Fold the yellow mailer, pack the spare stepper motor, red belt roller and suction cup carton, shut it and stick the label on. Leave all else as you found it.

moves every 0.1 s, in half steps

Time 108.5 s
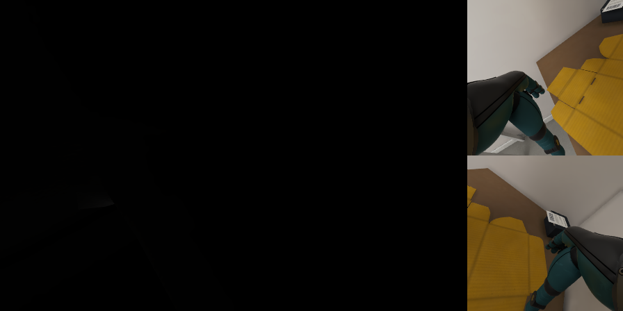C544 R518621433500600500439500579096t515488623i521606624m504606625r487607622e598576351 L436617359501600500561499421096t515512623i521394624m504394625r487393622e462573250

hold
R500494500 L500494500
R500482500e500482500 L500482500e500482500
R500468500e500466500 L500468500e500466500
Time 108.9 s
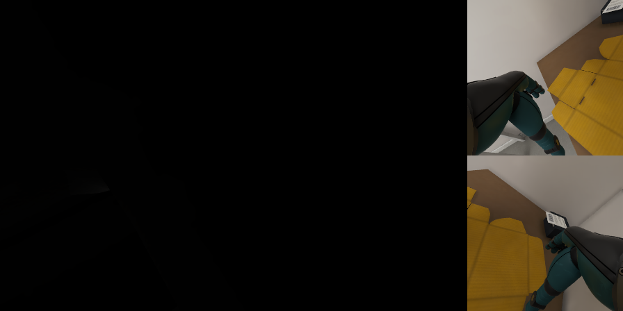C544 R518618433500600500439500579096t515488623i521606624m504606625r487607622e598575351 L436614359501600500561499421096t515512623i521394624m504394625r487393622e462572250

R500464500e500460500 L500464502e500460500
R500476500e500472500 L500476500e500474500
hold
hold
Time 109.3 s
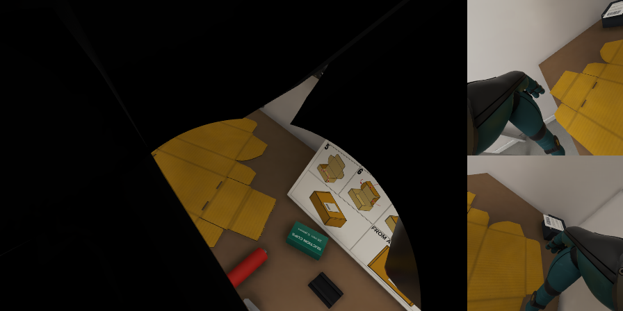C544 R518614434500600500439500579096t515488623i521606624m504606625r487607622e598569351 L436610359501600500561499421096t515512623i521394624m504394625r487393622e462566250

hold
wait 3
R500500498 L500500498
R500500496 L500500496 B502500499
R499500494 L501500492 B503500498
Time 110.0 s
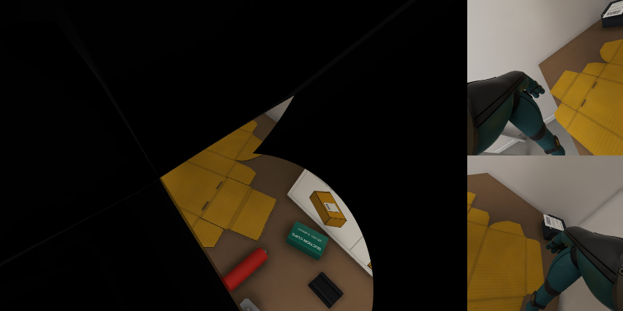C544 R518614433500600500439500580096t515488623i521606624m504606625r487607622e598569351 L436610359501600500561499421096t515512623i521394624m504394625r487393622e462566249

R499500494 L501500492 B504500498
R499500492500498500500 L503500490500498500500 B504500498
R501502488 L504500486 B505500497
R499500490500498500500 L504500484 B506500496
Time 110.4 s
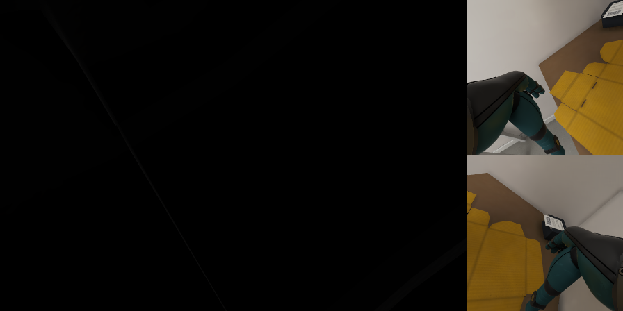C544 R518614433500600500439500579096t515488623i521606624m504606625r487607622e598569351 L436610359501600500561499421096t515512623i521394624m504394625r487393622e461566249

R499500488 L504500482500498500500 B507500496
R498498486500498500500 L504500480 B508500496
R500500484500498500500 L504500478500498500500 B508500495
R500500482500498500500 L505500476500498500500 B509500494
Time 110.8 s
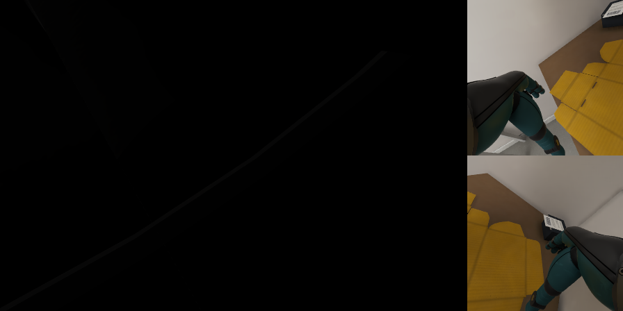C544 R518614433500600500439500579096t515488623i521606624m504606625r487607622e598570352 L436610359501600500561500421096t515512623i521394624m504394625r487393622e460567249

R500500480500498500500 L507500475500498500500 B510500494
R500500480500496500500 L507502471500498500500 B511501494
R500500480 L505500470500496500500 B512501493
R501500476500498500500 L508500469 B513500492
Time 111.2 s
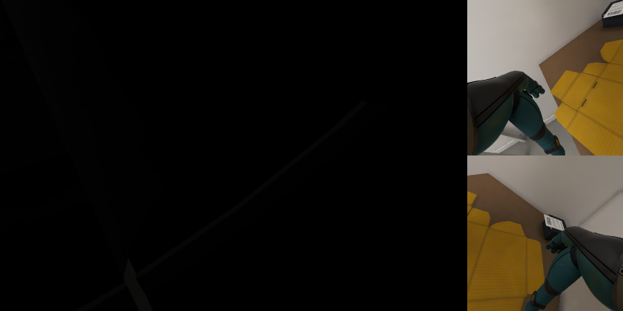C544 R518614433500600500439500579096t515488623i521606624m504606625r487607622e599571352 L436610359501600500561500421096t515512623i521394624m504394625r487393622e457567248

R501498478500498500500 L510500469 B513500492
R501500476500496500500 L510500467500496500500 B514501492
R497502471 L506500462 B514501492
R501500474500496500500 L510500463500496500500 B515501491
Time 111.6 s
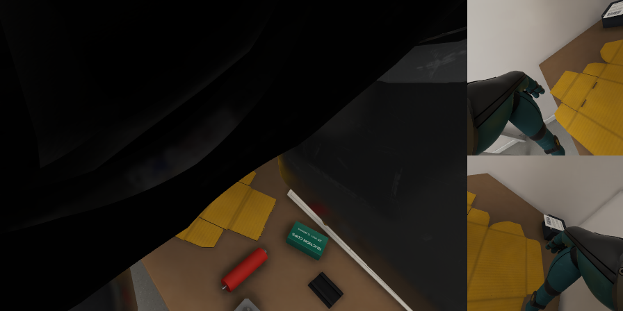C544 R518614433500600501439499580096t515488623i521606624m504606625r487607622e599572352 L436610359501600500561500421096t515512623i521394624m504394625r487393622e454567248

R503498474500496500500 L512500463 B515501491
R501500470500496500500 L511500461498496500500 B516501491
R499500470500496500500 L511500461 B517501491
R501502472498496500500 L512500461500496500500 B517501490
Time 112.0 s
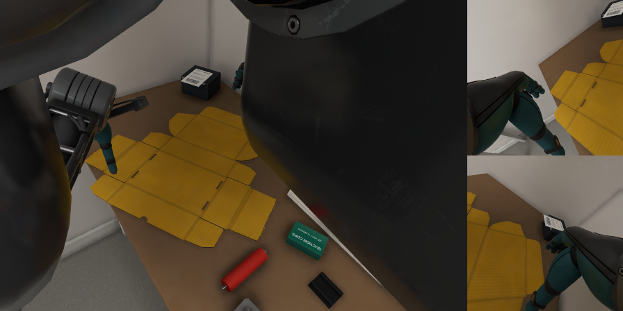C544 R518614433500600501439499579096t515488623i521606624m504606625r487607622e599572352 L436610359501600500561499421096t515512623i521394624m504394625r487393622e450566248

R501500472498496500500 L513500459500496500500 B517501490
R504500468500496500500 L513502457500496500500e503488460 B517502489
R504500468500496500500 L513502457500496500500e501486460 B518502489
R502500468500496500500 L511500457500496500500 B518502489
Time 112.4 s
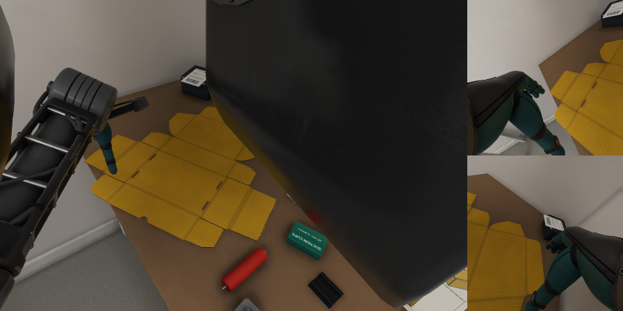C544 R518614433500600500439500579096t515488623i521606624m504606625r487607622e599573352 L436610359500600500561500421096t515512623i521394624m504394625r487393622e445564248

R503500470500496500500 L515500457500496500500 B518502490
R504500468500496500500 L515500455500496500500 B518502490
R504502468500496500500 L515500455498496500500 B518503490
R505500470500496498500 L515500459500496500500 B518503489
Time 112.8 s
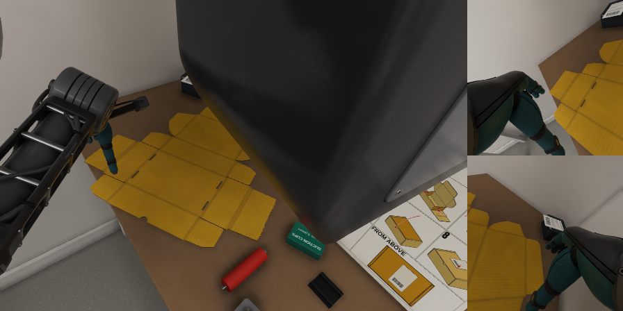C544 R518614433500600501439499580096t515488623i521606624m504606625r487607622e599573352 L436610359500600500561500421096t515512623i521394624m504394625r487393622e441561248

R502500468500496500500 L513500457500496500500 B518502489
R503500470500496500500 L517502458500496500500 B518503489
R505500470500496500500 L517502458498496500500 B518503489
R502500468498496500500 L513500457498496500500 B518503489
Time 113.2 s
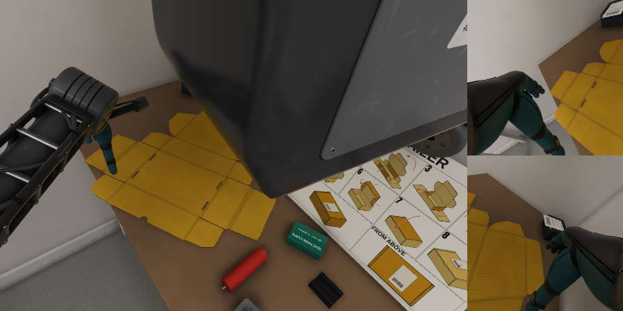C544 R518614433500600501440499580096t515488623i521606624m504606625r487607622e599573352 L436610359500600500561499421096t515512623i521394624m504394625r487393622e437558249

R507500473500496500500 L516500462500496498500 B518503490
R505500472500496500500 L515500459500496500500e506478464 B517504490
R503500470500496500500 L515500459500496500500e506478466 B517503490
R503500472500496500500 L516500462500496500500e510480469 B516503490
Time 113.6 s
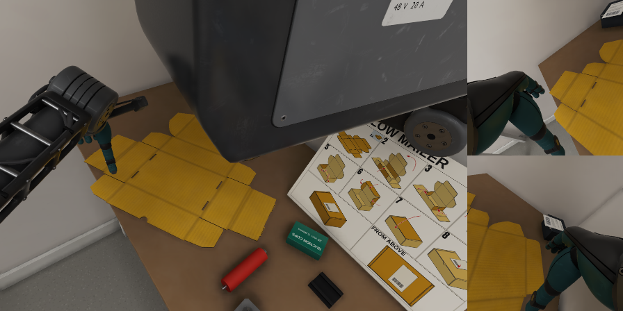C544 R518614433500600500440499580096t515488623i521606624m504606625r487607622e599572352 L436610359501600500561499421096t515512623i521394624m504394625r487393622e432553250

R507500477500496500500 L518502464500496500500e512480469 B516504490
R505500474500496500500 L514500463500496500500 B516504491
R503500474500496500500 L512500463500496500500 B516503491
R506500479500496500500 L516500470500496500500 B515503491
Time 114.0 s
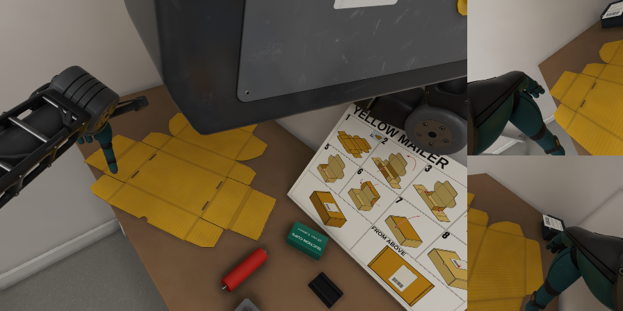C544 R518614434500600501440499580096t515488623i521606624m504606625r487607622e599571352 L437610360501600500561500421096t515512623i521394624m504394625r487393622e429549252

R505500476498496500500 L514500467 B514504491
R503500476498496500500 L512500469500496500500 B513504492
R503500478 L512500469 B513503493
R506500483500498500500 L515502474 B512503493
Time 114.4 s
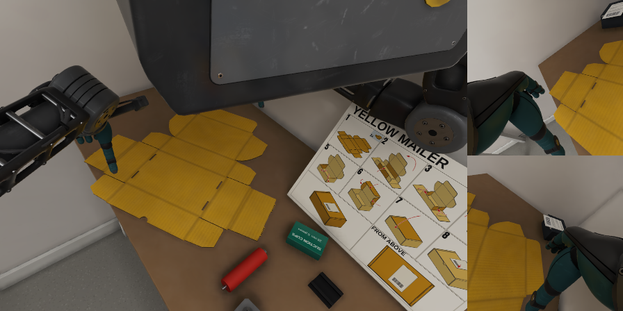C544 R518614433500600500440500580096t515488623i521606624m504606625r487607622e598570351 L437610359501600500561500421096t515512623i521394624m504394625r487393622e426545253

R506500483500498500500 L513502473500498500500 B511503493
R502500482500496500500 L509500475e504484484 B510503493
R506500485 L511500477500496500500e504484486 B510502494
R504500486500498500500 L508500481 B510502494
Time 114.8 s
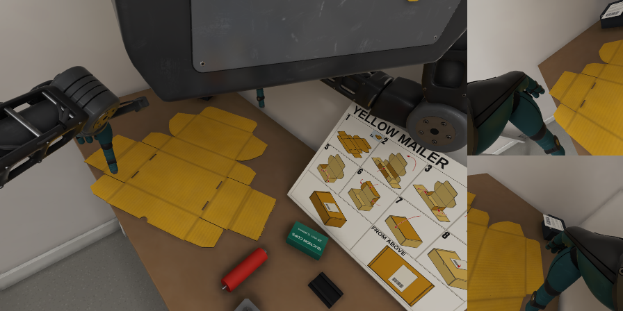C544 R518614433500600500439500580096t515488623i521606624m504606625r487607622e598569351 L436610359500600500561500421096t515512623i521394624m504394625r487393622e423541255

R504500486500498500500 L510500481 B509503495
R502500486 L508500483500498500500 B507503495
R501500488500498500500 L506500483 B506502496
R505500493 L508500487 B506501496
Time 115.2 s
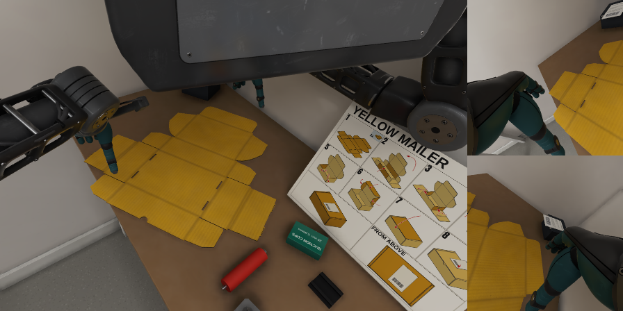C544 R518614433500600500439500579096t515488623i521606624m504606625r487607622e598568351 L437610359501600500561500421096t515512623i521394624m504394625r487393622e421539256

R503500492 L505500489 B505501497
R501500494 L503500490 B504502498
R501502494 L503502490498498500500 B503501498
R500500496 L503500494 B503500498
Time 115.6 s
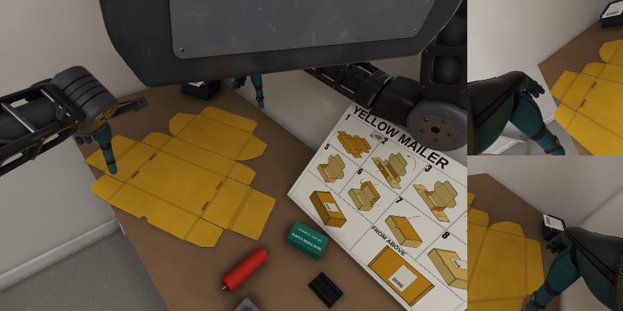C544 R518614433500600500440500580096t515488623i521606624m504606625r487607622e597567351 L436610359501600499561499421096t515512623i521394624m504394625r487393622e420537257

hold
R500500498500498500500
hold
hold
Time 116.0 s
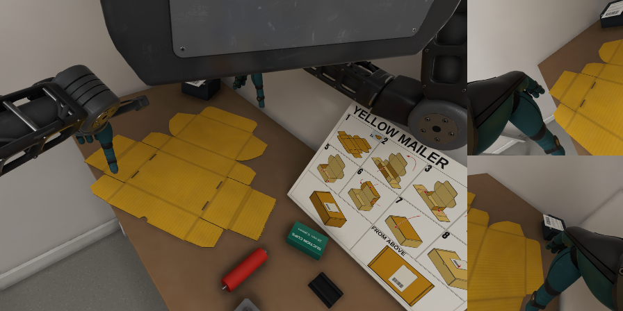C544 R518614433500600500439500579096t515488623i521606624m504606625r487607622e598567351 L437610360501600499561499421096t515512623i521394624m504394625r487393622e420537257

hold
hold
hold
Li498500500m500512501r500507501
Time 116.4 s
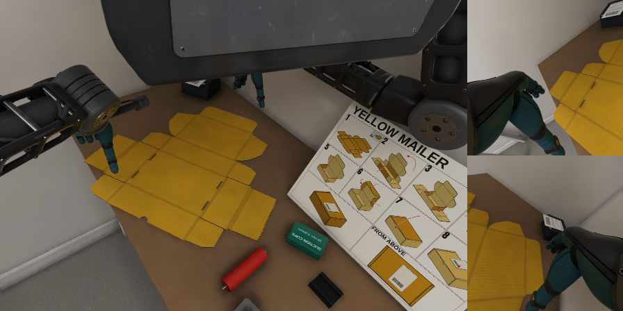C544 R518614433500600500439500579096t515488623i521606624m504606625r487607622e598567351 L437610360501600499561499421096t515512623i521394624m504394625r487393622e420537257

Li496500500m500543488r500533498
Li495500500m501558464r502561474
Lm502543455r502554453
Li498500500m502519466r504529451
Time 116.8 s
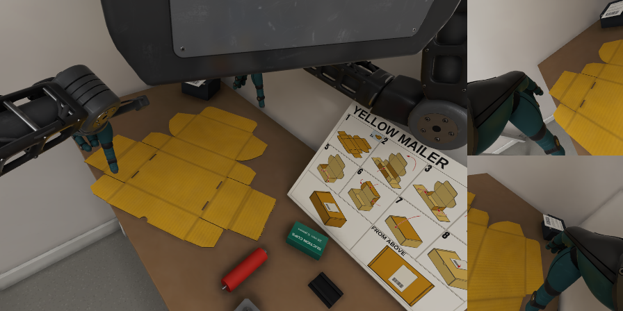C544 R518614433500600500439500579096t515488623i521606624m504606625r487607622e598567351 L436610360501600499561499421072t515512623i516396624m505454586r490458586e420537257

Lr501507474
Lm500502493
Lm500500495r500500495
Rm500499500 Lm500500497
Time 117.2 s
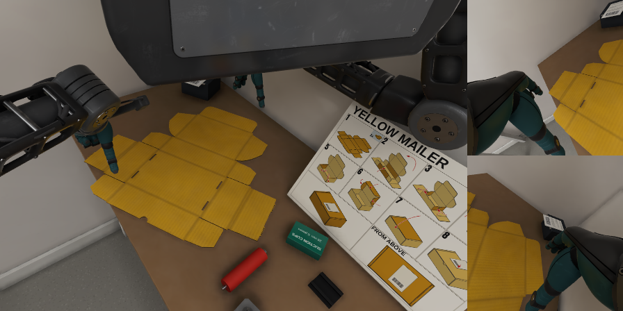C544 R518614433500600500439500579096t515488623i521606624m504606625r487607622e598567351 L436610360501600499561499421072t515512623i515394624m506456575r490460568e420537257

Ri498500500m500488501r500494501
Ri496500500m500457488r500467498
Ri495500500m502442464r502439474
Rm502457455r502445453
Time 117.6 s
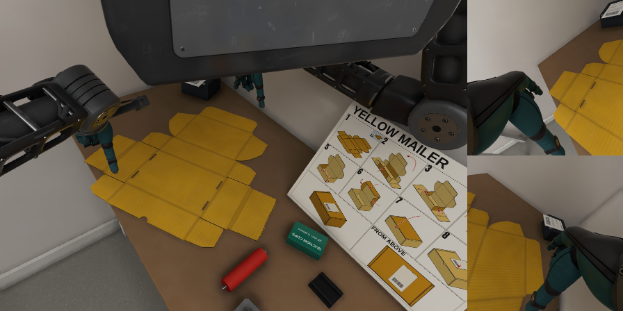C544 R518614433500600500439500579076t515488623i517605624m505553602r486555608e598567351 L436610360501600499561499421072t515512623i515394624m506456574r490460566e420537257

Ri498500500m502481466r505471451
Rr502493473
Rm500498493
Rm500500495r500500495
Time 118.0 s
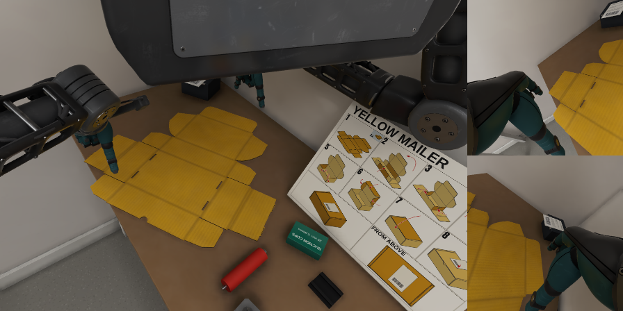C544 R518614433500600500439500579071t515488623i515605624m506543576r491539570e598567351 L436610360501600499561499421072t515512623i515394624m506456574r490460566e420537257

Rm500500497
R502506498500504498500
R505516494498508498500e502498498
R507528489496514496500e506498499
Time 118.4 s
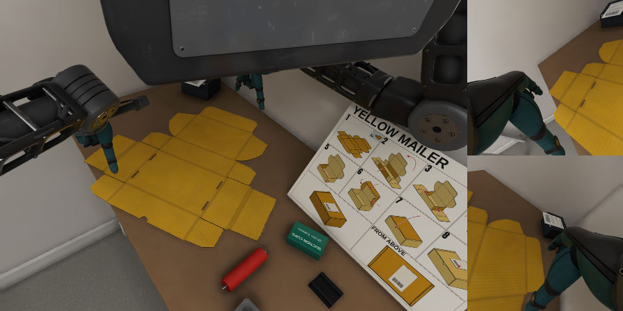C544 R519616433501600500442501582072t515488623i515606624m506543574r490540566e598567350 L436610359501600499561499421072t515512623i515394624m506456574r490460566e420537257

R512538485497520494500e506496499
R514546480499526492500e505496493
R515550474501530490500e507496493
R517552472505532491500e507496493
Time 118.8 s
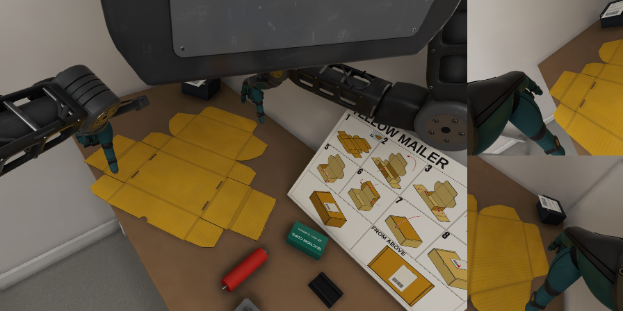C544 R522626428507600498459504591072t515488623i515606624m506543574r490540566e599566349 L437610360501600499561499421072t515512623i515394624m506456574r490460566e420537257

R518552470509532493500e509494491
R518550466512532497500e509494489
R516546464514530500500e509494489
R510538463518526502500e509494491
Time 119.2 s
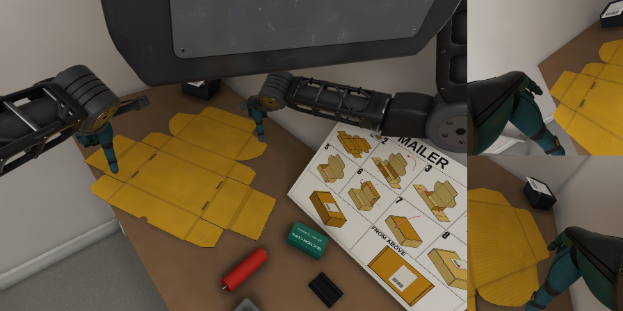C544 R526636422509599506480496598072t515488623i515606624m506543574r490540566e601565347 L437610360501600499561499421072t515512623i515394624m506456574r490460566e420537257

R504530464522522504500e507492491
R502524464521518508500e507492491
R500520464521512510500e507494491
R496514467519508510500e507496493
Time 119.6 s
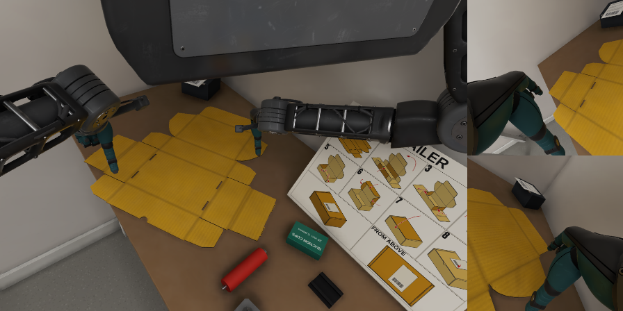C544 R525640415505598520492480598072t515488623i515606624m506543574r490540566e603564345 L437610360501600499561499421072t515512623i515394624m506456574r490460566e420537257

R493508471515506512500e505496494
R493504477511504509500e504496496
R496504483507502507500e504498498
R497502490506500505500
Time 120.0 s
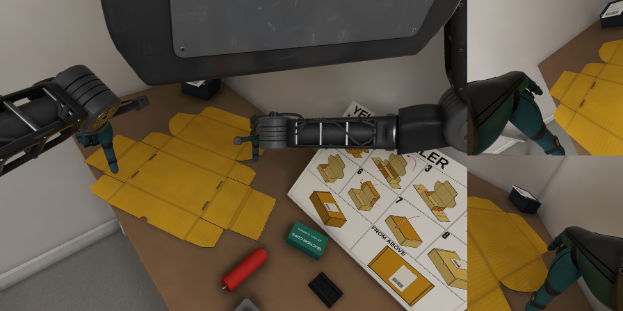C544 R524641411499596527495473596072t515488623i515606624m506543574r490540566e603563344 L436610360501600499561499421072t515512623i515394624m506456574r490460566e420537257

R498500496502500502500
hold
hold
R498524502t500508502i500493502 L483522522506510503500t500492502i500507502
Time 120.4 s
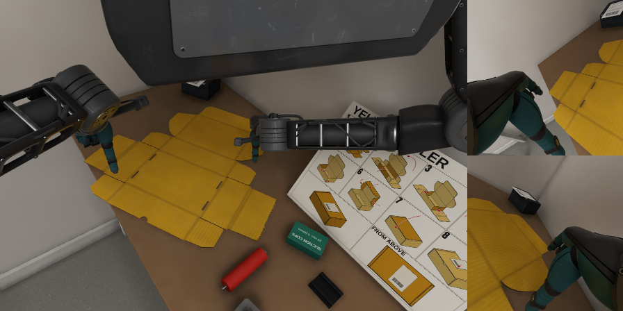C544 R524642410499596528496472596071t515488623i515605624m506543574r490540566e604563344 L436610360501600500561499420072t515512623i515395624m506456574r490460566e420537257

R498546504t500512501i500489501 L466546546511522505500t500488501i500511501
R496554504t500512501i500488501 L453558561513528506500t500488501i500513501
R498544504t500510498i500488495 L455556559513528506500t500490498i500512495
R502538498t500507496i500495498 L455556557515528506500t500493497i500505498
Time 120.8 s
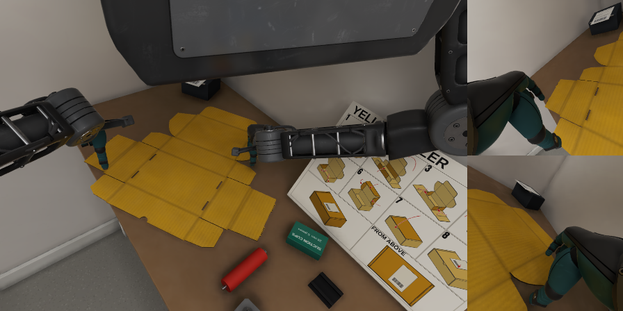C544 R523650411498596527496473596049t513501623i515588623m506543574r490540566e599565345 L428622372497600509544510411048t515497624i516412623m506456574r490460566e413542264

R504534498t501506496i500496496 L457558558515528506500t500495496i500503496e465520542
R506532503t502506501i500497501 L455558557515528506500t500496500i500503500
Rt502511503i500487498m500500497r500501498 L453556559513526506500t500490502i500511499m500500498r500500498
Rt502499500i499500498m501500500r499500500 L455554557513526506500t500500498i500500499m500500499r501500500
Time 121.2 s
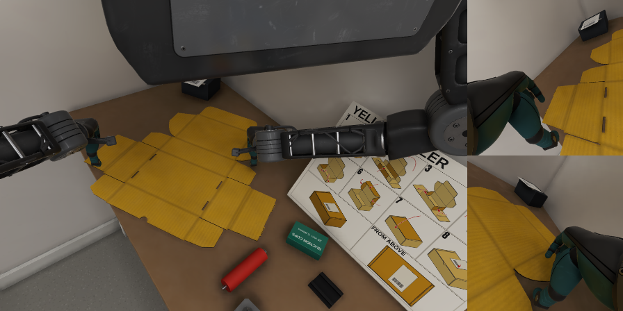C544 R523652410498597524495476597038t512509621i515580622m506543573r490541565e599565345 L419634384496598520526520405036t515489623i515419622m506456573r490460565e407547273

Rt505499498m500500501r500500501 L458556554513526506500t500496501i500504499r500500499
Rt502498497i500507499 L467558541512520503500t501490500i501509498m500500497r500500497
R505520509t502498499 L481560526508512503500t500503498i500496500m500500501r500500501
Rt502498501 L492556513t499507496i499492499
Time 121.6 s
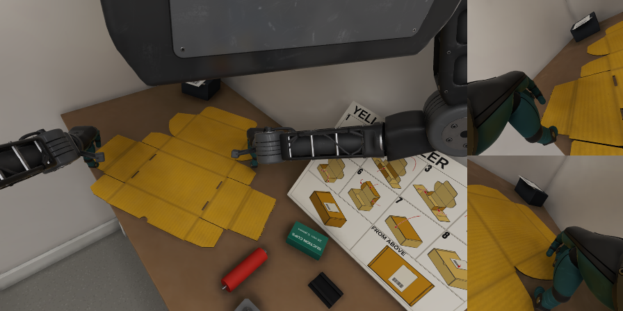C544 R523653410499597524495476597041t512509617i515586620m506543575r490540566e599566345 L413647392496596527513528405034t516487622i516419621m506457573r490460565e410554281

Rt503498501 L497550506
Rt504498502 L498540502
Rt505497502 L498532500t500501500i500499500
L498522498t501500500
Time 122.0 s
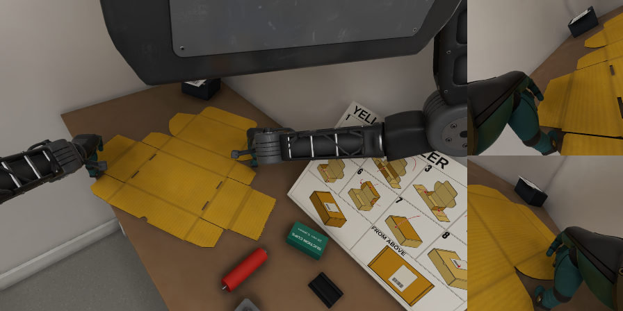C544 R523653410499597525495475597040t512510617i515586620m506543575r490540566e598566345 L413653392497596527513527405041t514490618i515413620m506456574r490460566e415559284

Rt506496502 Lt501501501
L500516504502500500500t500504502
Rt507497502 L500514504
Lt501507503
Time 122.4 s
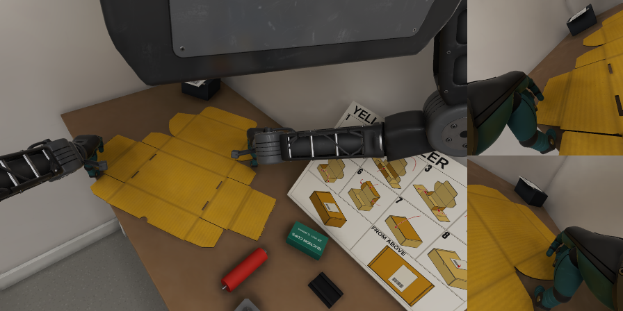C544 R523653410499597525495475597040t513510617i515586620m506543575r490540566e598566345 L413653392497597525513526404039t514489617i515413620m506456574r490460566e414558285

R503516508t508497501 L500514504t502507503
R489514509 L506512505t502508503
R473512511 L515512506
R461508510 L521510506t502507502
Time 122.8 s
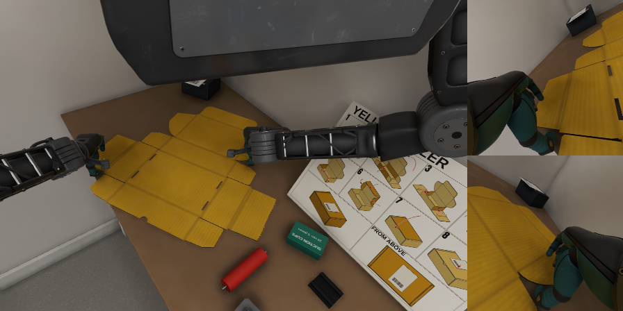C544 R519653411499597526495474597039t513511616i515586620m506543575r490540566e596567346 L414652393496597525513526404042t510491618i515413620m506456574r490460566e414559285

R462506502 L523510507t504506502
R467506490t507496502 L510510517t507505501
R470506478 L492512531t510505501
R469506470 L473512541t511503501
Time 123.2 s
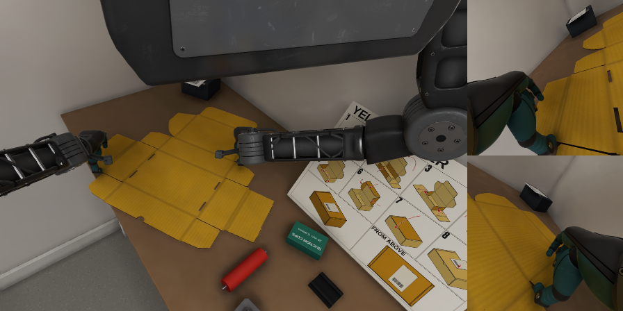C544 R513653410499596527495473596036t514514617i515586620m506543575r490540566e590569345 L414652397496597525512525404046t511495619i515413620m506456574r490460566e412559287

R468506464t505494501 L466512548t511501500
R464506462t506493501 L464512550t511500500
R462508459t506492501e471506493 L468512551t508499500
R458508459t506490501 L468512551
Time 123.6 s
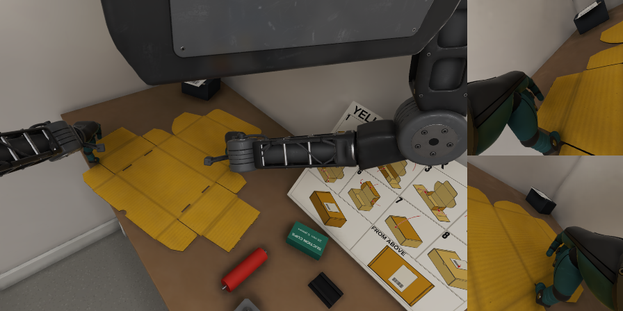C544 R506653403499596527495473596036t512514617i515586620m506543575r490540566e586570343 L407652407496597525513525404044t518493618i515413620m506456574r490460566e406559297

R455506457t506490501 L470512551t504499501
R453508456t507490501 L470510549
R454508459 L472510547t502500501
R462510465t507492501 L477510540t500501500
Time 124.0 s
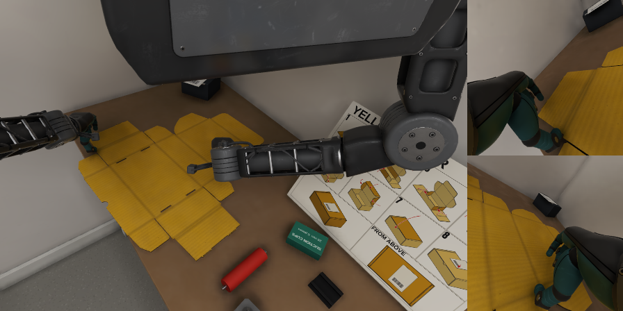C544 R497652396499596527495473596038t514512617i515586620m506543575r490540566e579571340 L400652417497597526513526404041t522491618i515413620m506456574r490460566e402559307

R471510471 L482510532
R491508475 L484508518t498502501
R510506479 L483504508t497502501
R522504480t503491501 L484502502t496502501
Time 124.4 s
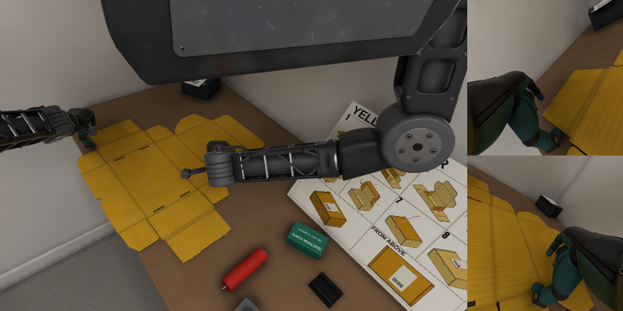C544 R495652392499596527495473596038t519511617i515586620m506543575r490540566e577570338 L397652421497596526513527404042t521491618i515413620m506456574r490460566e401559312

R524498481 L484496500t494501500
R519478488t498493500 L488476499t493501500
R511460495t497495499 L496456500t496501500e467472488
R502464500t497500501 L500464498t499501501e471476489
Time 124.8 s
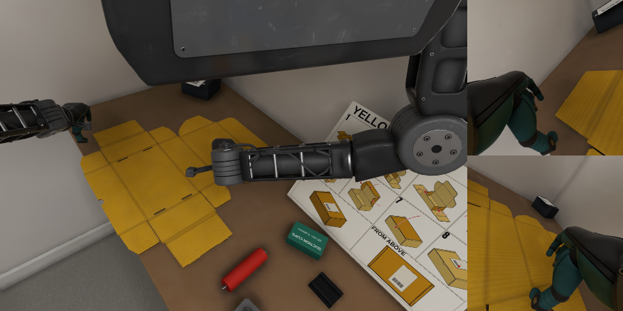C544 R498646390499596527495473596046t518504617i515586620m506543575r490540566e581569336 L396647420496596527513527405043t514492618i515413620m506456574r490460566e397556311

Rt497502502 Le488490497
Rt498503502 L502500498
hold
R494500497500498500500 L503500494500502500500t500498497i500505494
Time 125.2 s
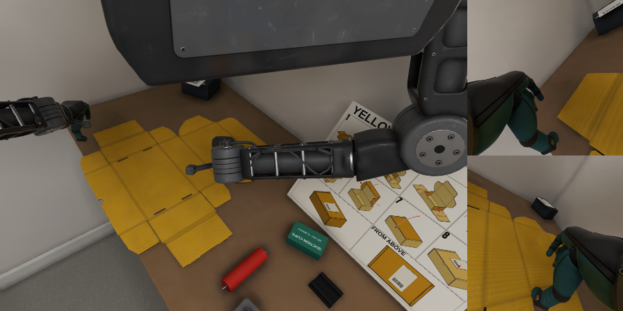C544 R498646390499596527495473596043t515507619i515586620m506543575r490540566e582569335 L396646420496596527513527405043t515493619i515413620m506456574r490460566e395555310

R473498491494486497500 L512500461504514498500t500495492i500505492
R450498482489472495500 L525500422510528497500i500504492
R436496475485464494500 L530502397512534497500t501496493i501504493
R434496474485464494500 L532500395512536497500t501497498i500502499
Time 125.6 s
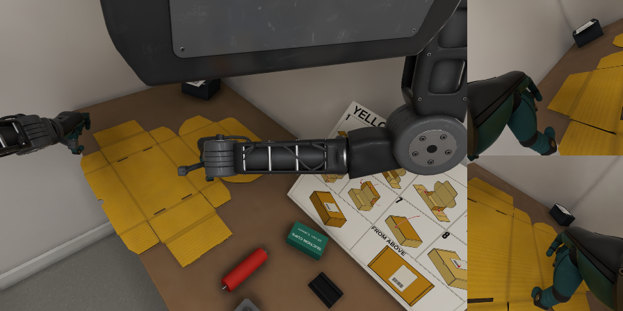C544 R488645386498598519476481595042t515507619i515586620m506543575r490540566e580569337 L401645405503594533495534406034t515487610i516421609m506456574r490460566e398554298

R436496479484464496500e481510522 L533500401512536497500t501491499i501508499m500500498r500500498
R432494478484462496500e479512526 L532500399512538497500t500498500i500502499m500500499r500500499
R434494476485462494500e475512525 L534500399512536497500t500493499i501508496m500500498r500500498
R436496477485464494500e469512525 L534500399512536497500t501488495i502511494m500500497r500500497
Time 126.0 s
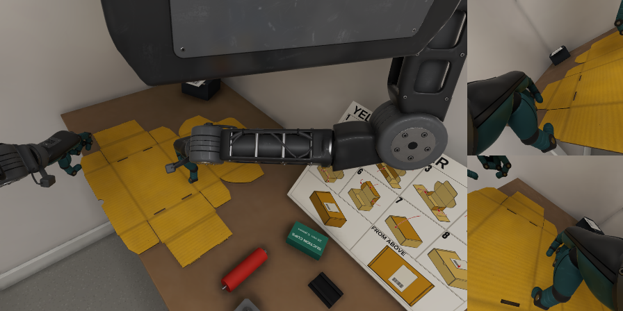C544 R475644381498600508451492587042t515507619i515586620m506543575r490540566e575572341 L408645384514591539472542413024t515480610i517428607m506456572r490460564e402550284

R440504477484468496500e469510529 L533498401513536495500t501503497i500496499m500500502r500500501
R450512482486472496500 L531502405513536495500t500507498
R469530488492482497500 L527516421511530495500m500500503
R489546495 L523534442511522495500
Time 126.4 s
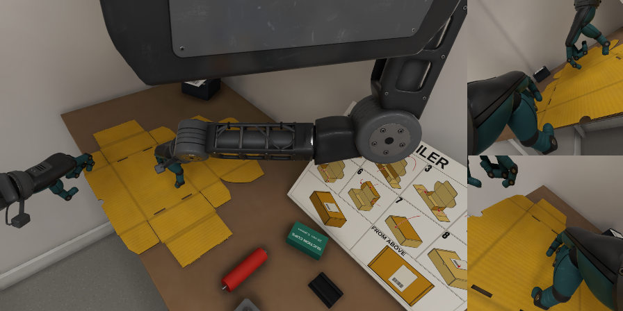C544 R466648377500600500437500578042t515507619i515586620m506543575r490540566e569573346 L414646366526587543455550426030t516484607i516422607m506456574r490460566e404547277

R500546500 L517558472511512493500
R502536502 L515572496511504493500
R500530502 L522558519509502495500
R500528500 L533534528504500496500
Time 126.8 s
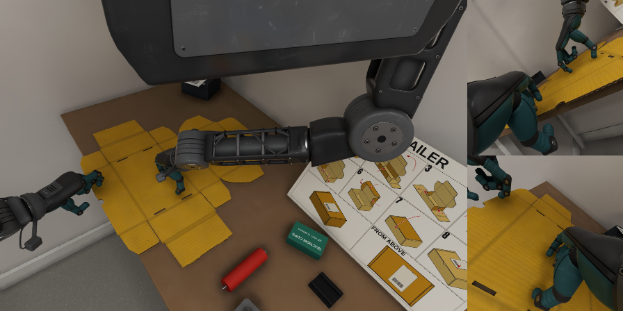C544 R465654377500600500438500578044t514506619i515586620m506543575r490540566e566574347 L419658366531582548455557432030t516484607i516422607m506456574r490460566e411557286

L537512530
R506526499500500500500 L537502530
Rt503502500i501502501 L524498519
Rt503503501 L509498507
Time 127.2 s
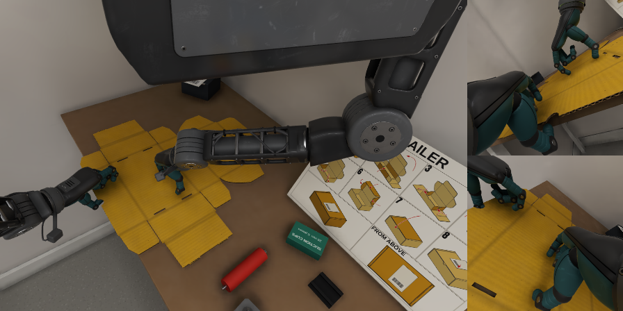C544 R465654377500600499438501578044t513505619i514585619m506543575r490540566e565574347 L425659372531582548455557431030t516484607i516422607m506456574r490460566e414560288

Rt504503501
Ri501503502 L498498500
Rt505504500
Ri502503502
Ri502504502
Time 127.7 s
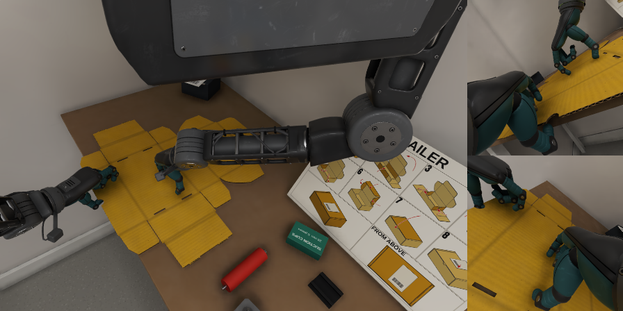C544 R465654377500600499438501578044t513506620i514586620m506543575r490540566e566574347 L425659372531582548455557431030t516484607i516422607m506456574r490460566e414560288

R506528499 L496498498
Rt506504499
hold
Rt506505499i502504501
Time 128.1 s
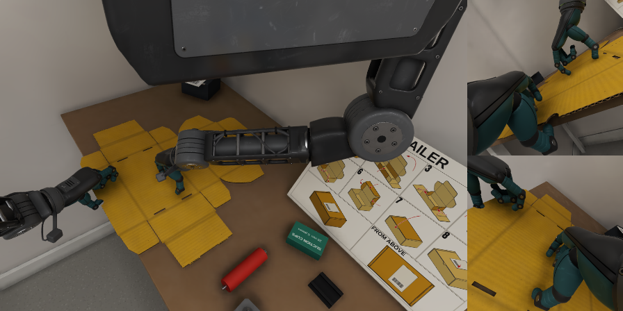C544 R465654377500600500437500578043t514506619i515586620m506543575r490540566e566574347 L425659371531582548455557431030t516484607i516422607m506456574r490460566e413560288

hold
Ri501505501 L496488502498500502500
L497466506493500505500
L501450512487502509500
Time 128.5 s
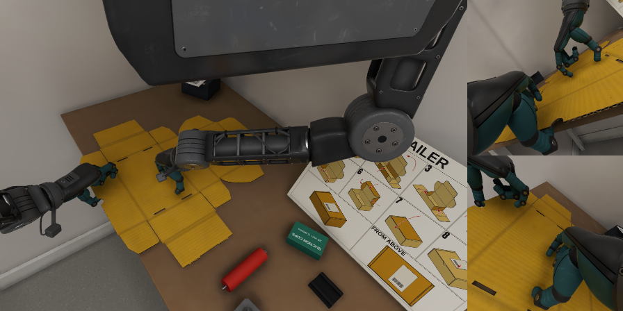C544 R465654377500600500437500578042t515508619i515586620m506543575r490540566e566574347 L425655372530584545454554430031t516485607i516422607m506456574r490460566e412558285

L512444521478502514500
Rt505502500 L524446533474500517500
L536448540472500519500
L542458541474500517500t500498499
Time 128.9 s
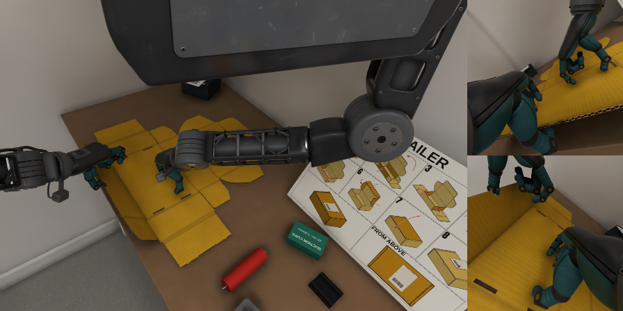C544 R465654377499600500438500578041t515509619i515588620m506543575r490540566e566574347 L430645377519594528448534422032t516486608i516422607m506456574r490460566e398546283

Rt505500500 L543470545480500514500
L541482545489498507500t500497499
Rt505499500 L541492545498498502500
L542502541506500497500
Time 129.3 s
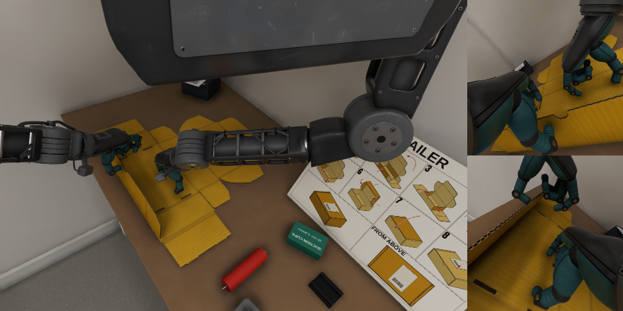C544 R465654378499600500437499578042t515508619i515587620m506543575r490540566e566574347 L439642385514596522447527419031t516485608i516422607m506456574r490460566e387542296

Ri502503501 L540510539513502491500e549554494
Rt504499501 L529512527511502491500e557552480
L515510514507500495500t500498499e536530486
Le515510496
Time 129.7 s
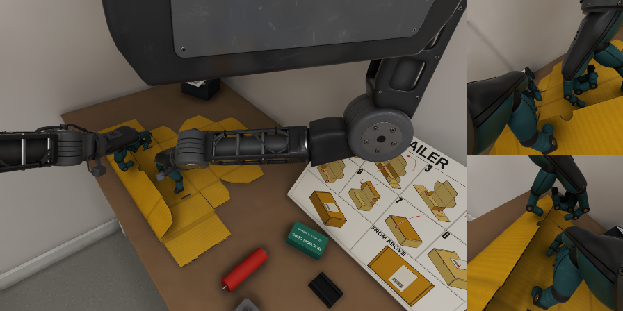C544 R465654378499600500438500578042t516508619i515586620m506543575r490540566e566574347 L443644390519594528448534422030t516483607i516422607m506456574r490460566e395550294

hold
Rt504499500 Lt501500500
Ri502504500
Rt503499500
L500502500
hold
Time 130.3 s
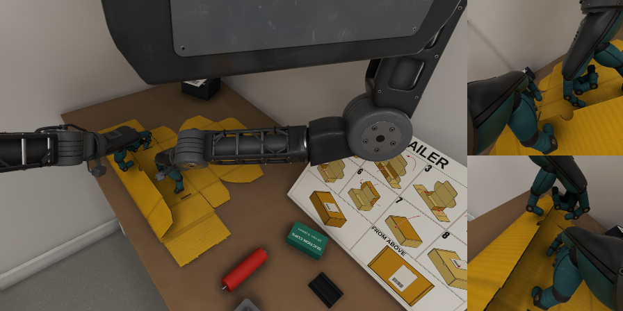C544 R465654378500600500438500578042t516507618i515587619m506543575r490540566e566574347 L443644390519594529448534422030t516484607i516422607m506456574r490460566e395550294

Rt502500500i501504501 Lt500501500
hold
Ri501504502
Rt502500501
hold
Rt502501501
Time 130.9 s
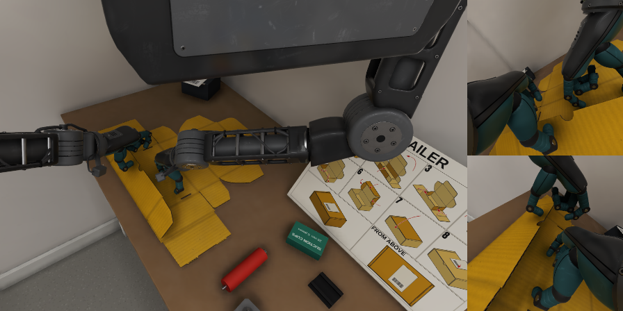C544 R465654378499600500438499578042t515507619i515586620m506543575r490540566e566574347 L444644390519594529448534422030t516484607i516422607m506456574r490460566e395550294

L493500493498500502500
L478494479491500505500
Rt501501500 L465484470489500509500t501501500
Ri502504501 L463474470489500509500
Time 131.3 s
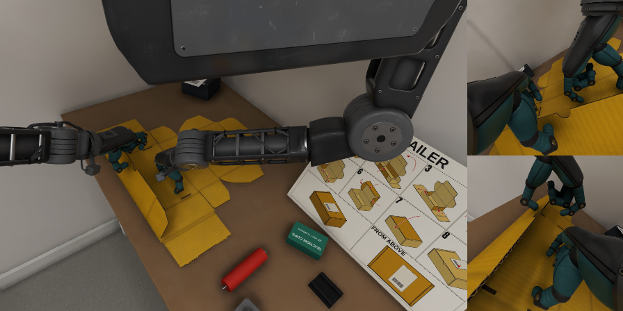C544 R465654378499600500438500578042t515508619i515587620m506543575r490540566e566574347 L440642387516596524447529420030t516484607i516422607m506456574r490460566e389544296

Rt501501500 L474468479489500507500
L479464488489500507500
L483462492489500507500
Rt500501500 L483470490491500505500
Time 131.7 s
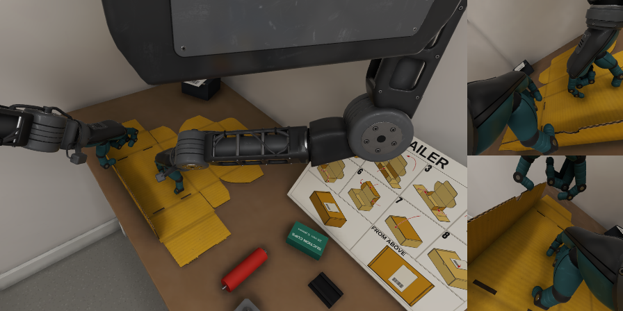C544 R465654378499600500438499578042t515508619i515587620m506543575r490540566e566574347 L435635383511598517446520418031t517485607i516422607m506456574r490460566e377530304

L489486493t499500500
Rt500501500 L497498494
L500500498498500500500
hold
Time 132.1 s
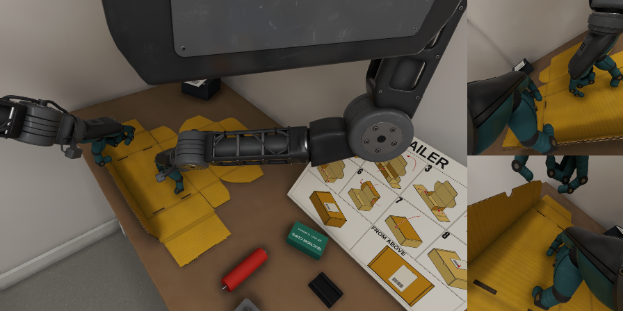C544 R465654377499600500438499578042t515508618i515587620m506543575r490540566e566574347 L434633382510598515446518418031t516485607i516422607m506456574r490460566e375526306

hold
hold
hold
R506514497 L515496506498500502500t500496499i500505500
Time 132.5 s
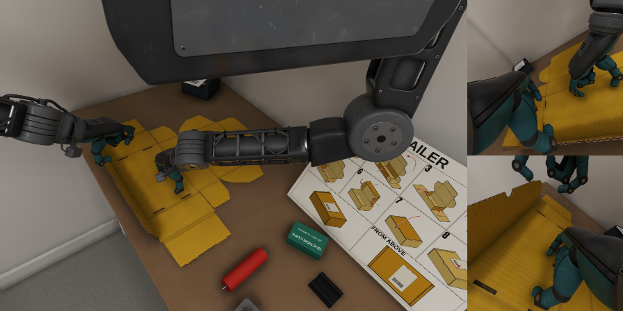C544 R465654377499600500438499578042t515508618i515587620m506543575r490540566e566574347 L434633382510599514446517418031t516485607i516422607m506456574r490460566e375526306

R508502497 L531492512493498505500t501495499
R506490499 L536488518491498507500
R506478499t500501499i500496495 L537492514489498507500
R527474491502496502500t500504493i499493493 L551506516485498508500t500499500i500502500
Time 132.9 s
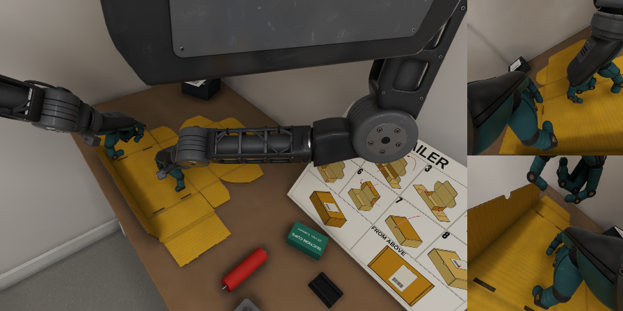C544 R466651377500600500438500578040t515510618i516587618m506543575r490540566e568574346 L441631385505600508446509416024t517480606i517427607m506456574r490460566e373525318

R558478483507494507500t500503493i498493493 L564522521483498510500t500496499i501505499m500500499r500500499
R589488478511492509500t500503493i499494493e599484493 L551548516487500509500t501489497i502512496m500500497r500500497
R598494473511492509500t501502496i500497496 L521572506t500499500i500502500m500500499r500500501
R598498469511490511500t501505500i501495499m500500499r500500499 L500582498t500503501i499496502m500500501r500500501
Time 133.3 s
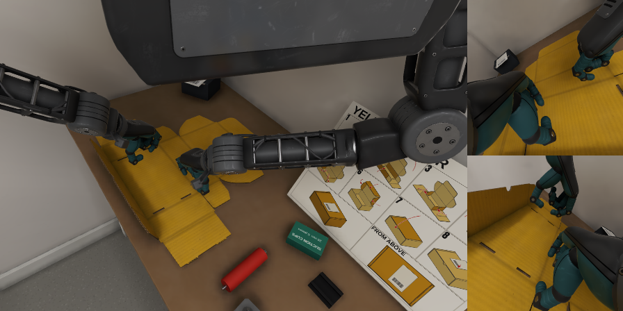C544 R483648372493600507433490574032t515514610i515580610m506543575r490540566e586570345 L449642387500600500446500416015t517474605i518433606m506457573r490460565e377532331

R600498469511490511500t501501498i501499497 L500574498r500500502
R595504475511492509500t500504500i501495498 L500558500
R583510477511492509500t500510498i501490497m500500497r500500497 L498540500
R552528484t500499498i500501499m500500501r500500501 L496530500
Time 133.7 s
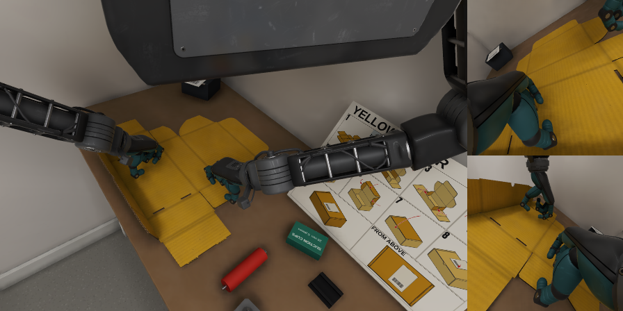C544 R502649367486598514430480568021t516521609i517571608m506543572r490540564e604562343 L449653387500600500446500416021t517478606i517428608m506456574r490460566e382540331

R525544491m500500501r500500501e501502508 L500528500
R502546498i499507500 L500528500
R496534502 L498526502
R498520502500500500500 L500520500
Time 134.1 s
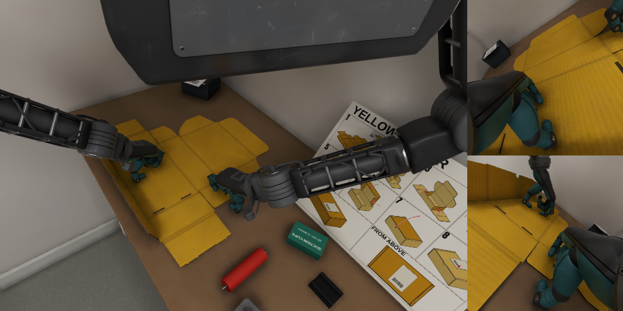C544 R502656367485598514430480568030t515516607i516578608m506543574r490540566e603563344 L449658387500600500447501415021t517478605i517429606m506456574r490460566e385544330

L500514496
Li500499502
Lt500500502
Li499498503
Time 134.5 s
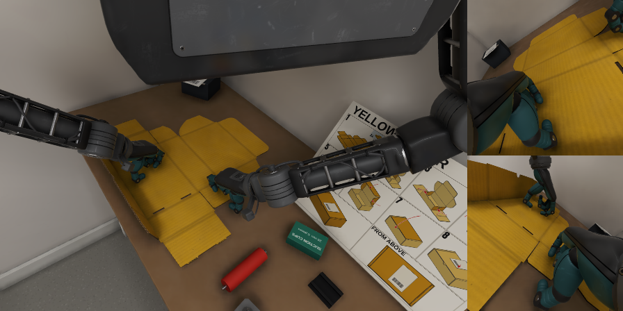C544 R502656366486598513430481568030t515516607i516579608m506543574r490540566e603563344 L449658387500600500447500415021t517478605i517429606m506456574r490460566e385544330

Rt502499501 L500520496
L500526498t500500502
L500528498
Rt503499501 Lt500500503
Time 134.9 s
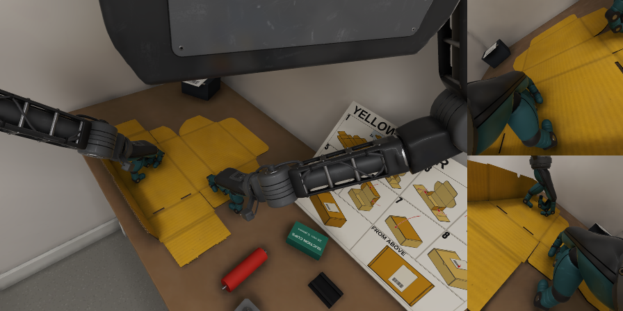C544 R502656366486598513429481568030t514516607i516579608m506543574r490540566e603563344 L449658387500600500447500415021t517478605i517429606m506456574r490460566e385544330

Li499498504
Rt504498501 Li499497504
Lt500500504i499497505
R495508509 L500528496500500500500
R484506516 Li499496505
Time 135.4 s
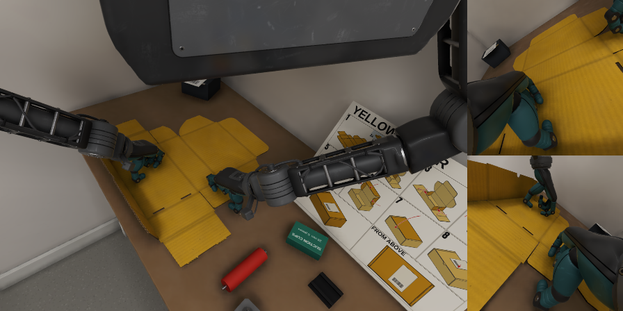C544 R501656367486598513429481568030t516515607i516579608m506543574r490540566e602563344 L449658387500600500447500415021t517479605i517430606m506456574r490460566e385544331

R473504523t504498500 Lt500499504
R475504523 Li499495505
R486504517
Rt502501500 Lt500499504i499494505
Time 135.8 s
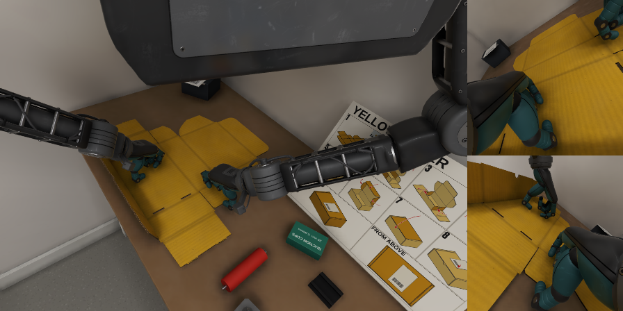C544 R498656369487598513429482568034t517512608i516579608m506543574r490540566e600565345 L449658387500600500447500415021t517479606i517430606m506456574r490460566e385544331

Li498494506
Rt501503499 Li498493506
R493504511t501504499 Lt500498504
R495494509507502507500t501505499 Li498492506
R497482508513502514500
R497472508516500516500t501506498 Lt500498503i498491506
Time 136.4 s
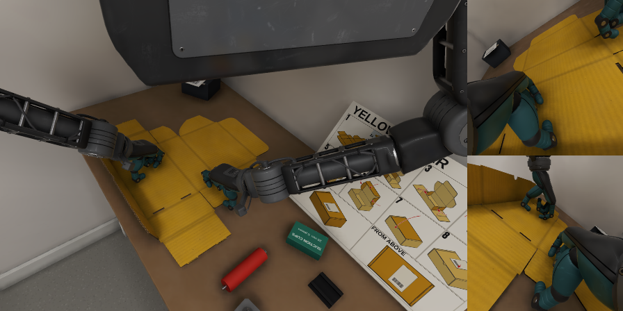C544 R498655369483597516430477568033t517512609i516579608m506543574r490540566e601565344 L449658387501600500447500415021t516479606i517430607m506456574r490460566e385544331

R495466507516500518500t500506497
R494464513518502518500t499506497 Lt500498503
R490464517520502520500t499506497 Li498490506
R483460524520502520500 Lt500498503
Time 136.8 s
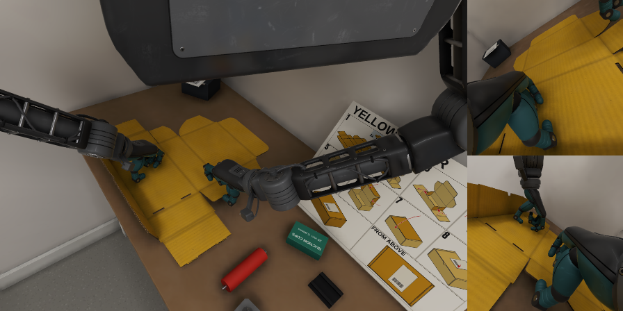C544 R498648369472592526434462564030t517515607i516579608m506543574r490540566e604563345 L449658387501600500447501415021t516478606i517429607m506456574r490460566e385544330

R478460534516500516500 Li498490506
R469462545507500507500
R464472552496502496500 Li498489506
R464484554488502484500t500498501
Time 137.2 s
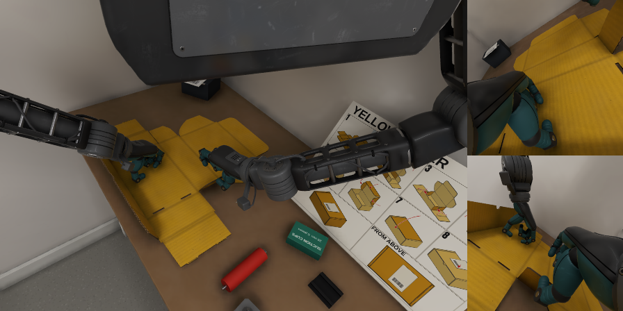C544 R493640375468590530435457563024t515522604i516579608m506543574r490540566e604563346 L449658387501600500447501415021t516478606i517429607m506456574r490460566e385544330

R466496550480502478500t501496502 Lt501498503
R468510549477500475500t501494502
R466520546477498475500t501492502 Li498488507
R469532543484498482500t501491502
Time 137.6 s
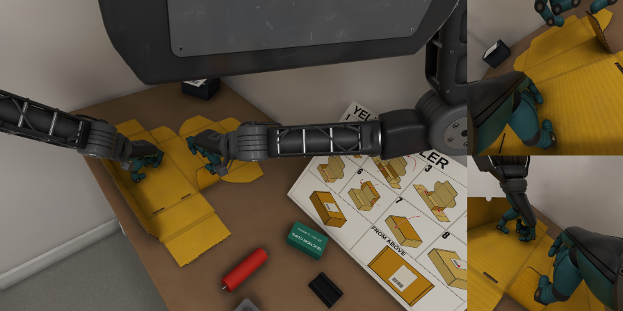C544 R486640385484598516430478568027t516519606i516579608m506543574r490540566e596567348 L449658387501600500447501415021t517478606i517429607m506456574r490460566e385544330

R469536539t501493501 Li498488506
R476538535496500498500
R480540534
R485540526t500499500
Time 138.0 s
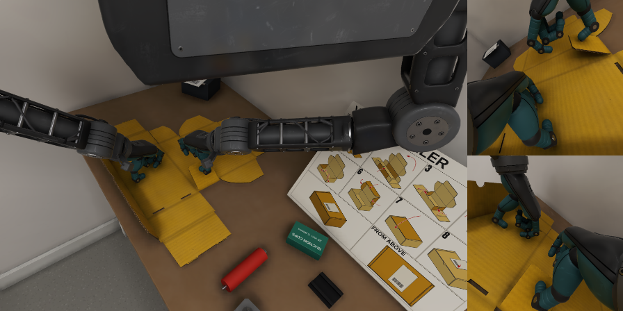C544 R480648392488599512429483569033t517513608i516579608m506543574r490540566e587572354 L449658387501600500447501415020t517478606i517428607m506456574r490460566e385544330

R490538519
R495526509t499501499
R502512504t499502499
Rt499502499
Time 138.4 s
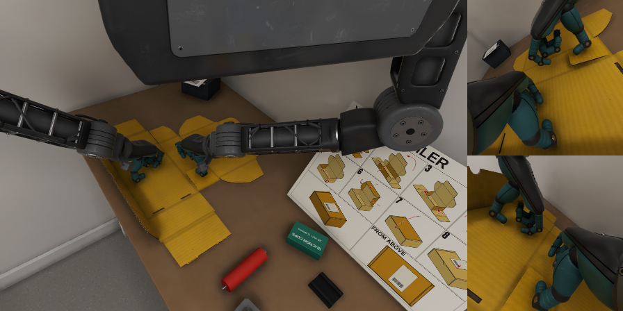C544 R478654394488599512429483569032t516514608i516579608m506543574r490540566e583573355 L449658387501600500447501415020t517478606i517428607m506456574r490460566e385544330

R508498501t500504499i501495500 Li497488506
R515480490496500496500t500506500i500498500e517496508
R525458475491500491500t500508499i501493498m500500498r500500499e531492510
R534454464491502489500t501514496i502487495m500500497r500500497
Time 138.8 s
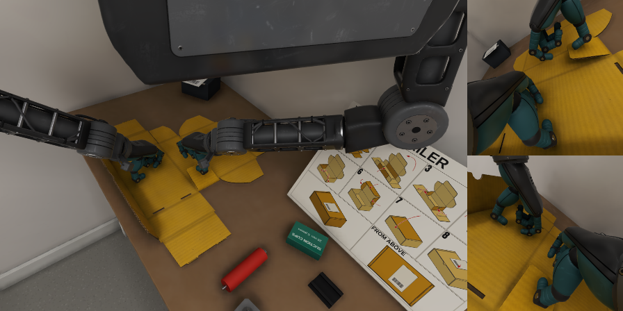C544 R480649392490599509429487569024t516520607i516575607m506543574r490540566e586572356 L449658387501600500447501415020t517478606i517428607m506456574r490460566e385544330

R543466457493504493500t502518494i503482493m500500497 Lt501499502
R547482455493508493500t502515495i502487495m500500497r500500497
R549494461493514493500t502511497i502491498m500500497r500500497 Lt501500503
R547500463491516491500t500490504i498509506m500500502r500500503
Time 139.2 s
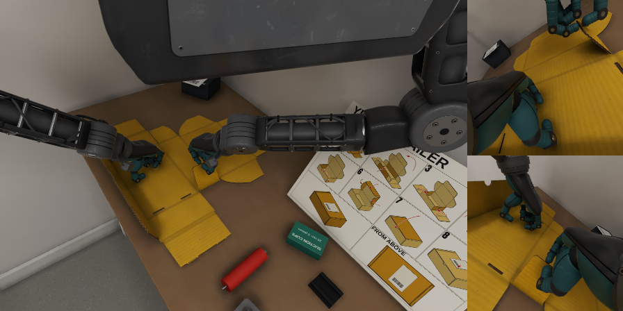C544 R488644383495600504433494574000t518538601i519558601m506543569r490540562e593569350 L449658387501600500447501415020t517478606i517428607m506456574r490460566e385544330

R548504465491516491500t499486505i497512507m500501504 Li498487506
R537504478495510493500t498486505i497512505
Rt499495502i499504501m500500503
R508504501500502498500m500500503
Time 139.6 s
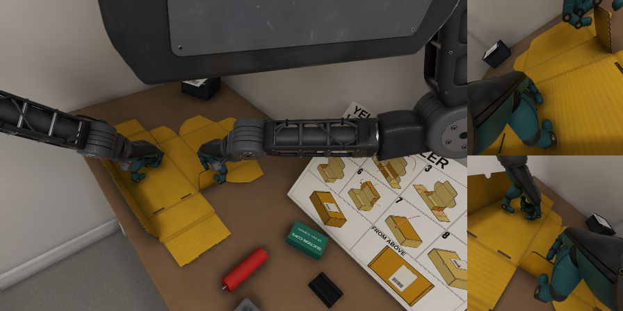C544 R494644378499600500438500579017t517524607i517570608m506544571r490540566e596567345 L449658387501600500447501415020t517478606i517428607m506456574r490460566e385544330

Rt500501500i500499500m500500503
R506506501i500499500m500500504 Li497487506
hold
R506506501500496500500m500500504 Lt500501503
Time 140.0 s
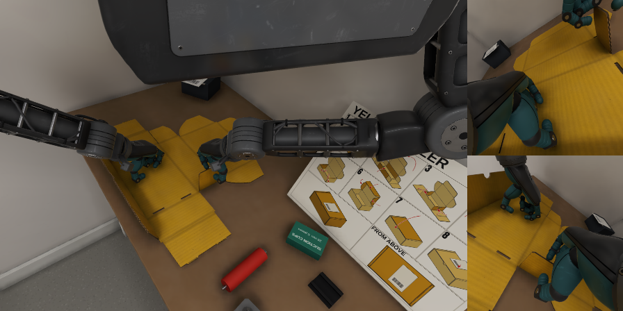C544 R494644378500600500439500579016t517525607i517569608m506543573r490540566e596567344 L449658387501600500447501415020t517478606i517428607m506456574r490460566e385544330

R506506501498492500500t501504500i501495500
Rm500501502
R506506501500496498500t501504500i501495500
Ri500495500m500501501
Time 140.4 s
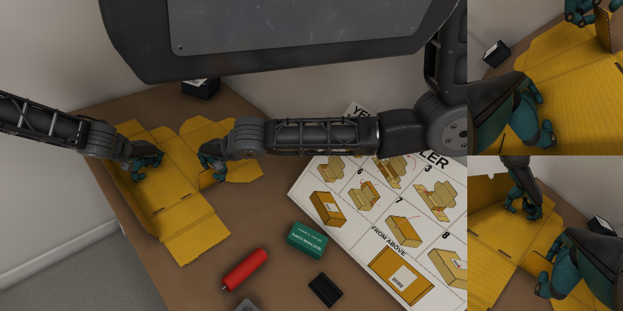C544 R494644378500600500436500577009t518529607i518564608m506543573r490540566e596567346 L449658387501600500447501415021t517478606i517428607m506456574r490460566e385544330

Rt500502500i500495500
Rt500502500i501495500
Rt500503500i501495500
Rt500504500i501495500
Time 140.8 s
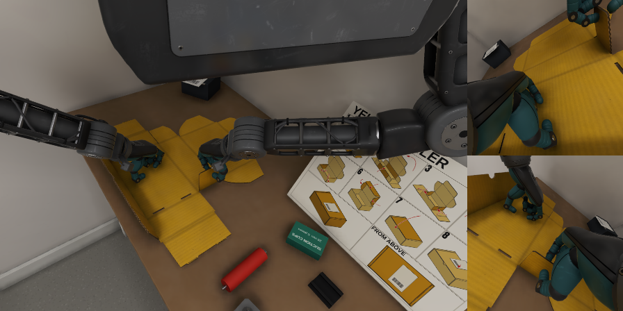C544 R494644378500600500436500577003t518532607i519558609m506543572r490540566e596567346 L449658387501600500447501415021t517478606i517428607m506456574r490460566e385544330

Ri500500499
Rt500504499
Li497486506
Rt500503499
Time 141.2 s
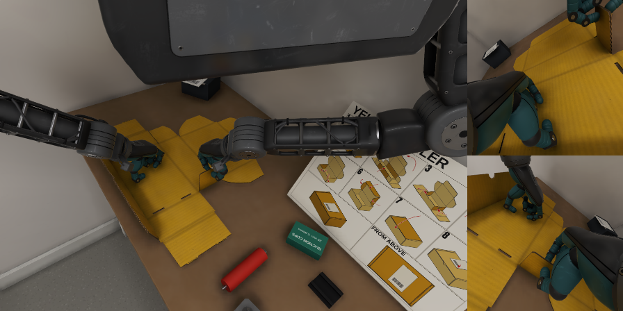C544 R494644378500600500436500577000t518536606i519559607m506543572r490540566e596567346 L449658387501600500447501415021t517478606i517428607m506456574r490460566e385544330

Rt500503500
Lt501502503
Rt500502500
Rt500503500
hold
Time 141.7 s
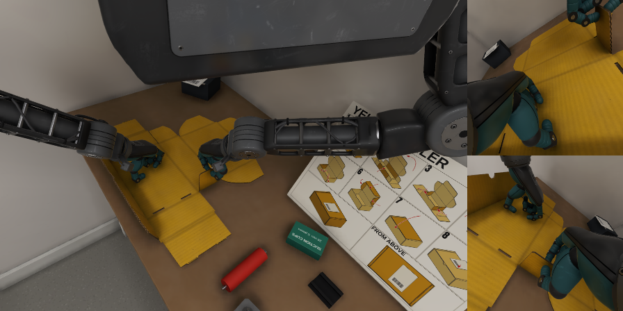C544 R494644378500600500436500577000t518540606i519559607m506543572r490540566e596567346 L449658387501600500447501415021t517478606i517428607m506456574r490460566e385544330

Rt500503500
Rt500500499i500498499
Rt501505496i501493497m500500499r500500498
Rt501511492i502488493m500500497r500500497
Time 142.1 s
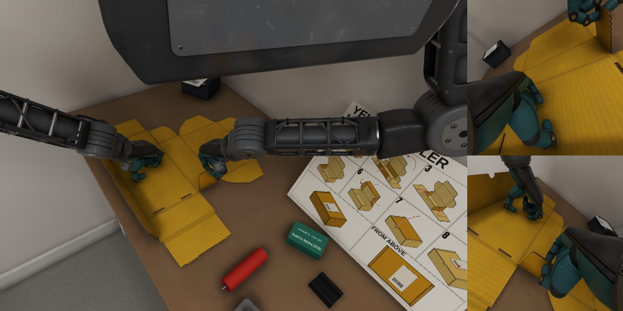C544 R494644378500600500436500577000t518542605i519557607m506544571r490540565e596567346 L449658387501600500447501415021t517478606i517428607m506456574r490460566e385544330

Rt502516489i503485491m500500497
Rm500500497r500500497
Rm500500497r500500497
Rm500500497
Rm500500497r500500497 Li497485506
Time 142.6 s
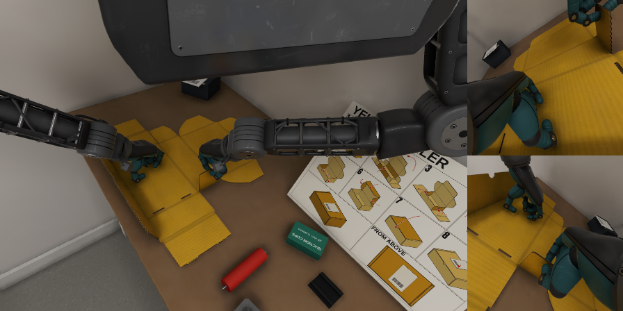C544 R494644378500600500436500577000t518542605i519556606m507544567r490540560e596567346 L449658387501600500447501415021t517478606i517428607m506456574r490460566e385544330

Rm500500497
R493498495500504500500r500501497
R477494487500508500500
R466490478m500501499e468510484
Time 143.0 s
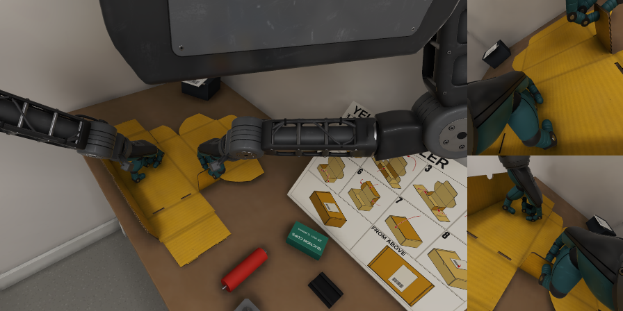C544 R492643378500600501438500578000t517542605i519557607m507544564r490541557e594567344 L449658387501600500447501415021t517478606i517429607m506456574r490460566e385544330

R465490472498502500500m500501499r499501499e469510488 Lt500503504
R465494470498502500500
R461498467498504500500
R459504469498506502500 Lt501502504
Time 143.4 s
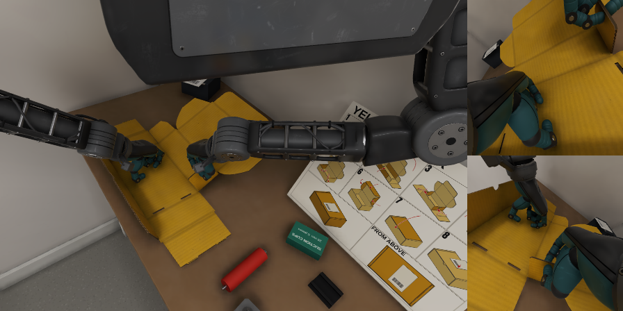C544 R486641373501600500440500580000t514542605i519556607m507545562r489542556e588569341 L449658387501600500447501415021t517478606i517429607m506456574r490460566e385544330

R459512475498508502500
R460520479495512506500t507517489i503486490r500501500
R462526482493514509500 Li497484506
R471532487491514511500t507519487i503488491
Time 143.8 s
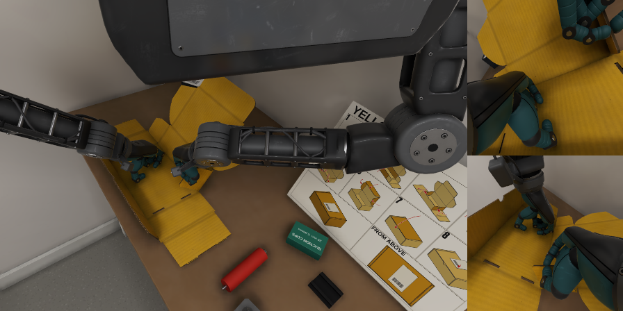C544 R477642370497600498447500585000t515540607i519554607m507546560r489543556e579570337 L449658387501600500447501415021t517478606i517429607m506456574r490460566e385544330

R481536492491514511500t506519487i503488491
R494532495493512507500
R508528497t504520487i502488493
Lt500504504
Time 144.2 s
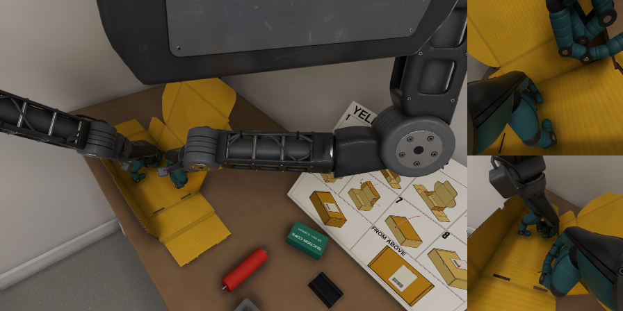C544 R471644368492600494453501588000t517543605i519552606m507545559r489543556e575570336 L449658387501600500446501416020t517477606i517428607m506456574r490460566e385544330

R518520500498500500500i503487492
hold
R518520500
Ri503486491
Rt503514491i503489493m500500502r500501498
Rt502509494i502494496m500501500
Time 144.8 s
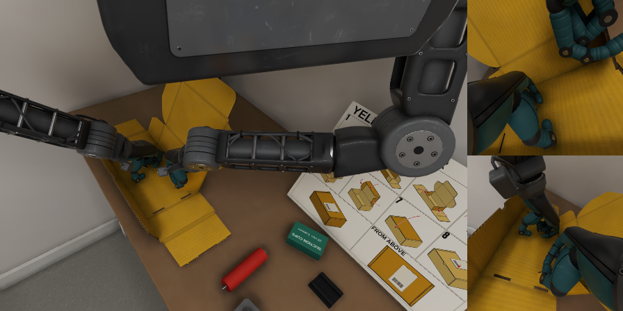C544 R471644368492599494453502588000t517544605i519552606m507545559r489544556e575570336 L449658387501600500446501416020t517477606i517428607m506456574r490460566e385544330

R508500501t501504497i501498499m500501499r500501498 L508502501500500500500
Rt500499500i499503501m500501501 Lt501505504
Ri498503501m500499504r500499502 Lt501504501i498488504
Rt500499499m500498506r500498503 Lt500499498i499495502
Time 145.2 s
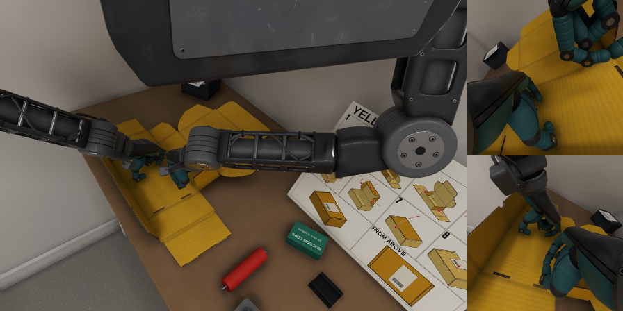C544 R472644368492599493453502588000t517542606i519555607m507546560r489544554e575570335 L450656387502600501446502416028t517481609i515420610m506456574r490460566e385544330

Rm499498506r500498504 Lt500498498i500497502
Rt501505497i501495498m499499505r501499504 Lt500493497i500501501r500500499
R502504500t502512492i502489493 L500514498t501487496i502512498m500500497r500500497
R508514499502500500500t503516489i503485490m500500499r500501500 L498530496498500504500t501481493i503519494
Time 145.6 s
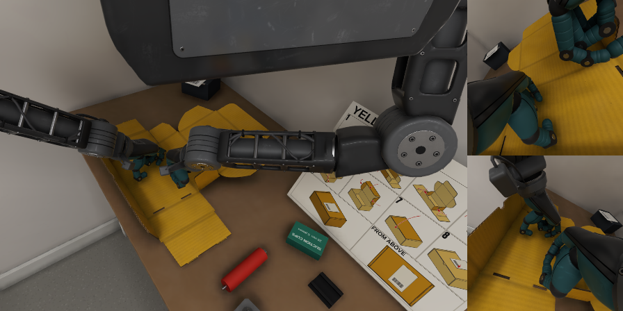C544 R472644369492599493453502588000t517544604i519554606m506544567r490542559e575570335 L450657388502600501446502416020t517474606i516422610m506456573r490460565e385544330

R512522497t502510494i502491494m500500497r500501497 L495544491495498506500i503519494m500500497r500500497
Rt502506497i502495497 L495538487t501492497i502512495m500500497r500500497
R504508496t501501500i501500500m500500497r500501498 Lt501499501i500503500m500500497r500500497
Rt500498501i500502501m500501498r500501498 Lt500505503i499497503m500500497r500500497
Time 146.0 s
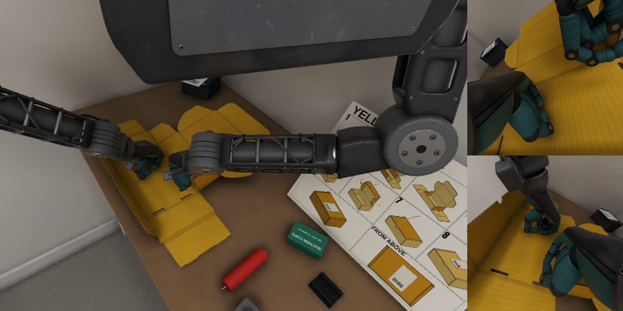C544 R473647368492600494453501588000t518544604i520554606m506544564r490543556e575570336 L450659388500600499447499415000t517464601i519440601m506456569r490460561e386545332

Rm500501500r500500501 Lt500508504i499494505m500500497r500499497
Rm500500503r500499502 Lt499509505i498492506m500500497
Rt501503498i501497498m500499504r500498504 Lt499510505i498491506m500500497r500499498
R504500496t502510494i502490494 Lt499511505i498490506m500499498r500499499
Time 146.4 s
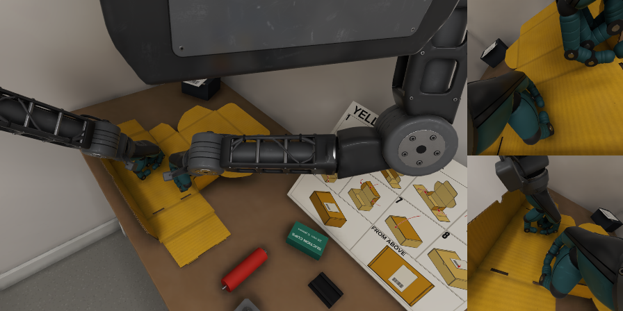C544 R473647369492600494453501588000t517542605i519556607m506544565r490542558e575570336 L450659388500600500447500415002t517466601i519441602m506456565r490459558e386545331

Rt503516489i503485490m501500500r499500500 Li498489506m500499501r500499501
Rt502512492i501489493m500500497r500501497 Lt500510505m500500503r500500502
Rt501507495i499494496 Lm500501504r500501503
Rt502502499i501498499m500500497r500501498 Lt500510505m500501504r500501503
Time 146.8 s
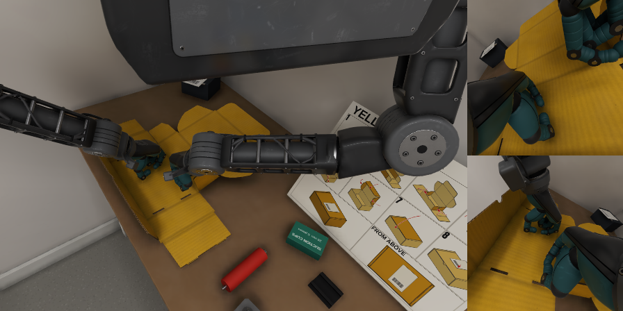C544 R474647368492600494453501588000t516544604i519554606m506544564r490543557e576570336 L450659389500600499447499415005t517467602i519439602m506456567r490459559e386545332

Rt501497501i500502501m500501497r500501498 Li498490506m500500503r500501503
R499506494t501497501i499503501m500501500r500500499 Lm500500503r500500503
R491514489m500500503r500499502
R489520487t501504498i501497498m500499505r500499504 Lm500500502r500500502
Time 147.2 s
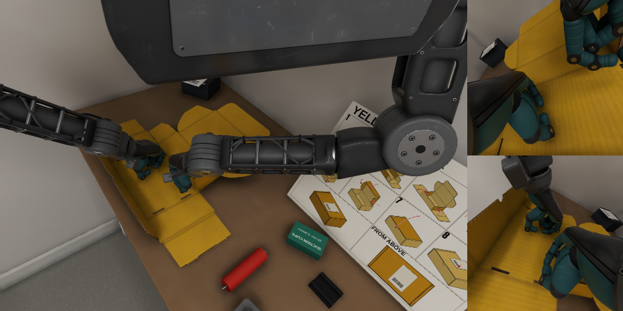C544 R473648368492600494453501588000t517541605i519556607m506545563r490543556e574570336 L450659389500600499447499415005t517468602i519438602m506457571r490459563e386545332

R493520489t502511494i502489494r500499503
R499516494t500499502i500499502m500500509r500498509
Ri497500502m500500508 Lm500500501
Ri495500502
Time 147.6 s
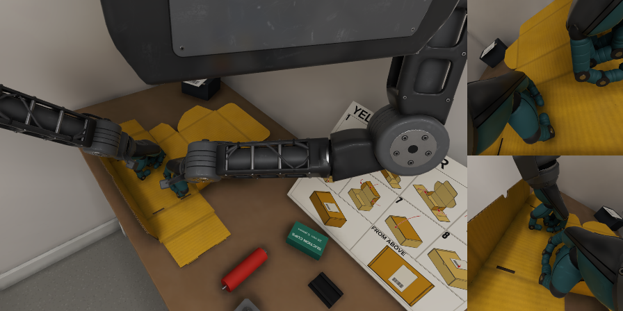C544 R472651367492600494453501588000t518542606i521554608m506543572r490540565e572570336 L450659389500600499447499415006t517468602i519438602m506457572r490459564e386545332

Rt500499499i498500499m500500501r500501500 Lr500500501
Rt501508495i501493495m500500497r500500497
R502502496t502515490i503488490r500500497
R502504496t503516489i503486490m500500497r500500497
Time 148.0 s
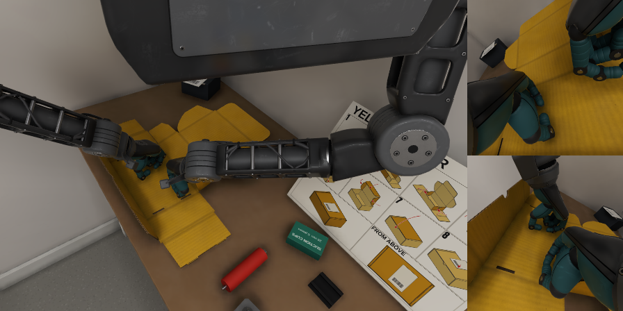C544 R472651367492600494453501588000t517542605i519554607m506544571r490540564e572570336 L450659389500600499447499415006t517468602i519438602m506457573r490459565e386545332

R500512496t502511493i502490493m500500497r500500497
R500516496t502507496i502494496m500500497r500500497
R502512496t501502499i501498499m500500497r500500497
Rt500499500i500501500m500500497r500501497
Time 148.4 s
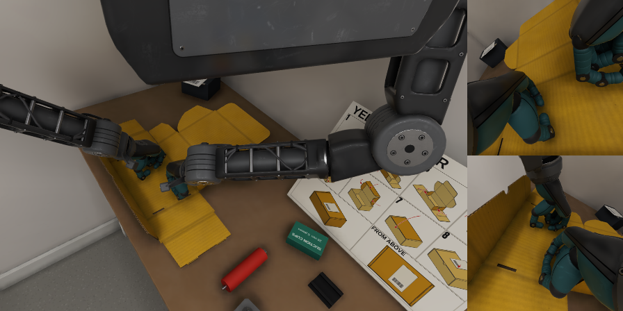C544 R472653367492600494453501588000t518542605i521554607m506544568r490541560e572570336 L450659389500600499447499415006t517468602i519438602m506457573r490459565e386545332

R502502496i499501500m500500497
Rm500501499r500501499
Rt500504498i500496498m500500501r500500501
Rt501511494i501490494
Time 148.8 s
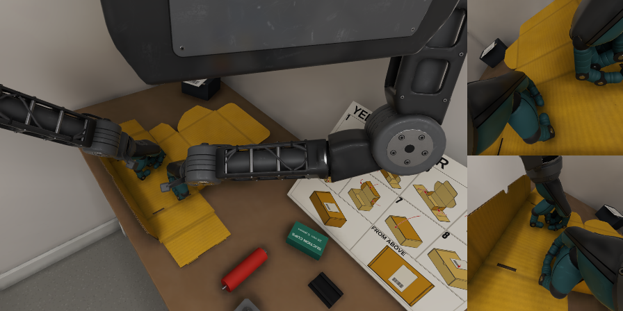C544 R472654367492600494453501588000t517542605i520554607m506544566r490542559e572570336 L450659389500600499447499415006t517468602i519438602m506457573r490459565e386545332

R500500496t503516489i503485490m500500499r500501500
Rt502511494i501490494m500500497r500501497
Rt501505496i499495497
Rt501500500i501500500m500500497r500501498
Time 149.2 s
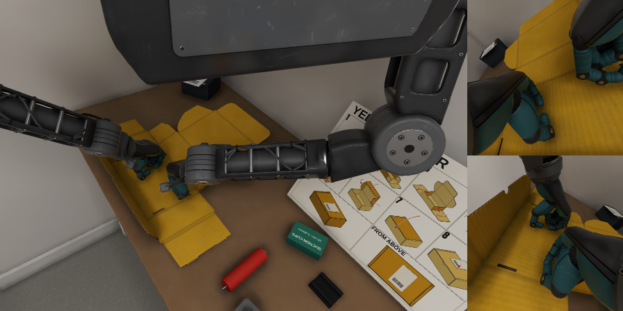C544 R472654367492600494453501588000t516543604i520553606m506544564r490543556e571570336 L450659389500600499447499415006t517468602i519438602m506457573r490459565e386545332

Rt501498501i500502501m500501498r500501498
Rt501498501i500502501m500501500r500500501
R501480494t500496501i499503501m500500502r500499502
R503448494t500491503i499508501m500499506r500499505 L494528485
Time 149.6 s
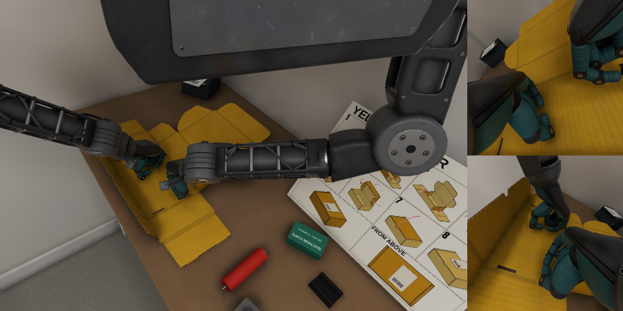C544 R471651367492599494453501588000t517540605i519556608m506544564r490542557e572570336 L450659389500600499447499415006t517468602i519438602m506457573r490459565e386545332

R504426496t500486502i498513501m500499509r500500506 L494526485
R506422499500498500500t500487500i498512500m500499509r500499505e525492491 L493524487
R520436504502494498500t500490500m500500506r500499505e534494502 L493524487
R542456517505488494500t500496499r500498504
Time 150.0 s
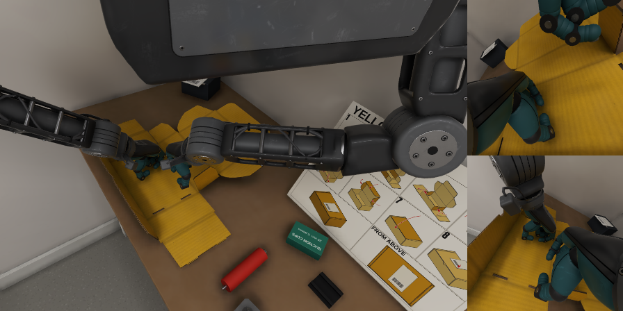C544 R474636368493600495451501587016t517525607i517569608m506543574r490541564e578569334 L450658388500600499447500415007t517469602i519437603m506457573r490459565e386545332

R565474528507482493500
R577482533507478493500
R573494531507480493500i500499500
R560504525505484493500t500501500
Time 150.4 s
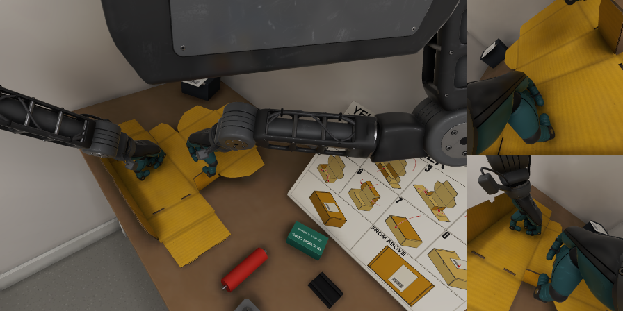C544 R489633374498600499439499579016t517525606i517569608m506544574r490540566e592567340 L450658388500600500447500415007t517469602i519437603m506457573r490459565e386545332

R537520512504488496500
R518536504502494498500
R504546498
R500546500
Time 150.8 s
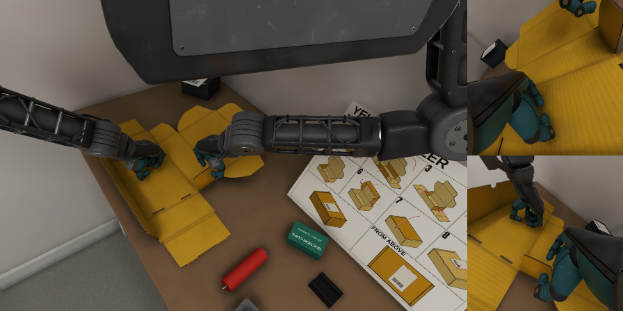C544 R492640376500600501436499577015t517525606i517569608m506544574r490540566e595566342 L450658388500600500447500415007t517469602i519437603m506457573r490459565e386545332

R500534498e493506509
hold
R502504496
Ri500498500
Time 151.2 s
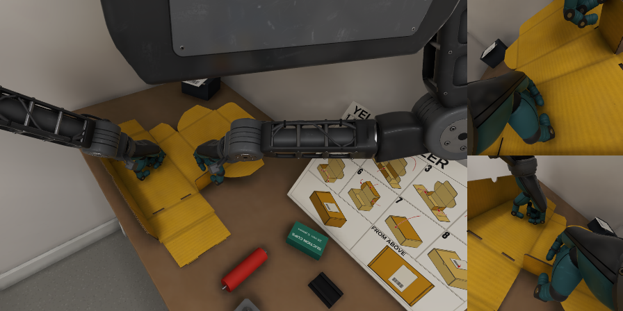C544 R492643376500600501436499577015t517525606i517569608m506544574r490540566e595567344 L450658388500600500447500415007t517469602i519437603m506457573r490459565e386545332

Rt500504500i500495500
Ri500495500
Rt501504500i501495500
Ri501495500
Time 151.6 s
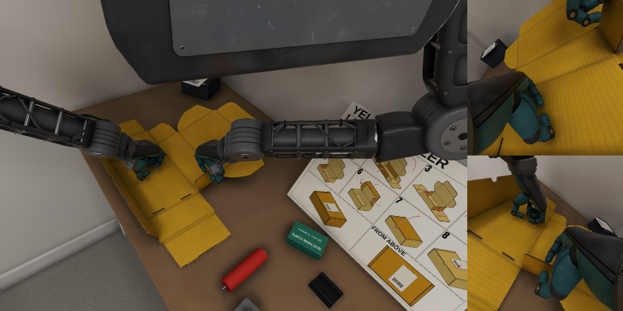C544 R492643376500600501436499577008t518530606i518563608m507544574r490540566e595567344 L450658388500600500447500415007t517469602i519437603m506457573r490459565e386545332

Rt500502500i501495500
Rt500502500i501495500
Rt499503500i500495500
Rt500503500i500495500
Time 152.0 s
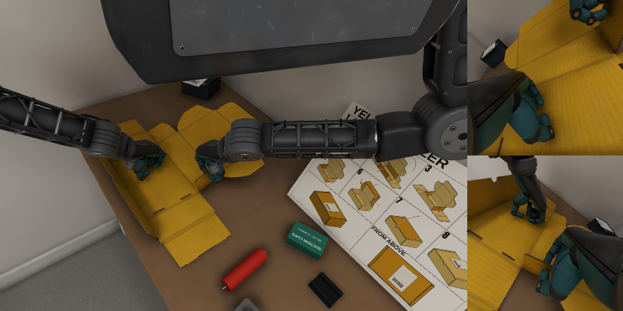C544 R492643376500600501436499577002t517533606i519557608m507544574r490540566e595567344 L450658388500600500447500415007t517469602i519437603m506457573r490459565e386545332

Rt500504500i500495500
Rt500504500i501495499
Rt500504500
Rt500500499
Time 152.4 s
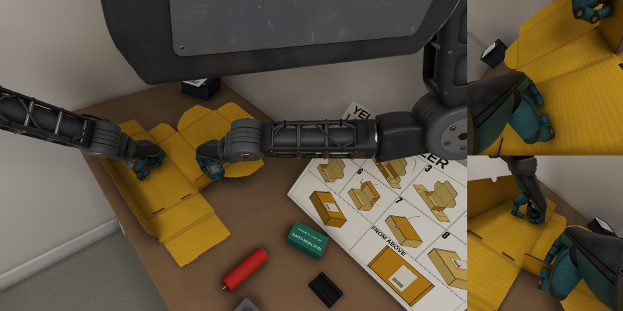C544 R492643376500600501436499577000t517536607i519552608m507544574r490540566e595567344 L450658388500600500447500415007t517469602i519437603m506457573r490459565e386545332

Rt501506495i501493495m500500498r500500498
Rt502513492i503487491m500500497r500500497
Rt502517490i503485489m500500497
Rm500500497r500500497
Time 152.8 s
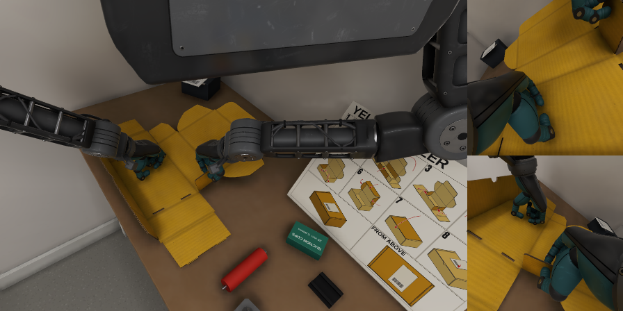C544 R492644376499600501436499577000t518537606i519551607m507544572r490540563e594567344 L450658388500600500447500415007t517469602i519437603m506457573r490459565e386545332

Rt502517490i504484488m500500497r500500497
Rt502517490m500500497
Rm500500497r500501497
Ri504483488m500500497
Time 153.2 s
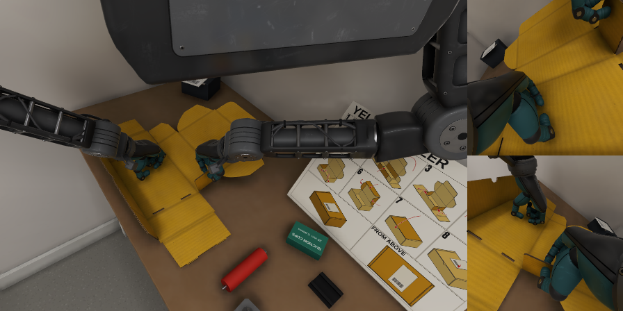C544 R492643376499600501436499577000t518537606i519551607m507545569r490541559e595567344 L450658388500600500447500415007t517469602i519437603m506457573r490459565e386545332

hold
R497500494498502500500m500500497r500501498
R489496489498504500500
R482494482498506498500m500500497r500501498
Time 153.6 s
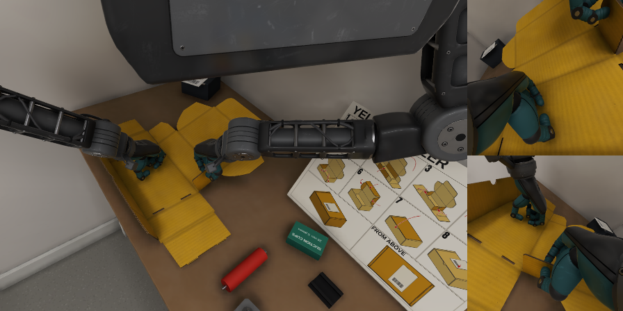C544 R490643376499600501437499578000t518537606i519551608m507545565r490542557e593567343 L450658388500600500447500415007t517469602i519437603m506457573r490459565e386545331

R480496478
R479498475498502500500
R479500475
R477502473498502500500
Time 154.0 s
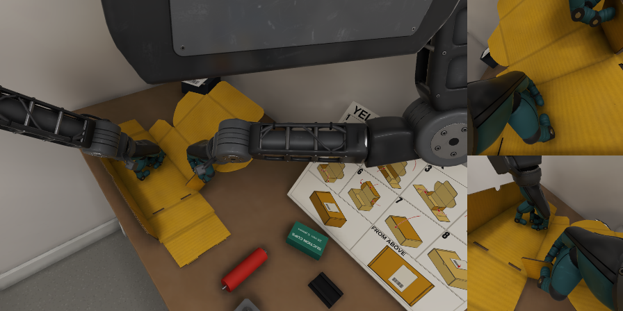C544 R486642373500600501438499579000t518537606i519551608m507545564r490542556e589568340 L450658388500600500447500415008t517469602i519437603m506457573r490459565e386545331

R479504475498504500500
R484506478
R492504485
hold
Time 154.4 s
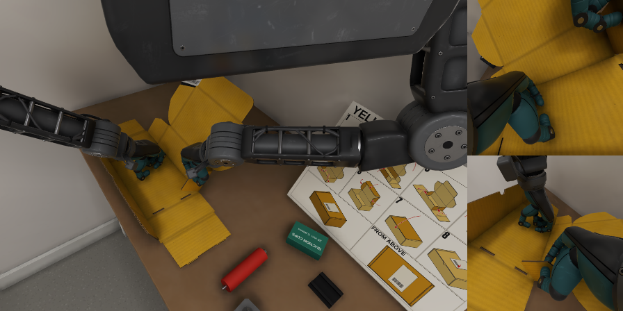C544 R483642371500600501440499580000t518537606i519551608m507545564r490542556e586568338 L450658388500600500447500415008t517469602i519437603m506457573r490459565e386545331

hold
R491506489498504500500
R481508486498508502500
R476512483496510504500
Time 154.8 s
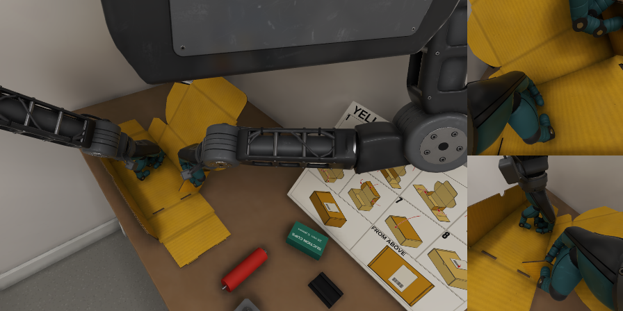C544 R481642370499600501443499582000t518537606i519551608m507545564r490542556e583569337 L450658388500600500447500415008t517469602i519437603m506457573r490459565e386545331

R478514485495510506500
R479516488493512505500
R479516490493512507500
R479518492491512507500
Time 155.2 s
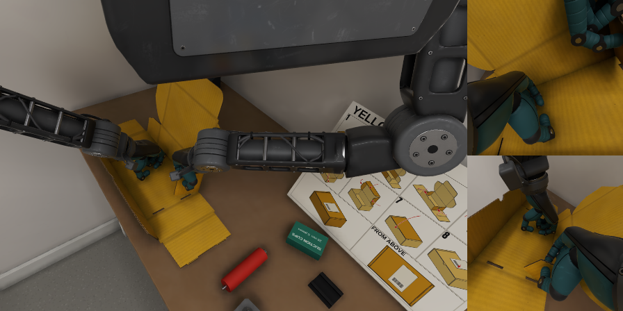C544 R476644369494600497449500586000t517537606i519551608m507545562r490542556e579569335 L450658388500600500447500415008t517469602i519437603m506457573r490459565e386545331

R481520492493512507500i504483486m499500500r500501499
hold
R495510493
R498506496498500502500
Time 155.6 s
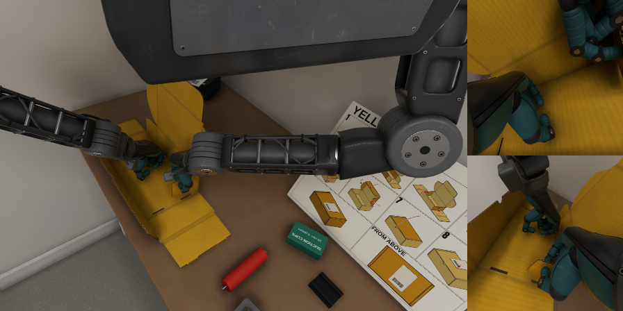C544 R474646368492600495453501588000t517537606i519551608m506546561r490543555e575569334 L450658388500600500447500415008t517469602i519437603m506457573r490459565e386545331

hold
hold
R495510489
R489516487
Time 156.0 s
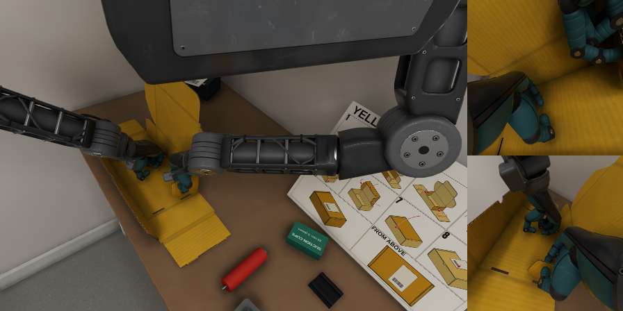C544 R473647368492600495453501588000t517537606i519551608m506546561r490543555e575569334 L450658388500600500447500415008t517469602i519437603m506457573r490459565e386545331

R489522487
R493526489
hold
R499522490i504485488m501500503
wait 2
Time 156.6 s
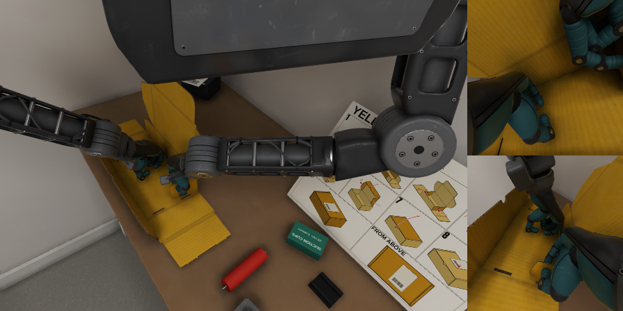C544 R472648367492600495453500588000t516535606i519550607m507546559r490543555e573569334 L450658389500600500447500415008t517470602i519437603m506457573r490459565e386545331

L493498487
L493472487
L495448493
L496434502502502498500t499506500i499494500m500500502r500500501
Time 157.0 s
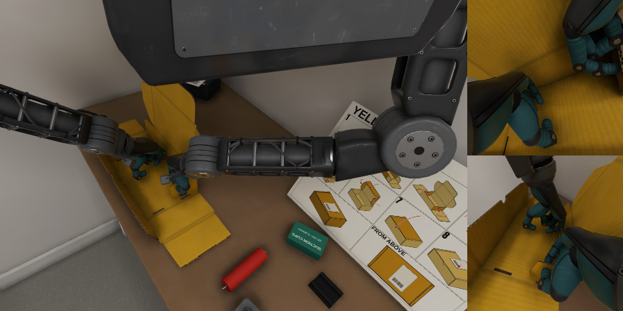C544 R472648367492600495453500588000t516536606i519550608m507546559r490543555e573570334 L450653387500600499447499415019t517477606i517429608m506457573r490459565e383541331

L482438514504504496500t498512508i498485511
L467448528509508493500t498515513i498488512
L446456548516512488500
L435462559520516484500t498506505i500497502
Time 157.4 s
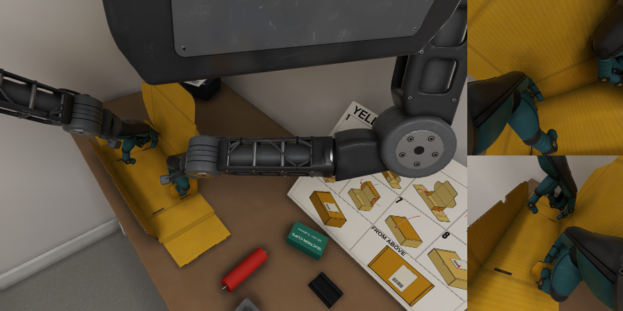C544 R472648367492600495453500588000t516536606i519550608m507546559r490543555e573569334 L444642394505600506443508418041t515492618i515415619m506457575r490459566e378533329

L430466564520516484500t497501501i500498501
L434468569520514484500t500500501
L443474576520508486500t501500500
L454480581520500486500t502500500
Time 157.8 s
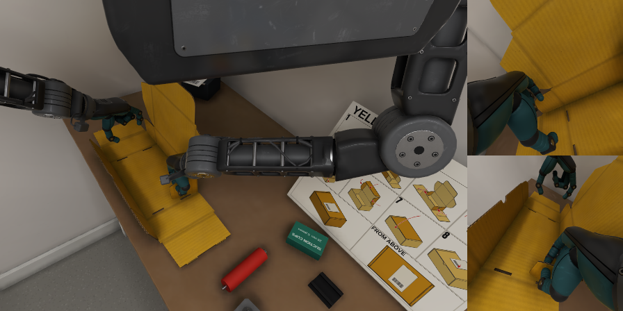C544 R472648367492600495453500588000t516536606i519550608m507546559r490543555e573569334 L432635409517597519437526426043t514493620i515413620m506457575r490459566e377532326

L466486587520492484500
L478492584518488486500
L510504553513486491500
L542516519509484495500
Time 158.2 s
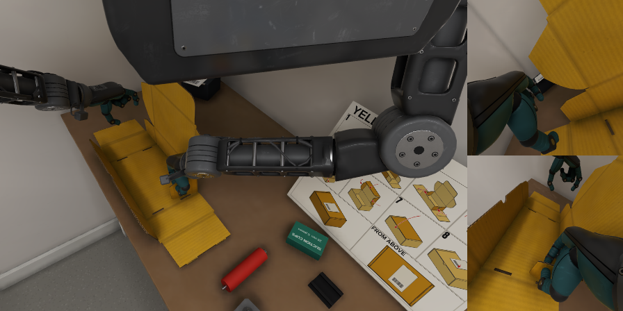C544 R472648367492600495453500588000t516536606i519550607m507546559r490543555e573569334 L428633426524592532445540426043t515493619i515413620m506457575r490459566e383541329

L558536488502486498500
L552548482500488500500
L530560483
L512566485i501500500
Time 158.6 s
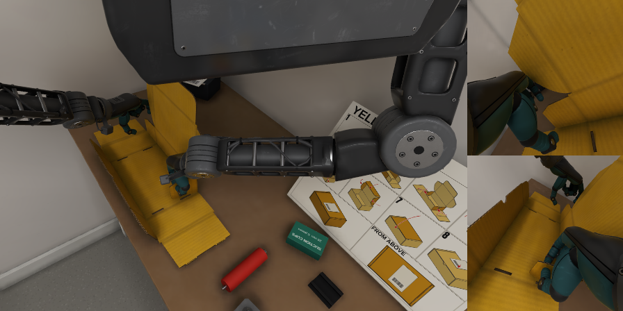C544 R472648367492600495453500588000t517536606i519550608m507546559r490543555e573569334 L438642424523591535452541423043t515493619i514413620m506457575r490459566e391551324

L501544492
L498518496
hold
hold
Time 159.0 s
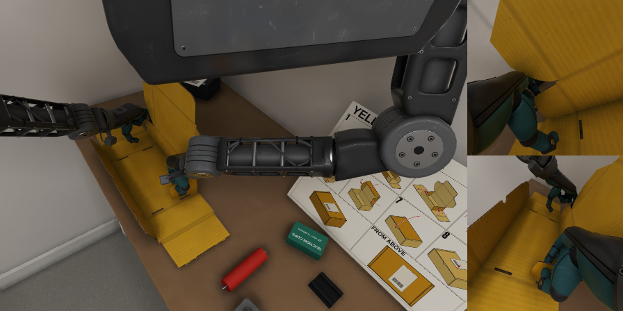C544 R472648367492600495453501588000t517536606i519550607m507546559r490543555e573569334 L439648424522591535452541423043t515493619i515413620m506457575r490459566e395555325

hold
hold
hold
L498502498
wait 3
L479500475
L461502451e491494457
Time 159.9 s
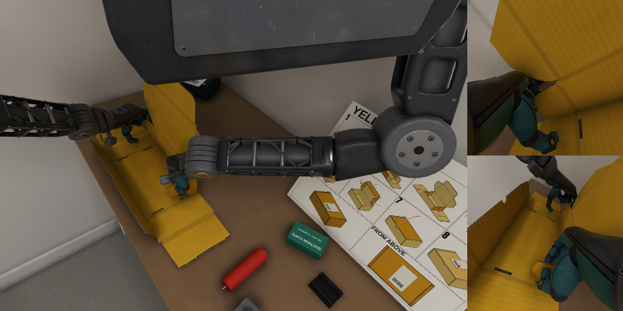C544 R472648367492600495453501588000t517536606i519550607m507546559r490543555e573569334 L438648423522591535452542423043t515493619i515413620m506457575r490459566e394554324

L457504435e488490442
L474502433e490490445
L488502430e492488445
L506502428i500502500e500492444
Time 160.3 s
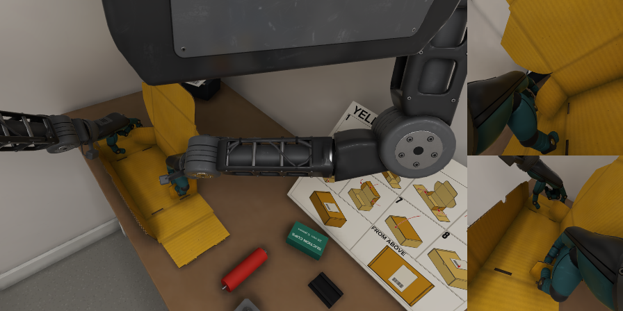C544 R472648367492600495453501588000t517536606i519550607m507546559r490543555e573570334 L431648409522591535452541423044t515493619i515412620m506457575r490459566e392552312

L526502434e508496447
L541502442e514502451
L558502454i503504500e518508462
L566502467e523512472
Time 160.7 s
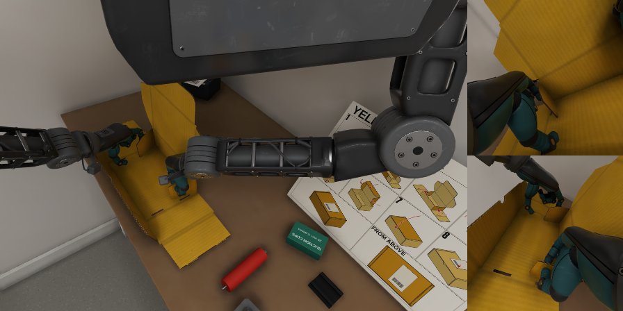C544 R472648367492600495453500588000t517536606i519550607m507546559r490543555e573570334 L438648398522591534452541422043t515493619i514413620m506457575r490459566e394552303

L556500486i502503500e522514484
L541500497502500500500e517512494
L496500502e498500504
L449498506i500499501e479484512
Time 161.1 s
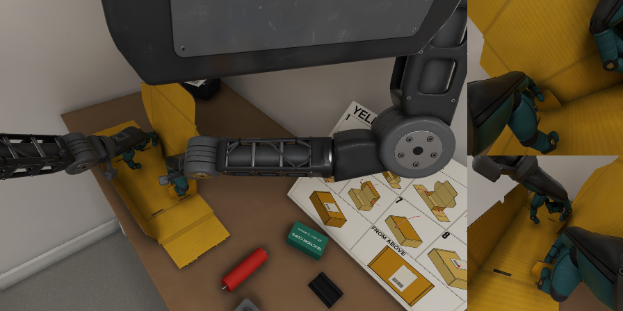C544 R472648367492600495453500588000t517536606i519550607m507546559r490543555e573569334 L446648397522591536452542423042t515493619i516416620m506457575r490459566e397554301

L428488516i500498501e465476520
L440472527i500498500e463472524
L458452531e462466518
L473438527i499499500
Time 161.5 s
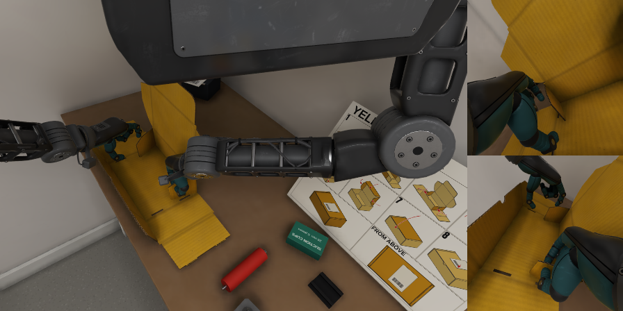C544 R472648367492600495453500588000t517536606i519550607m507546559r490543555e573569334 L433643402522591536452542423043t515493619i516414620m506457575r490459566e390548305

L486456515i499499500
hold
L500500498
hold
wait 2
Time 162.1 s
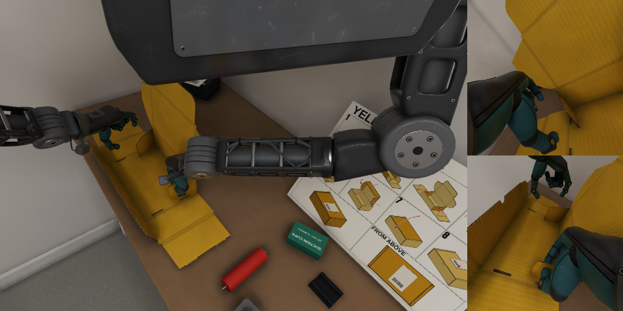C544 R472648367492600495453500588000t517536606i519550607m507546559r490543555e573569334 L431637404522591536452542423043t515493619i515413620m506457575r490459566e386545305

hold
L502500500
hold
hold
hold
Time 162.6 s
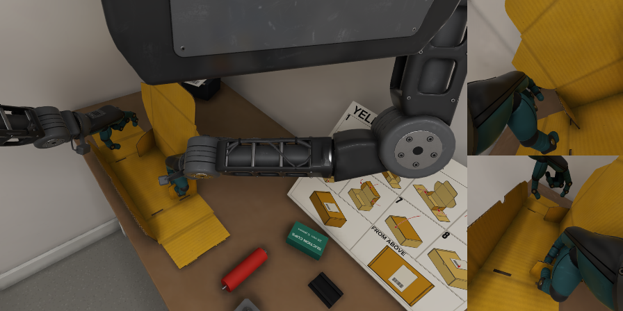C544 R472648367492600495453500588000t517536606i519550607m507546559r490543555e573569334 L432637404522591536452542423043t515493619i515413620m506457575r490459566e387545305

L519500478
L539500458
L548508451
L536514464
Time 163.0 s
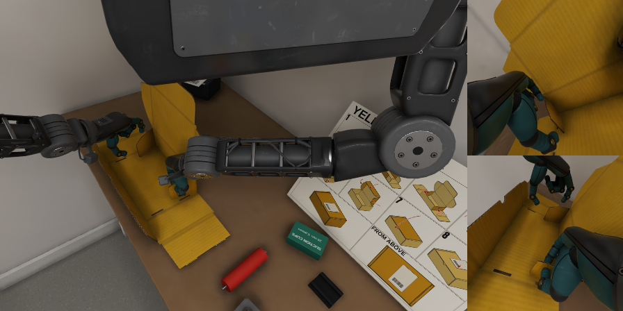C544 R472648367492600495453501588000t517536606i519550607m507546559r490543555e573569334 L439638397522591535452542423043t515493619i515413620m506457575r490459566e389546300

L521532478
L505546491
L492548501
L483538506
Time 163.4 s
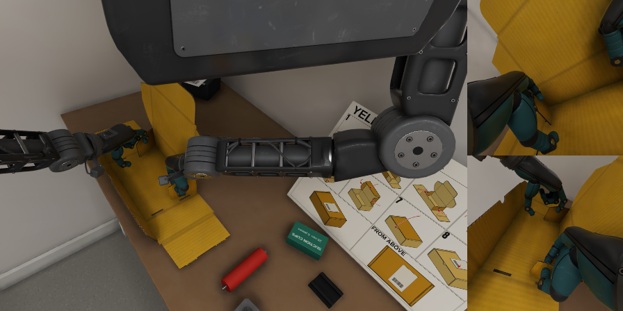C544 R472648367492600495453501588000t517536606i519550607m507546559r490543555e573569334 L439646396522591536452542423043t515493619i515413620m506457575r490459566e394551299

L474522513
L470506517
L483484510
L498464498
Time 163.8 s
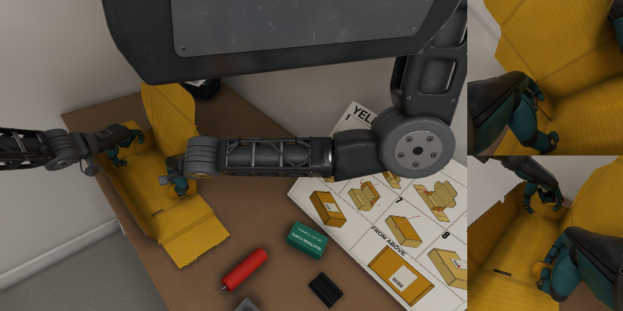C544 R471648367492600495453501588000t517536606i519550607m507546559r490543555e573569334 L436646398522591535452542423043t515493619i516414621m506457575r490459566e393551303

L505446494
L506440497
L504460496
hold
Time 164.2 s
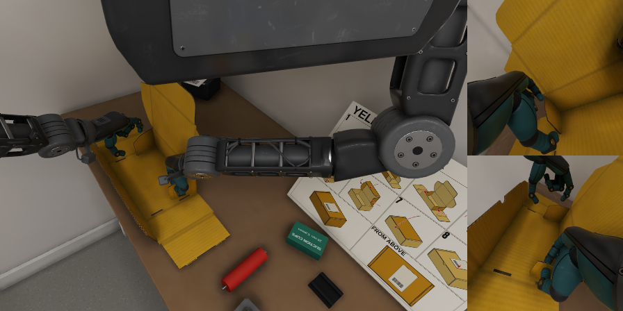C544 R471648367492600495453501588000t517536606i519550607m507546559r490543555e573569334 L437637397522591535452542423043t515493619i515413620m506457575r490459566e389545299

L500500498
hold
hold
hold
L463486504502496498500
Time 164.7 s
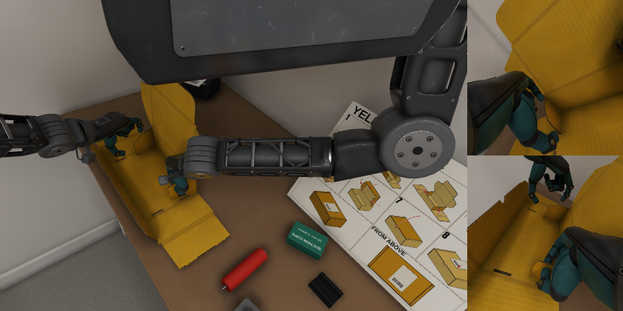C544 R471648367492600495453501588000t517536606i519550607m507546559r490543555e573569334 L437636398522591536452542423043t515493619i515413620m506457575r490459566e388545299

L428474510504492498500
L406470513504490498500
L410476514502490498500
L408490516502492498500
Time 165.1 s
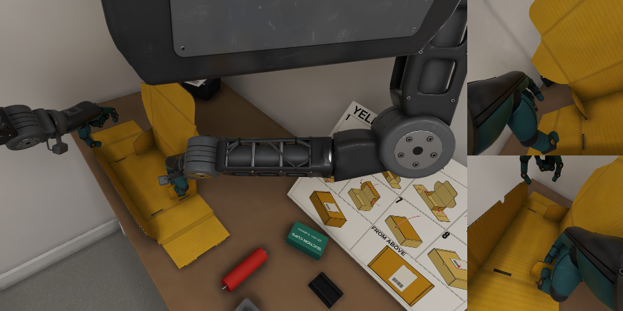C544 R471648367492600495453501588000t517535606i519550607m507546559r490543555e573569334 L418631401521590539458544421043t515493619i515413620m506457575r490459566e384539298

L412506516504496498500
L424522515502498498500
L446534514502498498500
L480546516
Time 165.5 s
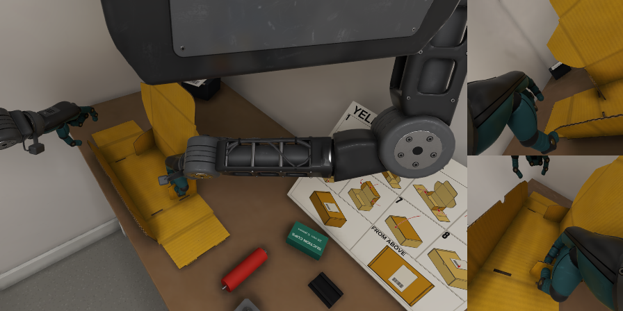C544 R471648367492600495453501588000t517535606i519550607m507546559r490543555e573569334 L404636404521588542460547421043t515493619i515413620m506457575r490459566e384540303

L512554516500498500500
L534534520
L546510521
L554490520
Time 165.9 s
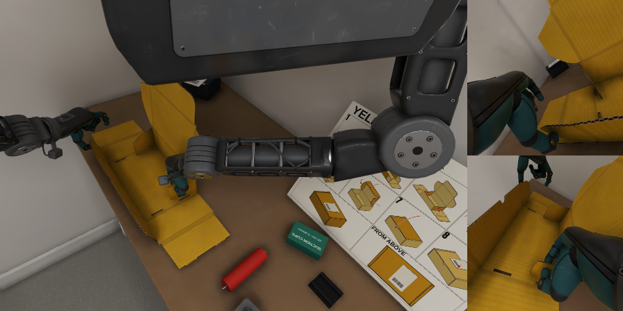C544 R471648367492600495453501588000t517535606i519550607m507546559r490543555e573569334 L412641409521589542461546421043t515493619i515413620m506457575r490459566e388547307

L563482515
L566482500t501500500
L566486483
L558490466
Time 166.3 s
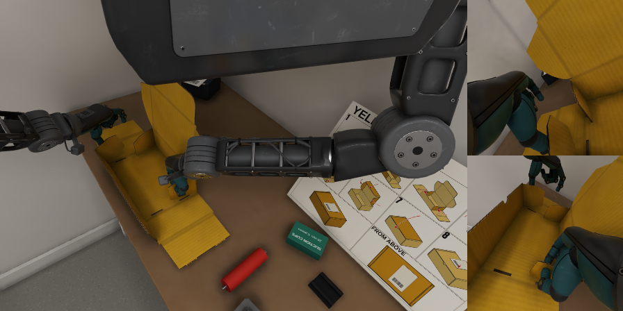C544 R471648367492600495453501588000t517535606i519550607m507546559r490543555e573569334 L425638408521589542461546421043t513493619i515413620m506457575r490459566e390548305

L549496455t502500500
L537502444t503500500
L523508438
L509512443
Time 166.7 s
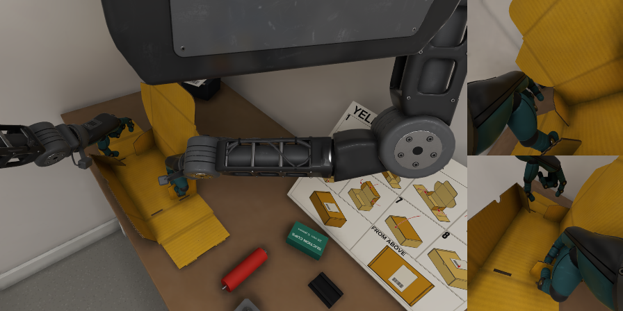C544 R471648367492600495453501588000t517535606i519550607m507546559r490543555e573569334 L431638397521589541461546421043t515493619i515413620m506457575r490459566e393548295

L499512458
L498500502t501501499
L495488546
L485474561
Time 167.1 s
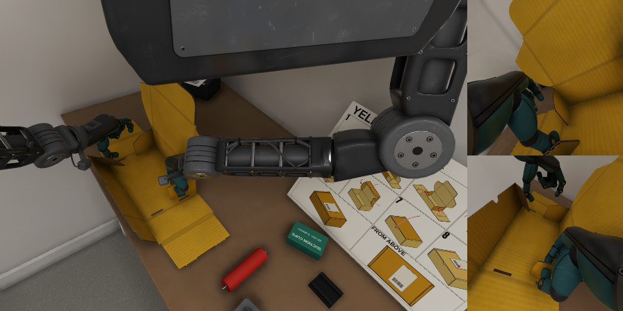C544 R471648367492600495453501588000t517535606i519550607m507546559r490543555e573569334 L431638400521588542461547421043t517493619i515413620m506457575r490459566e393548295

L472464547
L463450526t499500501
L462442516
L475462505
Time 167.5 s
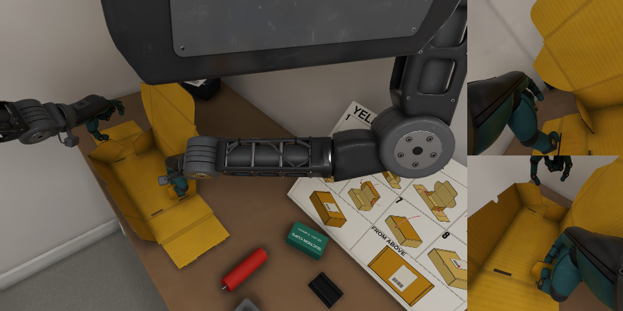C544 R471648367492600495453501588000t517535606i519550607m507546559r490543555e573569334 L423628405521589541461546420043t516493620i515413620m506457575r490459566e386542299

L490486501t499500500
hold
hold
hold
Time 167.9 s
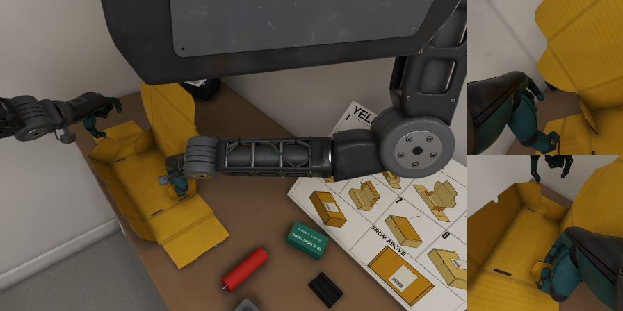C544 R471648367492600495453501588000t517535606i519550607m507546559r490543555e573569334 L423627405521589542461546421043t515493619i515413620m506457575r490459566e385540299

hold
hold
L488510464498504502500
L476518429496508502500
L468524408496508502500
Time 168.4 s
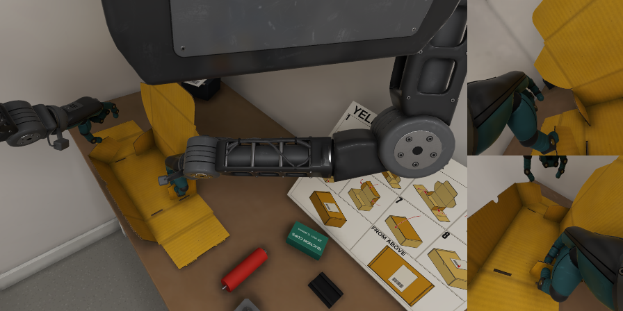C544 R471648367492600495453501588000t517535606i519550607m507546559r490543555e573569334 L421629399521589540458545421043t515493619i515413620m506457575r490459566e384538296

L470524414496508502500
L475526421496508504500
L479528435496508504500
L498538466
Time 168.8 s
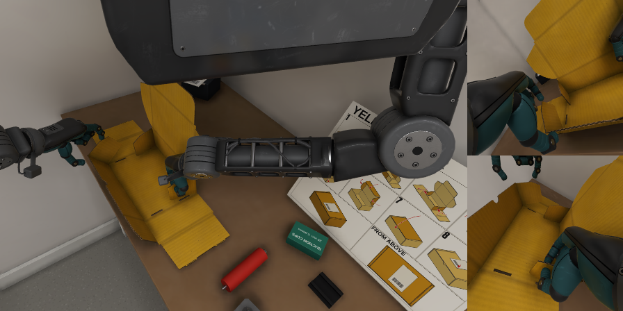C544 R471648367492600495453501588000t517535606i519550607m507546559r490543555e573569334 L415634382521591536453542422043t515493619i515413620m506457575r490459566e383533291

L514544498
L528540515
L528530521
L528510521
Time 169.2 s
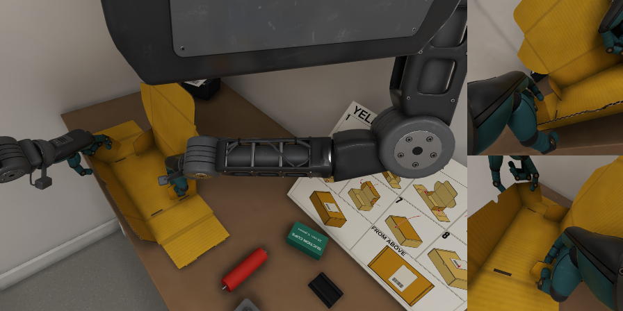C544 R471648367492600495453501588000t517535606i519550607m507546559r490543555e573569334 L419642384522591536453542422043t515493619i515413620m506457575r490459566e387540293

L528490521
L526482521
L528486521
L528488521
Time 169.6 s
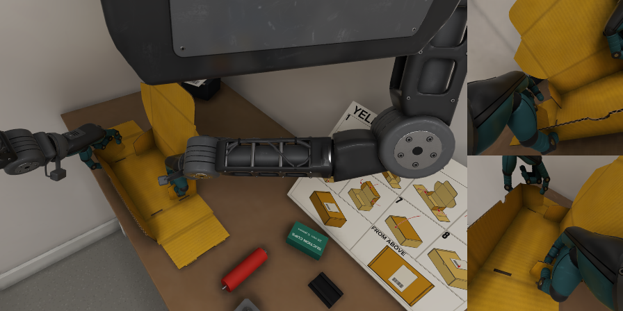C544 R471648367492600495453501588000t517535606i519550607m507546559r490543555e573569334 L425640388521591535453541422044t515493619i515413620m506457575r490459566e387541295

L524488517
L502486500
L482480482t501499500
L469460472
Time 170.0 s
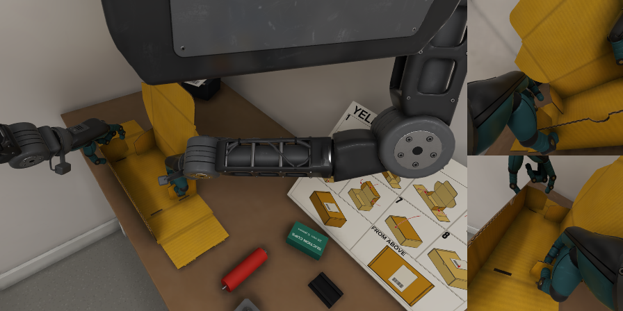C544 R471648367492600495453501588000t517535606i519550607m507546559r490543555e573569334 L426637389521591535453541422044t515493619i515413620m506457575r490459566e386539294

L474444479
L483458488
hold
hold
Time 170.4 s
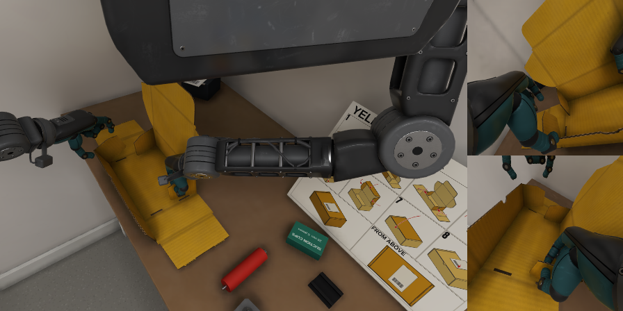C544 R471648367492600495453501588000t517535606i519550607m507546559r490543555e573569334 L422629386521591535453541422043t515493619i515413620m506457575r490459566e382531291

hold
R506524497 L498504518492488499500t500498497i500505493
R506526497 L493506540482476500500t500495492
L494506554478470501500i501504492
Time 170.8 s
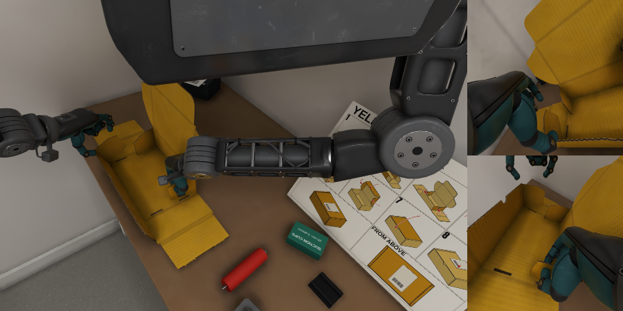C544 R471648367492600495453501588000t517535606i519550607m507546559r490543555e572569334 L422630390519593532459537416038t515490616i515418615m506457575r490459566e382533293

L492504553477468503500t500496493i501504493
L492506551480468502500t500497497i500501499
L490506551480468502500t500494499i500506499m500500498r500500499
L490506553478470501500t500498497i500501498m500500499r500501500
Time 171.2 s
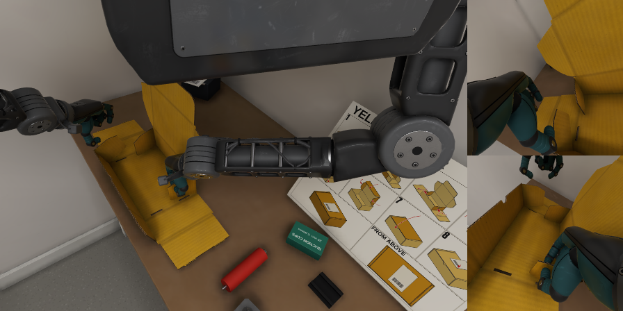C544 R471648367492600495453501588000t517535606i519549607m507546559r490543555e572569334 L420631400512597520479523405031t515485610i515421611m506457574r490459566e382537300

L492504553477470503500t500496500i501505498m500500499r500500499e500520550
L490506553479470504500t501491499i501509497m500500497r500500497e506524551
L492508551480468502500t501501499i500498499m500500501r500500501
L490506551478468501500
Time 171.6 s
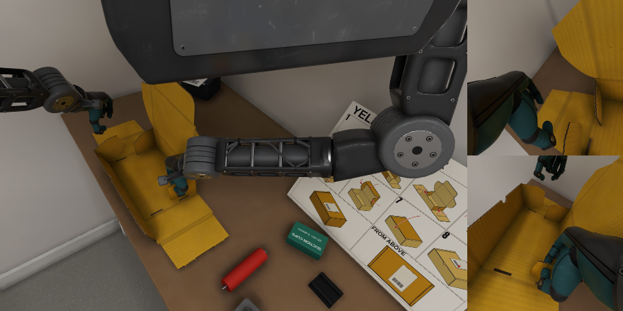C544 R471648367492600495453501588000t517535606i519549607m507546559r490543555e572569334 L418633411507599507500507400021t516479609i517429607m506457572r490460564e383541310

L492506551478470501500r500500502
L490506553477470503500
L490508553479470504500
L490508551480470502500
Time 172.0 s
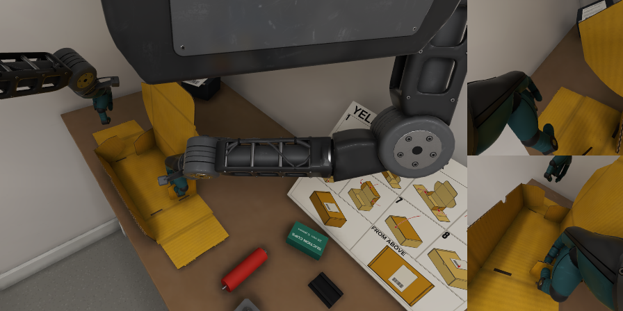C544 R471648367492600495453501588000t517535606i519549607m507546559r490543555e572569334 L416634422506600493522491403030t516484607i516422607m506457574r490460566e388549322

L489514547480472502500
L483532542484478502500
L478552536490486503500
L475570525496492502500
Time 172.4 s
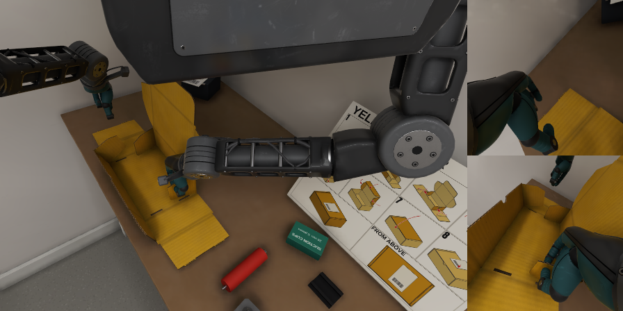C544 R471648367492600495453500588000t517535606i519549607m507546559r490543555e572569334 L413640430507598482537480409030t516484607i516422607m506457574r490460566e396554334

L478578518
L485574508
L492560503
L498544500
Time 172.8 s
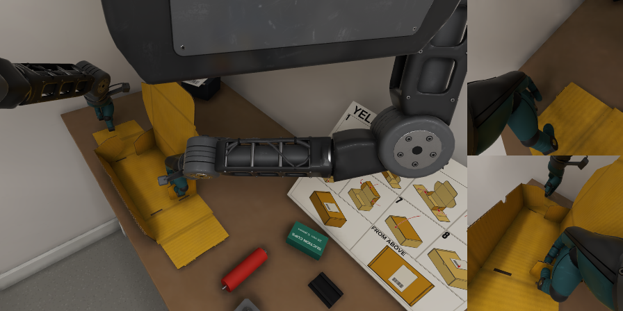C544 R471648367492600495453501588000t517535606i519549607m507546559r490543555e572569334 L410655433508598482538480410030t516484607i516422607m506457574r490460566e403558341

L500532496
L500518496
hold
Li499496504
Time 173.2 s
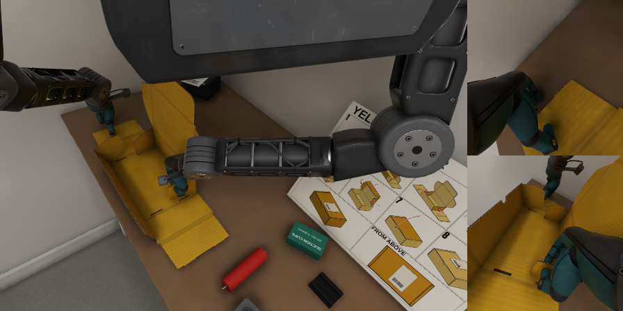C544 R471648367492600495453501588000t517535606i519549607m507546559r490543555e572569334 L409658434507598483538482409029t516484607i517425605m506457574r490460566e405559342

Li499495504
L505512489i499494505
L512512481i499493505
L520514470i499492505e493502489
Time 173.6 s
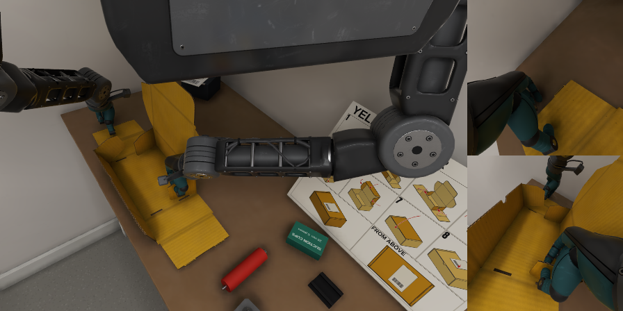C544 R471648367492600495453501588000t517535606i519549607m507546559r490543555e573569334 L409657433507599484539483409029t516484607i516423606m506457574r490460566e404559341

L524514465i499493504
L527516461
L522518468
Li500500503
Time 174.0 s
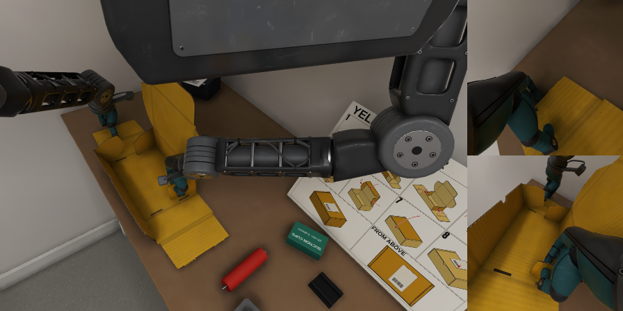C544 R471648367492600495453500588000t517535606i519549607m507546559r490543555e573569334 L413657430507599485539483409033t516484607i515417607m506457574r490460566e403559337

Li500501504
R509526495 Li500502504
L508516481i500503504
L508506483486502496500i500503503
L504494486483502494500
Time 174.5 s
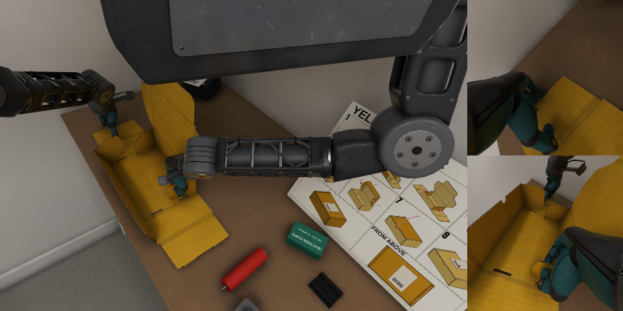C544 R471648367492600495453500588000t517535606i519549607m507546559r490543555e573569334 L413656429507598483538482410032t516484607i515418609m506457574r490460566e402559338

L503484490481500492500i501504501
L503476490481500492500i501506500
L505468493479500492500i501508498
L507466491477500491500i502509498
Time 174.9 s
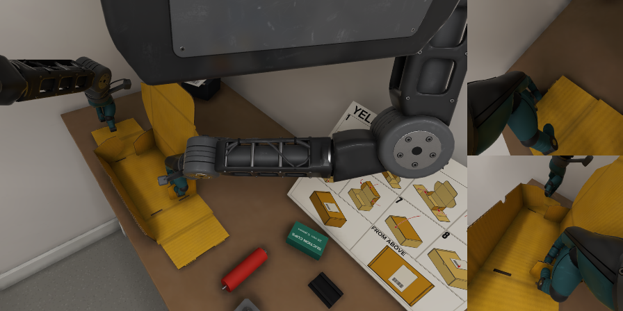C544 R471648367492600495453501588000t517535606i519549607m507546559r490543555e573570334 L413651428512595471537469413033t516484607i515416611m506457574r490460566e400556341

L514456483475500489500i502510497
L521448476473502489500i502510497
L528446467i502511497
L533448459494502497500i502510497
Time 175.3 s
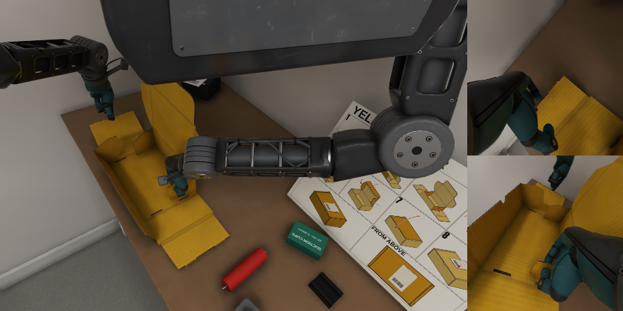C544 R471648367492600495453500588000t517535606i519549607m507546559r490543555e573569334 L416640425517589458535454418029t516484607i516424608m506457574r490460566e397553342

L534450452508500503500i500502499
L534450454519500508500i499496501
L538460448523500511500i499494502
L543468444525500511500
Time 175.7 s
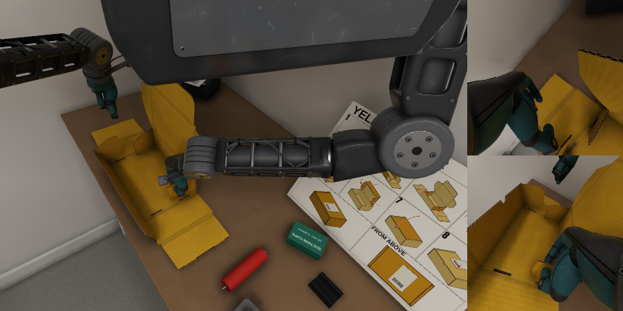C544 R471648367492600495453501588000t517535606i519549607m507546559r490543555e573570334 L423631416512594468537466414029t516484607i516424608m506457574r490460566e391551329

L545478439525500509500i500498500e481486433
L548490433523502509500
L550498429517502506500
L554506432513500506500
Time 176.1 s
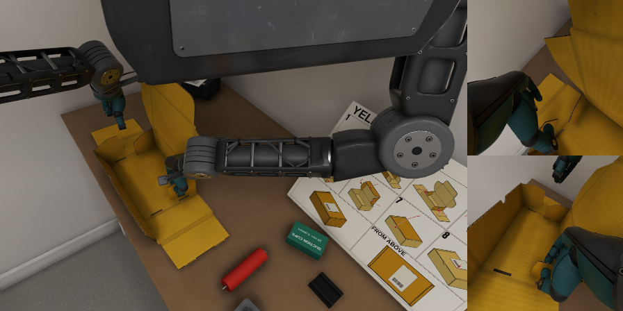C544 R471648367492600495453501588000t517535606i519549607m507546559r490543555e573569334 L432628403506598484538482409030t516484607i516422608m506457574r490460566e389549316

L549512439509500505500
L538516452508500503500
L500504496500500500500
L463490544492500497500
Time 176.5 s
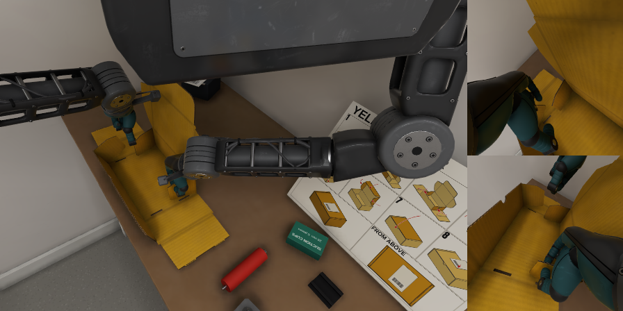C544 R471648367492600495453501588000t517535606i519549607m507546559r490543555e572570334 L438630395504599488539488409030t516484607i516422608m506457574r490460566e391550310

L443486574491500495500
L441494574493500495500e488492551
L444502570494500497500
L444506570496500500500
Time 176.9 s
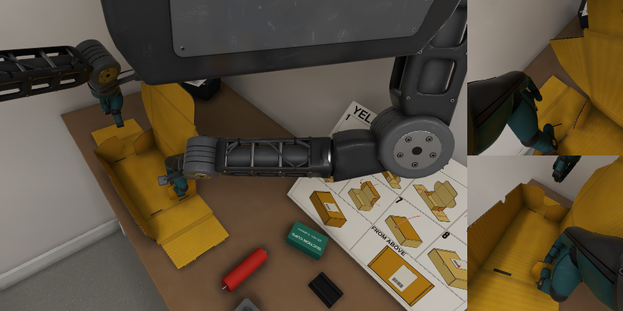C544 R471648367492600495453501588000t517535606i519549607m507546559r490543555e572569334 L427628410507598483538482409030t516484607i516422608m506457574r490460566e389549320

L448508567494500497500
L451504561492500497500
L458480554494500497500
L465460544494500497500
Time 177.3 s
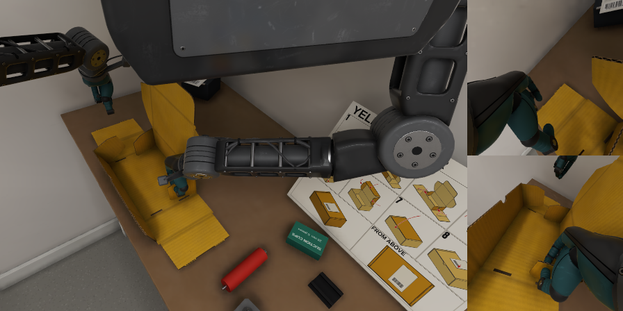C544 R471648367492600495453501588000t517535606i519549607m507546559r490543555e572569334 L417628423509597478537477410030t516484607i516422608m506457574r490460566e389549329

L479466528
L493486509
hold
hold
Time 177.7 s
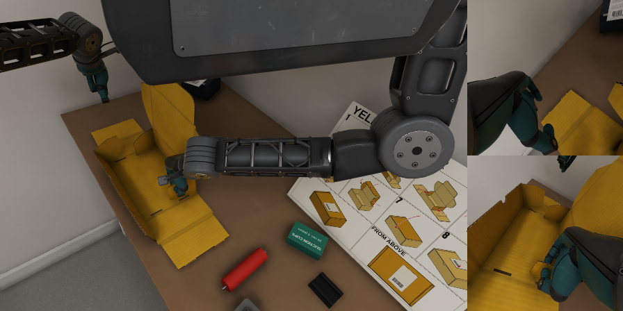C544 R471648367492600495453501588000t517535606i519549607m507546559r490543555e572569334 L414623426509597477537475411030t516484607i516422608m506457574r490460566e389548332

L493538507502500502500
L486576517504500502500
L486596519506500503500e532526524
L484594518506498503500
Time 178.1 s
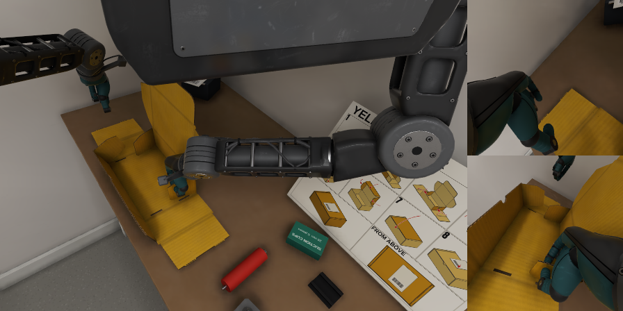C544 R471648367492600495453501588000t517535606i519549607m507546559r490543555e572569334 L412636429508597479538477410030t516484607i516422608m506457574r490460566e393551335

L484590516506498503500
L488586515
L491572509
L496558504502500500500
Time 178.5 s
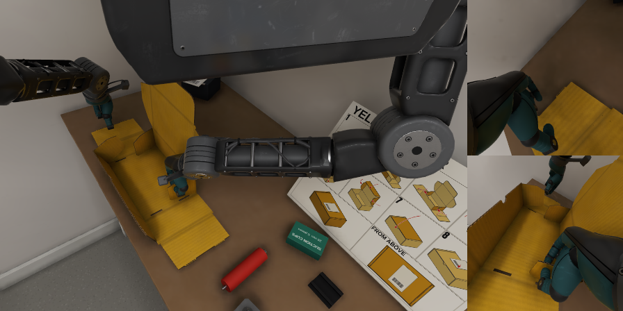C544 R471648367492600495453501588000t517535606i519549607m507546559r490543555e572569334 L410653432508598481539479410030t516484607i516422608m506457574r490460566e401556341

L500544498
L502532496
L503520494
Li499496503
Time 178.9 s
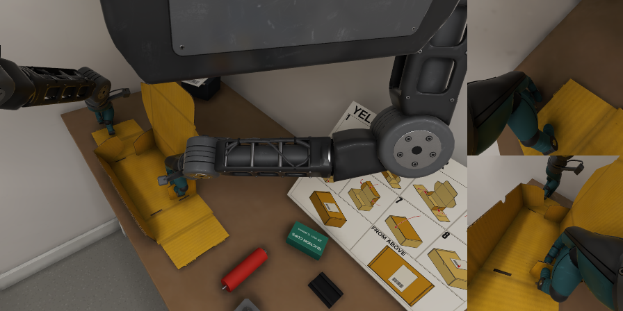C544 R471648367492600495453501588000t517535606i519549607m507546559r490543555e573569334 L409658433507598483539482410029t516484607i517426604m506457574r490460566e404558342

Li499495504
Li499494505
L508514487i498493505
L514514480t499500499i498492505
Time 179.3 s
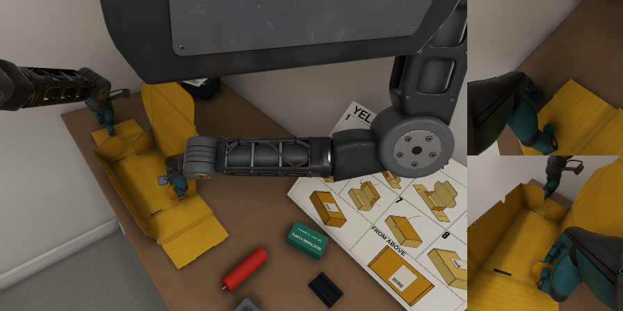C544 R471648367492600495453501588000t517535606i519549607m507546559r490543555e573569334 L409658433507598484539483410029t516484607i516425606m506457574r490460566e404558342

L519512472i498491505
L524514467i498492505
L524516467
L522516470490502497500i499498504
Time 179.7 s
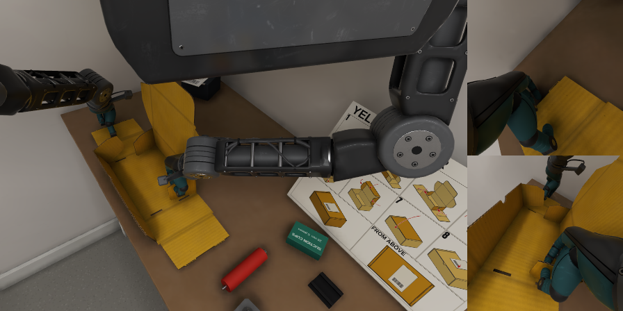C544 R471648367492600495453500588000t517535606i519549607m507546559r490543555e573569334 L411657430507599484539483410033t515484607i515416608m506457574r490460566e403559338

L517516474487502494500t501501500i500500503
L515516478485500494500i500502503
L512516479485500494500i500503503
Li500504503
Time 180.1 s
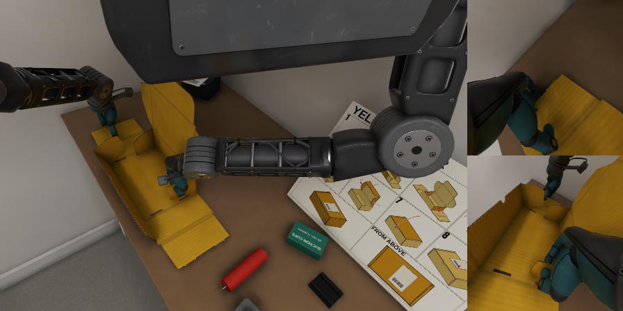C544 R471648367492600495453500588000t517535606i519549607m507546559r490543555e573569334 L413656429509597479538477411033t516485607i515418608m506457574r490460566e402558339

L508518481i500504503
hold
Li500504502
L508516481492500499500
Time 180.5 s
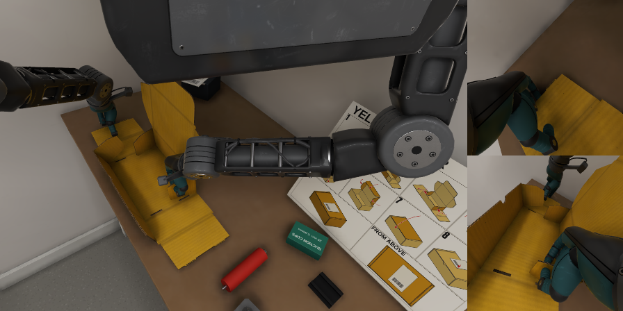C544 R471648367492600495453500588000t517535606i519549607m507546559r490543555e573569334 L413656429510597479538476411032t516485607i515419608m506457574r490460566e402558339

L508508481486500496500i501504502
L508498485483500494500i500503502
L503488488481500492500e490486521
L503480492483500492500i500501500
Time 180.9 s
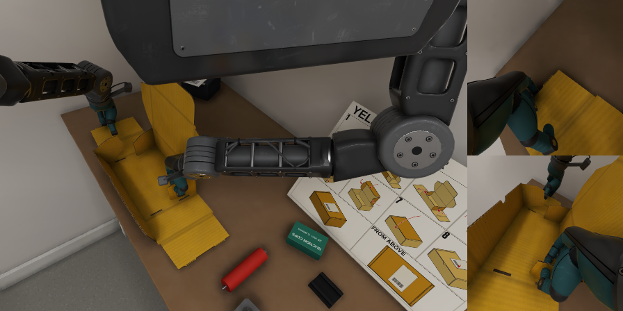C544 R471648367492600495453500588000t517535606i519549607m507546559r490543555e572569334 L414654427513594469537466414031t516485607i516422610m506457575r490460566e402557342

L502472496485500494500
L505472494487500494500i501501498
L505470494489500495500
L507470491489500495500i500502498
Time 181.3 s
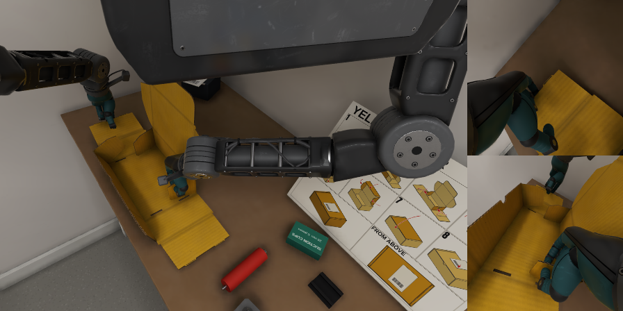C544 R471648367492600495453501588000t517535606i519549607m507546559r490543555e572569334 L414648426517591461536458417031t516485607i516420610m506457574r490460566e399554343

L509470491490500497500i500503497
L509474491490502497500
L507484493m499499500
L502494496498500498500i501505497
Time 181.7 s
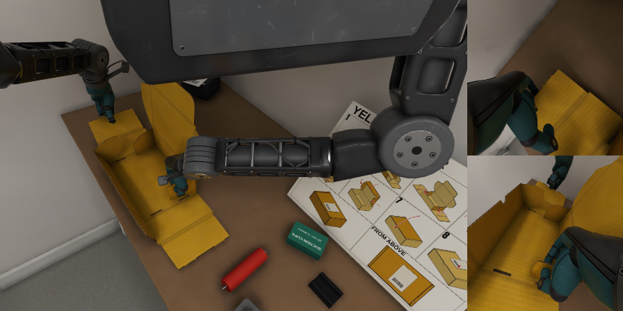C544 R471648367492600495453500588000t517535606i519549607m507546559r490543555e572569334 L415643425517588456535453419032t516485607i515419609m506457573r490460566e398553344

Li501506496
Lm500499502
L504498496i501507496
L509484489
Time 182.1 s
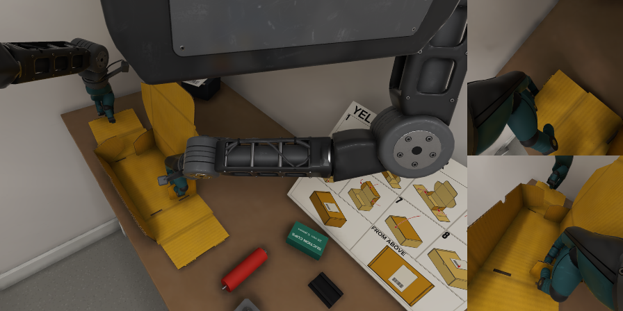C544 R471648367492600495453500588000t517535606i519549607m507546559r490543555e572569334 L416643424518588456535453419032t516485607i515419608m506457573r490460566e398553343

L516468480i501508496
L524460470504500500500
L528458465512500503500i501508497m500499503
L531460459517502508500
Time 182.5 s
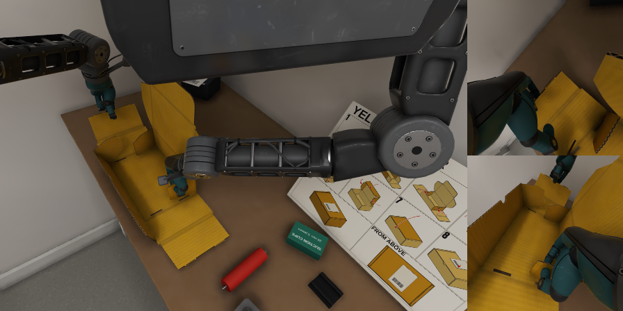C544 R471648367492600495453500588000t517535606i519549607m507546559r490543555e573569334 L420634419516591462536458417030t516485607i516423606m506456574r490460566e393551336

L535462456521502508500
L540470450523500509500
L543476444523500509500i501504499
L545488439521500508500i500503500e488492442
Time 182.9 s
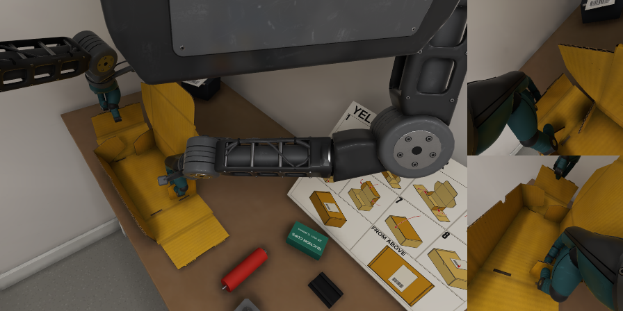C544 R471648367492600495453500588000t517535606i519549607m507546559r490543555e573569334 L427628410509597477538475411030t516485607i516424606m506456575r490460566e389549324

L548498433519502508500m500499501e494494447
L550506431515502506500i500501501
L548510435512500503500
L545516443508500503500i500499501m500500499
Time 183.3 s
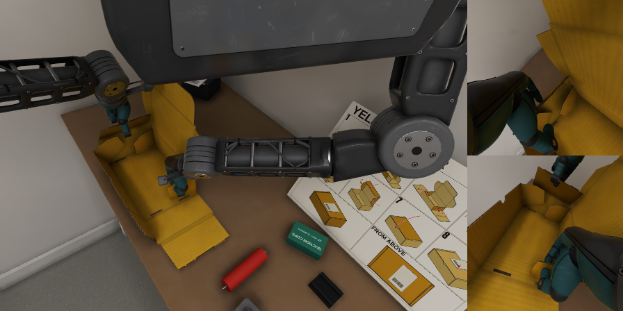C544 R471648367492600495453501588000t517535606i519549607m507546559r490543555e572569334 L436628398505599488539487409030t516485607i516425606m506455576r490460566e388549313

L535518456506500503500i499498501m500501499
L502506498498500500500i499498502
L465492544490500497500i499498502m500501499
L441488572490500497500i499498501
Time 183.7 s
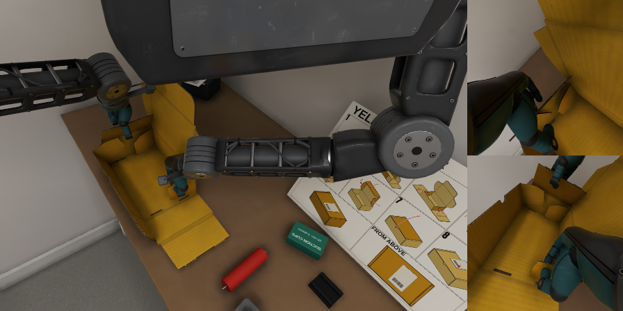C544 R471648367492600495453501588000t517535606i519549607m507546559r490543555e572569334 L434628400506599485539484409030t516485607i516423608m506456574r490460566e389549313

L441494574494500497500i500499500e489492547
L444502570496500498500
L444508568496500498500
L448510565494500497500
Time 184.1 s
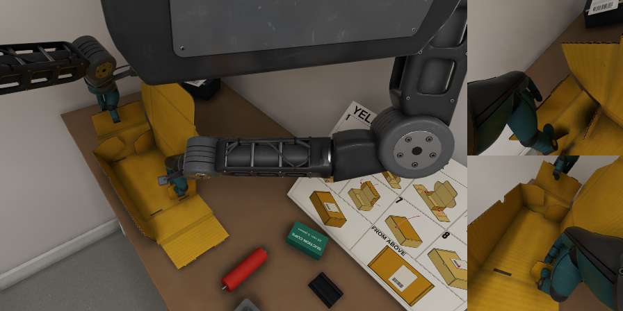C544 R471648367492600495453501588000t517535606i519549607m507546559r490543555e573569334 L423629414507598482538480410031t516485607i516422608m506457574r490460566e388549322

L451504561492500497500
L457478556492500497500
L463460544
L479466526498500500500
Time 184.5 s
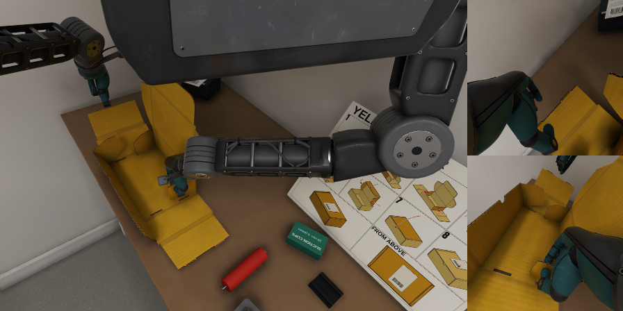C544 R471648367492600495453501588000t517535606i519549607m507546559r490543555e572569334 L415624425509597478538476411031t516485607i516422608m506457574r490460566e388547331

L493488507
hold
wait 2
Lt500501504i500497505m500500504
Lt503508512i501488514m499498521
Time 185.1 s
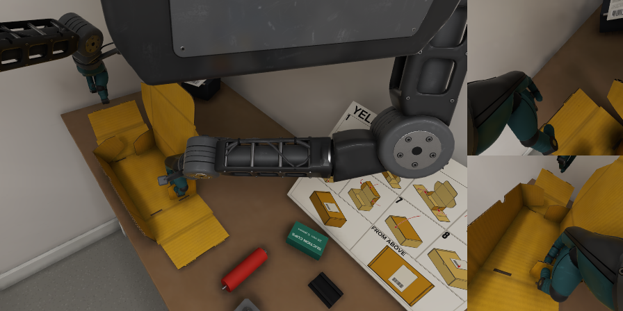C544 R471648367492600495453501588000t517535606i519549607m507546559r490543555e572569334 L415624425509597477538476411033t516486610i516420612m506457577r490460566e388547332

Lt499517516i504479516m499477542
Lt496522511i505479509m500445544
Lt498519504i505490503m501447528
Lt501511500i504497500m501464509
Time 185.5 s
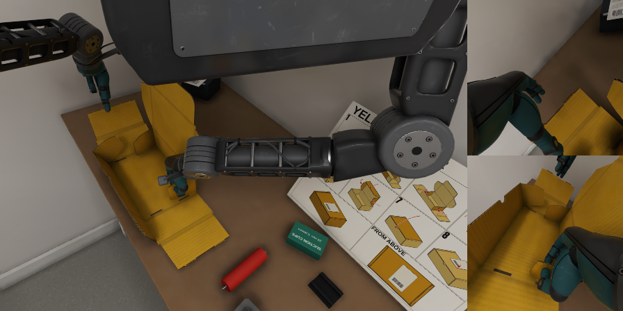C544 R471648367492600495453501588000t517535606i519549607m507546559r490543555e572569334 L415624425509597477538476411094t515510624i521396625m506405626r490460566e388547331

Lt501505500i503498500m501483500
hold
L498500500500498500500t499494501i501503500m500504499
L487504505498486498500t499488501i501511500m500511499
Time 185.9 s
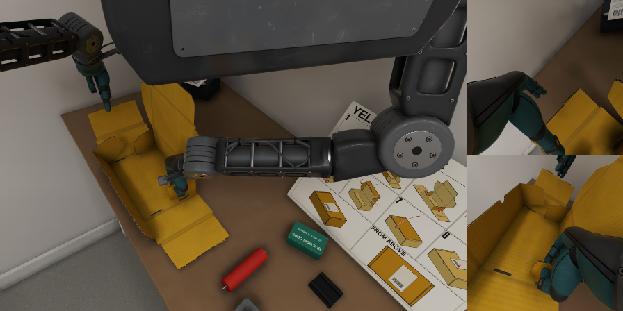C544 R471648367492600495453501588000t517535606i519549607m507546559r490543555e572569334 L414624426509597477539476411094t515509624i523400626m506399625r490460566e388547331

L479506512496474496500t500486501i500510500m500511500
L472508515494468495500t500487500i500506498m500512500
L472506515496466498500t500495500m500505500
L472506515496466498500t500496500i500504500m500505500e508504521
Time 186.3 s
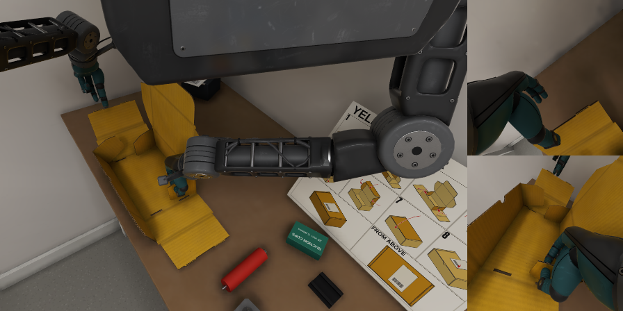C544 R471648367492600495453501588000t517535606i519549607m507546559r490543555e572569334 L409625429517596478557472423071t515495624i524409625m506411625r490460566e390549334

L472508513496466498500t500495500m500501500
L472508515496468496500t500487500i500506501m500505500r500500498
L474508513496468496500t500496500i500503500m500503500r500500499
L472508513494468497500t500503500i500501500m500501500r500500501
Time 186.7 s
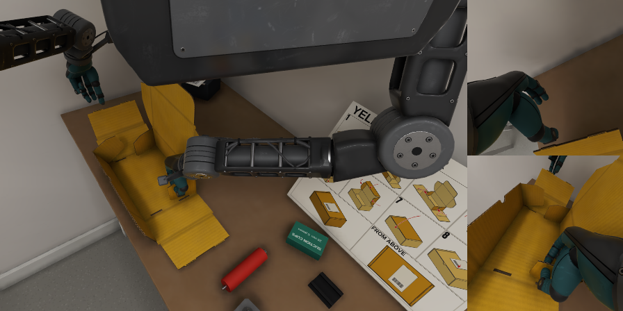C544 R471648367492600495453501588000t517535606i519549607m507546559r490543555e573570334 L404626432525595480573468439058t515487624i523415626m506415625r490460565e392550339

L477512509494470497500i500499500r500500501
L488522503496478498500m500498500
L499536492498488498500t500502500m500499500
L510548485498496498500
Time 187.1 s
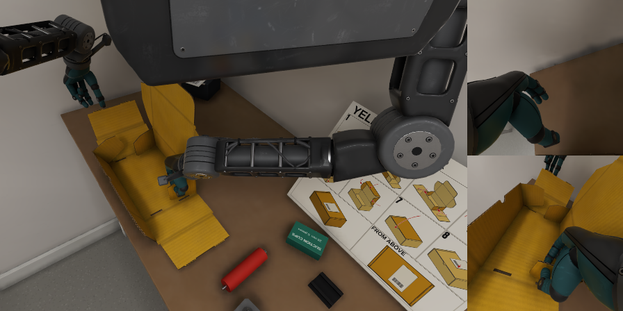C544 R471648367492600495453501588000t517535606i519549607m507546559r490543555e573570334 L402632432530593481579464451064t515493624i524414626m506413625r490460566e395552341

L514550480498500496500
L519534474498500496500
L524514468498500496500
L530492463498500498500
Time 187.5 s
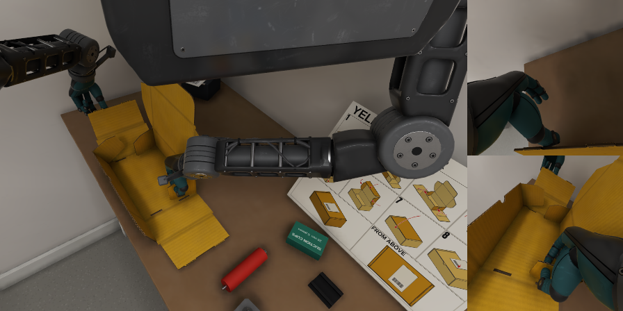C544 R471648367492600495453501588000t517535606i519549607m507546559r490543555e573570334 L406637427533592480578462451065t515493624i524414626m506413625r490460566e397554339

L533478455496500496500
L535474454495500493500e480490465
L536480452495500491500
L540492450491500487500
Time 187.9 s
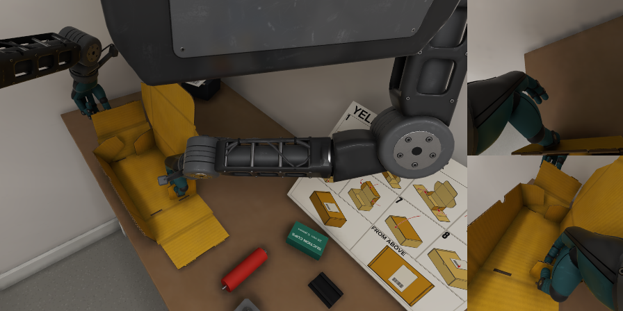C544 R471648367492600495453501588000t517535606i519549607m507546559r490543555e573570334 L414633417537590477577457453065t515493624i524414626m506413625r490460566e393553331

L540500450490500483500t500501500i500499500
L536506450488496483500
L532508449490490483500
L530510449492484485500
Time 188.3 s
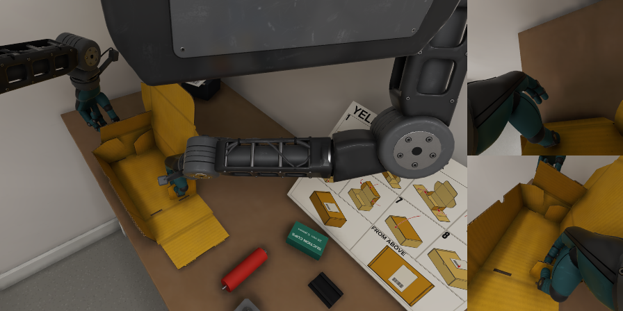C544 R471648367492600495453501588000t517535606i519549607m507546559r490543555e573570334 L421633407548583473573445460065t516492625i524413626m506413625r490460566e392553326

L526512449493482489500t499506500i500496500m500496500
L525520455500486500500t499508500
L524524463505492513500
L519518478505498513500t498506499
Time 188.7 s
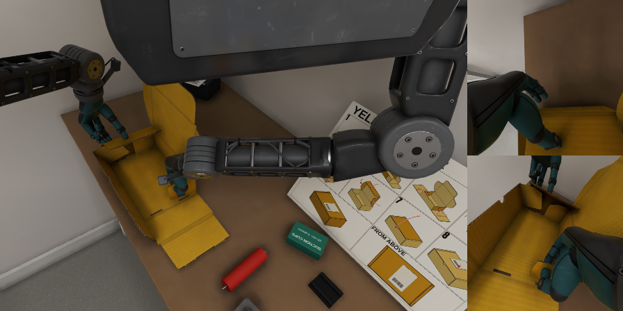C544 R471648367492600495453501588000t517535606i519549607m507546559r490543555e573570334 L426636399549584477577446466075t516499625i524409626m506410625r490460566e393554319

L511510489
L502506496502500502500t498501499
hold
Lt498499500
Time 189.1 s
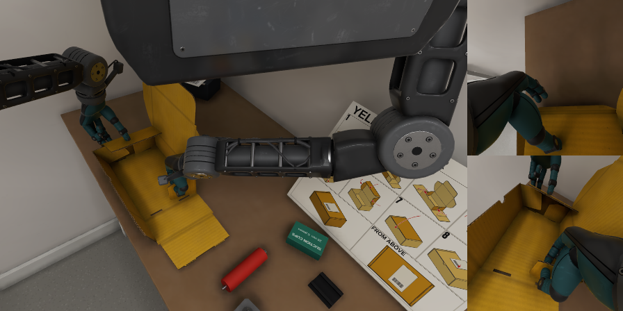C544 R471648367492600495453501588000t517535606i519549607m507546559r490543555e573570334 L426637399548585478578447466077t515501624i524409626m506409625r490460566e393554318

L501506494500498502500t498504500i500494499m500494500
L493510487500486500500
L486512478498474496500t498504500i500496500
L479514471499466494500e493490475
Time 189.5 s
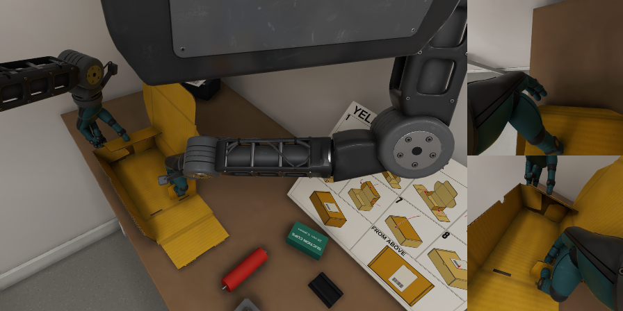C544 R471648367492600495453501588000t517535606i519549607m507546559r490543555e573570334 L424638397553583484580445477089t516507623i524403625m506404625r490460566e393554316

L477514471499466494500t499496501i500502500m500501500
L481516474499468492500t499487502i500505500m500504500r500500499
L489518477497474488500t499477502i500509501m500508500r500500497
L500516482497484488500t500466501i499512501m500512499
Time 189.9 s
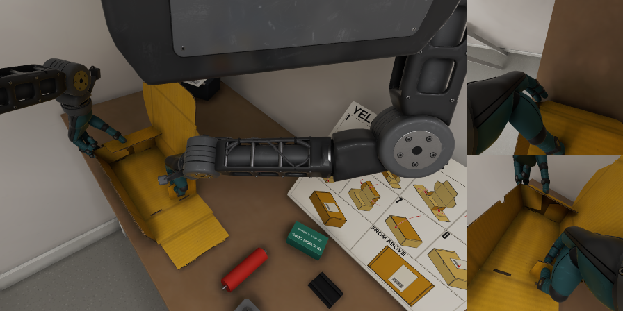C544 R471648367492600495453501588000t517535606i519549607m507546559r490543555e573569334 L422640393562578495578438494082t517507624i524411626m507409625r490460564e392552311

L509516489499492492500t500457498i499515500m500515498r500500497
L521516494t500466500i499508500m499510499r500500497
L529518495t500471499i500503499m499511499
L529518495t500479500i500497500m499509500r500500497
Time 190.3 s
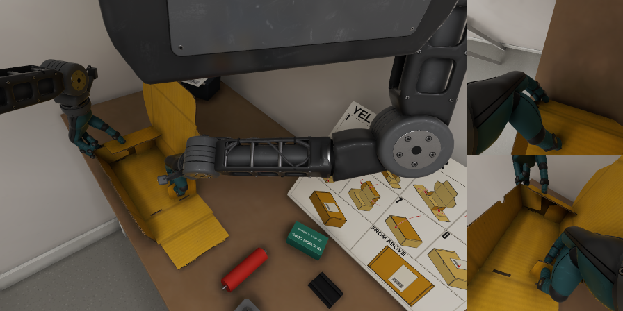C544 R471648367492600495453500588000t517535606i519550607m507546559r490543555e573569334 L423639394564577497577436496072t514500624i523420626m506406624r490460561e393553311

Lt501486501i501494500m500507501
Lt502490501i501494500m500507501r500499498
Lm500507501
Lt502492501i500497500m500506501r500499499
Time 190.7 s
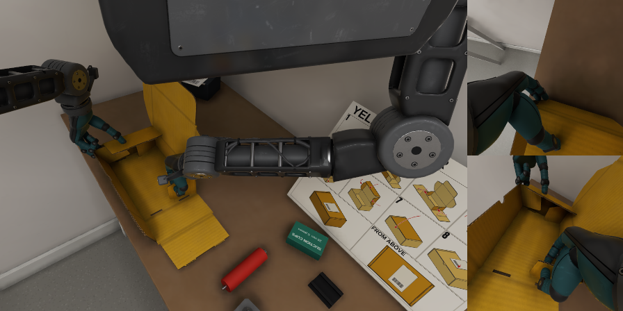C544 R471648367492600495453500588000t517535606i519550607m507546559r490543555e573569334 L423639394564577496576436496076t513500624i524414626m507405625r490459558e393553311

Lt502493501m500505501r500499501
Lt502494501i500498500r500500502
L515516492500498504500t501497501i500500499m500502500r500500501
L503512494t500499500i500501500m499500500r500500499
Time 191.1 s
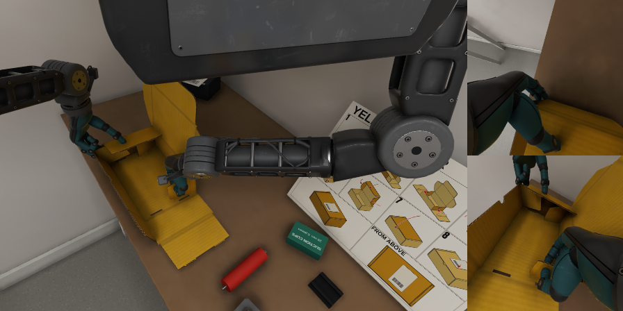C544 R471648367492600495453500588000t517535606i519549607m507546559r490543555e573569334 L423640394564577497577436496078t513501624i524412625m507406625r490458560e393553311

L491510491497498506500t500502500i500499500m500497500
L484508484497498506500
L484506478m500498500
L495506475i500499500m500502500
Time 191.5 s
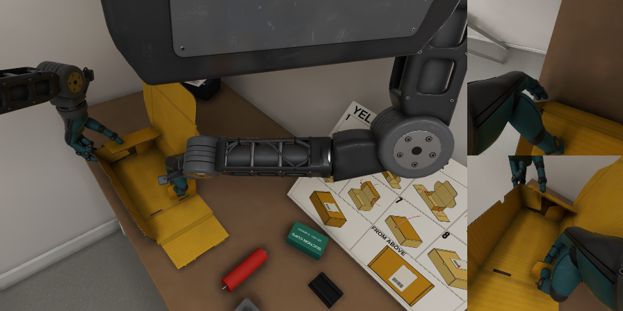C544 R471648367492600495453501588000t517535606i519549607m507546559r490543555e572570334 L421640392563577497577437498084t517506624i524411626m507403625r490458558e392552310

L506508479t496496500
L514508483t494495500
L519510492t492495500
L522512499500502502500t491496500
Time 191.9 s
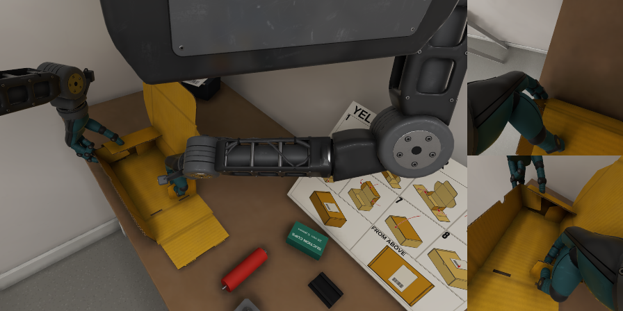C544 R471648367492600495453500588000t517535606i519550607m507546559r490543555e573569334 L422640391563577498577437498080t517503624i524411626m507405625r490458558e392551308

L524514505t490497500
L523514507
L525516507t494498500
L530514505
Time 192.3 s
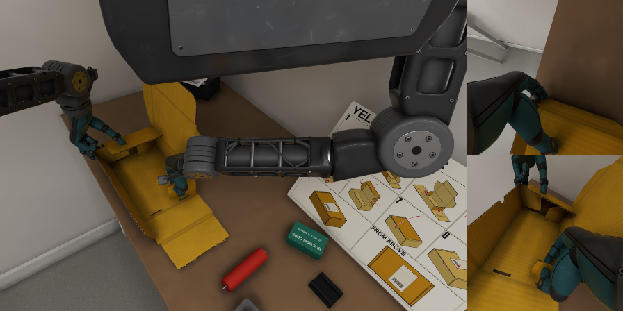C544 R471648367492600495453500588000t517535606i519550607m507546559r490543555e573569334 L423640394564577498577436498081t508503623i524411626m507403625r490458558e394553310

L528514499t500498501m500503500
Lt503498501m500504500
Lt505497501m499506500
Lt506496501
Lt508495502i500495500m498504501r500501502
L513510495499496508500t509493502m498508501r500502507
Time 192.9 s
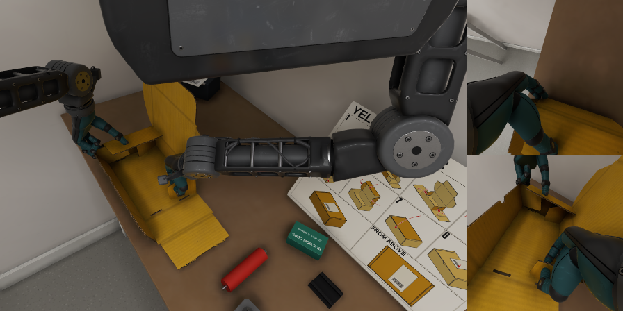C544 R471648367492600495453500588000t517535606i519550607m507546559r490543555e573569334 L424640394563577497577437497084t508504623i524410626m508402624r490458559e394554311

L502502498500490516500t510492502m498509501
L492496499500486520500t507490502i500503500m498505501
L482494498500486520500t505488502i500505500m499504500r500499500
L479494492498490514500r500499498
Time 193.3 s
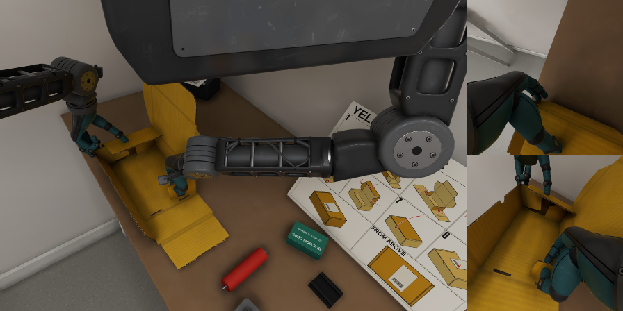C544 R471648367492600495453501588000t517535606i519549607m507546559r490543555e573570334 L423639394555583502583445503081t514503624i524409626m506406626r490460565e394554310

L480496482t501489501i500501500m500502500
L491500477t500499500i500496500m500499500r500500502
L503502474m500499500
L508504481
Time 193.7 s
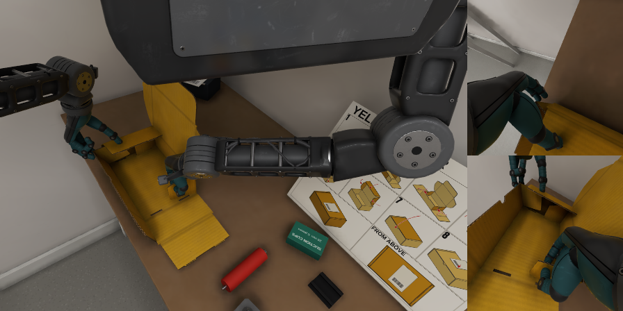C544 R471648367492600495453501588000t517535606i519549607m507546559r490543555e573569334 L420638391553585503585447505078t517500624i524408626m506407625r490459565e393552308

Lt497500500
hold
L502504496t495499500
hold
L508502499t495499500e497498506
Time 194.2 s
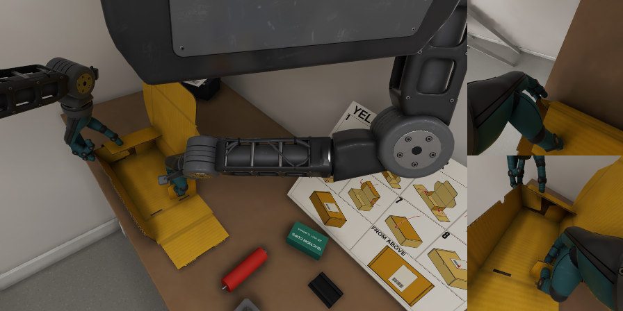C544 R471648367492600495453501588000t517535606i519549607m507546559r490543555e573569334 L421638390553585503585447505080t517501624i524407626m506406625r490459566e393552307

L514498502500502502500t495498500
L519496506t495498500
L521500510
L519502512t499499500
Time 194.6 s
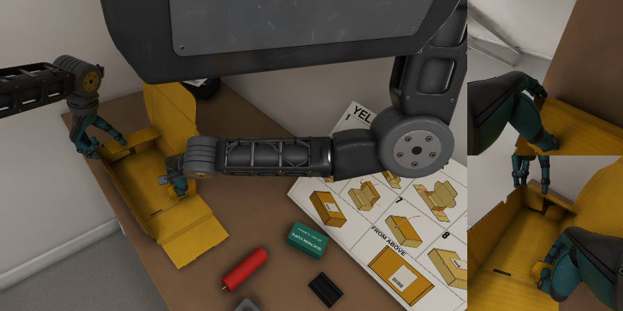C544 R471648367492600495453501588000t517535606i519549607m507546559r490543555e573569334 L424637391552585502585448505079t511500624i524407626m506405625r490459566e393553309

L519502512
L517502514t502500500
L518504516t503500500m500502500
L515504512i500502500
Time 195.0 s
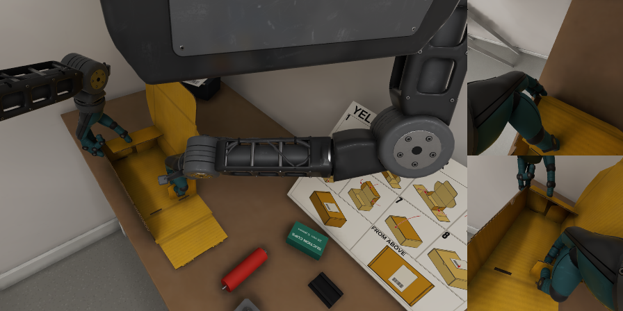C544 R471648367492600495453501588000t517535606i519550607m507546559r490543555e573569334 L427637394552585502585448505081t512500624i524404625m506405625r490459566e395555311

L509504505t503500500i500503500
Lt503500500i500504500
Lt503499501i500505501m500503501
Lt503499501i500505501
R509528495 L506504503500510498500
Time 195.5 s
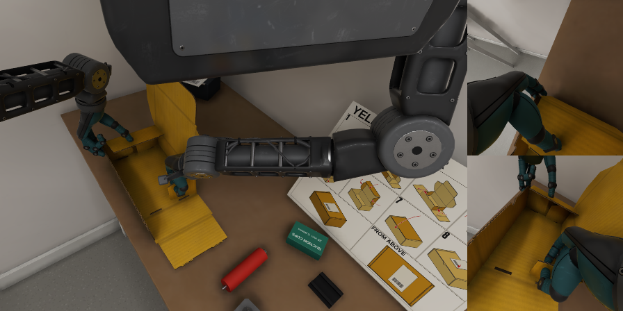C544 R471648367492600495453501588000t517535606i519549607m507546559r490543555e573569334 L427637394552586502585448505081t514501624i524404625m506406626r490459566e396555311

R509530495 L504508504500522498500t502498501m500501500
R509532495 L505510507500530496500t500492501i499506501m500503500
L507512507501530494500r500500498
L507512505500522496500
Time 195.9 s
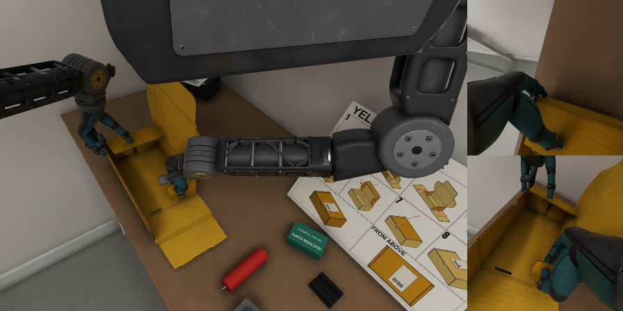C544 R471648367492599495453501588000t517535606i520549607m507545559r490543555e573569334 L427638395553584493584446490078t517500625i524408626m505406625r490459566e395555313

Li500502500r500500498
L506506501500504498500r500500498
hold
hold
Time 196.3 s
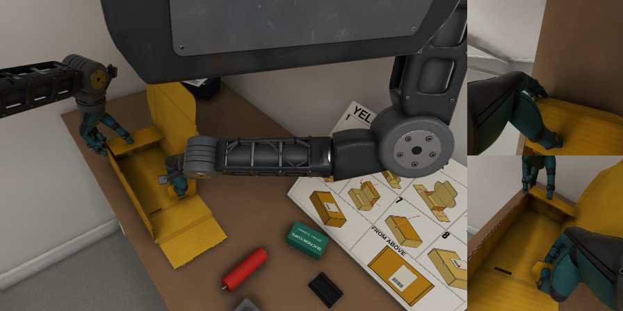C544 R471648367492599495453501588000t517535606i520549607m507545559r490543555e573569334 L427639395554584490583445487077t517499625i524409626m504406625r490459563e395555314

L504506498502502502500
L506512497502498514500
L506520497505496527500
L506524497506496535500
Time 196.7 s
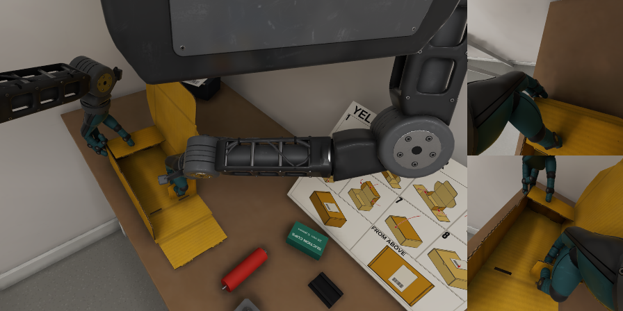C544 R471648367491599495453501588000t517535606i520549607m507545559r490543555e573569334 L428640395546588492588453488074t516498625i524409626m505408626r490459563e397556314

L504526496506498537500
L502524498506498539500
L498520500504498537500
L498512500503500525500
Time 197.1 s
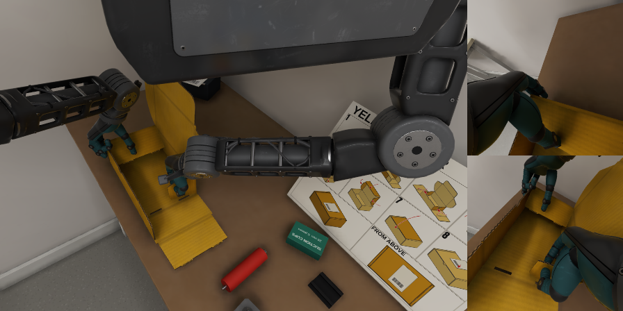C544 R471648367492599495453501588000t517535606i520549607m507545559r490543555e572569334 L427645395523597496597477488073t515497625i524409626m506409626r490459562e402561317

hold
Lt500494500i500502500m500502499
hold
Li500502500m500502500
Lt501493500i500502500m500502500
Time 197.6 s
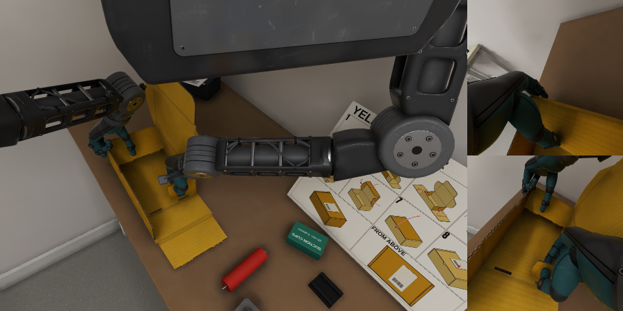C544 R471648367492599495453501588000t517535606i520549607m507545559r490543555e572569334 L427645395519598497597481487070t514496625i524411626m506411625r490459562e403561317

Lt501493500i500502500
Li500502500m500502500
Lt501493500i500502500m500502500
Lt501493500i500502500m500502500
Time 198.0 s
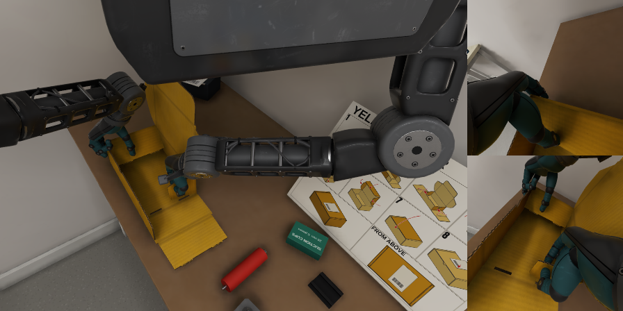C544 R471648367492599495453501588000t517535606i520549607m507545559r490543555e572569334 L427645395519598497597481487066t514494625i524414626m506413625r490459562e403561317

Lt501492500i500502500m500502500
Li500502500m500502500
Lt501492500i500502500m500502500
Li500502500m500503500
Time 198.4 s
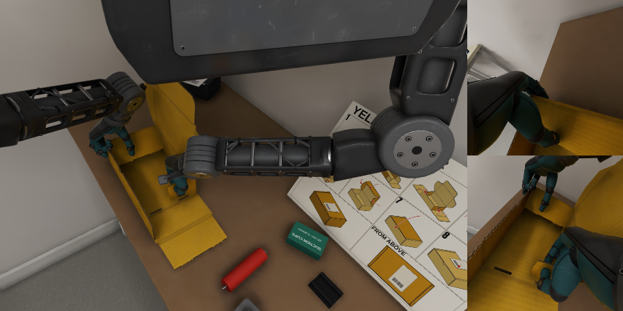C544 R471648367492599495453501588000t517535606i520549607m507545559r490543555e572569334 L427645395519598497597481487062t514493625i524416626m506415625r490459562e403561317

Lt501492500i500502500
Li500502500
Lt501492500i500503500m500503500
hold
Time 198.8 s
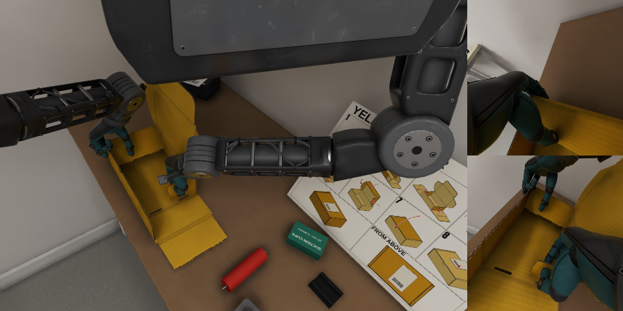C544 R471648367492599495453501588000t517535606i520549607m507545559r490543555e572569334 L427645395519598497597481487059t514491625i524417626m506416625r490459562e403561317

R507530495 L498506500502500504500
R507520495 L498510500502498516500t502493499m501504499e509508513
R506512497 L498514500503498529500t502492499i500503499
R506502499 L500516498504498533500t501492500i500503500m500503500
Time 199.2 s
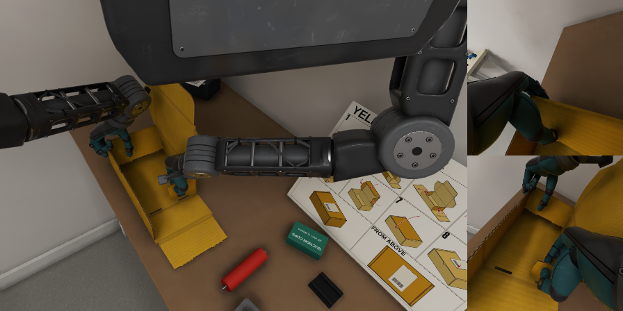C544 R471648367492600494453501588000t517535606i519549607m507546559r490543555e573570334 L426646395508600498599491488052t515487624i524420625m506420625r490459560e405563319

R504494500 L500518498504498533500t501492500i500504500m500503500
R504494502 L498518498505502525500m500503500
L496516498504506517500t501493500i500504500m500504500
L494516495503510512500t501493499m500504500
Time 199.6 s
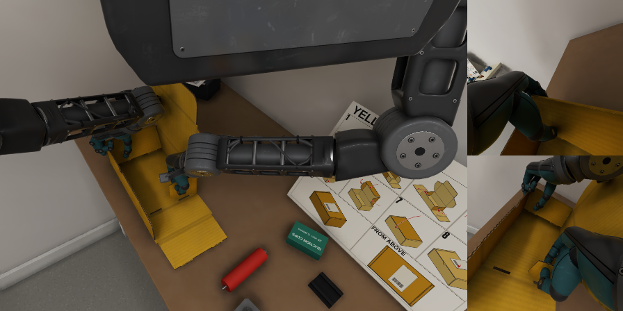C544 R472647367492600494453501588000t517536607i519550608m507546561r490543555e574569334 L425646395491600500599509486044t515482624i524424625m506423625r490459559e408565321

L492516497503510512500t501493499i500503500
L490516497504514515500t501493499i500503500m500503500
L492514499506516515500t501494499i500503499m500503500
L492514501506518515500t501494499i500503499
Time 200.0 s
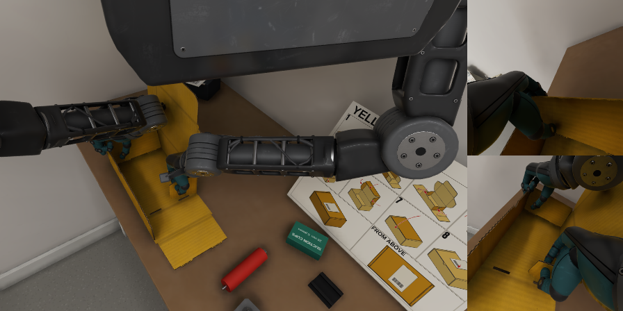C544 R472646367491599494453501588000t517536607i519550608m507546561r490543555e574569334 L424646395481598503596519478035t515478624i524428625m506427625r490459558e408565321

L492512503506518515500i500503500m500503500
L492512503506520515500t500495500
L492512503506518515500t500495500
Lt500494500i500502500m500502500
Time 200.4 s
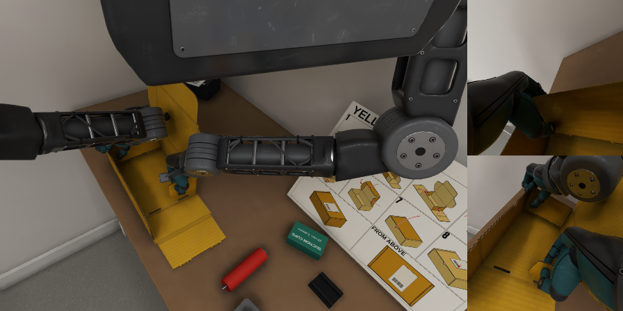C544 R472646367492599494453501588000t517536607i519550608m507546561r490543555e574569334 L422646395472596509590529466030t515475624i524431625m506430625r490459559e407564321

L496512504t501494499i500503499m500503499
Lm500503500
Lt501494499i500502500
hold
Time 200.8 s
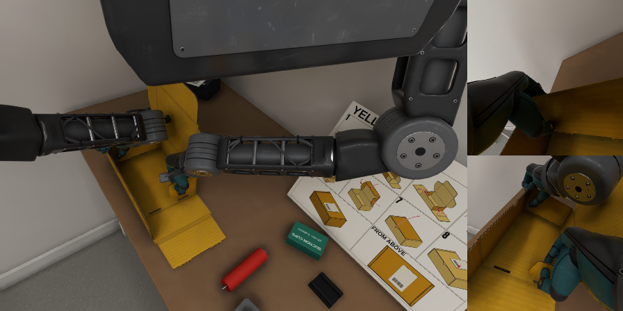C544 R472646367492599494453501588000t517536607i519550608m507546561r490543555e574569334 L422646395471595509589530465025t515473624i524434624m506432625r490459559e407564321

Li500501500m500502499
Lt501495499i500502500m500503499
Lt501494499
Lt501493499i500502500
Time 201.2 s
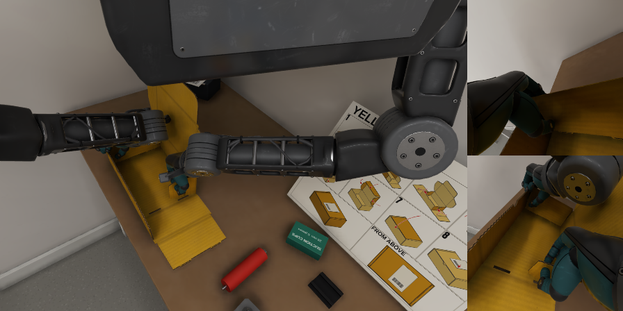C544 R472646367492599494453501588000t517536607i519550608m507546561r490543555e574569334 L422646395471595509589530466022t515471624i524435625m506433625r490459558e407564321

Lt501492498i499503499m500504499
Lt501491498i499504499m500505499r500500503
Lt501491498m500506499
Lt501492498i500504499
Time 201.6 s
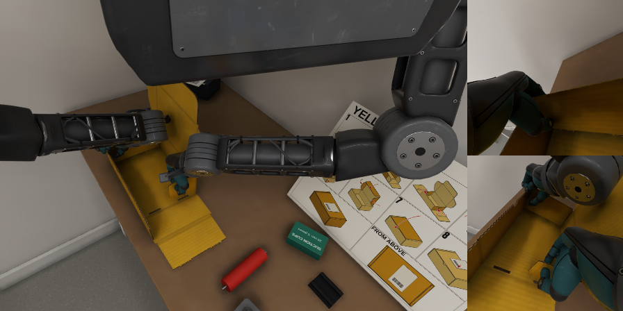C544 R472646367492599494453501588000t517536607i519550608m507546561r490543555e574569334 L422646395471595509589531466017t515467623i523437625m506434625r490459558e407564321

Lt501491498i500505499m500507498r500500503
Lt501490497i499506499m499508498
L496510504499504494500t502488496i499506498m499508497r500500502
L495510506495508487500t502487496i499507498m500509497
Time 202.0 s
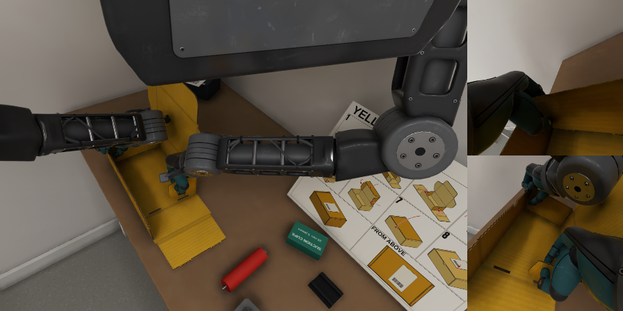C544 R472646367492599494453501588000t517536607i519550608m507546561r490543555e574569334 L422646396472596509589529465014t514465623i523438625m506436625r490458558e407564321

L493510505494508483500t503487496i499508498m500510497e474484499
L495508506494508481500t503486496m500509497r500500502
L495506506494508481500t503485495i499508498m500509497
L495506506494508481500t503483494m500509496r500500501
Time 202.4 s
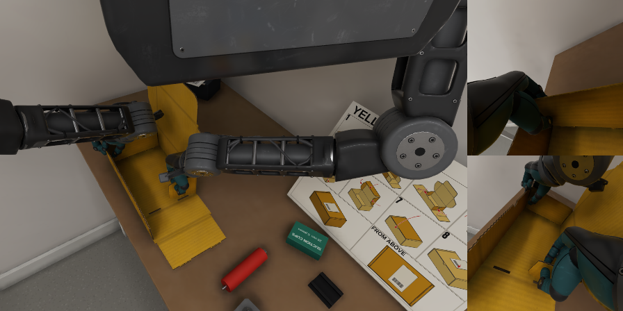C544 R472646367492599494453501588000t517536607i519550608m507546561r490543555e574569334 L422647396484599505590517459010t515464623i523441624m506438624r490458558e401561320

L495506506492508481500t503482493i499508497m500510496
L495504507492508481500
L497504506496506485500t503480492i498509497m499510497r500500499
hold
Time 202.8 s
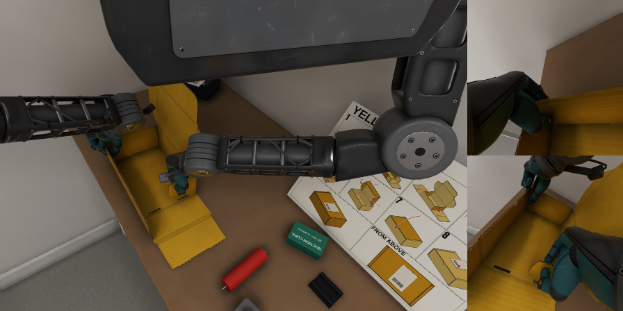C544 R472646367492599494453501588000t517536607i519550608m507546561r490543555e574569334 L421647396496600501589504454007t515464623i523442624m506440623r490458559e397558319

Lt503477491i498509497m499510497r500499499
L502504502t503476490i498510497m500510496
Lt504475489i498511496m500511496r500499499
Lt504474488m500512495
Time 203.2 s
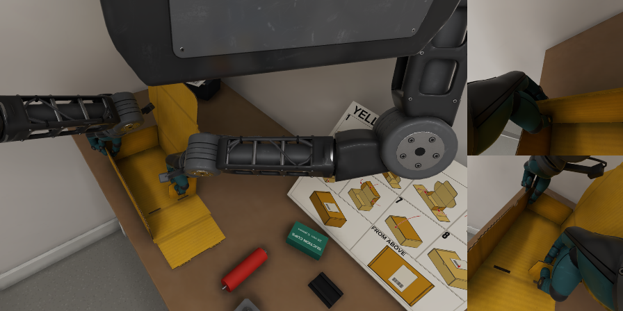C544 R472646367492599494453501588000t517536607i519550608m507546561r490543555e574569334 L421647396497600501589504454006t515463623i523443624m506441624r490457557e397557319

Lt504473488i498512495
Lt504472487i498513495m500513495
hold
hold
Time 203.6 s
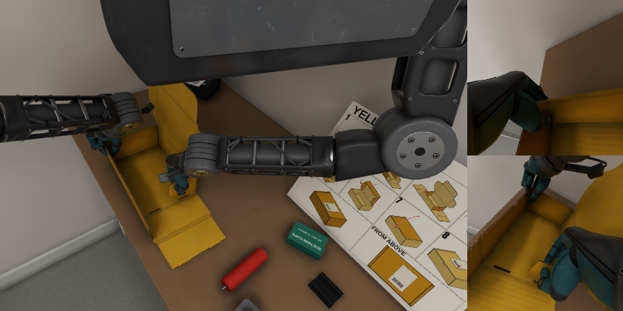C544 R472646367492599494453501588000t517536607i519550608m507546561r490543555e574569334 L421647396496600501589504454005t515462623i523443624m506441624r490457557e397557319

L504504502495508509500t503475489i498511496m500511495r500500499
L506504503490518519500t503480492i499508497m500509497
L507504505487522525500t502484493i499507497m500507497
L506506505489522525500t501487495i499506498m500506498
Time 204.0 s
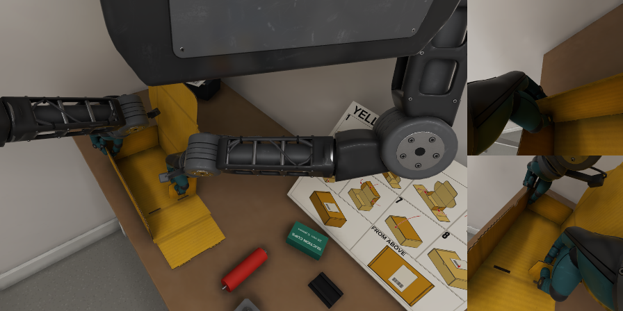C544 R472646367492599494453501588000t517536607i519550608m507546561r490543555e574569334 L421647396485599496583510445005t516462623i524442624m506441624r490457556e399559321

L507506505489522527500t500489496i499505499m500505498
L506504503489522527500t500491497m500504498
L506504503487520527500t500492498i499506498e511506525
L504504502487520527500t500494498
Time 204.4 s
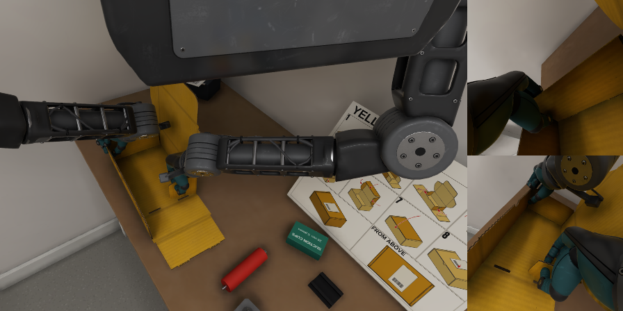C544 R472646367492599494453501588000t517536607i519550608m507546561r490543555e574569334 L422647397467594492571520433006t516461623i524440625m506441625r490457556e402560325

L504504502487522527500t499494498m500504498
L504504500489522525500t498494498m500503498
L504506502489522525500t496495499
L504510502489520523500
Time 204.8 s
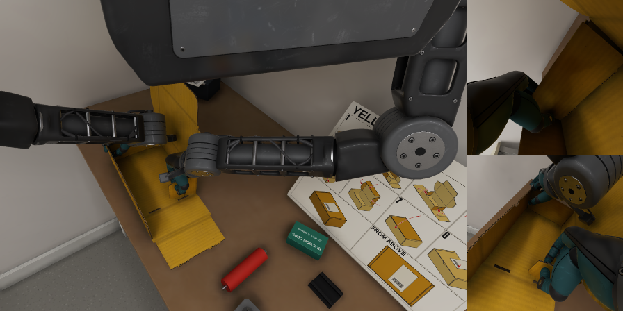C544 R472646367492599494453501588000t517536607i519550608m507546561r490543555e574569334 L422647397450586491557525422007t519461623i524439625m506439626r490457556e404562329

L502516502492512515500t493495498m500506497
L500524500t493495498m500508497
L500526498498504502500t496494498i499506498m500507497
R502502500
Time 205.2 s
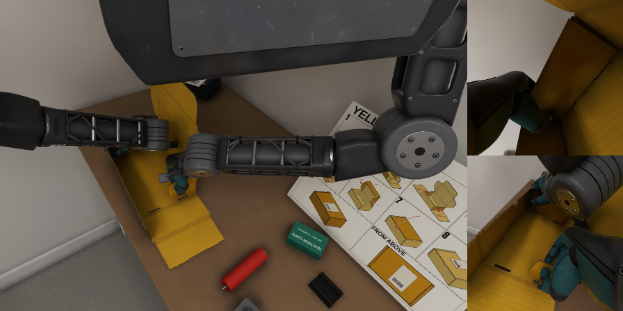C544 R472646367492599494453501588000t517536607i519550608m507546561r490543555e574569334 L422648397444583493552528419006t519460622i524440625m506439625r491457555e406562330

hold
hold
hold
Lt497492497i499507498m499507497
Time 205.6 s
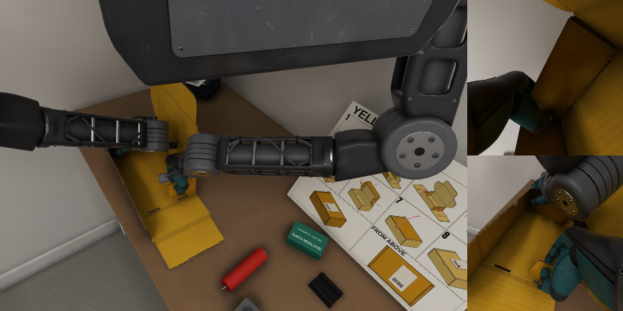C544 R471646367492599494453501588000t517536607i519550608m507546561r490543555e574569334 L422648397444583493551528419005t519460622i524440625m507439625r491457555e405562329

Lt498482493i498512496m499512495r499501501
Lt500475488i497516494m499516492
Lr499500501
L504526498t500475487
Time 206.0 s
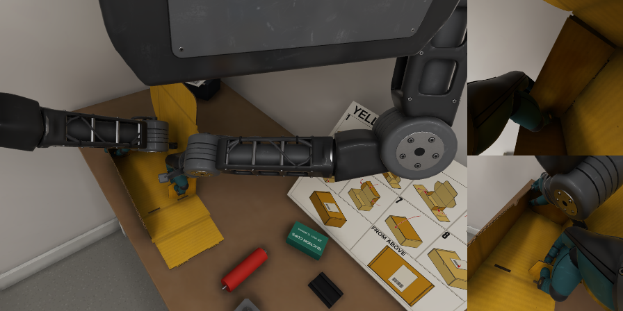C544 R471646367492599494453501588000t517536607i519550608m507546561r490543555e574569334 L422648397444583493551527419002t520458622i524440625m506441625r490457556e405562329

L504530500i497517494
L502536500r500500499
L502540500
L502540498494502499500
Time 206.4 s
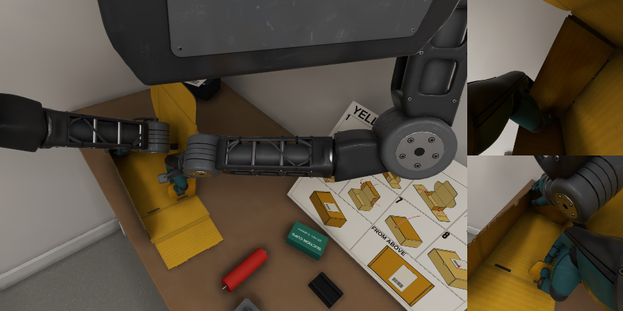C544 R471646367492599494453501588000t517536607i519550608m507546561r490543555e574569334 L422648397443582493551529419002t519458621i523441625m506441625r491457557e407563330

hold
R506500503 L506500503500500500500
hold
hold
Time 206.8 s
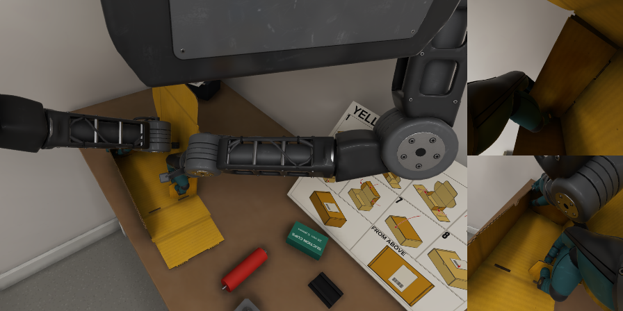C544 R472646367492599494453501588000t517536607i519550608m507546561r490543555e574570334 L423648398444583493552529420002t519457621i524440626m506441625r490457556e406563329

hold
hold
L500508500
L500512500
L498516500
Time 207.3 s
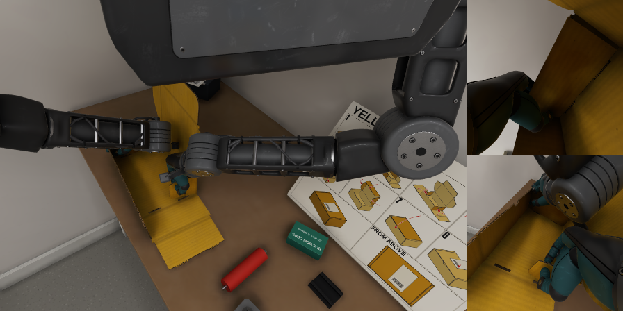C544 R472646367492599494453501588000t517536607i519550608m507546561r490543555e574569334 L423648398444583493552529420002t519457621i524440626m506441625r490457556e407563330

L498520500t500482492i498513495m500511495
Lt500494498i499505499m500504499
Lt500501500i500499500m500499500
Lt500503500i500497500m500497499
Lt500504500i500496499m500496499
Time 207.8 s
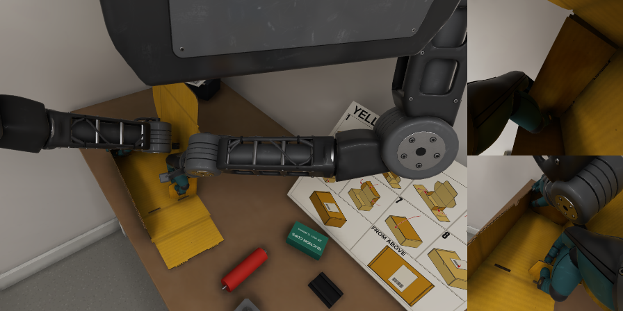C544 R472646367491599494453501588000t517536607i519550608m507546561r490543555e574569334 L422648398443582494552530420007t519459621i524438626m506438625r490457556e407563330

Rt502519488 Li500497500
Lt500503501
Lt500503501
L500518498498502498500
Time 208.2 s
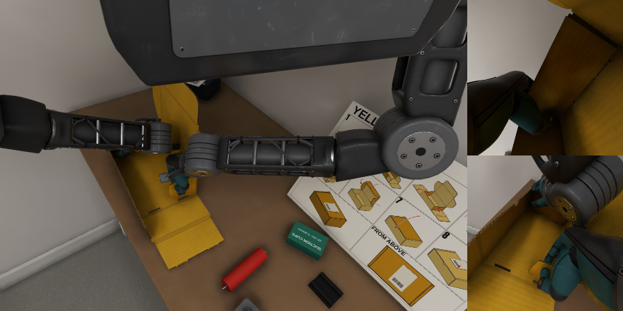C544 R472646367491599494453501588000t517536607i519550608m507546561r490543555e574569334 L422648398443582494551530420011t520462621i524435626m506436625r491457556e407564330

L500518500501502492500
L502520500504502486500t499502501
L504520500506500485500
L504522500506500483500m500501500
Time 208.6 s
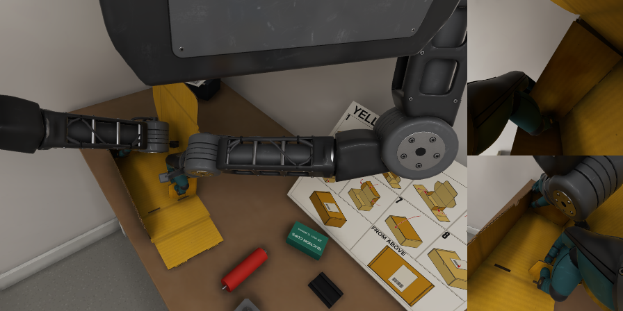C544 R472646367491599494453501588000t517536607i519550608m507546561r490543555e574569334 L423648398448586498554530421015t518465622i524435626m506436625r491457556e406563328

L504524500506502483500r499500500
L504526498506502483500t501498499m500501500
Lt502497499
Lt502496498
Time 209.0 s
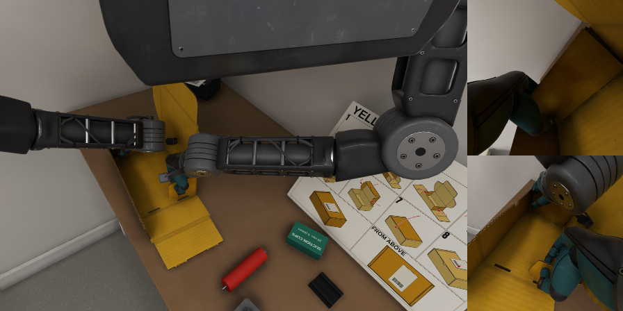C544 R472646367491599494453501588000t517536607i519550608m507546561r490543555e574569334 L424648399454589502555530422015t518466622i524435626m506436625r490456556e404562326

L500528498t502495498
Lt502495498
Lt502495498
Lt502494498r499501499
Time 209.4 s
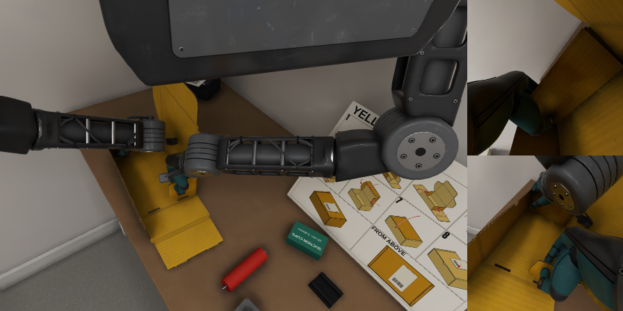C544 R472646367491599494453501588000t517536607i519550608m507546561r490543555e574569334 L424648399454589502555530422014t519464621i524435626m506436625r490456556e404562326

Lt501498499i500498500m500500499r498501501
R500508500 L500520498t499501501i500499500m500499500r499504504
R500516500 L500514498t497504502r499503508
R500520500 L500506500t497505502r499501507
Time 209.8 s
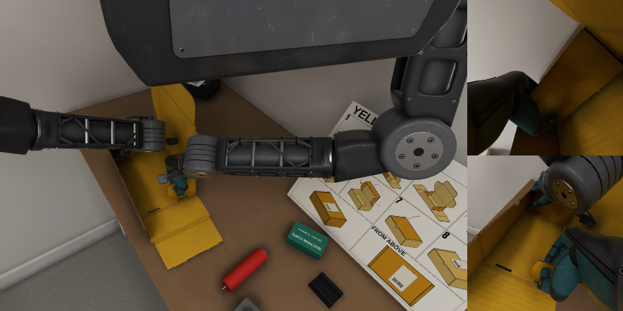C544 R471647366491599494453501588000t517536606i519550608m507546561r490543555e573569334 L424648398455589501555529422019t517467623i524434626m506433626r490461561e404562326

R502524500 L496500502501498492500t497506502r499501507
L491492505504488486500t497505501m501502499r499501507e486488498
R506520501 L489490505506478479500t498504501r500500507
L488492503507472477500r500498505
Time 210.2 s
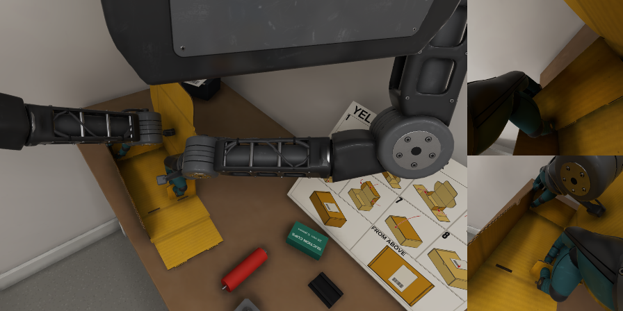C544 R471648367492600495453501588000t517535606i519550607m507546560r490543555e572569334 L424646399464593500566525429026t514474625i524434626m507434625r489461568e402560326

L490498497507470477500m500501500r500498504
L489500495507468477500
L489502493509466477500t501498500m499501500r500499502
L491504493509466477500t501497500
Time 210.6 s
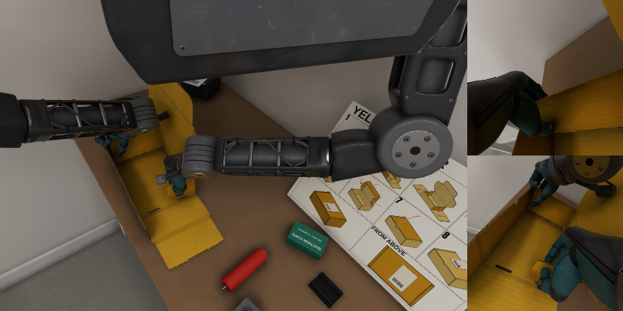C544 R471648367492600495453501588000t517535606i519550607m507546560r490543555e572569334 L423646398480598499584516448027t513476625i524434626m506433626r489460568e402560323

L493506493509468477500t502496499
L497508494507468477500t503495499r501499501
L499510492506468479500t503495499m500502499r501500501e501502492
L501510494506478485500t503495499
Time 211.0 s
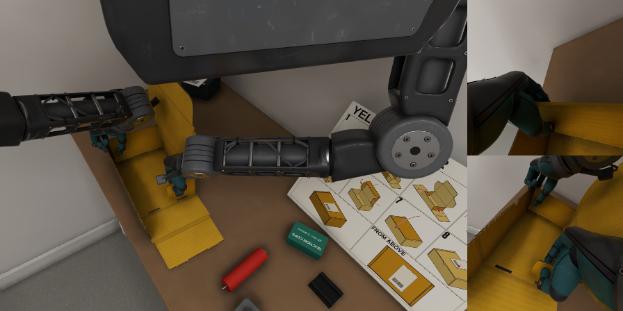C544 R470648367492600495453501588000t517535606i519550607m507546560r490543555e572569334 L422645398495600500595505468026t513475625i524434626m506434625r490459566e402561321

Lt504495499
L505510494t504494499
Lt504494499r501501502
Lt504494499r501502502
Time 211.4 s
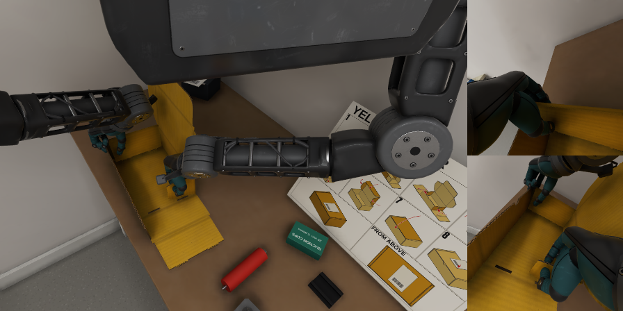C544 R471648367492600495453501588000t517535606i519550607m507546560r490543555e572569334 L422645398496600500595504469025t514474625i524434626m506434625r490459566e402561321

L501508494t504494499
L499506492t504493499r500502502
L495504491t504493499m500501500
L493502493
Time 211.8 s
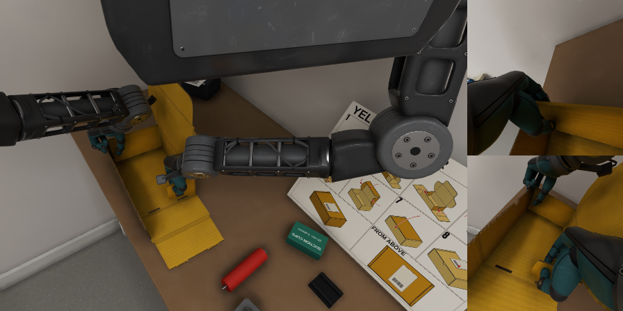C544 R471648367492600494453501588000t517535606i519549607m507546560r490543555e572569334 L422645397497600500595503469024t517473625i524434626m506434625r491461566e401560320

L493502495
Lm500499500
Lt500494498r499499502
hold
Lt499497499i500507499m500505500r500499501
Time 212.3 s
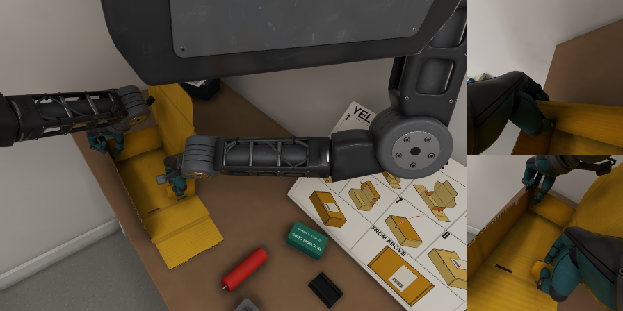C544 R471648367492600494453501588000t517535606i519549607m507546560r490543555e572569334 L422645397497600500595503470022t516471624i524434626m506434625r490461567e401560320

Lt499500500m500505500r500499500
Lt499501500m500505500r500499499
Li499500500m500505500
Lm500505500
Li500501500m500500499
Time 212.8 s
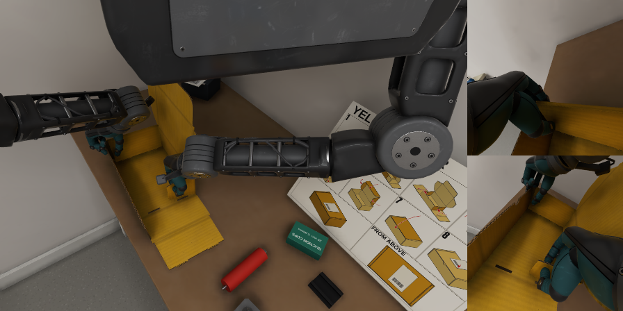C544 R471648367492600494453501588000t517535606i519549607m507546560r490543555e572569334 L421646397496600501595504470020t515474624i524438626m506441626r490460566e401560320

Lt501487497i499507498m500504497r500500499
Lt502477493i498512496m499509495r500500497
Lt503476493i498512496m499510496
Lt503483494i498513495m500510496r500500497
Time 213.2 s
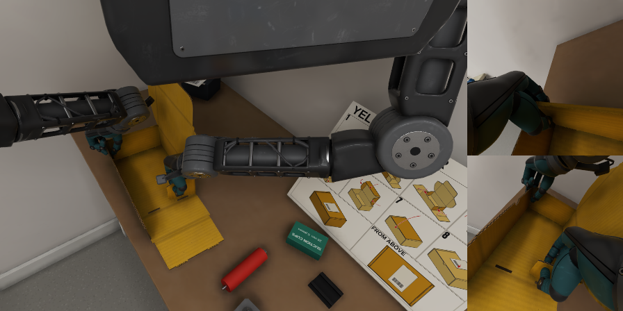C544 R471648367492600494453501588000t517535606i519550607m507546560r490543555e572569334 L421646397496600501595504470005t514463622i523442625m505444623r490459563e401560320

Lt503486495i498514495m500510496r500500497
Lt503484494i497515494m500511495
Lt503482492i497516493m499511494r500500497
Lt504480491i497516493m499511494
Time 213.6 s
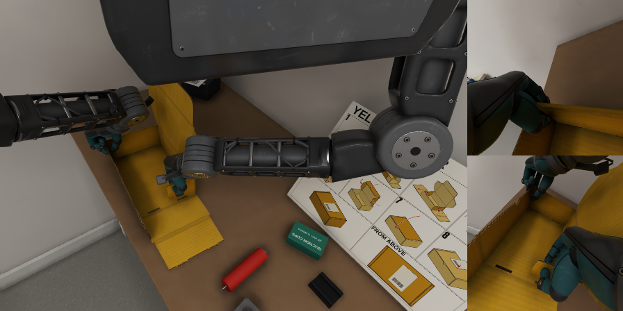C544 R471648367492600495453501588000t517535606i519550607m507546560r490543555e572569334 L420646397496600501595504470001t514461622i524444624m506446623r490459560e401560320

Lr500499497
Lt504479491i495518493m499513494
Lr500499498
Li496519492r500499498
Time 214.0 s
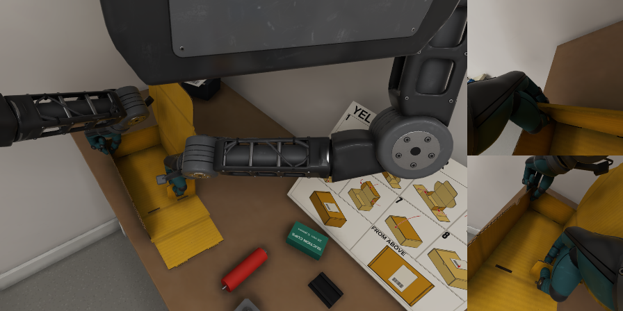C544 R471648367492600495453501588000t517535606i519550607m507546560r490543555e572569334 L420646397496600501595504470000t514460622i520443625m507448623r490458557e401560320

Li500522490
Lt502478490i501522490m498510495r500499499
Lt501487495i502513495m499506497
Lt500499499i499501499m500499500r500500501
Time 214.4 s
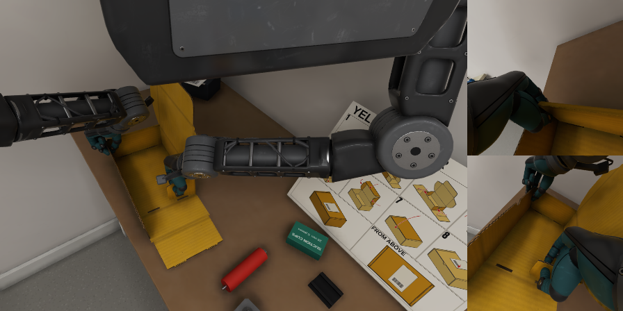C544 R471648367492600495453501588000t517535606i519549607m507546560r490543555e572569334 L420646397496600501595504470000t518459622i521443626m505453621r490457556e401560320

Lt498502500i498499500m502495501r500501501
Lt498504500i497497500m501494501
L502500500t499507500i499496499m501488501r500501502
Lt499509502i501496499m501486502r500501505
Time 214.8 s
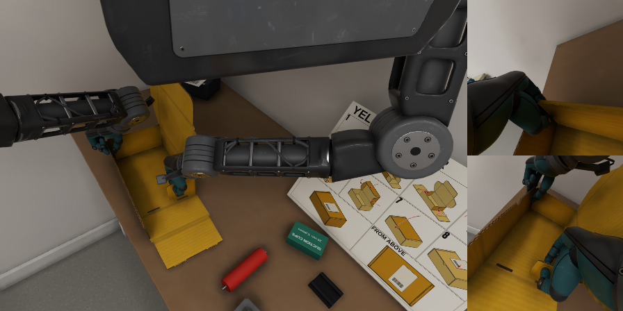C544 R471648367492600494453501588000t517535606i519549607m507546560r490543555e572569334 L421646397496600501595504469007t515464622i518438626m506446622r490458557e401560320

Lt500509502i502498499m500487502r500501505
Lt500508502i503499500m500495502r500501506
Lm500500501r500501505
Lt501503501i503500500
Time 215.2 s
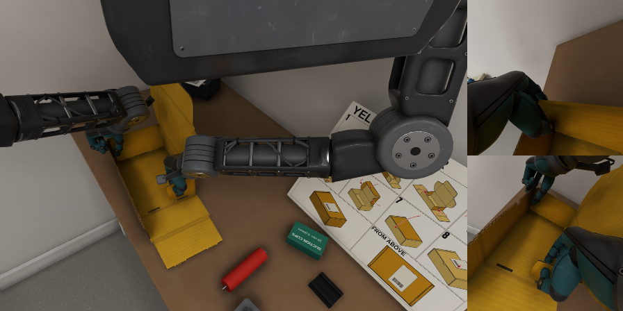C544 R471648367492600494453501588000t517535606i519549607m507546560r490543555e572569334 L421646397496600501595504469024t514475624i522436625m507435625r490460564e401560320

L498500500
Lt502500501
L502500502500498500500t502498500
L507500505500490500500t501497500
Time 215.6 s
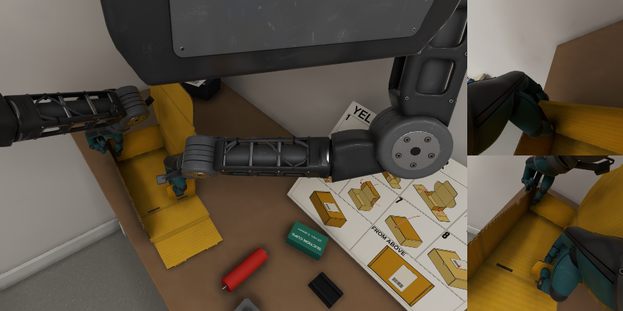C544 R471648367492600494453501588000t517535606i519549607m507546560r490543555e572569334 L421645397496600501595504470025t515476625i524436625m507436625r490460566e401560320

L511498507500486500500t501496500
L513498508
L509500505500496500500t502493499i500502500m500501500
L508502503t502489497i499505499m499504499r500499498
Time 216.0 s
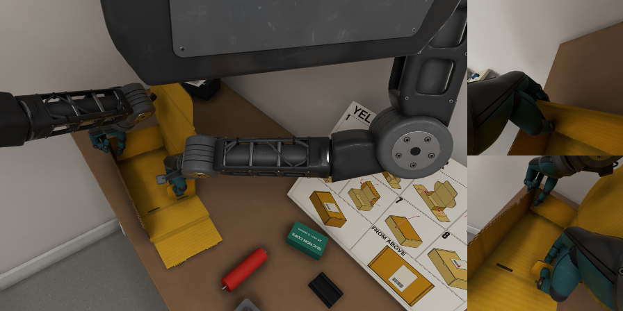C544 R471648367492600494453501588000t517535606i519549607m507546560r490543555e572569334 L423645398496600501597504476023t514473625i524435625m507436625r490460566e404562321

Lt502488497i499507498m499506498r500500497
Lt501494498i499504499m500504499r500500497
Lt501498499r500500497
L504500500t501500500i500502499m500501499r500500497
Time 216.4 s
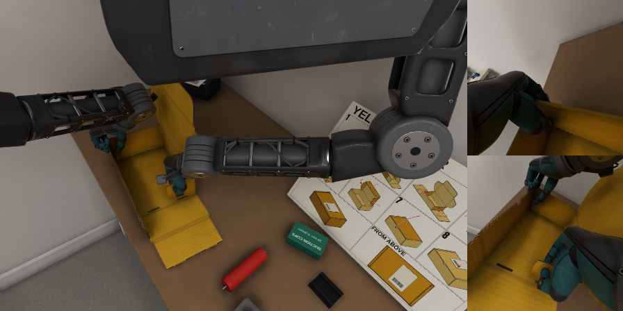C544 R471648367492600494453501588000t517535606i519549607m507546560r490543555e572569334 L423645398496600501597504477016t515467623i524436625m506437625r490460562e404562322

Lt501500500r500500497
R508522499 L504498500i499503499m500502499r500499498
R508526499 L502496500t501497500i499505499m500504499
R508528499 L502494500t501495499i499507498m500505498r500499498
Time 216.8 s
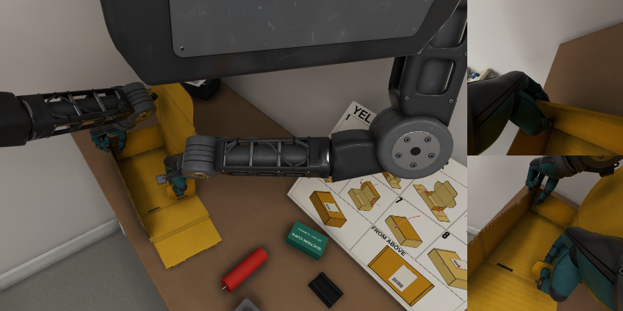C544 R471648367492599494453501588000t517535606i519549607m507546560r490543555e572569334 L423645398496600501597504476018t514468624i524435625m506436625r490459559e404562322

R508530499 Lm500506498r500499498
L504496500t502497499i499504499m500503499r500499498
L506498501t501499499i499502499m500502499
R508530497 L508498503t501500500i499502500
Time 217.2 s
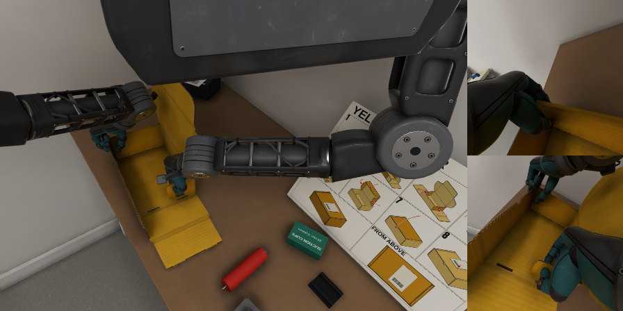C544 R471648367492599494453501588000t518535606i519549607m507546560r490543555e572569334 L423644399496600501597504476017t514467623i524435625m506437625r490458557e404562322

L508498503t501501500r500500501
Lt502498500i499506499m500504499
Lt502497499i499507498m500505498r500499500
Lt502497500
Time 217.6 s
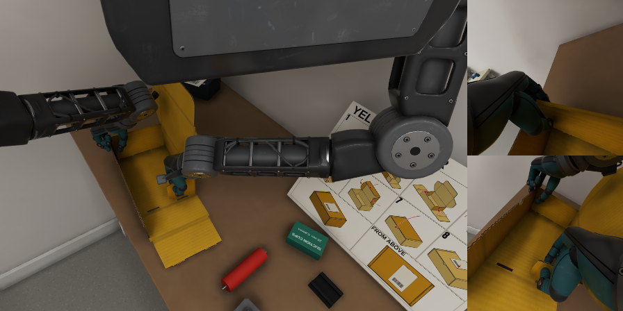C544 R471648367492599494453501588000t518535606i519549607m507546560r490543555e572569334 L424644399496600501597504476017t514468623i524435626m506437625r490458558e404562322

Lt502499500i499504499m500503499r500500499
Lm500502499r500501500
L502500498500506500500t502493498i499510497m500506497r500501501
L502500498498516498500t503482494i498516494m499512495
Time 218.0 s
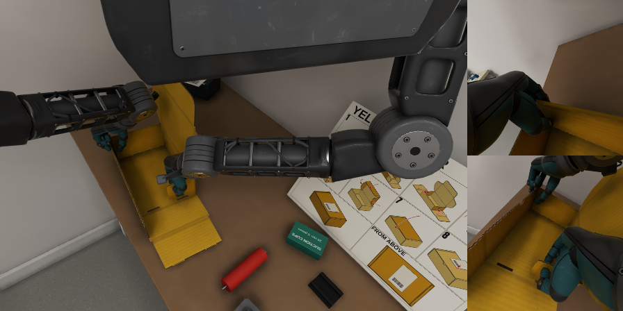C544 R471648367492599494453501588000t518535606i519549607m507546560r490543555e572569334 L424644399496600501596504474014t515466623i524436625m507439624r490458558e404562322

L500502498498524498500t504474489i497520492m499515492
L500502500498528496500t503479491i497519492m499512494r500499499
L502502498498528496500t503484493i497520492m500510496
L500500498498528496500r500499498e472478495
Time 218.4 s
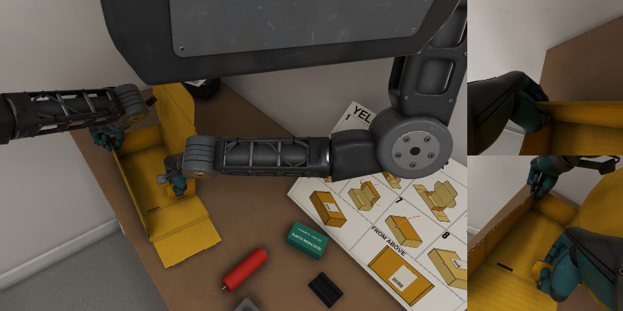C544 R471648367492599494453501588000t518535606i519549607m507546560r490543555e572569334 L423645399498600500590501456000t516458621i523439624m506446622r490457557e400559320

L502500498498522498500t502484493
L504500498i498520492
Lt500481492i497521491m499508496
hold
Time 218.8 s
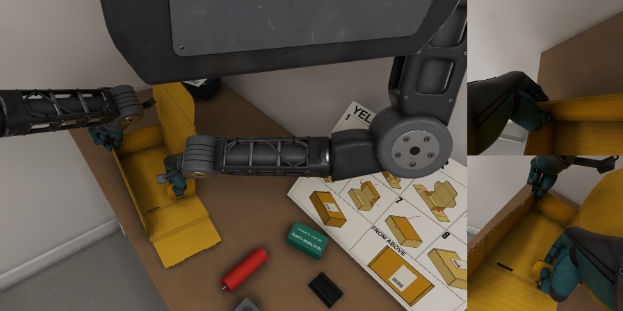C544 R471648367492599494453501588000t518535606i519550607m507546560r490543555e572569334 L423645399499600500587501450000t516459622i520440624m506447622r490457556e397557320

Li497522491m499509496
L504502496500500498500i502519493m499507496
hold
Lt500479491i500523490m499508496
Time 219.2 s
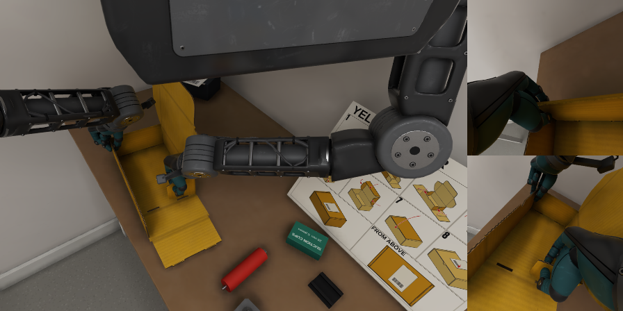C544 R470648367492599494453501588000t518535606i519549607m507546560r490543555e572569334 L423645399499600500586501450000t516458622i524441625m505449622r490457556e397557320

R508524497
R506514497 L502502496
R506504499 L502504496
R504494500 L502506498t500479491i498523490
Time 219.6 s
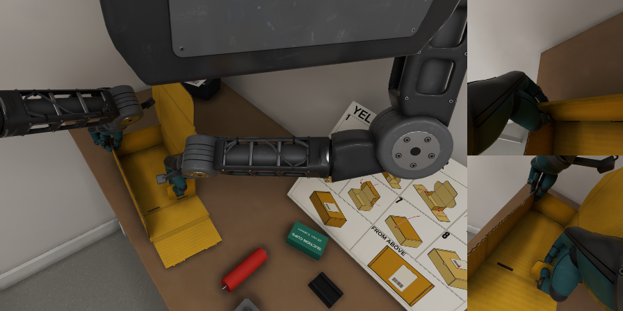C544 R471647367492600494453502588000t517536607i519549608m507546560r490543555e572569334 L422645399499600500587501450000t515459622i521441625m504450622r490457556e397557320

R502490502 L502506498504500502500
L502508496513502508500
L505512493521502510500
L505514493523500513500t499478490i497523489
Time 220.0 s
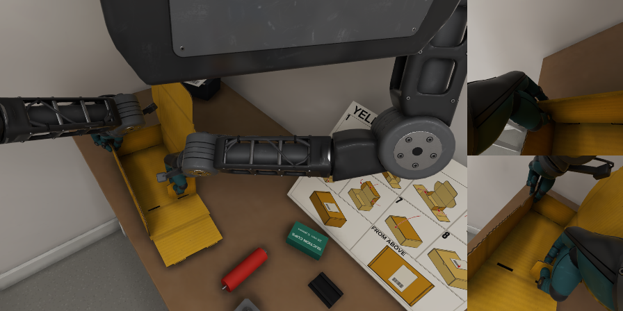C544 R471646367492600494453501588000t517536607i519549608m507546561r490543555e572569333 L422645399494599510586511450000t515458622i523442625m504450621r490457556e398557318

L505516493522500515500
L505518493522500515500
L505520493523500513500
L505520493523500513500t504474487i498518493m501508496
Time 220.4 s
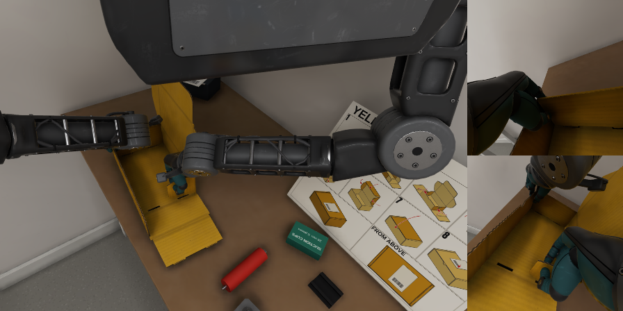C544 R471646367492600494453501588000t517536607i519549608m507546561r490543555e572569333 L423646399484595526584527454000t515457622i522441626m504450621r490457556e401560315

L503520494517502512500
L502520496
L502518498504500500500
hold
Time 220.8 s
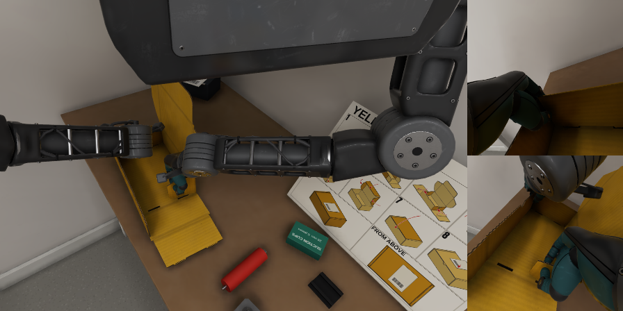C544 R471647367492600495453501588000t517536607i519550608m507546561r490543555e572569333 L423646399481593531583533454000t517456622i523439626m506449622r490457556e402561314

hold
Rt503517489i504486488 L500514502491498493500t502478490i498519493m499508497e495498511
Rt502515490i503488490 L500510504479498488500t501482492i498517494m499506498
Rt502513491i503489491 L497506506474500483500t501485494i498515495m500506498
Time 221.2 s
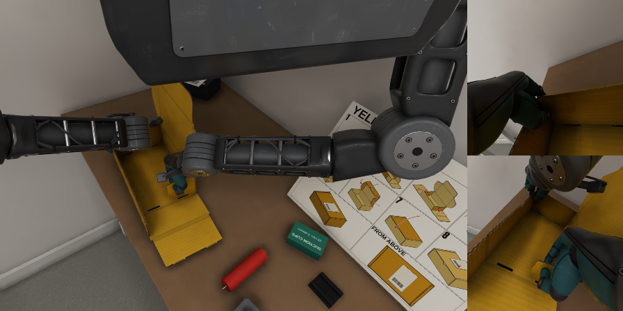C544 R471646367492600495453501588000t517536607i519550608m507546561r490543555e572569333 L423646399486596522585523452000t517455621i525439626m505449623r490457556e401560316

Rt502512492i503490492 L495502506474500483500t500488495i497514495m501504498
R502500500498500504500t501511493i502491493 L495500506472500483500t500490496
R504498502497500506500t501511494i502492493 L496498504474500483500i497513496m500504498
R504498502495500507500t501510494 L498498502483500488500t499490496i497512496
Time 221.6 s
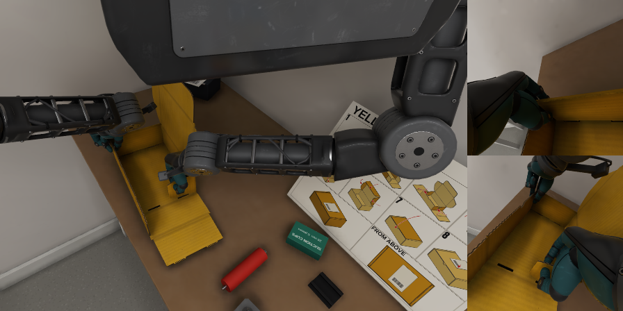C544 R471646367490599493453501588000t517536607i519550608m507546561r490543555e573569334 L423645399498600505586504450000t517457622i525440626m506449623r490457556e397557318

R502498500495500507500t501508495i501494495 Lt500490496i497511496m500503498
Rt501507496i501495496 Lt499492497i497510497m500502499
Rt502509495i501494495 Lt499493497i498509497m500501499
Lt499495498i498508497m500500499
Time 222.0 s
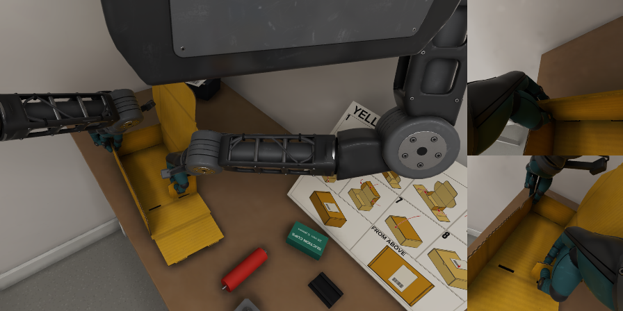C544 R471646367488599492453502588000t517535607i519549607m507546561r490543555e574569334 L423645399498600504586503450000t517458623i525440626m506449623r490457556e397557318

R500500500t502507496i501496497
Rt502508496 Lt500494498i498507498
Rt502507496
R500500502
R498500502
hold
Rt501508495i501495496
Rt501509495i501494496
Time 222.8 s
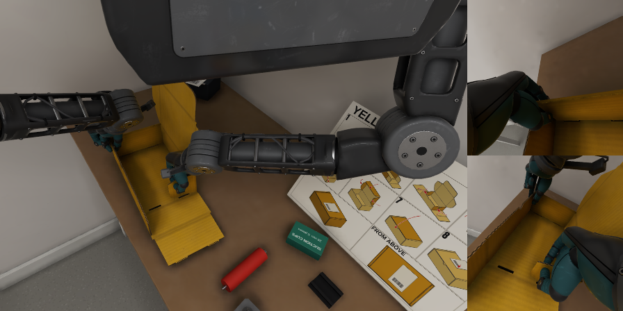C544 R471646367488599492453502588000t517535607i519549607m507546561r490543555e574569334 L423645399498600504586503450000t517458623i524440626m506448623r490457556e397557318

Rt501510495
Rt502514491i502489492m500499502r500500501 Lt500497499i499504499
R498500500500500500500t503519488i501485488 L500502500t500501500i500501500m500501500
R498502500502500498500t503520487 Lt500502500i500498500m500498500
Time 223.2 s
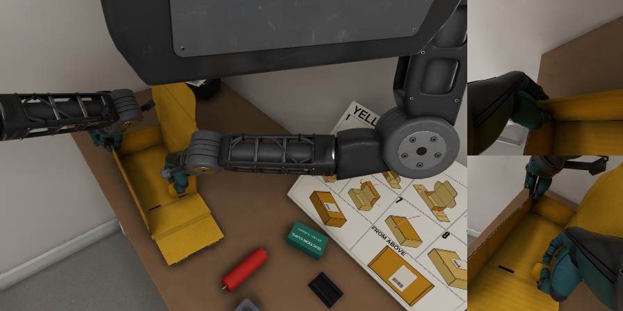C544 R471646367488599492453502588000t517535607i520549607m507546562r490543556e574569334 L422645399498600503586503450000t517459623i524439626m506448623r490457556e397557318

R498502500502498496500t504522487i503484488 Lt500503500i500497500m500496500
R500502500502498496500 L502502502m500497500
R500502500502500496500
R500502500502500496500m500500499
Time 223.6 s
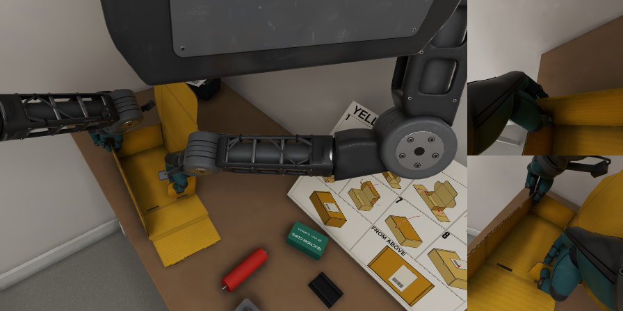C544 R471646367490599494453501588000t517535607i520549608m507545563r490543556e573569333 L423645399498600503586503450008t516462623i525435627m506444623r490457556e397557318

Li499502499
hold
hold
Li499503499
Lt502499500
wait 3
L502500502t502498499i499504499
hold
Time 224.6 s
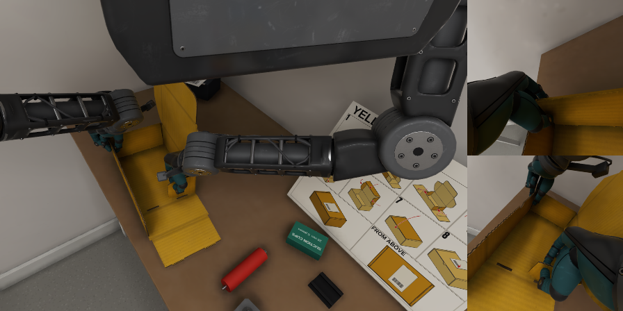C544 R471646367491599494453501588000t517536607i520549608m507545562r490543556e573569333 L423645399499600503586503450008t517462623i524435626m506444623r490457556e397557318

hold
hold
R500502500
R498504500 Lt499504501m500501502r500503510
Lt498505501i500503499
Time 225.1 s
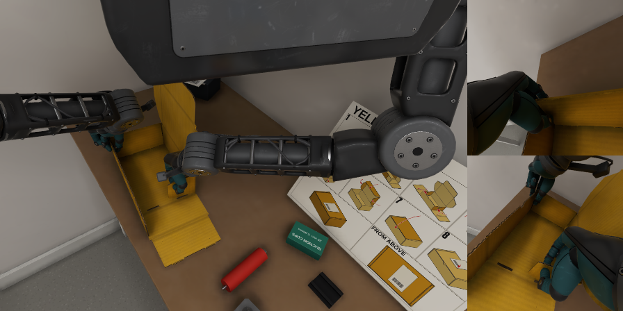C544 R471646367491599494453501588000t517536607i520549608m507545562r490543556e572569333 L423645399498600503586503450010t516464623i524435626m506445624r490459561e397557318

Li500502499m500502501
Lt499502501m500504501
Lt500501501
Rt504522485 Lt502489497i499507498m500504497r500500499
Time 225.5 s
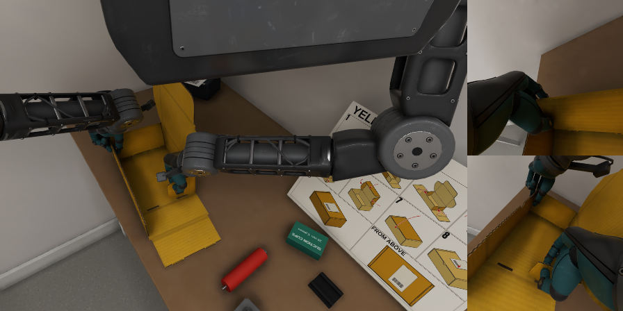C544 R471646367491599495453501588000t517536607i520549608m507545562r490543556e572569333 L422645399498600503586503450013t514469625i524435626m506447626r490460566e397557318

Lt503476491i498513496m499509494r500500497
Lt504467485i497518494m499513491
R500502500 Lt503476488i497517494m499513492r500500497
Lt501480491i497518494m498514492r500500497
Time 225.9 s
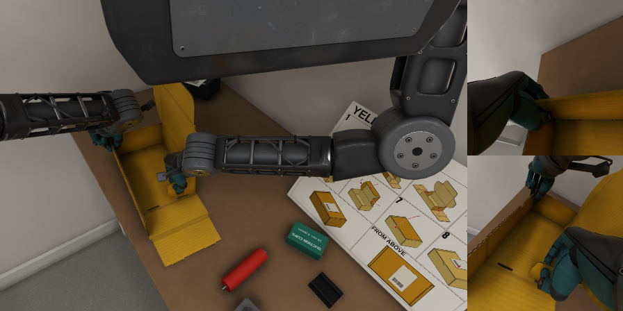C544 R471646367491599495453501588000t517536607i520549608m507545562r490543556e572569333 L422645400498600503586503450000t518457621i524439625m506449623r490460562e397557318

hold
Lt500479490i496518493r500499497
Lt499478489i495519493m498514492r500499497
hold
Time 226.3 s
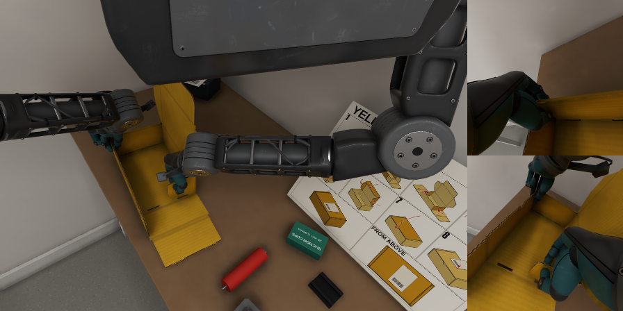C544 R471646367492599495453501588000t517536607i520549608m507545562r490543556e572569333 L422645400498600503586503450000t518457622i524440625m506451624r490459558e397557318

L504500498500500500500t498477489r500499498
L504504498507500505500
L506508497515500508500
L507510495519500510500i497519492r500499499
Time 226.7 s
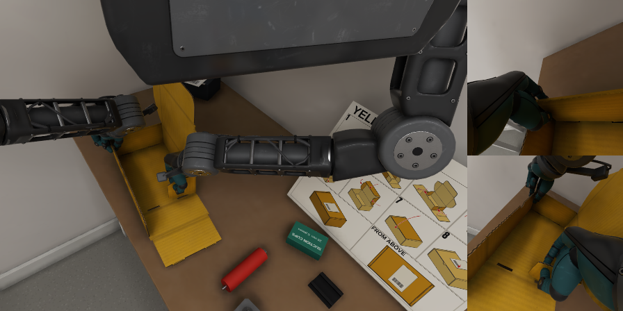C544 R471646367492599495453501588000t517536607i520549608m507545562r490543556e572569333 L422646400494599510586511450000t517457622i523440626m505452623r490458557e398558318

Ri503485489 L507514493521500510500
L507518493521500512500e515510496
L507520493521500512500
L507524493521500510500t502475487i498518493m500512494
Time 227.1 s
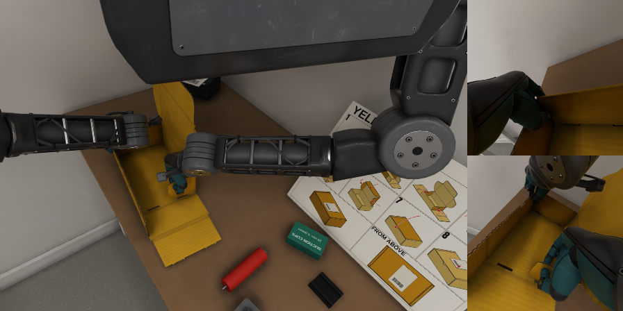C544 R471646367492599495453501588000t517536607i520549608m507545562r490543556e572569333 L422646399484596525584526453000t517456622i523439626m505452622r490457556e400559316

L507526493521500510500
L507528495521500510500
L506530497519500510500
L506528499513500506500
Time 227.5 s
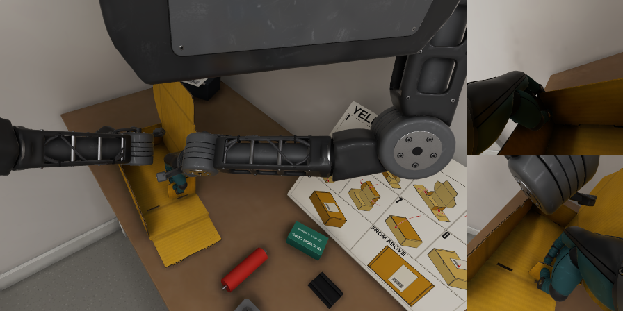C544 R471646367492599495453501588000t517536607i520549608m507545562r490543556e572569333 L422647399477590537581538456000t519454621i526436626m506452623r490457556e404562315

L506526499
hold
hold
hold
R503500490500486500500 L504524500494498495500
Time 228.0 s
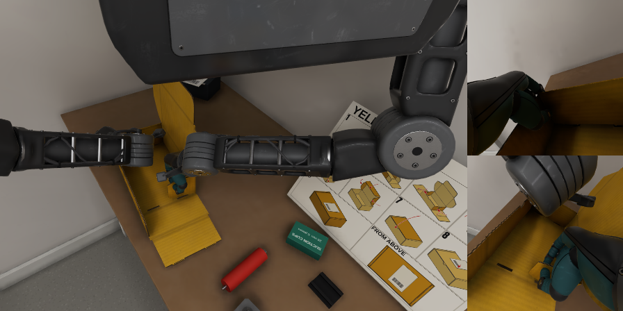C544 R471646367492599495453501588000t517536607i520549608m507545562r490543556e572569333 L422647399478590537581538456000t519454620i526436626m506452623r490457556e404562315

R506500481500474500500 L504522502485498490500
R509500475500470500500 L502520504481498486500t500479489
R509500477500472500500t503517489i502488492 L502518504480498486500
R508500485500482500500t501506497i500496498 L500516504476498483500e488494517
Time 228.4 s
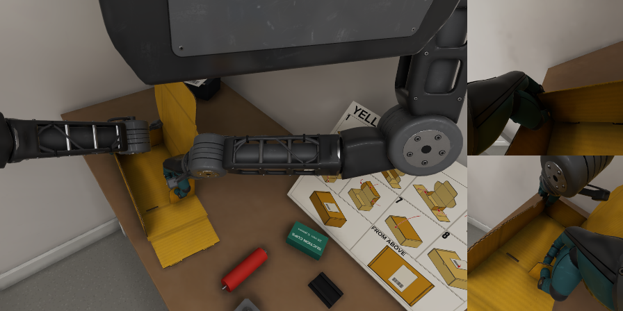C544 R472646363493600493438501578000t517536607i520549608m507545562r490543556e578570337 L423647399485596525584525452000t519453620i526437626m506451625r490457556e402560315

Rt500499500i500501500 L500516504474498483500
Rt501496500i500503501 L500514504474500483500
Rt501494500i500505501 L500514504474500483500
Rt500484499i498521500m500499505r500498504 L500512504474498483500
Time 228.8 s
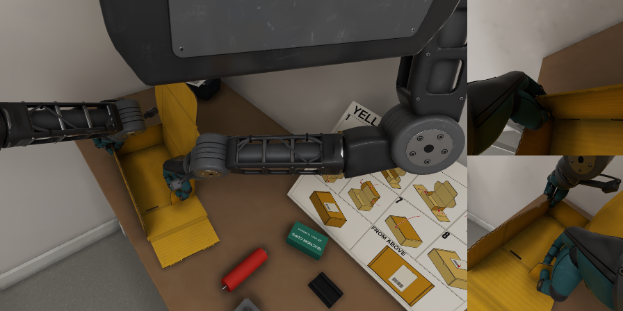C544 R472646362493600493436501577001t517532607i519552609m507545562r490543556e578570337 L423647399495600508586508450000t519453620i526438626m506450625r490457556e398558318

R504496502t500489499i498518499r500499505 L500512504474498483500
R504474502t500496499i498512499m499499511r500499505
R502452500t500499500i499505500m499500509r500499505e514496500 L502512500491500495500
R501440494502498500500t498490505i498514507m499501509r500499504
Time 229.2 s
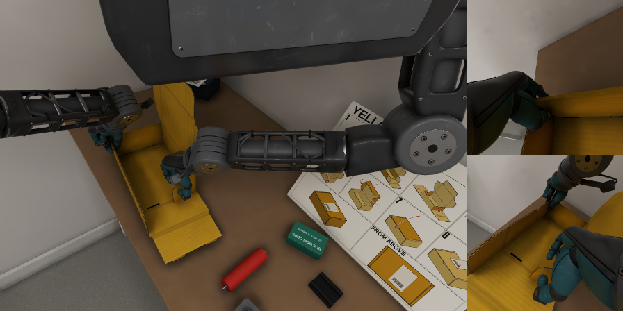C544 R472641362493599493436501577019t517523606i517570608m506544573r490542562e580569337 L422647400502600497586497450000t519454621i526438626m506451625r490457556e398557320

R497442488506498501500t497485512i498516512m500500503r500499504
R490452461514494504500m500499500 L505514494
R481466437523490509500m500499498
R475480421529486511500t499499502i500501501
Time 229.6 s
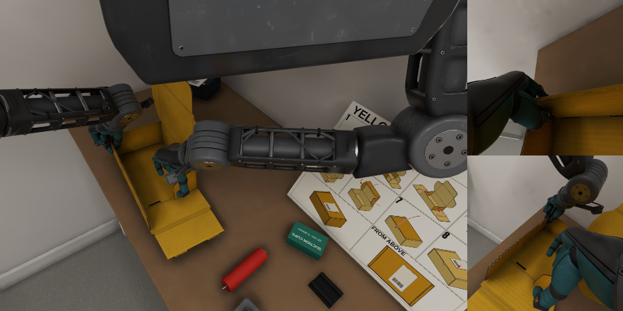C544 R470631356490599502433492573042t514508618i515586620m506543575r490541566e581567332 L422647400502600496586497450000t519454621i525438626m506451625r490457556e398557320

R474488412527482511500t500499501
R474504406519478510500t501499501
R476520409511476507500e484504500
R483536424506478505500
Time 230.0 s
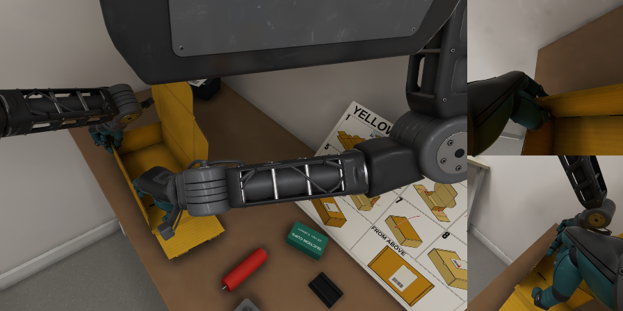C544 R464631338482597515424477560043t515507620i515587620m506543574r490541566e579566329 L422647400502600496586497450000t519454621i525438626m506451625r490457556e398557320

R488548442504482504500
R497560470
R503564494
R506546505
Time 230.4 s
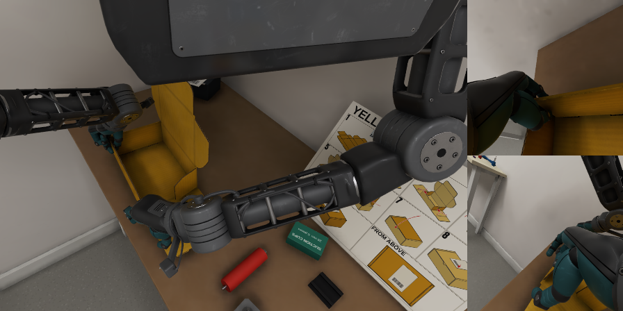C544 R462642331479597515420474554043t515507620i515587620m506543574r490541566e574568332 L422647400502600496586497450000t519454621i525438626m506451625r490457556e398557320

hold
R504502498
hold
hold
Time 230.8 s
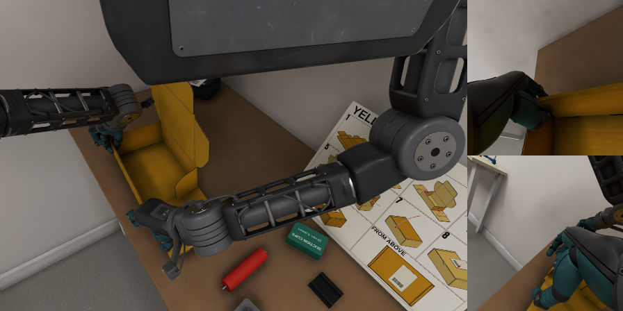C544 R462645331479597515420474554043t515507620i515587620m506543574r490541566e574569332 L422647400502600496586497450000t519454621i525438626m506451625r490457556e398557320

hold
hold
R504500498
hold
hold
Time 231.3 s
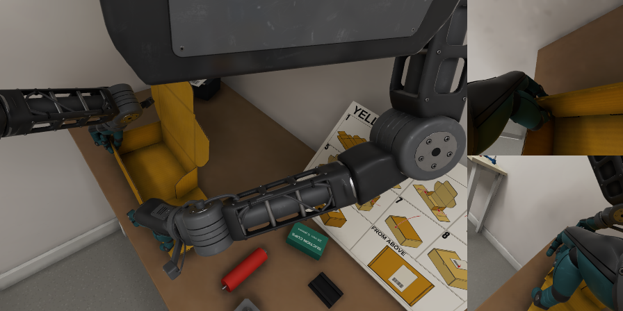C544 R462645331479597515420474554043t515507620i515587620m506543574r490541566e574569332 L422647400502600496586497450000t519454621i525438626m506451625r490457556e398557320

hold
R526498519500494500500 L505516494
R548494540500490500500 L503520494
R558496557 L505522494
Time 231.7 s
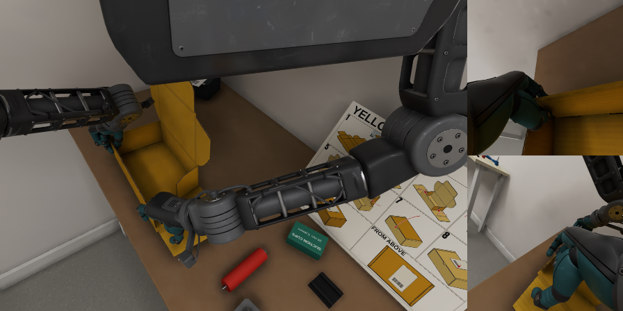C544 R468644336478597514418474550043t515507620i515587620m506543574r490541566e580569335 L422647400502600497586497450000t519454621i525438626m506451625r490457556e398558320

R546498560 L503524494
R533500564
R520500569500500500500 L503524492
R496500572e503510541
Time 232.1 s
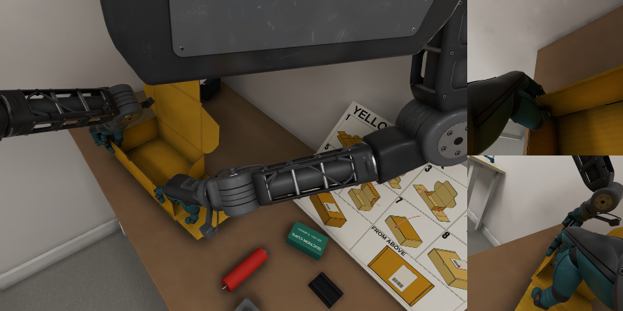C544 R474644349478597513417474550042t515507620i516586620m506543574r490541566e589568341 L422647401502600497586497450000t519454620i525437626m506455623r490457556e398558321

R476500568m500501501 L503522490496500498500
R459500558i498501500
R449500542
R447500524i498502500
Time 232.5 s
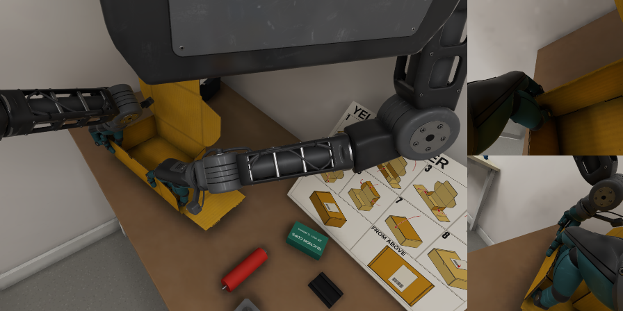C544 R465644360478597514417474550043t515507620i515586620m506543574r490541566e583571347 L422647401502600497587497450000t520454620i525437626m506457622r490457556e398558321

R456500511
R503500494
R548498483
R566488471m500501500
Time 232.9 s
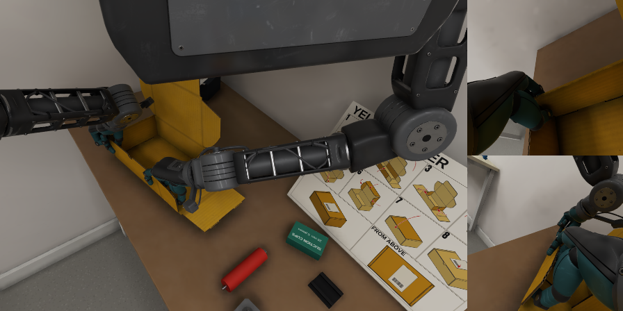C544 R467643359478597513417474550045t515507620i515590620m506544575r490541566e582572347 L422647401502600497586497450000t520454620i525437626m505457621r490457556e398558321

R554470464i499498500
R537450462e544484487
R526442469i500498500m500499500
R512458479
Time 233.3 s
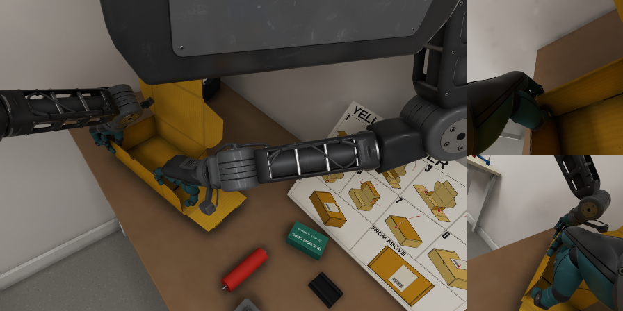C544 R473633353478597513418474550044t515507620i514587620m506544575r490541566e592568344 L422647401502600497587497450000t520454620i525437626m505458621r490457556e398558320

Ri501499500
hold
hold
Ri500501500
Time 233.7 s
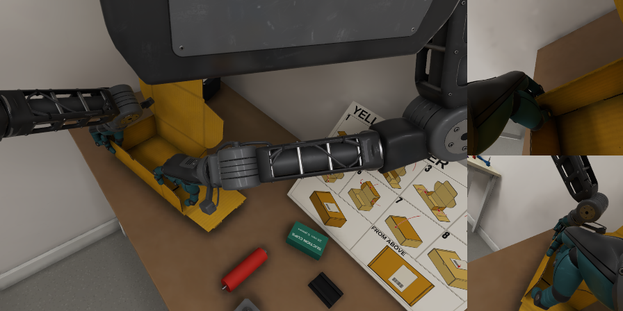C544 R473632352478597514418474550043t515507620i515587620m506543575r490541566e592568343 L422647401502600497586497450000t520454620i525437626m505458621r490457556e398558320

Rt516508502i501510500m500500505r500499501
Rt543528497i503525497m498511531r500500518
Rt555550483i506542487m497554550r497523546
Rt541566466i508538484m498597528r494574547
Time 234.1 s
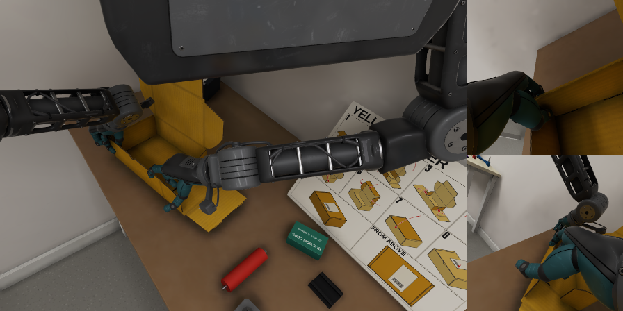C544 R473632352478597514418474550041t567542612i519622613m503574621r488549602e592568343 L422647401502600497586497450000t520454620i525437626m505458621r490457556e398558320

Rt505568459i509530480m500596493r493600512
Rt483550468r496578485
Rt479527484m501517488
Rt492508495m501505495r500510491
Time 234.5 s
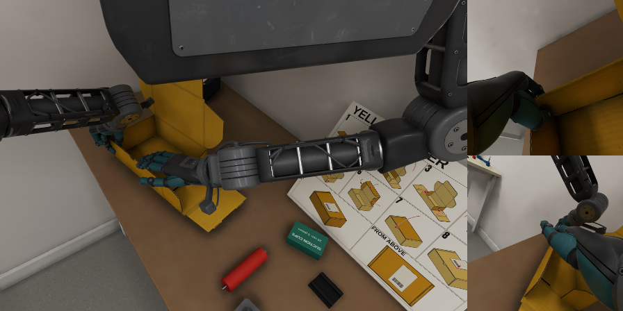C544 R473632352478597514418474550030t559602574i527643597m504651604r483642600e592568343 L422647401502600497586497450000t520454620i525437626m505458621r490457556e398558320

R502502504t495504498m500502498r500504496
R492510535502508502500t497502499
R482520568504514504500t497501501
R474524588504518504500
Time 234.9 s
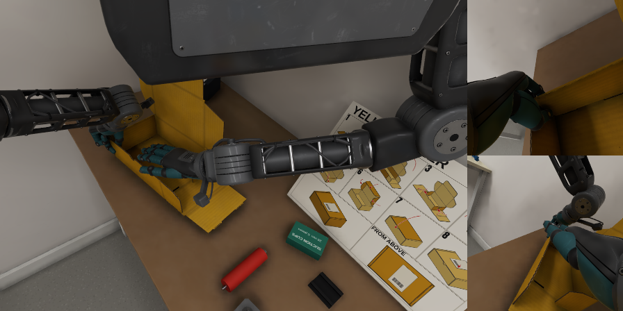C544 R471635362477596516421472555029t556604574i527643597m504653602r483645597e590569345 L422647401502600497586497450000t520454620i525437626m505458621r490457556e398558320

R474526590504520504500e459516522
R472526589504520504500
R470524587506518505500
R462522582504518504500
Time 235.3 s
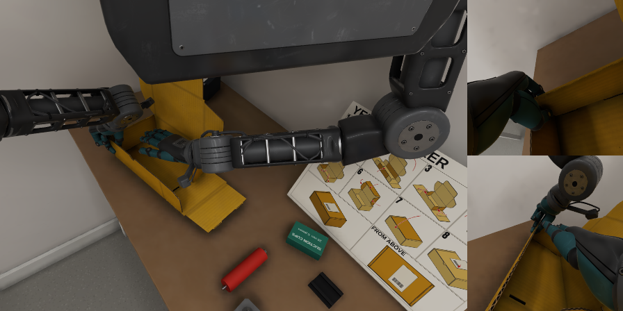C544 R464640380476595522431467564029t556604575i527643597m504653602r483645597e581572349 L422647401502600497586497450000t520454620i525437626m505458621r490457556e398558320

R457520580504520504500
R450520581506520505500
R449520577506518505500
R450516567504512502500e430506534
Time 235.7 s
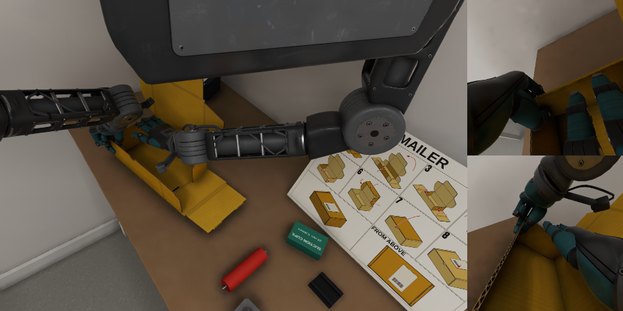C544 R454644397477593528441463572029t556604575i527643597m504653602r483645597e566574353 L422647401502600497586497450000t520454620i525437626m505458621r490457556e398558320

R455512557502508502500e439502537
R461510546e451500545
R466510536e458498548
R479516522e473498541
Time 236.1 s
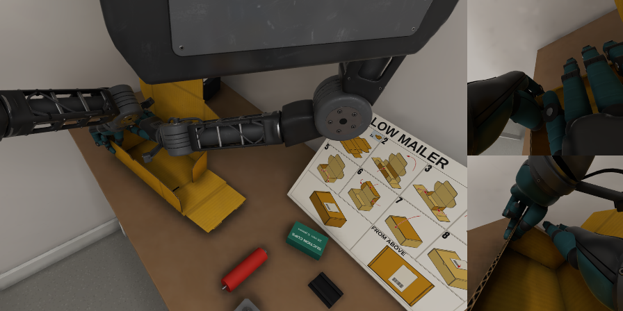C544 R445646407477593530443462573029t556604575i527643597m504653602r483645597e555574362 L422647401502600497586497450000t520454620i525437626m505458621r490457556e398558320

R493522507e483498528
R504528496e490498521
R504526498e490498517
R504518498e493498511
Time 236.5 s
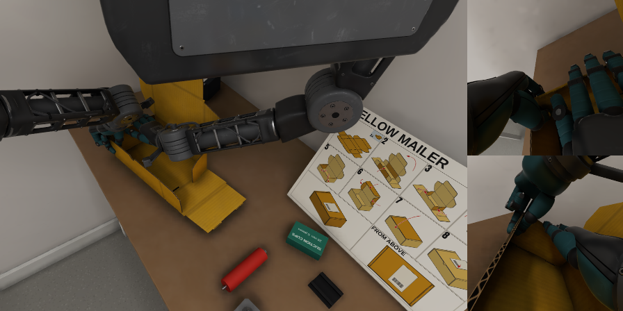C544 R445651407477593530443462573029t556604575i527643597m504653602r483646596e552574367 L422647401502600497586497450000t520454620i525437626m505458621r490457556e398558320

Re498500504
hold
hold
R502508498
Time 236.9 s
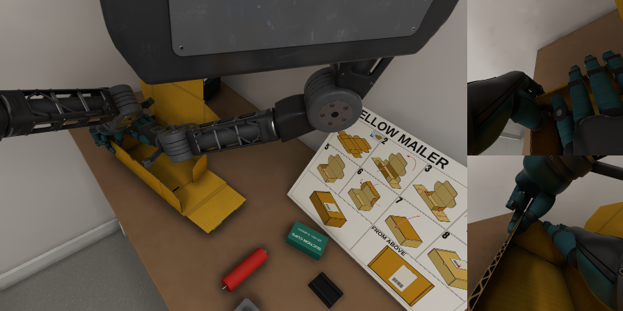C544 R445651407476593530443462573029t556604575i527644597m504653602r483646596e552574367 L422647401502600497586497450000t520454620i525437626m505458621r490457556e398558320

R502516498e490498513
R502520498e488498519
R504522498498500498500r500497503e490498517
R506520497r500496504e491498509
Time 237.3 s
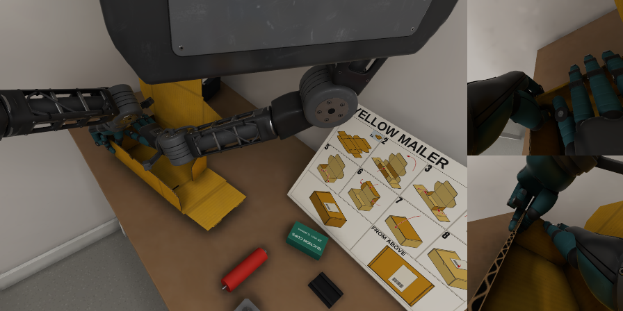C544 R444653408475592531444460572032t556604575i527646593m504655599r482648593e550574370 L422647401502600497586497450000t520454620i525437626m505458621r490457556e398558320

Rr500495506e496498504
Rm501497504r500496505
Ri501497504m501496504
Ri501497505m501496505r500495506
Ri501496505m501496505
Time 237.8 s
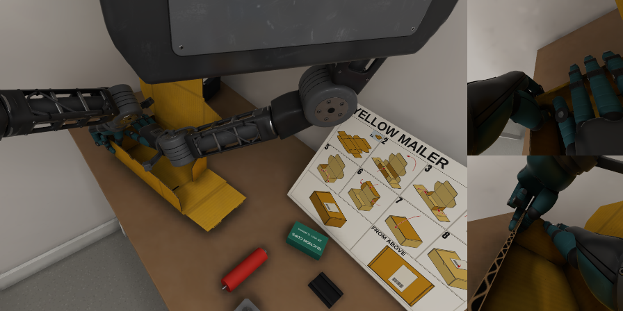C544 R445653408475591532444460572032t556604575i527647593m504655600r482648594e550573370 L422647401502600497586497450000t520454620i525437626m505458621r490457556e398558321

R507516495i500495507m501496505r500495507
R509520493491500493500i500493508r500494507
R511522491489500491500m501495505r500493509e497500508
R513526489487500488500i501493508r500493508e498500514
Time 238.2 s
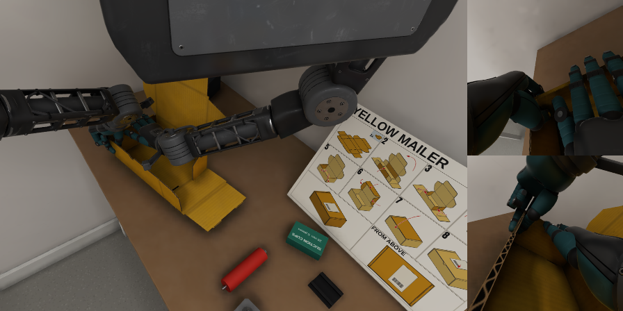C544 R445653407476592531444461573030t556604575i526645595m504654601r482649593e550573371 L422647401502600497586497450000t520454620i525437626m505458621r490457556e398558321

R516530488485498488500i501494507m501496505e496498514
Ri501493508m501496505r501492510e497498506
Rr501491511
Rr501491511
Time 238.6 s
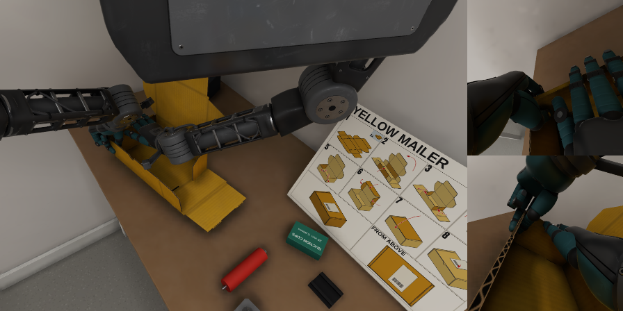C544 R445652407477592530443462573030t556604575i526645595m504654601r481649593e551573372 L422648401502600497586497450000t520454621i525437626m505459620r490457556e398558321

Ri501492508r501490510
Ri501492509r502490511
Rr502489511
R513534489r502489511
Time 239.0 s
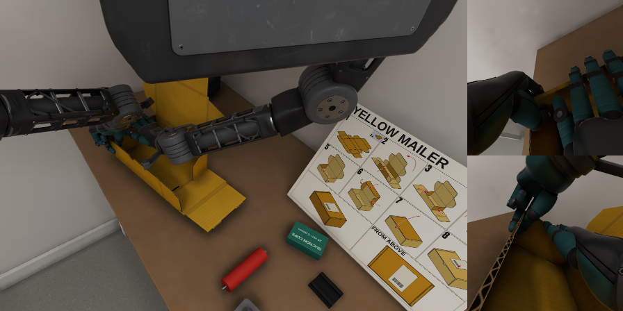C544 R445652407476592531443461573029t556604575i527644596m504653602r482648594e551573372 L422648401502600497586497450000t520454621i525437626m505459620r490457556e398558320

Rr502489511
Rr502489511 Lt499479490i496520493m499505497
R513532489r502489510 Lt499490495i498510497m500502498
R513528489489500491500m502496504r502490510e495498509 L503516490t500501500i500499500m500499500
R511524489r502492507e496498514 L503514492t499502500i500497500m500498500
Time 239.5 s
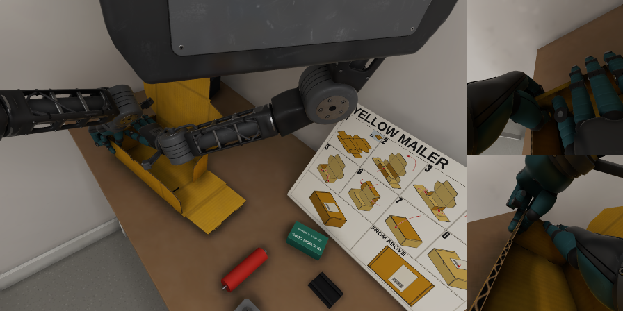C544 R445652407476592531444461573029t556604575i526644596m504653602r482646596e551573373 L422648400502600497586496450000t521455621i525436626m506458620r490457556e398558320

R509520493491498493500r502492507e496498516 L502512496498500500500t499504501i500496500m500496501
R507518493493498493500r501493506e497498510 L500506498t497514502i500491499m501479504r500501503
R507514493494500495500r501495505e496498504 L500502500t495522503i499490499m500471504r500502506
R505512493i501493507m500497503 L498498500t493524502i499496499m500475502r500503507
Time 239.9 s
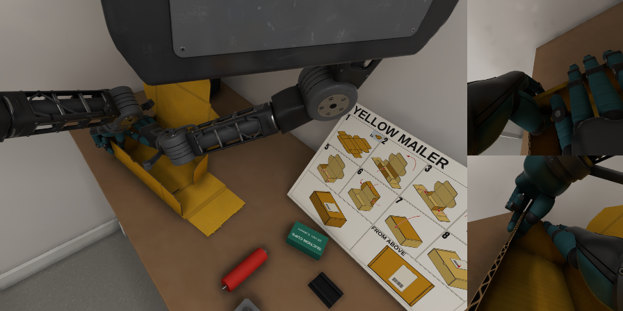C544 R445652407476592531444461573028t556604575i527643597m505651604r483644596e551573375 L422649401502600496586496450019t519468623i525427626m506440623r490458559e398558321

Rm500498503r500497504 L500496500t493520501i499502500m500487502r500501505
Rr500496505 Lt494513500i499504500m500498501r500500504
Rm500499501 L500498500502502500500m500501501
Ri500495505m500499501r501495506 L498498500t497502500r500500502
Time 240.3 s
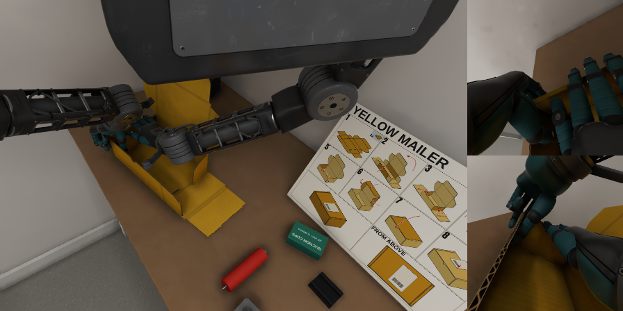C544 R445652407476592530444461573028t556604575i527642598m505652604r483644597e551573375 L422648401502600496586496449044t513487624i524429625m506429625r490459565e398558321

Rm499499501r501494507 L498498498500500502500t499499500
R509502491 L500496500500500502500t499496500
R511482489m499499501r501493508 L500494500502504502500t500494500
R516466484i500497503m500500499r500493508 L500492500t501493501
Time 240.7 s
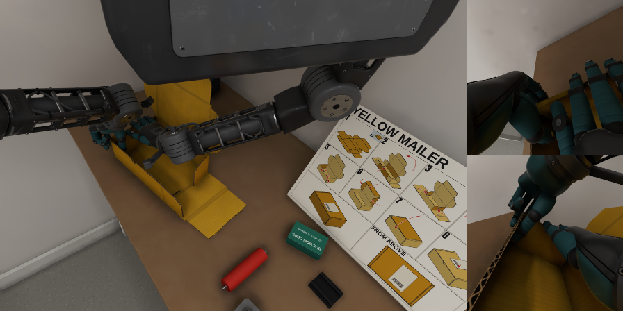C544 R446650406477593530443463573026t556604575i527639602m504651604r483642601e553574375 L422647401501600497586497449041t513485624i524429625m506429625r490459566e398558321

R516458480496498498500i500501499m500502498r500495505 L500490502502506500500t502493501
R528464465498496498500i500505495r499504496 L499488506502506500500t502495500
R545476443498492498500i499505495r499506494 L500490504502506502500t501496500
R557484424496488498500r499507493e570502486 L502492502502504502500
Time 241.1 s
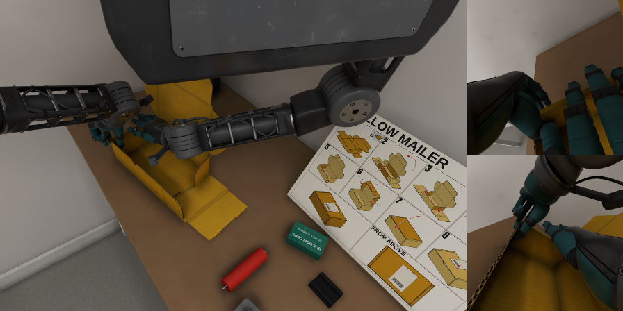C544 R452643398478594527440465572029t556604575i527642598m504654602r483642601e564575372 L422644402500600498584499445034t514478624i524429625m506429625r490459566e396556320

R561488420496488498500e571498482 L504492502502504500500i500501500
R555484424498488498500i500501499e566496471 L507490511504510502500t501496499i500502500m500501500
R551482421498488498500e562494471 L514492518506520505500t501490498i500505499m500504499r500500498
R549474421496488496500e557492478 L524496523507530507500t501496499i500502500m500501500r500501500
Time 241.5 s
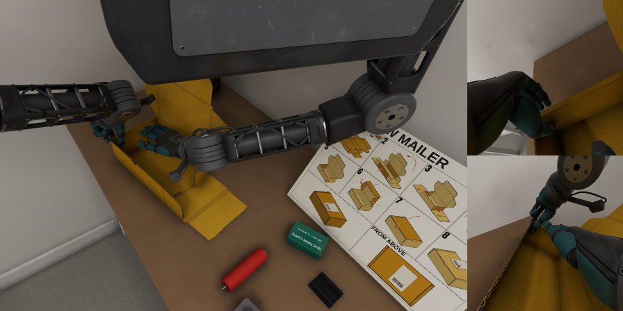C544 R464640382477594523434467567029t556604575i527644597m504653602r482645598e578574367 L423643404498600501579502439028t515473624i524432625m506431625r490459566e396556321

R547468423494488495500e552490484 L527496529509534509500t500502500i500499500
R541460424494488495500e548490483 L527496531509536509500t500505501m500499501r500500501
R541460422495486493500e544490483 L529496531509536507500
R539458422495486493500e540488482 L529496529509536507500
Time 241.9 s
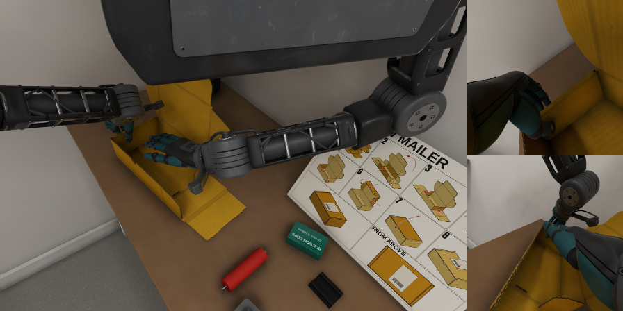C544 R473632365479596518427472562030t556604575i527644597m504653602r482645598e588572364 L429642411494599508561510421030t515475624i524431625m506431625r490460566e395556323

R539458424495486493500e538486484 L529496529511536509500
R529470443496490496500e528490487 L522496523509526507500
R515486474e513496493 L511498511504512502500
R503498494e502500498
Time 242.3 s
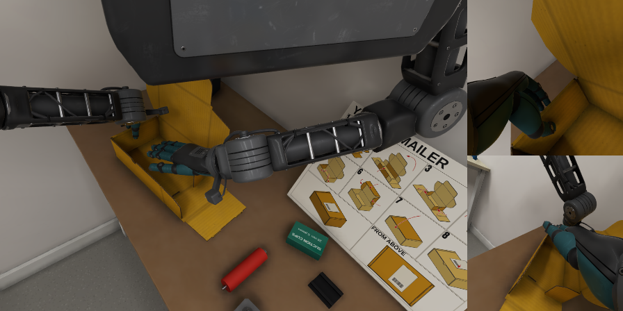C544 R479626354481597514422476557030t556604575i527644597m504653602r482645598e594570361 L433641415491598515545517413030t515476624i524431625m506431625r490460566e395555325

hold
hold
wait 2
R498502502
hold
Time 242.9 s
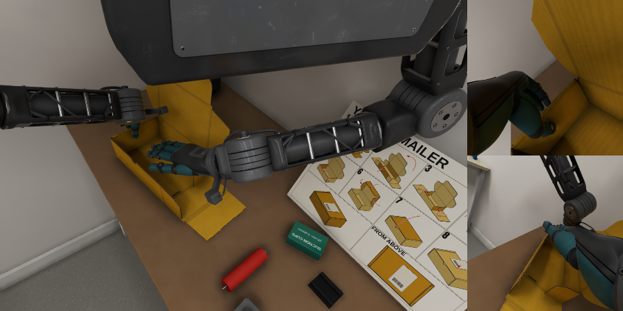C544 R479626354481597514422476557030t556604575i527644597m504653602r482645598e594570361 L433641415491598515545517413030t515476624i524431625m506431625r490460566e395555325

hold
hold
Ri500499501
Rt512490505i498494506m500492507r500498502
Rt523464522i494483516m499450524r501475517
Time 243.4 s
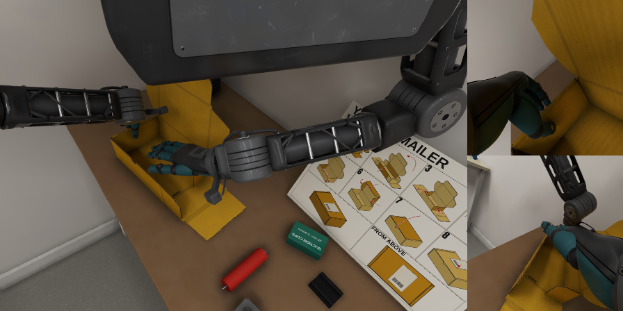C544 R479626354481597514422476557030t562599578i525640601m504648608r482643600e593570361 L433641415491598515545517413030t515476624i524431625m506431625r490460566e395555325

Rt512435539i491472522m500406505r504424517
Rt475414544i491471519m502406466r507403480
Rt444419529i494478512m503444453r507428453
Rt448446510i498489505
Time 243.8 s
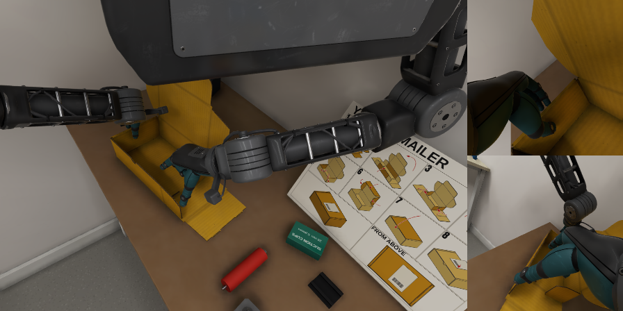C544 R479626354481597514422476557056t537505626i515608623m506544582r490541579e593570361 L433641415491598515545517413030t515476624i524431625m506431625r490460566e395555325

Rt473473498
Rt488490497m500500494r500499493
R498500498t494507500i500494502r500500495 L502502500t500495500i500504500m500505500
R493502491500498500500t495515500i499488502 L504504498500502500500
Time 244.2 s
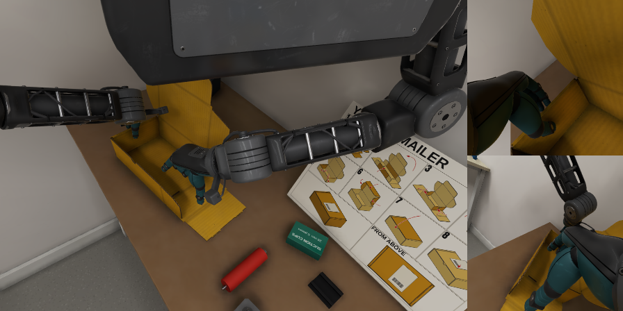C544 R479626353481597514422476557064t516494624i515602625m506544574r490540567e593570361 L433641415491598515545517413026t515474624i524433625m506433625r490460566e395555325

R488504483500496500500t498515497i500489501 L506506499500504500500t500495500i500504500m500505500
R484506478500494500500i500489497 L506506497500504500500t500495500i500504500m500505500
R485508476500494500500t500504497i500494496 L506506499500504500500i500504500m500505500
R486508478500494502500t500510498i500492501m500500499r500500498 L506506499t499496500i500505500m500505500
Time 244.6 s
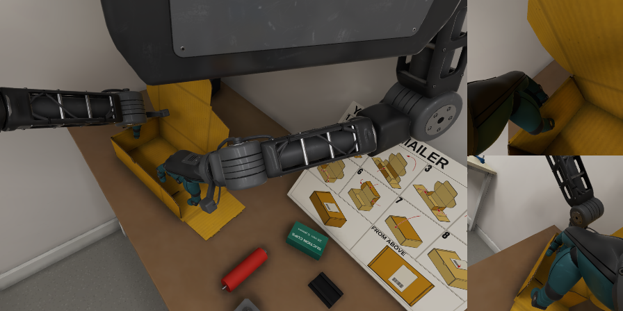C544 R476627349480597514420476554044t515507621i515588623m506544574r490540566e591571360 L434642415492598515543517411015t516469624i524438625m506440625r490460566e396556325

R486506478500494502500t500501498i500500499m500499500r499500500 L502506500t499496500i500505500m500505500
R484506480500494500500t500498499i500499497m500500501 L502506500t500495500i500505500m500505500
R484506478500494500500m500500501r500500501 L500506498t500501500i500499500m500505500
R486508478500494500500t498498500 L500508498t500501500i500499500m500505500
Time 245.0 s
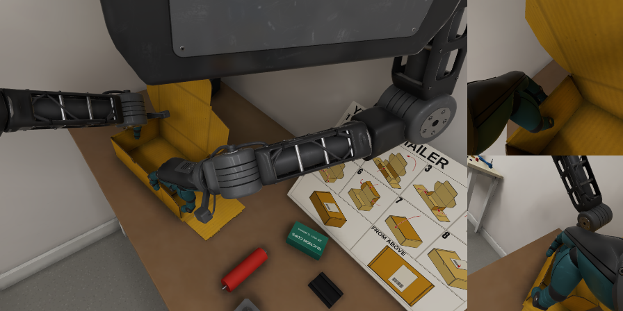C544 R472629345479597513417475551043t515507619i515586621m506544575r490540566e588572358 L435643415492598515543517411010t515467625i524439626m506445626r490460566e396556325

R486506478502494502500 L500508498t500496499i499503499m500501499
R484506478502494500500t499500500 L500506500t501482494i498510497m500505496r500500498
R484506478500492500500 L498506500500502500500t503472489i498515495m499510494r500500497e497496506
R484506478t501500500 L496504498500504500500t503470487i498516494m499512493r500500497
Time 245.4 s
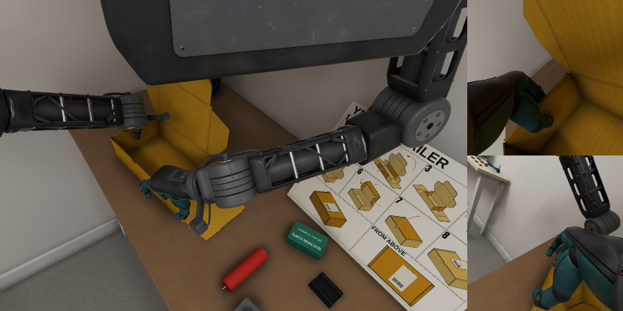C544 R469630340478597512415475546043t514507620i515587620m506544575r490540566e585572357 L435644415492598515542517411005t516464624i524441625m506447624r490460564e396556325

R486508480500494502500 L494502497500506500500t503469486i497517493m499513493r500500497
R487508476500494502500e484506500 L494502495500508500500t503469485i496518493m499513493r500500497
R488506481500494500500 L493502493500508500500t502469485r500500497
R491502487 L493502495500508500500r500499497
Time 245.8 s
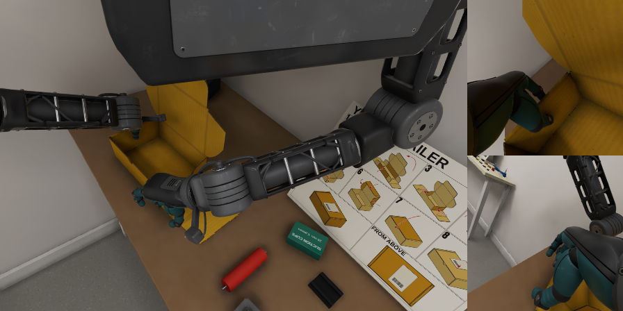C544 R467631336477597512414474543043t515507619i515587620m506544575r490540566e581573356 L434644414493598516538517409004t516463624i524440626m501448624r490460560e394555325

L491502495500508500500i496520492r500499497
L493502495500508500500
L493502493500508500500t501470486r500499498
L493502493500508502500
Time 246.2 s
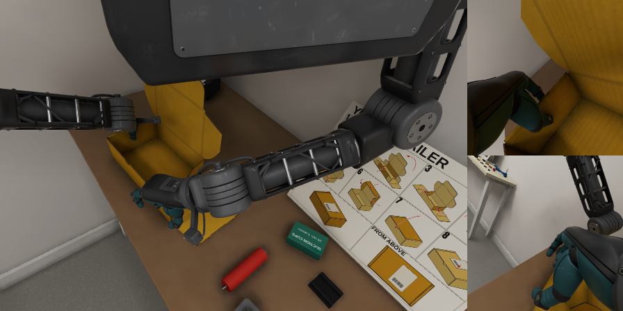C544 R466631336477597512414474543043t515507619i515587620m506544575r490540566e581573356 L433644413494598516533517407004t516463624i522440626m501448624r490458557e393553323

L493504495500506502500
L494510497t500471486m504512493r500499499
L496516498498502500500
L496522498
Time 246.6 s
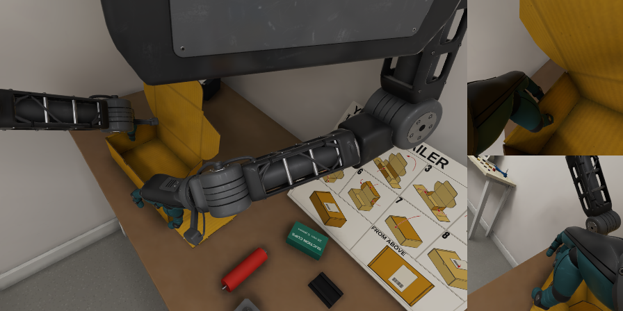C544 R466631336477597512414474543043t515507619i515587620m506544575r490540566e581573356 L432645413494598516531517406003t516463624i522440626m501449623r490457556e392552323

L496526498t499471486i498521491
L498526496t503470485i498519492m504511494
hold
R502500500
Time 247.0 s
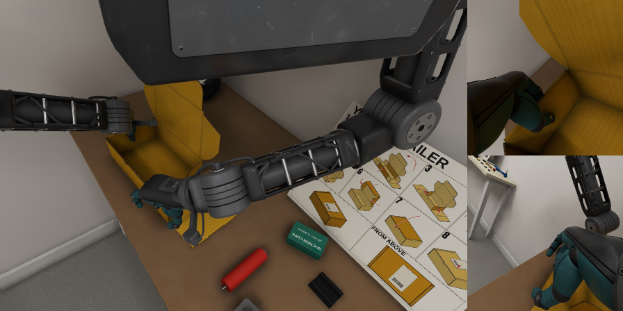C544 R466631335477597512414474543043t515507619i515587620m506544575r490540566e581573356 L431645413494598516531517406003t521462623i522441625m509447624r490457556e392553323

hold
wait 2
R506498501
hold
R506500501
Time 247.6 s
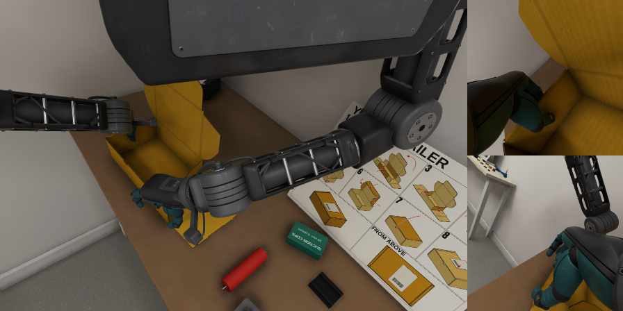C544 R466631336477597512414474543043t515507619i515587620m506544575r490540566e581573356 L431645413494598516530517406003t521462623i522442625m508448623r490457556e392553323

hold
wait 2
R506502501500498500500
R511504505500496500500e517494490
R521510512500494500500e535488474
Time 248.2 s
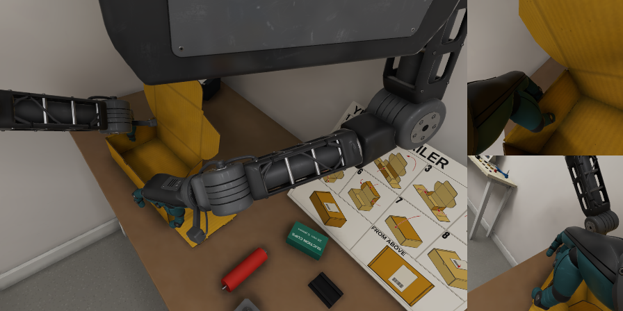C544 R467632336477597511413474542043t515507619i515587620m506544575r490540566e583573356 L431645413494598516530517406003t521462623i522442625m508448623r490457556e392553323

R530514516500492500500e546484465
R529512513500492500500e539484472
R519506508e524490485
R508502503500498500500
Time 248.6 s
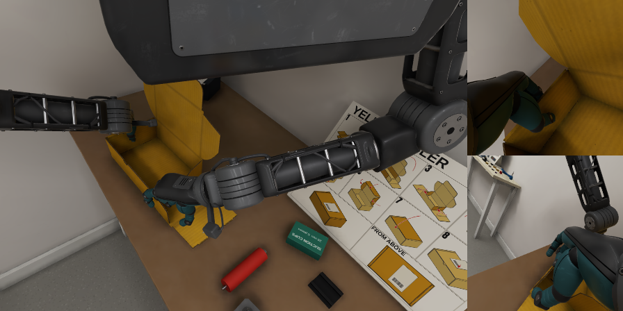C544 R472634338476597510411474538043t515507619i515587620m506544575r490540566e590570350 L431645413494598516530517406003t521462623i522442625m508448623r490457556e392552323

hold
hold
R506530505
R511558511
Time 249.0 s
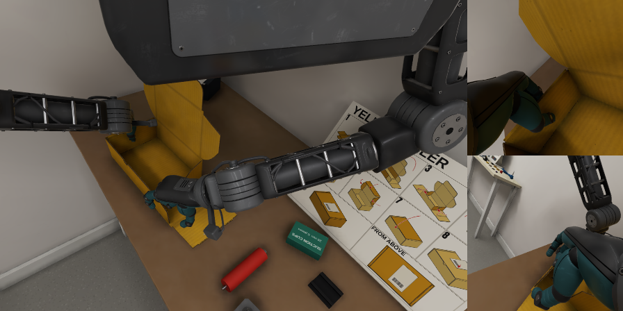C544 R472638339476597510411474538043t515507619i515587620m506544575r490540566e590570350 L431645413494598516530517406003t521462623i522441625m508448623r490457556e392553323

R521558525
R528536535
R534516552
R531504562
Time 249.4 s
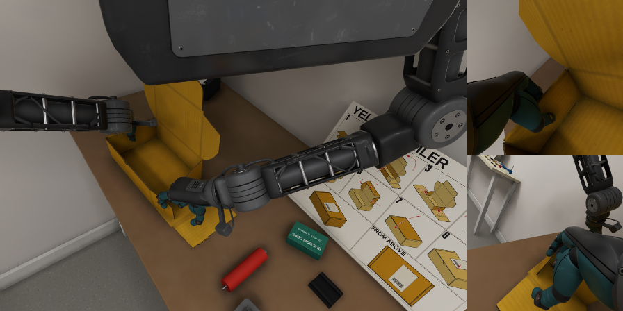C544 R477644347476597510411474537043t515507619i515586620m506544575r490540566e592570354 L431645413494598516530517406003t521462623i522441625m508447623r490457556e392553323

R520498573502500500500e523496547
R504496575e506500549
R480496570
R463498560i499501500
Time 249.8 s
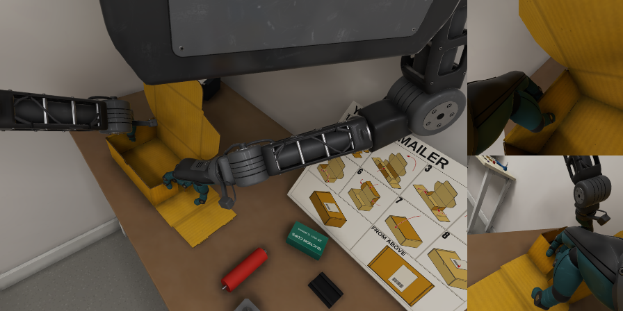C544 R476644361476596511411474537043t515507619i515586620m506544575r490540566e594570363 L431645413494598516530517406003t521462623i522441625m508447623r490457556e392553323

R449500544
R444502530i499502500
R444502512
R460502501
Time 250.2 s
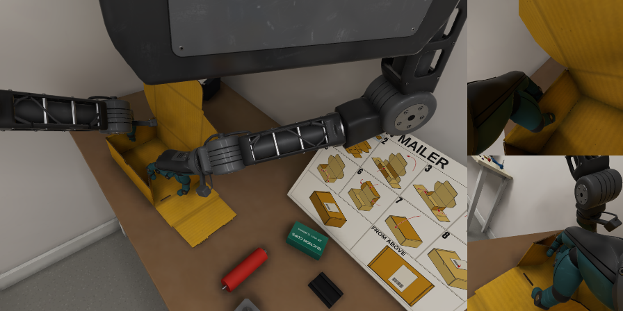C544 R464644367476596510411474537043t515507619i514587620m506544575r490540566e584573366 L431645413494598516530517406003t521462623i522442625m508448623r490457556e392553323

R506500497
R553496494e546488505
R572486484i501501500
R560470473
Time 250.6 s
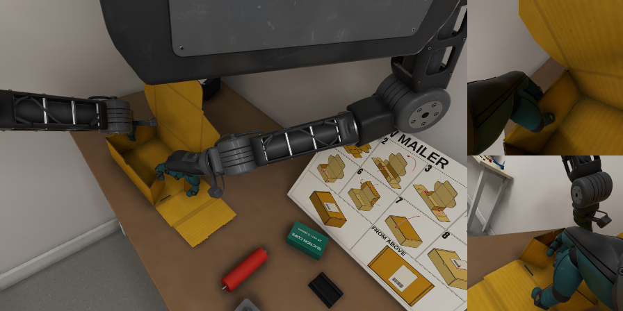C544 R473642364476597510411474538044t515507619i515588620m506544575r490540566e590571366 L431645413494598516530517406003t521462623i522442625m508448623r490457556e392553323

R540450466i501500500
R527440471i500499500
R514458481
R507484493
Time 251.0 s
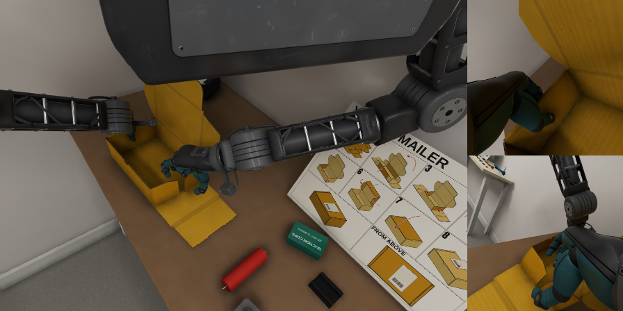C544 R477632359476597510411474537043t515507619i515587620m506544575r490540566e597568364 L431645413494598516530517406003t521462623i522442625m508448623r490457556e392553323

hold
hold
hold
R519502506498514498500
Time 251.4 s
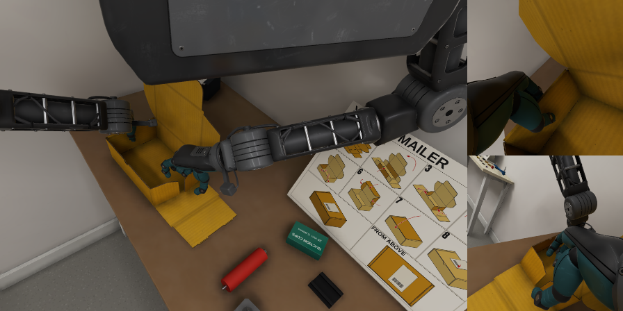C544 R478632359476597511411474538043t515507619i515587620m506544575r490540566e597568364 L431645413494598516530517406003t521462623i522442625m508448623r490457556e392553323

R539504512498528498500
R549506512496534496500e524488465
R549506514498534496500e520488468
R545506515498534496500e514490467
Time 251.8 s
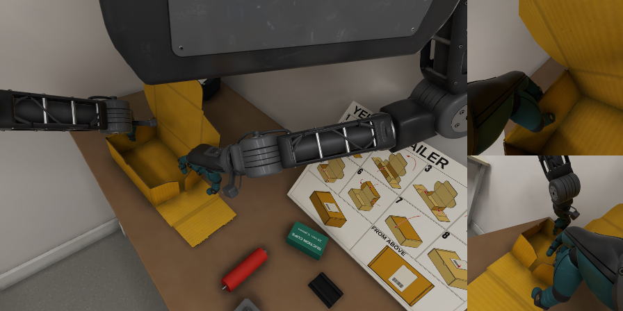C544 R487633362481597514422477558043t515507619i515587620m506544575r490540566e601566357 L431645413494598516530517406003t521462623i522442625m508448623r490457556e392553323

R541512513498532496500e510492469
R527528511498524498500
R511544507498514498500
R495548507
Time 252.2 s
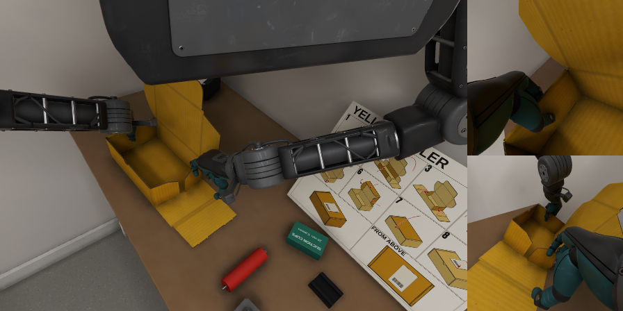C544 R491640364485598515431479570043t515507619i515587620m506544575r490540566e601566353 L431645413494598516530517406003t521462623i522442625m508448623r490457556e392553323

R484542512
R475526521
R473510527
R468500531
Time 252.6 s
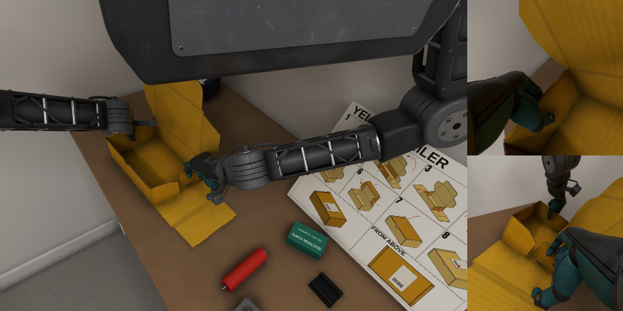C544 R486644368485598515431479570043t515507619i515587620m506544575r490540566e596568353 L431645413494598516530517406003t521462623i522442625m508448623r490457556e392553323

R473498527
R493496505
R521494478t500502497i500496493
R537492454500502500500t500505492i500495492e526488485
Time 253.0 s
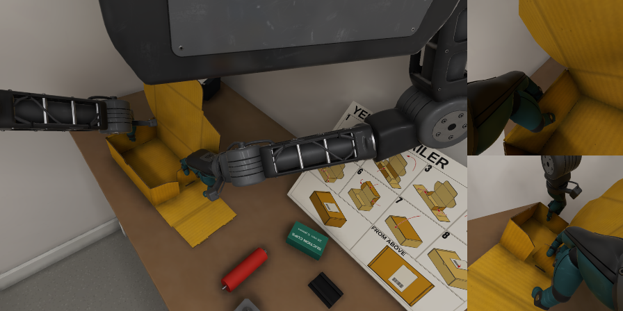C544 R485643368485598515431479570040t515508618i515583616m506544575r490540566e594569353 L431645413494598516530517406003t521462623i522442625m508448623r490457556e392553323

R541494438i500496492
R543496424502504500500t501504493i501496493
R544502412500504500500t501503497i500499500
R544520416500504500500t501506499i501494499m500500498r500500499
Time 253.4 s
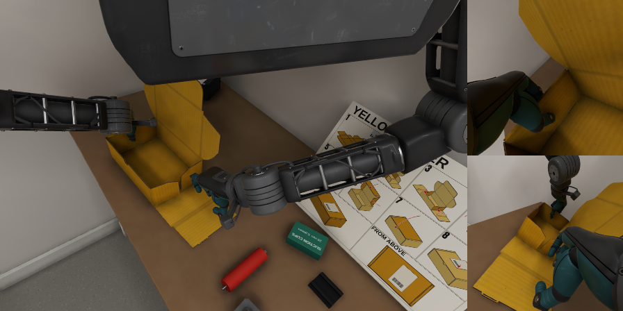C544 R493643352485598515433479571032t516514610i515580611m506544575r490540566e599566347 L431645413494598516530517406003t521462623i522442625m508448623r490457556e392553323

R538542432t500502497i500499498m500500499r500500499
R525556457t500504501i501495498m500500499
R514558481t500509499i501491497m500500497r500500497
R504548498t500499498i500502499m500500501r500500501
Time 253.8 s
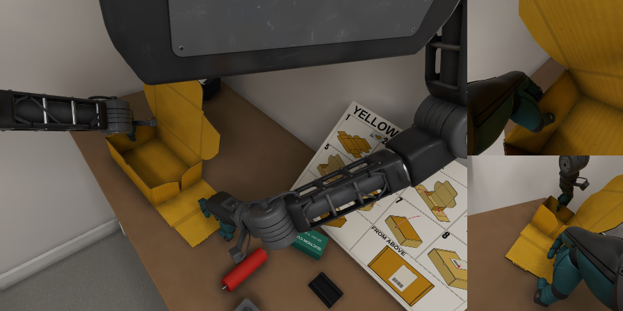C544 R498654344485598516434478572021t516521609i517571608m506544572r490540564e597566343 L431645413494598516530517406003t521462623i522442625m508448623r490457556e392553323

R502534502
R500518502r500500502
hold
Rt502497500
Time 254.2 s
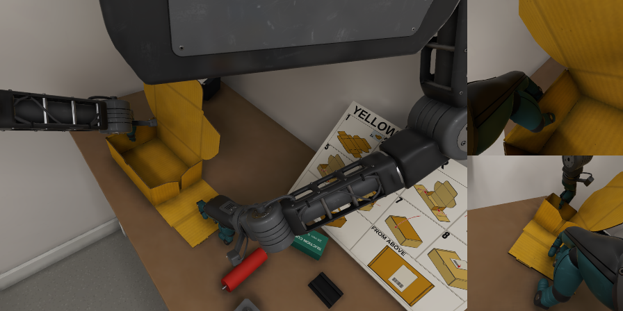C544 R497657344485598515434479572028t515517606i516578607m506544574r490540566e595567343 L431645413494598516530517406003t521462623i522442625m508448623r490457556e392553323

Rt502497501
R506506503
R499506508t502496501e493506509
R492506513
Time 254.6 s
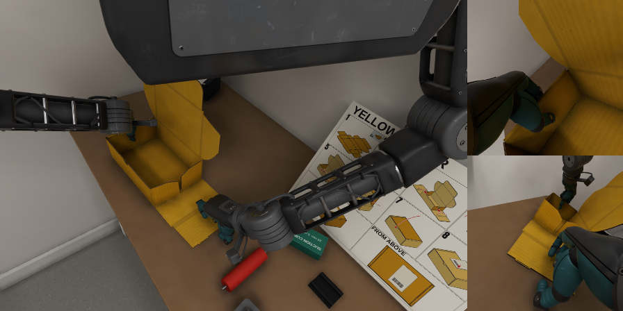C544 R496656345486598515434480572031t515515607i516578607m506544574r490540566e595567344 L431646413494598516530517406003t521462623i522442625m508448623r490457556e392553323

R488506521
R485506524t503499500
R488504521506502505500
R492502515511502507500
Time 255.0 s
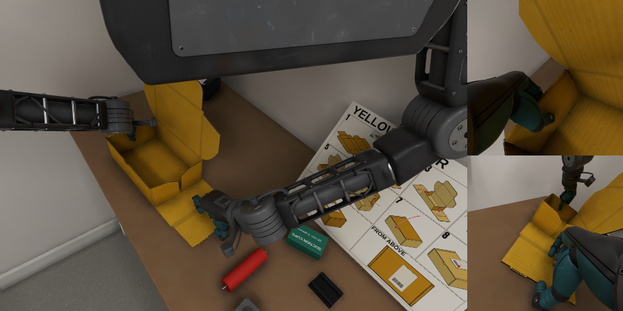C544 R494656348485598516434478572033t517513608i516578607m506544574r490540566e593568345 L431646413494598516530517406002t521462623i522441625m508447623r490457556e392553323

R497504512509500507500t501501500
hold
R497506512t501503499
hold
Rt500504499
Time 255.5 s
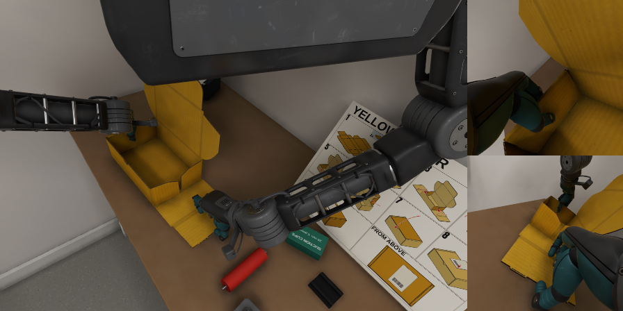C544 R494656348483597518434476571032t517513608i516578607m506544574r490540566e593568345 L431646413494598516530518406002t521462623i522441625m508447623r490457556e392553323

R497498512507502507500
R497488512513502512500t500504499
R497478510515500512500
R497472506513500512500t499504498 L505520493
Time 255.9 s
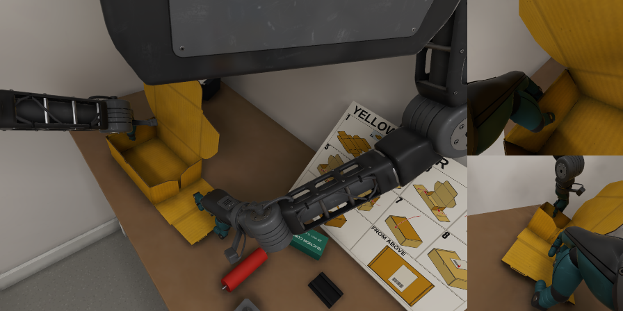C544 R494653348478595524436467569031t517514608i516578607m506544574r490540566e594568346 L431646414494598517531518406002t521461623i522441625m508447624r490457556e392553323

R495468507513500512500
R495470509513500512500
R495480509t499503498
R495492509t498503499
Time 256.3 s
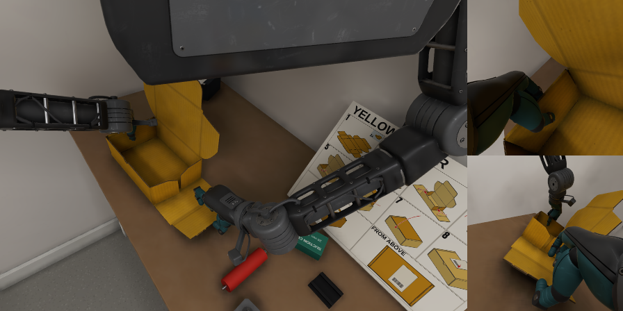C544 R493648349473592529438460567029t517516607i516578607m506544574r490540566e595567346 L431646414494598517531518406002t521461623i522441625m508447624r490457556e392553323

hold
hold
Rt499501499
hold
R495488511504502504500
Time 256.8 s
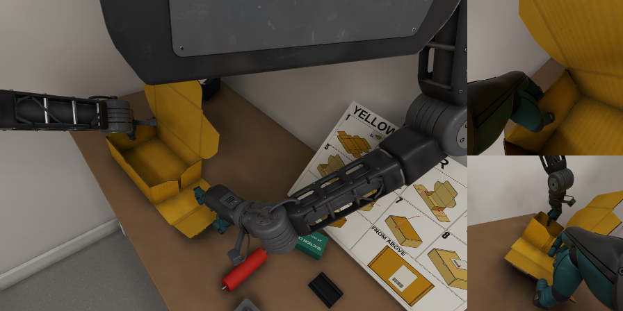C544 R493648349472592529438460567029t516517607i516578607m506544574r490540566e595567346 L431646414494598517531518406002t521461623i522441625m508447624r490457556e392553323

R490472517507502507500
R486460520509500507500
R483456522507500507500
R481454528t499500500
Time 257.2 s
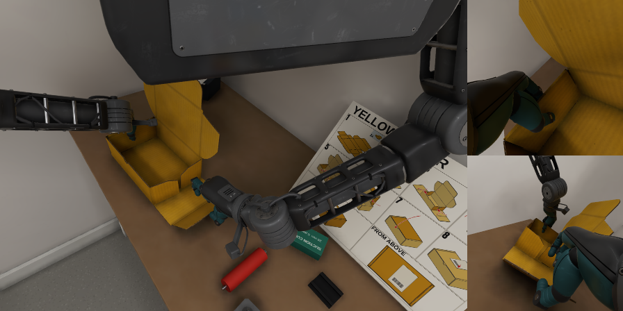C544 R491641351469589533440454565029t516517606i516578607m506544574r490540566e597567347 L431646414494598517531518406002t521461623i522441625m508447624r490457556e392553323

R478452532500500500500
R472450533493500491500t500498500
R468450535487500486500t501498500
R461456542482500484500e486506498
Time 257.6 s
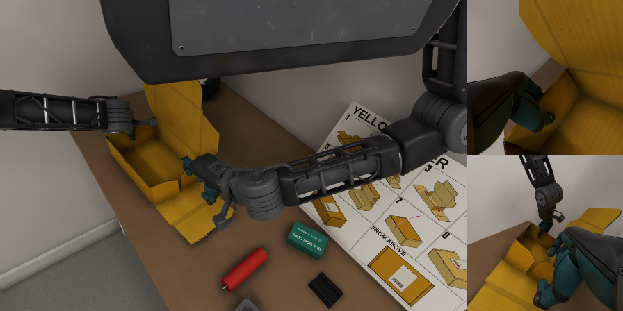C544 R485631358473592530438460567029t515516607i516578607m506544574r490540566e598566347 L431646414494598517530518406002t521461623i522441625m508447624r490457556e392553323

R458464548480500482500e473512503
R451476555480500480500e455520509
R447488556480500482500
R445498560485500486500
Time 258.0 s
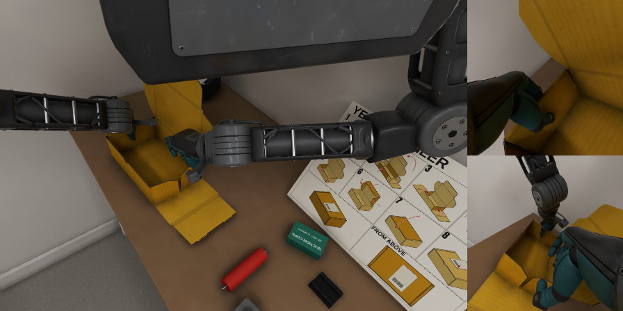C544 R475626369485598516434478572030t516516607i516578607m506544574r490540566e589570348 L431646414494598517530518406002t521461623i522441625m508447624r490457556e392553323

R447502558493500493500
R452510553494500495500
R459516546494500495500
R491506511498500498500
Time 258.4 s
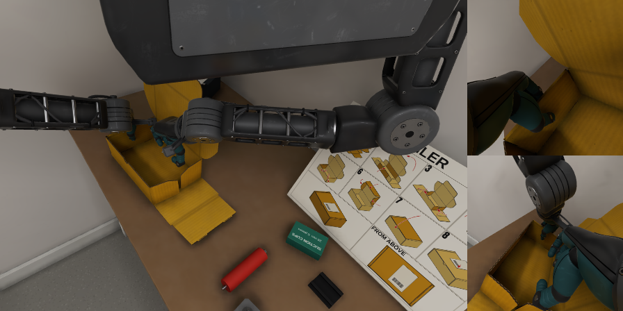C544 R465628379490599511433485573029t516516607i516577607m506544574r490540566e578573353 L431646414495599516531516406002t521461623i522441625m508447624r490457556e392553324

R531488471502500502500e533492490
R563484439504500504500i499502500e563484477
R568494429
R565502429502500502500
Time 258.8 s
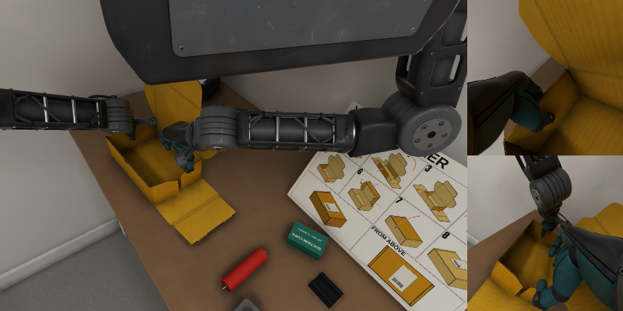C544 R473626371488598513433483572030t516516607i516579607m506544574r490540566e587571349 L431646414494599516531517406002t521461623i522441625m508447624r490457556e392553323

R562508433
R562512437502500502500i500499500
R557512440504500502500
R555496444504500502500e544476487
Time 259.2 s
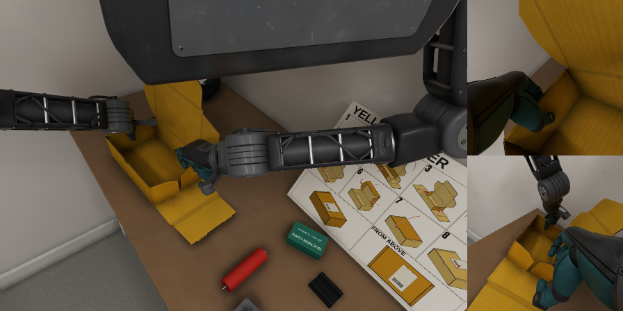C544 R485628358486598514433480572030t516516607i516578607m506544574r490540566e598566343 L431646414494598517530518406002t521461623i522441625m508447624r490457556e392553323

R550478447e542476489
R534476464
R516490484
hold
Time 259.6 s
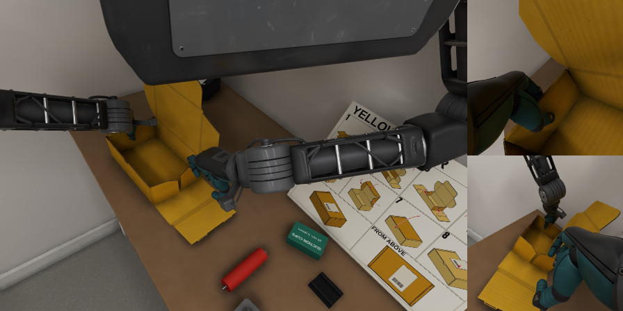C544 R492624350486598515434479572030t516516607i516578607m506544574r490540566e604562342 L431646414494598517530518406002t521461623i522441625m508447624r490457556e392553323

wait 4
R502502496
hold
hold
hold
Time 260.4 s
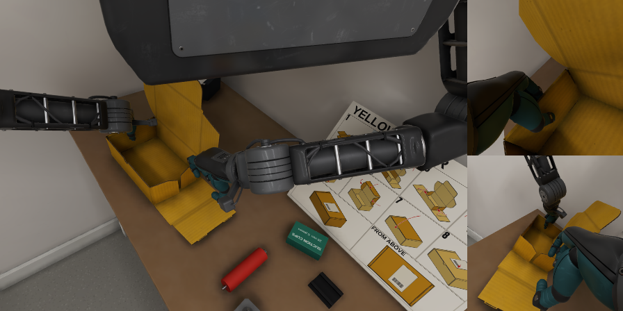C544 R492624350486598515434479572030t516516607i516578607m506544574r490540566e603562342 L431646414494598517530518406002t521461623i522441625m508447624r490457556e392553323

R512538487502500500500
R521576478
R527596473502500502500
R525592475502502502500
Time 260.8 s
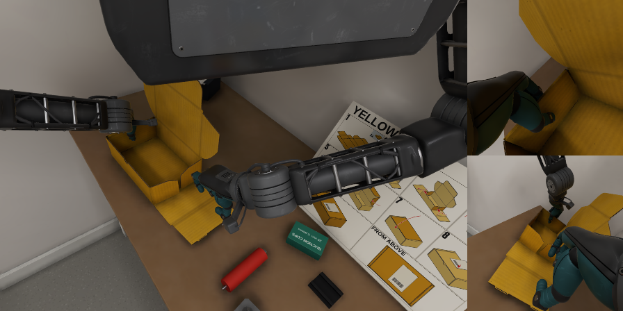C544 R495637347485598516434478572030t516516607i516578607m506544574r490540566e602563342 L431646414494598517530518406002t521461623i522441625m508447624r490457556e392553323

R521586478
R514576487502500502500
R504562498e470516515
R497548506
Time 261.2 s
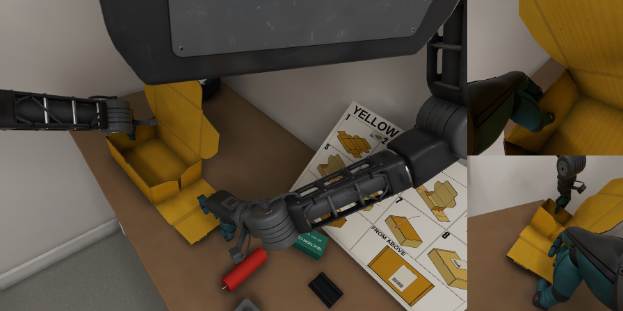C544 R497653345484597518435476572030t516516607i516578607m506544574r490540566e597566343 L431646414494598517530518406002t521461623i522441625m508447624r490457556e392553323

R491526511502500502500
R488510513
R488502515504500502500
R488500517506500505500
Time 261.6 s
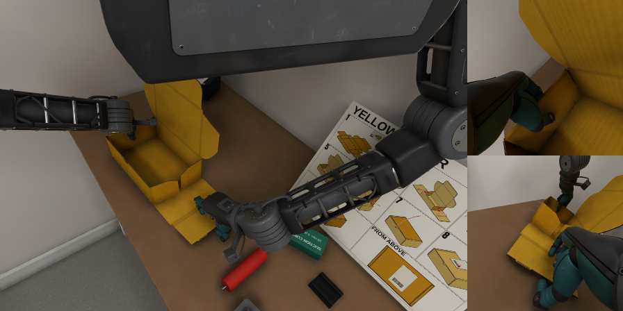C544 R494656348482596519435474571030t516516607i516578607m506544574r490540566e593567344 L431646414494598517531518406002t521461623i522441625m508447624r490457556e392553323

R495492509509500509500t500499500
R500482504515500514500
R500474504518500516500
R500472504518500516500t500501500
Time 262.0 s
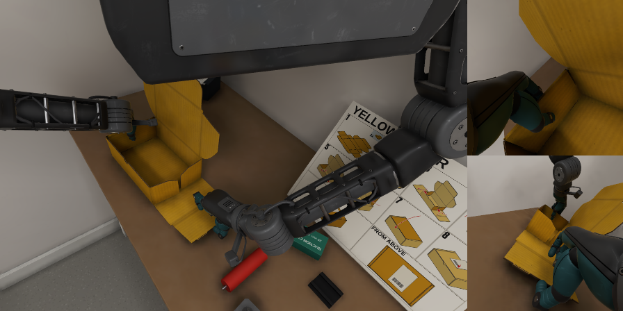C544 R493653349475593527437463568031t516514607i516578607m506544574r490540566e593568345 L431646414494598517531518406002t521461623i522441625m508447624r490457556e392553323

R499472506517502514500
R497472506517502514500
R495472507515500514500
R495472509515500514500t499502499
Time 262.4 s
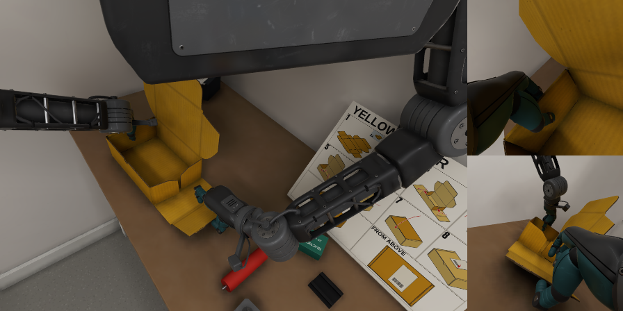C544 R492647350466586538442449564031t516515607i516578607m506544574r490540566e593568346 L431646414494598517530518406002t521461623i522441625m508447624r490457556e392553323

R495474507515500514500
R495476506515500512500
R493476511513500512500
R490478513511500509500
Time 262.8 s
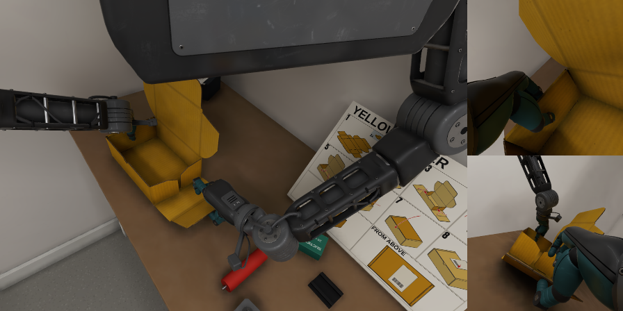C544 R490641352458579546447438558029t515516607i516578607m506544574r490540566e592569348 L431646414494598517531518406002t521461623i522441625m508447624r490457556e392553323

R488482515509500509500
R486486515507500507500t500499500
R484492518
R484494520
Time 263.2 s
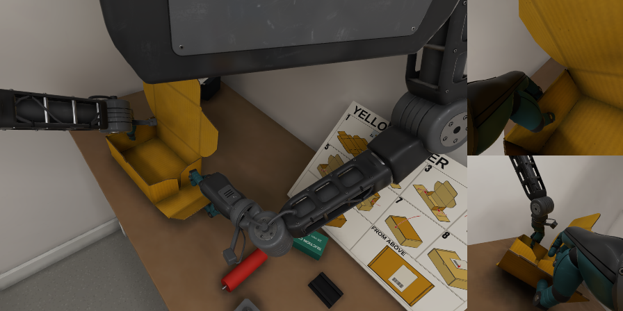C544 R487638356455574550450433555030t515516607i516578607m506544574r490540566e591569349 L431646414494598517531518406002t521461623i522441625m508447624r490457556e392553323

R490498513
Rt501500500
hold
R502500498
R500498500498500498500
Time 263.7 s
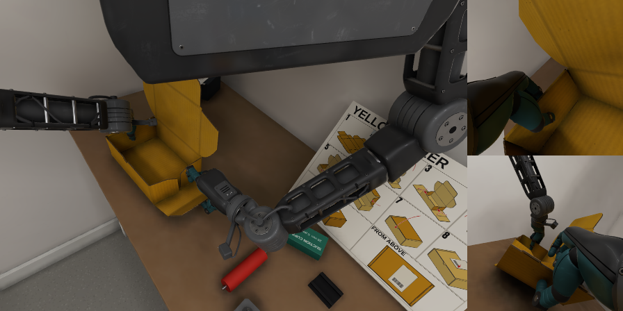C544 R485638358455574550450433555030t516515607i516578607m506544574r490540566e590570350 L431646414494598517531518406002t521461623i522441625m508447624r490457556e392553323

R490484513489500489500
R479470526478500479500
R472464533472500477500
R472468533473500475500
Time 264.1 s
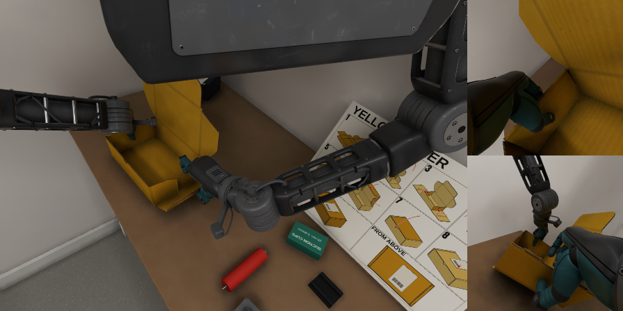C544 R482633362464584540443446562030t516515607i516578607m506544574r490540566e594568349 L431646414494598517531518406002t521461623i522441625m508447624r490457556e392553323

R472472533473500475500
R468474537473500475500t499501500
R461476544474500477500
R454480549476500479500
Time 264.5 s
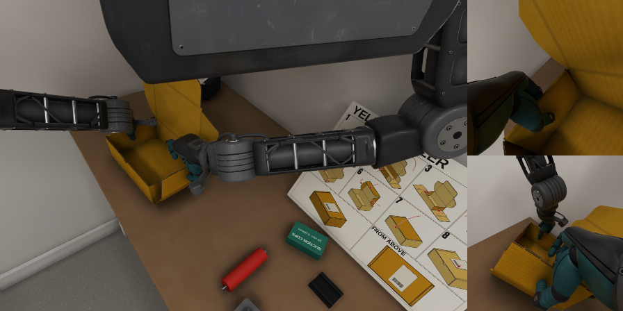C544 R475629369480595522436470571030t516515607i516578607m506544574r490540566e590569346 L431646414494598517531518406002t521461623i522441625m508447624r490457556e392553323

R452490553482498484500
R452500553487498486500e440522531
R454510551491500491500e442520536
R461514544493500493500
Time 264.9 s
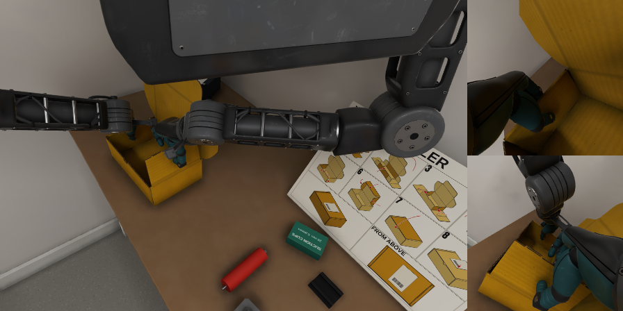C544 R465628379489599511433484573031t515513608i516576608m506544574r490542567e578573351 L431646414494599516531517406002t521461623i522441625m508447624r490457556e392553323

R474514533t501503499i500502500
Ri500503500
Rt503507498
R505504507t503507497r500498499
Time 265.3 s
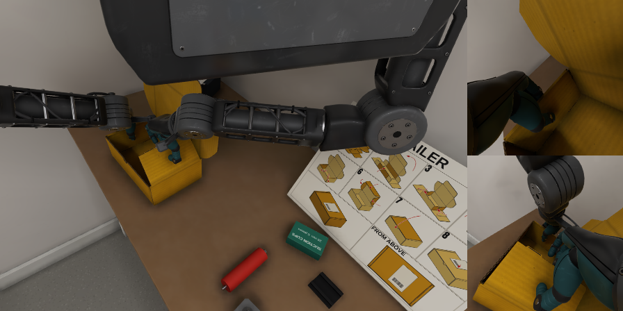C544 R462629382491599510432486572035t514512608i516578608m506545576r490541566e574574353 L431646414496599514532514406002t521461623i522441625m508447624r490457556e392552324

R524496485502504504500t502507497i499501500 L508520487506502505500
R547488459504502504500t502507497
R565490439504502504500
R568498433t500501499m500498498 L507520489
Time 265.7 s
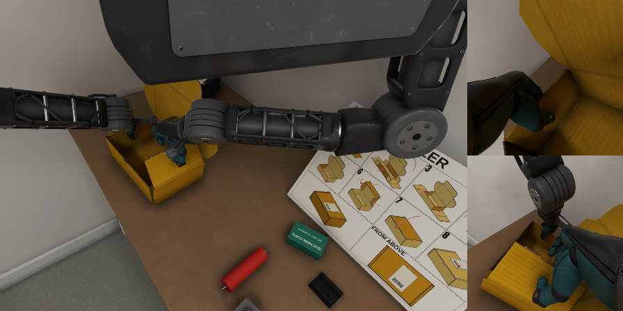C544 R469626376489599513433483572027t517520606i516579608m506544575r490539565e582572348 L431646414495599516531517406002t521461623i522441625m508447624r490457556e392553324

R566504431t499497501i500499500r500501501
R566510433502500502500t499496502m500499500e559476479
R562508435504500504500m500500501e556476484
R557504440504500504500m500501501
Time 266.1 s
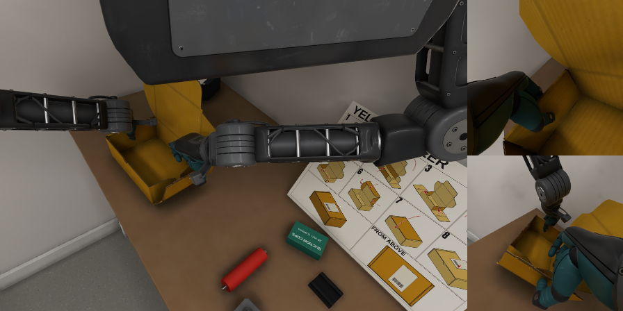C544 R481627363487598514434481572029t516516607i516578608m506543574r490540566e594567343 L431646414494598517531518407002t521461623i522441625m508447624r490457556e392553323

R551486443
R546474453502500502500
R528478469
hold
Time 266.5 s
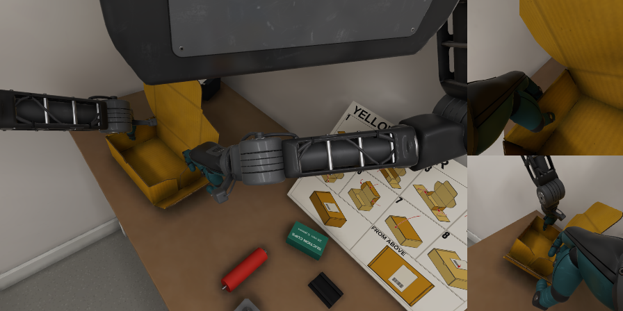C544 R489624354485598515434479572030t516516607i516578608m506544574r490540566e602562340 L431646414494598517531518407002t521461623i522441625m508447624r490457556e392553323

hold
hold
R504500498
Rt500498504i500503506m500500504
Rt501491512i502512514m499504522
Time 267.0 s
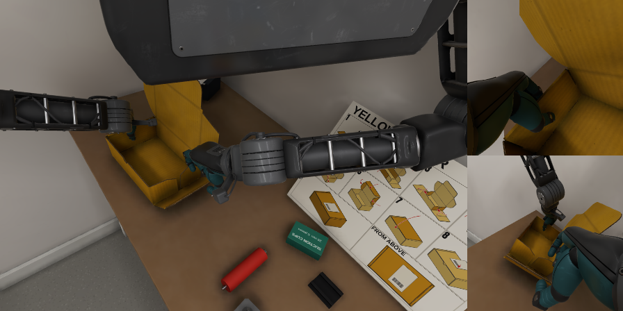C544 R489623354485598516434479572032t516515610i516581612m506543577r490540566e602562340 L431646414494598517531518407002t521461623i522441625m508447624r490457556e392553323

Rt501482516i503521516m499526543
Rt497477511i505521509m500552544
Rt499483504i505510503m501555526
Rt499490499i505503500m501538507
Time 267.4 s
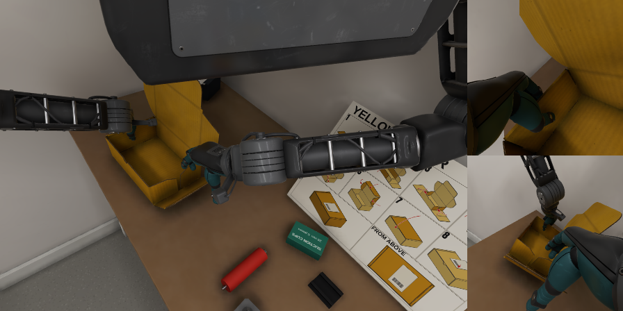C544 R489623354485598516434479572094t515491624i521604625m506596626r490540566e602562340 L431646414494598517531518407002t521461623i522441625m508447624r490457556e392553323

Ri503502500m501517500
hold
hold
R512506487502500500500t500508501i500494501m500495499
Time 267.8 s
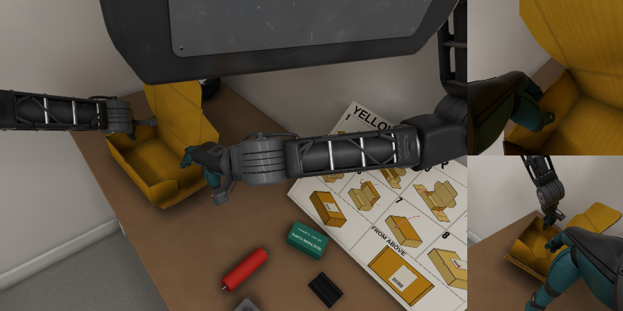C544 R489623354485598516434478572096t515488623i523605624m506606626r490540566e602562340 L431646414494598517531518407002t521461623i522441625m508447624r490457556e392553323

R519512476502500502500t500516501i500489501m500488499
R524516470504500502500t500515501i500487501m500489500
R523514472504500502500t500512500i500489500m500487500
R524514470504500504500i500489500m500488500
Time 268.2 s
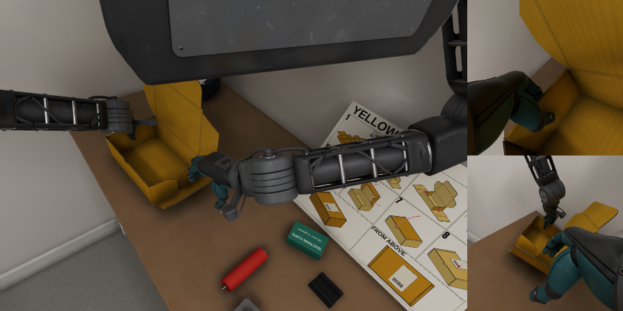C544 R493626349483597518434475571069t515506624i523589626m506591625r490540566e604561339 L431646414494598517531518407002t521461623i522441625m508447624r490457556e392553323

R524514470504500504500t500506500i500499500m500498500
R523514472504502502500t500517499i500495500m500495500r500501498
R521514472504502502500t500505500i500498500m500497500r500501500
R521514472504500502500t500513499i500491500m500490499r500500499
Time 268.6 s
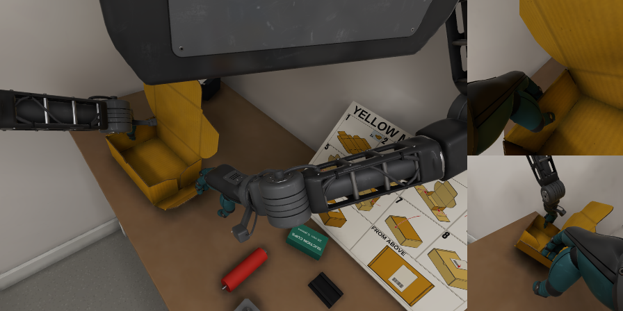C544 R497629343481596521436471571052t515517624i523584626m506584625r490541565e606559338 L431646414494598517531518407002t521461623i522441625m508447624r490457556e392553323

R521514474504500502500t500492500i500499500m500499500r500500502
R514516481502500502500
R505520493502500502500r500500501
R491524511
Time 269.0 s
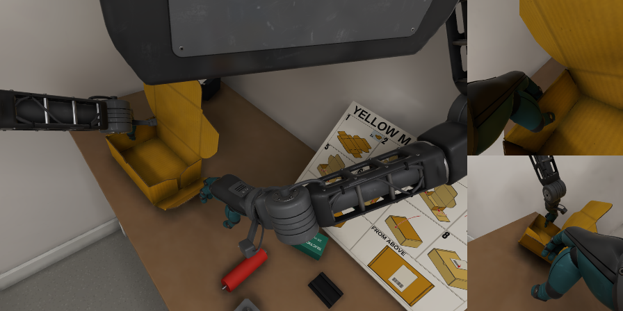C544 R499633341479595523436469570058t515510624i523583626m506584625r490541566e606559338 L431646414494598517531518407002t521461623i522441625m508447624r490457556e392553323

R481526522
R486518517
R495510507
hold
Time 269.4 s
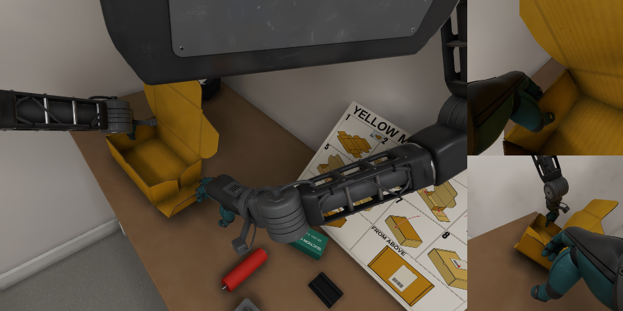C544 R496635343479595524436468570058t515510624i523583626m506582625r490540566e603561339 L431646414494598517531518407002t521461623i522441625m508447624r490457556e392553323

Rm500503501
hold
R493496511500500500500
R479486528m501503501
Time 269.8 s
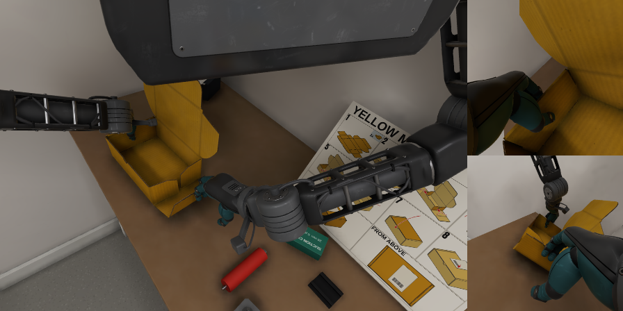C544 R495634345478595524436468570058t515510624i523583626m506583625r490540566e603561339 L431646414494598517531518407002t521461623i522441625m508446624r490457556e392553323

R465478540502500502500
R461476544502500502500m501503500e482514516
R463482542506500505500
R461490544509500509500
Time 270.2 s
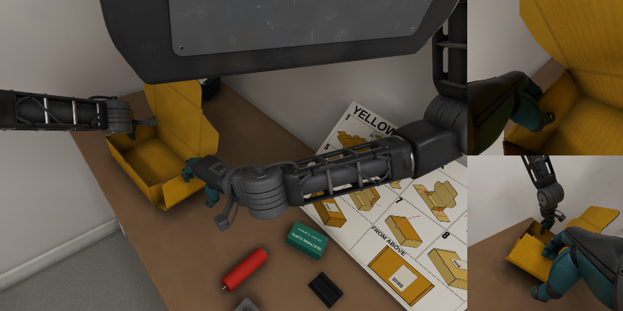C544 R487630354475593528438463569060t515510624i523583626m507586625r490540566e600564341 L431646414494598517531518407002t521461623i522441625m508447624r490457556e392553323

R461498542513500512500
R461504544515500514500m500499500
R465508540518500516500
R467512539520500518500m499499500
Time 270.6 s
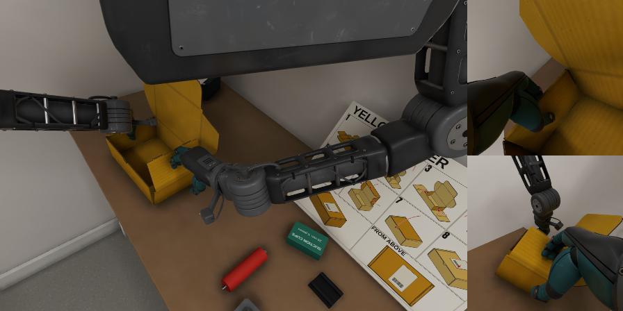C544 R478630363466586538443449564059t515510624i523583626m507585625r490540566e594568346 L431646414494598517531518407002t521461623i522441625m508447624r490457556e392553323

R470516535520500518500t500499500i500502499m499501500
R470518535518498516500
R470520533511498509500t500504500i500499500m500498500
R472520531498500498500t500509500i500495500m500496500r500500498
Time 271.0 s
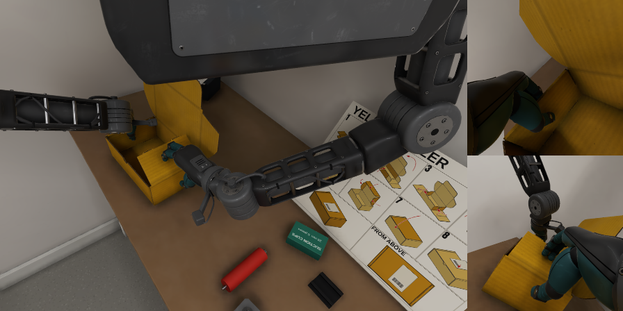C544 R471634371458578547447437557057t515511624i523584625m506583625r490540566e586571351 L431646414494598517531518407002t521461623i522441625m508446624r490457556e392553323

R479520526485502486500t501518499i500491500m500493499r500500497
R486518517476500479500t502528495i499485499m500488498r500500497
R493514509471500475500t502525494i499486498m500488498r500500497
R495510509471500473500t501516497i499491499m500493499r500500497
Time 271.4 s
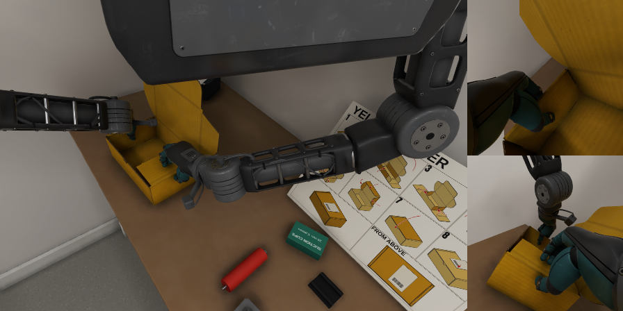C544 R469637373471590532440456567028t515527623i523570624m506571623r490541562e583572349 L431646414494598517531518407002t521460623i522441626m509446624r490457556e392553323

R493508511473500475500t500506499i500498500m500500501r500500497
R493508511473500475500t500499501i501504501m500505502r500500497
R495508509473500475500t500496501i501506501m500506502r500501498
R495510507473500475500
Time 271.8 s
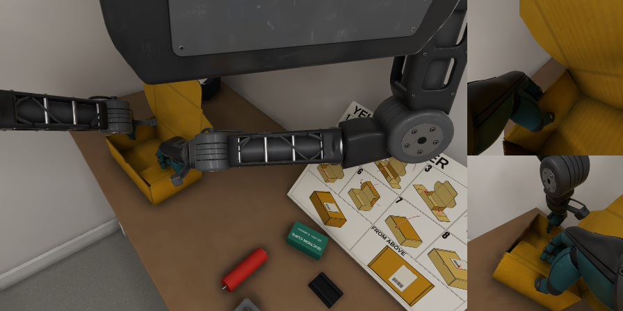C544 R468639374487598514434481573037t515522624i523574625m506575625r490541559e580572346 L431646414494598517531518407002t521461623i522441626m508446624r490457556e393553323

R500512504476500477500t501506499i500496500m500497500
R502514498480498482500
R504516496483498486500
R504518496487500486500r500500501
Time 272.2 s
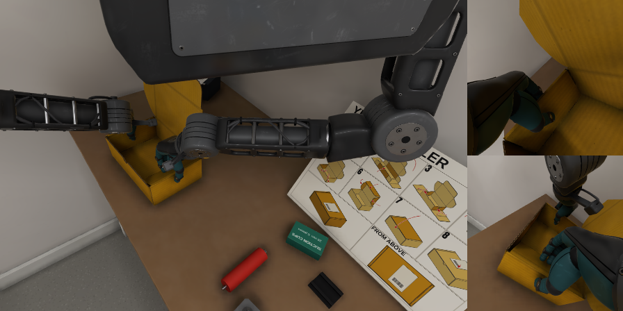C544 R468641374499600501433499574033t515524624i523571625m506573625r490542559e575573347 L431646414494598517531518407002t521461623i522441626m508446624r490457556e392553323

R504520496484500484500i500498500r500500502
R504522498478500479500t500504500
R504526500475500475500t500504500i500498500m500498500r500500502
R504528498473500473500t500505500
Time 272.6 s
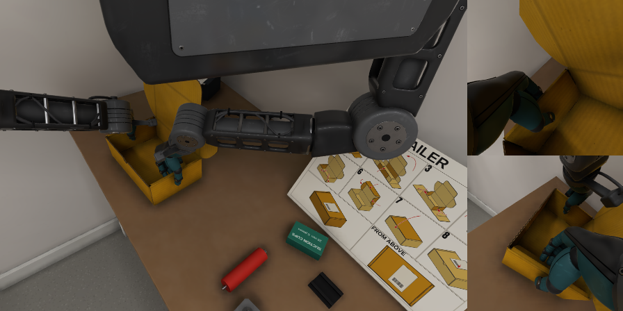C544 R469645374513598486434519573029t515526624i523570625m506571624r490541561e569574349 L431646414494598517531518407002t521461623i522441626m508446624r490457556e393553323

R504522496474500477500t500506499i500497499m500497500e457504521
R505514494480500482500t500506499i500496499m500497500
R505510494483500486500t500507498i500495499m500496499
R507510493485500486500t500508498m500496499
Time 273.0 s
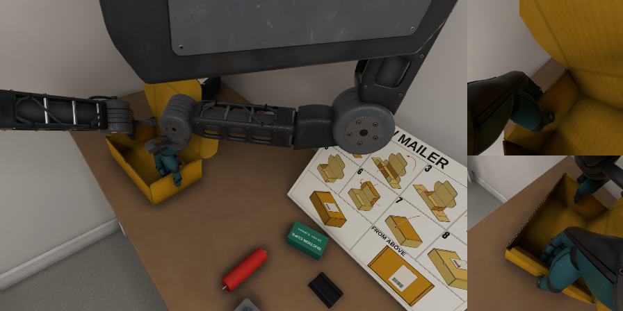C544 R469647374524593473438536569026t515527624i524568624m506569624r490541561e561574352 L431646414494598517531518407002t521461623i522441625m508446624r490457556e393553323

R509512491485498486500t500510498
R511514489484498484500t500512497m500495499e480502520
R514518487482500484500t500514497i499495500r500500499e479502526
R514520485482500482500t501516496i499493499m500493500e475500527
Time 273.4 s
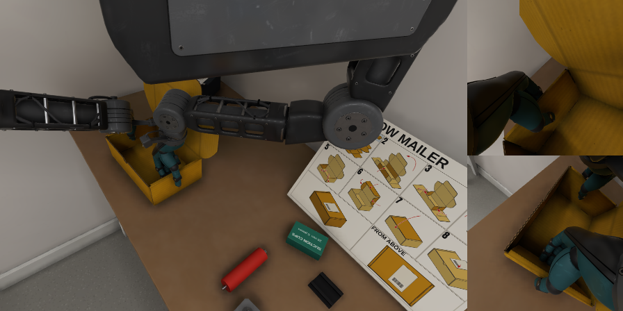C544 R469647374529590467440544566031t515524624i524570625m506570623r490541561e558575355 L431646414494598517531518407002t521461623i522441625m508446624r490457556e393553323

R516520484e482500520
R516520484493500491500t501520495i499491498m500492500r500500499
R516518484498500498500t502521495i499490498
R516518484502500500500t502522495m500492500
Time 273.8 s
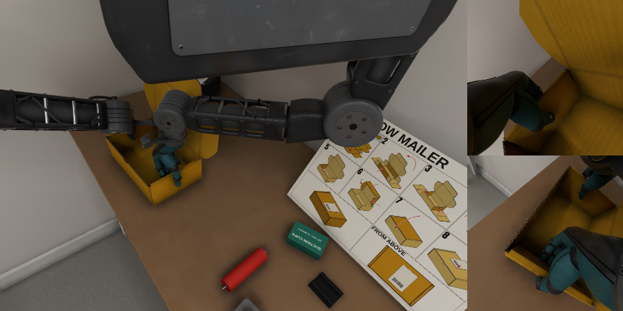C544 R469647374528591468439542567026t515527623i523568625m506569623r490541560e559575357 L431646414494598517531518407002t521461623i522441625m508446624r490457556e393553323

R516518484504500502500
R514516485506500505500t502520495i499491498m500492499r500500499
R514516485504500502500
Rt502520494i499490498m500491499r500501499
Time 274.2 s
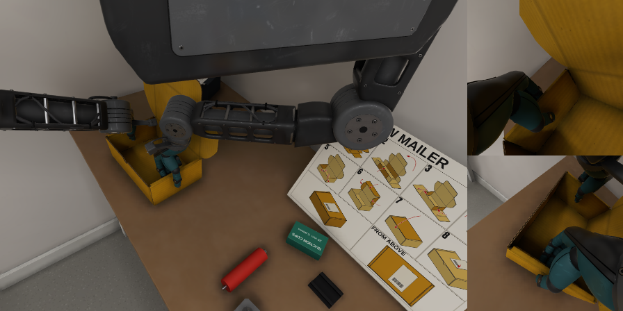C544 R469647373523594474437535570021t515530623i523566624m506567623r490542559e562575356 L431646414494598517531518407002t521461623i522441625m508446624r490457556e392553323

Rt502521493m500491498r500501499
hold
Rt502522492i499490497r500500499
hold
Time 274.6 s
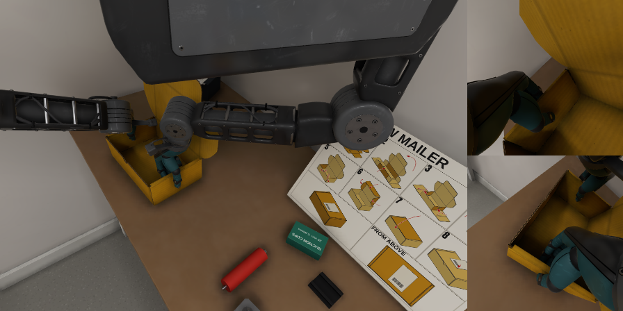C544 R470648373524593473438536569015t515533622i523563624m506564622r490542558e562575356 L431646414494598517531518407002t521461623i522441625m508446624r490457556e392553323

Rt503524491i499489497m500491498
R507510493
Rt503525490i498489497m500490498r500501499
Rt503525490i498490497m500492498
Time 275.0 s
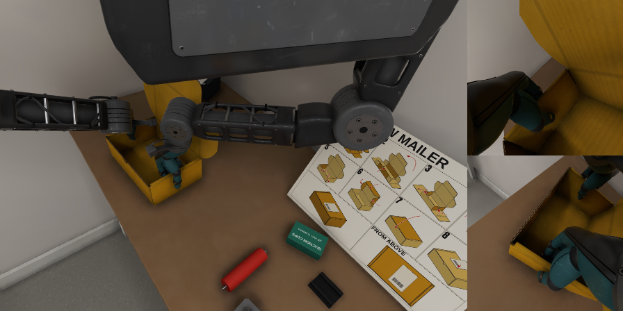C544 R470648372525593472438537569006t516537622i523558623m506559622r490543557e562575356 L431646414494598517531518407002t521461623i522441626m508446624r490457556e392553323

Rt503526489r500500499
Ri499489496m499491496
R504506496502500502500
R504504496509500507500t503526488
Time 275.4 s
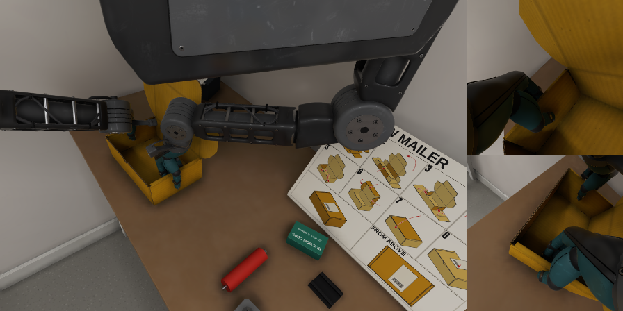C544 R470648372524593473437536569006t515537622i523558624m505558622r490543556e563575356 L431646414494598517531518407002t521461623i522441626m508446624r490457556e393553323

R506500497517500514500m500491496
R507496495520500518500
R509494495520500518500t504528487i499492497m500493497
R511494493522502521500t504530486i499494498m500496498
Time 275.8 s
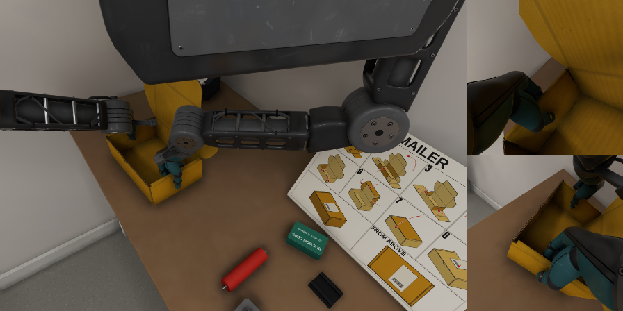C544 R470647372514598485433521571004t516535623i523555623m506554621r490545557e568575354 L431646414494598517531518407002t521461623i522441625m508446624r490457556e393553323

R509492493524504523500i499495498m500497499r500499499
R509492491524504523500t503532485
R507492491524502523500i499497498r500499499
R507494493516502518500
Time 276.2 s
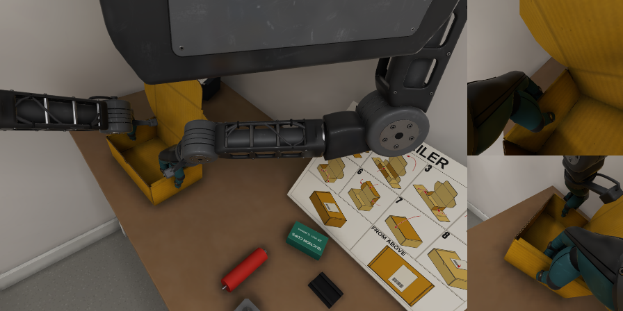C544 R470646372502600500431502573004t516535624i522555623m506555622r490545557e574574351 L431646414494598517531518407002t521461623i522441625m508446624r490457556e393553323

Rt502531485
Rt502530485i500495498m500495497
hold
hold
R504500496505504509500t500524490i499498500m500498499
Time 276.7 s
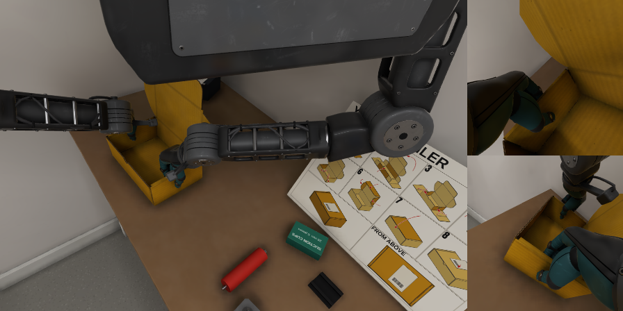C544 R470646372501600501431500573004t516535623i523555623m506555622r490545557e576573351 L431646414494598517531518407002t521461623i522441625m508446624r490457556e393553323

R504502496511504513500t500520492i500500501m500500499
R505504494512502516500t499517493i500502501m500501500
R507506495512502516500t499516494i501502501m500502501
R507512495511502513500t499515495i500503501
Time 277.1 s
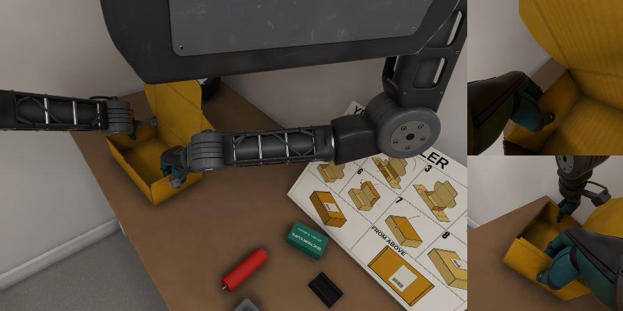C544 R470646372494599508432489573007t515534624i523557624m506556622r490545557e578573349 L431646414494598517531518407002t521461623i522441625m508446624r490457556e393553323

R507518495509502511500t501513496i500499499
R507526493507502511500
R509534493505502509500t501514495m500501500
R509534491t501514495
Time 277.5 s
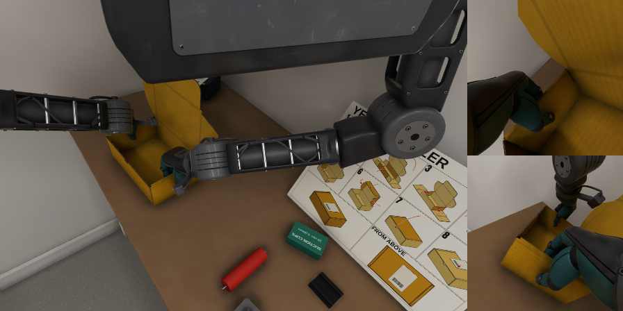C544 R470646372488598514433482572010t515531624i523556623m506557623r490545557e579572349 L431646414494598517531518407002t521461623i522441625m508446624r490457556e393553323

Rt501514496i500501501
hold
Ri500501500
hold
Rm500501501
Rt501514496
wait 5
R511530489t501517495i500498500m500498499
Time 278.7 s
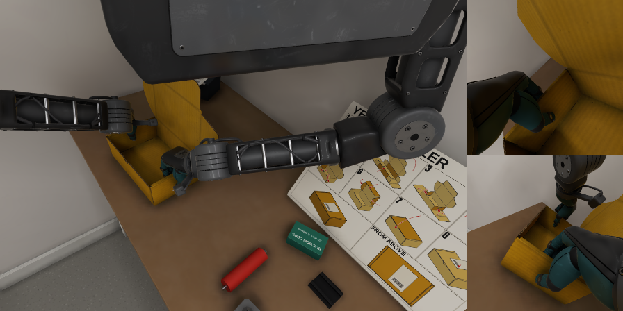C544 R470646373488598514433481571012t515530624i523557623m506559623r490545556e579573349 L431646414494598517531518407002t521461623i522441625m508446624r490457556e392553323

R513528489t502527490i499493498m499494497r500498500
R514526487t503533486i498491496m499491495
R514526487
R514526487t504533486i499493497m500495498r500499499
hold
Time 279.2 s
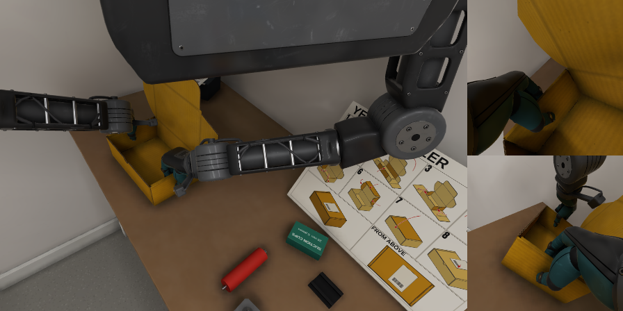C544 R470646372488598514432482571005t516533624i522554622m506554621r489545558e579573348 L431646414494598517531518407002t521461623i522441625m508446624r490457556e393553323

hold
hold
Rr500499499
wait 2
R511524489498504504500t501517494i499496498m500497498r500499499 L503516492498498500500t499485494i500509497m498507497
R511520489496504502500t500499500i500499500m500499500r501500500 L505514494t499500500i500501500m500501500
R511518491t500498500i500502500m500502500r501500500 L505512494498496500500t500502500i500498500m500498500
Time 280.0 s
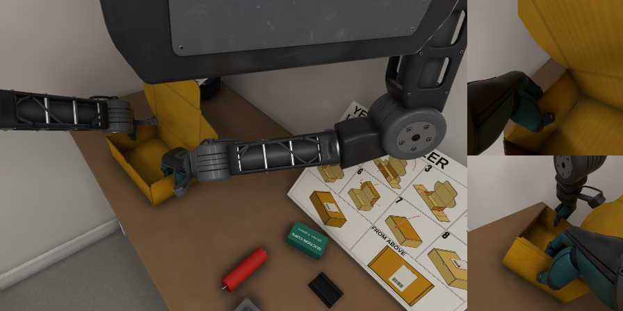C544 R470646372489598514433482572006t515533624i523554623m506554622r489546558e579573348 L431646414494598517531518407004t521461623i522440626m508446624r490457556e393553323

R511516491496504502500t500496500i500504500m500504500r500499500 L504508496t500504500i499496500m501496500
R511512491496502500500t500490500i501512501m500512501r500498502 L506502499500496500500t498511501i500490500m501487500r500501502
R509510491494502499500i501513502m500513503r499498503 L506498501500496500500t495515501i500489499m500483500r500504505
R509506493494502499500t500494500r500496505 L506496503t494513501i501494500m500488501r500501507
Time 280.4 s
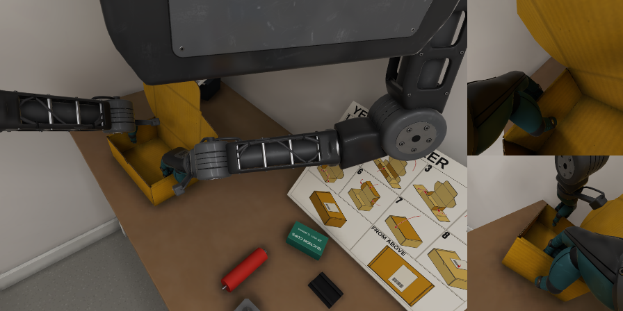C544 R471646371490599512433484573026t515524624i524565624m506565623r489545559e579573348 L432646414493598516534517407025t520472624i522431626m509434624r490458557e393554324

R507506495t500499500r500497506 L504496504500498500500t496505501i501499500m498495501r500501507
R506504497496502498500i500502501m500502501r501495508e501500506 L504496504500496500500m499500501r500499509
R504498496r501497508 L504492504m498501500r500500507
R504478498496500498500r501498507 L504470504498498498500r500500508
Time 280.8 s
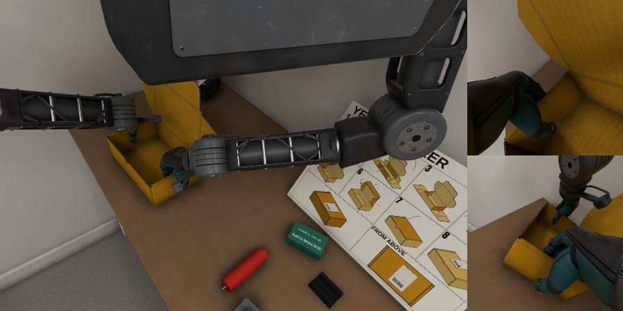C544 R471645371492599510434487574032t515523624i524570625m506570625r490539566e579573348 L432644414493599516536517408033t516477625i523429626m507429625r490459567e394554324

R502452500496500500500 L500446502m499500500e474476501
R498434502496500500500r500501499 L498432498496498498500r500501499
R500434498496500498500r500501496 L495436487496496500500t499505500i500495500m500494501r500500496
R514442485498498498500 L494452461496488500500t499512500i500488500m500488500r500500496
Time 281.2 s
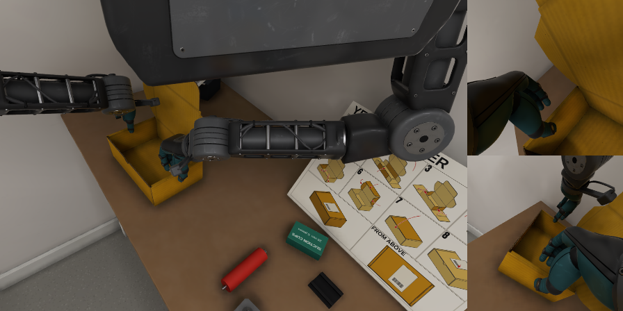C544 R471633371493600507434490574032t515523624i524570626m506570625r490540568e582572347 L432632414494599513537515408035t516478625i523428626m506428625r490460568e388549323

R528452469502498502500 L490468432496478498500
R542464448504496504500e552480484 L488480412496472498500
R552472435506494505500e562474483 L484482408496470498500
R558476432507494505500e565470481 L484482408496470498500
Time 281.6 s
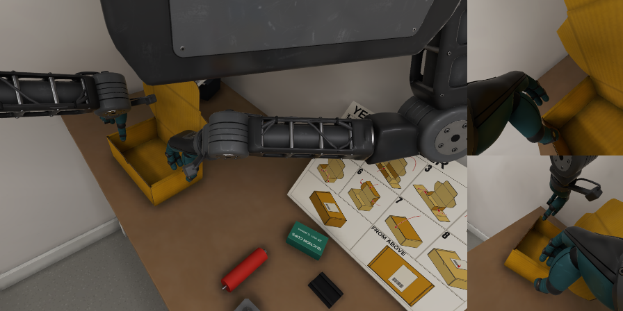C544 R479624361491599509432487572032t515523624i524570626m506570625r491540566e591568344 L429626398494599510553512416056t515489625i523418626m506418625r490459567e385544313

R556478434507496507500e561470481 L484482408496470498500
R535486456 L485484406496470500500
R514496483502498502500 L484484414498472500500
L488490444498482500500
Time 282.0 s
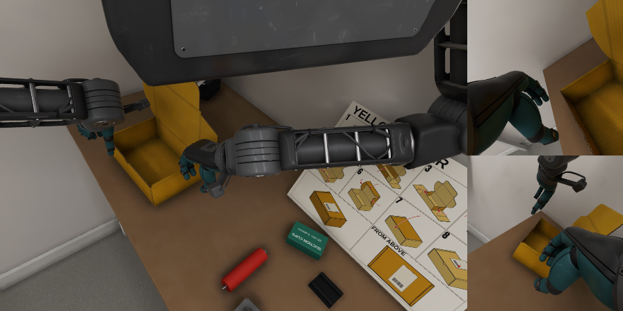C544 R487621352487598512431482570032t515523624i524570626m506570625r491540566e600564341 L426622378493600506570509429056t515489625i523418626m506418625r490459567e382539304

L494496479498492500500
hold
hold
hold
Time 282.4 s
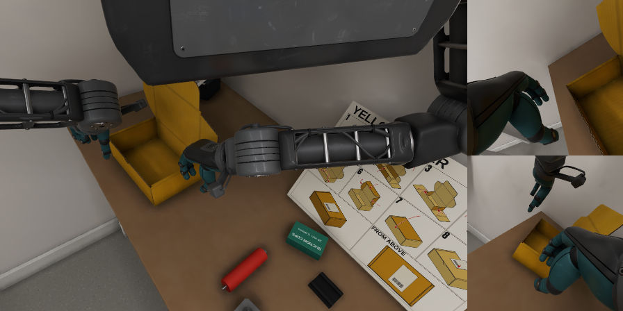C544 R487621352487598512430482570032t515523624i524570626m506570625r491540566e600564341 L425622376493600505572509432056t515489625i523418626m506418625r490459567e382538303

hold
hold
R498502502
hold
R498500500
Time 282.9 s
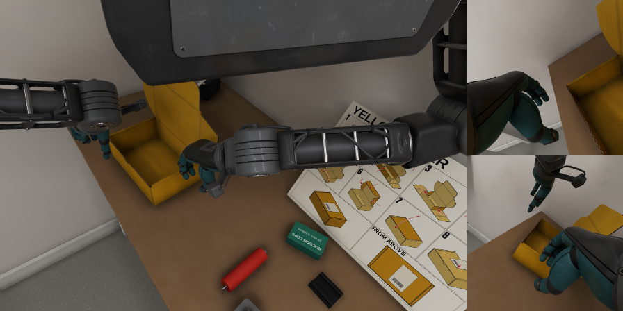C544 R486622353487598512430482570032t515523624i524570626m506570625r491540566e600564341 L425622376493600505572509431056t515489625i523418626m506418625r490459567e382538303

hold
hold
B500500495
B500500481
B500500463
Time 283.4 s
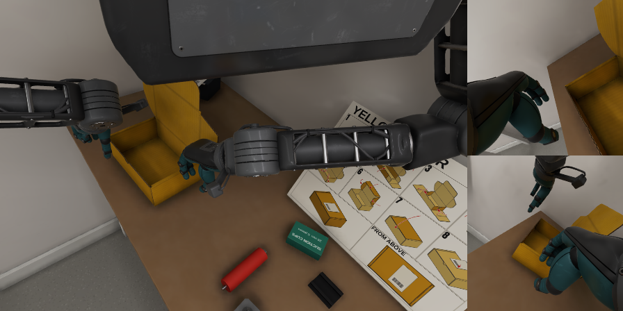C544 R487621353488598512432482571032t515523624i524570626m506570625r491540566e600564339 L426622377493600505571509430056t515489625i523418626m506418625r490459567e382538305

B500500447
B500500440
B500500443
B500500455
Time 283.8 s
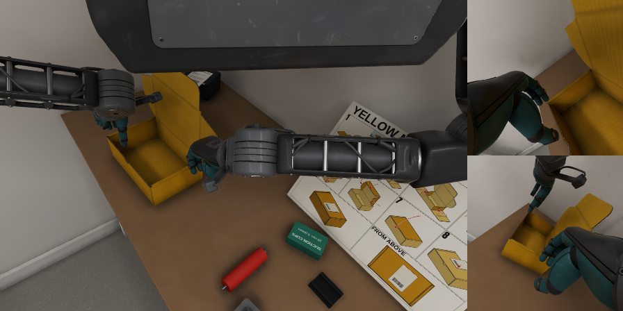C544 R490621356490598514444482581032t515523624i524570626m506570625r491540566e600564325 L434622390494600507559509420056t515489625i523418626m506418625r490459567e379538326

B500500473
hold
hold
hold
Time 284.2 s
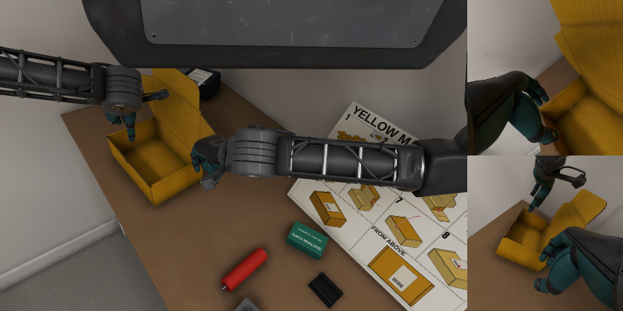C544 R491621357490598515448482583032t515523624i524570626m506570625r491540566e599564321 L437622394494600507555509417056t515489625i523418626m506418625r490459567e379538332

hold
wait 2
R504500502
R515500510500502502500e509490489
R530500522498504504500e519480474
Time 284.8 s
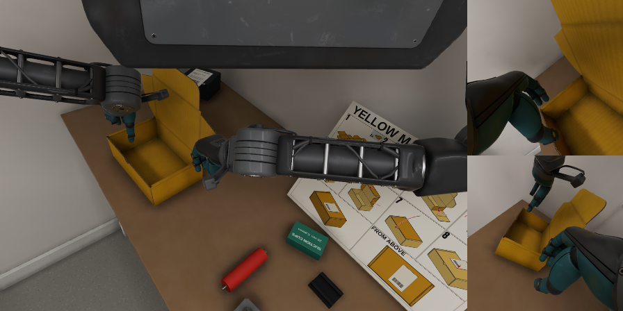C544 R492621358490598515448482584032t515523624i524570626m506570625r491540566e600563320 L437622394494600507555509417056t515489625i523418626m506418625r490459567e379538332

R545500529498504504500e528470463
R562500537500504504500e537460460
R574496543504504504500e543452457
R584492544506502503500e545446459
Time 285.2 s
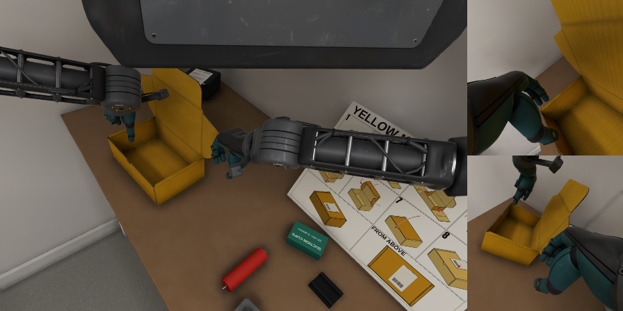C544 R504621365487598514451481585032t515523624i524570626m506570625r491540566e607556312 L437622394495600507555509417056t515489625i523418626m506418625r490459567e379538332

R584486542508500501500e543444463
R576482537510498501500e538446468
R563482529510498501500e531454473
R548486522508498499500e522466482
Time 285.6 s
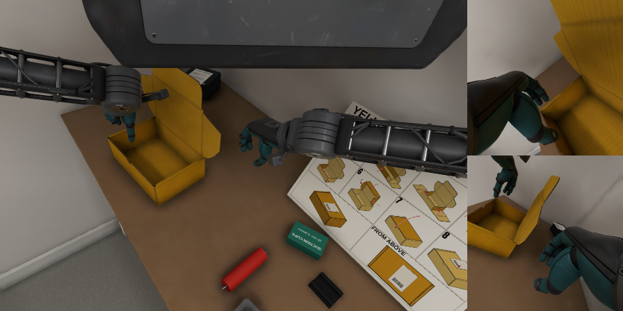C544 R520618373486597520450476583032t515523624i524570626m506570625r491540566e616545306 L437622394495600507555509417056t515489625i523418626m506418625r490459567e379538332

R529490513506498499500e511480489
Re505490494
hold
hold
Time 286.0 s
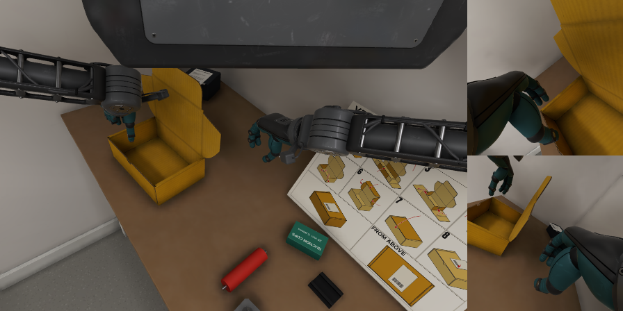C544 R523616375486597522449474582032t515523624i524570626m506570625r491540566e617542305 L437622394494600507555509417056t515489625i523418626m506418625r490459567e379538332

hold
R495496540504500502500 L527504473500498498500
R489492579506498505500 L555508446503498494500
R484490601509498505500 L572510430503496492500
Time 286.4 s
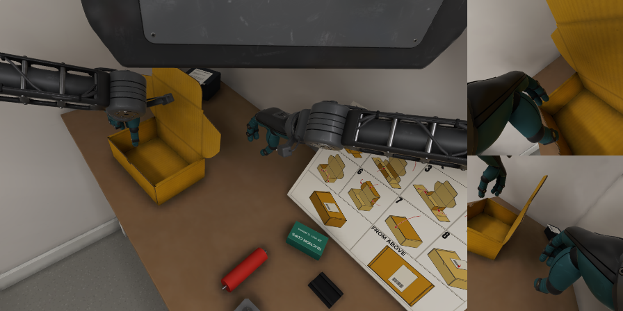C544 R522616383485596524449471581032t515523624i524570626m506570625r491540566e617546309 L442623388496600507556508418056t515489625i523418626m506418625r490459567e381541330

R477490594509498505500 L570510432503496494500
R466490589509498507500 L568512429503496494500
R460490588507498507500e478552570 L568512431503496492500e537538478
R450490585507498507500 L570510432503496492500e539538478
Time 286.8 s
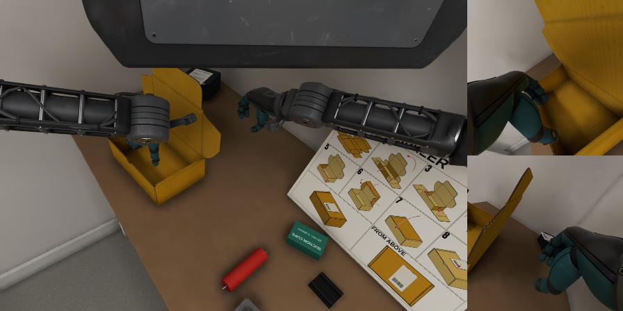C544 R516614402481593530450464579032t515523624i524570626m506570625r491540566e614557322 L457625374501600509559507420056t515489625i523418626m506418625r490459567e388549325

R442490582509498507500 L570510432501498492500e543538477
R439492580509498505500 L568512429501498494500e546536471
R443494574507498505500 L568512431503496494500e548534469
R464494548 L570510434503496492500e552532470
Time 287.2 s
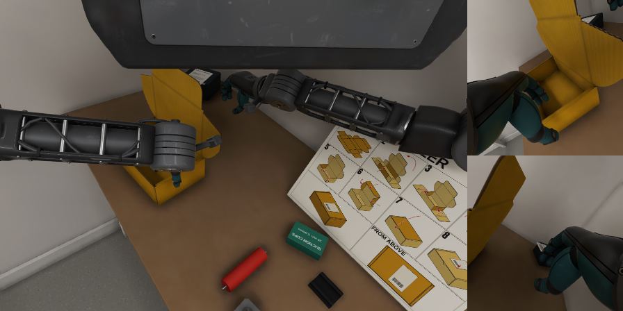C544 R504612419477591535450458576032t515523624i524570626m506570625r491540566e604566335 L471627360505599511561506421056t515489625i523418626m506418625r490459567e398557319

R486498517 L570510432503496492500e552528470
L571510428501496492500e554526468
R502500500502500500500 L570512430501496492500e556524468
L568512433503498494500e556522468
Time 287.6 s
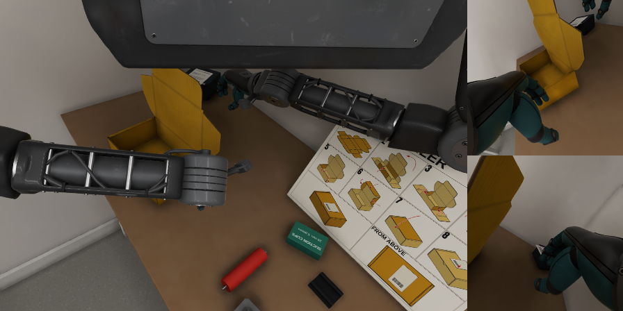C544 R502612421476590536450457575032t515523624i524570626m506570625r491540566e602567337 L486629345510599513564504423056t515489625i523418626m506418625r490459567e409562313

L568510431503498494500e558518468
L568510429501496492500e560516467
L568510431501496492500e562512469
L568510431503496492500e564510469
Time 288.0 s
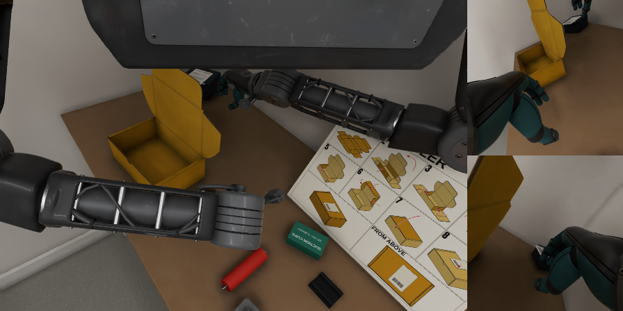C544 R502612421476590536450457575032t515523624i524570626m506570625r491540566e602568337 L500631331514598515566502425056t515489625i523418626m506418625r490459567e421566306

L570510432503496492500e566500455
L570512432501496492500e569492445
L564510435501498494500
L541506458
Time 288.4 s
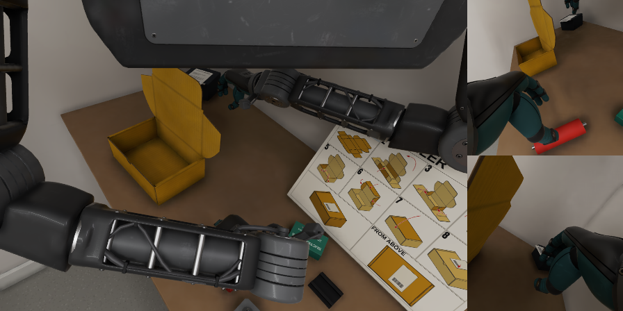C544 R502612421476590536450457575032t515523624i524570626m506570625r491540566e602567337 L514633317518597517568500426056t515489625i523418626m506418625r490459567e435565297

L516502486500500498500
hold
hold
L500524502
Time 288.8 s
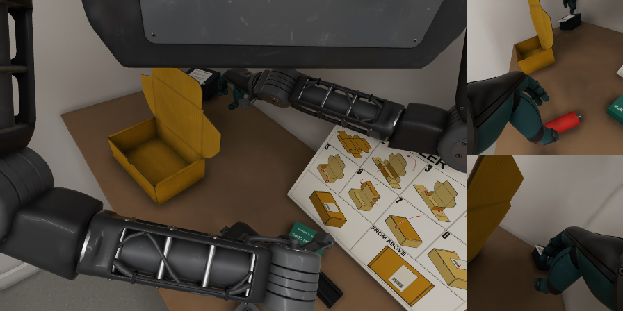C544 R502612421476590536450457575032t515523624i524570626m506570625r491540566e602567337 L516633315519597517568500426056t515489625i523418626m506418625r490459567e437565296

L499550506
R500500500 L499560510500502500500
L499556508
L500550504
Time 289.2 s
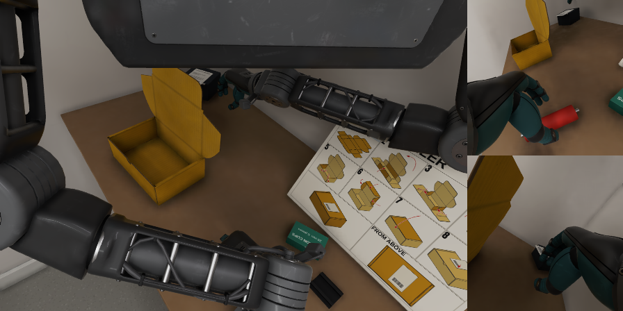C544 R502612421476590536450457575032t515523624i524570626m506570625r491540566e602567337 L516644317519597517567500426056t515489625i523418626m506418625r490459567e440566298

L500542502
L498536502
L500532502
L500520500
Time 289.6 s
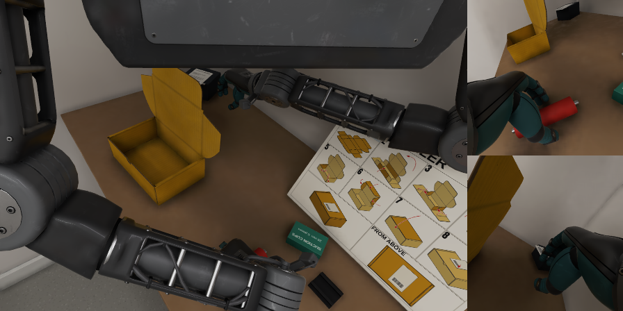C544 R502612421476590536450457575032t515523624i524570626m506570625r491540566e602567337 L516652317519597518567500426056t515489625i523418626m506418625r490459567e443567299

hold
hold
Lt500493500i500505500m500504501
hold
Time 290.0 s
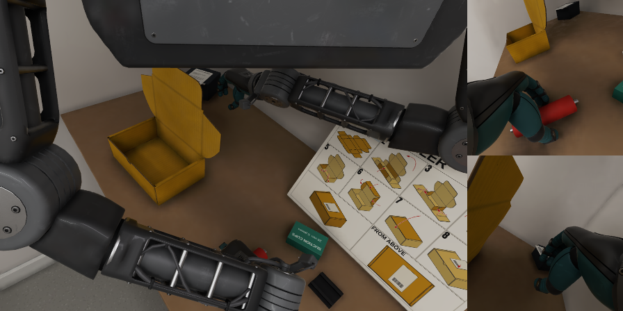C544 R502612421476590536450457575032t515523624i524570626m506570625r491540566e602567337 L516652317519597518567500426052t515486625i523420626m507418625r490459567e443567299

Lt500494500i500505500m500505501
Lt500495500i500505500m500505500
Lt500496500i500505500m500505500
Lt500496500i500506500m499505500
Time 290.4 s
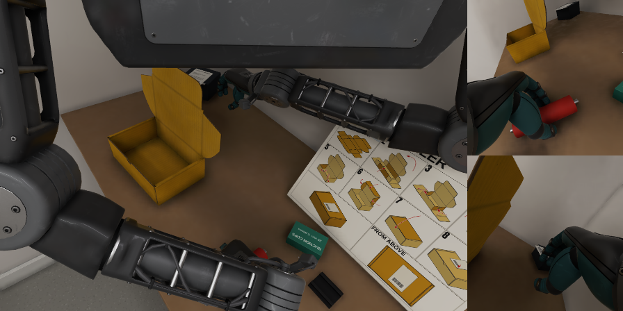C544 R502612421476590536450456575032t515523624i524570626m506570625r491540566e602567337 L516652317519597518567501426041t515480625i523427626m507422625r490459567e443567299

Lt500495500i500506500m499505501
Lt500495500i500506500
Lt500495500i500506500m500505500
Lt500495500i500501500m500506500
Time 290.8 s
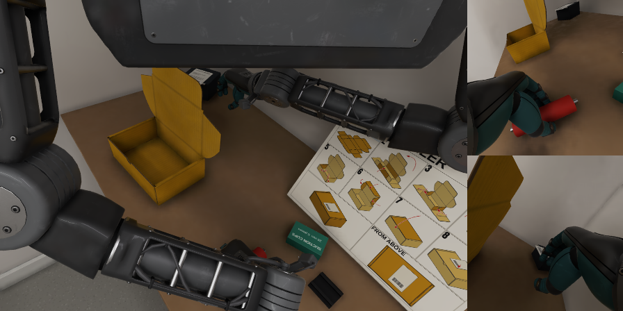C544 R502612421476590536450456575032t515523624i524570626m506570625r491540566e602567337 L516652318519597518567501426032t515475625i524432626m507425625r490459567e443567299

Lt500500499
Lm500505500
Lm500505500
hold
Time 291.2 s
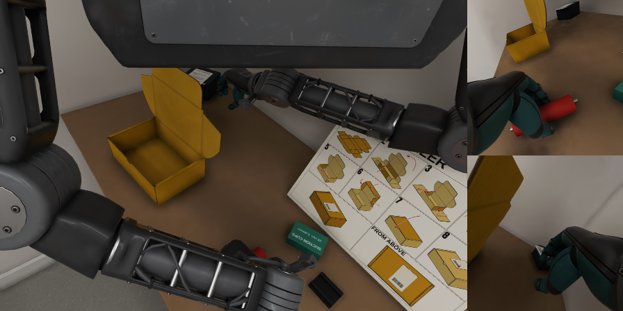C544 R502612421476590536450456575032t515523624i524570626m506570625r491540566e602567337 L516652317519597518567500426030t515476624i524431626m507431625r490459567e443567299

Lt500501500m499505500
Lm499504500
Lm500504500
Lt501494499i500505499m500502500r500500499
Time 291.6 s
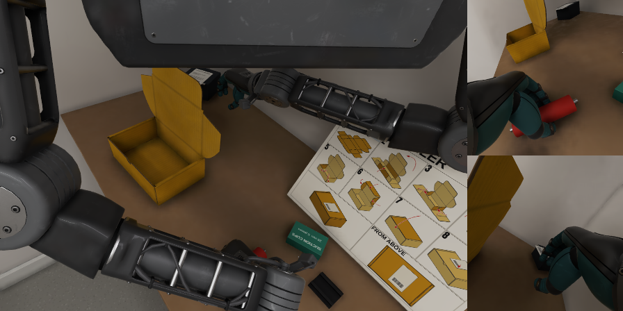C544 R502612421476590536450456575032t515523624i524570626m506570625r491540566e602567337 L516652318519597518567500426030t515477624i524432626m507433625r490459567e443567299

Lt502481495i499511497m499507497r500500497
Lt503470490i498516495m499513495
Lt503468488i498517494m499514494r500500497
Li498518494m499514494r500500497
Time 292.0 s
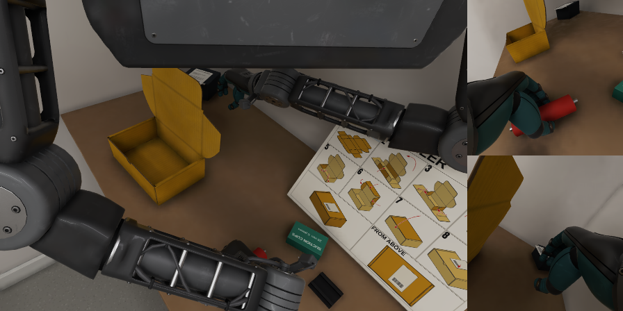C544 R502612421476590536450456575032t515523624i524570626m506570625r491540566e602567337 L516653317519597517567500426024t514473624i524434625m506434624r490459563e443567299

Lm499515494
Lt503476492i498514496m500511496r500500497
Lt503477493m500511497
Lt503478493i498512496m500510497r500499497
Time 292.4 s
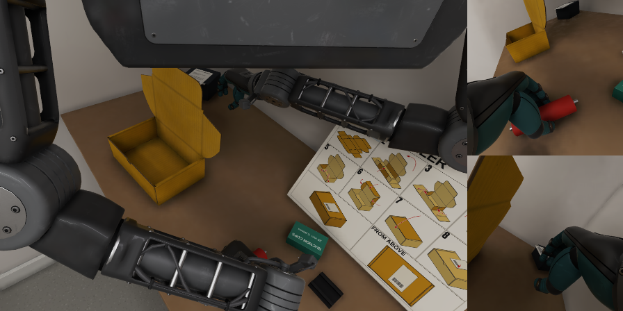C544 R502612421476590536450456575032t515523624i524570626m506570625r491540566e602567337 L516653317519597517567500426025t514474624i524434625m507434624r490459560e443567299

Lr500499497
L500502500
Li499512497r500499498
Lt503476492i499513496
Lt504473491i498515496m499512496r500499499
Lt504470489i497516495m499514495
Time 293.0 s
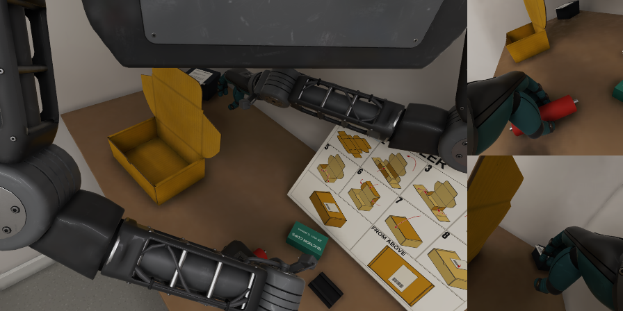C544 R502612421476590536450457575032t515523624i524570626m506570625r491540566e602567337 L516653317519597517567500426025t515473624i524434625m507434624r490457556e443567299

Lt504469488i497517494
hold
hold
L500482500
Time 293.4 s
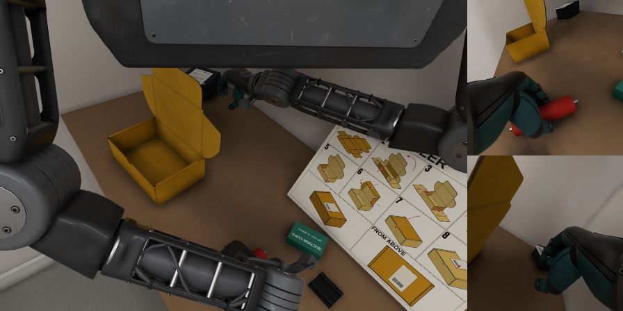C544 R502612421476590536450457575032t515523624i524570626m506570625r491540566e602567337 L516652317519597517567500426024t515473624i523434625m507435624r490457556e443567299

L500458500e480498498
L502428500t504472490i499515495m499513495e473494493
L500410502t503478493i499512496m499510496e467492488
L493410509500502500500t504475492i498513496m499511496
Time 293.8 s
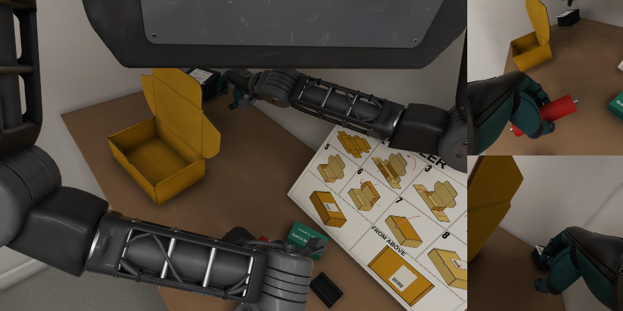C544 R502612421476590536450456575032t515523624i524570626m506570625r491540566e602567337 L516637317520597517567499426025t515474624i524434625m507435624r490457556e438566298

L479426524502504500500t504471490i498515496m499513495
L460452548502508500500t504468488i498517495m499514494
L446476568502512500500
L437490579500514502500e420496545
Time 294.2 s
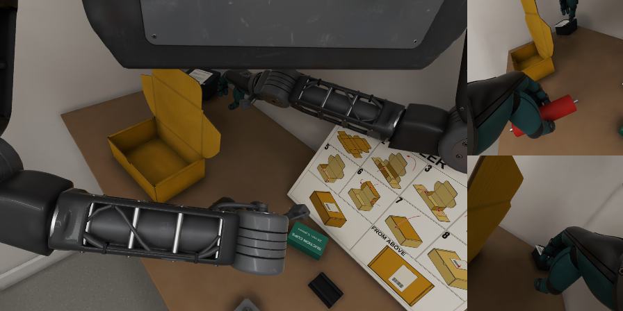C544 R502612421476590536450456575032t515523624i524570626m506570625r491540566e602568337 L507629328521597516562500421024t515474624i524434625m506435624r490457556e426565300

L434494581500516500500e420492551
L434494581502516500500e420486549
L432496581502516500500e420478547
L432494583500514500500e424472546
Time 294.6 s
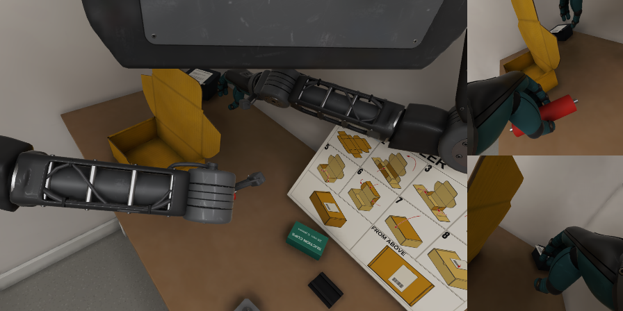C544 R502612421476590536450456575032t515523624i524570626m506570625r491540566e602567337 L494628344522597513552500415024t515474624i524434625m506435624r490457556e410562310

L432494583500514500500e426468546
L432494581500516500500e428464546
L432494581502516500500e432458545
L432494583502516500500e437454543
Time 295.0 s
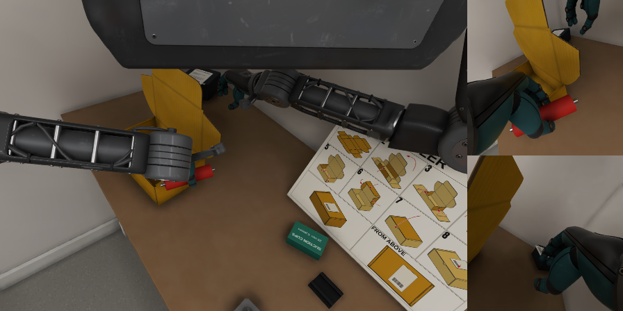C544 R502611421476590536450456575032t515523624i524570626m506570625r491540566e602568337 L480627361523597511542500409024t515474624i524434625m506435624r490457556e395555320

L434494583500514500500e441450542
L434494581500514500500
L435496579500514500500
L442506570500514500500
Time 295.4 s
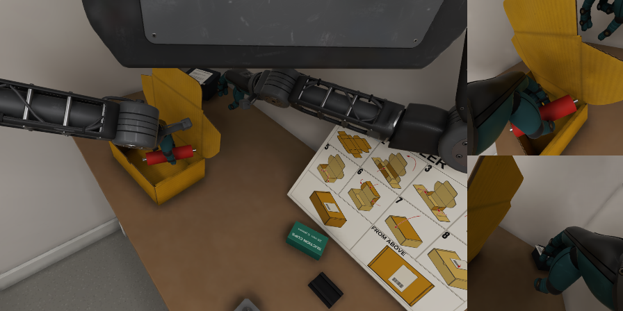C544 R502612421476590536450456575032t515523624i524570626m506570625r491540566e602567337 L467626378525597508533500406024t515474624i524434625m506435624r490457556e384544327

L453518555500512500500
L474540531
L490558513
L500568502e521530506
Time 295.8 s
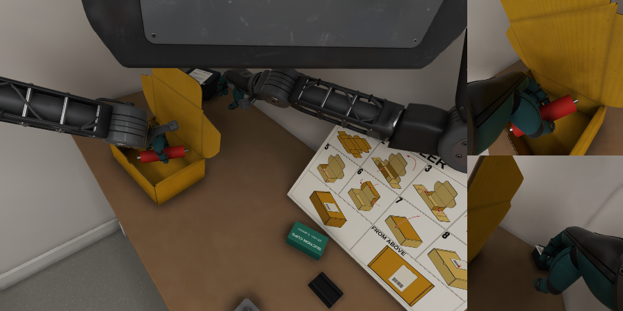C544 R502612421476590536450457575032t515523624i524570626m506570625r491540566e602567337 L462636384525597507529500404024t515474624i524434625m506435624r490457556e382543330

L500568498e523530509
L498564500
L500560500
L500548500
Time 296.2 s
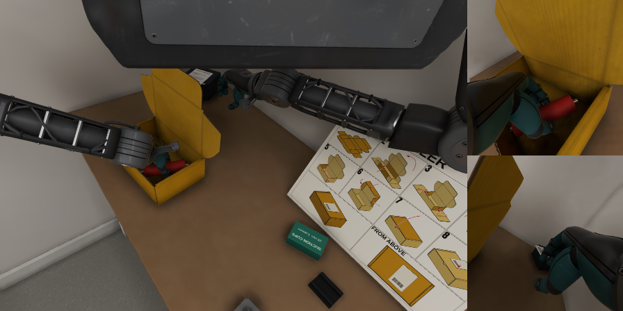C544 R502612421476590536450457575032t515523624i524570626m506570625r491540566e602567337 L462649384525597508529500404024t515474624i524434625m506435624r490457556e387549331

L500532498
L498516498
L498504500
hold
hold
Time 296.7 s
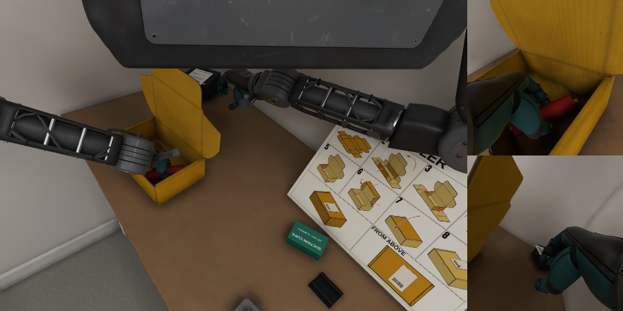C544 R502612421476590536450457575032t515523624i524570626m506570625r491540566e602567337 L462652384525597508529500404024t515474624i524434625m506435624r490457556e389551331

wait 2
L500500500t502483495i499509497m500507497
Lt500499500i500501500m500501500
Lt500502500i500498500m500498500
Lt500504500i500496500m500496500
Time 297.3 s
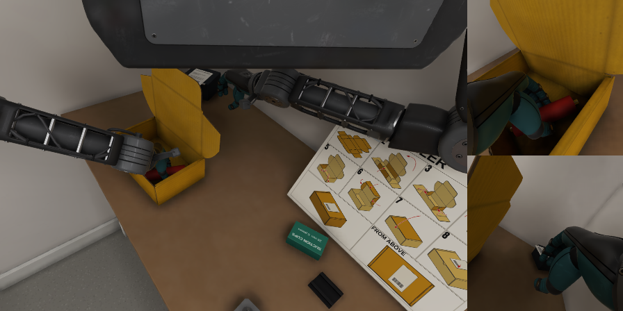C544 R502612421476590536450457575032t515523624i524570626m506570625r491540566e602567337 L462652384525597508529500404029t514476624i524432626m506433625r490457556e389551331

Lt500509500i500489500m500489500r500501502
Lt501510500i500489500m500488501r500501505
Lt500506500i500493500m500493501r500501505
Lm500498500r500501506
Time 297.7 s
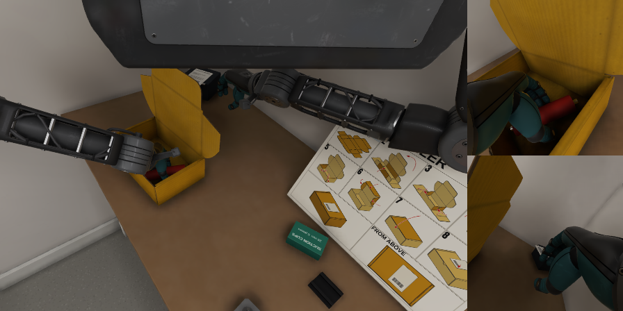C544 R502612421476590536450457575032t515523624i524570626m506570625r491540566e602567337 L462652384525597508529500404048t515485624i524422626m506422625r490458561e389551331

Lt500499500r500501505
Li500501500r500501504
hold
hold
Lr500500501
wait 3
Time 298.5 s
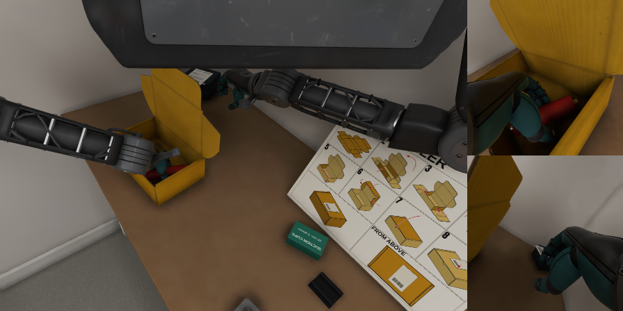C544 R502612421476590536450457575032t515523624i524570626m506570625r491540566e602567337 L462652384525597508529500404047t515484624i524422626m506422625r490460566e389551331

L500492500
L500478500
L500462500
L500452500
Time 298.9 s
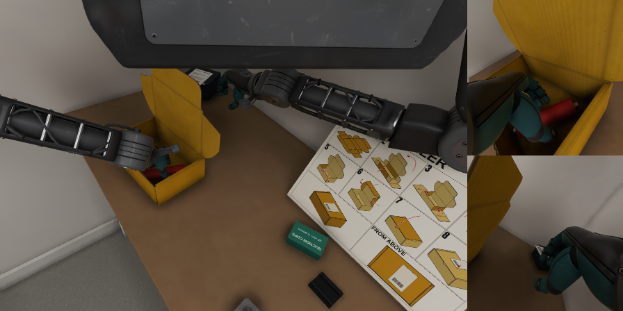C544 R502612421476590536450456575032t515523624i524570626m506570625r491540566e602567337 L462648384525597508529500404047t515484624i524422626m506422625r490460566e387549331

L500442500
L500430500e473468503
L500422500
L500418502
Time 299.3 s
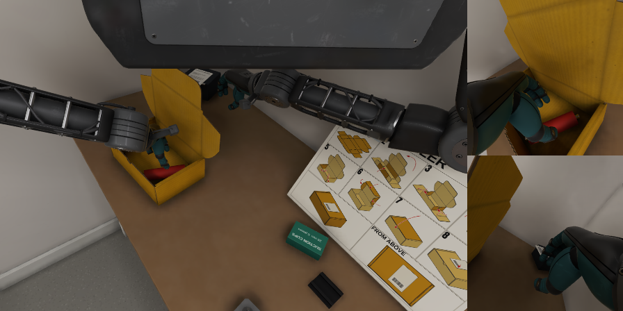C544 R502612421476590536450456575032t515523624i524570626m506570625r491540566e602567337 L462634384525597508529500404047t515484624i524422626m506422625r490460566e382542331

L500436500
L502468500
hold
L502500500
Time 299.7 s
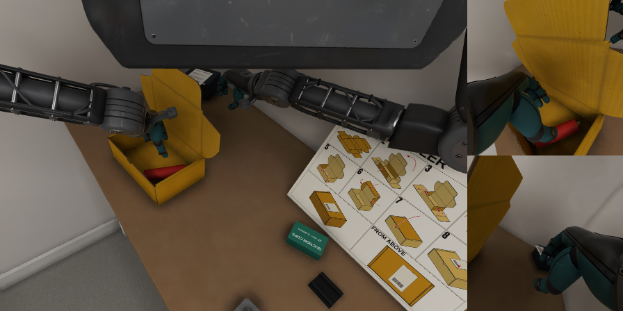C544 R502612421476590536450457575032t515523624i524570626m506570625r491540566e602567337 L462626384525597507529500404047t515484624i524422626m506422625r490460566e379539330

hold
L510502481500508502500t500510500i500490500m500490500
L532506447502518504500
L550508419501526506500t500508500
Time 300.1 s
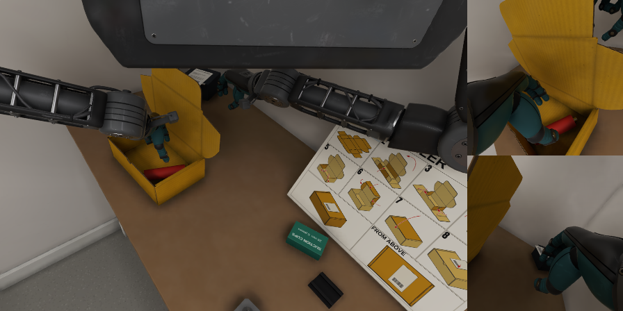C544 R502612421476590536450456575032t515523624i524570626m506570625r491540566e602567337 L465626379524597506523501403062t515491624i524415626m506415625r490460566e380540329

L557508410501530508500m500498500e516520484
L554506412501530508500e516520488
L554506414501530506500
L552508411501530506500
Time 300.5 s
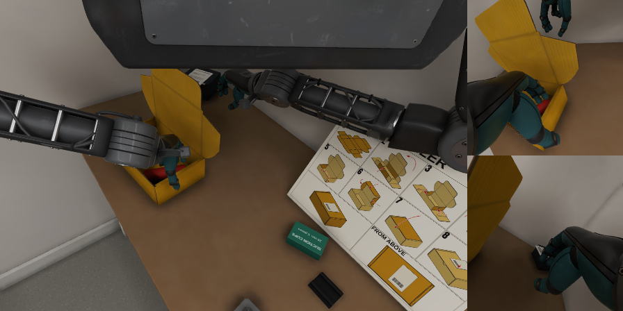C544 R502612421476590536450457575032t515523624i524570626m506570625r491540566e602568337 L476627361520598503502503400067t515494624i524413626m506413625r490460566e383544325

L554510412501530506500
L554508412501530508500
L554506412501530508500e530528483
L554508412501530506500e532528486
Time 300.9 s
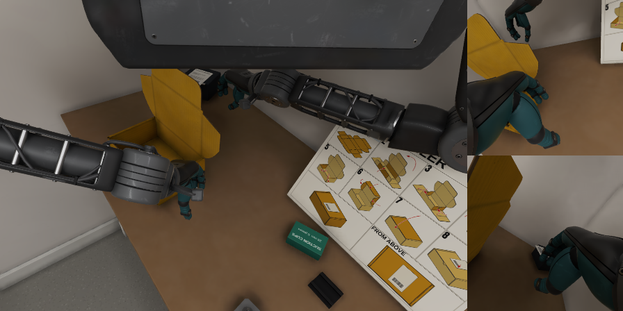C544 R502612421476590536450457575032t515523624i524570626m506570625r491540566e602568337 L487629342514599501481503402067t515494624i524413626m506413625r490460566e389549321

L554508412501530506500e534528484
L554508412501530506500e537528478
L554508412501530508500e541530478
L554508412501530508500e543528479
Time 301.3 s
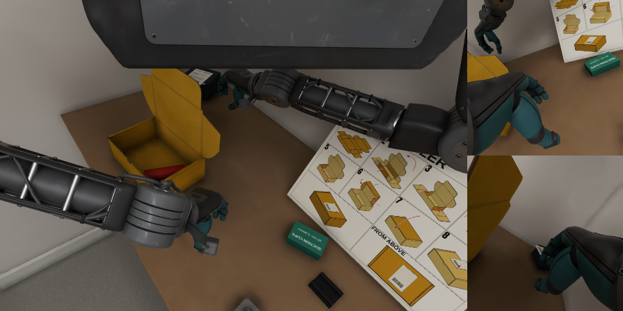C544 R502612421476590536450457575032t515523624i524570626m506570625r491540566e602568337 L498630324509600500460503408067t515494624i524413626m506413625r490460566e397555316

L554506412501530508500e545528479
L552506411501528506500e547526477
L554508412501528506500
L555508410501530508500
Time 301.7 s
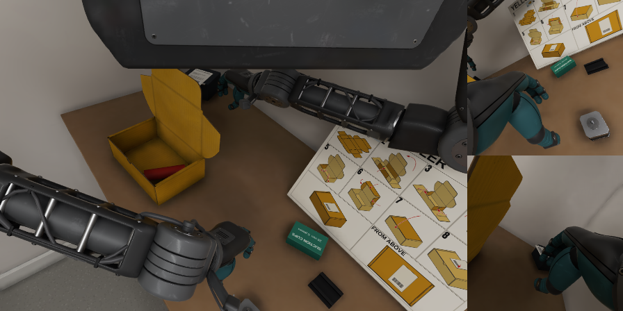C544 R502612421476590536450457575032t515523624i524570626m506570625r491540566e602568337 L508632306504600500442502419067t515494624i524413626m506413625r490460566e407561311

L554508412501530508500
L542506430499524506500
L522502464
hold
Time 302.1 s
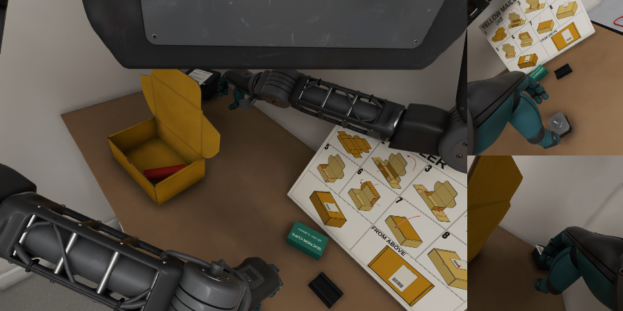C544 R502612421476590536450457575032t515523624i524570626m506570625r491540566e602568337 L517633292500600500430500429067t515494624i524413626m506413625r490460566e415564306

L498500502
hold
hold
L498530504e509508513
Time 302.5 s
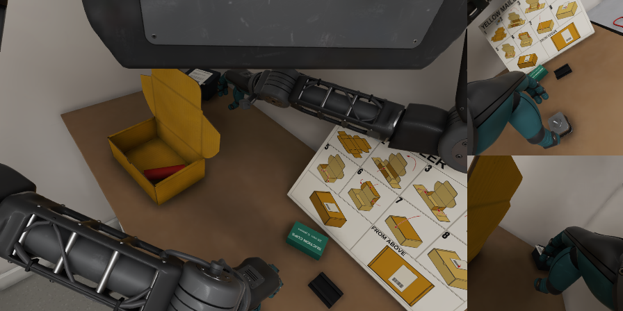C544 R502612421476590536450457575032t515523624i524570626m506570625r491540566e602568337 L517633292500600500430500429067t515494624i524413626m506413625r490460566e415564307

L497560508
L497570510
L497558506500498500500
L498550502
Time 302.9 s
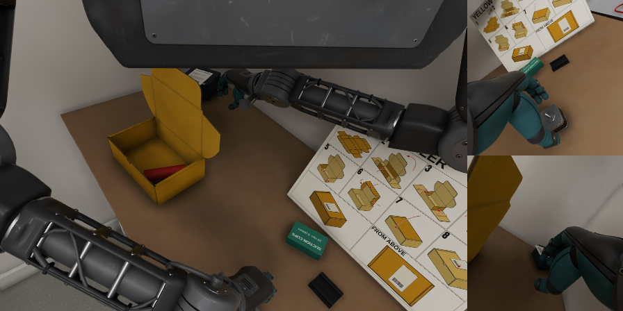C544 R502612421476590536450457575032t515523624i524570626m506570625r491540566e602567337 L516645293500600500430500429067t515494624i524413626m506413625r490460566e419566309

L500542500
L500526500
hold
L500500500
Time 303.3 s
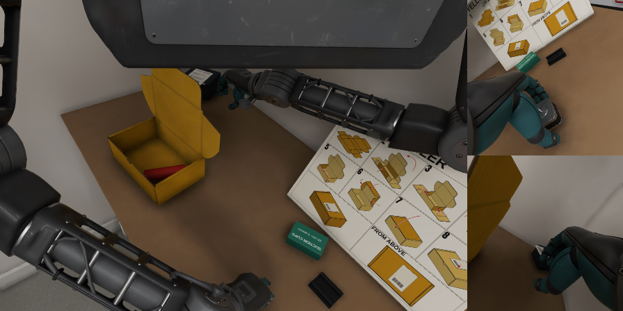C544 R502612421476590536450457575032t515523624i524570626m506570625r491540566e602567337 L516651293500600500430500428067t515494624i524413626m506413625r490460566e421567309

Lt500494500i500504500m500505500
hold
Li500504500m500505500
Lt500496500i500504500m500505500
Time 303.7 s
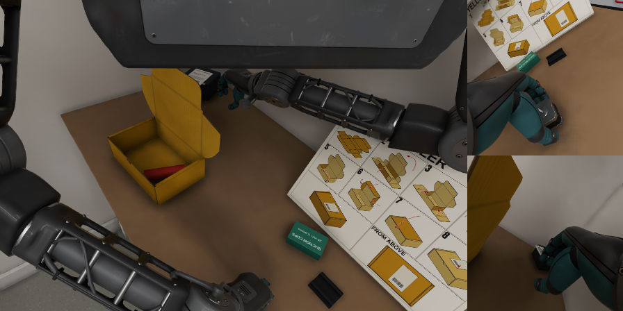C544 R502612421476590536450457575032t515523624i524570626m506570625r491540566e602567337 L516651293500600500430500428056t515489624i524417626m506418625r490460566e421567309

Lt500496500i500505500m500505500
Lt500496500i500505500m500505500
Lt500496500i500505500m500505500
Lt500496500i500505500m500505500
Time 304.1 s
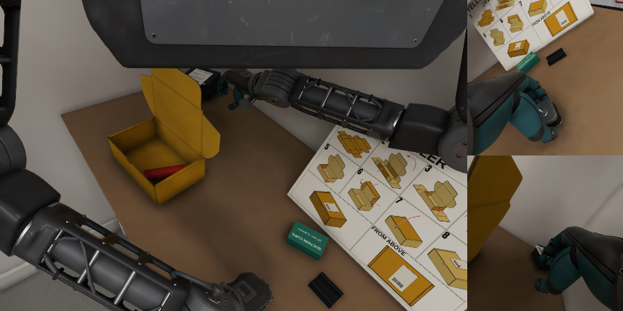C544 R502612421476590536450457575032t515523624i524570626m506570625r491540566e602567337 L516651293500600500430500428045t515484624i524423626m506425625r490460566e421567309

Lt500496500i500506500m500505500
Lt500496500i500506500m500505500
Lt500496500i500506500m500502500
Lt500495499i499504499m500502499
Lt501482496i499509497m500508497r500500498
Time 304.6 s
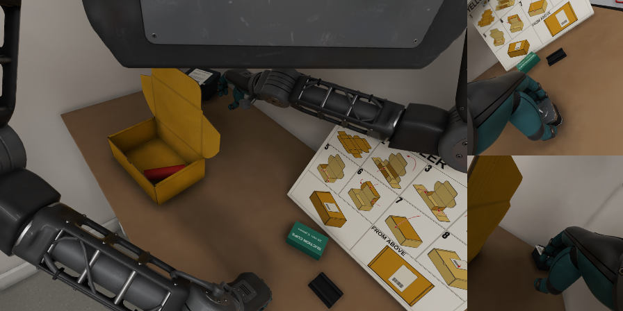C544 R502612421476590536450457575032t515523624i524570626m506570625r491540566e602567337 L516651293500600500430500428038t515481624i524428626m506428625r490460566e421567309

Lt503470491i498515496m499514495r500500497
Lt503467489i498517495m499516494
Lt503467489i498518495m499517494r500500497
Lr500500497
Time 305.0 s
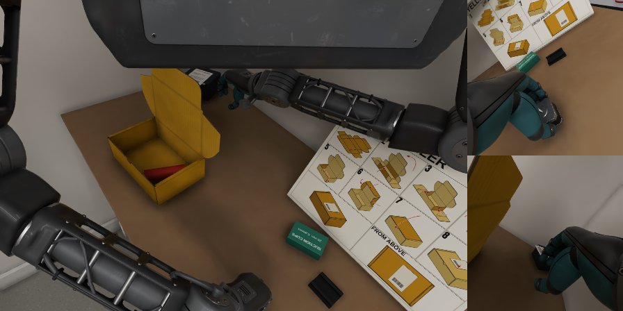C544 R502612421476590536450457575032t515523624i524570626m506570625r491540566e602567337 L516651293500600500430500428036t515479624i524429625m506429625r490460562e421567309

hold
Lr500500497
hold
Lr500499497
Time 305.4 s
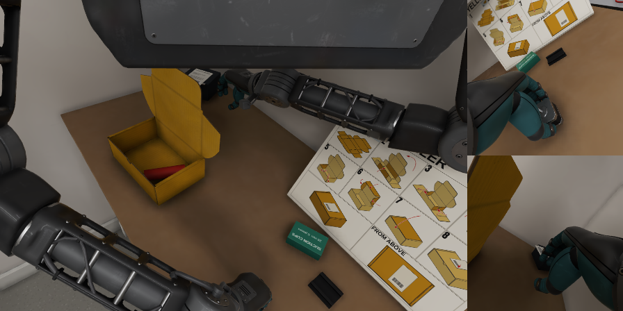C544 R502612421476590536450457575032t515523624i524570626m506570625r491540566e602567337 L516651293500600500430500428036t515479624i524429625m506429625r490460559e421567309

hold
hold
Lr500499498
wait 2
L500480500
L500456500
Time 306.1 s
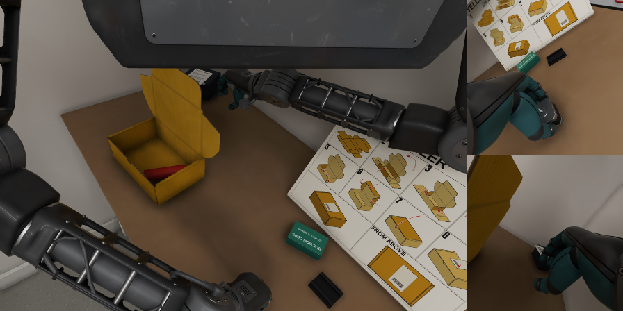C544 R502612421476590536450457575032t515523624i524570626m506570625r491540566e602567337 L516650293500600500430500428036t515479624i524429625m506429625r490458556e420567309

L500428498e474490499
L498410502
L490414517
L476434533
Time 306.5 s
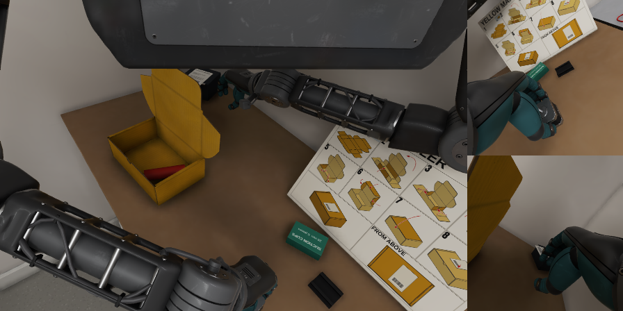C544 R502612421476590536450456575032t515523624i524570626m506570625r491540566e602568337 L515633294500600499430499428036t515479624i524429625m506429625r490458556e414564308

L459464558502502500500
L447484576e437478543
L440494586e434474551
L438496585500502500500e436466549
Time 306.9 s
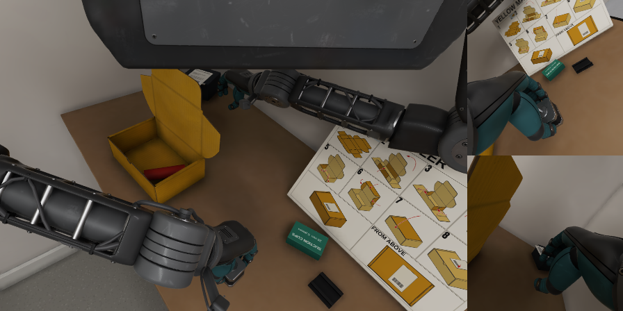C544 R502612421476590536450456575032t515523624i524570626m506570625r491540566e602568337 L505629309500600500429500429035t515479624i524429625m506429625r490458556e402559316

L438496583e438460545
L440496586e441458542
L440496588e443456540
L440496586500502500500
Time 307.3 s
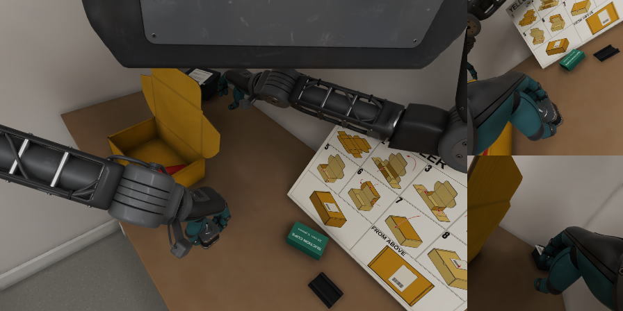C544 R502612421476590536450456575032t515523624i524570626m506570625r491540566e602567337 L493628326500600500429500430035t515479624i524429625m506429625r490458556e389550325

L438496585
L438496585
L438496585
L438496585500502500500
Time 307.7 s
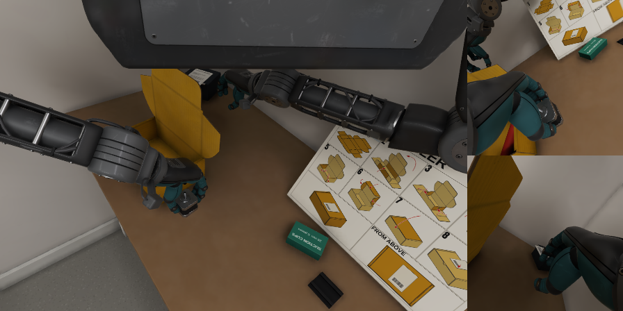C544 R502612421476590536450456575032t515523624i524570626m506570625r491540566e602568337 L480628344500600500428500431035t515479624i524429625m506429625r490458556e380540331

L438496585e467446528
L440494586e471448527
L440494588
L438496585502502500500
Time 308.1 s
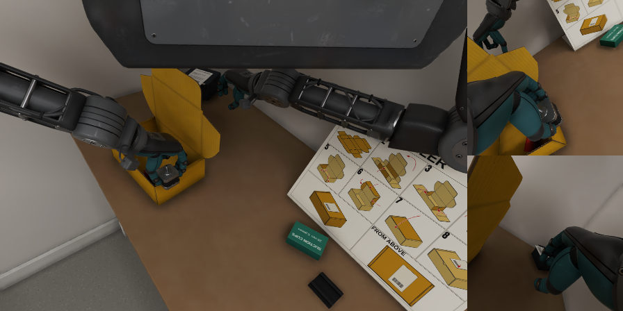C544 R502612421476590536450456575032t515523624i524570626m506570625r491540566e602567337 L468627362500600499427500431035t515479624i524429625m506429625r490458556e374529336

L438496585
L438496585
L438496587500500500500
L438496585500502500500
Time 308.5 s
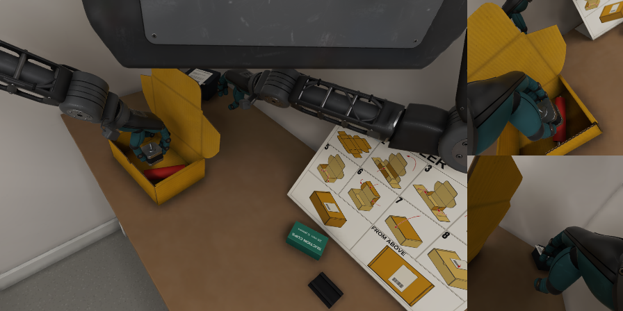C544 R502612421476590536450456575032t515523624i524570626m506570625r491540566e602567337 L455626379500600500426500432035t515479624i524429625m506429625r490458556e371521339

L438494585
L440496586
L445502580e499474548
L452510569500502500500e502482549
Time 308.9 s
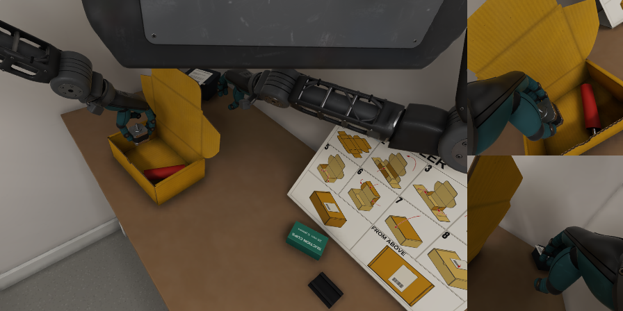C544 R502612421476590536450456575032t515523624i524570626m506570625r491540566e602568337 L443626397500600500426500433035t515479624i524429625m506429625r490458556e370516346

L466528546
L483550522
L496566504
L500568502
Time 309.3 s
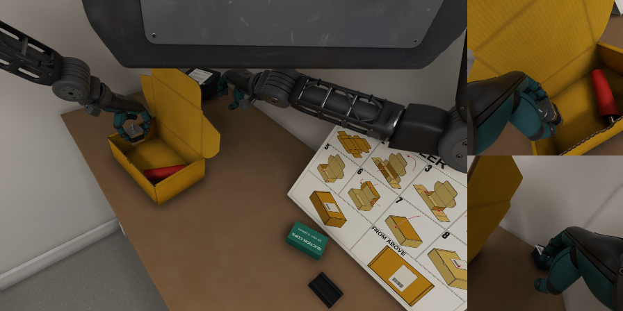C544 R502612421476590536450457575032t515523624i524570626m506570625r491540566e602567337 L439636403500600500425500434035t515479624i524429625m506429625r490458556e372520352

L498566500
L500558500
L500546500
L500532500
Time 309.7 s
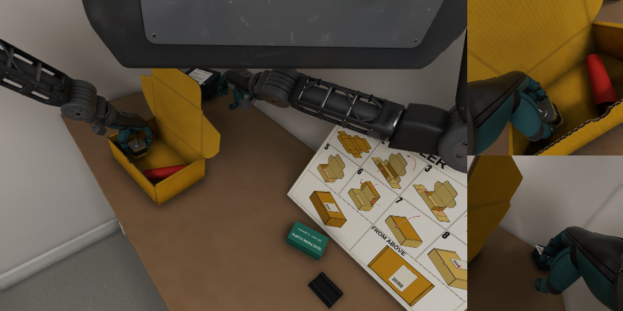C544 R502612421476590536450457575032t515523624i524570626m506570625r491540566e602567337 L439648403500600500425500434035t515479624i524429625m506429625r490458556e376530352

L498516500
hold
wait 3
L500498502
hold
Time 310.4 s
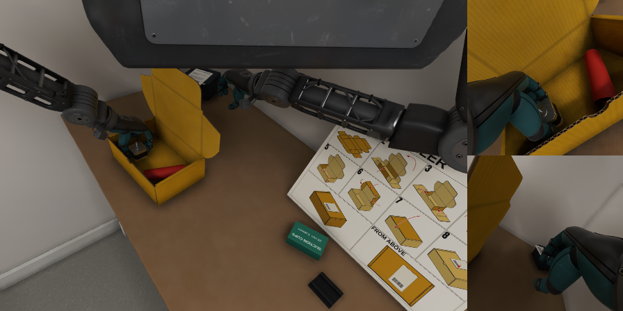C544 R502612421476590536450457575032t515523624i524570626m506570625r491540566e602567337 L438650403500600500425500434035t515479624i524429625m506429625r490458556e377531352

hold
hold
Lt501475493i498514497m500512496r500499500
Lt500491498i499505499m500504499
Lt500501500i500499500m500499500r500501500
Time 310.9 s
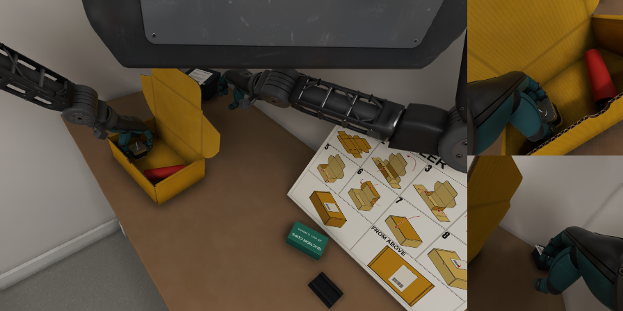C544 R502612421476590536450457575032t515523624i524570626m506570625r491540566e602567337 L438650403500600500425500434036t514480624i524429625m506428625r490457556e377531352

Lt500503500i500497500m500497500r500501500
Lt501504500i500495500m500495500
L498500500t501510500i500488500m500488500r500501504
Lt500508500i500491500m500492500r500502506
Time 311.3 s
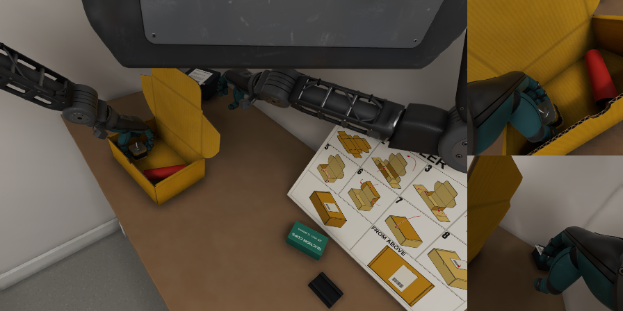C544 R502612421476590536450457575032t515523624i524570626m506570625r491540566e602567337 L438650403500600500425500434049t515485624i524422625m506422625r490458557e377531352

Lt500505500i500495500r500502506
Lt500501500r500501506
Lt500499500r500500504
Lr500499503
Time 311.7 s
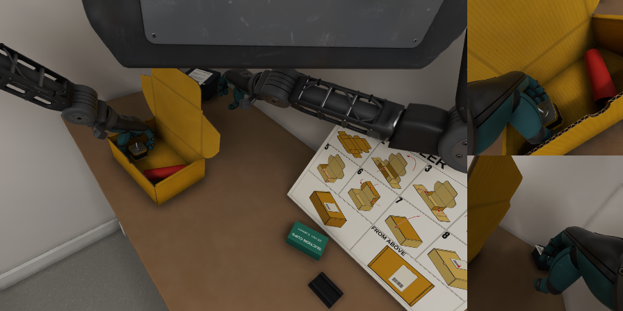C544 R502612421476590536450457575032t515523624i524570626m506570625r491540566e602567337 L438650403500600500425500434058t515490624i524417625m506417625r490460565e377531352

hold
Lr500500501
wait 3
L500496500
L500480500
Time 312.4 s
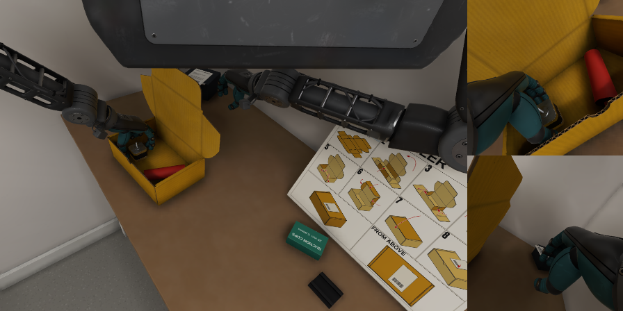C544 R502612421476590536450457575032t515523624i524570626m506570625r491540566e602567337 L438650403500600500425500434057t515489624i524417625m506417625r490460566e377531352

L500460500
L500438500
L500422500
L500408500
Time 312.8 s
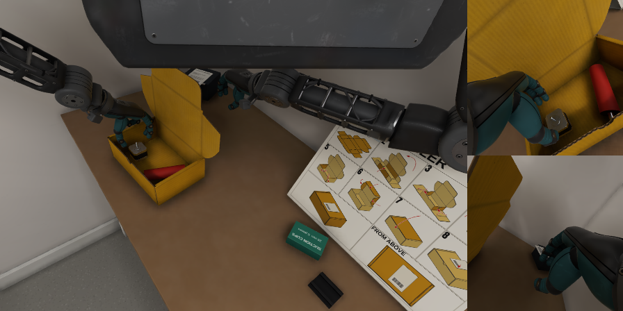C544 R502612421476590536450456575032t515523624i524570626m506570625r491540566e602567337 L438636403500600500425500433057t515489624i524417625m506417625r490460566e373522351

L500408500
L500438500
hold
hold
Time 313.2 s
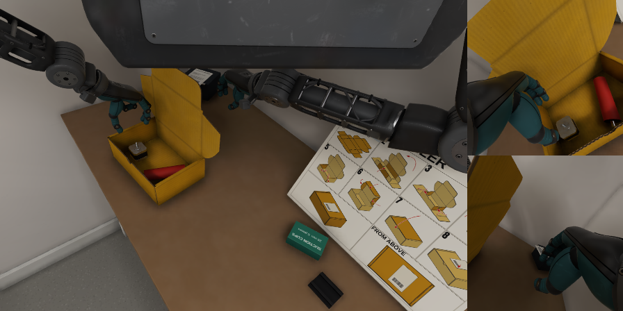C544 R502612421476590536450457575032t515523624i524570626m506570625r491540566e602567337 L438625403500600500425500434057t515489624i524417625m506417625r490460566e369512350

L502502500
L500500500
hold
L514500485498498498500t500511500i500489500m500489500
L539500458496496496500
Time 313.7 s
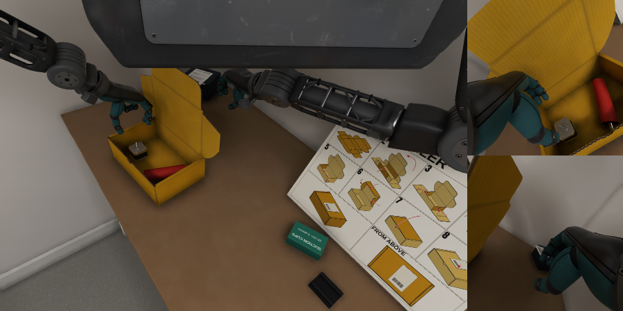C544 R502612421476590536450456575032t515523624i524570626m506570625r491540566e602567337 L440625401501600499426500433069t515495624i524411626m506412625r490460566e370513350

L562500435494496495500
L569498427494494495500
L566498429495494493500
L566498429495494493500e506526483
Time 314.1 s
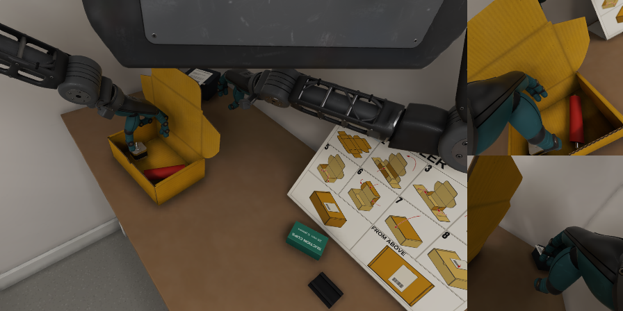C544 R502612421476590536450457575032t515523624i524570626m506570625r491540566e602567337 L454625386505600495429500430079t515500624i524406625m506407625r490460566e370519343

L568500429495494493500
L568498431495494493500
L567500427495494493500
L567498427495494493500
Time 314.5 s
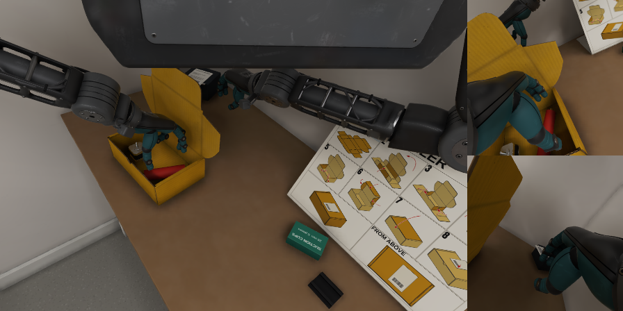C544 R502612421476590536450457575032t515523624i524570626m506570625r491540566e602567337 L468625371510599492432501427079t515500624i524406625m506407625r490460566e372525340

L568500429495494493500
L568500429495494493500
L566500429495494493500e524546487
L568498429495494493500
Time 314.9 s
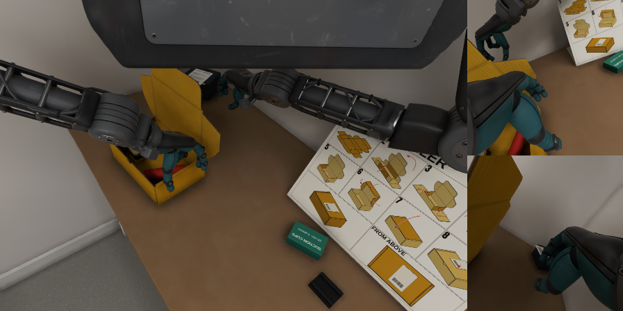C544 R502612421476590536450457575032t515523624i524570626m506570625r491540566e602567337 L482625357515598489435501424079t515500624i524406625m506407625r490460566e377535336

L572500438495496493500
L577504446495496493500
L581508457495496493500
L588510468495494493500e559566499
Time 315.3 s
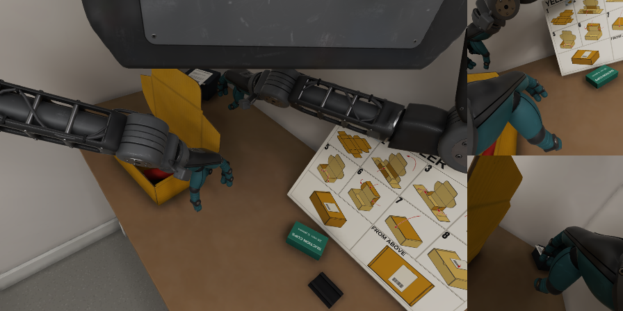C544 R502612421476590536450457575032t515523624i524570626m506570625r491540566e602568337 L498625346520597486438501421079t515500624i524406625m506407625r490460566e385547333

L591512476495494493500
L595512483496496496500
L595514483496496496500
L597514483494496495500e581556497
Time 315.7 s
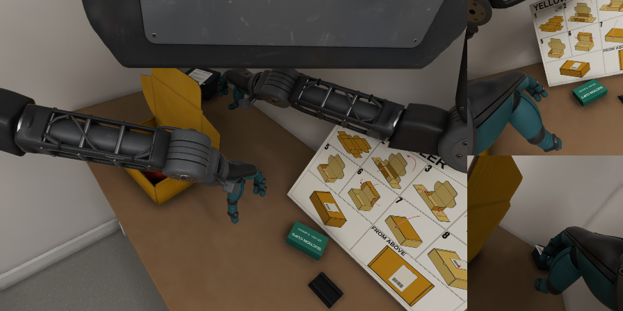C544 R502612421476590536450457575032t515523624i524570626m506570625r491540566e602567337 L518628342524596484441501419079t515500624i524406625m506407625r490460566e400560333

L595514483494496495500e583550497
L594512485496496496500e583544495
L595512483497494494500e586538490
L597512483497494494500e586532488
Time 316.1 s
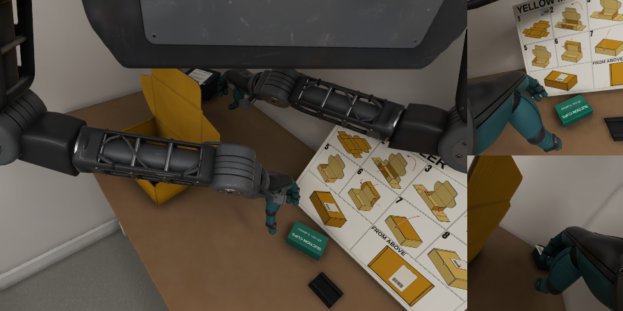C544 R502612421476590536450457575032t515523624i524570626m506570625r491540566e602567337 L538631338528594482444501417079t515500624i524406625m506407625r490460566e418570332

L597512483495496493500e588526488
L596512485494496495500e588522488
L574510488496496496500e570514490
L537506494
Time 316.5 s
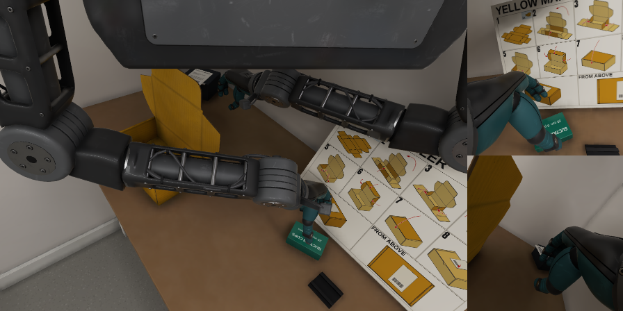C544 R503612421476590536450457575032t515523624i524570626m506570625r491540566e602568337 L555633335532593480446500416079t515500624i524406625m506407625r490460566e435574329

L506502497
hold
hold
L498524502
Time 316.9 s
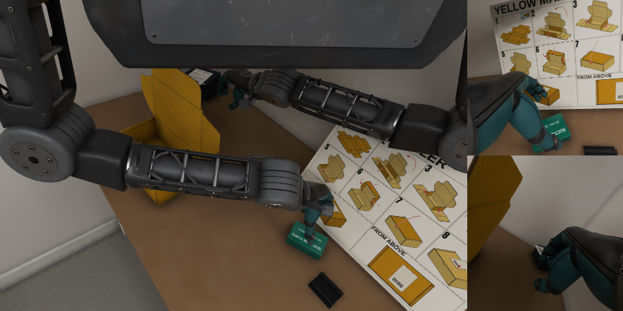C544 R502612421476590536450457575032t515523624i524570626m506570625r491540566e602567337 L556633335532593480446500416079t515500624i524406625m506407625r490460566e436574329

L495550506
L493562507500498500500
L495558506
L498550502e514502502
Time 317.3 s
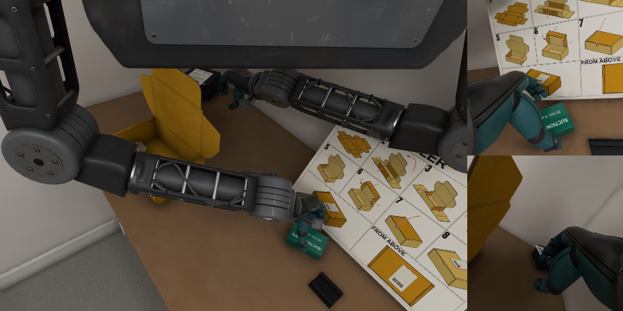C544 R502612421476590536450457575032t515523624i524570626m506570625r491540566e602567337 L554645336532593480447500415079t515500624i524406625m506407625r490460566e438574328

L500542502e513502506
L500536502
L498532500
L500520498
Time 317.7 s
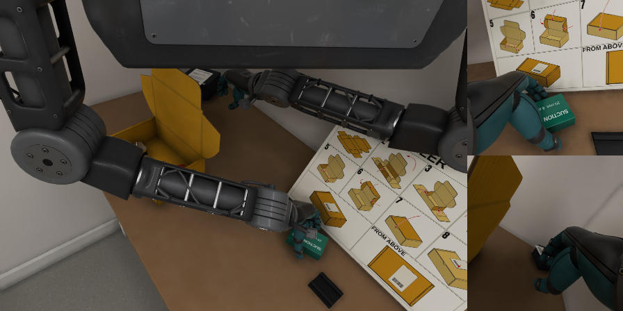C544 R502612421476590536450457575032t515523624i524570626m506570625r491540566e602567337 L555652336532593480447500415079t515500624i524406625m506407625r490460566e440575328

hold
hold
Lt500494500i500505500m500505501
hold
Lt500494500m500506501
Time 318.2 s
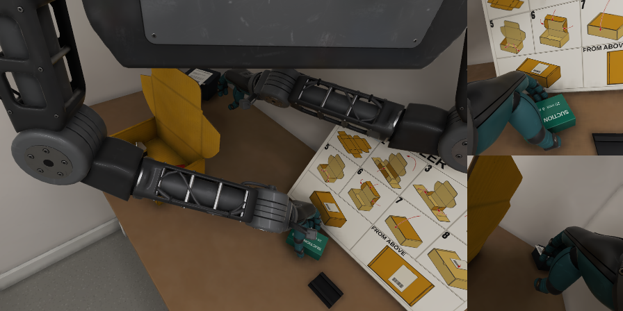C544 R502612421476590536450456575032t515523624i524570626m506570625r491540566e602567337 L555652337533593481447501415072t515496624i524410625m507409625r490460566e441575328

Lt500494500i500505500
Lt500495500m499505500
Lt500495500i500505500m499505500
Lt500495500i500505500m499500500
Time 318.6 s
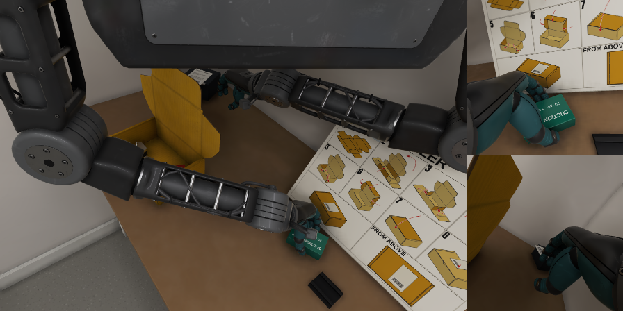C544 R502612421476590536450456575032t515523624i524570626m506570625r491540566e602567337 L555652337533593481447501415063t515490624i524415625m507411625r490460566e441575328

Lt500495500i500505500
Lt500496500i500505500
Lt500496500i500505500
Lt500495500i500503500m499504501
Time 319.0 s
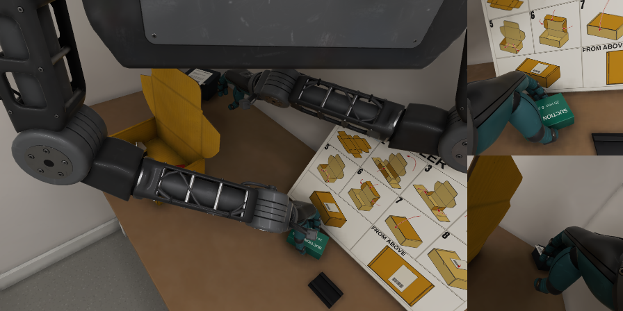C544 R502612421476590536450456575032t515523624i524570626m506570625r491540566e602567337 L555652336533593481447501415057t515487624i524420626m507410624r490460566e441575328

Lt501481498i499508499m499510500r500500497
Lt502469493i498515497m499517498
Lt503468492i498518497m499517498r500500497
Lt504468491i498525496m499514498r500500497
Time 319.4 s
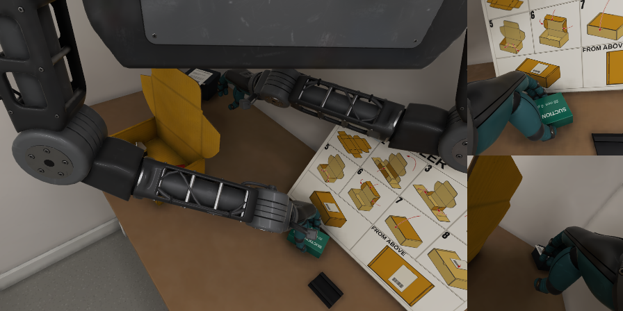C544 R502612421476590536450457575032t515523624i524570626m506570625r491540566e602567337 L555652336533593481447501415049t514481624i524418625m506417624r490460563e441575328

Li498525495
Lr500500497
Lt504468490r500499497
hold
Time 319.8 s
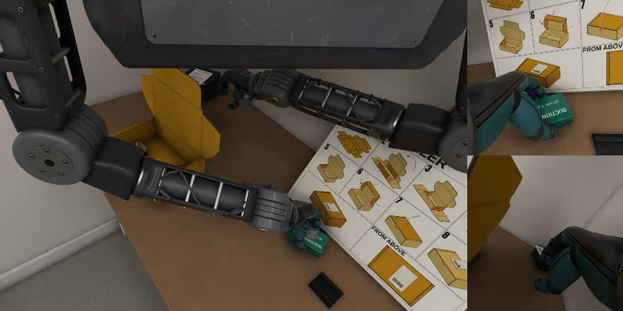C544 R502612421476590536450456575032t515523624i524570626m506570625r491540566e602567337 L555652336533593481447501415048t514482624i524419625m506418624r490460560e441575328

Lr500499497
hold
hold
Lt505468490r500499499
hold
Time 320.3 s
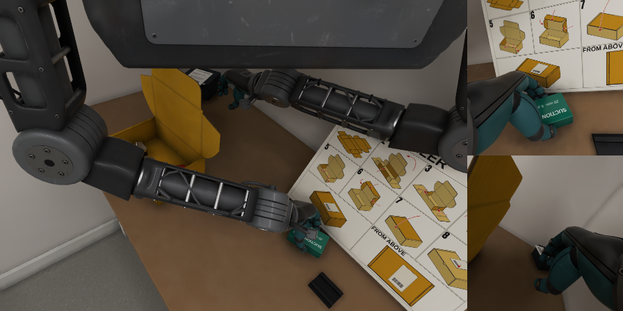C544 R502612421476590536450457575032t515523624i524570626m506570625r491540566e602567337 L555652336533593481447501415048t514482624i524419625m506418624r490458556e441575328

hold
hold
L496486498
L496464498
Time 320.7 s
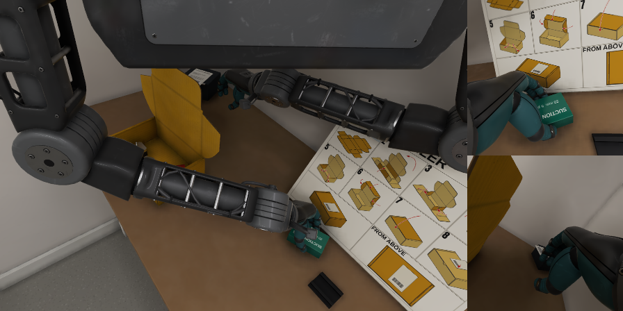C544 R502612421476590536450457575032t515523624i524570626m506570625r491540566e602567337 L555652336532593481447501415048t515482624i524419625m506418624r490458556e440575328

L500432498e477498505
L500414500e475498505
L490412503500496500500e470496499
L475424503500490500500e467494488
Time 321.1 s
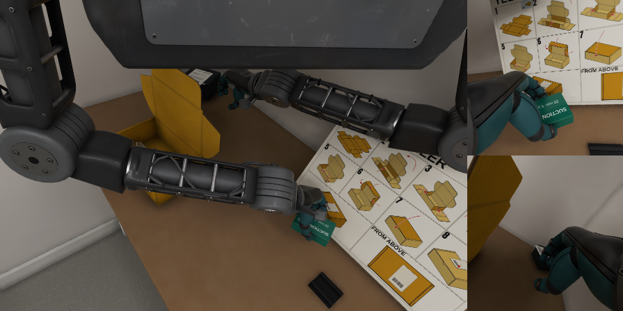C544 R502612421476590536450456575032t515523624i524570626m506570625r491540566e603568337 L554636336532593481448500415048t515482624i524419625m506419624r490458556e435574328

L451448504500480500500e455488475
L428470510500470500500e442482463
L412486512500464500500e434476458
L408492512500462500500e436472458
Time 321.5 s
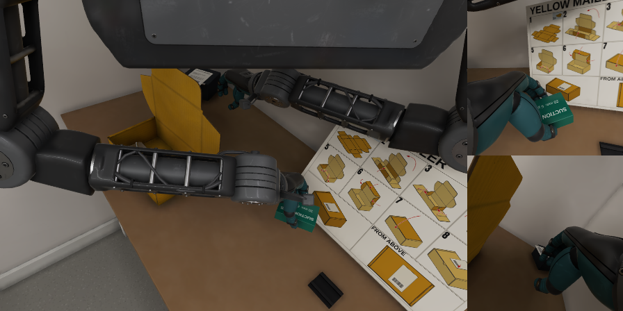C544 R502612421476590536450456575032t515523624i524570626m506570625r491540566e603567337 L541628338535593487465500406048t515482624i524419625m506419624r490458556e424571322

L406492511500462500500e438470461
L406492511500462500500e440468463
L406494513500462502500e445466468
L408494514502462502500e449464472
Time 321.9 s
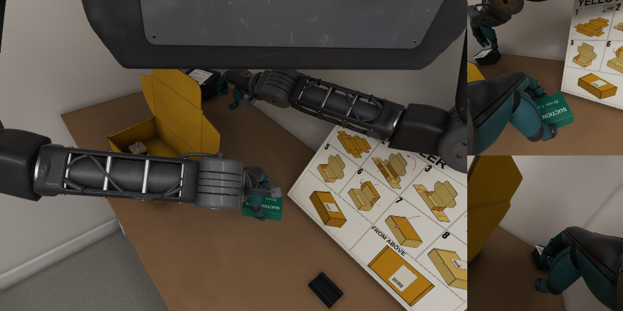C544 R502612421476590536450456575032t515523624i524570626m506570625r491540566e603567337 L521626341538593496491499400048t515482624i524419625m506419624r490458556e411564315

L408494514502462500500e451464474
L406494511500462500500e452464478
L408494516500462500500e456464483
L413494522500464500500e461466489
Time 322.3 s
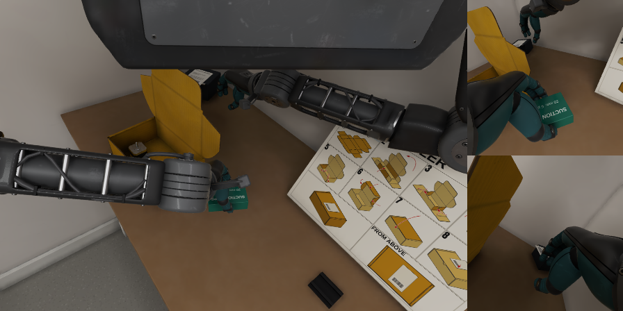C544 R502612421476590536450456575032t515523624i524570626m506570625r491540566e603568337 L502625345537593506519499402048t515482624i524419625m506419624r490458556e401556310

L419496535502468500500e464470498
L426496548502472502500e469474507
L432498563500476502500e472480515
L439500574500480500500e475484521
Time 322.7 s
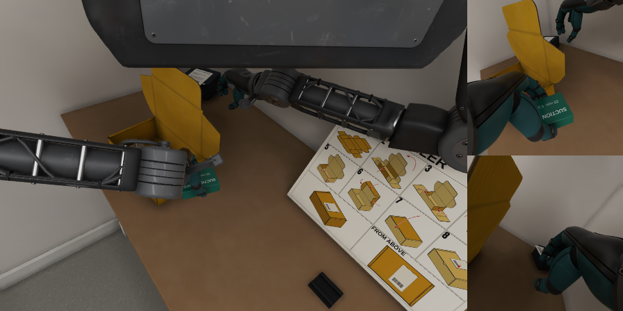C544 R502612421476590536450457575032t515523624i524570626m506570625r491540566e602567337 L486624354535593514538500408048t515482624i524419625m506419624r490458556e394551311

L443502580500482500500e477488526
L442502582500482500500e481490528
L442502584500482500500e483492528
L442502584500482500500e485492526
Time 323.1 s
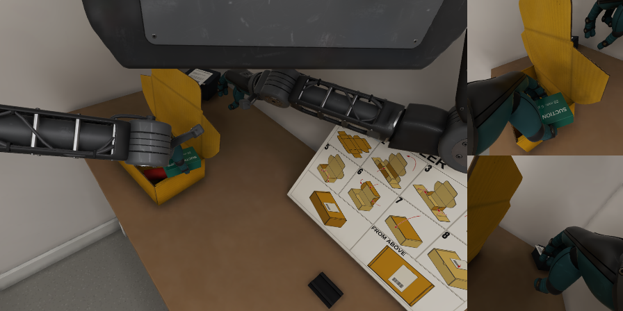C544 R502612421476590536450456575032t515523624i524570626m506570625r491540566e602568337 L474625372533593518550499413048t515482624i524419625m506419624r490458556e389548317

L444500582500482500500e487492527
L444500582502482502500e489494529
L442500584502482502500
L445504580500484500500
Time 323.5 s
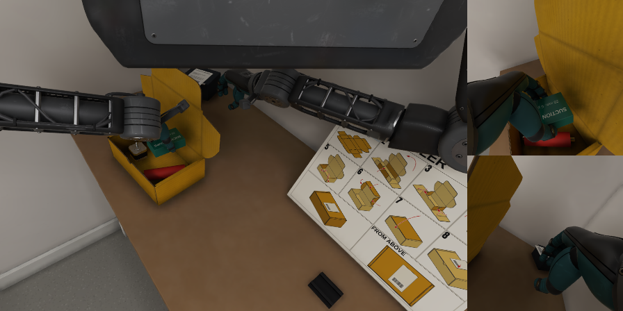C544 R502612421476590536450456575032t515523624i524570626m506570625r491540566e602567337 L462625389530593523561500421048t515482624i524419625m506419624r490458556e386547323

L454516565500486500500
L468530549500490500500
L483548524
L493560509
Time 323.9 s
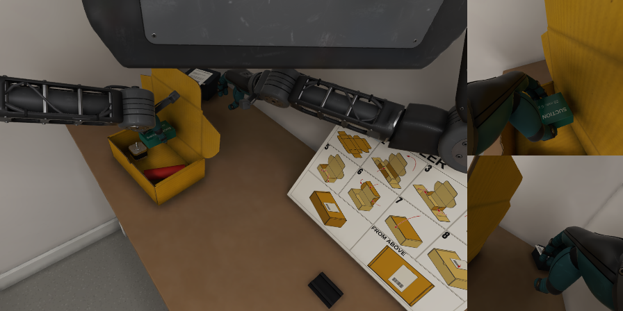C544 R502612421476590536450457575032t515523624i524570626m506570625r491540566e602567337 L455631400528593525566500425048t515482624i524419625m506419624r490458556e388549326

L498568500e524526505
L502568498e525526507
L502564500e525526507
L500558498
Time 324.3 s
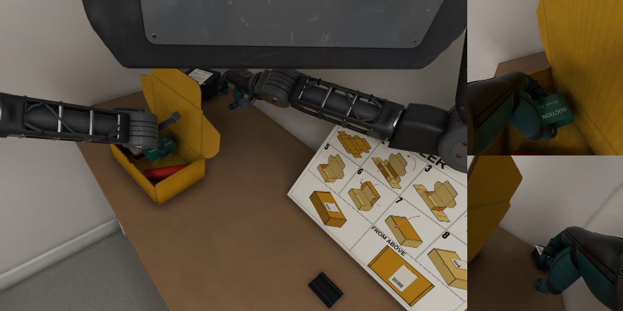C544 R502612421476590536450456575032t515523624i524570626m506570625r491540566e602568337 L455645400528593525566500425048t515482624i524419625m506419624r490458556e393554327

L498544498
L500530500
L500516500t503467491m501512498r500499500
hold
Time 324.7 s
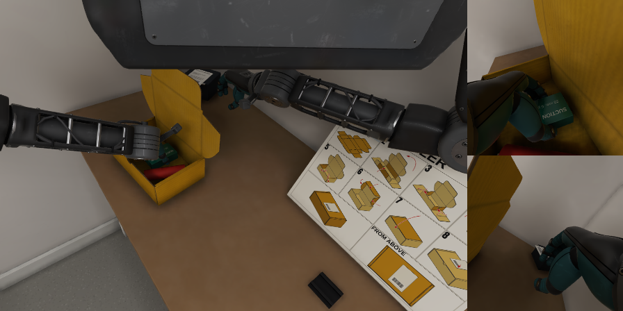C544 R502612421476590536450456575032t515523624i524570626m506570625r491540566e602568337 L456652400528593525566500425048t515482624i524420625m506419624r490457556e396557327

hold
hold
Lt503474494i498517498m499508499
Lt501491499i499506500m500503500
Lt500501500i500499500m500499500
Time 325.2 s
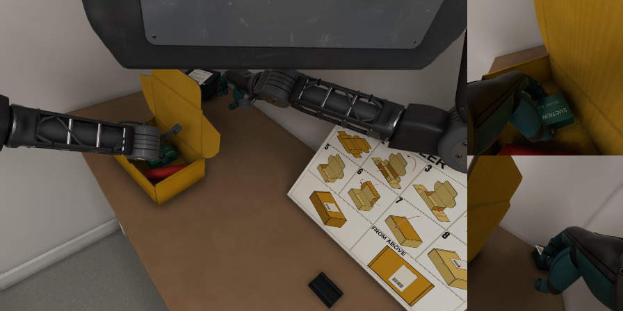C544 R502612421476590536450457575032t515523624i524570626m506570625r491540566e603568337 L455652400528593525566500425049t515483624i524420626m507419625r490457556e396557327

Lt500503500i500497500m500497500
Lt500504500i500495500m500495500
Lt501514499i500488499m499487500r500502504
Lt501512500i499492500m499485501r500501505
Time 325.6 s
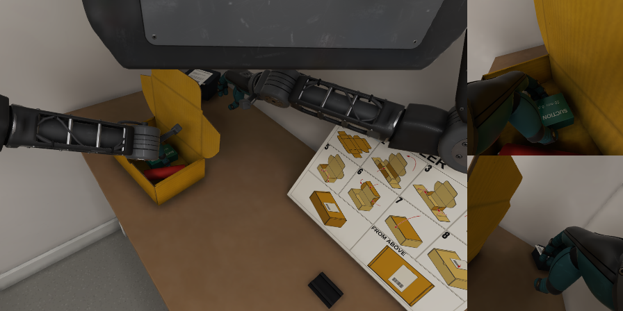C544 R502612421476590536450457575032t515523624i524570626m506570625r491540566e603568337 L455652400528593525566500425062t515490624i524413625m508413624r490457557e396557327

Lt500507500i499498500m498486500r500501505
L498502500t500501500m498491500r500501505
Lt500498500i500502500r500501504
Lr500501504
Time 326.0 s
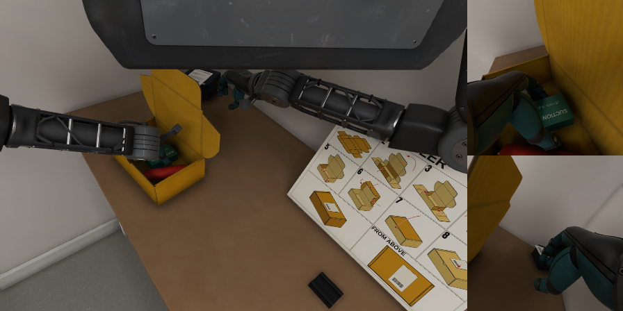C544 R502612421476590536450457575032t515523624i524570626m506570625r491540566e603568337 L455652400528593525566500425076t515497624i524411625m507401625r490459564e396557327

Lm498498501
Lm498499501
Lm498500501
L498500500m499501500
L498488500m499501500
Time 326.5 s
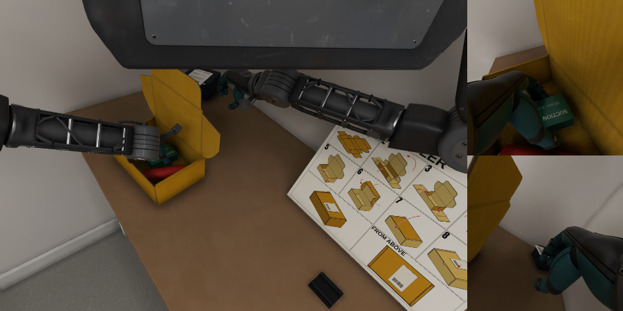C544 R502612421476590536450457575032t515523624i524570626m506570625r491540566e603568337 L455652400528593525566500425075t515496624i524411625m506402625r490460566e396557327

L500472500m499502500
L500456500m499502500
L502446500m501505500
L500434500m501507500e474474501
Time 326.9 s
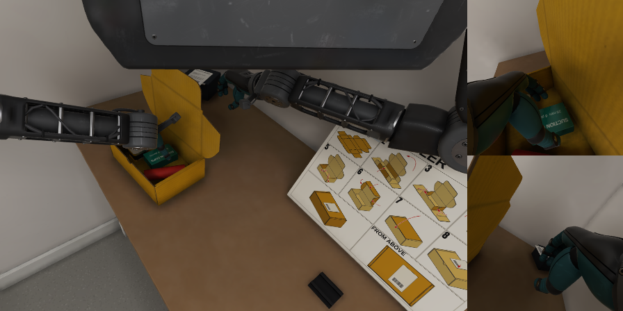C544 R502612421476590536450456575032t515523624i524570626m506570625r491540566e603568337 L455642399528593525566500425073t515496624i524411625m506406625r490460566e392554326

L500424500e470470503
L500418502e470468503
L502424500e476472499
L502452500e486482500
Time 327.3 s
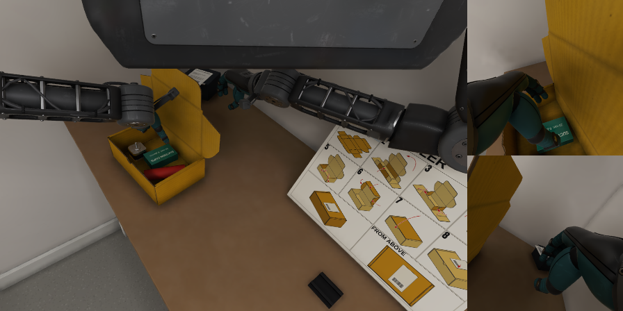C544 R502612421476590536450456575032t515523624i524570626m506570625r491540566e603567337 L455626400528593525566500425070t515496624i524411625m506410625r490460566e386547326

L500482500
hold
hold
L500500500
R500490500e500490500 L500492500e502492500
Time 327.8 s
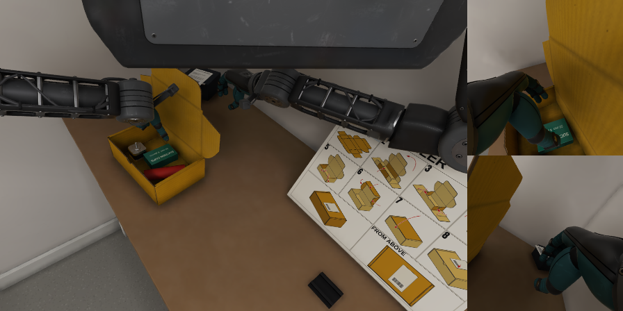C544 R502612421476590536450457575032t515523624i524570626m506570625r491540566e602567337 L455625400528593525566500425070t515496624i524411625m506410625r490460566e385546326

R500474500e500474500 L500474500e502476500
R500458500e502460500 L500458500e500460500
R500448500e504456502 L500448500e498454500
R500448500e504456502 L500450500e498454500
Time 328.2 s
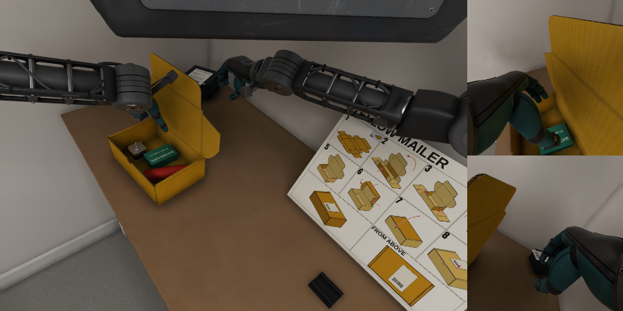C544 R502602421476590536450456575032t515523624i524570626m506570625r491540566e603561337 L455616400528593525566500425070t515496624i524411625m506410625r490460566e385539326

R500454500e502456500 L500454500e500456500
R500458500e500456500 L500458500e502458500
R500466500e498458498 L500466500e504460500
R500482500e496470498 L500482500e504474500
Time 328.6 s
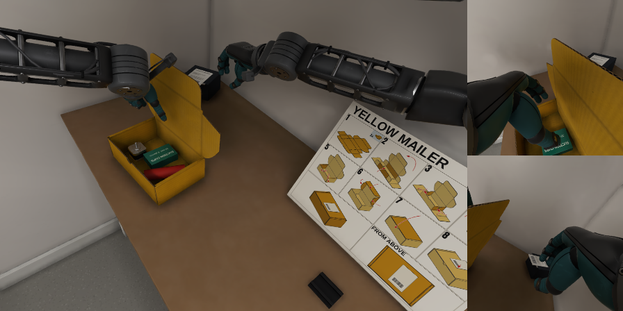C544 R502594421476590536450456575032t515523624i524570626m506570625r491540566e603552337 L455608400528593525566500425070t515496624i524411625m506410625r490460566e385530326

Re498488498 Le504490500
hold
hold
hold
hold
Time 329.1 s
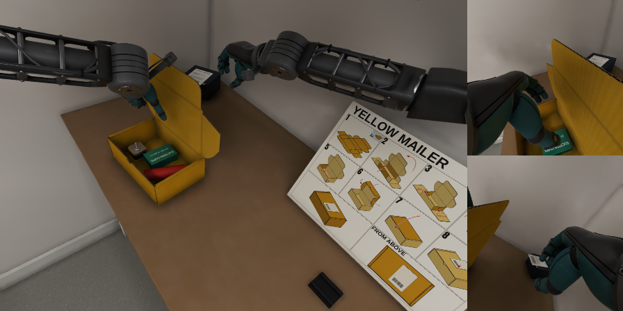C544 R502594421476590536450457575032t515523624i524570626m506570625r491540566e603550337 L455608400528593525566500425070t515496624i524411625m506410625r490460566e386529326

B500500508
B500500520
B500500529
B500500525
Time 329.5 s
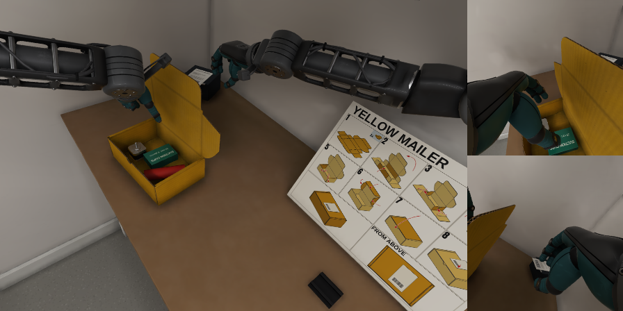C544 R497594420474590535446456572032t515523624i524570626m506570625r491540566e602550341 L451608396527593526570500429070t515496624i524411625m506410625r490460566e386529320

hold
hold
hold
hold
hold
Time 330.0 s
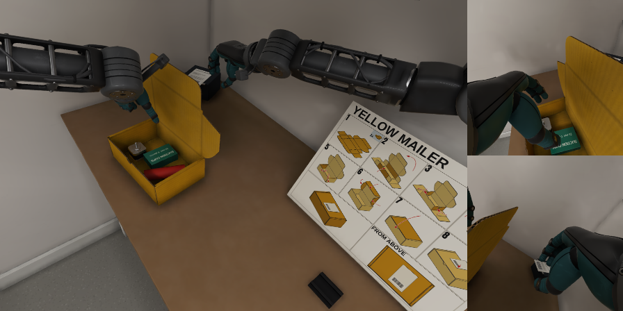C544 R496594420474590535445457572032t515523624i524570626m506570625r491540566e602550343 L451608396527593527571500430070t515496624i524411625m506410625r490460566e386529318

R525520475496500498500 L485506506502514504500t500490500i500509500m500509500
R548542447493502493500 L473510511503530506500t500488500i500512500m500512500
R560554430489502493500 L464514514505536509500t500497500i500501500m500501500
R558552434489502493500 L464514514505536509500t501487499i500506500m500506499r500500498
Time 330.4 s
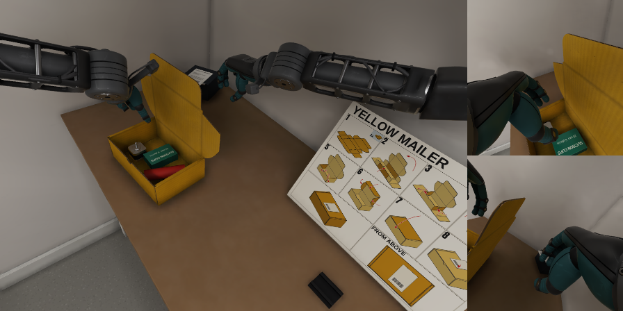C544 R504601411477592531445462574032t515523624i524570626m506570625r491540566e607546336 L446610397527593524559504419053t515487624i524420626m506419625r490460566e382524319

R561552439489502493500 L464514518505536509500t500498500i500503500m500503500r500501500
R560552434491502491500e529466457 L464514516503538508500t501486498i499510499m500510498r500500498
R556552432491500491500e525466459 L464512514503538506500t499501500i500501500m501500500r500500501
R550548433491500493500e517470458 L464512514505536507500t499503500m500499500
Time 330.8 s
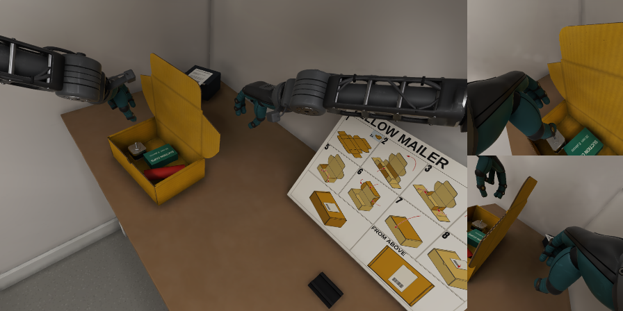C544 R516612398482595524443470577032t515523624i524570626m506570625r491540566e613539327 L439613401528594520535509407037t516477623i523426625m506425624r490460565e378518320

R530540429491500493500 L464514514505536509500m500498501
R511534423491498493500 L466514516503536508500
R487524418493496493500 L464512518503536508500
R468516414493494495500 L466512518505536507500
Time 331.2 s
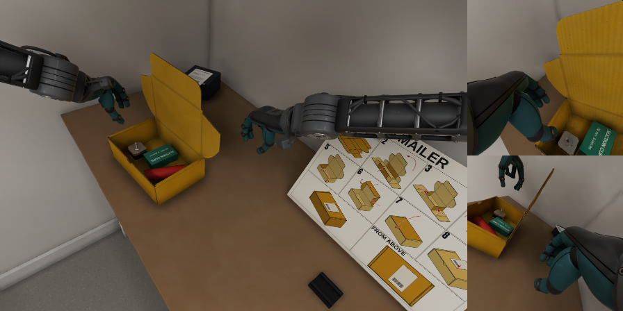C544 R520619382487597518441478577032t515523624i524570626m506570625r491540566e612535317 L432616404526595516509514401046t515483624i524423626m506423625r490460566e375514322

R451510414494494495500 L468510518506536505500
R443510419496494498500e460502465 L469510523504536504500
R432508428498492498500e453506470 L468506531502536502500
R425510437498492500500e445512474 L472504537502536500500
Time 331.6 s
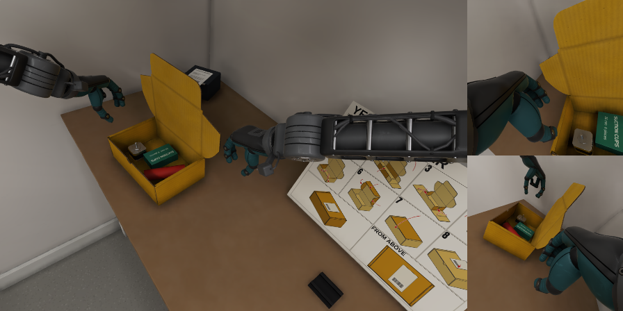C544 R508621365488598515437481575032t515523624i524570626m506570625r491540566e603535309 L426618409527596511483516403046t515483624i524423626m506423625r490460566e375514324

R415510448500492502500e436516479 L473502539500536498500
R410510459502492502500e435522489 L477502542500536496500e520536518
R410508480504494502500e442534515 L478498550499536492500e525540529
R411510500504496504500e444540530 L480498552499536492500
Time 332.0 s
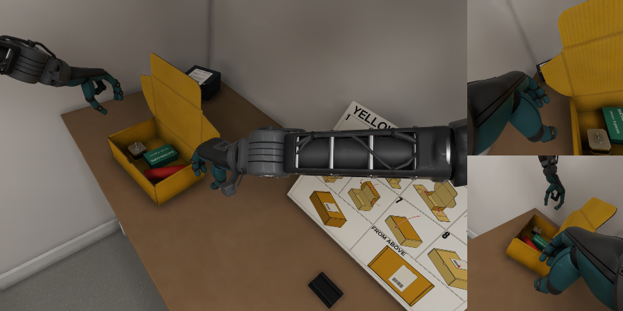C544 R490623356486598515433480572032t515523624i524570626m506570625r491540566e590540307 L421619417532595504459518411046t515483624i524423626m506423625r490460566e379521328

R415510524506496505500e440538533 L479494558499536490500
R417510541505498507500e434534533 L481494556497536490500
R426516550505498507500 L485496557497536492500
R440524548504500504500 L493498560497534494500
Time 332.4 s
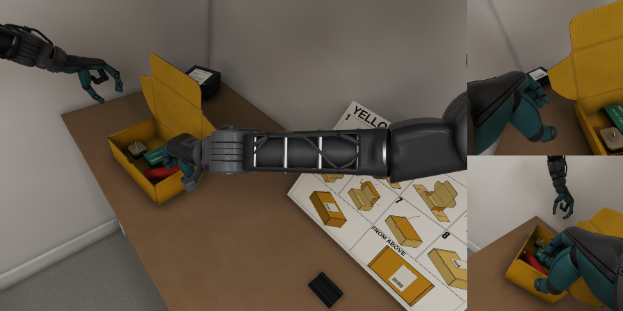C544 R473626364482597519433474570032t515523624i524570626m506570625r491540566e577547315 L417618429538592494438521424046t515483624i524423626m506423625r490460566e385527343

R464540532502500502500 L511506564493526495500
R485556510 L529512566488520497500
R500566502 L549520566486514500500
R502562500t500504500i500494500m500495500 L558526559483508504500
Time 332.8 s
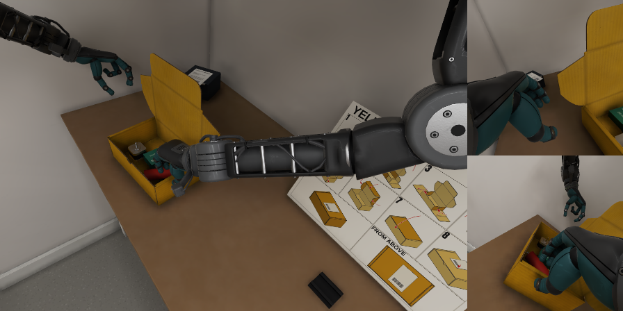C544 R468637368482596520433473569032t515523624i524570626m506570625r491540566e569551321 L422620441539590482428518433046t515483624i524423626m506423625r490460566e398531365

R500538500500500502500 L558534521483506504500
R500516498t500504500i500494500m500495500 L554540482486504500500
Rt500504500i500494500m500495500 L544536453490502501500
Ri500494500m500495500 L538524452
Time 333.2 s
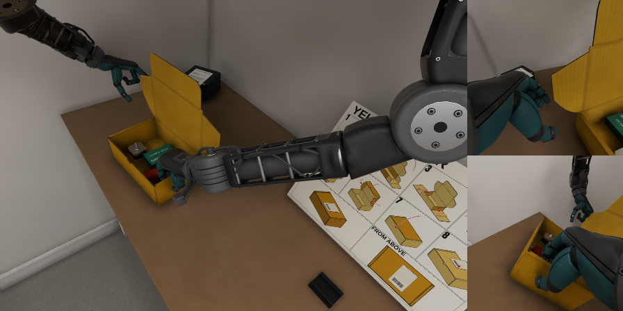C544 R468642367481596520433472569020t516528624i524563626m506564625r491540566e568552325 L434627440537588471425510434046t515483624i524423626m506423625r490460566e407533372

Rt499504500i500494500m500495500 L520510468498500500500
Rt499504500i500494500m500495500
R500502502t500504500i500494499m500495500 L500498500
Rt500504500i500493499m500495500
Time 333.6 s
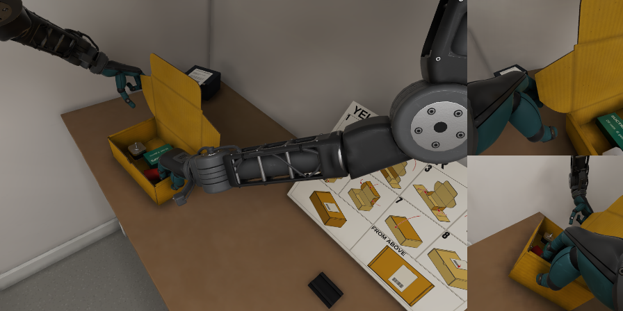C544 R468642368481596520433472569009t515532624i524556626m506557625r491540566e568552325 L436628436537588471425510434046t515483624i524423626m506423625r490460566e404534367

Rt500499500i500499499m500495500
R500502498m500495500
R500510498t501508498i498495498m500497498
R502518498t502521493i497489496m500492495r500500497
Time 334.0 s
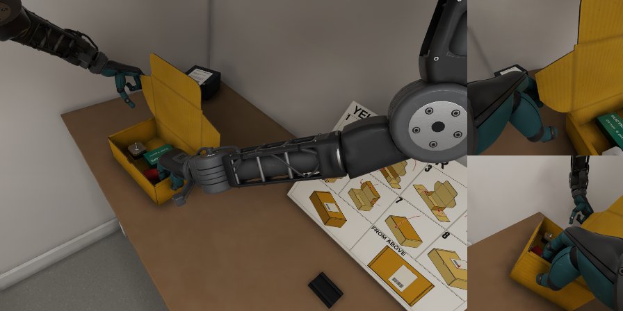C544 R468642368481596520434472569007t515532624i524555625m506554626r491540566e568552325 L436628436538588471425510434046t515483624i524423626m506423625r490460566e404534367

R502522500t504532487i496484494m499487492
R502526500t504532485i496482492m499485491r500500497
Rr500500497
hold
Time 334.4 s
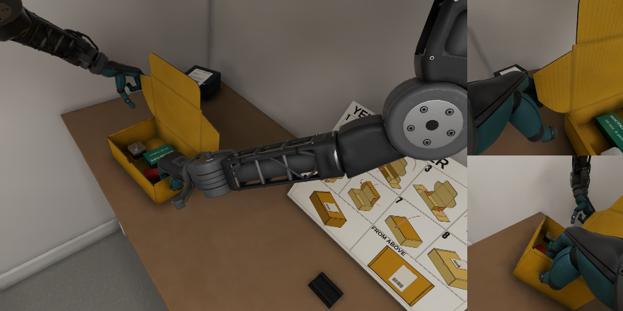C544 R467644367480596520433472569003t512537622i519555626m501555625r491540562e567553327 L436628436538588471425510434046t515483624i524423626m506423625r490460566e404534367

R507520505t507529487r500500497
hold
Rr500500497
hold
R507524505
R507530505r499501498
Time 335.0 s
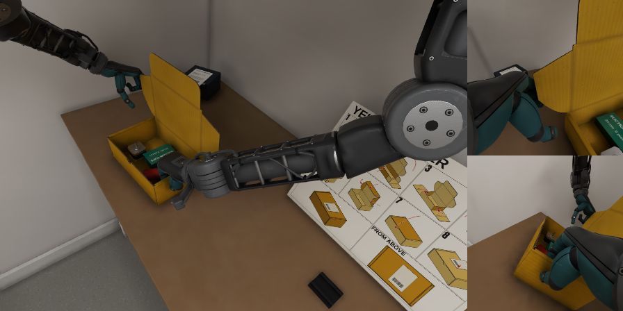C544 R467644367480596520433472569003t511537622i517555625m501555625r491540558e567553327 L436628436538588471425510434046t515483624i524423626m506423625r490460566e404534367

hold
hold
Rm504485492r500502499
hold
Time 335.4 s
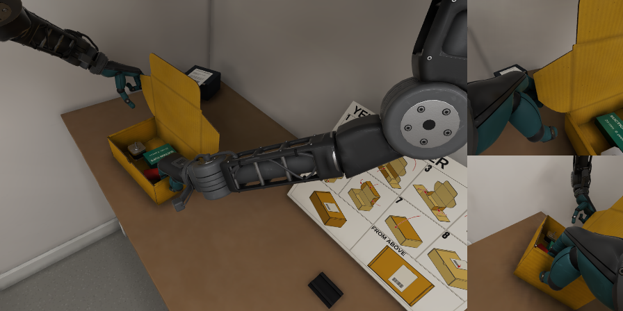C544 R467645367480596520433472569003t511537622i517555625m500555625r490542556e566553328 L436628436538588471425510434046t515483624i524423626m506423625r490460566e404534367

L498500498
L484504484504500498500
L468508466506498497500
L461510451506498497500
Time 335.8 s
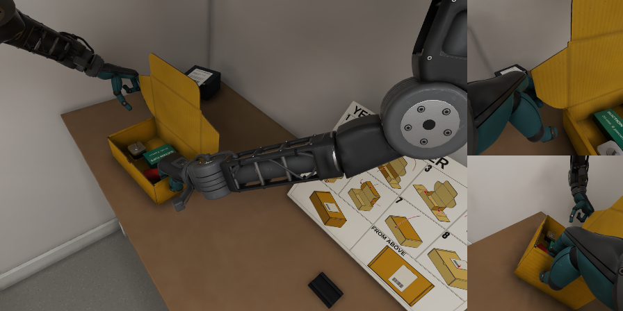C544 R467645367480596520433472569003t512537622i517555625m501555625r490543556e566553328 L433629433539588473426512434046t515483624i524422626m506423625r490460566e402535364

L470504448506498499500
L488494444506500505500
L505484440503502506500i500504499
L524484444508500503500i501505499
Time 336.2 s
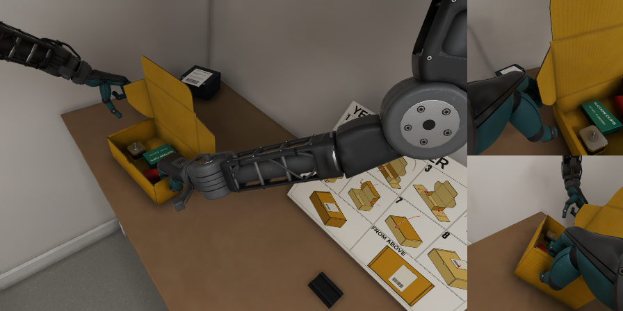C544 R467645367480596520433472569003t512537622i517555625m501555625r490543556e566553328 L430628422537590477426513434047t515483624i523420626m506423625r490460566e393533351

L538490450514498498500
L549498455519494492500i501504500
L554504466521492490500i501502500
L557508480521492490500
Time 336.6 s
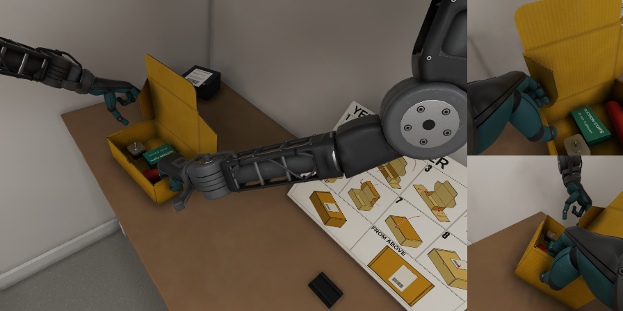C544 R467645367480596520433472569003t511537622i517555625m501555625r490543556e566553328 L438627414540591489430523433044t515484624i523426625m506423625r490460566e389533338

L557510496519494490500i502499500
L553512508517496492500i502498500
L549514514515496494500i501497501
L533510510m500499500
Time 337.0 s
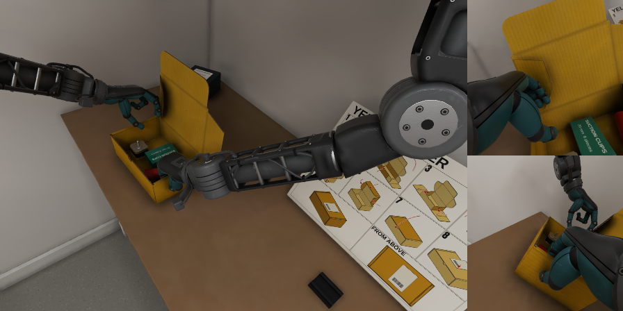C544 R467645368480596520433472569003t512538622i517556626m501555625r490543556e566553328 L448629415545589502434535434044t515484624i525425625m506424625r490460566e394538334

L518506504
Li499499500m501497501
hold
hold
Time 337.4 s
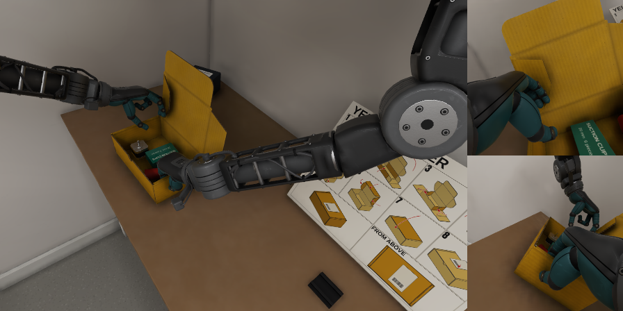C544 R467645368480596520434472569003t512538622i517556626m501555625r490543556e566553328 L449630416546589503435536434046t515484624i524423626m506424625r490460566e395539334

L506500503
Lm500497500
hold
L506500503m500496500
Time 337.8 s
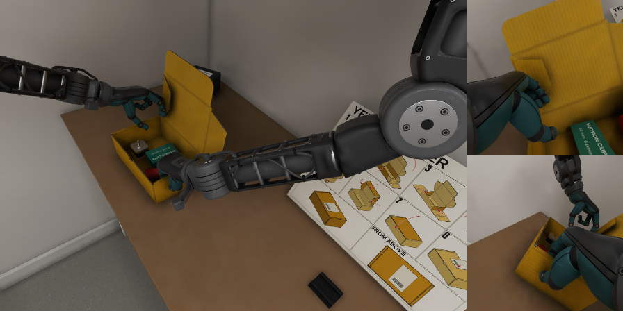C544 R467645368480596520434472569003t512538622i517556626m501555625r490543556e566553328 L449630416546589503435536434046t515484624i524422626m506424625r490460566e395539334

hold
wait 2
Lm501496501
L502498502
L476486495492504503500m501495501
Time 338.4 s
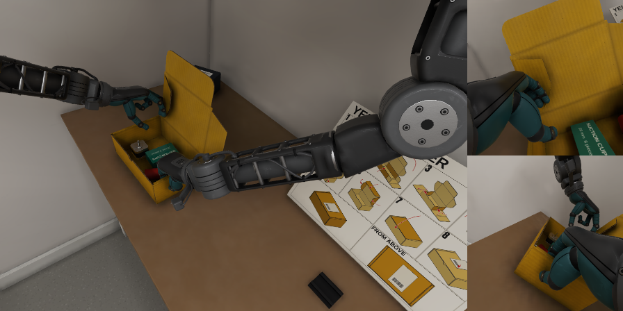C544 R467645368480596520434472569003t512538622i517556626m501555625r490543556e566553328 L449630416546589503434536434046t515484624i524422626m506423625r490460566e395539334

L449476490483506506500
L428472500479508512500m500497500
L428476514476510513500m499502500
L432478534482510516500m499503500
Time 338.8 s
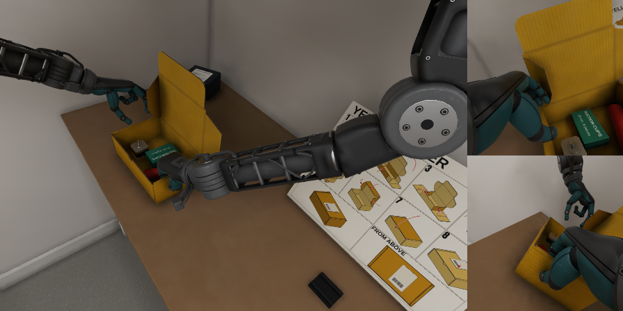C544 R467645368480596520434472569002t512538622i517556626m500555625r490543556e566553328 L437625415539591489429523433048t515484624i524423626m507419626r490460566e388531339

L441480544488508519500
L466486532
L488494515497502506500
L500502498
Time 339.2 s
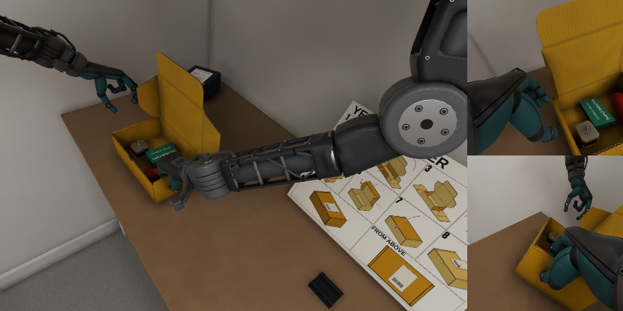C544 R467645368480596520434472569002t512538622i517556626m500555625r490543556e566553328 L428622421531593482425512435047t515484624i524423626m506422626r490460566e386528346

hold
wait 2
L502500500
L504502500
hold
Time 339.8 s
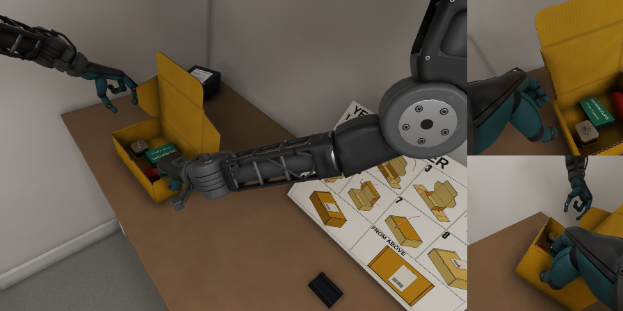C544 R467645368480596520433472569002t512538622i517556626m500555625r490543556e566553328 L429622421530594482425512435047t515484624i524423626m506422626r490460566e386528346

hold
hold
Le507512491
Le516524482
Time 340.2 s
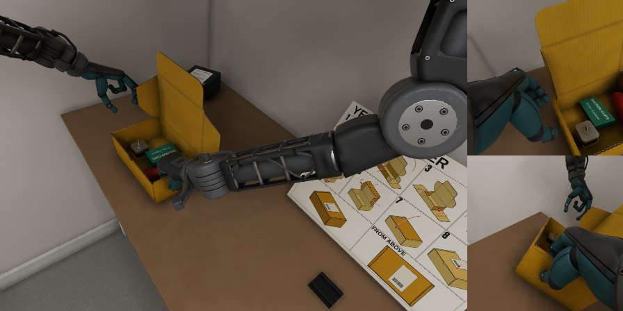C544 R467645368480596520433472569002t512538622i517556626m500555625r490543556e566553328 L429622421530594482425512435047t515484624i524423626m506422626r490460566e387528345

Le523530478
Le525530479
Le527532479
Le531534479
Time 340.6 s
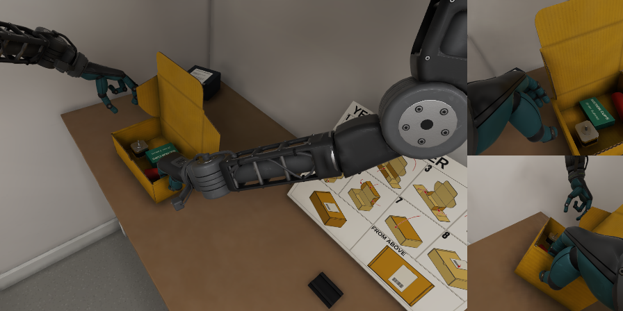C544 R467645368480596520433472569002t512538622i517556626m500555625r490543556e566553328 L429622421531594482425512435047t515484624i524423626m506422626r490460566e391535341

Le534534482
Le538532484
Le540532486
Le544532489
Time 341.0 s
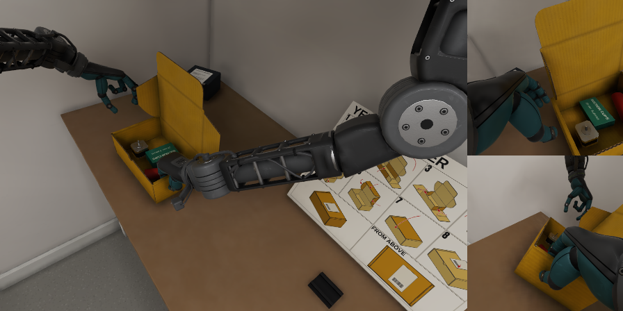C544 R467645368480596520433472569002t512538622i517556626m500555625r490543556e566553328 L429622421531594482425513435047t515484624i524423626m506422626r490460566e399542337

Le545534491
Lm500501499e541528495
hold
hold
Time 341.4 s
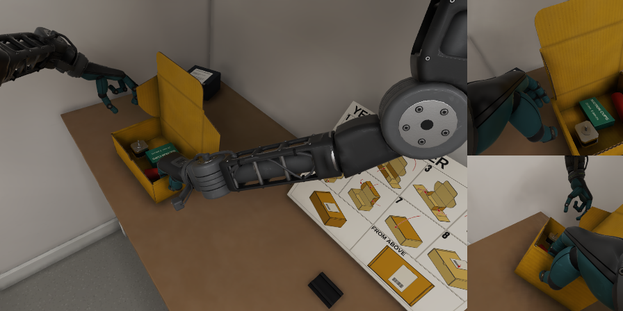C544 R467645368480596520433472569002t512538622i517556626m500555625r490543556e566554328 L429622421531594482425512435046t515484624i524423626m506423625r490460566e407547336

hold
hold
R510512501498504498500 L496504485511496509500t500496500i500505500m500504500
R508500501498508498500 L491506471522490519500
R506490501500512498500 L491508459526488523500t500496500i500505500m500504500
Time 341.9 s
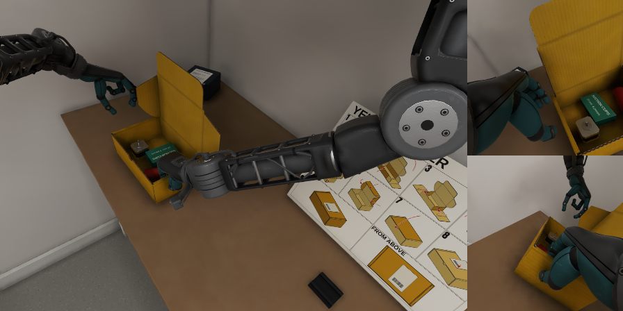C544 R467645368481596520435473571003t512538622i517556626m500556625r490543556e566553327 L427623419525596490426512434040t515481624i524426626m506426625r490460566e406547329

R504482502500510500500t505522492i503481493m504488494e503496494 L496506461526488521500t500496500i500503500m500504500
R498482504t502508498i501495499m502495498 L499508456524492519500t501500500i500501500m500500501
Rt500500499i497502500m499501500 L504510444518496516500t501493499i500505499m500503499r500500499e515490419
Rt498499499i493504500m498503500 L518512430511502509500t500498500i500501500m500501500r500500501
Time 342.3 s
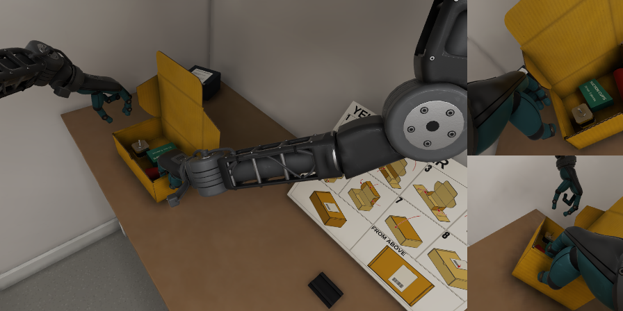C544 R467642368482596520438473574006t513535623i520556626m501556626r490543556e566553326 L426624410512599507428513432034t515478624i524430625m506428625r490460566e407545311

R502498500502502500500t500497499i497506499m498505499 L529514421506508503500t500491499i500505499m500505499r500500499
Rt501490500i500515499m500512499r500498504 L529518423502510500500t500502500i500499500m500499500r500500501
R500496500t502488501i503511499m502510500r500497506 L524528434500508500500t500502500i500498500m500499500
R500472502t502493502i504507500m504507501r500497507 L516544462t500504501m500498501
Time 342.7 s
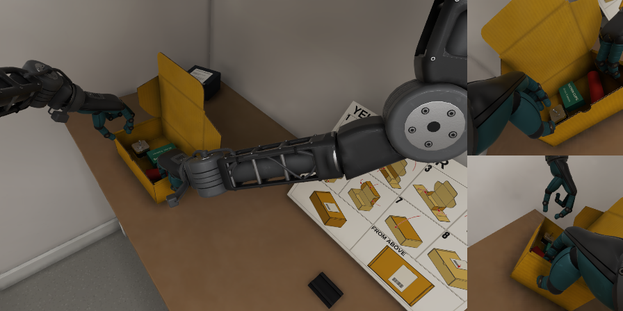C544 R467642368482596521439472574026t514526623i518569625m501567625r490541559e566553325 L432628395510599509425514436030t515475624i524431625m506430625r490460566e409541299

R502446500t501494501i504505500m503506500r500499506 L508558485
R507430495502500502500t501494500i503507500m503509500 L502562500500502500500
R513426489507500505500t500494500m503507500 L500560500t500495500i500504500m500505500
R527426479517500512500i502504500r500501501 L500538500
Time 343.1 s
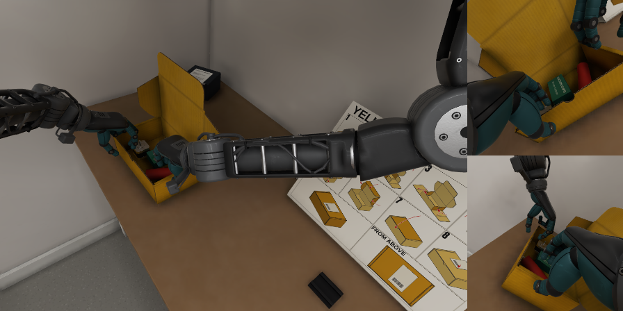C544 R469629367481595523439470573042t515519624i523576625m505576625r490540565e572549318 L433640393511599509424514437031t515476624i524430625m506430626r490460567e413545303

R540426466524500519500i501501500 L500516500t500495500i500504500m500505500
R547426457527500525500 Lt500496500i500504500m500505500
R547426457529500527500 Lt500496500i500504500m500505500
R544432467527504527500 Lt500496500i500504500m500505500
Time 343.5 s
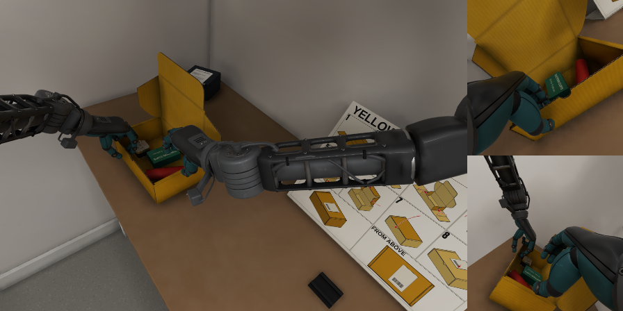C544 R477613360467586539445449566045t515517624i524577625m506576625r490541566e589547318 L433642393511599509424514437018t515470624i524436625m506437626r490460567e413546304

R541442478521508529500 L500502500t500496500i500504500m500505500
R535456496513512530500 Lt500496500i500504500m500505500
R529470511507514531500 Lt500496500i500504500m500506500
R524478523502518532500 Lt500496500i500504500m500506500
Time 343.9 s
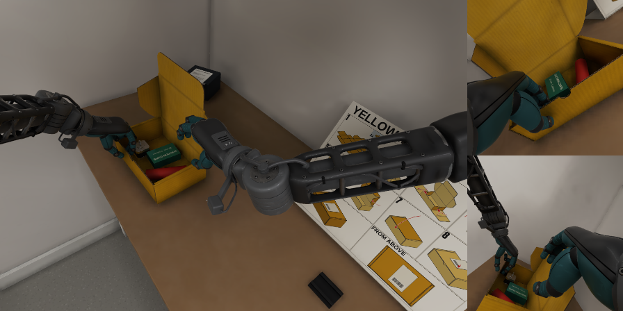C544 R484602359454573550462433564045t515517624i524577625m506576625r490541566e598546323 L433642393510599509424514437008t516465624i524441625m506444626r490460567e413546304

R523484527498520532500 L498502500t499496500i500505500m500506500
R523486529496520532500 L500510500t499496500i500505500
R523486529496520532500 L500518500t500495500i500505500m500501499
R521486531496520532500 L500522500t500499499i500501500m500503498r500500499
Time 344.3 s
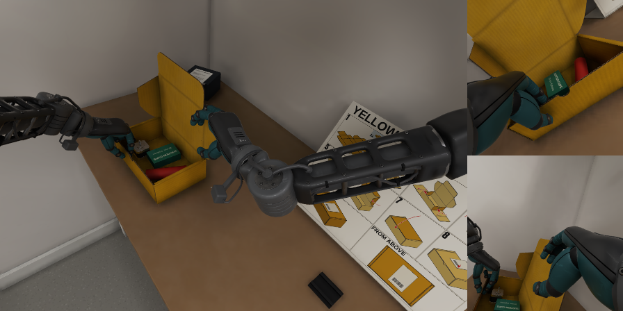C544 R488598365446563556488428568045t515517624i524577625m506576625r490541566e599547326 L433644393510599509424514437000t515462625i524446626m506447626r490460567e414547305

R521486529496520532500 L500522498t502487495i498505498m499509496r500500498
R521486529496520532500 L500516498t503475489i497511495m499514493r500500497
R521486529496520532500 Lt504466483i497514493m499516491r500500497
R521486529496522532500 Lt504467483r500499497
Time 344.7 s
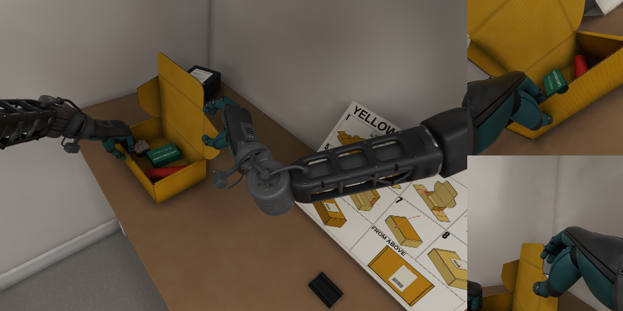C544 R492595371441551563514430570045t515517624i524577625m506576625r490541566e598548328 L433646393510599510424514437000t515461624i523449624m508449625r490459562e415547306

R521486529496522532500t500501500
R517486530497520530500t501507499i500497499m500497499 Li496512494m499516490r500499497
R510486533497516526500t500502500i500498500m500498500 Lt504469484
R494490538498510518500t501508499i500496500m500496499r500500499 Lr500499497
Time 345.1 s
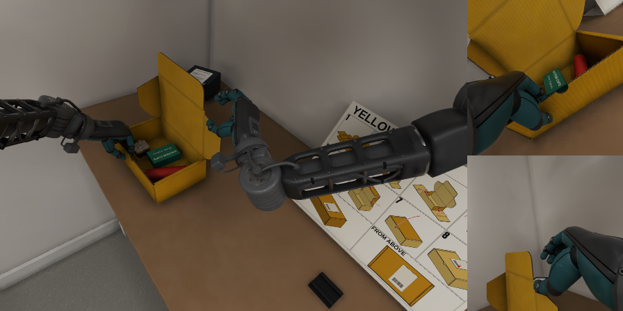C544 R496592378440540570538437568039t515521624i524575625m506574625r490541566e595549328 L432646393510599509424514437000t516460624i525448624m506449625r490457559e415547306

R479494544499506510500t500499500i500501500m500501500r500500501
R468498549i500500501m500501500
R462498550m500501501r500500501e465512510
R460498550
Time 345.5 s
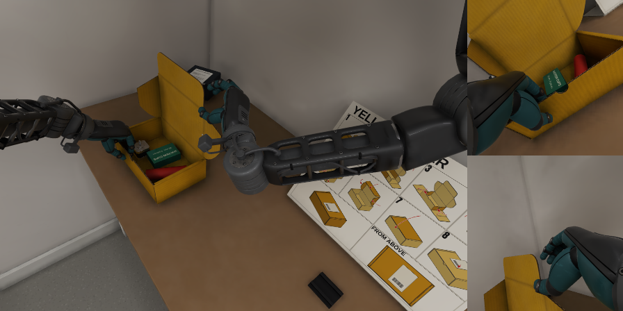C544 R490591387441537571542439567039t515520624i524575626m506575625r490541566e589552331 L432646393510599509424514437000t516460624i525448624m506449625r490456557e415547306

R463498546i500500499 Lr500500499
R478500530t500499501
hold
hold
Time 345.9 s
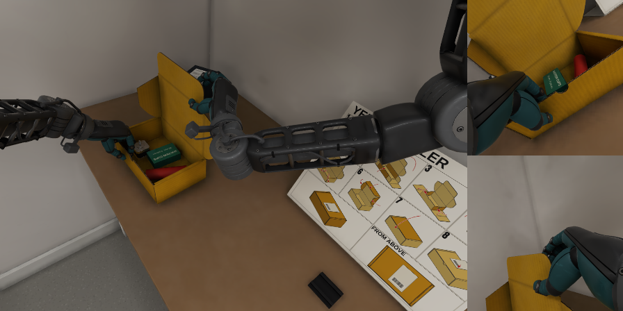C544 R485591394441538571542439567040t515519625i524574625m506574626r490541566e585554333 L432646393510599509424514437000t516460624i525448624m506449625r490457556e415547306

hold
R500500500
hold
L500512496
L500518496t504470485i495514493
L500522496
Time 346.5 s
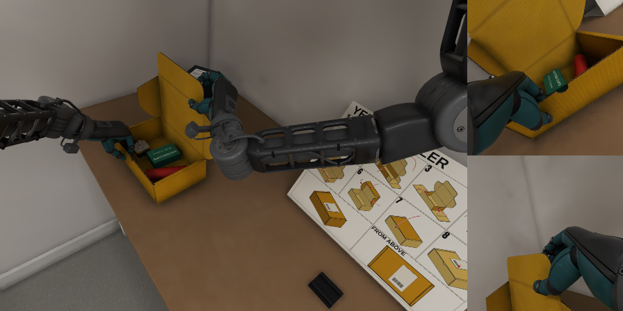C544 R485591394441538571542440567040t515519625i524575625m506574626r490541566e585554333 L432646393511599509424514437000t516460624i521448624m506448625r490456556e415547306

Lt504469484i497513494m498516491
hold
hold
R502498498504498496500t500506500i500496501m500495500
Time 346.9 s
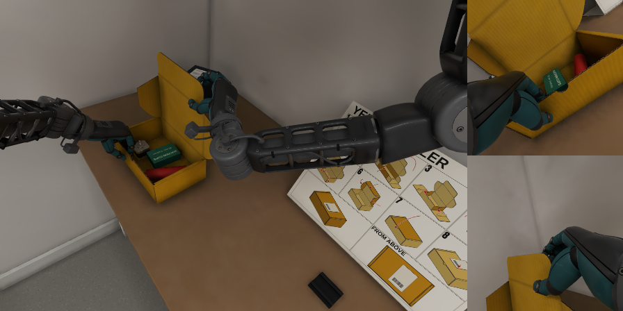C544 R484591394441538571542439567040t515519625i524575625m506574626r490541566e585554333 L432646393510599510423514437000t516460623i523448624m508448625r490456556e415547306

R502498496507496491500
R502498496510494487500t500506500i500496500m500494500
R500496498512492487500t500501500m500499500
R498498498514492485500t501509498i500494499m500495499r500500499
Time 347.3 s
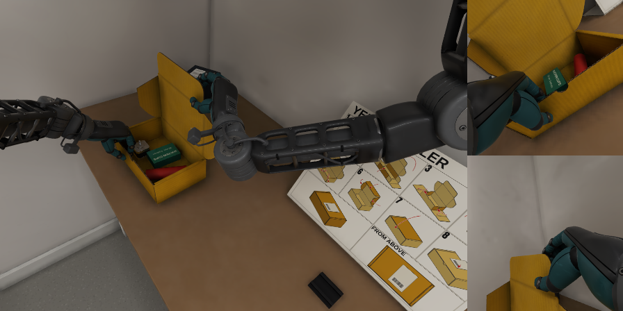C544 R484590393440537571534431564029t515525625i524570625m506569626r490541566e586554335 L432646393510599510423514437000t517460623i523448624m508448625r490456556e415547306

R498498496516490482500t500503500i500495500m500497500r500499500
R497500492521486474500t500509497i500496499m500495498r500500499
R495500491526482467500t501517495i499493498m500492497r500500497
R491502489533480461500
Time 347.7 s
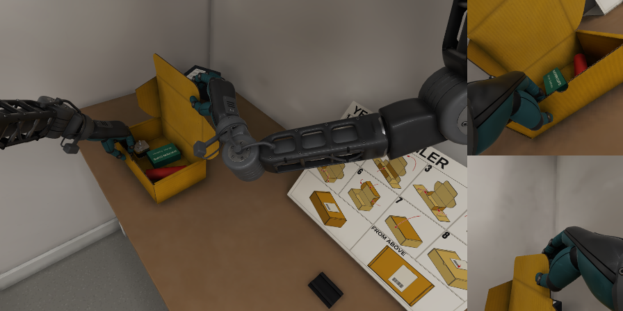C544 R483590392441538571512417555015t518534623i523567625m506561623r490540564e589554338 L432646393510599510423514437000t517460623i523448624m508448625r490456556e415547306

R489502487537478458500t499513496i499492498r500500497
R489504487539476456500t497509497r500500497
R489504487537474454500t496507498i500493499m500501501
R489508489538474452500t495504499i501494499m500502502r500500497e529494527
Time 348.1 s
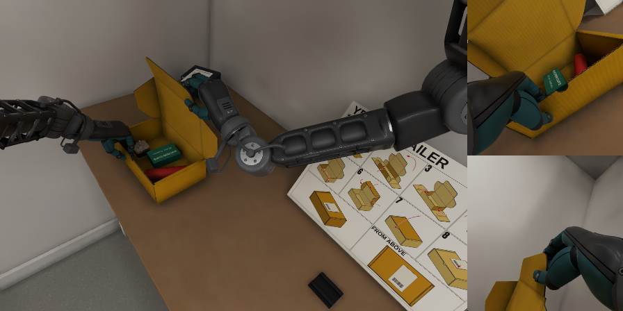C544 R480591389441538571477407530014t523534623i522569626m506559623r490540561e593553345 L432646393510599510423514437000t517460623i523448624m508448625r490456556e415547306

R489512489540474452500t493501500i501495499m500504502r500501497e529494525
R491516491540472452500t492499500i501495499m500504501e527494529
R493518493540472452500
R493520493540472452500t492499500i501496499r500500502
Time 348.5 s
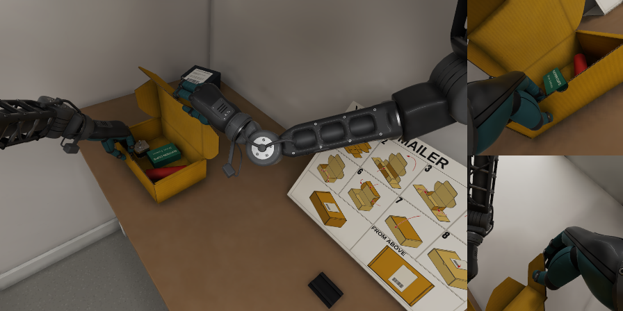C544 R477594387441537572445416499018t523533623i522569626m506563624r490541558e598552349 L432646393510599510424514437000t517459623i523448625m508448625r490456556e415547306

R493522493537474454500t493499501m500501501
R496522498533476459500t493497501i501498500m500502501r500500503
R498522498526480467500t492493501i501501500m500506501r500499505
R500522502514488480500t493490500i502503500m500508500r500499505
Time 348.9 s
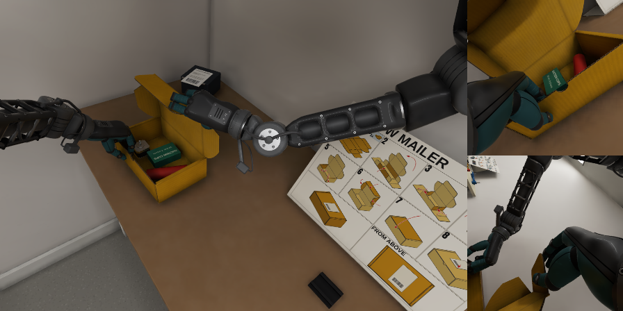C544 R476598386441537572428435474026t519528625i522571626m506567625r490540563e602551354 L432646394510599510424514437000t517459623i523448625m508448625r490456556e415547306

R502522500507494489500t494491500m500507500r500499504
R502524500t496493500i501500499
R504524500498500500500t497491500i501502499m500505500
R506526501496502504500t498486499i501508499m500508500
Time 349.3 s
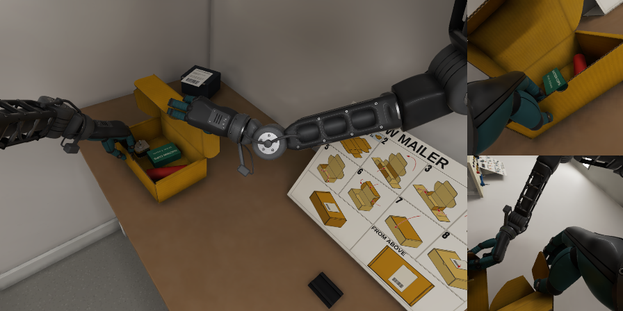C544 R476602386441537572428437473039t515520624i523575625m506574625r490540566e601551356 L432646394510599510424514437000t517459623i523448625m508448625r490456556e415547306

R508526501493502505500t498486499i501508500
R510528501489504511500t499487499i501506500
R510526503484508514500e481508494
R510526501482510518500e477510489
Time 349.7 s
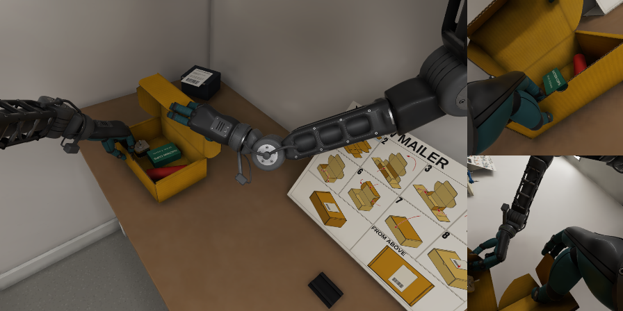C544 R477606386440537571432429481062t514507623i525585625m506582625r490540566e598553356 L432646394510599510424514437000t517459623i523448625m508448625r490456556e415547306

R510524501482512520500t500498500i500501500m500498500e475510489
R510524503482512520500t501502501i499499500m500498500e473510491
R512524501482512520500t501503501m501500500
R510522501481512522500m500501500
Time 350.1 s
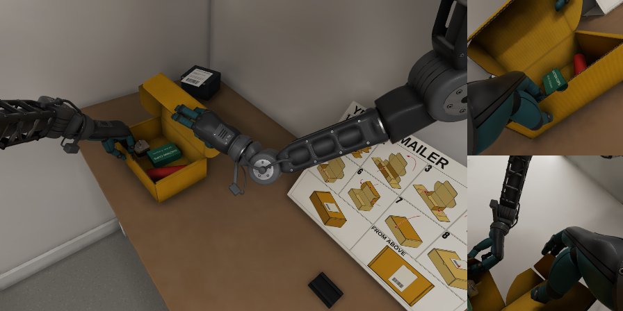C544 R479611387440537571443418495063t514508624i525586625m506585626r490540566e592555354 L432646394510599510424514437000t517459623i523448625m508448625r490456556e415548306

R510520501479512522500
R508518501480512520500i499497500
R510516501480512520500m501496499
R508516501482512520500i499497501
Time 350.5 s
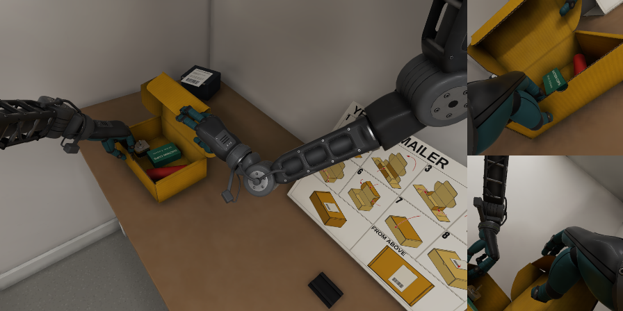C544 R480613387440537571456411510062t515509624i524585625m506588626r490540566e587556352 L432646394510599510424514437000t517459623i523448625m508448625r490456556e415548306

R508514501482512520500m501494499
R498502496489506511500
R491486489498500500500i499499500m500493499
R486478484505498493500m499493499
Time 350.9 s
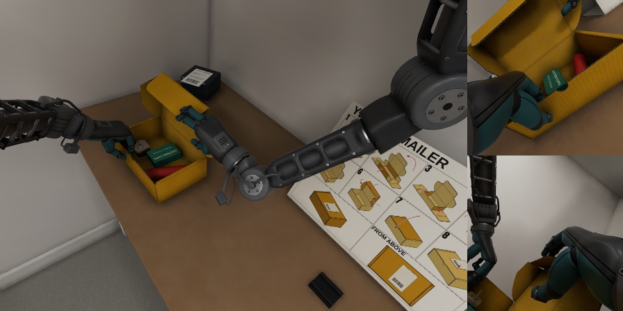C544 R478612386440537571461409515061t515509624i523583626m507586625r490540566e584556350 L432646394510599510424514437000t517459623i523448625m508448625r490456556e415548306

R488476481505498493500t500505500i500501500m499498500
R506470468502500498500m499501500
R525462455498502504500t501500500m500499500
R543456444493504507500t501506500i500496500m500495500r500500499e553482462
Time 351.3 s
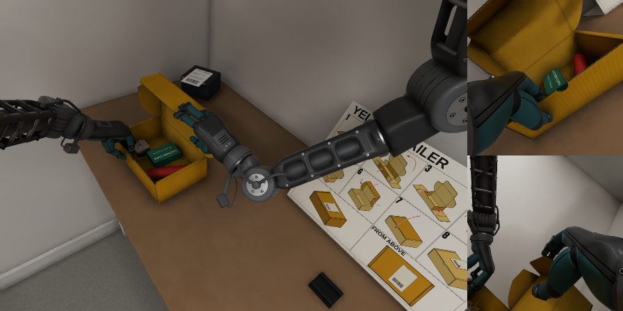C544 R480606378441538571460409515058t515512624i524585626m506586625r490540566e589555347 L432646394510599510424514437000t517459623i523448625m508448625r490456556e415548306

R547456443493504509500t501518498i499490499m500488499r500500497e553480462
R533472461t502531493i499483497m500483496
R512488485t502529492i499483497m500483496r500500497
Rt499485502i501505501m500505502r500500503
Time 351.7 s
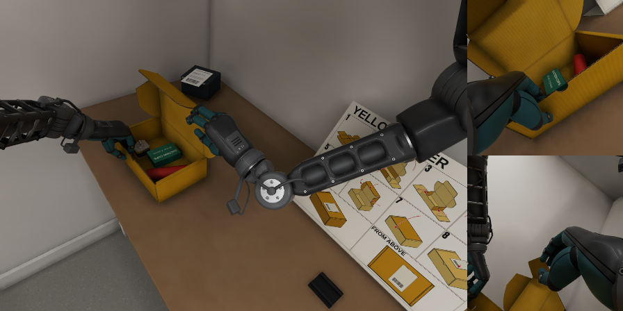C544 R485601372441537571464409518010t517542618i522567623m506567622r490540562e596552342 L432646394510599510424514437000t517459623i523448625m508448625r490456556e415548306

Ri501511502
hold
hold
hold
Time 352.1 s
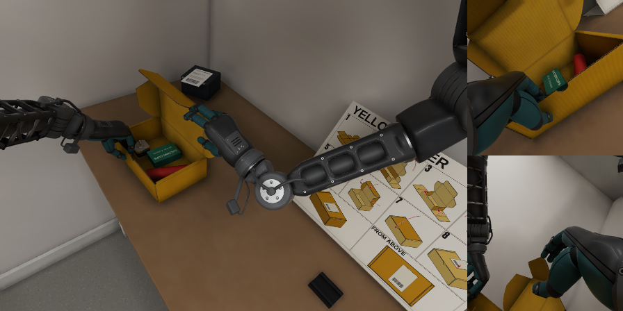C544 R485601372441537571464408517049t515515624i524579625m506579626r490540566e596552342 L432646394510599510424514437000t517459623i523448625m508448625r490456556e415548306

hold
R538506484486498498500t500507500i500495500m500494500 L501524494
R574512470472498499500 L501526494
R592522466466496498500i500495500m500494500 L503528494
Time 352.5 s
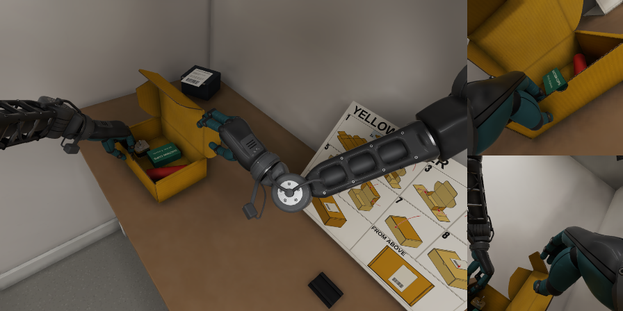C544 R495603368440546565463412529039t515520624i524575625m506574626r490540566e603549341 L432646394510599510424514437000t517459623i523448625m508448625r490456555e415548306

R579530479470496501500t500504500i500495500m500494500
R562548501472498501500t500504500i500495500m500494500
R548566522471498503500t500504500i500495500m500494500
R536578538473498503500t500504500i500495500m500494500
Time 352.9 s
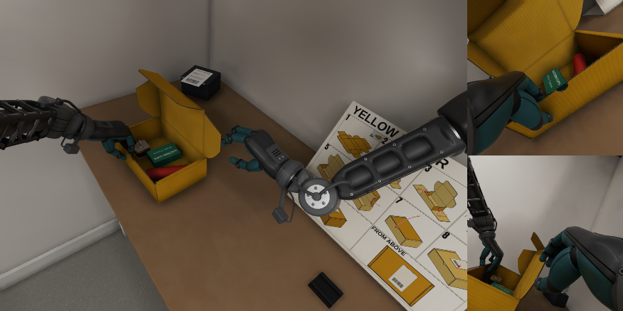C544 R506614369438558553463419545028t515525624i524569625m506567626r490540566e611546344 L432646394510599510423514437000t517459623i523448625m508448625r490456555e415548306

R527578543477498503500t500504500i500495500m500494500e483512522
R505564543484500502500t500504500i500495500m500494500
R485544543490500501500t500505500i500495500m500494500
R469528541t500505500i500495500m500494500
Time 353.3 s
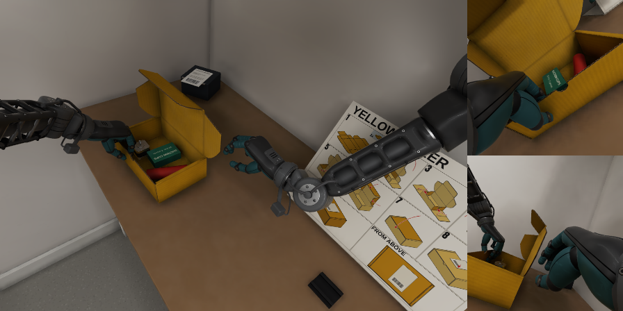C544 R506626377436561547465423553016t515530625i524562626m506559626r490540566e606549348 L432646394510599510423514437000t517459623i523448625m508448625r490456555e415548307

R464520530498500498500t500505500i500494500m500494500
R459512503t500505500i500494500m500494500
R458506479t500505500i500494500m500494499
R454504465500504496500t500505500i500494500
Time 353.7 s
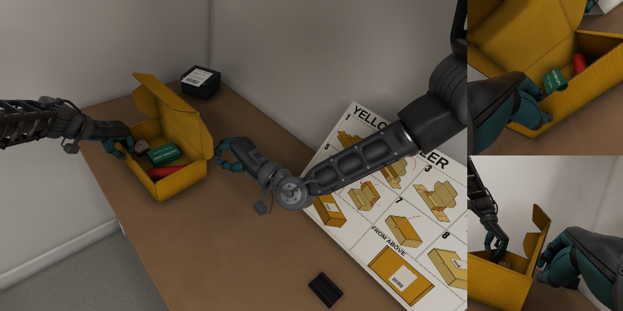C544 R497628378437562547464423553003t515536625i524556626m506552625r490540566e599552349 L432646394510599510423514437000t517459623i523448625m508448625r490456555e415548306

R451502468503508492500t500505500i500494500
R446496480507512489500t500505500
R444490496510516485500t500505500
R444484512512524483500t501509497i500497499m500496499r500500499
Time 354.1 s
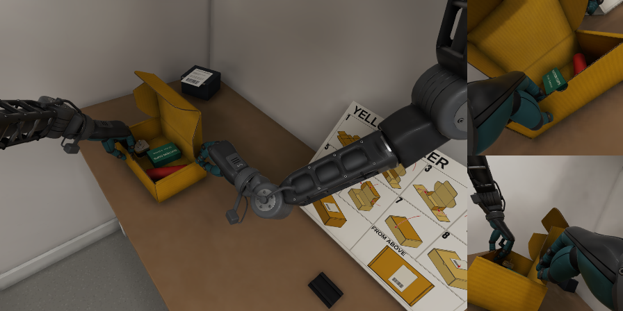C544 R486628375447564556463424553000t515539625i523548625m506550625r490540566e589555342 L432646394510599510423514437000t517459623i523448625m508448625r490456555e415548307

R451484521510532485500t501505498i500501500m500498499r500500497
R459488525507536491500
R468494531503538494500t501505499i500501500r500501498
R478498538502538498500i500499500r500501498
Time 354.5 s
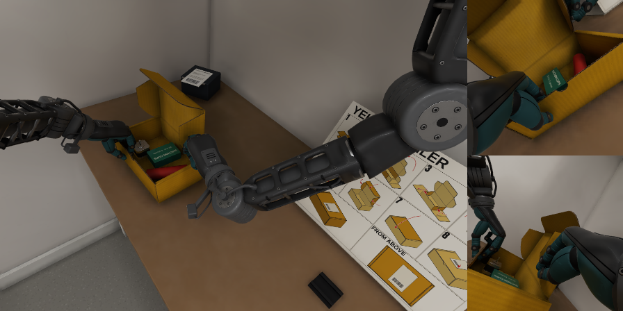C544 R479626381467564569473424558000t515540625i523550625m506548624r490541563e574556335 L432646394510599510423514437000t517459623i523448625m508448625r490456556e415548307

R485498541500538500500t500505498r500501498
R493500543500532500500t500505498e439500509
R499504544500526498500t500504498i500499499e455502523
R504504533500516498500t500505499i500499499e475504523
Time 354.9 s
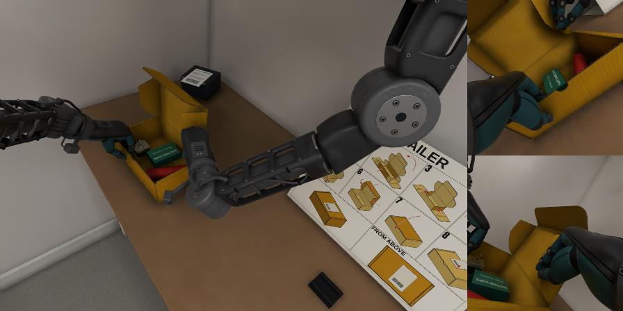C544 R478626389482564575485423562000t515540624i523548625m506549624r490541561e560556337 L432646394510599510423514437000t517459623i523448625m508448625r490456555e415548307

R504502517e494502517
R507502507r500500499e503502512
Rt501505498e505502513
Rt501504498r500500501
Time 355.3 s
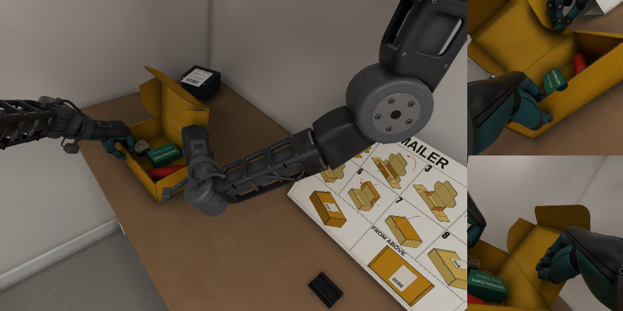C544 R478626390483564575486423563000t515540625i523547625m506549624r490541561e560556339 L432646394510599510423514437000t517459623i523448625m508448625r490456555e415548307

R504500504e505502513
Rt501506498i500501500e504502515
R506500501500498500500t501506499r500500499
R507498477500486500500
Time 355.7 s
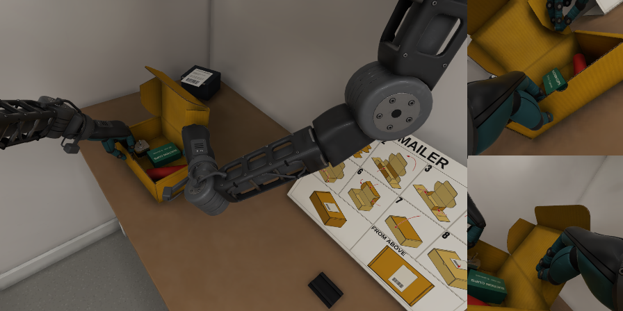C544 R478626390482564575486423563000t515539625i523547625m506549624r490541561e560557342 L432646394510599510423514437000t517459623i523448625m508448625r490456555e415548307

R507494455500474500500
R515494443500466500500
R522494446500462500500t501505498r500500501
R538492448500460500500t500504498i501502500
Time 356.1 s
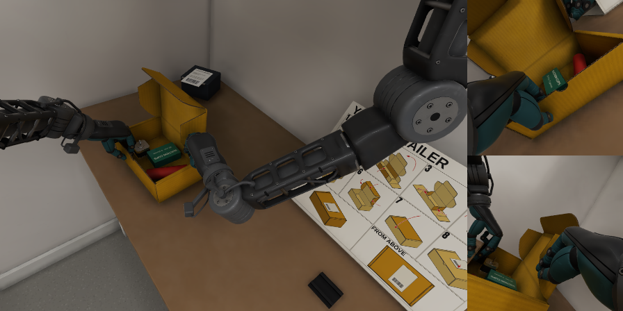C544 R481625379465565568470424557000t515540625i523547625m506549624r490541561e574557342 L432646394510599510423514437000t517459623i523448625m508448625r490456555e415548307

R544488449500462500500
R534492468500476500500t501505498
Rr500500499
hold
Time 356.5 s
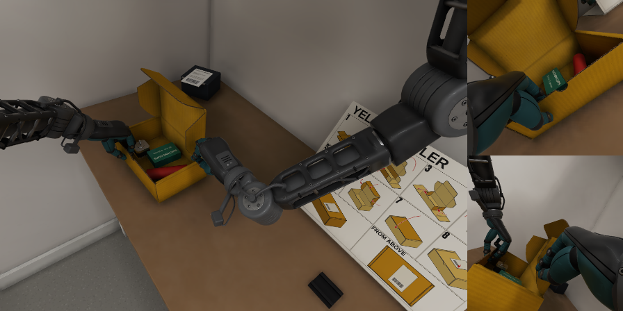C544 R485623373456565562463424553000t514540624i523547625m506549624r490541561e587556345 L432646394510599510423514437000t517459623i523448625m508448625r490456555e415548307

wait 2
R502500500t500505499
hold
R504500500500498500500
hold
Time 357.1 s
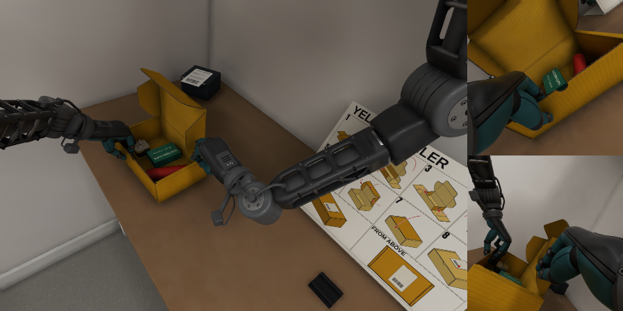C544 R485623373455564562462424552000t514540624i523547625m506549624r490541561e587556345 L432646394510599510423514437000t517459623i523448625m508448625r490456555e415548307

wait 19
Rt500504499
hold
hold
hold
Rr500500501 L503514492
L505500493496496498500
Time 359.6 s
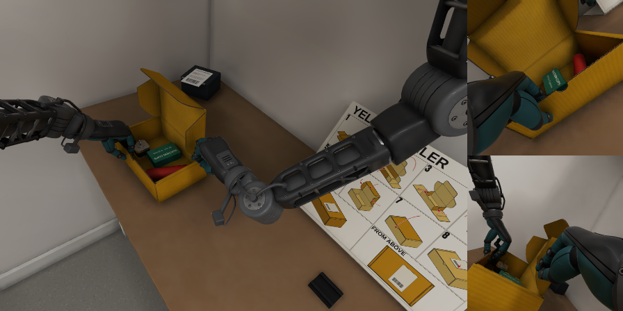C544 R486623373455564562462424552000t514540625i523547625m506549624r490541561e587556345 L432646394510599510424514437000t517459623i523447625m508448625r490456556e415548306

L509488495
R500500498 L508480497498496498500t502477489i498511495m497513493
L504480502t500492497i499504498m499505498
Lt500501500i500499500m500499500
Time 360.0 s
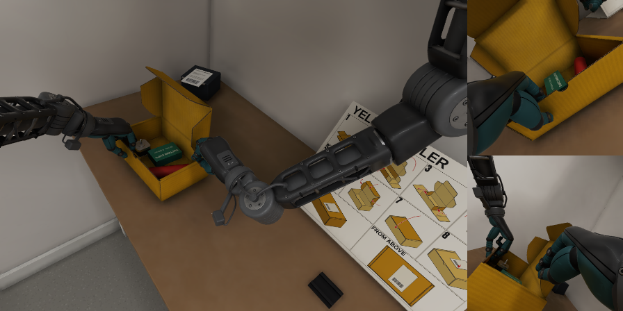C544 R486623373455565562462424552000t514540625i523547625m506549624r490541562e587556345 L434643393510599509425514435000t517460624i523446625m508447626r490456556e414546304

Lt500503500i500497500m500497500
Lt500504500i500495500m500495499
Lt499515500i500485500m500486499r500502504
Lt499515500i500487500m499485499r500503506
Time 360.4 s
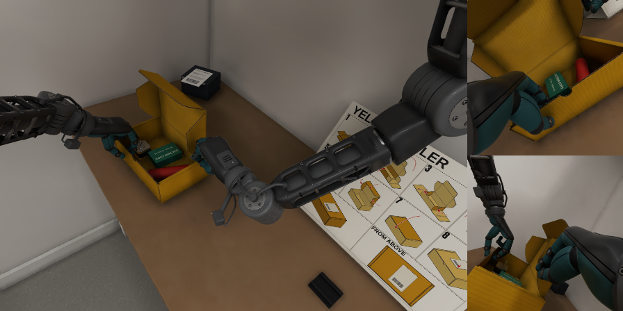C544 R486623373455565562462424552000t514540625i523548625m506549624r490541562e587556345 L434643393511599509425514435019t516470624i523436625m508437625r490458558e414546304

Lt499509500m499490500r500503507
Lr500501505
Rt501504499 L500500500m499499501r500500504
hold
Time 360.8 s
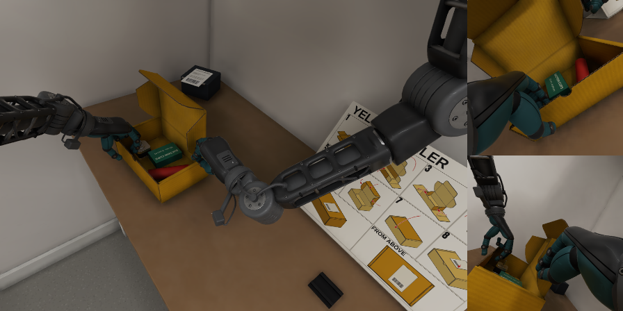C544 R486623373455565562462424552000t514540625i523548625m506549624r490541562e587556345 L434643393511599509425514435030t516476624i523431625m507430625r490460565e414546304

hold
Li501500501
hold
L500496500
L500472500e496492485
L500444500t499506501i500494500m500494500e487482472
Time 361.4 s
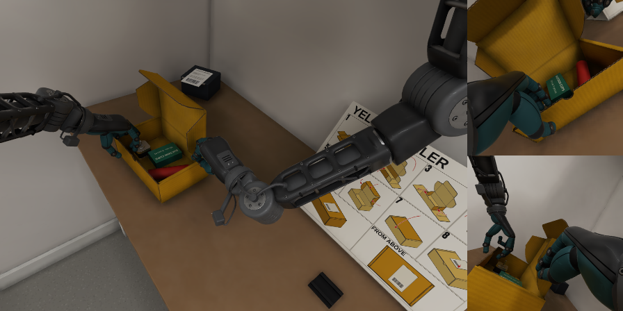C544 R486623373455565562462424552000t514540625i524548625m506549624r490541562e587556345 L434639393511599509425514435031t516476624i524431626m506430626r490460566e413545303

L502426498t499518501i500482500m500482500
L504420496t500521500i500479499m500479499
R500500500 L509414495502500498500m500485499
L513408491502500496500
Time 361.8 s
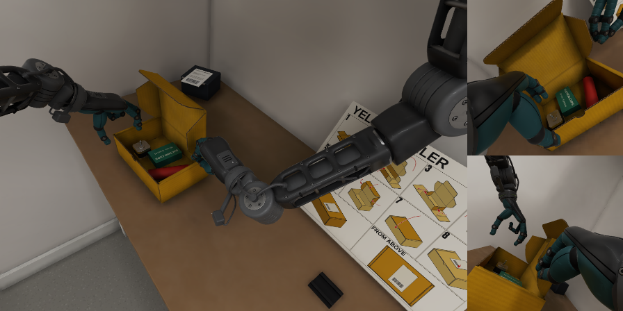C544 R486623373455564562462424552000t514540625i524548625m506549624r490541562e587556345 L435622392511599510425515435072t515496624i524410625m507409625r490460566e408539295

L517404488502500496500t500503500
L519402488502500496500
L519402488504500496500
L519404490502500496500t500502500i500497500m500497500
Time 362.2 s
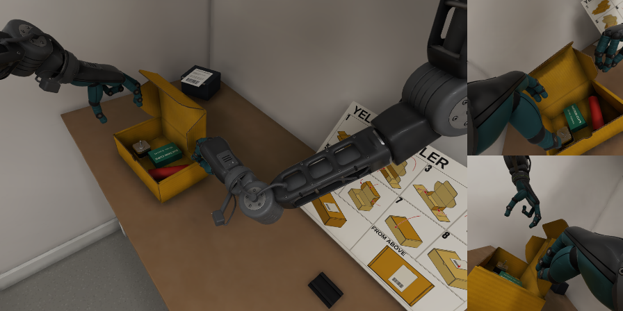C544 R486623373455564562462424552000t514540625i524548625m506549624r490541562e587556345 L439601390513598512426518435075t515498624i524409625m507408625r490460566e404531288

L525412495502500496500
L534422506t500502500
L552442522498500502500
Ri500501500 L568462540495500506500
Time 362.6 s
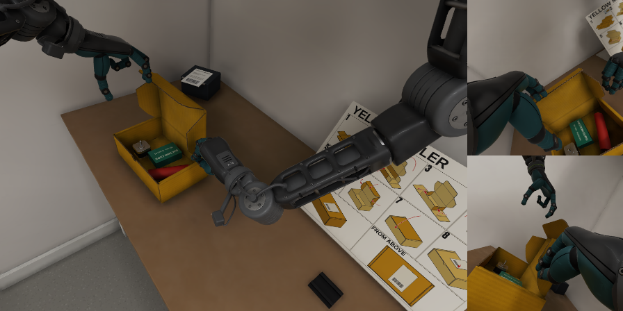C544 R485623373455565562462424552000t514540625i524548625m506549624r490541562e587556345 L447587392513598512426517435080t515501624i524406625m507406625r490460566e403529286

L578478553493500505500
L582486558495500506500
L582496560495500506500
L580504561
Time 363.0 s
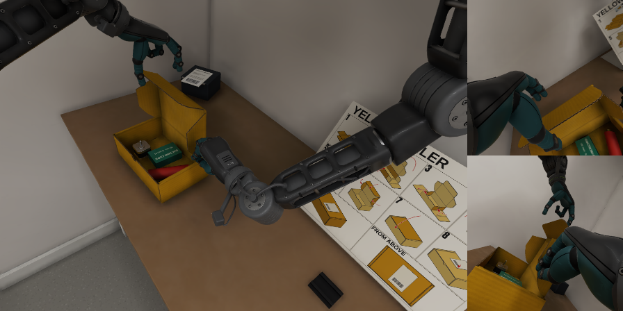C544 R486623373455564562462424552000t514540625i523547625m506549624r490541562e587556345 L464585404509599508425512435080t515501624i524406625m507405625r490460566e410542300

L579506563498500502500
L574506559498500502500
L550504538
hold
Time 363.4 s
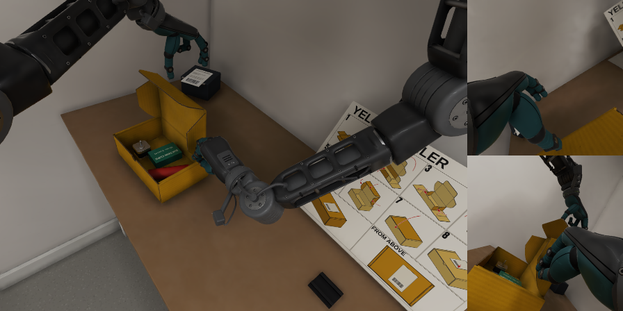C544 R486623373455564562462424552000t514540625i523547625m506549624r490541562e587556345 L476586414508599506425510435080t515501624i524406625m507405625r490460566e421552314

hold
hold
hold
hold
Ri501502500 L498500500
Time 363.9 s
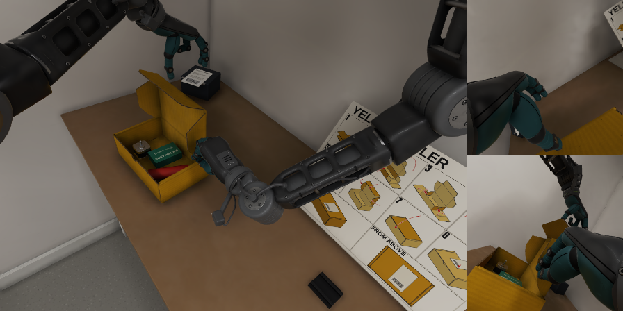C544 R486623373455565562462424552000t514540625i523547625m506549624r490541562e587556345 L476586413508599507425510435080t515501624i524406625m507405625r490460566e421552314

L498500500
L498500500
hold
hold
Rr500500501
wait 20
R500500502 L489520489498498502500
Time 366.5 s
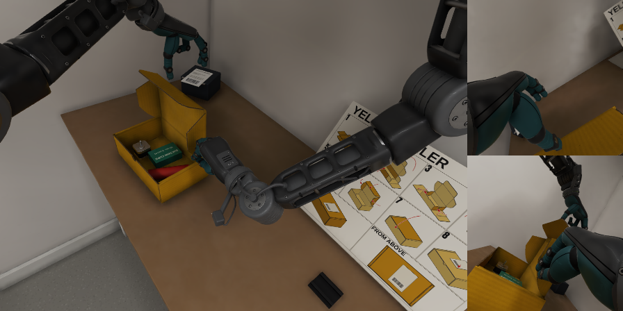C544 R486623373455565562462424552000t514540625i524547625m506549624r490541563e587556345 L476586413508599507425511435080t515501624i524406625m507405625r490460566e421552313

R498502504 L478540479498496504500
R498502504 L476552477498498504500
R498502504 L484548484498500504500t500495500i500507500m500505500e490492485
R497502506 L489542491e491494491
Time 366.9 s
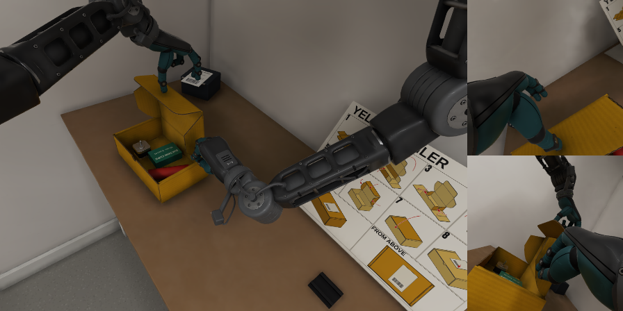C544 R485623374455565562462424552000t514540625i524547625m506549624r490541563e586556345 L472594409506600505426507433079t515500624i524408625m507406625r490460566e419550309

R497504506 L493532493t500495500m500505500e497496494
R498504504 L496526496t500495500m500504500e501498494
R500502504 L498522498t500491500i499505500m500504500e500500496
R498502504 L498522498t500481499i499509500m500509499r500500497e500500496
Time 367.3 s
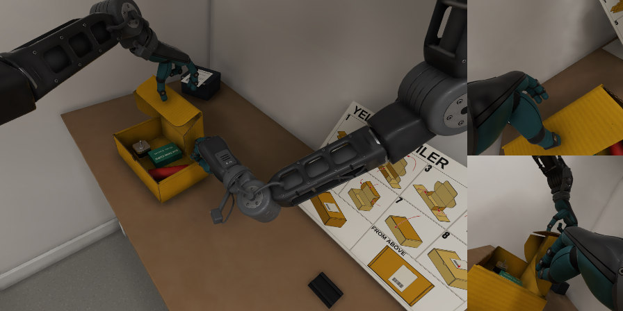C544 R485624375455564562462424552000t514540625i524547625m506549624r490541563e585556346 L470600408505600504426506433067t515495624i524414625m507413625r490460566e419550308

R498502504 L496520498t501479499i499513500m500510499e498498496
R497502506 L496518496502500498500t501471495i499517498m499515497r500500497e497496494
R497502506 L495516493t502472493i499518497m499516497r500500497
R500504504 L493516491502500496500t501485496i500510498m500509498
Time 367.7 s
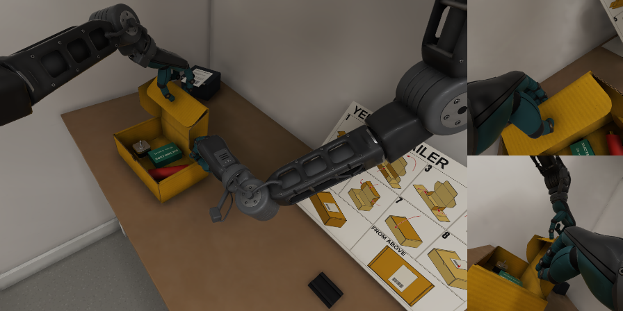C544 R484624376455564562462424552000t514540625i524548625m506549624r490541563e585556346 L469603408505600505426507433023t516468621i523430624m506429622r490459562e418549307

R500502504 L493514491502500496500t501492499i500510499m500507501r500500497
R498502504i500502500 L491512491504500496500i500510499m500506501r500499498
R498502504 L491512489504500496500t500494499i499510499m500506500r500499498
R498502502 L489514489502500496500m500505499r500499498
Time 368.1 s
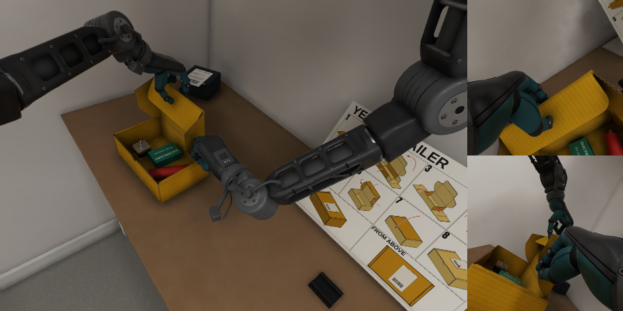C544 R484625377455565562462424552000t514540625i523548625m506549624r490541563e584556347 L468605406508599508426511433014t516465621i523437624m506436623r490459559e416547304

R498502500 L489514489502500496500t500496499i500505499m500502500
R498502500t500504498m500499500r500500499 L487516486503500494500t500499500i500501500m500499500r500500501
R496502500 L484518484505500494500t500502500i500497500m500497500
R494504497 L482520482505502493500t500504500i500496500m500496500
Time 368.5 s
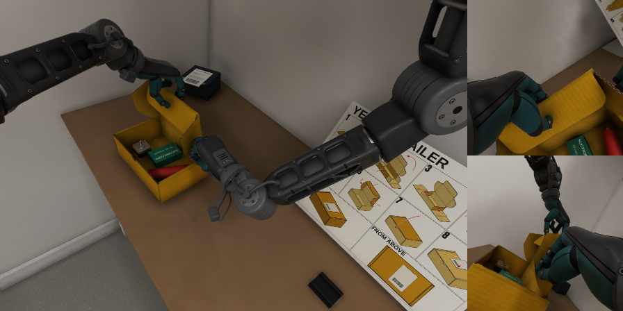C544 R483626377455565562462424552000t514540624i523547625m506549625r490541562e583556347 L465607404512599510427515434015t516465621i523435625m506435623r490458559e414545302

R494506495r500500499 L482518480507502493500t500503500
R493508493 L480518480507500493500m500499500
R495508493 L480518480507500493500i500501499
R495508493 L480520480507500491500
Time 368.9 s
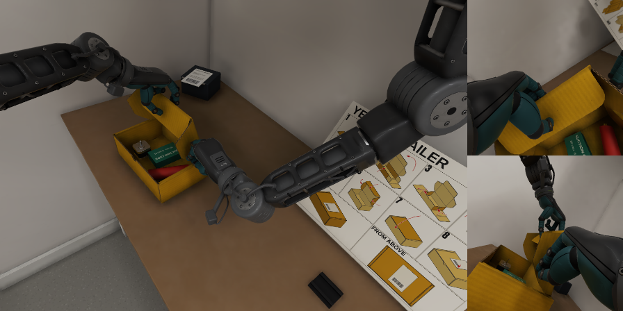C544 R482627376455564562462424552000t514539624i523547625m506549625r490541561e581557346 L462609401517597515428523435023t515469621i524431625m506431624r490458559e410541298

R495508493 L480522482507500491500e473480493
R493506493 L484524482507500493500t501499501
R495502493 L486524484507500493500r500501501
R495500493 L488524484505500491500i499503500
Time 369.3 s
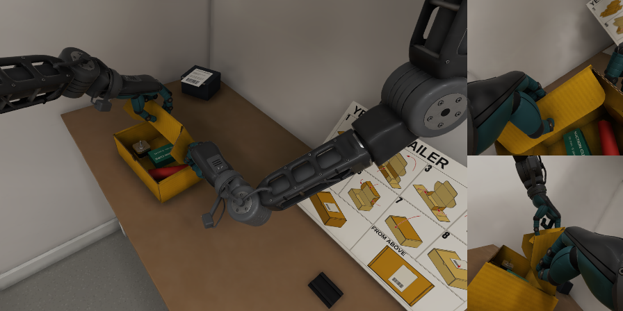C544 R480628374455564562462423552000t514539624i523547625m506549625r490541561e579557346 L458612397522595521429531436024t516470622i524431624m506431624r490459559e405537296

R495502493 L486526484505500491500t500499500i499502500m499500500
R493502493 L484534482507502491500
R495500491 L484536482510502487500t500498499r500500501
R508496487498498498500 L482540480512500483500
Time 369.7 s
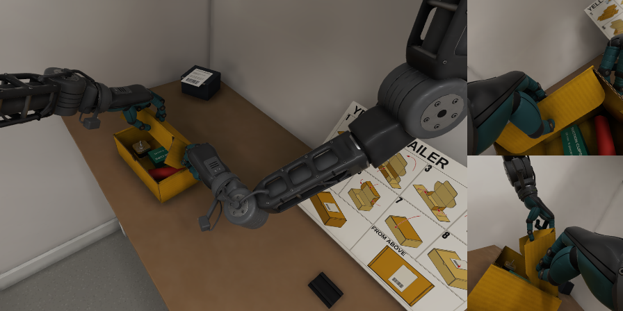C544 R479628373455564562462424552000t514539624i523547625m506549625r490541561e577557345 L454616394529592526431539439026t516471623i523431624m505430624r490459558e408538293

R517490476496494498500 L480546480514500480500t500501499i501500500m501498500r500500502
R526484463493492495500 L482548480516500482500t500505501i501498501m501496501r500500505
R531480457493492493500 L486544484514500483500t499509501i501493501m501492501r500500506
R533480455493492493500 L487540486509500489500t499514501i500488501m501490501r500500507
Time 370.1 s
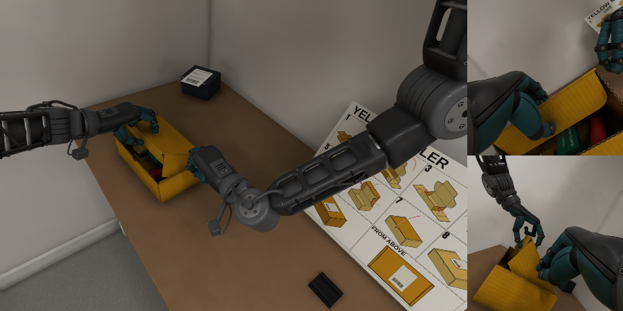C544 R483626366455569557457427554000t514539624i523547625m506549625r490541561e586556343 L450625390540585536437553443037t516478623i524427625m506426624r490459562e418543292

R533480455493492493500 L489532491502500496500t499514501i500488500m500493501r500500505
R531480455493492493500 L487520488491500511500t500511501r500500505
R529482457493494495500 L485508486482500520500t500510500m500496500
R519488474494496497500 L482502484477500524500t500505500m500497500r500500501
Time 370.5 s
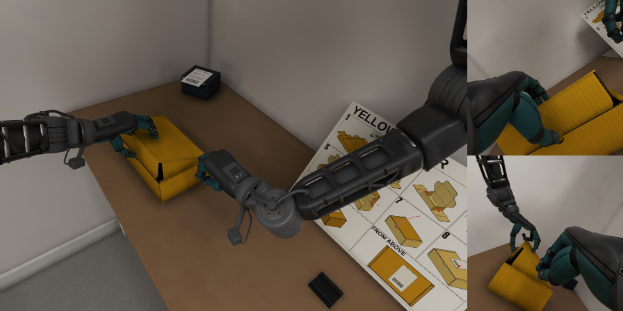C544 R490622357455574551451432555000t514539624i523547625m506549625r490541561e596552341 L448629388535588532435548441063t515493624i524415625m506416625r490460569e417542292

L480502482479500522500t500499500i500501500r500500498
L476508479486500519500t500496500r500500497
L478512479490500513500t500496500m500503500
L485510486t500497500i499502500
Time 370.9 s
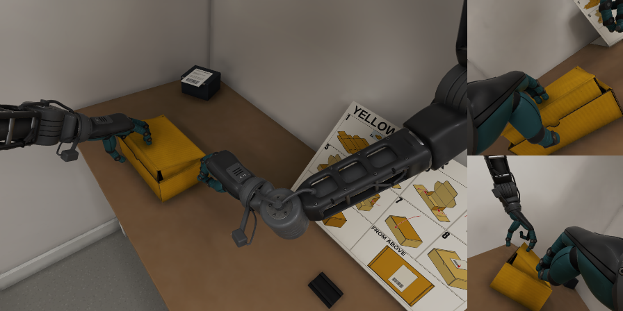C544 R491621355455574549450433555000t514539624i523547625m506549625r490541561e597552340 L443631383524595522430532437064t515492624i524415625m506413625r490459566e408537291

L494504495498500502500i499502500m500504500
hold
Li500502500m500504499
Lm500504499
Lm500504499
R498500498 Lm500504500
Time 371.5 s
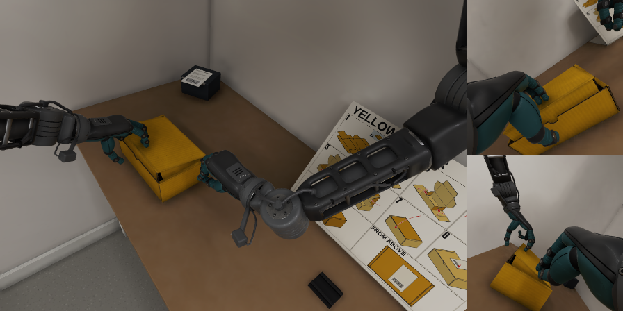C544 R491621355455574550450433555000t514539624i523547625m506549625r490541561e597552340 L442631383523595521429531436060t515491624i524416625m506415625r490460566e408536291

hold
hold
Li500499500
R500502500
hold
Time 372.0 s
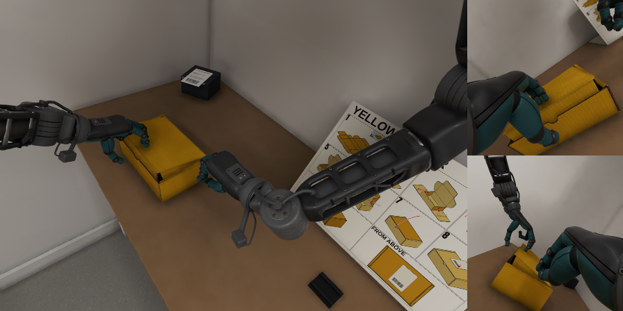C544 R490621355455574550450433556000t514539624i523547625m506549625r490541561e597552340 L442631383523595521429531436060t515491624i524416625m506416625r490460566e408537291

L496508498496502504500
L494520497493504507500
L493528495491506511500
L493530495491504511500m499502500
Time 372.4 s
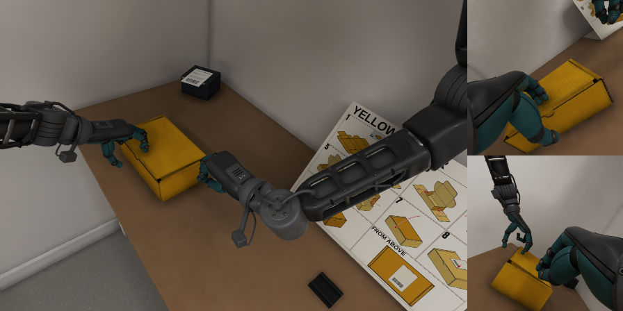C544 R490621355455574550451433555000t514539624i523547625m506549625r490541561e597552340 L441635382518597516426524437059t515491624i524416625m506417625r490459566e406537294

L494522495493502507500
L498512498496500504500
L500504500m500501501
hold
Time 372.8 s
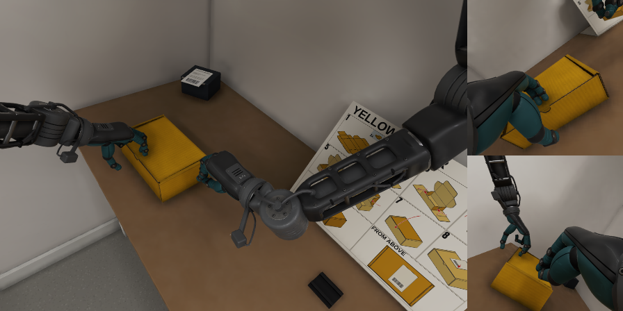C544 R490621355455574550451433555000t514539624i523547625m506549625r490541561e597552340 L440637382516598514425521437059t515491624i524416625m506417625r490459566e405537295

hold
Lm500500501
hold
hold
hold
hold
hold
Rt501505499 Lm501499501
hold
hold
L502506498
Lm500499501
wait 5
Lm499499502
hold
hold
Lm500498501
hold
hold
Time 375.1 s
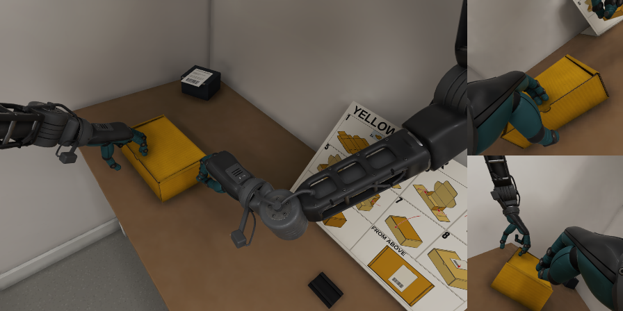C544 R490621355455574550451433555000t514540624i523548625m506549625r490541561e597552340 L440637382517598514425522437060t515491624i524416625m506416625r490459566e405537295

L502496500
L502484502
L504468502
L500458504t500495500i500505500m500505499
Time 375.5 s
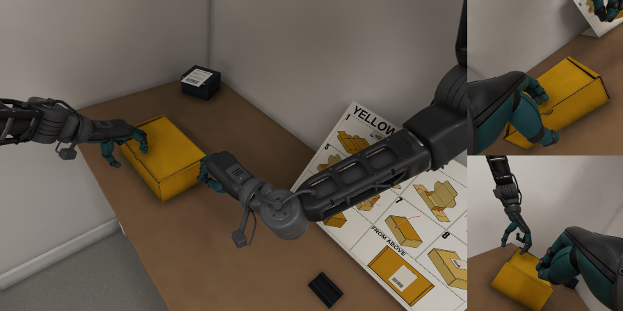C544 R491621355455574550450433555000t514540624i523548625m506549625r490541561e597552340 L440634382516598514425521437061t515491624i524416625m506414626r490459566e402535295

L493452509504496496500e488480484
L486450520509492491500m500505499e502488480
L478450532516486486500t500492499i500503500m500504499r500500499
L469450545522482480500t500501500i500501500m500501500r500501500
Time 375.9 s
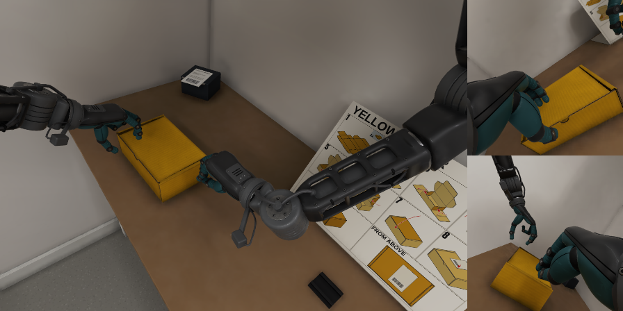C544 R490621355455574549450433555000t514540624i523548625m506549625r490541561e597552340 L438623386520596520430529434049t515485624i524421625m506420625r490459566e402532291

L464452548525480479500t500501500i500499500
L464452550525478479500i500499500
L466452548525478479500
L468456547523480478500r500499500
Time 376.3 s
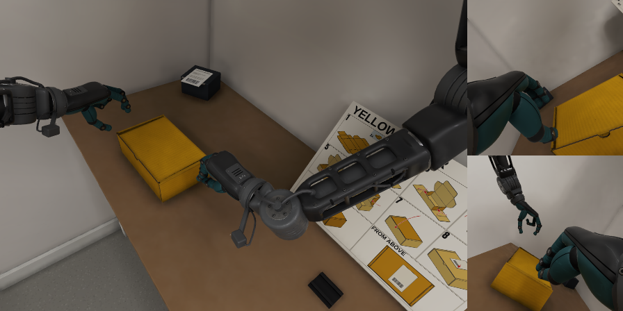C544 R490621355455574550451433555000t514540624i523548625m506549625r490541561e597552340 L431613397530587540446550432050t515485624i524421625m506420625r490460566e411536289

L478472530516488486500
hold
hold
hold
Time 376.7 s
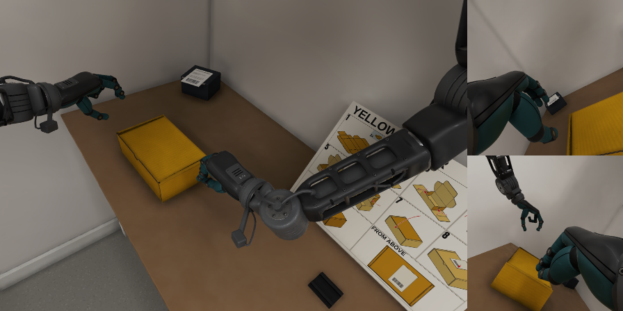C544 R490621355455574550450433555000t514540624i523548625m506549625r490541561e597552340 L428609401533582547453558433050t515485624i524421625m506420625r490459566e414539289

hold
hold
L502502500
hold
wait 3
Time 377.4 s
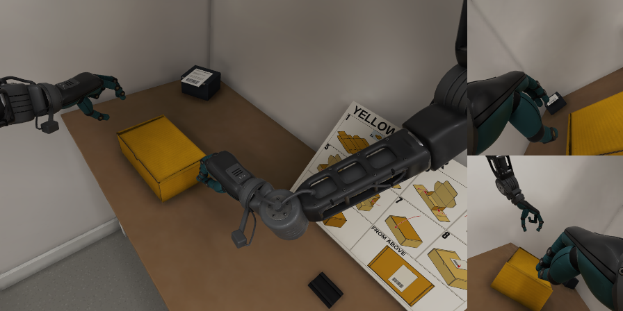C544 R490621355455574550451433555000t514540624i523548625m506549625r490541561e597552340 L429609401533582547453558433050t515485624i524421625m506420625r490459566e414539289

R500498500 L500498500
Re506508501 Le498506496
Re512514499 Le497510492
Re516520498 Le491514489
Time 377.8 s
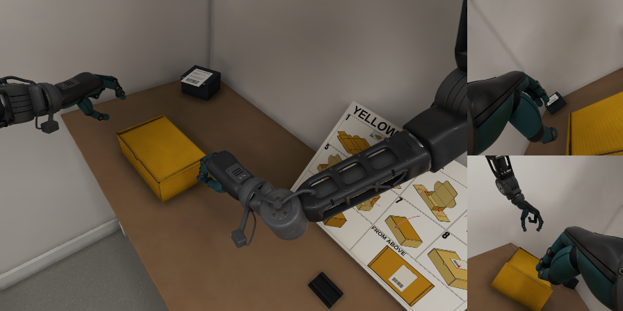C544 R490621355455574549450433555000t514540624i523548625m506549625r490541561e598553340 L429609401533582547453558433050t515485624i524421625m506420625r490459566e414540289

Re516522498 Le487514488
Re518526498 L500498500e487518486
R500498500e520530498 Le485520486
Re521532496 Le483522486
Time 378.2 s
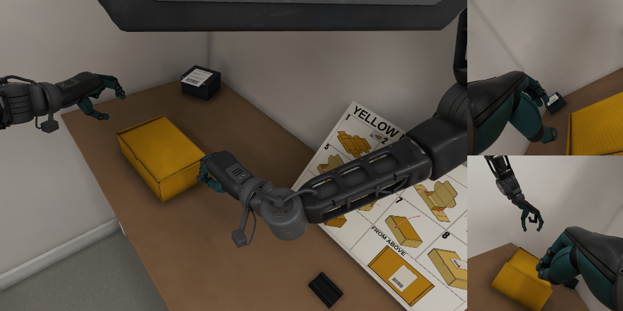C544 R490621355455574549450433556000t514540624i523548625m506549625r490541561e601558340 L428609401533582547453557433050t515485624i524421625m506420625r490459566e411543286

Re521532496 Le483522486
Re519532496 Le483522486
Re519534496 Le483520488
Re517534496 Le483520488
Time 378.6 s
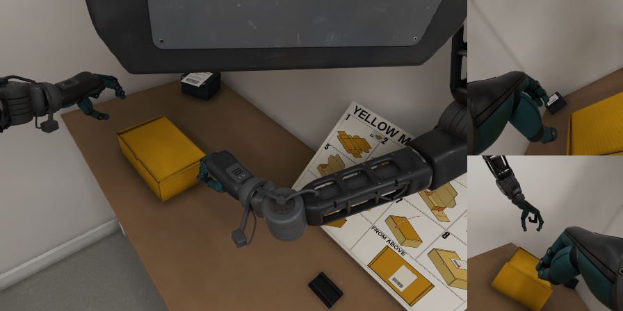C544 R490621355455574549450433556000t514540624i523548625m506549625r490541561e605565339 L428609401533582547453557433050t515485624i524421625m506420625r490459566e407548283

R500500500e515532496 Le485520490
Re513528495 L500500500e487518492
Re510524497 L502502500e489514495
R500502502t500504498e508518499 Le493512495
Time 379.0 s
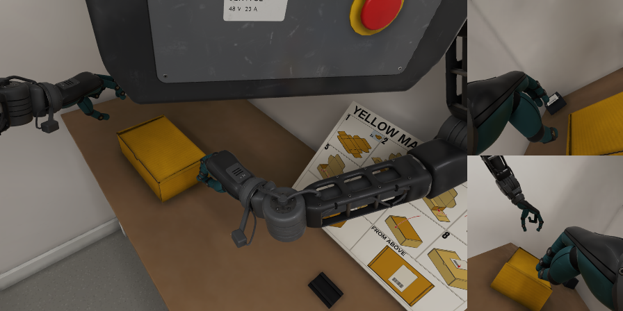C544 R490621355455574549450433556000t514540624i523548625m506549625r490541561e608571338 L429609401533582547453558433050t515485624i524421625m506420625r490459566e404551281

R500502500e506514499
hold
hold
hold
hold
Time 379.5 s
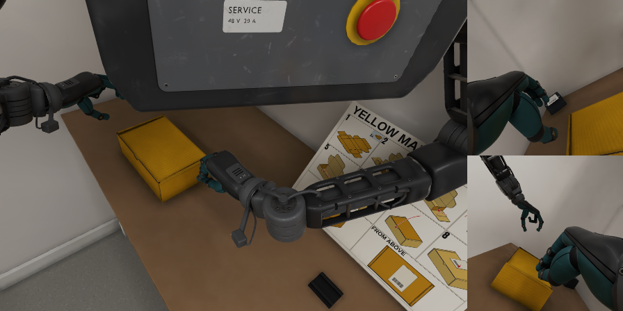C544 R490621355455574550450433555000t514540624i523548625m506549625r490541561e609573338 L429609401533582547453558433050t515485624i524421625m506420625r490459566e404552281

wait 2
Lt500502501i500497501m500503499
Lt500509501i498489501m499516491
Lt500518501i495484501m499531473
Lt500522498i494480498m500531457
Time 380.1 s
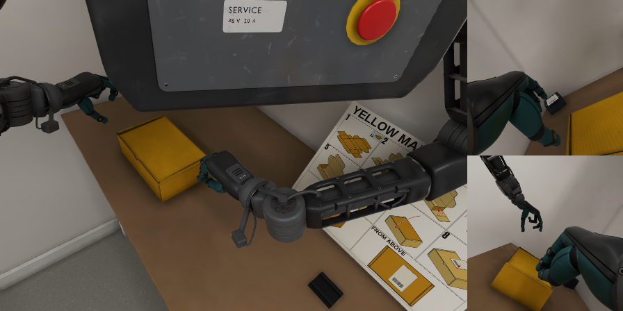C544 R490621355455574550451433555000t514540624i523548625m506549625r490541561e609573338 L429609401533582547453558433058t515499626i520406627m505446606r490459566e404552281

Lt501517497i494485497m501518465
Lt500509498m501505478
Lt500504499
Rt501505499 Li499499500m500500495
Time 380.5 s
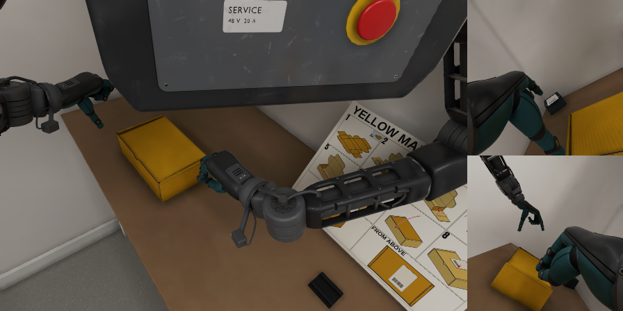C544 R490621355455574550451433555000t514540624i523548625m506549625r490541561e609573338 L429609401533582547453558433071t515512623i516395624m506456576r490459566e404552281

Lm500500498
hold
hold
L523506531502490500500t500486502i500508502
L545512562506480499500t500483502i500511502
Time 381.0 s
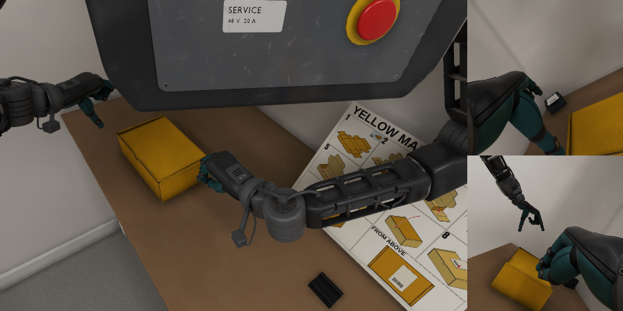C544 R490621355455574550451433555000t514540624i523548625m506549625r490541561e609573338 L430610403532582548455558432068t515509624i515397624m506456574r490459566e404553282

L561512579508476499500t500486501i500513501
L560512577508474499500t500491500i500511500
L558512577508474499500t500491499i500510499
L559512579508474497500t500489500i500511500
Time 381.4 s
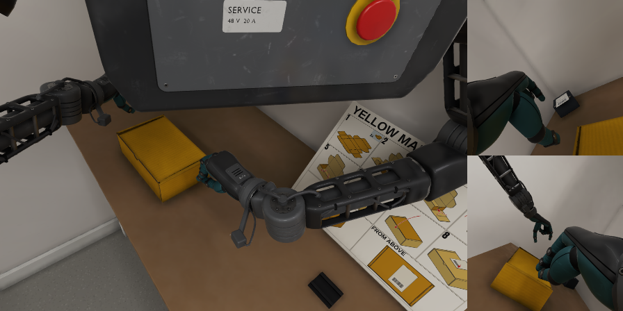C544 R490621355455574550451433555000t514540624i523548625m506549625r490541561e609573338 L442612419523578558468562428042t515492625i515413625m506456574r490459566e406563292

L561512579508474497500t500489500i500512500e468526589
L558512577506474499500t500498500i500504500e471526595
L554512577508476499500t501488498i501513498m500500498r500500498e511540584
L560514575506476499500t500498500i500504500m501500500r500501500e559558567
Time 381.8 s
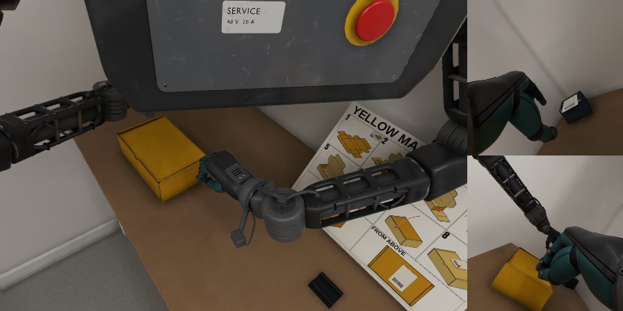C544 R490621355455574550451433555000t514540624i523548625m506549625r490541561e609573338 L453615436513575565482566427027t515482624i515424625m506456574r490459566e404570309

L564514576508476499500t500497500m500500501e584560560
L560514577508474499500t500492499i500508499m500500499r500500499
L557512579508474499500t500501500i500499500m499500500r500499500
L558514577506476499500t500502500i500498500
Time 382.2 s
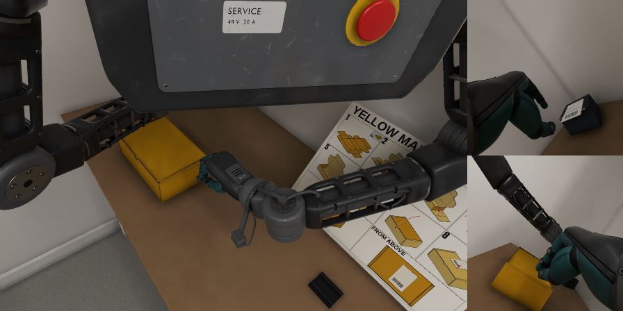C544 R490621355455574550451433555000t514540624i523548625m506549625r490541561e609573338 L465618452502571570496570429016t515475624i516432625m506457573r490460565e424582322

L550520570506478499500m500500501r500500501e576522573
L540530559504482498500e543508577
L523544545504490498500e520500569
L509556531502496500500e512498556
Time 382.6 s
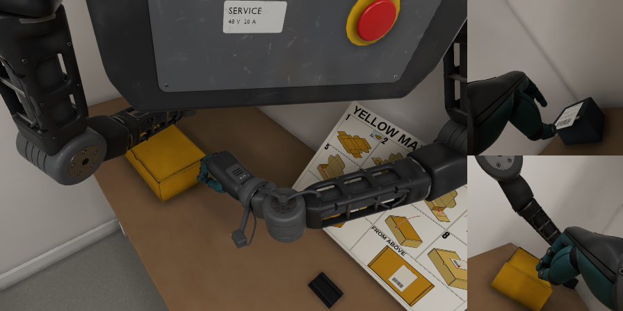C544 R490621355455574550451433555000t514540624i523548625m506549625r490541561e609573338 L474623465494568573505573432023t515479624i515427625m506457574r490460566e435584337

L499566522
L498564520
L495552530
L496534536
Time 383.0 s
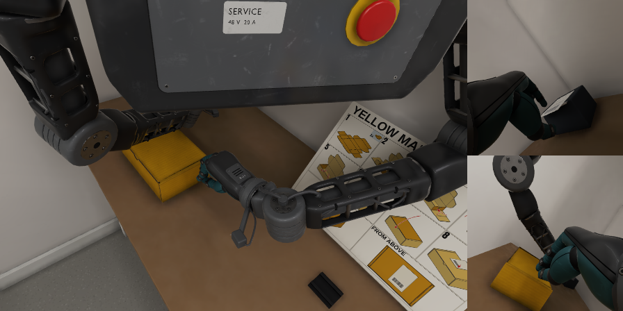C544 R490621355455574550451433555000t514540624i523548625m506549625r490541561e609573338 L474636470493568573505573432023t515479624i515427625m506457574r490460566e437583347

L497516526
hold
hold
L500500500
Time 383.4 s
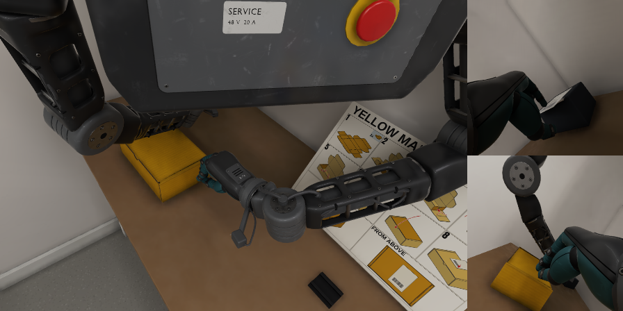C544 R490621355455574550451433555000t514540624i523548625m506549625r490541561e609573338 L473638473493568573505573432023t515479624i515427625m506457574r490460566e438582351

L500500504
L498500516
L497500528t500495500i500504500
Ri500501500 L496498536
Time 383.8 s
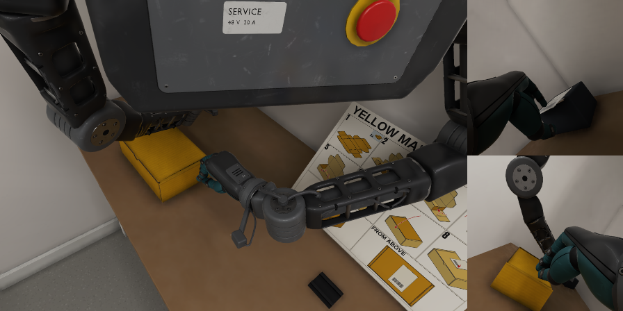C544 R490621355455574550451433555000t514540624i523548625m506549625r490541561e609573338 L473638476493568573505573432022t515479624i515428625m506457574r490460566e439581354

L494500534
L496502520t500496500i500504500
L499500510
Lt500497500i500504500
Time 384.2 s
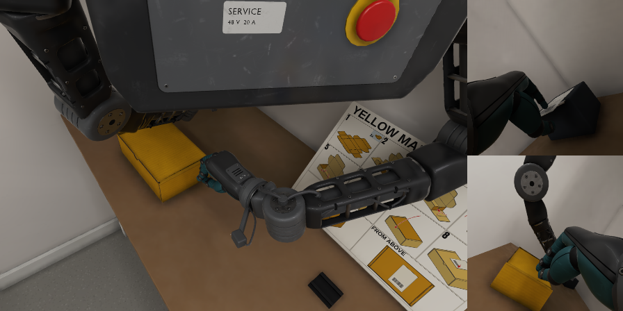C544 R490621355455574550451433555000t514540624i523548625m506549625r490541561e609573338 L472638481493568573505573432014t515473624i516432625m506457574r490460566e440580359

L500500502t500497500i500504500
Ri501502500 L500500502t500497500i500504500
Lt500496500i500504500
Ri501502500 L502500504i500504500
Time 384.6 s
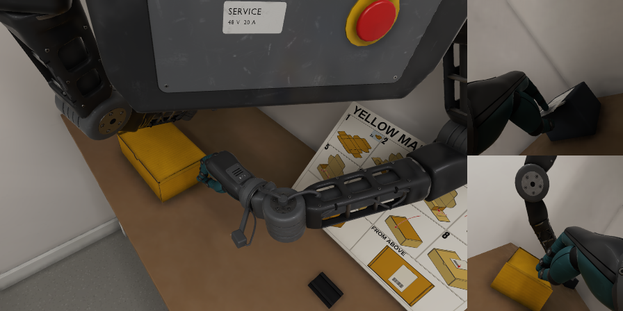C544 R490621355455574550451433555000t514540624i523547625m506549625r490541561e609573338 L472638481493568573505573432008t515469624i516437625m506457574r490460566e440580359

Lt500497500i500504500
L500500504t500496500
Li500499500
L500502502t499496500
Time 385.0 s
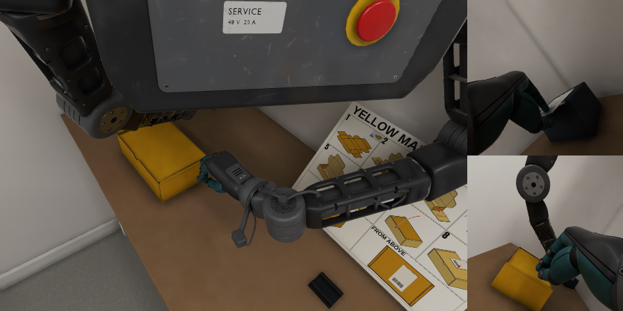C544 R490621355455574550451433555000t514540624i523547625m506549625r490541561e609573338 L472638482493568573505573432002t516465624i516440625m506457574r490460566e440580360

L500502502t499496500
L500500504t500496500
Lt500496500
Lt500496500
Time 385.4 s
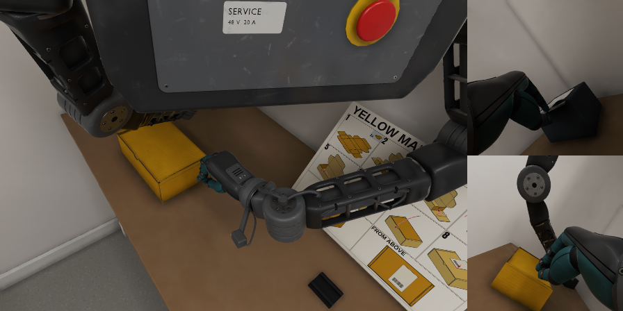C544 R490621355455574550451433555000t514540624i523547625m506549625r490541561e609573338 L472638482493568573505573432000t515461624i516438625m506456574r490460566e440579360

Lt500496500
Lt501495498i501507498m500500499r500500499
Lt501494497i501509497m500500498r500500498
L500498500t501493497i501510497m500500497r500500497
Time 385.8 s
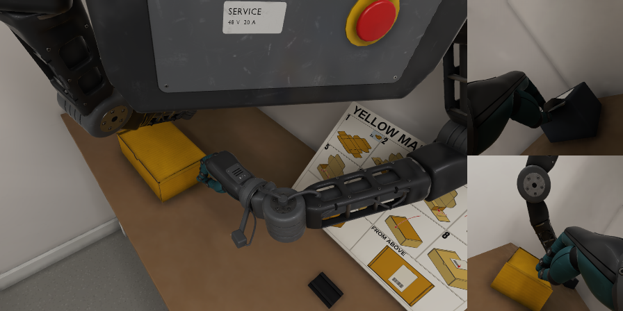C544 R490621355455574550451433555000t514540624i523547625m506549625r490541561e609573338 L472638482493568573505573432000t515458624i516440625m506456573r490460565e440579360

L499492494t500495498i501507498m500500497r500500497
L495484487t500496499m500500497r500500497
L494478483t500496499i501506499r500499498
L492474481t500495498i501506498m500500498
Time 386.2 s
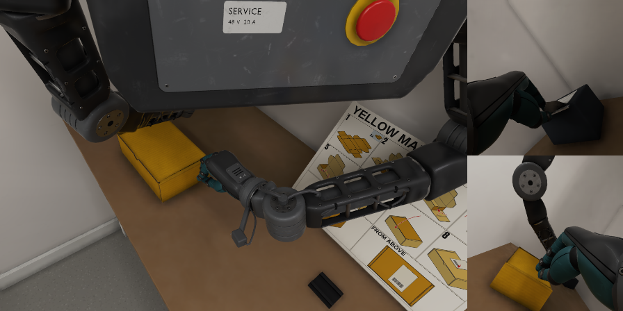C544 R490621355455574550451433555000t514540624i523547625m506549625r490541561e609573338 L471635481493568573505573432000t515456623i517443624m506456570r490459561e439581356

L494466485504500500500t500494497i500506498
Rt500504498 L493458487512500499500t501493497i501507497r500500499
L494454483518500500500t501492497i501508497m500500499
L494450481520502502500t501491497i501509497m500500498r500500499
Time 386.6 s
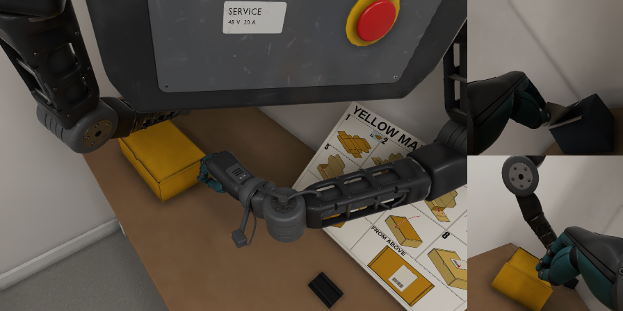C544 R490621355455574550451433555000t514540624i523547625m506549625r490541561e609573338 L470627478493563577505578437000t515455623i516444624m506456568r490459560e434582351

Rt500504499 L494446483520502502500t501490497m500500497r500499498
L492446483522500503500t502489496i502511496m500500497r500499497
L494446483522500503500m500500497
L496450483522500503500t502488495i502513495r500499498
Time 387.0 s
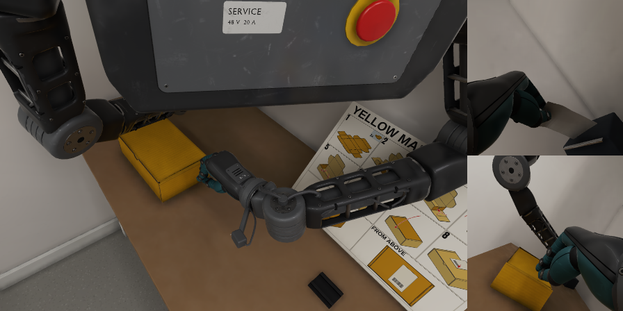C544 R490621355455574550451433555000t514539624i523547625m506549625r490541561e609573338 L469615474493551586503586449000t515455623i516444624m506456565r490458558e429582347

L495468489t502490496i502511496m500499498r500499498
Lt502488495i502512495
Lt502490496i502511496
L502500502502500500500
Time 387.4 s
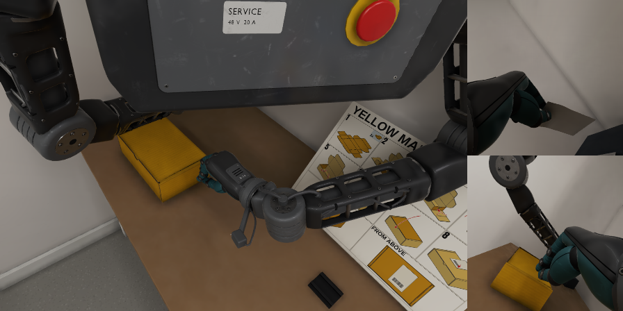C544 R490621355455574550451433555000t514539624i523547625m506549625r490541561e609573338 L468611473492546588503589454000t515455623i516444624m506455563r490457556e427581346

hold
L500500500
hold
Rt501505499
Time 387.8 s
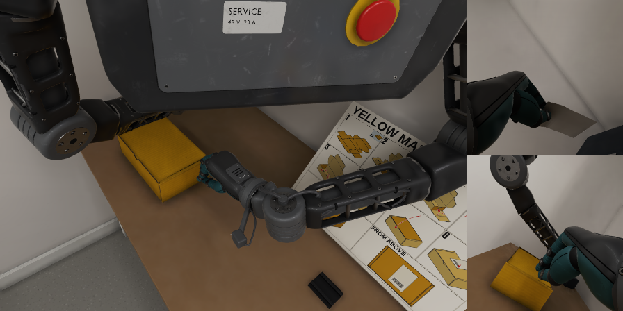C544 R490621355455574550451433555000t514539624i523547625m506549625r490541561e609573338 L468611473492545589503589455000t515455623i517444624m506455563r490457556e427581347

hold
L498500500
hold
hold
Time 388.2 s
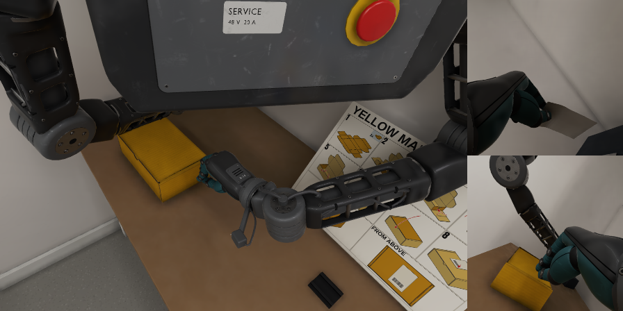C544 R490621355455574550451433555000t514540624i523547625m506549625r490541561e609573338 L468611473492545589503589455000t515455623i517444624m506455563r490457556e427581346

hold
R501498530493502493500i501505501 L495500459500506500500
R499496562485502486500t500501499i501506501m500502500r500500501 L489500416500512500500e452496428
R495492576482502484500t500496500i502509501m500507500r500499503 L484502392498514500500t502488495i502512495
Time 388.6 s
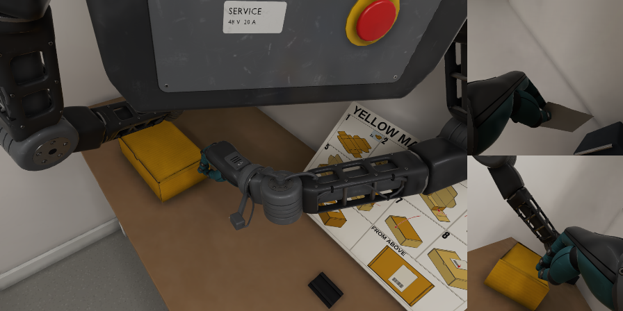C544 R490621363460580545447440560000t514540624i524549625m506550625r490541562e610573339 L466611462497546589501589454000t515455623i517444624m506455563r490457556e422581339

R498492570484504484500t500492500i501511500m500511500r500499505 L486500394500514500500t502484493i503516493
R501494546489502489500i500512501 L490500398500516500500t502481491i503519491
Ri500507500 L488502396500516500500t503478489i504522489
R500500500500500500500 L486500394500516498500t503476487i502525487
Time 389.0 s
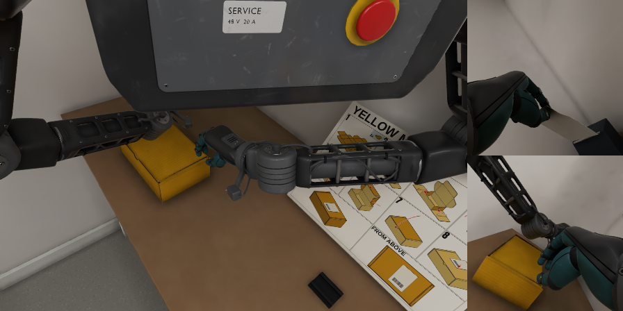C544 R491620370466585540444448564013t514532624i524561626m506561625r490540566e610573340 L464611440506546588496589454000t512453622i519446624m506455563r490457556e409575324

Rt501500500i499499499 L486500396502514498500t506475486i501526485
L488500398502514500500t510475486i505526486
L488502398500514500500
L488502396500516500500
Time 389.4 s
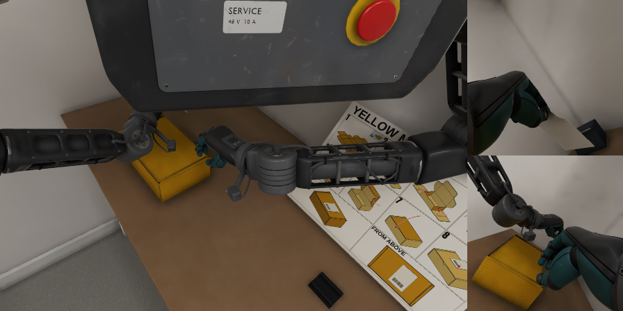C544 R491620370466585540445447564013t515532624i523561625m506561625r490540566e610573340 L462611419515546587492589455000t510452621i517447624m506455563r490457556e396566314

L488500396500516500500
L488500398500516500500t512475486i505524486
L488500398500514500500
L487502400500514500500
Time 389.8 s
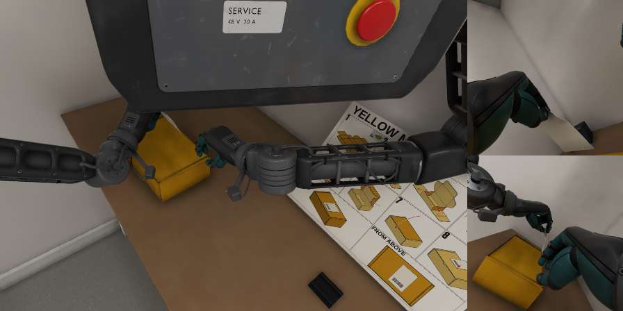C544 R491620370466585540445447564013t515532624i523561625m506561625r490540566e610573340 L459611397525546585487589456000t510452621i517447623m506455563r490457556e387554308

L490508408500514500500t513475487
L493526437
L497542470502504500500t514475486i504524487
L503532490
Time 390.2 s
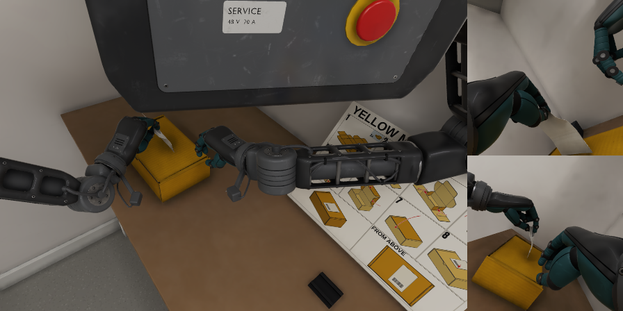C544 R491620370466585540445447564013t515532624i523561625m506561625r490540566e610573340 L458616386529546584484589457000t510452621i518447623m506455563r490457556e385550306

L502514498500502500500
Lt515479489i503519490
Lt507486493i502514493m500500499
Lt506494497i500506497
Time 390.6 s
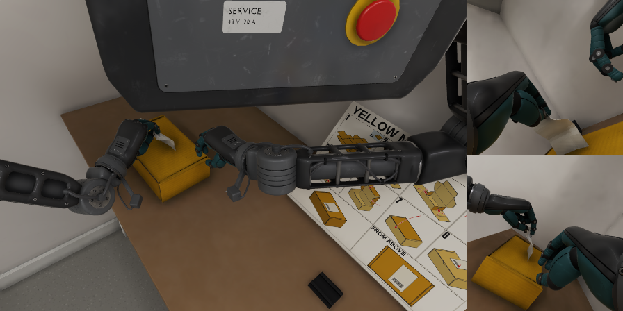C544 R491620370466585540445447564013t515532624i523561625m506561625r490540566e610573339 L458617386530546584484589457000t509449620i517450622m506455563r490457556e385551306

Lt507495499i501505498
L500500502i501505498
hold
hold
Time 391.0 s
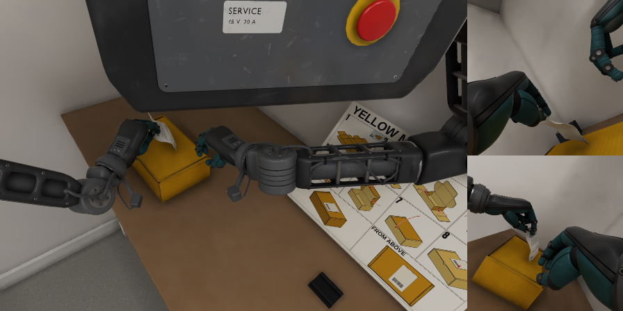C544 R491620370466585540445447564013t515532624i523561625m506561625r490540566e610573339 L458617386530546584484589457000t508450621i518450622m506455562r490457556e385551306

hold
L504494500494490495500
L510488503489478491500e515506474
L514488504487474488500
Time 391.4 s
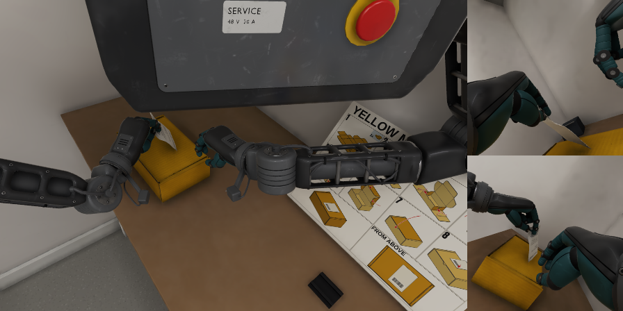C544 R491620370466585540445447564013t515532624i523561625m506561625r490540566e610573340 L459615387524549584492587451000t507450621i518450622m506455562r490457556e387552304

L516492504487474486500
L517494506487474488500
L521494508487474488500
R500500500 L521498508485474488500
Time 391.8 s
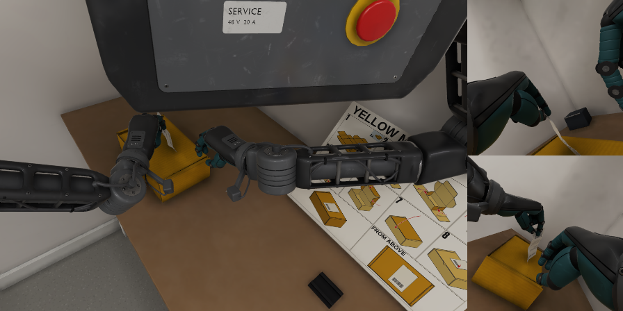C544 R491620370466585540445447564013t515532624i523561625m506561625r490540566e610573339 L463615388513555582509582444000t507450621i518450622m506455562r490457556e392556299

L519498508487474488500
L513500506493484493500
L506498503
hold
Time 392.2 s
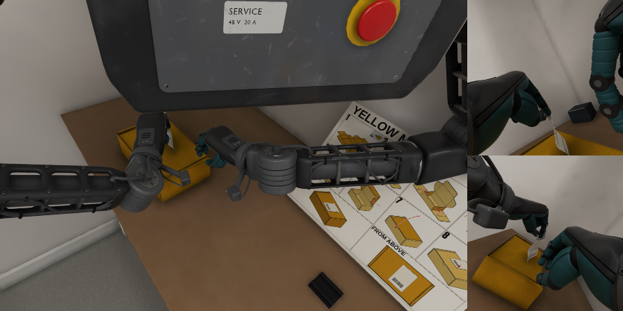C544 R491620370466585540445447564013t515532624i523561625m506561625r490540566e610573339 L465615389508559581518579441000t507450621i518450622m506455562r490457556e398559296

L498500500500500500500
L500498500
L500488500
L500478500
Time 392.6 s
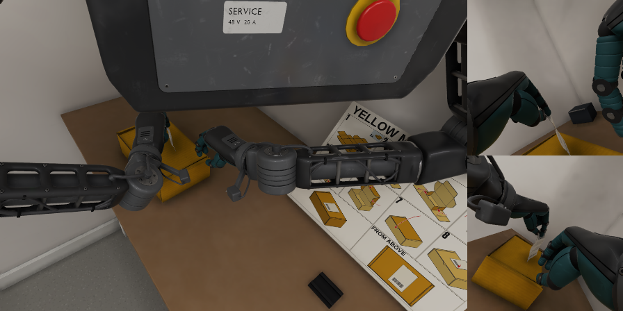C544 R491620370466585540445447564013t515532624i523561625m506561625r490540566e610573339 L464613389508559581518579441000t507450621i518450622m506455562r490457556e397559296

L500472500
L502470500
L506472505
L507476507
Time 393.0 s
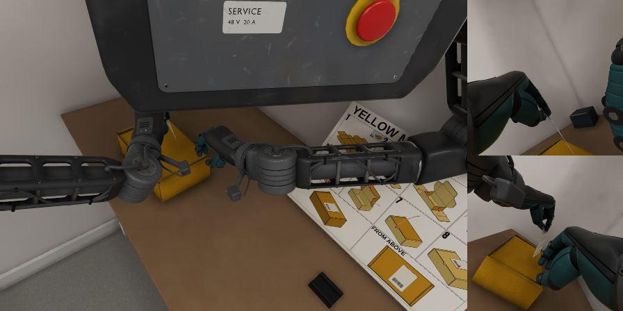C544 R491620370466585540445447564013t515532624i523561625m506561625r490540566e610573340 L465607389508559581518579441000t507450621i518450622m506455562r490457556e396557296

L506484505
hold
hold
hold
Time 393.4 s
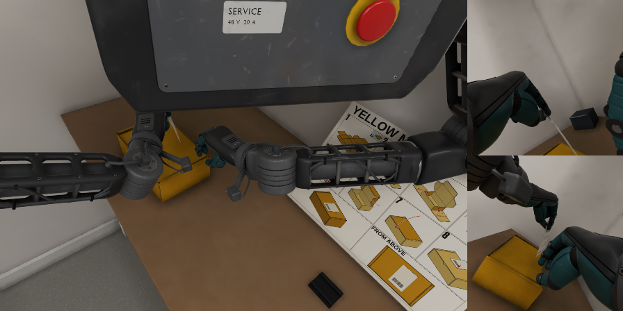C544 R491620370466585540445447564013t515532624i523561625m506561625r490540566e610573339 L465606390508559581518579441000t507450621i518450622m506455562r490457556e396557295

L500506502499490488500
L500512502499480476500
L502516502497474470500
L500518502497474471500
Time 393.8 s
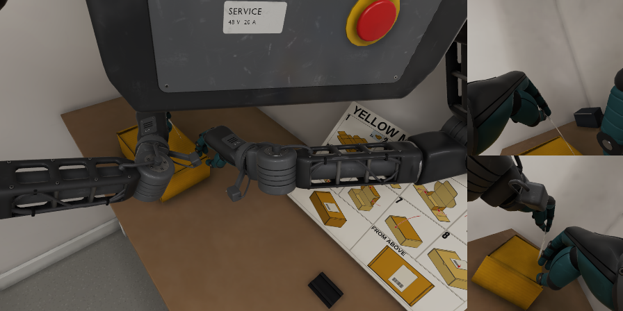C544 R491620370466585540445447564013t515532624i523561625m506561625r490540566e610573339 L465608390506559581538573444000t507450621i518450622m506455562r490457556e401560294

L500516502497474471500
L500514502497476473500
L500510502498484482500
hold
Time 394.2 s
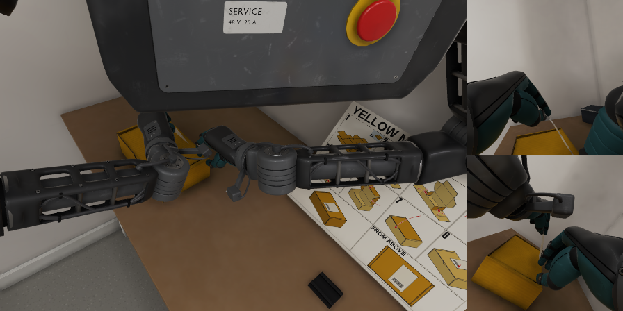C544 R491620370466585540445447564013t515532624i523561625m506561625r490540566e610573339 L465611390504559581557565449000t507450621i518450622m506455562r490457556e408564292

hold
hold
R506500505 L499508506
R511500509 L496514514
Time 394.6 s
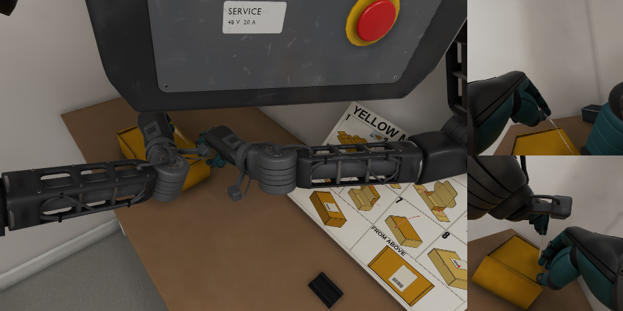C544 R491620371466585540445447564013t515532624i523561625m506561625r490540566e611573340 L465612391504559581556565449000t507450621i518450622m506455562r490457556e408565292

R515500514 L496520514
R515500512 L497522506
L493522495
L485520488
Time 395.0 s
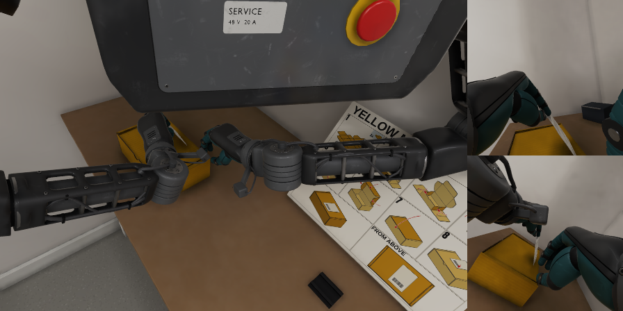C544 R494620373466585540445447564013t515532624i523561625m506561625r490540566e613571341 L464616392504559581556565449000t507450621i518450622m506455562r490457556e409566293

R500500502 L480520484
L480520482
L482522482
L482524484
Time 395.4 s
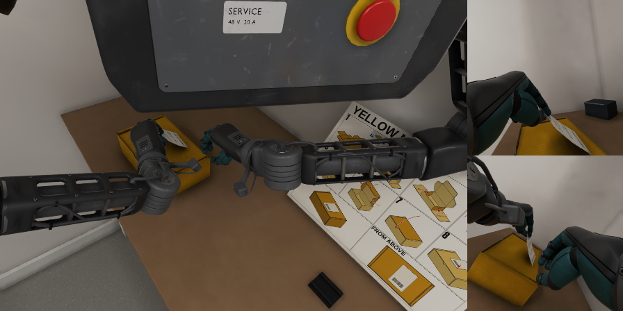C544 R494620373466585540445447564013t515532624i523561625m506561625r490540566e613571341 L460621388504559581556565449000t507450621i518450622m506455562r490457556e407564293

L481526486
L485526488
L487530488
L489530491
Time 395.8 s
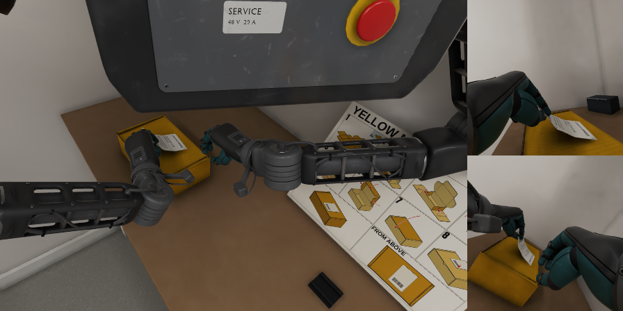C544 R494620373466585540445447564013t515532624i523561625m506561625r490540566e613571341 L457626386504559581556565449000t507450621i518450622m506455562r490457556e406564293

L491532493
L493530493
L496520496
L498508498
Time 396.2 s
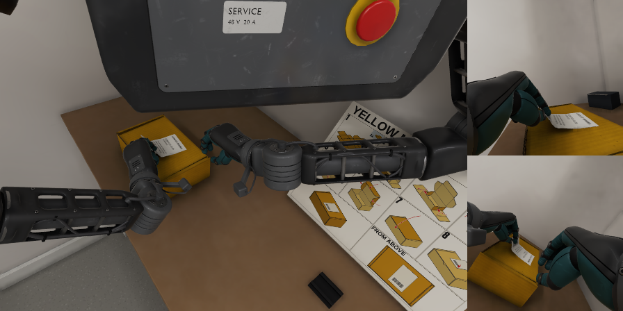C544 R494620373466585540445447564013t515532624i523561625m506561625r490540566e613571341 L455631385504559581556565450000t507450621i518450623m506455562r490457556e408565294

hold
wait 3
L500500498
hold
hold
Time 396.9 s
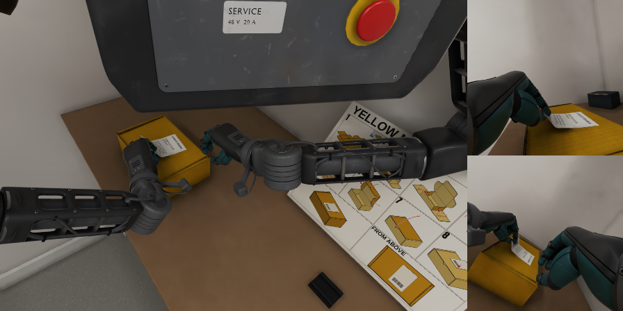C544 R494620373466585540445447564013t515532624i523561625m506561625r490540566e613571341 L455631385504559581556565449000t507450621i518450623m506455562r490457556e408566294

R475506525489500491500 L505500494500498500500
R450510551480500482500 L509500493500496500500
R432510567474500479500e424544530 L509498493500496500500
R434512565474498479500 L509498495500494500500
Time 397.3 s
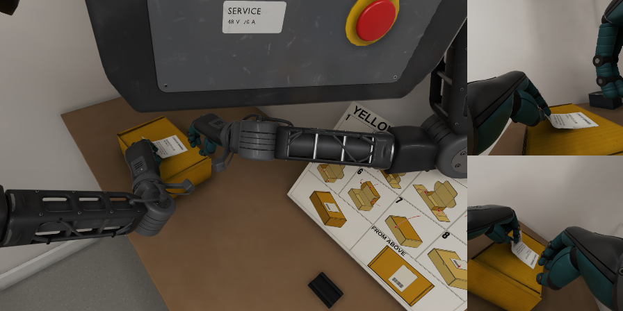C544 R484623383476593528440463571013t515533624i523561625m506561625r490540566e604577343 L456631383502559581557565451000t507450621i518450623m506455562r490457556e409566293

R436512563474498479500 L511500493500494500500t509491497i501508497
R435512559476498479500 L511502495500494500500t509490496i501509496
R439516555483498486500 Lt509493498i501506498
R454522547489498491500
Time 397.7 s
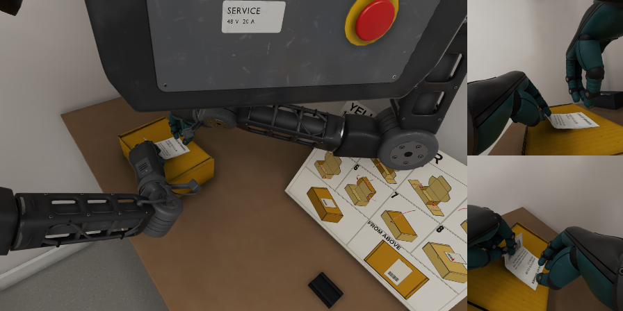C544 R472627394488598514435481574013t515533624i523561625m506561625r490540566e586584353 L458631383499559581559565453000t508450621i518451623m506455562r490457556e412567292

R465530542 L500500498t509491497i501507497
R465528538 Lt509492497i500506497
R479520524
hold
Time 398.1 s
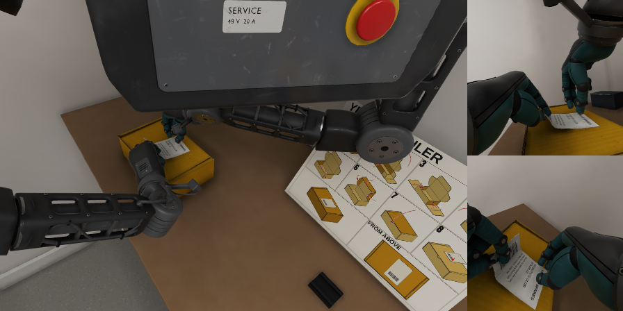C544 R467631401489599513435483574013t515533624i523561625m506561625r490540566e578585358 L458631383499559581559565453000t507450621i518451623m506455562r490457556e412567292

hold
Lt509491497i501507497
Lt509490496i501508496
R500502500e501494506 L500502498
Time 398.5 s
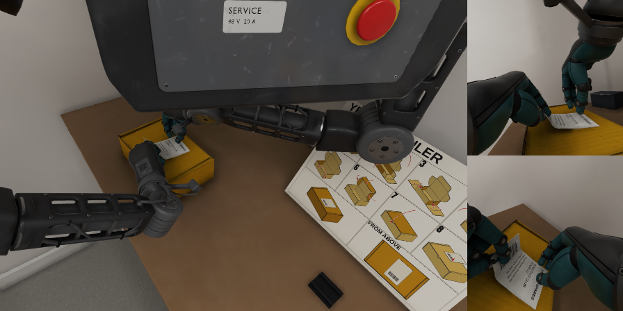C544 R467631401489599513435483574013t515533624i523561625m506561625r490540566e578585358 L458631383499559581559565453000t507450621i518451622m506455562r490457556e412567292

Re501484506 Lt509489496i501509496e508490503
R500502500e500474502 Lt510487495i502511495e511484505
Re498470498 L500500500t510486495e513480508
R500500498e496468498 Li501511494e513480510
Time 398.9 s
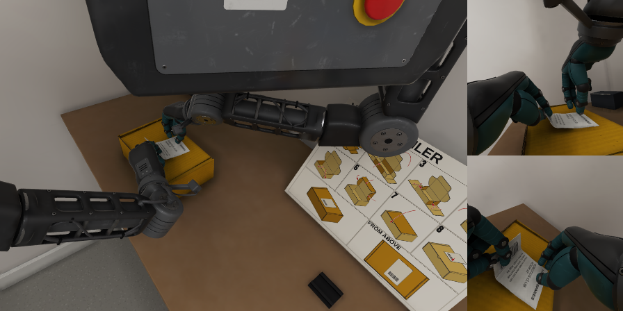C544 R467631400489599513435483574013t515533624i523561625m506561625r490540566e578580358 L458632382499559581559565453000t509448620i520453622m506454562r490457556e414564294

Re498472498 Lt507494498i498504498e511482507
R500498500 L500498500
Re498492500 Lt509493498i500505498e504494502
Lt510492497i501506497
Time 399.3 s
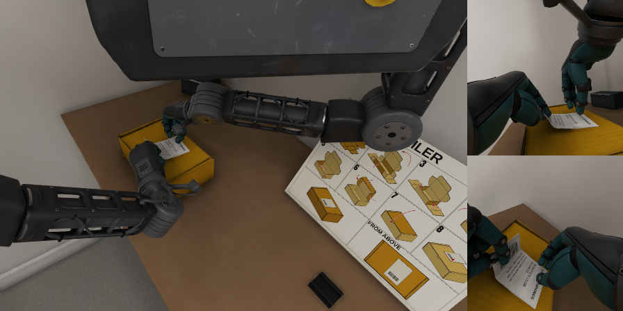C544 R467631400489599513435483574013t515533624i523561625m506561625r490540566e578577358 L458631383499559581559566453000t507450621i518452622m506454562r490457556e416562295

R500500500 L498500500
Lt510490497i501507497
hold
R500502500
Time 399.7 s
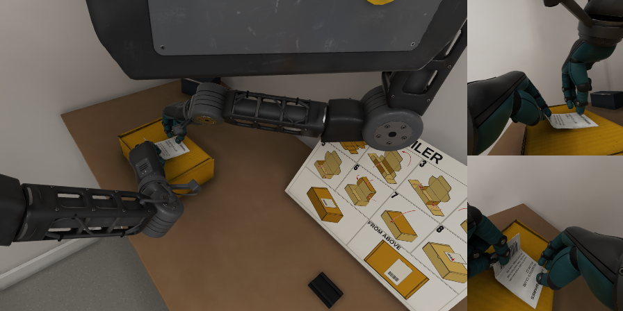C544 R467631400489599513435483574013t515533624i523561625m506561625r490540566e578576358 L458631383499559581559565453000t507450621i518452622m506454562r490457556e416562295

R500510498
R502520496 Lt510489496i501508496
R502524496
R502524498 Lt510488495i502509495
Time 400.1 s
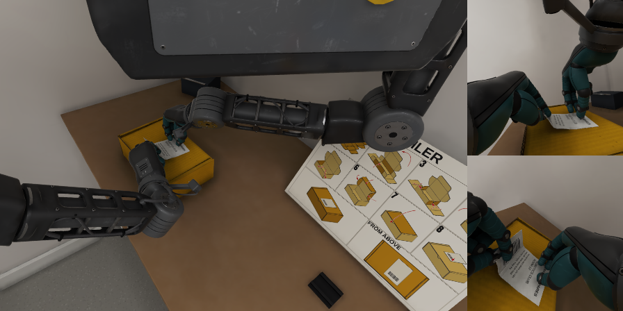C544 R467634400489598513435483574012t514533624i523561625m506561625r490540566e577576358 L458631383499559581559565453000t506450621i518453622m506454562r490457556e416562295

R502532500 Lt510487495i502510495
R502540500t501499501
R504540502t502498502 Lt508491497i499506497
Lt509493498i500504498
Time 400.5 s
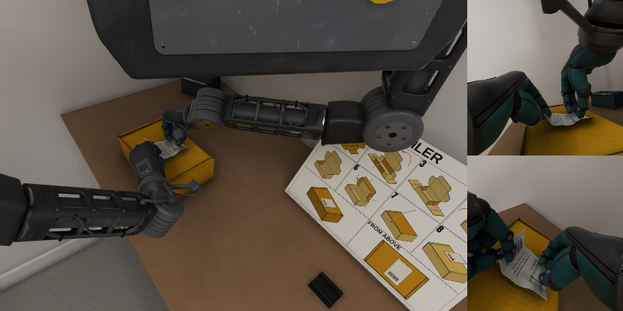C544 R467634399488599512435483574010t512535623i523561625m506561625r490540566e577576357 L458632383499559581559565453000t507449621i518453622m506454562r490457556e416562295

Rt505497503
Rt505496503 Li501505498
Rt506495503 Lm500501501
R506536505 Lt509498499i500502499m500500502r500501502
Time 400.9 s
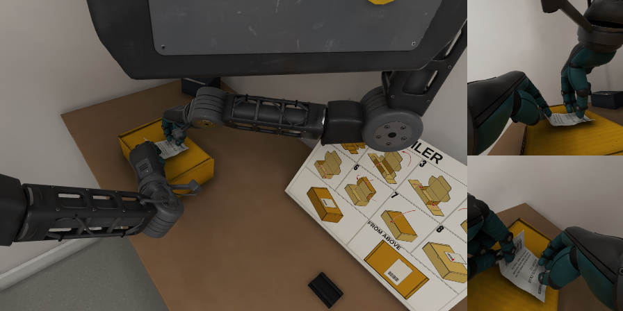C544 R467634399489599512435484574011t512535624i523561625m506561625r490540566e577576358 L458632383499559581559565453000t507449621i519452622m506454562r490457556e416562295

R506534505t507495503 L496496502t507509502i498494502m500502506r500501505
R506530503 L492496501t506520503i497484503m500503509r500503507
R506528503t507494502 L490496501t506521504i496482504m500501509r500502508
R506528501 L492498499t508521503i497484502m500501504
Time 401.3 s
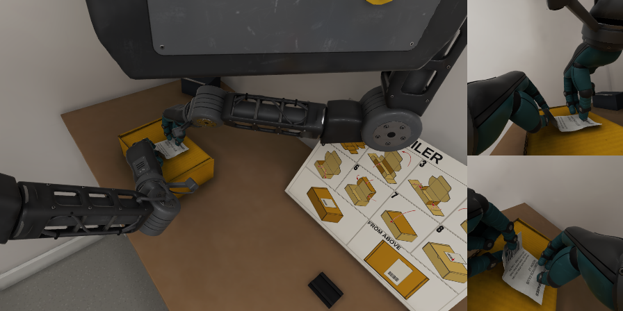C544 R467633400489599512435484574012t514533625i523561625m506561625r490540566e577576358 L456631383499559581559566453000t510461622i516438625m506457572r490460564e415561295

R506528499t507495501 L494498497t509519503i498490501m500500502
L496500500t509518503i498493500m500500502
L496500500t508517503
L496500500t504509502i500500499
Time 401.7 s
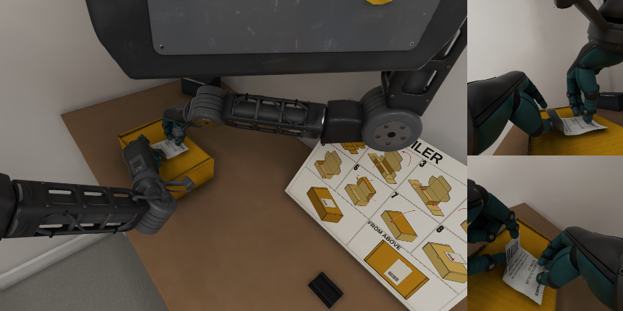C544 R467633400489599512435483574012t515533625i523561625m506561625r490540566e577576358 L455630384499559581559566453013t518471623i514429626m506457574r490460566e413561295

L496500500t499496500i502511498m500500499r500500499
L496502498t497491499i502512498m500500497r500500498
Lt497490498i501510498r500500497
Lt498490498i501507499m500500497
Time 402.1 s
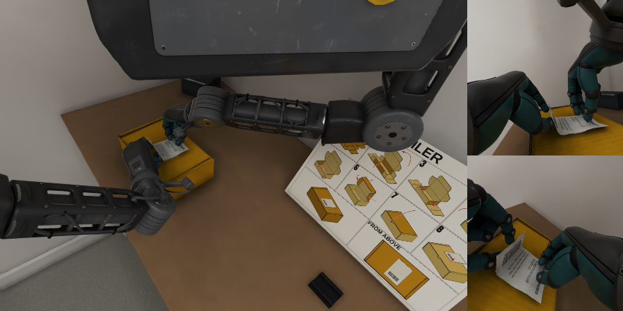C544 R467633400489599512435483574011t516534624i523561625m506561625r490540566e577576358 L455631383500559581559565453002t516466623i516442623m507457572r490460563e413560295

Rt505493501 Lt499491498i500505499m500500497r500499498
L498498500t499507502i499493502m500500502r500500503
Lm500500502
L495500493i499493502
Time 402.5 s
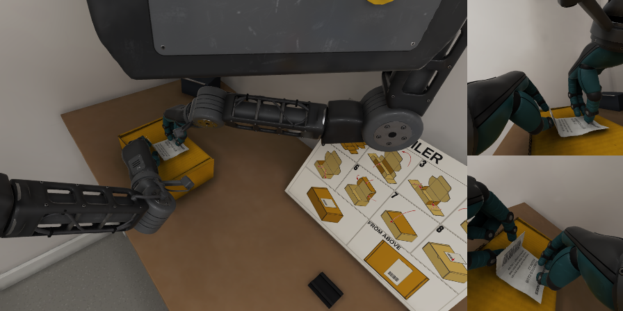C544 R467634400489599512435483574012t516533623i523561625m506561625r490540566e577576358 L454630384499559581559565453007t515468624i515437625m507457572r490460566e413560295

Rt505493502 L487502486m500500502
Rt505493503 L480504482
L478506479
Rt504493503 L476504479
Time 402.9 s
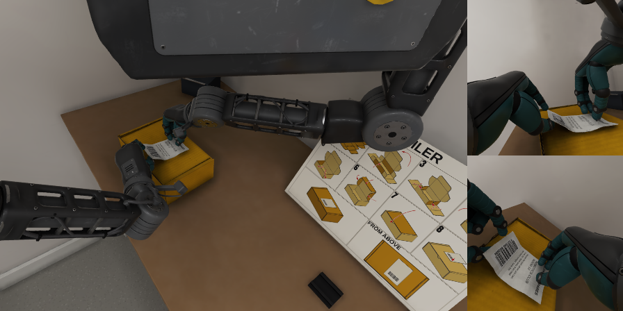C544 R467633400489599512435483574012t516533624i523561625m506561625r490540566e577576358 L451631380499559581559565453009t515470625i515436626m507457574r490460566e411559294

L472502477
L468500476
L467500474
L472500479
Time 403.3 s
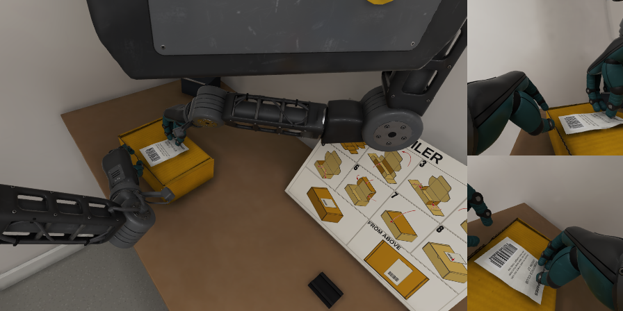C544 R467633400489599512435483574012t515533625i523561625m506561625r490540566e577576358 L444631376499559581559565453009t515470625i515436626m507457574r490460566e407556293

hold
hold
hold
R504506496t504492501 L474490485t500505500i500495500
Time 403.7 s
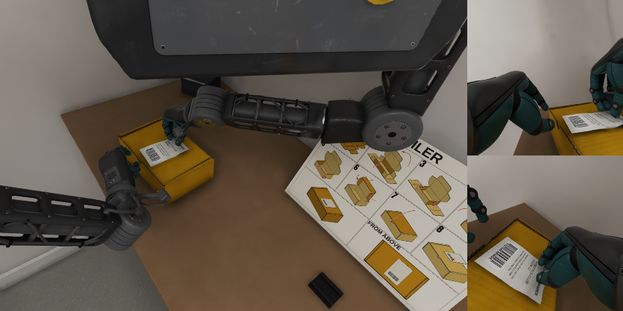C544 R467633400489599512435483574012t516534625i523561625m506561625r490540566e577576358 L443631375499559581559565453009t515470625i515436626m507457574r490460566e406555292

R503488494t504486501i500506500m500505500 L449480472500502502500
R488476484498500498500t502481500i500509500m500509500 L441474471497508508500t500516500i500484500
R479476475493498493500t498492499 L451474484497516512500t500517500i500483500
R471484469489498491500t496502499 L460476497496524518500
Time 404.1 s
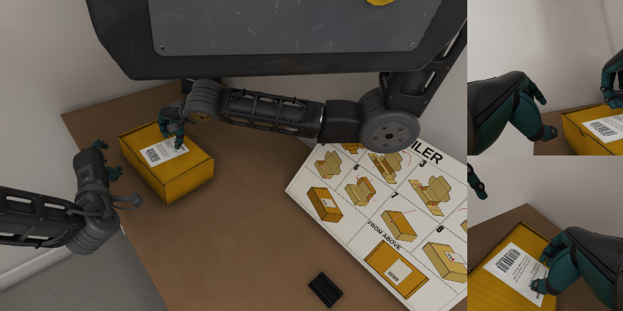C544 R465630397492599509434488574035t518518625i523569625m506569625r490540566e576577357 L432626370502560580551568447034t515487625i515418626m507457574r490460566e396546292

R470494464489498491500t496506499e464500500 L464478502497528522500
R479512473493498493500 L468478502497530524500i500499500
R491528489496498496500 L469478505495532526500
R496536498t500501500 L469478505495532526500
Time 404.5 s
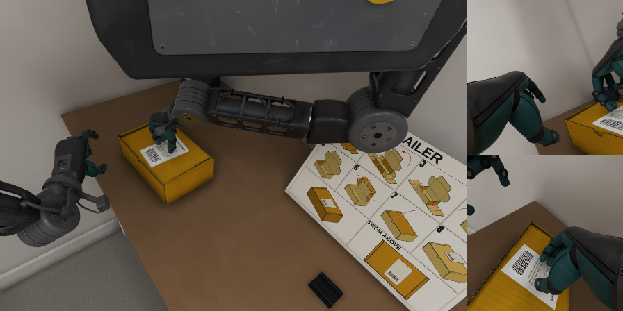C544 R462633392497600504432494574031t515524624i523570625m506570625r490540566e570577357 L426621371509564577526573437040t515491625i515416626m507457574r490460566e385536296

R498536498 L467478504495532524500
R500524500 L467478504495530524500
L467478504495530524500
L467478504495532526500
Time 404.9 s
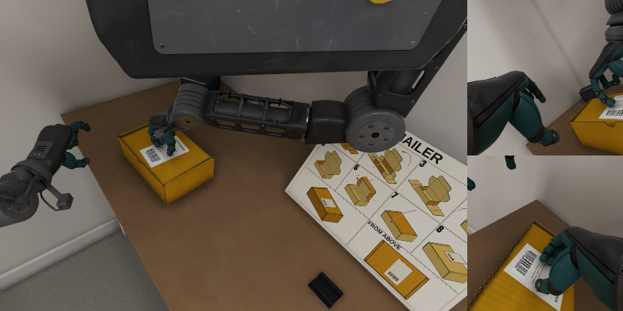C544 R461634392496600504432495573032t513523624i523570625m506570625r490540566e569576357 L420617372514568572499573431040t515491625i515416626m507457574r490460566e376524302

R506518499t503503501 L471478503495530524500
R506500499 L482486502496518514500
R504482498 L494494501
R493472493t503502500 L500500500500502500500
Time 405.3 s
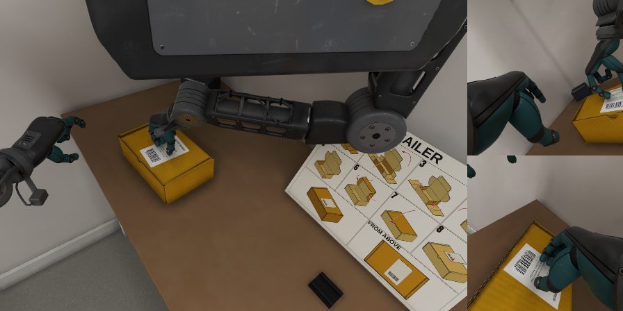C544 R461632392497600504432495573029t516525625i523570625m506570625r490540566e569577356 L417614372516571569485570431040t515491625i515416626m507457574r490460566e372516307

R480472486t500500499
R465484476 L498500500
R461498471t499499500
R472516479t499499500
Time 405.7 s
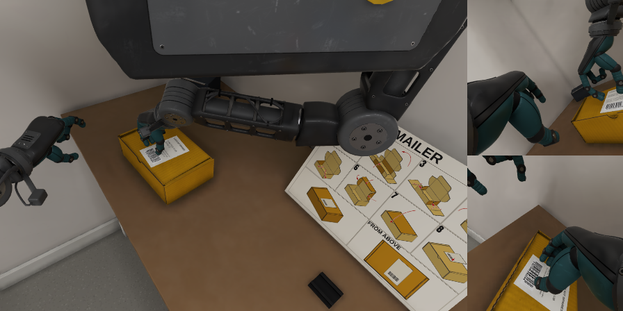C544 R454630387496600504432494573030t516525624i523570625m506570625r490540566e564577354 L416614372516571569484571431040t515491625i515416626m507457574r490460566e372516307

R487528490e486500502
R498536498e493500505
R500534500e496500504
R500524500
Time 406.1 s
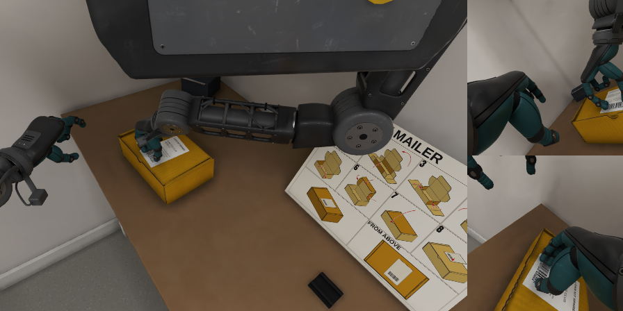C544 R453635386496600504432494573031t513523624i523570625m506570625r490540566e562576354 L416614372516571569484571431040t515491625i515416626m507457574r490460566e372516307

R504520500
hold
Rt503502501
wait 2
R506492501502502500500t504502501
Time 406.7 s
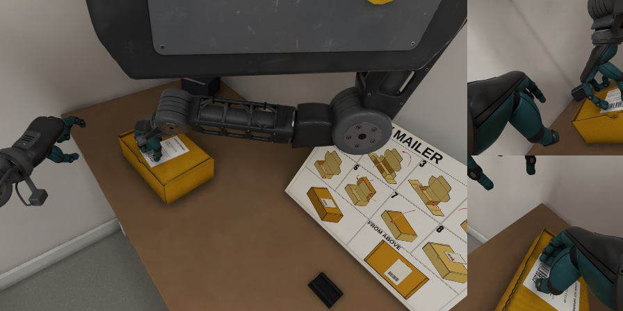C544 R453635386496600503432495573031t513524624i523570625m506570625r490540566e562576355 L416614372516571569484571431040t515491625i515416626m507457574r490460566e372516307

R506466499t504494501i500507500m500507500
R504442496t502484500i500515500m500515500
R509436489504500502500t499485500
R532442467507500507500
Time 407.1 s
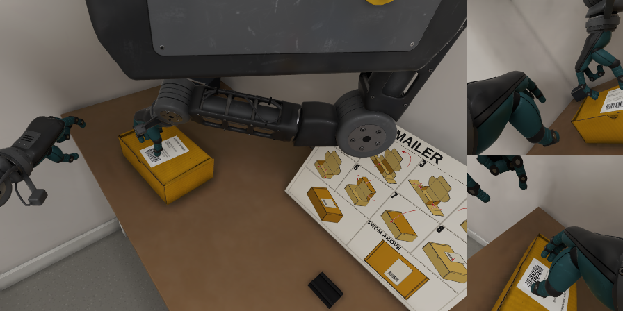C544 R454625385496600504433494574055t517512625i523582626m506582625r490540566e564577353 L416614372516571569484571431040t515491625i515416626m507457574r490460566e372516307

R553448446511500509500t498497500m500502500e570498470
R566454431513500512500e584494465
R566454429513500512500e585490461
R566454429513500512500e585484459
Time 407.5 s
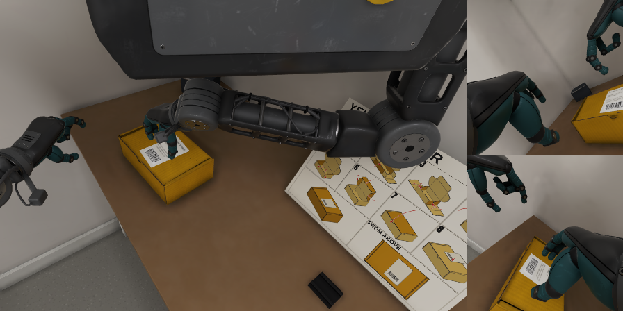C544 R466615373488598513434483573060t515509625i523584625m506584625r490540566e580576346 L416614372516571569484571431040t515491625i515416626m507457574r490460566e372516307

R568454429513500512500e583478463
R568454429513500512500e582472467
R564458433513500512500e574472470
R539474456e546480481
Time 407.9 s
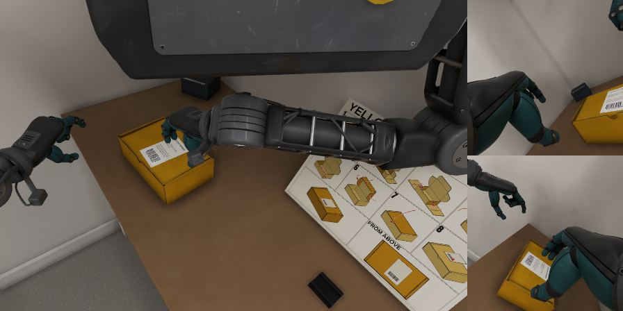C544 R479605359480596521436471571060t515509625i523584625m506584625r490540566e596570339 L416614372516571569484571431040t515491625i515416626m507457574r490460566e372516307

R516490484504502502500e517492494
Re500498500
hold
R500502500
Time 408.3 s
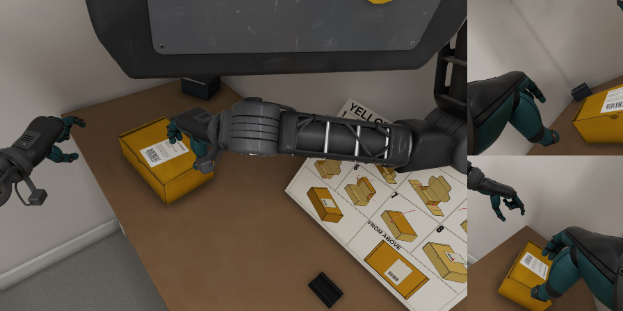C544 R481604357479595523437469571060t515509625i523584625m506584625r490540566e598569338 L416614372516571569484571431040t515491625i515416626m507457574r490460566e372516307

hold
hold
hold
hold
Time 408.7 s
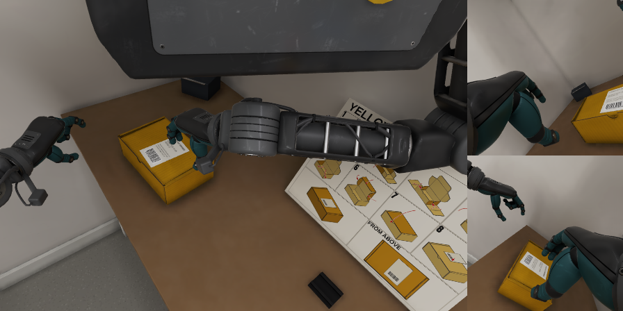C544 R481604357479595523437469571060t515509625i523584625m506584625r490540566e598569338 L416614372516571569484571431040t515491625i515416626m507457574r490460566e372516307

hold
hold
hold
hold
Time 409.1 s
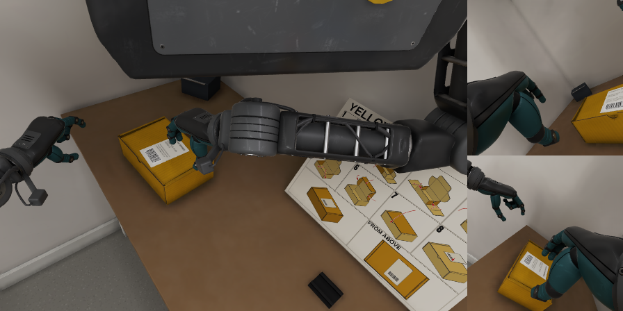C544 R481604357479595523436469571060t515509625i523584625m506584625r490540566e598569338 L416614372516571569484571431040t515491625i515416626m507457574r490460566e372516307

done
